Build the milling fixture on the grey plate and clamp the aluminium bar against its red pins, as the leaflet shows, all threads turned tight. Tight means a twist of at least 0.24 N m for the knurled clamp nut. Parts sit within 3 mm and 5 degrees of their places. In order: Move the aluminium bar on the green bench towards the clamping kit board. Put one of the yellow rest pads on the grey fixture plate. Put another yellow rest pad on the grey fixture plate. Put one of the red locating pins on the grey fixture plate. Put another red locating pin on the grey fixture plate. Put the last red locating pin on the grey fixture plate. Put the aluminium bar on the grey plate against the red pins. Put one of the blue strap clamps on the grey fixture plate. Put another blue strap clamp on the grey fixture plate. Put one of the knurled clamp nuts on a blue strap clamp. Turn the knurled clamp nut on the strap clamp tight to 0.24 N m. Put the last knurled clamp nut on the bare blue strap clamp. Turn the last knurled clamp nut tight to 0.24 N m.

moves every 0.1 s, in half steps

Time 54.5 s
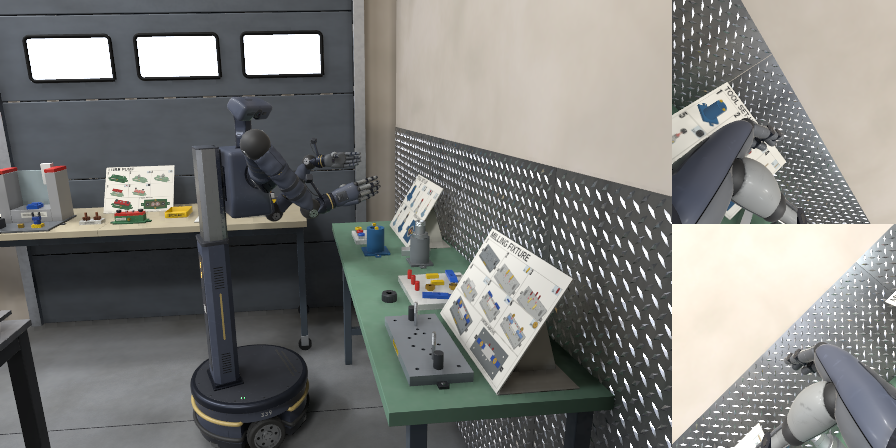C514 R519576688559489580574468440096t515488623i521606624m504606625r487607622l472604602e432534633 L509564819550485415414497450096t515512623i521394624m504394625r487393622l472396602e415636846

hold
R500496500 L500496500
R500488500e500488500 L500488500e500488500
R500476500e502474499 L500476500e497474499
R498464501e502464499 L498464501e497464499
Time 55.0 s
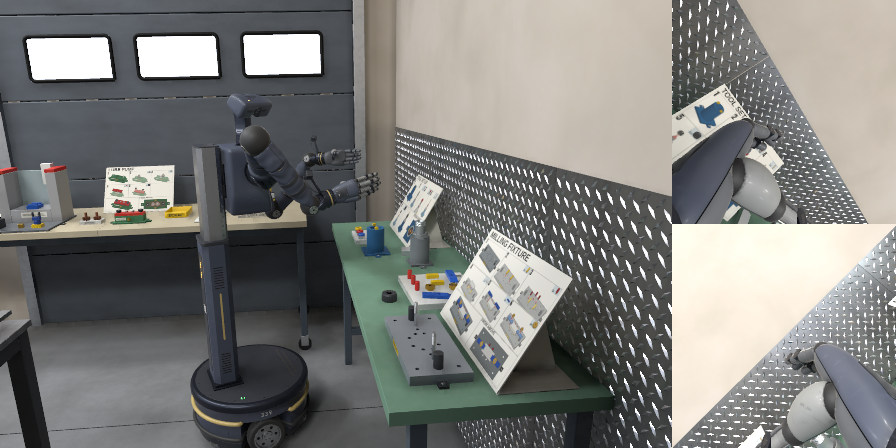C514 R519572688559489580574468440096t515488623i521606624m504606625r487607622l472604602e432531633 L509560819550485415414497450096t515512623i521394624m504394625r487393622l472396602e415633846

R498456501e496456502 L498456501e503458501
R500450500e493454504 L500450500e508456503
R500454500e495456503 L500454500e505458502
R500458500e498460501 L500460500e500460500
R500460500e500462500 L500460500e498460501
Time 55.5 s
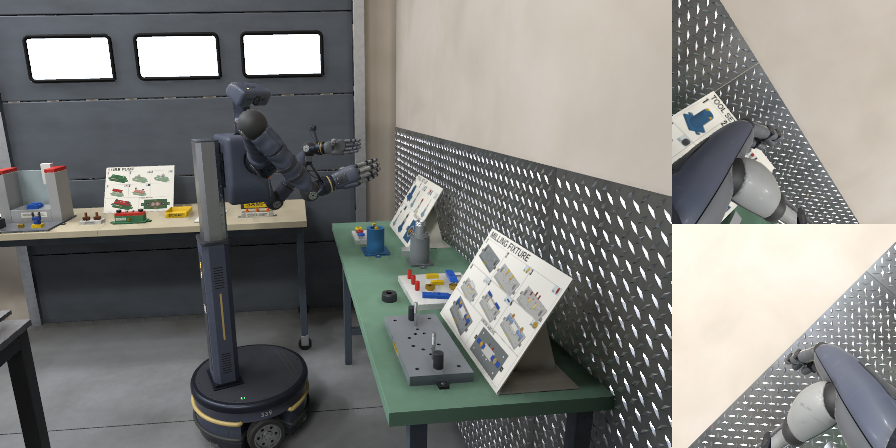C514 R519560688559489580574468440096t515488623i521606624m504606625r487607622l472604602e431519634 L509549819550485415414497450096t515512623i521394624m504394625r487393622l472396602e416621847

R500460500e500460500 L500460500e500460500
R500460500e500460500 L500460500e500460500
R500460500e500460500 L500458500e500460500
R500462500e502462499 L500462500e497462499
R500460500e500460500 L500460500e499460498
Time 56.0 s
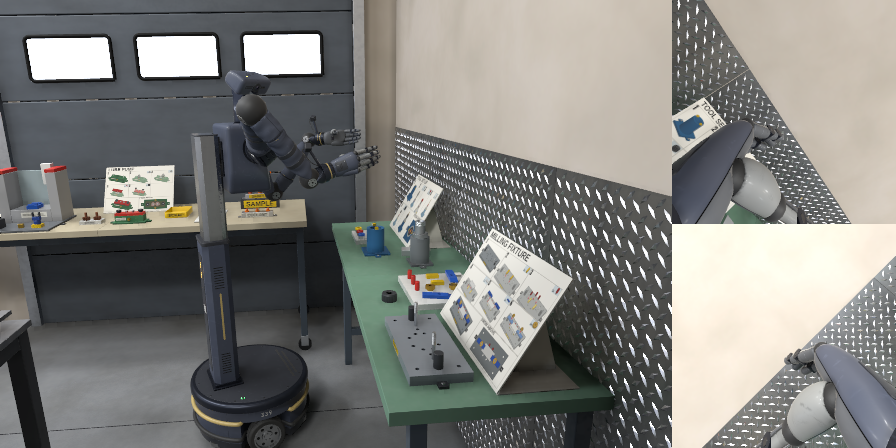C514 R519548688559489580574468440096t515488623i521606624m504606625r487607622l472604602e431508634 L509537819550485415414497450096t515512623i521394624m504394625r487393622l472396602e416610847

R500460500e500460500 L500460500e499460498
R498460501e500460500 L498460501e498460501
R498462501e502462499 L498462501e497462499
R500458500e500458500 L500460500e500460500
R500460500e502460499 L500460500e500460500
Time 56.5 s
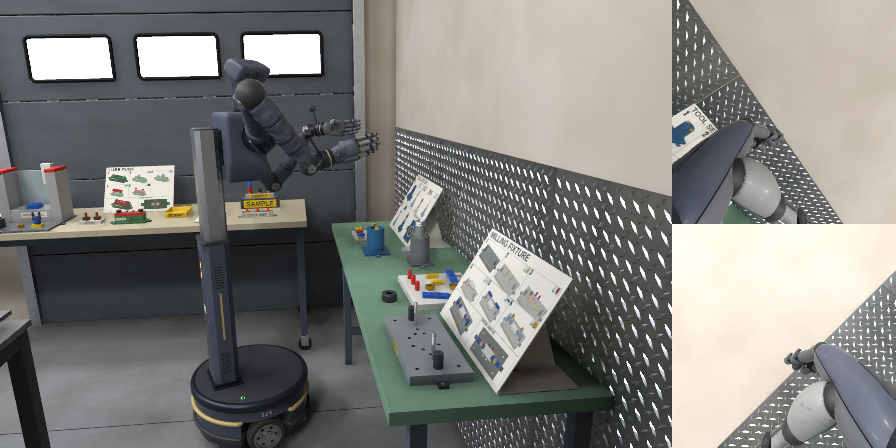C514 R519537688559489580574468440096t515488623i521606624m504606625r487607622l472604602e431496634 L509525819550485415414497450096t515512623i521394624m504394625r487393622l472396602e416599847

R500470500e507466496 L500468500e495464498
R500482500e509478495 L500482500e492474497
R500492500e506490499 L500494500
Re500498500
hold
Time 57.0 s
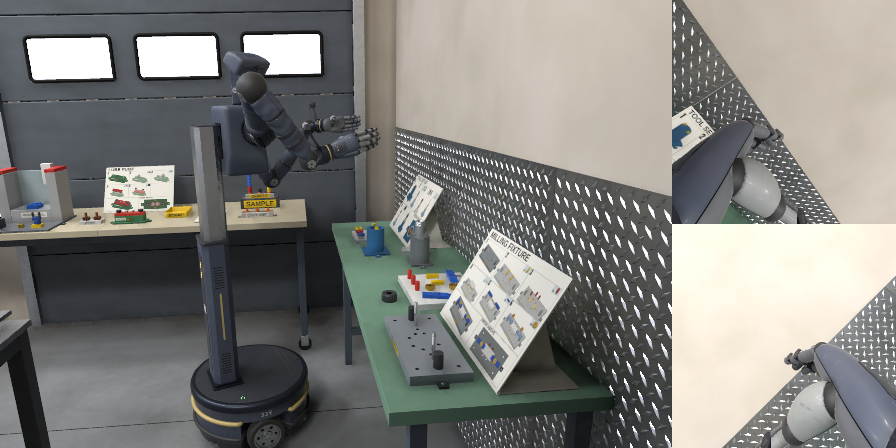C514 R519533688559489580574468440096t515488623i521606624m504606625r487607622l472604602e433491633 L509522819550486415414497450096t515512623i521394624m504394625r487393622l472396602e415594846

hold
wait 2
Ri499500500m500491500r500498500
Ri497500500m500470494r500475500l501490505
Ri495500500m501448474r501445484l504460505
Ri495500500m502451454r502442458l507438483
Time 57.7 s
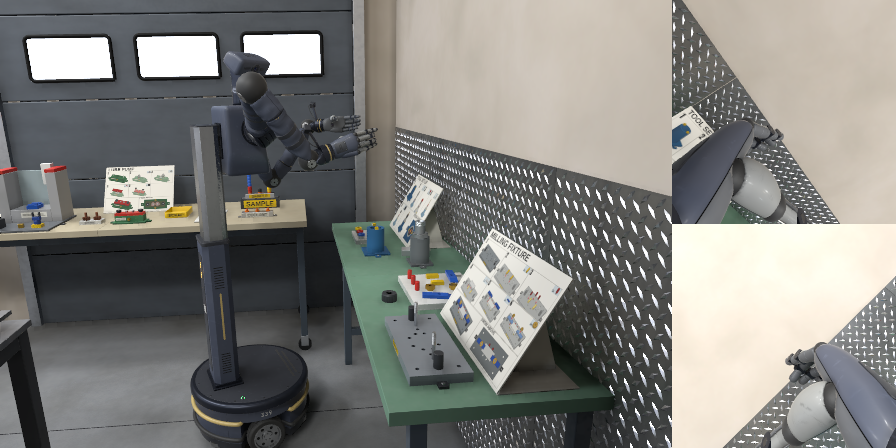C514 R519533688559489580574468440085t515488623i518605624m504571616r488575619l473587609e432491633 L509522819550485415414497450096t515512623i521394624m504394625r487393622l472396602e415594846

Rm502473459r502465448l506451456
Rr501489468l503479458
Rm500499493l500499479
Rr501500498l500500494
Rr501500498l501500498
Rr500500498l501500498
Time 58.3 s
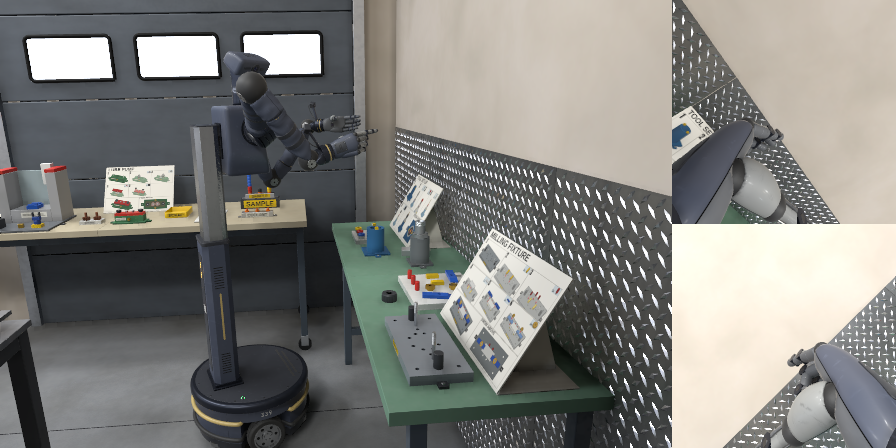C514 R519533688559489580574468440072t515488623i515605624m506544575r490540569l479538563e432491633 L509522819550485415414497450096t515512623i521394624m504394625r487393622l472396602e415594846

R503504505497498499500r500500498l500500498
R506512517491494500500r500500498l500500498
R515524533481490503500
R521538550472484503500r500501499e528522493
R525550563465480502500e537534490
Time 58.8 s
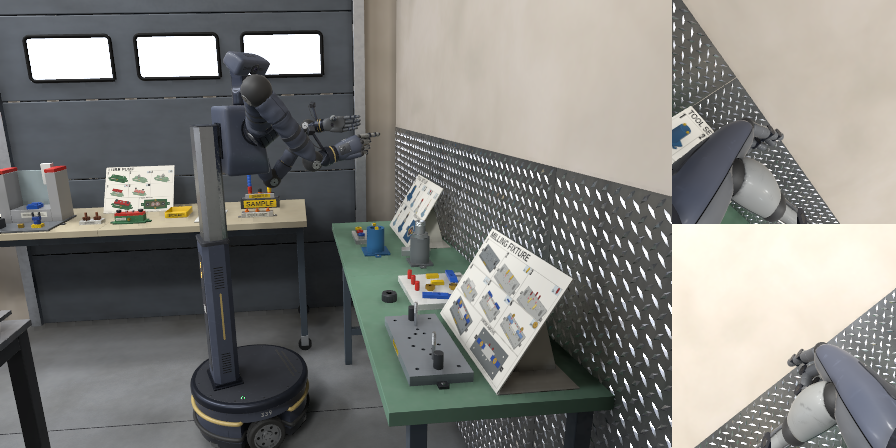C514 R521539696553500585579462451072t515488623i515605624m506544575r490540567l479539560e437494632 L509522819550485415414497450096t515512623i521394624m504394625r487393622l472396602e415594846

R526558574457476499500e547540492
R525568584448472495500e552546492
R523576589443468489500
R521580590437466483500
R523584589435466477500
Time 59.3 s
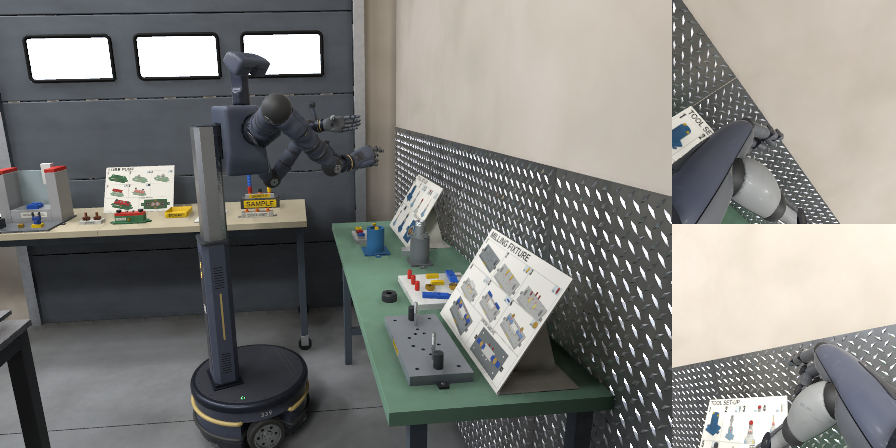C514 R527560719531541586581442498072t515488623i515605624m506544575r490540566l479539560e453509631 L509522819550486415414497450096t515512623i521394624m504394625r487393622l472396602e415594846

R525586584434466471500
R527584576434468466500
R534580566434470464500
R537576555437472460500
R541570544440474461500e543588532 Le498500501
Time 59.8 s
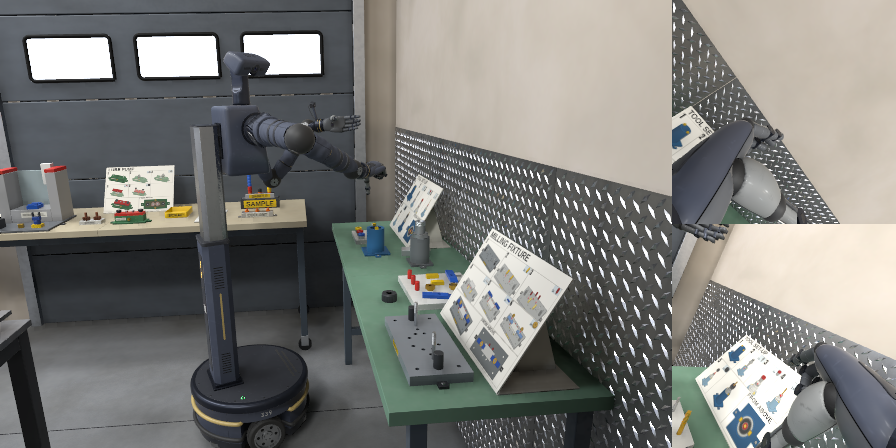C514 R534582737527575561556436553072t515488623i515605624m506544575r490540566l479539560e469532636 L509522819550486415414497450096t515512623i521394624m504394625r487393622l472396602e415594846

R545564535443476464500e533590535
R545560522447480466500e525588537
R545552513452484471500e520580539
R538546505457486477500e515570539
R532540502462488483500e509562536
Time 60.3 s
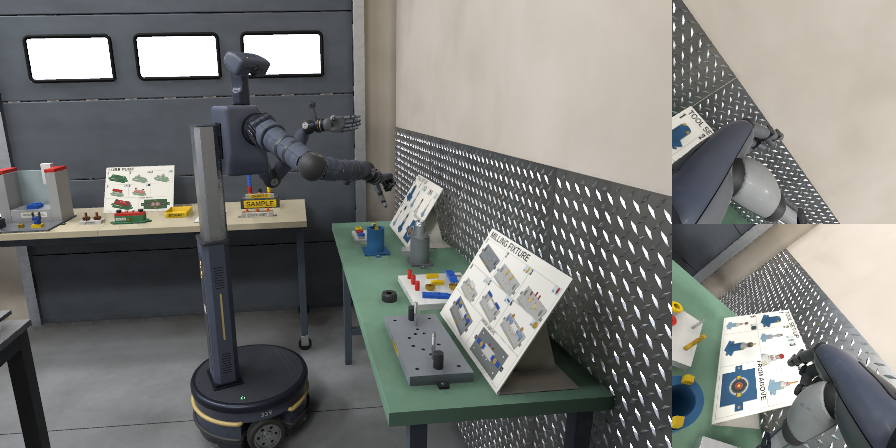C514 R548601743545586524522463590072t515488623i515605624m506544575r490540566l479539560e476555646 L509522819550486415414497450096t515512623i521394624m504394625r487393622l472396602e415593847

R526536498469490487500e506554533
R519530497475490490500e503544528
R512524496478492493500e502532521
R509518495487496496500e501522515
R504510498493498499500e500512509
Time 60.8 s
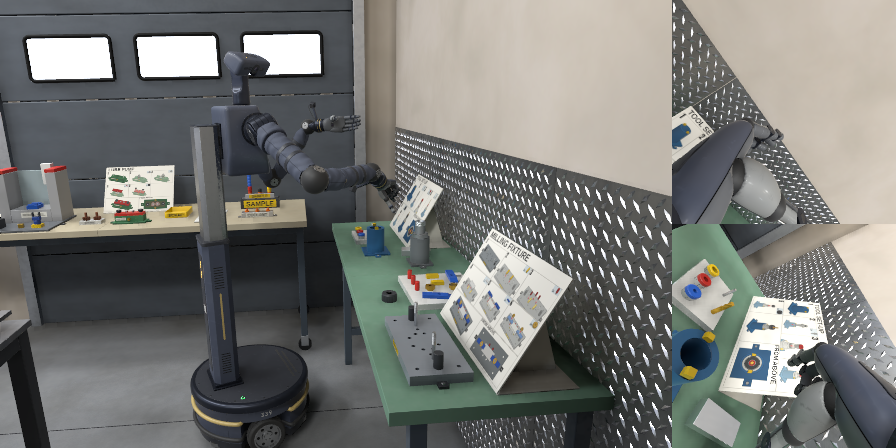C514 R553609741551586508512483598072t515488623i515605624m506544575r490540566l479539560e477566653 L509522819550485415414497450096t515512623i521394624m504394625r487393622l472396602e415594847

R500502500497500499500
R500498500
hold
hold
hold
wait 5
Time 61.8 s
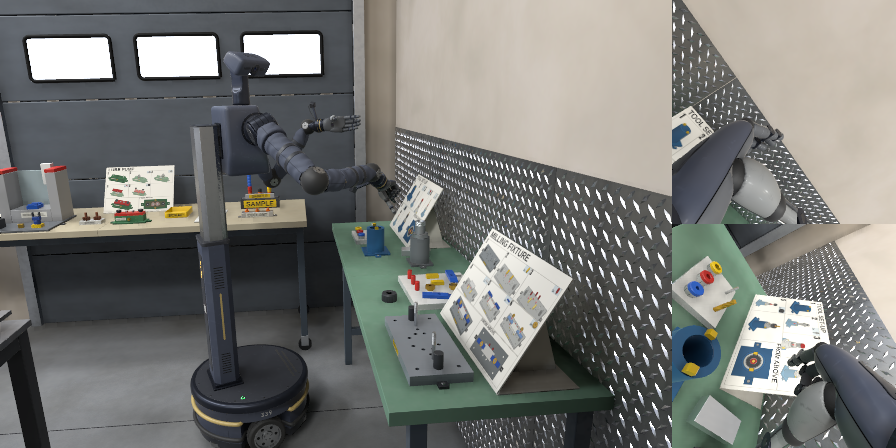C514 R553609741551585507512484598072t515488623i515605624m506544575r490540566l479539560e477567654 L509522819550485415414497450096t515512623i521394624m504394625r487393622l472396602e415593847

R512512501t500508502i500486502
R525526501t500512502i500482502
R536536500t500511501i500485501
R543544501t500510500i500496500
R547546499t500509500i500497500
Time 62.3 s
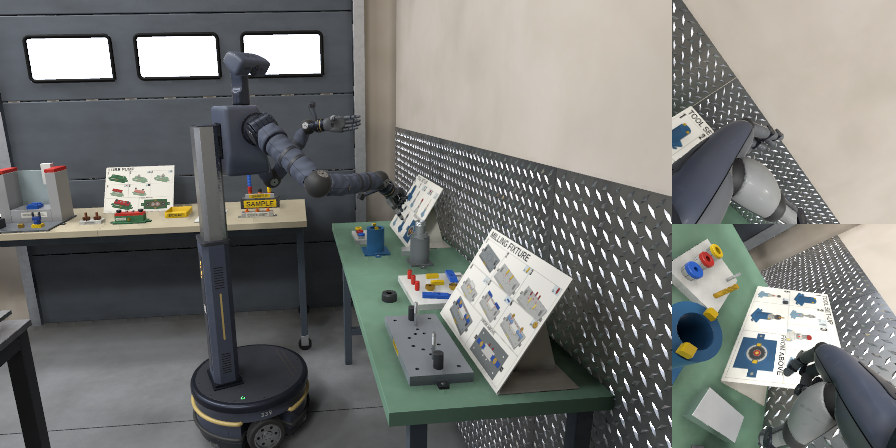C514 R562618741551586507512484598048t515503625i515588626m506544575r490540566l479539560e479570659 L509522819550485415414497450096t515512623i521394624m504394625r487393622l472396602e415593847

R547548499t500502500i500495500m500500499r500500499l500501499
R545548500t500512500i501483499m501500497r500500497l500500498
R540548500t500502500i500500499m501500500r499500500l500500499
R533550499t500501499i500506500r500500501
R527552500m500500501l500500501
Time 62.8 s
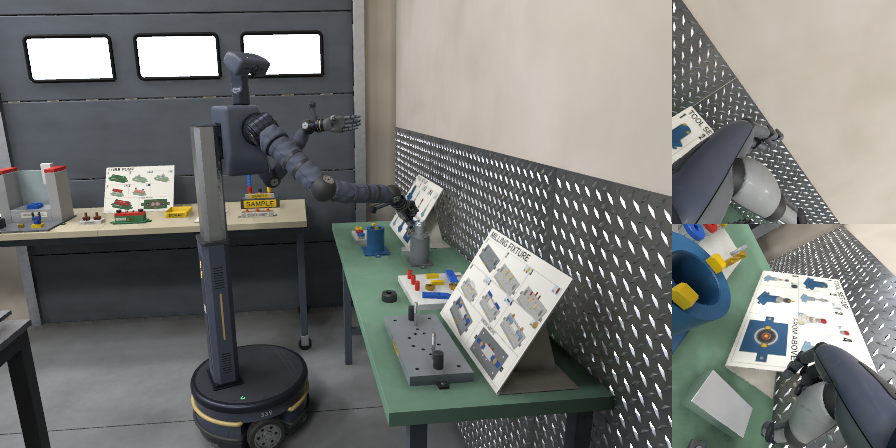C514 R572630741551586508512484598039t515509625i515583625m507544574r490540566l479539559e483576670 L509522819550485415414497450096t515512623i521394624m504394625r487393622l472396602e415593847

R518552500
R511550499
R506544499
R503536501
R500520500
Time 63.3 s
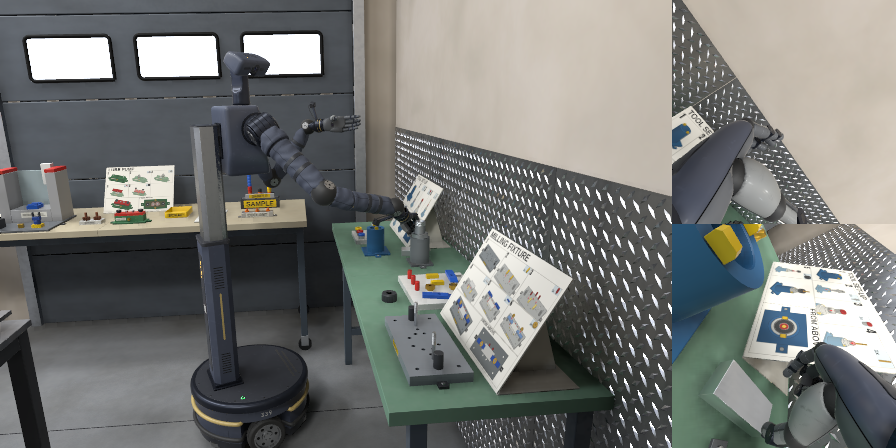C514 R576644741551586507512484598041t515509624i515586626m507544574r490540566l479539560e483582679 L509522819550485415414497450096t515512623i521394624m504394625r487393622l472396602e415593847

hold
hold
hold
R500514500
R501528502498500501500
R501534502
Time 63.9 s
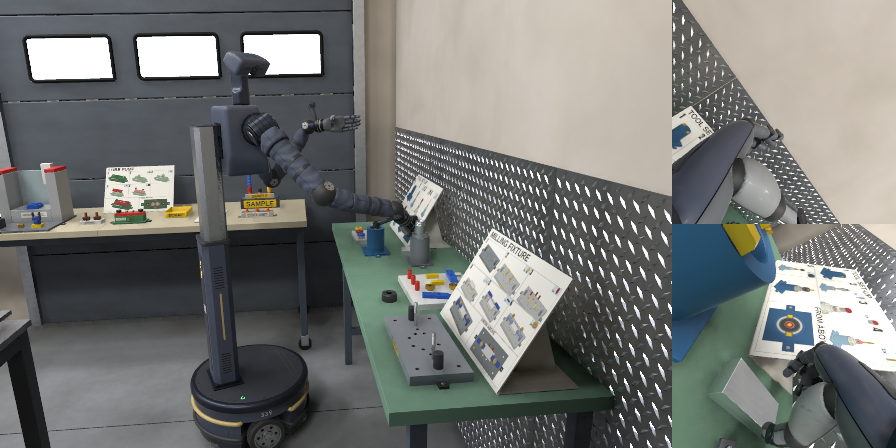C514 R576646741551586507512484598041t515509624i515586626m507544574r490540566l479539560e483583682 L509522819550485415414497450096t515512623i521394624m504394625r487393622l472396602e415593847

R502530499
R500528500
R500526500
R500524500
R500520500
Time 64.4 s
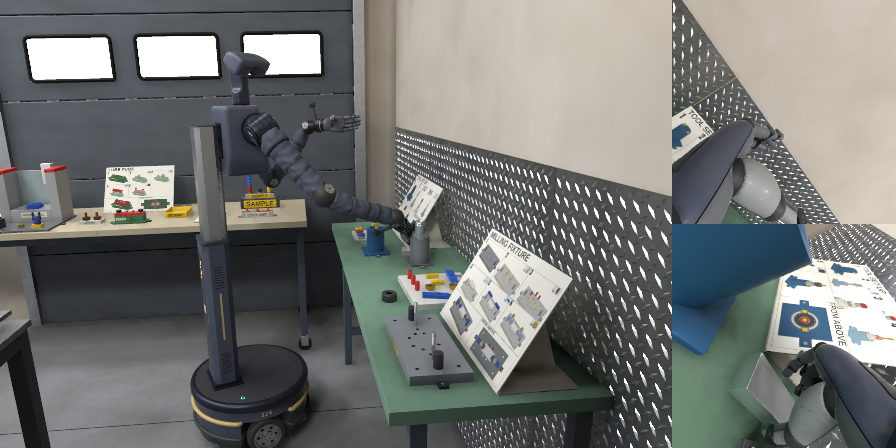C514 R576655741551586507512485598041t515509624i515586626m507544574r490540566l479539560e483586688 L509522819550485415414497450096t515512623i521394624m504394625r487393622l472396602e415593847

R500512500
hold
hold
hold
R499486498
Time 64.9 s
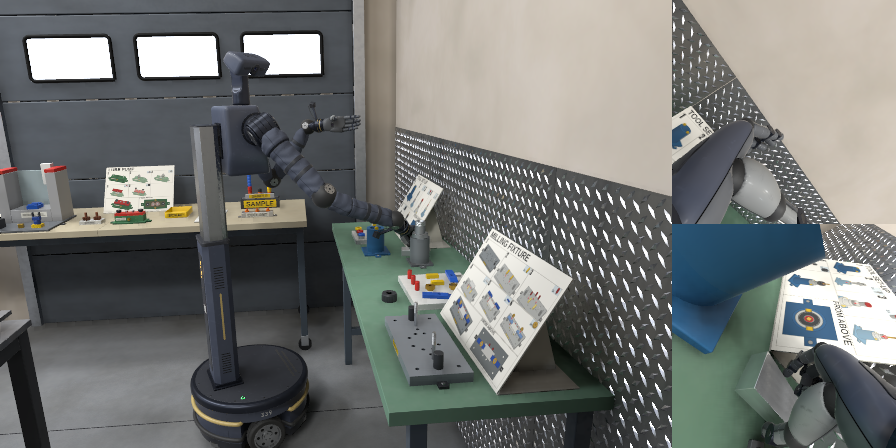C514 R576656741551586507512485598041t515509624i515586626m507544574r490540566l479539560e483586689 L509522819550485415414497450096t515512623i521394624m504394625r487393622l472396602e415593847

R500472500
R500460500
R500454500
R500458500
R498470501
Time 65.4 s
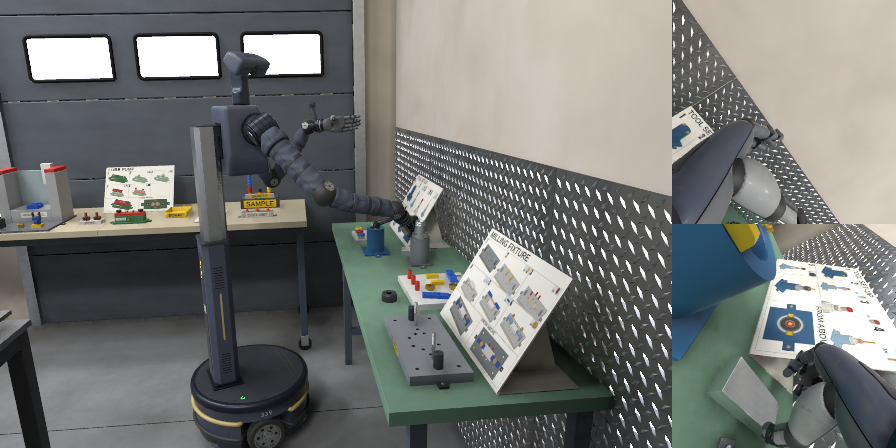C514 R576646741551586506512485598041t515509624i515586626m507544574r490540566l479539560e483583682 L509522819550485415414497450096t515512623i521394624m504394625r487393622l472396602e415593847

R498484501
R500494500
hold
hold
R500520500
R500538500503502501500
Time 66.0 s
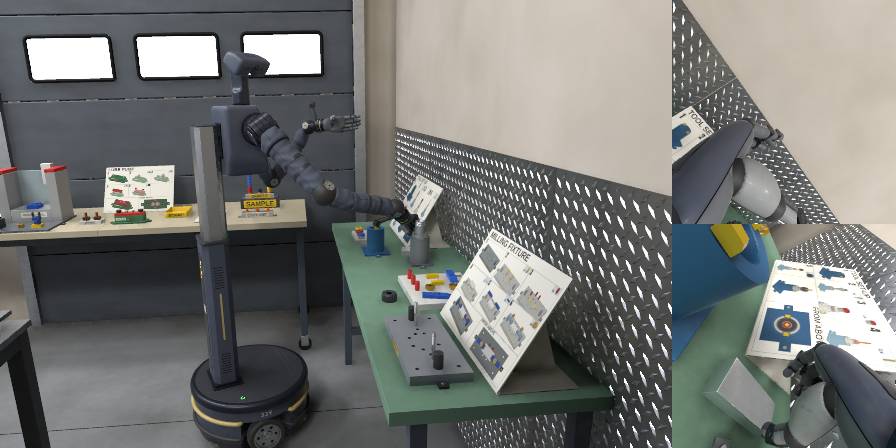C514 R576646741551586507512485598041t515509624i515586626m507544574r490540566l479539560e483583681 L509522819550485415414497450096t515512623i521394624m504394625r487393622l472396602e415593847

R500542500
R500538500
R500532500
R499528498
R499516498
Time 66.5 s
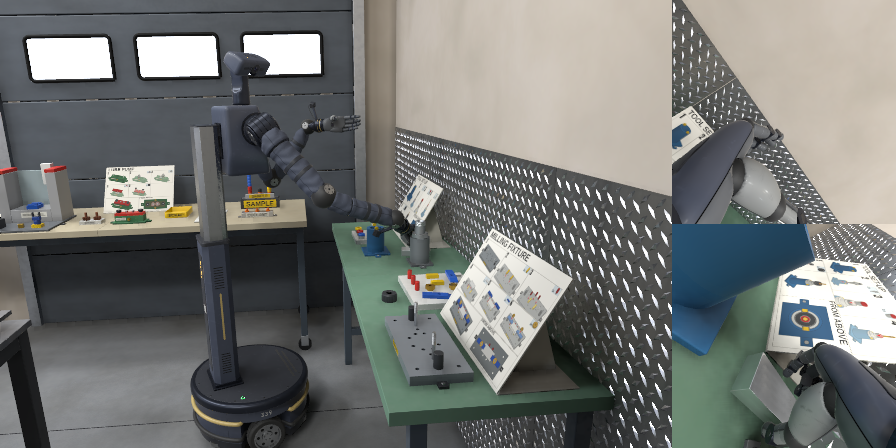C514 R576656741551586507513484598041t515509624i515586626m507544574r490540566l479539560e483586689 L509522819550485415414497450096t515512623i521394624m504394625r487393622l472396602e415593847

hold
R500500500
hold
R500498500
R500486500e503492483
R500472500
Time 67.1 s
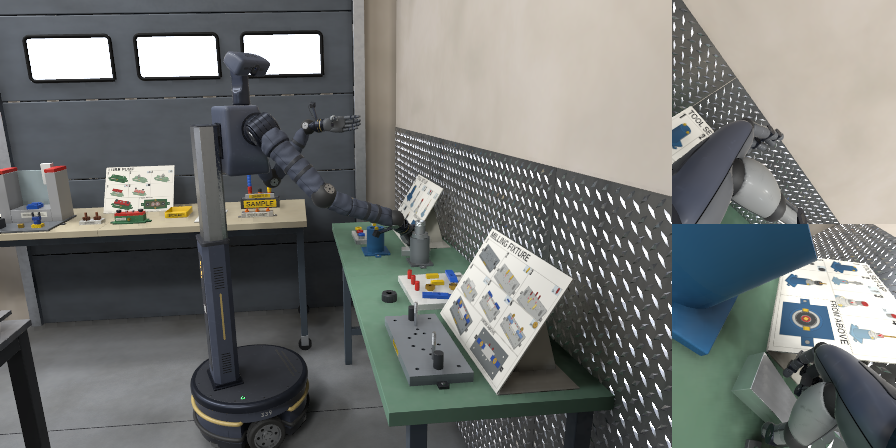C514 R576655741551586507513484598041t515509624i515586626m507544574r490540566l479539560e483586688 L509522819550485415414497450096t515512623i521394624m504394625r487393622l472396602e415594847

R500458500
R500454500
R500460500
R500470500
R498484501
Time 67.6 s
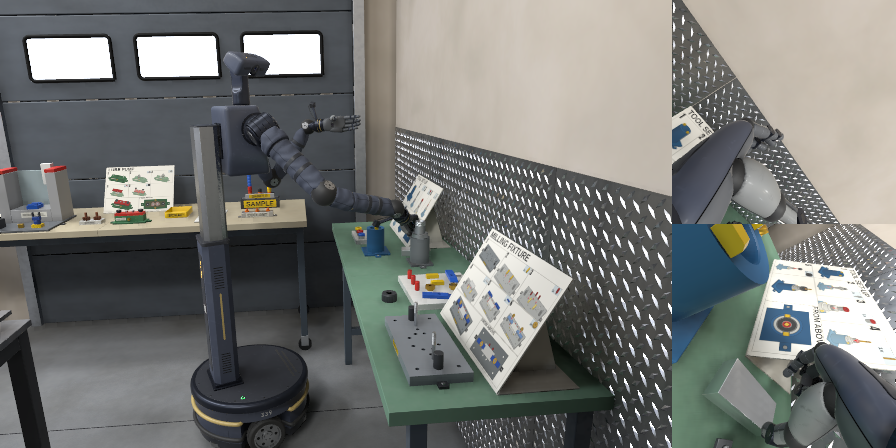C514 R576644741551586507513484598041t515509624i515586626m507544574r490540566l479539560e484582680 L509522819550485415414497450096t515512623i521394624m504394625r487393622l472396602e415594847

R500494500
hold
hold
R500518500499498498500
R501536502
R498542501
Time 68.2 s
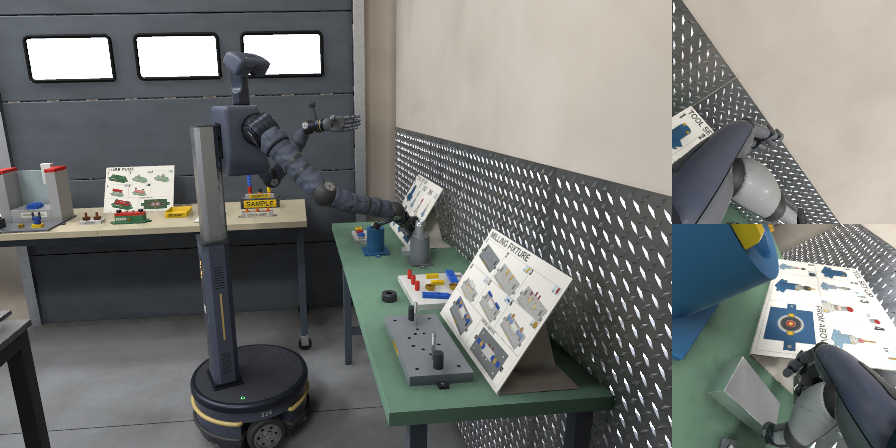C514 R576648741551586507512484598041t515509624i515586626m507544574r490540566l479539560e483584683 L509522819550485415414497450096t515512623i521394624m504394625r487393622l472396602e415594847

R500538500
R500534500
R500528500
R500516500
hold
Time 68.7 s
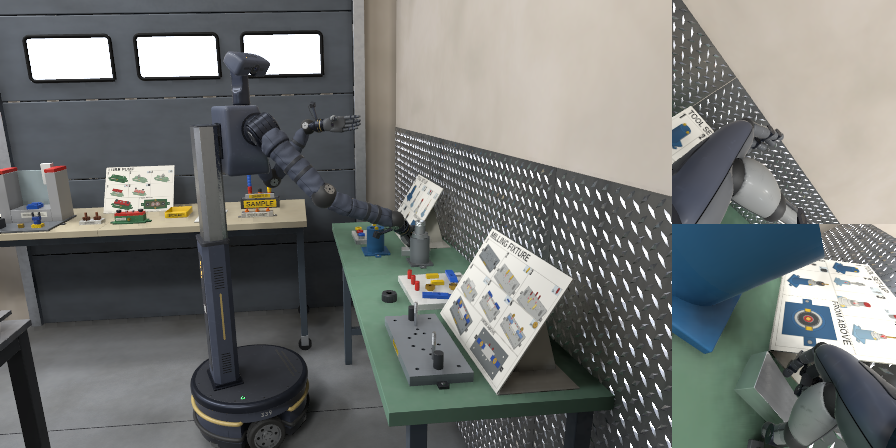C514 R576656741551586507512484598041t515509624i515586626m507544574r490540566l479539560e483586689 L509522819550485415414497450096t515512623i521394624m504394625r487393622l472396602e415594847

hold
hold
R499502498
R500504500
hold
R500500500
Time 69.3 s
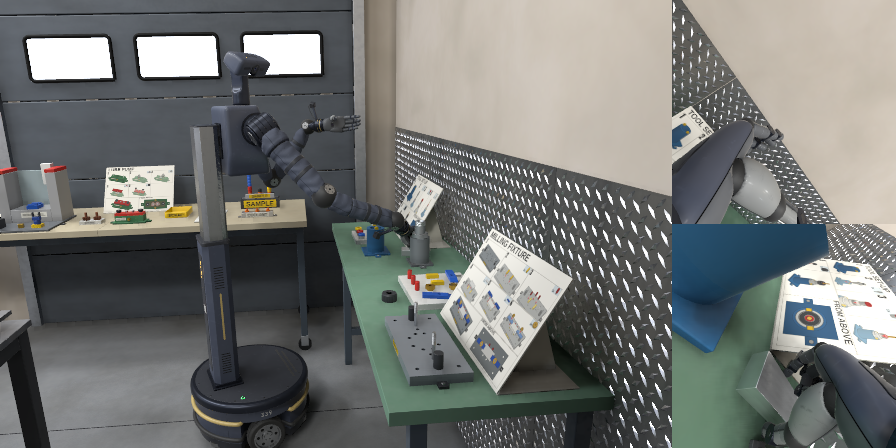C514 R576657741551586507512484598041t515508624i515586626m507544574r490540566l479539560e483586690 L509522819550485415414497450096t515512623i521394624m504394625r487393622l472396602e415594847

hold
hold
Rt500507500i500496500
hold
Ri500496500
Rt500504500i500495500
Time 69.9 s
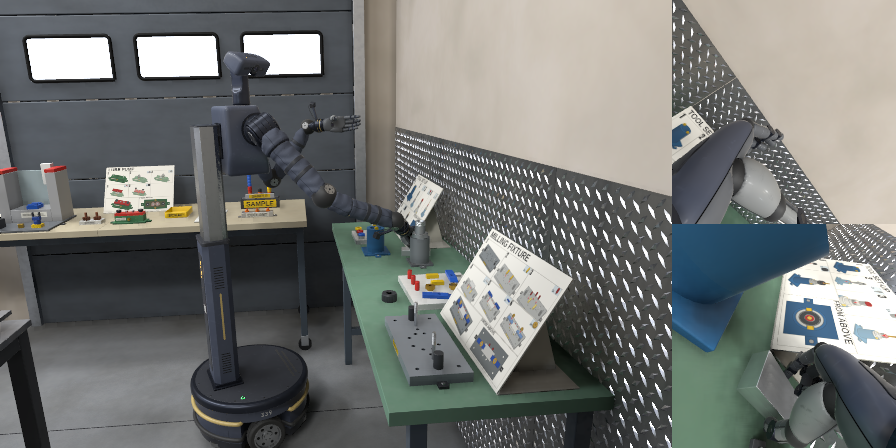C514 R576657741551586507512484598033t515514624i515581626m507544574r490540566l479539560e483586690 L509522819550485415414497450096t515512623i521394624m504394625r487393622l472396602e415594847

Rt500498500i500495500
Ri500495500
Rt500499500i500499500
Rt501512499i501490498m500500499r500500499l500500499
Rt501523497i502479496m500500497r500500497l501500497
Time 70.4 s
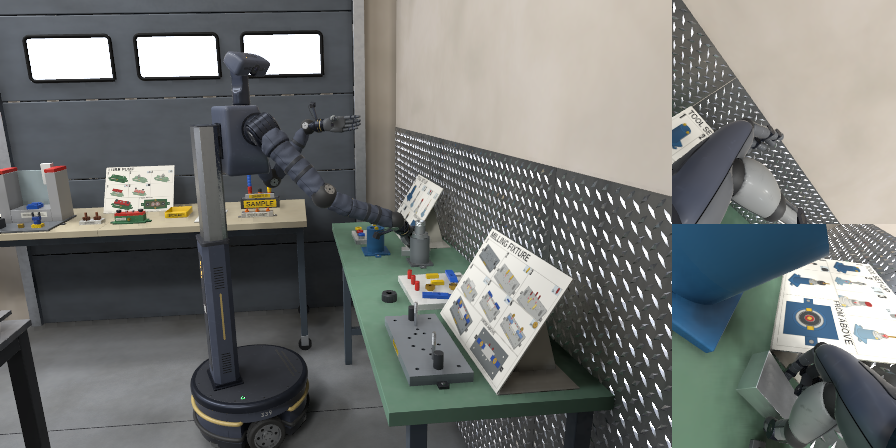C514 R576657741551586507512484598031t515514624i515577625m507544574r490540566l479539560e483586690 L509522819550485415414497450096t515512623i521394624m504394625r487393622l472396602e415594847

Rt502529494i503472493
Rm500500497r500500497l501501497
Rt502530493i503471492m500500497r500500497l501500497
R500496500m500500497l500500498
R500488500m500500497r500500497l500500498
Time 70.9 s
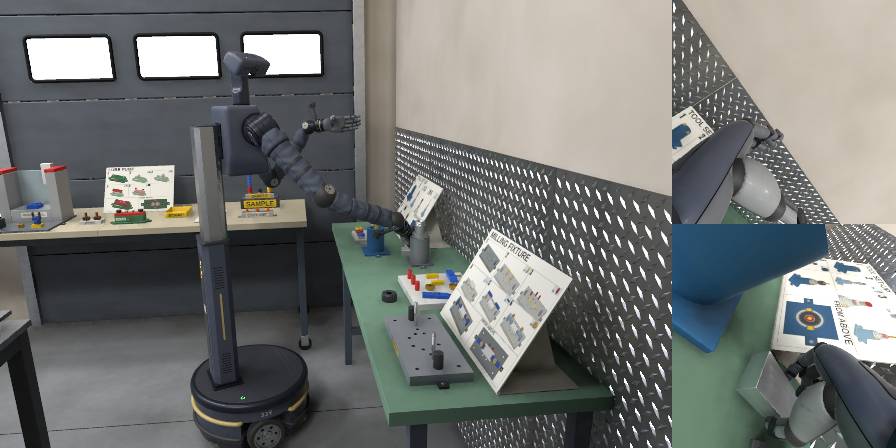C514 R576657741551586507512485598029t515516625i514575625m507544568r491540561l479539555e483586690 L509522819550485415414497450096t515512623i521394624m504394625r487393622l472396602e415594847

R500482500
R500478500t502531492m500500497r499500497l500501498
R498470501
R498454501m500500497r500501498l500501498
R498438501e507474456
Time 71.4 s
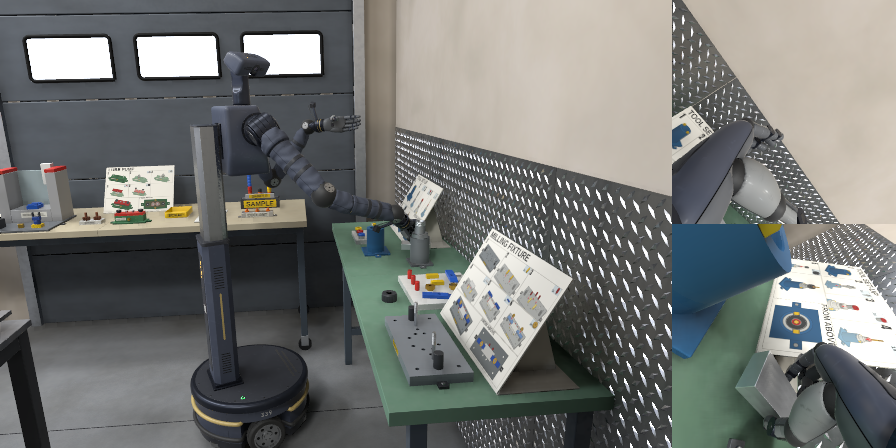C514 R576650741551586507512485598028t516516625i514575625m507544565r490540558l479540552e483584684 L509522819550485415414497450096t515512623i521394624m504394625r487393622l472396602e415594847

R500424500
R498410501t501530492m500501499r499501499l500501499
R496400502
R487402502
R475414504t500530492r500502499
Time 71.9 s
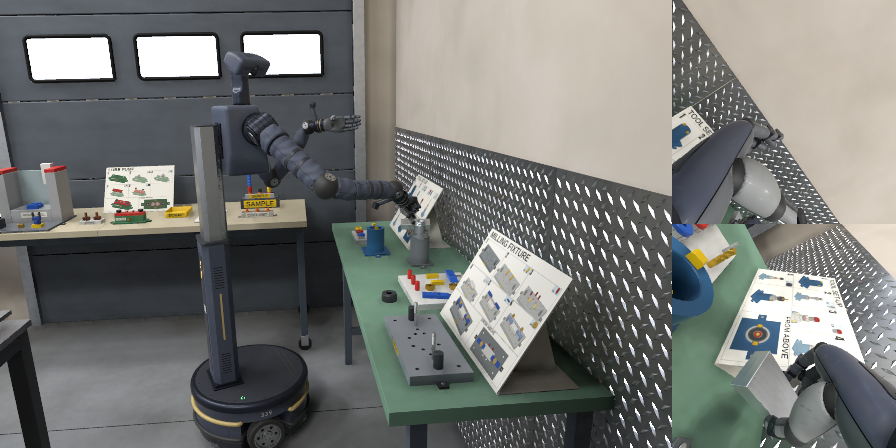C514 R575623742552585507512484598012t516527623i515564623m507545563r490542556l478542551e485574671 L509522819550485415414497450096t515512623i521394624m504394625r487393622l472396602e415593847

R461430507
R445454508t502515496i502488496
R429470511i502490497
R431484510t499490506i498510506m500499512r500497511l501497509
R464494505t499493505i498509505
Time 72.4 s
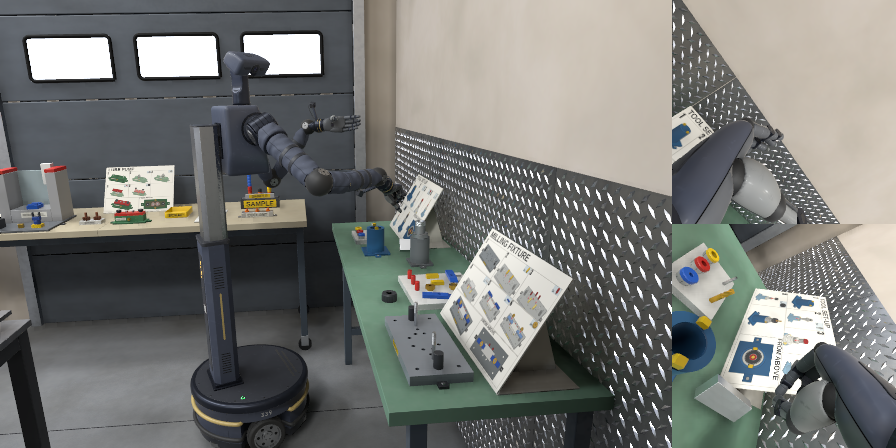C514 R559613744552585507512485598000t515537623i517556624m507543570r490540562l479539556e480569659 L509522819550485415414497450096t515512623i521394624m504394625r487393622l472396602e415593847

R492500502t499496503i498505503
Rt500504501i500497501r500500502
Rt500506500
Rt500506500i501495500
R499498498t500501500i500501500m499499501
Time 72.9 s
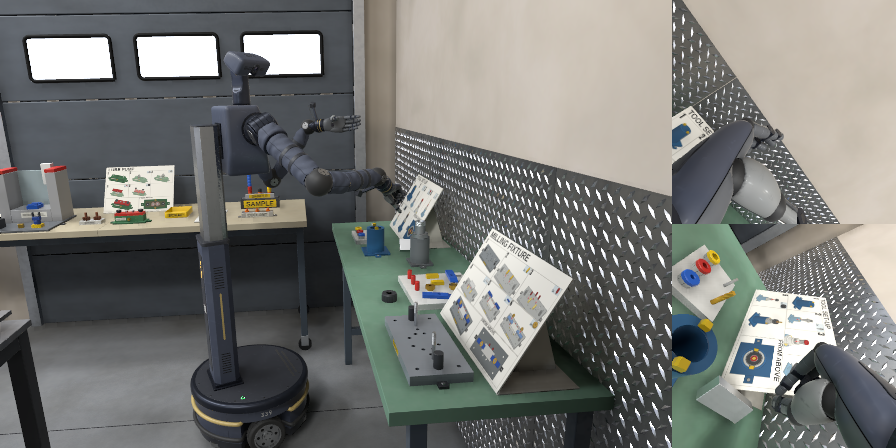C514 R559614744551586507512484598000t515541625i516555626m507544575r490540566l479539559e480569658 L509522819550485415414497450096t515512623i521394624m504394625r487393622l472396602e415593847

Rt500486503i500517503m499501515
Rt500468502i503535502m498519538
Rt501460500i504540499m499544546
Rt501468498i505527497m501552531
Rt500476496i505517496m502537511
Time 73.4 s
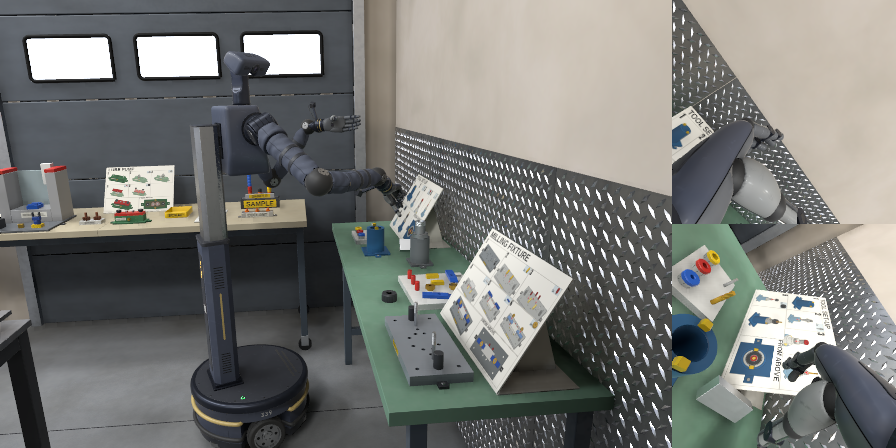C514 R559613744551586507512484598075t516500626i520598627m505584625r490540566l479539559e480569658 L509522819550485415414497450096t515512623i521394624m504394625r487393622l472396602e415593847

Rm501520500
Rm500511499
hold
hold
R501502502t500503501i500499500m500499500
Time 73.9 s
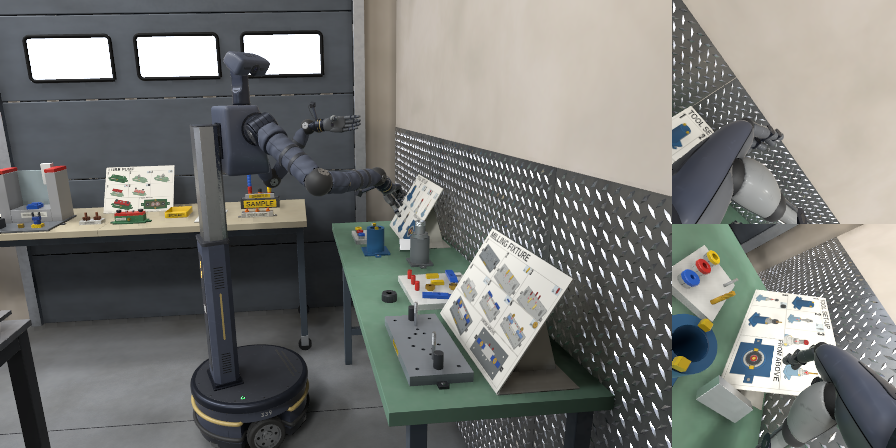C514 R559613744551586507512484598096t515488623i523604625m506606625r490540566l479539559e480569658 L509522819550485415414497450096t515512623i521394624m504394625r487393622l472396602e415593847

R505514506497496499500t500513501i500491500m500490500
R509526509496492500500t500516501i500489500m500487500
R511532512494492501500t500512500i500491499m500488500
R512534514494492501500t500511499i500490499m500488500
R512536514495490503500t500513500i500488500m500488500
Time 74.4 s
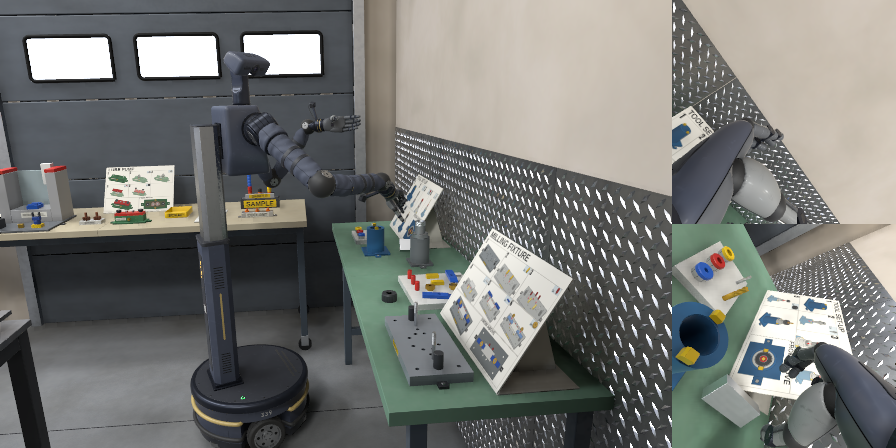C514 R562621747550586507505489599064t515508624i523587625m506587625r490540566l479539559e482571663 L509522819550485415414497450096t515512623i521394624m504394625r487393622l472396602e415593847

R511534512495490503500t500507500i500487500m500488500
R511534512494490501500t500505500i500495500m500495500
R513534512494492501500t500503500i500496500m500495500
R513534512494492501500t500503500
R512534514494490501500m500498500
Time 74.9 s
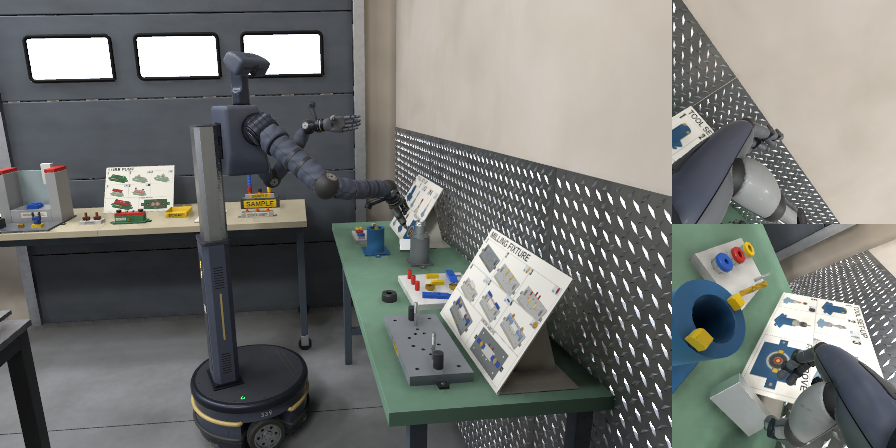C514 R565631750548587506497495600045t515516624i523576625m506577625r490540566l479539559e486575672 L509522819550485415414497450096t515512623i521394624m504394625r487393622l472396602e415593847

R511536512494490501500t501511499i500494499m500495499r500500498l500501498
R511534512494492501500t500503500i500499500m500498500r500500499l500501500
R511532512494492501500t500498500i500502500m501501500r500500501l500500501
R510530511494492501500r500500501
R505516506
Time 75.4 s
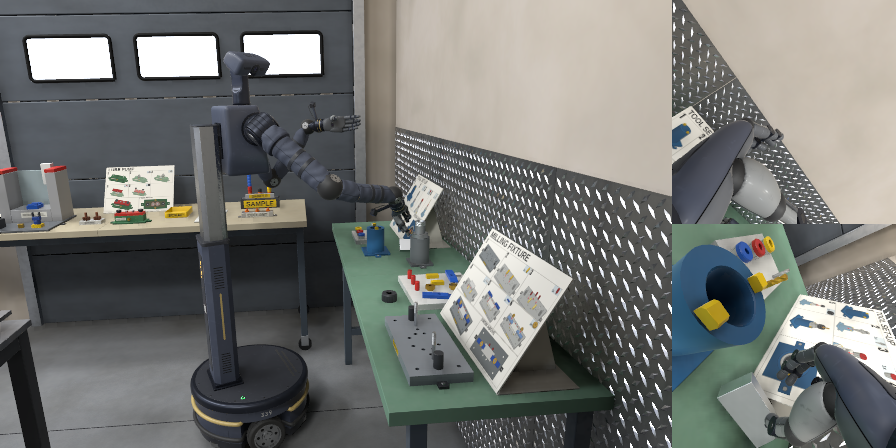C514 R568640753547588505489500599044t515518624i523576625m507576625r490540566l479539560e489577682 L509522819550485415414497450096t515512623i521394624m504394625r487393622l472396602e415593847

R501506502
hold
hold
R500512500
R500526500
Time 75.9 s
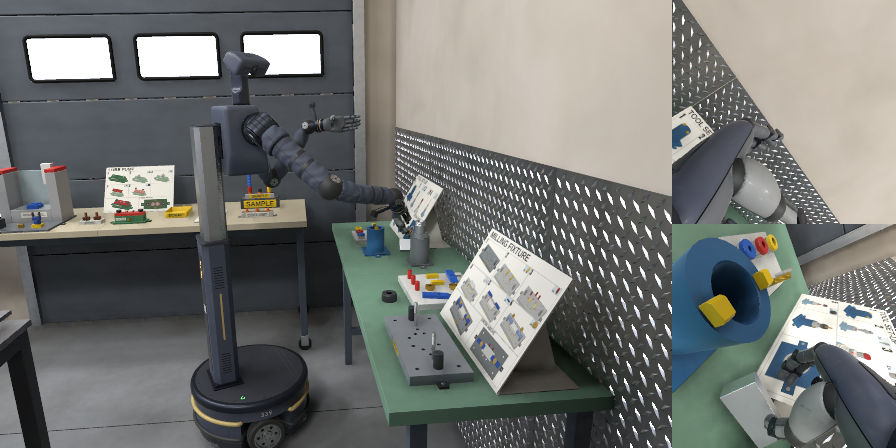C514 R568642753547588505489500599044t515517624i523577625m507577625r490540566l479539560e489578683 L509522819550485415414497450096t515512623i521394624m504394625r487393622l472396602e415593847

R500532500501500502500
R500532500
R498530501
R500528500
R500520496500502500500
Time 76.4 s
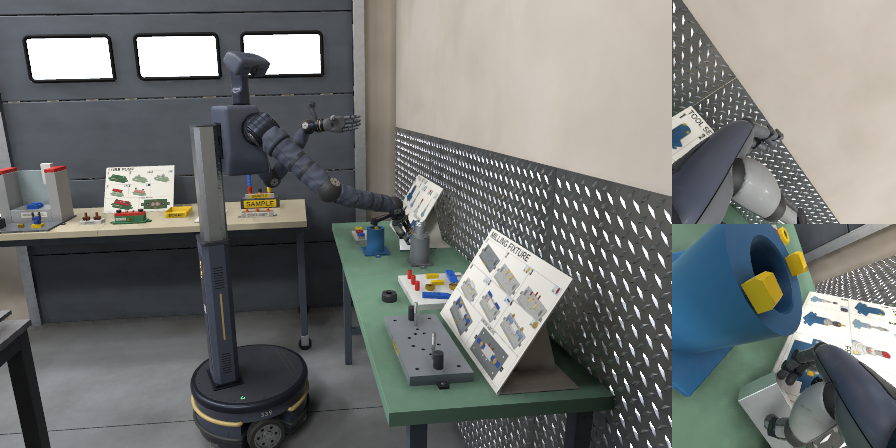C514 R568651754546589505489500599044t515517624i523577625m507577625r490540566l479539560e488581688 L509522819550485415414497450096t515512623i521394624m504394625r487393622l472396602e415593847

R502512490500504500500
R504504489500506500500
R504500489500506500500
R503500487500506500500
R503502487500506500500
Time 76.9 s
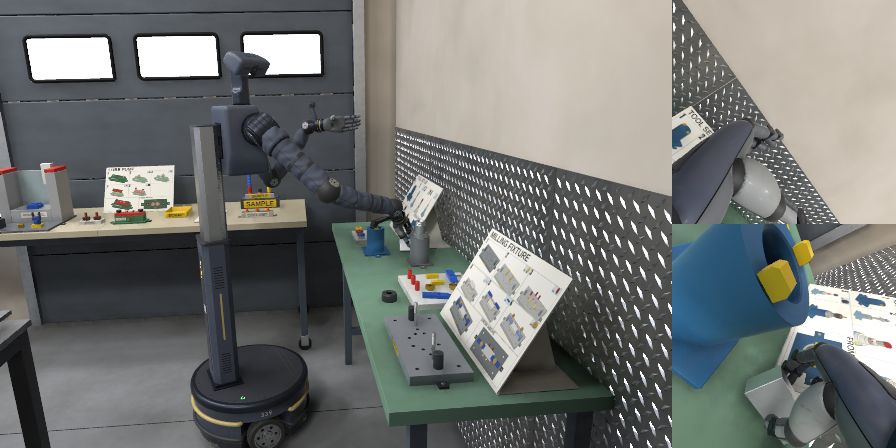C514 R569652751546589503493500600045t515517624i523577625m507577625r490540566l479539560e487581687 L509522819550485415414497450096t515512623i521394624m504394625r487393622l472396602e415593847

R502502490500506500500
R504500491500506500500
R507500492500506500500
R509500491499506498500
R510500493499506498500
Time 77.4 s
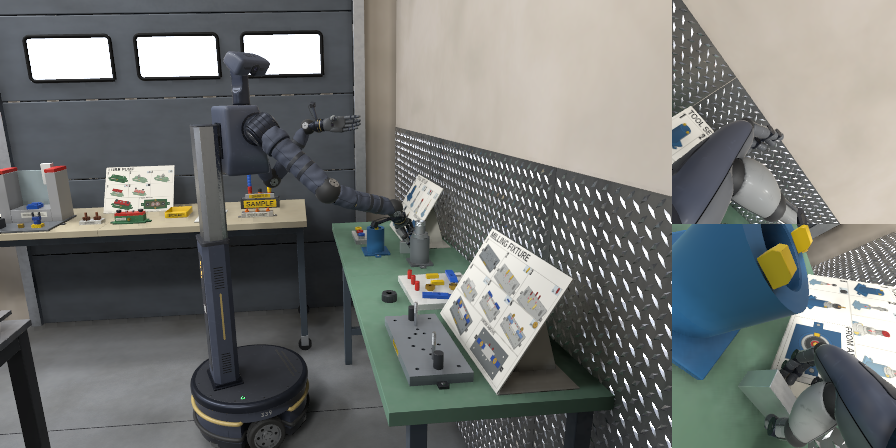C514 R570652748547588500500500600045t515517624i523577625m507577625r490540566l479539560e487581686 L509522819550485415414497450096t515512623i521394624m504394625r487393622l472396602e415593847

R508502494500506500500
hold
R502500499
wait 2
R504500500500502500500t500504500i500497500m500496500
R512500501500504500500t500505500i500499500m499498500
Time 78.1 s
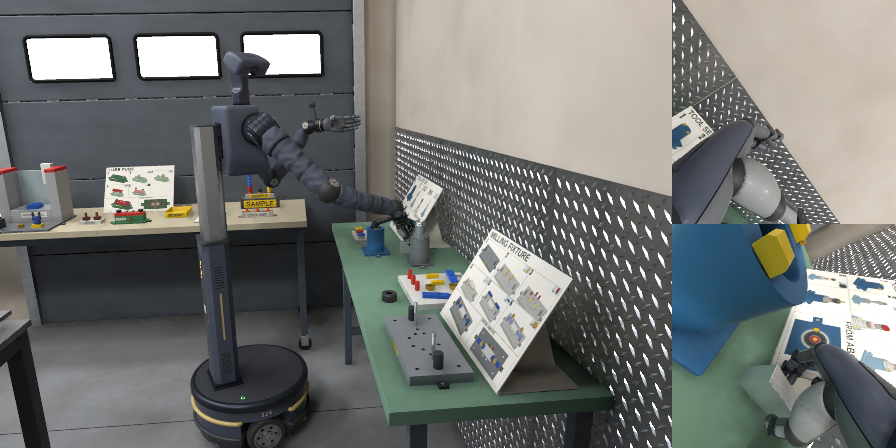C514 R572652747547588499503500600043t515518624i523576625m507576625r490540566l479539560e487581687 L509522819550485415414497450096t515512623i521394624m504394625r487393622l472396602e415593847

R517500503500506500500t501513498i500494499m499495499r500500498l500501498
R517498503t500502500i500499500m500499500r500501500l501500500
R517500498499504498500t500509498i500495499m499495499r500500499l501500499
Rt499495501i500500501m499501501r500500501l500500501
Rm499502502
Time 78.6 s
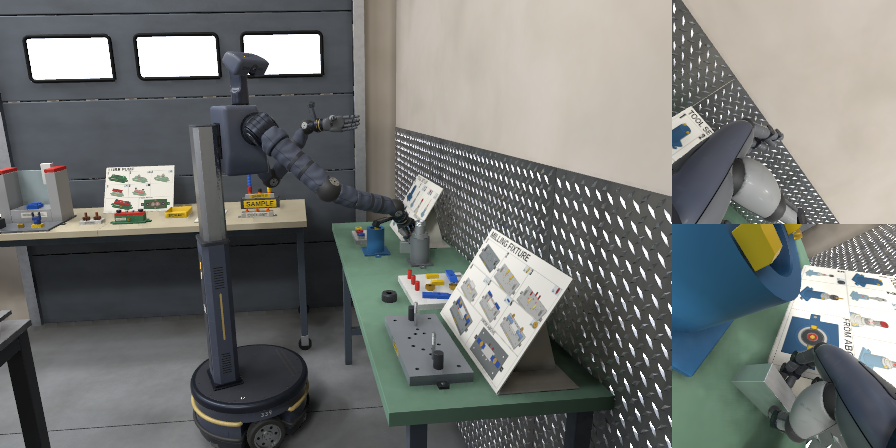C514 R573652748547588498504500600029t516527623i523571624m508570624r490540565l479539559e488581689 L508522819550485415414498450096t515512623i521394624m504394625r487393622l472396602e415593847

Rt499494501
Rt500503500i500496500m497498501
Ri500494500m497496501
R513504498m498495500
Rt500504500i500495500m498495500
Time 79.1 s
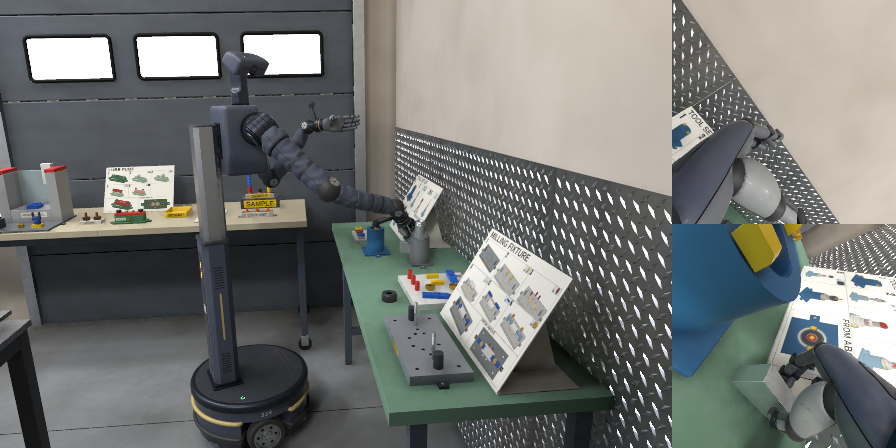C514 R573652748547588499504500600028t515525624i523568626m508570625r490540566l478539560e488581689 L508522819550485415414498450096t515512623i521394624m504394625r487393622l472396602e415593847

Ri500494500m498495500
Rt500503500i500499499m499500500
Rt500504499i500497499m500499500
Rt501515496i499493498m500495498r500500498l501500498
Rt502524491i498487496m499489495r500500497
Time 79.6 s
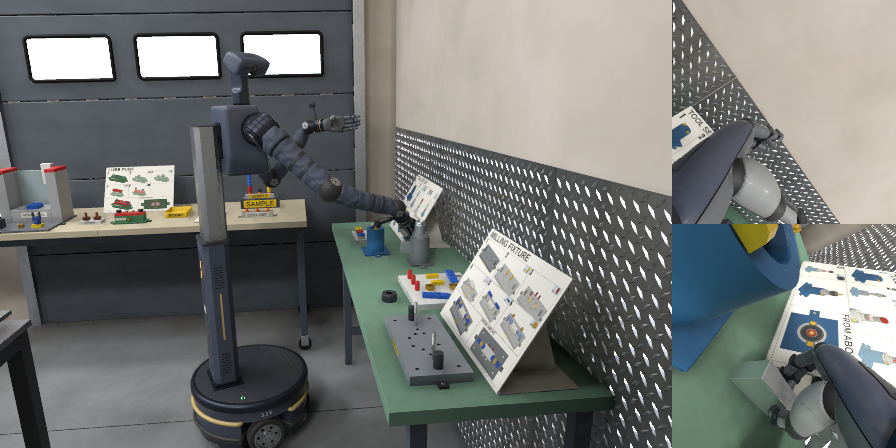C514 R575652747547588497505500600022t515528624i524565625m507565625r490540566l478539560e489581690 L509522819550485415414497450096t515512623i521394624m504394625r487393622l472396602e415593847

Rt503526490i498486495m499488494r500500497l501500497
Rt503527490i498486495m499487495r500500497
Rt502519494i499490497m500491497r500500497l500500498
Rt502518494m500492497r500500497l500500498
R499494498r500500497l500500498
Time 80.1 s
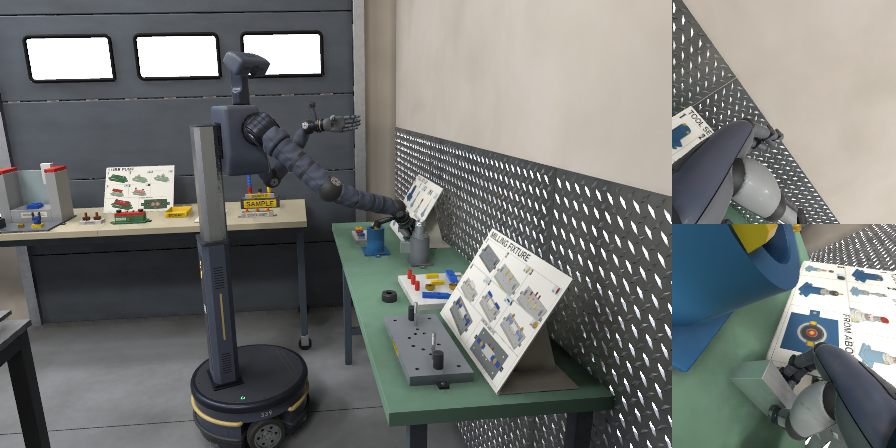C514 R575652747547588497506500600020t515529624i523563625m507564625r490540560l479539555e489581690 L509522819550485415414497450096t515512623i521394624m504394625r487393622l472396602e415593847

R496488497r500501497l500501498
R496482497t502520494i499489497m499491497l500501498
R496480497t502523492i498488496m499490496r500501498l500501498
R496480497t502525491i498486496m499488495l500501498
R496480500t502526490i498485495m499487494r499501498
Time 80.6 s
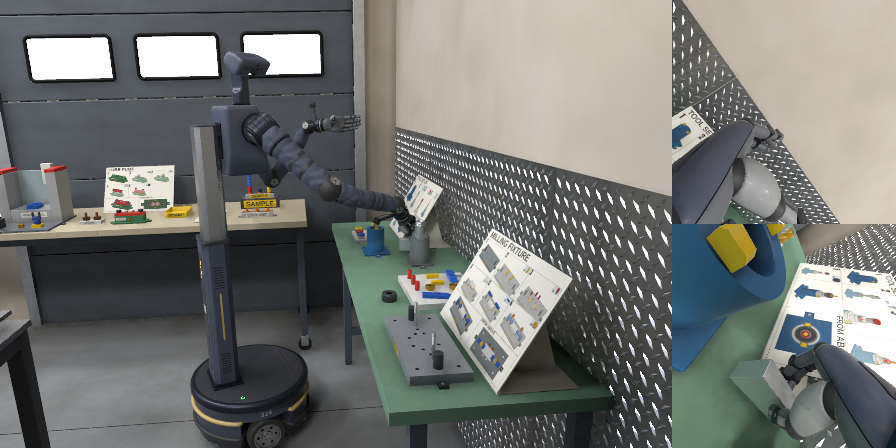C514 R574649747547588497506500600019t516529624i524564625m507564625r490541557l478541552e488580686 L509522819550485415414497450096t515512623i521394624m504394625r487393622l472396602e415593847

R497486499l500501499
Rr500501499
hold
hold
R484494490
R469492478e485494454
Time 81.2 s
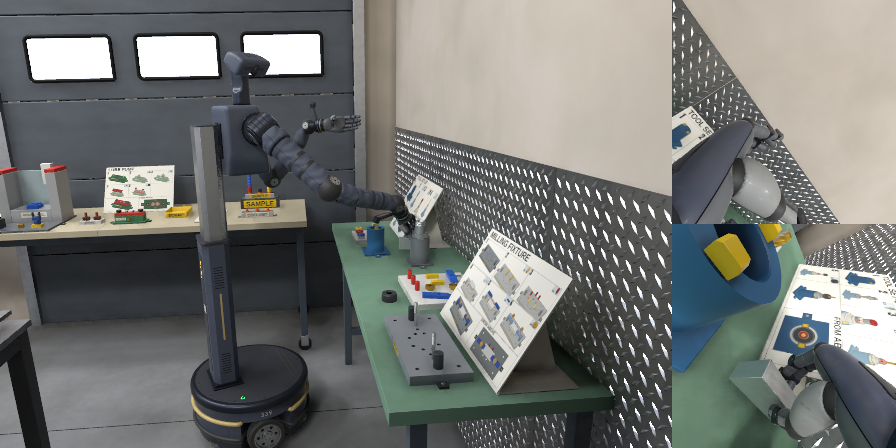C514 R574647746547588497506500600019t516529624i524563626m506564625r490542556l478542551e487579683 L509522819550485415414497450096t515512623i521394624m504394625r487393622l472396602e415593847

R458492465e481490440
R453492461
R450494458500504500500
R450494458500508500500
R448494455500514500500
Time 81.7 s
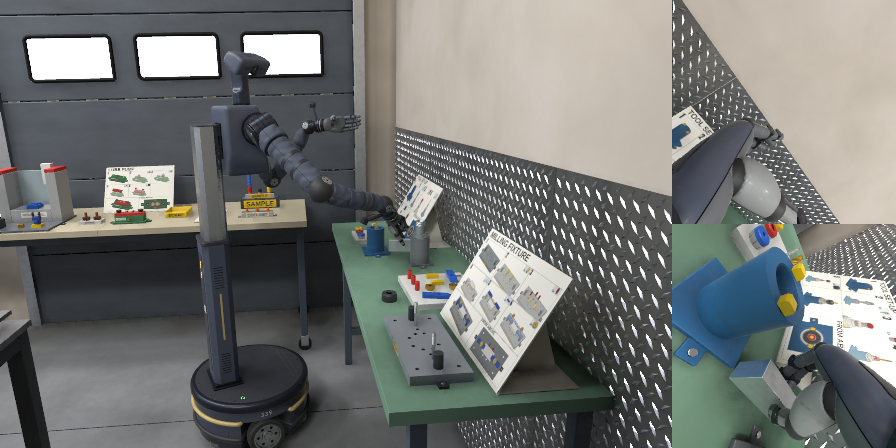C514 R560646735547588496509500600019t516529624i524563626m506564625r490542556l478542551e480576666 L509522819550485415414497450096t515512623i521394624m504394625r487393622l472396602e415593847

R444496452500520500500
R444496452500526500500
R446496451501532502500
R449498448501536502500
R451500444500536500500
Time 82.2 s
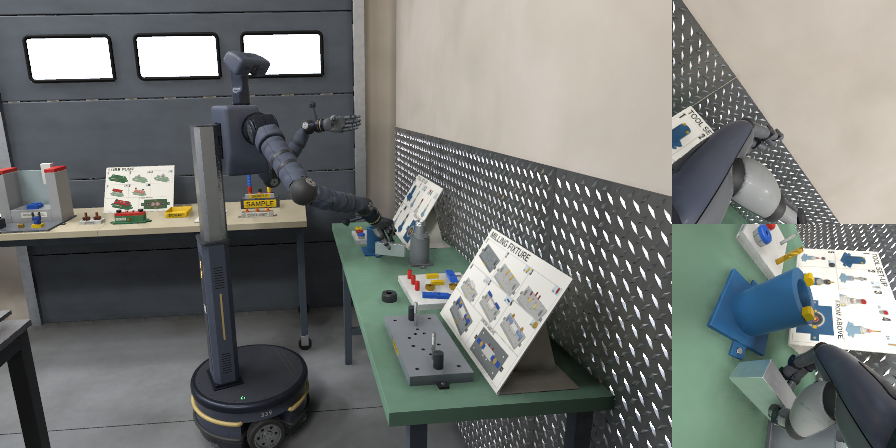C514 R545646721543589484534500594019t516529624i524563626m506564625r490542556l478542551e465576652 L509522819550485415414497450096t515512623i521394624m504394625r487393622l472396602e415593847

R458500436499534498500
R465504430499534498500
R469506426498534501500e432514485
R471506425498532501500
R474504426498532501500
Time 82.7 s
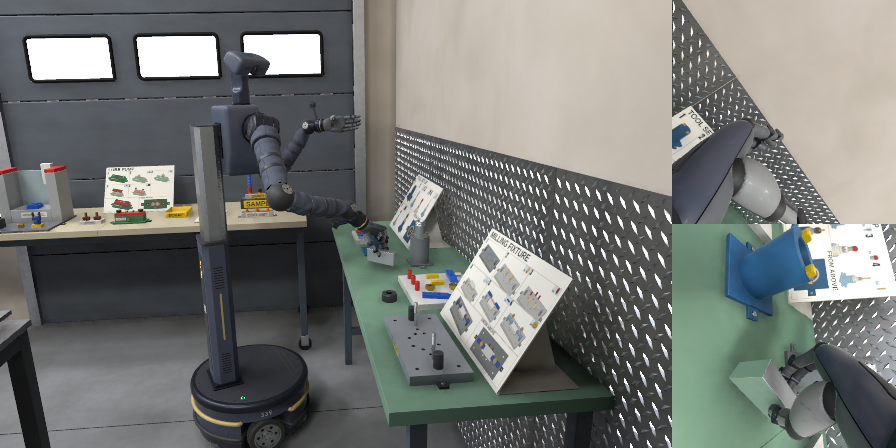C514 R536647701536589471562500578019t516529624i524563626m506564625r490542556l478542551e446578646 L509522819550485415414497450096t515512623i521394624m504394625r487393622l472396602e414593847

R474506428498530501500
R476506431500528500500
R476506436499526498500
R481502449497522499500
R487500466498516501500
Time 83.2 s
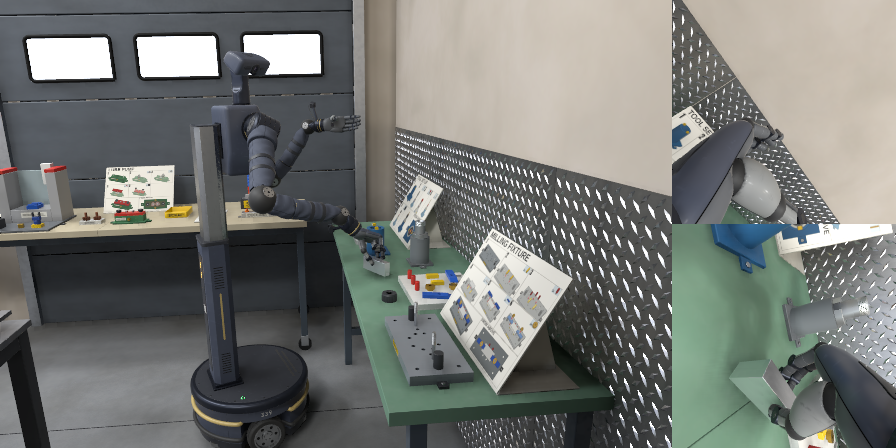C514 R529649682528588463580500560019t516529624i524563626m506564625r490542556l478542551e433580645 L509522818550486415414497450096t515512623i521394624m504394625r487393622l472396602e414593847

R494498483
hold
hold
R499498503
R499498503500502500500
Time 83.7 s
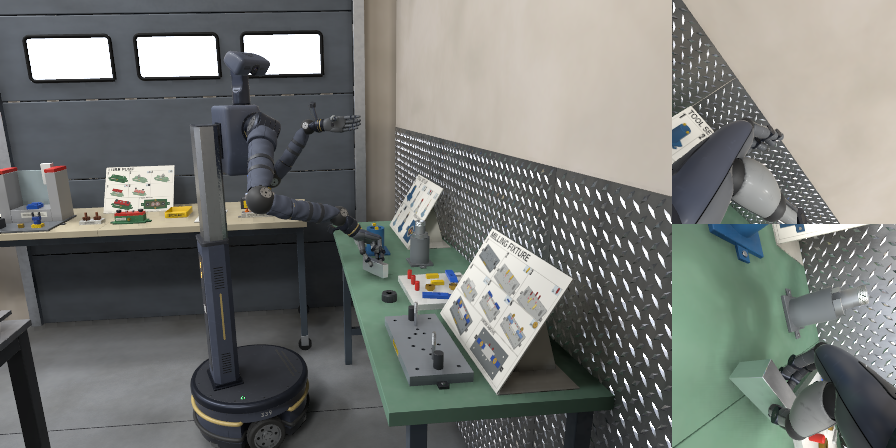C514 R528649680526588462582500557019t516529624i524563626m506564625r490542556l478542551e432580645 L509522819550486415414497450096t515512623i521394624m504394625r487393622l472396602e414593847

hold
R498498501499500498500
R498502501
R498506501499500498500
R498506501501500497500
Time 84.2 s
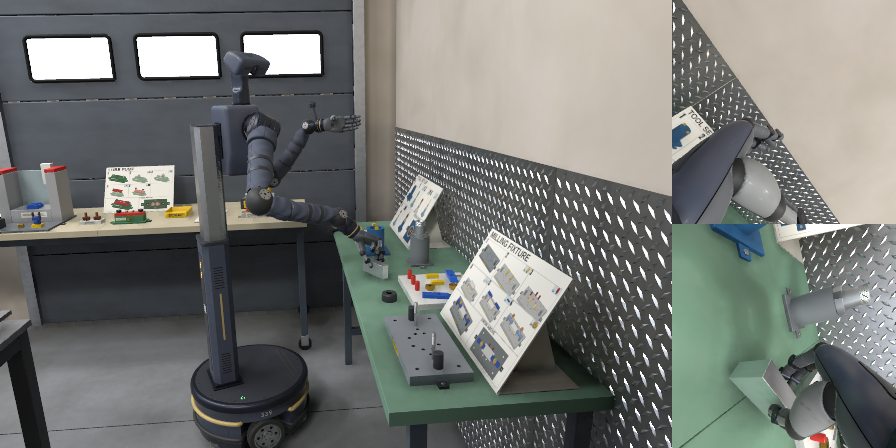C514 R528650680527588461582500557019t516529624i524563626m506564625r490542556l478542551e431581646 L509522819550485415414497450096t515512623i521394624m504394625r487393622l472396602e414593847

R498506501501500497500
R498506501
R501504502498500501500
R505500504493500508500
R508496507488500515500
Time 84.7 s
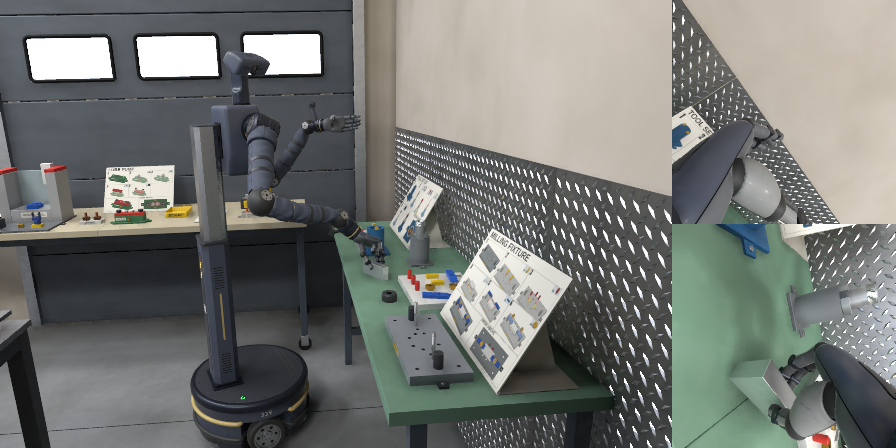C514 R529652680524588458582504557019t515529624i524563625m506563625r490542556l478542551e432582647 L509522819550485415414497450096t515512623i521394624m504394625r487393622l472396602e415593847

R511496508486500521500
R512498510482500527500
R513498509481500530500
R513500509480500531500
R514502511480500531500
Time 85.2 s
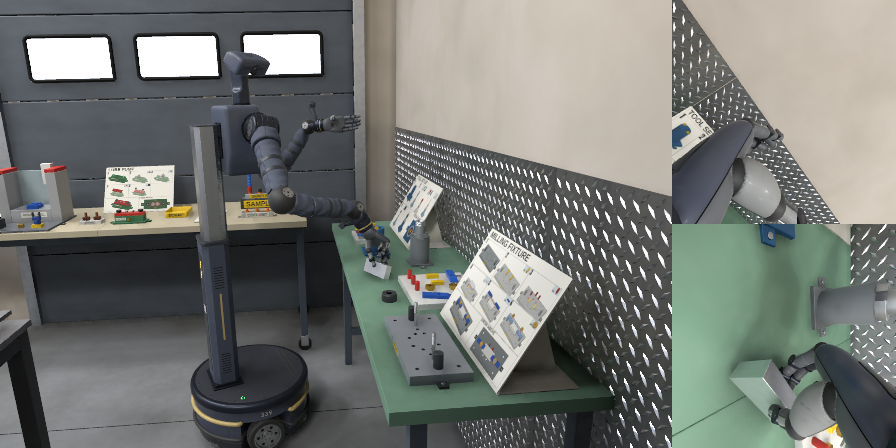C514 R532652682502582443577535553019t515529624i524563625m506563625r490542556l478542551e449582650 L509522819550485415414497450096t515512623i521394624m504394625r487393622l472396602e414593847

R513502512481500530500
R512504510481500530500
R512504510481500530500
R511504508484500526500
R510504506486500521500
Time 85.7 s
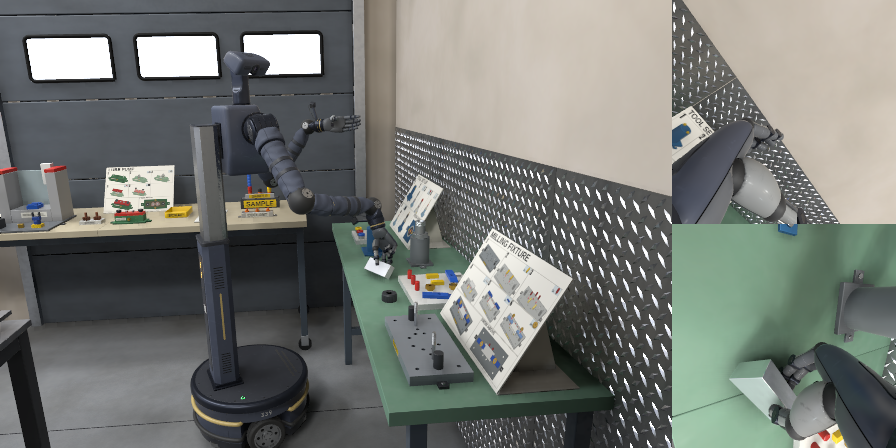C514 R534652684482569430564563545019t515529624i524563625m506564625r490542556l478542551e464585662 L509522819550485415414497450096t515512623i521394624m504394625r487393622l472396602e414593847

R507504505489500514500
R504502503493500508500
R501500502497500504500
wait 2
R500500500t501513497i498492498m500494498
Rt501500500i500499500m500499500
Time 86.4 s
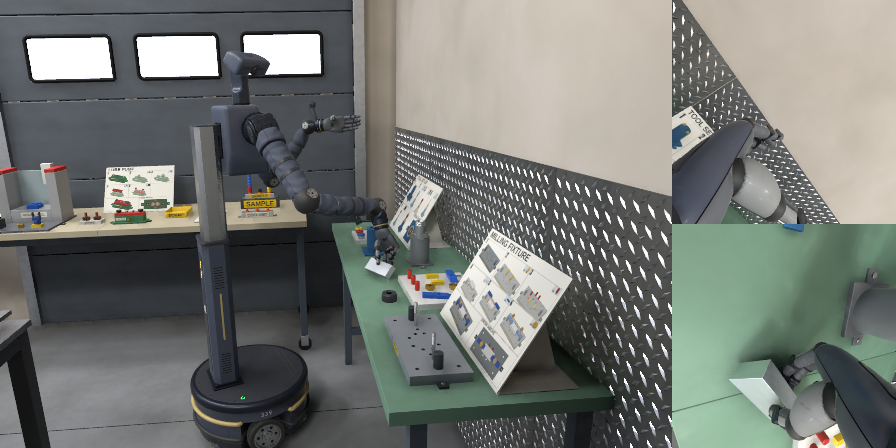C514 R535653684478565427560568542019t515529624i524563626m507564625r490542556l478542551e469586667 L509522819550485415414497450096t515512623i521394624m504394625r487393622l472396602e414593847

R503502501501500497500t500499500i500502500m500501500
R504502503503500496500t500498500i500503500m500503500
R504500503504500495500t500497500i500504500m500504500
R506498504504500494500t500493500i500508500m500507500r500499502l500499501
R507498505505500493500t500493500i500507499m499508499r500498506l500500503
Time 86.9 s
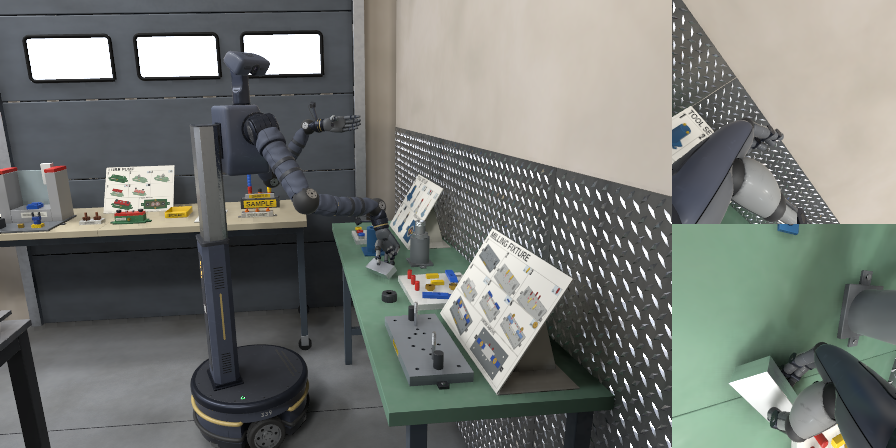C514 R536653685480567428562565543031t515524624i524570626m507571626r490542556l478542551e468586666 L509522819550485415414497450096t515512623i521394624m504394625r487393622l472396602e414593847

R508498507507500492500m499506499r500500505l500499503
R511500508504500491500r500499503l501498506
R513500507504500491500i499500500r500500502
R512500510505500493500m500498500r500500502l500500503
R512500510504500494500m500497500r500500502l500500502
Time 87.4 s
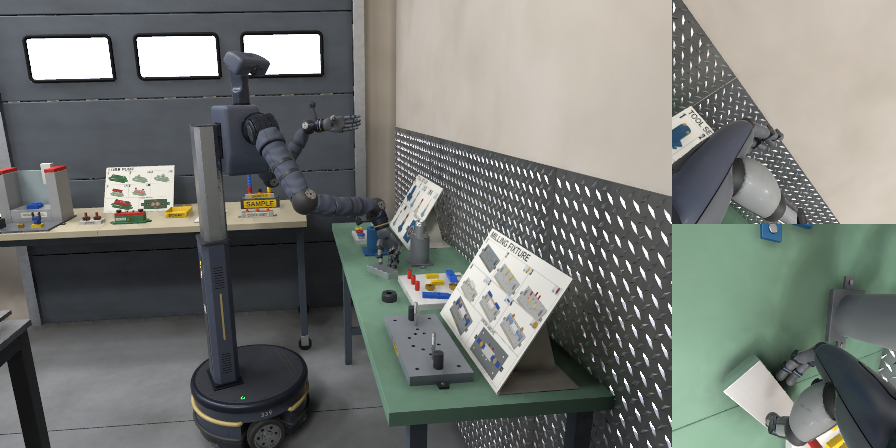C514 R539653687485572432567558547041t515519624i524575625m506577625r490541563l478540558e467587666 L509522819550485415414497450096t515512623i521394624m504394625r487393622l472396602e414593847

R513500509503500496500r500500502
R513498509503500496500r500500502
R508486507505500493500r500500502
R504470503507500487500
R499450503512498483500
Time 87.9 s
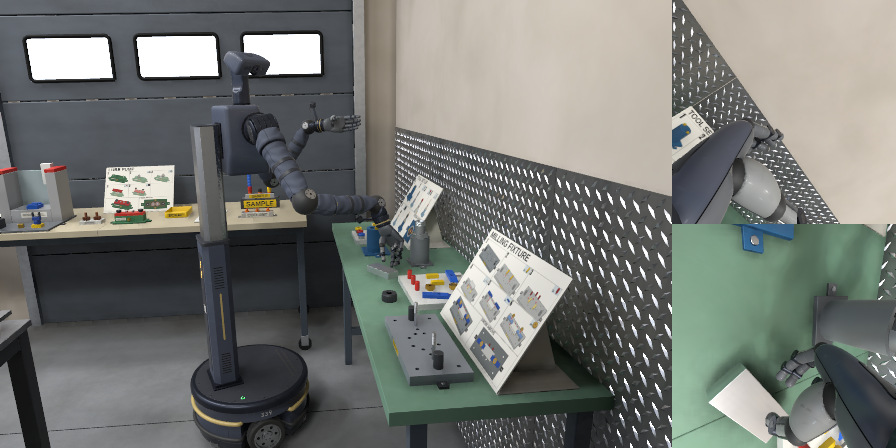C514 R542650689490576435571551549040t515519624i523575625m506574625r490541566l478539559e467586665 L509522819550485415414497450096t515512623i521394624m504394625r487393622l472396602e414593847

R496436505516496478500
R488424513520490478500
R479416520522484482500
R469410527521480485500
R464410532520476487500
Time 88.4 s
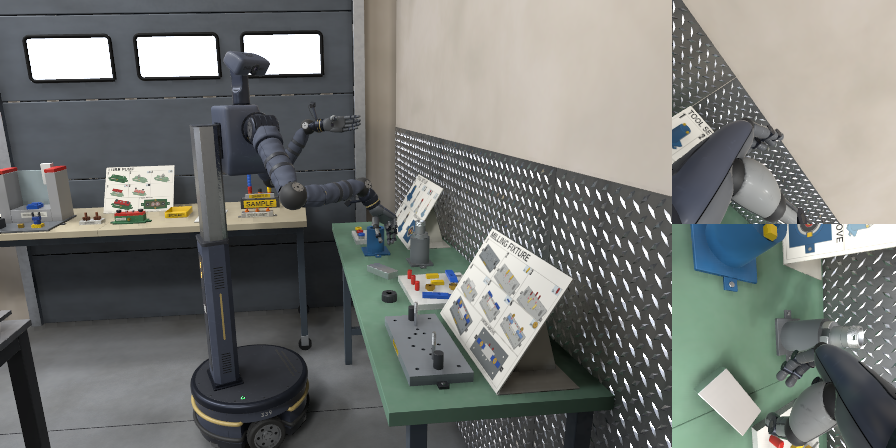C514 R539629694512586451571527565040t515519624i523575625m506574625r490541566l478539559e458577649 L509522819550485415414497450096t515512623i521394624m504394625r487393622l472396602e414593847

R464412532520474487500
R466414531520474487500
R468420530520476490500
R472430525518478491500
R478446518514484493500
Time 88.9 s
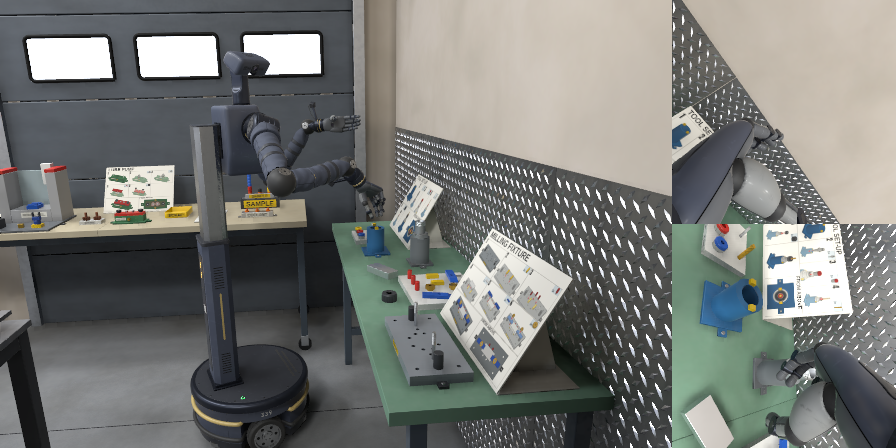C514 R530607704532591473555505583040t515519624i523575625m506574625r490541566l478539559e450564637 L509522819550485415414497450096t515512623i521394624m504394625r487393622l472396602e414593847

R484462513509488495500
R494480505505494497500
R501494502
R500500500500500500500
hold
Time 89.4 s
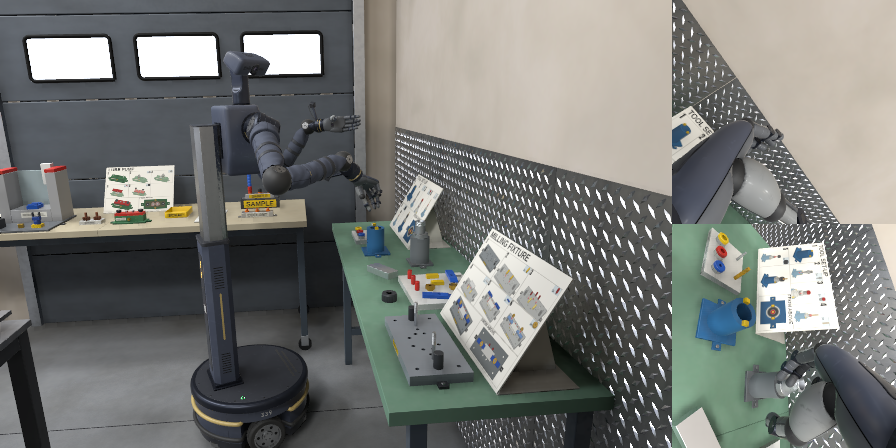C514 R529601706535591479551500586040t515519624i523575625m506574625r490541566l478539559e447563636 L509522819550485415414497450096t515512623i521394624m504394625r487393622l472396602e414593847

R500500500
hold
B500500497
B500500492
B500500485
B500500479
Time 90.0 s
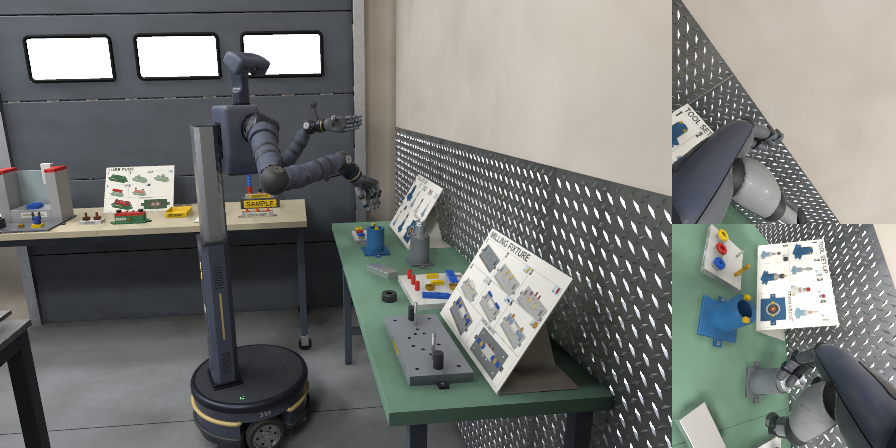C514 R528601702535591478553500585040t515519624i523575625m506574625r490541566l478539559e445563634 L510522816548485414412497452096t515512623i521394624m504394625r487393622l472396602e417593846

R499500498 B500500473
L501500497 B500500468
R499500498 B500500462
B500500457
B500500452
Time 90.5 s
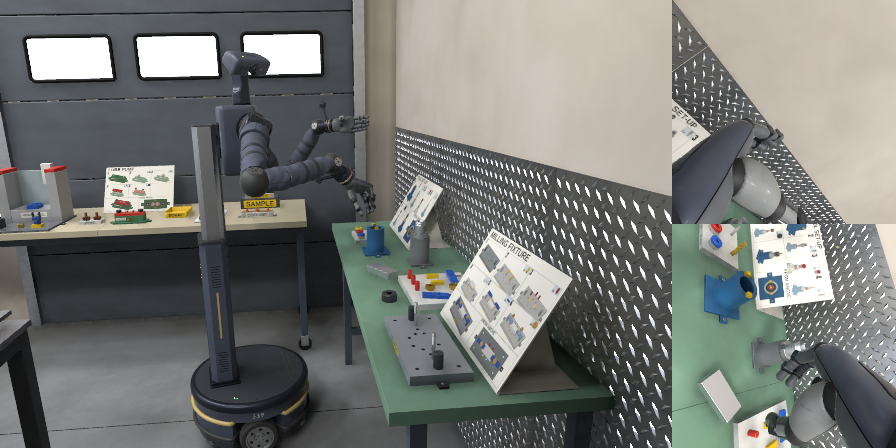C514 R520601684532591474564500577040t515519624i523575625m506574625r490541566l478539559e429563628 L518522799536485408407497464096t515512623i521394624m504394625r487393622l472396602e429593841

B500500448
B500500443
R497500499 L499500498 B500500438
B500500434
B500500431
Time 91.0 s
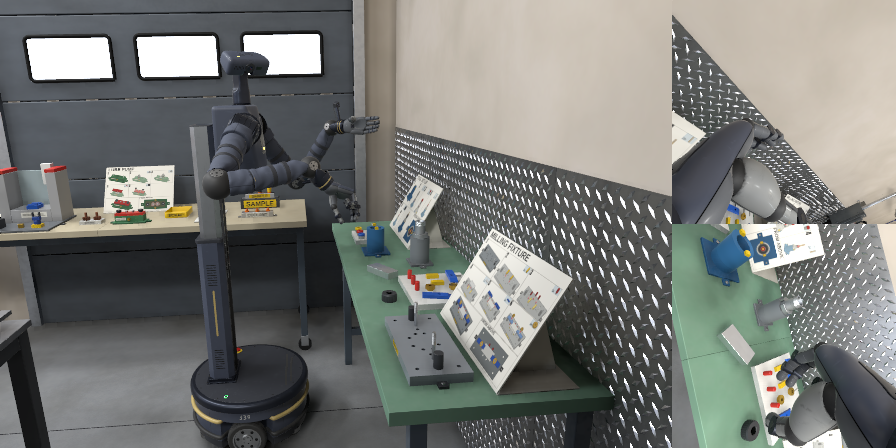C514 R501602657525591467579500561040t515519624i523575625m506574625r490541566l478539559e399563623 L525522769515485402401497486096t515512623i521394624m504394625r487393622l472396602e448593830

B500500428
B500500425
B500500423
B500500420
B500500418
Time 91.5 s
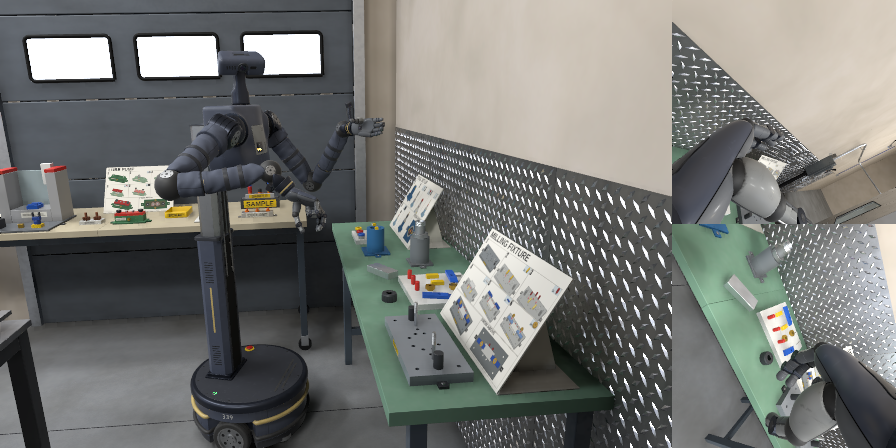C514 R469602628514591462594500535040t515519624i523575625m506574625r490541566l478539559e362563625 L525522729486485402401497515096t515512623i521394624m504394625r487393622l472396602e468593810

B500500417
B500500417
B500500416
B500500416
B500500416
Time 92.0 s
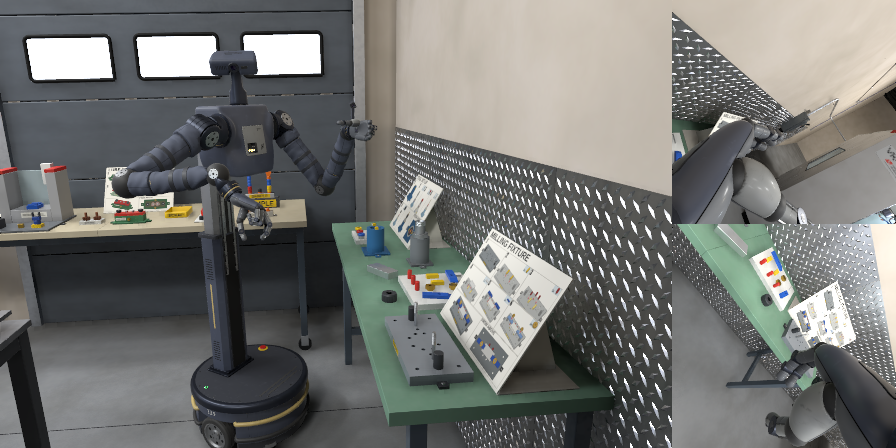C514 R426602610502591459600500504040t515519624i523575625m506574625r490541566l478539559e323563640 L510522687455485412411497545096t515512623i521394624m504394625r487393622l472396602e483593782

B500500417
B500500418
B500500420
B500500423
B500500425
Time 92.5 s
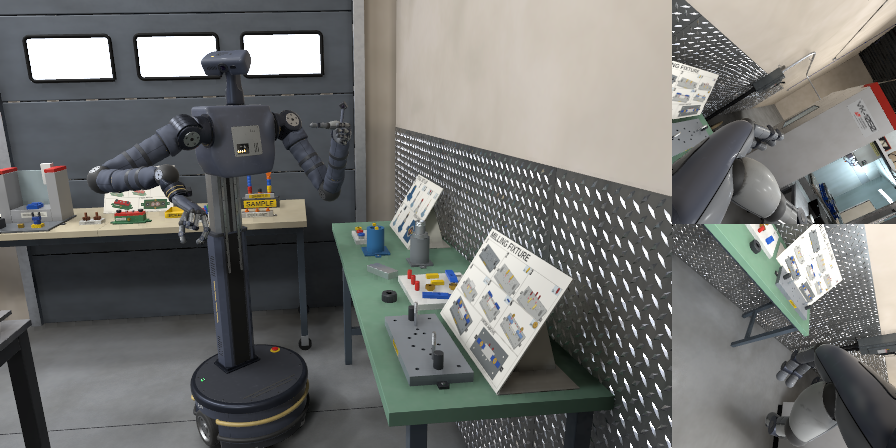C514 R384602605490591460597500476040t515519624i523575625m506574625r490541566l478539559e292563666 L487522656432485428427497568096t515512623i521394624m504394625r487393622l472396602e487593752

B500500428
B500500431
B500500436
B500500439
B500500444
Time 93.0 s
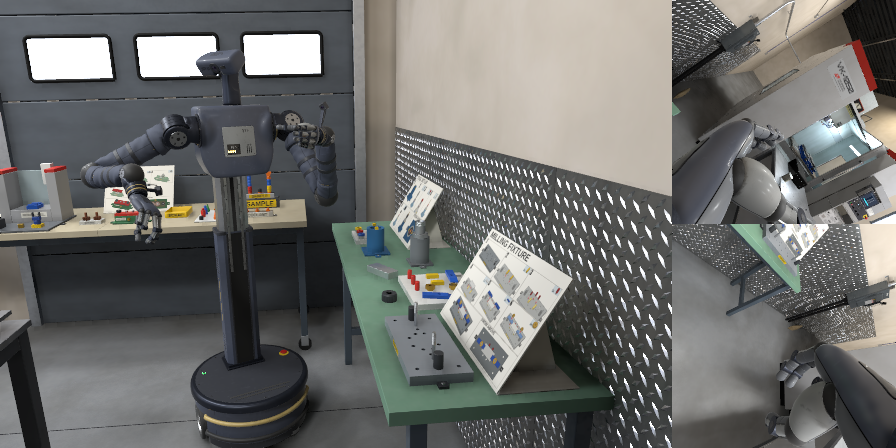C514 R343602613479591465586500449040t515519624i523575625m506574625r490541566l478539559e273563694 L456522632415485450450497586096t515512623i521394624m504394625r487393622l472396602e484593726

B500500448
B500500453
B500500458
B500500464
R502500499 L503500501 B500500469
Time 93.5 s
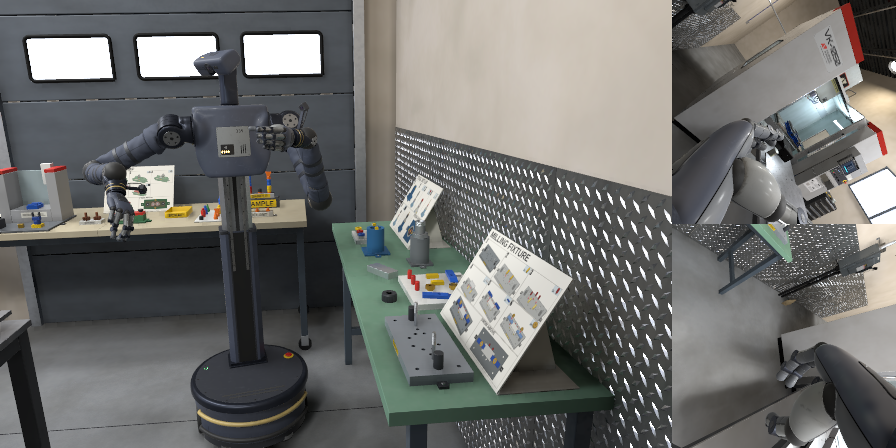C514 R319602623473591469576500435040t515519624i523575625m506574625r490541566l478539559e265563715 L434522622407485466466497594096t515512623i521394624m504394625r487393622l472396602e478593710

B500500474
R502498499 B500500480
B500500487
R502500499 L503500501 B500500493
hold
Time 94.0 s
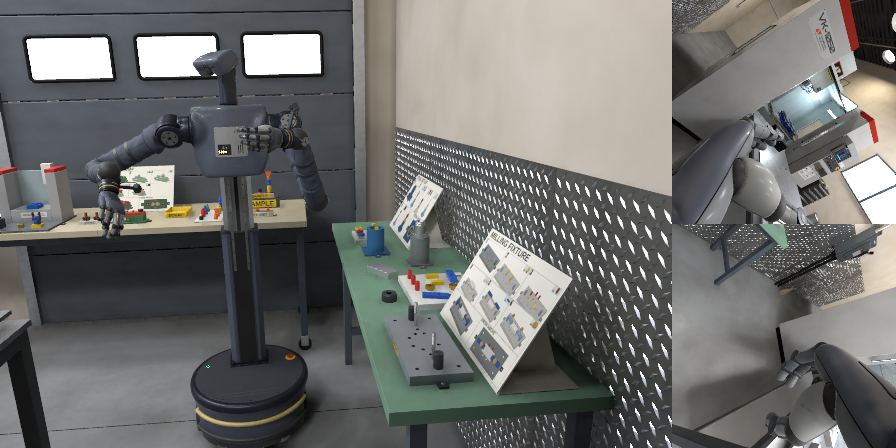C514 R311602628471591471571500430040t515519624i523575625m506574625r490541566l478539559e263563723 L425522619405485472472497596096t515512623i521394624m504394625r487393622l472396602e475593704

B504500500
B509500500
R501500497 B515500500
B520500501
B525500501
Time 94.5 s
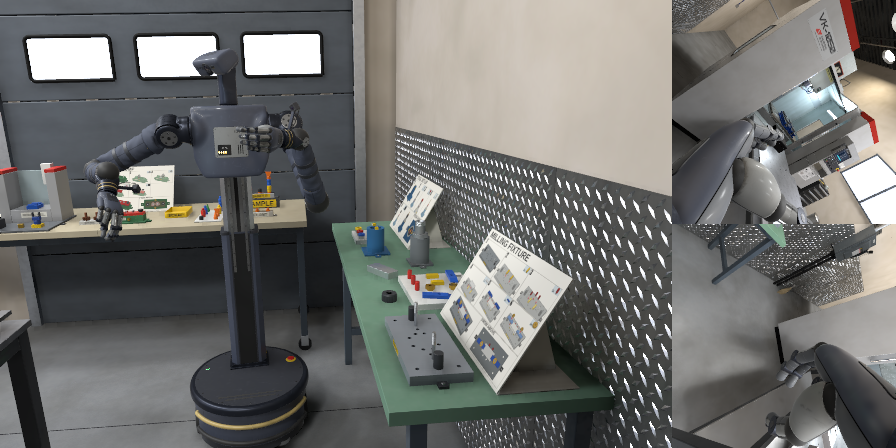C514 R312601622471591471571500430040t515519624i523575625m506574625r490541566l478539559e264563717 L426522614405485472472498596096t515512623i521394624m504394625r487393622l472396602e476593698

B530500501
B534500501
B539500501
L501500497 B544500500
B548500500
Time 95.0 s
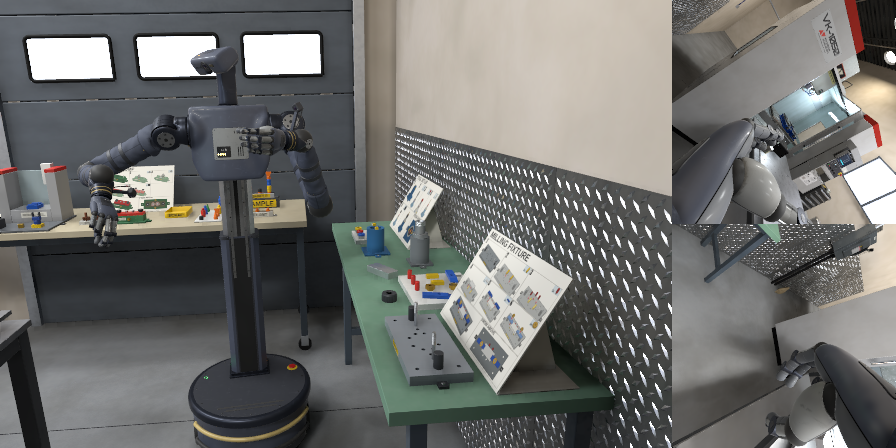C514 R316601602471591471571500430040t515519624i523575625m506574625r490541566l478539559e268563697 L430522594405485472472498596096t515512623i521394624m504394625r487393622l472396602e480593679

B552500500
B556500501
B559500501
B561500501
B564500500
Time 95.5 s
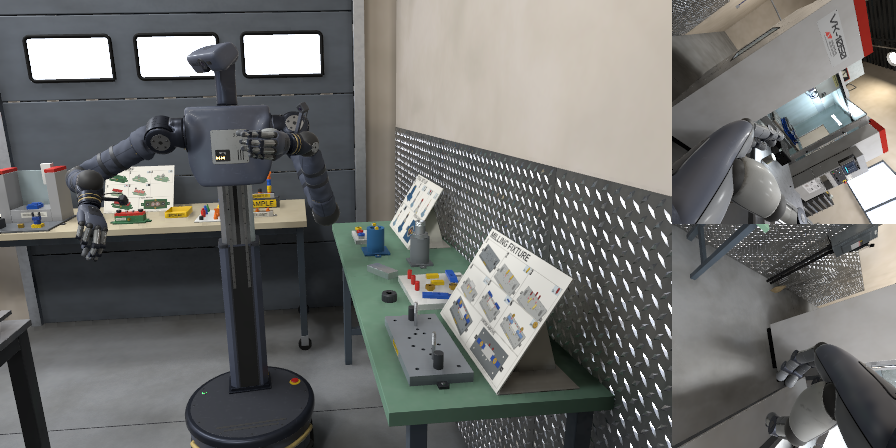C514 R322601571471591471572500430040t515519624i523575625m506574625r490541566l478539559e274563666 L437522563405485472472497596096t515512623i521394624m504394625r487393622l472396602e486593648

B567500500
B569500501
B570500501
B572500501
B573500501
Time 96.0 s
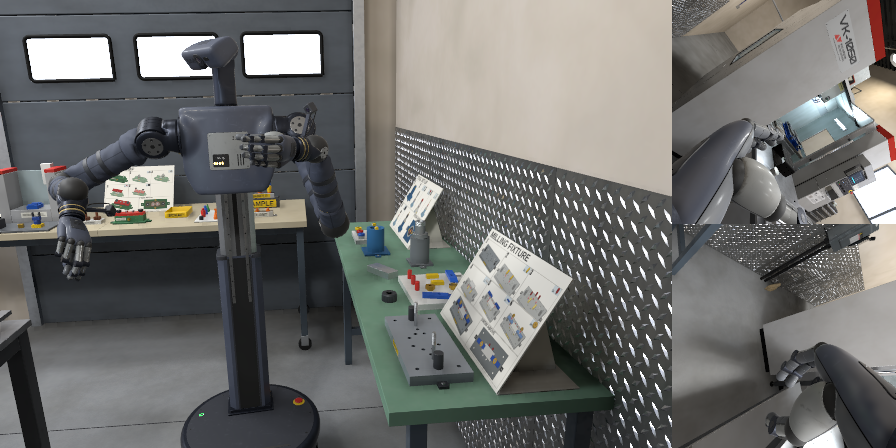C514 R329601533471591471572500430040t515519624i523575625m506574625r490541566l478539559e281563628 L444522525405485471471497596096t515512623i521394624m504394625r487393622l472396602e493593611

B573500501
B573500500
B572500500
B572500501
B571500501
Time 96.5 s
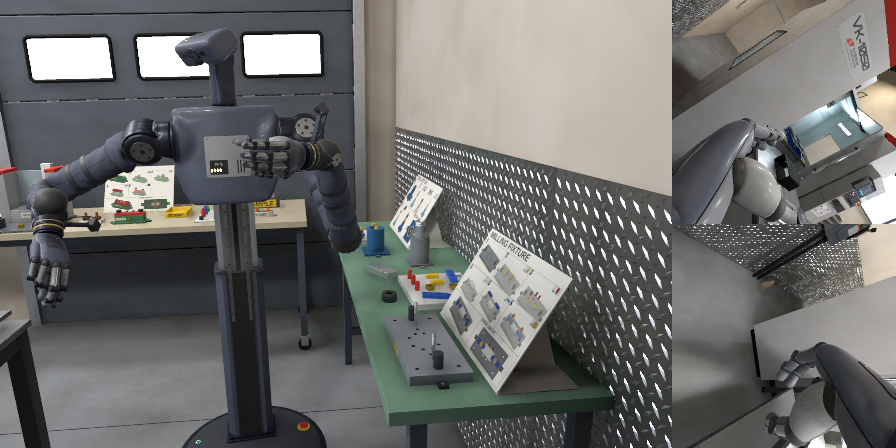C514 R337601493471591471572500430040t515519624i523575625m506574625r490541566l478539559e288563588 L452522486405485471471497596096t515512623i521394624m504394625r487393622l472396602e501593571

B569500501
B567500501
B565500501
B563500500
B560500500
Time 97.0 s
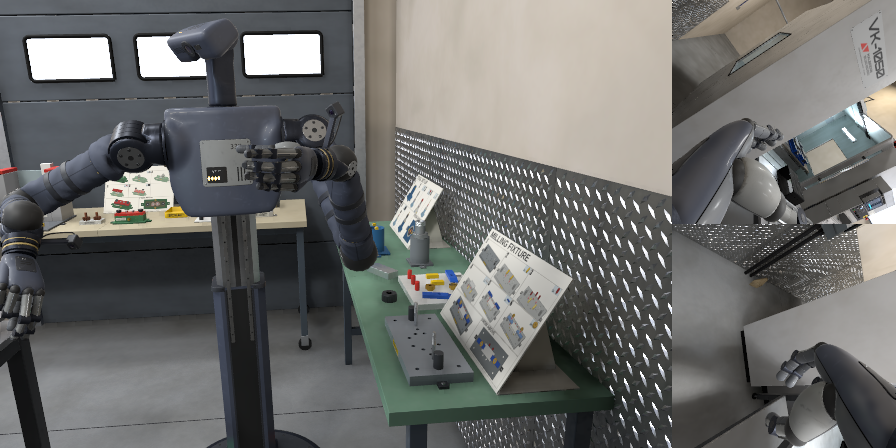C514 R345601456472591471572500431040t515519624i523575625m506574625r490541566l478539559e296563552 L459522449405485471471497596096t515512623i521394624m504394625r487393622l472396602e508593535

B556500500
B552500501
B549500501
B545500501
B540500500
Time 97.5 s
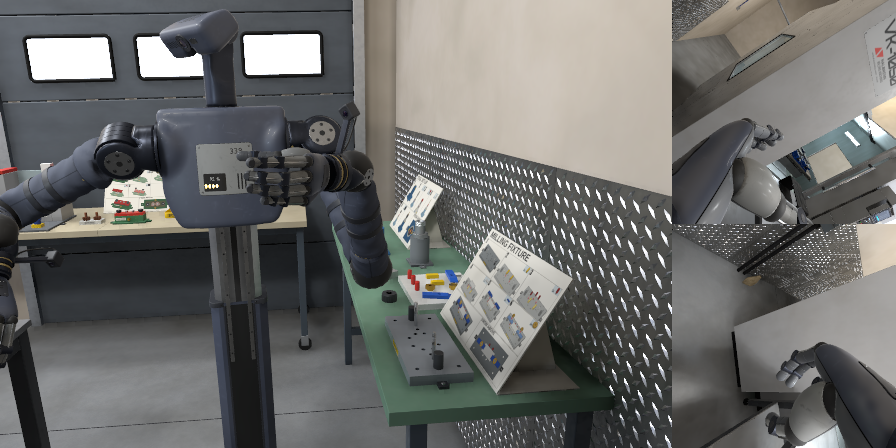C514 R351602428472591471572500431040t515519624i523575625m506574625r490541566l478539559e301563523 L465522421405485471471497596096t515512623i521394624m504394625r487393622l472396602e514593507

B536500500
B531500500
B526500500
B521500500
B516500500
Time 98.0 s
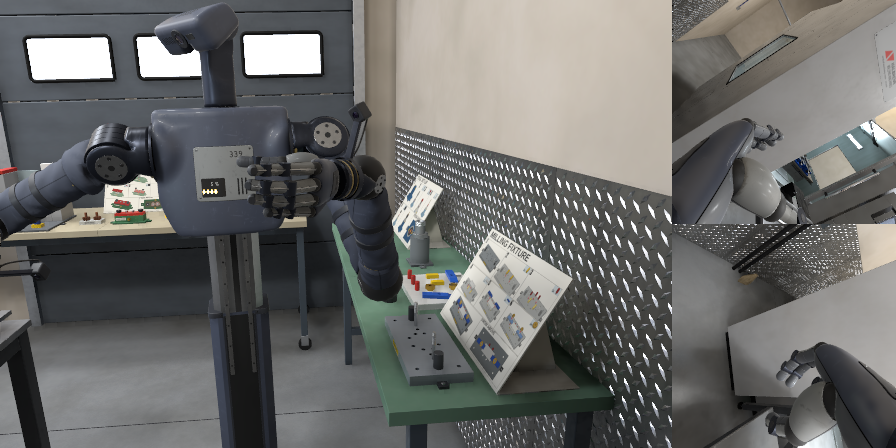C514 R354602412472591471572500431040t515519624i523575625m506574625r490541566l478539559e304563507 L468522405405485471471497596096t515512623i521394624m504394625r487393622l472396602e517593491

B511500500
hold
B501500502
B500500509
B500500518
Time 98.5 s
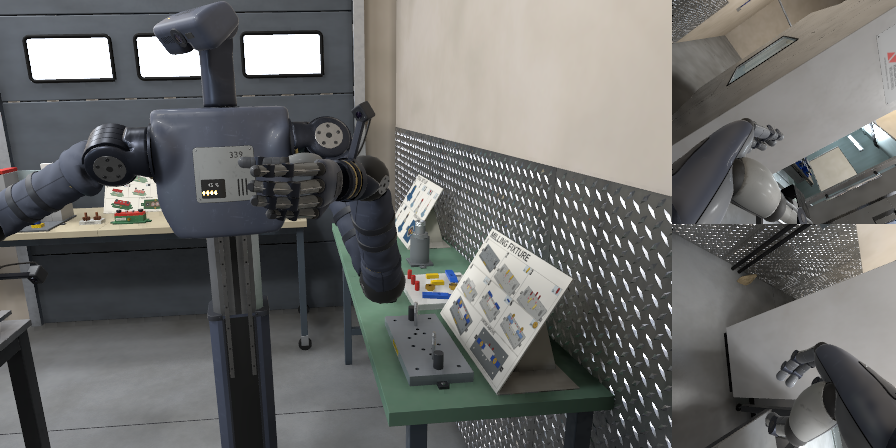C514 R355601409472591470573500432040t515519624i523575625m506574625r490541566l478539559e305563503 L470522403406485470470498595096t515512623i521394624m504394625r487393622l472396602e518593489

B500500526
L505502497 B500500534
R504500498 B500500543
B500500550
L502498504 B500500556
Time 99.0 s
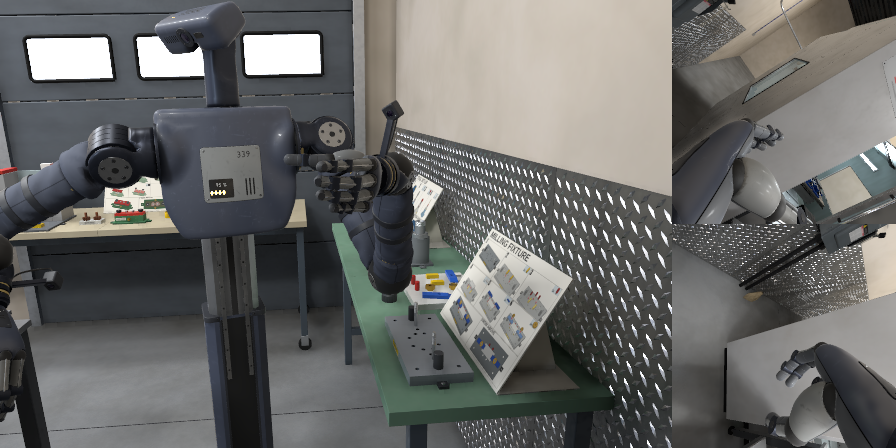C514 R374602399477591467582500443040t515519624i523575625m506574625r490541566l478539559e311563485 L489522410411485457457497590096t515512623i521394624m504394625r487393622l472396602e524593502

R503500501 B500500562
B500500567
B500500571
L501500502 B500500575
B500500578
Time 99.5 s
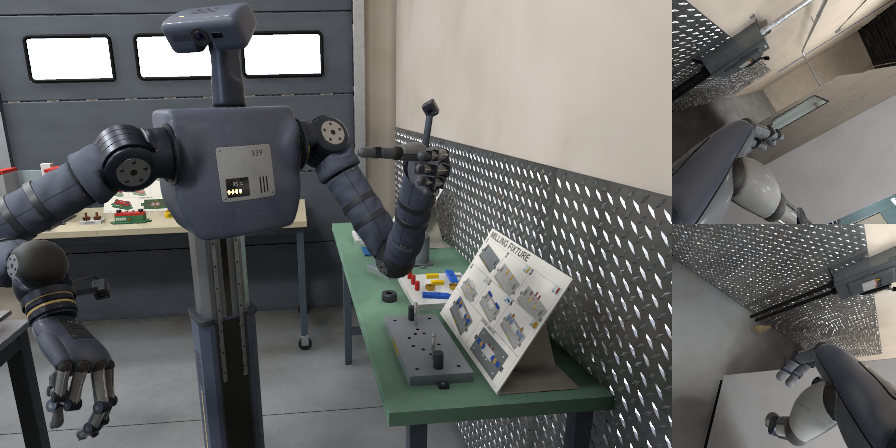C514 R412602389486591462594500466040t515519624i523575625m506574625r490541566l478539559e328563456 L519522430425486435435497576096t515512623i521394624m504394625r487393622l472396602e529593528

L501500502 B500500580
L501500502 B500500581
B500500581
B500500579
B500500577
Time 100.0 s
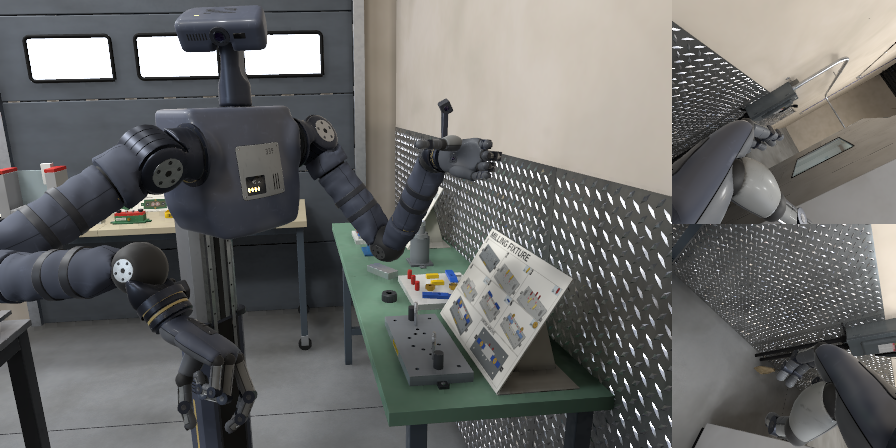C514 R457602390498591459600500496040t515519624i523575625m506574625r490541566l478539559e357563428 L547522462449485415415497552096t515512623i521394624m504394625r487393622l472396602e527593558

R500498500 B500500575
B500500571
B500500566
B500500560
B500500554
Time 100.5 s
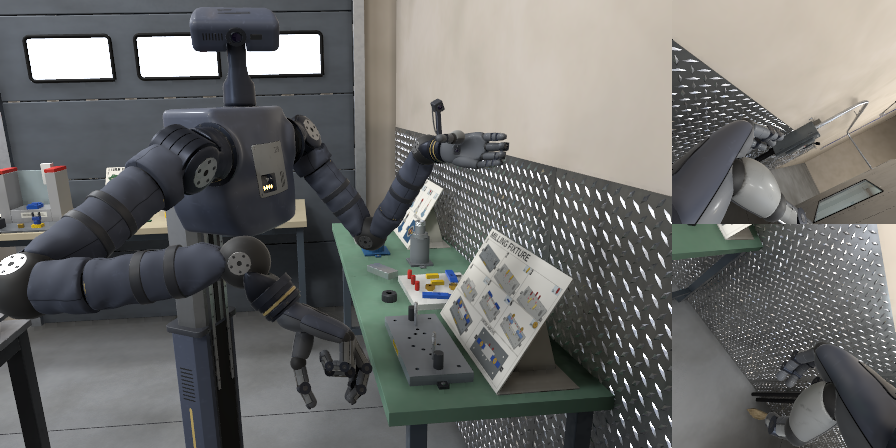C514 R494601402509591460597500523040t515519624i523575625m506574625r490541566l478539559e388563412 L562522495473485405404497528096t515512623i521394624m504394625r487393622l472396602e517593582

R497500499 B500500548
L499500498 B500500540
B500500532
L498500496 B500500524
R497500499 B500500516
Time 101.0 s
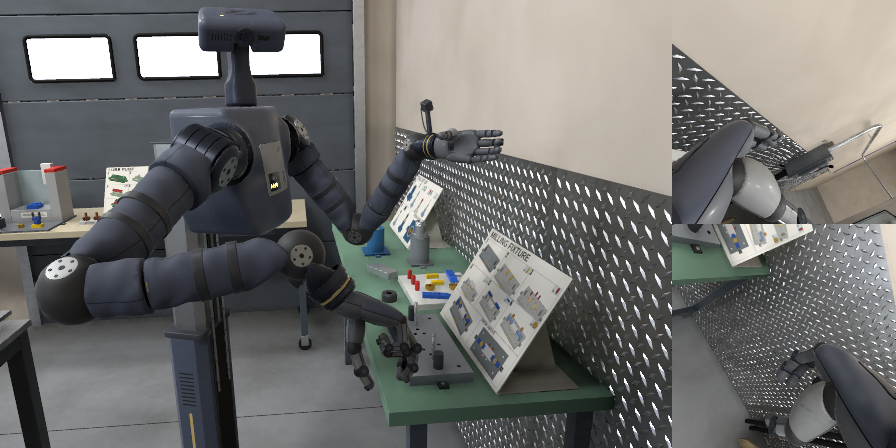C514 R513601413515591462593500536040t515519624i523575625m506574625r490541566l478539559e406563407 L567522514487485402401497514096t515512623i521394624m504394625r487393622l472396602e509593594

L498498496 B500500507
R497500499
hold
hold
hold
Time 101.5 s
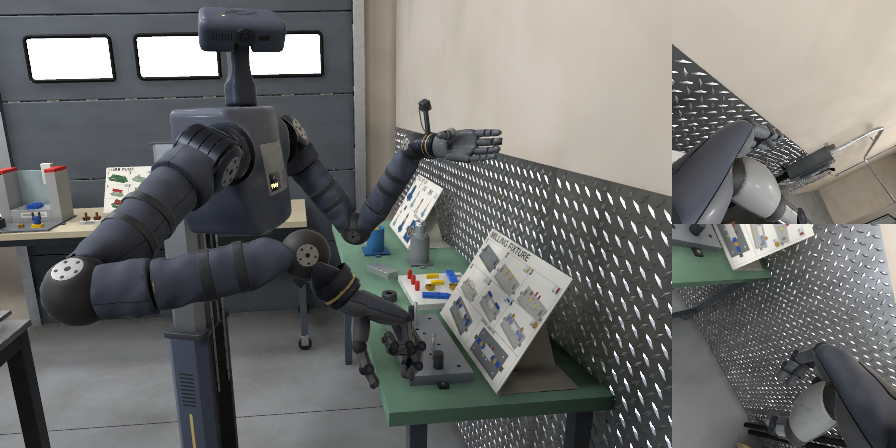C514 R514601413515591462593500538040t515519624i523575625m506574625r490541566l478539559e407563407 L567522515488485402401497512096t515512623i521394624m504394625r487393622l472396602e508593595

hold
hold
Li499500500m500513500r500505501
Li496500500m500539491r500528499l501515506
Li495500500m501555468r501559478l505546502
Li496500500m502544454r502557452l507562477
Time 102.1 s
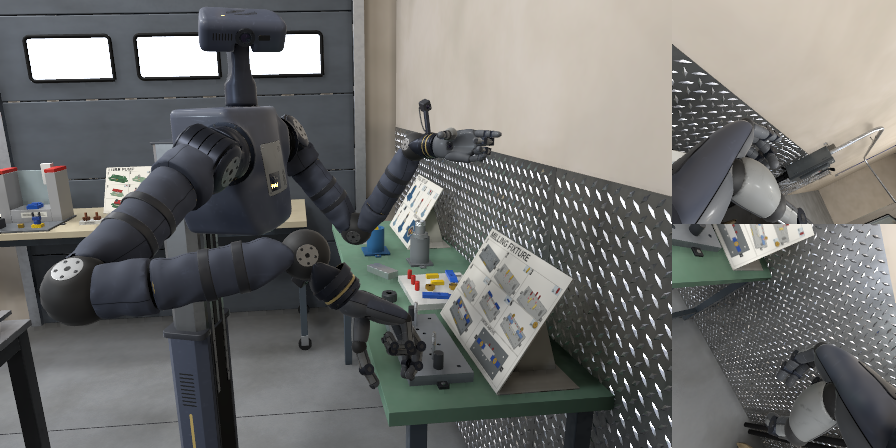C514 R514601413515591462593500538040t515519624i523575625m506574625r490541566l478539559e407563407 L567522515488485402401497512082t515512623i517394624m505436613r486429618l474418609e509593595

Lm502520462r503531449l505544453
Lm501505481r501506469l502515461
Ll500500480
hold
L503504505502500499500t500494501i499511501l501500497
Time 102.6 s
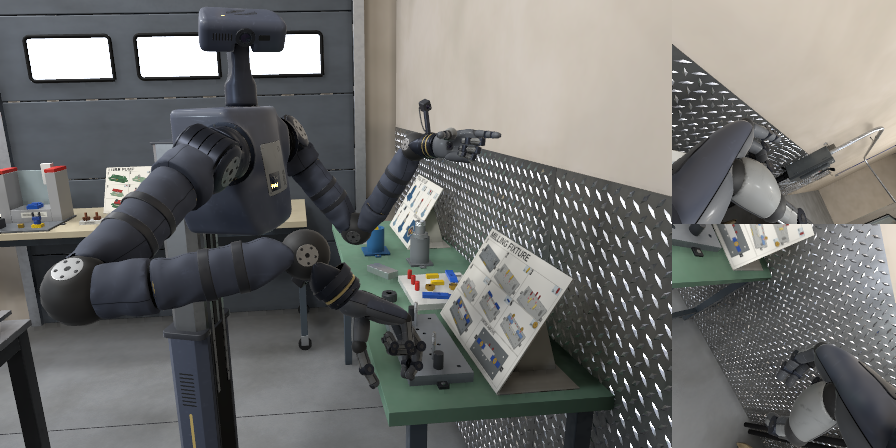C514 R514601413515591462593500538040t515519624i523575625m506574625r490541566l478539559e407563407 L567522515488486402401497512071t515512623i516395624m506457575r490460566l478461560e509593595

L508516521504500500500t500488501i499517501
L515528537511500499500t500487501i500515501
L523538554521498496500t500487500i500513500
L526546565527496495500t500487500i500506500
L525546566531496495500t500489500i500505500
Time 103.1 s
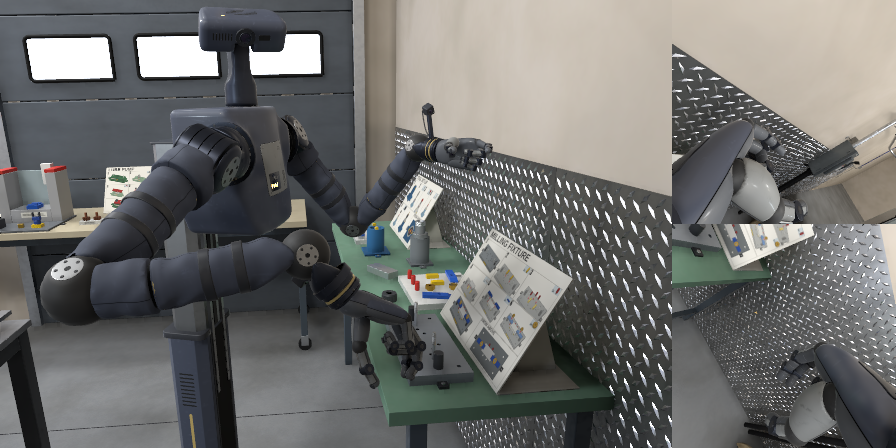C514 R514601413515591462593500538040t515519624i523575625m506574625r490541566l478539559e407563407 L571531526490500401401498510041t515493624i515417625m506457575r490460566l479461560e507591608

L522544561535496494500t500495500
L519540555537496493500t500499500i500503500
L516538554537496493500t500492499i501510499m500500498r500500498l500500499
L516538553537494493500t499500500i500502500m500500499r501500500l501500500
L516538553537494493500t500501500i500497500m500500501
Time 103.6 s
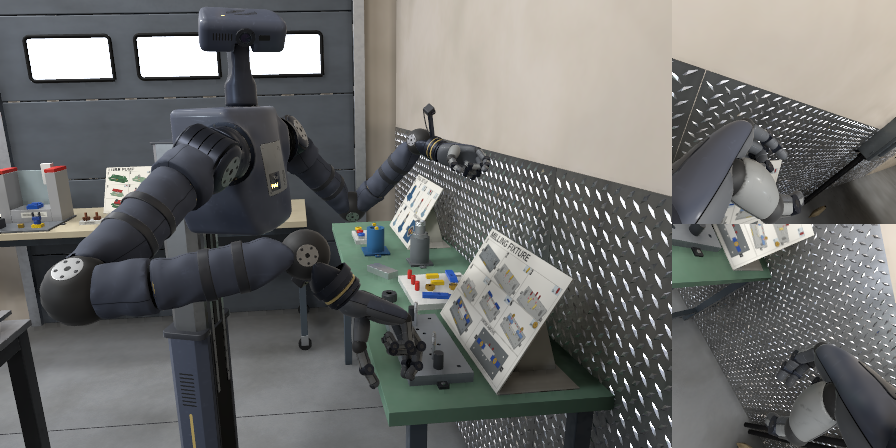C514 R514601413515591462593500538040t515519624i523575625m506574625r490541566l478539559e407563407 L577545544496537407400502505030t515485624i515424625m506457573r490460566l479461559e506583625

L516538553538494492500m500500501r500500501l500500501
L514540554538494492500
L512542554537494493500
L512546559534492492500
L513552565535492494500
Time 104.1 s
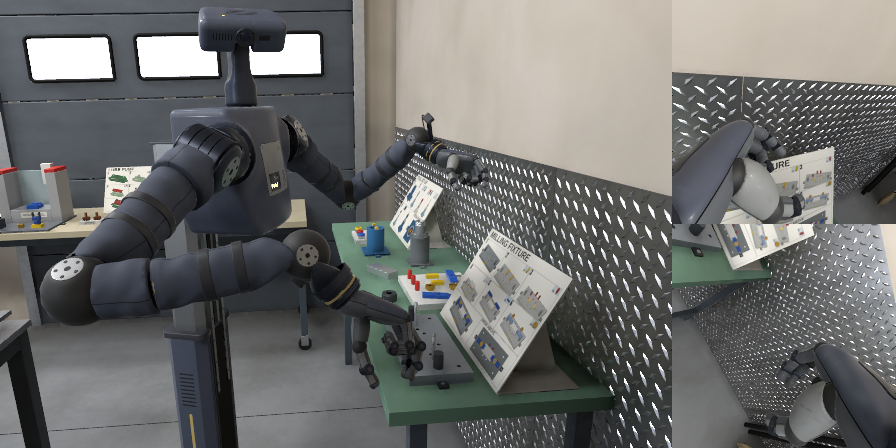C514 R514602413515591462593500538040t515519624i523575625m506574625r490541566l478539559e407563407 L581558560505566425400509500034t515487624i515420625m506457574r490460566l479461560e503576637

L514556571535494494500
L512562577531494495500
L511564580528494497500
L510564582526494498500
L508564581525494501500
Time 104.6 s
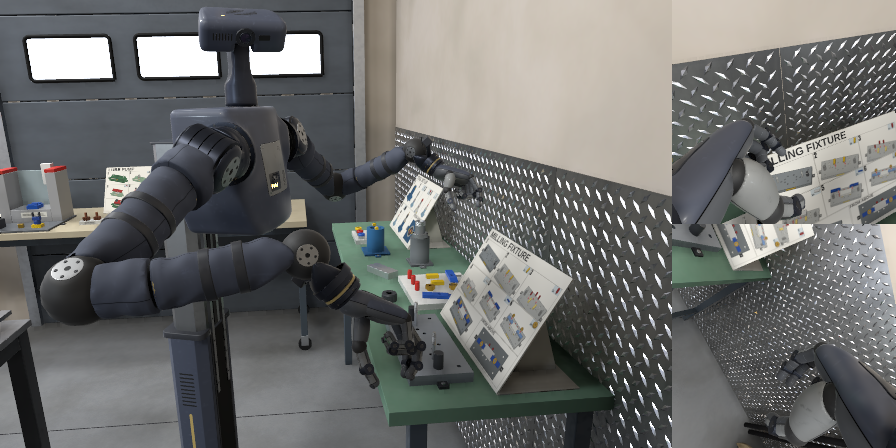C514 R514601414515591462593500538040t515519624i523575625m506574625r490541566l478539559e407563407 L585576583511584447401512498034t515487624i515420625m506457574r490460566l479461560e493571647

L508564581525494501500
L505566580524496499500
L503566581524496499500
L501566580522494500500
L499566581519494502500
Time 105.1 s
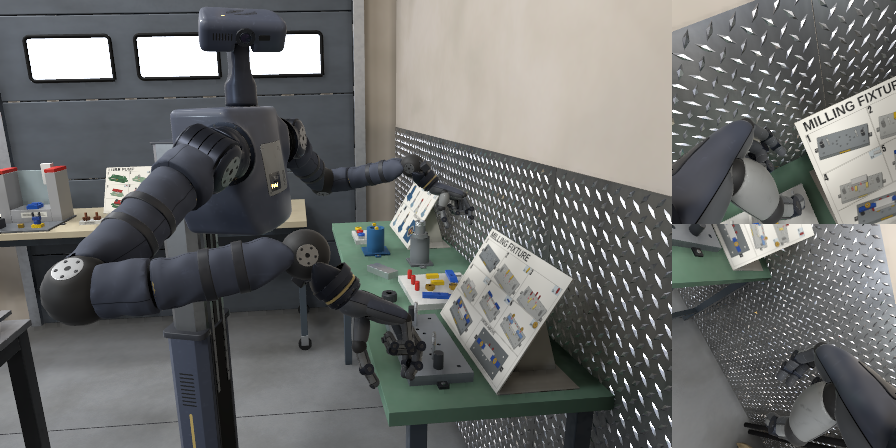C514 R514601414515591462593500538040t515519624i523575625m506574625r490541566l478539559e407563407 L586595607513594467401512496034t515487624i515420625m506457574r490460566l479461560e484568654

L496568581518496504500
L496568581516496505500
L495568579515496508500
L493568580513496509500
L492570581513498509500
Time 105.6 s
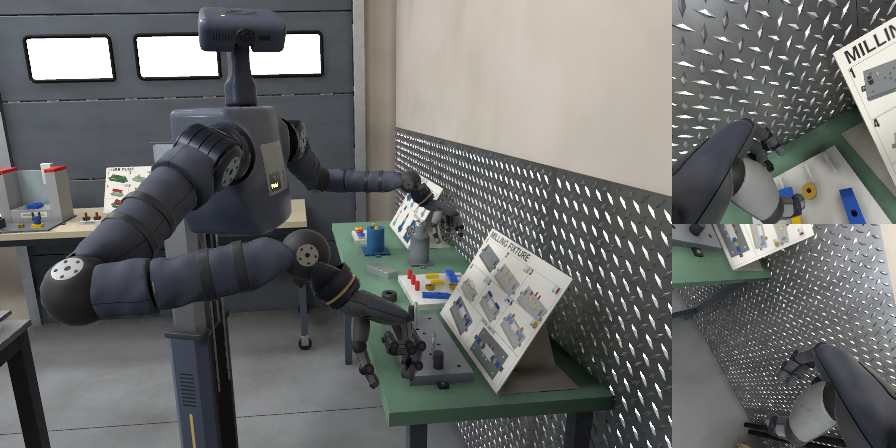C514 R514601413515591462593500538040t515519624i523575625m506574625r490541566l478539559e407563407 L584614630507598481400506494034t515487624i515420625m506457574r490460566l479461560e478566656

L489572580513498509500
L487570576513498509500
L488572573515496508500
L488572569514496506500
L486570561513498504500
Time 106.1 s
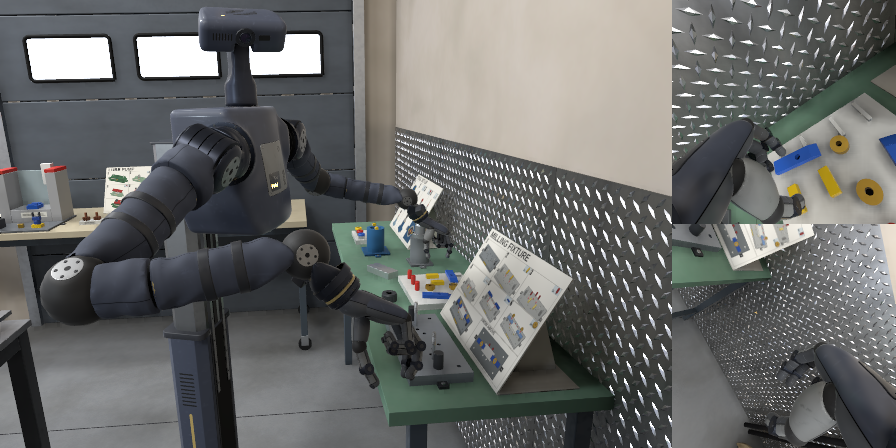C514 R514601414515591462593500538040t515519624i523575625m506574625r490541566l478539559e407563407 L580634651500600494400499492034t515487624i515420625m506457574r490460566l479461560e478568655

L489564548512500501500
L493552530509500500500
L496536513506498499500
L497518504
hold
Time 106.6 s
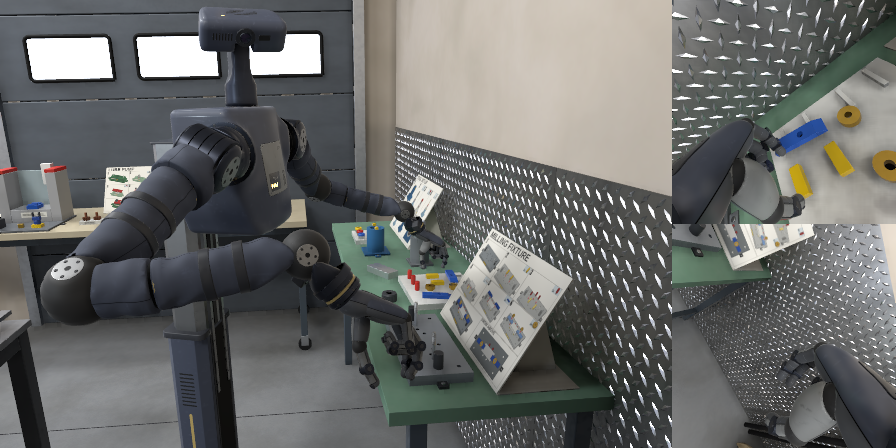C514 R514601414515591462593500538040t515519624i523575625m506574625r490541566l478539559e407563407 L579645656500600499400500491034t515487624i515420625m506457574r490460566l479461560e479572652

hold
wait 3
L501498502
hold
hold
hold
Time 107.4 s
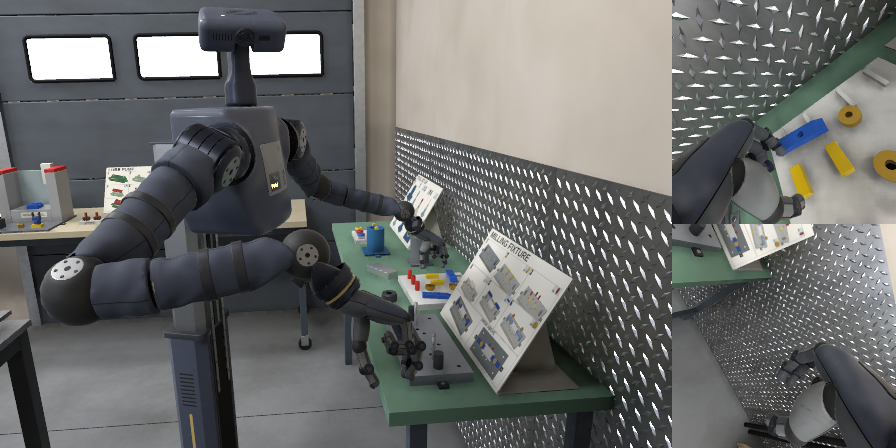C514 R514601414515591462593500538040t515519624i523575625m506574625r490541566l478539559e407563407 L579644657500600500400500491034t515487624i515420625m506457574r490460566l479461560e479572652

L497512504500502500500
L496524505
L497530504
L499528503
L498526501
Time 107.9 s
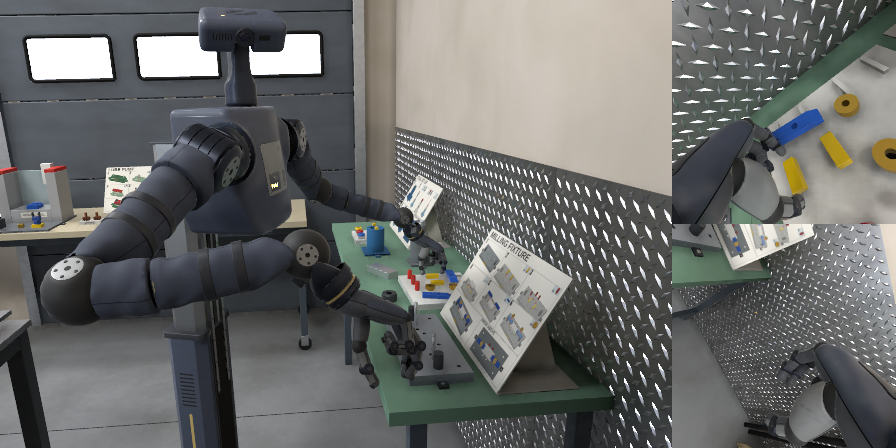C514 R514601414515591462593500538040t515519624i523575625m506574625r490541566l478539559e407563407 L578651658500600499400500492034t515487624i515420625m506457574r490460566l479461560e480574650

L500520500
L500512500
hold
L500500500
hold
Lt500495500i500504500
Lt500494500i500505500
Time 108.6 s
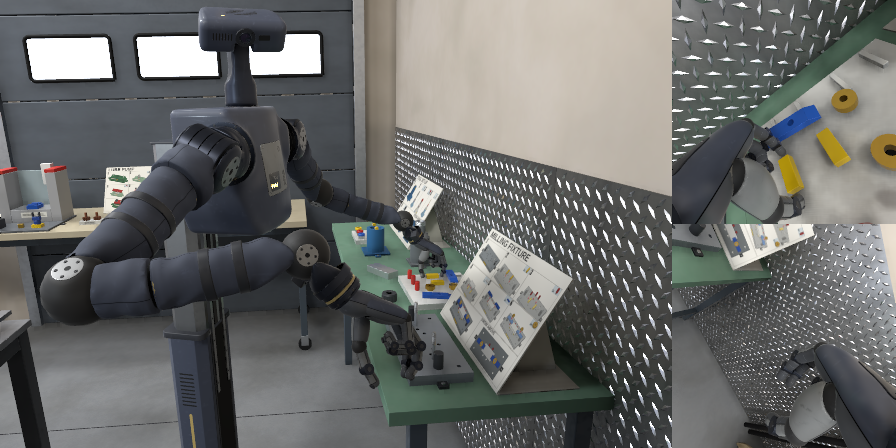C514 R514601414515591462593500538040t515519624i523575625m506574625r490541566l478539559e407563407 L578653658500600500400500492034t515487624i515420625m506457574r490460566l479461560e480576649

hold
Lt500496500i500504500
Lt500496500i500504500
Lt500501500i500501500
Lt500493499i500507499m500500499r500500499l500500499
Lt501485497i502515497m500500497r500500497l501500497
L500498500t502478495i503521495m500500497
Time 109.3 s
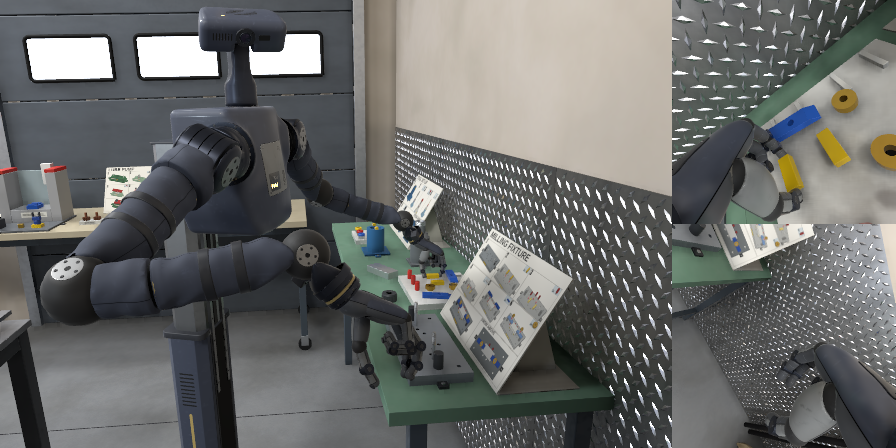C514 R514601413515591462593500538040t515519624i523575625m506574625r490541566l478539559e407563407 L578653658500600500400500492025t515481624i515426625m506457574r490460566l478461559e480576649

L500488500m500500497r500500497l501499497
L499476498t502479495i502521495m500500497r500500497l501500497
L498466492m500500497r500500497l500500498
L496462484502502499500m500500497r500500497l500500498
L492460462504500494500
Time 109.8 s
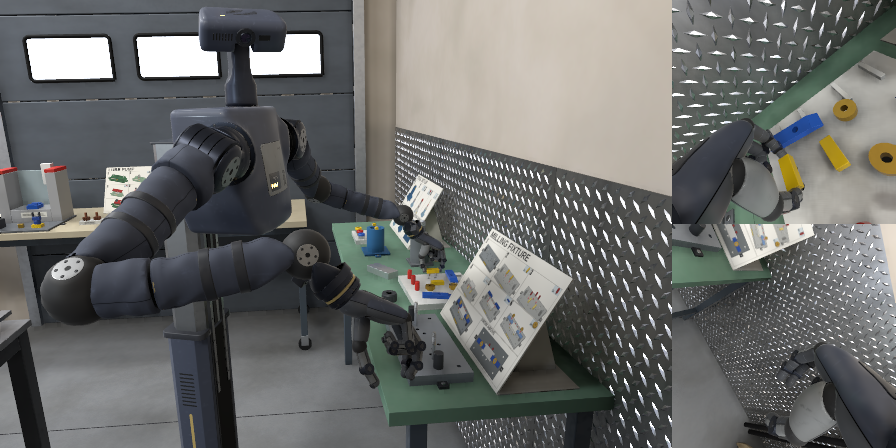C514 R514601414515591462593500538040t515519624i523575625m506574625r490541566l478539559e407563407 L578647656500600500400500493023t515480624i516427625m506456568r490460560l479461555e478573652

L483462437505500488500m500500497r500499497l500499498
L476464413509500482500e442532487
L474468401510500475500m500500497l500499498
L472472397510500470500m500499498r499499498
L473476395509502469500
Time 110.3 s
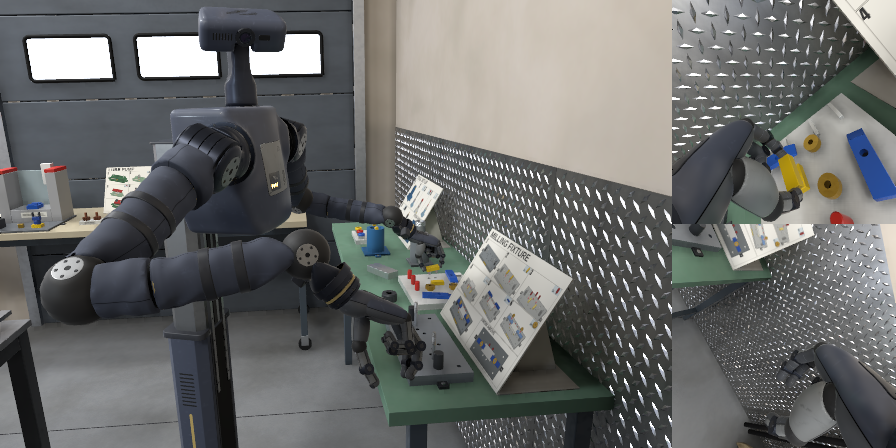C514 R514601414515591462593500538040t515519624i523575625m506574625r490541566l478539559e407563407 L572637633520598508402520493024t515480624i516427625m506456564r490459557l478459552e462583646

L473480395504502469500
L474482396500500473500m500499499r500498499l500499499
L474484396495502482500
L476484396493502490500
L477484397491502496500
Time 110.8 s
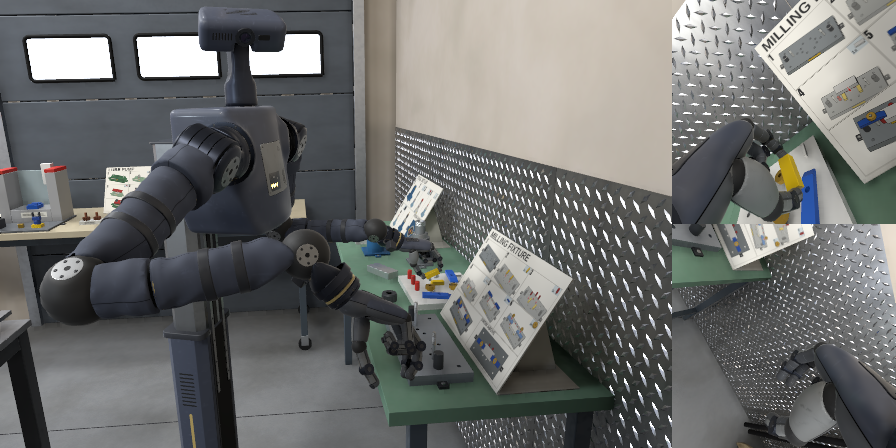C514 R514601413515591462593500538040t515519624i523575625m506574625r490541566l478539559e407563407 L566632604540591507409540493024t515480624i516427625m506455563r490457556l478458551e447599623

L477486397488504499500
L477488397487504502500e489522443
L477488397487502502500e494518445
L479488396489502505500e507514461
L479492396489504510500e524510477
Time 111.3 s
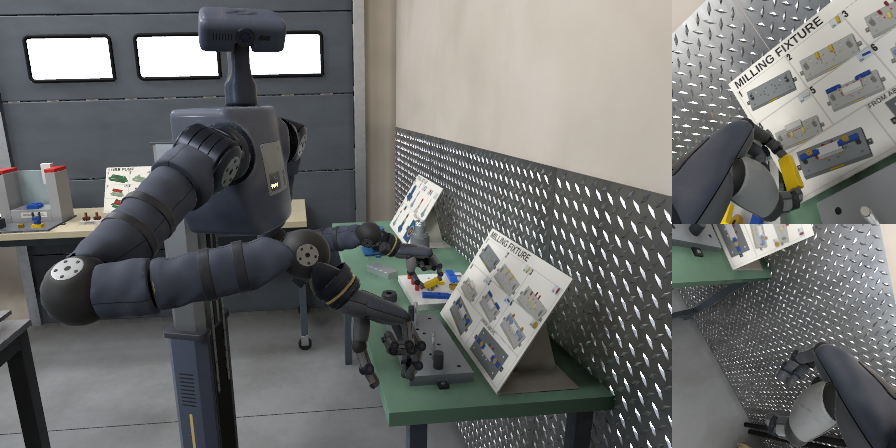C514 R514601413515591462593500538040t515519624i523575625m506574625r490541566l478539559e407563407 L560628578539592497408539491024t515480624i516427625m506455563r490457556l478458551e446605607

L479498396491502518500e541512479
L481500395495502525500e565514478
L482506395499502530500e585512477
L483516396505502531500e596506472
L484528403506502530500e596500469
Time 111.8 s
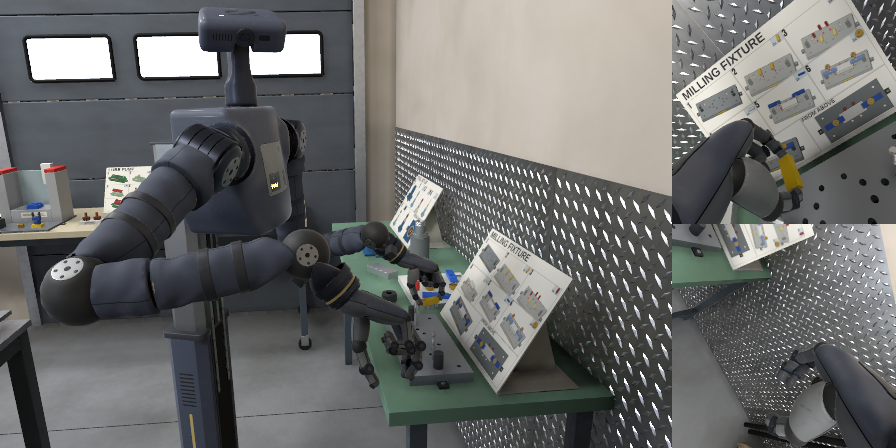C514 R514601413515591462593500538040t515519624i523575625m506574625r490541566l478539559e407563407 L554630546517598493402516492024t515480624i516427625m506455563r490457556l478458551e464608600

L484540412509500527500e587494469
L486552433508500521500e571492480
L491558455506500512500e553490493
L495554478504500507500e534492505
L499544494e514496506
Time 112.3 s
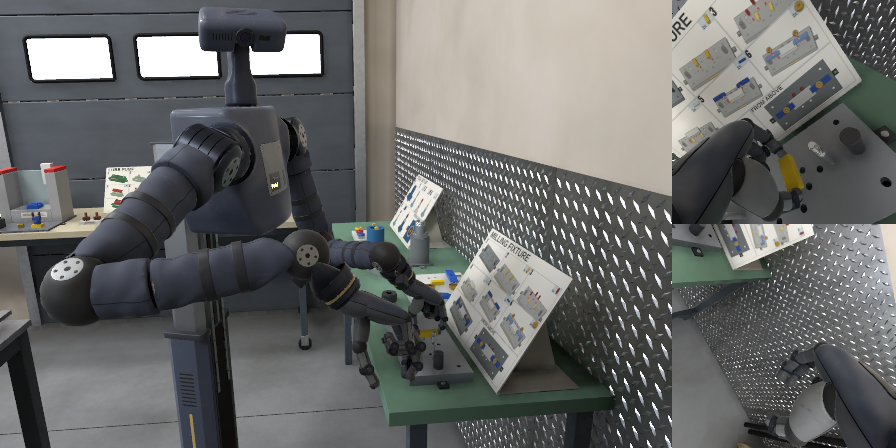C514 R514602413515591462593500538040t515519624i523575625m506574625r490541566l478539559e407563407 L550644530500600501400500492024t515480624i516427625m506455563r490457556l478458551e482606596

L499524498
L497506499
hold
hold
L503502501498500501500
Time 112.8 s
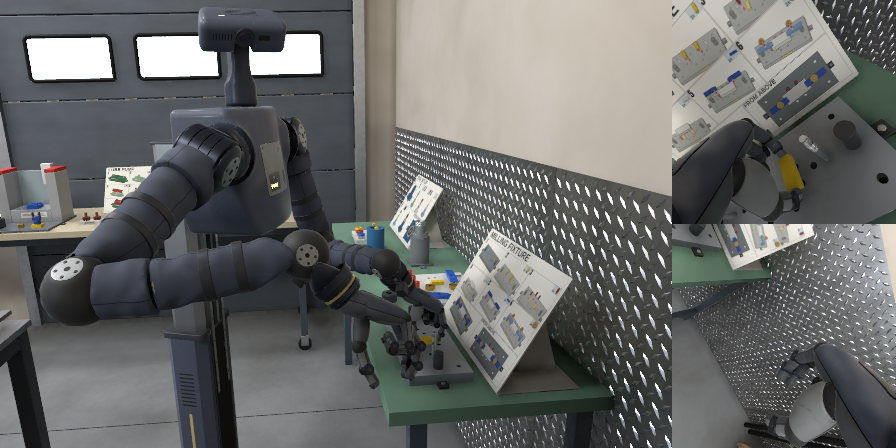C514 R514601413515591462593500538040t515519624i523575625m506574625r490541566l478539559e407563407 L550647529500600500400500492024t515480624i516427625m506455563r490457556l478458551e482606596

L505508502
L503510501
L500508500
L499508498
L500510500
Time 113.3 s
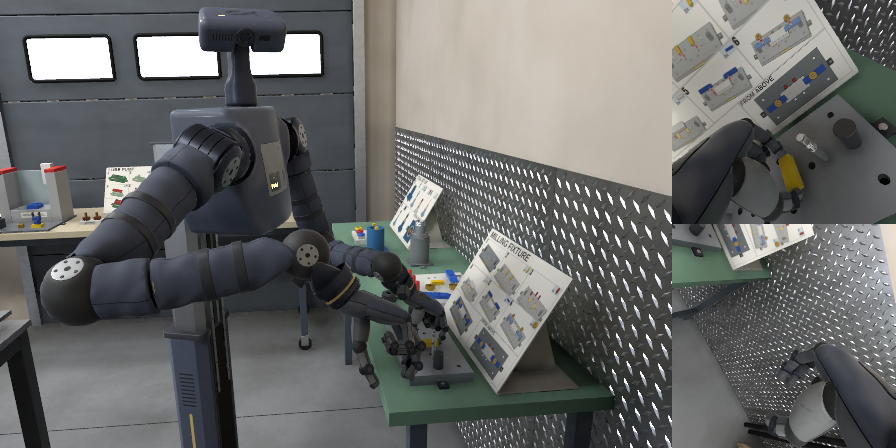C514 R514601413515591462593500538040t515519624i523575625m506574625r490541566l478539559e407563407 L551650529500600500400500492024t515480624i516427625m506455563r490457556l478458551e482606596

L500510500
L500510500
hold
hold
L500500500
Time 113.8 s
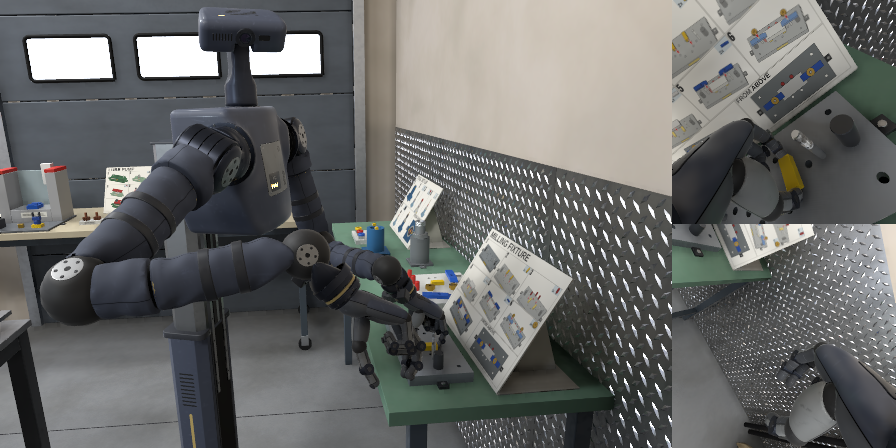C514 R514601413515591462593500538040t515519624i523575625m506574625r490541566l478539559e407563407 L551652529500600500400500492024t515480624i516427625m506455563r490457556l478458551e481606596

hold
hold
hold
Lt501489498i501511498
L500498500t500499500i500500501
L500496500t500501500i500499500
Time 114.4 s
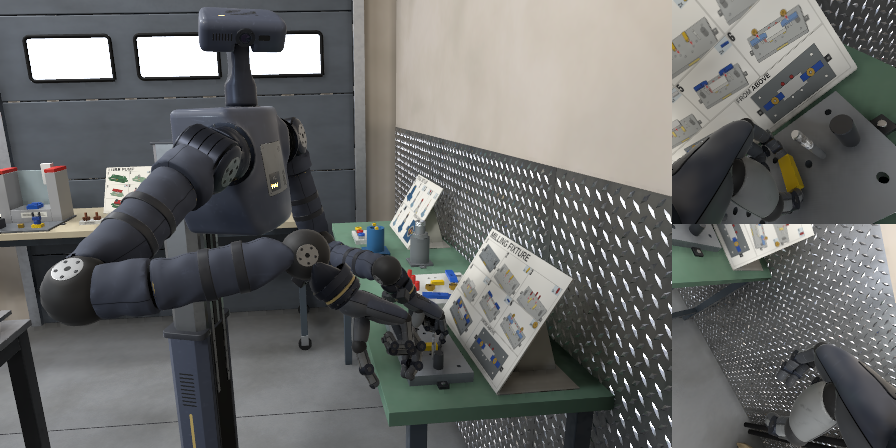C514 R514601413515591462593500538040t515519624i523575625m506574625r490541566l478539559e407563407 L551652529500600500400500492026t515481624i515425626m506455563r490457556l478458551e481606596

L500494500t500503500i500498500
L500488500t500504500i500497500
L500482500t500505500i500495500m500501503r500501502l500501501
L501478502m500501506r500504504l501503503
L499472503m500500506r500501505l500501504
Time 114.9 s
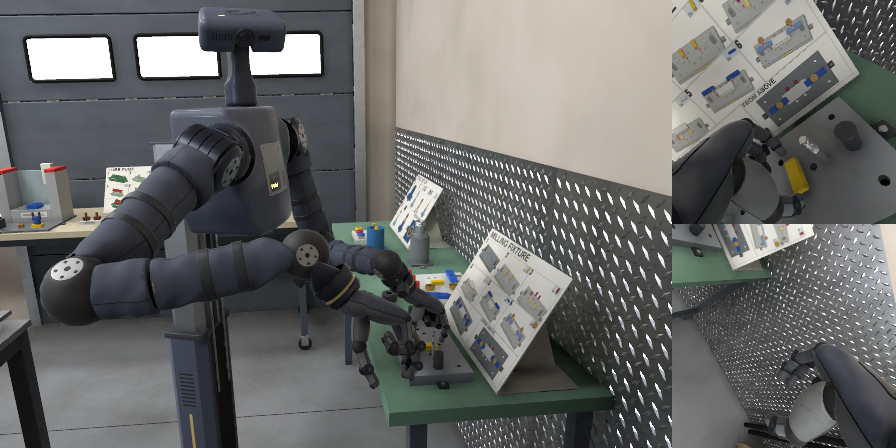C514 R514601413515591462593500538040t515519624i523575625m506574625r490541566l478539559e407563407 L551647530500600500400500492034t515487624i515420626m506456567r490459559l478460553e482606596

L499462503m500500506r500501503l501501503
L502454508501498497500m500501505r500499504l501501505
L506446524498498492500m500501504
L511442544496500488500r500499503l500500503e502490548
L515450569495500480500r500500502e492484576
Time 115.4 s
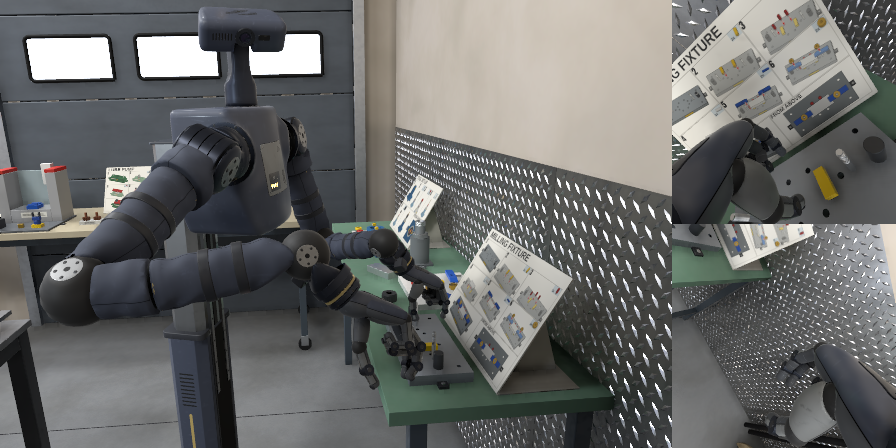C514 R514602413515591462593500538040t515519624i523575625m506574625r490541566l478539559e407563407 L552635535505600498400505491034t515487624i515419625m506457573r490458564l479461558e482605601

L518460589491500473500m500500501l500500501
L519472600491500469500r500501501
L520480602494500465500r500501501
L520488602498500470500e459456600
L523492603502500477500e469450590
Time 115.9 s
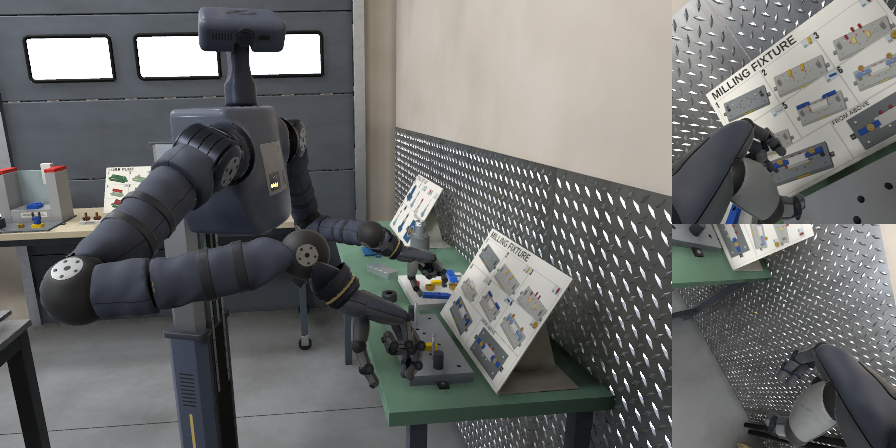C514 R514601414515591462593500538040t515519624i523575625m506574625r490541566l478539559e407563407 L559627564535593493406534491034t515487624i515419625m506457574r490460566l478461559e472596629

L525498602505498484500e480450575
L527502601509498491500
L528502603512498496500
L528504603513496498500
L527506601513496503500e505444549
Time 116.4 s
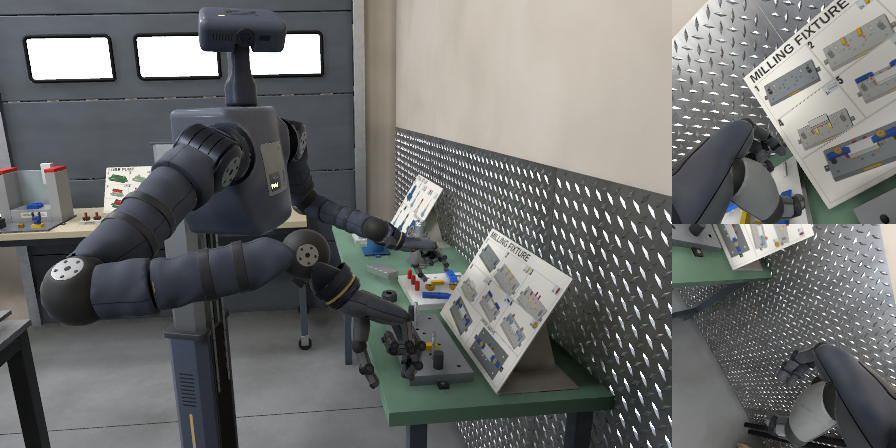C514 R514601414515591462593500538040t515519624i523575625m506574625r490541566l478539559e407563407 L567627593541591502409541492034t515487624i515419625m506457574r490460566l478461559e469582646

L527506601514498506500e515440546
L528508600516496514500e525438541
L529512597518494522500e539440532
L530512590519496528500
L527514585516496532500
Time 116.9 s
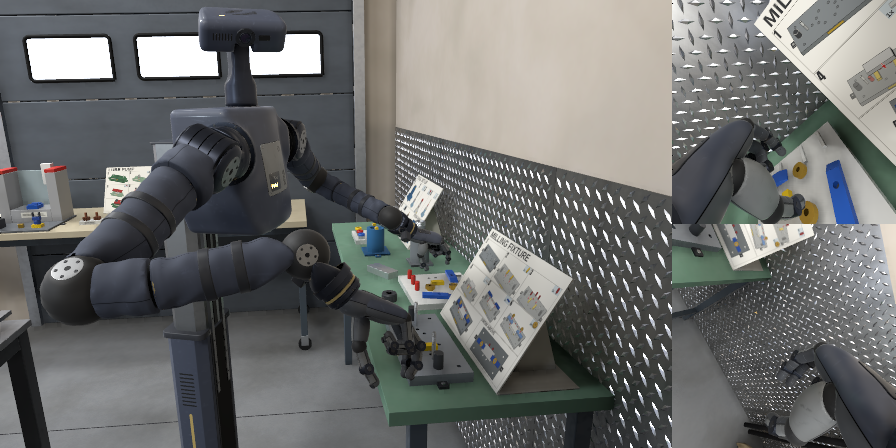C514 R514601414515591462593500538040t515519624i523575625m506574625r490541566l478539559e407563407 L574630620522596518403523495034t515487624i515419625m506457574r490460566l478461559e477565657

L526520583516496532500
L526528581516496532500
L524538573514496527500
L518548558509496518500
L511548535505498509500
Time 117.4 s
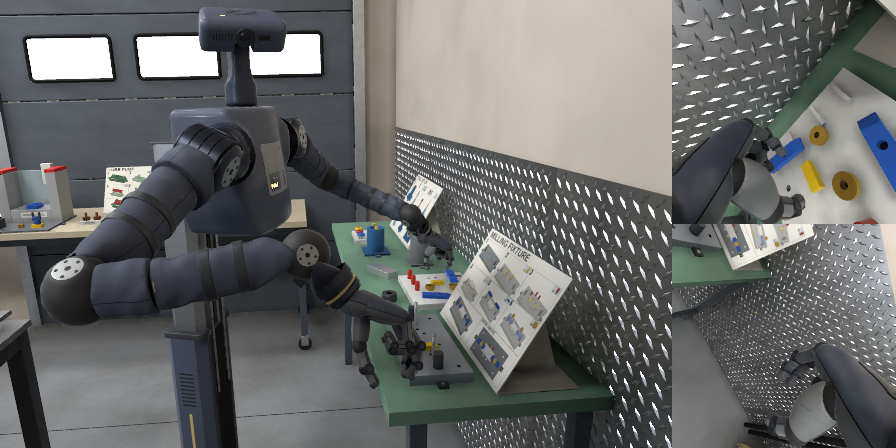C514 R514601414515591462593500538040t515519624i523575625m506574625r490541566l478539559e407563407 L579641640498596529400500492034t515487624i515419625m506457574r490460566l478461559e486564655

L503540514504500503500
L499522503503500501500
L500506500
hold
hold
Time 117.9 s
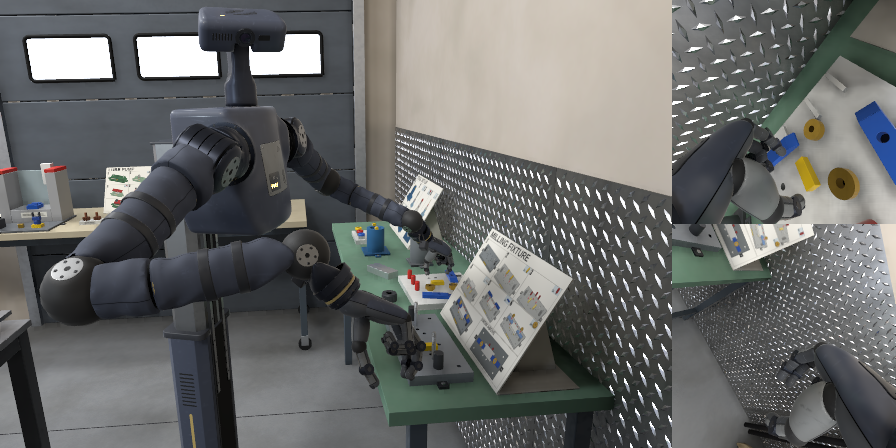C514 R514601413515591462593500538040t515519624i523575625m506574625r490541566l478539559e407563407 L579645641497595530400499492034t515487624i515419625m506457574r490460566l478461559e487567652

L497518499
L497534499
L497536499
L500528500
L500518500
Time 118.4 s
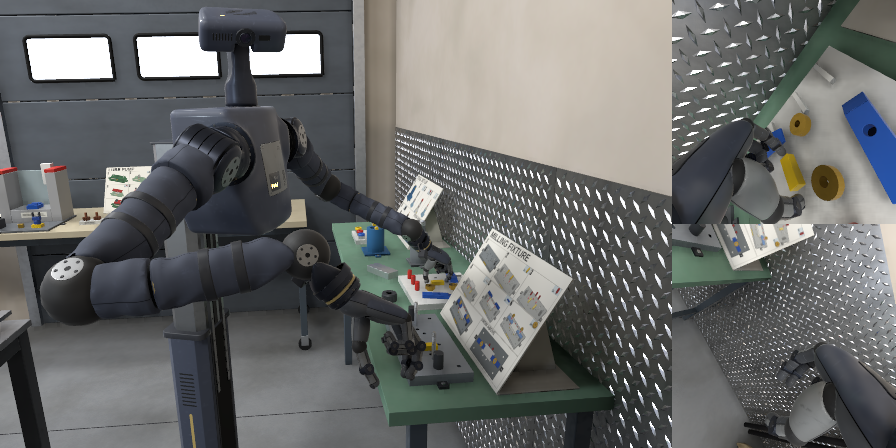C514 R514601413515591462593500538040t515519624i523575625m506574625r490541566l478539559e407563407 L579652641497595530400499492034t515487624i515419625m506457574r490460566l478461559e487572650

hold
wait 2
Lt500495500i500505500
hold
Lt500495500i500505500
Lt500496500i499500500
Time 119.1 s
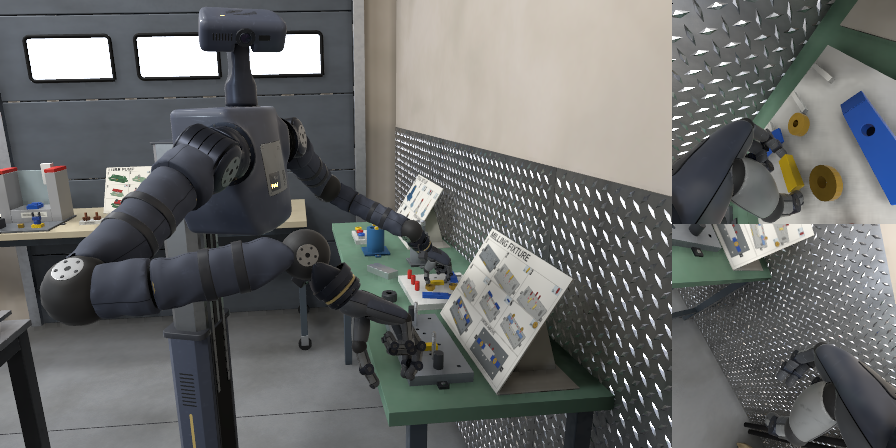C514 R514601414515591462593500538040t515519624i523575625m506574625r490541566l478539559e407563407 L579653641497595530400500492028t515483624i515423626m506457574r490460566l478461559e487572649

Lt500496500i500499500
Lt500496500
Lt500498500i501505500
Lt500490498i501514498m500500498r500500498l500499499
Lt501482496i502521496m500500497r500500497l501500497
Lt501479495i502521495m500500497r500500497l501499497
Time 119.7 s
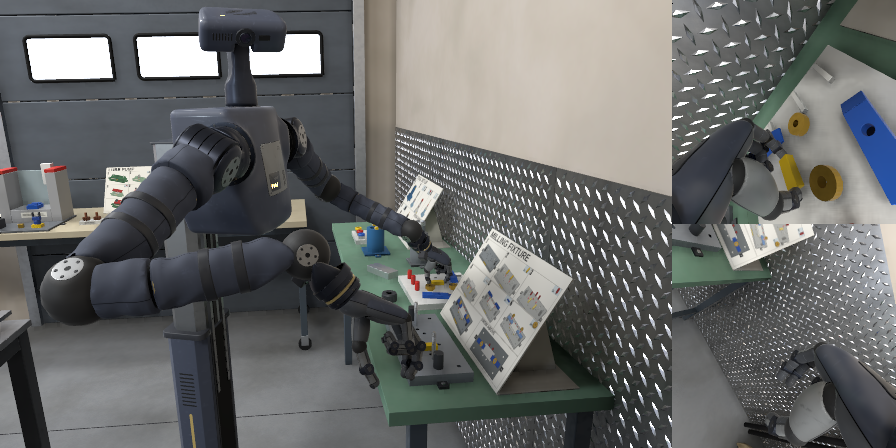C514 R514601414515591462593500538040t515519624i523575625m506574625r490541566l478539559e407563407 L579653641497595530400500492023t515479624i515425626m506457572r490460564l479461558e487572649

L500494500t502478494i503522494m500500497r500500497
L500482500m500500497r500500497l501499498
L499470498501500497500m500500497r500500497l500500498
L496462493i501522495m500500497r500500497l500500498
L491456478497500495500
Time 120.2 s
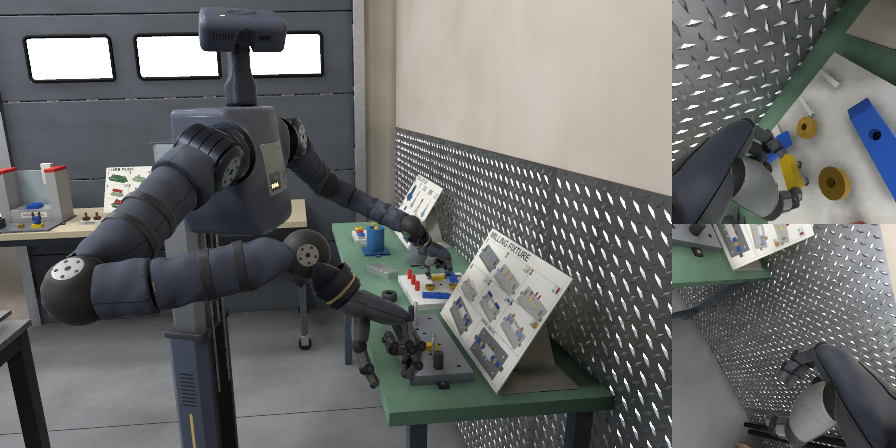C514 R514601414515591462593500538040t515519624i523575625m506574625r490541566l478539559e407563407 L579648640498595531400501492023t515479624i516426625m506456568r490460560l479460554e486569652

L483454457495502487500m500500497r500499497l500499498
L476454440494504479500
L471460430489504474500m500500497l500499498e465492515
L471468430486504469500m500499498r499499499e463502510
L471474430484506468500
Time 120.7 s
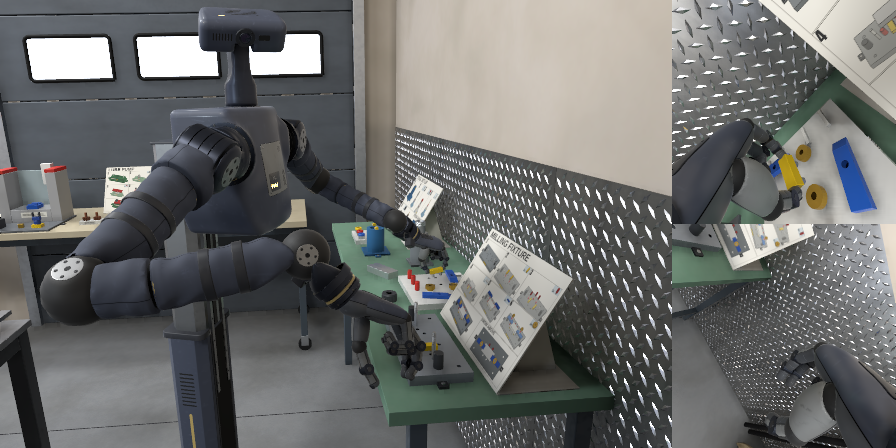C514 R514601413515591462593500538040t515519624i523575625m506574625r490541566l478539559e407563407 L574636626517596524402518494023t516478624i514425625m506456564r490459557l478459551e478567656

L469476426483506471500
L469474421482504473500
L467474413483504480500
L466474407486504489500
L467476405487504496500e492538471
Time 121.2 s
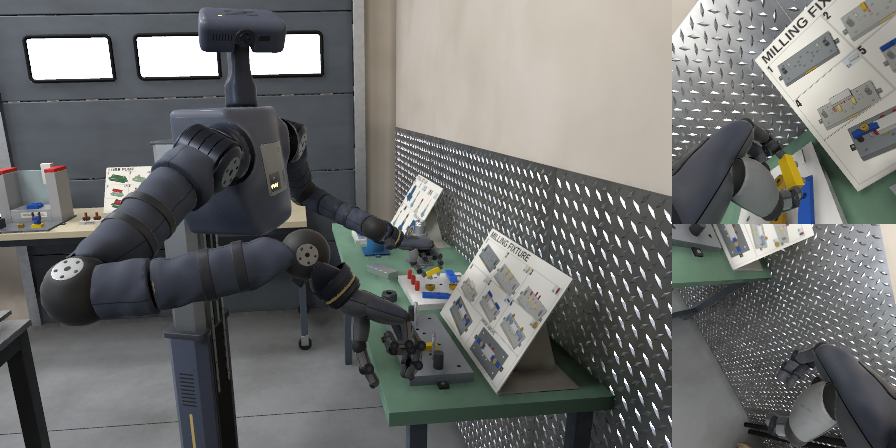C514 R514601414515591462593500538040t515519624i523575625m506574625r490541566l478539559e407563407 L566629603540591508409541494023t516478624i514425625m506455563r490458556l478459551e467577651

L470478405488502499500e501540466
L469482404490502503500e505546457
L468486402493502508500t501479495r500499499
L472492404499500516500
L475502407508498525500
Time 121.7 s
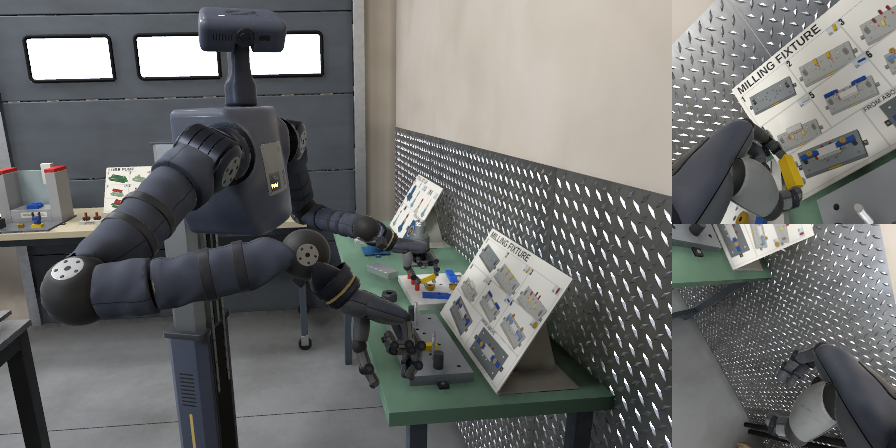C514 R514601414515591462593500538040t515519624i523575625m506574625r490541566l478539559e407563407 L556624573535594500407535491023t516479624i514426625m506455563r490457556l478459551e469590638

L477512415516498528500
L483520426522498529500e550544409
L486530437523498528500t500478494i504522494e549532412
L488542446523498528500e540526415
L489556456522496525500e528520423
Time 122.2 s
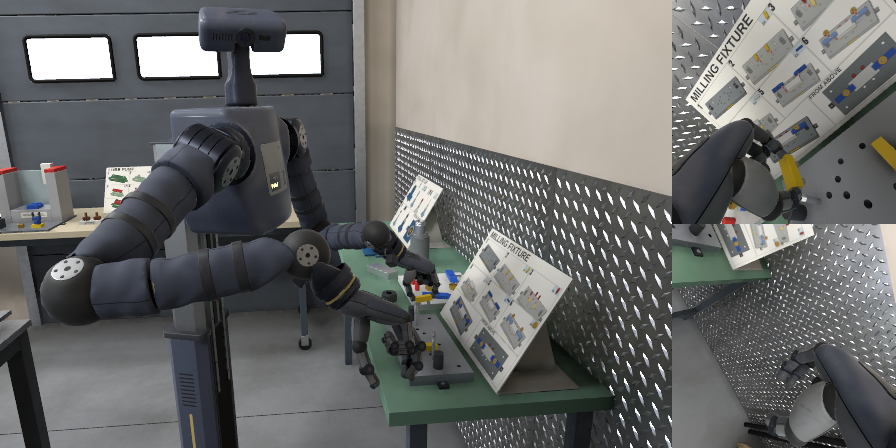C514 R514601413515591462593500538040t515519624i523575625m506574625r490541566l478539559e407563407 L551632554509598519401510493023t514479624i516426625m506455563r490457556l478459551e481602612

L492566466521496519500e518514439
L496564479515498512500
L500552491508500507500
L499534498t503479495
L498514501
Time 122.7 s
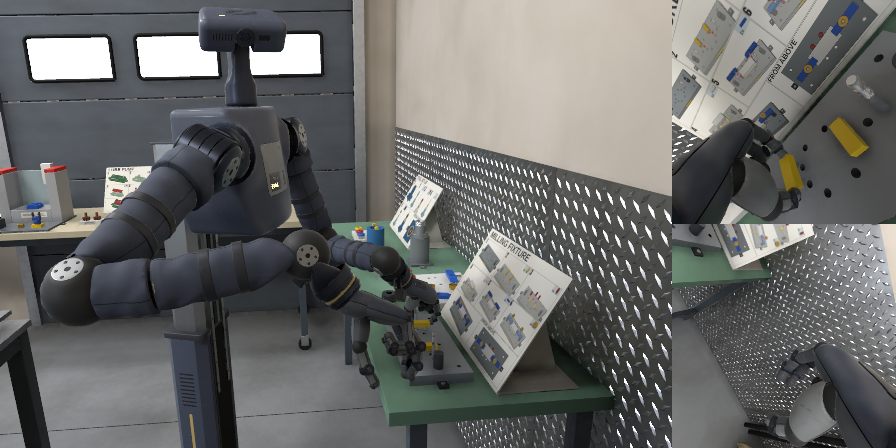C514 R514602413515591462593500538040t515519624i523575625m506574625r490541566l478539559e407563407 L549647549498595531400500492023t514479624i516426625m506455563r490457556l478459551e484604602

hold
hold
hold
L498502501500496500500
L496506502499494498500
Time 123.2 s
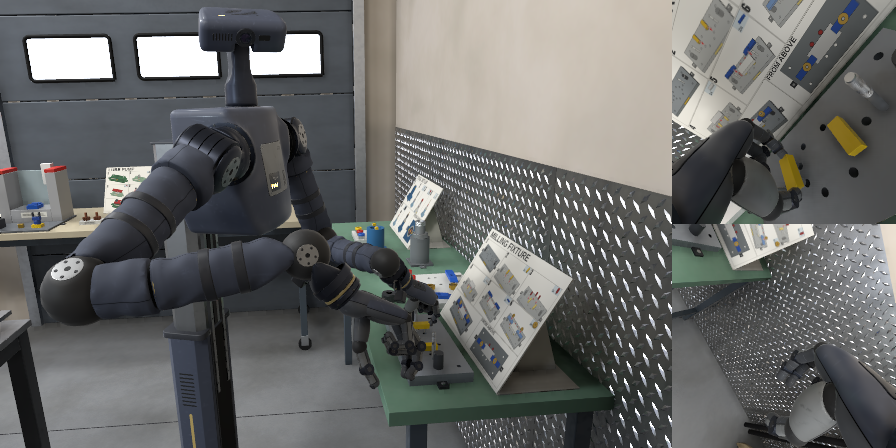C514 R514601413515591462593500538040t515519624i523575625m506574625r490541566l478539559e407563407 L549647550498595530400500491023t515479624i516426625m506455563r490457556l478459551e483604602

L496508502
L498510501
L500510500t503478495
L500510500
L500512500
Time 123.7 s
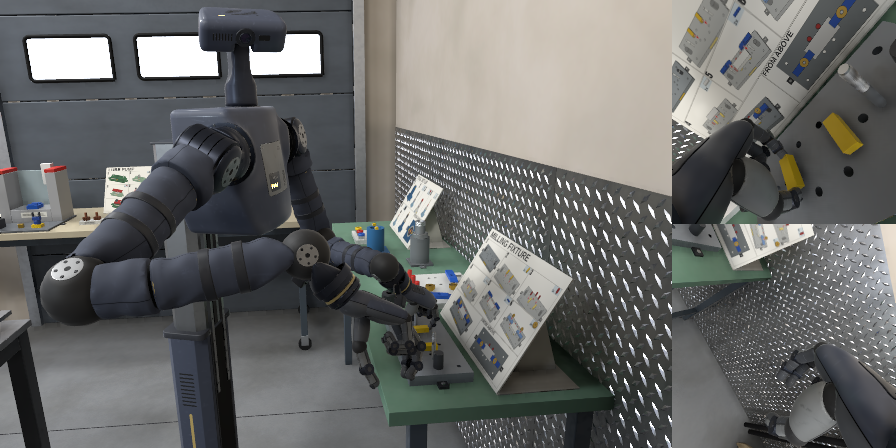C514 R514601413515591462593500538040t515519624i523575625m506574625r490541566l478539559e407563407 L549650550498595530401501490024t516479624i516426625m506455563r490457556l478459551e482605602

L500512500
hold
hold
Lt502483496i501516496
Lt500494499i500505499
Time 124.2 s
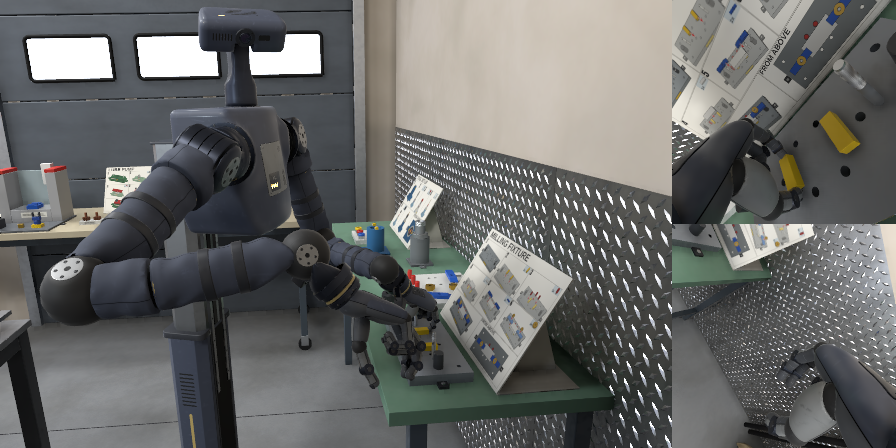C514 R514601413515591462593500538040t515519624i523575625m506574625r490541566l478539559e407563407 L549651550498595530401501490024t516479624i516426625m506455563r490457556l478459551e482605602

L500498500t500501500i500499500
L500494500t500502500i501498500
L500482500t500503500i500498500
L500468500t500504500i500497500
L500448500t500509500i500493500m500501505r500500503l500500503
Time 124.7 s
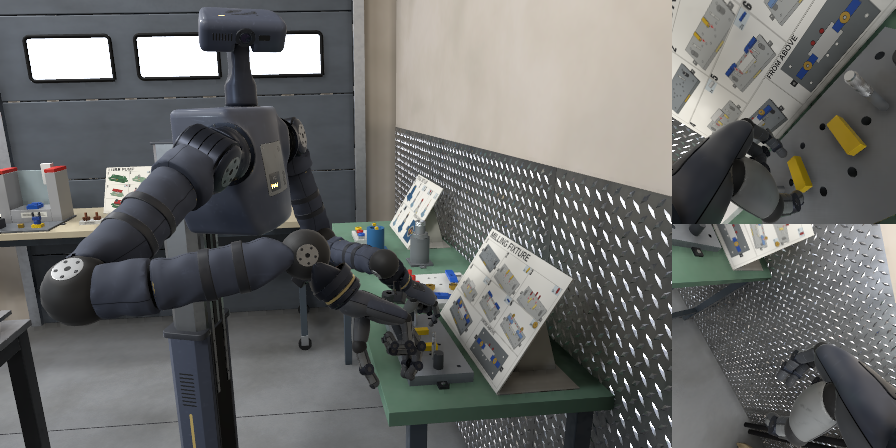C514 R514601413515591462593500538040t515519624i523575625m506574625r490541566l478539559e407563407 L549646550498595530401501490031t515484624i516422625m506456563r490457556l478459551e482605602

L501432502t500507500i500494500m500500506r500501503l500501503
L501428502i499496500m500500506r500502507l501502506e522492500
L500432504m500500506r500501503e523492502
L501444515r500500502l500500503
L504458525m500500503r500500502l500500502
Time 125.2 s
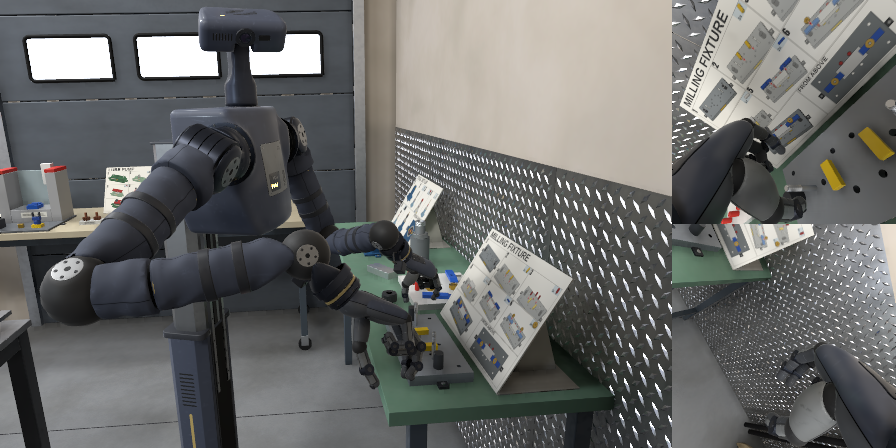C514 R514602413515591462593500538040t515519624i523575625m506574625r490541566l478539559e407563407 L549629552498595530401501490039t515490624i515417625m506456573r490459562l478460558e487603603

L503474532
L503484532m500500501r500500502
L501494520r500500502l501500501
hold
hold
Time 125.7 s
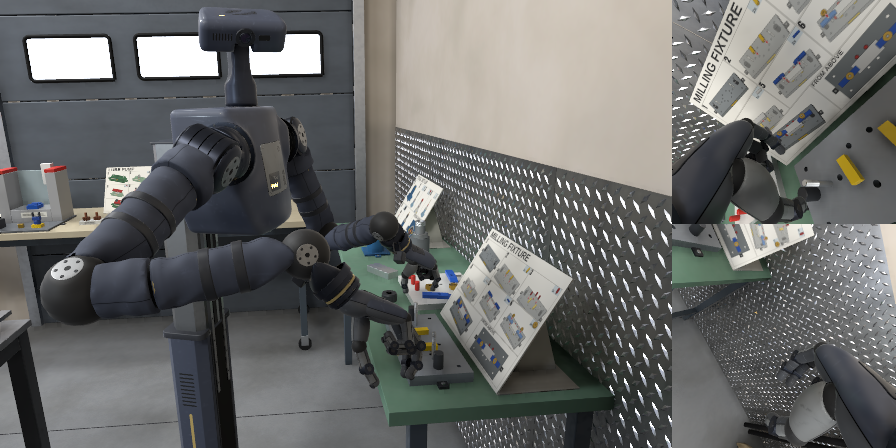C514 R514601414515591462593500538040t515519624i523575625m506574625r490541566l478539559e407563407 L549626557498595530401501490039t515490624i515417625m506456574r490459565l479461559e487602607

Lr500501501
hold
hold
Li500499500m500500501
Lt500505501i502493501m499499512
Lt500513501i505487501m499487534
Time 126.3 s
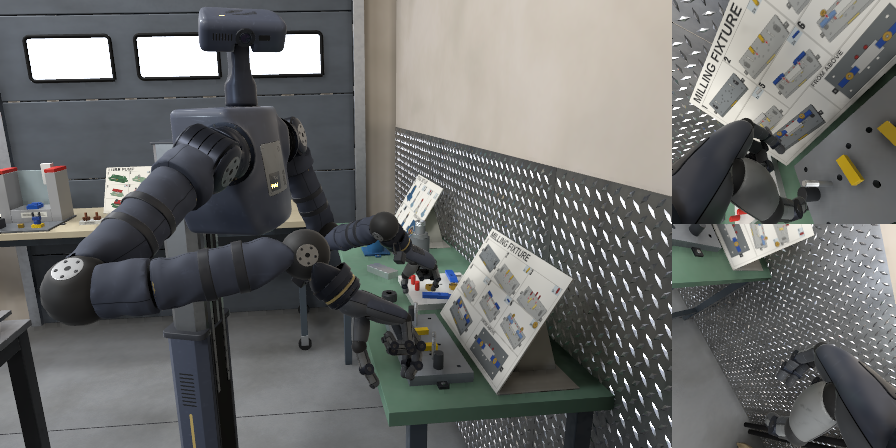C514 R514601414515591462593500538040t515519624i523575625m506574625r490541566l478539559e407563407 L549626557498595530401501490042t515492625i515414626m506457578r490460566l479461560e487602607

Lt500518499i506482499m499457546
Lt500516498i506488499m501443535
Li504492498m501459513
Lm501477501
hold
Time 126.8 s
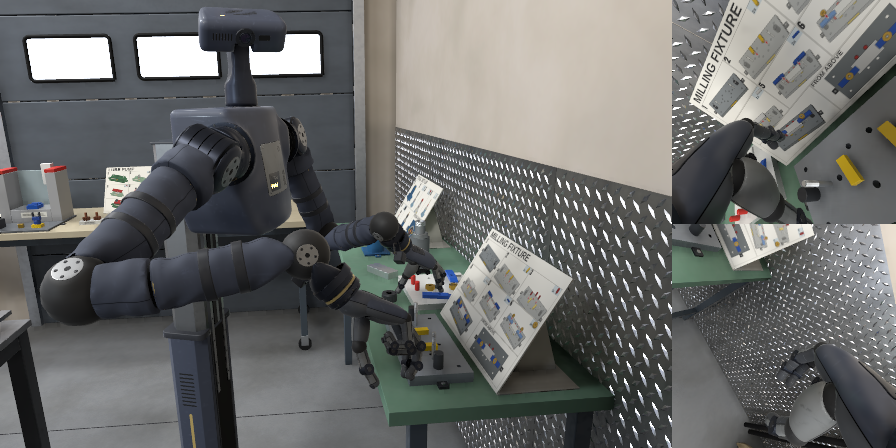C514 R514601413515591462593500538040t515519624i523575625m506574625r490541566l478539559e407563407 L549626557498595530401501490096t515512623i523397625m506401625r490460566l479461560e487602607

hold
hold
hold
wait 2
L509500518498500501500t500486501i500508500m500508500
L522502538t500483501i500511500m500512500
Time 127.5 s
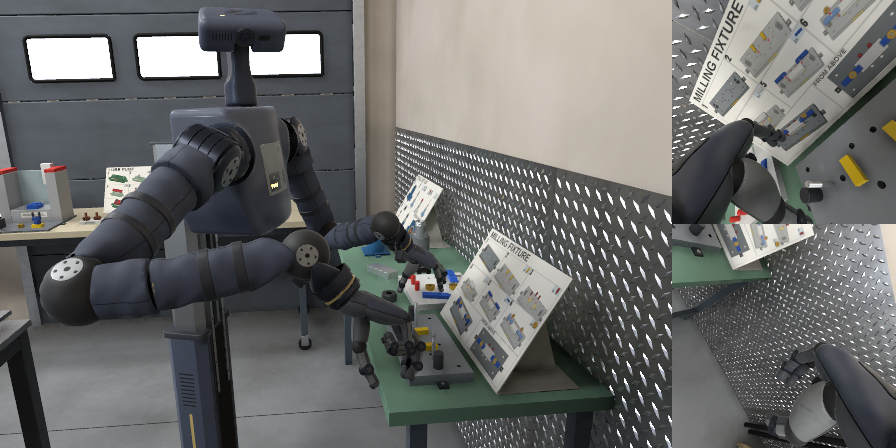C514 R514602413515591462593500538040t515519624i523575625m506574625r490541566l478539559e407563407 L550626559498595530401501490096t515509624i523398626m506396625r490460566l479461560e487602608

L532504558496500500500t500485501i500511500m500512500
L537504573493500499500t500486500i500511500m500512500
L537504587493500499500t500486500i500512500m500512500e492472572
L537506595493500499500t500488500i500511500m500512500e488464578
L536506601491500500500t500490500i500511500m500512500
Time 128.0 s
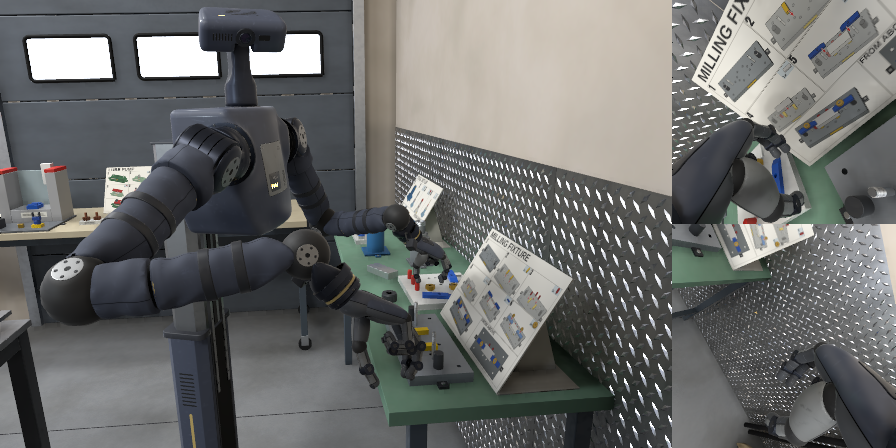C514 R514601413515591462593500538040t515519624i523575625m506574625r490541566l478539559e407563407 L560627579498597525401500490051t515484624i523419625m506417625r490460566l479461560e484595625

L531506601490500498500t500492500i500512500m500512500
L523506603490502498500t500501500i500501500m500501500
L518504605490502498500t500493499i500504499m500504499r500499498l500500499
L511506606490500498500t499500500i500501500m500502500r500499500l500501500
L506508605488500499500t500494499i500506499m500505499r500500499l500500499
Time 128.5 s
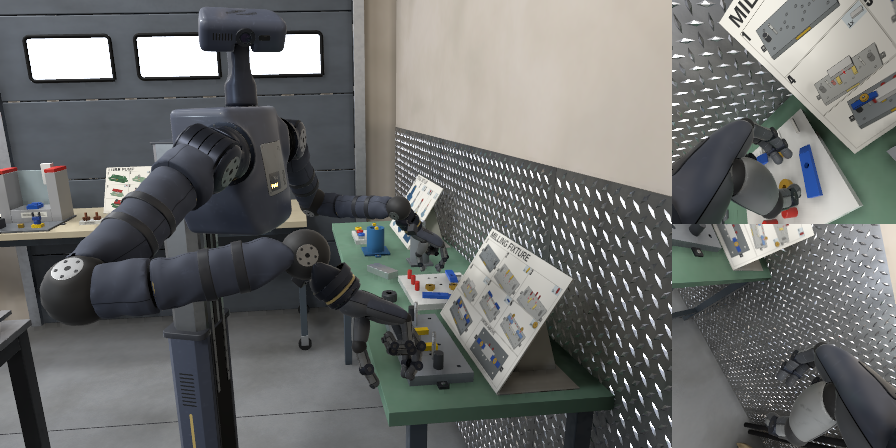C514 R514601414515591462593500538040t515519624i523575625m506574625r490541566l478539559e407563407 L566629611499599514400500491033t515476624i523429625m506428625r490459565l479461559e475583644

L500508606489500501500t500500501i500502500m500502500r500500501l500500501
L495508606491500500500t500495500i500502500m500502500l501500500
L488512605490502498500t501488497i500505499m500506499r500500498l500499498
L483514603490502498500t500502500i500500501m500501500r500500501l501500500
L479518600493500499500i500498501m500499501r500500501l500500501
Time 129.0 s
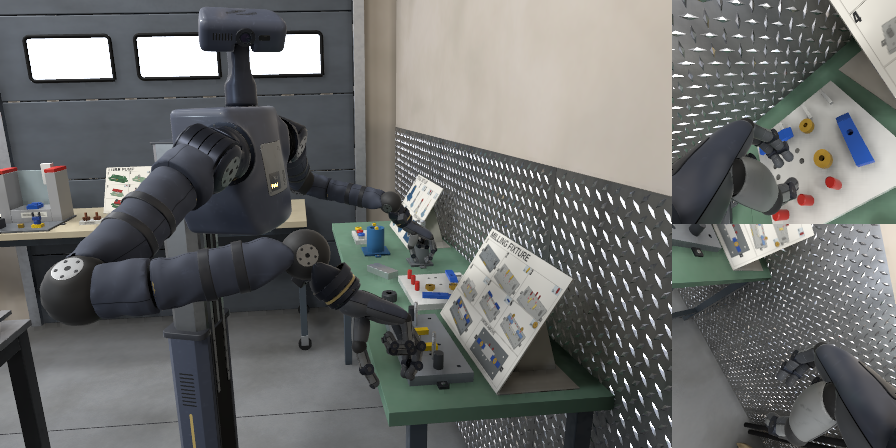C514 R514601414515591462593500538040t515519624i523575625m506574625r490541566l478539559e407563407 L563632639499600504400500492024t515471623i523432625m506432625r490460565l479461559e465567657

L476524595493500499500e475452526
L475530582
L480532566497500499500
L485534541497500499500
L491534518
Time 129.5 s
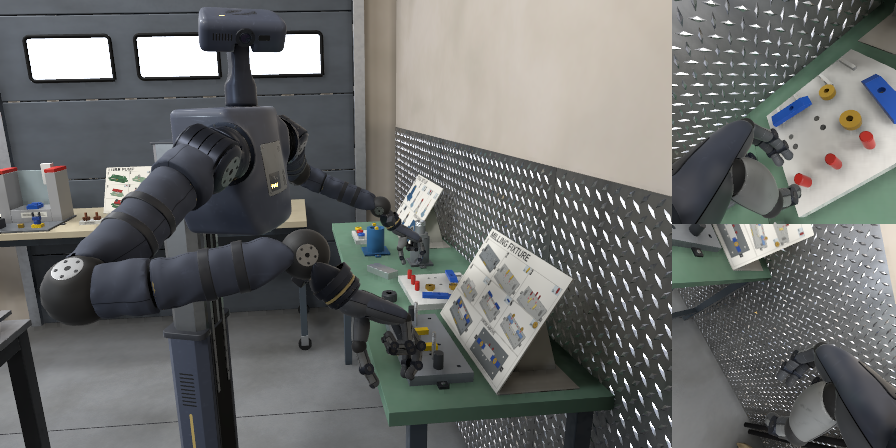C514 R514601414515591462593500538040t515519624i523575625m506574625r490541566l478539559e407563407 L558641657500600500400500492030t515476624i523431626m506431626r490460566l479461560e461559661

L496522506
hold
hold
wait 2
L501516497498500501500
L501530497
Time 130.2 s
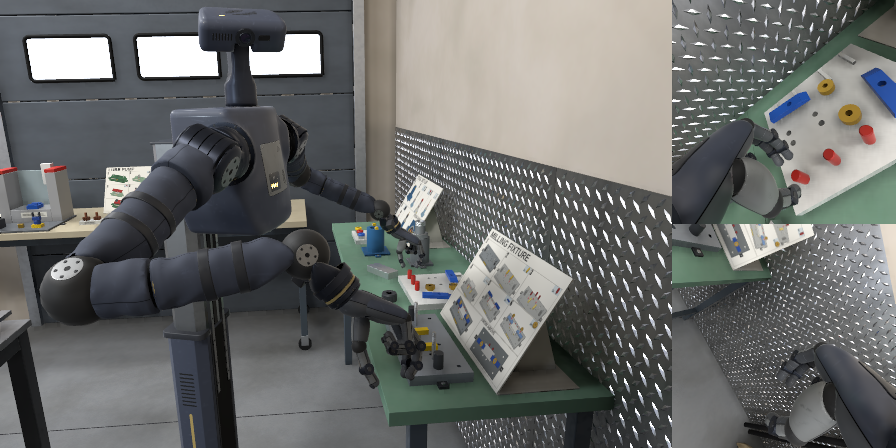C514 R514601414515591462593500538040t515519624i523575625m506574625r490541566l478539559e407563407 L558643657500600500400500492030t515476624i523431626m506431626r490460566l479461560e462561660

L500532500
L500524500
L499514498
hold
hold
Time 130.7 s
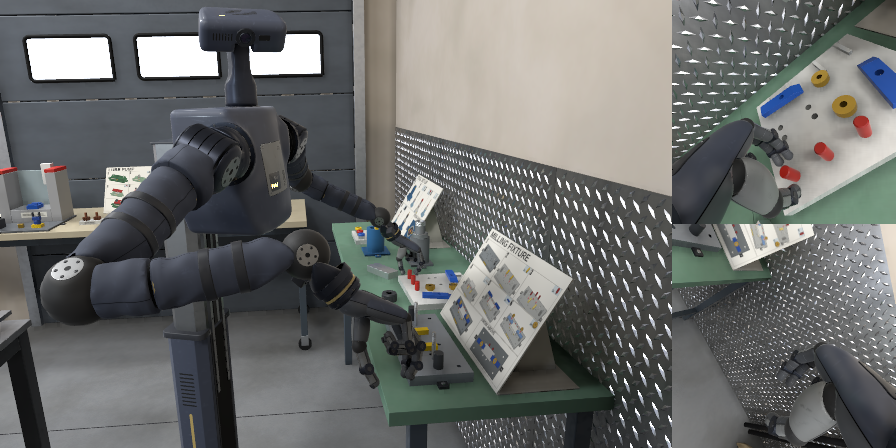C514 R514601414515591462593500538040t515519624i523575625m506574625r490541566l478539559e407563407 L558650657500600499400499492030t515476624i523431626m506431626r490460566l479461560e463565659

hold
Lt500494500i500506500m500505500
hold
Lt500495500i500507500m500506500
Lt500496500i500507500m500506500
Lt500496500i500507500m500506500
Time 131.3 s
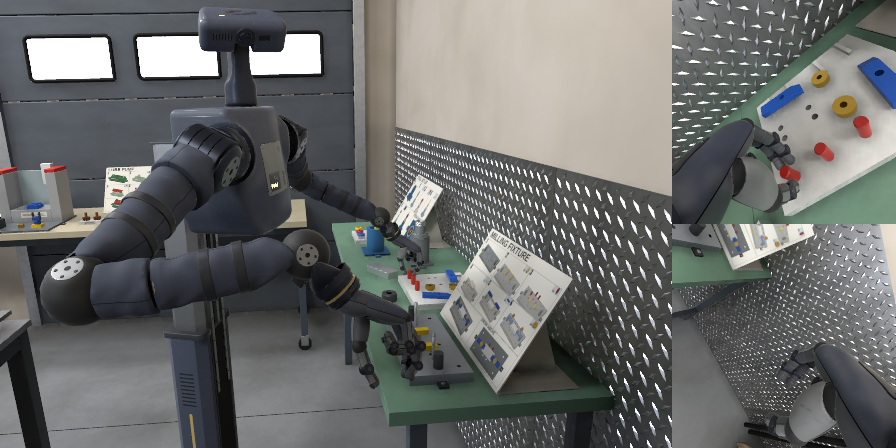C514 R514601414515591462593500538040t515519624i523575625m506574625r490541566l478539559e407563407 L558650657500600499400500492018t515470624i523438626m506437626r490460566l479461560e463565659

Lt500496500i500507499m500506499
Lt500496500i500507499m500506499
Lt500498499i500502499m500501499
Lt500493498i499502499m500502499r500500499l500500499
Lt501488496i499503498m500504498r500500497l501500497
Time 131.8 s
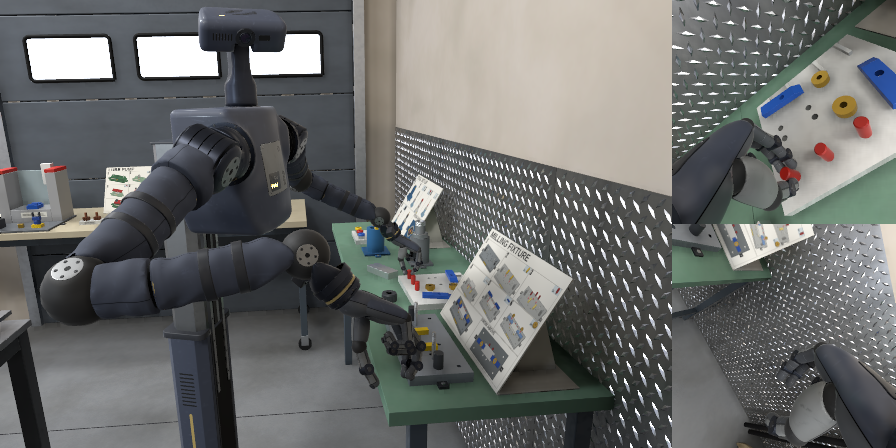C514 R514601413515591462593500538040t515519624i523575625m506574625r490541566l478539559e407563407 L558650657500600499400500492010t515468625i524445625m506442625r490460566l479461560e463565659

L501494502t501488496i499505498m500505497
L501482502i499506498m500506497r500500497l501499497
L499470498t501490497r500500497
L498462496r500500497l500500498
L499454485503500496500r500500497l500500498
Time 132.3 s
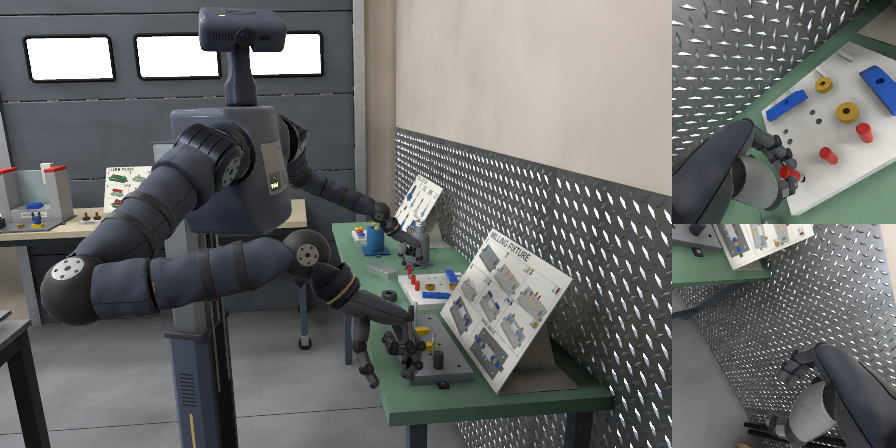C514 R514601414515591462593500538040t515519624i523575625m506574625r490541566l478539559e407563407 L558644656500600499400500492008t515466624i524445625m507442625r490460561l479460555e462561661

L499444467505500493500
L498446443509500487500r500499497l500499498
L497454419513500478500
L496464403514500470500
L496474394512500467500r499499498l500499498
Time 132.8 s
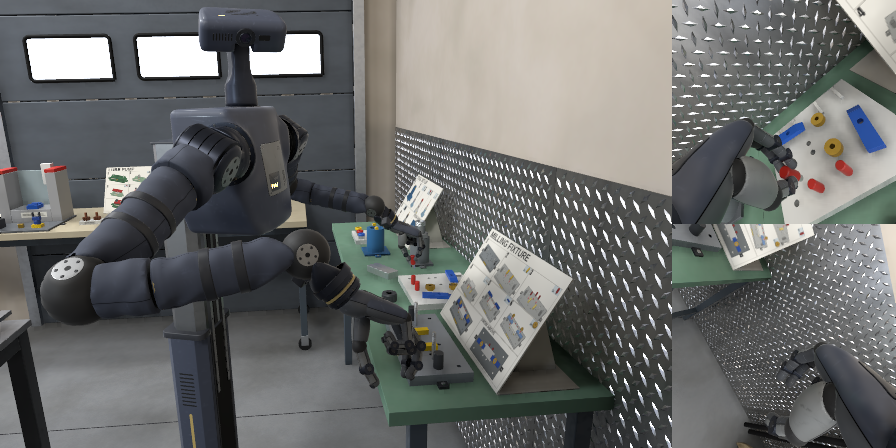C514 R514601414515591462593500538040t515519624i523575625m506574625r490541566l478539559e407563407 L558631639517598509402517493008t515466624i524445625m507442625r490459557l479459552e449573653

L496484390508500467500
L497492389502502470500
L498496391496502479500
L501500392492502488500
L501502392490504494500
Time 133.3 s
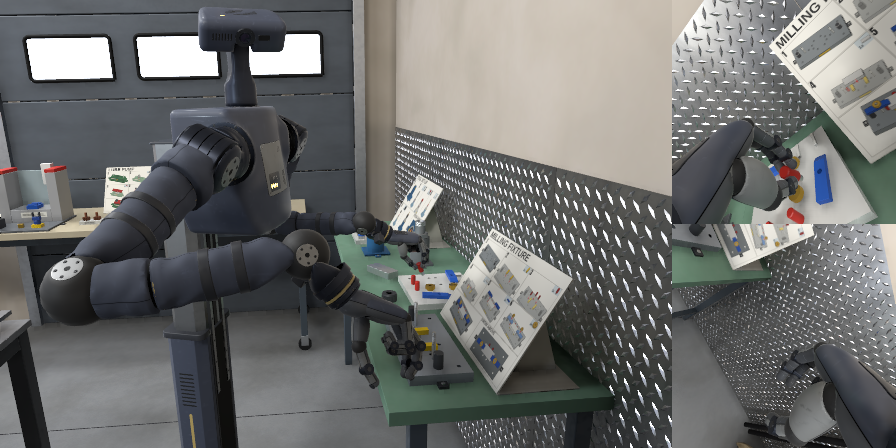C514 R514601413515591462593500538040t515519624i523575625m506574625r490541566l478539559e407563407 L558628609538592509408539493008t515466624i524445625m507442625r490458556l478458551e440595627

L499504393487504497500e505536435
L500506394487502500500e508532436
L500508394487502500500
L501508392488504506500
L503508391488504517500e547522460
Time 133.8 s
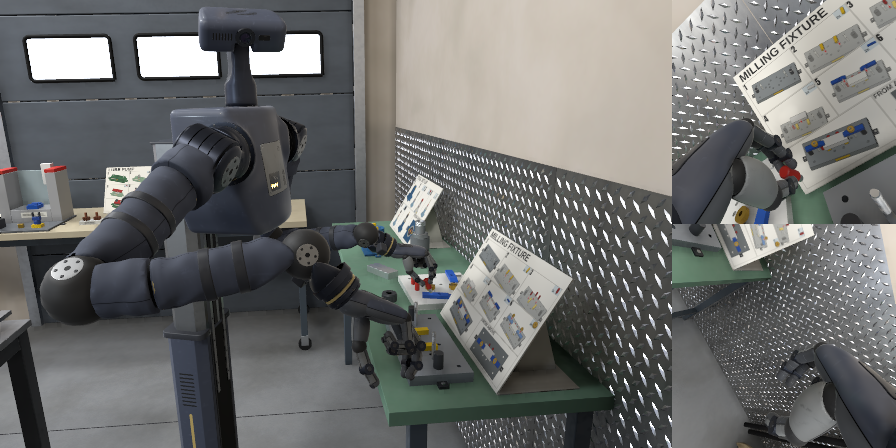C514 R514601413515591462593500538040t515519624i523575625m506574625r490541566l478539559e407563407 L558630579538592498408538491008t515466624i524445625m507442625r490458556l478458551e443604607

L504510393492502524500e574518478
L506514396498502530500e596514482
L507516395502502535500e606512466
L506518394504500534500e610504455
L503522400506500529500e601496460
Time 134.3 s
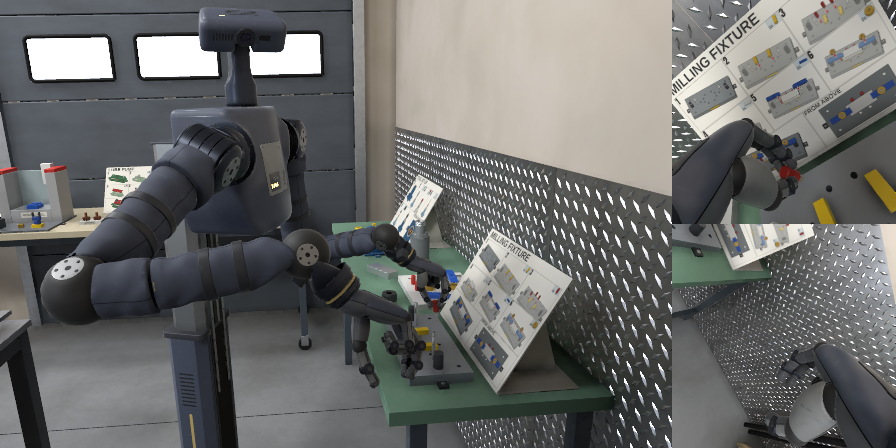C514 R514601414515591462593500538040t515519624i523575625m506574625r490541566l478539559e407563407 L559634549511599496401510491008t515466624i524445625m507442625r490458556l478458551e468608599

L502528416508502521500e583490469
L500532439504502512500e560490481
L501534466501500506500e538492501
L501528488e522494509
L499512498e508496507
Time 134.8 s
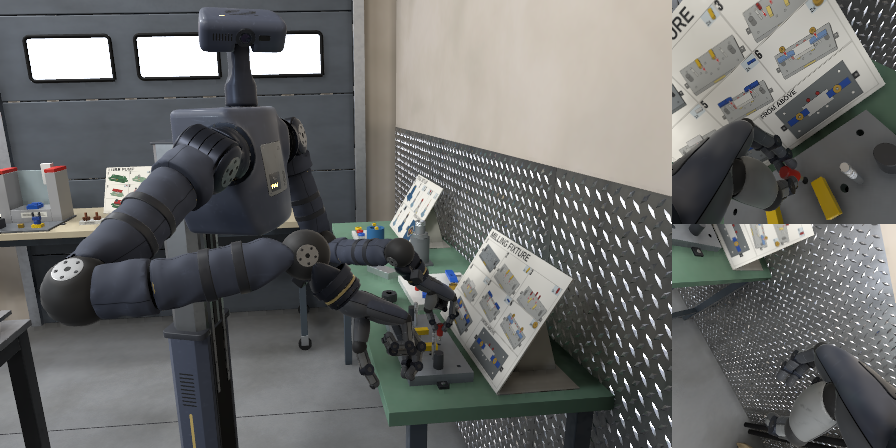C514 R514601413515591462593500538040t515519624i523575625m506574625r490541566l478539559e407563407 L559643535500600500400500492008t515466624i524445625m507442625r490458556l478458551e483606595

Lt502489497m499507498r500499500
hold
L500500500
L500502500502500499500
L497508499504500498500
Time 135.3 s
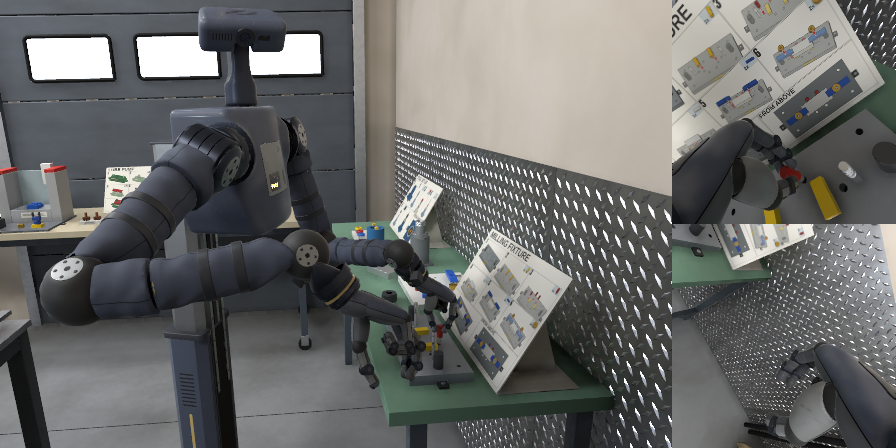C514 R514601413515591462593500538040t515519624i523575625m506574625r490541566l478539559e407563407 L559643535500600500400500492007t516466624i524445625m506442626r490457556l478458551e483605595

L497510499
L497510499
L500510500
L500512500
L500514500
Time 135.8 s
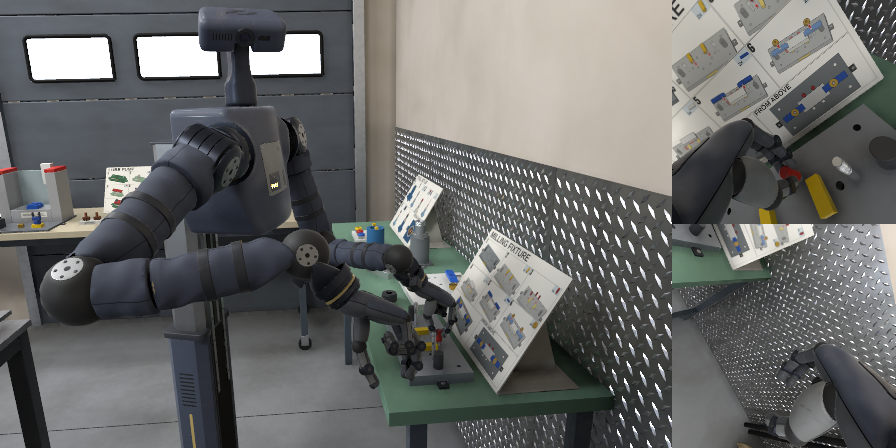C514 R514601413515591462593500538040t515519624i523575625m506574625r490541566l478539559e407563407 L559646534501600501400501492007t516466624i524445625m506442626r490457556l478458551e483606595

L500514500
L500510500
hold
hold
Lt500492498i499503499m500505498
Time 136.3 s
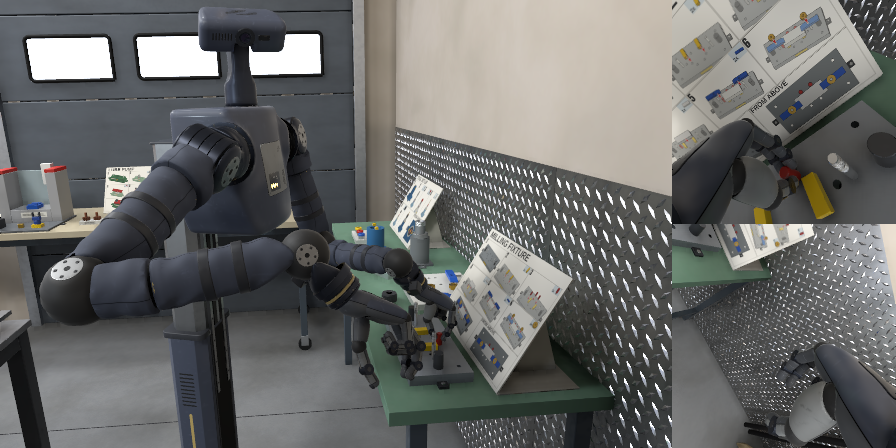C514 R514601413515591462593500538040t515519624i523575625m506574625r490541566l478539559e407563407 L558648534501600501400501492007t516466624i524445625m506442626r490457556l478458551e482606595

L500498500t500497499i500501499m500502499
Lt500501500i500499500m500499500
L500496500t500502500i500498500m500498500
L500488500t500503500i500497500m500497500
L501480502t500504500i500496500m500496500
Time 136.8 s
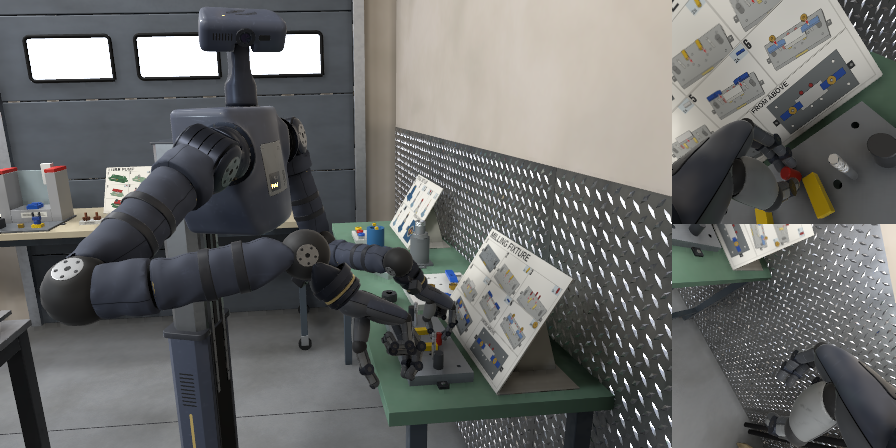C514 R514601413515591462593500538040t515519624i523575625m506574625r490541566l478539559e407563407 L558647534501600501400501492012t516469624i524443625m506440626r490457556l478458551e482606595

L501476502t500508500i500488500m500490500r500500503l500502504
L501472502t500506500r500501504l500501503
L500464504499500498500m500495499r500502507l501502506
L498458510498500496500t499501500r500501504l501501504
L498454530496500493500r500499503l500500503
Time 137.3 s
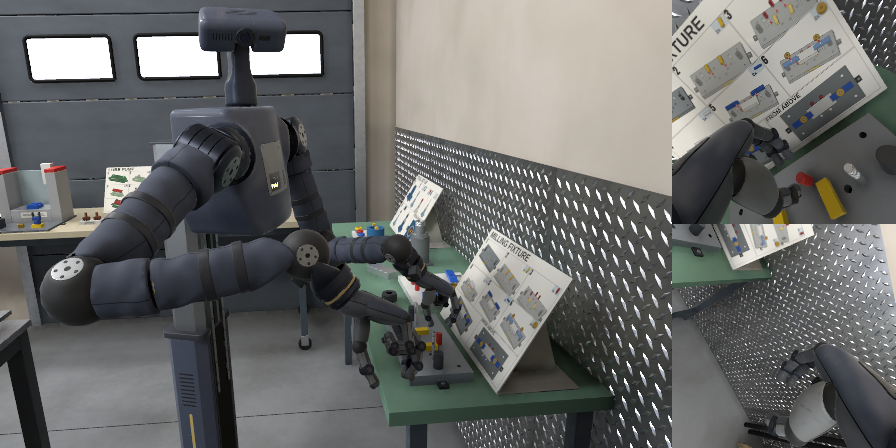C514 R514602413515591462593500538040t515519624i523575625m506574625r490541566l478539559e407563407 L559639535502600501400502492030t516476624i524431625m506431625r490459562l478461556e483605596

L498456553494500488500r500500502l500500502
L497464578491500478500r500500502e464488588
L495474597491500469500e446480610
L494484604494498465500r500501501l501500501e433470610
L494490604496498466500r500501501
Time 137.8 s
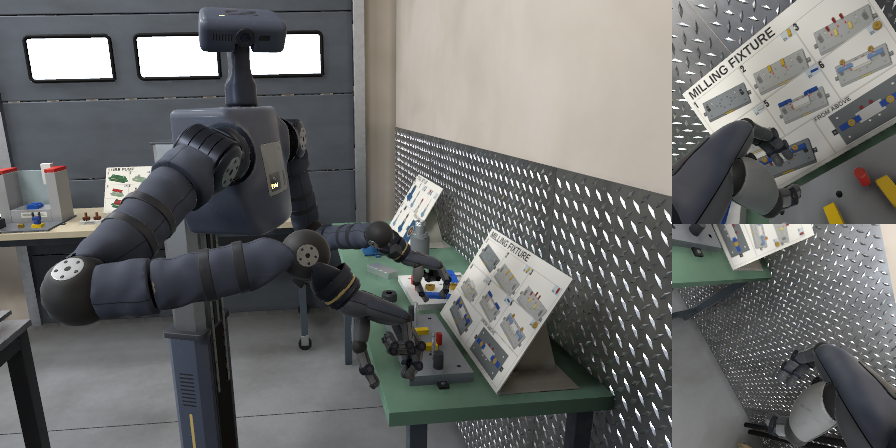C514 R514602414515591462593500538040t515519624i523575625m506574625r490541566l478539559e407563407 L558630554522597494403521491030t515476624i524431625m506431625r490459565l478461559e471601620

L496496603502500472500
L499500604506500481500
L502502605510498488500
L502504605512496496500e480446566
L500506606513496500500e488440564
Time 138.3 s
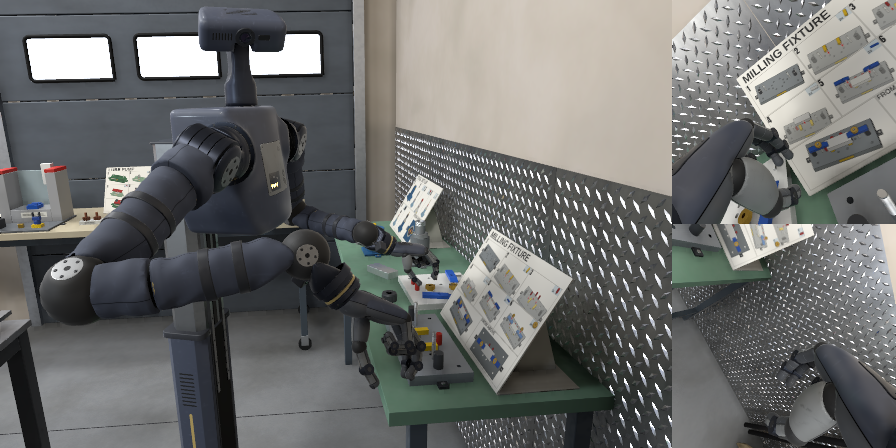C514 R514601413515591462593500538040t515519624i523575625m506574625r490541566l478539559e407563407 L558629583540592499409540492030t515476624i524431625m506431625r490460566l479461559e459587641

L503506606513498503500e490438559
L503508606511498508500e500432558
L503510606508498516500e515420560
L503512604505498527500e535404561
L505512603499498534500e551388557
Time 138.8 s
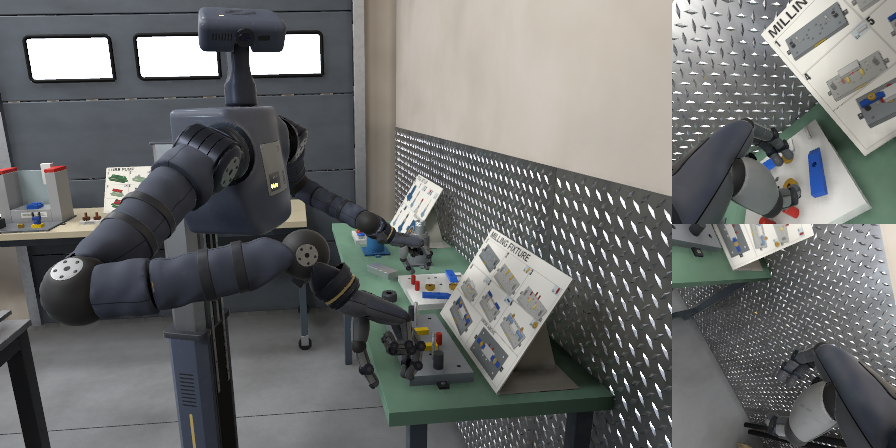C514 R514601413515591462593500538040t515519624i523575625m506574625r490541566l478539559e407563407 L558631616528596508404529494030t515476624i524431625m506431625r490460566l479461559e461566658

L507516602493498535500e559382546
L507520597490500534500
L505524585491500527500
L504530570493498517500
L501534547496498509500
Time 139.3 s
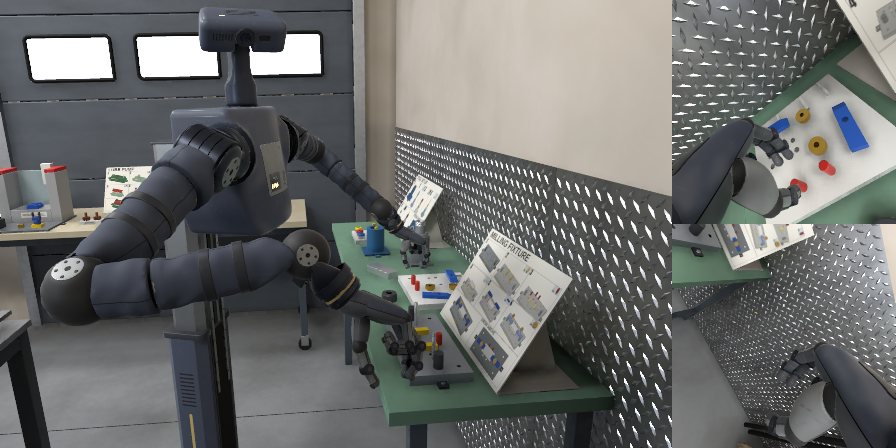C514 R514601413515591462593500538040t515519624i523575625m506574625r490541566l478539559e407563407 L559638640502600501400502492030t515476624i524431625m506431625r490460566l479461559e475542665

L501532524
L499520507
hold
hold
hold
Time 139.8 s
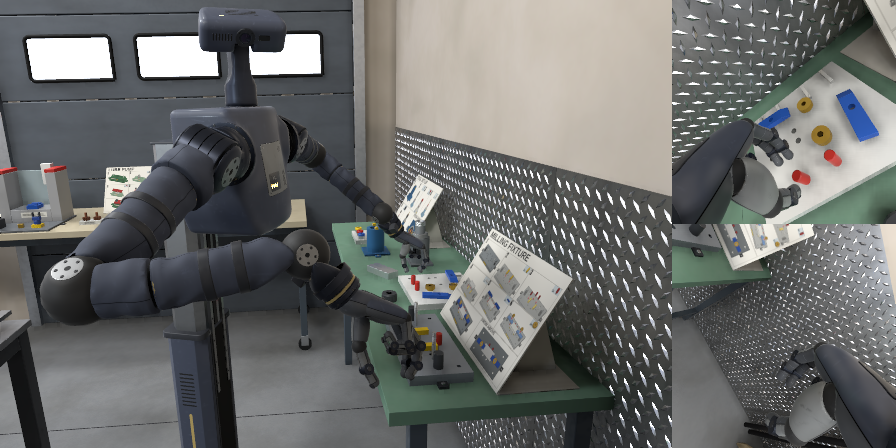C514 R514601414515591462593500538040t515519624i523575625m506574625r490541566l478539559e407563407 L559643643501600500400501492030t515476624i524431625m506431625r490460566l479461559e475545665

L500500500
L500510500499502503500
L500524500
L500532500
L500530500
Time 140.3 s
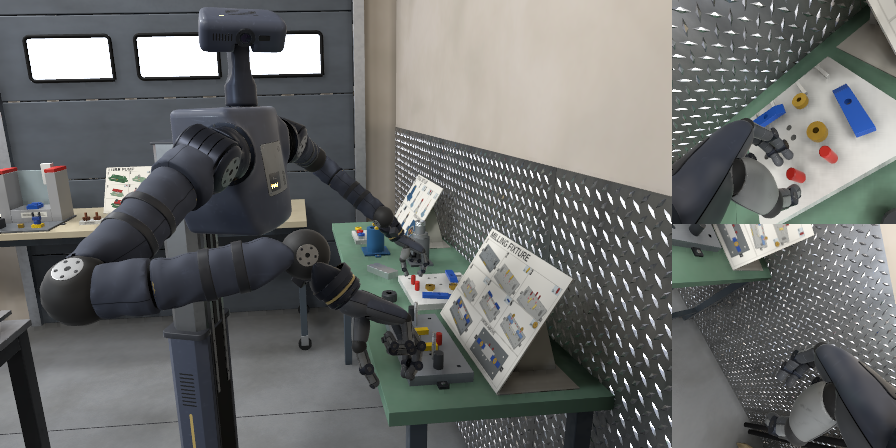C514 R514601414515591462593500538040t515519624i523575625m506574625r490541566l478539559e407563407 L559647643499600500400499492030t515476624i524431625m506431625r490460566l479461559e475550664

L500520500
L500508500
hold
L500500500
hold
Lt500495500i500504500m500504500
hold
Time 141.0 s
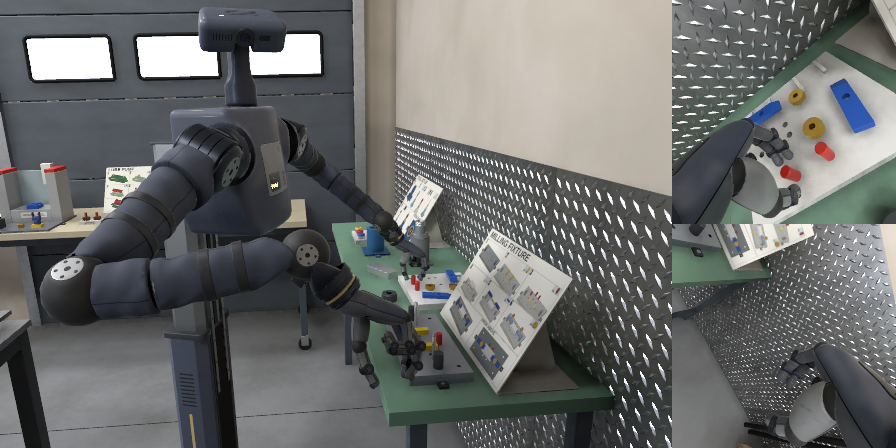C514 R514601413515591462593500538040t515519624i523575625m506574625r490541566l478539559e407563407 L559650643499600500400499492030t515476624i524431625m506431625r490460566l479461559e474553663

Lt500495500i500504500m500504500
Lt500496500i500505500m500504500
Lt500496500m500504500
Lt500496500i500505500m500504500
Lt500496500i500505500m500504500
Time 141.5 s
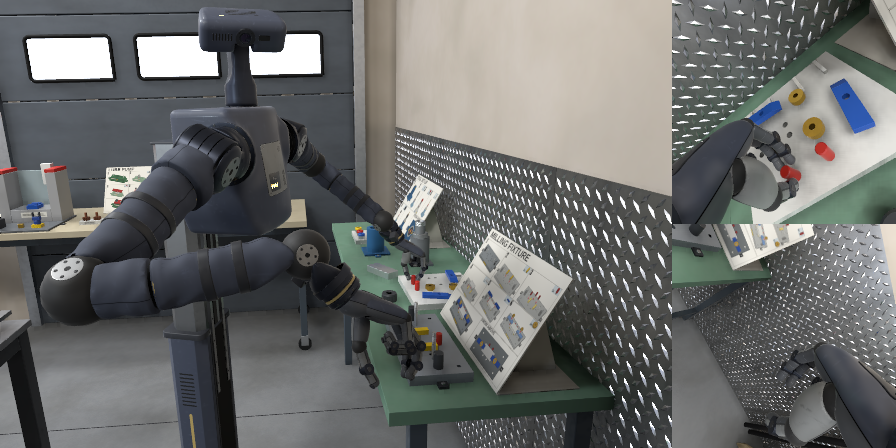C514 R514601413515591462593500538040t515519624i523575625m506574625r490541566l478539559e407563407 L559650643499600500400499492014t515468624i524439625m506438625r490460566l479461559e474553663

Lt500495500i500505500m501504500
Lt500499500i499505500m501504500
Lt500498499i499501500m500501500
Lt501493498i499502499m499501499r500500499l500500499
Lt501488496i499504498m499503498r500500497l500500497
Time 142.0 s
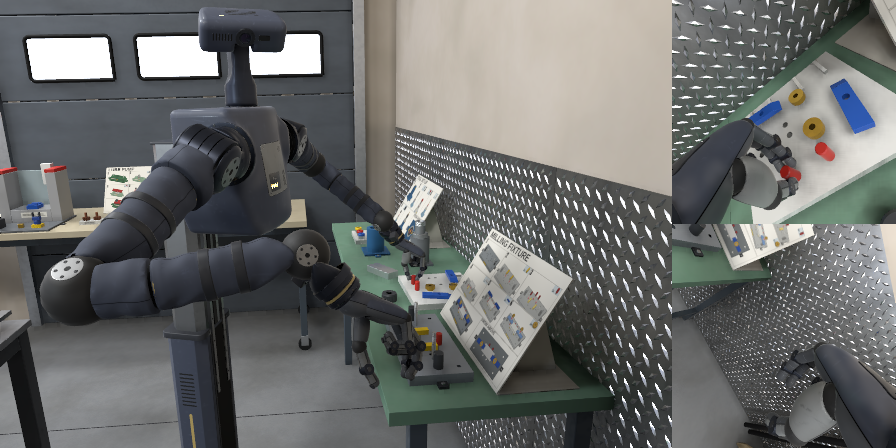C514 R514601413515591462593500538040t515519624i523575625m506574625r490541566l478539559e407563407 L559650643499600500400499492010t515466625i524442626m506441625r490460565l479461559e474553663

Lt501487496i499505498m500505498
Lt501492498i499504499m500503499r500500497l501500497
L500494500r500500497
L500484500m500504498l501499498
L500472500r500500497l500499498
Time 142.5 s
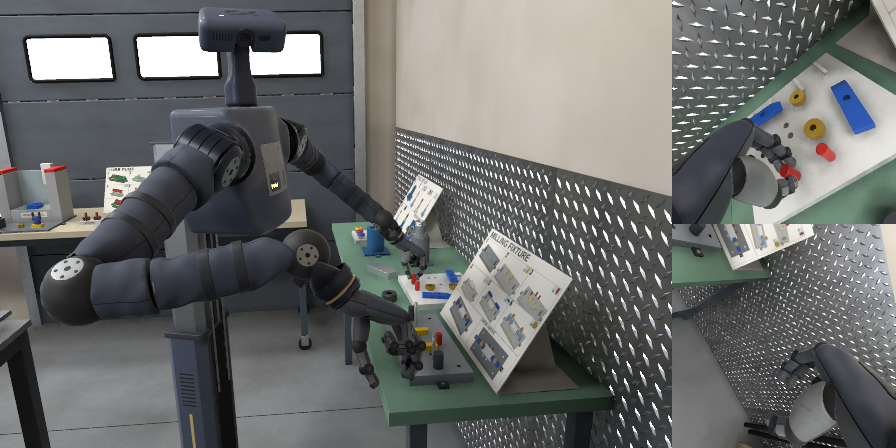C514 R514601414515591462593500538040t515519624i523575625m506574625r490541566l478539559e407563407 L559648643500600500400499492009t515465624i524442626m506441625r490460561l479461555e475551663

L499464498
L497458486503500496500i499504498r500499497l500500498
L497452468504500491500
L495454446507500483500
L494458427510500475500t500492498m500503499r500499499l500499499
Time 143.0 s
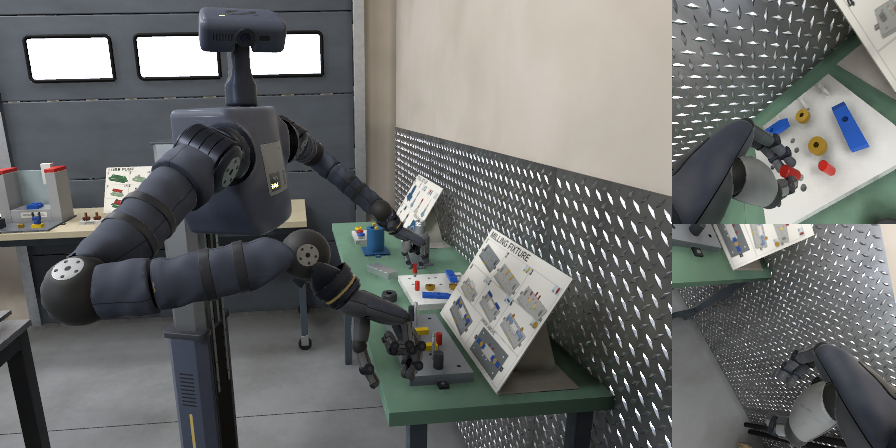C514 R514601414515591462593500538040t515519624i523575625m506574625r490541566l478539559e407563407 L559637636507600503401507493009t515465624i524442625m506441625r490459557l479460552e472545665

L491468417511500470500t500491497m500504498
L492476414510500466500t501490497i499505499r499499499
L495482406505502466500t501489497m500505498r499499499l500499499e444606452
L496488399499502471500i499506498r500499499e460598444
L497490396495502480500e477586442
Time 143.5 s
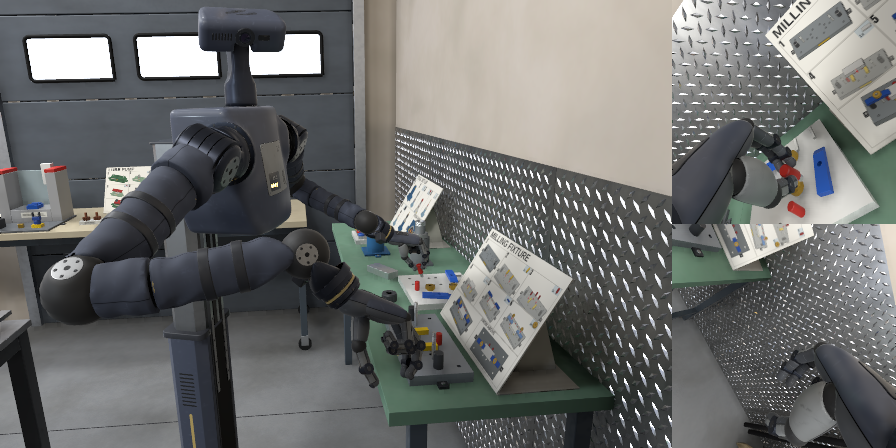C514 R514601414515591462593500538040t515519624i523575625m506574625r490541566l478539559e407563407 L558630612535593509407536494008t515465624i524442626m506441625r490458556l478458551e457571655

L497494396491502491500e495572446
L497496396489502496500t501493498i499503499m499504499e509562448
L498498398488504499500
L499498397487504505500t501492497i499504499m500504498
L499500397488502511500t501491497i499505498m500505497
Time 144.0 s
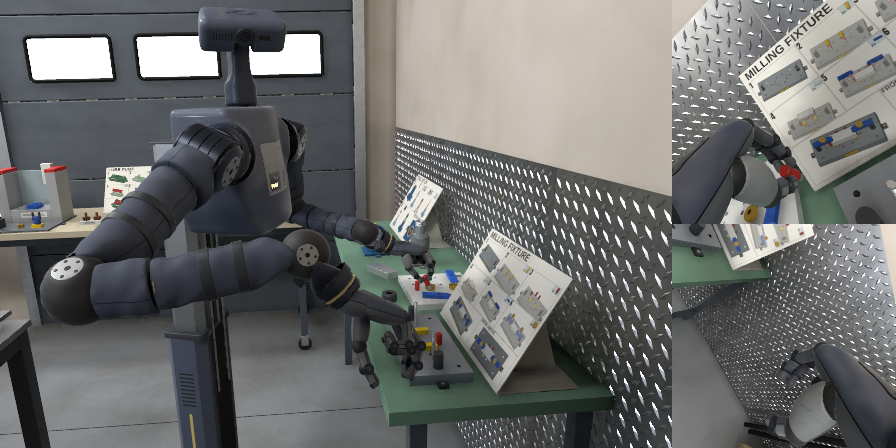C514 R514601414515591462593500538040t515519624i523575625m506574625r490541566l478539559e407563407 L558629583538592499408538492008t515465624i524442626m506441625r490457556l478458551e459589639

L501504401490502521500t501489497i499506498
L503508404495502530500e567540432
L505514408499502534500e575536422
L504520411505502536500e571534410
L501528419506500530500e557526413
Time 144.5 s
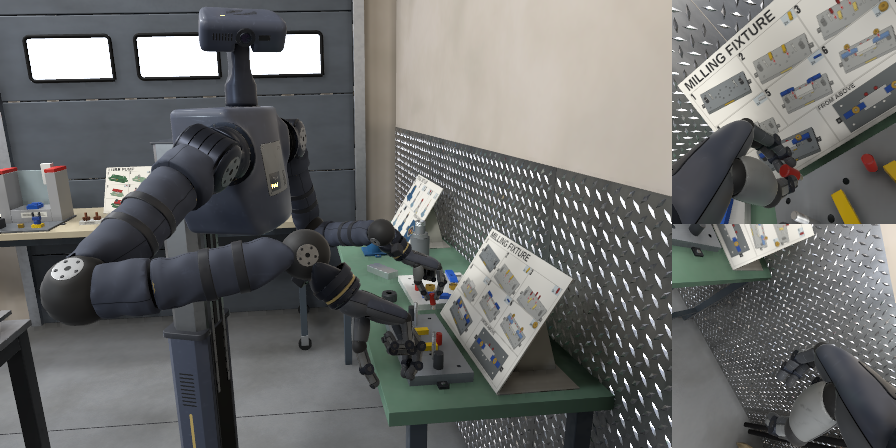C514 R514601414515591462593500538040t515519624i523575625m506574625r490541566l478539559e407563407 L558632556512599496401512492008t515464624i524442625m506441625r490457556l478458551e476601618

L500538433505500522500
L500544455503500514500
L501542479502500508500
L499530494
L499514498t500492497i499504498m500504498
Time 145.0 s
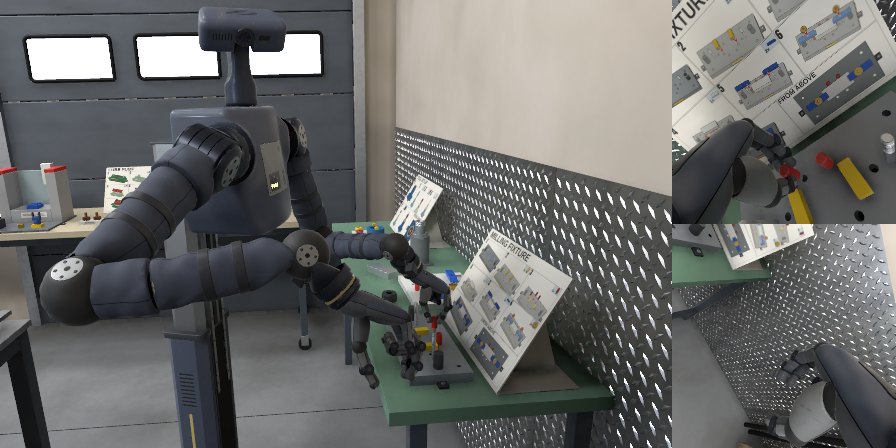C514 R514601413515591462593500538040t515519624i523575625m506574625r490541566l478539559e407563407 L557643546499600500400499492008t515464624i524442625m506441625r490457556l478458551e481604606

Lt500493498i499504499m500504499
hold
Lt500493498
L501500502501500497500
L499506503500500496500
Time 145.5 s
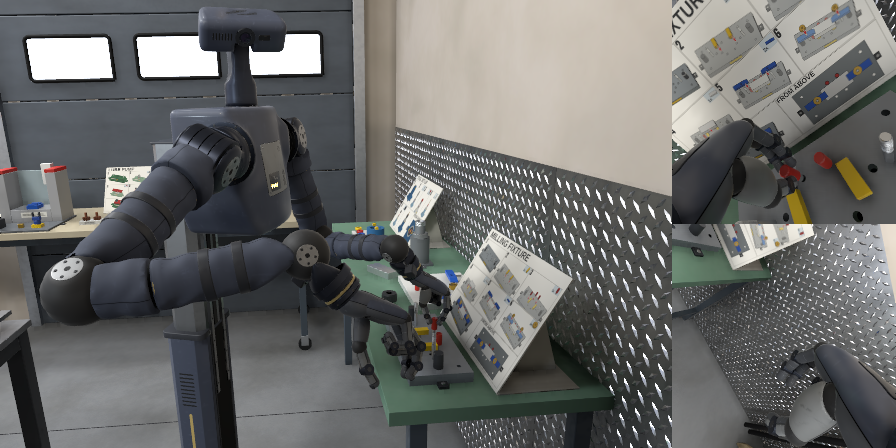C514 R514601413515591462593500538040t515519624i523575625m506574625r490541566l478539559e407563407 L557643545500600500400500492008t515465624i524442626m506441625r490457556l478458551e481604606

L498510501500500496500
L498510501
L500510500
L500512500
L500512500
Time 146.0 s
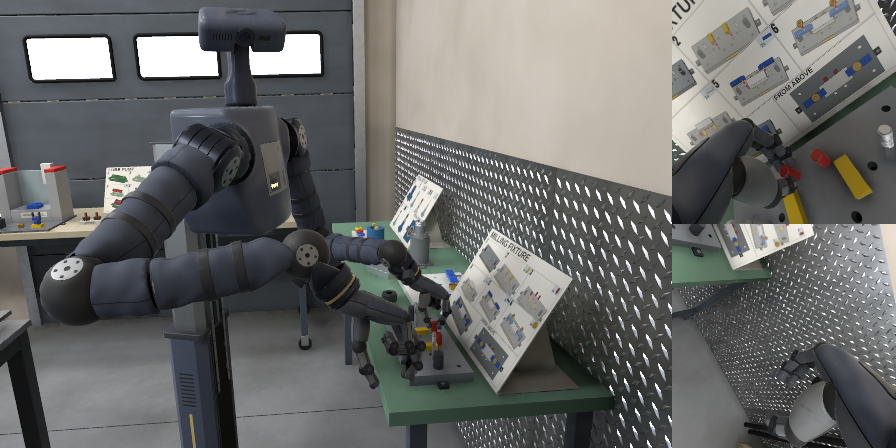C514 R514601413515591462593500538040t515519624i523575625m506574625r490541566l478539559e407563407 L557646546502600500400502492008t515465624i524442626m506441625r490457556l478458551e479604606

L500512500
L500510500
hold
hold
hold
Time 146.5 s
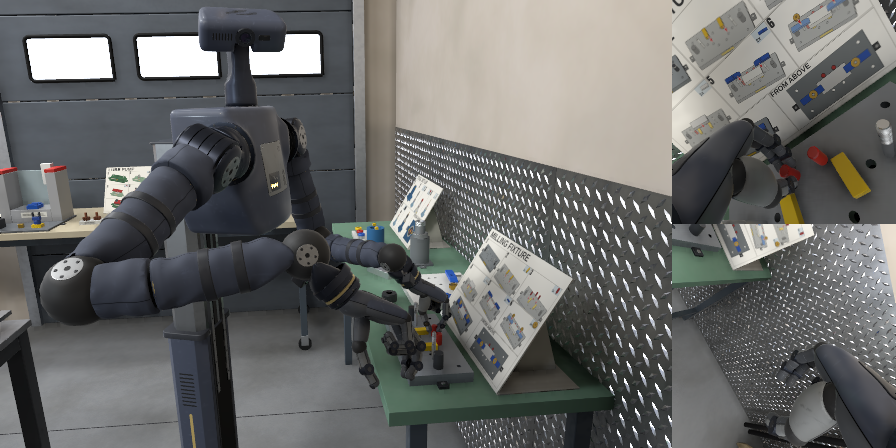C514 R514601413515591462593500538040t515519624i523575625m506574625r490541566l478539559e407563407 L557648546502600500400502492008t515465624i524442626m506441625r490457556l478458551e479605606

Lt500496499i500502499m500502499
L500498500t501500500i500501500m500501500
L500496500t500502500i500498500m500498500
L500494500t500503500i500497500m500497500
L500488500t500503500i500496500m500496500
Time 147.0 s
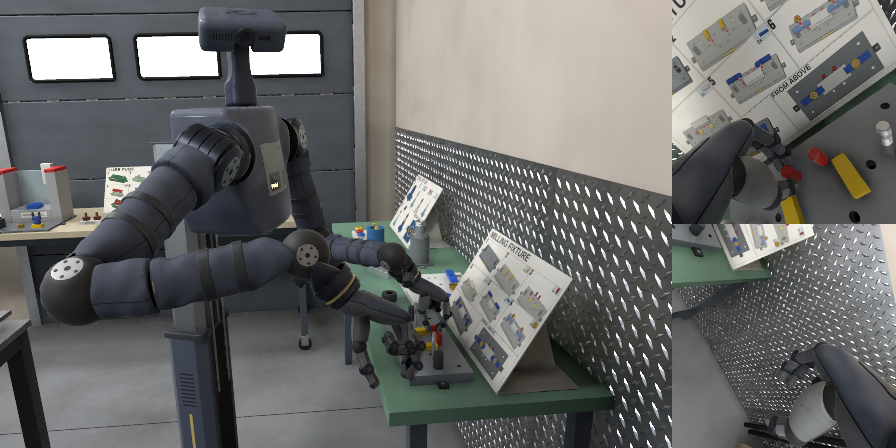C514 R514601413515591462593500538040t515519624i523575625m506574625r490541566l478539559e407563407 L557647546502600500400502492014t515468625i524440626m506438625r490457556l478458551e479605606

L500482500t500507500i500492500m500493500r500501502l500501501
L500478500t500508500i500491500m500493500r500503503l501503503
L501476502r500502506l500501504
L499466503t500502500i500497500r500501504l500501503
L499458507499500498500r500500503l500499504e509494513
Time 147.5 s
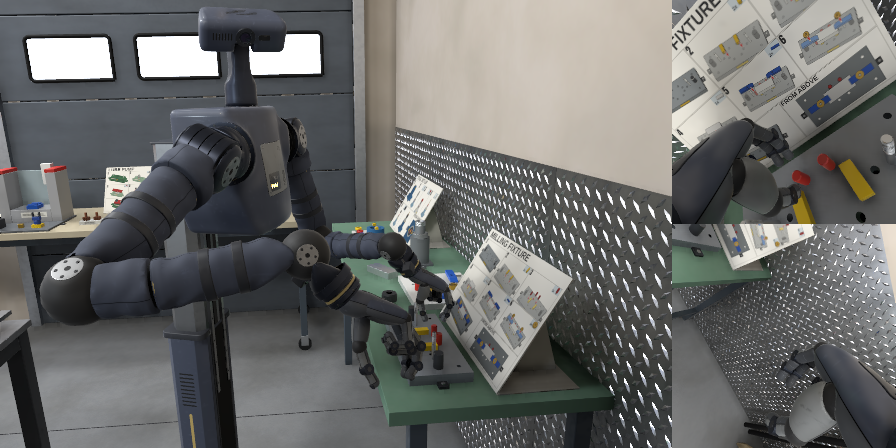C514 R514601413515591462593500538040t515519624i523575625m506574625r490541566l478539559e407563407 L557640546503600499400503492030t515476625i524431626m506431625r490460561l478460555e480604606

L500454522497500490500r500500502
L498454541495500485500r500500502
L498462562493500477500r500500502l500500501
L497472573494500470500r500500502
L497482582496500466500r500500502
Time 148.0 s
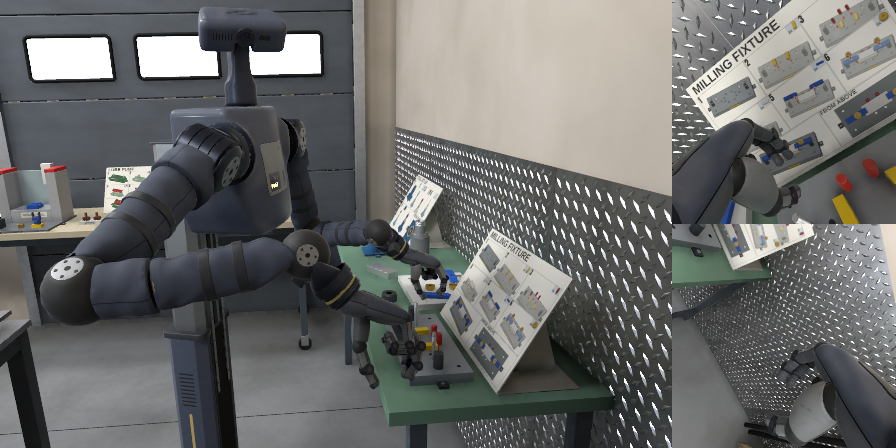C514 R514601414515591462593500538040t515519624i523575625m506574625r490541566l478539559e407563407 L558629561524597495403523491030t515475625i524430626m506431625r490460565l478460558e473600621

L500488588499500467500l501501502
L501496594503498474500e450454577
L501500598507498483500l500501501
L504504601512498492500
L505506603513498498500
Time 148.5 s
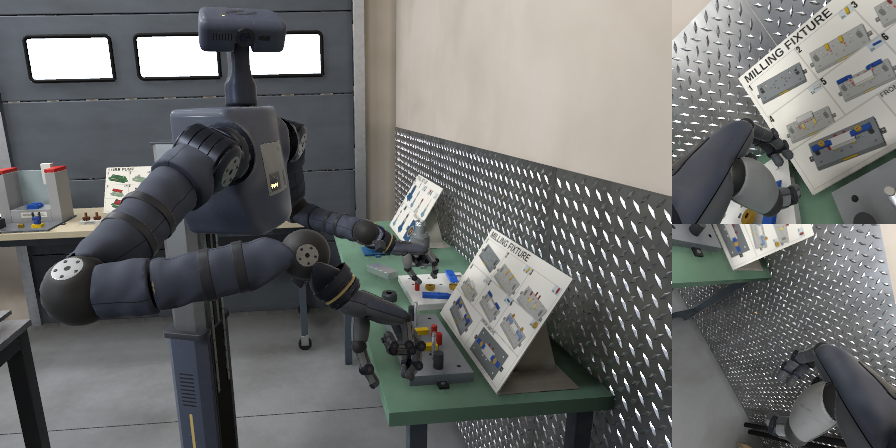C514 R514601413515591462593500538040t515519624i523575625m506574625r490541566l478539559e407563407 L558628585540592499409540492030t515475625i524430626m506431625r490460566l478461560e460587641

L505508603512496505500l501500500e497438560
L506508600511496512500e513430561
L508510595506498521500e528418560
L509512588500500531500
L509514583496500536500
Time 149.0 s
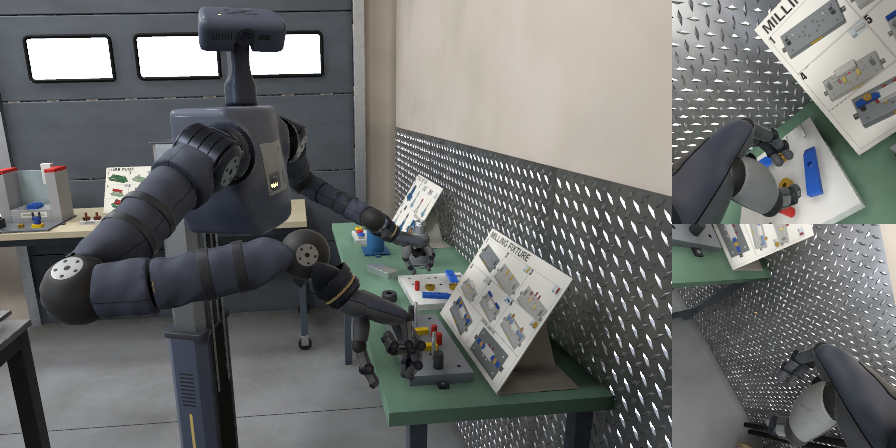C514 R514601414515591462593500538040t515519624i523575625m506574625r490541566l478539559e407562407 L559631612525597506403525493030t515475625i524430626m506431625r490460566l479461560e465566658

L509518576495500534500
L508524568495498530500
L506532560494498523500
L502536539496500513500
L501534520498500505500
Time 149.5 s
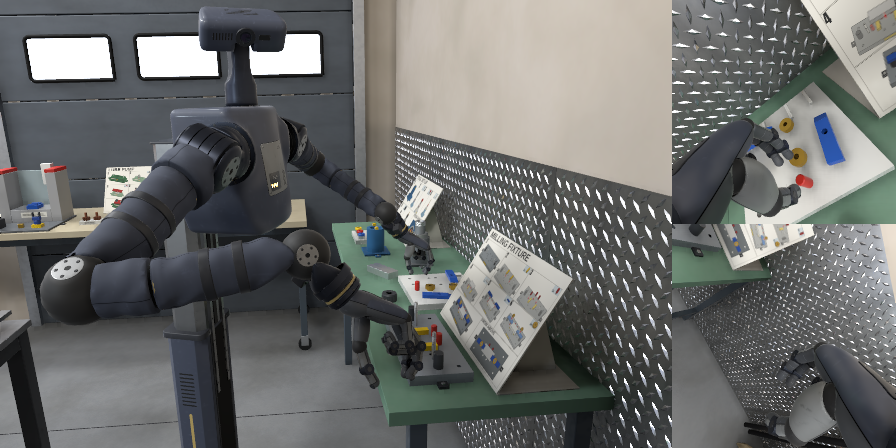C514 R514601414515591462593500538040t515519624i523575625m506574625r490541566l478539559e407563407 L560640629501600501400501493030t515475625i524430626m506431625r490460566l479461560e474552663

L499522507
hold
L499500498500500500500
hold
L500502500
L497516499
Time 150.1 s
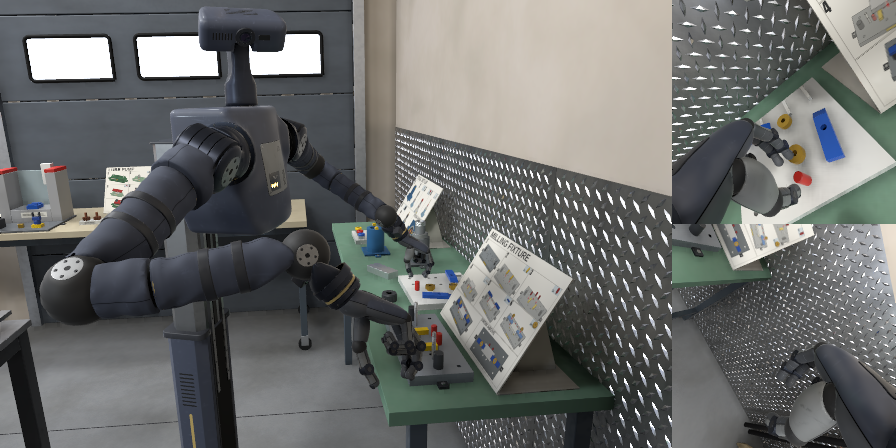C514 R514601413515591462593500538040t515519624i523575625m506574625r490541566l478539559e407563407 L560642630500600500400500492030t515475625i524430626m506431625r490460566l479461560e474554662

L496530497498500501500
L499532498
L500526500
L500516500
L500504500
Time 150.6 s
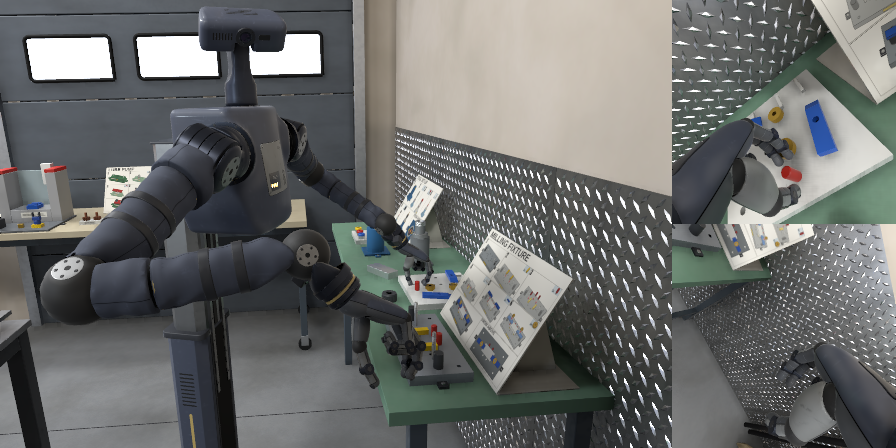C514 R514601414515591462593500538040t515519624i523575625m506574625r490541566l478539559e407563407 L560649629500600500400500492030t515475625i524430626m506431625r490460566l479461560e473560660

hold
hold
Lt500494500i500505500m500504500
Li500506500m500505500
Lt500494500i500506500m500505500
Lt500494500i500506500m500505500
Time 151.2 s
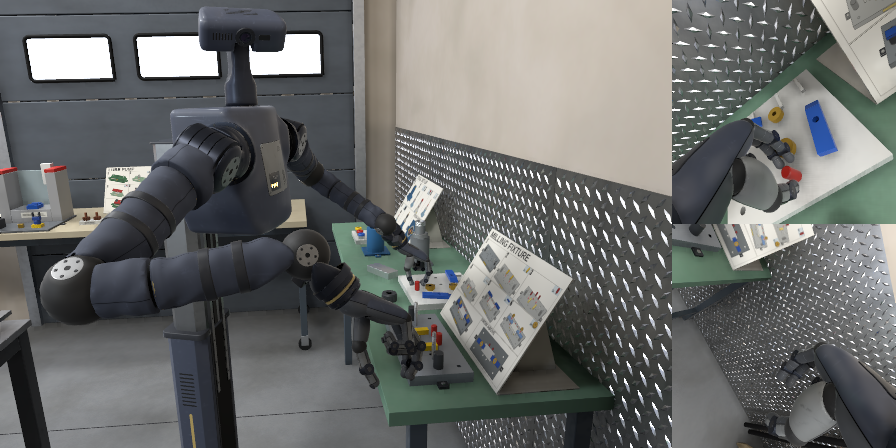C514 R514601413515591462593500538040t515519624i523575625m506574625r490541566l478539559e407562407 L560649629500600500400500492020t515470625i524435626m506435626r490460566l479461560e473561660

Lt500495500i500506500m500505500
Lt500495500i500506500m500505500
Lt500494500i500507500m500505500
Lt500497499i499502499m500501499
Lt501493497i499503498m500502498l500500499
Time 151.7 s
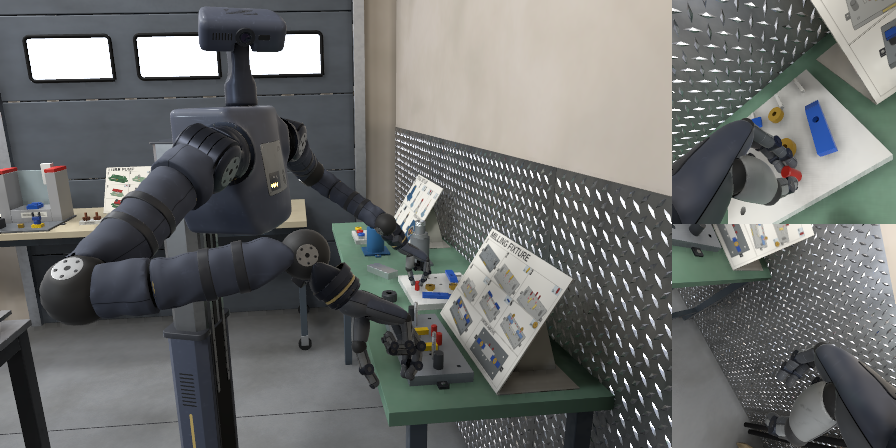C514 R514601413515591462593500538040t515519624i523575625m506574625r490541566l478539559e407562407 L560649629500600500400500492009t515466626i524443626m506441626r490460566l479461560e473560660

Lt501488496i499504498m500504498r500500497l500500497
L500498500t502487496i499506498m500506498
L500488500r500500497l501500497
L500476500t501489496m500507497r500500497
L500468496r500500497l501499498
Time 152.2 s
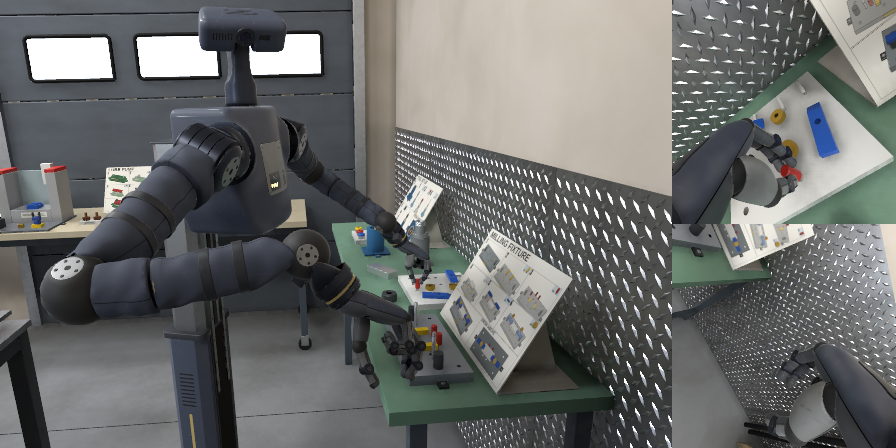C514 R514601414515591462593500538040t515519624i523575625m506574625r490541566l478539559e407563407 L560647629500600499400500492007t515464624i524443626m506440626r490460562l479461556e473558661

L497462490502502499500r500500497l500500498
L495450473503506492500
L490444454506510486500r500499497l500500498
L483444437509512478500
L482448424510512470500e463530494
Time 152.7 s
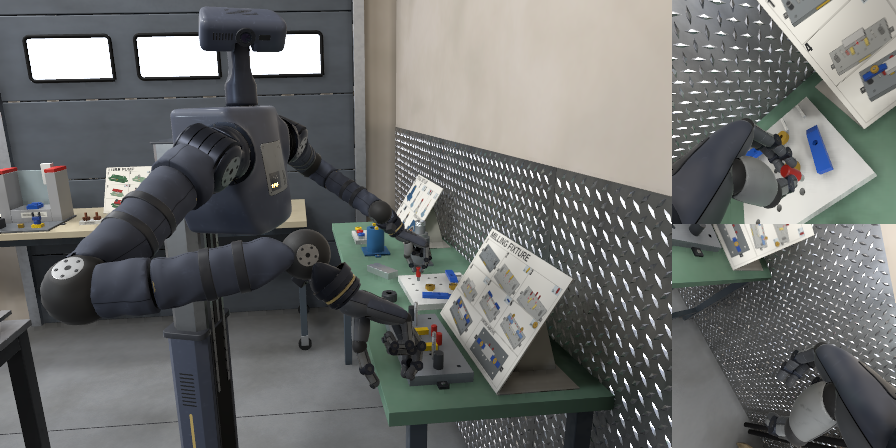C514 R514601414515591462593500538040t515519624i523575625m506574625r490541566l478539559e407562407 L558633620511599504401511499007t515464624i524443626m506440625r491460558l479460553e470554663

L482454420508514467500r499499499l500499499
L482458417506516468500
L481460413503518474500
L482460408501520479500r500498499l500499499e487540480
L485460404499522489500e512528485
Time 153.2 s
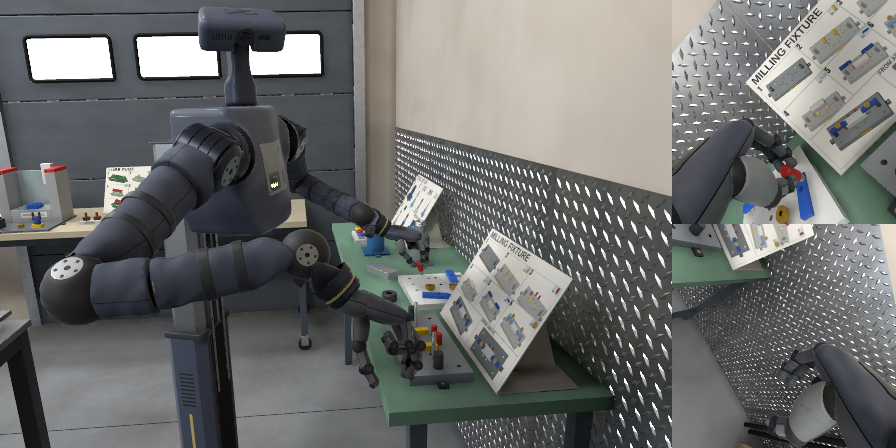C514 R514601414515591462593500538040t515519624i523575625m506574625r490541566l478539559e407562407 L554620596538593504408537515007t515464624i524443626m506440625r490458557l478459552e462567658

L485460404496522497500e528522488
L483460405494522501500
L485460409495522503500
L487466421497520504500
L489476434499516507500
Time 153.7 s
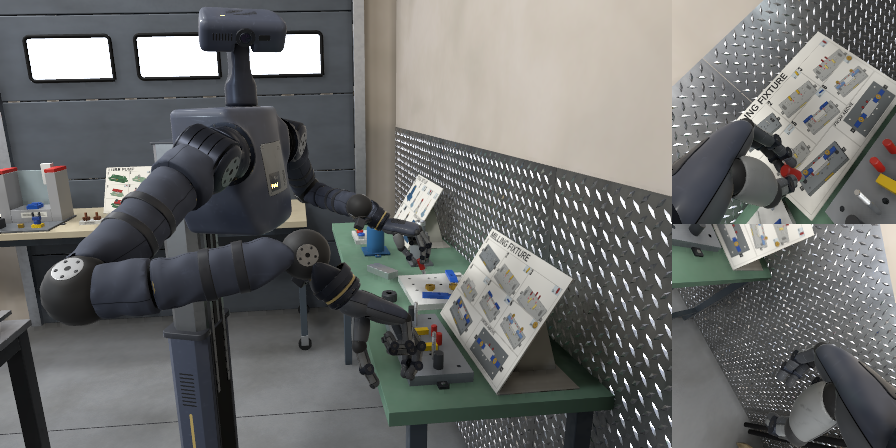C514 R514601413515591462593500538040t515519624i523575625m506574625r490541566l478539559e407563407 L550610571537593494413537532007t515464624i524443626m506440625r490457556l478458551e471574652

L492494445499512512500
L495514455500512513500
L498540465503512519500
L500560473507512523500
L501576479509512527500
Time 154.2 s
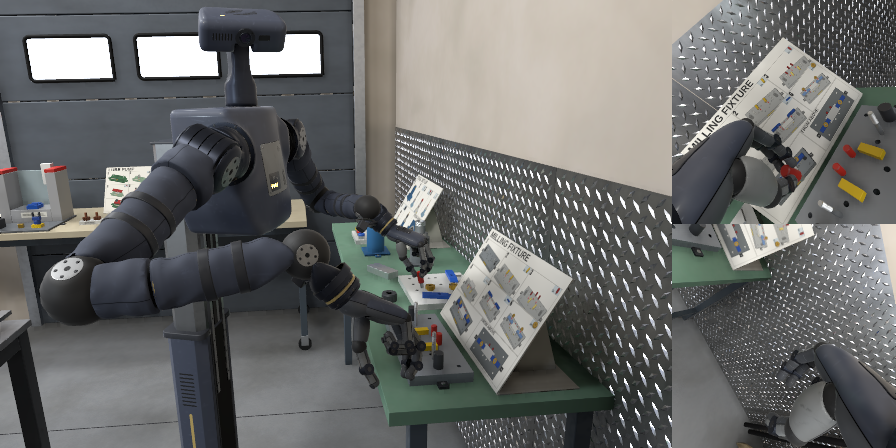C514 R514601413515591462593500538040t515519624i523575625m506574625r490541566l478539559e407563407 L549617559522597493413522543007t515464624i524443626m506440625r490457556l478458551e480581645

L501584484511514530500
L504586489509512527500
L504580494505510520500
L499566498503506510500
L500546500502504504500
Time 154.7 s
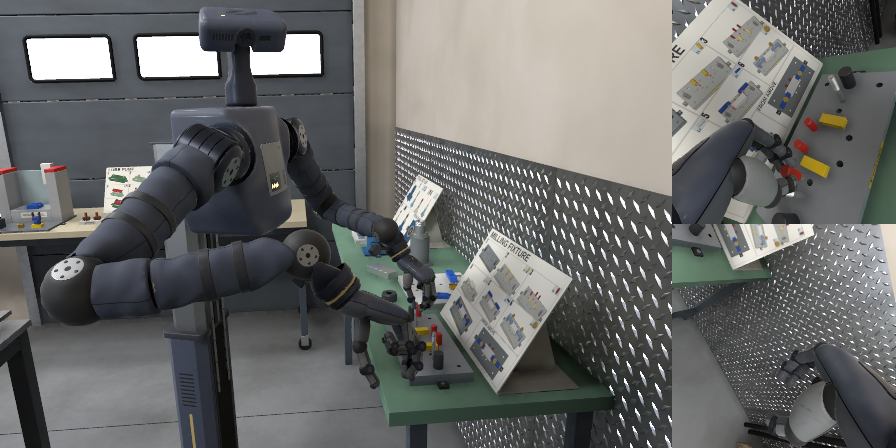C514 R514602413515591462593500538040t515519624i523575625m506574625r490541566l478539559e407563407 L548639556501600500415501553007t515464624i524443626m506440625r490457556l478458551e486585638

L498524501e504500498
hold
hold
hold
L499502503498500496500
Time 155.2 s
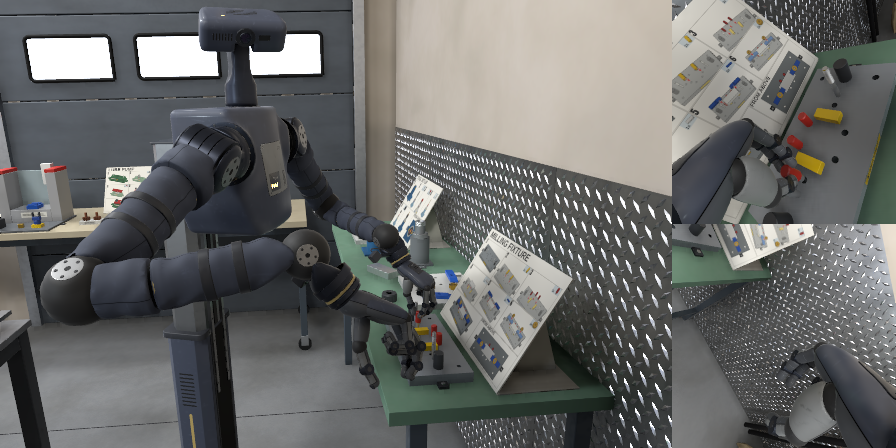C514 R514601413515591462593500538040t515519624i523575625m506574625r490541566l478539559e407563407 L548642556500600500416500554007t515464624i524443626m506440625r490457556l478458551e486585638

L497506504498500492500
L497508504499500494500
L496508502500500496500
L498508501
L500508500
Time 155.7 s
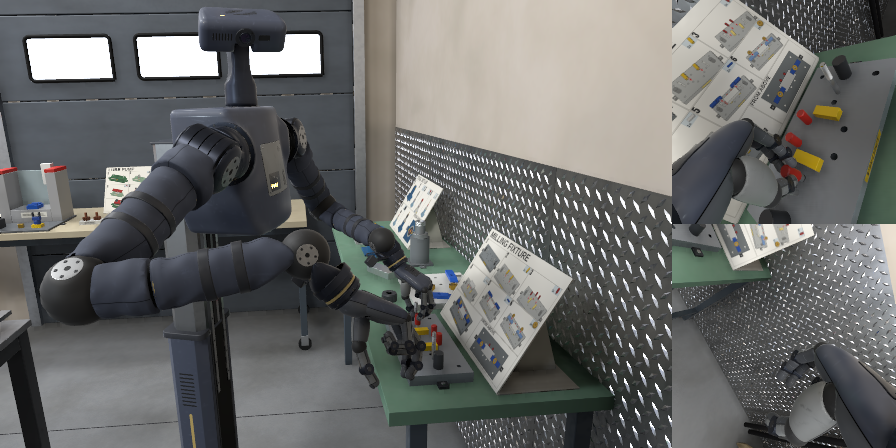C514 R514601413515591462593500538040t515519624i523575625m506574625r490541566l478539559e407563407 L548644557505600499416504554007t515464624i524443626m506440625r490457556l478458551e483586639

L500510500
L500512500
L500512500
L500510500
L500506500
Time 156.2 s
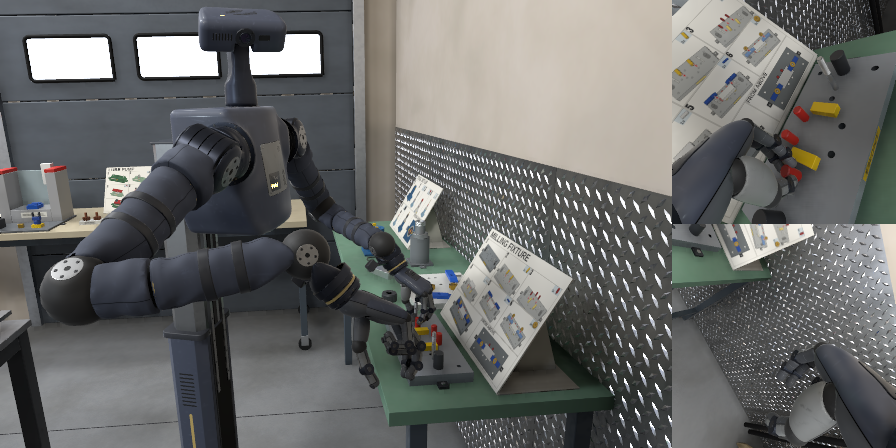C514 R514601413515591462593500538040t515519624i523575625m506574625r490541566l478539559e407563407 L548647557505600499416504554007t515464624i524443626m506440625r490457556l478458551e483587638

hold
hold
Lt500495499i499503499m500504499
L500500500t500501500i500501500m500501500
L500498500t500501500i500498500m500498500
L500494500t500502500i500497500m500497500
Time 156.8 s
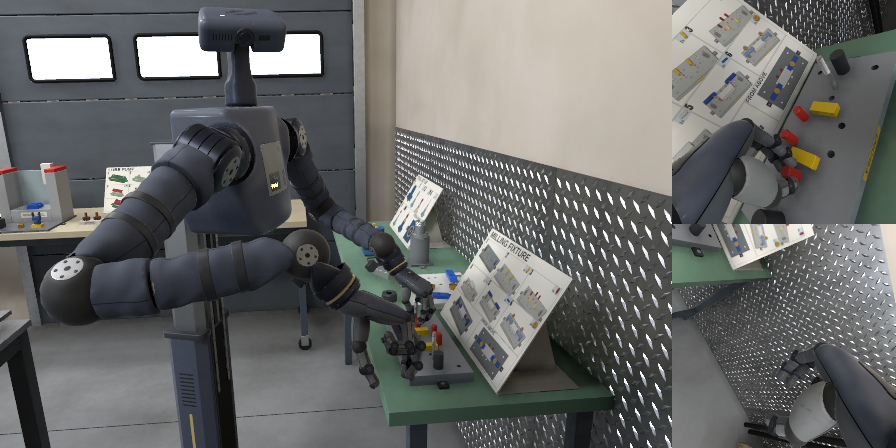C514 R514601413515591462593500538040t515519624i523575625m506574625r490541566l478539559e407563407 L548647557505600499416504554010t515466625i524442626m506439626r490457556l478458551e483587638

L500480500t500503500i500496500m500496500
L500460500t500507500i500491500m500493500r500501502l500501501
L500438500t500507500m500495500r500502504l501503503
L499426503r500501503l501502505
L499430512i499498500r500501506l500501503
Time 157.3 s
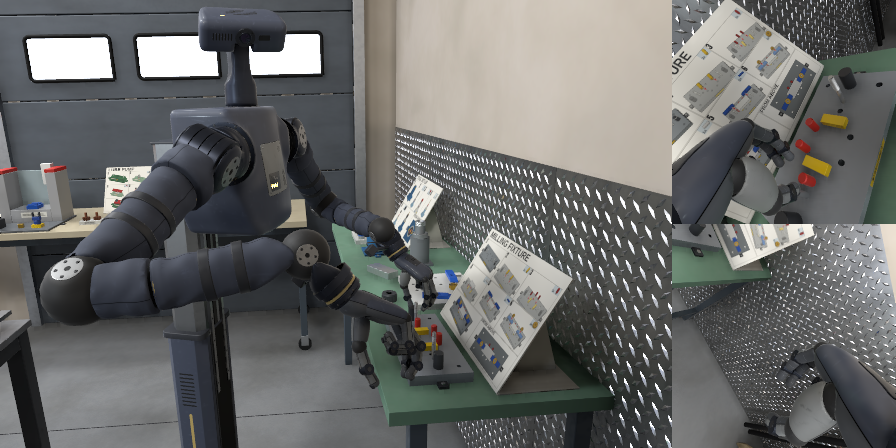C514 R514601413515591462593500538040t515519624i523575625m506574625r490541566l478539559e407563407 L548635557505600499416505553026t515473625i524433626m506432626r490459559l479461554e485583641

L498444523l500500502
L498464532r500501505l500500502
L498478535r500500502
L498490523r500500502l500500502
L499498507
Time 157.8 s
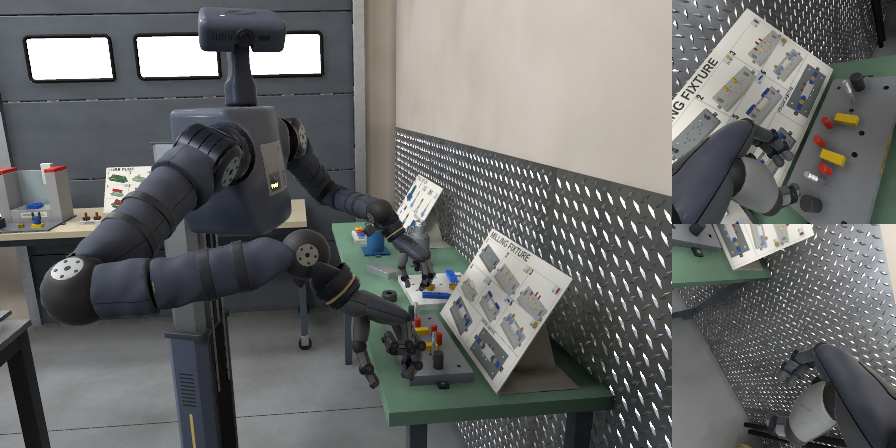C514 R514601414515591462593500538040t515519624i523575625m506574625r490541566l478539559e407563407 L547625564505600499416505554027t515474625i523432626m506432626r490460565l478461557e485575648

Ll501500502
hold
L500500500
hold
Lt500501500i500498500m500501499
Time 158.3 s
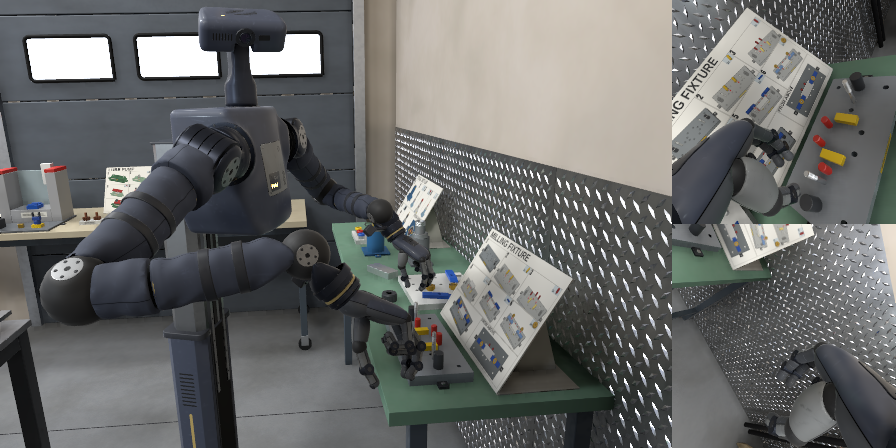C514 R514601413515591462593500538040t515519624i523575625m506574625r490541566l478539559e407563407 L547626564505600499416504554027t515474625i523432626m506432626r490460566l479461559e485575648

Lt500509501i499489502m499509493
Lt500522502i496476502m499522476
Lt501529500i494471499m500521462
Lt501528497i495476496m501510463
Li495487496m501503479
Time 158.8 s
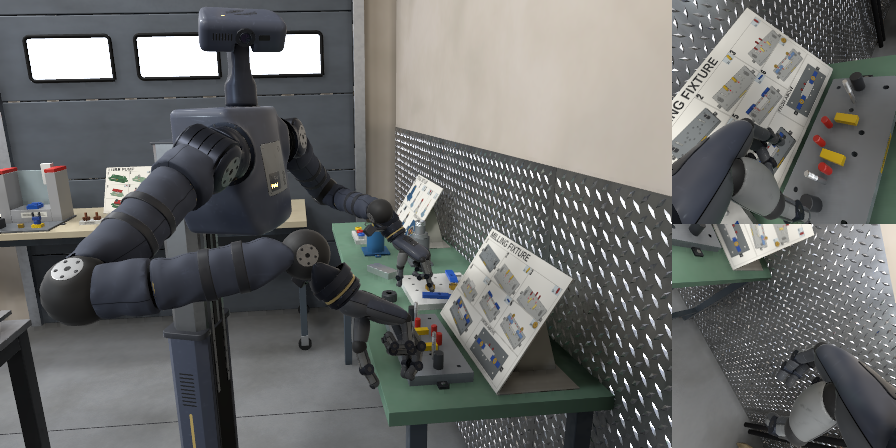C514 R514601413515591462593500538040t515519624i523575625m506574625r490541566l478539559e407563407 L547625564505600499416504554061t515504625i518400626m506456586r490460566l479461559e485575648

Li497495498m500502492
Lm500501494
hold
L503500510500498500500t500492501i500508501
L510502529499496498500t500489501i500512501
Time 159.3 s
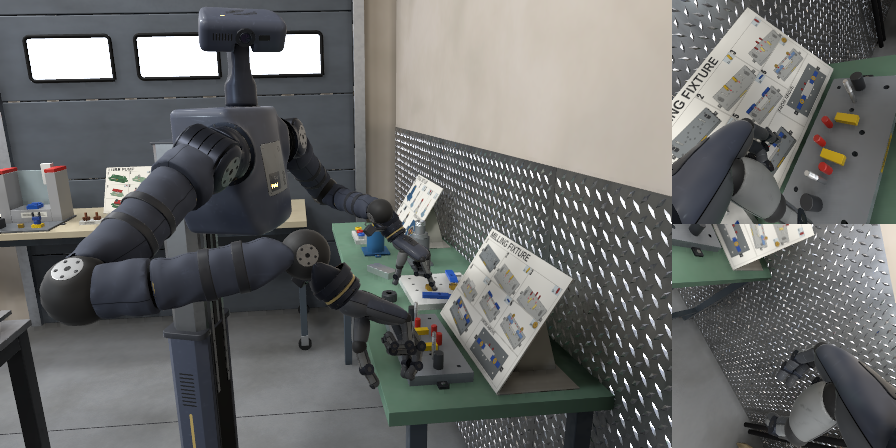C514 R514601413515591462593500538040t515519624i523575625m506574625r490541566l478539559e407563407 L547625564505600499416504553070t515512623i515396624m506457574r490460566l479461559e485574649

L516504550499492494500t499486500i500511500
L522504570498486487500t499488500i500507499
L522506583500482482500t500494500i500502499
L520506588500480478500t500497500i500502500
L517506590500478473500t500493500i500507500m500500499r500500499l500500499
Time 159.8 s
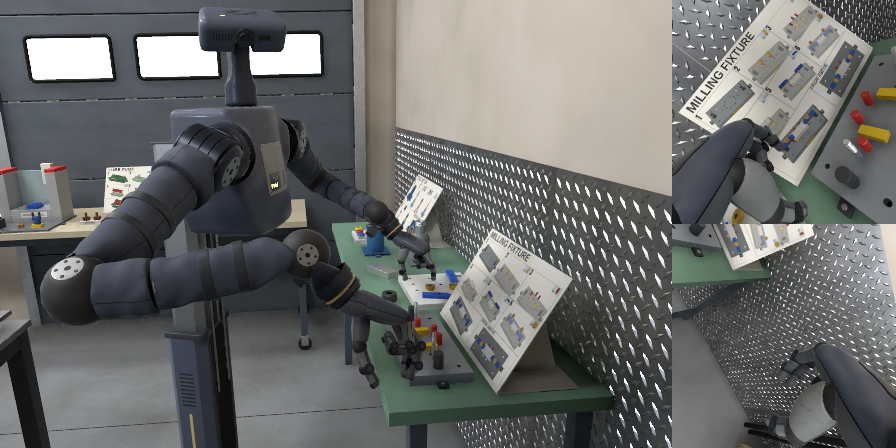C514 R514601414515591462593500538040t515519624i523575625m506574625r490541566l478539559e407563407 L553627584518598500410516541045t515494624i515411625m506457574r490460566l479461559e476564658

L514508589502476472500t500497500i500503500m501500500r499500500l500500501e438490516
L511508588503474474500t500501500m500500501l500500501e433506505
L509508592503470479500t500503500i500498500m500500501
L505510598503468485500
L502510602502466490500r501500500
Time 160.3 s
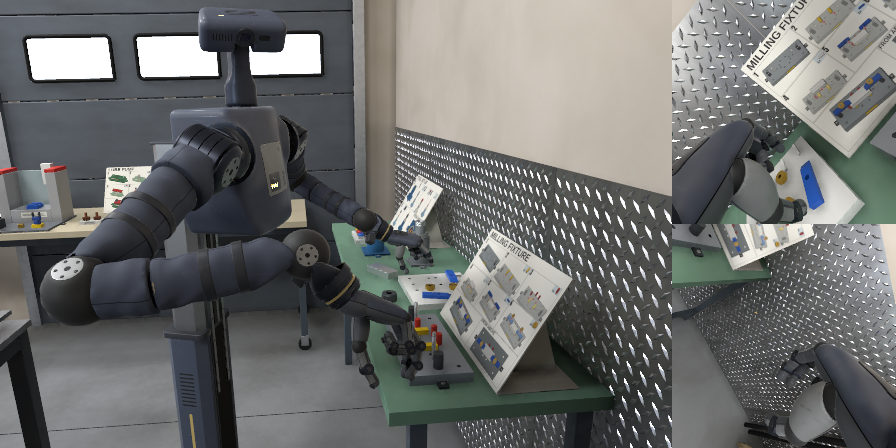C514 R514601413515591462593500538040t515519624i523575625m506574625r490541566l478539559e407563407 L557629610537592509408535518043t515493624i515414625m506457574r489460566l479461560e458565659

L498508602499464494500e451508491
L494508602498464496500e458504492
L490508604499466498500
L485508602499466498500
L479510600496466502500
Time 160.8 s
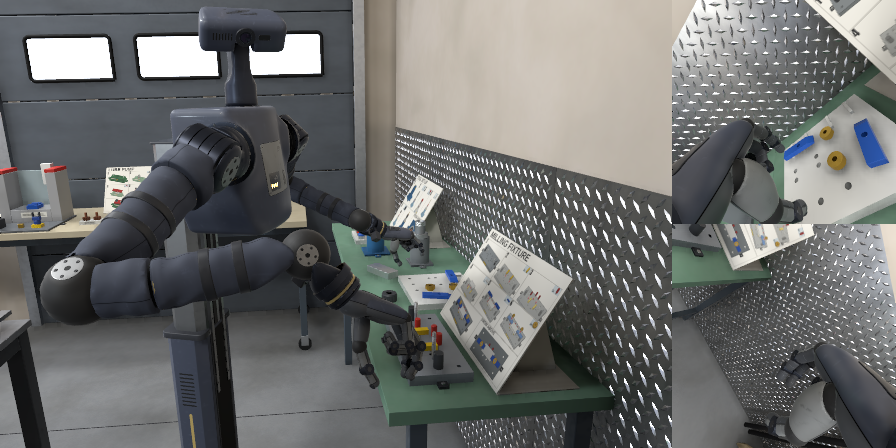C514 R514601414515591462593500538040t515519624i523575625m506574625r490541566l478539559e407563407 L555631639536591519409539487043t515493624i515414625m506457574r490460566l479461560e446566656

L475512600493466508500e483484506
L472510599489468510500e494470514
L468512597488470511500e498462519
L465516594486472512500e500460518
L462520593484476513500e496466513
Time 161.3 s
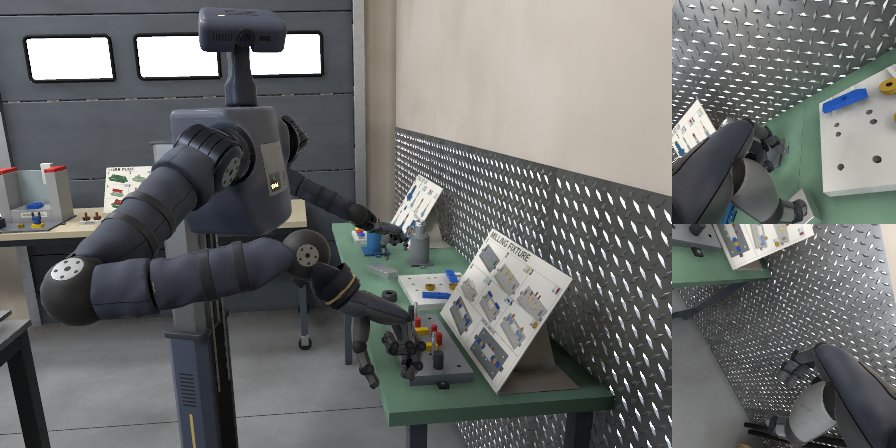C514 R514601414515591462593500538040t515519624i523575625m506574625r490541566l478539559e407563407 L546635667522596517414527456043t515493624i515414625m506457574r490460566l479461560e443558660

L460524585485480510500e489490501
L464530570489484505500
L473532548494488501500
L484534526498492501500
L495526512500496500500
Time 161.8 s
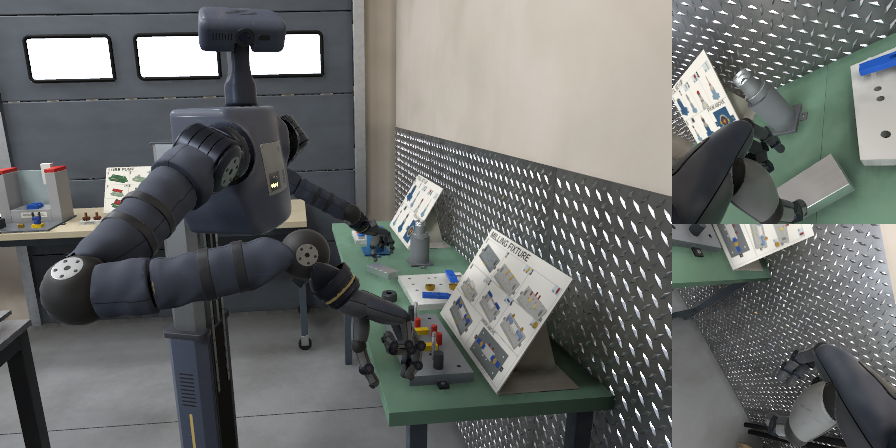C514 R514601414515591462593500538040t515519624i523575625m506574625r490541566l478539559e407563407 L537642683515598510420518443043t515493624i515414625m506457574r490460566l479461560e441559659

L499512503
hold
hold
L495518503
L493536504
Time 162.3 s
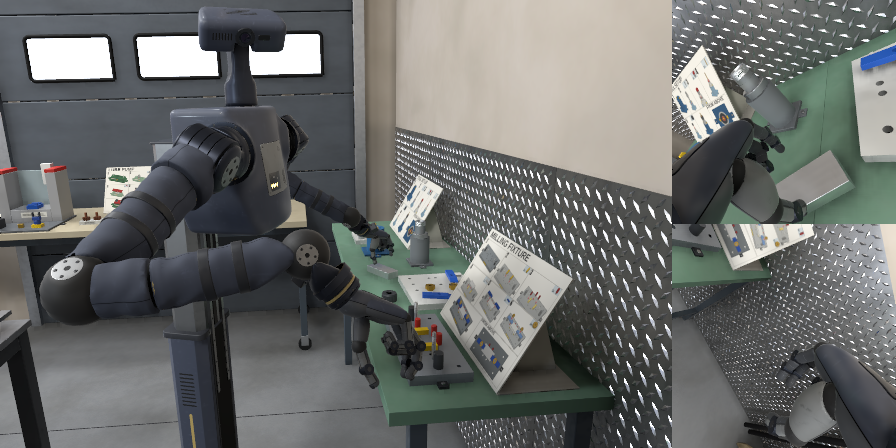C514 R514601413515591462593500538040t515519624i523575625m506574625r490541566l478539559e407563407 L537645683515598511420519443043t515493624i515414625m506457574r490460566l479461560e441562658

L496540500
L499534498502500499500
L500532500
L500526500
L499516498
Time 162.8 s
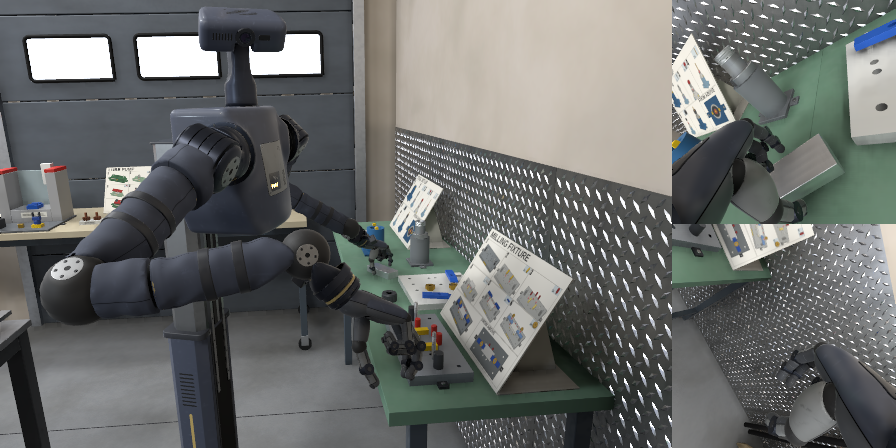C514 R514601413515591462593500538040t515519624i523575625m506574625r490541566l478539559e407563407 L536656684515598511420519443043t515493624i515414625m506457574r490460566l479461560e442570653

hold
hold
hold
Lt500495500i500505500
hold
Lt500495500i500505500
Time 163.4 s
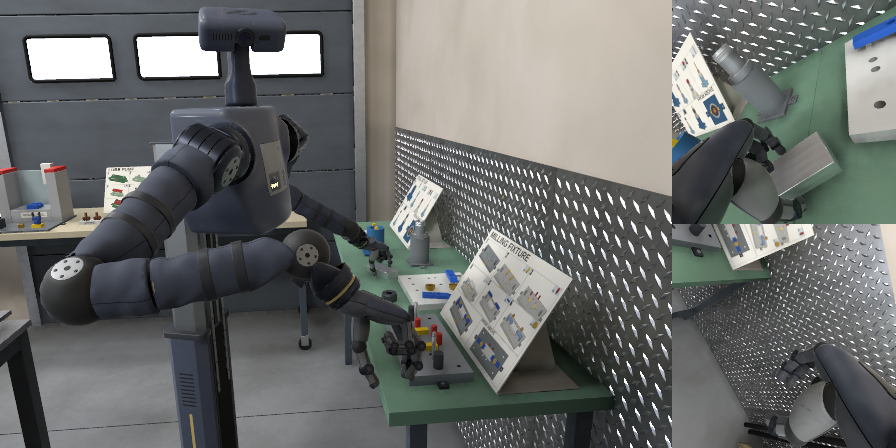C514 R514601413515591462593500538040t515519624i523575625m506574625r490541566l478539559e407563407 L536656684516598511420519443037t515489624i515418625m506457574r490460566l479461560e442570653

Lt500496500i500505500
Lt500496500i500505500
Lt500496500i500505500
Lt500496500i500500499
Li500504500
Lt501487498i501515498m500500497r500500497l500500498
Lt502478496i503524495
Lt502475495i503526494m500500497r500500497l501500497
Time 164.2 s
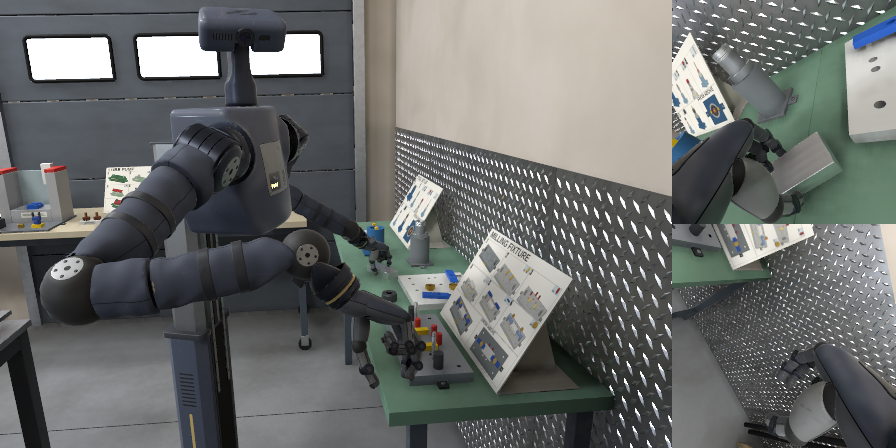C514 R514601414515591462593500538040t515519624i523575625m506574625r490541566l478539559e407563407 L536656684515598511420519443029t515484624i515423625m506457572r491460564l479461558e442570653

Lt502474494i503527493m500500497r500500497
L500496500m500500497l501499497
L500492500m500500497r500500497
L500486500m500500497l500500498
L500482500t502473494m500500497r499500497l500500498
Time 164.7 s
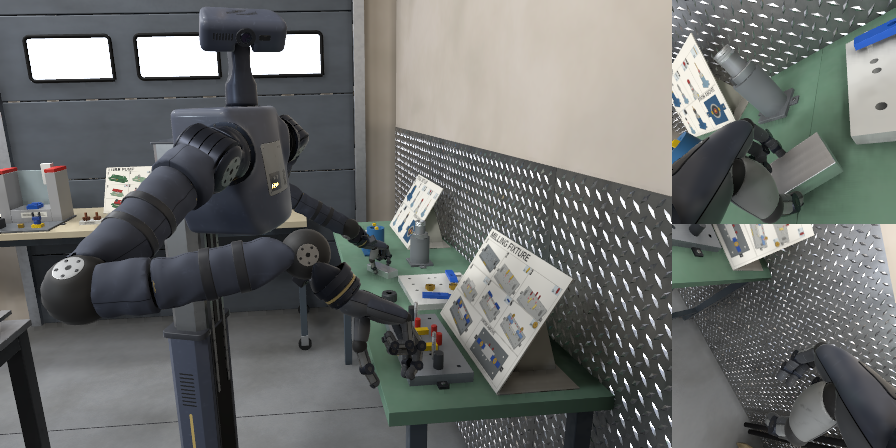C514 R514601414515591462593500538040t515519624i523575625m506574625r490541566l478539559e407563407 L536655684515598511420519443029t515484624i514424625m506457567r491460560l479460554e442569654

L500484500
Lm500500497r500499498l500499498
hold
hold
L500482496m500499499r499499499l500499499e499482512
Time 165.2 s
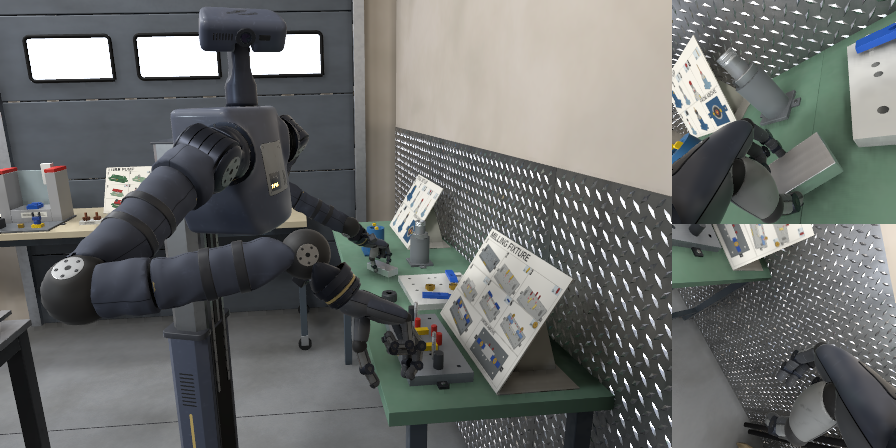C514 R514601414515591462593500538040t515519624i523575625m506574625r490541566l478539559e407563407 L536653684515598511420519442029t515484624i514424625m506456563r490459557l479459552e441568654

L501468488
L502458470502502499500
L503456449504504498500m500499500r500499499
L504458424507506496500
L507462407508508494500
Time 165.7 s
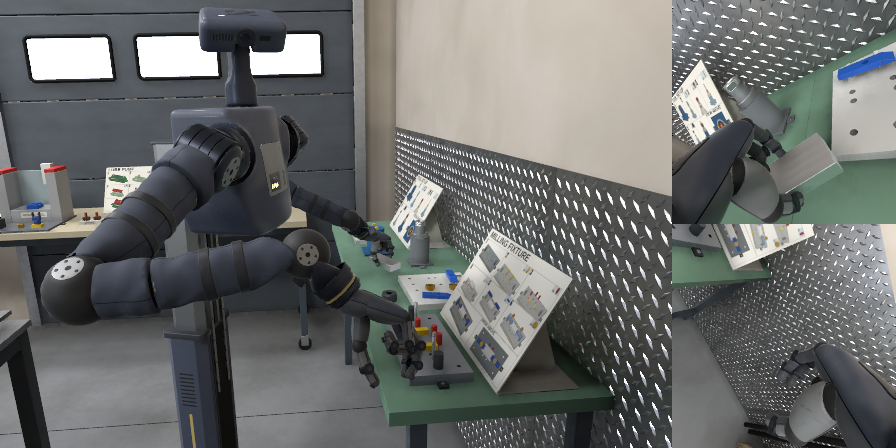C514 R514601414515591462593500538040t515519624i523575625m506574625r490541566l478539559e407563407 L537643670518597515419523446029t515484624i514424625m506455563r490458556l478458551e436566654

L506466398509508491500e476532470
L507470395511508490500e478536466
L507472395508510489500e481540463
L507474395505512488500e485540461
L506476394504514489500e491536464
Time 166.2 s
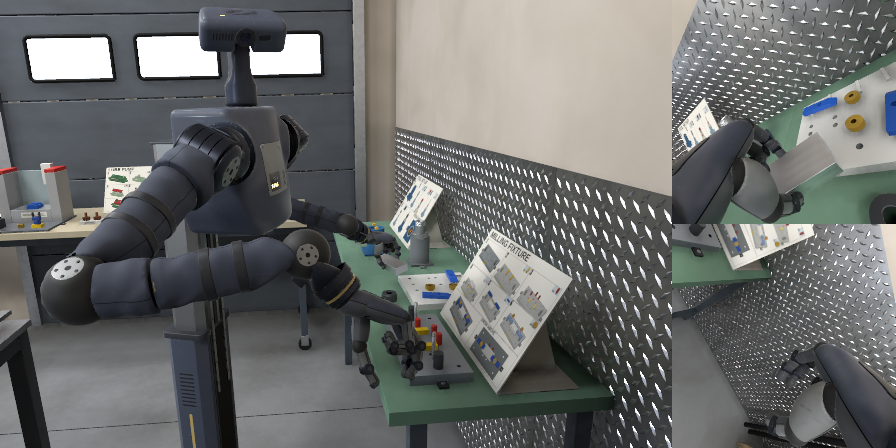C514 R514601414515591462593500538040t515519624i523575625m506574625r490541566l478539559e407563407 L540635642529594520417535456029t515484624i514424625m506455563r490458556l478458551e430576644

L506478394500514491500e497534468
L507480395496514493500e504530473
L508480397494514496500e511526478
L508480397492514497500e517526480
L508480397492514497500e520528478
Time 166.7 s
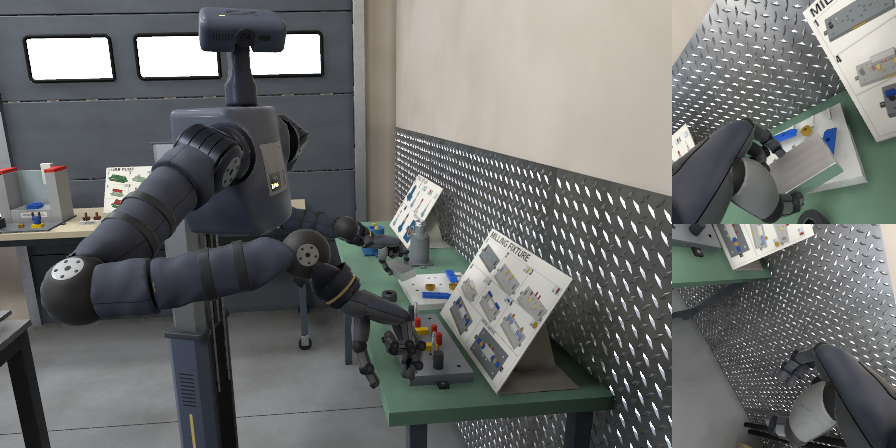C514 R514601414515591462593500538040t515519624i523575625m506574625r490541566l478539559e407563407 L542630612536593512414538465029t515484624i514425625m506455563r490458556l478458551e432585637

L508480397490516498500e524530477
L507480395491516500500e527530473
L507482395491516500500e532532470
L508480397491514500500e536536466
L508480397491514505500e544540459
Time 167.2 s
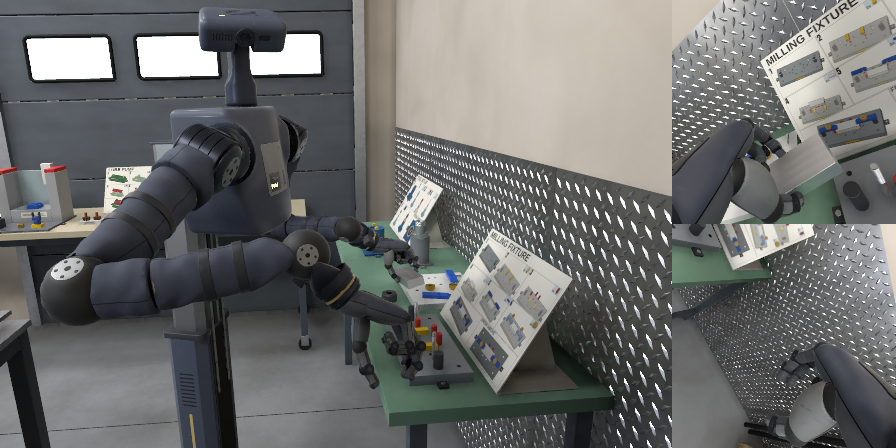C514 R514602414515591462593500538040t515519624i523575625m506574625r490541566l478539559e407563407 L545626586537593501410536474029t515484624i514425625m506455563r490458556l478458551e440594628

L510478396496514509500e553540450
L512480395499512512500e562542437
L511482393500512513500e566542426
L510488396503510514500e564536418
L510496401506510512500t501473494r500499500
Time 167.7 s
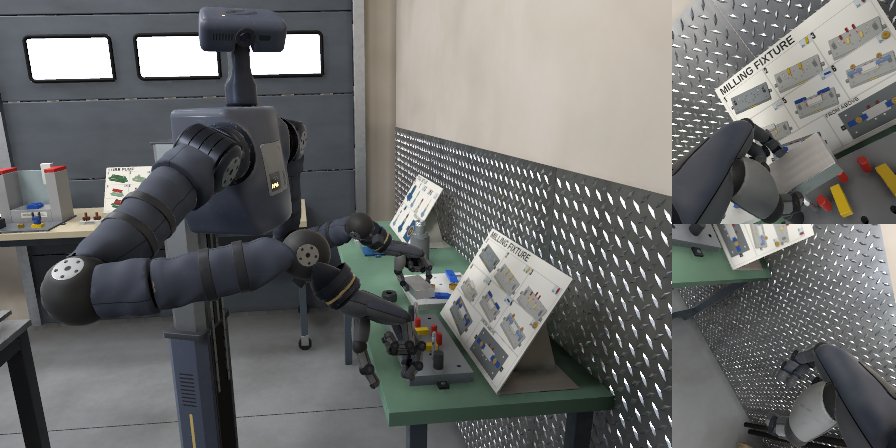C514 R514601413515591462593500538040t515519624i523575625m506574625r490541566l478539559e407563407 L548622554525597497404524485029t515484624i514425625m506455563r490458556l478458551e456606610

L507514413507508510500e550518434
L505532430506506508500e547508465
L505550453505504504500e531502486
L503560471504504503500
L499556485501504502500
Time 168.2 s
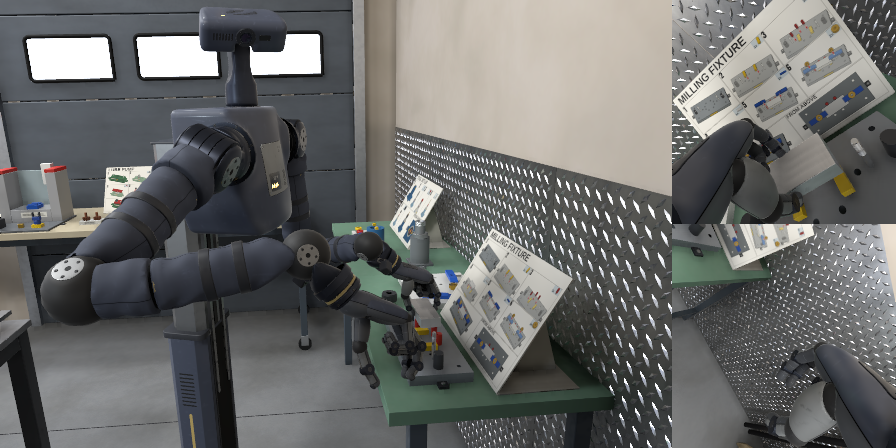C514 R514601414515591462593500538040t515519624i523575625m506574625r490541566l478539559e407563407 L549634539519598502402520491029t514484624i514424625m506455563r490457556l478458551e466608599

L497544495
L497522499500502500500
L498504501
hold
hold
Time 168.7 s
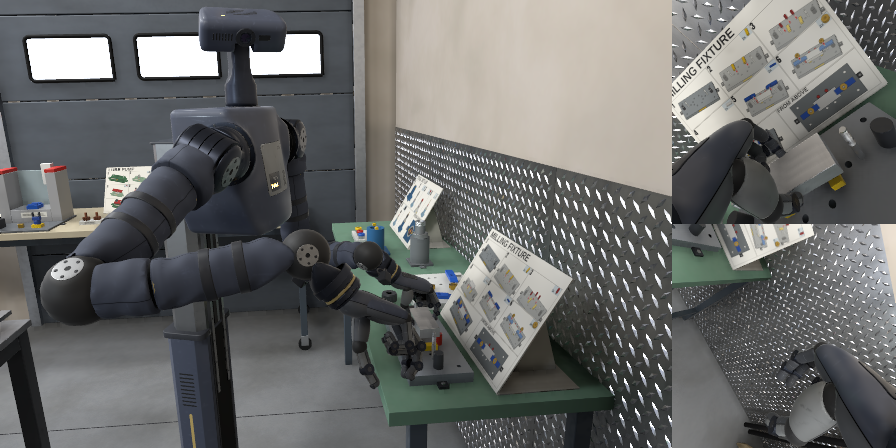C514 R514601413515591462593500538040t515519624i523575625m506574625r490541566l478539559e407563407 L549639539519598502402519492029t514484624i514424625m506455563r490457556l478458551e465608599

L501508502496500502500
L504518503495500503500
L501522502
L500518500498500501500
L499516498
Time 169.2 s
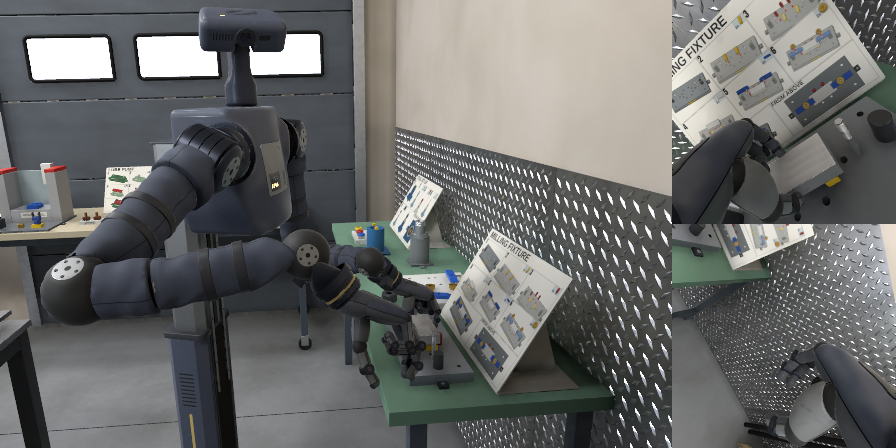C514 R514601413515591462593500538040t515519624i523575625m506574625r490541566l478539559e407563407 L550644539518598499402517492029t514484624i514424625m506455563r490457556l478458551e464608600

L500514500
L499508503
L500502504
L502498504
L502500504
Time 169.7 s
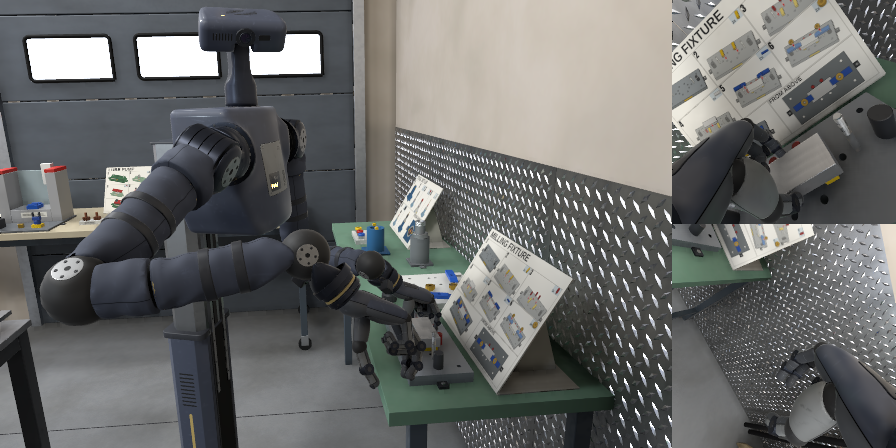C514 R514601413515591462593500538040t515519624i523575625m506574625r490541566l478539559e407563407 L550646540518598499402517492029t514484624i514424625m506455563r490457556l478458551e464608600

hold
hold
Lt501479496i503519496
Lt500493499i501507499
L500496500t500501500i500499500
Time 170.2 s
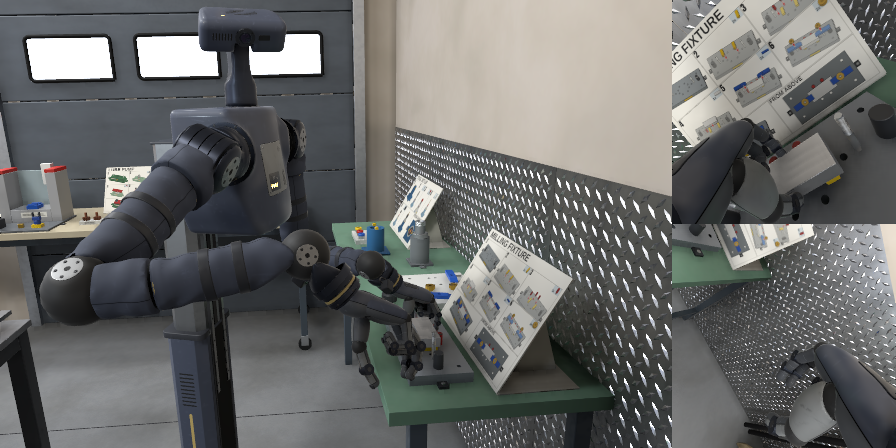C514 R514601413515591462593500538040t515519624i523575625m506574625r490541566l478539559e407563407 L550646540518598499402517492031t514485624i515424625m506455563r490457556l478458551e464608600

L500494500t500502500i500498500
L500480500t500503500i500497500
L500462500t500503500i500496500e511498504
L501444502t501507500i500493500m500501505r500502503l500501501e514498502
L502432504t501504500m500500506r500501503l501502505e514500497
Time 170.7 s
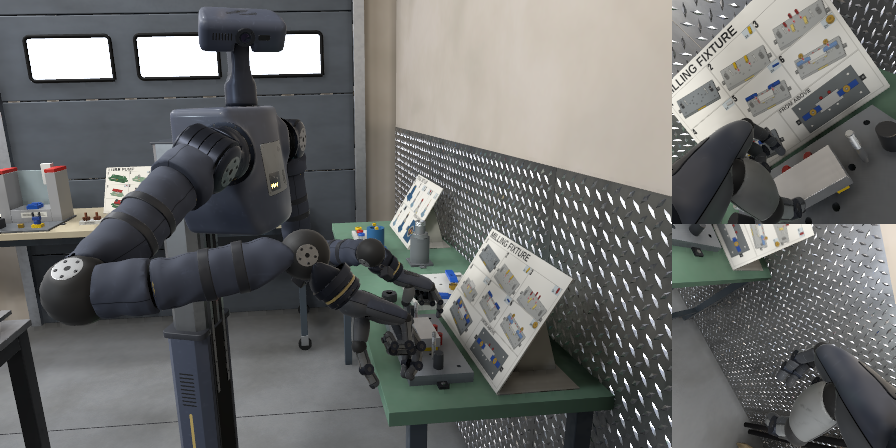C514 R514601413515591462593500538040t515519624i523575625m506574625r490541566l478539559e407563407 L550636540518598499402518492041t515492625i515417625m506456566r490458558l478459552e466608601

L504436512m500500506r500502506l500501504e514500502
L505448522m500500505r500501505l500501502e514496511
L507464532m500501505r500500504l500500502
L508480534r500500502
L506492521t500499500r500500502
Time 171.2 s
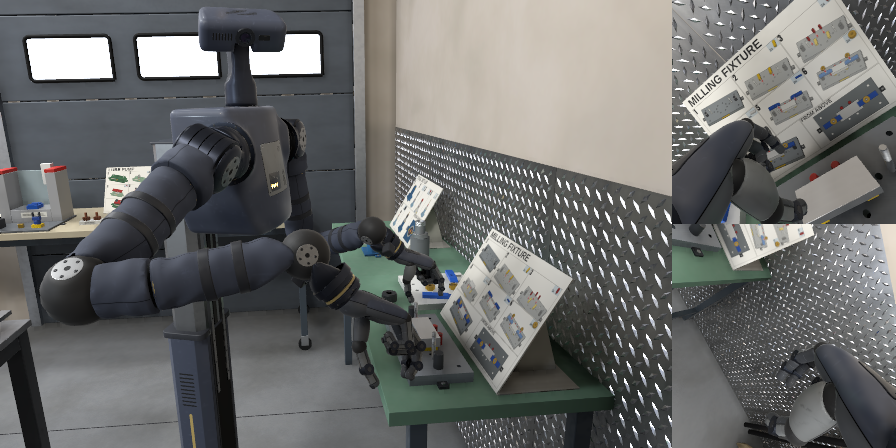C514 R514601414515591462593500538040t515519624i523575625m506574625r490541566l478539559e407563407 L552626547518598499402518492042t515492624i515415625m506456574r490459564l478460557e469607604

L504498507l500500502
Lr500500502
hold
Ll501500501
hold
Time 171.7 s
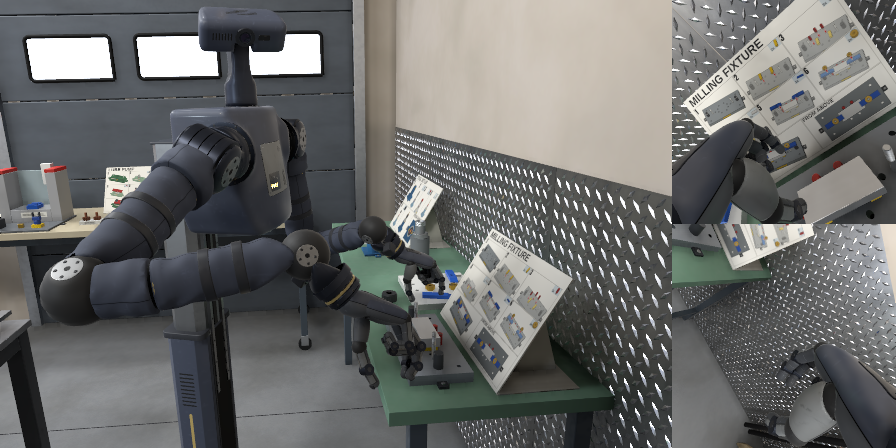C514 R514601413515591462593500538040t515519624i523575625m506574625r490541566l478539559e407563407 L552626547518598499402518492041t515492624i515415625m506456574r490459566l479460559e469606605

Lt500501500i501499500m500500501
Lt500505501i502493501m499499512
Lt500512500i505488501m499490532
Lt500516499i506483499m499461546
Lt500515498i506490499m501442536
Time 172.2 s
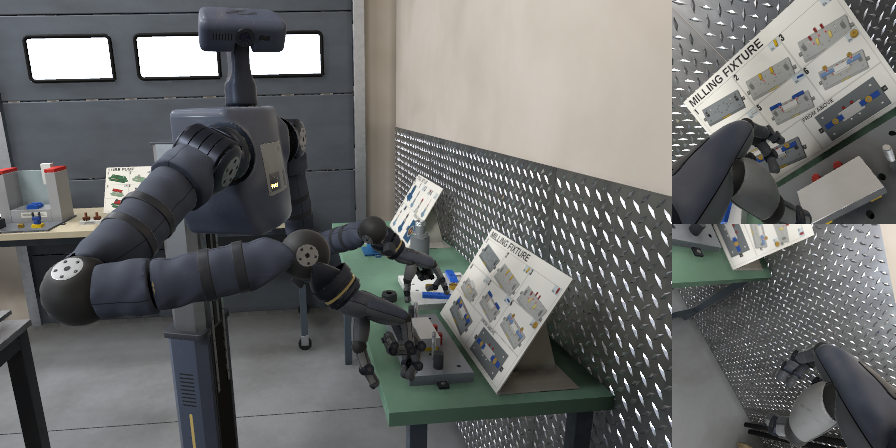C514 R514601413515591462593500538040t515519624i523575625m506574625r490541566l478539559e407563407 L552626547518598499402518492077t515506624i521398625m505432619r490459566l479460559e469606605

Li504493498m501457515
Li502497499m501476501
Lm500490500
Lm500494500
L501500511500496500500t500492501i500512501m500512500
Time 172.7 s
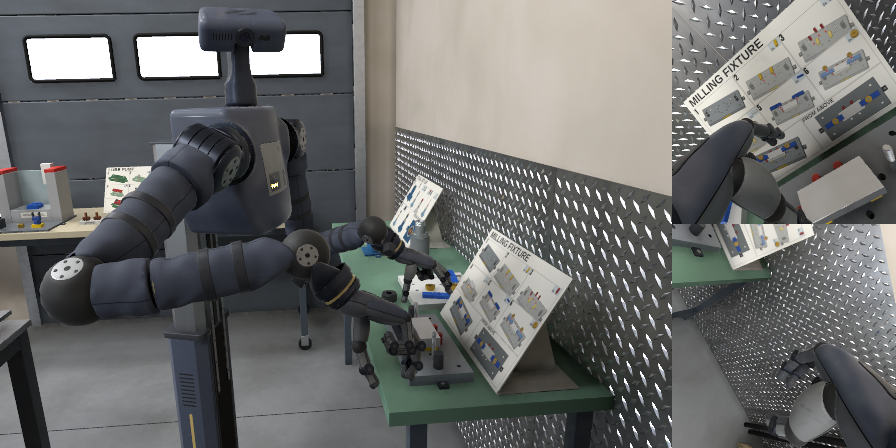C514 R514601413515591462593500538040t515519624i523575625m506574625r490541566l478539559e407563407 L552626547518598499402518492096t515512623i524395624m506395626r490459566l479460559e469606605

L506504529497490499500t500488501i500516501m500511499
L512506546493486495500t500485501i500513500m500511500
L512506554491480491500t500487500i500512500m500512500
L512506559489476488500t500487500i500513500m500512500
L512508559487474484500t500487500i500512500m500512500e463494521
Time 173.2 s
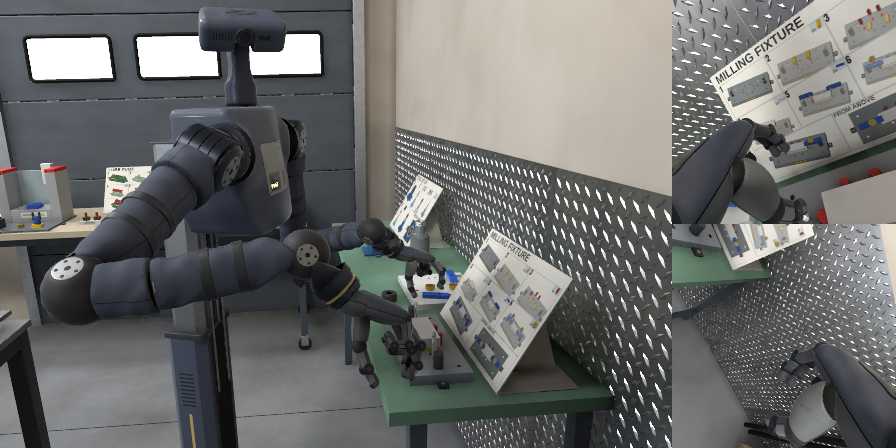C514 R514601414515591462593500538040t515519624i523575625m506574625r490541566l478539559e407563407 L555627559524597495406522476061t515492624i523417625m506415625r490459566l479460559e462606609

L511508557489472483500t500490500i500505500m500505500e464496514
L512508554489470483500t500497500i500503500m500505500e464500500
L512508554490468485500t500498500m500504500e470502490
L514508554491466491500t500498500i500502500m500502500r500500499e482504482
L514506554493466495500t500489499i500506500m500505499r500500497l500500499e493506477
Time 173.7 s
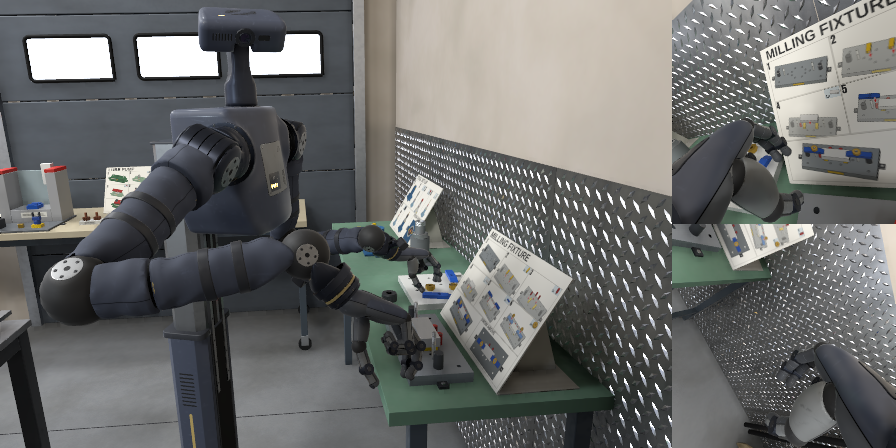C514 R514601413515591462593500538040t515519624i523575625m506574625r490541566l478539559e407563407 L559629575538592495421530447044t515483624i523424625m506424625r490459566l479460559e454606609

L514506554492464497500t500498500i500501500m500502500r500501500l500501500e498506474
L514508554493464499500t500502500i500499500m501500500
L514508554493466499500i500497500l500500501e514506479
L516508553492466502500m500499500e530502501
L516508553491466505500e537502502
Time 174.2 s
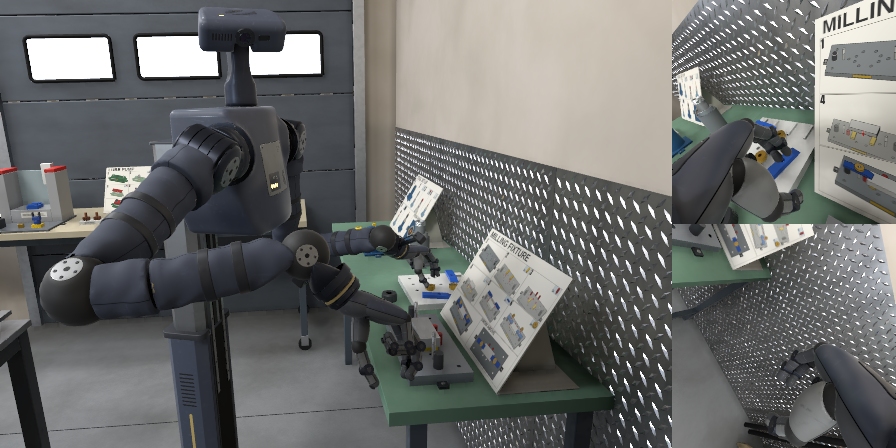C514 R514601413515591462593500538040t515519624i523575625m506574625r490541566l478539559e407563407 L563631591540592501446525420042t515482624i524425625m506425625r490460566l479461560e457607605

L516508554494466510500e537502488
L516510550493470517500e543504478
L516510546493472522500e550502479
L515512544492474524500
L515512544493476526500
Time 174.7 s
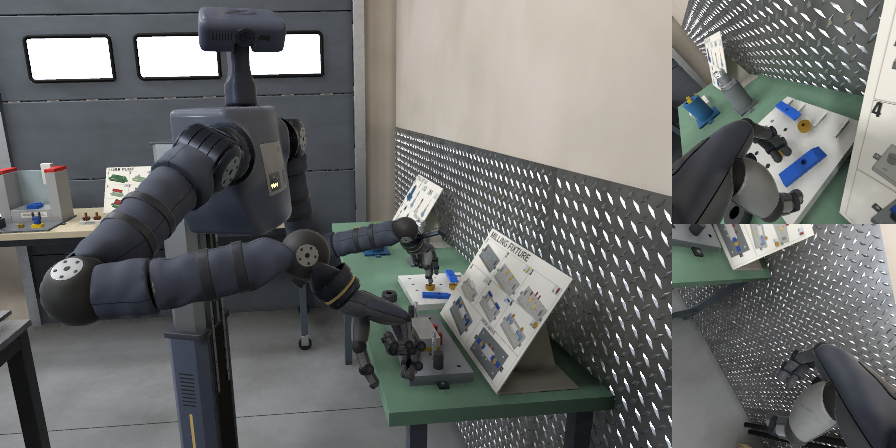C514 R514601413515591462593500538040t515519624i523575625m506574625r490541566l478539559e407563407 L567634605522598503467510406042t515482624i524425625m506425625r490460566l479461560e470607601

L515516542494478528500
L514520540495480525500
L515526537496482522500
L511530530496484518500
L506534517496488511500
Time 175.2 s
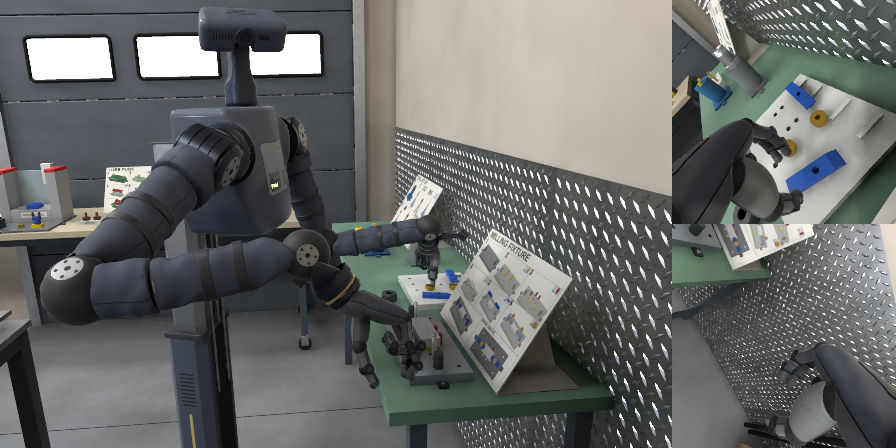C514 R514601413515591462593500538040t515519624i523575625m506574625r490541566l478539559e407563407 L570642614501600500483500401042t515482624i524425625m506425625r490460566l479461560e484605598

L502528508500492504500
hold
hold
hold
hold
L502514499
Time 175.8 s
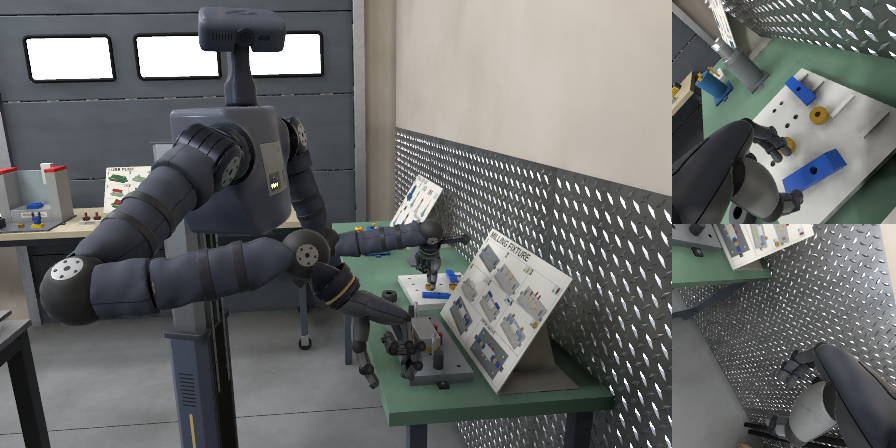C514 R514601413515591462593500538040t515519624i523575625m506574625r490541566l478539559e407563407 L570644615500600500485500401042t515482624i524425625m506425625r490460566l479461560e485604597

L501528497
L501530497
L501528497
L500526500e498500510
L500520500499500498500e497498517
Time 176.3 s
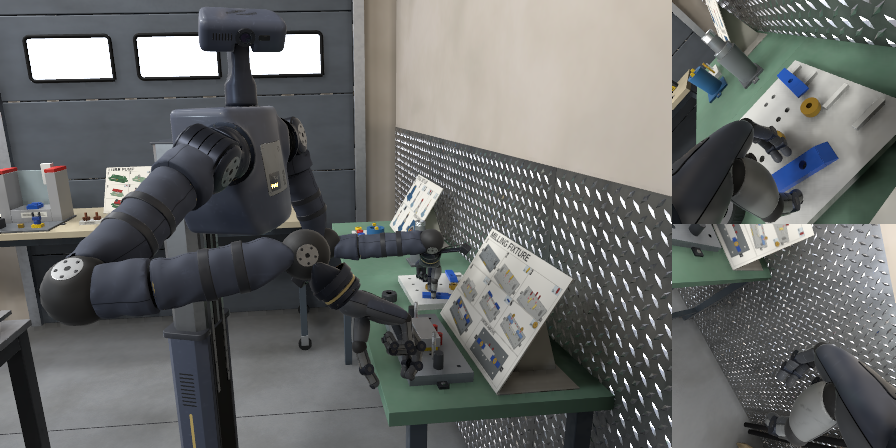C514 R514602413515591462593500538040t515519624i523575625m506574625r490541566l478539559e407563407 L570652614500600500485500401042t515482624i524425625m506425625r490460566l479461560e485605597

L498512501
hold
hold
Lm500499501
Lm500498501
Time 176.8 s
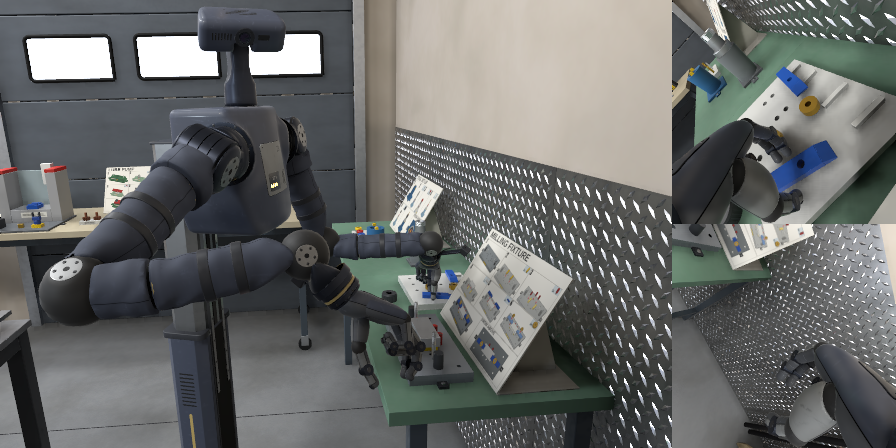C514 R514602413515591462593500538040t515519624i523575625m506574625r490541566l478539559e407563407 L570653614501600500485500401042t515482624i524425625m506426625r490460566l479461560e485604599

hold
hold
L499508503
L500510504m501497501
hold
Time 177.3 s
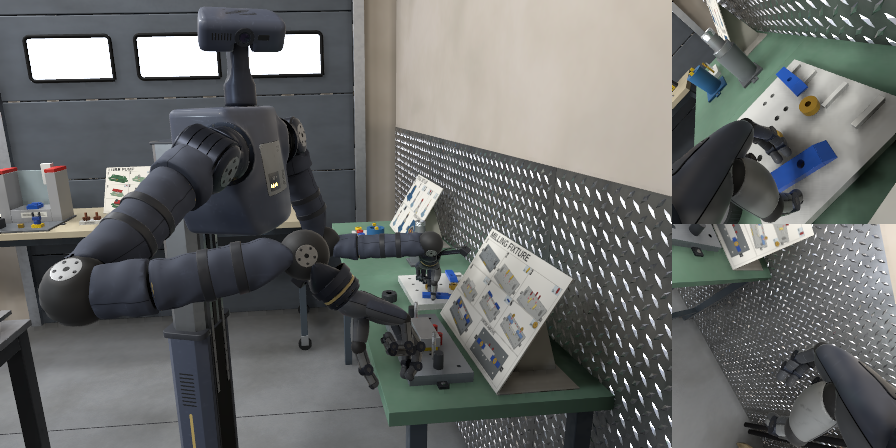C514 R513602413515591462593500538040t515519624i523575625m506574625r490541566l478539559e407563407 L570653614501600501485501401041t515482624i524425625m506427625r490460566l479461560e485604599

Lm501496501
hold
L499510503m500495501
hold
hold
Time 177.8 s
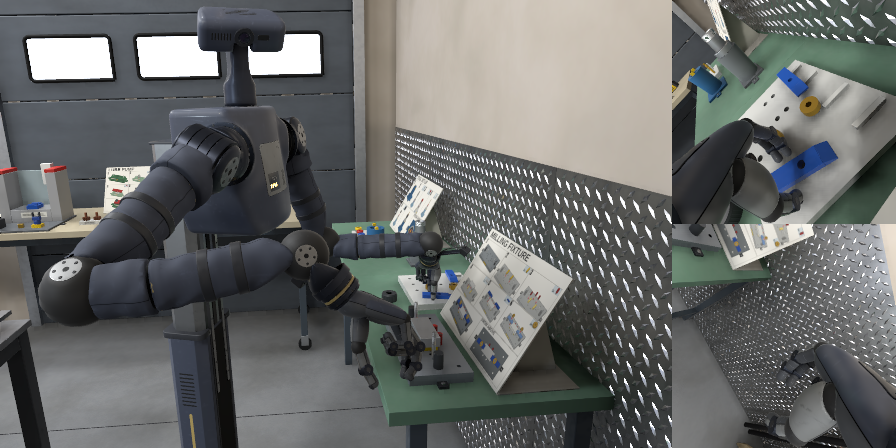C514 R513602413515591462593500538040t515519624i523575625m506574625r490541566l478539559e407563407 L570653614501600501485501401042t515482624i524425625m507425625r490460566l479461560e485604599

hold
Lt500499500i500501500
Lt500495500i500505500m500504500
hold
Lt500496500i500505500m500504500
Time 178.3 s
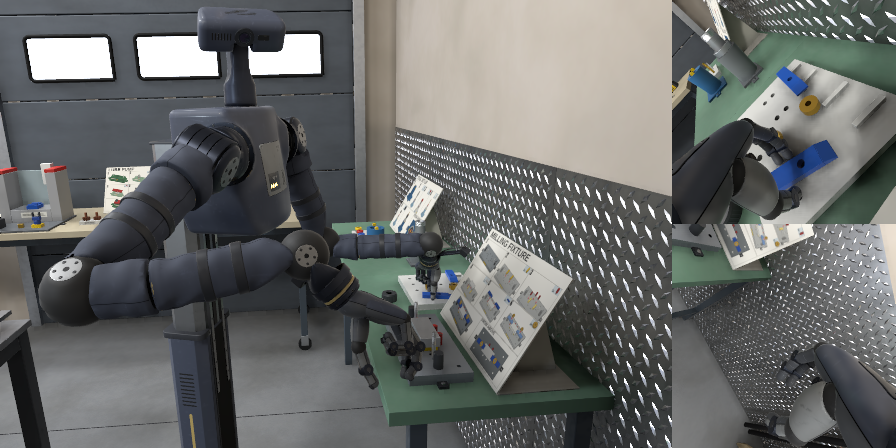C514 R514602413515591462593500538040t515519624i523575625m506574625r490541566l478539559e407563407 L570653614501600501485501401034t515478624i523429625m506429625r490460566l479461560e485604599

Lt500496500i500505500m500504500
Li500505500m500504500
Li500505500m500504500
Lt500495500i500505500m500504500
Lt500495500i500505500m500504500
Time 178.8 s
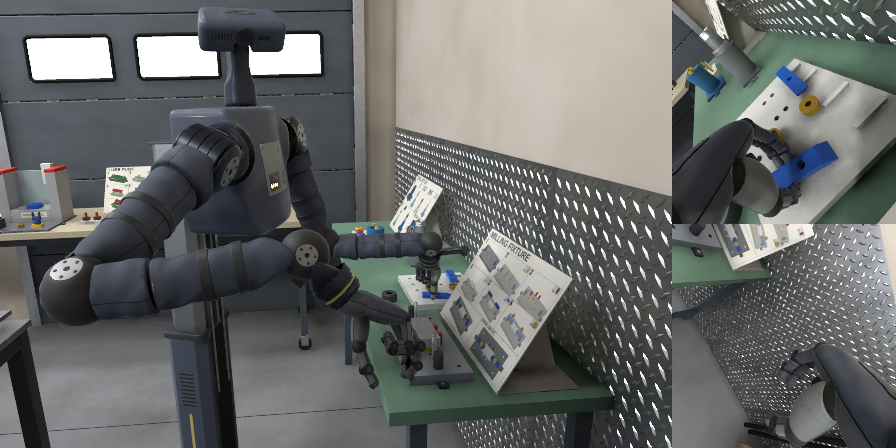C514 R514601413515591462593500538040t515519624i523575625m506574625r490541566l478539559e407563407 L570653615501600500485500401025t515475625i524435626m506435625r490460566l479461560e485604599

Lt500495500i500506500m500504500
Lt500495499i500503499m500501500
Lt501487497i499506498m500504498r500499498l500500498
Lt502480493i498510496m499508496r500500497l501500497
L499498498498504501500t502478493i498511496m499509496r500500497
L499482498500506500500t502478493i498512496m500510496r500500497l501499497
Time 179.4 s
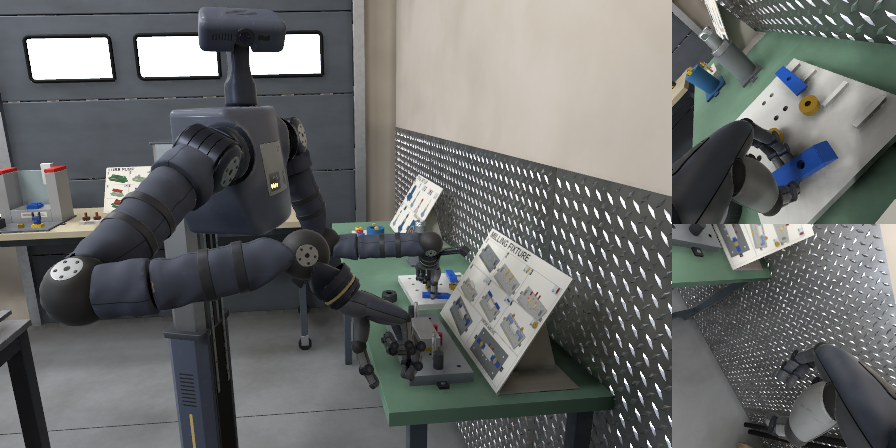C514 R514601413515591462593500538040t515519624i523575625m506574625r490541566l478539559e407563407 L570653615501600500485500401021t515472624i524436625m506436625r490460564l479461557e485605599

L498464501502510495500r500500497
L496452497504516489500r500500497l500500498
L494446492505520484500r500500497l500500498
L489446488507524478500
L486454480507526478500r500499497l500499498
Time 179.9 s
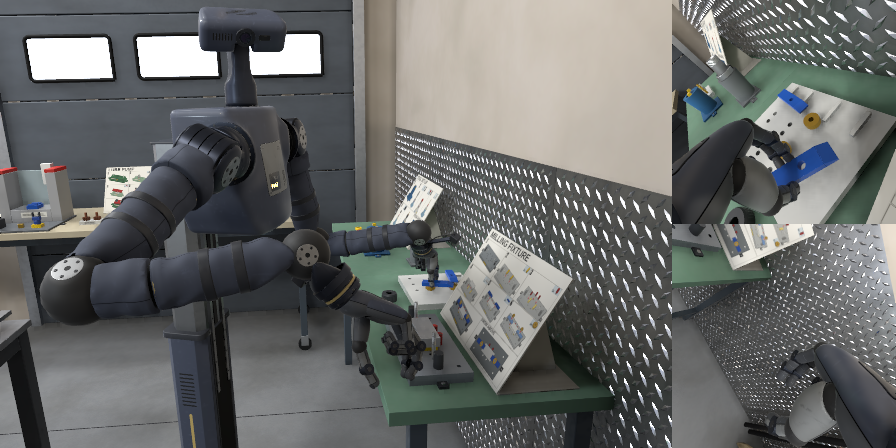C514 R514601413515591462593500538040t515519624i523575625m506574625r490541566l478539559e407563407 L569641613512599503469507405021t515472624i523437625m507436625r490460559l479460553e476606604

L483462471507528478500e446500530
L479470463508530480500e445498533
L477480460510532484500r499499499l500499499
L476484456508534489500
L477484455507534496500
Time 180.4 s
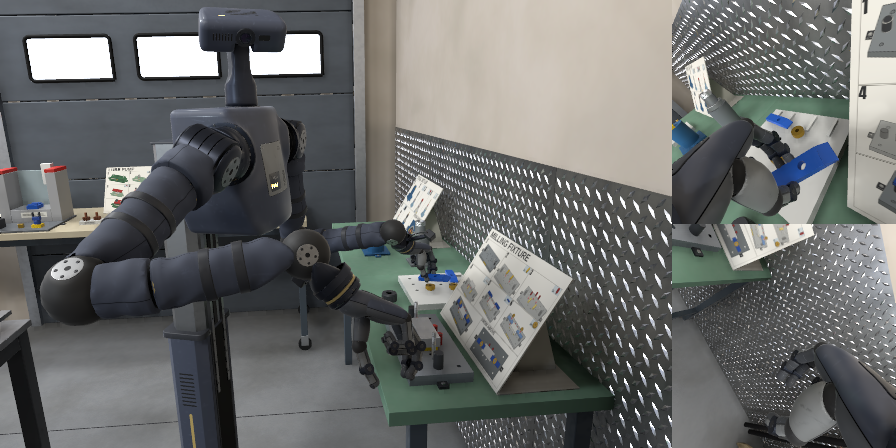C514 R514601413515591462593500538040t515519624i523575625m506574625r490541566l478539559e407563407 L564633603529596504444520419021t515472624i523437625m507436625r490459557l478458551e461605611

L477484455506534499500r500498499
L477484455507536501500
L477484455505536502500e486484539
L479484455505536502500
L479484455505536504500
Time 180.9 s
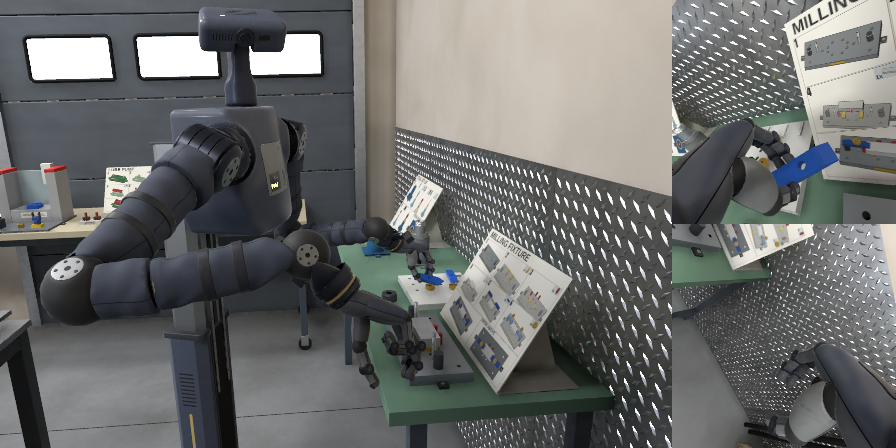C514 R514601413515591462593500538040t515519624i523575625m506574625r490541566l478539559e407563407 L558629590529596501421524444021t515472624i523437625m507436625r490457556l478458551e457602620

L479484455505536509500
L480486456505532515500
L482488455505530518500
L482492455502530521500
L482496455503528523500e540494509
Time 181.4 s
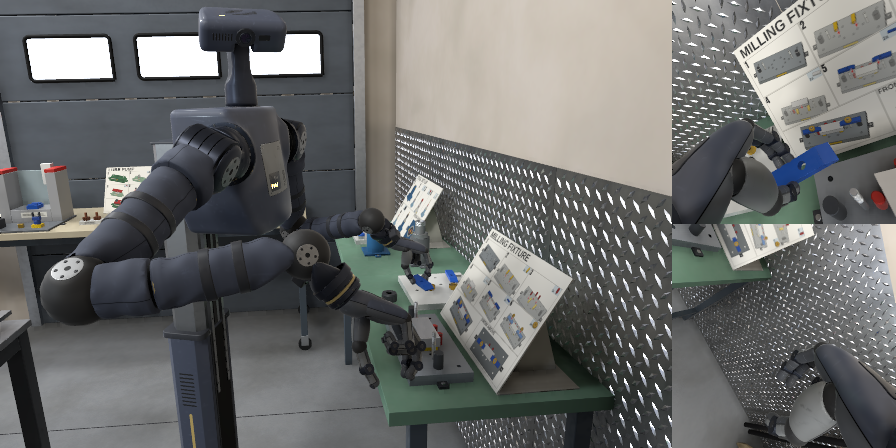C514 R514601413515591462593500538040t515519624i523575625m506574625r490541566l478539559e407563407 L552626577515599498405513472021t515472624i523437625m507436625r490457556l478458551e462599625

L482502455504526521500
L484512459502522517500
L487522471502518513500
L492530484501512506500
L495526494499508503500
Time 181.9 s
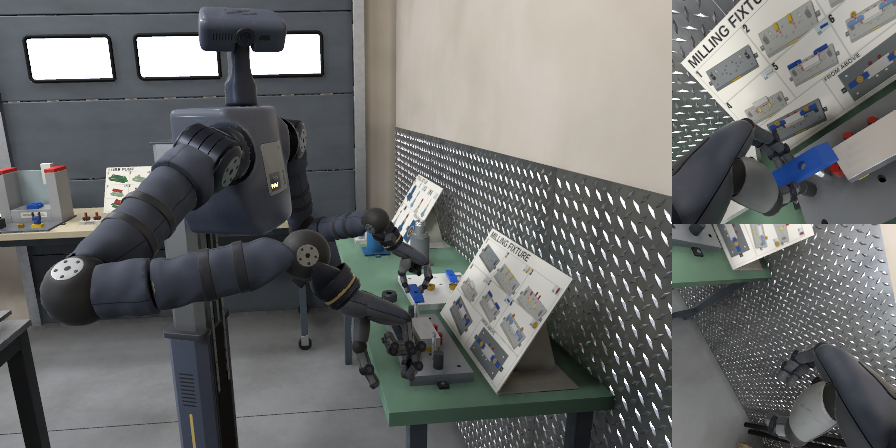C514 R514602413515591462593500538040t515519624i523575625m506574625r490541566l478539559e407563407 L548631568500600499400500491021t515472624i523437625m507436625r490457556l478458551e468599624

hold
hold
hold
L502500499
L504502498495498498500
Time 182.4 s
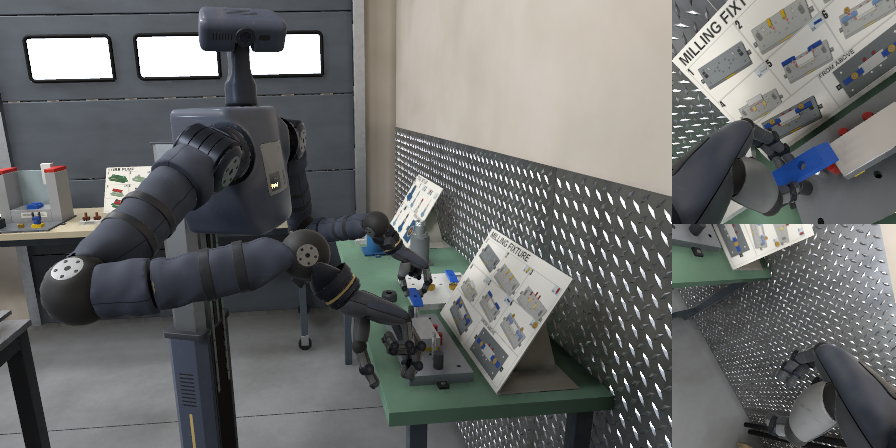C514 R514601413515591462593500538040t515519624i523575625m506574625r490541566l478539559e407563407 L548633568500600498400500493021t515472624i523437625m507436625r490457556l478458551e467599624

L504504498492496497500
L502506499
L500508500
L499514498
L500518500
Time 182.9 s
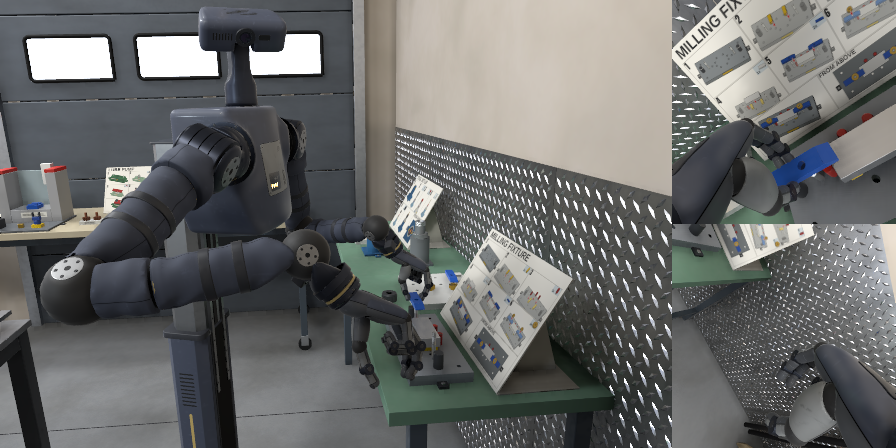C514 R514601413515591462593500538040t515519624i523575625m506574625r490541566l478539559e407563407 L548635567501600495400501491021t515472624i523437625m507436625r490457556l478458551e465600624

L500520500
L500522500
L498524501
L500520500
L500512500
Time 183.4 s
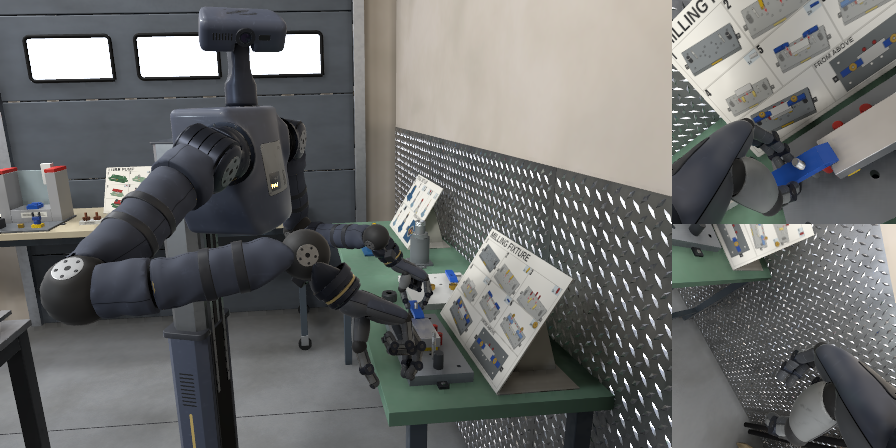C514 R514601413515591462593500538040t515519624i523575625m506574625r490541566l478539559e407563407 L548642567501600495400501491021t515472624i523437625m507436625r490457556l478458551e464600623

hold
hold
Lt503484495i499509497m499508497
L500498500t501494499i500503499m500503499
L500496500t500501500i500499500m500499500
L500494500t499502500i500498500m500498500
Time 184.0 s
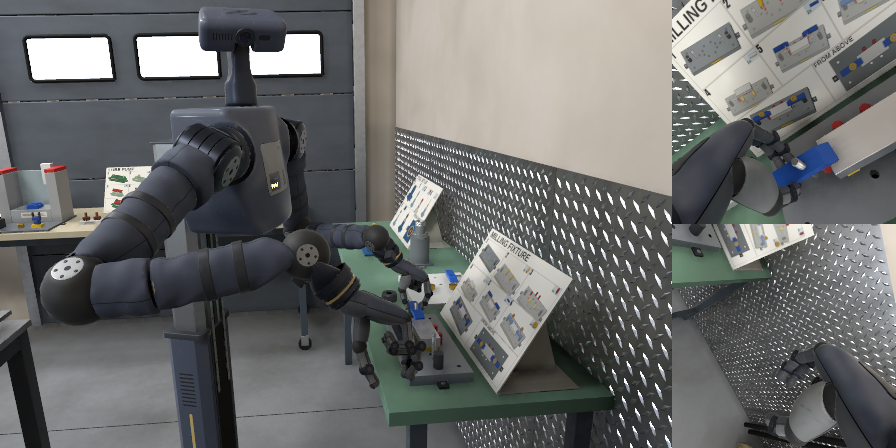C514 R514601413515591462593500538040t515519624i523575625m506574625r490541566l478539559e407563407 L548642567501600495400501491022t515473624i524436625m507436625r490457556l478458551e464600623

L500488500t500503500i500497500m500497500
L500482500t500503500i500496500m500496500
L500478500t500507500i500491500m500491500r500502504l501502502
L501474502i500492500r500501503l500501503
L502468504t500504500r500502506l500502506e512496510
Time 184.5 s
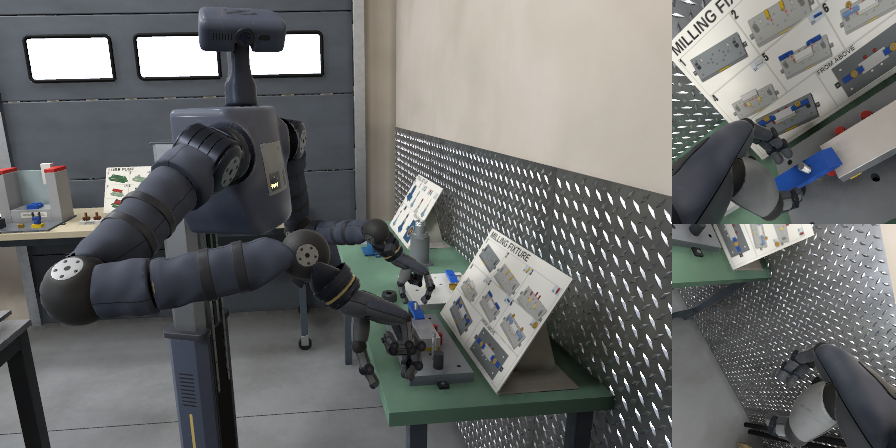C514 R514601413515591462593500538040t515519624i523575625m506574625r490541566l478539559e407563407 L548638567501600495400501491037t515480624i524428626m507428625r490458558l479459553e465600623

L503466510r500500504e513494512
L512468523499500494500r500500504l500500503e505488522
L522470543500500487500r500500502l501500502
L529478562503500479500r500500502
L534486570505502470500
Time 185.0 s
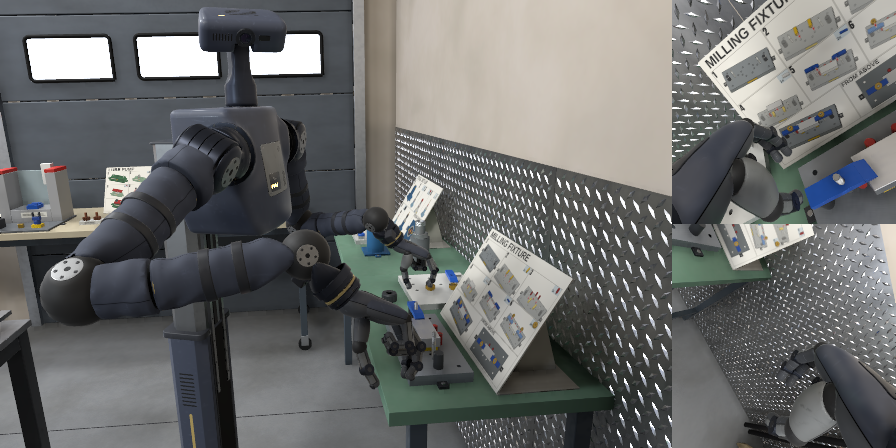C514 R514602413515591462593500538040t515519624i523575625m506574625r490541566l478539559e407563407 L553628577511599496401511491042t515482624i524425625m507425625r490459564l479461559e464595631

L534494575506502468500r500501501l500500501
L534500575508500467500r500501501
L538504579511500470500r500501501
L543506584514502475500e483478524
L547508588514502484500e504472529
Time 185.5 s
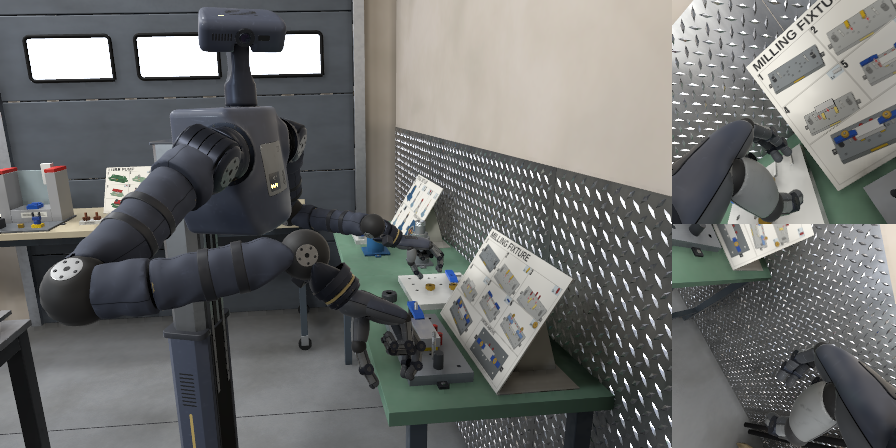C514 R514601413515591462593500538040t515519624i523575625m506574625r490541566l478539559e407563407 L564628599538592504408538495042t515482624i524425625m507425625r490460566l479461560e456588640

L548508590512500492500e520470530
L551508591510500497500e527470531
L550510589510502502500e534466532
L549512587507502510500e552450541
L550512585501502520500
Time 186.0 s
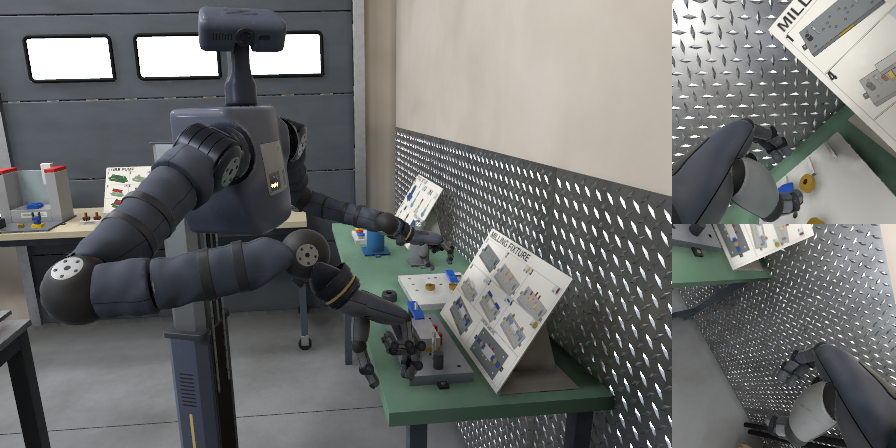C514 R514601413515591462593500538040t515519624i523575625m506574625r490541566l478539559e407563407 L578631624538592512408539501042t515482624i524425625m507425625r490460566l479461560e465578650

L550512580496502527500
L544514574491502531500
L538514566491502531500
L534514561490500530500
L530520559490500525500
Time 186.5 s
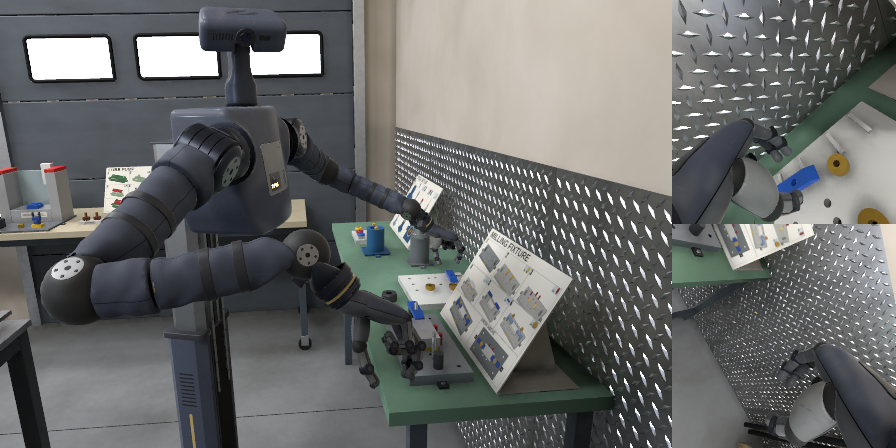C514 R514601414515591462593500538040t515519624i523575625m506574625r490541566l478539559e407563407 L589636643512599505401512501042t515482624i524425625m507425625r490460566l479461560e487558657

L531528556490500521500
L524534539492502515500
L514536520496502509500
L506528508
hold
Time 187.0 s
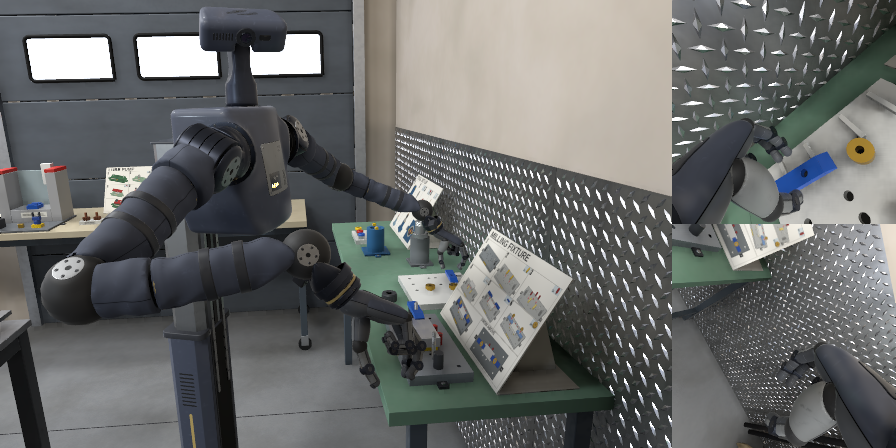C514 R514601414515591462593500538040t515519624i523575625m506574625r490541566l478539559e407563407 L594644653499600499400499501042t515482624i524425625m507425625r490460566l479461560e497564650

hold
hold
hold
hold
Le493518495
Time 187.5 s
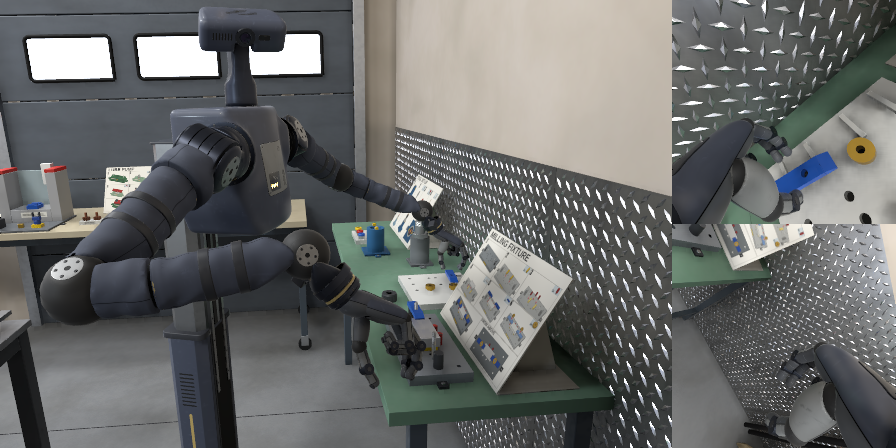C514 R514601414515591462593500538040t515519624i523575625m506574625r490541566l478539559e407563407 L594644653500600500400500501042t515482624i524425625m507425625r490460566l479461560e497564650

Le487530488
Le489530488
Le491526487
Le492528484
Le493528481
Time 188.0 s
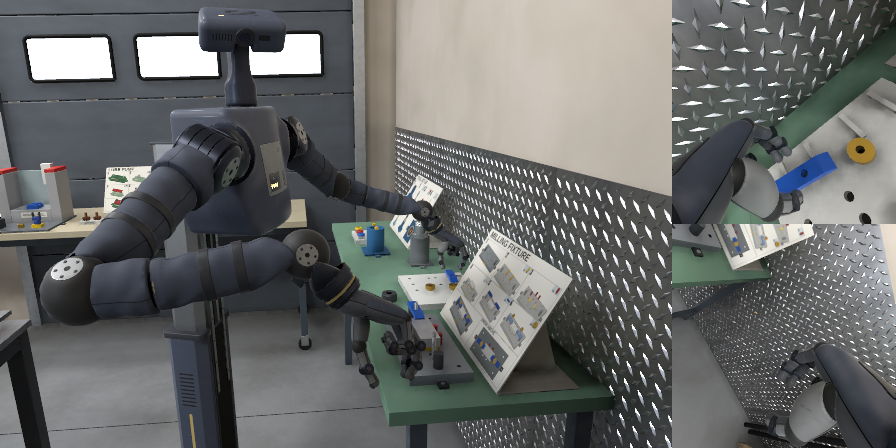C514 R514601413515591462593500538040t515519624i523575625m506574625r490541566l478539559e407563407 L594644653500600500400500501042t515482624i524425625m507425625r490460566l479461560e495572646

Le495526482
hold
hold
hold
L500504500
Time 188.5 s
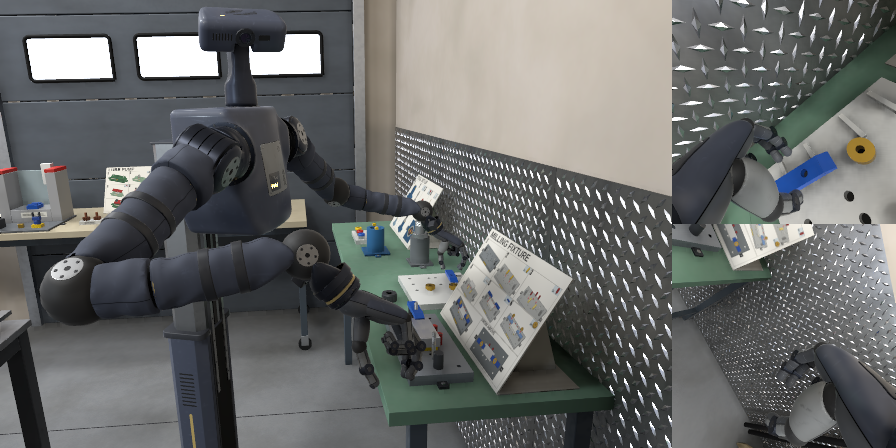C514 R514601413515591462593500538040t515519624i523575625m506574625r490541566l478539559e407563407 L594644653500600500400500501042t515482624i524425625m507425625r490460566l479461560e494575644

L500518500500502500500
L500532500
L500534500
L499528498
L498516501
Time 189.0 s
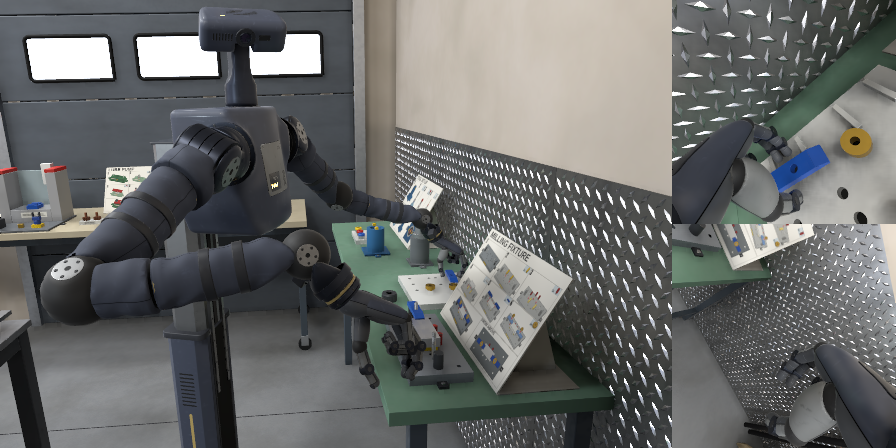C514 R514601413515591462593500538040t515519624i523575625m506574625r490541566l478539559e407563407 L594652653500600500400500502042t515482624i524425625m507425625r490460566l479461560e496577640

hold
hold
Lt500495500i500505500m500503500
Lm500504500
Lt500495500i500505500m500504501
Lt500496500i500505500m500504501
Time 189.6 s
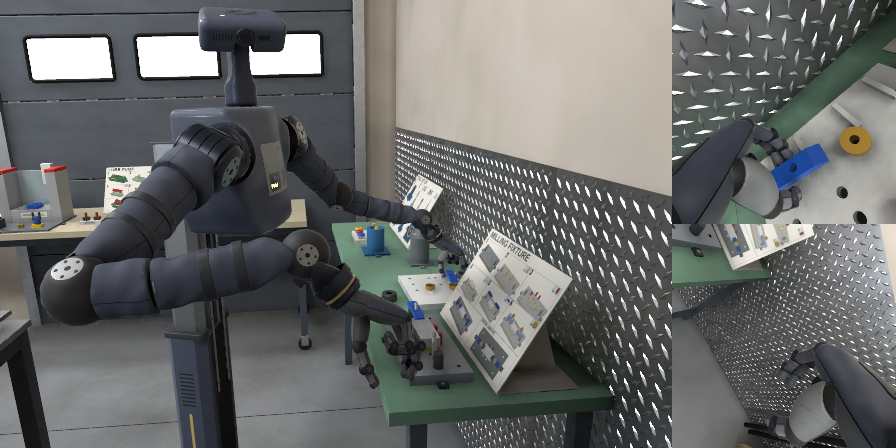C514 R514601413515591462593500538040t515519624i523575625m506574625r490541566l478539559e407563407 L594652653500600500400500502034t515478624i524429626m507428625r490460566l479461560e496578640

Lt500496500i500505500m500505500
Lt500496500i500506500m500506500
Lt500495500i500506500m500506500
Lt500495500i500500499m500506500
Lt500495499i499503499m499502499
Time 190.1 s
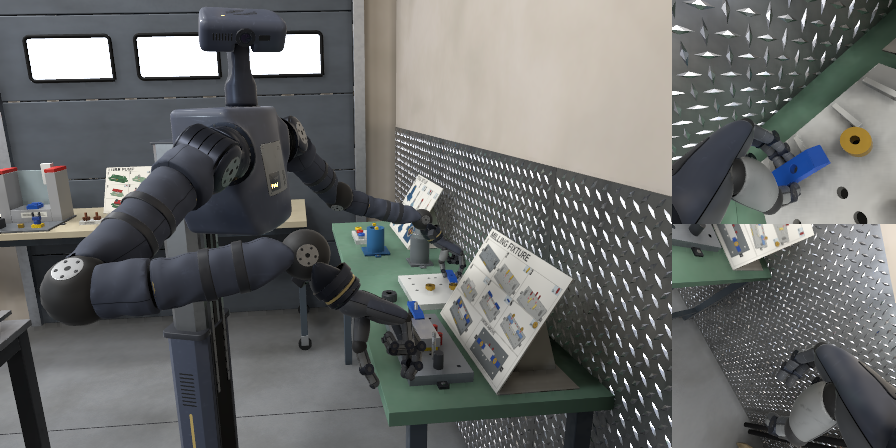C514 R514601413515591462593500538040t515519624i523575625m506574625r490541566l478539559e407563407 L594652653500600500400500502023t515474625i524435626m507435626r490460566l479461560e496578640

Lt501487496i499507498m499505497r500499498l500500498
Lt502480493i499511497m499509495r500500497l501500497
Lt502479493i499512497m500510496r500500497
L500496500t502479493m500511496r500500497l501499497
L499484498500504500500r500500497
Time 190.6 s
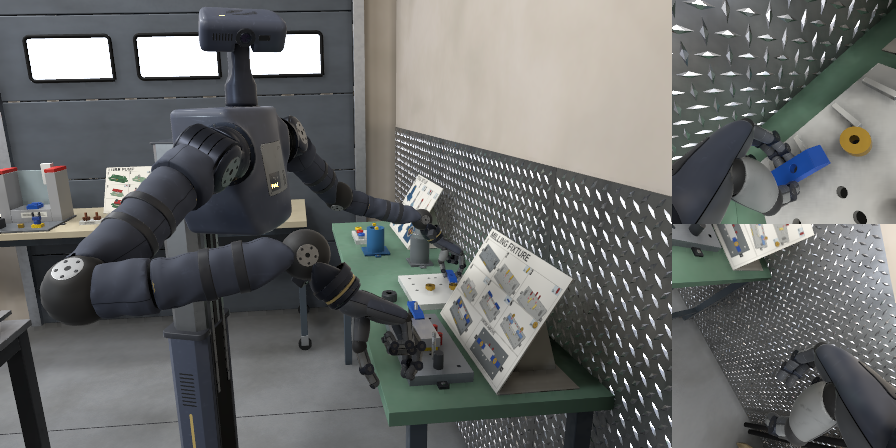C514 R514601414515591462593500538040t515519624i523575625m506574625r490541566l478539559e407563407 L593652653500600500400500502021t515472624i524436626m507436625r490460562l479460556e496578640

L501466497501508497500i498512496r500500497l500500498
L498446492502514495500r500500497l500500498
L493432481504522494500
L485424461507532487500r500499498l500499498
L476424440511540481500
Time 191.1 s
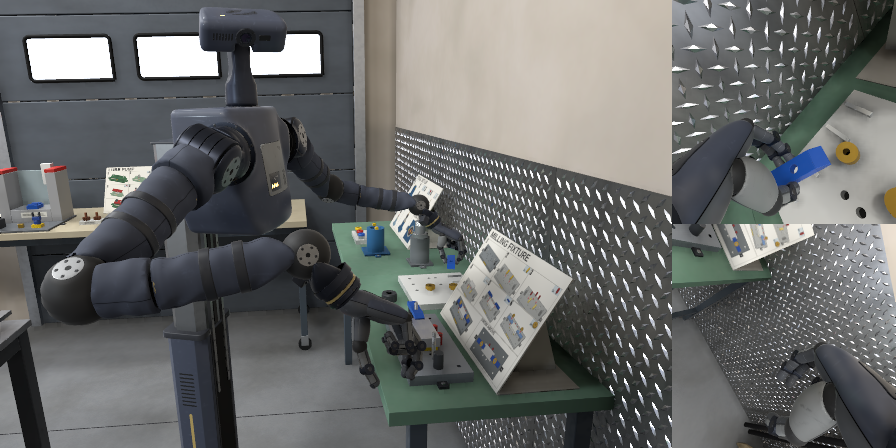C514 R514601414515591462593500538040t515519624i523575625m506574625r490541566l478539559e407563407 L592635646508600504403507524021t515472624i524437626m507436625r490459558l479459553e489572648

L469434421515546477500
L467446409518552473500t503478493r499499499l500499499
L466458403519556475500
L465466401520558477500
L465474401520560481500r500499499l500500499
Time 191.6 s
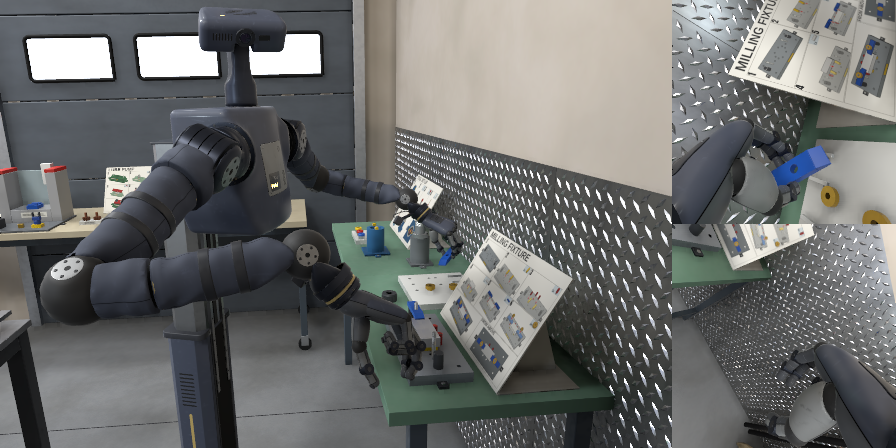C514 R514601413515591462593500538040t515519624i523575625m506574625r490541566l478539559e407563407 L583622621535593511431518570021t515472624i524437625m507436625r490458557l478458551e478565657

L465480401520562486500
L468484402519564493500
L468488402517564498500
L471490403519564502500
L471492403520564503500
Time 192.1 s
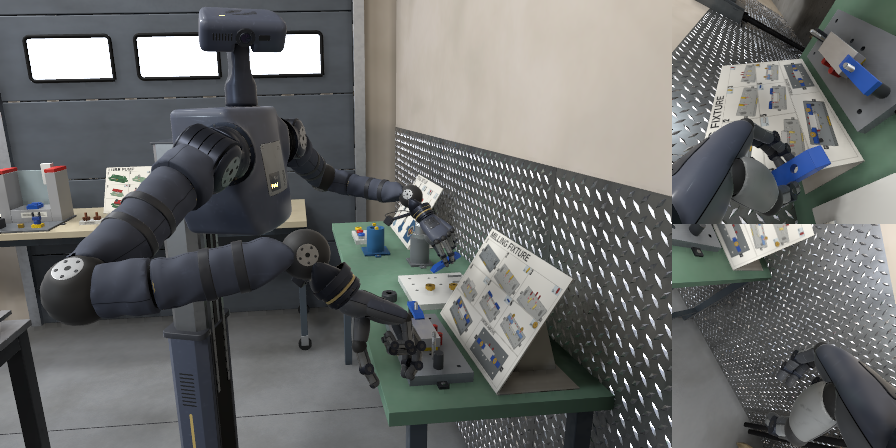C514 R514601414515591462593500538040t515519624i523575625m506574625r490541566l478539559e407563407 L576619596543590504479506598021t515472624i524437626m507436625r490458556l478458551e484564655

L472492404517564503500
L471496403517566503500
L471496403517564503500
L471496403517564503500
L470498401515564508500
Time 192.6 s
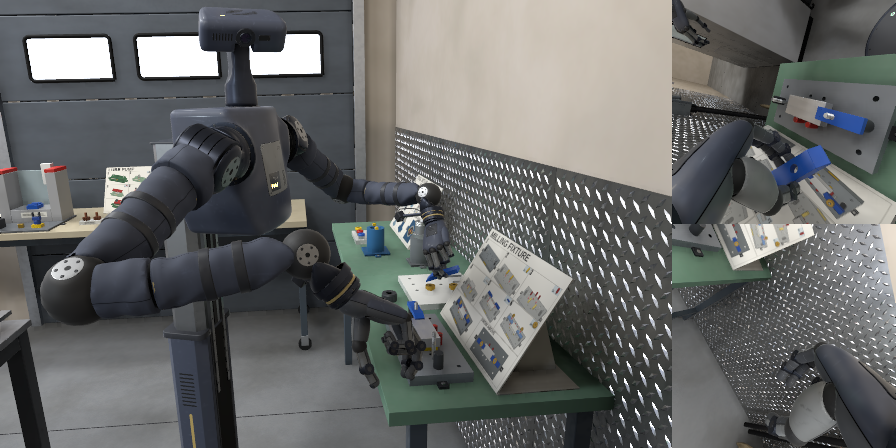C514 R514601414515591462593500538040t515519624i523575625m506574625r490541566l478539559e407563407 L567619566540592493545487588021t515472624i524437626m507436625r490458556l478458551e500572642

L472498400515562512500
L472500400517560516500
L473502399517560520500
L472506397519558524500
L472508396519554524500
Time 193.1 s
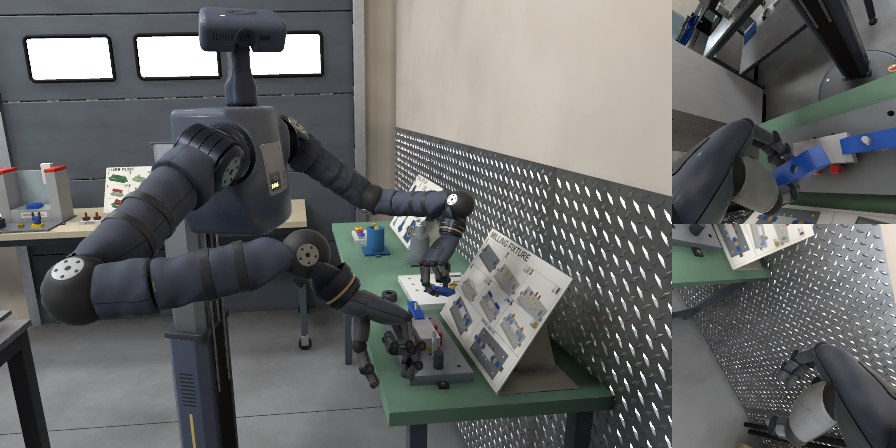C514 R514601414515591462593500538040t515519624i523575625m506574625r490541566l478539559e407563407 L559620541519598491585488551021t515472624i524437626m507436625r490458556l478458551e521576613

L471514398515550521500
L471522403514546520500
L474530414512538514500e523476378
L479536432506528508500e517470406
L490540463504518503500e509480437
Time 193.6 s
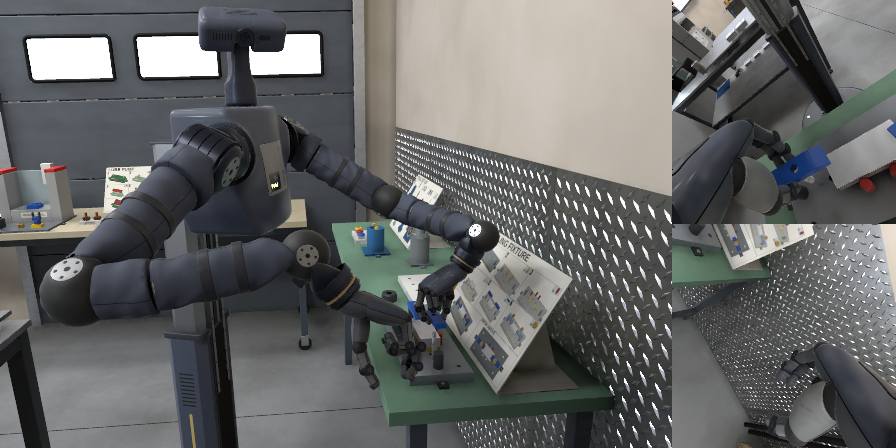C514 R514602413515591462593500538040t515519624i523575625m506574625r490541566l478539559e407563407 L551629515501600500599499511021t515472624i524437625m507436625r490458556l478458551e530570578

L496538484501512502500e499492462
L498522496
hold
hold
hold
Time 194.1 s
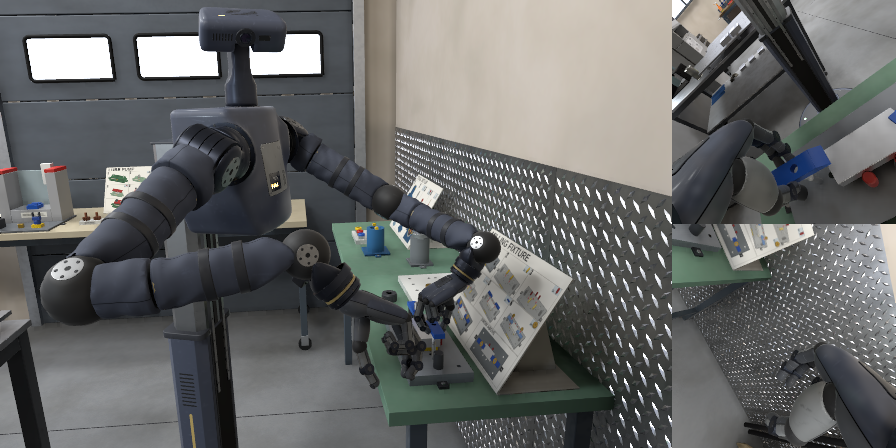C514 R514601413515591462593500538040t515519624i523575625m506574625r490541566l478539559e407563407 L551633515500600500600500508021t515472624i524437625m507436625r490458556l478458551e530570573

L499502498504500500500
L501504497510498502500
L500504496508498503500
L499506498
L500508500
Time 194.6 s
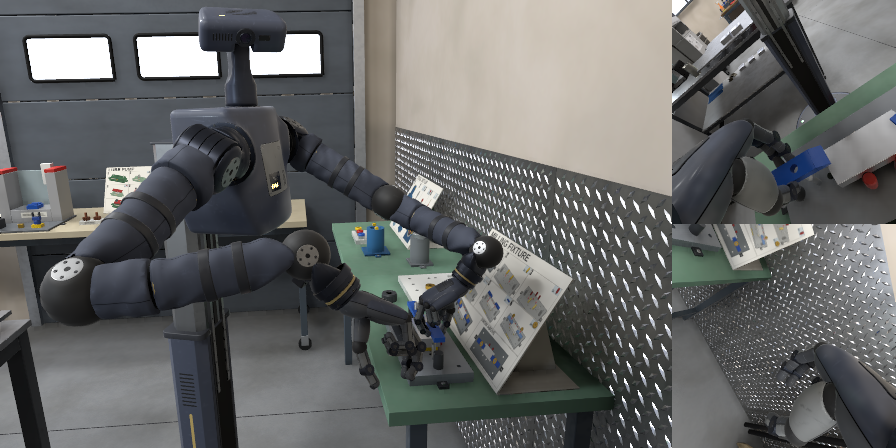C514 R514602413515591462593500538040t515519624i523575625m506574625r490541566l478539559e407563407 L551634514499600505600501509021t515472624i524437625m507436625r490458556l478458551e530569569

L501510502
L500512500
L498518501502500499500
L497520499
L499520498
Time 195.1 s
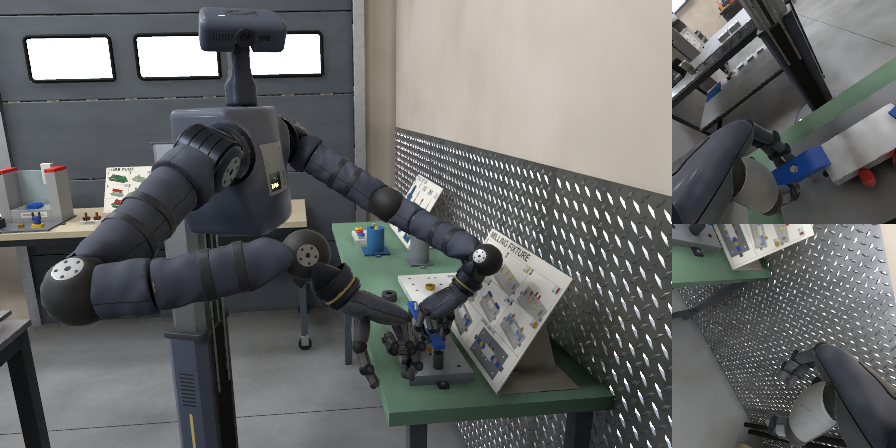C514 R514602413515591462593500538040t515519624i523575625m506574625r490541566l478539559e407563407 L551639514499600505600500509021t515472624i524437625m507436625r490458556l478458551e529570567

L500520500
L498518501
hold
L500502500
hold
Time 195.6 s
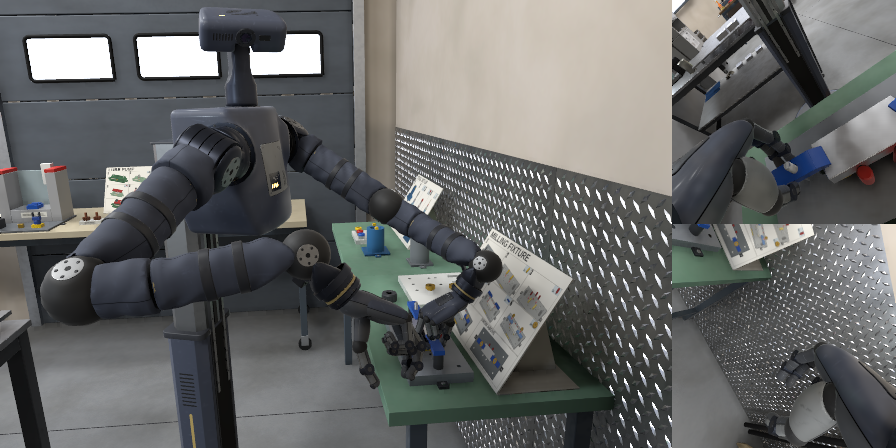C514 R514601413515591462593500538040t515519624i523575625m506574625r490541566l478539559e407563407 L551643514499600505600500508021t515472624i524437625m507436625r490458556l478458551e527570564

hold
Lt503483495i498508497m499507497
L500496500t501494499i499503499m500503499
Lt500501500i500499500m500499500
L498494501t500502500i501498500m500498500
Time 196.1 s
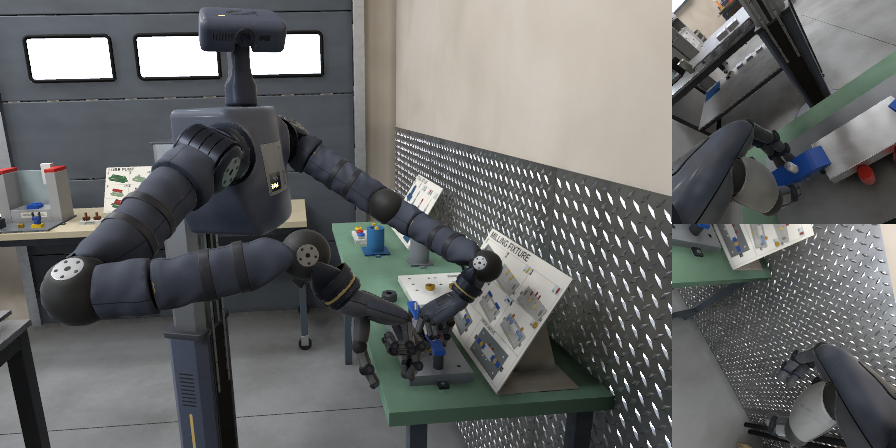C514 R514601413515591462593500538040t515519624i523575625m506574625r490541566l478539559e407563407 L551643514499600505600500508023t515474625i524436625m507436625r490458556l478458551e527570564

L498488501t500503500i500497500m500497500
L500480500t500503500i500496500m500496500
L500476500t500511500i500488500m500488500r500500503l501502504
L501472502500498500500t500508500r500501504l500501503
L501468506500490500500t500505500i499493500r500500505l501502506
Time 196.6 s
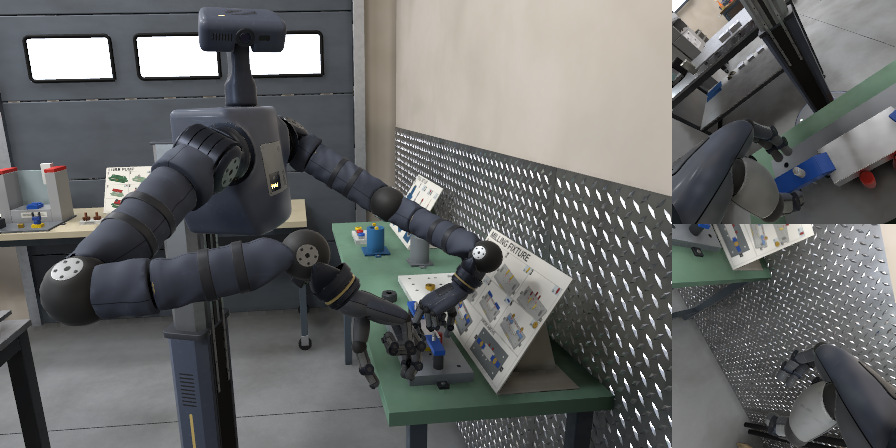C514 R514602413515591462593500538040t515519624i523575625m506574625r490541566l478539559e407563407 L551636514499600505599500510046t515484625i524424625m507423625r490458559l478460554e529570568

L502464513497480499500r500501505
L505470531495468496500m499500500r500500503l500500503
L507476550493454490500t500499500r500500502l500500502e499514617
L508482563487444488500r500500502l500500502
L507488566484440486500
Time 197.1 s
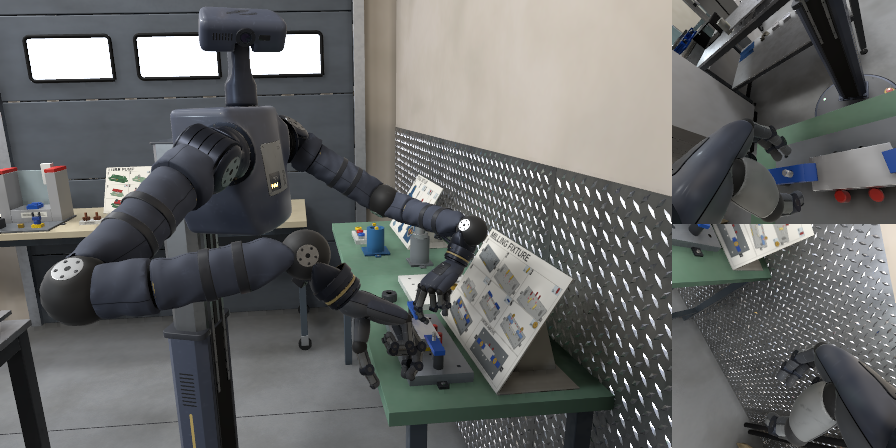C514 R514601413515591462593500538040t515519624i523575625m506574625r490541566l478539559e407563407 L553629526507600499587495549046t515484625i523423626m506423625r490459565l478461559e529573594

L506494564483438484500r500501501
L506494560480438483500r500501501
L507496557478438484500
L506500555479438486500
L507500557478440489500
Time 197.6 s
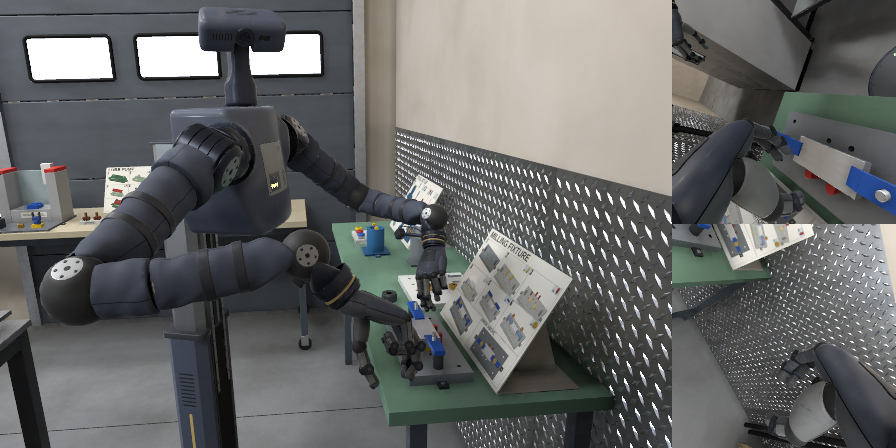C514 R514601413515591462593500538040t515519624i523575625m506574625r490541566l478539559e407563407 L555628542525596490543498590046t515484625i523423626m506423625r490460566l478461559e512577627

L508500556477440489500
L508502556477438489500
L507504557478436491500
L507502557478436496500
L509502558479438499500
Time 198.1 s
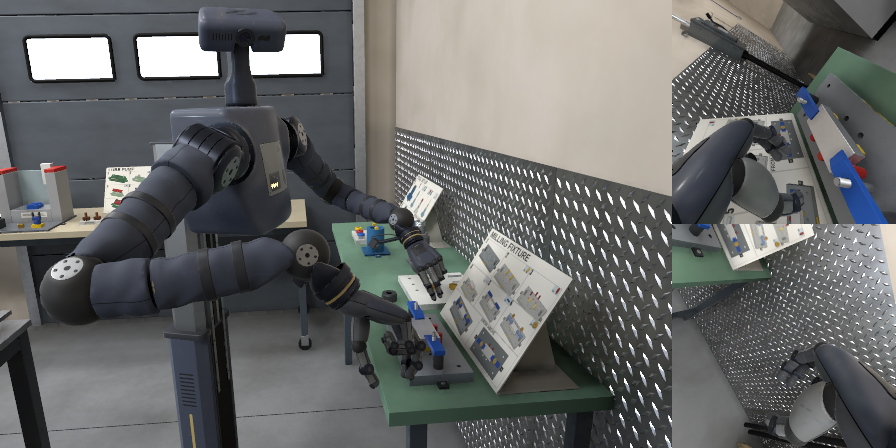C514 R514601413515591462593500538040t515519624i523575625m506574625r490541566l478539559e407563407 L558628558538592489485517597046t515484625i523423626m506423625r490460566l478461559e491574646

L510504560480438501500
L511506562480436501500
L513506565481436503500
L514506571481434503500e391572452
L515508578483434502500e390576433
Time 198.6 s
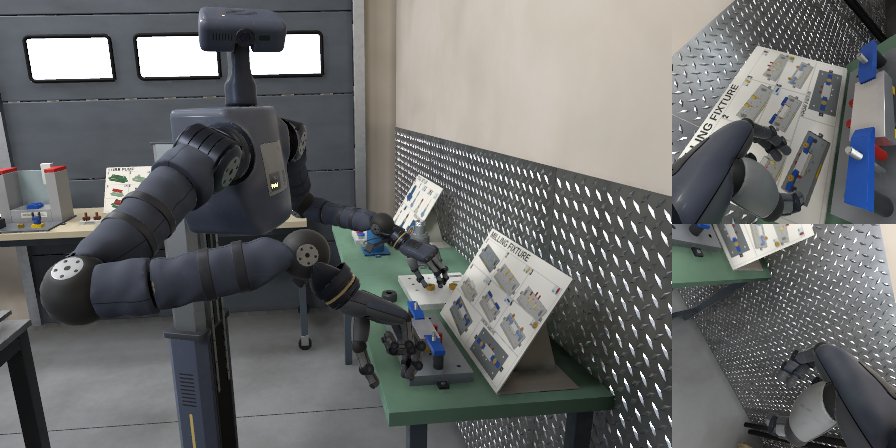C514 R514601414515591462593500538040t515519624i523575625m506574625r490541566l478539559e407563407 L562629576541591495433533567046t515484625i523423626m506423625r490460566l478461559e466584644

L515510587484434504500
L519512594487434509500
L519514600488436515500
L521516604490444525500
L524518604492452533500
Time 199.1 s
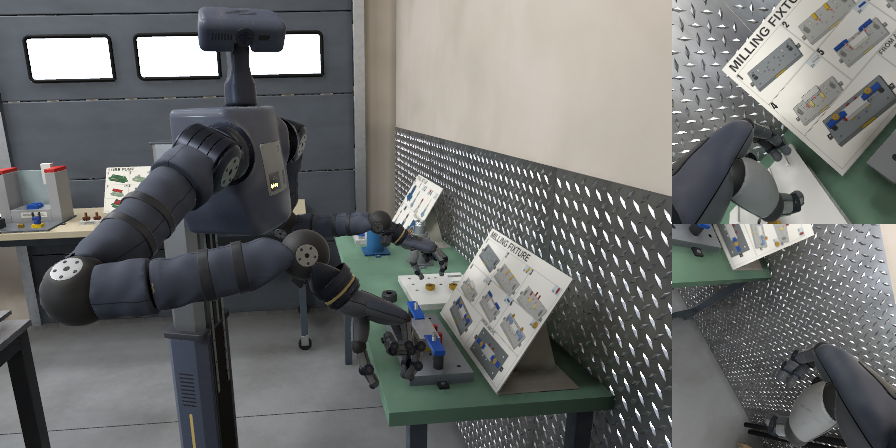C514 R514601413515591462593500538040t515519624i523575625m506574625r490541566l478539559e407563407 L566632604527596505405526515046t515484625i523423626m506423625r490460566l478461559e452597628

L526522604491462536500
L525526602491472536500
L521528590492480529500
L516532571494486519500
L509534545498492510500
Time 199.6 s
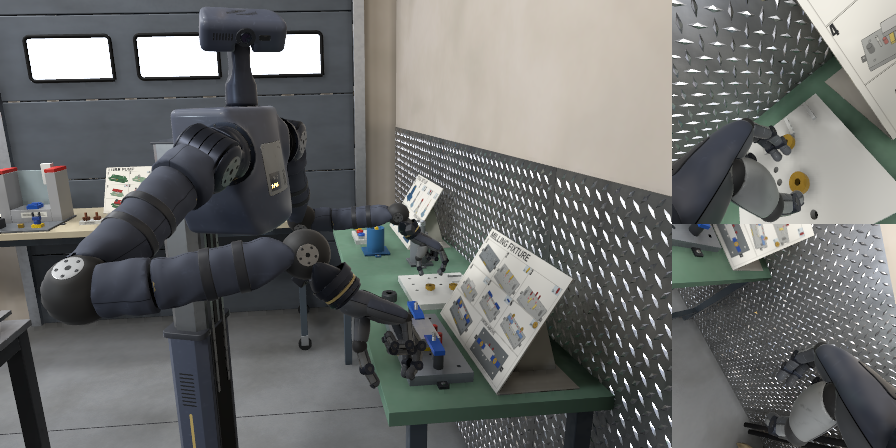C514 R514601414515591462593500538040t515519624i523575625m506574625r490541566l478539559e407563407 L571640628501600500400501493046t515484625i523423626m506423625r490460566l478461559e466594633

L505532522499496503500
L499520507
L500506500
L500502500
hold
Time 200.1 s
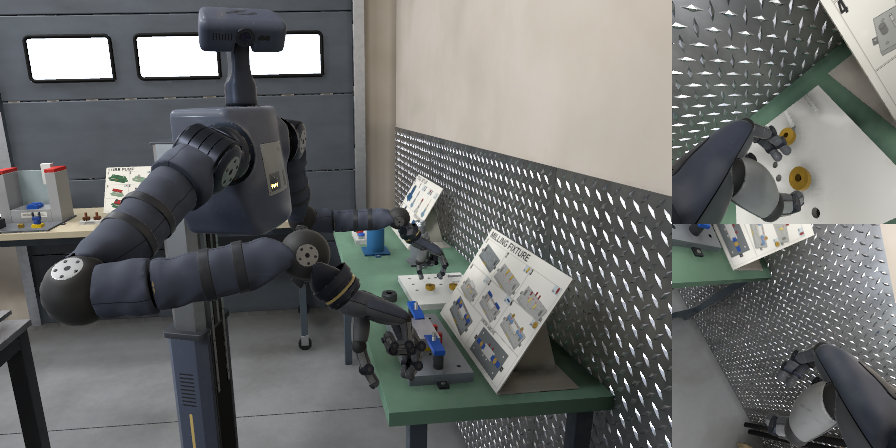C514 R514601413515591462593500538040t515519624i523575625m506574625r490541566l478539559e407563407 L571644629501600500400500492046t515484625i523423626m506423625r490460566l478461559e467594633

hold
hold
L501512502
L502526504501500502500
L501530502
L501528502
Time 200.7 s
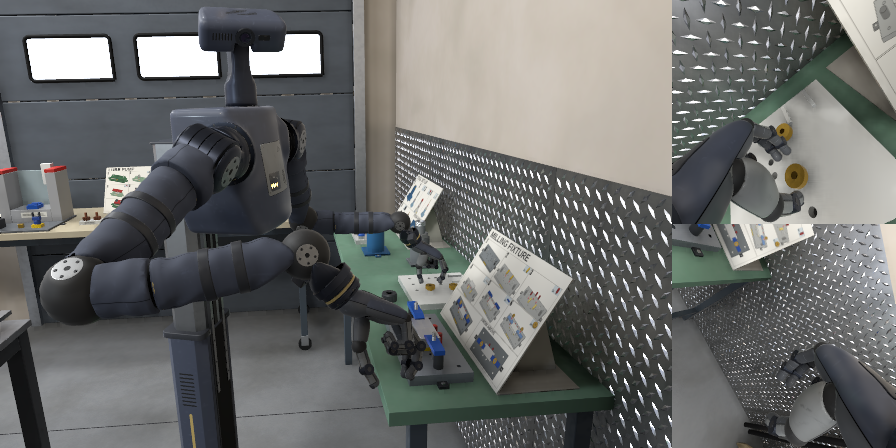C514 R514601413515591462593500538040t515519624i523575625m506574625r490541566l478539559e407563407 L571648630500600500400500492046t515484625i523423626m506423625r490460566l478461559e467595632

L500526500
L500520500
L498512501
hold
hold
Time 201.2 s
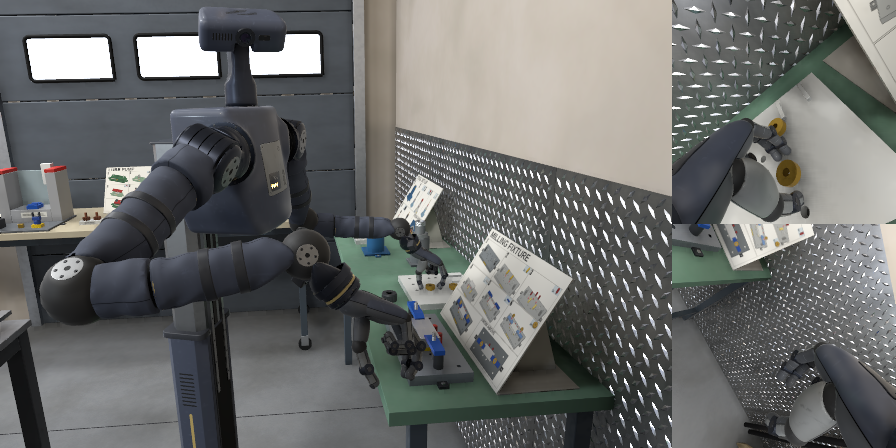C514 R514601413515591462593500538040t515519624i523575625m506574625r490541566l478539559e407563407 L571653630500600500400500492046t515484625i523423626m506423625r490460566l478461559e468595631

hold
Lt500495500i500505500m500505500
hold
Lt500495500i500505500m500505500
Lt500495500i500505500m500505500
Lt500495500i500505500m500505500
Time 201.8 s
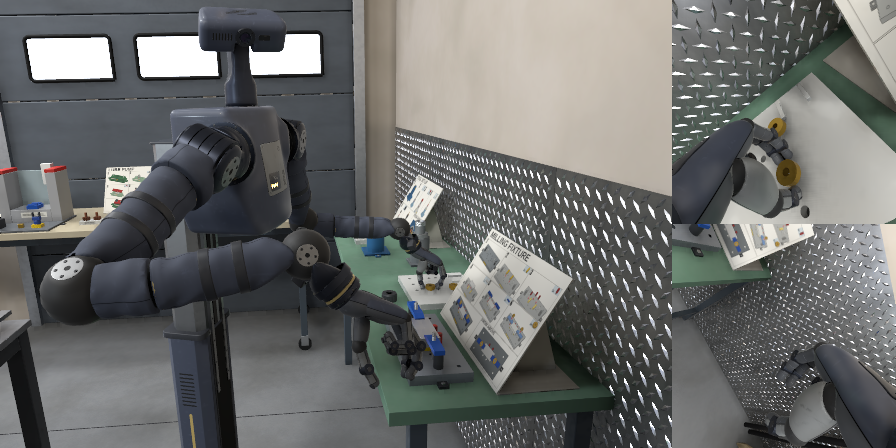C514 R514601413515591462593500538040t515519624i523575625m506574625r490541566l478539559e407563407 L571653630500600500400500492033t515478625i523429626m506429626r490460566l478461559e468595631

Lt500495500i500506500m500505500
Lt500495500i500506500m500505500
Lt500499500i500501500m500501500
Lt500491497i500504498m500504498r500500499l501500499
L500500500t501482495i499507498m500507497r500500497l501500497
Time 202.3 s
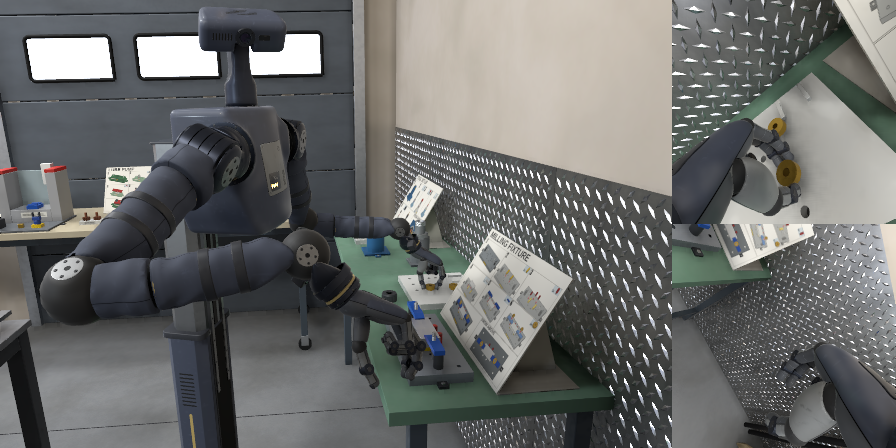C514 R514601413515591462593500538040t515519624i523575625m506574625r490541566l478539559e407563407 L571653630500600500400500492025t515474624i524434625m506433625r490460565l479461559e468595631

Lt502477493i499510497m500510496
Lr500500497l501500497
L500492500i498512497m500511496r500500497
L500478500l500500498
L501460497501498497500r500500497l500500498
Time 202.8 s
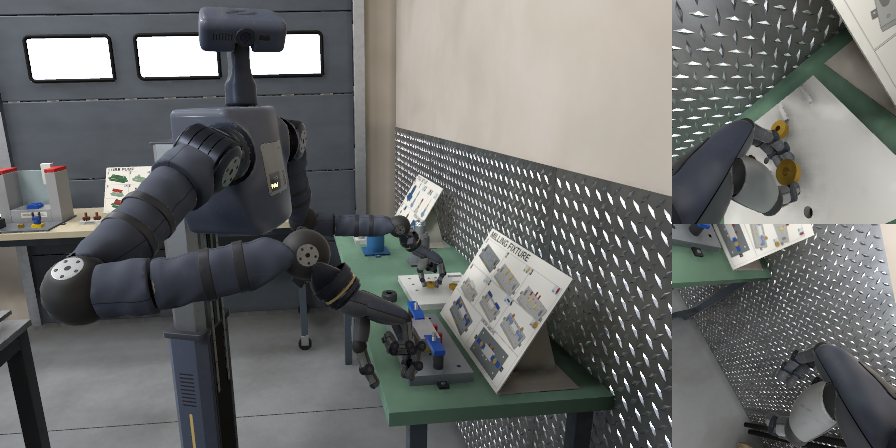C514 R514601413515591462593500538040t515519624i523575625m506574625r490541566l478539559e407563407 L571651630500600500400500492024t515473624i524434626m506434625r490460561l479461555e467595631

L502444490502496495500
L506432477504496489500r500499497l500499498
L509424460504494482500
L510428441504490473500
L511440425504490469500r499499499l500499499
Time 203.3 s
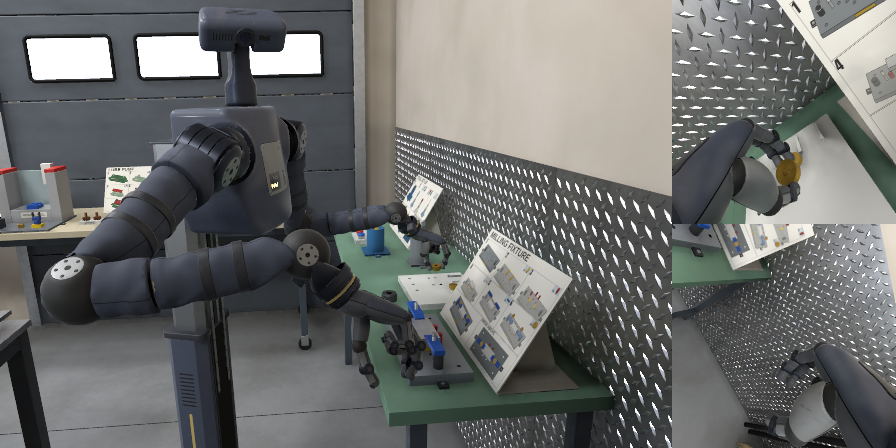C514 R514601414515591462593500538040t515519624i523575625m506574625r490541566l478539559e407563407 L574631619517598505403518485024t515473624i524435626m506434625r490459557l479460552e464598627

L512452413501490466500
L512462404496490466500
L508472402493490472500t503478493r500499499l500499499
L505478399489490479500e491522420
L503484395486488487500e503512453
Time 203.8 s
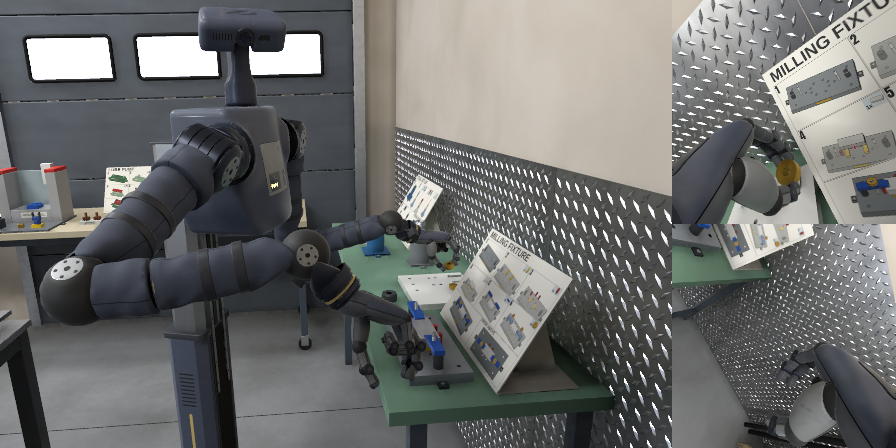C514 R514601413515591462593500538040t515519624i523575625m506574625r490541566l478539559e407563407 L577622592541591502412541474024t515473624i524434626m506434625r490458556l478458551e459607603

L498490395484488495500e515506472
L492494396482490500500e520504478
L486496397483490502500e523502484
L481500397482490505500e529502485
L478500399484490508500e537500484
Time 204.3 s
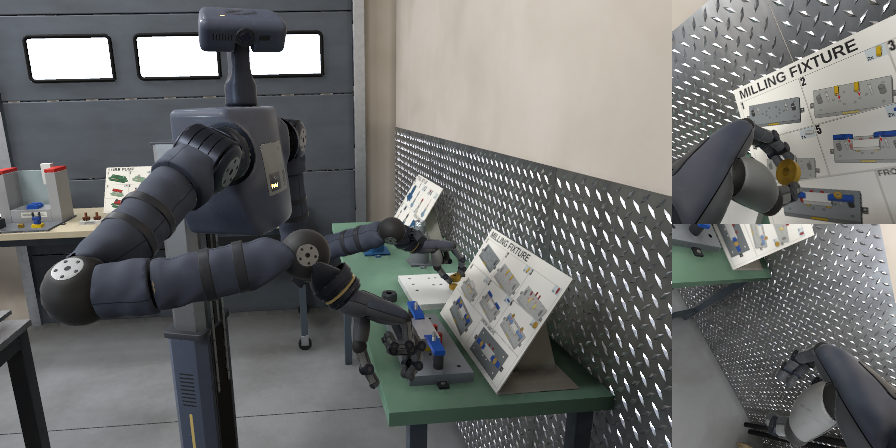C514 R514601413515591462593500538040t515519624i523575625m506574625r490541566l478539559e407563407 L574621563541591492416534459024t516473624i524434626m506434625r490458556l478458551e465608597

L472502400488490515500e547498478
L467502400490490525500e562496468
L464504404497490533500e574490460
L462506407502490535500e577486449
L459510411506492535500e555486427
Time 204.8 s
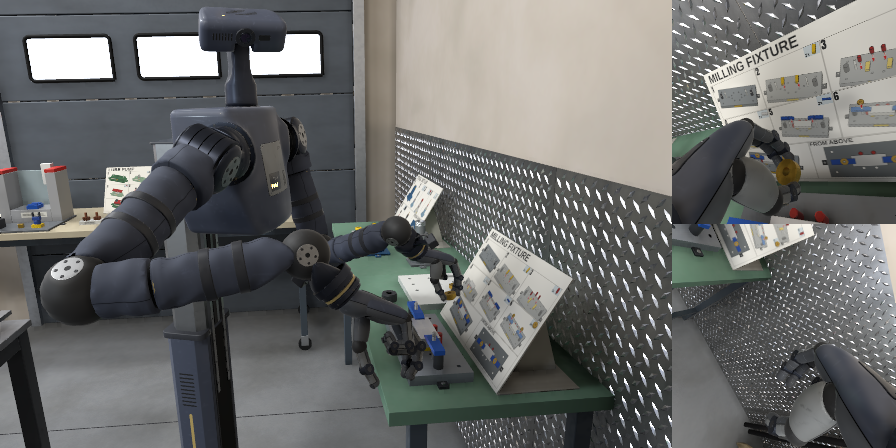C514 R514602413515591462593500538040t515519624i523575625m506574625r490541566l478539559e407563407 L564622536518598491415511448024t516473624i524434626m506434625r490458556l478458551e482607587

L453514412510492533500e533486411
L451518417511492526500e530482426
L457524432509494518500e532482457
L469528453505496511500e528486481
L483532475501498506500e521492498
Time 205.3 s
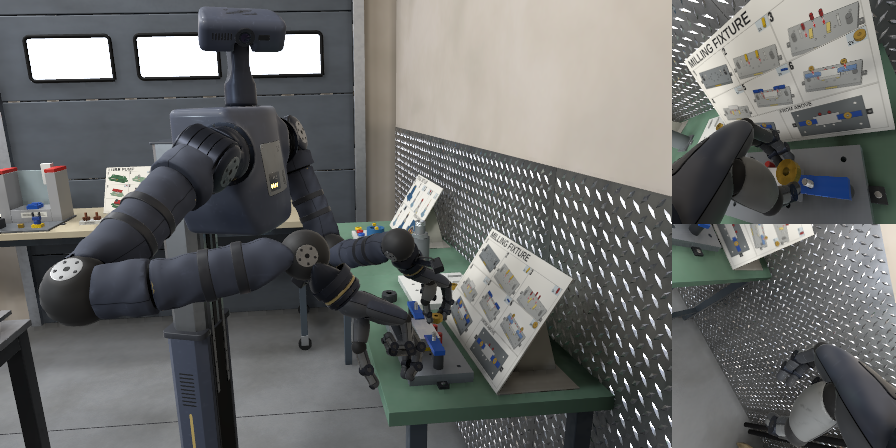C514 R514602413515591462593500538040t515519624i523575625m506574625r490541566l478539559e407563407 L552629518501600500417501444024t516473624i524434626m506434625r490458556l478458551e490602572

L492526493e513496507
L497512499e505498504
Le502500499
hold
L500498500500500500500
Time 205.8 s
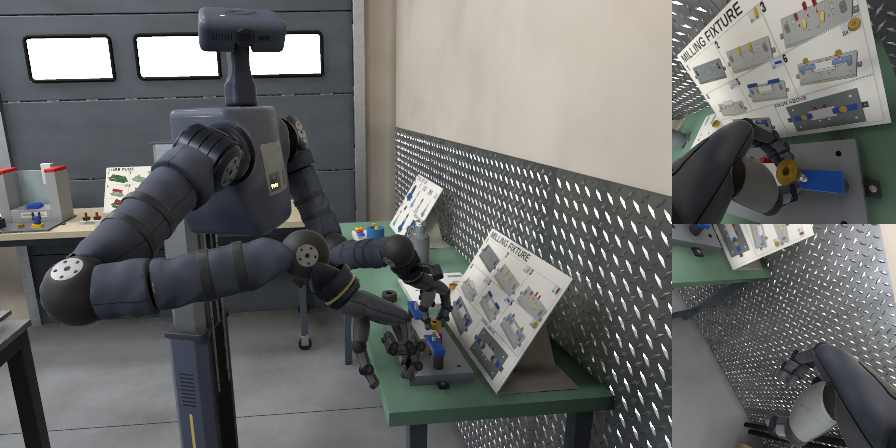C514 R514602413515591462593500538040t515519624i523575625m506574625r490541566l478539559e407563407 L551632518500600499417500444024t516473624i524434626m506434625r490458556l478458551e492602573

L500502500
L499506498e509496500
L498508496501500502500e515494503
L501508497e515494503
L500510500e509498504
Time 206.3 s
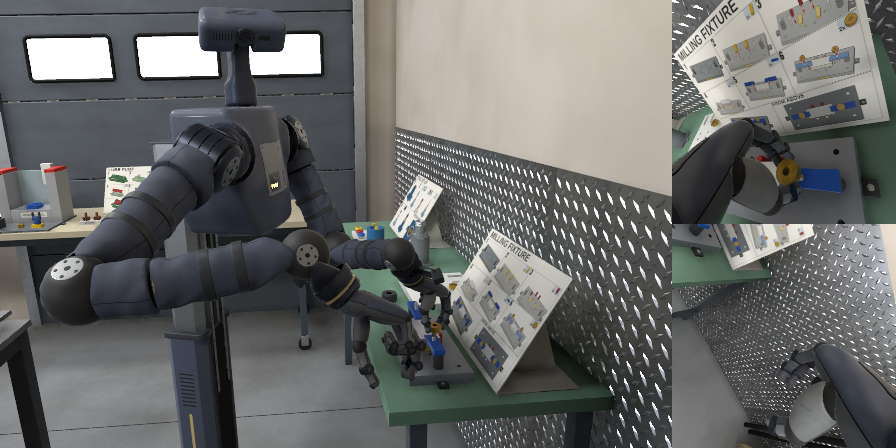C514 R514601413515591462593500538040t515519624i523575625m506574625r490541566l478539559e407563407 L551634517499600500417499444024t516473624i524434626m506434625r490458556l478458551e494601573

L500508500
L500508500
L500510500
L498512501
L498512501
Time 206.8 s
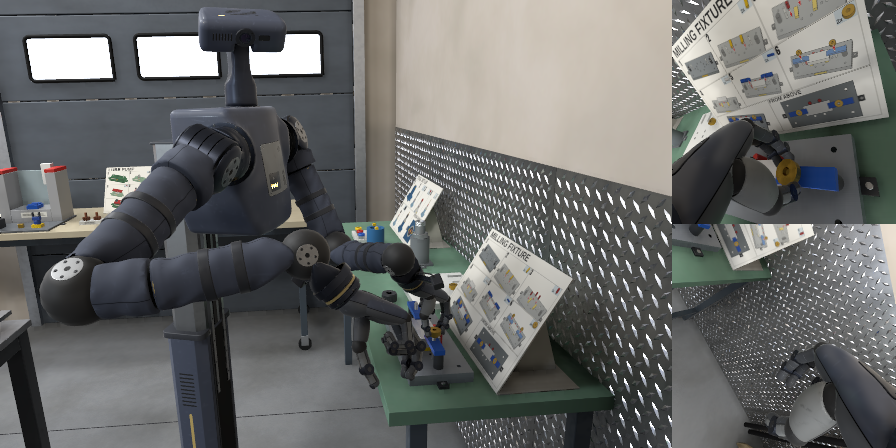C514 R514601413515591462593500538040t515519624i523575625m506574625r490541566l478539559e407563407 L551636517499600500417499444024t516473624i524434626m506434625r490458556l478458551e494601574

L500508500502506499500
L500504500500518500500
L500500500500546500500
L500500500500584500500e519496591
L500500500498608501500
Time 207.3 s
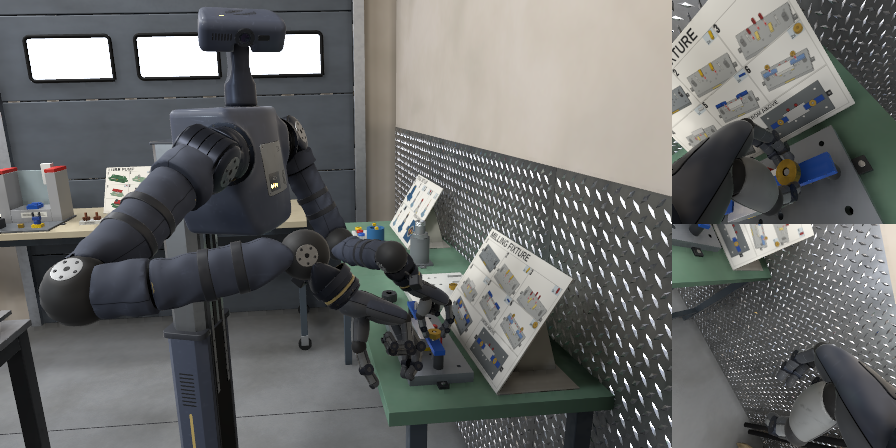C514 R514601413515591462593500538040t515519624i523575625m506574625r490541566l478539559e407563407 L551637517500600501401500487024t516473624i524434626m506434625r490458556l478458551e496602585

L500500500498616501500
L500500500498618501500
L499502498498618501500
L499500498498610501500
L500500500498598501500
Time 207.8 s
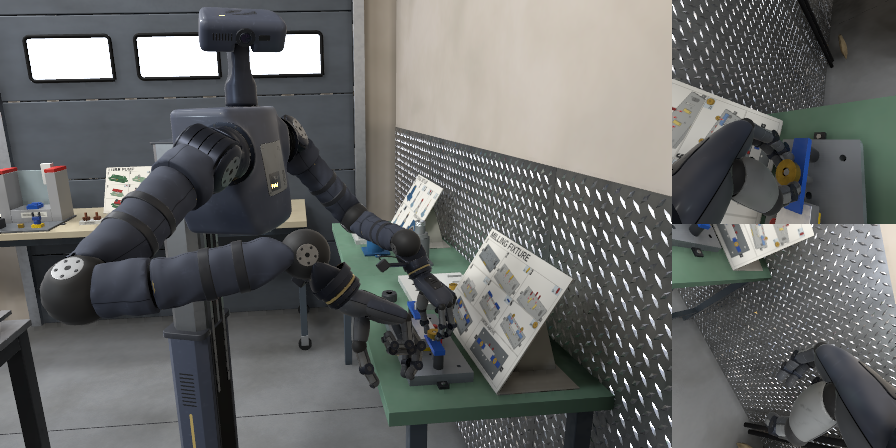C514 R514601414515591462593500538040t515519624i523575625m506574625r490541566l478539559e407563407 L551637517501600501435499576024t516473624i524435626m506434625r490458556l478458551e508589611

L500500500496592502500
L500500500499588503500
L500500500499586503500
L499500498498588501500
L499500498500592500500
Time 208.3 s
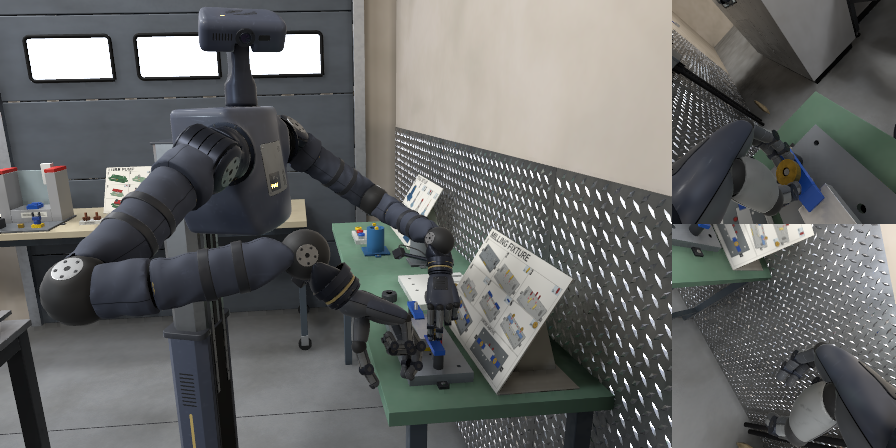C514 R514601413515591462593500538040t515519624i523575625m506574625r490541566l478539559e407563407 L552638517501600500523500597024t517473624i524434626m506434625r490458556l478458551e522576610

L499500498500598500500
L499500498501606502500
L499500498501614502500
L499500498500618500500
L497500499500618500500e519462378
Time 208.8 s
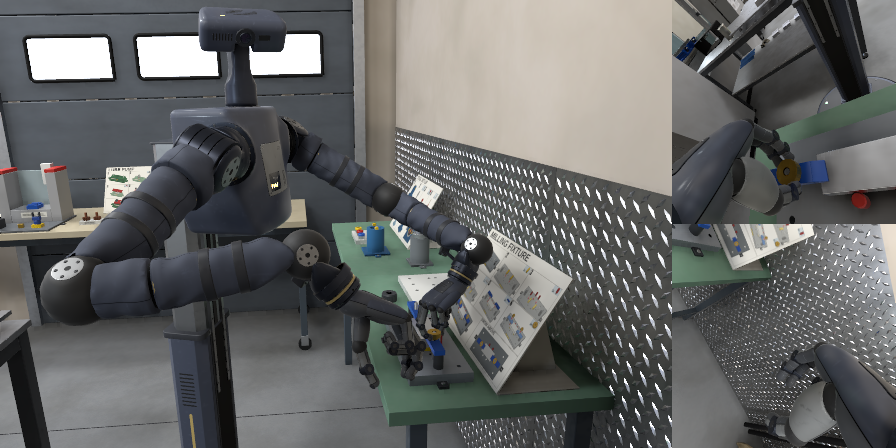C514 R514601413515591462593500538040t515519624i523575625m506574625r490541566l478539559e407563407 L552638517500600499596500530024t517473624i524434626m506435625r490458556l478458551e531570585

L497500499500618500500t500479494i498512496m500509497r500499500
L500500500502618499500
L500500500502618499500
L499500498502614499500e491478437
L499500498504578498500
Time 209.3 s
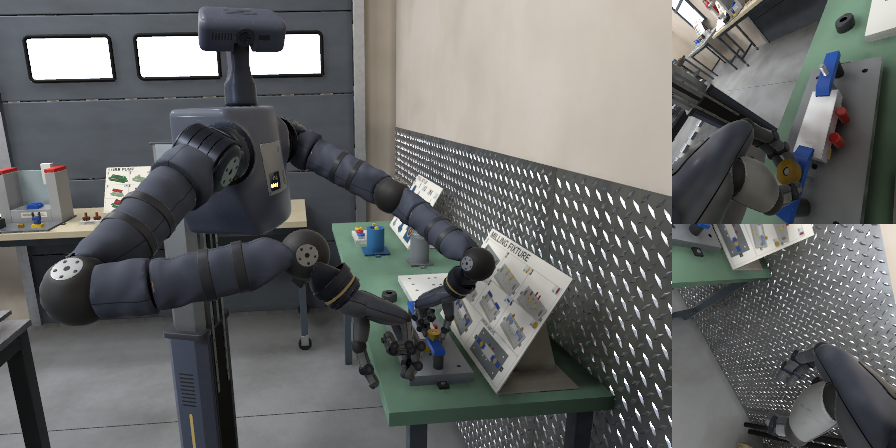C514 R514601413515591462593500538040t515519624i523575625m506574625r490541566l478539559e407562407 L551638517499600499572500431024t517473625i524434625m506434625r490457556l478458551e531562560

L500500500504532498500
Lt499479493
hold
Lt499482495i499510497m500508497
L498498501t500492498i499504499m500504499
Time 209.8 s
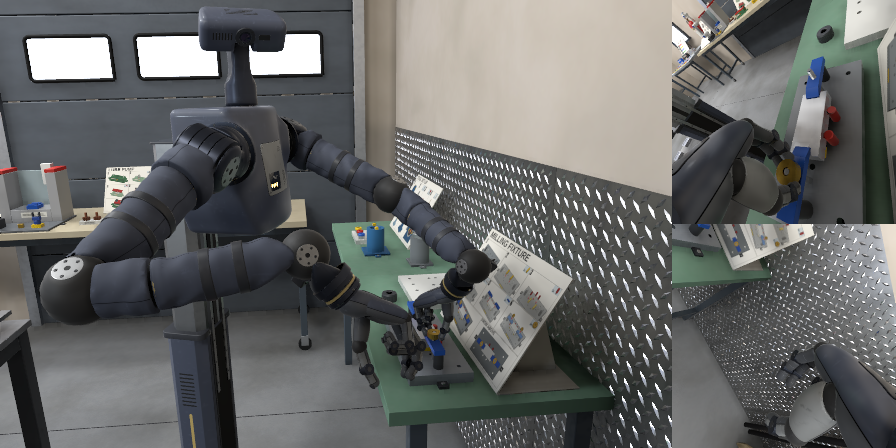C514 R514601413515591462593500538040t515519624i523575625m506574625r490541566l478539559e407562407 L551638517500600500568500426024t516473625i524434625m506434626r490457556l478458551e530562558

L498496501500498500500t501501500i500499500m500499500
L498496501500490500500t501502500i500498500m500498500
L498498501500478500500t501502500i500497500m500497500
L498500501500444500500t500503500i500496500m500496500
L500500500500406500500t500504500m500496500r500502503l500501503
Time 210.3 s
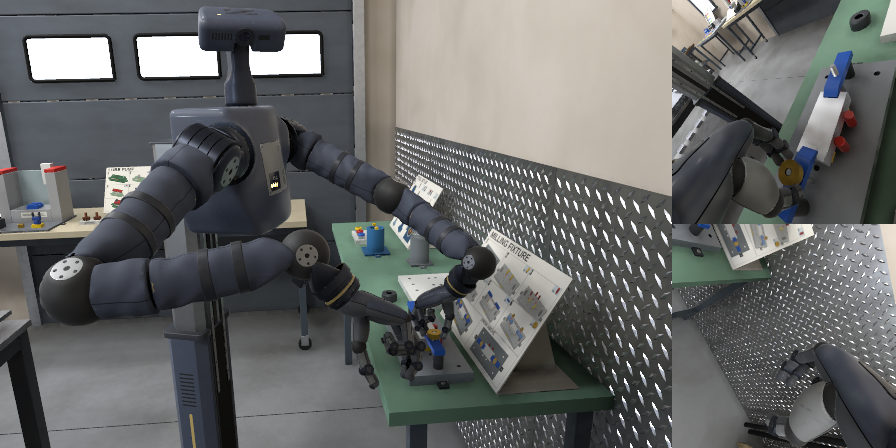C514 R514602413515591462593500538040t515519624i523575625m506574625r490541566l478539559e407562407 L551637517500600500587500452033t516477625i524430626m506429626r490457556l478458551e531563561

L501500502500386500500t499502500r500503504e512520572
L501502502500384500500r500502507l501502505
L501500502500384500500l500501503
L498498501500382500500r500500504l500500503e490530622
L500498500500382500500l500500502
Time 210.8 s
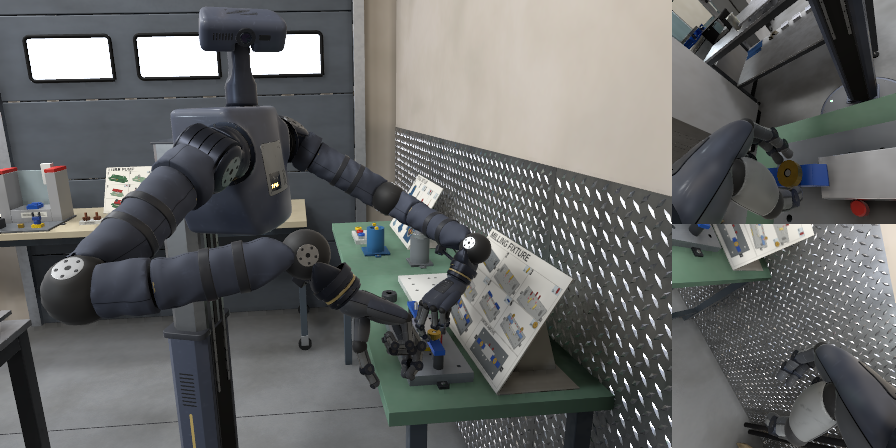C514 R514601413515591462593500538040t515519624i523575625m506574625r490541566l478539559e407562407 L551637517500600501582499557036t516479625i524429626m506428626r490460564l478460557e531570586

L500500500497384499500r500500502
L500500500497392499500l501500501
L498498501497402499500l501500501
L498500501497408499500
L499500498499414498500l500501501
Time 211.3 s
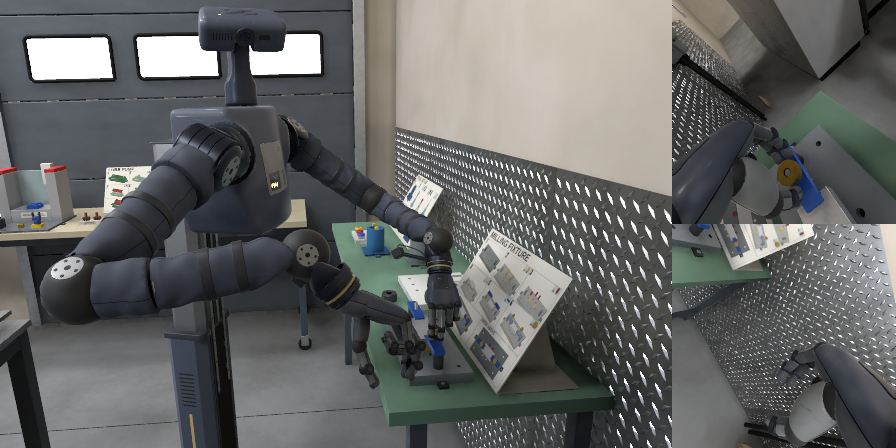C514 R514601414515591462593500538040t515519624i523575625m506574625r490541566l478539559e407562407 L552637517499600501508500600036t516479625i524429626m506428626r490460566l479460558e523575611

L499500498500416500500
L499500498500416500500e454546512
L497500499499412498500
L499500498501406497500
L500500500502396499500
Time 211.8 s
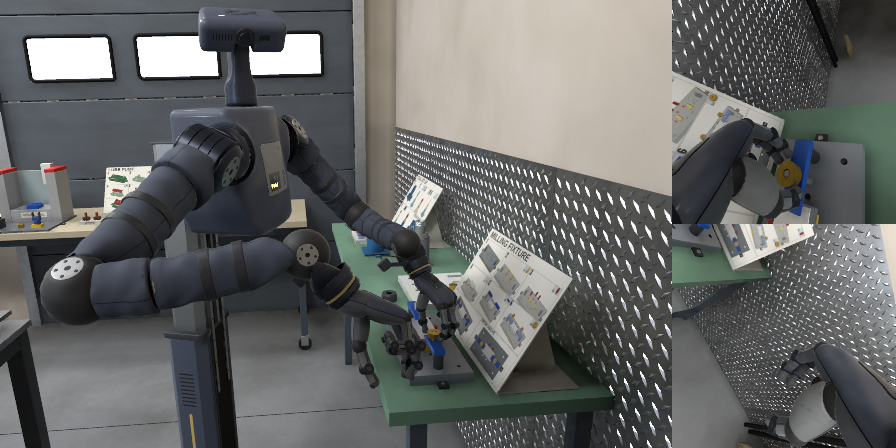C514 R514601414515591462593500538040t515519624i523575625m506574625r490541566l478539559e407563407 L552637517499600500432499573036t516479625i524429626m506428626r490460566l478461559e510587611

L500500500502388499500
L500500500502384499500e448556403
L500500500504382498500
L500500500504382498500e466526376
L497500499504388498500
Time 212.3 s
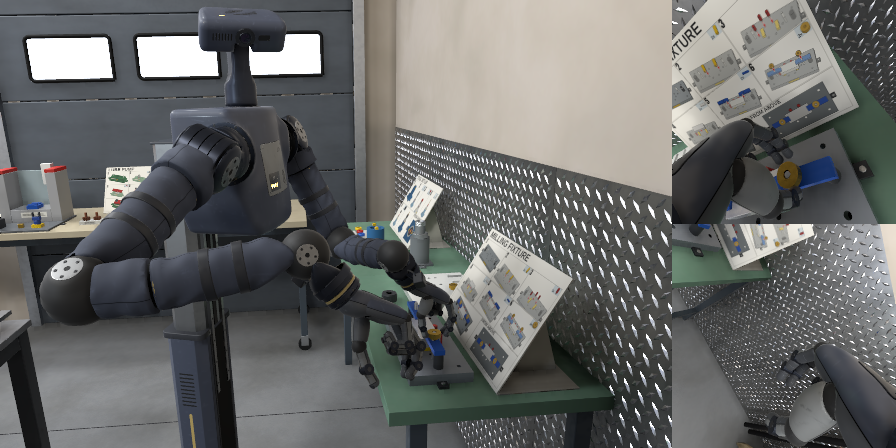C514 R514601413515591462593500538040t515519624i523575625m506574625r490541566l478539559e407563407 L552637517500600498404499472036t516479625i524429626m506428626r490460566l478461559e497601585

L496500500504428500500
L496500500503474501500
hold
hold
Lt499496500i500504500m500504500
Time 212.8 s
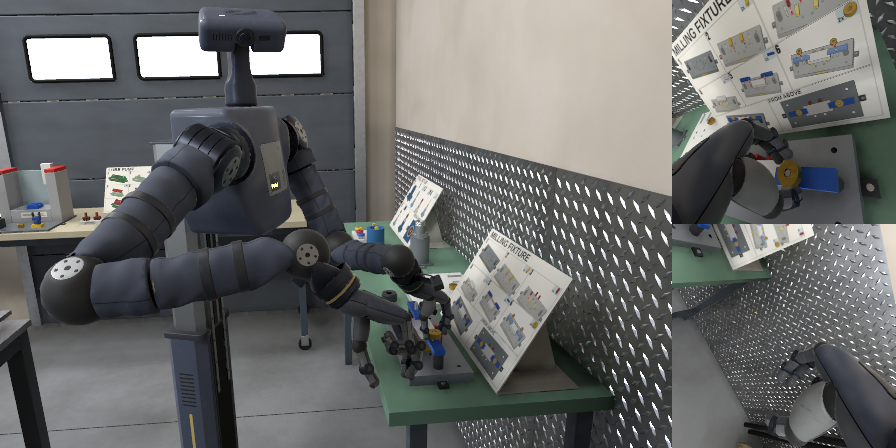C514 R514601414515591462593500538040t515519624i523575625m506574625r490541566l478539559e407563407 L552637517500600500418500443035t516479625i524429626m506428626r490460566l478461559e495601575

Lt499494500i500506500m500506500
Lt500494500i500506500m500506500
L500500500500502500500t500498499i500501499m500501499
L501500502500512500500t501491498i499504499m500504498r500500499
L500500500500528500500t502483495i498508498m500507497r500500497l501500497
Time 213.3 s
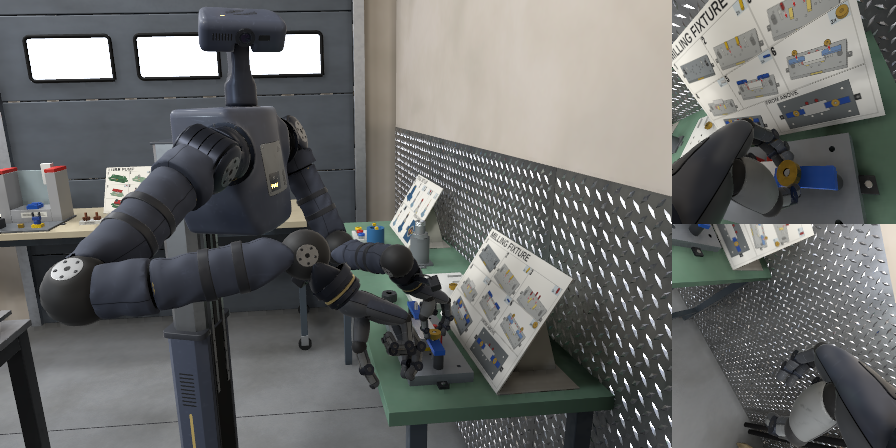C514 R514601413515591462593500538040t515519624i523575625m506574625r490541566l478539559e407563407 L552637517500600500415500447027t515475624i524433625m506433625r490460566l478461559e495601576

L500500500500562500500t502478493i498511497m499510496e517496570
L500500500500598500500r500500497
L501500502498614501500t501479494i499511497r500500497l501499498
L501500502498618501500l501499498e545458614
L502500499498618501500r500500497l500500498
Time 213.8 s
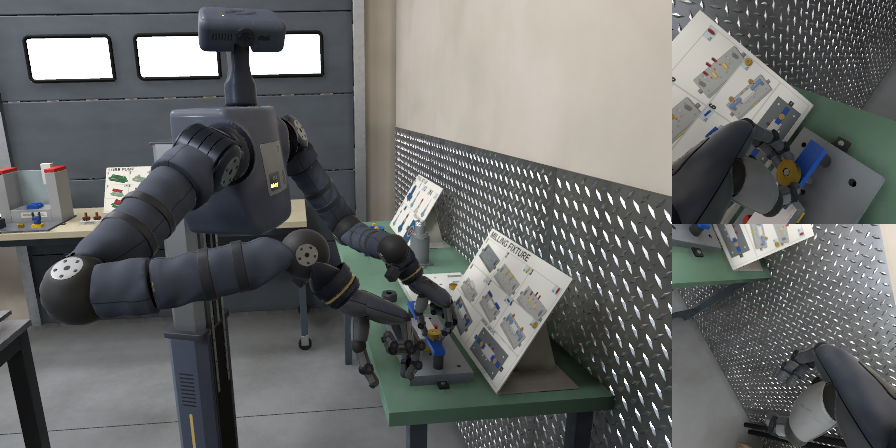C514 R514601414515591462593500538040t515519624i523575625m506574625r490541566l478539559e407563407 L551637517500600501405500531024t516473624i524434625m505434624r490460561l479460555e503596601

L502500499498616501500l500500498
L500500500498606501500t500479494r500499497l500500498
L499500498498596501500
L501500497498590501500l500499498
L502498499496586502500m501508497r499499498
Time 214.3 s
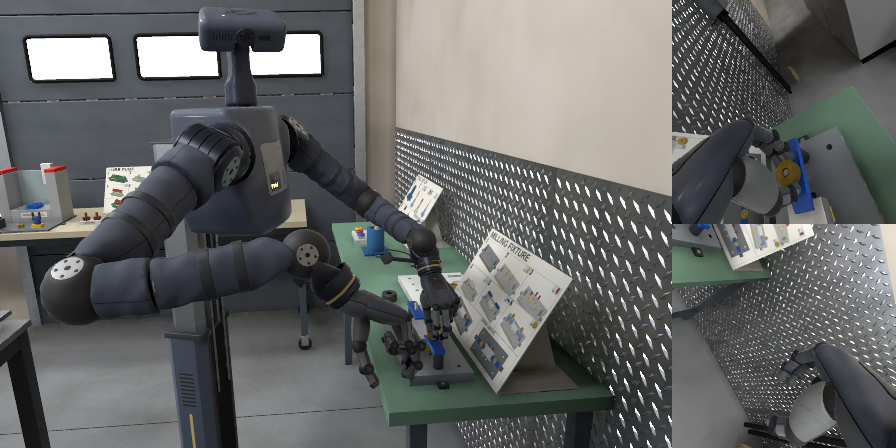C514 R514601414515591462593500538040t515519624i523575625m506574625r490541566l478539559e407563407 L551638517500600501481499598024t515473624i524435625m505434624r490459557l479459552e518578614

L502498499497584504500
L501500497499586503500
L499500498500590500500r500498499l500499500
L499500498498596501500
L499500498499606503500e533480402
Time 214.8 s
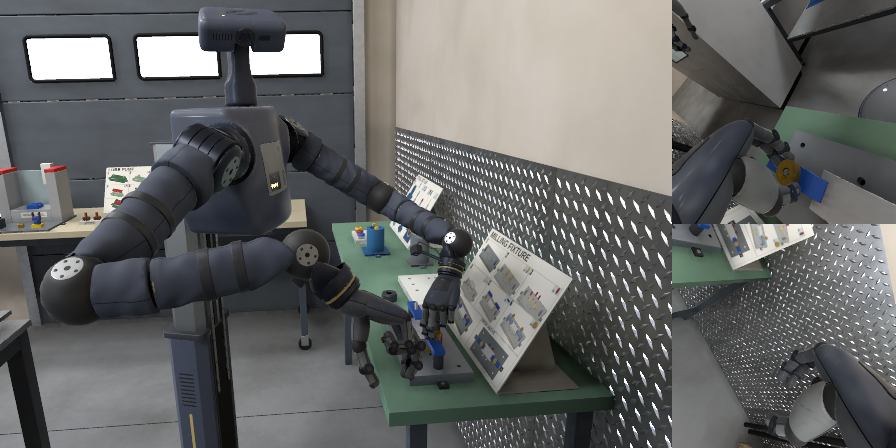C514 R514601414515591462593500538040t515519624i523575625m506574625r490541566l478539559e407563407 L551638517500600500562500579024t515473624i524435625m506434624r490457556l478458551e528572601

L498500496500614500500
L496500497500618500500e525466377
L496500497501618502500
L497500499501618502500
L497498499502618499500
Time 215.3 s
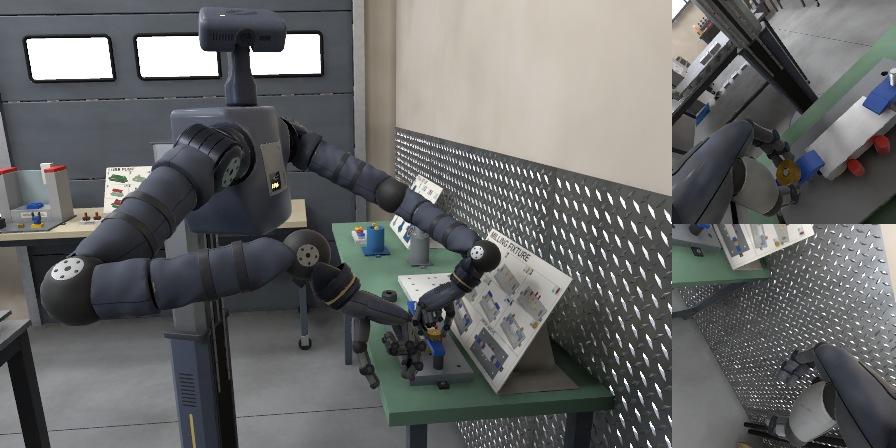C514 R514602413515591462593500538040t515519624i523575625m506574625r490541566l478539559e407563407 L552638517500600499598500480024t515473624i524435625m506434624r490457556l478458551e533564571

L497498499502618499500
L497498499503608501500
L497498499503564501500
L496498500502522499500
hold
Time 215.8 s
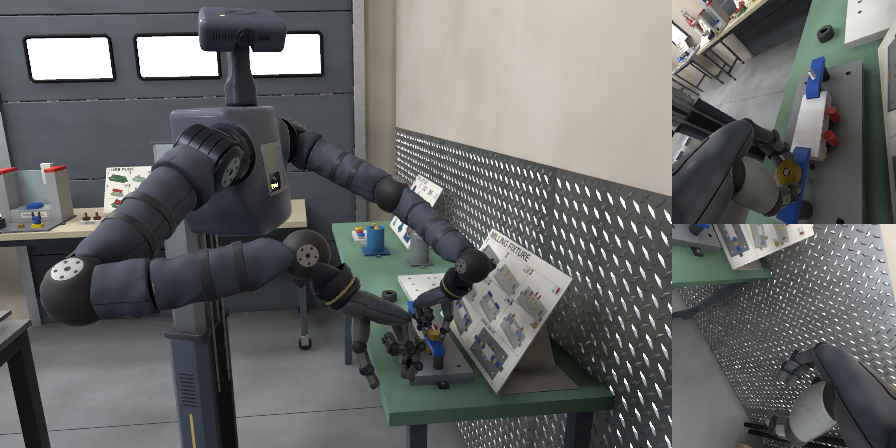C514 R514602413515591462593500538040t515519624i523575625m506574625r490541566l478539559e407563407 L551638517500600500568500427024t516473624i524435625m506434624r490457556l478458551e531562559

Lt499479493m500508498
Lt499485496i499507498m500505499
Lt500496499i500502499m500502499
L496500500501496502500t500501500i500499500m500499499
L496500500501486502500t500502500i500498500m500498500
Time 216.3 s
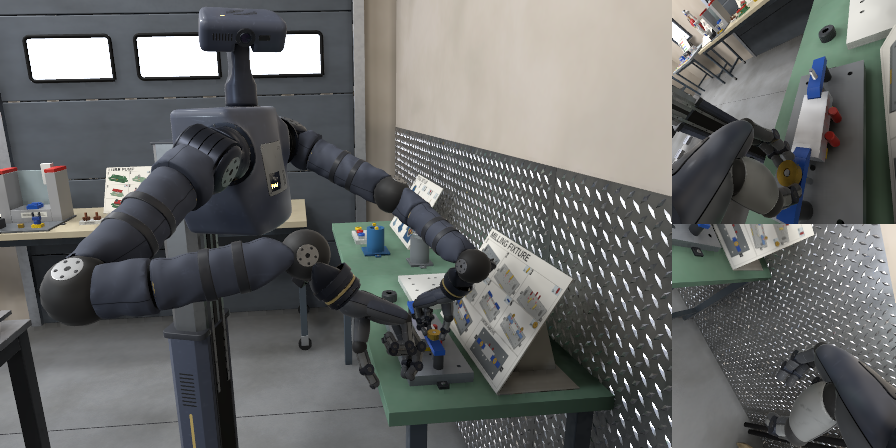C514 R514601413515591462593500538040t515519624i523575625m506574625r490541566l478539559e407563407 L551638517500600500570500428028t516476625i525434625m506433624r490457556l478458551e531562559

L497498499500470500500t500502500i500496500m500496500
L500500500500432500500t500502500i500496500e504506525
L501500502500398500500t500502500
L501500502500386500500
L501500502500384500500i499499500m500499500r500501502l500500502e507524602
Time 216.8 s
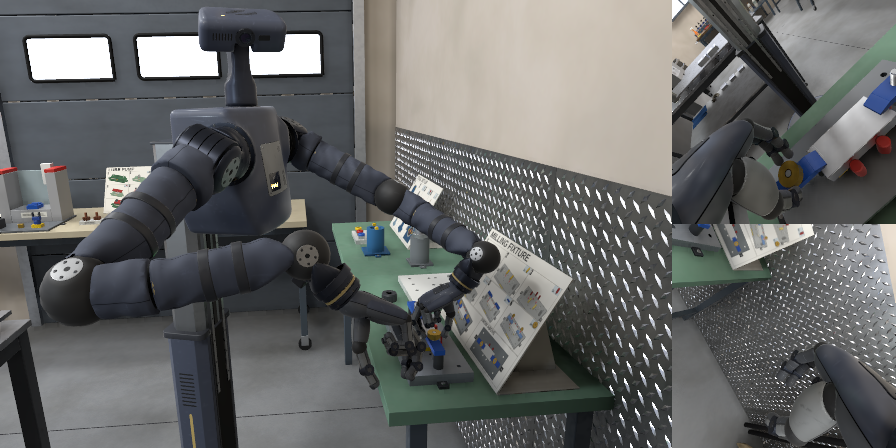C514 R514602413515591462593500538040t515519624i523575625m506574625r490541566l478539559e407563407 L551638517500600500600500500035t515479625i525429625m506430625r490457556l478458551e532565569

L501500502500382500500l500500503
L500500500500382500500t500499500r500502505l501502505
L500498500499382498500m500499501r500501503l500501503e478526625
L501498502497384499500r500503504
L501498502497396499500r500502504l500500502
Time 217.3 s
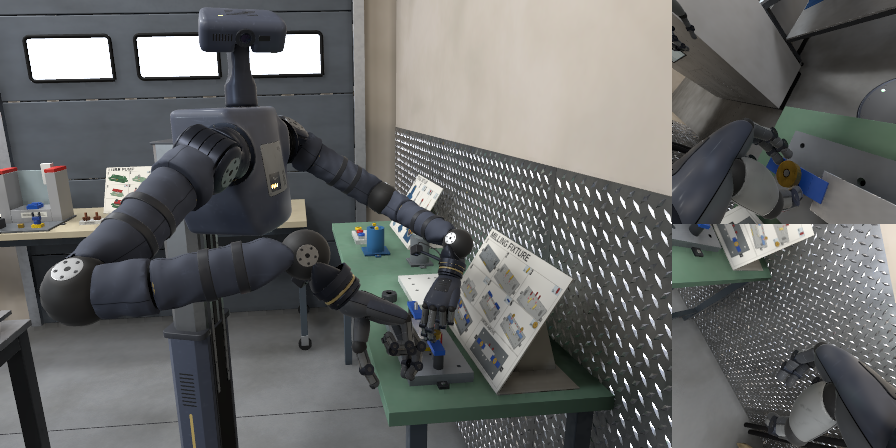C514 R514601413515591462593500538040t515519624i523575625m506574625r490541566l478539559e407563407 L551638517500600501546499589035t516478625i524429625m506428625r490460562l478459556e528572601

L500500500498408501500
L499498498497414499500r500500502
L499500498499416498500r500499502l501500501e467518541
L499500498499418498500
L499500498500418500500
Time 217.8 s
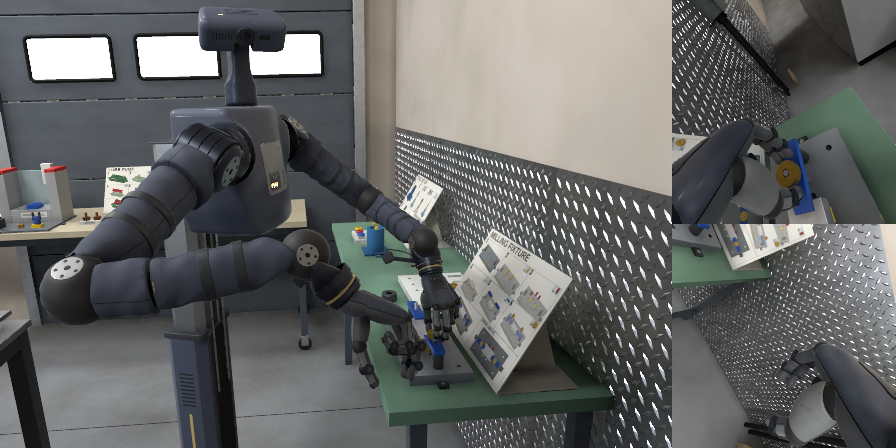C514 R514601413515591462593500538040t515519624i523575625m506574625r490541566l478539559e407562407 L551638517499600500467499594035t516478625i524429625m506428625r490460566l479460558e520577614

L500500500500412500500l500501501
L500500500501406497500
L500500500501396497500
L502500499501386497500
L502500499502382499500
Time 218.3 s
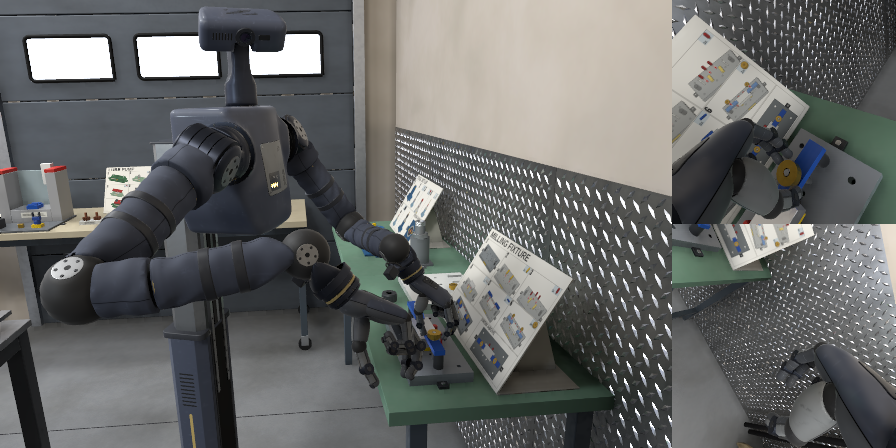C514 R514601414515591462593500538040t515519624i523575625m506574625r490541566l478539559e407562407 L552638517499600499403500526035t516478625i524429625m506428625r490460566l478461559e505594604

L500500500502382499500e460544386
L498500501504382500500
L498500501504390500500
L496500500504432500500
L496500500
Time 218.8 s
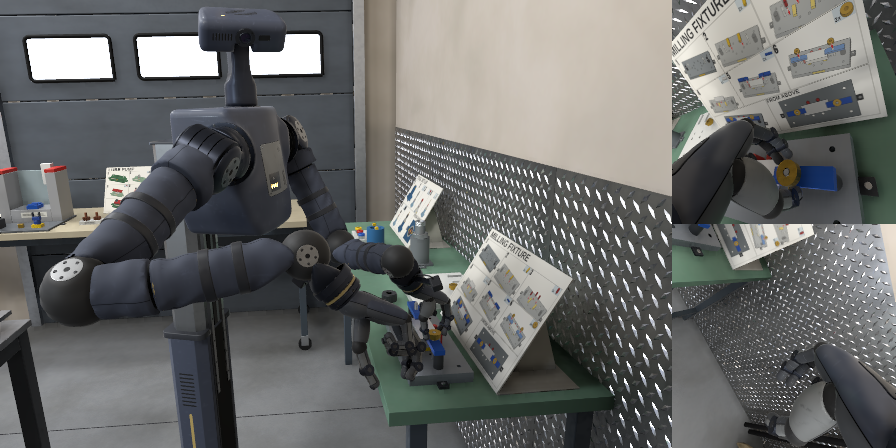C514 R514602413515591462593500538040t515519624i523575625m506574625r490541566l478539559e407563407 L552638517500600499417499444035t516478625i524429625m506428625r490460566l478461559e496601576

L499500503503496501500
hold
Lt499495500i500504500m500505500
L499500498500502500500i500505500
Lt500495500i500505500m500506500
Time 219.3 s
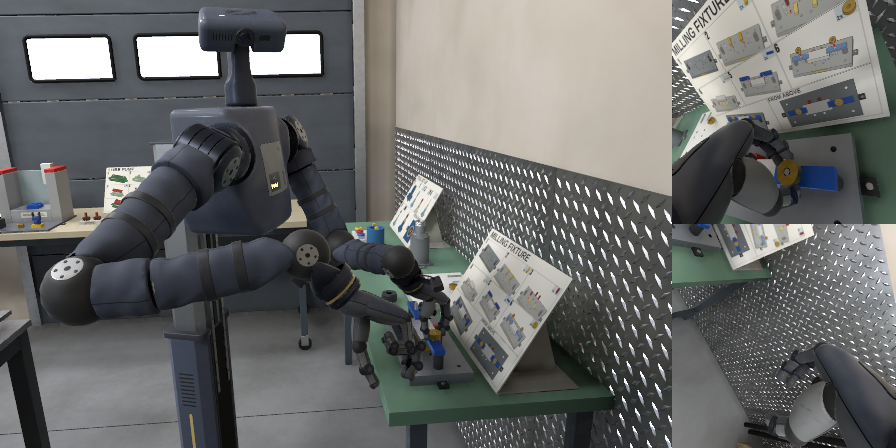C514 R514602413515591462593500538040t515519624i523575625m506574625r490541566l478539559e407563407 L551638517500600500418500443028t515475625i524432625m506432626r490460566l478461559e496601575

Lt501500500i500505500m500505500
L501500502500504500500t501492498i499503499m500504498r500500499
L500500500500512500500t501483495i499506498m500507497r500500497l501500498
L499500498500526500500t502476493i499509497m499508496e509498531
L500500500500562500500t501478493r500500497l501499497
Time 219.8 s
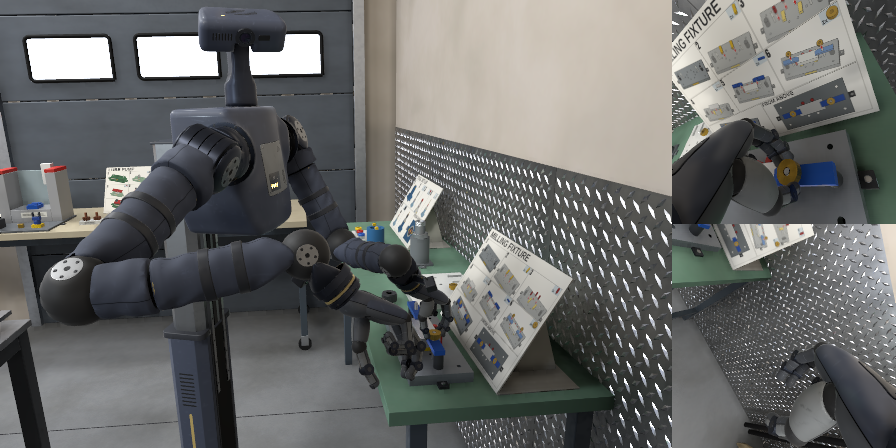C514 R514601413515591462593500538040t515519624i523575625m506574625r490541566l478539559e407563407 L551638517500600500409500458024t515472624i524434625m506434625r490460563l479461557e497601579

L503500501498598501500i499510497m500510496r500500497
L503498501498614501500r500500497l500500498e536472619
L502498499498618501500r500500497l500500498
L501500497498618501500
L499500498498616501500r500499497l500499498e560430582
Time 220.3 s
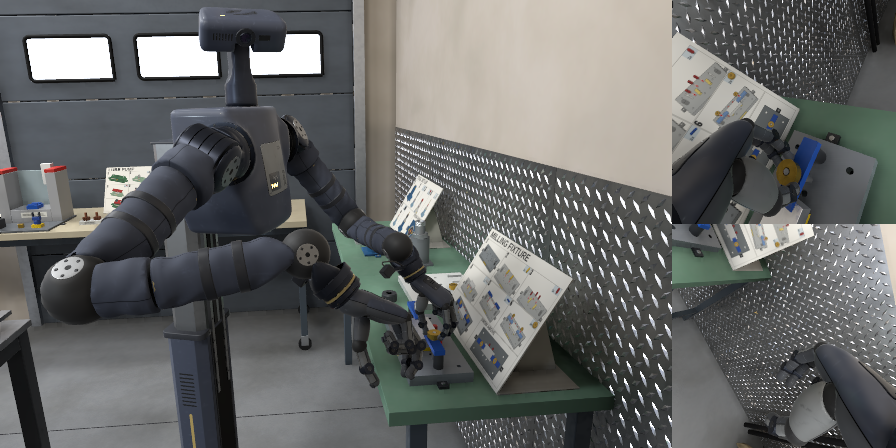C514 R514601414515591462593500538040t515519624i523575625m506574625r490541566l478539559e407563407 L551638517500600501414499551024t515473624i524434625m506434625r490460559l479460554e507592607

L499498498498606501500
L499498498496594502500
L497498499496586502500t503479494r500499499l500499498
L497498499498582501500
L497498499498580501500
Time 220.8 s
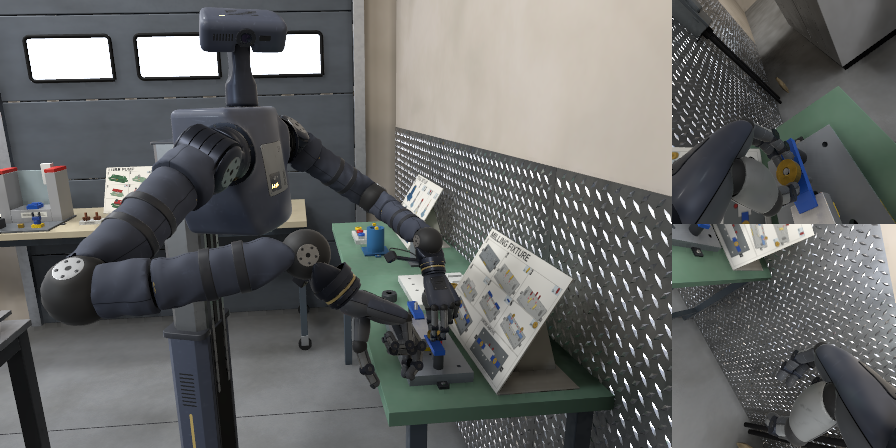C514 R514601414515591462593500538040t515519624i523575625m506574625r490541566l478539559e407563407 L551638517500600501494499600024t515473624i524434625m506434625r490459557l478458551e522574614

L497498499498582501500r499499499
L497498499499588503500
L497500499499594503500
L496500497500604500500e530484409
L496498500500614500500
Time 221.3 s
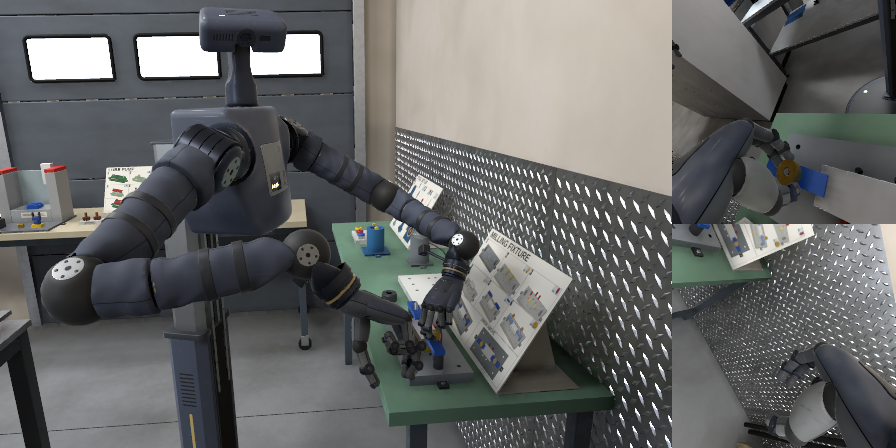C514 R514601414515591462593500538040t515519624i523575625m506574625r490541566l478539559e407563407 L552638517500600500567500574024t515473624i524434625m506434625r490458556l478458551e530570597

L496498500500618500500
L496500500500618500500e513466379
L496498500500618500500
L496498502502618499500
L496498502502618499500
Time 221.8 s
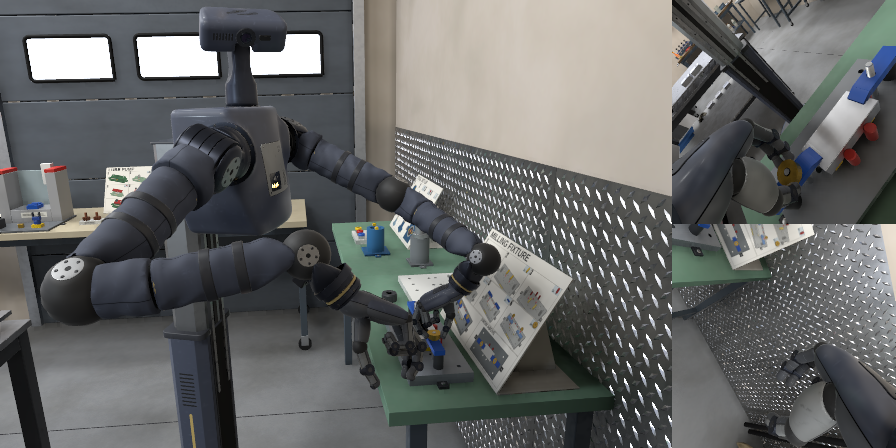C514 R514602413515591462593500538040t515519624i523575625m506574625r490541566l478539559e407563407 L551638517500600499596500473024t516473624i524435625m506435625r490458556l478458551e532563566

L497498504502612499500
L497498504502572499500
L499498503502528499500
Lt500478493m500508497r500499500
hold
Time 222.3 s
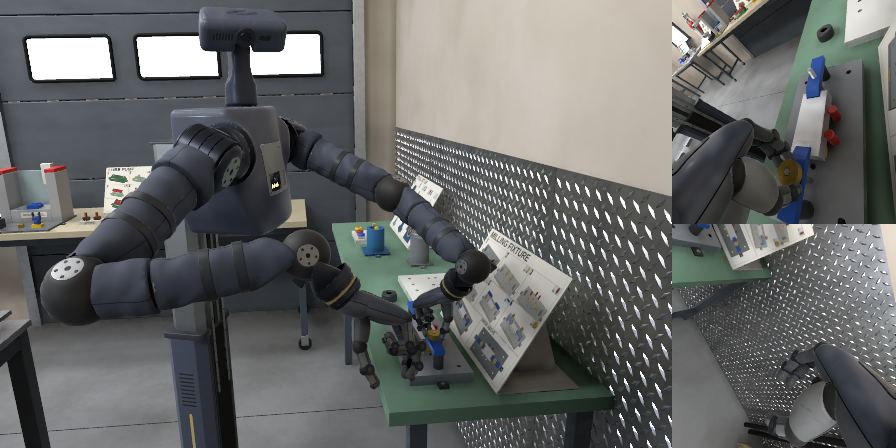C514 R514602413515591462593500538040t515519624i523575625m506574625r490541566l478539559e407563407 L551638517499600499568500426024t516473624i524435625m507435625r490457556l478458551e531561559

Lt499482495i498507498m500506498
Lt500493498i499503499m500503499
L497498504502496499500t501501500i500499500m500500499r500501500
L497500504502488499500t501502500i501498500m500498500
L499500503499476498500t501502500i500497500m500497500
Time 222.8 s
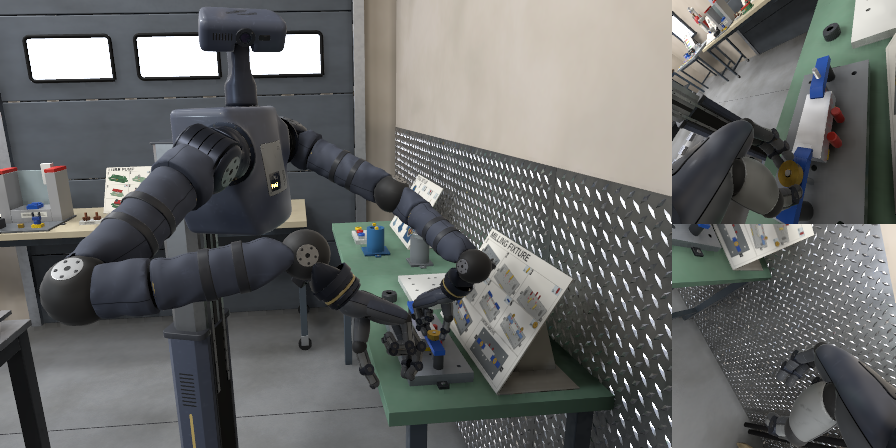C514 R514601413515591462593500538040t515519624i523575625m506574625r490541566l478539559e407563407 L551638517499600500572501431029t516477625i524433625m507434625r490458556l478458551e531561559

L499500503499440498500t500502500i500496500m500495500
L500500500500404500500t500502500i500498500e509512545
L501502502500386500500m500498500
L501502502500382500500
L501500502500382500500i500499500m500499500r500500503l500502504e502526614
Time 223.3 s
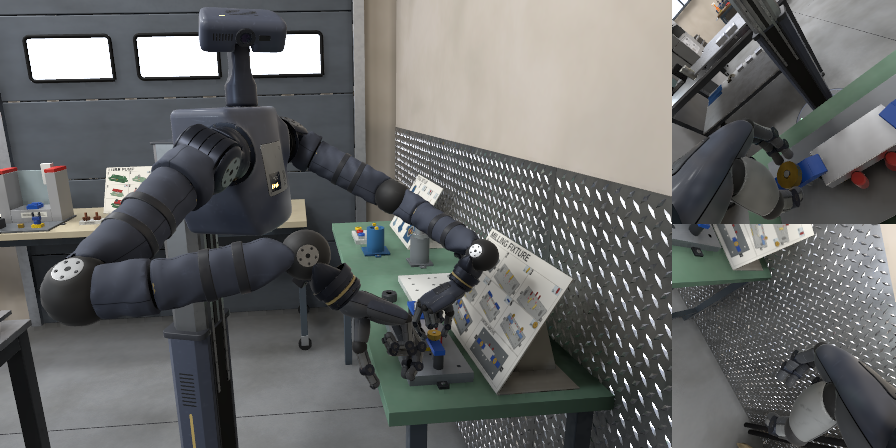C514 R514602413515591462593500538040t515519624i523575625m506574625r490541566l478539559e407563407 L551638517500600500598500518035t516479625i524430625m507429625r490458556l478458551e533566574

L501498502500382500500
L500498500499382498500t499499499r500501503l500501502
L502500499499382498500t499499500r500503504l501502503e474518616
L502500499497392499500l501502503
L500500500497404499500i499499500r500501503l501501503
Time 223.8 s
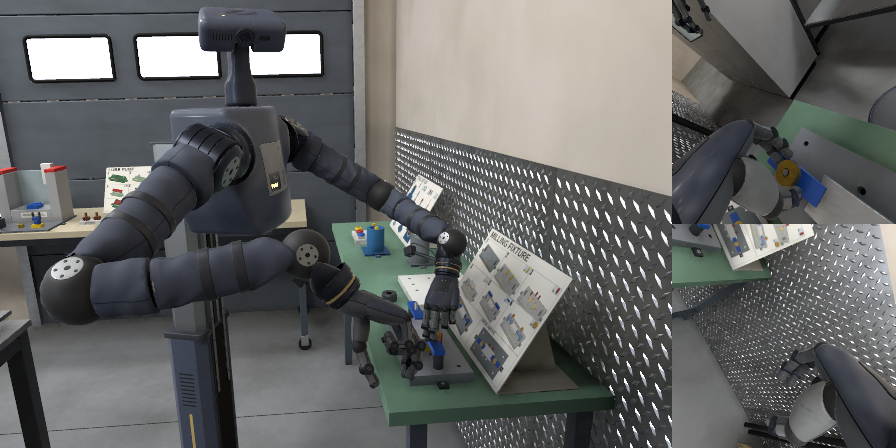C514 R514601414515591462593500538040t515519624i523575625m506574625r490541566l478539559e407562407 L551638517500600501532499595035t515478625i524429625m507429625r490461562l479462557e528571604

L500500500497410499500r500500502
L499498498497416499500l501500501e469518545
L499498498499420498500r500500502l500500501
L497500499499420498500
L500500500499414498500r500499501l500499501
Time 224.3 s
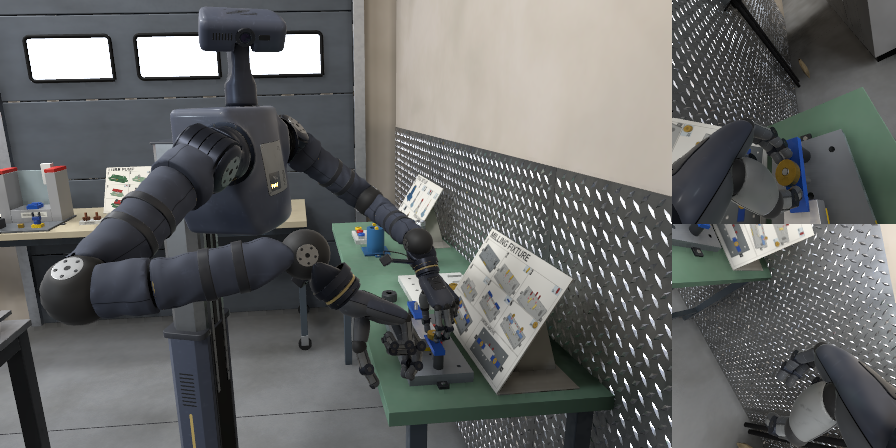C514 R514601413515591462593500538040t515519624i523575625m506574625r490541566l478539559e407562407 L551638517499600500455499589035t515478625i523428625m507429625r490461565l479462558e519577615

L502500499499408498500r500499501
L502498499501398497500l500499501
L500498500502388499500
L500500500502384499500
L500500500504382498500e460548390
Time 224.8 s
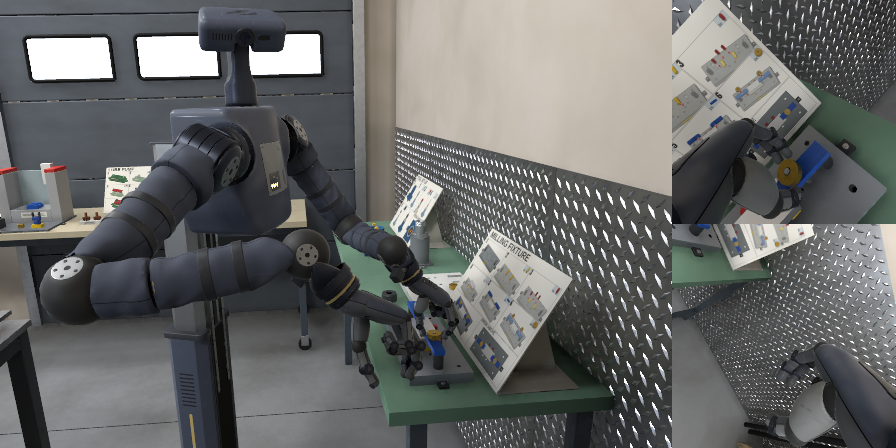C514 R514601413515591462593500538040t515519624i523575625m506574625r490541566l478539559e407562407 L551638518499600499400499508035t515478625i523428625m507428625r490460566l478461560e504595601

L500500500504382498500
L499500498504386498500
L497500499504422500500
L496498500503470501500
hold
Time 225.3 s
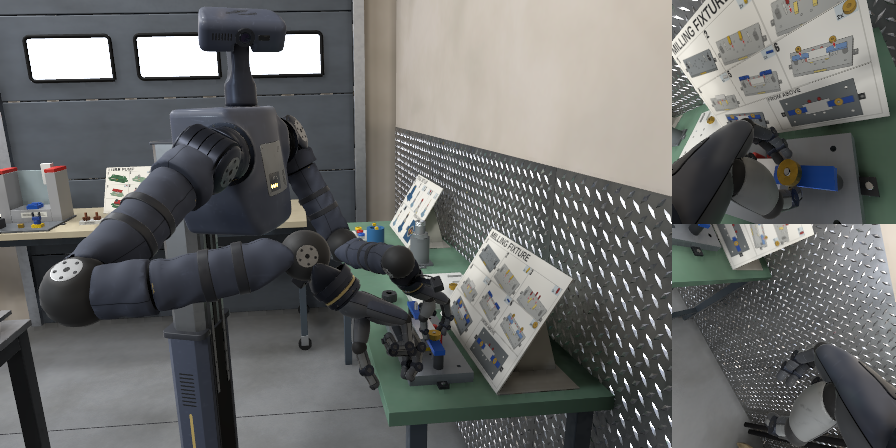C514 R514602413515591462593500538040t515519624i523575625m506574625r490541566l478539559e407563407 L551638517499600500418499443035t515478625i523428625m507428625r490460566l478461560e498600577

hold
L500500500
hold
Lt500494500i500505501m500504501
Li500509501
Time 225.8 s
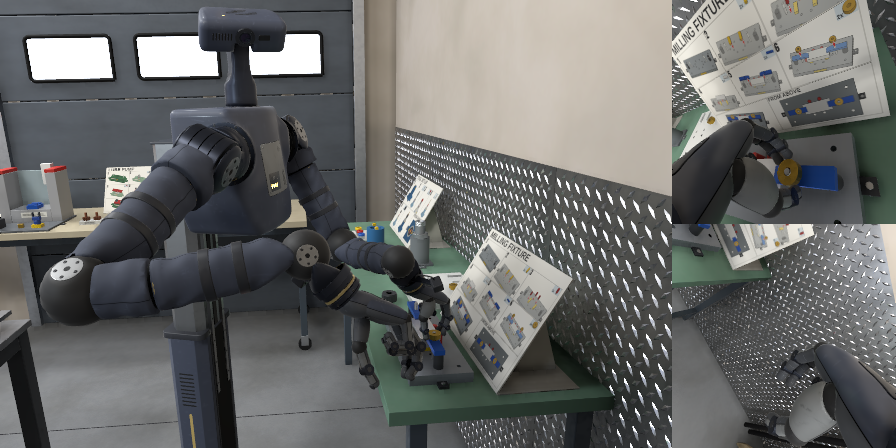C514 R514602413515591462593500538040t515519624i523575625m506574625r490541566l478539559e407563407 L551638517499600500418499443030t515475625i523431626m507431626r490460566l478461560e498600577

Lt500494500i500505500m500505500
L501500502500502500500t500497499m500502499
L500502500500506500500t501489497i499505498m499505498r500500499l501500499
L500500500500514500500t501481494i499510497m499508497r500500497l501500497
L500500500500536500500t502477493i499512497m499509497e513496543
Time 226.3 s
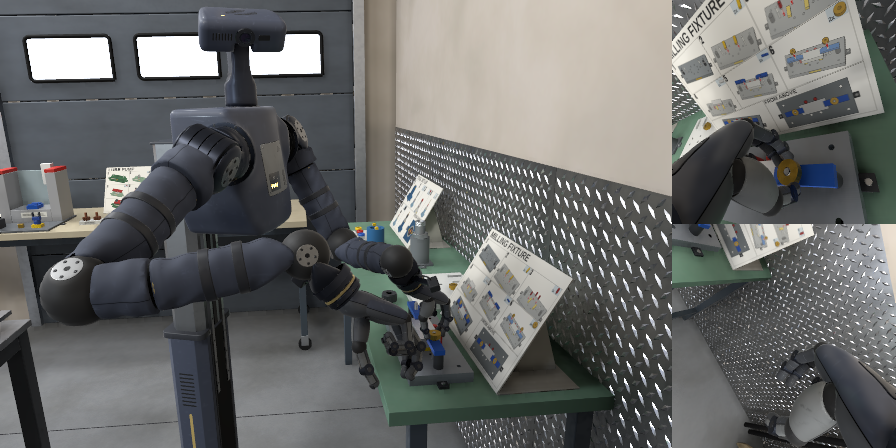C514 R514602413515591462593500538040t515519624i523575625m506574625r490541566l478539559e407563407 L551638517499600500413499451025t515473624i524433625m506433625r490460564l479461558e498600578

L503500501499574498500r500500497l501500497
L503500501500604500500m500509497r500500497
L500500500498616501500r500500497l500500498e539464617
L500500500498618501500r500500497l500500498
L499500498498618501500
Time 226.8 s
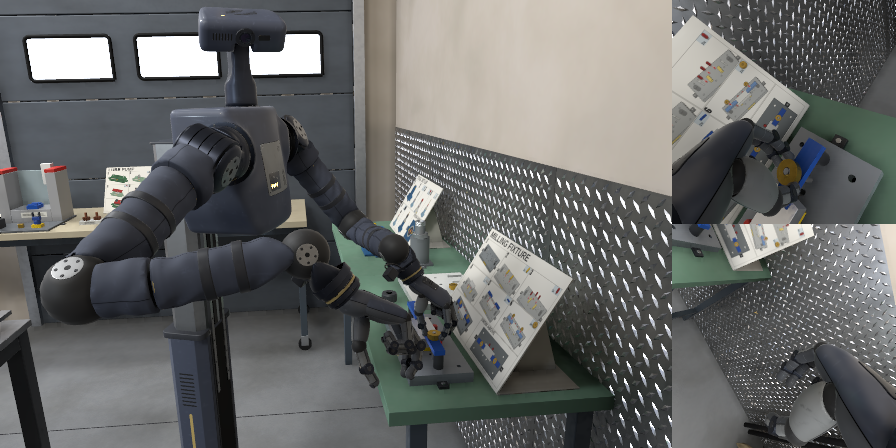C514 R514601414515591462593500538040t515519624i523575625m506574625r490541566l478539559e407563407 L551638517500600501412499547024t515473624i524434626m506434625r490460560l479461554e507593604

L499500498498614501500r500499497l500499498
L499500498498602501500
L497500499496592502500
L497500499497584504500r500499499l500499499
L499500498499580503500
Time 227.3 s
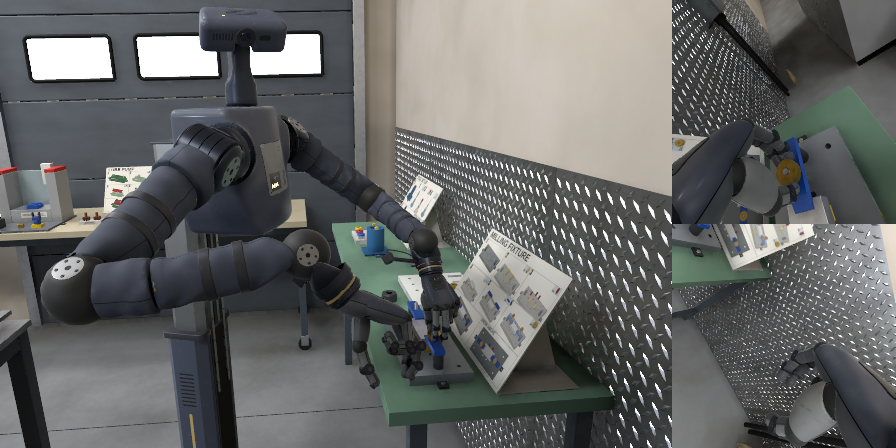C514 R514601414515591462593500538040t515519624i523575625m506574625r490541566l478539559e407563407 L551638517500600501483499598024t514473624i524434626m506433625r490459557l478459552e521575614

L499500498498578501500e540460473
L497500499498580501500r499499499l500499499
L497500499498584501500t503482494i498509497m500507497
L497500499498588501500t503483495r500499499
L497500499500600500500t503480494i498510497m500508497r500499499
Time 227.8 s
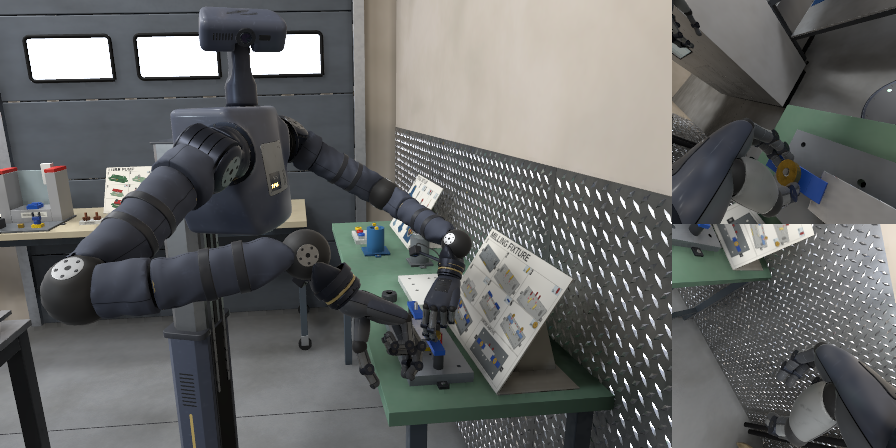C514 R514601414515591462593500538040t515519624i523575625m506574625r490541566l478539559e407562407 L551638517500600500559500581024t515473624i524434625m506434625r490458556l478458551e529569602

L497500499500612500500t503478493i498511497
L496500500500616500500
L496500500500616500500e513470379
L496500500502618499500i499510497
L496500502502618499500
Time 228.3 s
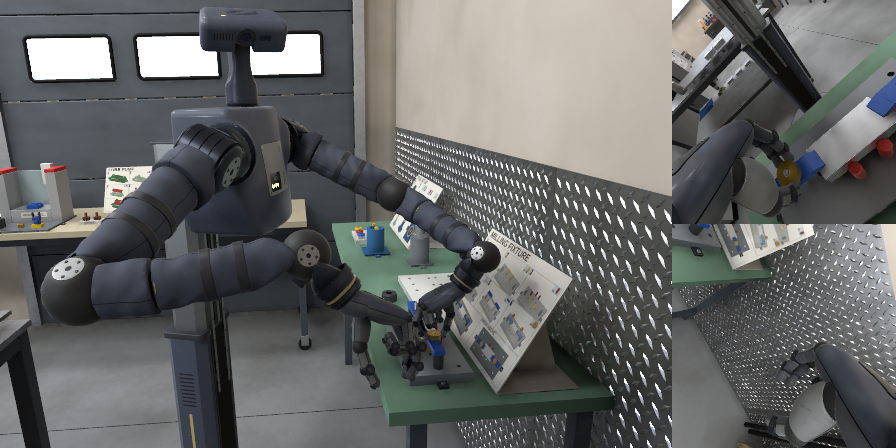C514 R514602413515591462593500538040t515519624i523575625m506574625r490541566l478539559e407563407 L551638517500600499599500484024t516474624i523435625m506435625r490457556l478458551e533564571

L496498502502618499500
L498498501502612499500
L498500501502574499500e495486469
hold
Lt500477493
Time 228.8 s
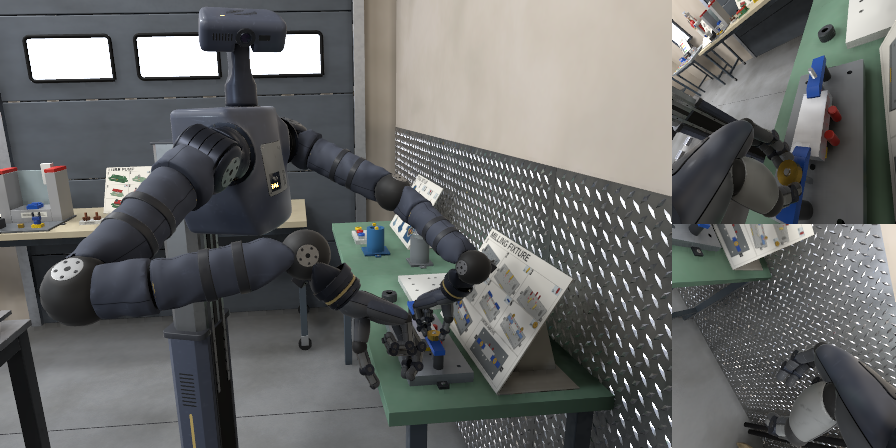C514 R514602413515591462593500538040t515519624i523575625m506574625r490541566l478539559e407563407 L551638517499600500568500427024t517474624i523435625m506435625r490457556l478458551e531560558

hold
Lt499482495i499508497m500505498
Lt500493498i500503499m500502499
L497498504t501501500i500499500m500499500
L497498504499490498500t501502500i500498500m500498500
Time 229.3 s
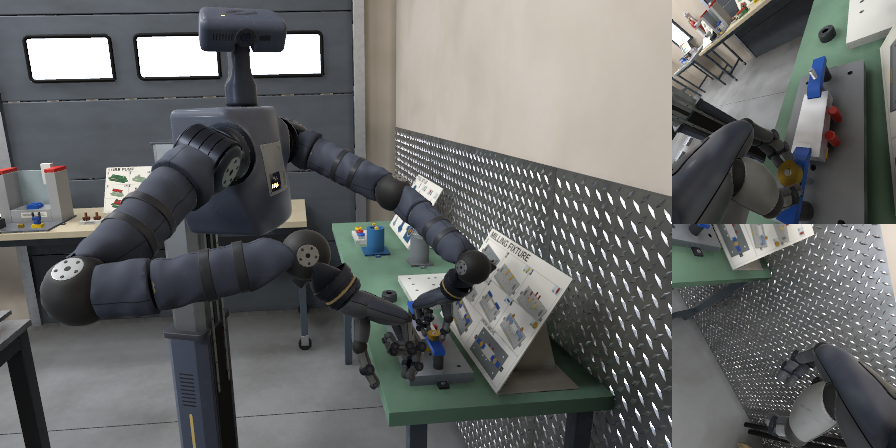C514 R514602413515591462593500538040t515519624i523575625m506574625r490541566l478539559e407563407 L551638517499600500568501427027t516476624i524434625m506434625r490457556l478458551e531560558

L499500503499474498500t500502500i500496500m500497500
L500502500500440500500t500502500i500496500m500496500
L500502500500404500500
L501502502500386500500e513518579
L502500504500382500500
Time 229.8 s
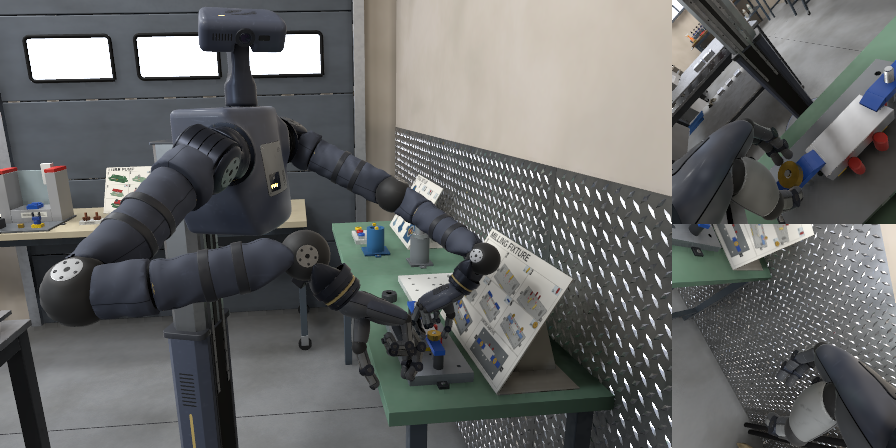C514 R514602413515591462593500538040t515519624i523575625m506574625r490541566l478539559e407563407 L551638517500600500600500496035t516479625i524430625m506430625r490457556l478458551e533563568

L501500502500382500500i500499500r500500501l500500501
L501500502499382498500t499499500m500499500r500501504l501502503e495522626
L500498500499382498500r500501503l500501503
L500498500499384498500r500502506l501502505
L500500500497396499500r500501504l500500503
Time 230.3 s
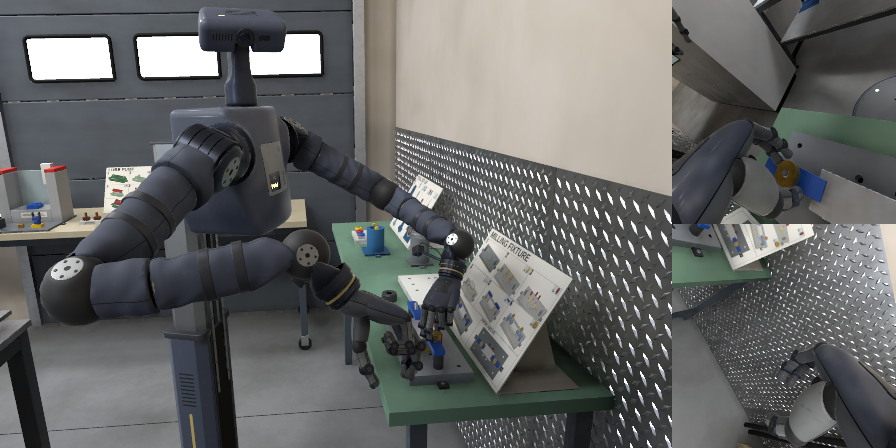C514 R514601413515591462593500538040t515519624i523575625m506574625r490541566l478539559e407563407 L551638517500600501549499587035t516478625i524429625m506429625r490459561l478460556e530569600

L502498499497408499500m500499501r500500504l500500503e480500575
L502498499497414499500r500500502l500500502e478502558
L499500498497420499500r500500502
L497500499499426498500r500500502
L497500499500428500500r500500502l500501501e466536517
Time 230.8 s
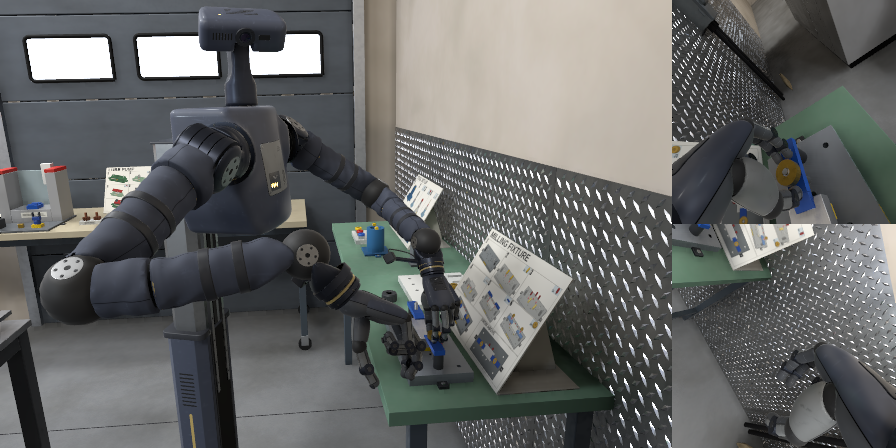C514 R514601413515591462593500538040t515519624i523575625m506574625r490541566l478539559e407562407 L551638517500600501475499597035t516478625i524429625m506428626r490459565l478460558e524571614

L499500498500422500500
L499500498499414498500
L500498500499406498500l501500501
L500500500502394499500
L502500499502386499500e454568418
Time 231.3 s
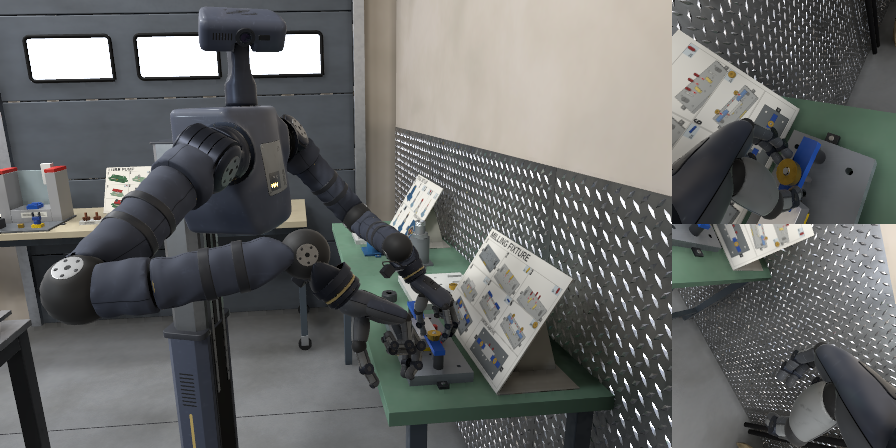C514 R514601414515591462593500538040t515519624i523575625m506574625r490541566l478539559e407562407 L551638517499600499409499541035t515478625i524429625m506428626r490459566l479461560e510588609

L502500499502382499500
L500500500502382499500
L497500499503382501500e467526378
L496500500504400500500
L496500500504446500500
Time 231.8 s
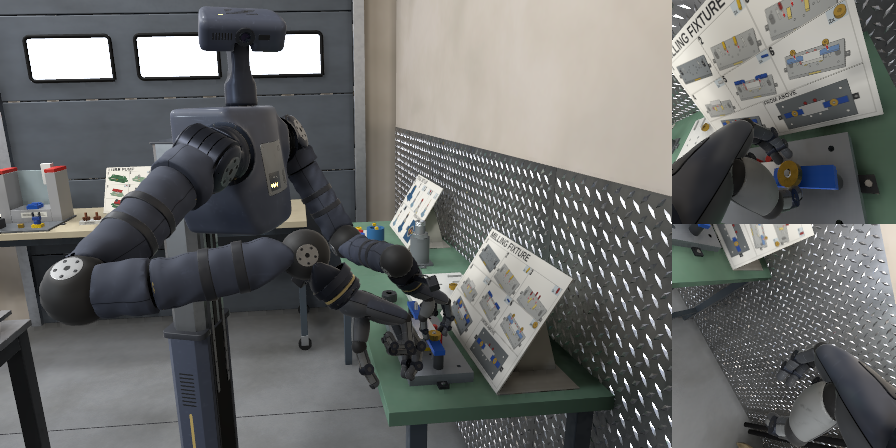C514 R514602413515591462593500538040t515519624i523575625m506574625r490541566l478539559e407562407 L551638517500600499417500445035t515478625i524429625m506428626r490459566l479461560e501599580

hold
hold
hold
Lt500495500i500504500m500506500
hold
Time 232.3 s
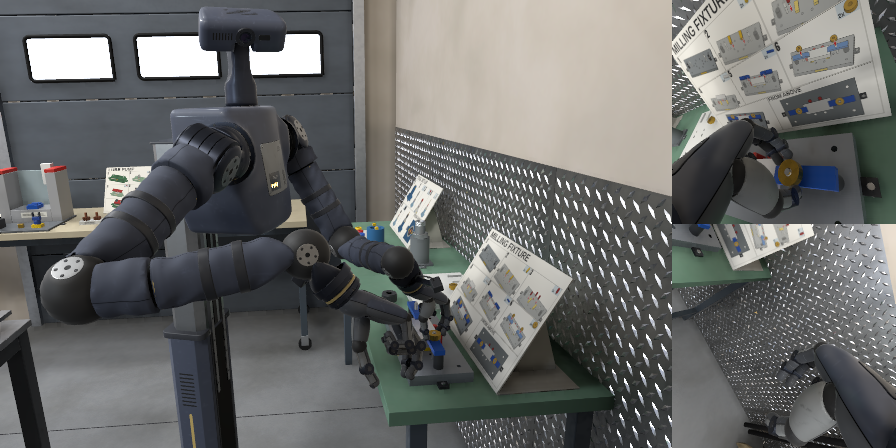C514 R514601414515591462593500538040t515519624i523575625m506574625r490541566l478539559e407562407 L551638518500600500418500443030t515476625i524431625m506431626r490459566l479461560e500599578

L499500498500502500500t499495500i500504500m500506500
L500500500500504500500t500501500i500504500m500504500
L501500502500512500500t501495499i500502500m500503499
L500500500500526500500t501486496i499505498m500506497r500500497l500500498
L500500500500562500500t501478494i499508498m500509496
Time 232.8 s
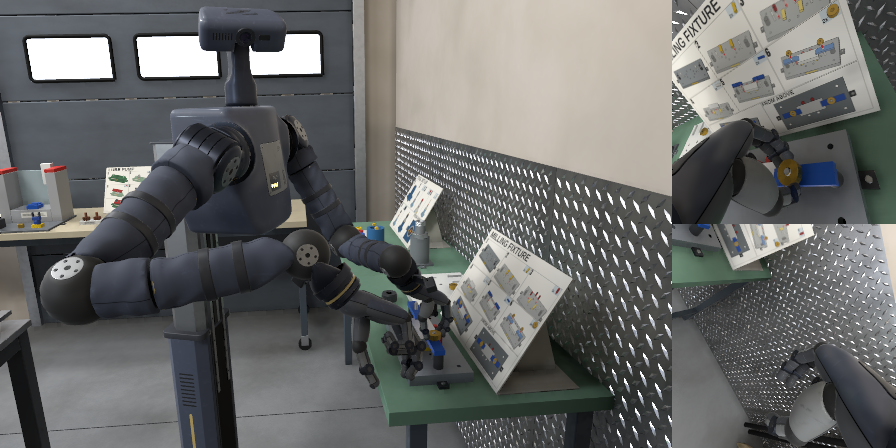C514 R514601413515591462593500538040t515519624i523575625m506574625r490541566l478539559e407562407 L551638517500600500409500458025t516473624i524433625m506435625r490459565l479461559e501599581

L502500499498598501500t501478493i499509497r500500497l501500497e530480604
L502500499498614501500i499510497m500510496r500500497
L502500499498618501500r500500497l501500498
L499500498498618501500r500500497l500500498e549438596
L498500496498616501500r500500497l500500498
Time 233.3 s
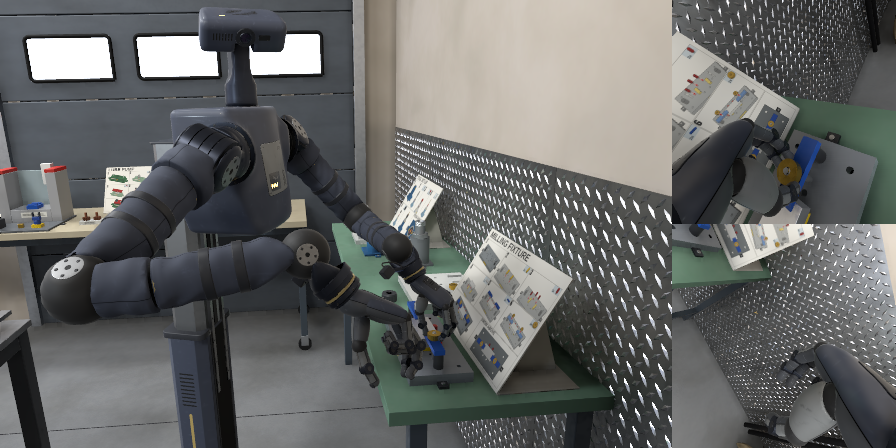C514 R514601414515591462593500538040t515519624i523575625m506574625r490541566l478539559e407563407 L551638517500600501414499551024t516473624i524433625m506435625r490460561l479461555e511588608

L498500496498604501500
L497498499496590502500r500499497l500499498
L497500499496584502500
L497500499498580501500
L497498499501576502500r499499499l500499499
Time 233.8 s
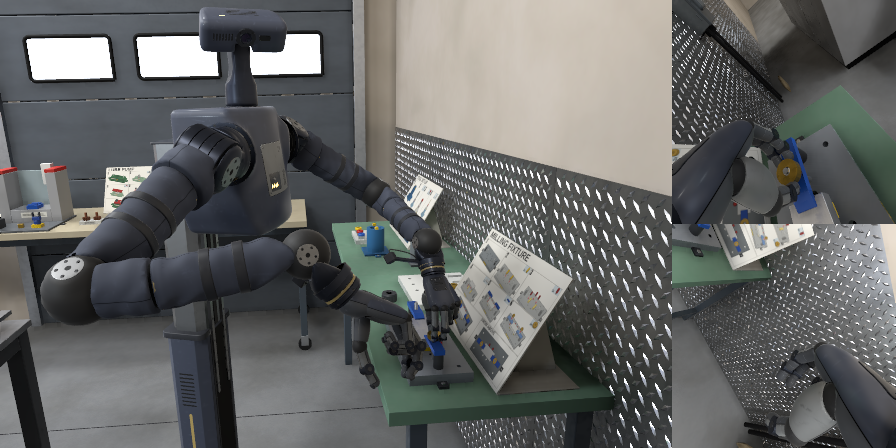C514 R514601414515591462593500538040t515519624i523575625m506574625r490541566l478539559e407563407 L552638517500600501491499600024t515473624i524433625m506435625r490459557l479460552e524571614

L497500499501576502500
L496498500498582501500
L496498500498588501500r500499499l500499499
L496500500499596503500
L496500500501608502500
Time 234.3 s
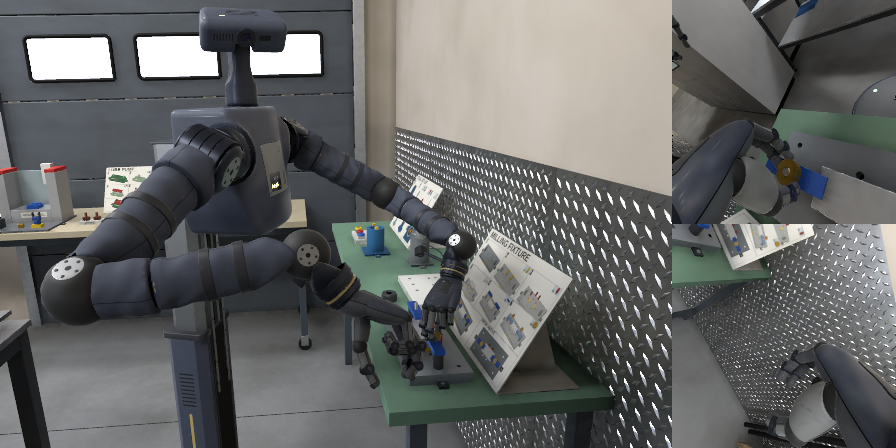C514 R514601413515591462593500538040t515519624i523575625m506574625r490541566l478539559e407563407 L552638517500600500560500580024t515473624i524434625m506435625r490458556l478458551e531568599

L496498500500616500500
L494498501500618500500
L495500503500618500500e504472379
L495498503502618499500
L497498504502618499500
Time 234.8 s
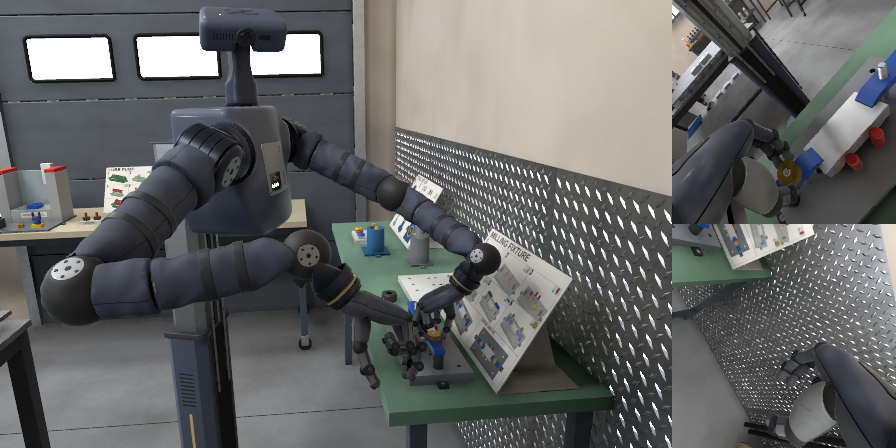C514 R514602413515591462593500538040t515519624i523575625m506574625r490541566l478539559e407562407 L551639517500600499598500482024t515474624i524434625m506436625r490457556l478458551e533563568

L497498504502618499500
L497498504504592498500
L497498504504544498500e501488484
hold
Lm500507497
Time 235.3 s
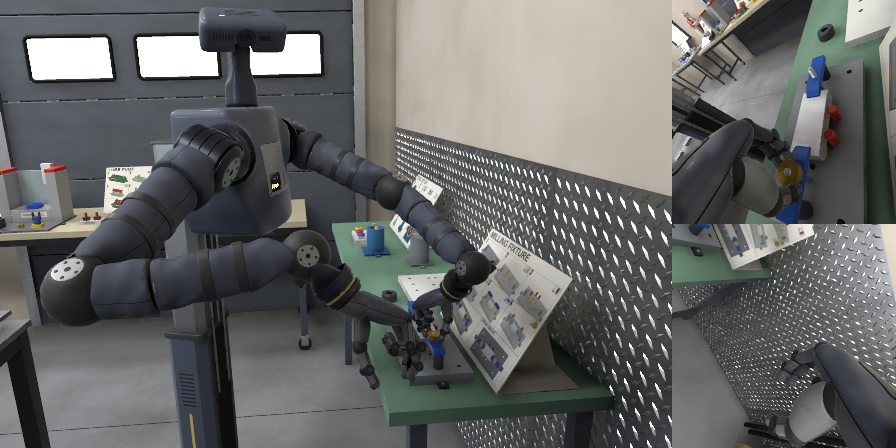C514 R514602413515591462593500538040t515519624i523575625m506574625r490541566l478539559e407563407 L551639517499600500568500427024t516474624i524434625m506436625r490457556l478458551e531560558

hold
Lt500489497i499504499m500504498
Lt500501500i500501500m500501500
L500498504500494500500t500501500i500499500m500499500
L500498504500482500500t500502500i500497500m500497500
L501500502499454498500t500502500i500496500m500496500
L500502500501416497500i500498500
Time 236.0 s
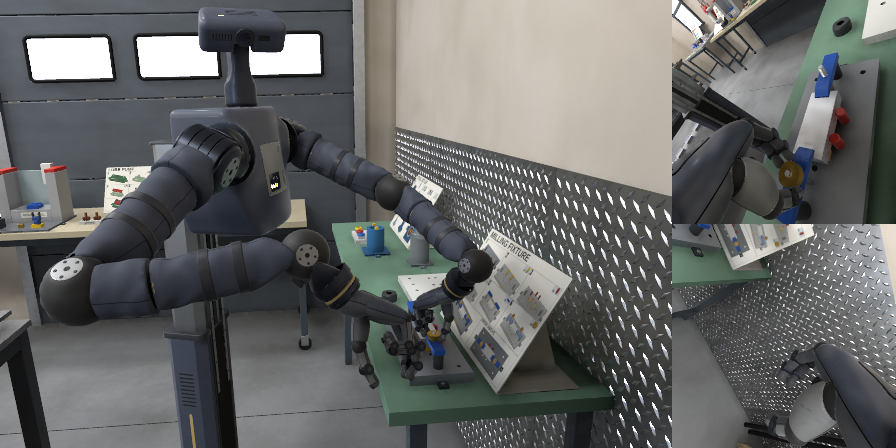C514 R514601413515591462593500538040t515519624i523575625m506574625r490541566l478539559e407563407 L551638517500600500580500440031t516478624i524431625m506433625r490457556l478458551e532561560

L501502502500392500500
L501500502500384500500e512518590
L501500502500382500500
L501500502500382500500m500497500r500501502l500501501
L501500502499382498500t499500500i500499500r500501504l501502503e488520627
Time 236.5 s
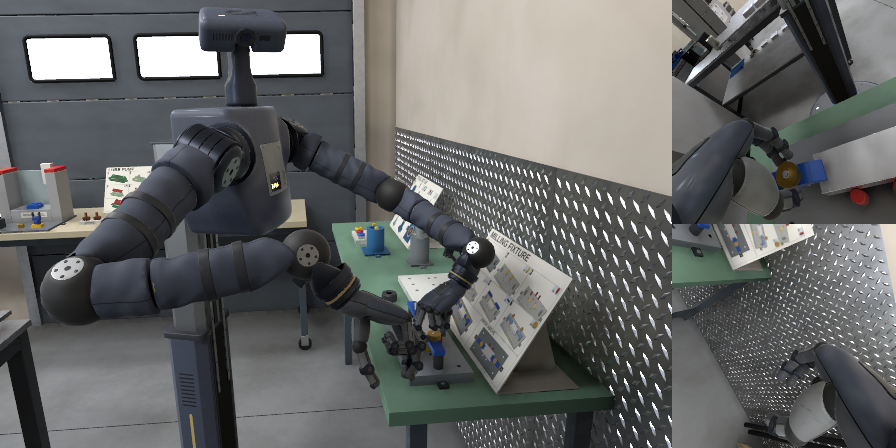C514 R514601414515591462593500538040t515519624i523575625m506574625r490541566l478539559e407563407 L551639517500600501591500541033t516479624i524431625m506431625r490458556l478458551e533567584

L502498499499382498500i500498500l501502506
L500498500497390499500t499499500i500498501m500499500r500501506l500501504
L500498500497406499500e480502584
L499498498497418499500r500501505l500500502
L499500498497422499500r500500502e477508548
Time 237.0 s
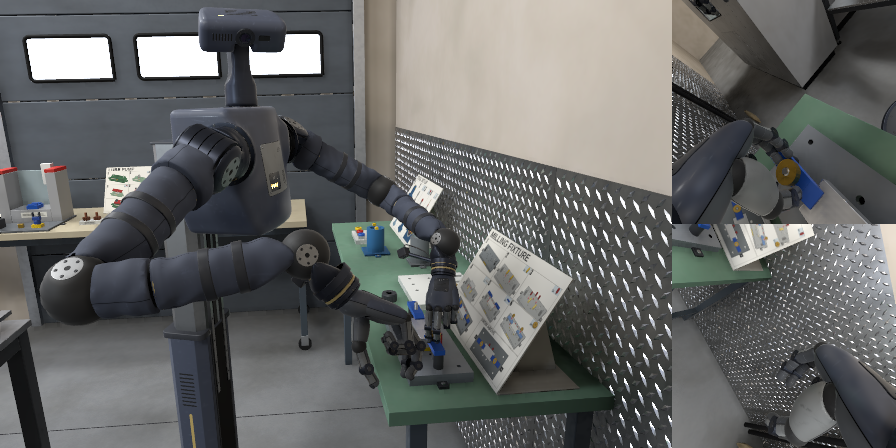C514 R514601414515591462593500538040t515519624i523575625m506574625r490541566l478539559e407563407 L551638517500600501518499598035t515478624i524428626m506428625r490460564l478460557e528568609

L497500499499426498500r500500502
L498500501500428500500l501500501
L500500500498426501500
L499500498500418500500
L501500497499410498500l500501501
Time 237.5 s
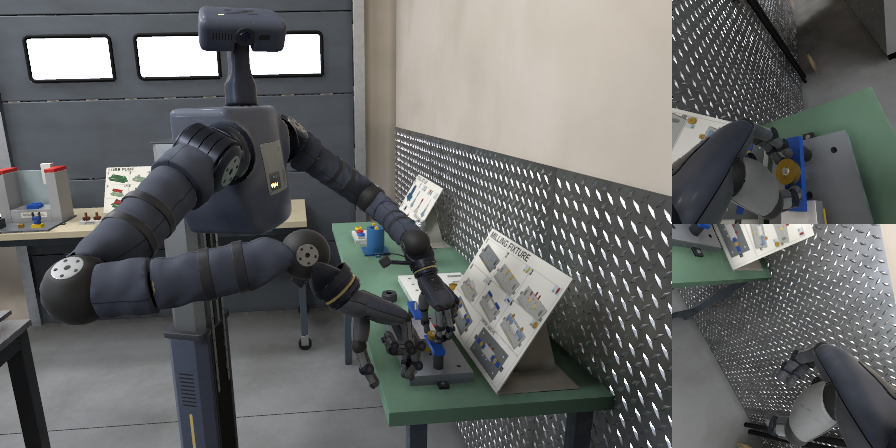C514 R514601414515591462593500538040t515519624i523575625m506574625r490541566l478539559e407562407 L551638518499600500456499590035t515478624i524428626m506428625r490460566l479460559e519577615

L502500499501400497500
L500500500502390499500
L500500500502384499500
L500500500502382499500e462554394
L500500500503382501500
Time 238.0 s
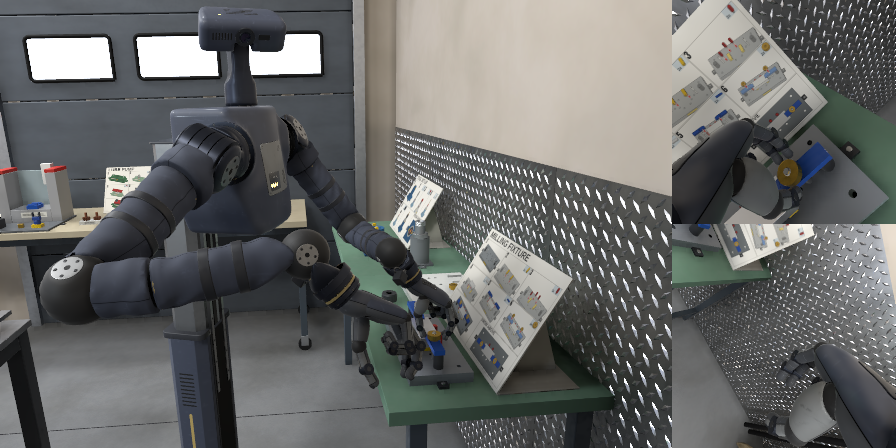C514 R514601413515591462593500538040t515519624i523575625m506574625r490541566l478539559e407562407 L552638517500600499400500499035t515478624i524428626m506428625r490460566l478461559e506595596

L500500500503384501500
L496502500504418500500
L494500501504466500500
L496500502503492501500
hold
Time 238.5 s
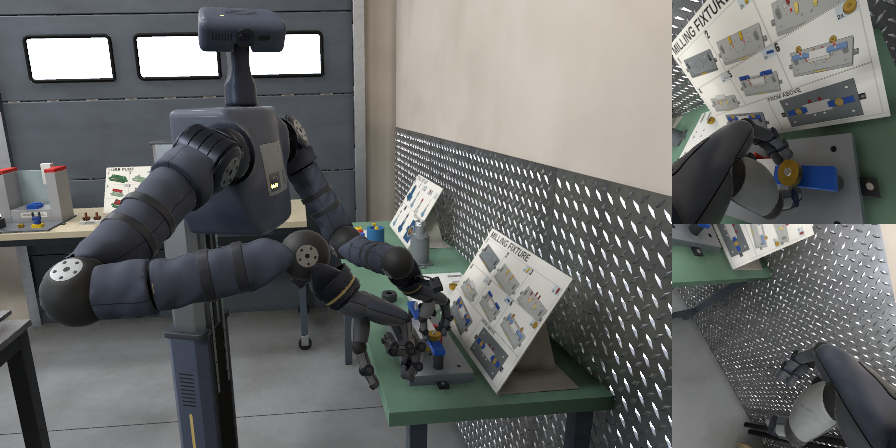C514 R514602413515591462593500538040t515519624i523575625m506574625r490541566l478539559e407563407 L551638517500600500418500443035t515478624i524428626m506428625r490460566l478461559e501599578

Lt500498500i500503500m500501500
Lt500490500i500511500m500510500
L499502498t500488500i500513500m500512500
L500502500500502500500t500501500i499504500m500511500
Lt501490497i498506497m500501498r500500499l500500499
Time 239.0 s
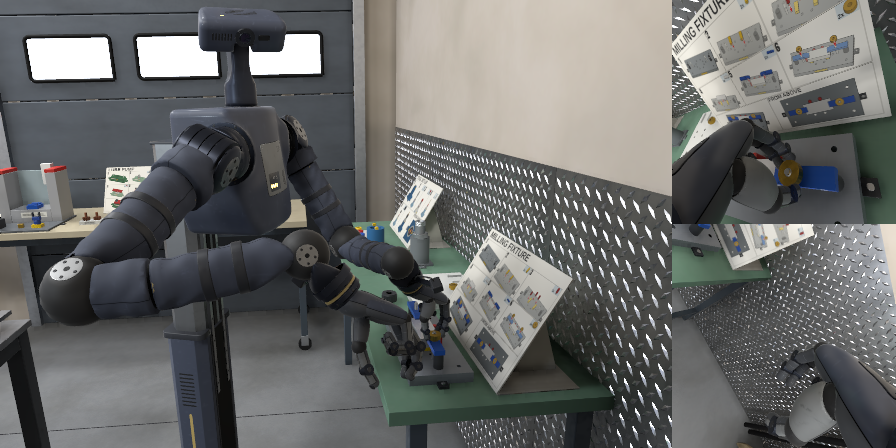C514 R514601413515591462593500538040t515519624i523575625m506574625r490541566l478539559e407563407 L551638518500600500418500443025t515475626i525435627m506435626r490460566l478461559e501599578

Lt503475491i497511495m500506495r500500497l501499498
L497502499501504502500t504465486i497516494m500510493l501499497
L500500500500534500500t503469488m500510495r500500497e515494537
L503500501498576501500m499511495r500500497l500500498
L503500501498600501500t503470489i498518494m499513495r500500497l500500498
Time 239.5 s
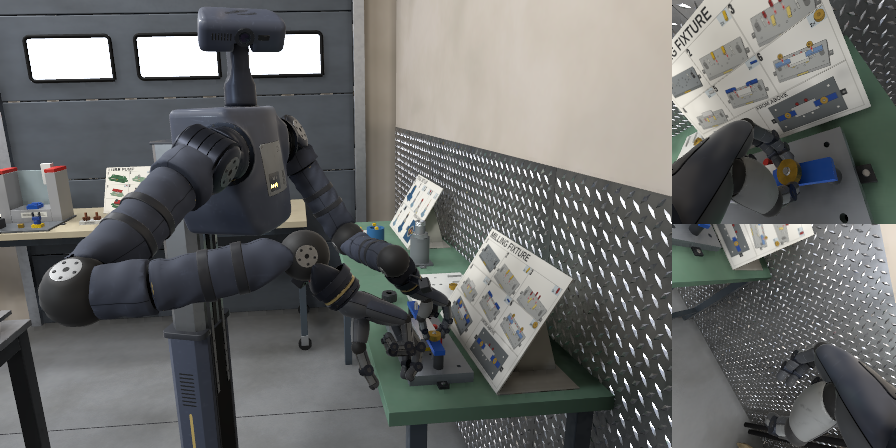C514 R514602413515591462593500538040t515519624i523575625m506574625r490541566l478539559e407563407 L551638517500600500405500469023t515472624i524434626m506435624r490460562l479460556e503597587

L503500501498606501500t504467487i498519493m500514494r500500497l500499498e534466606
L502500499500608500500r500500497l501499498
L499500498500608500500l500499498
L499500498498608501500r500499497l500499498e549432574
L497500499496608502500
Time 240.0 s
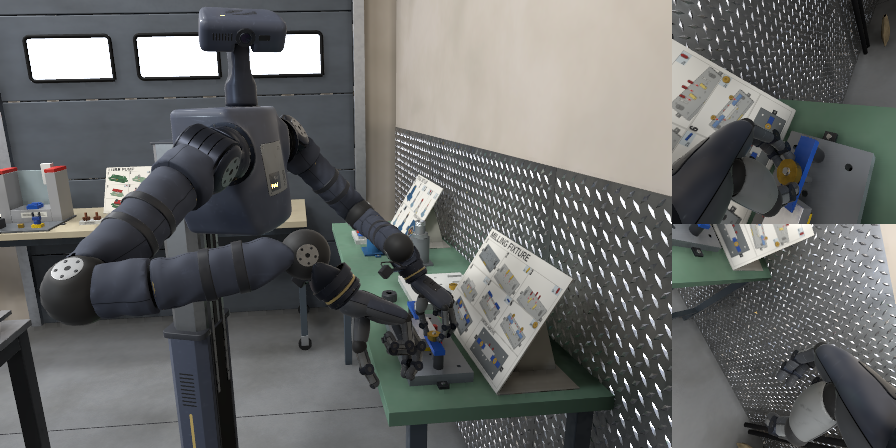C514 R514601414515591462593500538040t515519624i523575625m506574625r490541566l478539559e407563407 L551639517500600501417499556023t514472624i525435625m506435624r490460559l479459553e514584611

L497500499496598502500
L497500499498584501500t507467487r499499499l500500499
L497500499499574503500
L497500499499572503500
L496500500498574501500t507467486r500498499
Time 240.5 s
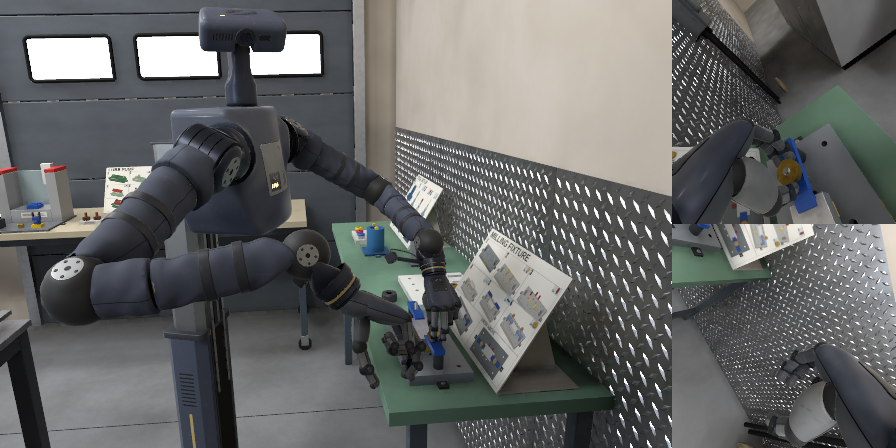C514 R514602413515591462593500538040t515519624i523575625m506574625r490541566l478539559e407563407 L552639517500600501494499600023t514472624i525435625m506435624r490458556l478459551e527568613

L496500500500576500500
L496500500500582500500
L496500500499592503500e520496429
L496500500499600503500
L494500501500606500500
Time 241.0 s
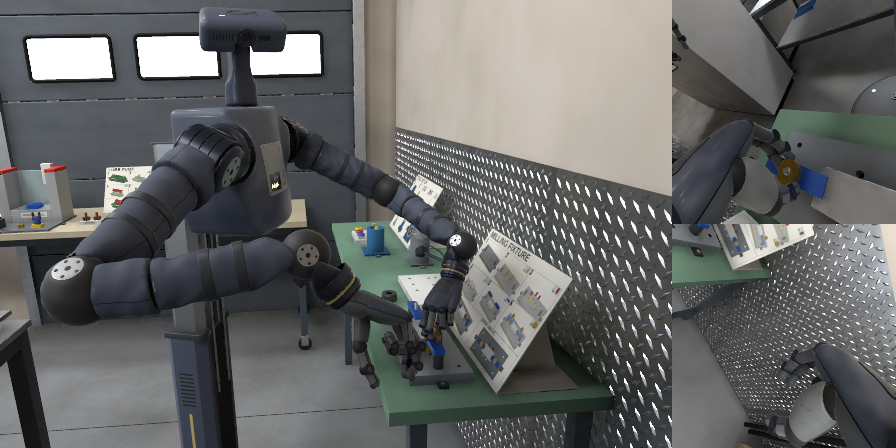C514 R514602413515591462593500538040t515519624i523575625m506574625r490541566l478539559e407563407 L552639517500600500569500573023t515473624i525435625m506435624r490457556l478459551e532567596

L495500503500608500500
L495500503502608499500e507478386
L494498505502600499500m499512495
L495498507503590501500e494478413
R500498504 L498498510503560501500t498466486i496519493m500509496e496484444
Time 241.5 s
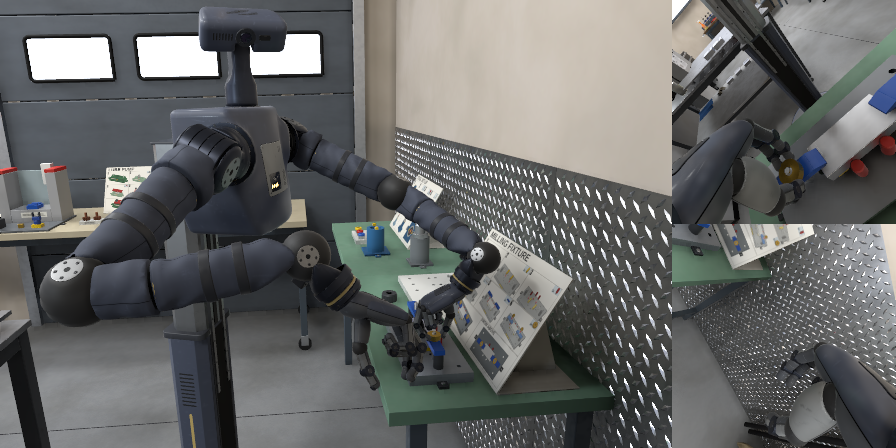C514 R514602413515591462593500538040t515519624i523575625m506574625r490541566l478539559e407562407 L551639516500600499599500486022t523473624i524435625m505439623r490457556l478459551e534562569

L498498510502526499500t495466486m501507497
Lt493466486
R498496505
hold
L498500510503514501500t493466486
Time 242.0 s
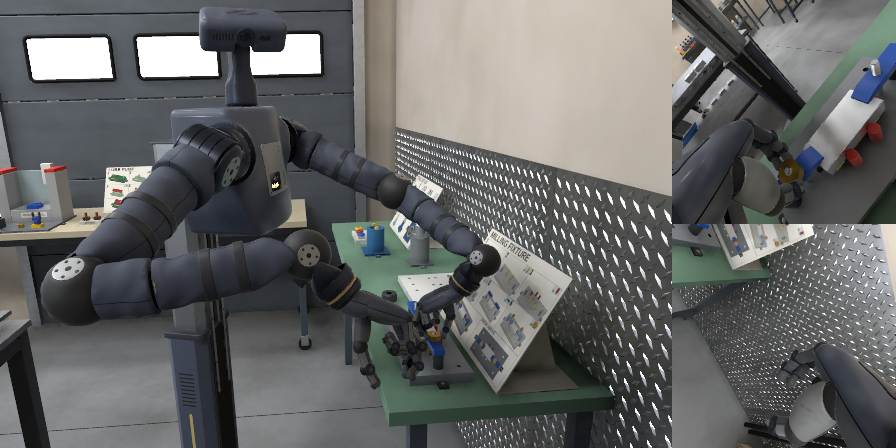C514 R514602413515591462593500538040t515519624i523575625m506574625r490541566l478539559e407562407 L551639517500600499597500476023t522473624i522434625m506438624r490457556l478459551e533561566

L498500510502530499500
R496498502 L499498507504528498500
Lt493466486i499519494m500509496
hold
Lt491466486i499518494
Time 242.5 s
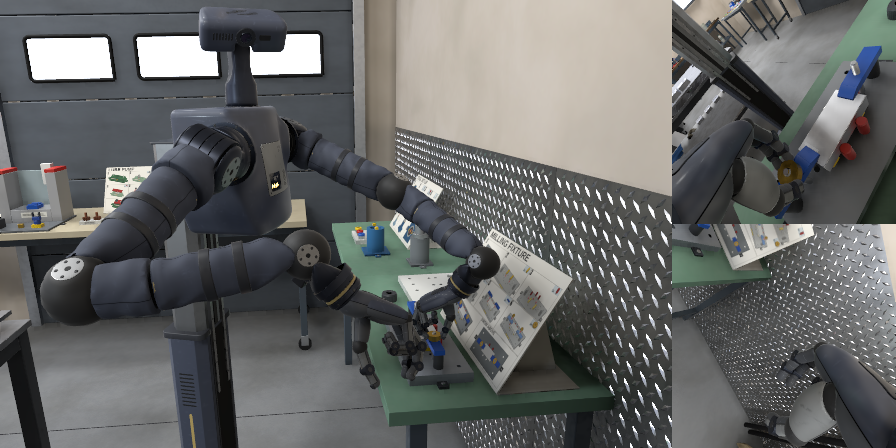C514 R514602413515591462593500538040t515519624i523575625m506574625r490541566l478539559e407562407 L551639517499600500592501461022t521473624i523435625m505437624r490457556l478459551e532560562

hold
L498500505500514500500
L498500505500530500500t491466486
L497500504501528497500
Lt490466485
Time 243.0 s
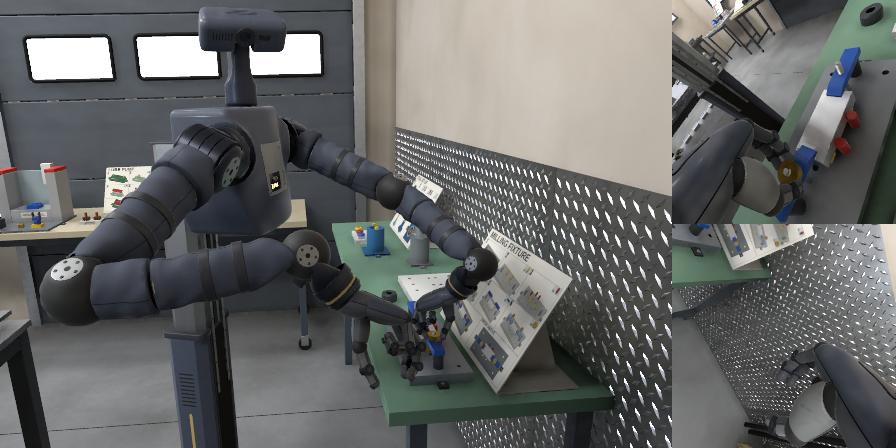C514 R514602413515591462593500538040t515519624i523575625m506574625r490541566l478539559e407562407 L551639517500600500585500448022t520473624i523435625m505437624r490457556l478459551e532560561

L498500505500506500500
hold
Lt489466485
Lt494469488i498516495
L497498504t495486496i500507498m501504499
Lt500501500i500499500m500499500
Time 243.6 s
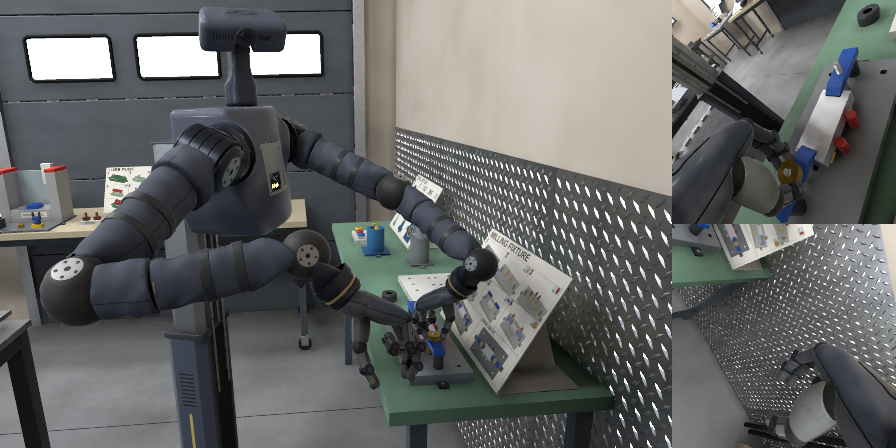C514 R514602413515591462593500538040t515519624i523575625m506574625r490541566l478539559e407563407 L551639517499600499585501447023t520474624i524435626m505437624r490457556l478459551e532560560

L497496504t500501500i500498500m500498500
L500496504t499502500i499497500m500497500
L501490502t499502499i500496500m500496500
L500482500t498507499i500491500m500490500r500501502l500501502
L500476500t496508500i500491500m501490501r500502506l501502505
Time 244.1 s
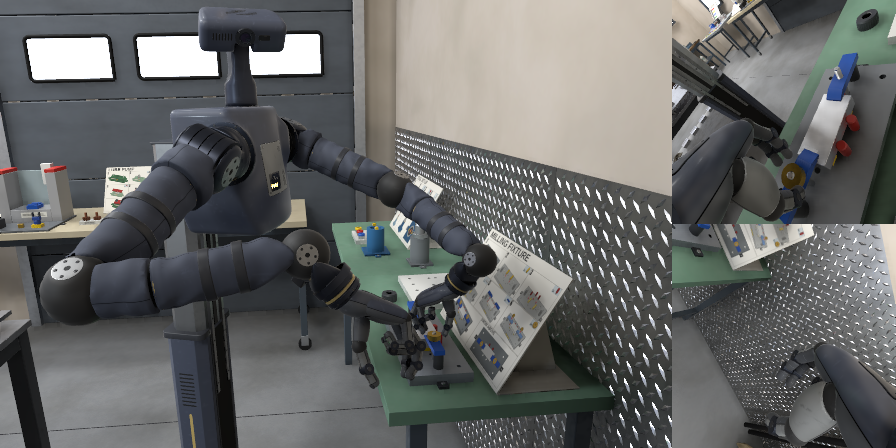C514 R514601413515591462593500538040t515519624i523575625m506574625r490541566l478539559e407562407 L551636518499600500584500447039t519481624i523427626m505428624r490457557l478459552e533559562

R500500500 L500474500t496505500r500501504l500501504
L503470505502492499500r500503504
L503464510499482498500m501499500r500502504l500500502e519478533
L507464523496466497500
L515468542495450496500t500499500m500499500r500500502
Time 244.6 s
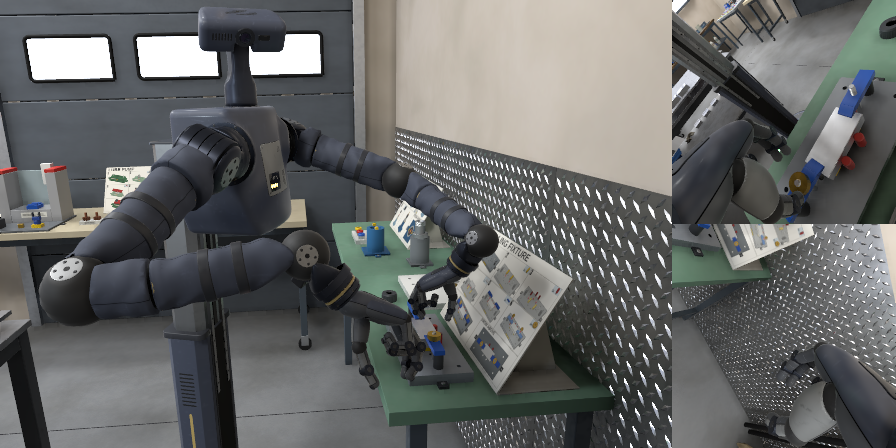C514 R514602413515591462593500538040t515519624i523575625m506574625r490541566l478539559e407563407 L552627521502600499593498464046t515484624i523423626m506423625r490460564l478460557e537554571

L516474553493440495500r500500502l501500502
L517480556489436492500
L516484554488434490500r500499501e495490623
L516486553487434488500l500500501
L514488549486436489500l500501501
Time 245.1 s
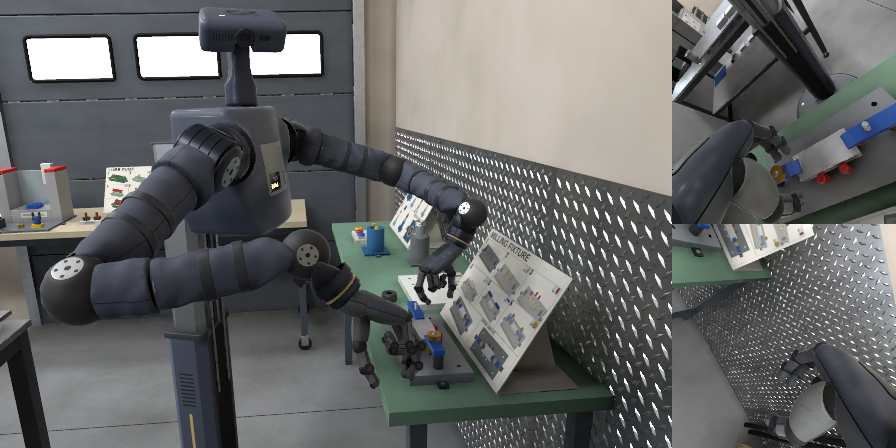C514 R514601413515591462593500538040t515519624i523575625m506574625r490541566l478539559e407563407 L557622536514599493596488525046t515483624i523423626m506423625r490460566l479460559e537552603

L514492549484436490500
L514492549481436489500
L514494549481436489500
L514494549480436492500e446492592
L513494547478436493500e444486584
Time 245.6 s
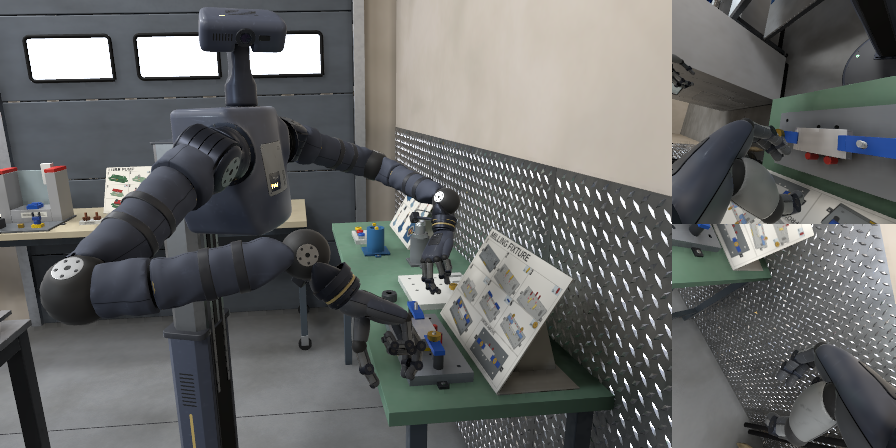C514 R514601414515591462593500538040t515519624i523575625m506574625r490541566l478539559e407563407 L562619549529595490561490578046t515483624i523423626m506423625r490460566l478461560e524552631

L515496546478438493500
L515496546478438493500
L516496548479436495500
L516496548478436496500
L516498548479438497500
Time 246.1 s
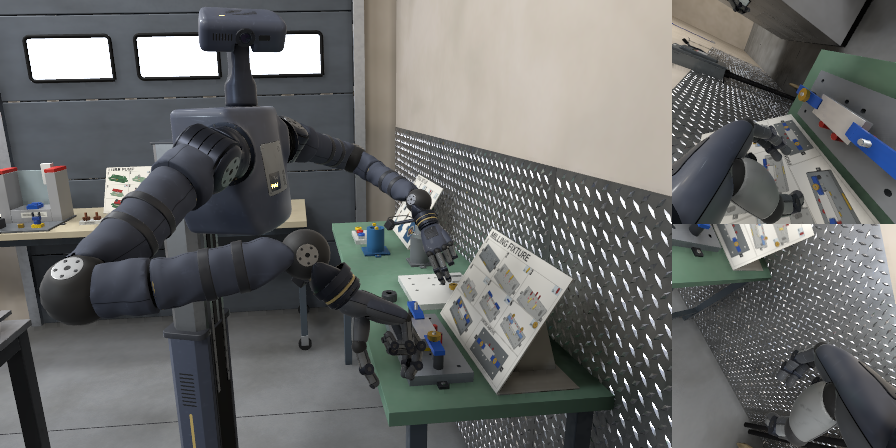C514 R514601413515591462593500538040t515519624i523575625m506574625r490541566l478539559e407562407 L566618562539592492505507600046t515483624i523423626m506423625r490460566l478461560e509548649

L515498546479440499500
L515496544479444502500e449512528
L515496544479444502500e444532522
L516498548481442503500e444536517
L520496553480440501500
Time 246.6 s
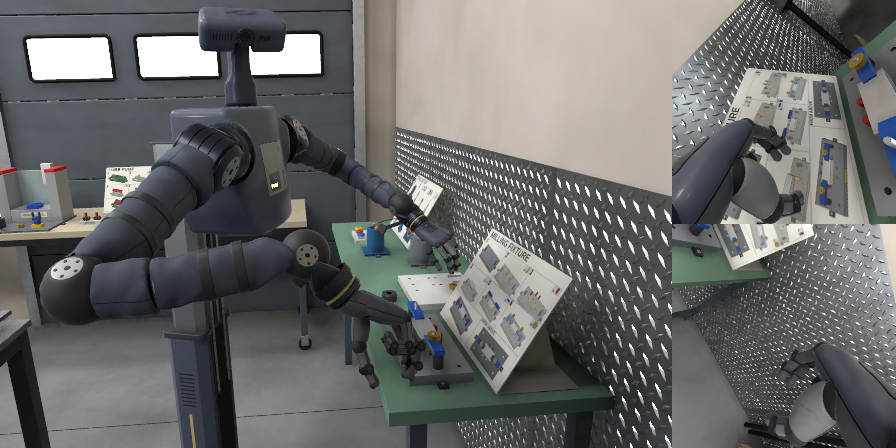C514 R514601413515591462593500538040t515519624i523575625m506574625r490541566l478539559e407562407 L570617574541591496457523587046t515483624i523423626m506423625r490460566l478461560e495552656

L523496558478436500500
L525498563478434500500
L526500568479434499500
L528502573481434498500
L530506581480434501500
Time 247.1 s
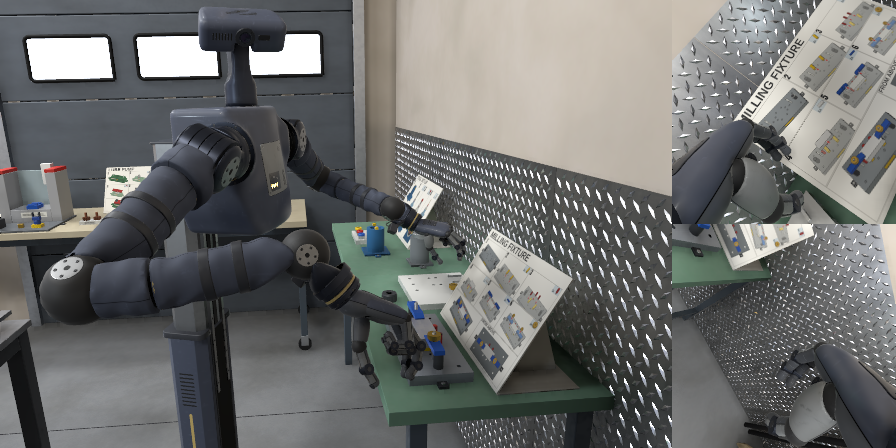C514 R514601413515591462593500538040t515519624i523575625m506574625r490541566l478539559e407562407 L577616592542591502417537542046t515483624i523423626m506423625r490460566l478461560e480565656

L534510588480434510500
L536518594483438520500
L540528596485444528500
L541538594487452531500
L536552585488462533500
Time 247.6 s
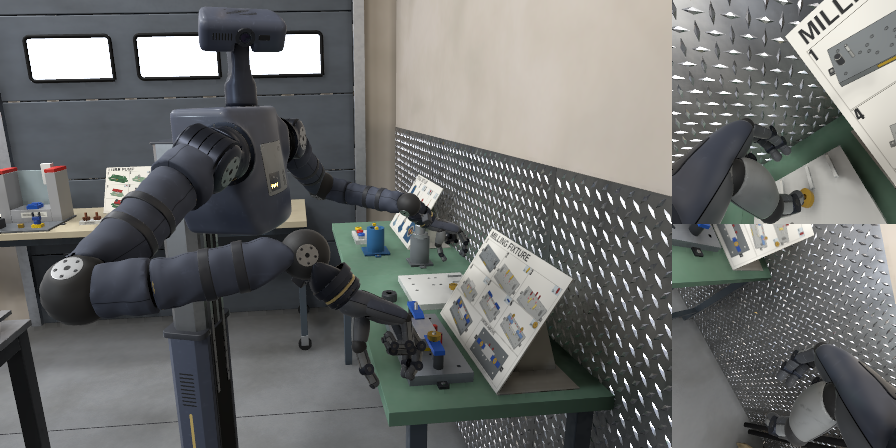C514 R514601413515591462593500538040t515519624i523575625m506574625r490541566l478539559e407562407 L587624620518598505403519482046t515483624i523423626m506423625r490460566l478461560e482571652

L530564572489470532500
L521572550493480526500
L511572530495486516500
L505562515497492508500
L503544505499496503500
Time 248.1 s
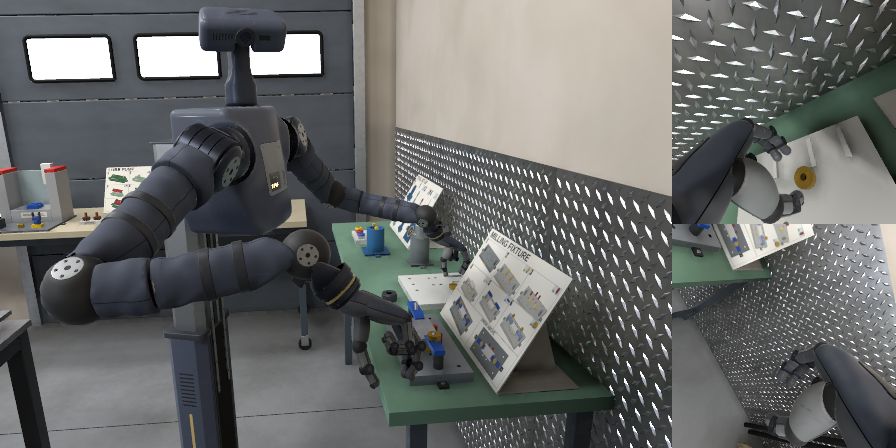C514 R514601413515591462593500538040t515519624i523575625m506574625r490541566l478539559e407562407 L590643630500600499406499467046t515483624i523423626m506423625r490460566l478461560e491576644

L500520500
hold
L500500500502500499500
L500500500
hold
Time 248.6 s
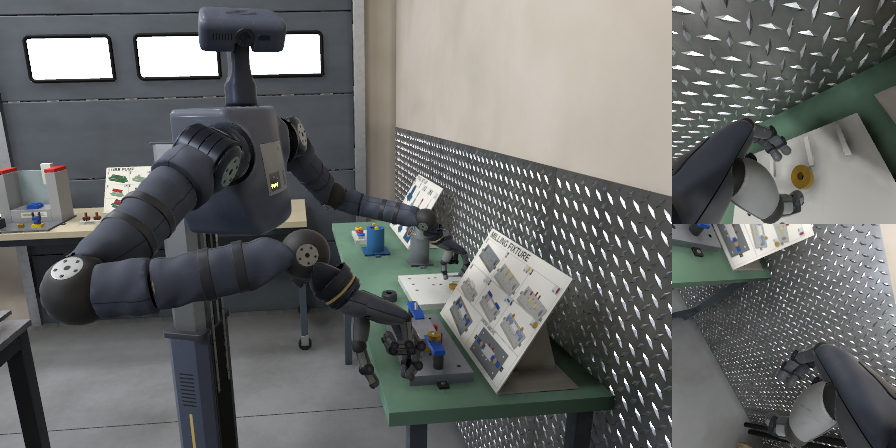C514 R514601413515591462593500538040t515519624i523575625m506574625r490541566l478539559e407562407 L590644630500600500406500466046t515483624i523423626m506423625r490460566l478461560e491578643

L500504500
L502516499
L503526496
L501528497
L500528500
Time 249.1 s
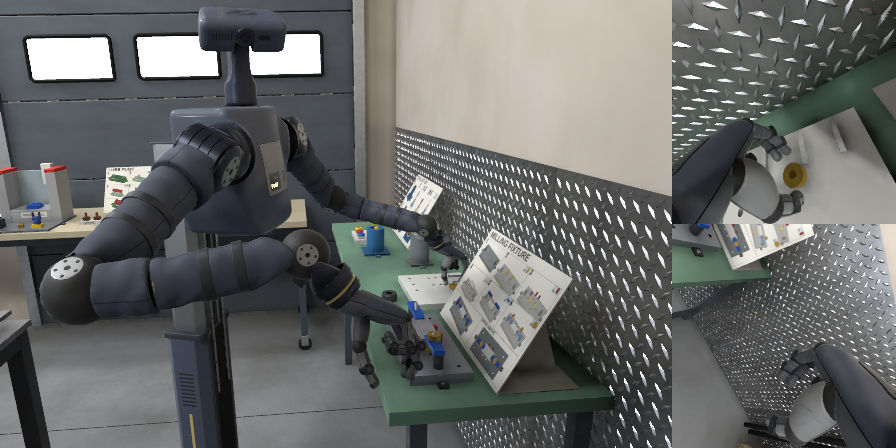C514 R514601413515591462593500538040t515519624i523575625m506574625r490541566l478539559e407562407 L591650630500600500406500466046t515483624i523423626m506423625r490460566l478461560e492580640

L500524500
L500518500
hold
L500502500
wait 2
Lt500495500i500505500m500505500
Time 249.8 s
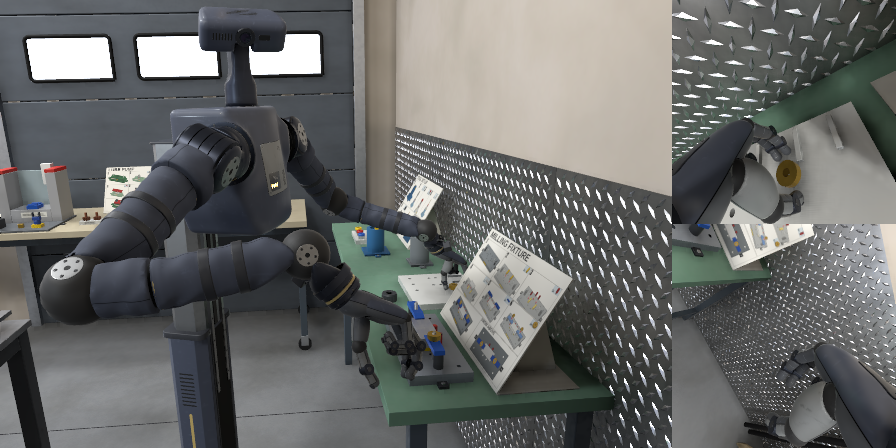C514 R514601413515591462593500538040t515519624i523575625m506574625r490541566l478539559e407562407 L591653630500600500406500466046t515483624i523423626m506423625r490460566l478461560e492581639

hold
Li500505500m500505500
Lt499497500i500505500m500505500
Lt499497500i500505500m500505500
Lt500497500i500505500m500505500
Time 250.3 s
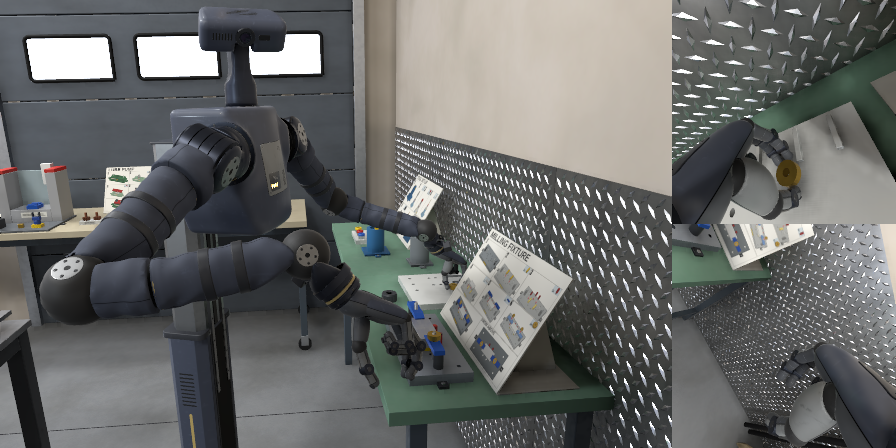C514 R514601413515591462593500538040t515519624i523575625m506574625r490541566l478539559e407562407 L591653630500600500406500466030t515477624i523432626m506432625r490460566l478461560e492581639

Lt500496500i500506500m500505500
Li500506500m500505500
Lt500499500i500501500m500501500
Lt501490498i500504498m500503498r500500499l501499499
Lt502482495i499508497m500507496r500500497l501500497
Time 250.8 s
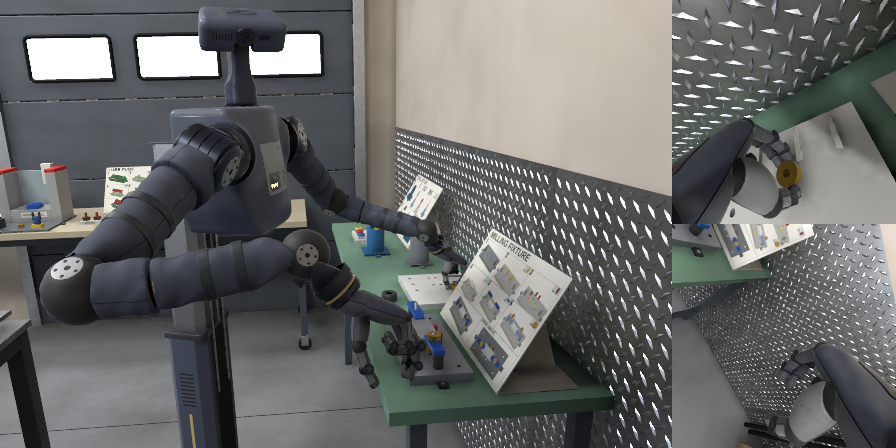C514 R514601413515591462593500538040t515519624i523575625m506574625r490541566l478539559e407562407 L591653630500600500406500466025t515475624i524435625m506435625r490460565l479461559e492581639

Lt502478494i499510497m500509496l501500497
L500496500t502480494r500500497
L499482498t502480494i498511497m500510497r500500497l501500497
L495468494501498497500
L486456480502498490500r500500497l500500498e478490523
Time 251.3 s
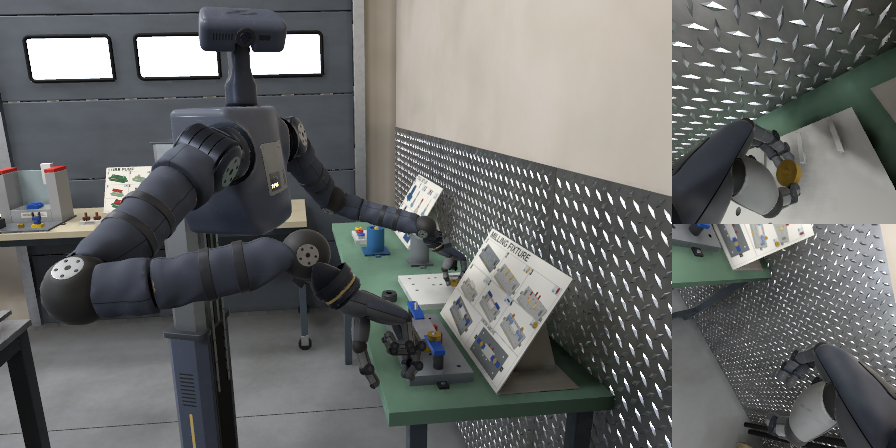C514 R514601413515591462593500538040t515519624i523575625m506574625r490541566l478539559e407562407 L590648629502600500406502466024t515474624i524435625m506435625r490460560l479461554e491581640

L476452465504496482500r500499497l500500498e463496524
L467458452507496474500
L461466446508496467500
L458472443506494463500r499499498l500499499
L455474438502494465500
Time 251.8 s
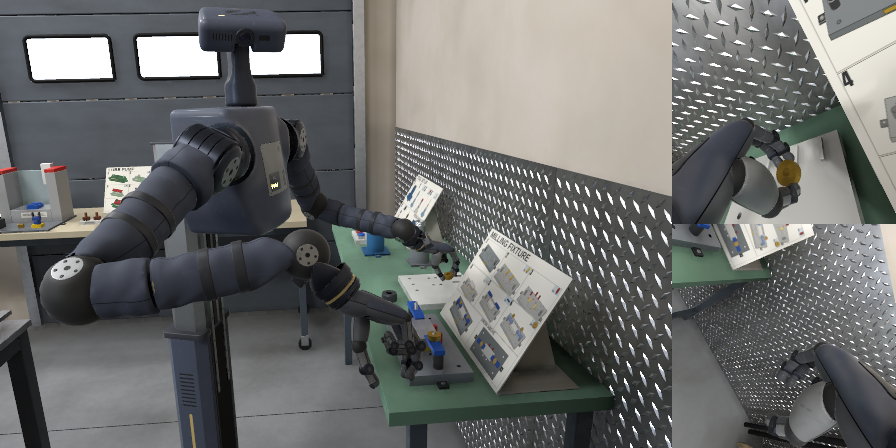C514 R514601413515591462593500538040t515519624i523575625m506574625r490541566l478539559e407562407 L581638615530595507412530462024t515474624i524435625m506435625r490459557l479460552e476585642

L449472427499492471500
L445470418494492479500r500499499l500499499e448540459
L444472412490492489500e461534459
L443474410487490500500e476532456
L445476409487490509500e489532452
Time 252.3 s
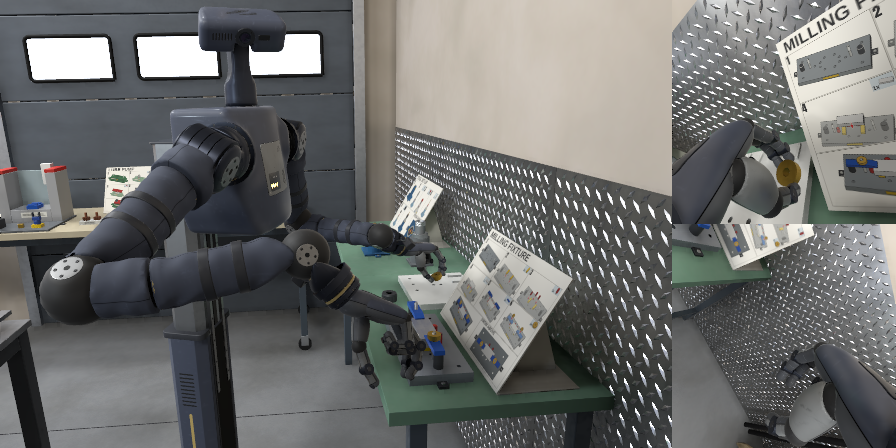C514 R514601413515591462593500538040t515519624i523575625m506574625r490541566l478539559e407562407 L566630592540592502420536452024t515474624i524435625m506435625r490458556l478459551e464595631

L449478414487492518500
L457482423489494528500
L462486430493494535500
L466492432498494537500
L466498434501496538500
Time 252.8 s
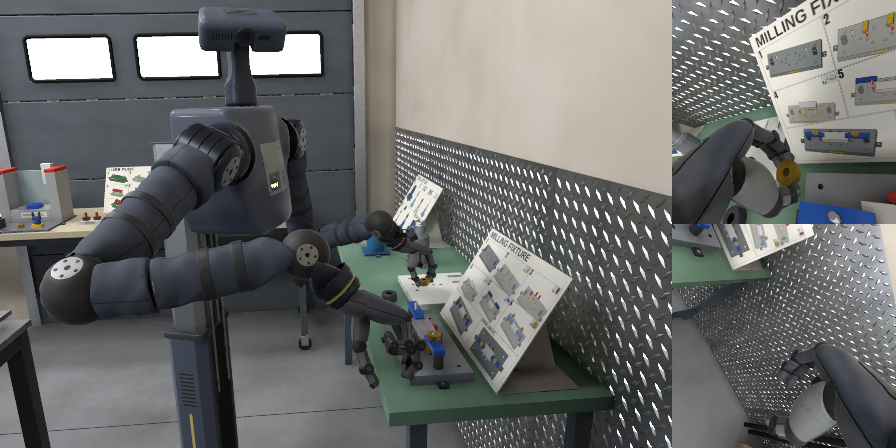C514 R514601413515591462593500538040t515519624i523575625m506574625r490541566l478539559e407562407 L555626573517598498418513445024t515474624i524435625m506435625r490458556l478459551e468604614

L467508440502498530500e534516440
L472516449502498521500e522510455
L482526469502498513500
L491530487
hold
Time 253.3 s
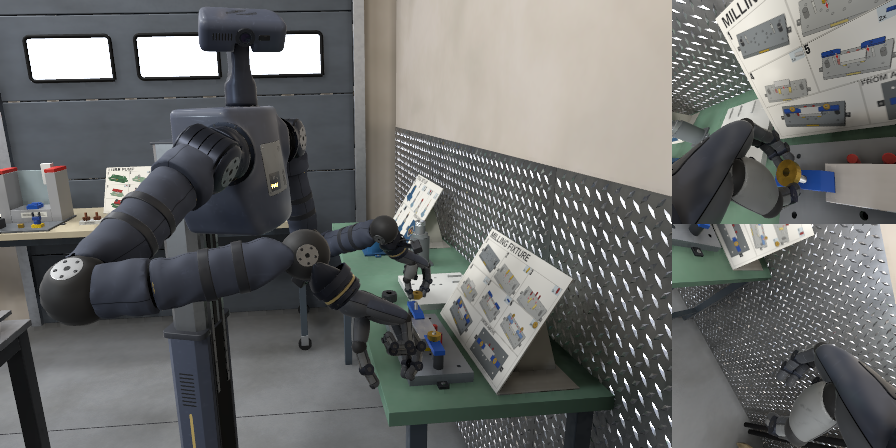C514 R514601413515591462593500538040t515519624i523575625m506574625r490541566l478539559e407562407 L548632562500600500418500443024t515474624i524435625m506435625r490458556l478459551e473606603

hold
L500500500
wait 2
L500504500503500501500
L497510499
L499512498502500499500
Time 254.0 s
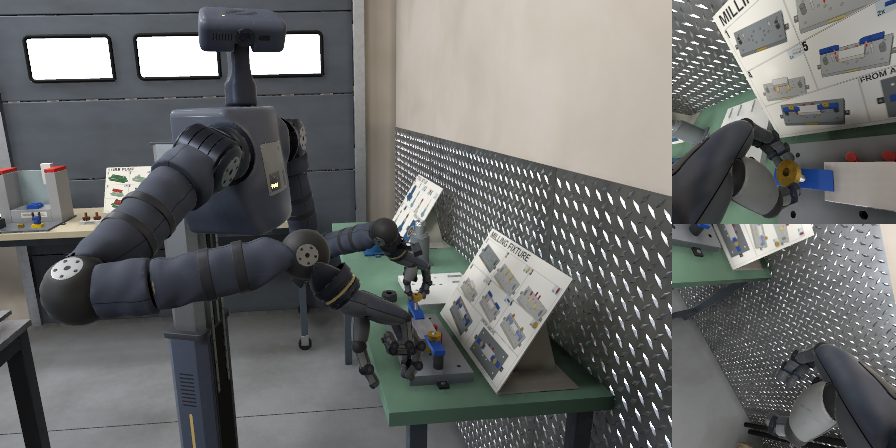C514 R514601413515591462593500538040t515519624i523575625m506574625r490541566l478539559e407562407 L548633562500600501418500443024t515474624i524435625m506435625r490458556l478459551e472607603

L500512500
L500510500
L498512501
L500514500
L500512500500502500500
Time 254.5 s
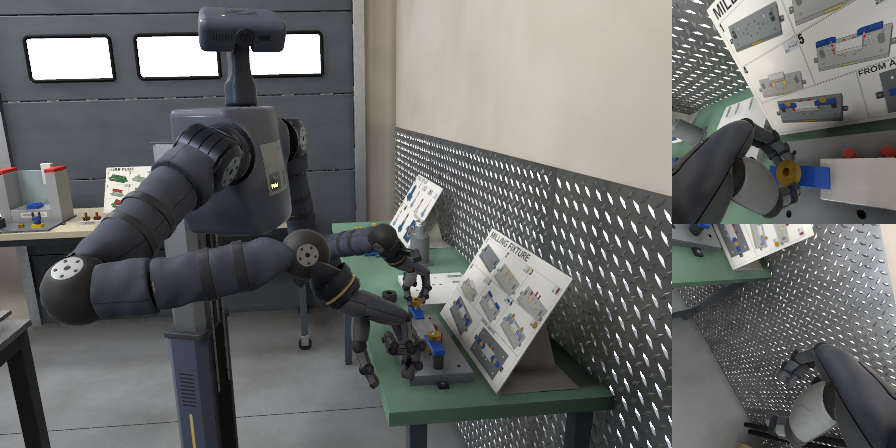C514 R514601413515591462593500538040t515519624i523575625m506574625r490541566l478539559e407562407 L548637562500600501418501443024t515474624i524435625m506435625r490458556l478459551e471607603

L500506500500512500500
L500502500500528500500
L500500500498564501500
L500500500498600501500e513450628
L500500500498614501500
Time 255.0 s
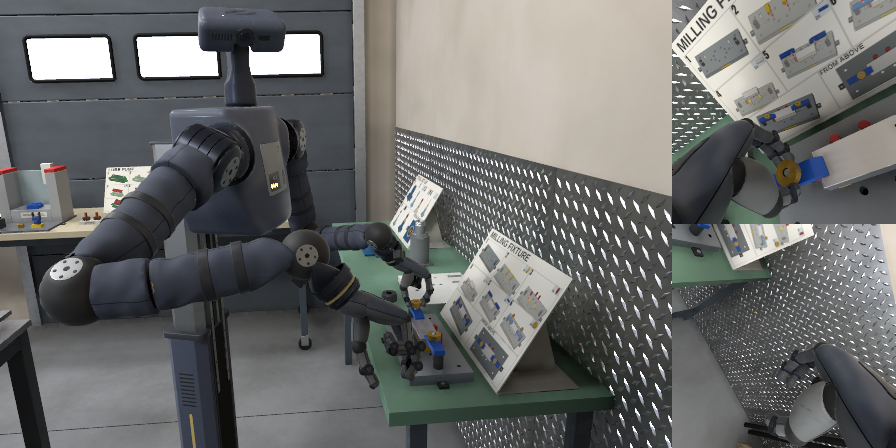C514 R514601413515591462593500538040t515519624i523575625m506574625r490541566l478539559e407563407 L548638562500600501403500476024t515474624i524435625m506435625r490458556l478459551e472601620

L499500498498616501500e548408630
L499500498497612499500
L497500499498606501500
L497500499498596501500
L497500499496586502500e571424529
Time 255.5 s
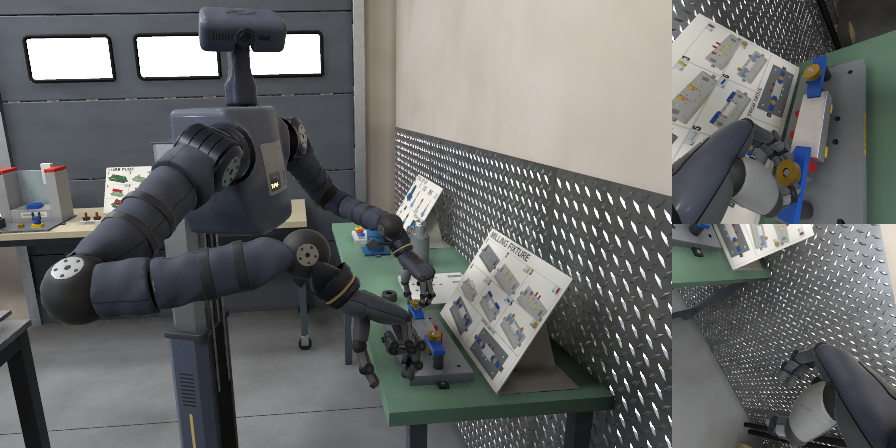C514 R514601414515591462593500538040t515519624i523575625m506574625r490541566l478539559e407562407 L548638562501600501431500573024t515474624i524435625m506435625r490458556l478459551e488576646

L498500501496580502500e576428513
L498500501498580501500e572442497
L499500503498580501500
R500500500 L499500503498582501500
L499500503500594500500
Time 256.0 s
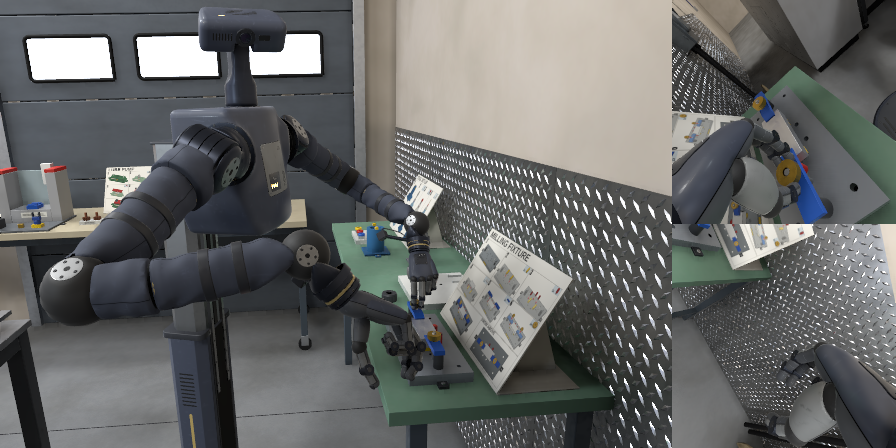C514 R514602413515591462593500538040t515519624i523575625m506574625r490541566l478539559e407563407 L548638562501600499510501600024t516474624i524435626m506435625r490458556l478459551e505566644

L499500503500610500500
L499500503501616502500e569510420
L499500503501618502500
L499500503500618500500
L499500503500616500500
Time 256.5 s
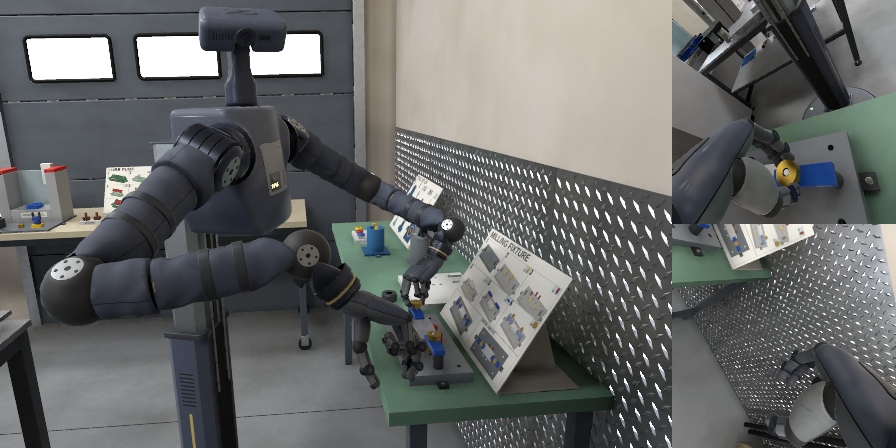C514 R514602413515591462593500538040t515519624i523575625m506574625r490541566l478539559e407562407 L548638562499600498593501538024t515474624i524435626m506435625r490458556l478459551e521569623

L500500500500616500500e546490423
L500500500502618499500
L500500500502616499500
L500500500500610500500e531470460
L500500500500572500500
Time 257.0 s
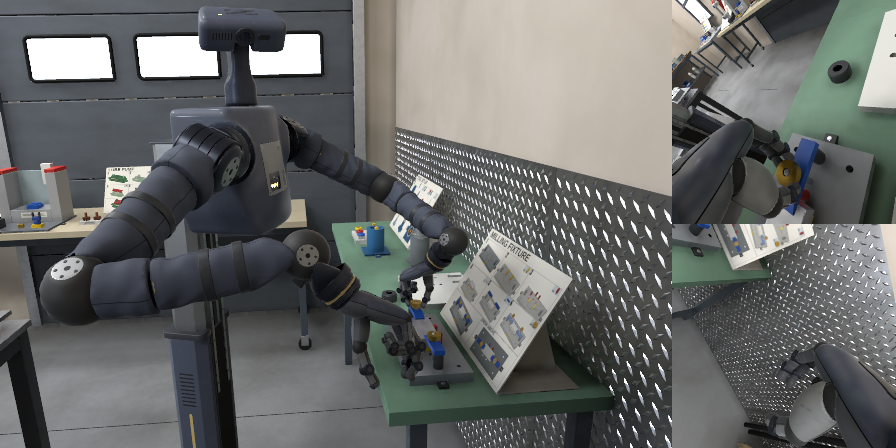C514 R514602413515591462593500538040t515519624i523575625m506574625r490541566l478539559e407562407 L548638562499600500576501435024t516474624i524435626m506435625r490458556l478459551e531564607

L500500500500526500500
hold
hold
L500498500t501484496i499509497m500509496r500499500l500499500e505488502
L498496501499496498500t500494499i499504499m500503499e508482503
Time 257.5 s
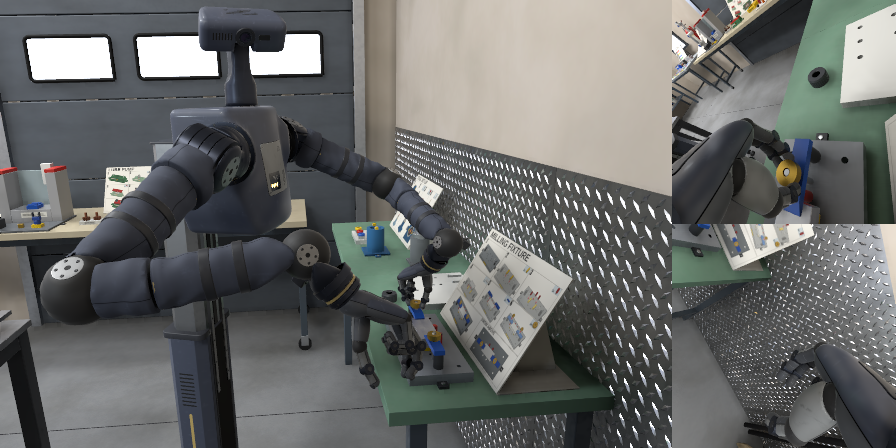C514 R514601414515591462593500538040t515519624i523575625m506574625r490541566l478539559e407562407 L548638562499600500568501426024t516474624i524435626m506435625r490458556l478459551e532562606

L498496501501488497500t500501500i500499500m500499500r500501500l500501500e506484504
L500498500500472500500t500501500i500498500m500498500r500501500l500501500
L500498500500436500500t501502500i500497500m500497500
L498500501500402500500t501504500i500496500m500496500e483510538
L500500500500386500500m500497500
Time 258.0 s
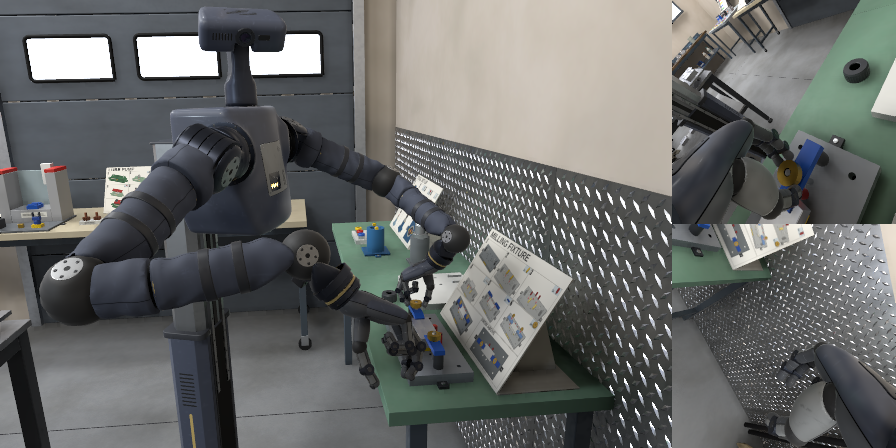C514 R514602413515591462593500538040t515519624i523575625m506574625r490541566l478539559e407563407 L548637562500600500594500465031t516478624i524431626m506431626r490458556l478459551e531561610

L500500500500382500500t500501500i500496500m500497500r500501502l501500501
L498500501500384500500t499499500i500498500r500503503l501502503
L498500501499384498500r500501506l501501505
L500500500499382498500
L500500500497384499500r500500503l500500502
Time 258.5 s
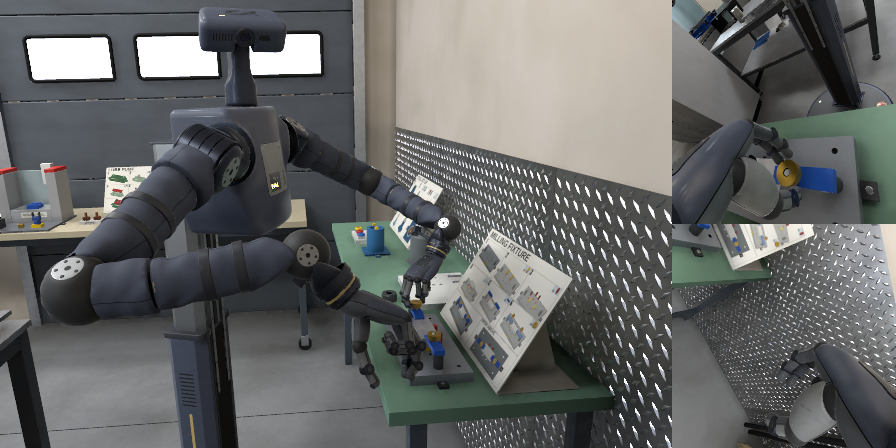C514 R514601414515591462593500538040t515519624i523575625m506574625r490541566l478539559e407563407 L548637562500600501572499569035t515478624i524428626m506428626r490460562l479460556e519564631

L500500500497388499500r500500502l500500502
L500500500500392500500r500500502e447476567
L500498500499404498500r500500502l500500502
L499498498499420498500r500500502
L496500497499428498500l501500501e463504525
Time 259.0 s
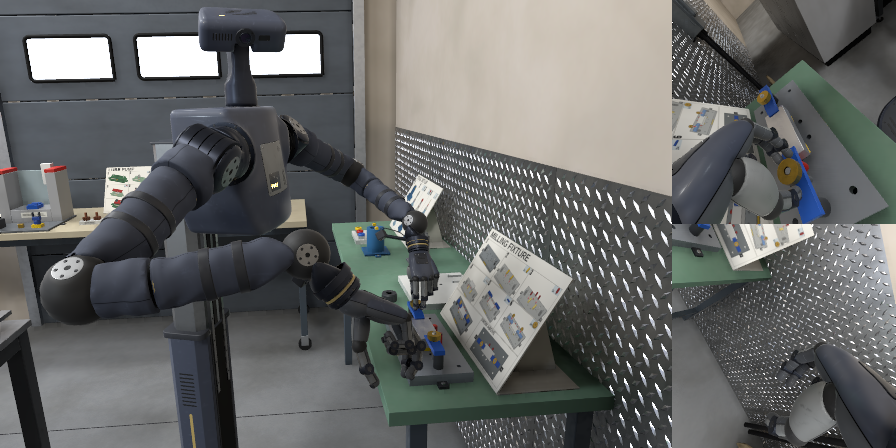C514 R514601414515591462593500538040t515519624i523575625m506574625r490541566l478539559e407562407 L548637562499600501486499599035t515478624i524428626m506428626r490460565l478461558e506559646

L496500497499430498500l501500501e448532517
L496500497497428499500e437556508
L499500498499426498500e428576492
L500500500502418499500
L501500502502404499500e436588458
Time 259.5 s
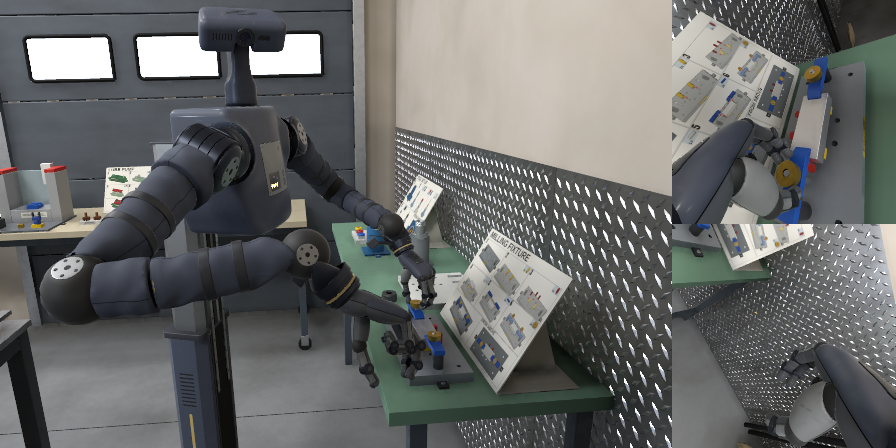C514 R514601414515591462593500538040t515519624i523575625m506574625r490541566l478539559e407562407 L548637562499600500425499566035t515478624i524428626m506428626r490460566l479461559e490574646

L503500501502394499500
L503500501502388499500
L501500502504384498500
L498500501504382500500
L497500499503396501500e493560376
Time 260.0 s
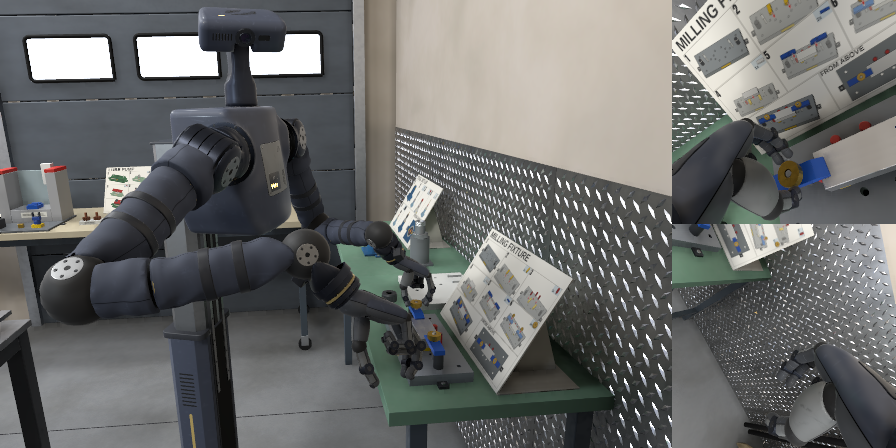C514 R514601414515591462593500538040t515519624i523575625m506574625r490541566l478539559e407562407 L548637563500600499406499466035t515478624i524428626m506428626r490460566l479461559e478600620

L498500496503442501500
L498500496503482501500
L498500501
hold
hold
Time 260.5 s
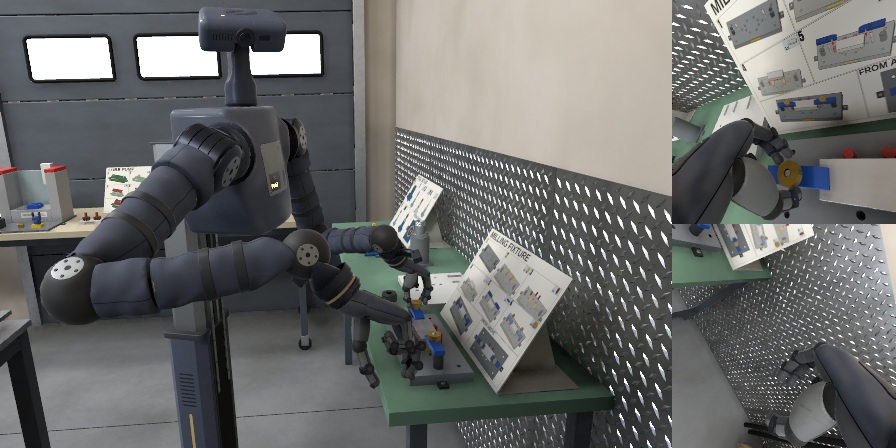C514 R514601414515591462593500538040t515519624i523575625m506574625r490541566l478539559e407562407 L548637562500600500418500443035t515478624i524428626m506428626r490460566l479461559e478603611

hold
L501500497
hold
hold
Lt500499500i500503499m500502499
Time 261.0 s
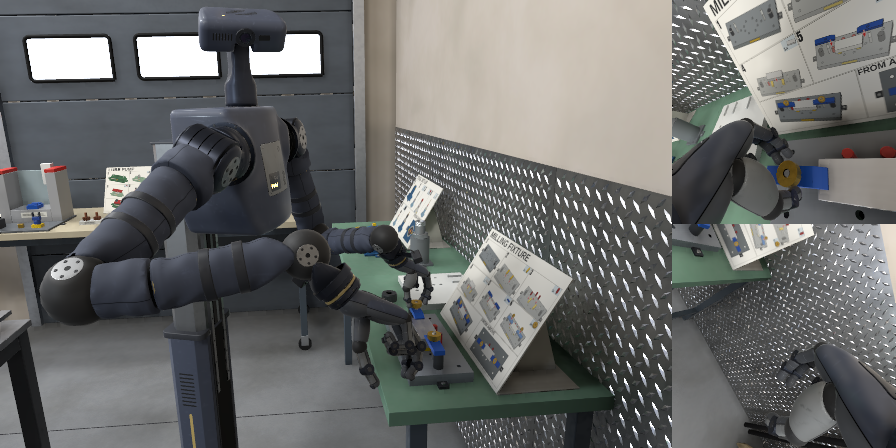C514 R514601413515591462593500538040t515519624i523575625m506574625r490541566l478539559e407562407 L548637562500600500418500443035t515478624i524428626m506428626r490460566l479461559e478603611

L500500500500502500500t500495500i500506499m500506499
Li500505500m500505500
L500500500500504500500t500499500i500504500m500504500
L500500500500512500500t500501500i500504500m500499500
L500502500500526500500t501492498i499502499m500503498
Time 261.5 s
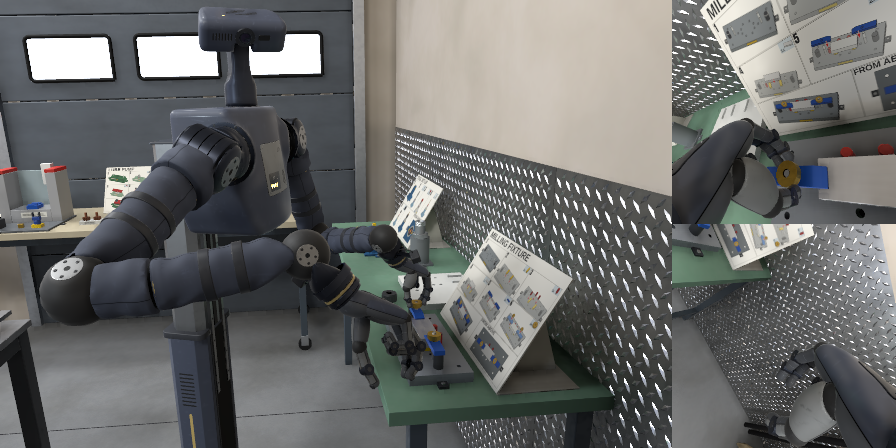C514 R514601413515591462593500538040t515519624i523575625m506574625r490541566l478539559e407562407 L548637562500600500415500447028t515477624i524434625m506433625r490460566l479461559e478603612

L500502500500562500500t501483496i499505498m500507497r500500497l500500498
L500500500500598500500t501481495i499506498m500508497e513438614
L501500502498614501500t501480494i499507498m500508497r500500497l501500497
L501500502496616502500t501480494m499509497r500500497
L500500500497610499500t500480494i499508498r500500497l501499498
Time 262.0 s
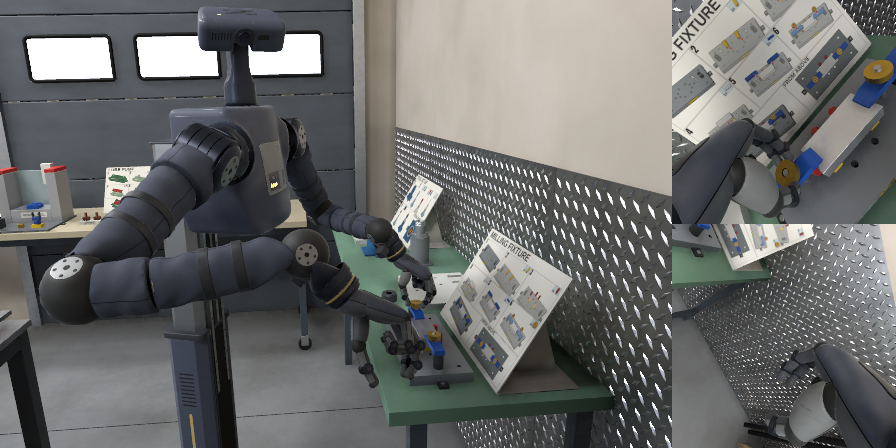C514 R514601414515591462593500538040t515519624i523575625m506574625r490541566l478539559e407562407 L548638562499600501402499520024t517473624i524435625m506434624r490460562l479461556e483586638

L502500499497602499500r500500497l500500498
L502498499498592501500r500500497l500500498
L502498499496582502500e567424522
L502500499496578502500t499481494r500499498l500499498e572428508
L503500501498574501500e560448494
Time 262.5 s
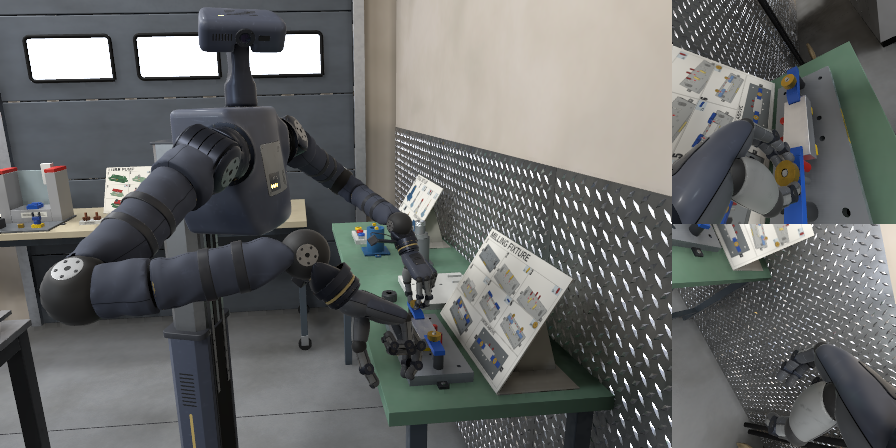C514 R514601414515591462593500538040t515519624i523575625m506574625r490541566l478539559e407563407 L547638562499600501461499592024t516474624i524436625m505434624r491460558l479460553e500564648

L504498500498572501500
L504498498498572501500m501509497r499499499l500499499
L503498496497578499500
L501500497498594501500
L501500497498610501500t498481494r500498499
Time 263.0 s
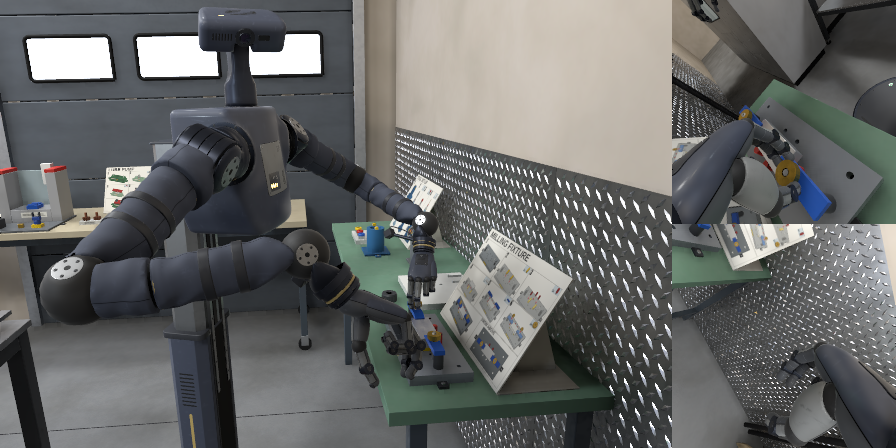C514 R514601414515591462593500538040t515519624i523575625m506574625r490541566l478539559e407563407 L548638562500600500534500594024t516473624i524435625m506434624r490459557l478459552e511564639

L501500497500618500500e566512417
L500498496500620500500
L500498496501620502500e560494411
L498498496501618502500
L498498496501618502500e544486424
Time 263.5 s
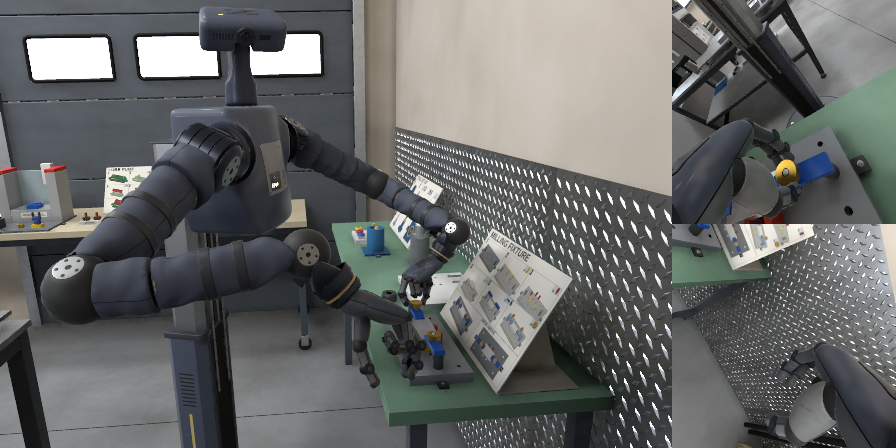C514 R514601414515591462593500538040t515519624i523575625m506574625r490541566l478539559e407562407 L548638562500600499599500511024t516474624i524435625m506434624r490457556l478458551e526565618

L498498496500618500500
L498498496502620499500e531478446
L498498496502604499500e530466458
L499498498503560501500
hold
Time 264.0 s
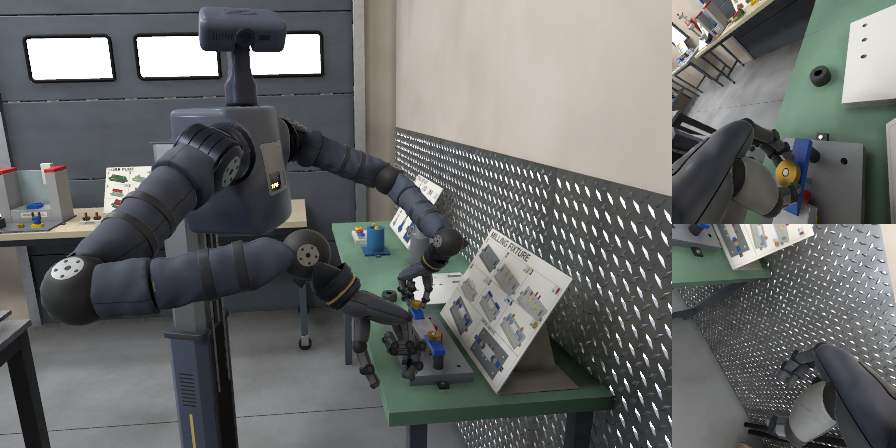C514 R514601413515591462593500538040t515519624i523575625m506574625r490541566l478539559e407562407 L548638562500600499570500429024t516473624i524435625m506434624r490457556l478458551e534559606

hold
L497498499500500500500t498483495i498506498m500508497
L495498498500498500500t499492498i499503499m500504499
L495498498500488500500t500501500i500499500m500499500
L496498497500472500500t500501500i500498500m500498500
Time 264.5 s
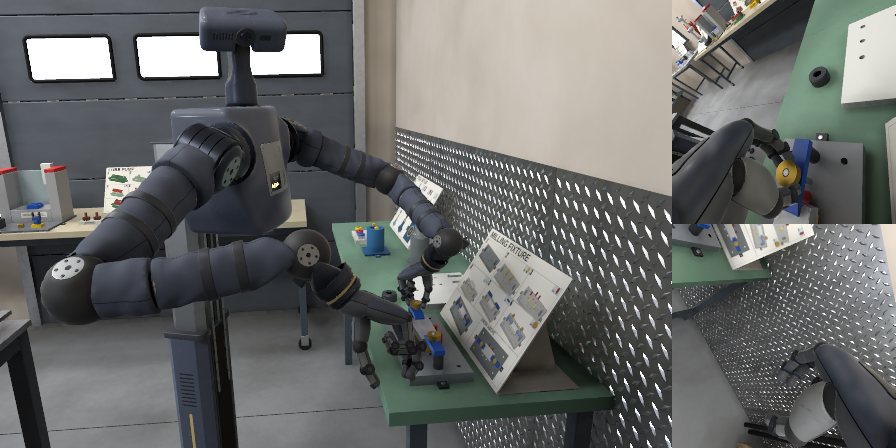C514 R514601413515591462593500538040t515519624i523575625m506574625r490541566l478539559e407562407 L548638562500600500571500429026t516475624i524435625m507434625r490457556l478458551e534559606

L496498497500436500500t500502500i500497500m500497500
L497500499500402500500t500502500i500498500m500497500e484510535
L500500500500386500500
L501500502500382500500
L501500502500382500500i500498500r500500501l500500501
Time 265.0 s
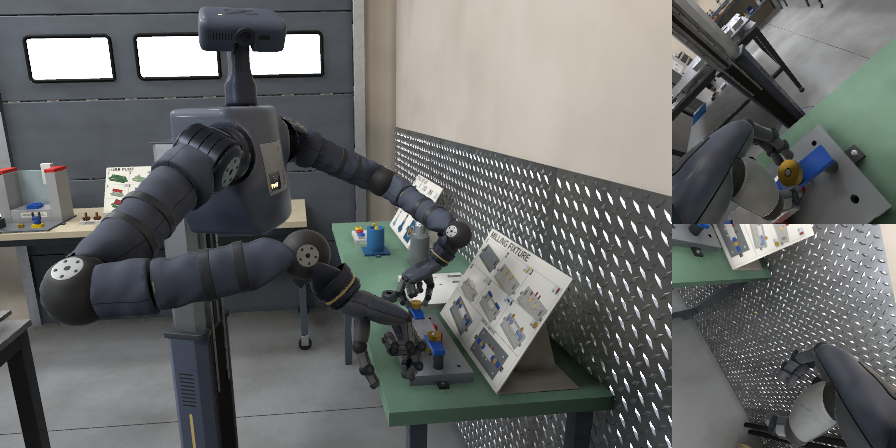C514 R514602413515591462593500538040t515519624i523575625m506574625r490541566l478539559e407562407 L547638562500600500600500509032t516478624i524431625m507430625r490457556l478458551e528562617

L500498500500382500500e454500582
L500498500500384500500
L500498500500384500500t500499500r500501501l500501501
L500500500499386498500t499500500i500499500m500499500r500500503l501502503e443482578
L500500500499392498500
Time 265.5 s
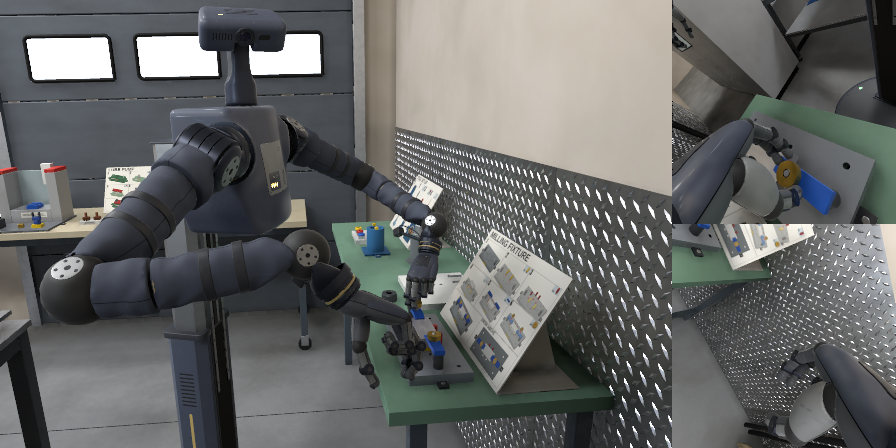C514 R514602413515591462593500538040t515519624i523575625m506574625r490541566l478539559e407562407 L548638562499600501546499589033t516478624i524430625m507430625r490458558l478459553e514560639

L500498500497406499500r500500503l501502503
L500498500497422499500l501501503
L499500498499432498500r500503504e470500524
L498500496500434500500r500502504l500500502e459526516
L498498496500432500500m500499500e446548509
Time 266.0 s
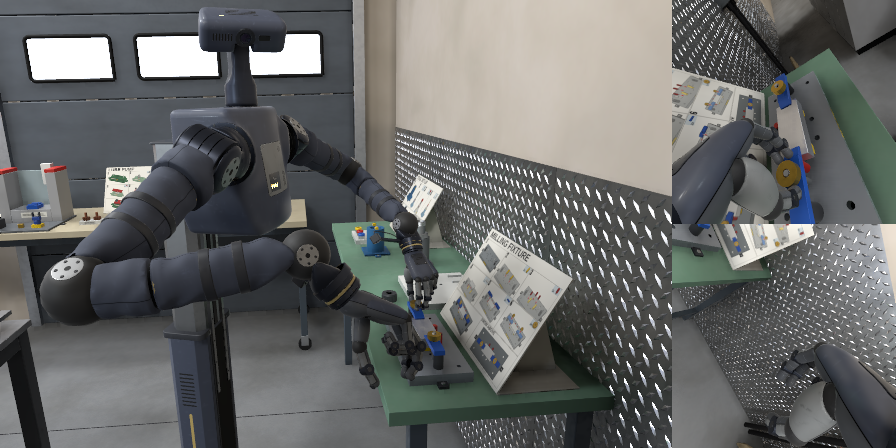C514 R514602413515591462593500538040t515519624i523575625m506574625r490541566l478539559e407563407 L548638562499600500469499595034t515478624i524429625m507429625r490460563l479461558e503560648

L500500500500430500500r500500502l500500501e437564500
L501500502501426497500l500500501
L501500502502414499500
L502500499502400499500
L502502499502390499500
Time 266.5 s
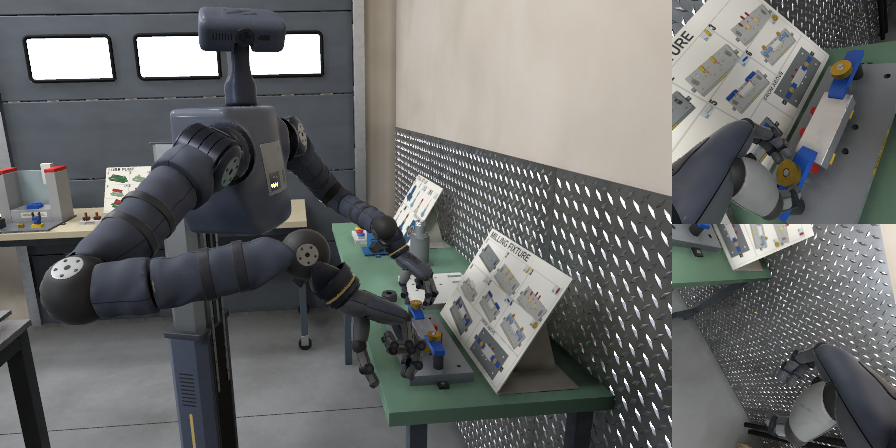C514 R514601414515591462593500538040t515519624i523575625m506574625r490541566l478539559e407562407 L548638562499600500408499540035t515478624i524429625m507428625r490460566l479461559e489578643

L502500499502384499500
L500500500502382499500
L498500501503384501500
L496502500504422503500
L496502497504470503500
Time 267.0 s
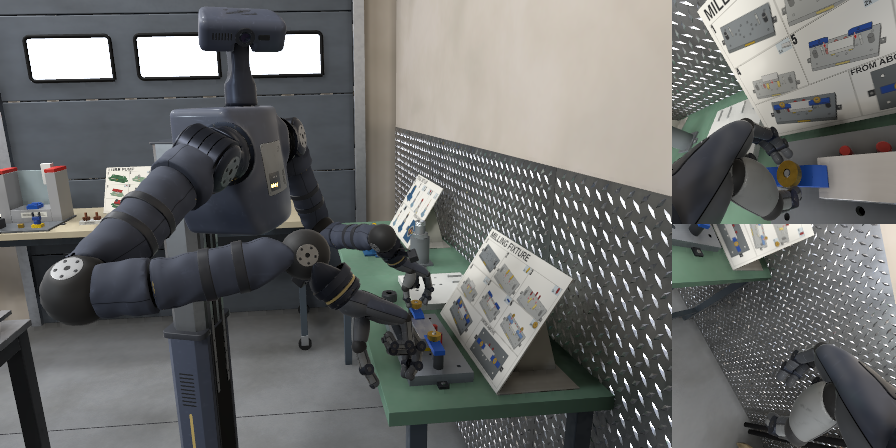C514 R514602413515591462593500538040t515519624i523575625m506574625r490541566l478539559e407562407 L548637562500600499416499445035t515478624i524429625m507428625r490460566l479461559e482600616

L499502498503494501500
Le509498500
hold
hold
Lt500498500i499501500m500502500
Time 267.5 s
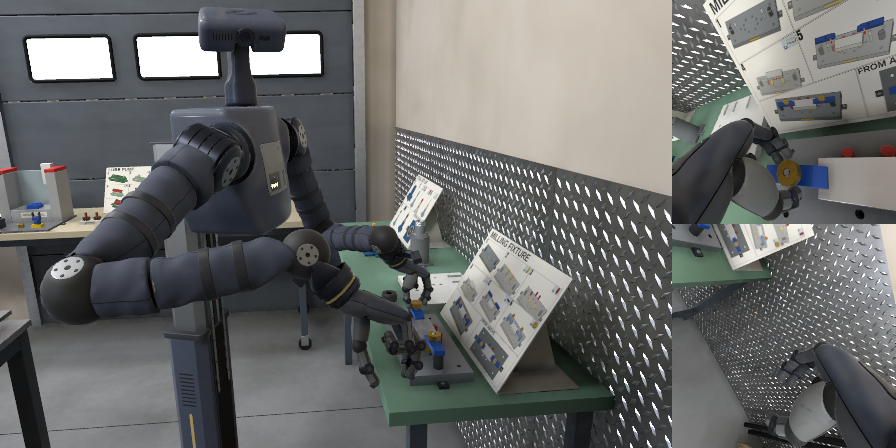C514 R514601414515591462593500538040t515519624i523575625m506574625r490541566l478539559e407562407 L548638562500600500418500443035t515478624i524429625m507428625r490460566l479461559e483601615

L500498500500502500500t500496500i499504500m500504500
hold
L499500503500504500500t500496500i500504500m500504500
L500500500500512500500t500501500i500503500m500504500
L500500500500526500500i500504500m500504500
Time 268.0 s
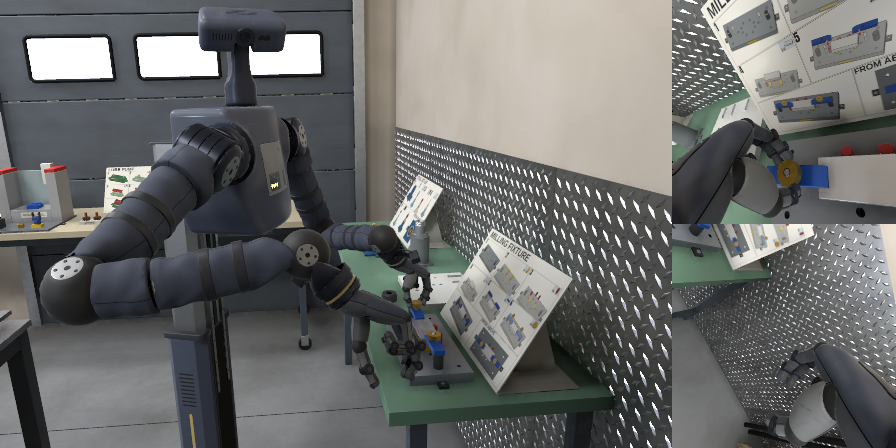C514 R514601414515591462593500538040t515519624i523575625m506574625r490541566l478539559e407562407 L548637562500600500416500446028t515475624i524433625m507432625r490460566l479461559e483600616

L500502500500562500500t500495499i500501500m500501500
L500502500498598501500t501486497i499503499m500504498r500499498l500499498
L498500501498614501500t501478494i499507498m499507497r500500497l501500497e523410616
L498500501498616501500t500478494i499508498m499508497r500500497l501499497
L501500502498608501500i499510497m500510496r500500497l501499497
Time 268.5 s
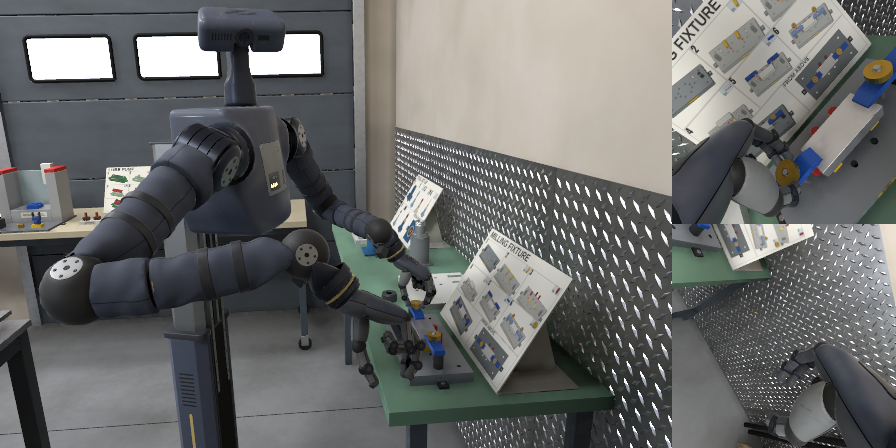C514 R514601414515591462593500538040t515519624i523575625m506574625r490541566l478539559e407562407 L548638562499600501405499531024t517473624i523434625m506433625r490460563l479461556e487582641

L502500499498600501500r500500497
L502500499498590501500r500500497l500500498
L502498499496578500500i499508498r500500497l500500498e554430518
L502498499496570500500e559434506
L503500501498568501500r500499498l500499498e557446493
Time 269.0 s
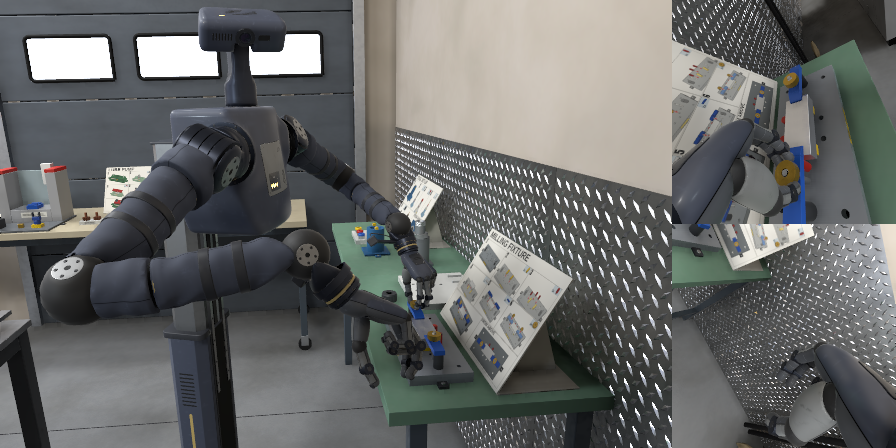C514 R514601414515591462593500538040t515519624i523575625m506574625r490541566l478539559e407563407 L547638562500600501457499590024t516473624i524435625m506433625r491460559l479460553e501562648

L503500501500566500500
L504498498498566501500
L501498497498568501500t499480494r499499499l500499499
L502500499498582501500
L501500497498602501500
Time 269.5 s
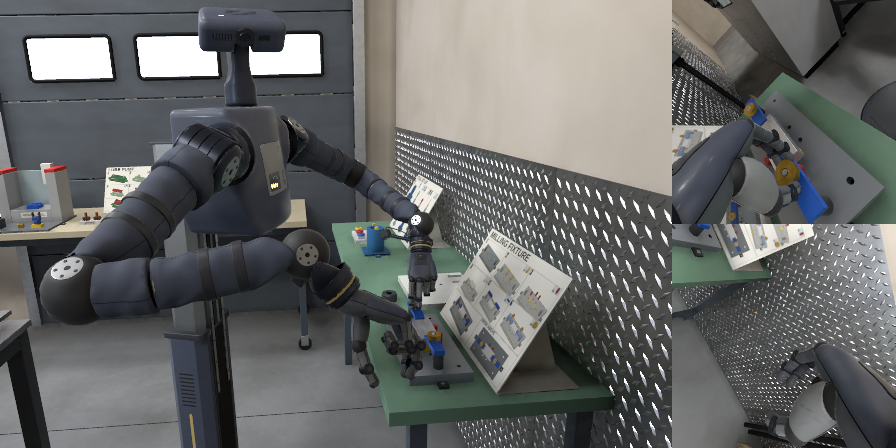C514 R514601414515591462593500538040t515519624i523575625m506574625r490541566l478539559e407562407 L547638562500600501523499597024t516473624i524435625m507433625r490458557l478458551e511561642

L501498497498614501500r500499499e559514427
L500498496500618500500
L500500496501620502500
L498498496501620502500e558496410
L497498495501618502500e551486416
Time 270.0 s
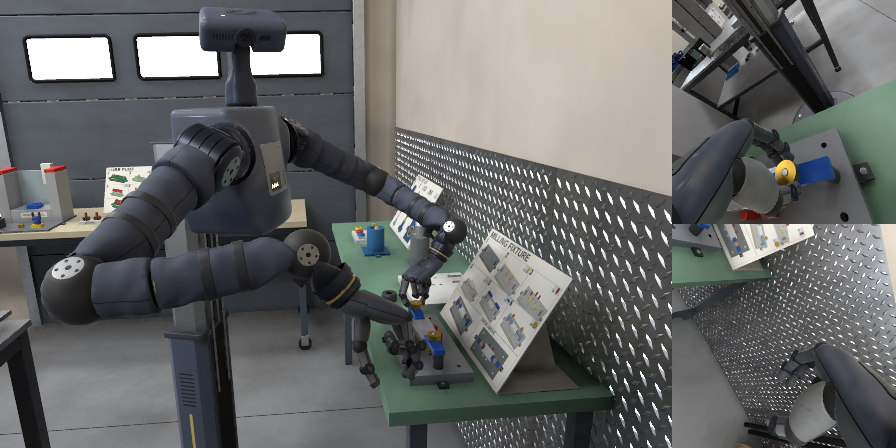C514 R514601414515591462593500538040t515519624i523575625m506574625r490541566l478539559e407563407 L548638563500600499597500524024t516473624i524435625m507434625r490457556l478458551e526563621

L497498495501618502500
L498498496500618500500e531486437
L496498497500618500500
L496498497503588501500
L496498497503540501500
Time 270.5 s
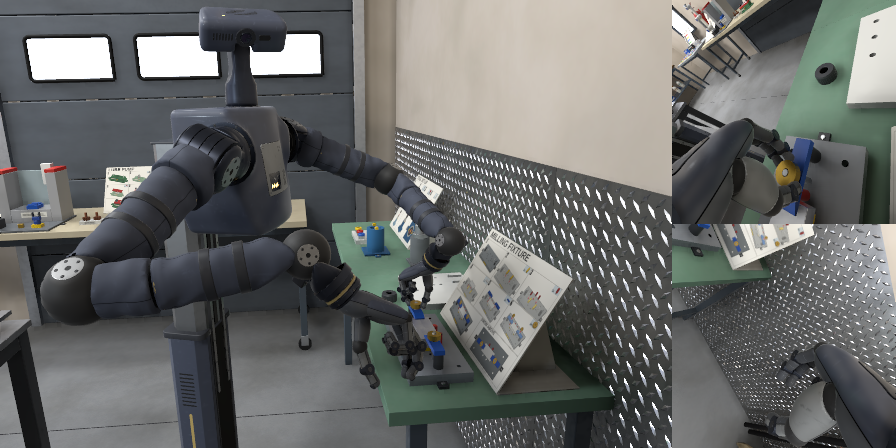C514 R514602413515591462593500538040t515519624i523575625m506574625r490541566l478539559e407562407 L548638562500600499571500430024t517473624i524435625m507434625r490457556l478458551e534559607

hold
Lt497480494m499509497
Lt497481494
L495498498t499491498i499504499m500504499
Lt501500500i500499500m501500500
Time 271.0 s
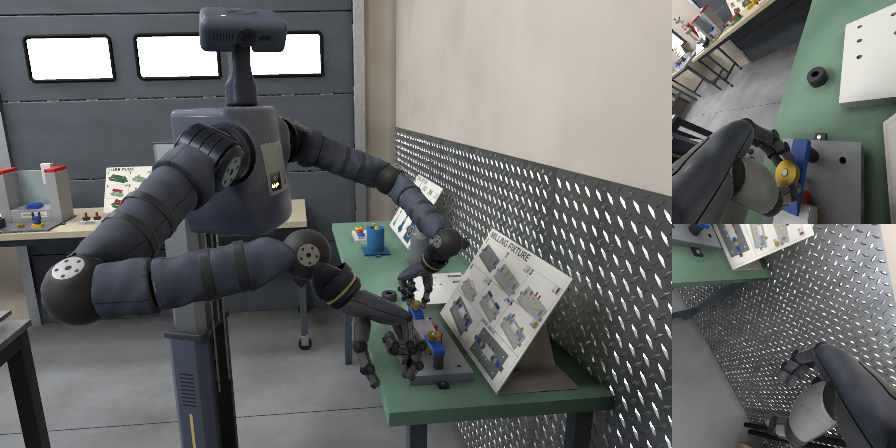C514 R514601413515591462593500538040t515519624i523575625m506574625r490541566l478539559e407562407 L548638562500600500568500427024t516473624i524435625m506433625r490457556l478458551e534559606

L495498498500494500500t501502500i500498500m501499500
L495498498500482500500t500502500i500497500m500497500
L497500499500452500500t499502500i500497500m500496500
L499500498500412500500m500497500e487510527
L500500500501390502500t499501500
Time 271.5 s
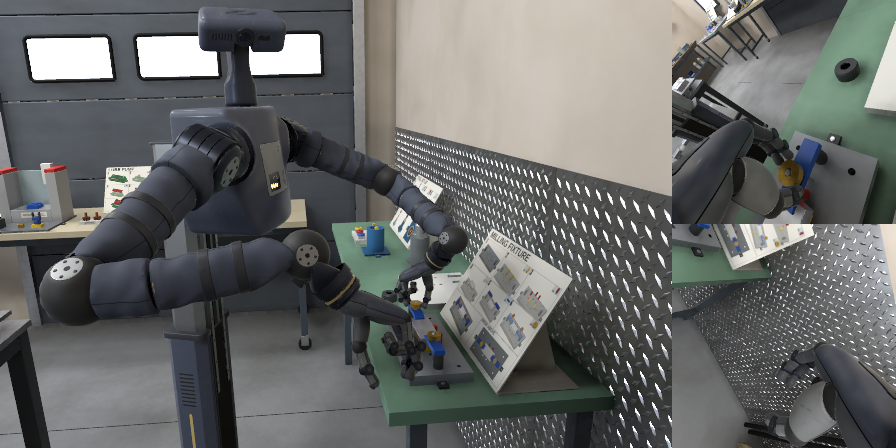C514 R514601413515591462593500538040t515519624i523575625m506574625r490541566l478539559e407562407 L547638562500600499585500448032t517477625i524431625m507430625r490457556l478458551e532560609

L501500502501384502500
L498500501500384500500e465506572
L498498501500384500500i500499500r500501502l500501501
L500500500500382500500
L500500500500382500500l500500501e443492587
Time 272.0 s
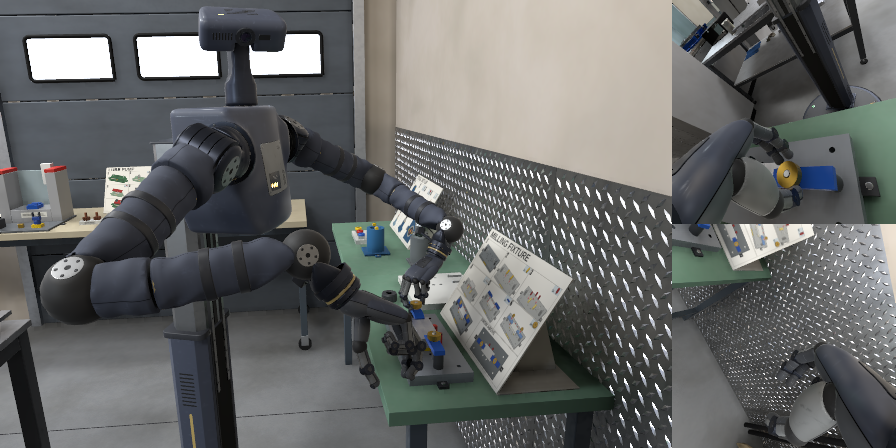C514 R514601414515591462593500538040t515519624i523575625m506574625r490541566l478539559e407562407 L547638562499600501578500562034t516478625i524430625m507429625r490458558l478459552e521562629

L500498500499386498500i500499500r500500502l500500501
L500498500499390498500r500501504l501502502
L500498500499400498500t499500500m500499500r500501504l501502503
L500500500499416498500r500501504l500501502
L499500498499430498500r500500504l500500502
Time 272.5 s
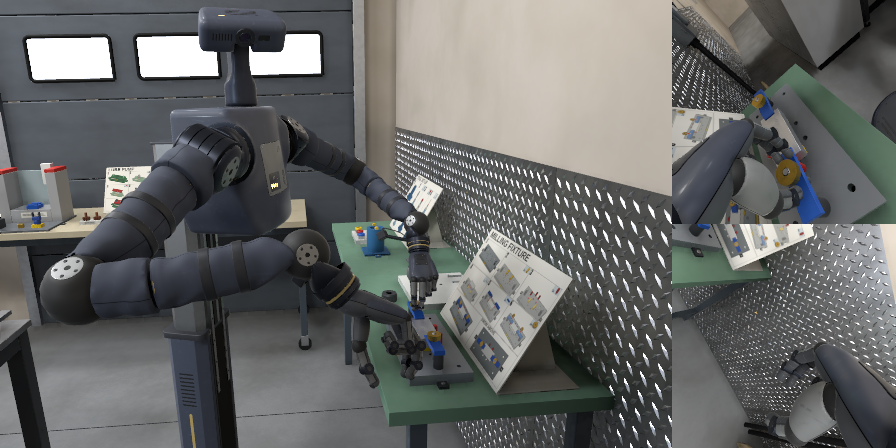C514 R514601414515591462593500538040t515519624i523575625m506574625r490541566l478539559e407562407 L548638562499600501492499600035t516478625i524429625m507428625r490460562l478461555e508558646

L498500496499434498500r500500502e465512520
L498500496500432500500r500500502l501500502e449540515
L499500498500430500500e439560504
L500498500499430498500l500500502e439566495
L501500502502420499500l500500502
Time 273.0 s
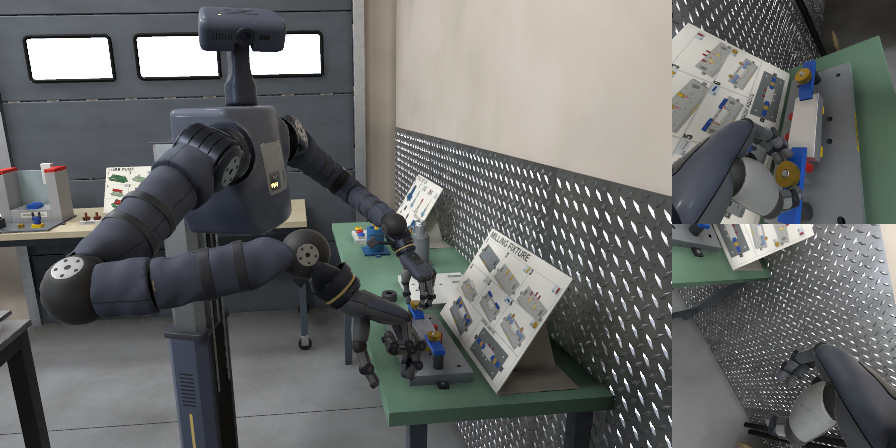C514 R514601414515591462593500538040t515519624i523575625m506574625r490541566l478539559e407562407 L547638562499600500434500575035t515478625i524429625m507428625r490460566l479461557e495568648

L503500501502404499500
L502500499502392499500l500500501
L500500500502386499500
L501500502502384499500
L498500501504382500500e485586373
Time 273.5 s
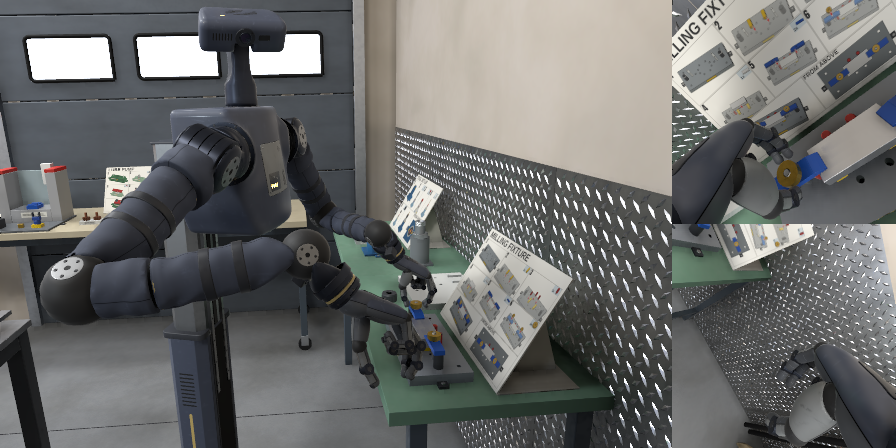C514 R514601414515591462593500538040t515519624i523575625m506574625r490541566l478539559e407562407 L548638562500600498401499484035t515478625i524429625m507428625r490460566l478461559e483593630

L497502499504404500500
L498500496503450501500
L497500499
hold
hold
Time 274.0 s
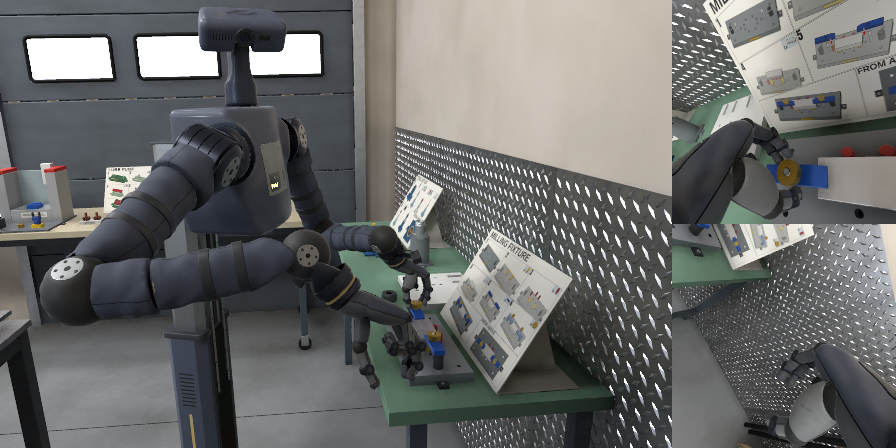C514 R514602413515591462593500538040t515519624i523575625m506574625r490541566l478539559e407562407 L548638562500600499418500443035t515478625i524429625m507428625r490460566l478461559e482601615

hold
Lt500496500i500503500m499503500
L502500499500502500500t500494500i500505500m499505500
hold
L501500502500504500500t499495500i499505500m500505500
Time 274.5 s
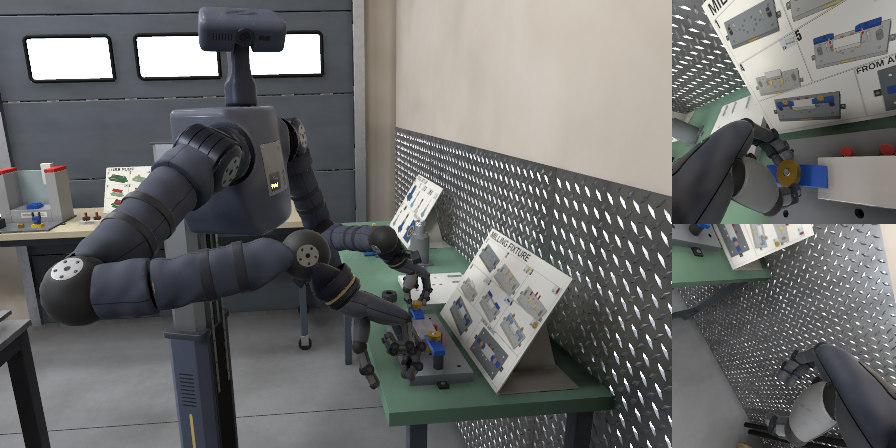C514 R514602413515591462593500538040t515519624i523575625m506574625r490541566l478539559e407562407 L548638562500600500417500444027t516475625i524433625m506432625r490460566l478461559e483600615

L500500500500512500500t500496499i499501500m500501500
L500500500500526500500t500488497i499505499m500504499r500500498l501500499
L500502500500562500500t501480494i499508498m500507497r500500497l501500497
L500502500500598500500t501478493i499510497m500509496r500500497e515432609
L500500500498614501500t502477493i499511497m500510496r500500497l501500497
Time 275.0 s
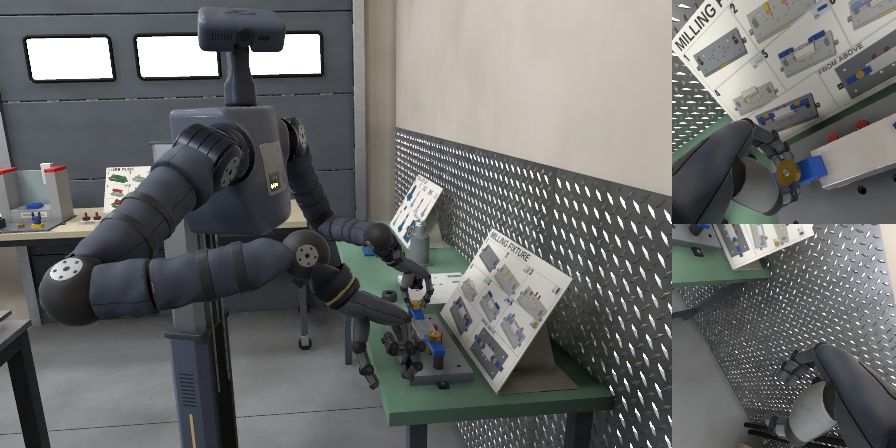C514 R514601413515591462593500538040t515519624i523575625m506574625r490541566l478539559e407562407 L548638562500600501401500487024t515472624i524434625m506433625r490460563l479461557e484592630

L500500500498616501500t502478493r500500497
L500500500498608501500r500500497l500500498
L499500498496600502500t501478493r500500497l500500498
L499500498496590502500
L499500498496578502500r500499498l500499498
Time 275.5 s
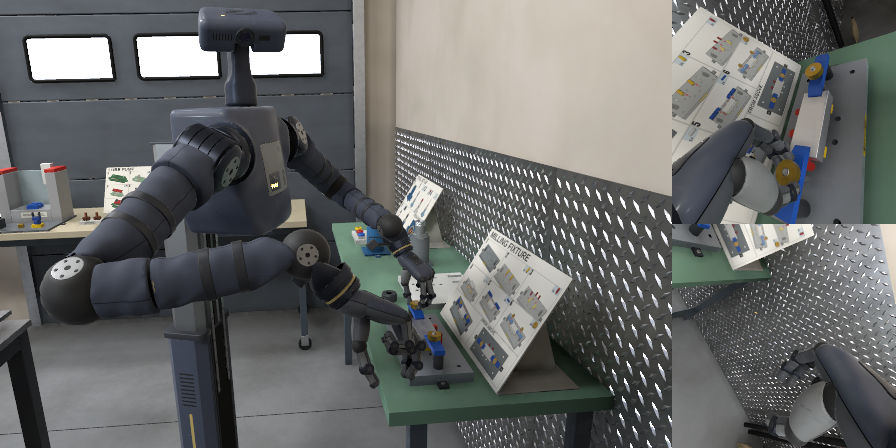C514 R514601414515591462593500538040t515519624i523575625m506574625r490541566l478539559e407562407 L548638562499600501435499576023t515473624i524435625m506434625r491460559l479461553e495569648

L499500498498570501500e548450502
L500500500497568499500
L500500500498568501500t503478493r499499499l500499499
L501500497500570500500
L498500496498574501500
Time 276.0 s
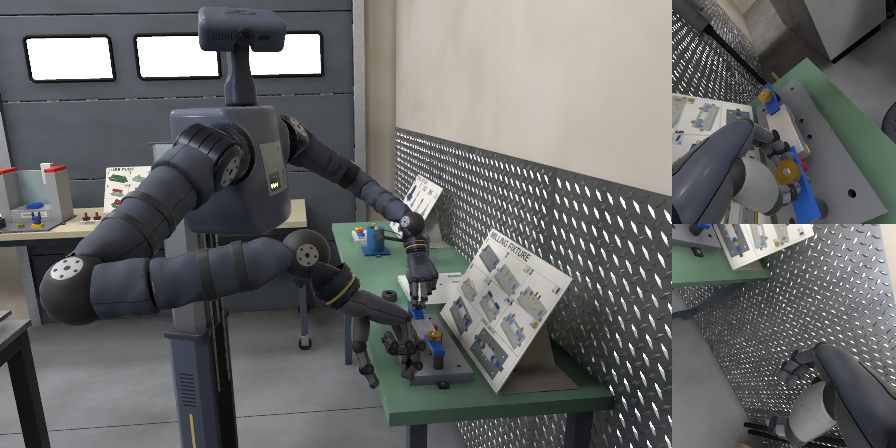C514 R514601413515591462593500538040t515519624i523575625m506574625r490541566l478539559e407562407 L548638562500600501488499599023t516473624i524435625m506434625r490459557l478459552e505562645

L498500496498588501500t501478493r500499499l500499499
L498500496500606500500
L496500497500616500500
L496500497501618502500
L496500497501618502500e561502413
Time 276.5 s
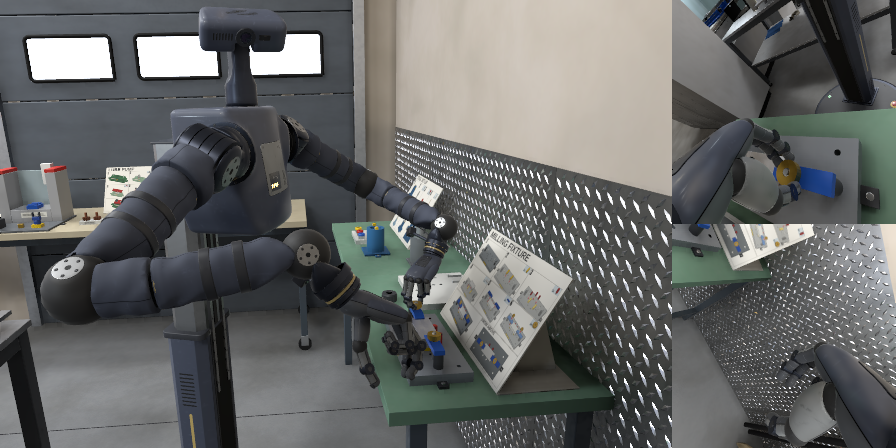C514 R514601414515591462593500538040t515519624i523575625m506574625r490541566l478539559e407562407 L548638562501600499580500560023t516473624i524435625m506434625r490458556l478458551e519566628

L495500498501618502500e558486416
L495500498503618501500
L496500500503620501500
R497500499 L496500500502620499500e531486442
L497500499502616499500e531468455
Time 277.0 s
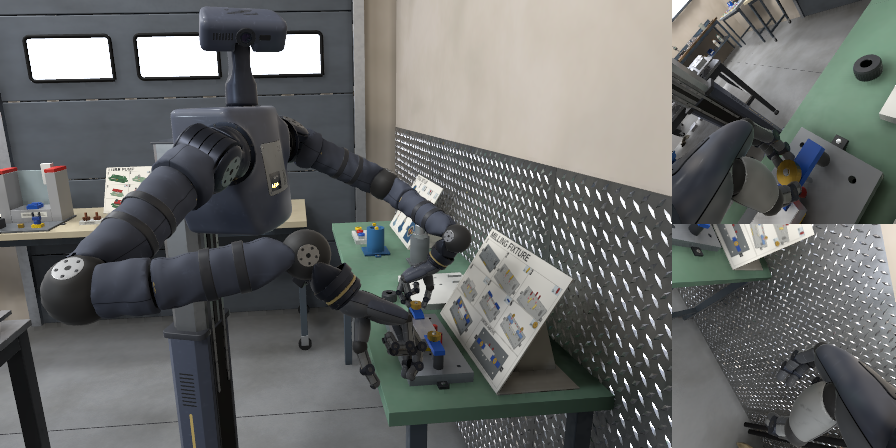C514 R514602413515591462593500538040t515519624i523575625m506574625r490541566l478539559e407562407 L548638562500600499589499454023t517473624i524435625m506434625r490458556l478458551e531563610

L496500500503578501500
L496500500503530501500
hold
hold
Lt499481494i498509497m500507497r500499500
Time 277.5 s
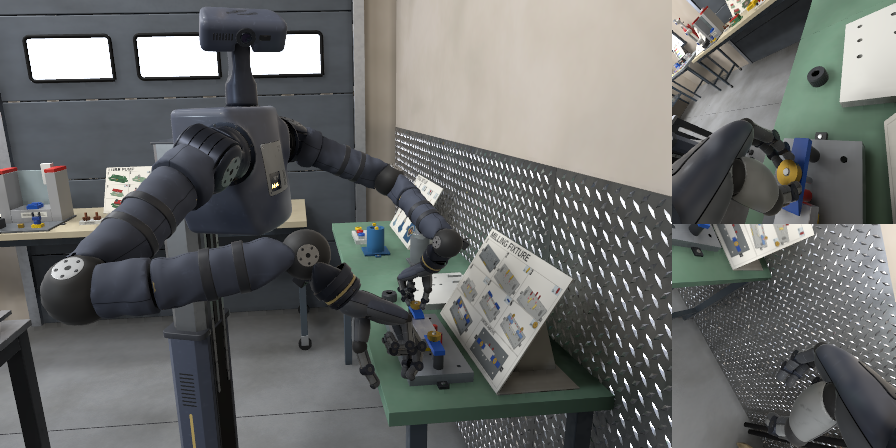C514 R514602413515591462593500538040t515519624i523575625m506574625r490541566l478539559e407562407 L548638562500600500568500426023t517473624i524435625m506435625r490458556l478458551e534559606

L496500502500498500500t499492498i499504499m500503499
L496500502500488500500t500501500i500499500m500499500r500501500
L496500502500472500500t500501500i500498500m500498500r500501500e498500505
L496500500502436499500t500502500i500497500m500497500
L498500501502402499500t500503500i500496500m500496500
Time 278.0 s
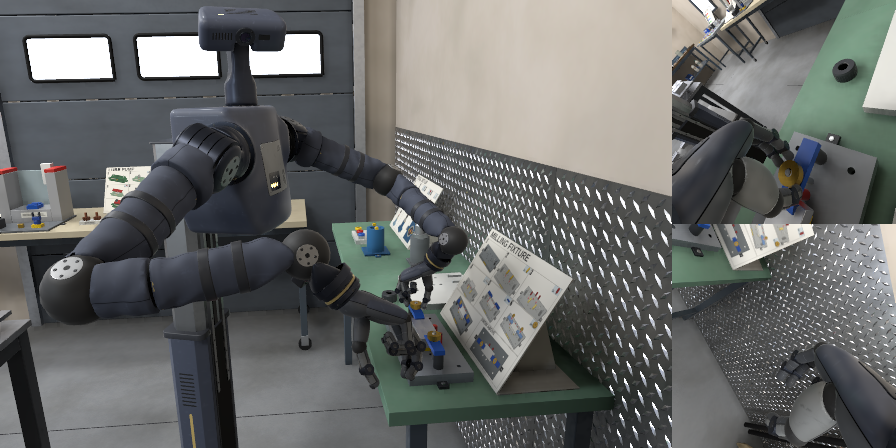C514 R514602413515591462593500538040t515519624i523575625m506574625r490541566l478539559e407562407 L547638562500600500589500455031t516477625i524432625m506432625r490458556l478458551e533560608

L499502503500386500500i500495500r500500503l500501503
L501500502500382500500t500501499i500497500m500498500r500501504e469508567
L500500500500382500500t499500500m500498501r500503504l501502506
L500498500500382500500r500501506l500501503
L500500500500382500500i499500500m500499500e443496587
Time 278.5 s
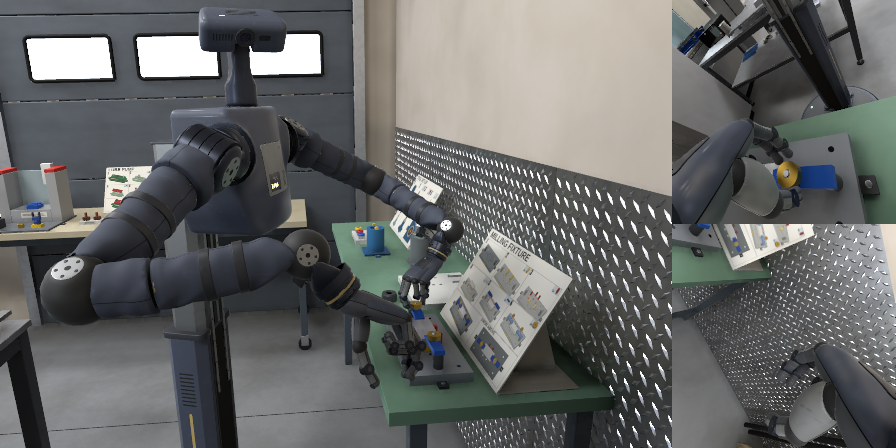C514 R514601413515591462593500538040t515519624i523575625m506574625r490541566l478539559e407563407 L547638562499600501580500560036t515479625i524428625m506428626r490460563l478460556e523563626

L500500500499382498500l500500502
L501498502499386498500r500500502
L501498502499392498500
L500500500499406498500l501500501e461474551
L499500498497422499500l501500501
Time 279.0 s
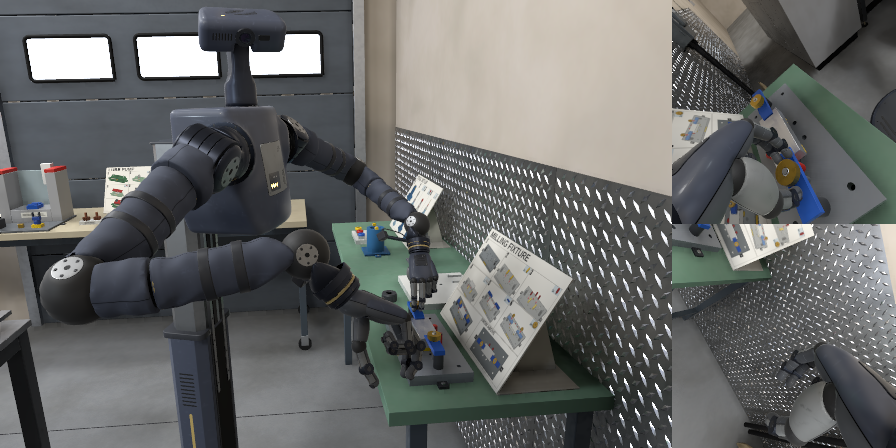C514 R514601414515591462593500538040t515519624i523575625m506574625r490541566l478539559e407562407 L548638562499600501494499600036t515479625i523428625m506428625r490460566l479460558e509558644

L499498498497432499500e468500525
L497498499500434500500l500501501e455528518
L497500499500432500500e445550510
L499500498500430500500e436566499
L500500500502426499500
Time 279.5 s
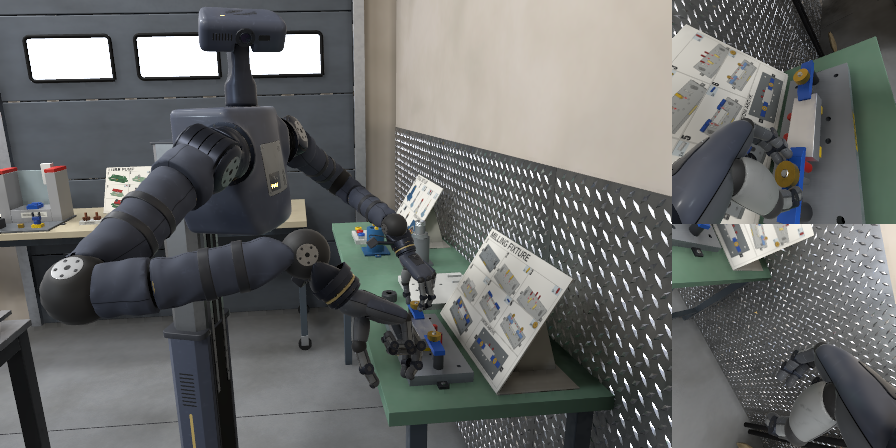C514 R514601414515591462593500538040t515519624i523575625m506574625r490541566l478539559e407562407 L547638562498600500434499576036t515479625i523428625m506428625r490460566l479461559e496567648

L501500502502414499500
L503500501501400497500
L503500501504390498500
L503500501502384499500
L500500500502382499500
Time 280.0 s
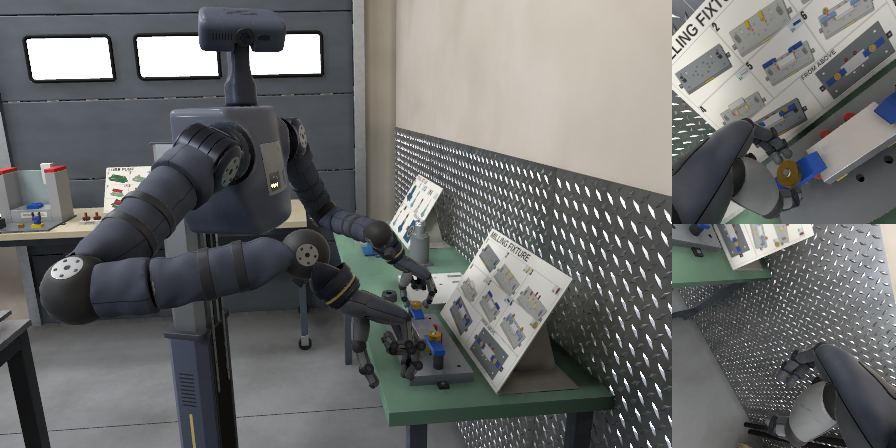C514 R514601414515591462593500538040t515519624i523575625m506574625r490541566l478539559e407562407 L548638562500600499400500497036t515479625i523428625m506428625r490460566l479461559e484590633

L498500501503384501500
L497500499504422503500
L496500497504470503500
L498500501503494501500
hold
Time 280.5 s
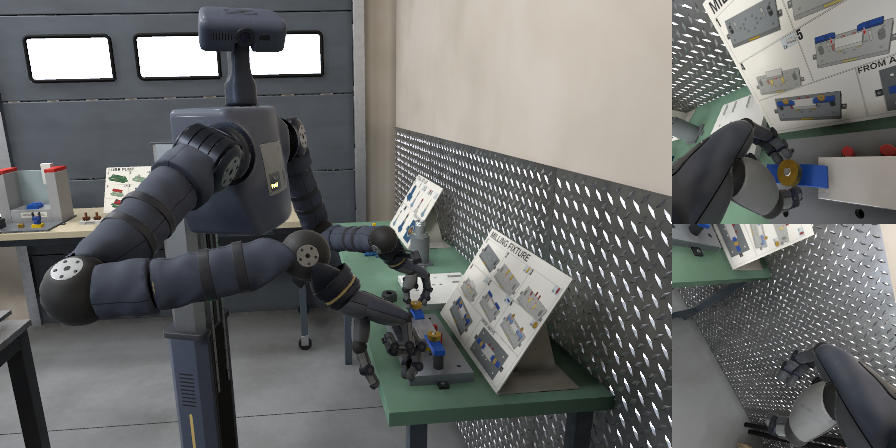C514 R514601413515591462593500538040t515519624i523575625m506574625r490541566l478539559e407562407 L548638562500600500418500443036t515479625i523428625m506428625r490460566l479461559e481601614

hold
hold
Lt500494500i500505500m500505500
L502502499
L500502500500502500500t500494500i500505500m500505500
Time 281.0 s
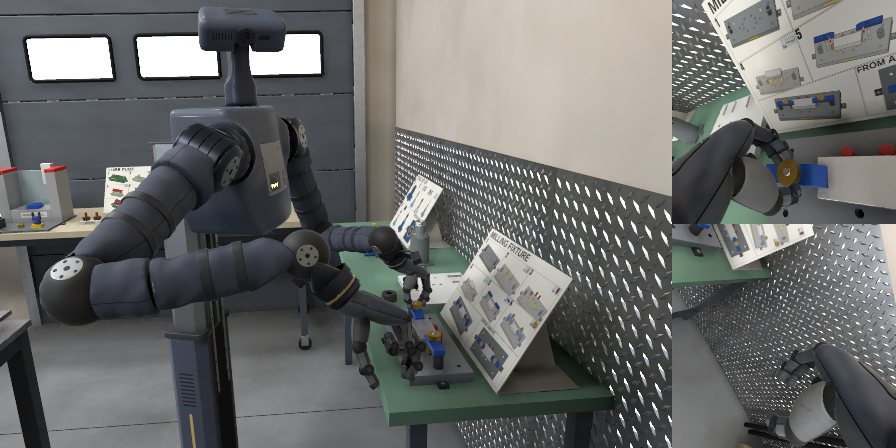C514 R514602413515591462593500538040t515519624i523575625m506574625r490541566l478539559e407562407 L548638562500600500418500443028t515475625i523432626m506432625r490460566l479461559e481601614

L500500500500504500500t500499500i500505500m500505500
L500500500500512500500t500494498i500503499m500502499e506492517
L500500500500526500500t501485496i499506498m500505498r500499498l500499498
L500500500500562500500t502477493i499509497m500508496r500500497l501500497
L500500500500598500500i499510497m500509496r500500497l501499497
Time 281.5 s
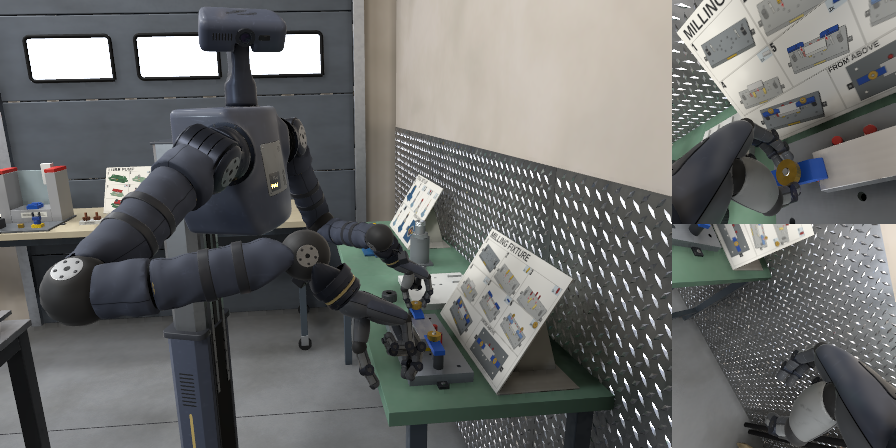C514 R514602413515591462593500538040t515519624i523575625m506574625r490541566l478539559e407562407 L548638562499600501403500476024t516473624i524434625m506433625r490460564l479461557e482597623

L500500500498616501500t501478493i499510497r500500497l501499498e524410618
L500500500498616501500m500510497r500500497l500500498
L500500500498608501500r500500497l500500498
L499500498496600502500r500500497l500500498
L499500498496588502500
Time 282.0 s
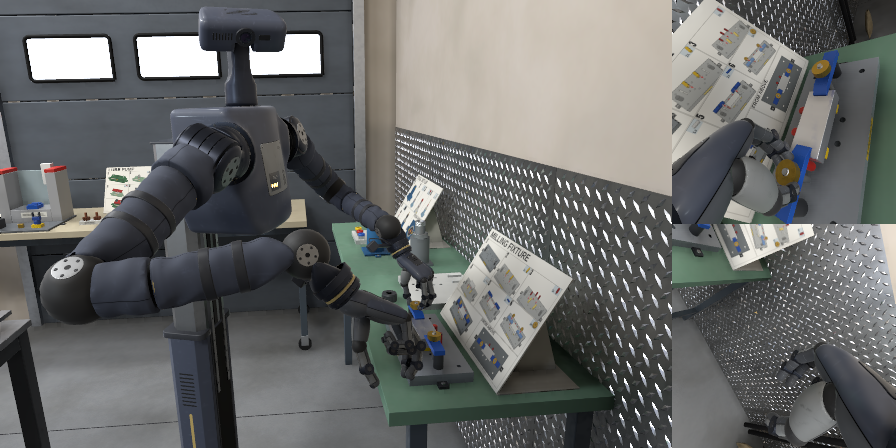C514 R514601414515591462593500538040t515519624i523575625m506574625r490541566l478539559e407562407 L548638562499600501429499570024t514473624i524434625m506433625r490460559l479460554e492573646

L499500498497576499500t503479493r500499497l500499498
L500500500497570499500e549450504
L500500500498570501500
L500500500499570503500t503478493r499499499l500499499
L499500498498572501500
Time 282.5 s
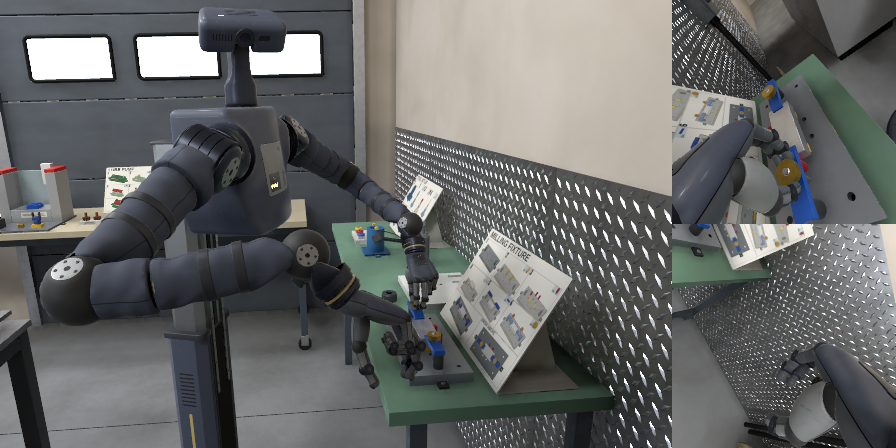C514 R514601413515591462593500538040t515519624i523575625m506574625r490541566l478539559e407563407 L548638562500600501482499598024t516473624i524434625m506433625r490459557l478459552e504562647

L498500496498576501500
L496500497500590500500r500498499
L496500497500608500500
L496500497499618503500
L496500497501618502500
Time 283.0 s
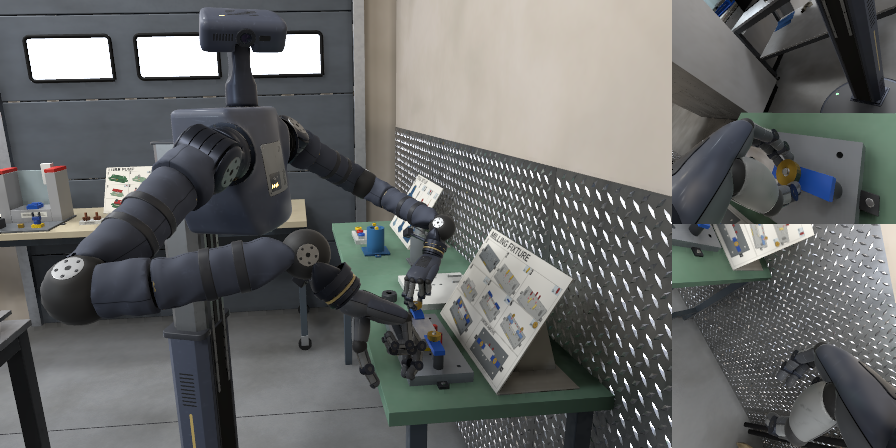C514 R514601414515591462593500538040t515519624i523575625m506574625r490541566l478539559e407563407 L548638562500600499575500567024t516473624i524434625m506434625r490457556l478458551e516567632

L495500498500618500500e559500414
L495500498500618500500e556484420
L496500500503618501500
L496500500503618501500t500478493
L496500500502618499500e530484444
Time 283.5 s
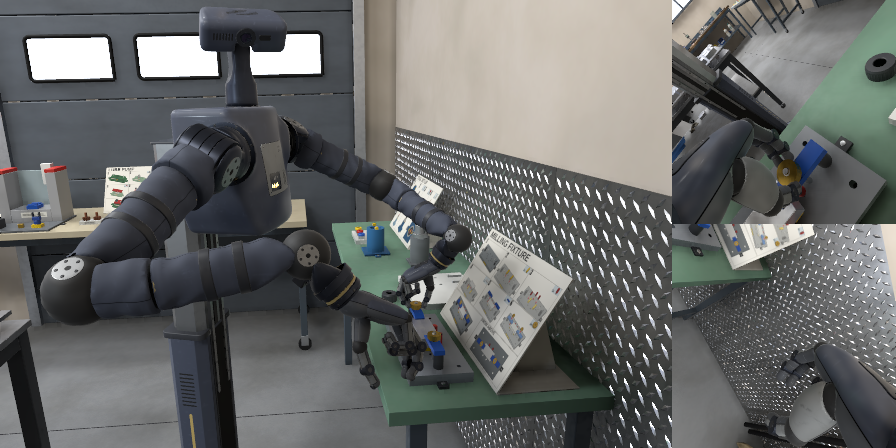C514 R514602413515591462593500538040t515519624i523575625m506574625r490541566l478539559e407562407 L548639562500600499596500473024t517473624i524434625m506434625r490457556l478458551e529564612

L496498502502614499500e532466457
L496498502502574499500
L496500502502528499500
hold
hold
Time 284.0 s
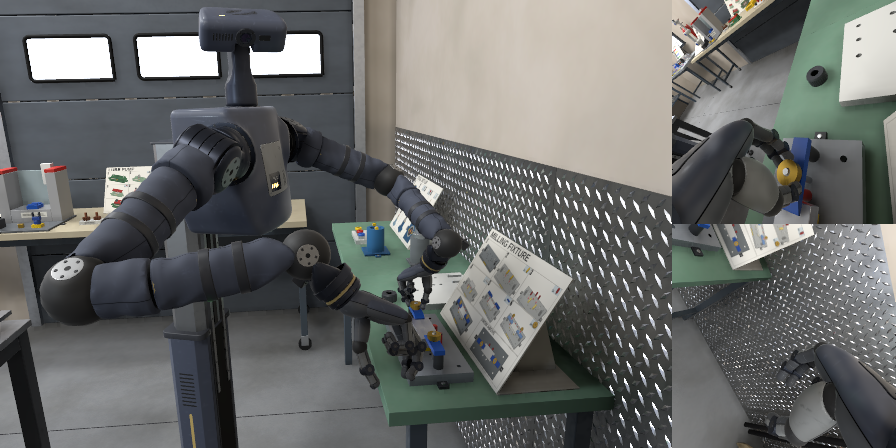C514 R514602413515591462593500538040t515519624i523575625m506574625r490541566l478539559e407563407 L548639562500600499567500426024t517473624i524434625m506434625r490457556l478458551e533560606

Lt499487497i499505499m500505498
L496498502502496499500t500499500i500501500m500501500
L496498502502486499500t500501500i500499500m500499500
L496500502500472500500t500502500i500497500m500497500
L498500501500436500500t500502500i500496500m500496500e491506518
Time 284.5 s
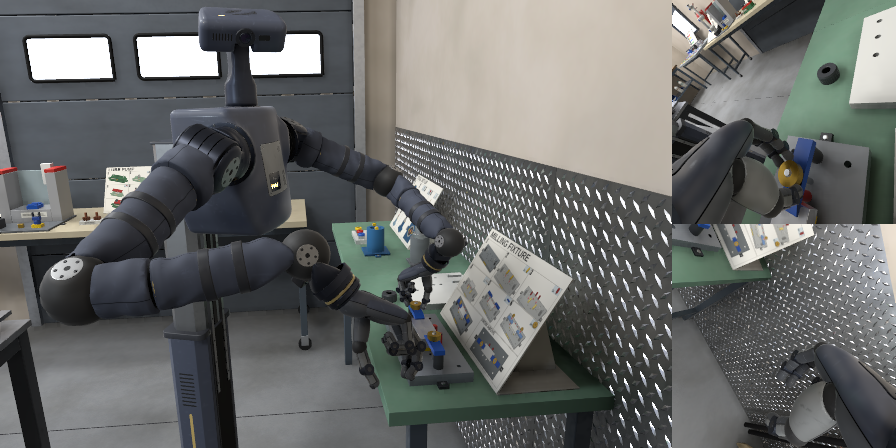C514 R514601413515591462593500538040t515519624i523575625m506574625r490541566l478539559e407562407 L547638562499600500579500439031t517478625i524432625m507432625r490457556l478458551e533561607

L498500501500402500500m500496500
L501500502500386500500t501501499
L501502502500382500500e468510566
L500500500500382500500
L500500500500382500500
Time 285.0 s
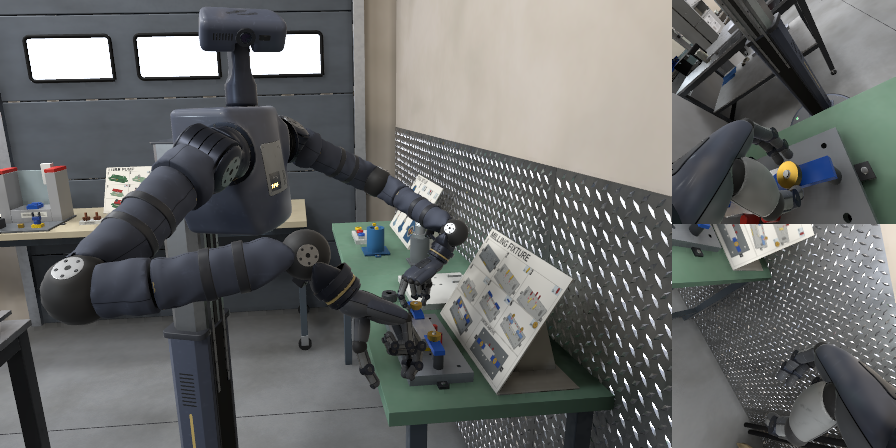C514 R514602414515591462593500538040t515519624i523575625m506574625r490541566l478539559e407562407 L547638562499600500595501531035t517479624i524430625m507429625r490457556l478458551e526563621

L500500500502382499500t499500500i500499500r500501502l500500503e446494588
L500500500499382498500t498500500m500499500r500502506l501502505
L500498500499386498500r500501504l500501503
L501498502499392498500r500502506l501502504
L502498499499406498500r500501505l500501504
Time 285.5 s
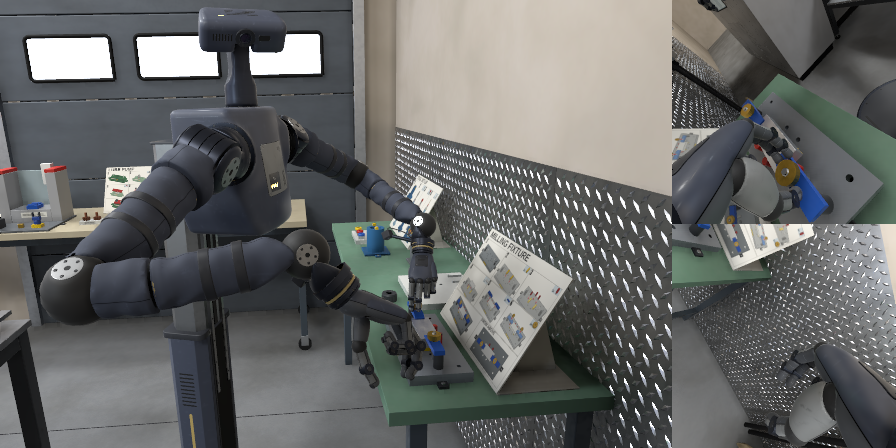C514 R514601414515591462593500538040t515519624i523575625m506574625r490541566l478539559e407563407 L548639562499600501518499598036t516479624i524429625m507428625r490459561l478460556e510560642

L499498498499420498500l501501503
L499498498499430498500r500500502l500500502e468496525
L499500498497432499500e455524518
L498500496497430499500e442550509
L499500498500430500500e436566499
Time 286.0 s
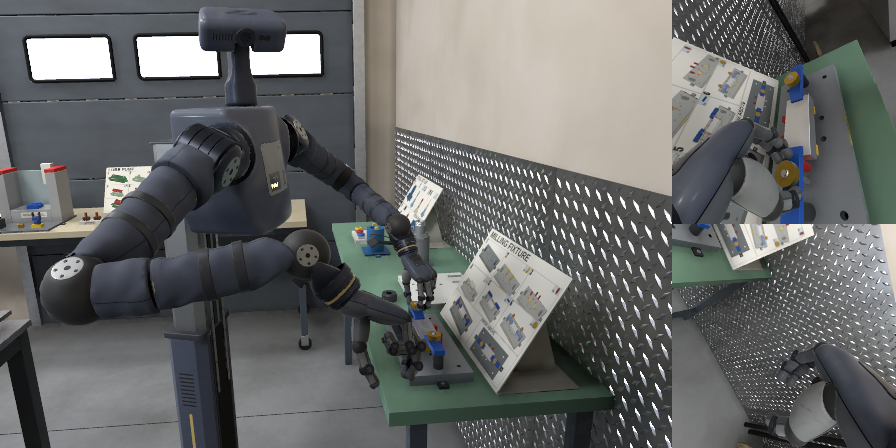C514 R514601413515591462593500538040t515519624i523575625m506574625r490541566l478539559e407562407 L547638562499600500444500583036t515479624i524429625m507428625r490460566l478461560e499564648

L501500502502426499500
L501500502502412499500
L502498499502398499500
L503500501502390499500
L503500501504384498500
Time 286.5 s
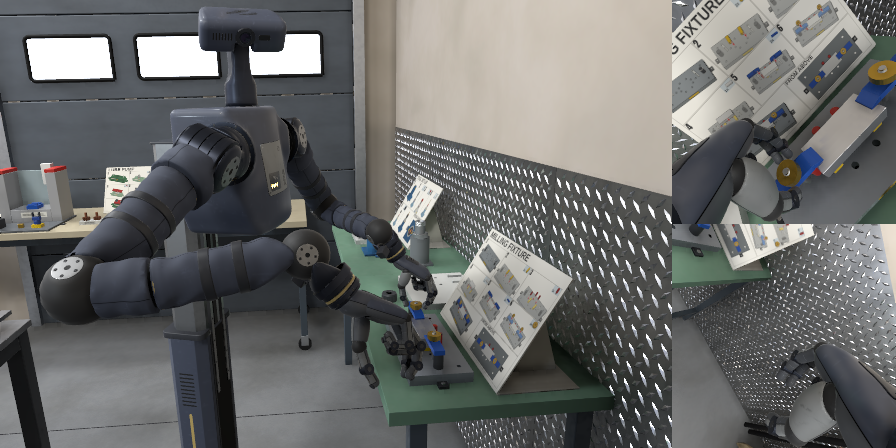C514 R514601413515591462593500538040t515519624i523575625m506574625r490541566l478539559e407562407 L548638562499600499400499507036t515479624i524429625m507428625r490460566l478461560e485585638

L500500500504382498500
L497500499503386501500
L496500497503426501500
L496500497503474501500
hold
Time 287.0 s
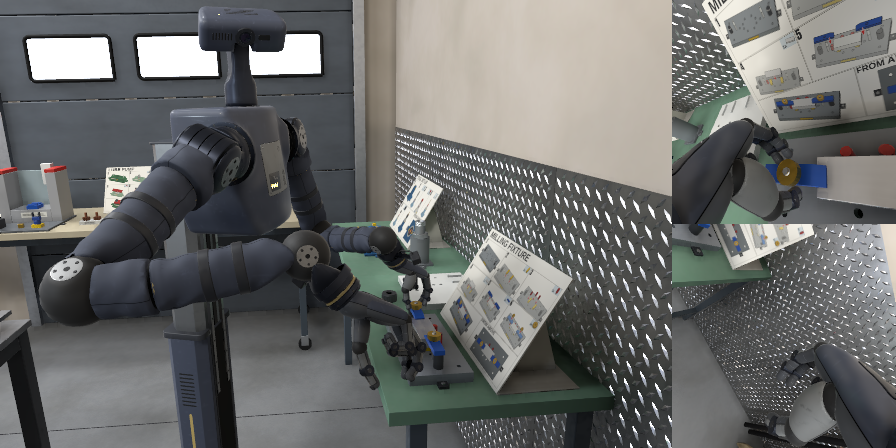C514 R514602413515591462593500538040t515519624i523575625m506574625r490541566l478539559e407562407 L548638562500600499418500443036t515479624i524429625m507428625r490460566l478461560e480602614

hold
hold
hold
L502500499t500494500i500507500m500507500
Lt500489500i500511500m500512500
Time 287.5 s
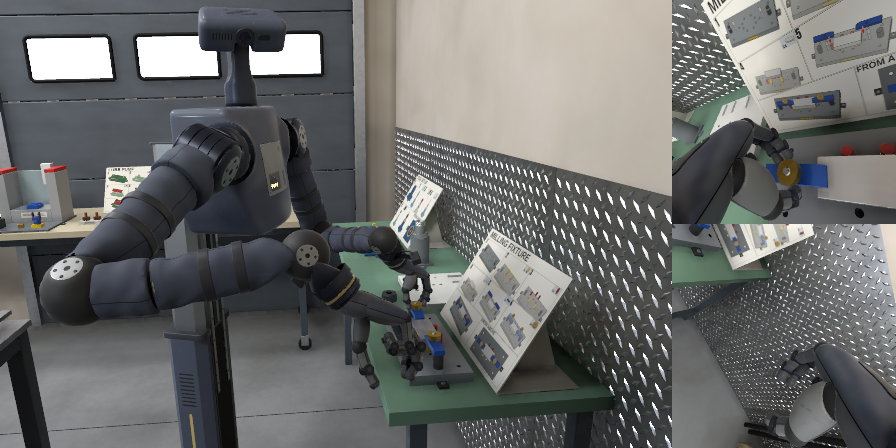C514 R514602413515591462593500538040t515519624i523575625m506574625r490541566l478539559e407562407 L548638562500600500417500444033t515477624i524430625m507430625r490460566l478461560e480602614

Lt500489500i500512500m500512500
L498500501500502500500t500496499i499503499m500501499
Lt502482494i498507496m499506495r500500498l501500498
L497502499501508502500t503469488i497514494m499512493r500500497
L500500500500546500500t503467487i497517494m499515493r500500497l501500497e508474556
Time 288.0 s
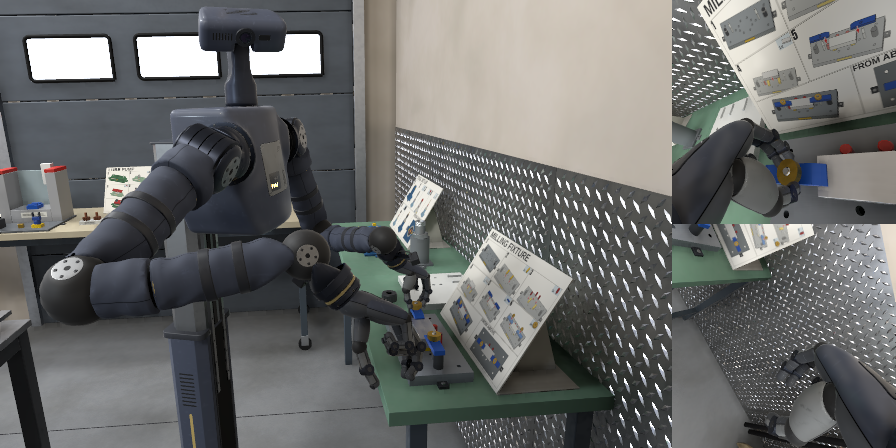C514 R514602413515591462593500538040t515519624i523575625m506574625r490541566l478539559e407562407 L548639562499600500413499450023t516472624i524434625m506434625r490460564l479461558e480601615

L502500499500586500500t503468487i497519494m499516493r500500497
L501500502498604501500r500500497l501500498
L500500500498606501500r500500497l500500498e526412608
L501500497498606501500r500500497l500500498
L499500498498606501500
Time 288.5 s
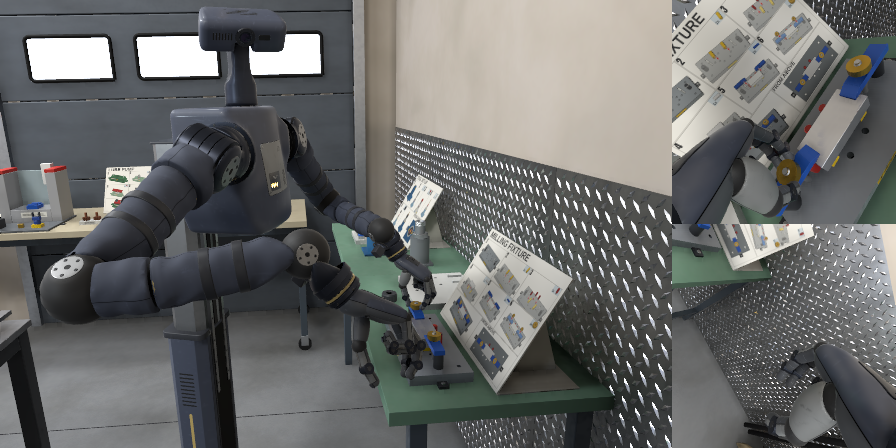C514 R514601414515591462593500538040t515519624i523575625m506574625r490541566l478539559e407562407 L548639562499600501410499544023t516472624i524435625m505435624r490460559l479461554e487582641

L499500498496598502500r500499497l500499498
L499500498496588502500
L496500497496580500500e558432513
L497500499497572499500m500515494r499499499l500499499e559440501
L499500498498566501500
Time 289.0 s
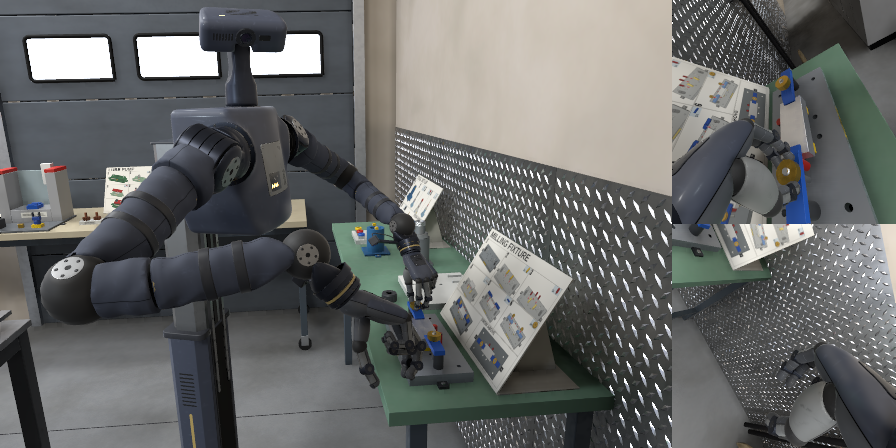C514 R514601414515591462593500538040t515519624i523575625m506574625r490541566l478539559e407563407 L548639562500600500462500592022t515472624i524435625m505435624r490459557l479459552e501562648

L499500498501568502500
L497500499500576500500t502468487r500498499l500499499
L497500499498580501500
L497500499498588501500e544512453
L496500497498600501500
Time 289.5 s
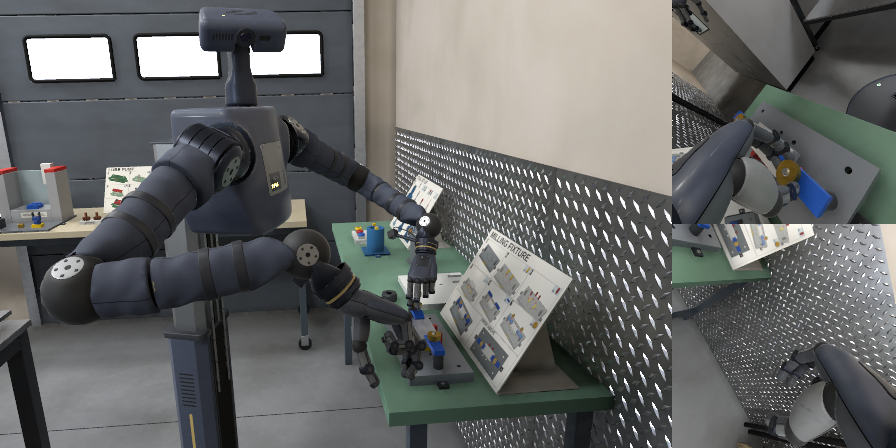C514 R514601414515591462593500538040t515519624i523575625m506574625r490541566l478539559e407562407 L548639562500600500542500591022t515472624i524435625m505435625r490457556l478458551e512563640

L496500497500606500500
L496500497500606500500
L497500499500608500500e554502421
L497500499501608502500
L496500500503600501500
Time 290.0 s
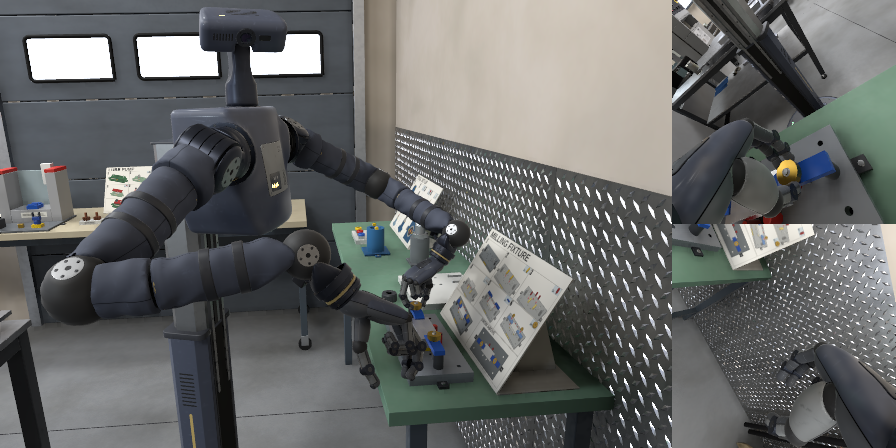C514 R514602413515591462593500538040t515519624i523575625m506574625r490541566l478539559e407563407 L548639562499600499599501512022t517473624i524436625m505436625r490457556l478458551e526564620

L496500500502590499500
L496498502500564500500
L497498504500528500500t497466486m501512495
hold
hold
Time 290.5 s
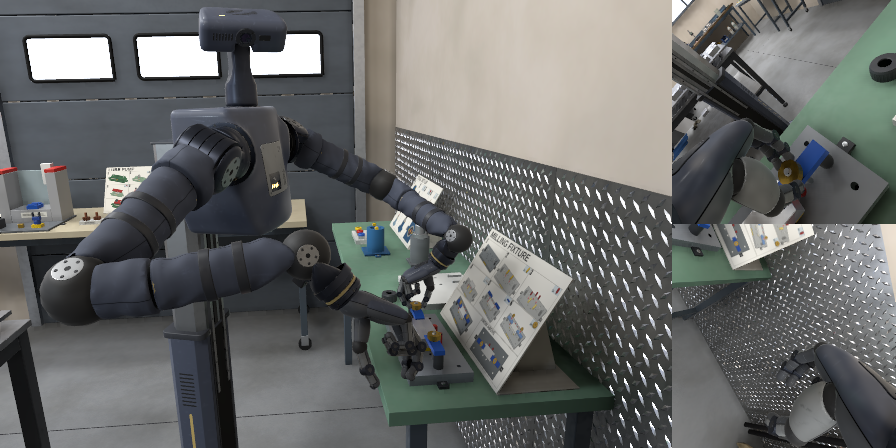C514 R514602413515591462593500538040t515519624i523575625m506574625r490541566l478539559e407562407 L548639562499600499597501475022t521473624i524435625m505438625r490457556l478458551e530564612

L497500504502504499500t494467486m501511495
L498500505502518499500
L498500505502530499500e508490489
L497500504502524499500t493467486
L498500505
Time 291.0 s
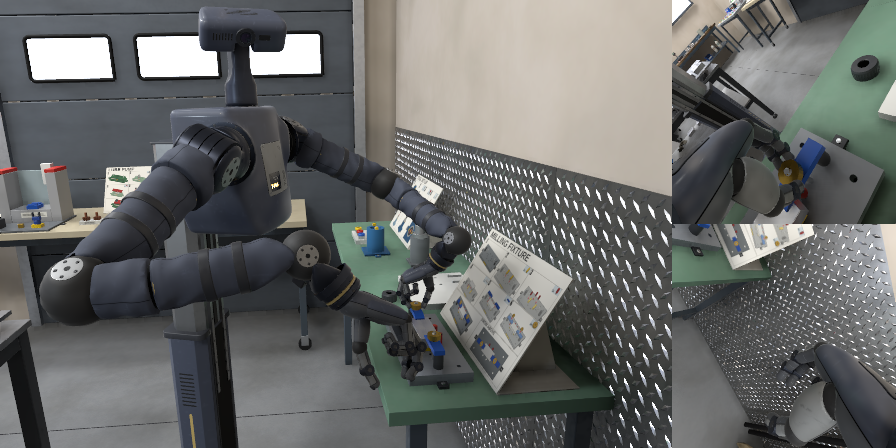C514 R514602413515591462593500538040t515519624i523575625m506574625r490541566l478539559e407562407 L547639562499600500592501461022t521473624i524435625m506438625r490457556l478458551e531563609

R499498503
Lt491467486
L497500504499504498500
L498500505499518498500
L498500505500532500500
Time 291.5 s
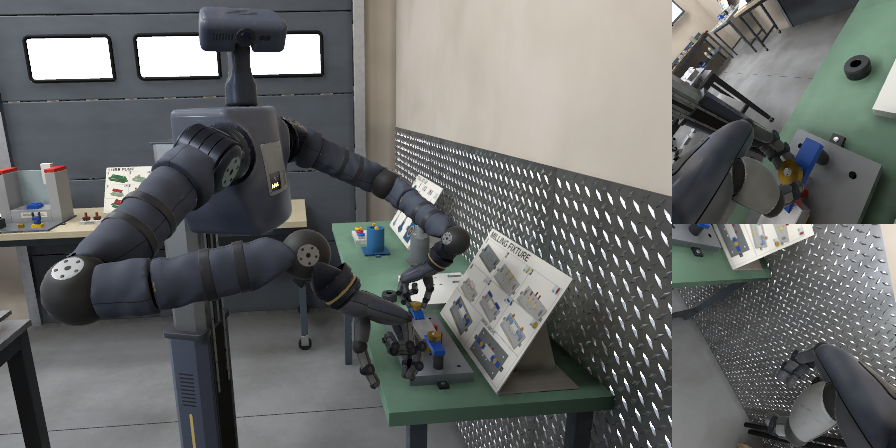C514 R514601413515591462593500538040t515519624i523575625m506574625r490541566l478539559e407562407 L547639562499600499588501453022t520473624i524435625m506437625r490457556l478458551e531563609

L499500503502524499500t490467486m500511495
hold
hold
L500498504t496475492i498513496m500508497
Lt496491498i499505499m500503499
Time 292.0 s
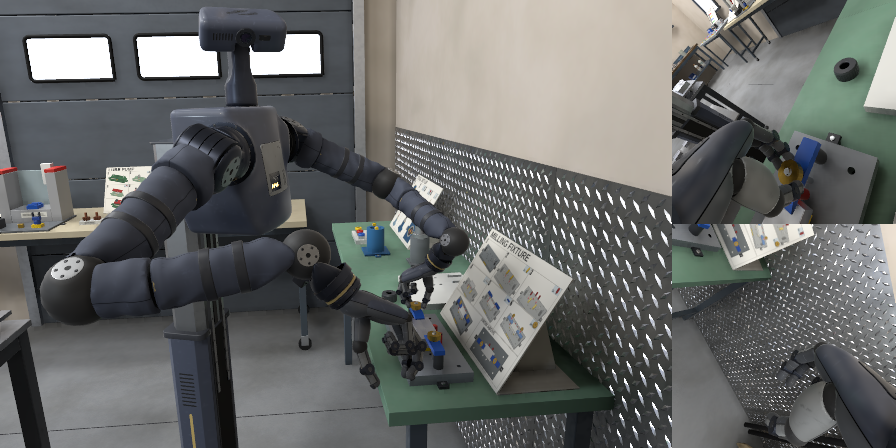C514 R514601413515591462593500538040t515519624i523575625m506574625r490541566l478539559e407562407 L547639562499600500585501447023t520474624i524435626m505437625r490457556l478458551e532562608

L500496504t500501500i500499500m500499500
L500494504t499502500i500498500m500498500
L499482503t499502500i500497500m500497500
L496470502499500498500t500503500i500495500m500496500
L488460504497492495500t498509500i500489500m501488500r500502504l501502502
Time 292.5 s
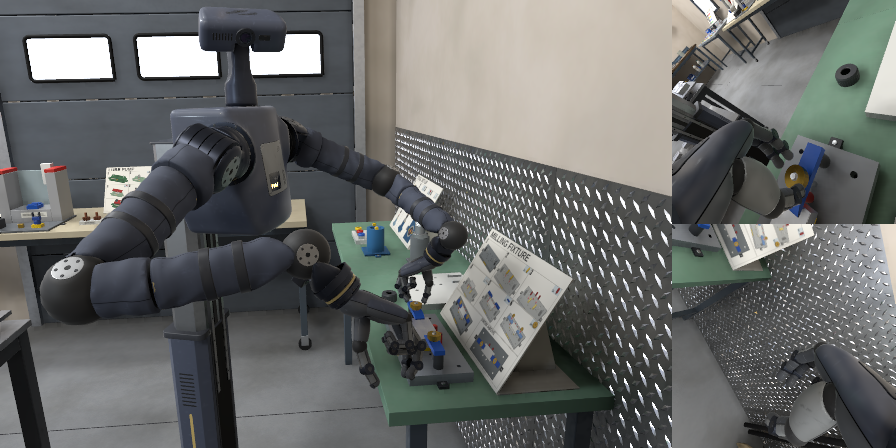C514 R514601414515591462593500538040t515519624i523575625m506574625r490541566l478539559e407562407 L547635562499600500585500447030t520478624i524431626m505434625r490457556l478458551e532561610

L477452507495482489500t497514500i500485500m501482500r500501503l500501503
L461450511490472485500t496511500r500502506l501502505
L449452515486462482500r500501504
L444452517486456480500t498501500r500500504l500500502
L442452518486456478500r500500502l500500502e456468585
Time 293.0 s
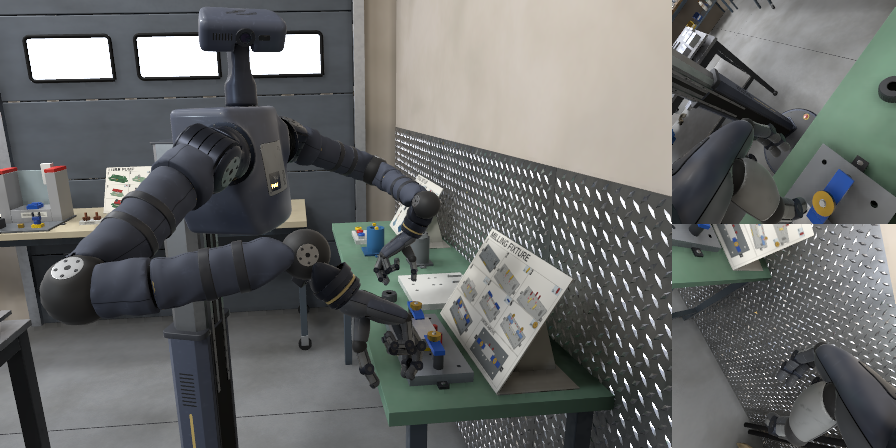C514 R514601414515591462593500538040t515519624i523575625m506574625r490541566l478539559e407562407 L535620566519598492596480478060t516491625i524416626m506416625r490459563l478460556e524556629

L446454514488460481500r500500502
L454460510488466486500r500500502l500500502
L466472508489474488500r500500502
L477480507493482490500r500501501
R500500500 L488490504498490496500r500501501l501500501
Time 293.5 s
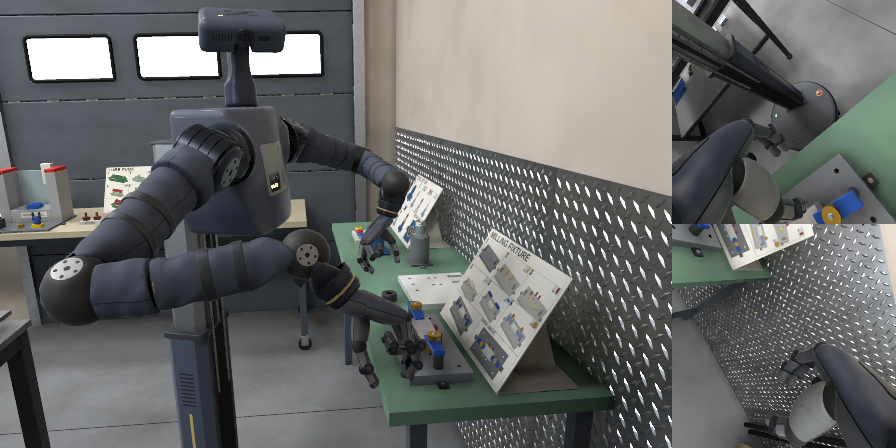C514 R514601413515591462593500538040t515519624i523575625m506574625r490541566l478539559e407563407 L526611568533594491594467504060t515491625i524416626m506416625r490459566l478460559e514549644

L496498500500496500500
Ll501501501
hold
hold
hold
L501500502
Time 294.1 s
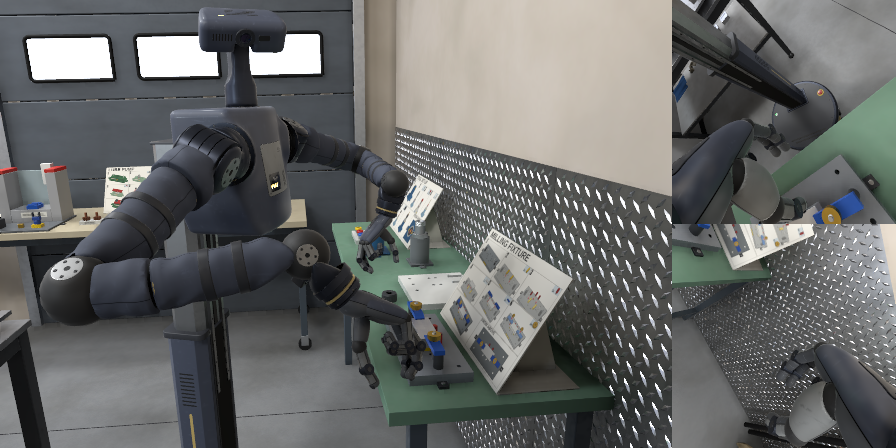C514 R514601413515591462593500538040t515519624i523575625m506574625r490541566l478539559e407563407 L525611568533594491594467506060t515491625i524416626m506416625r490460566l479461560e514549645

L502500504
hold
hold
hold
hold
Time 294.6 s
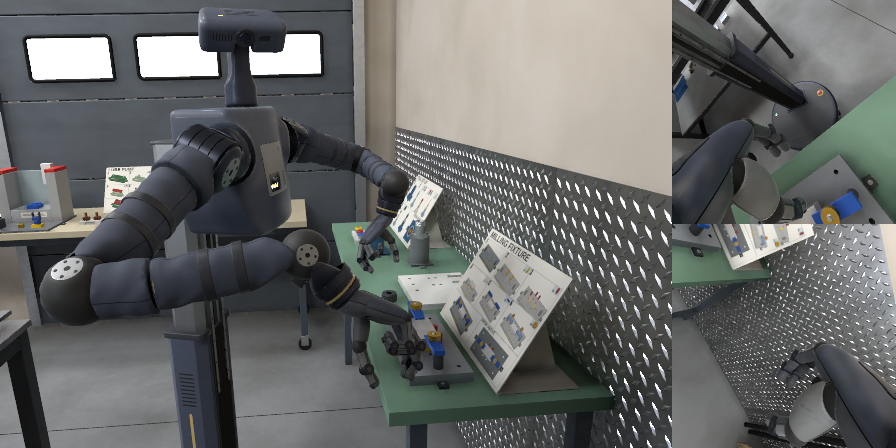C514 R514601413515591462593500538040t515519624i523575625m506574625r490541566l478539559e407563407 L526611568533594491594467506060t515491625i524416626m506416625r490460566l479461560e513549645

hold
hold
hold
hold
hold
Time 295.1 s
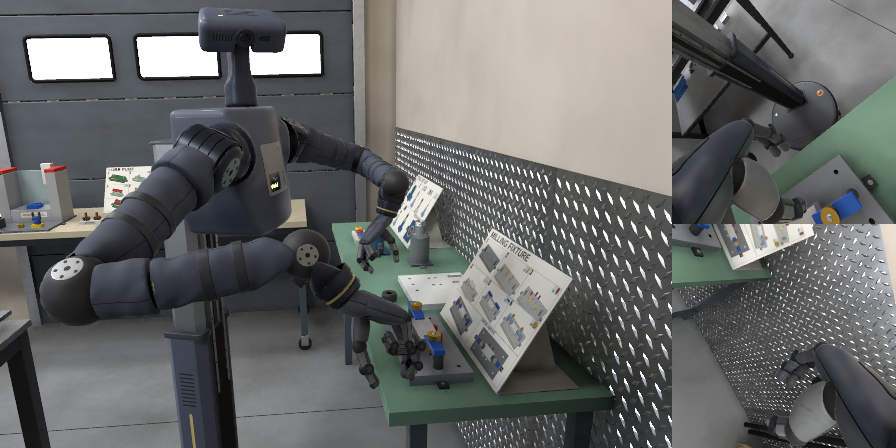C514 R514601413515591462593500538040t515519624i523575625m506574625r490541566l478539559e407563407 L526611568533594491594467506060t515491625i524416626m506416625r490460566l479461560e514549645

done
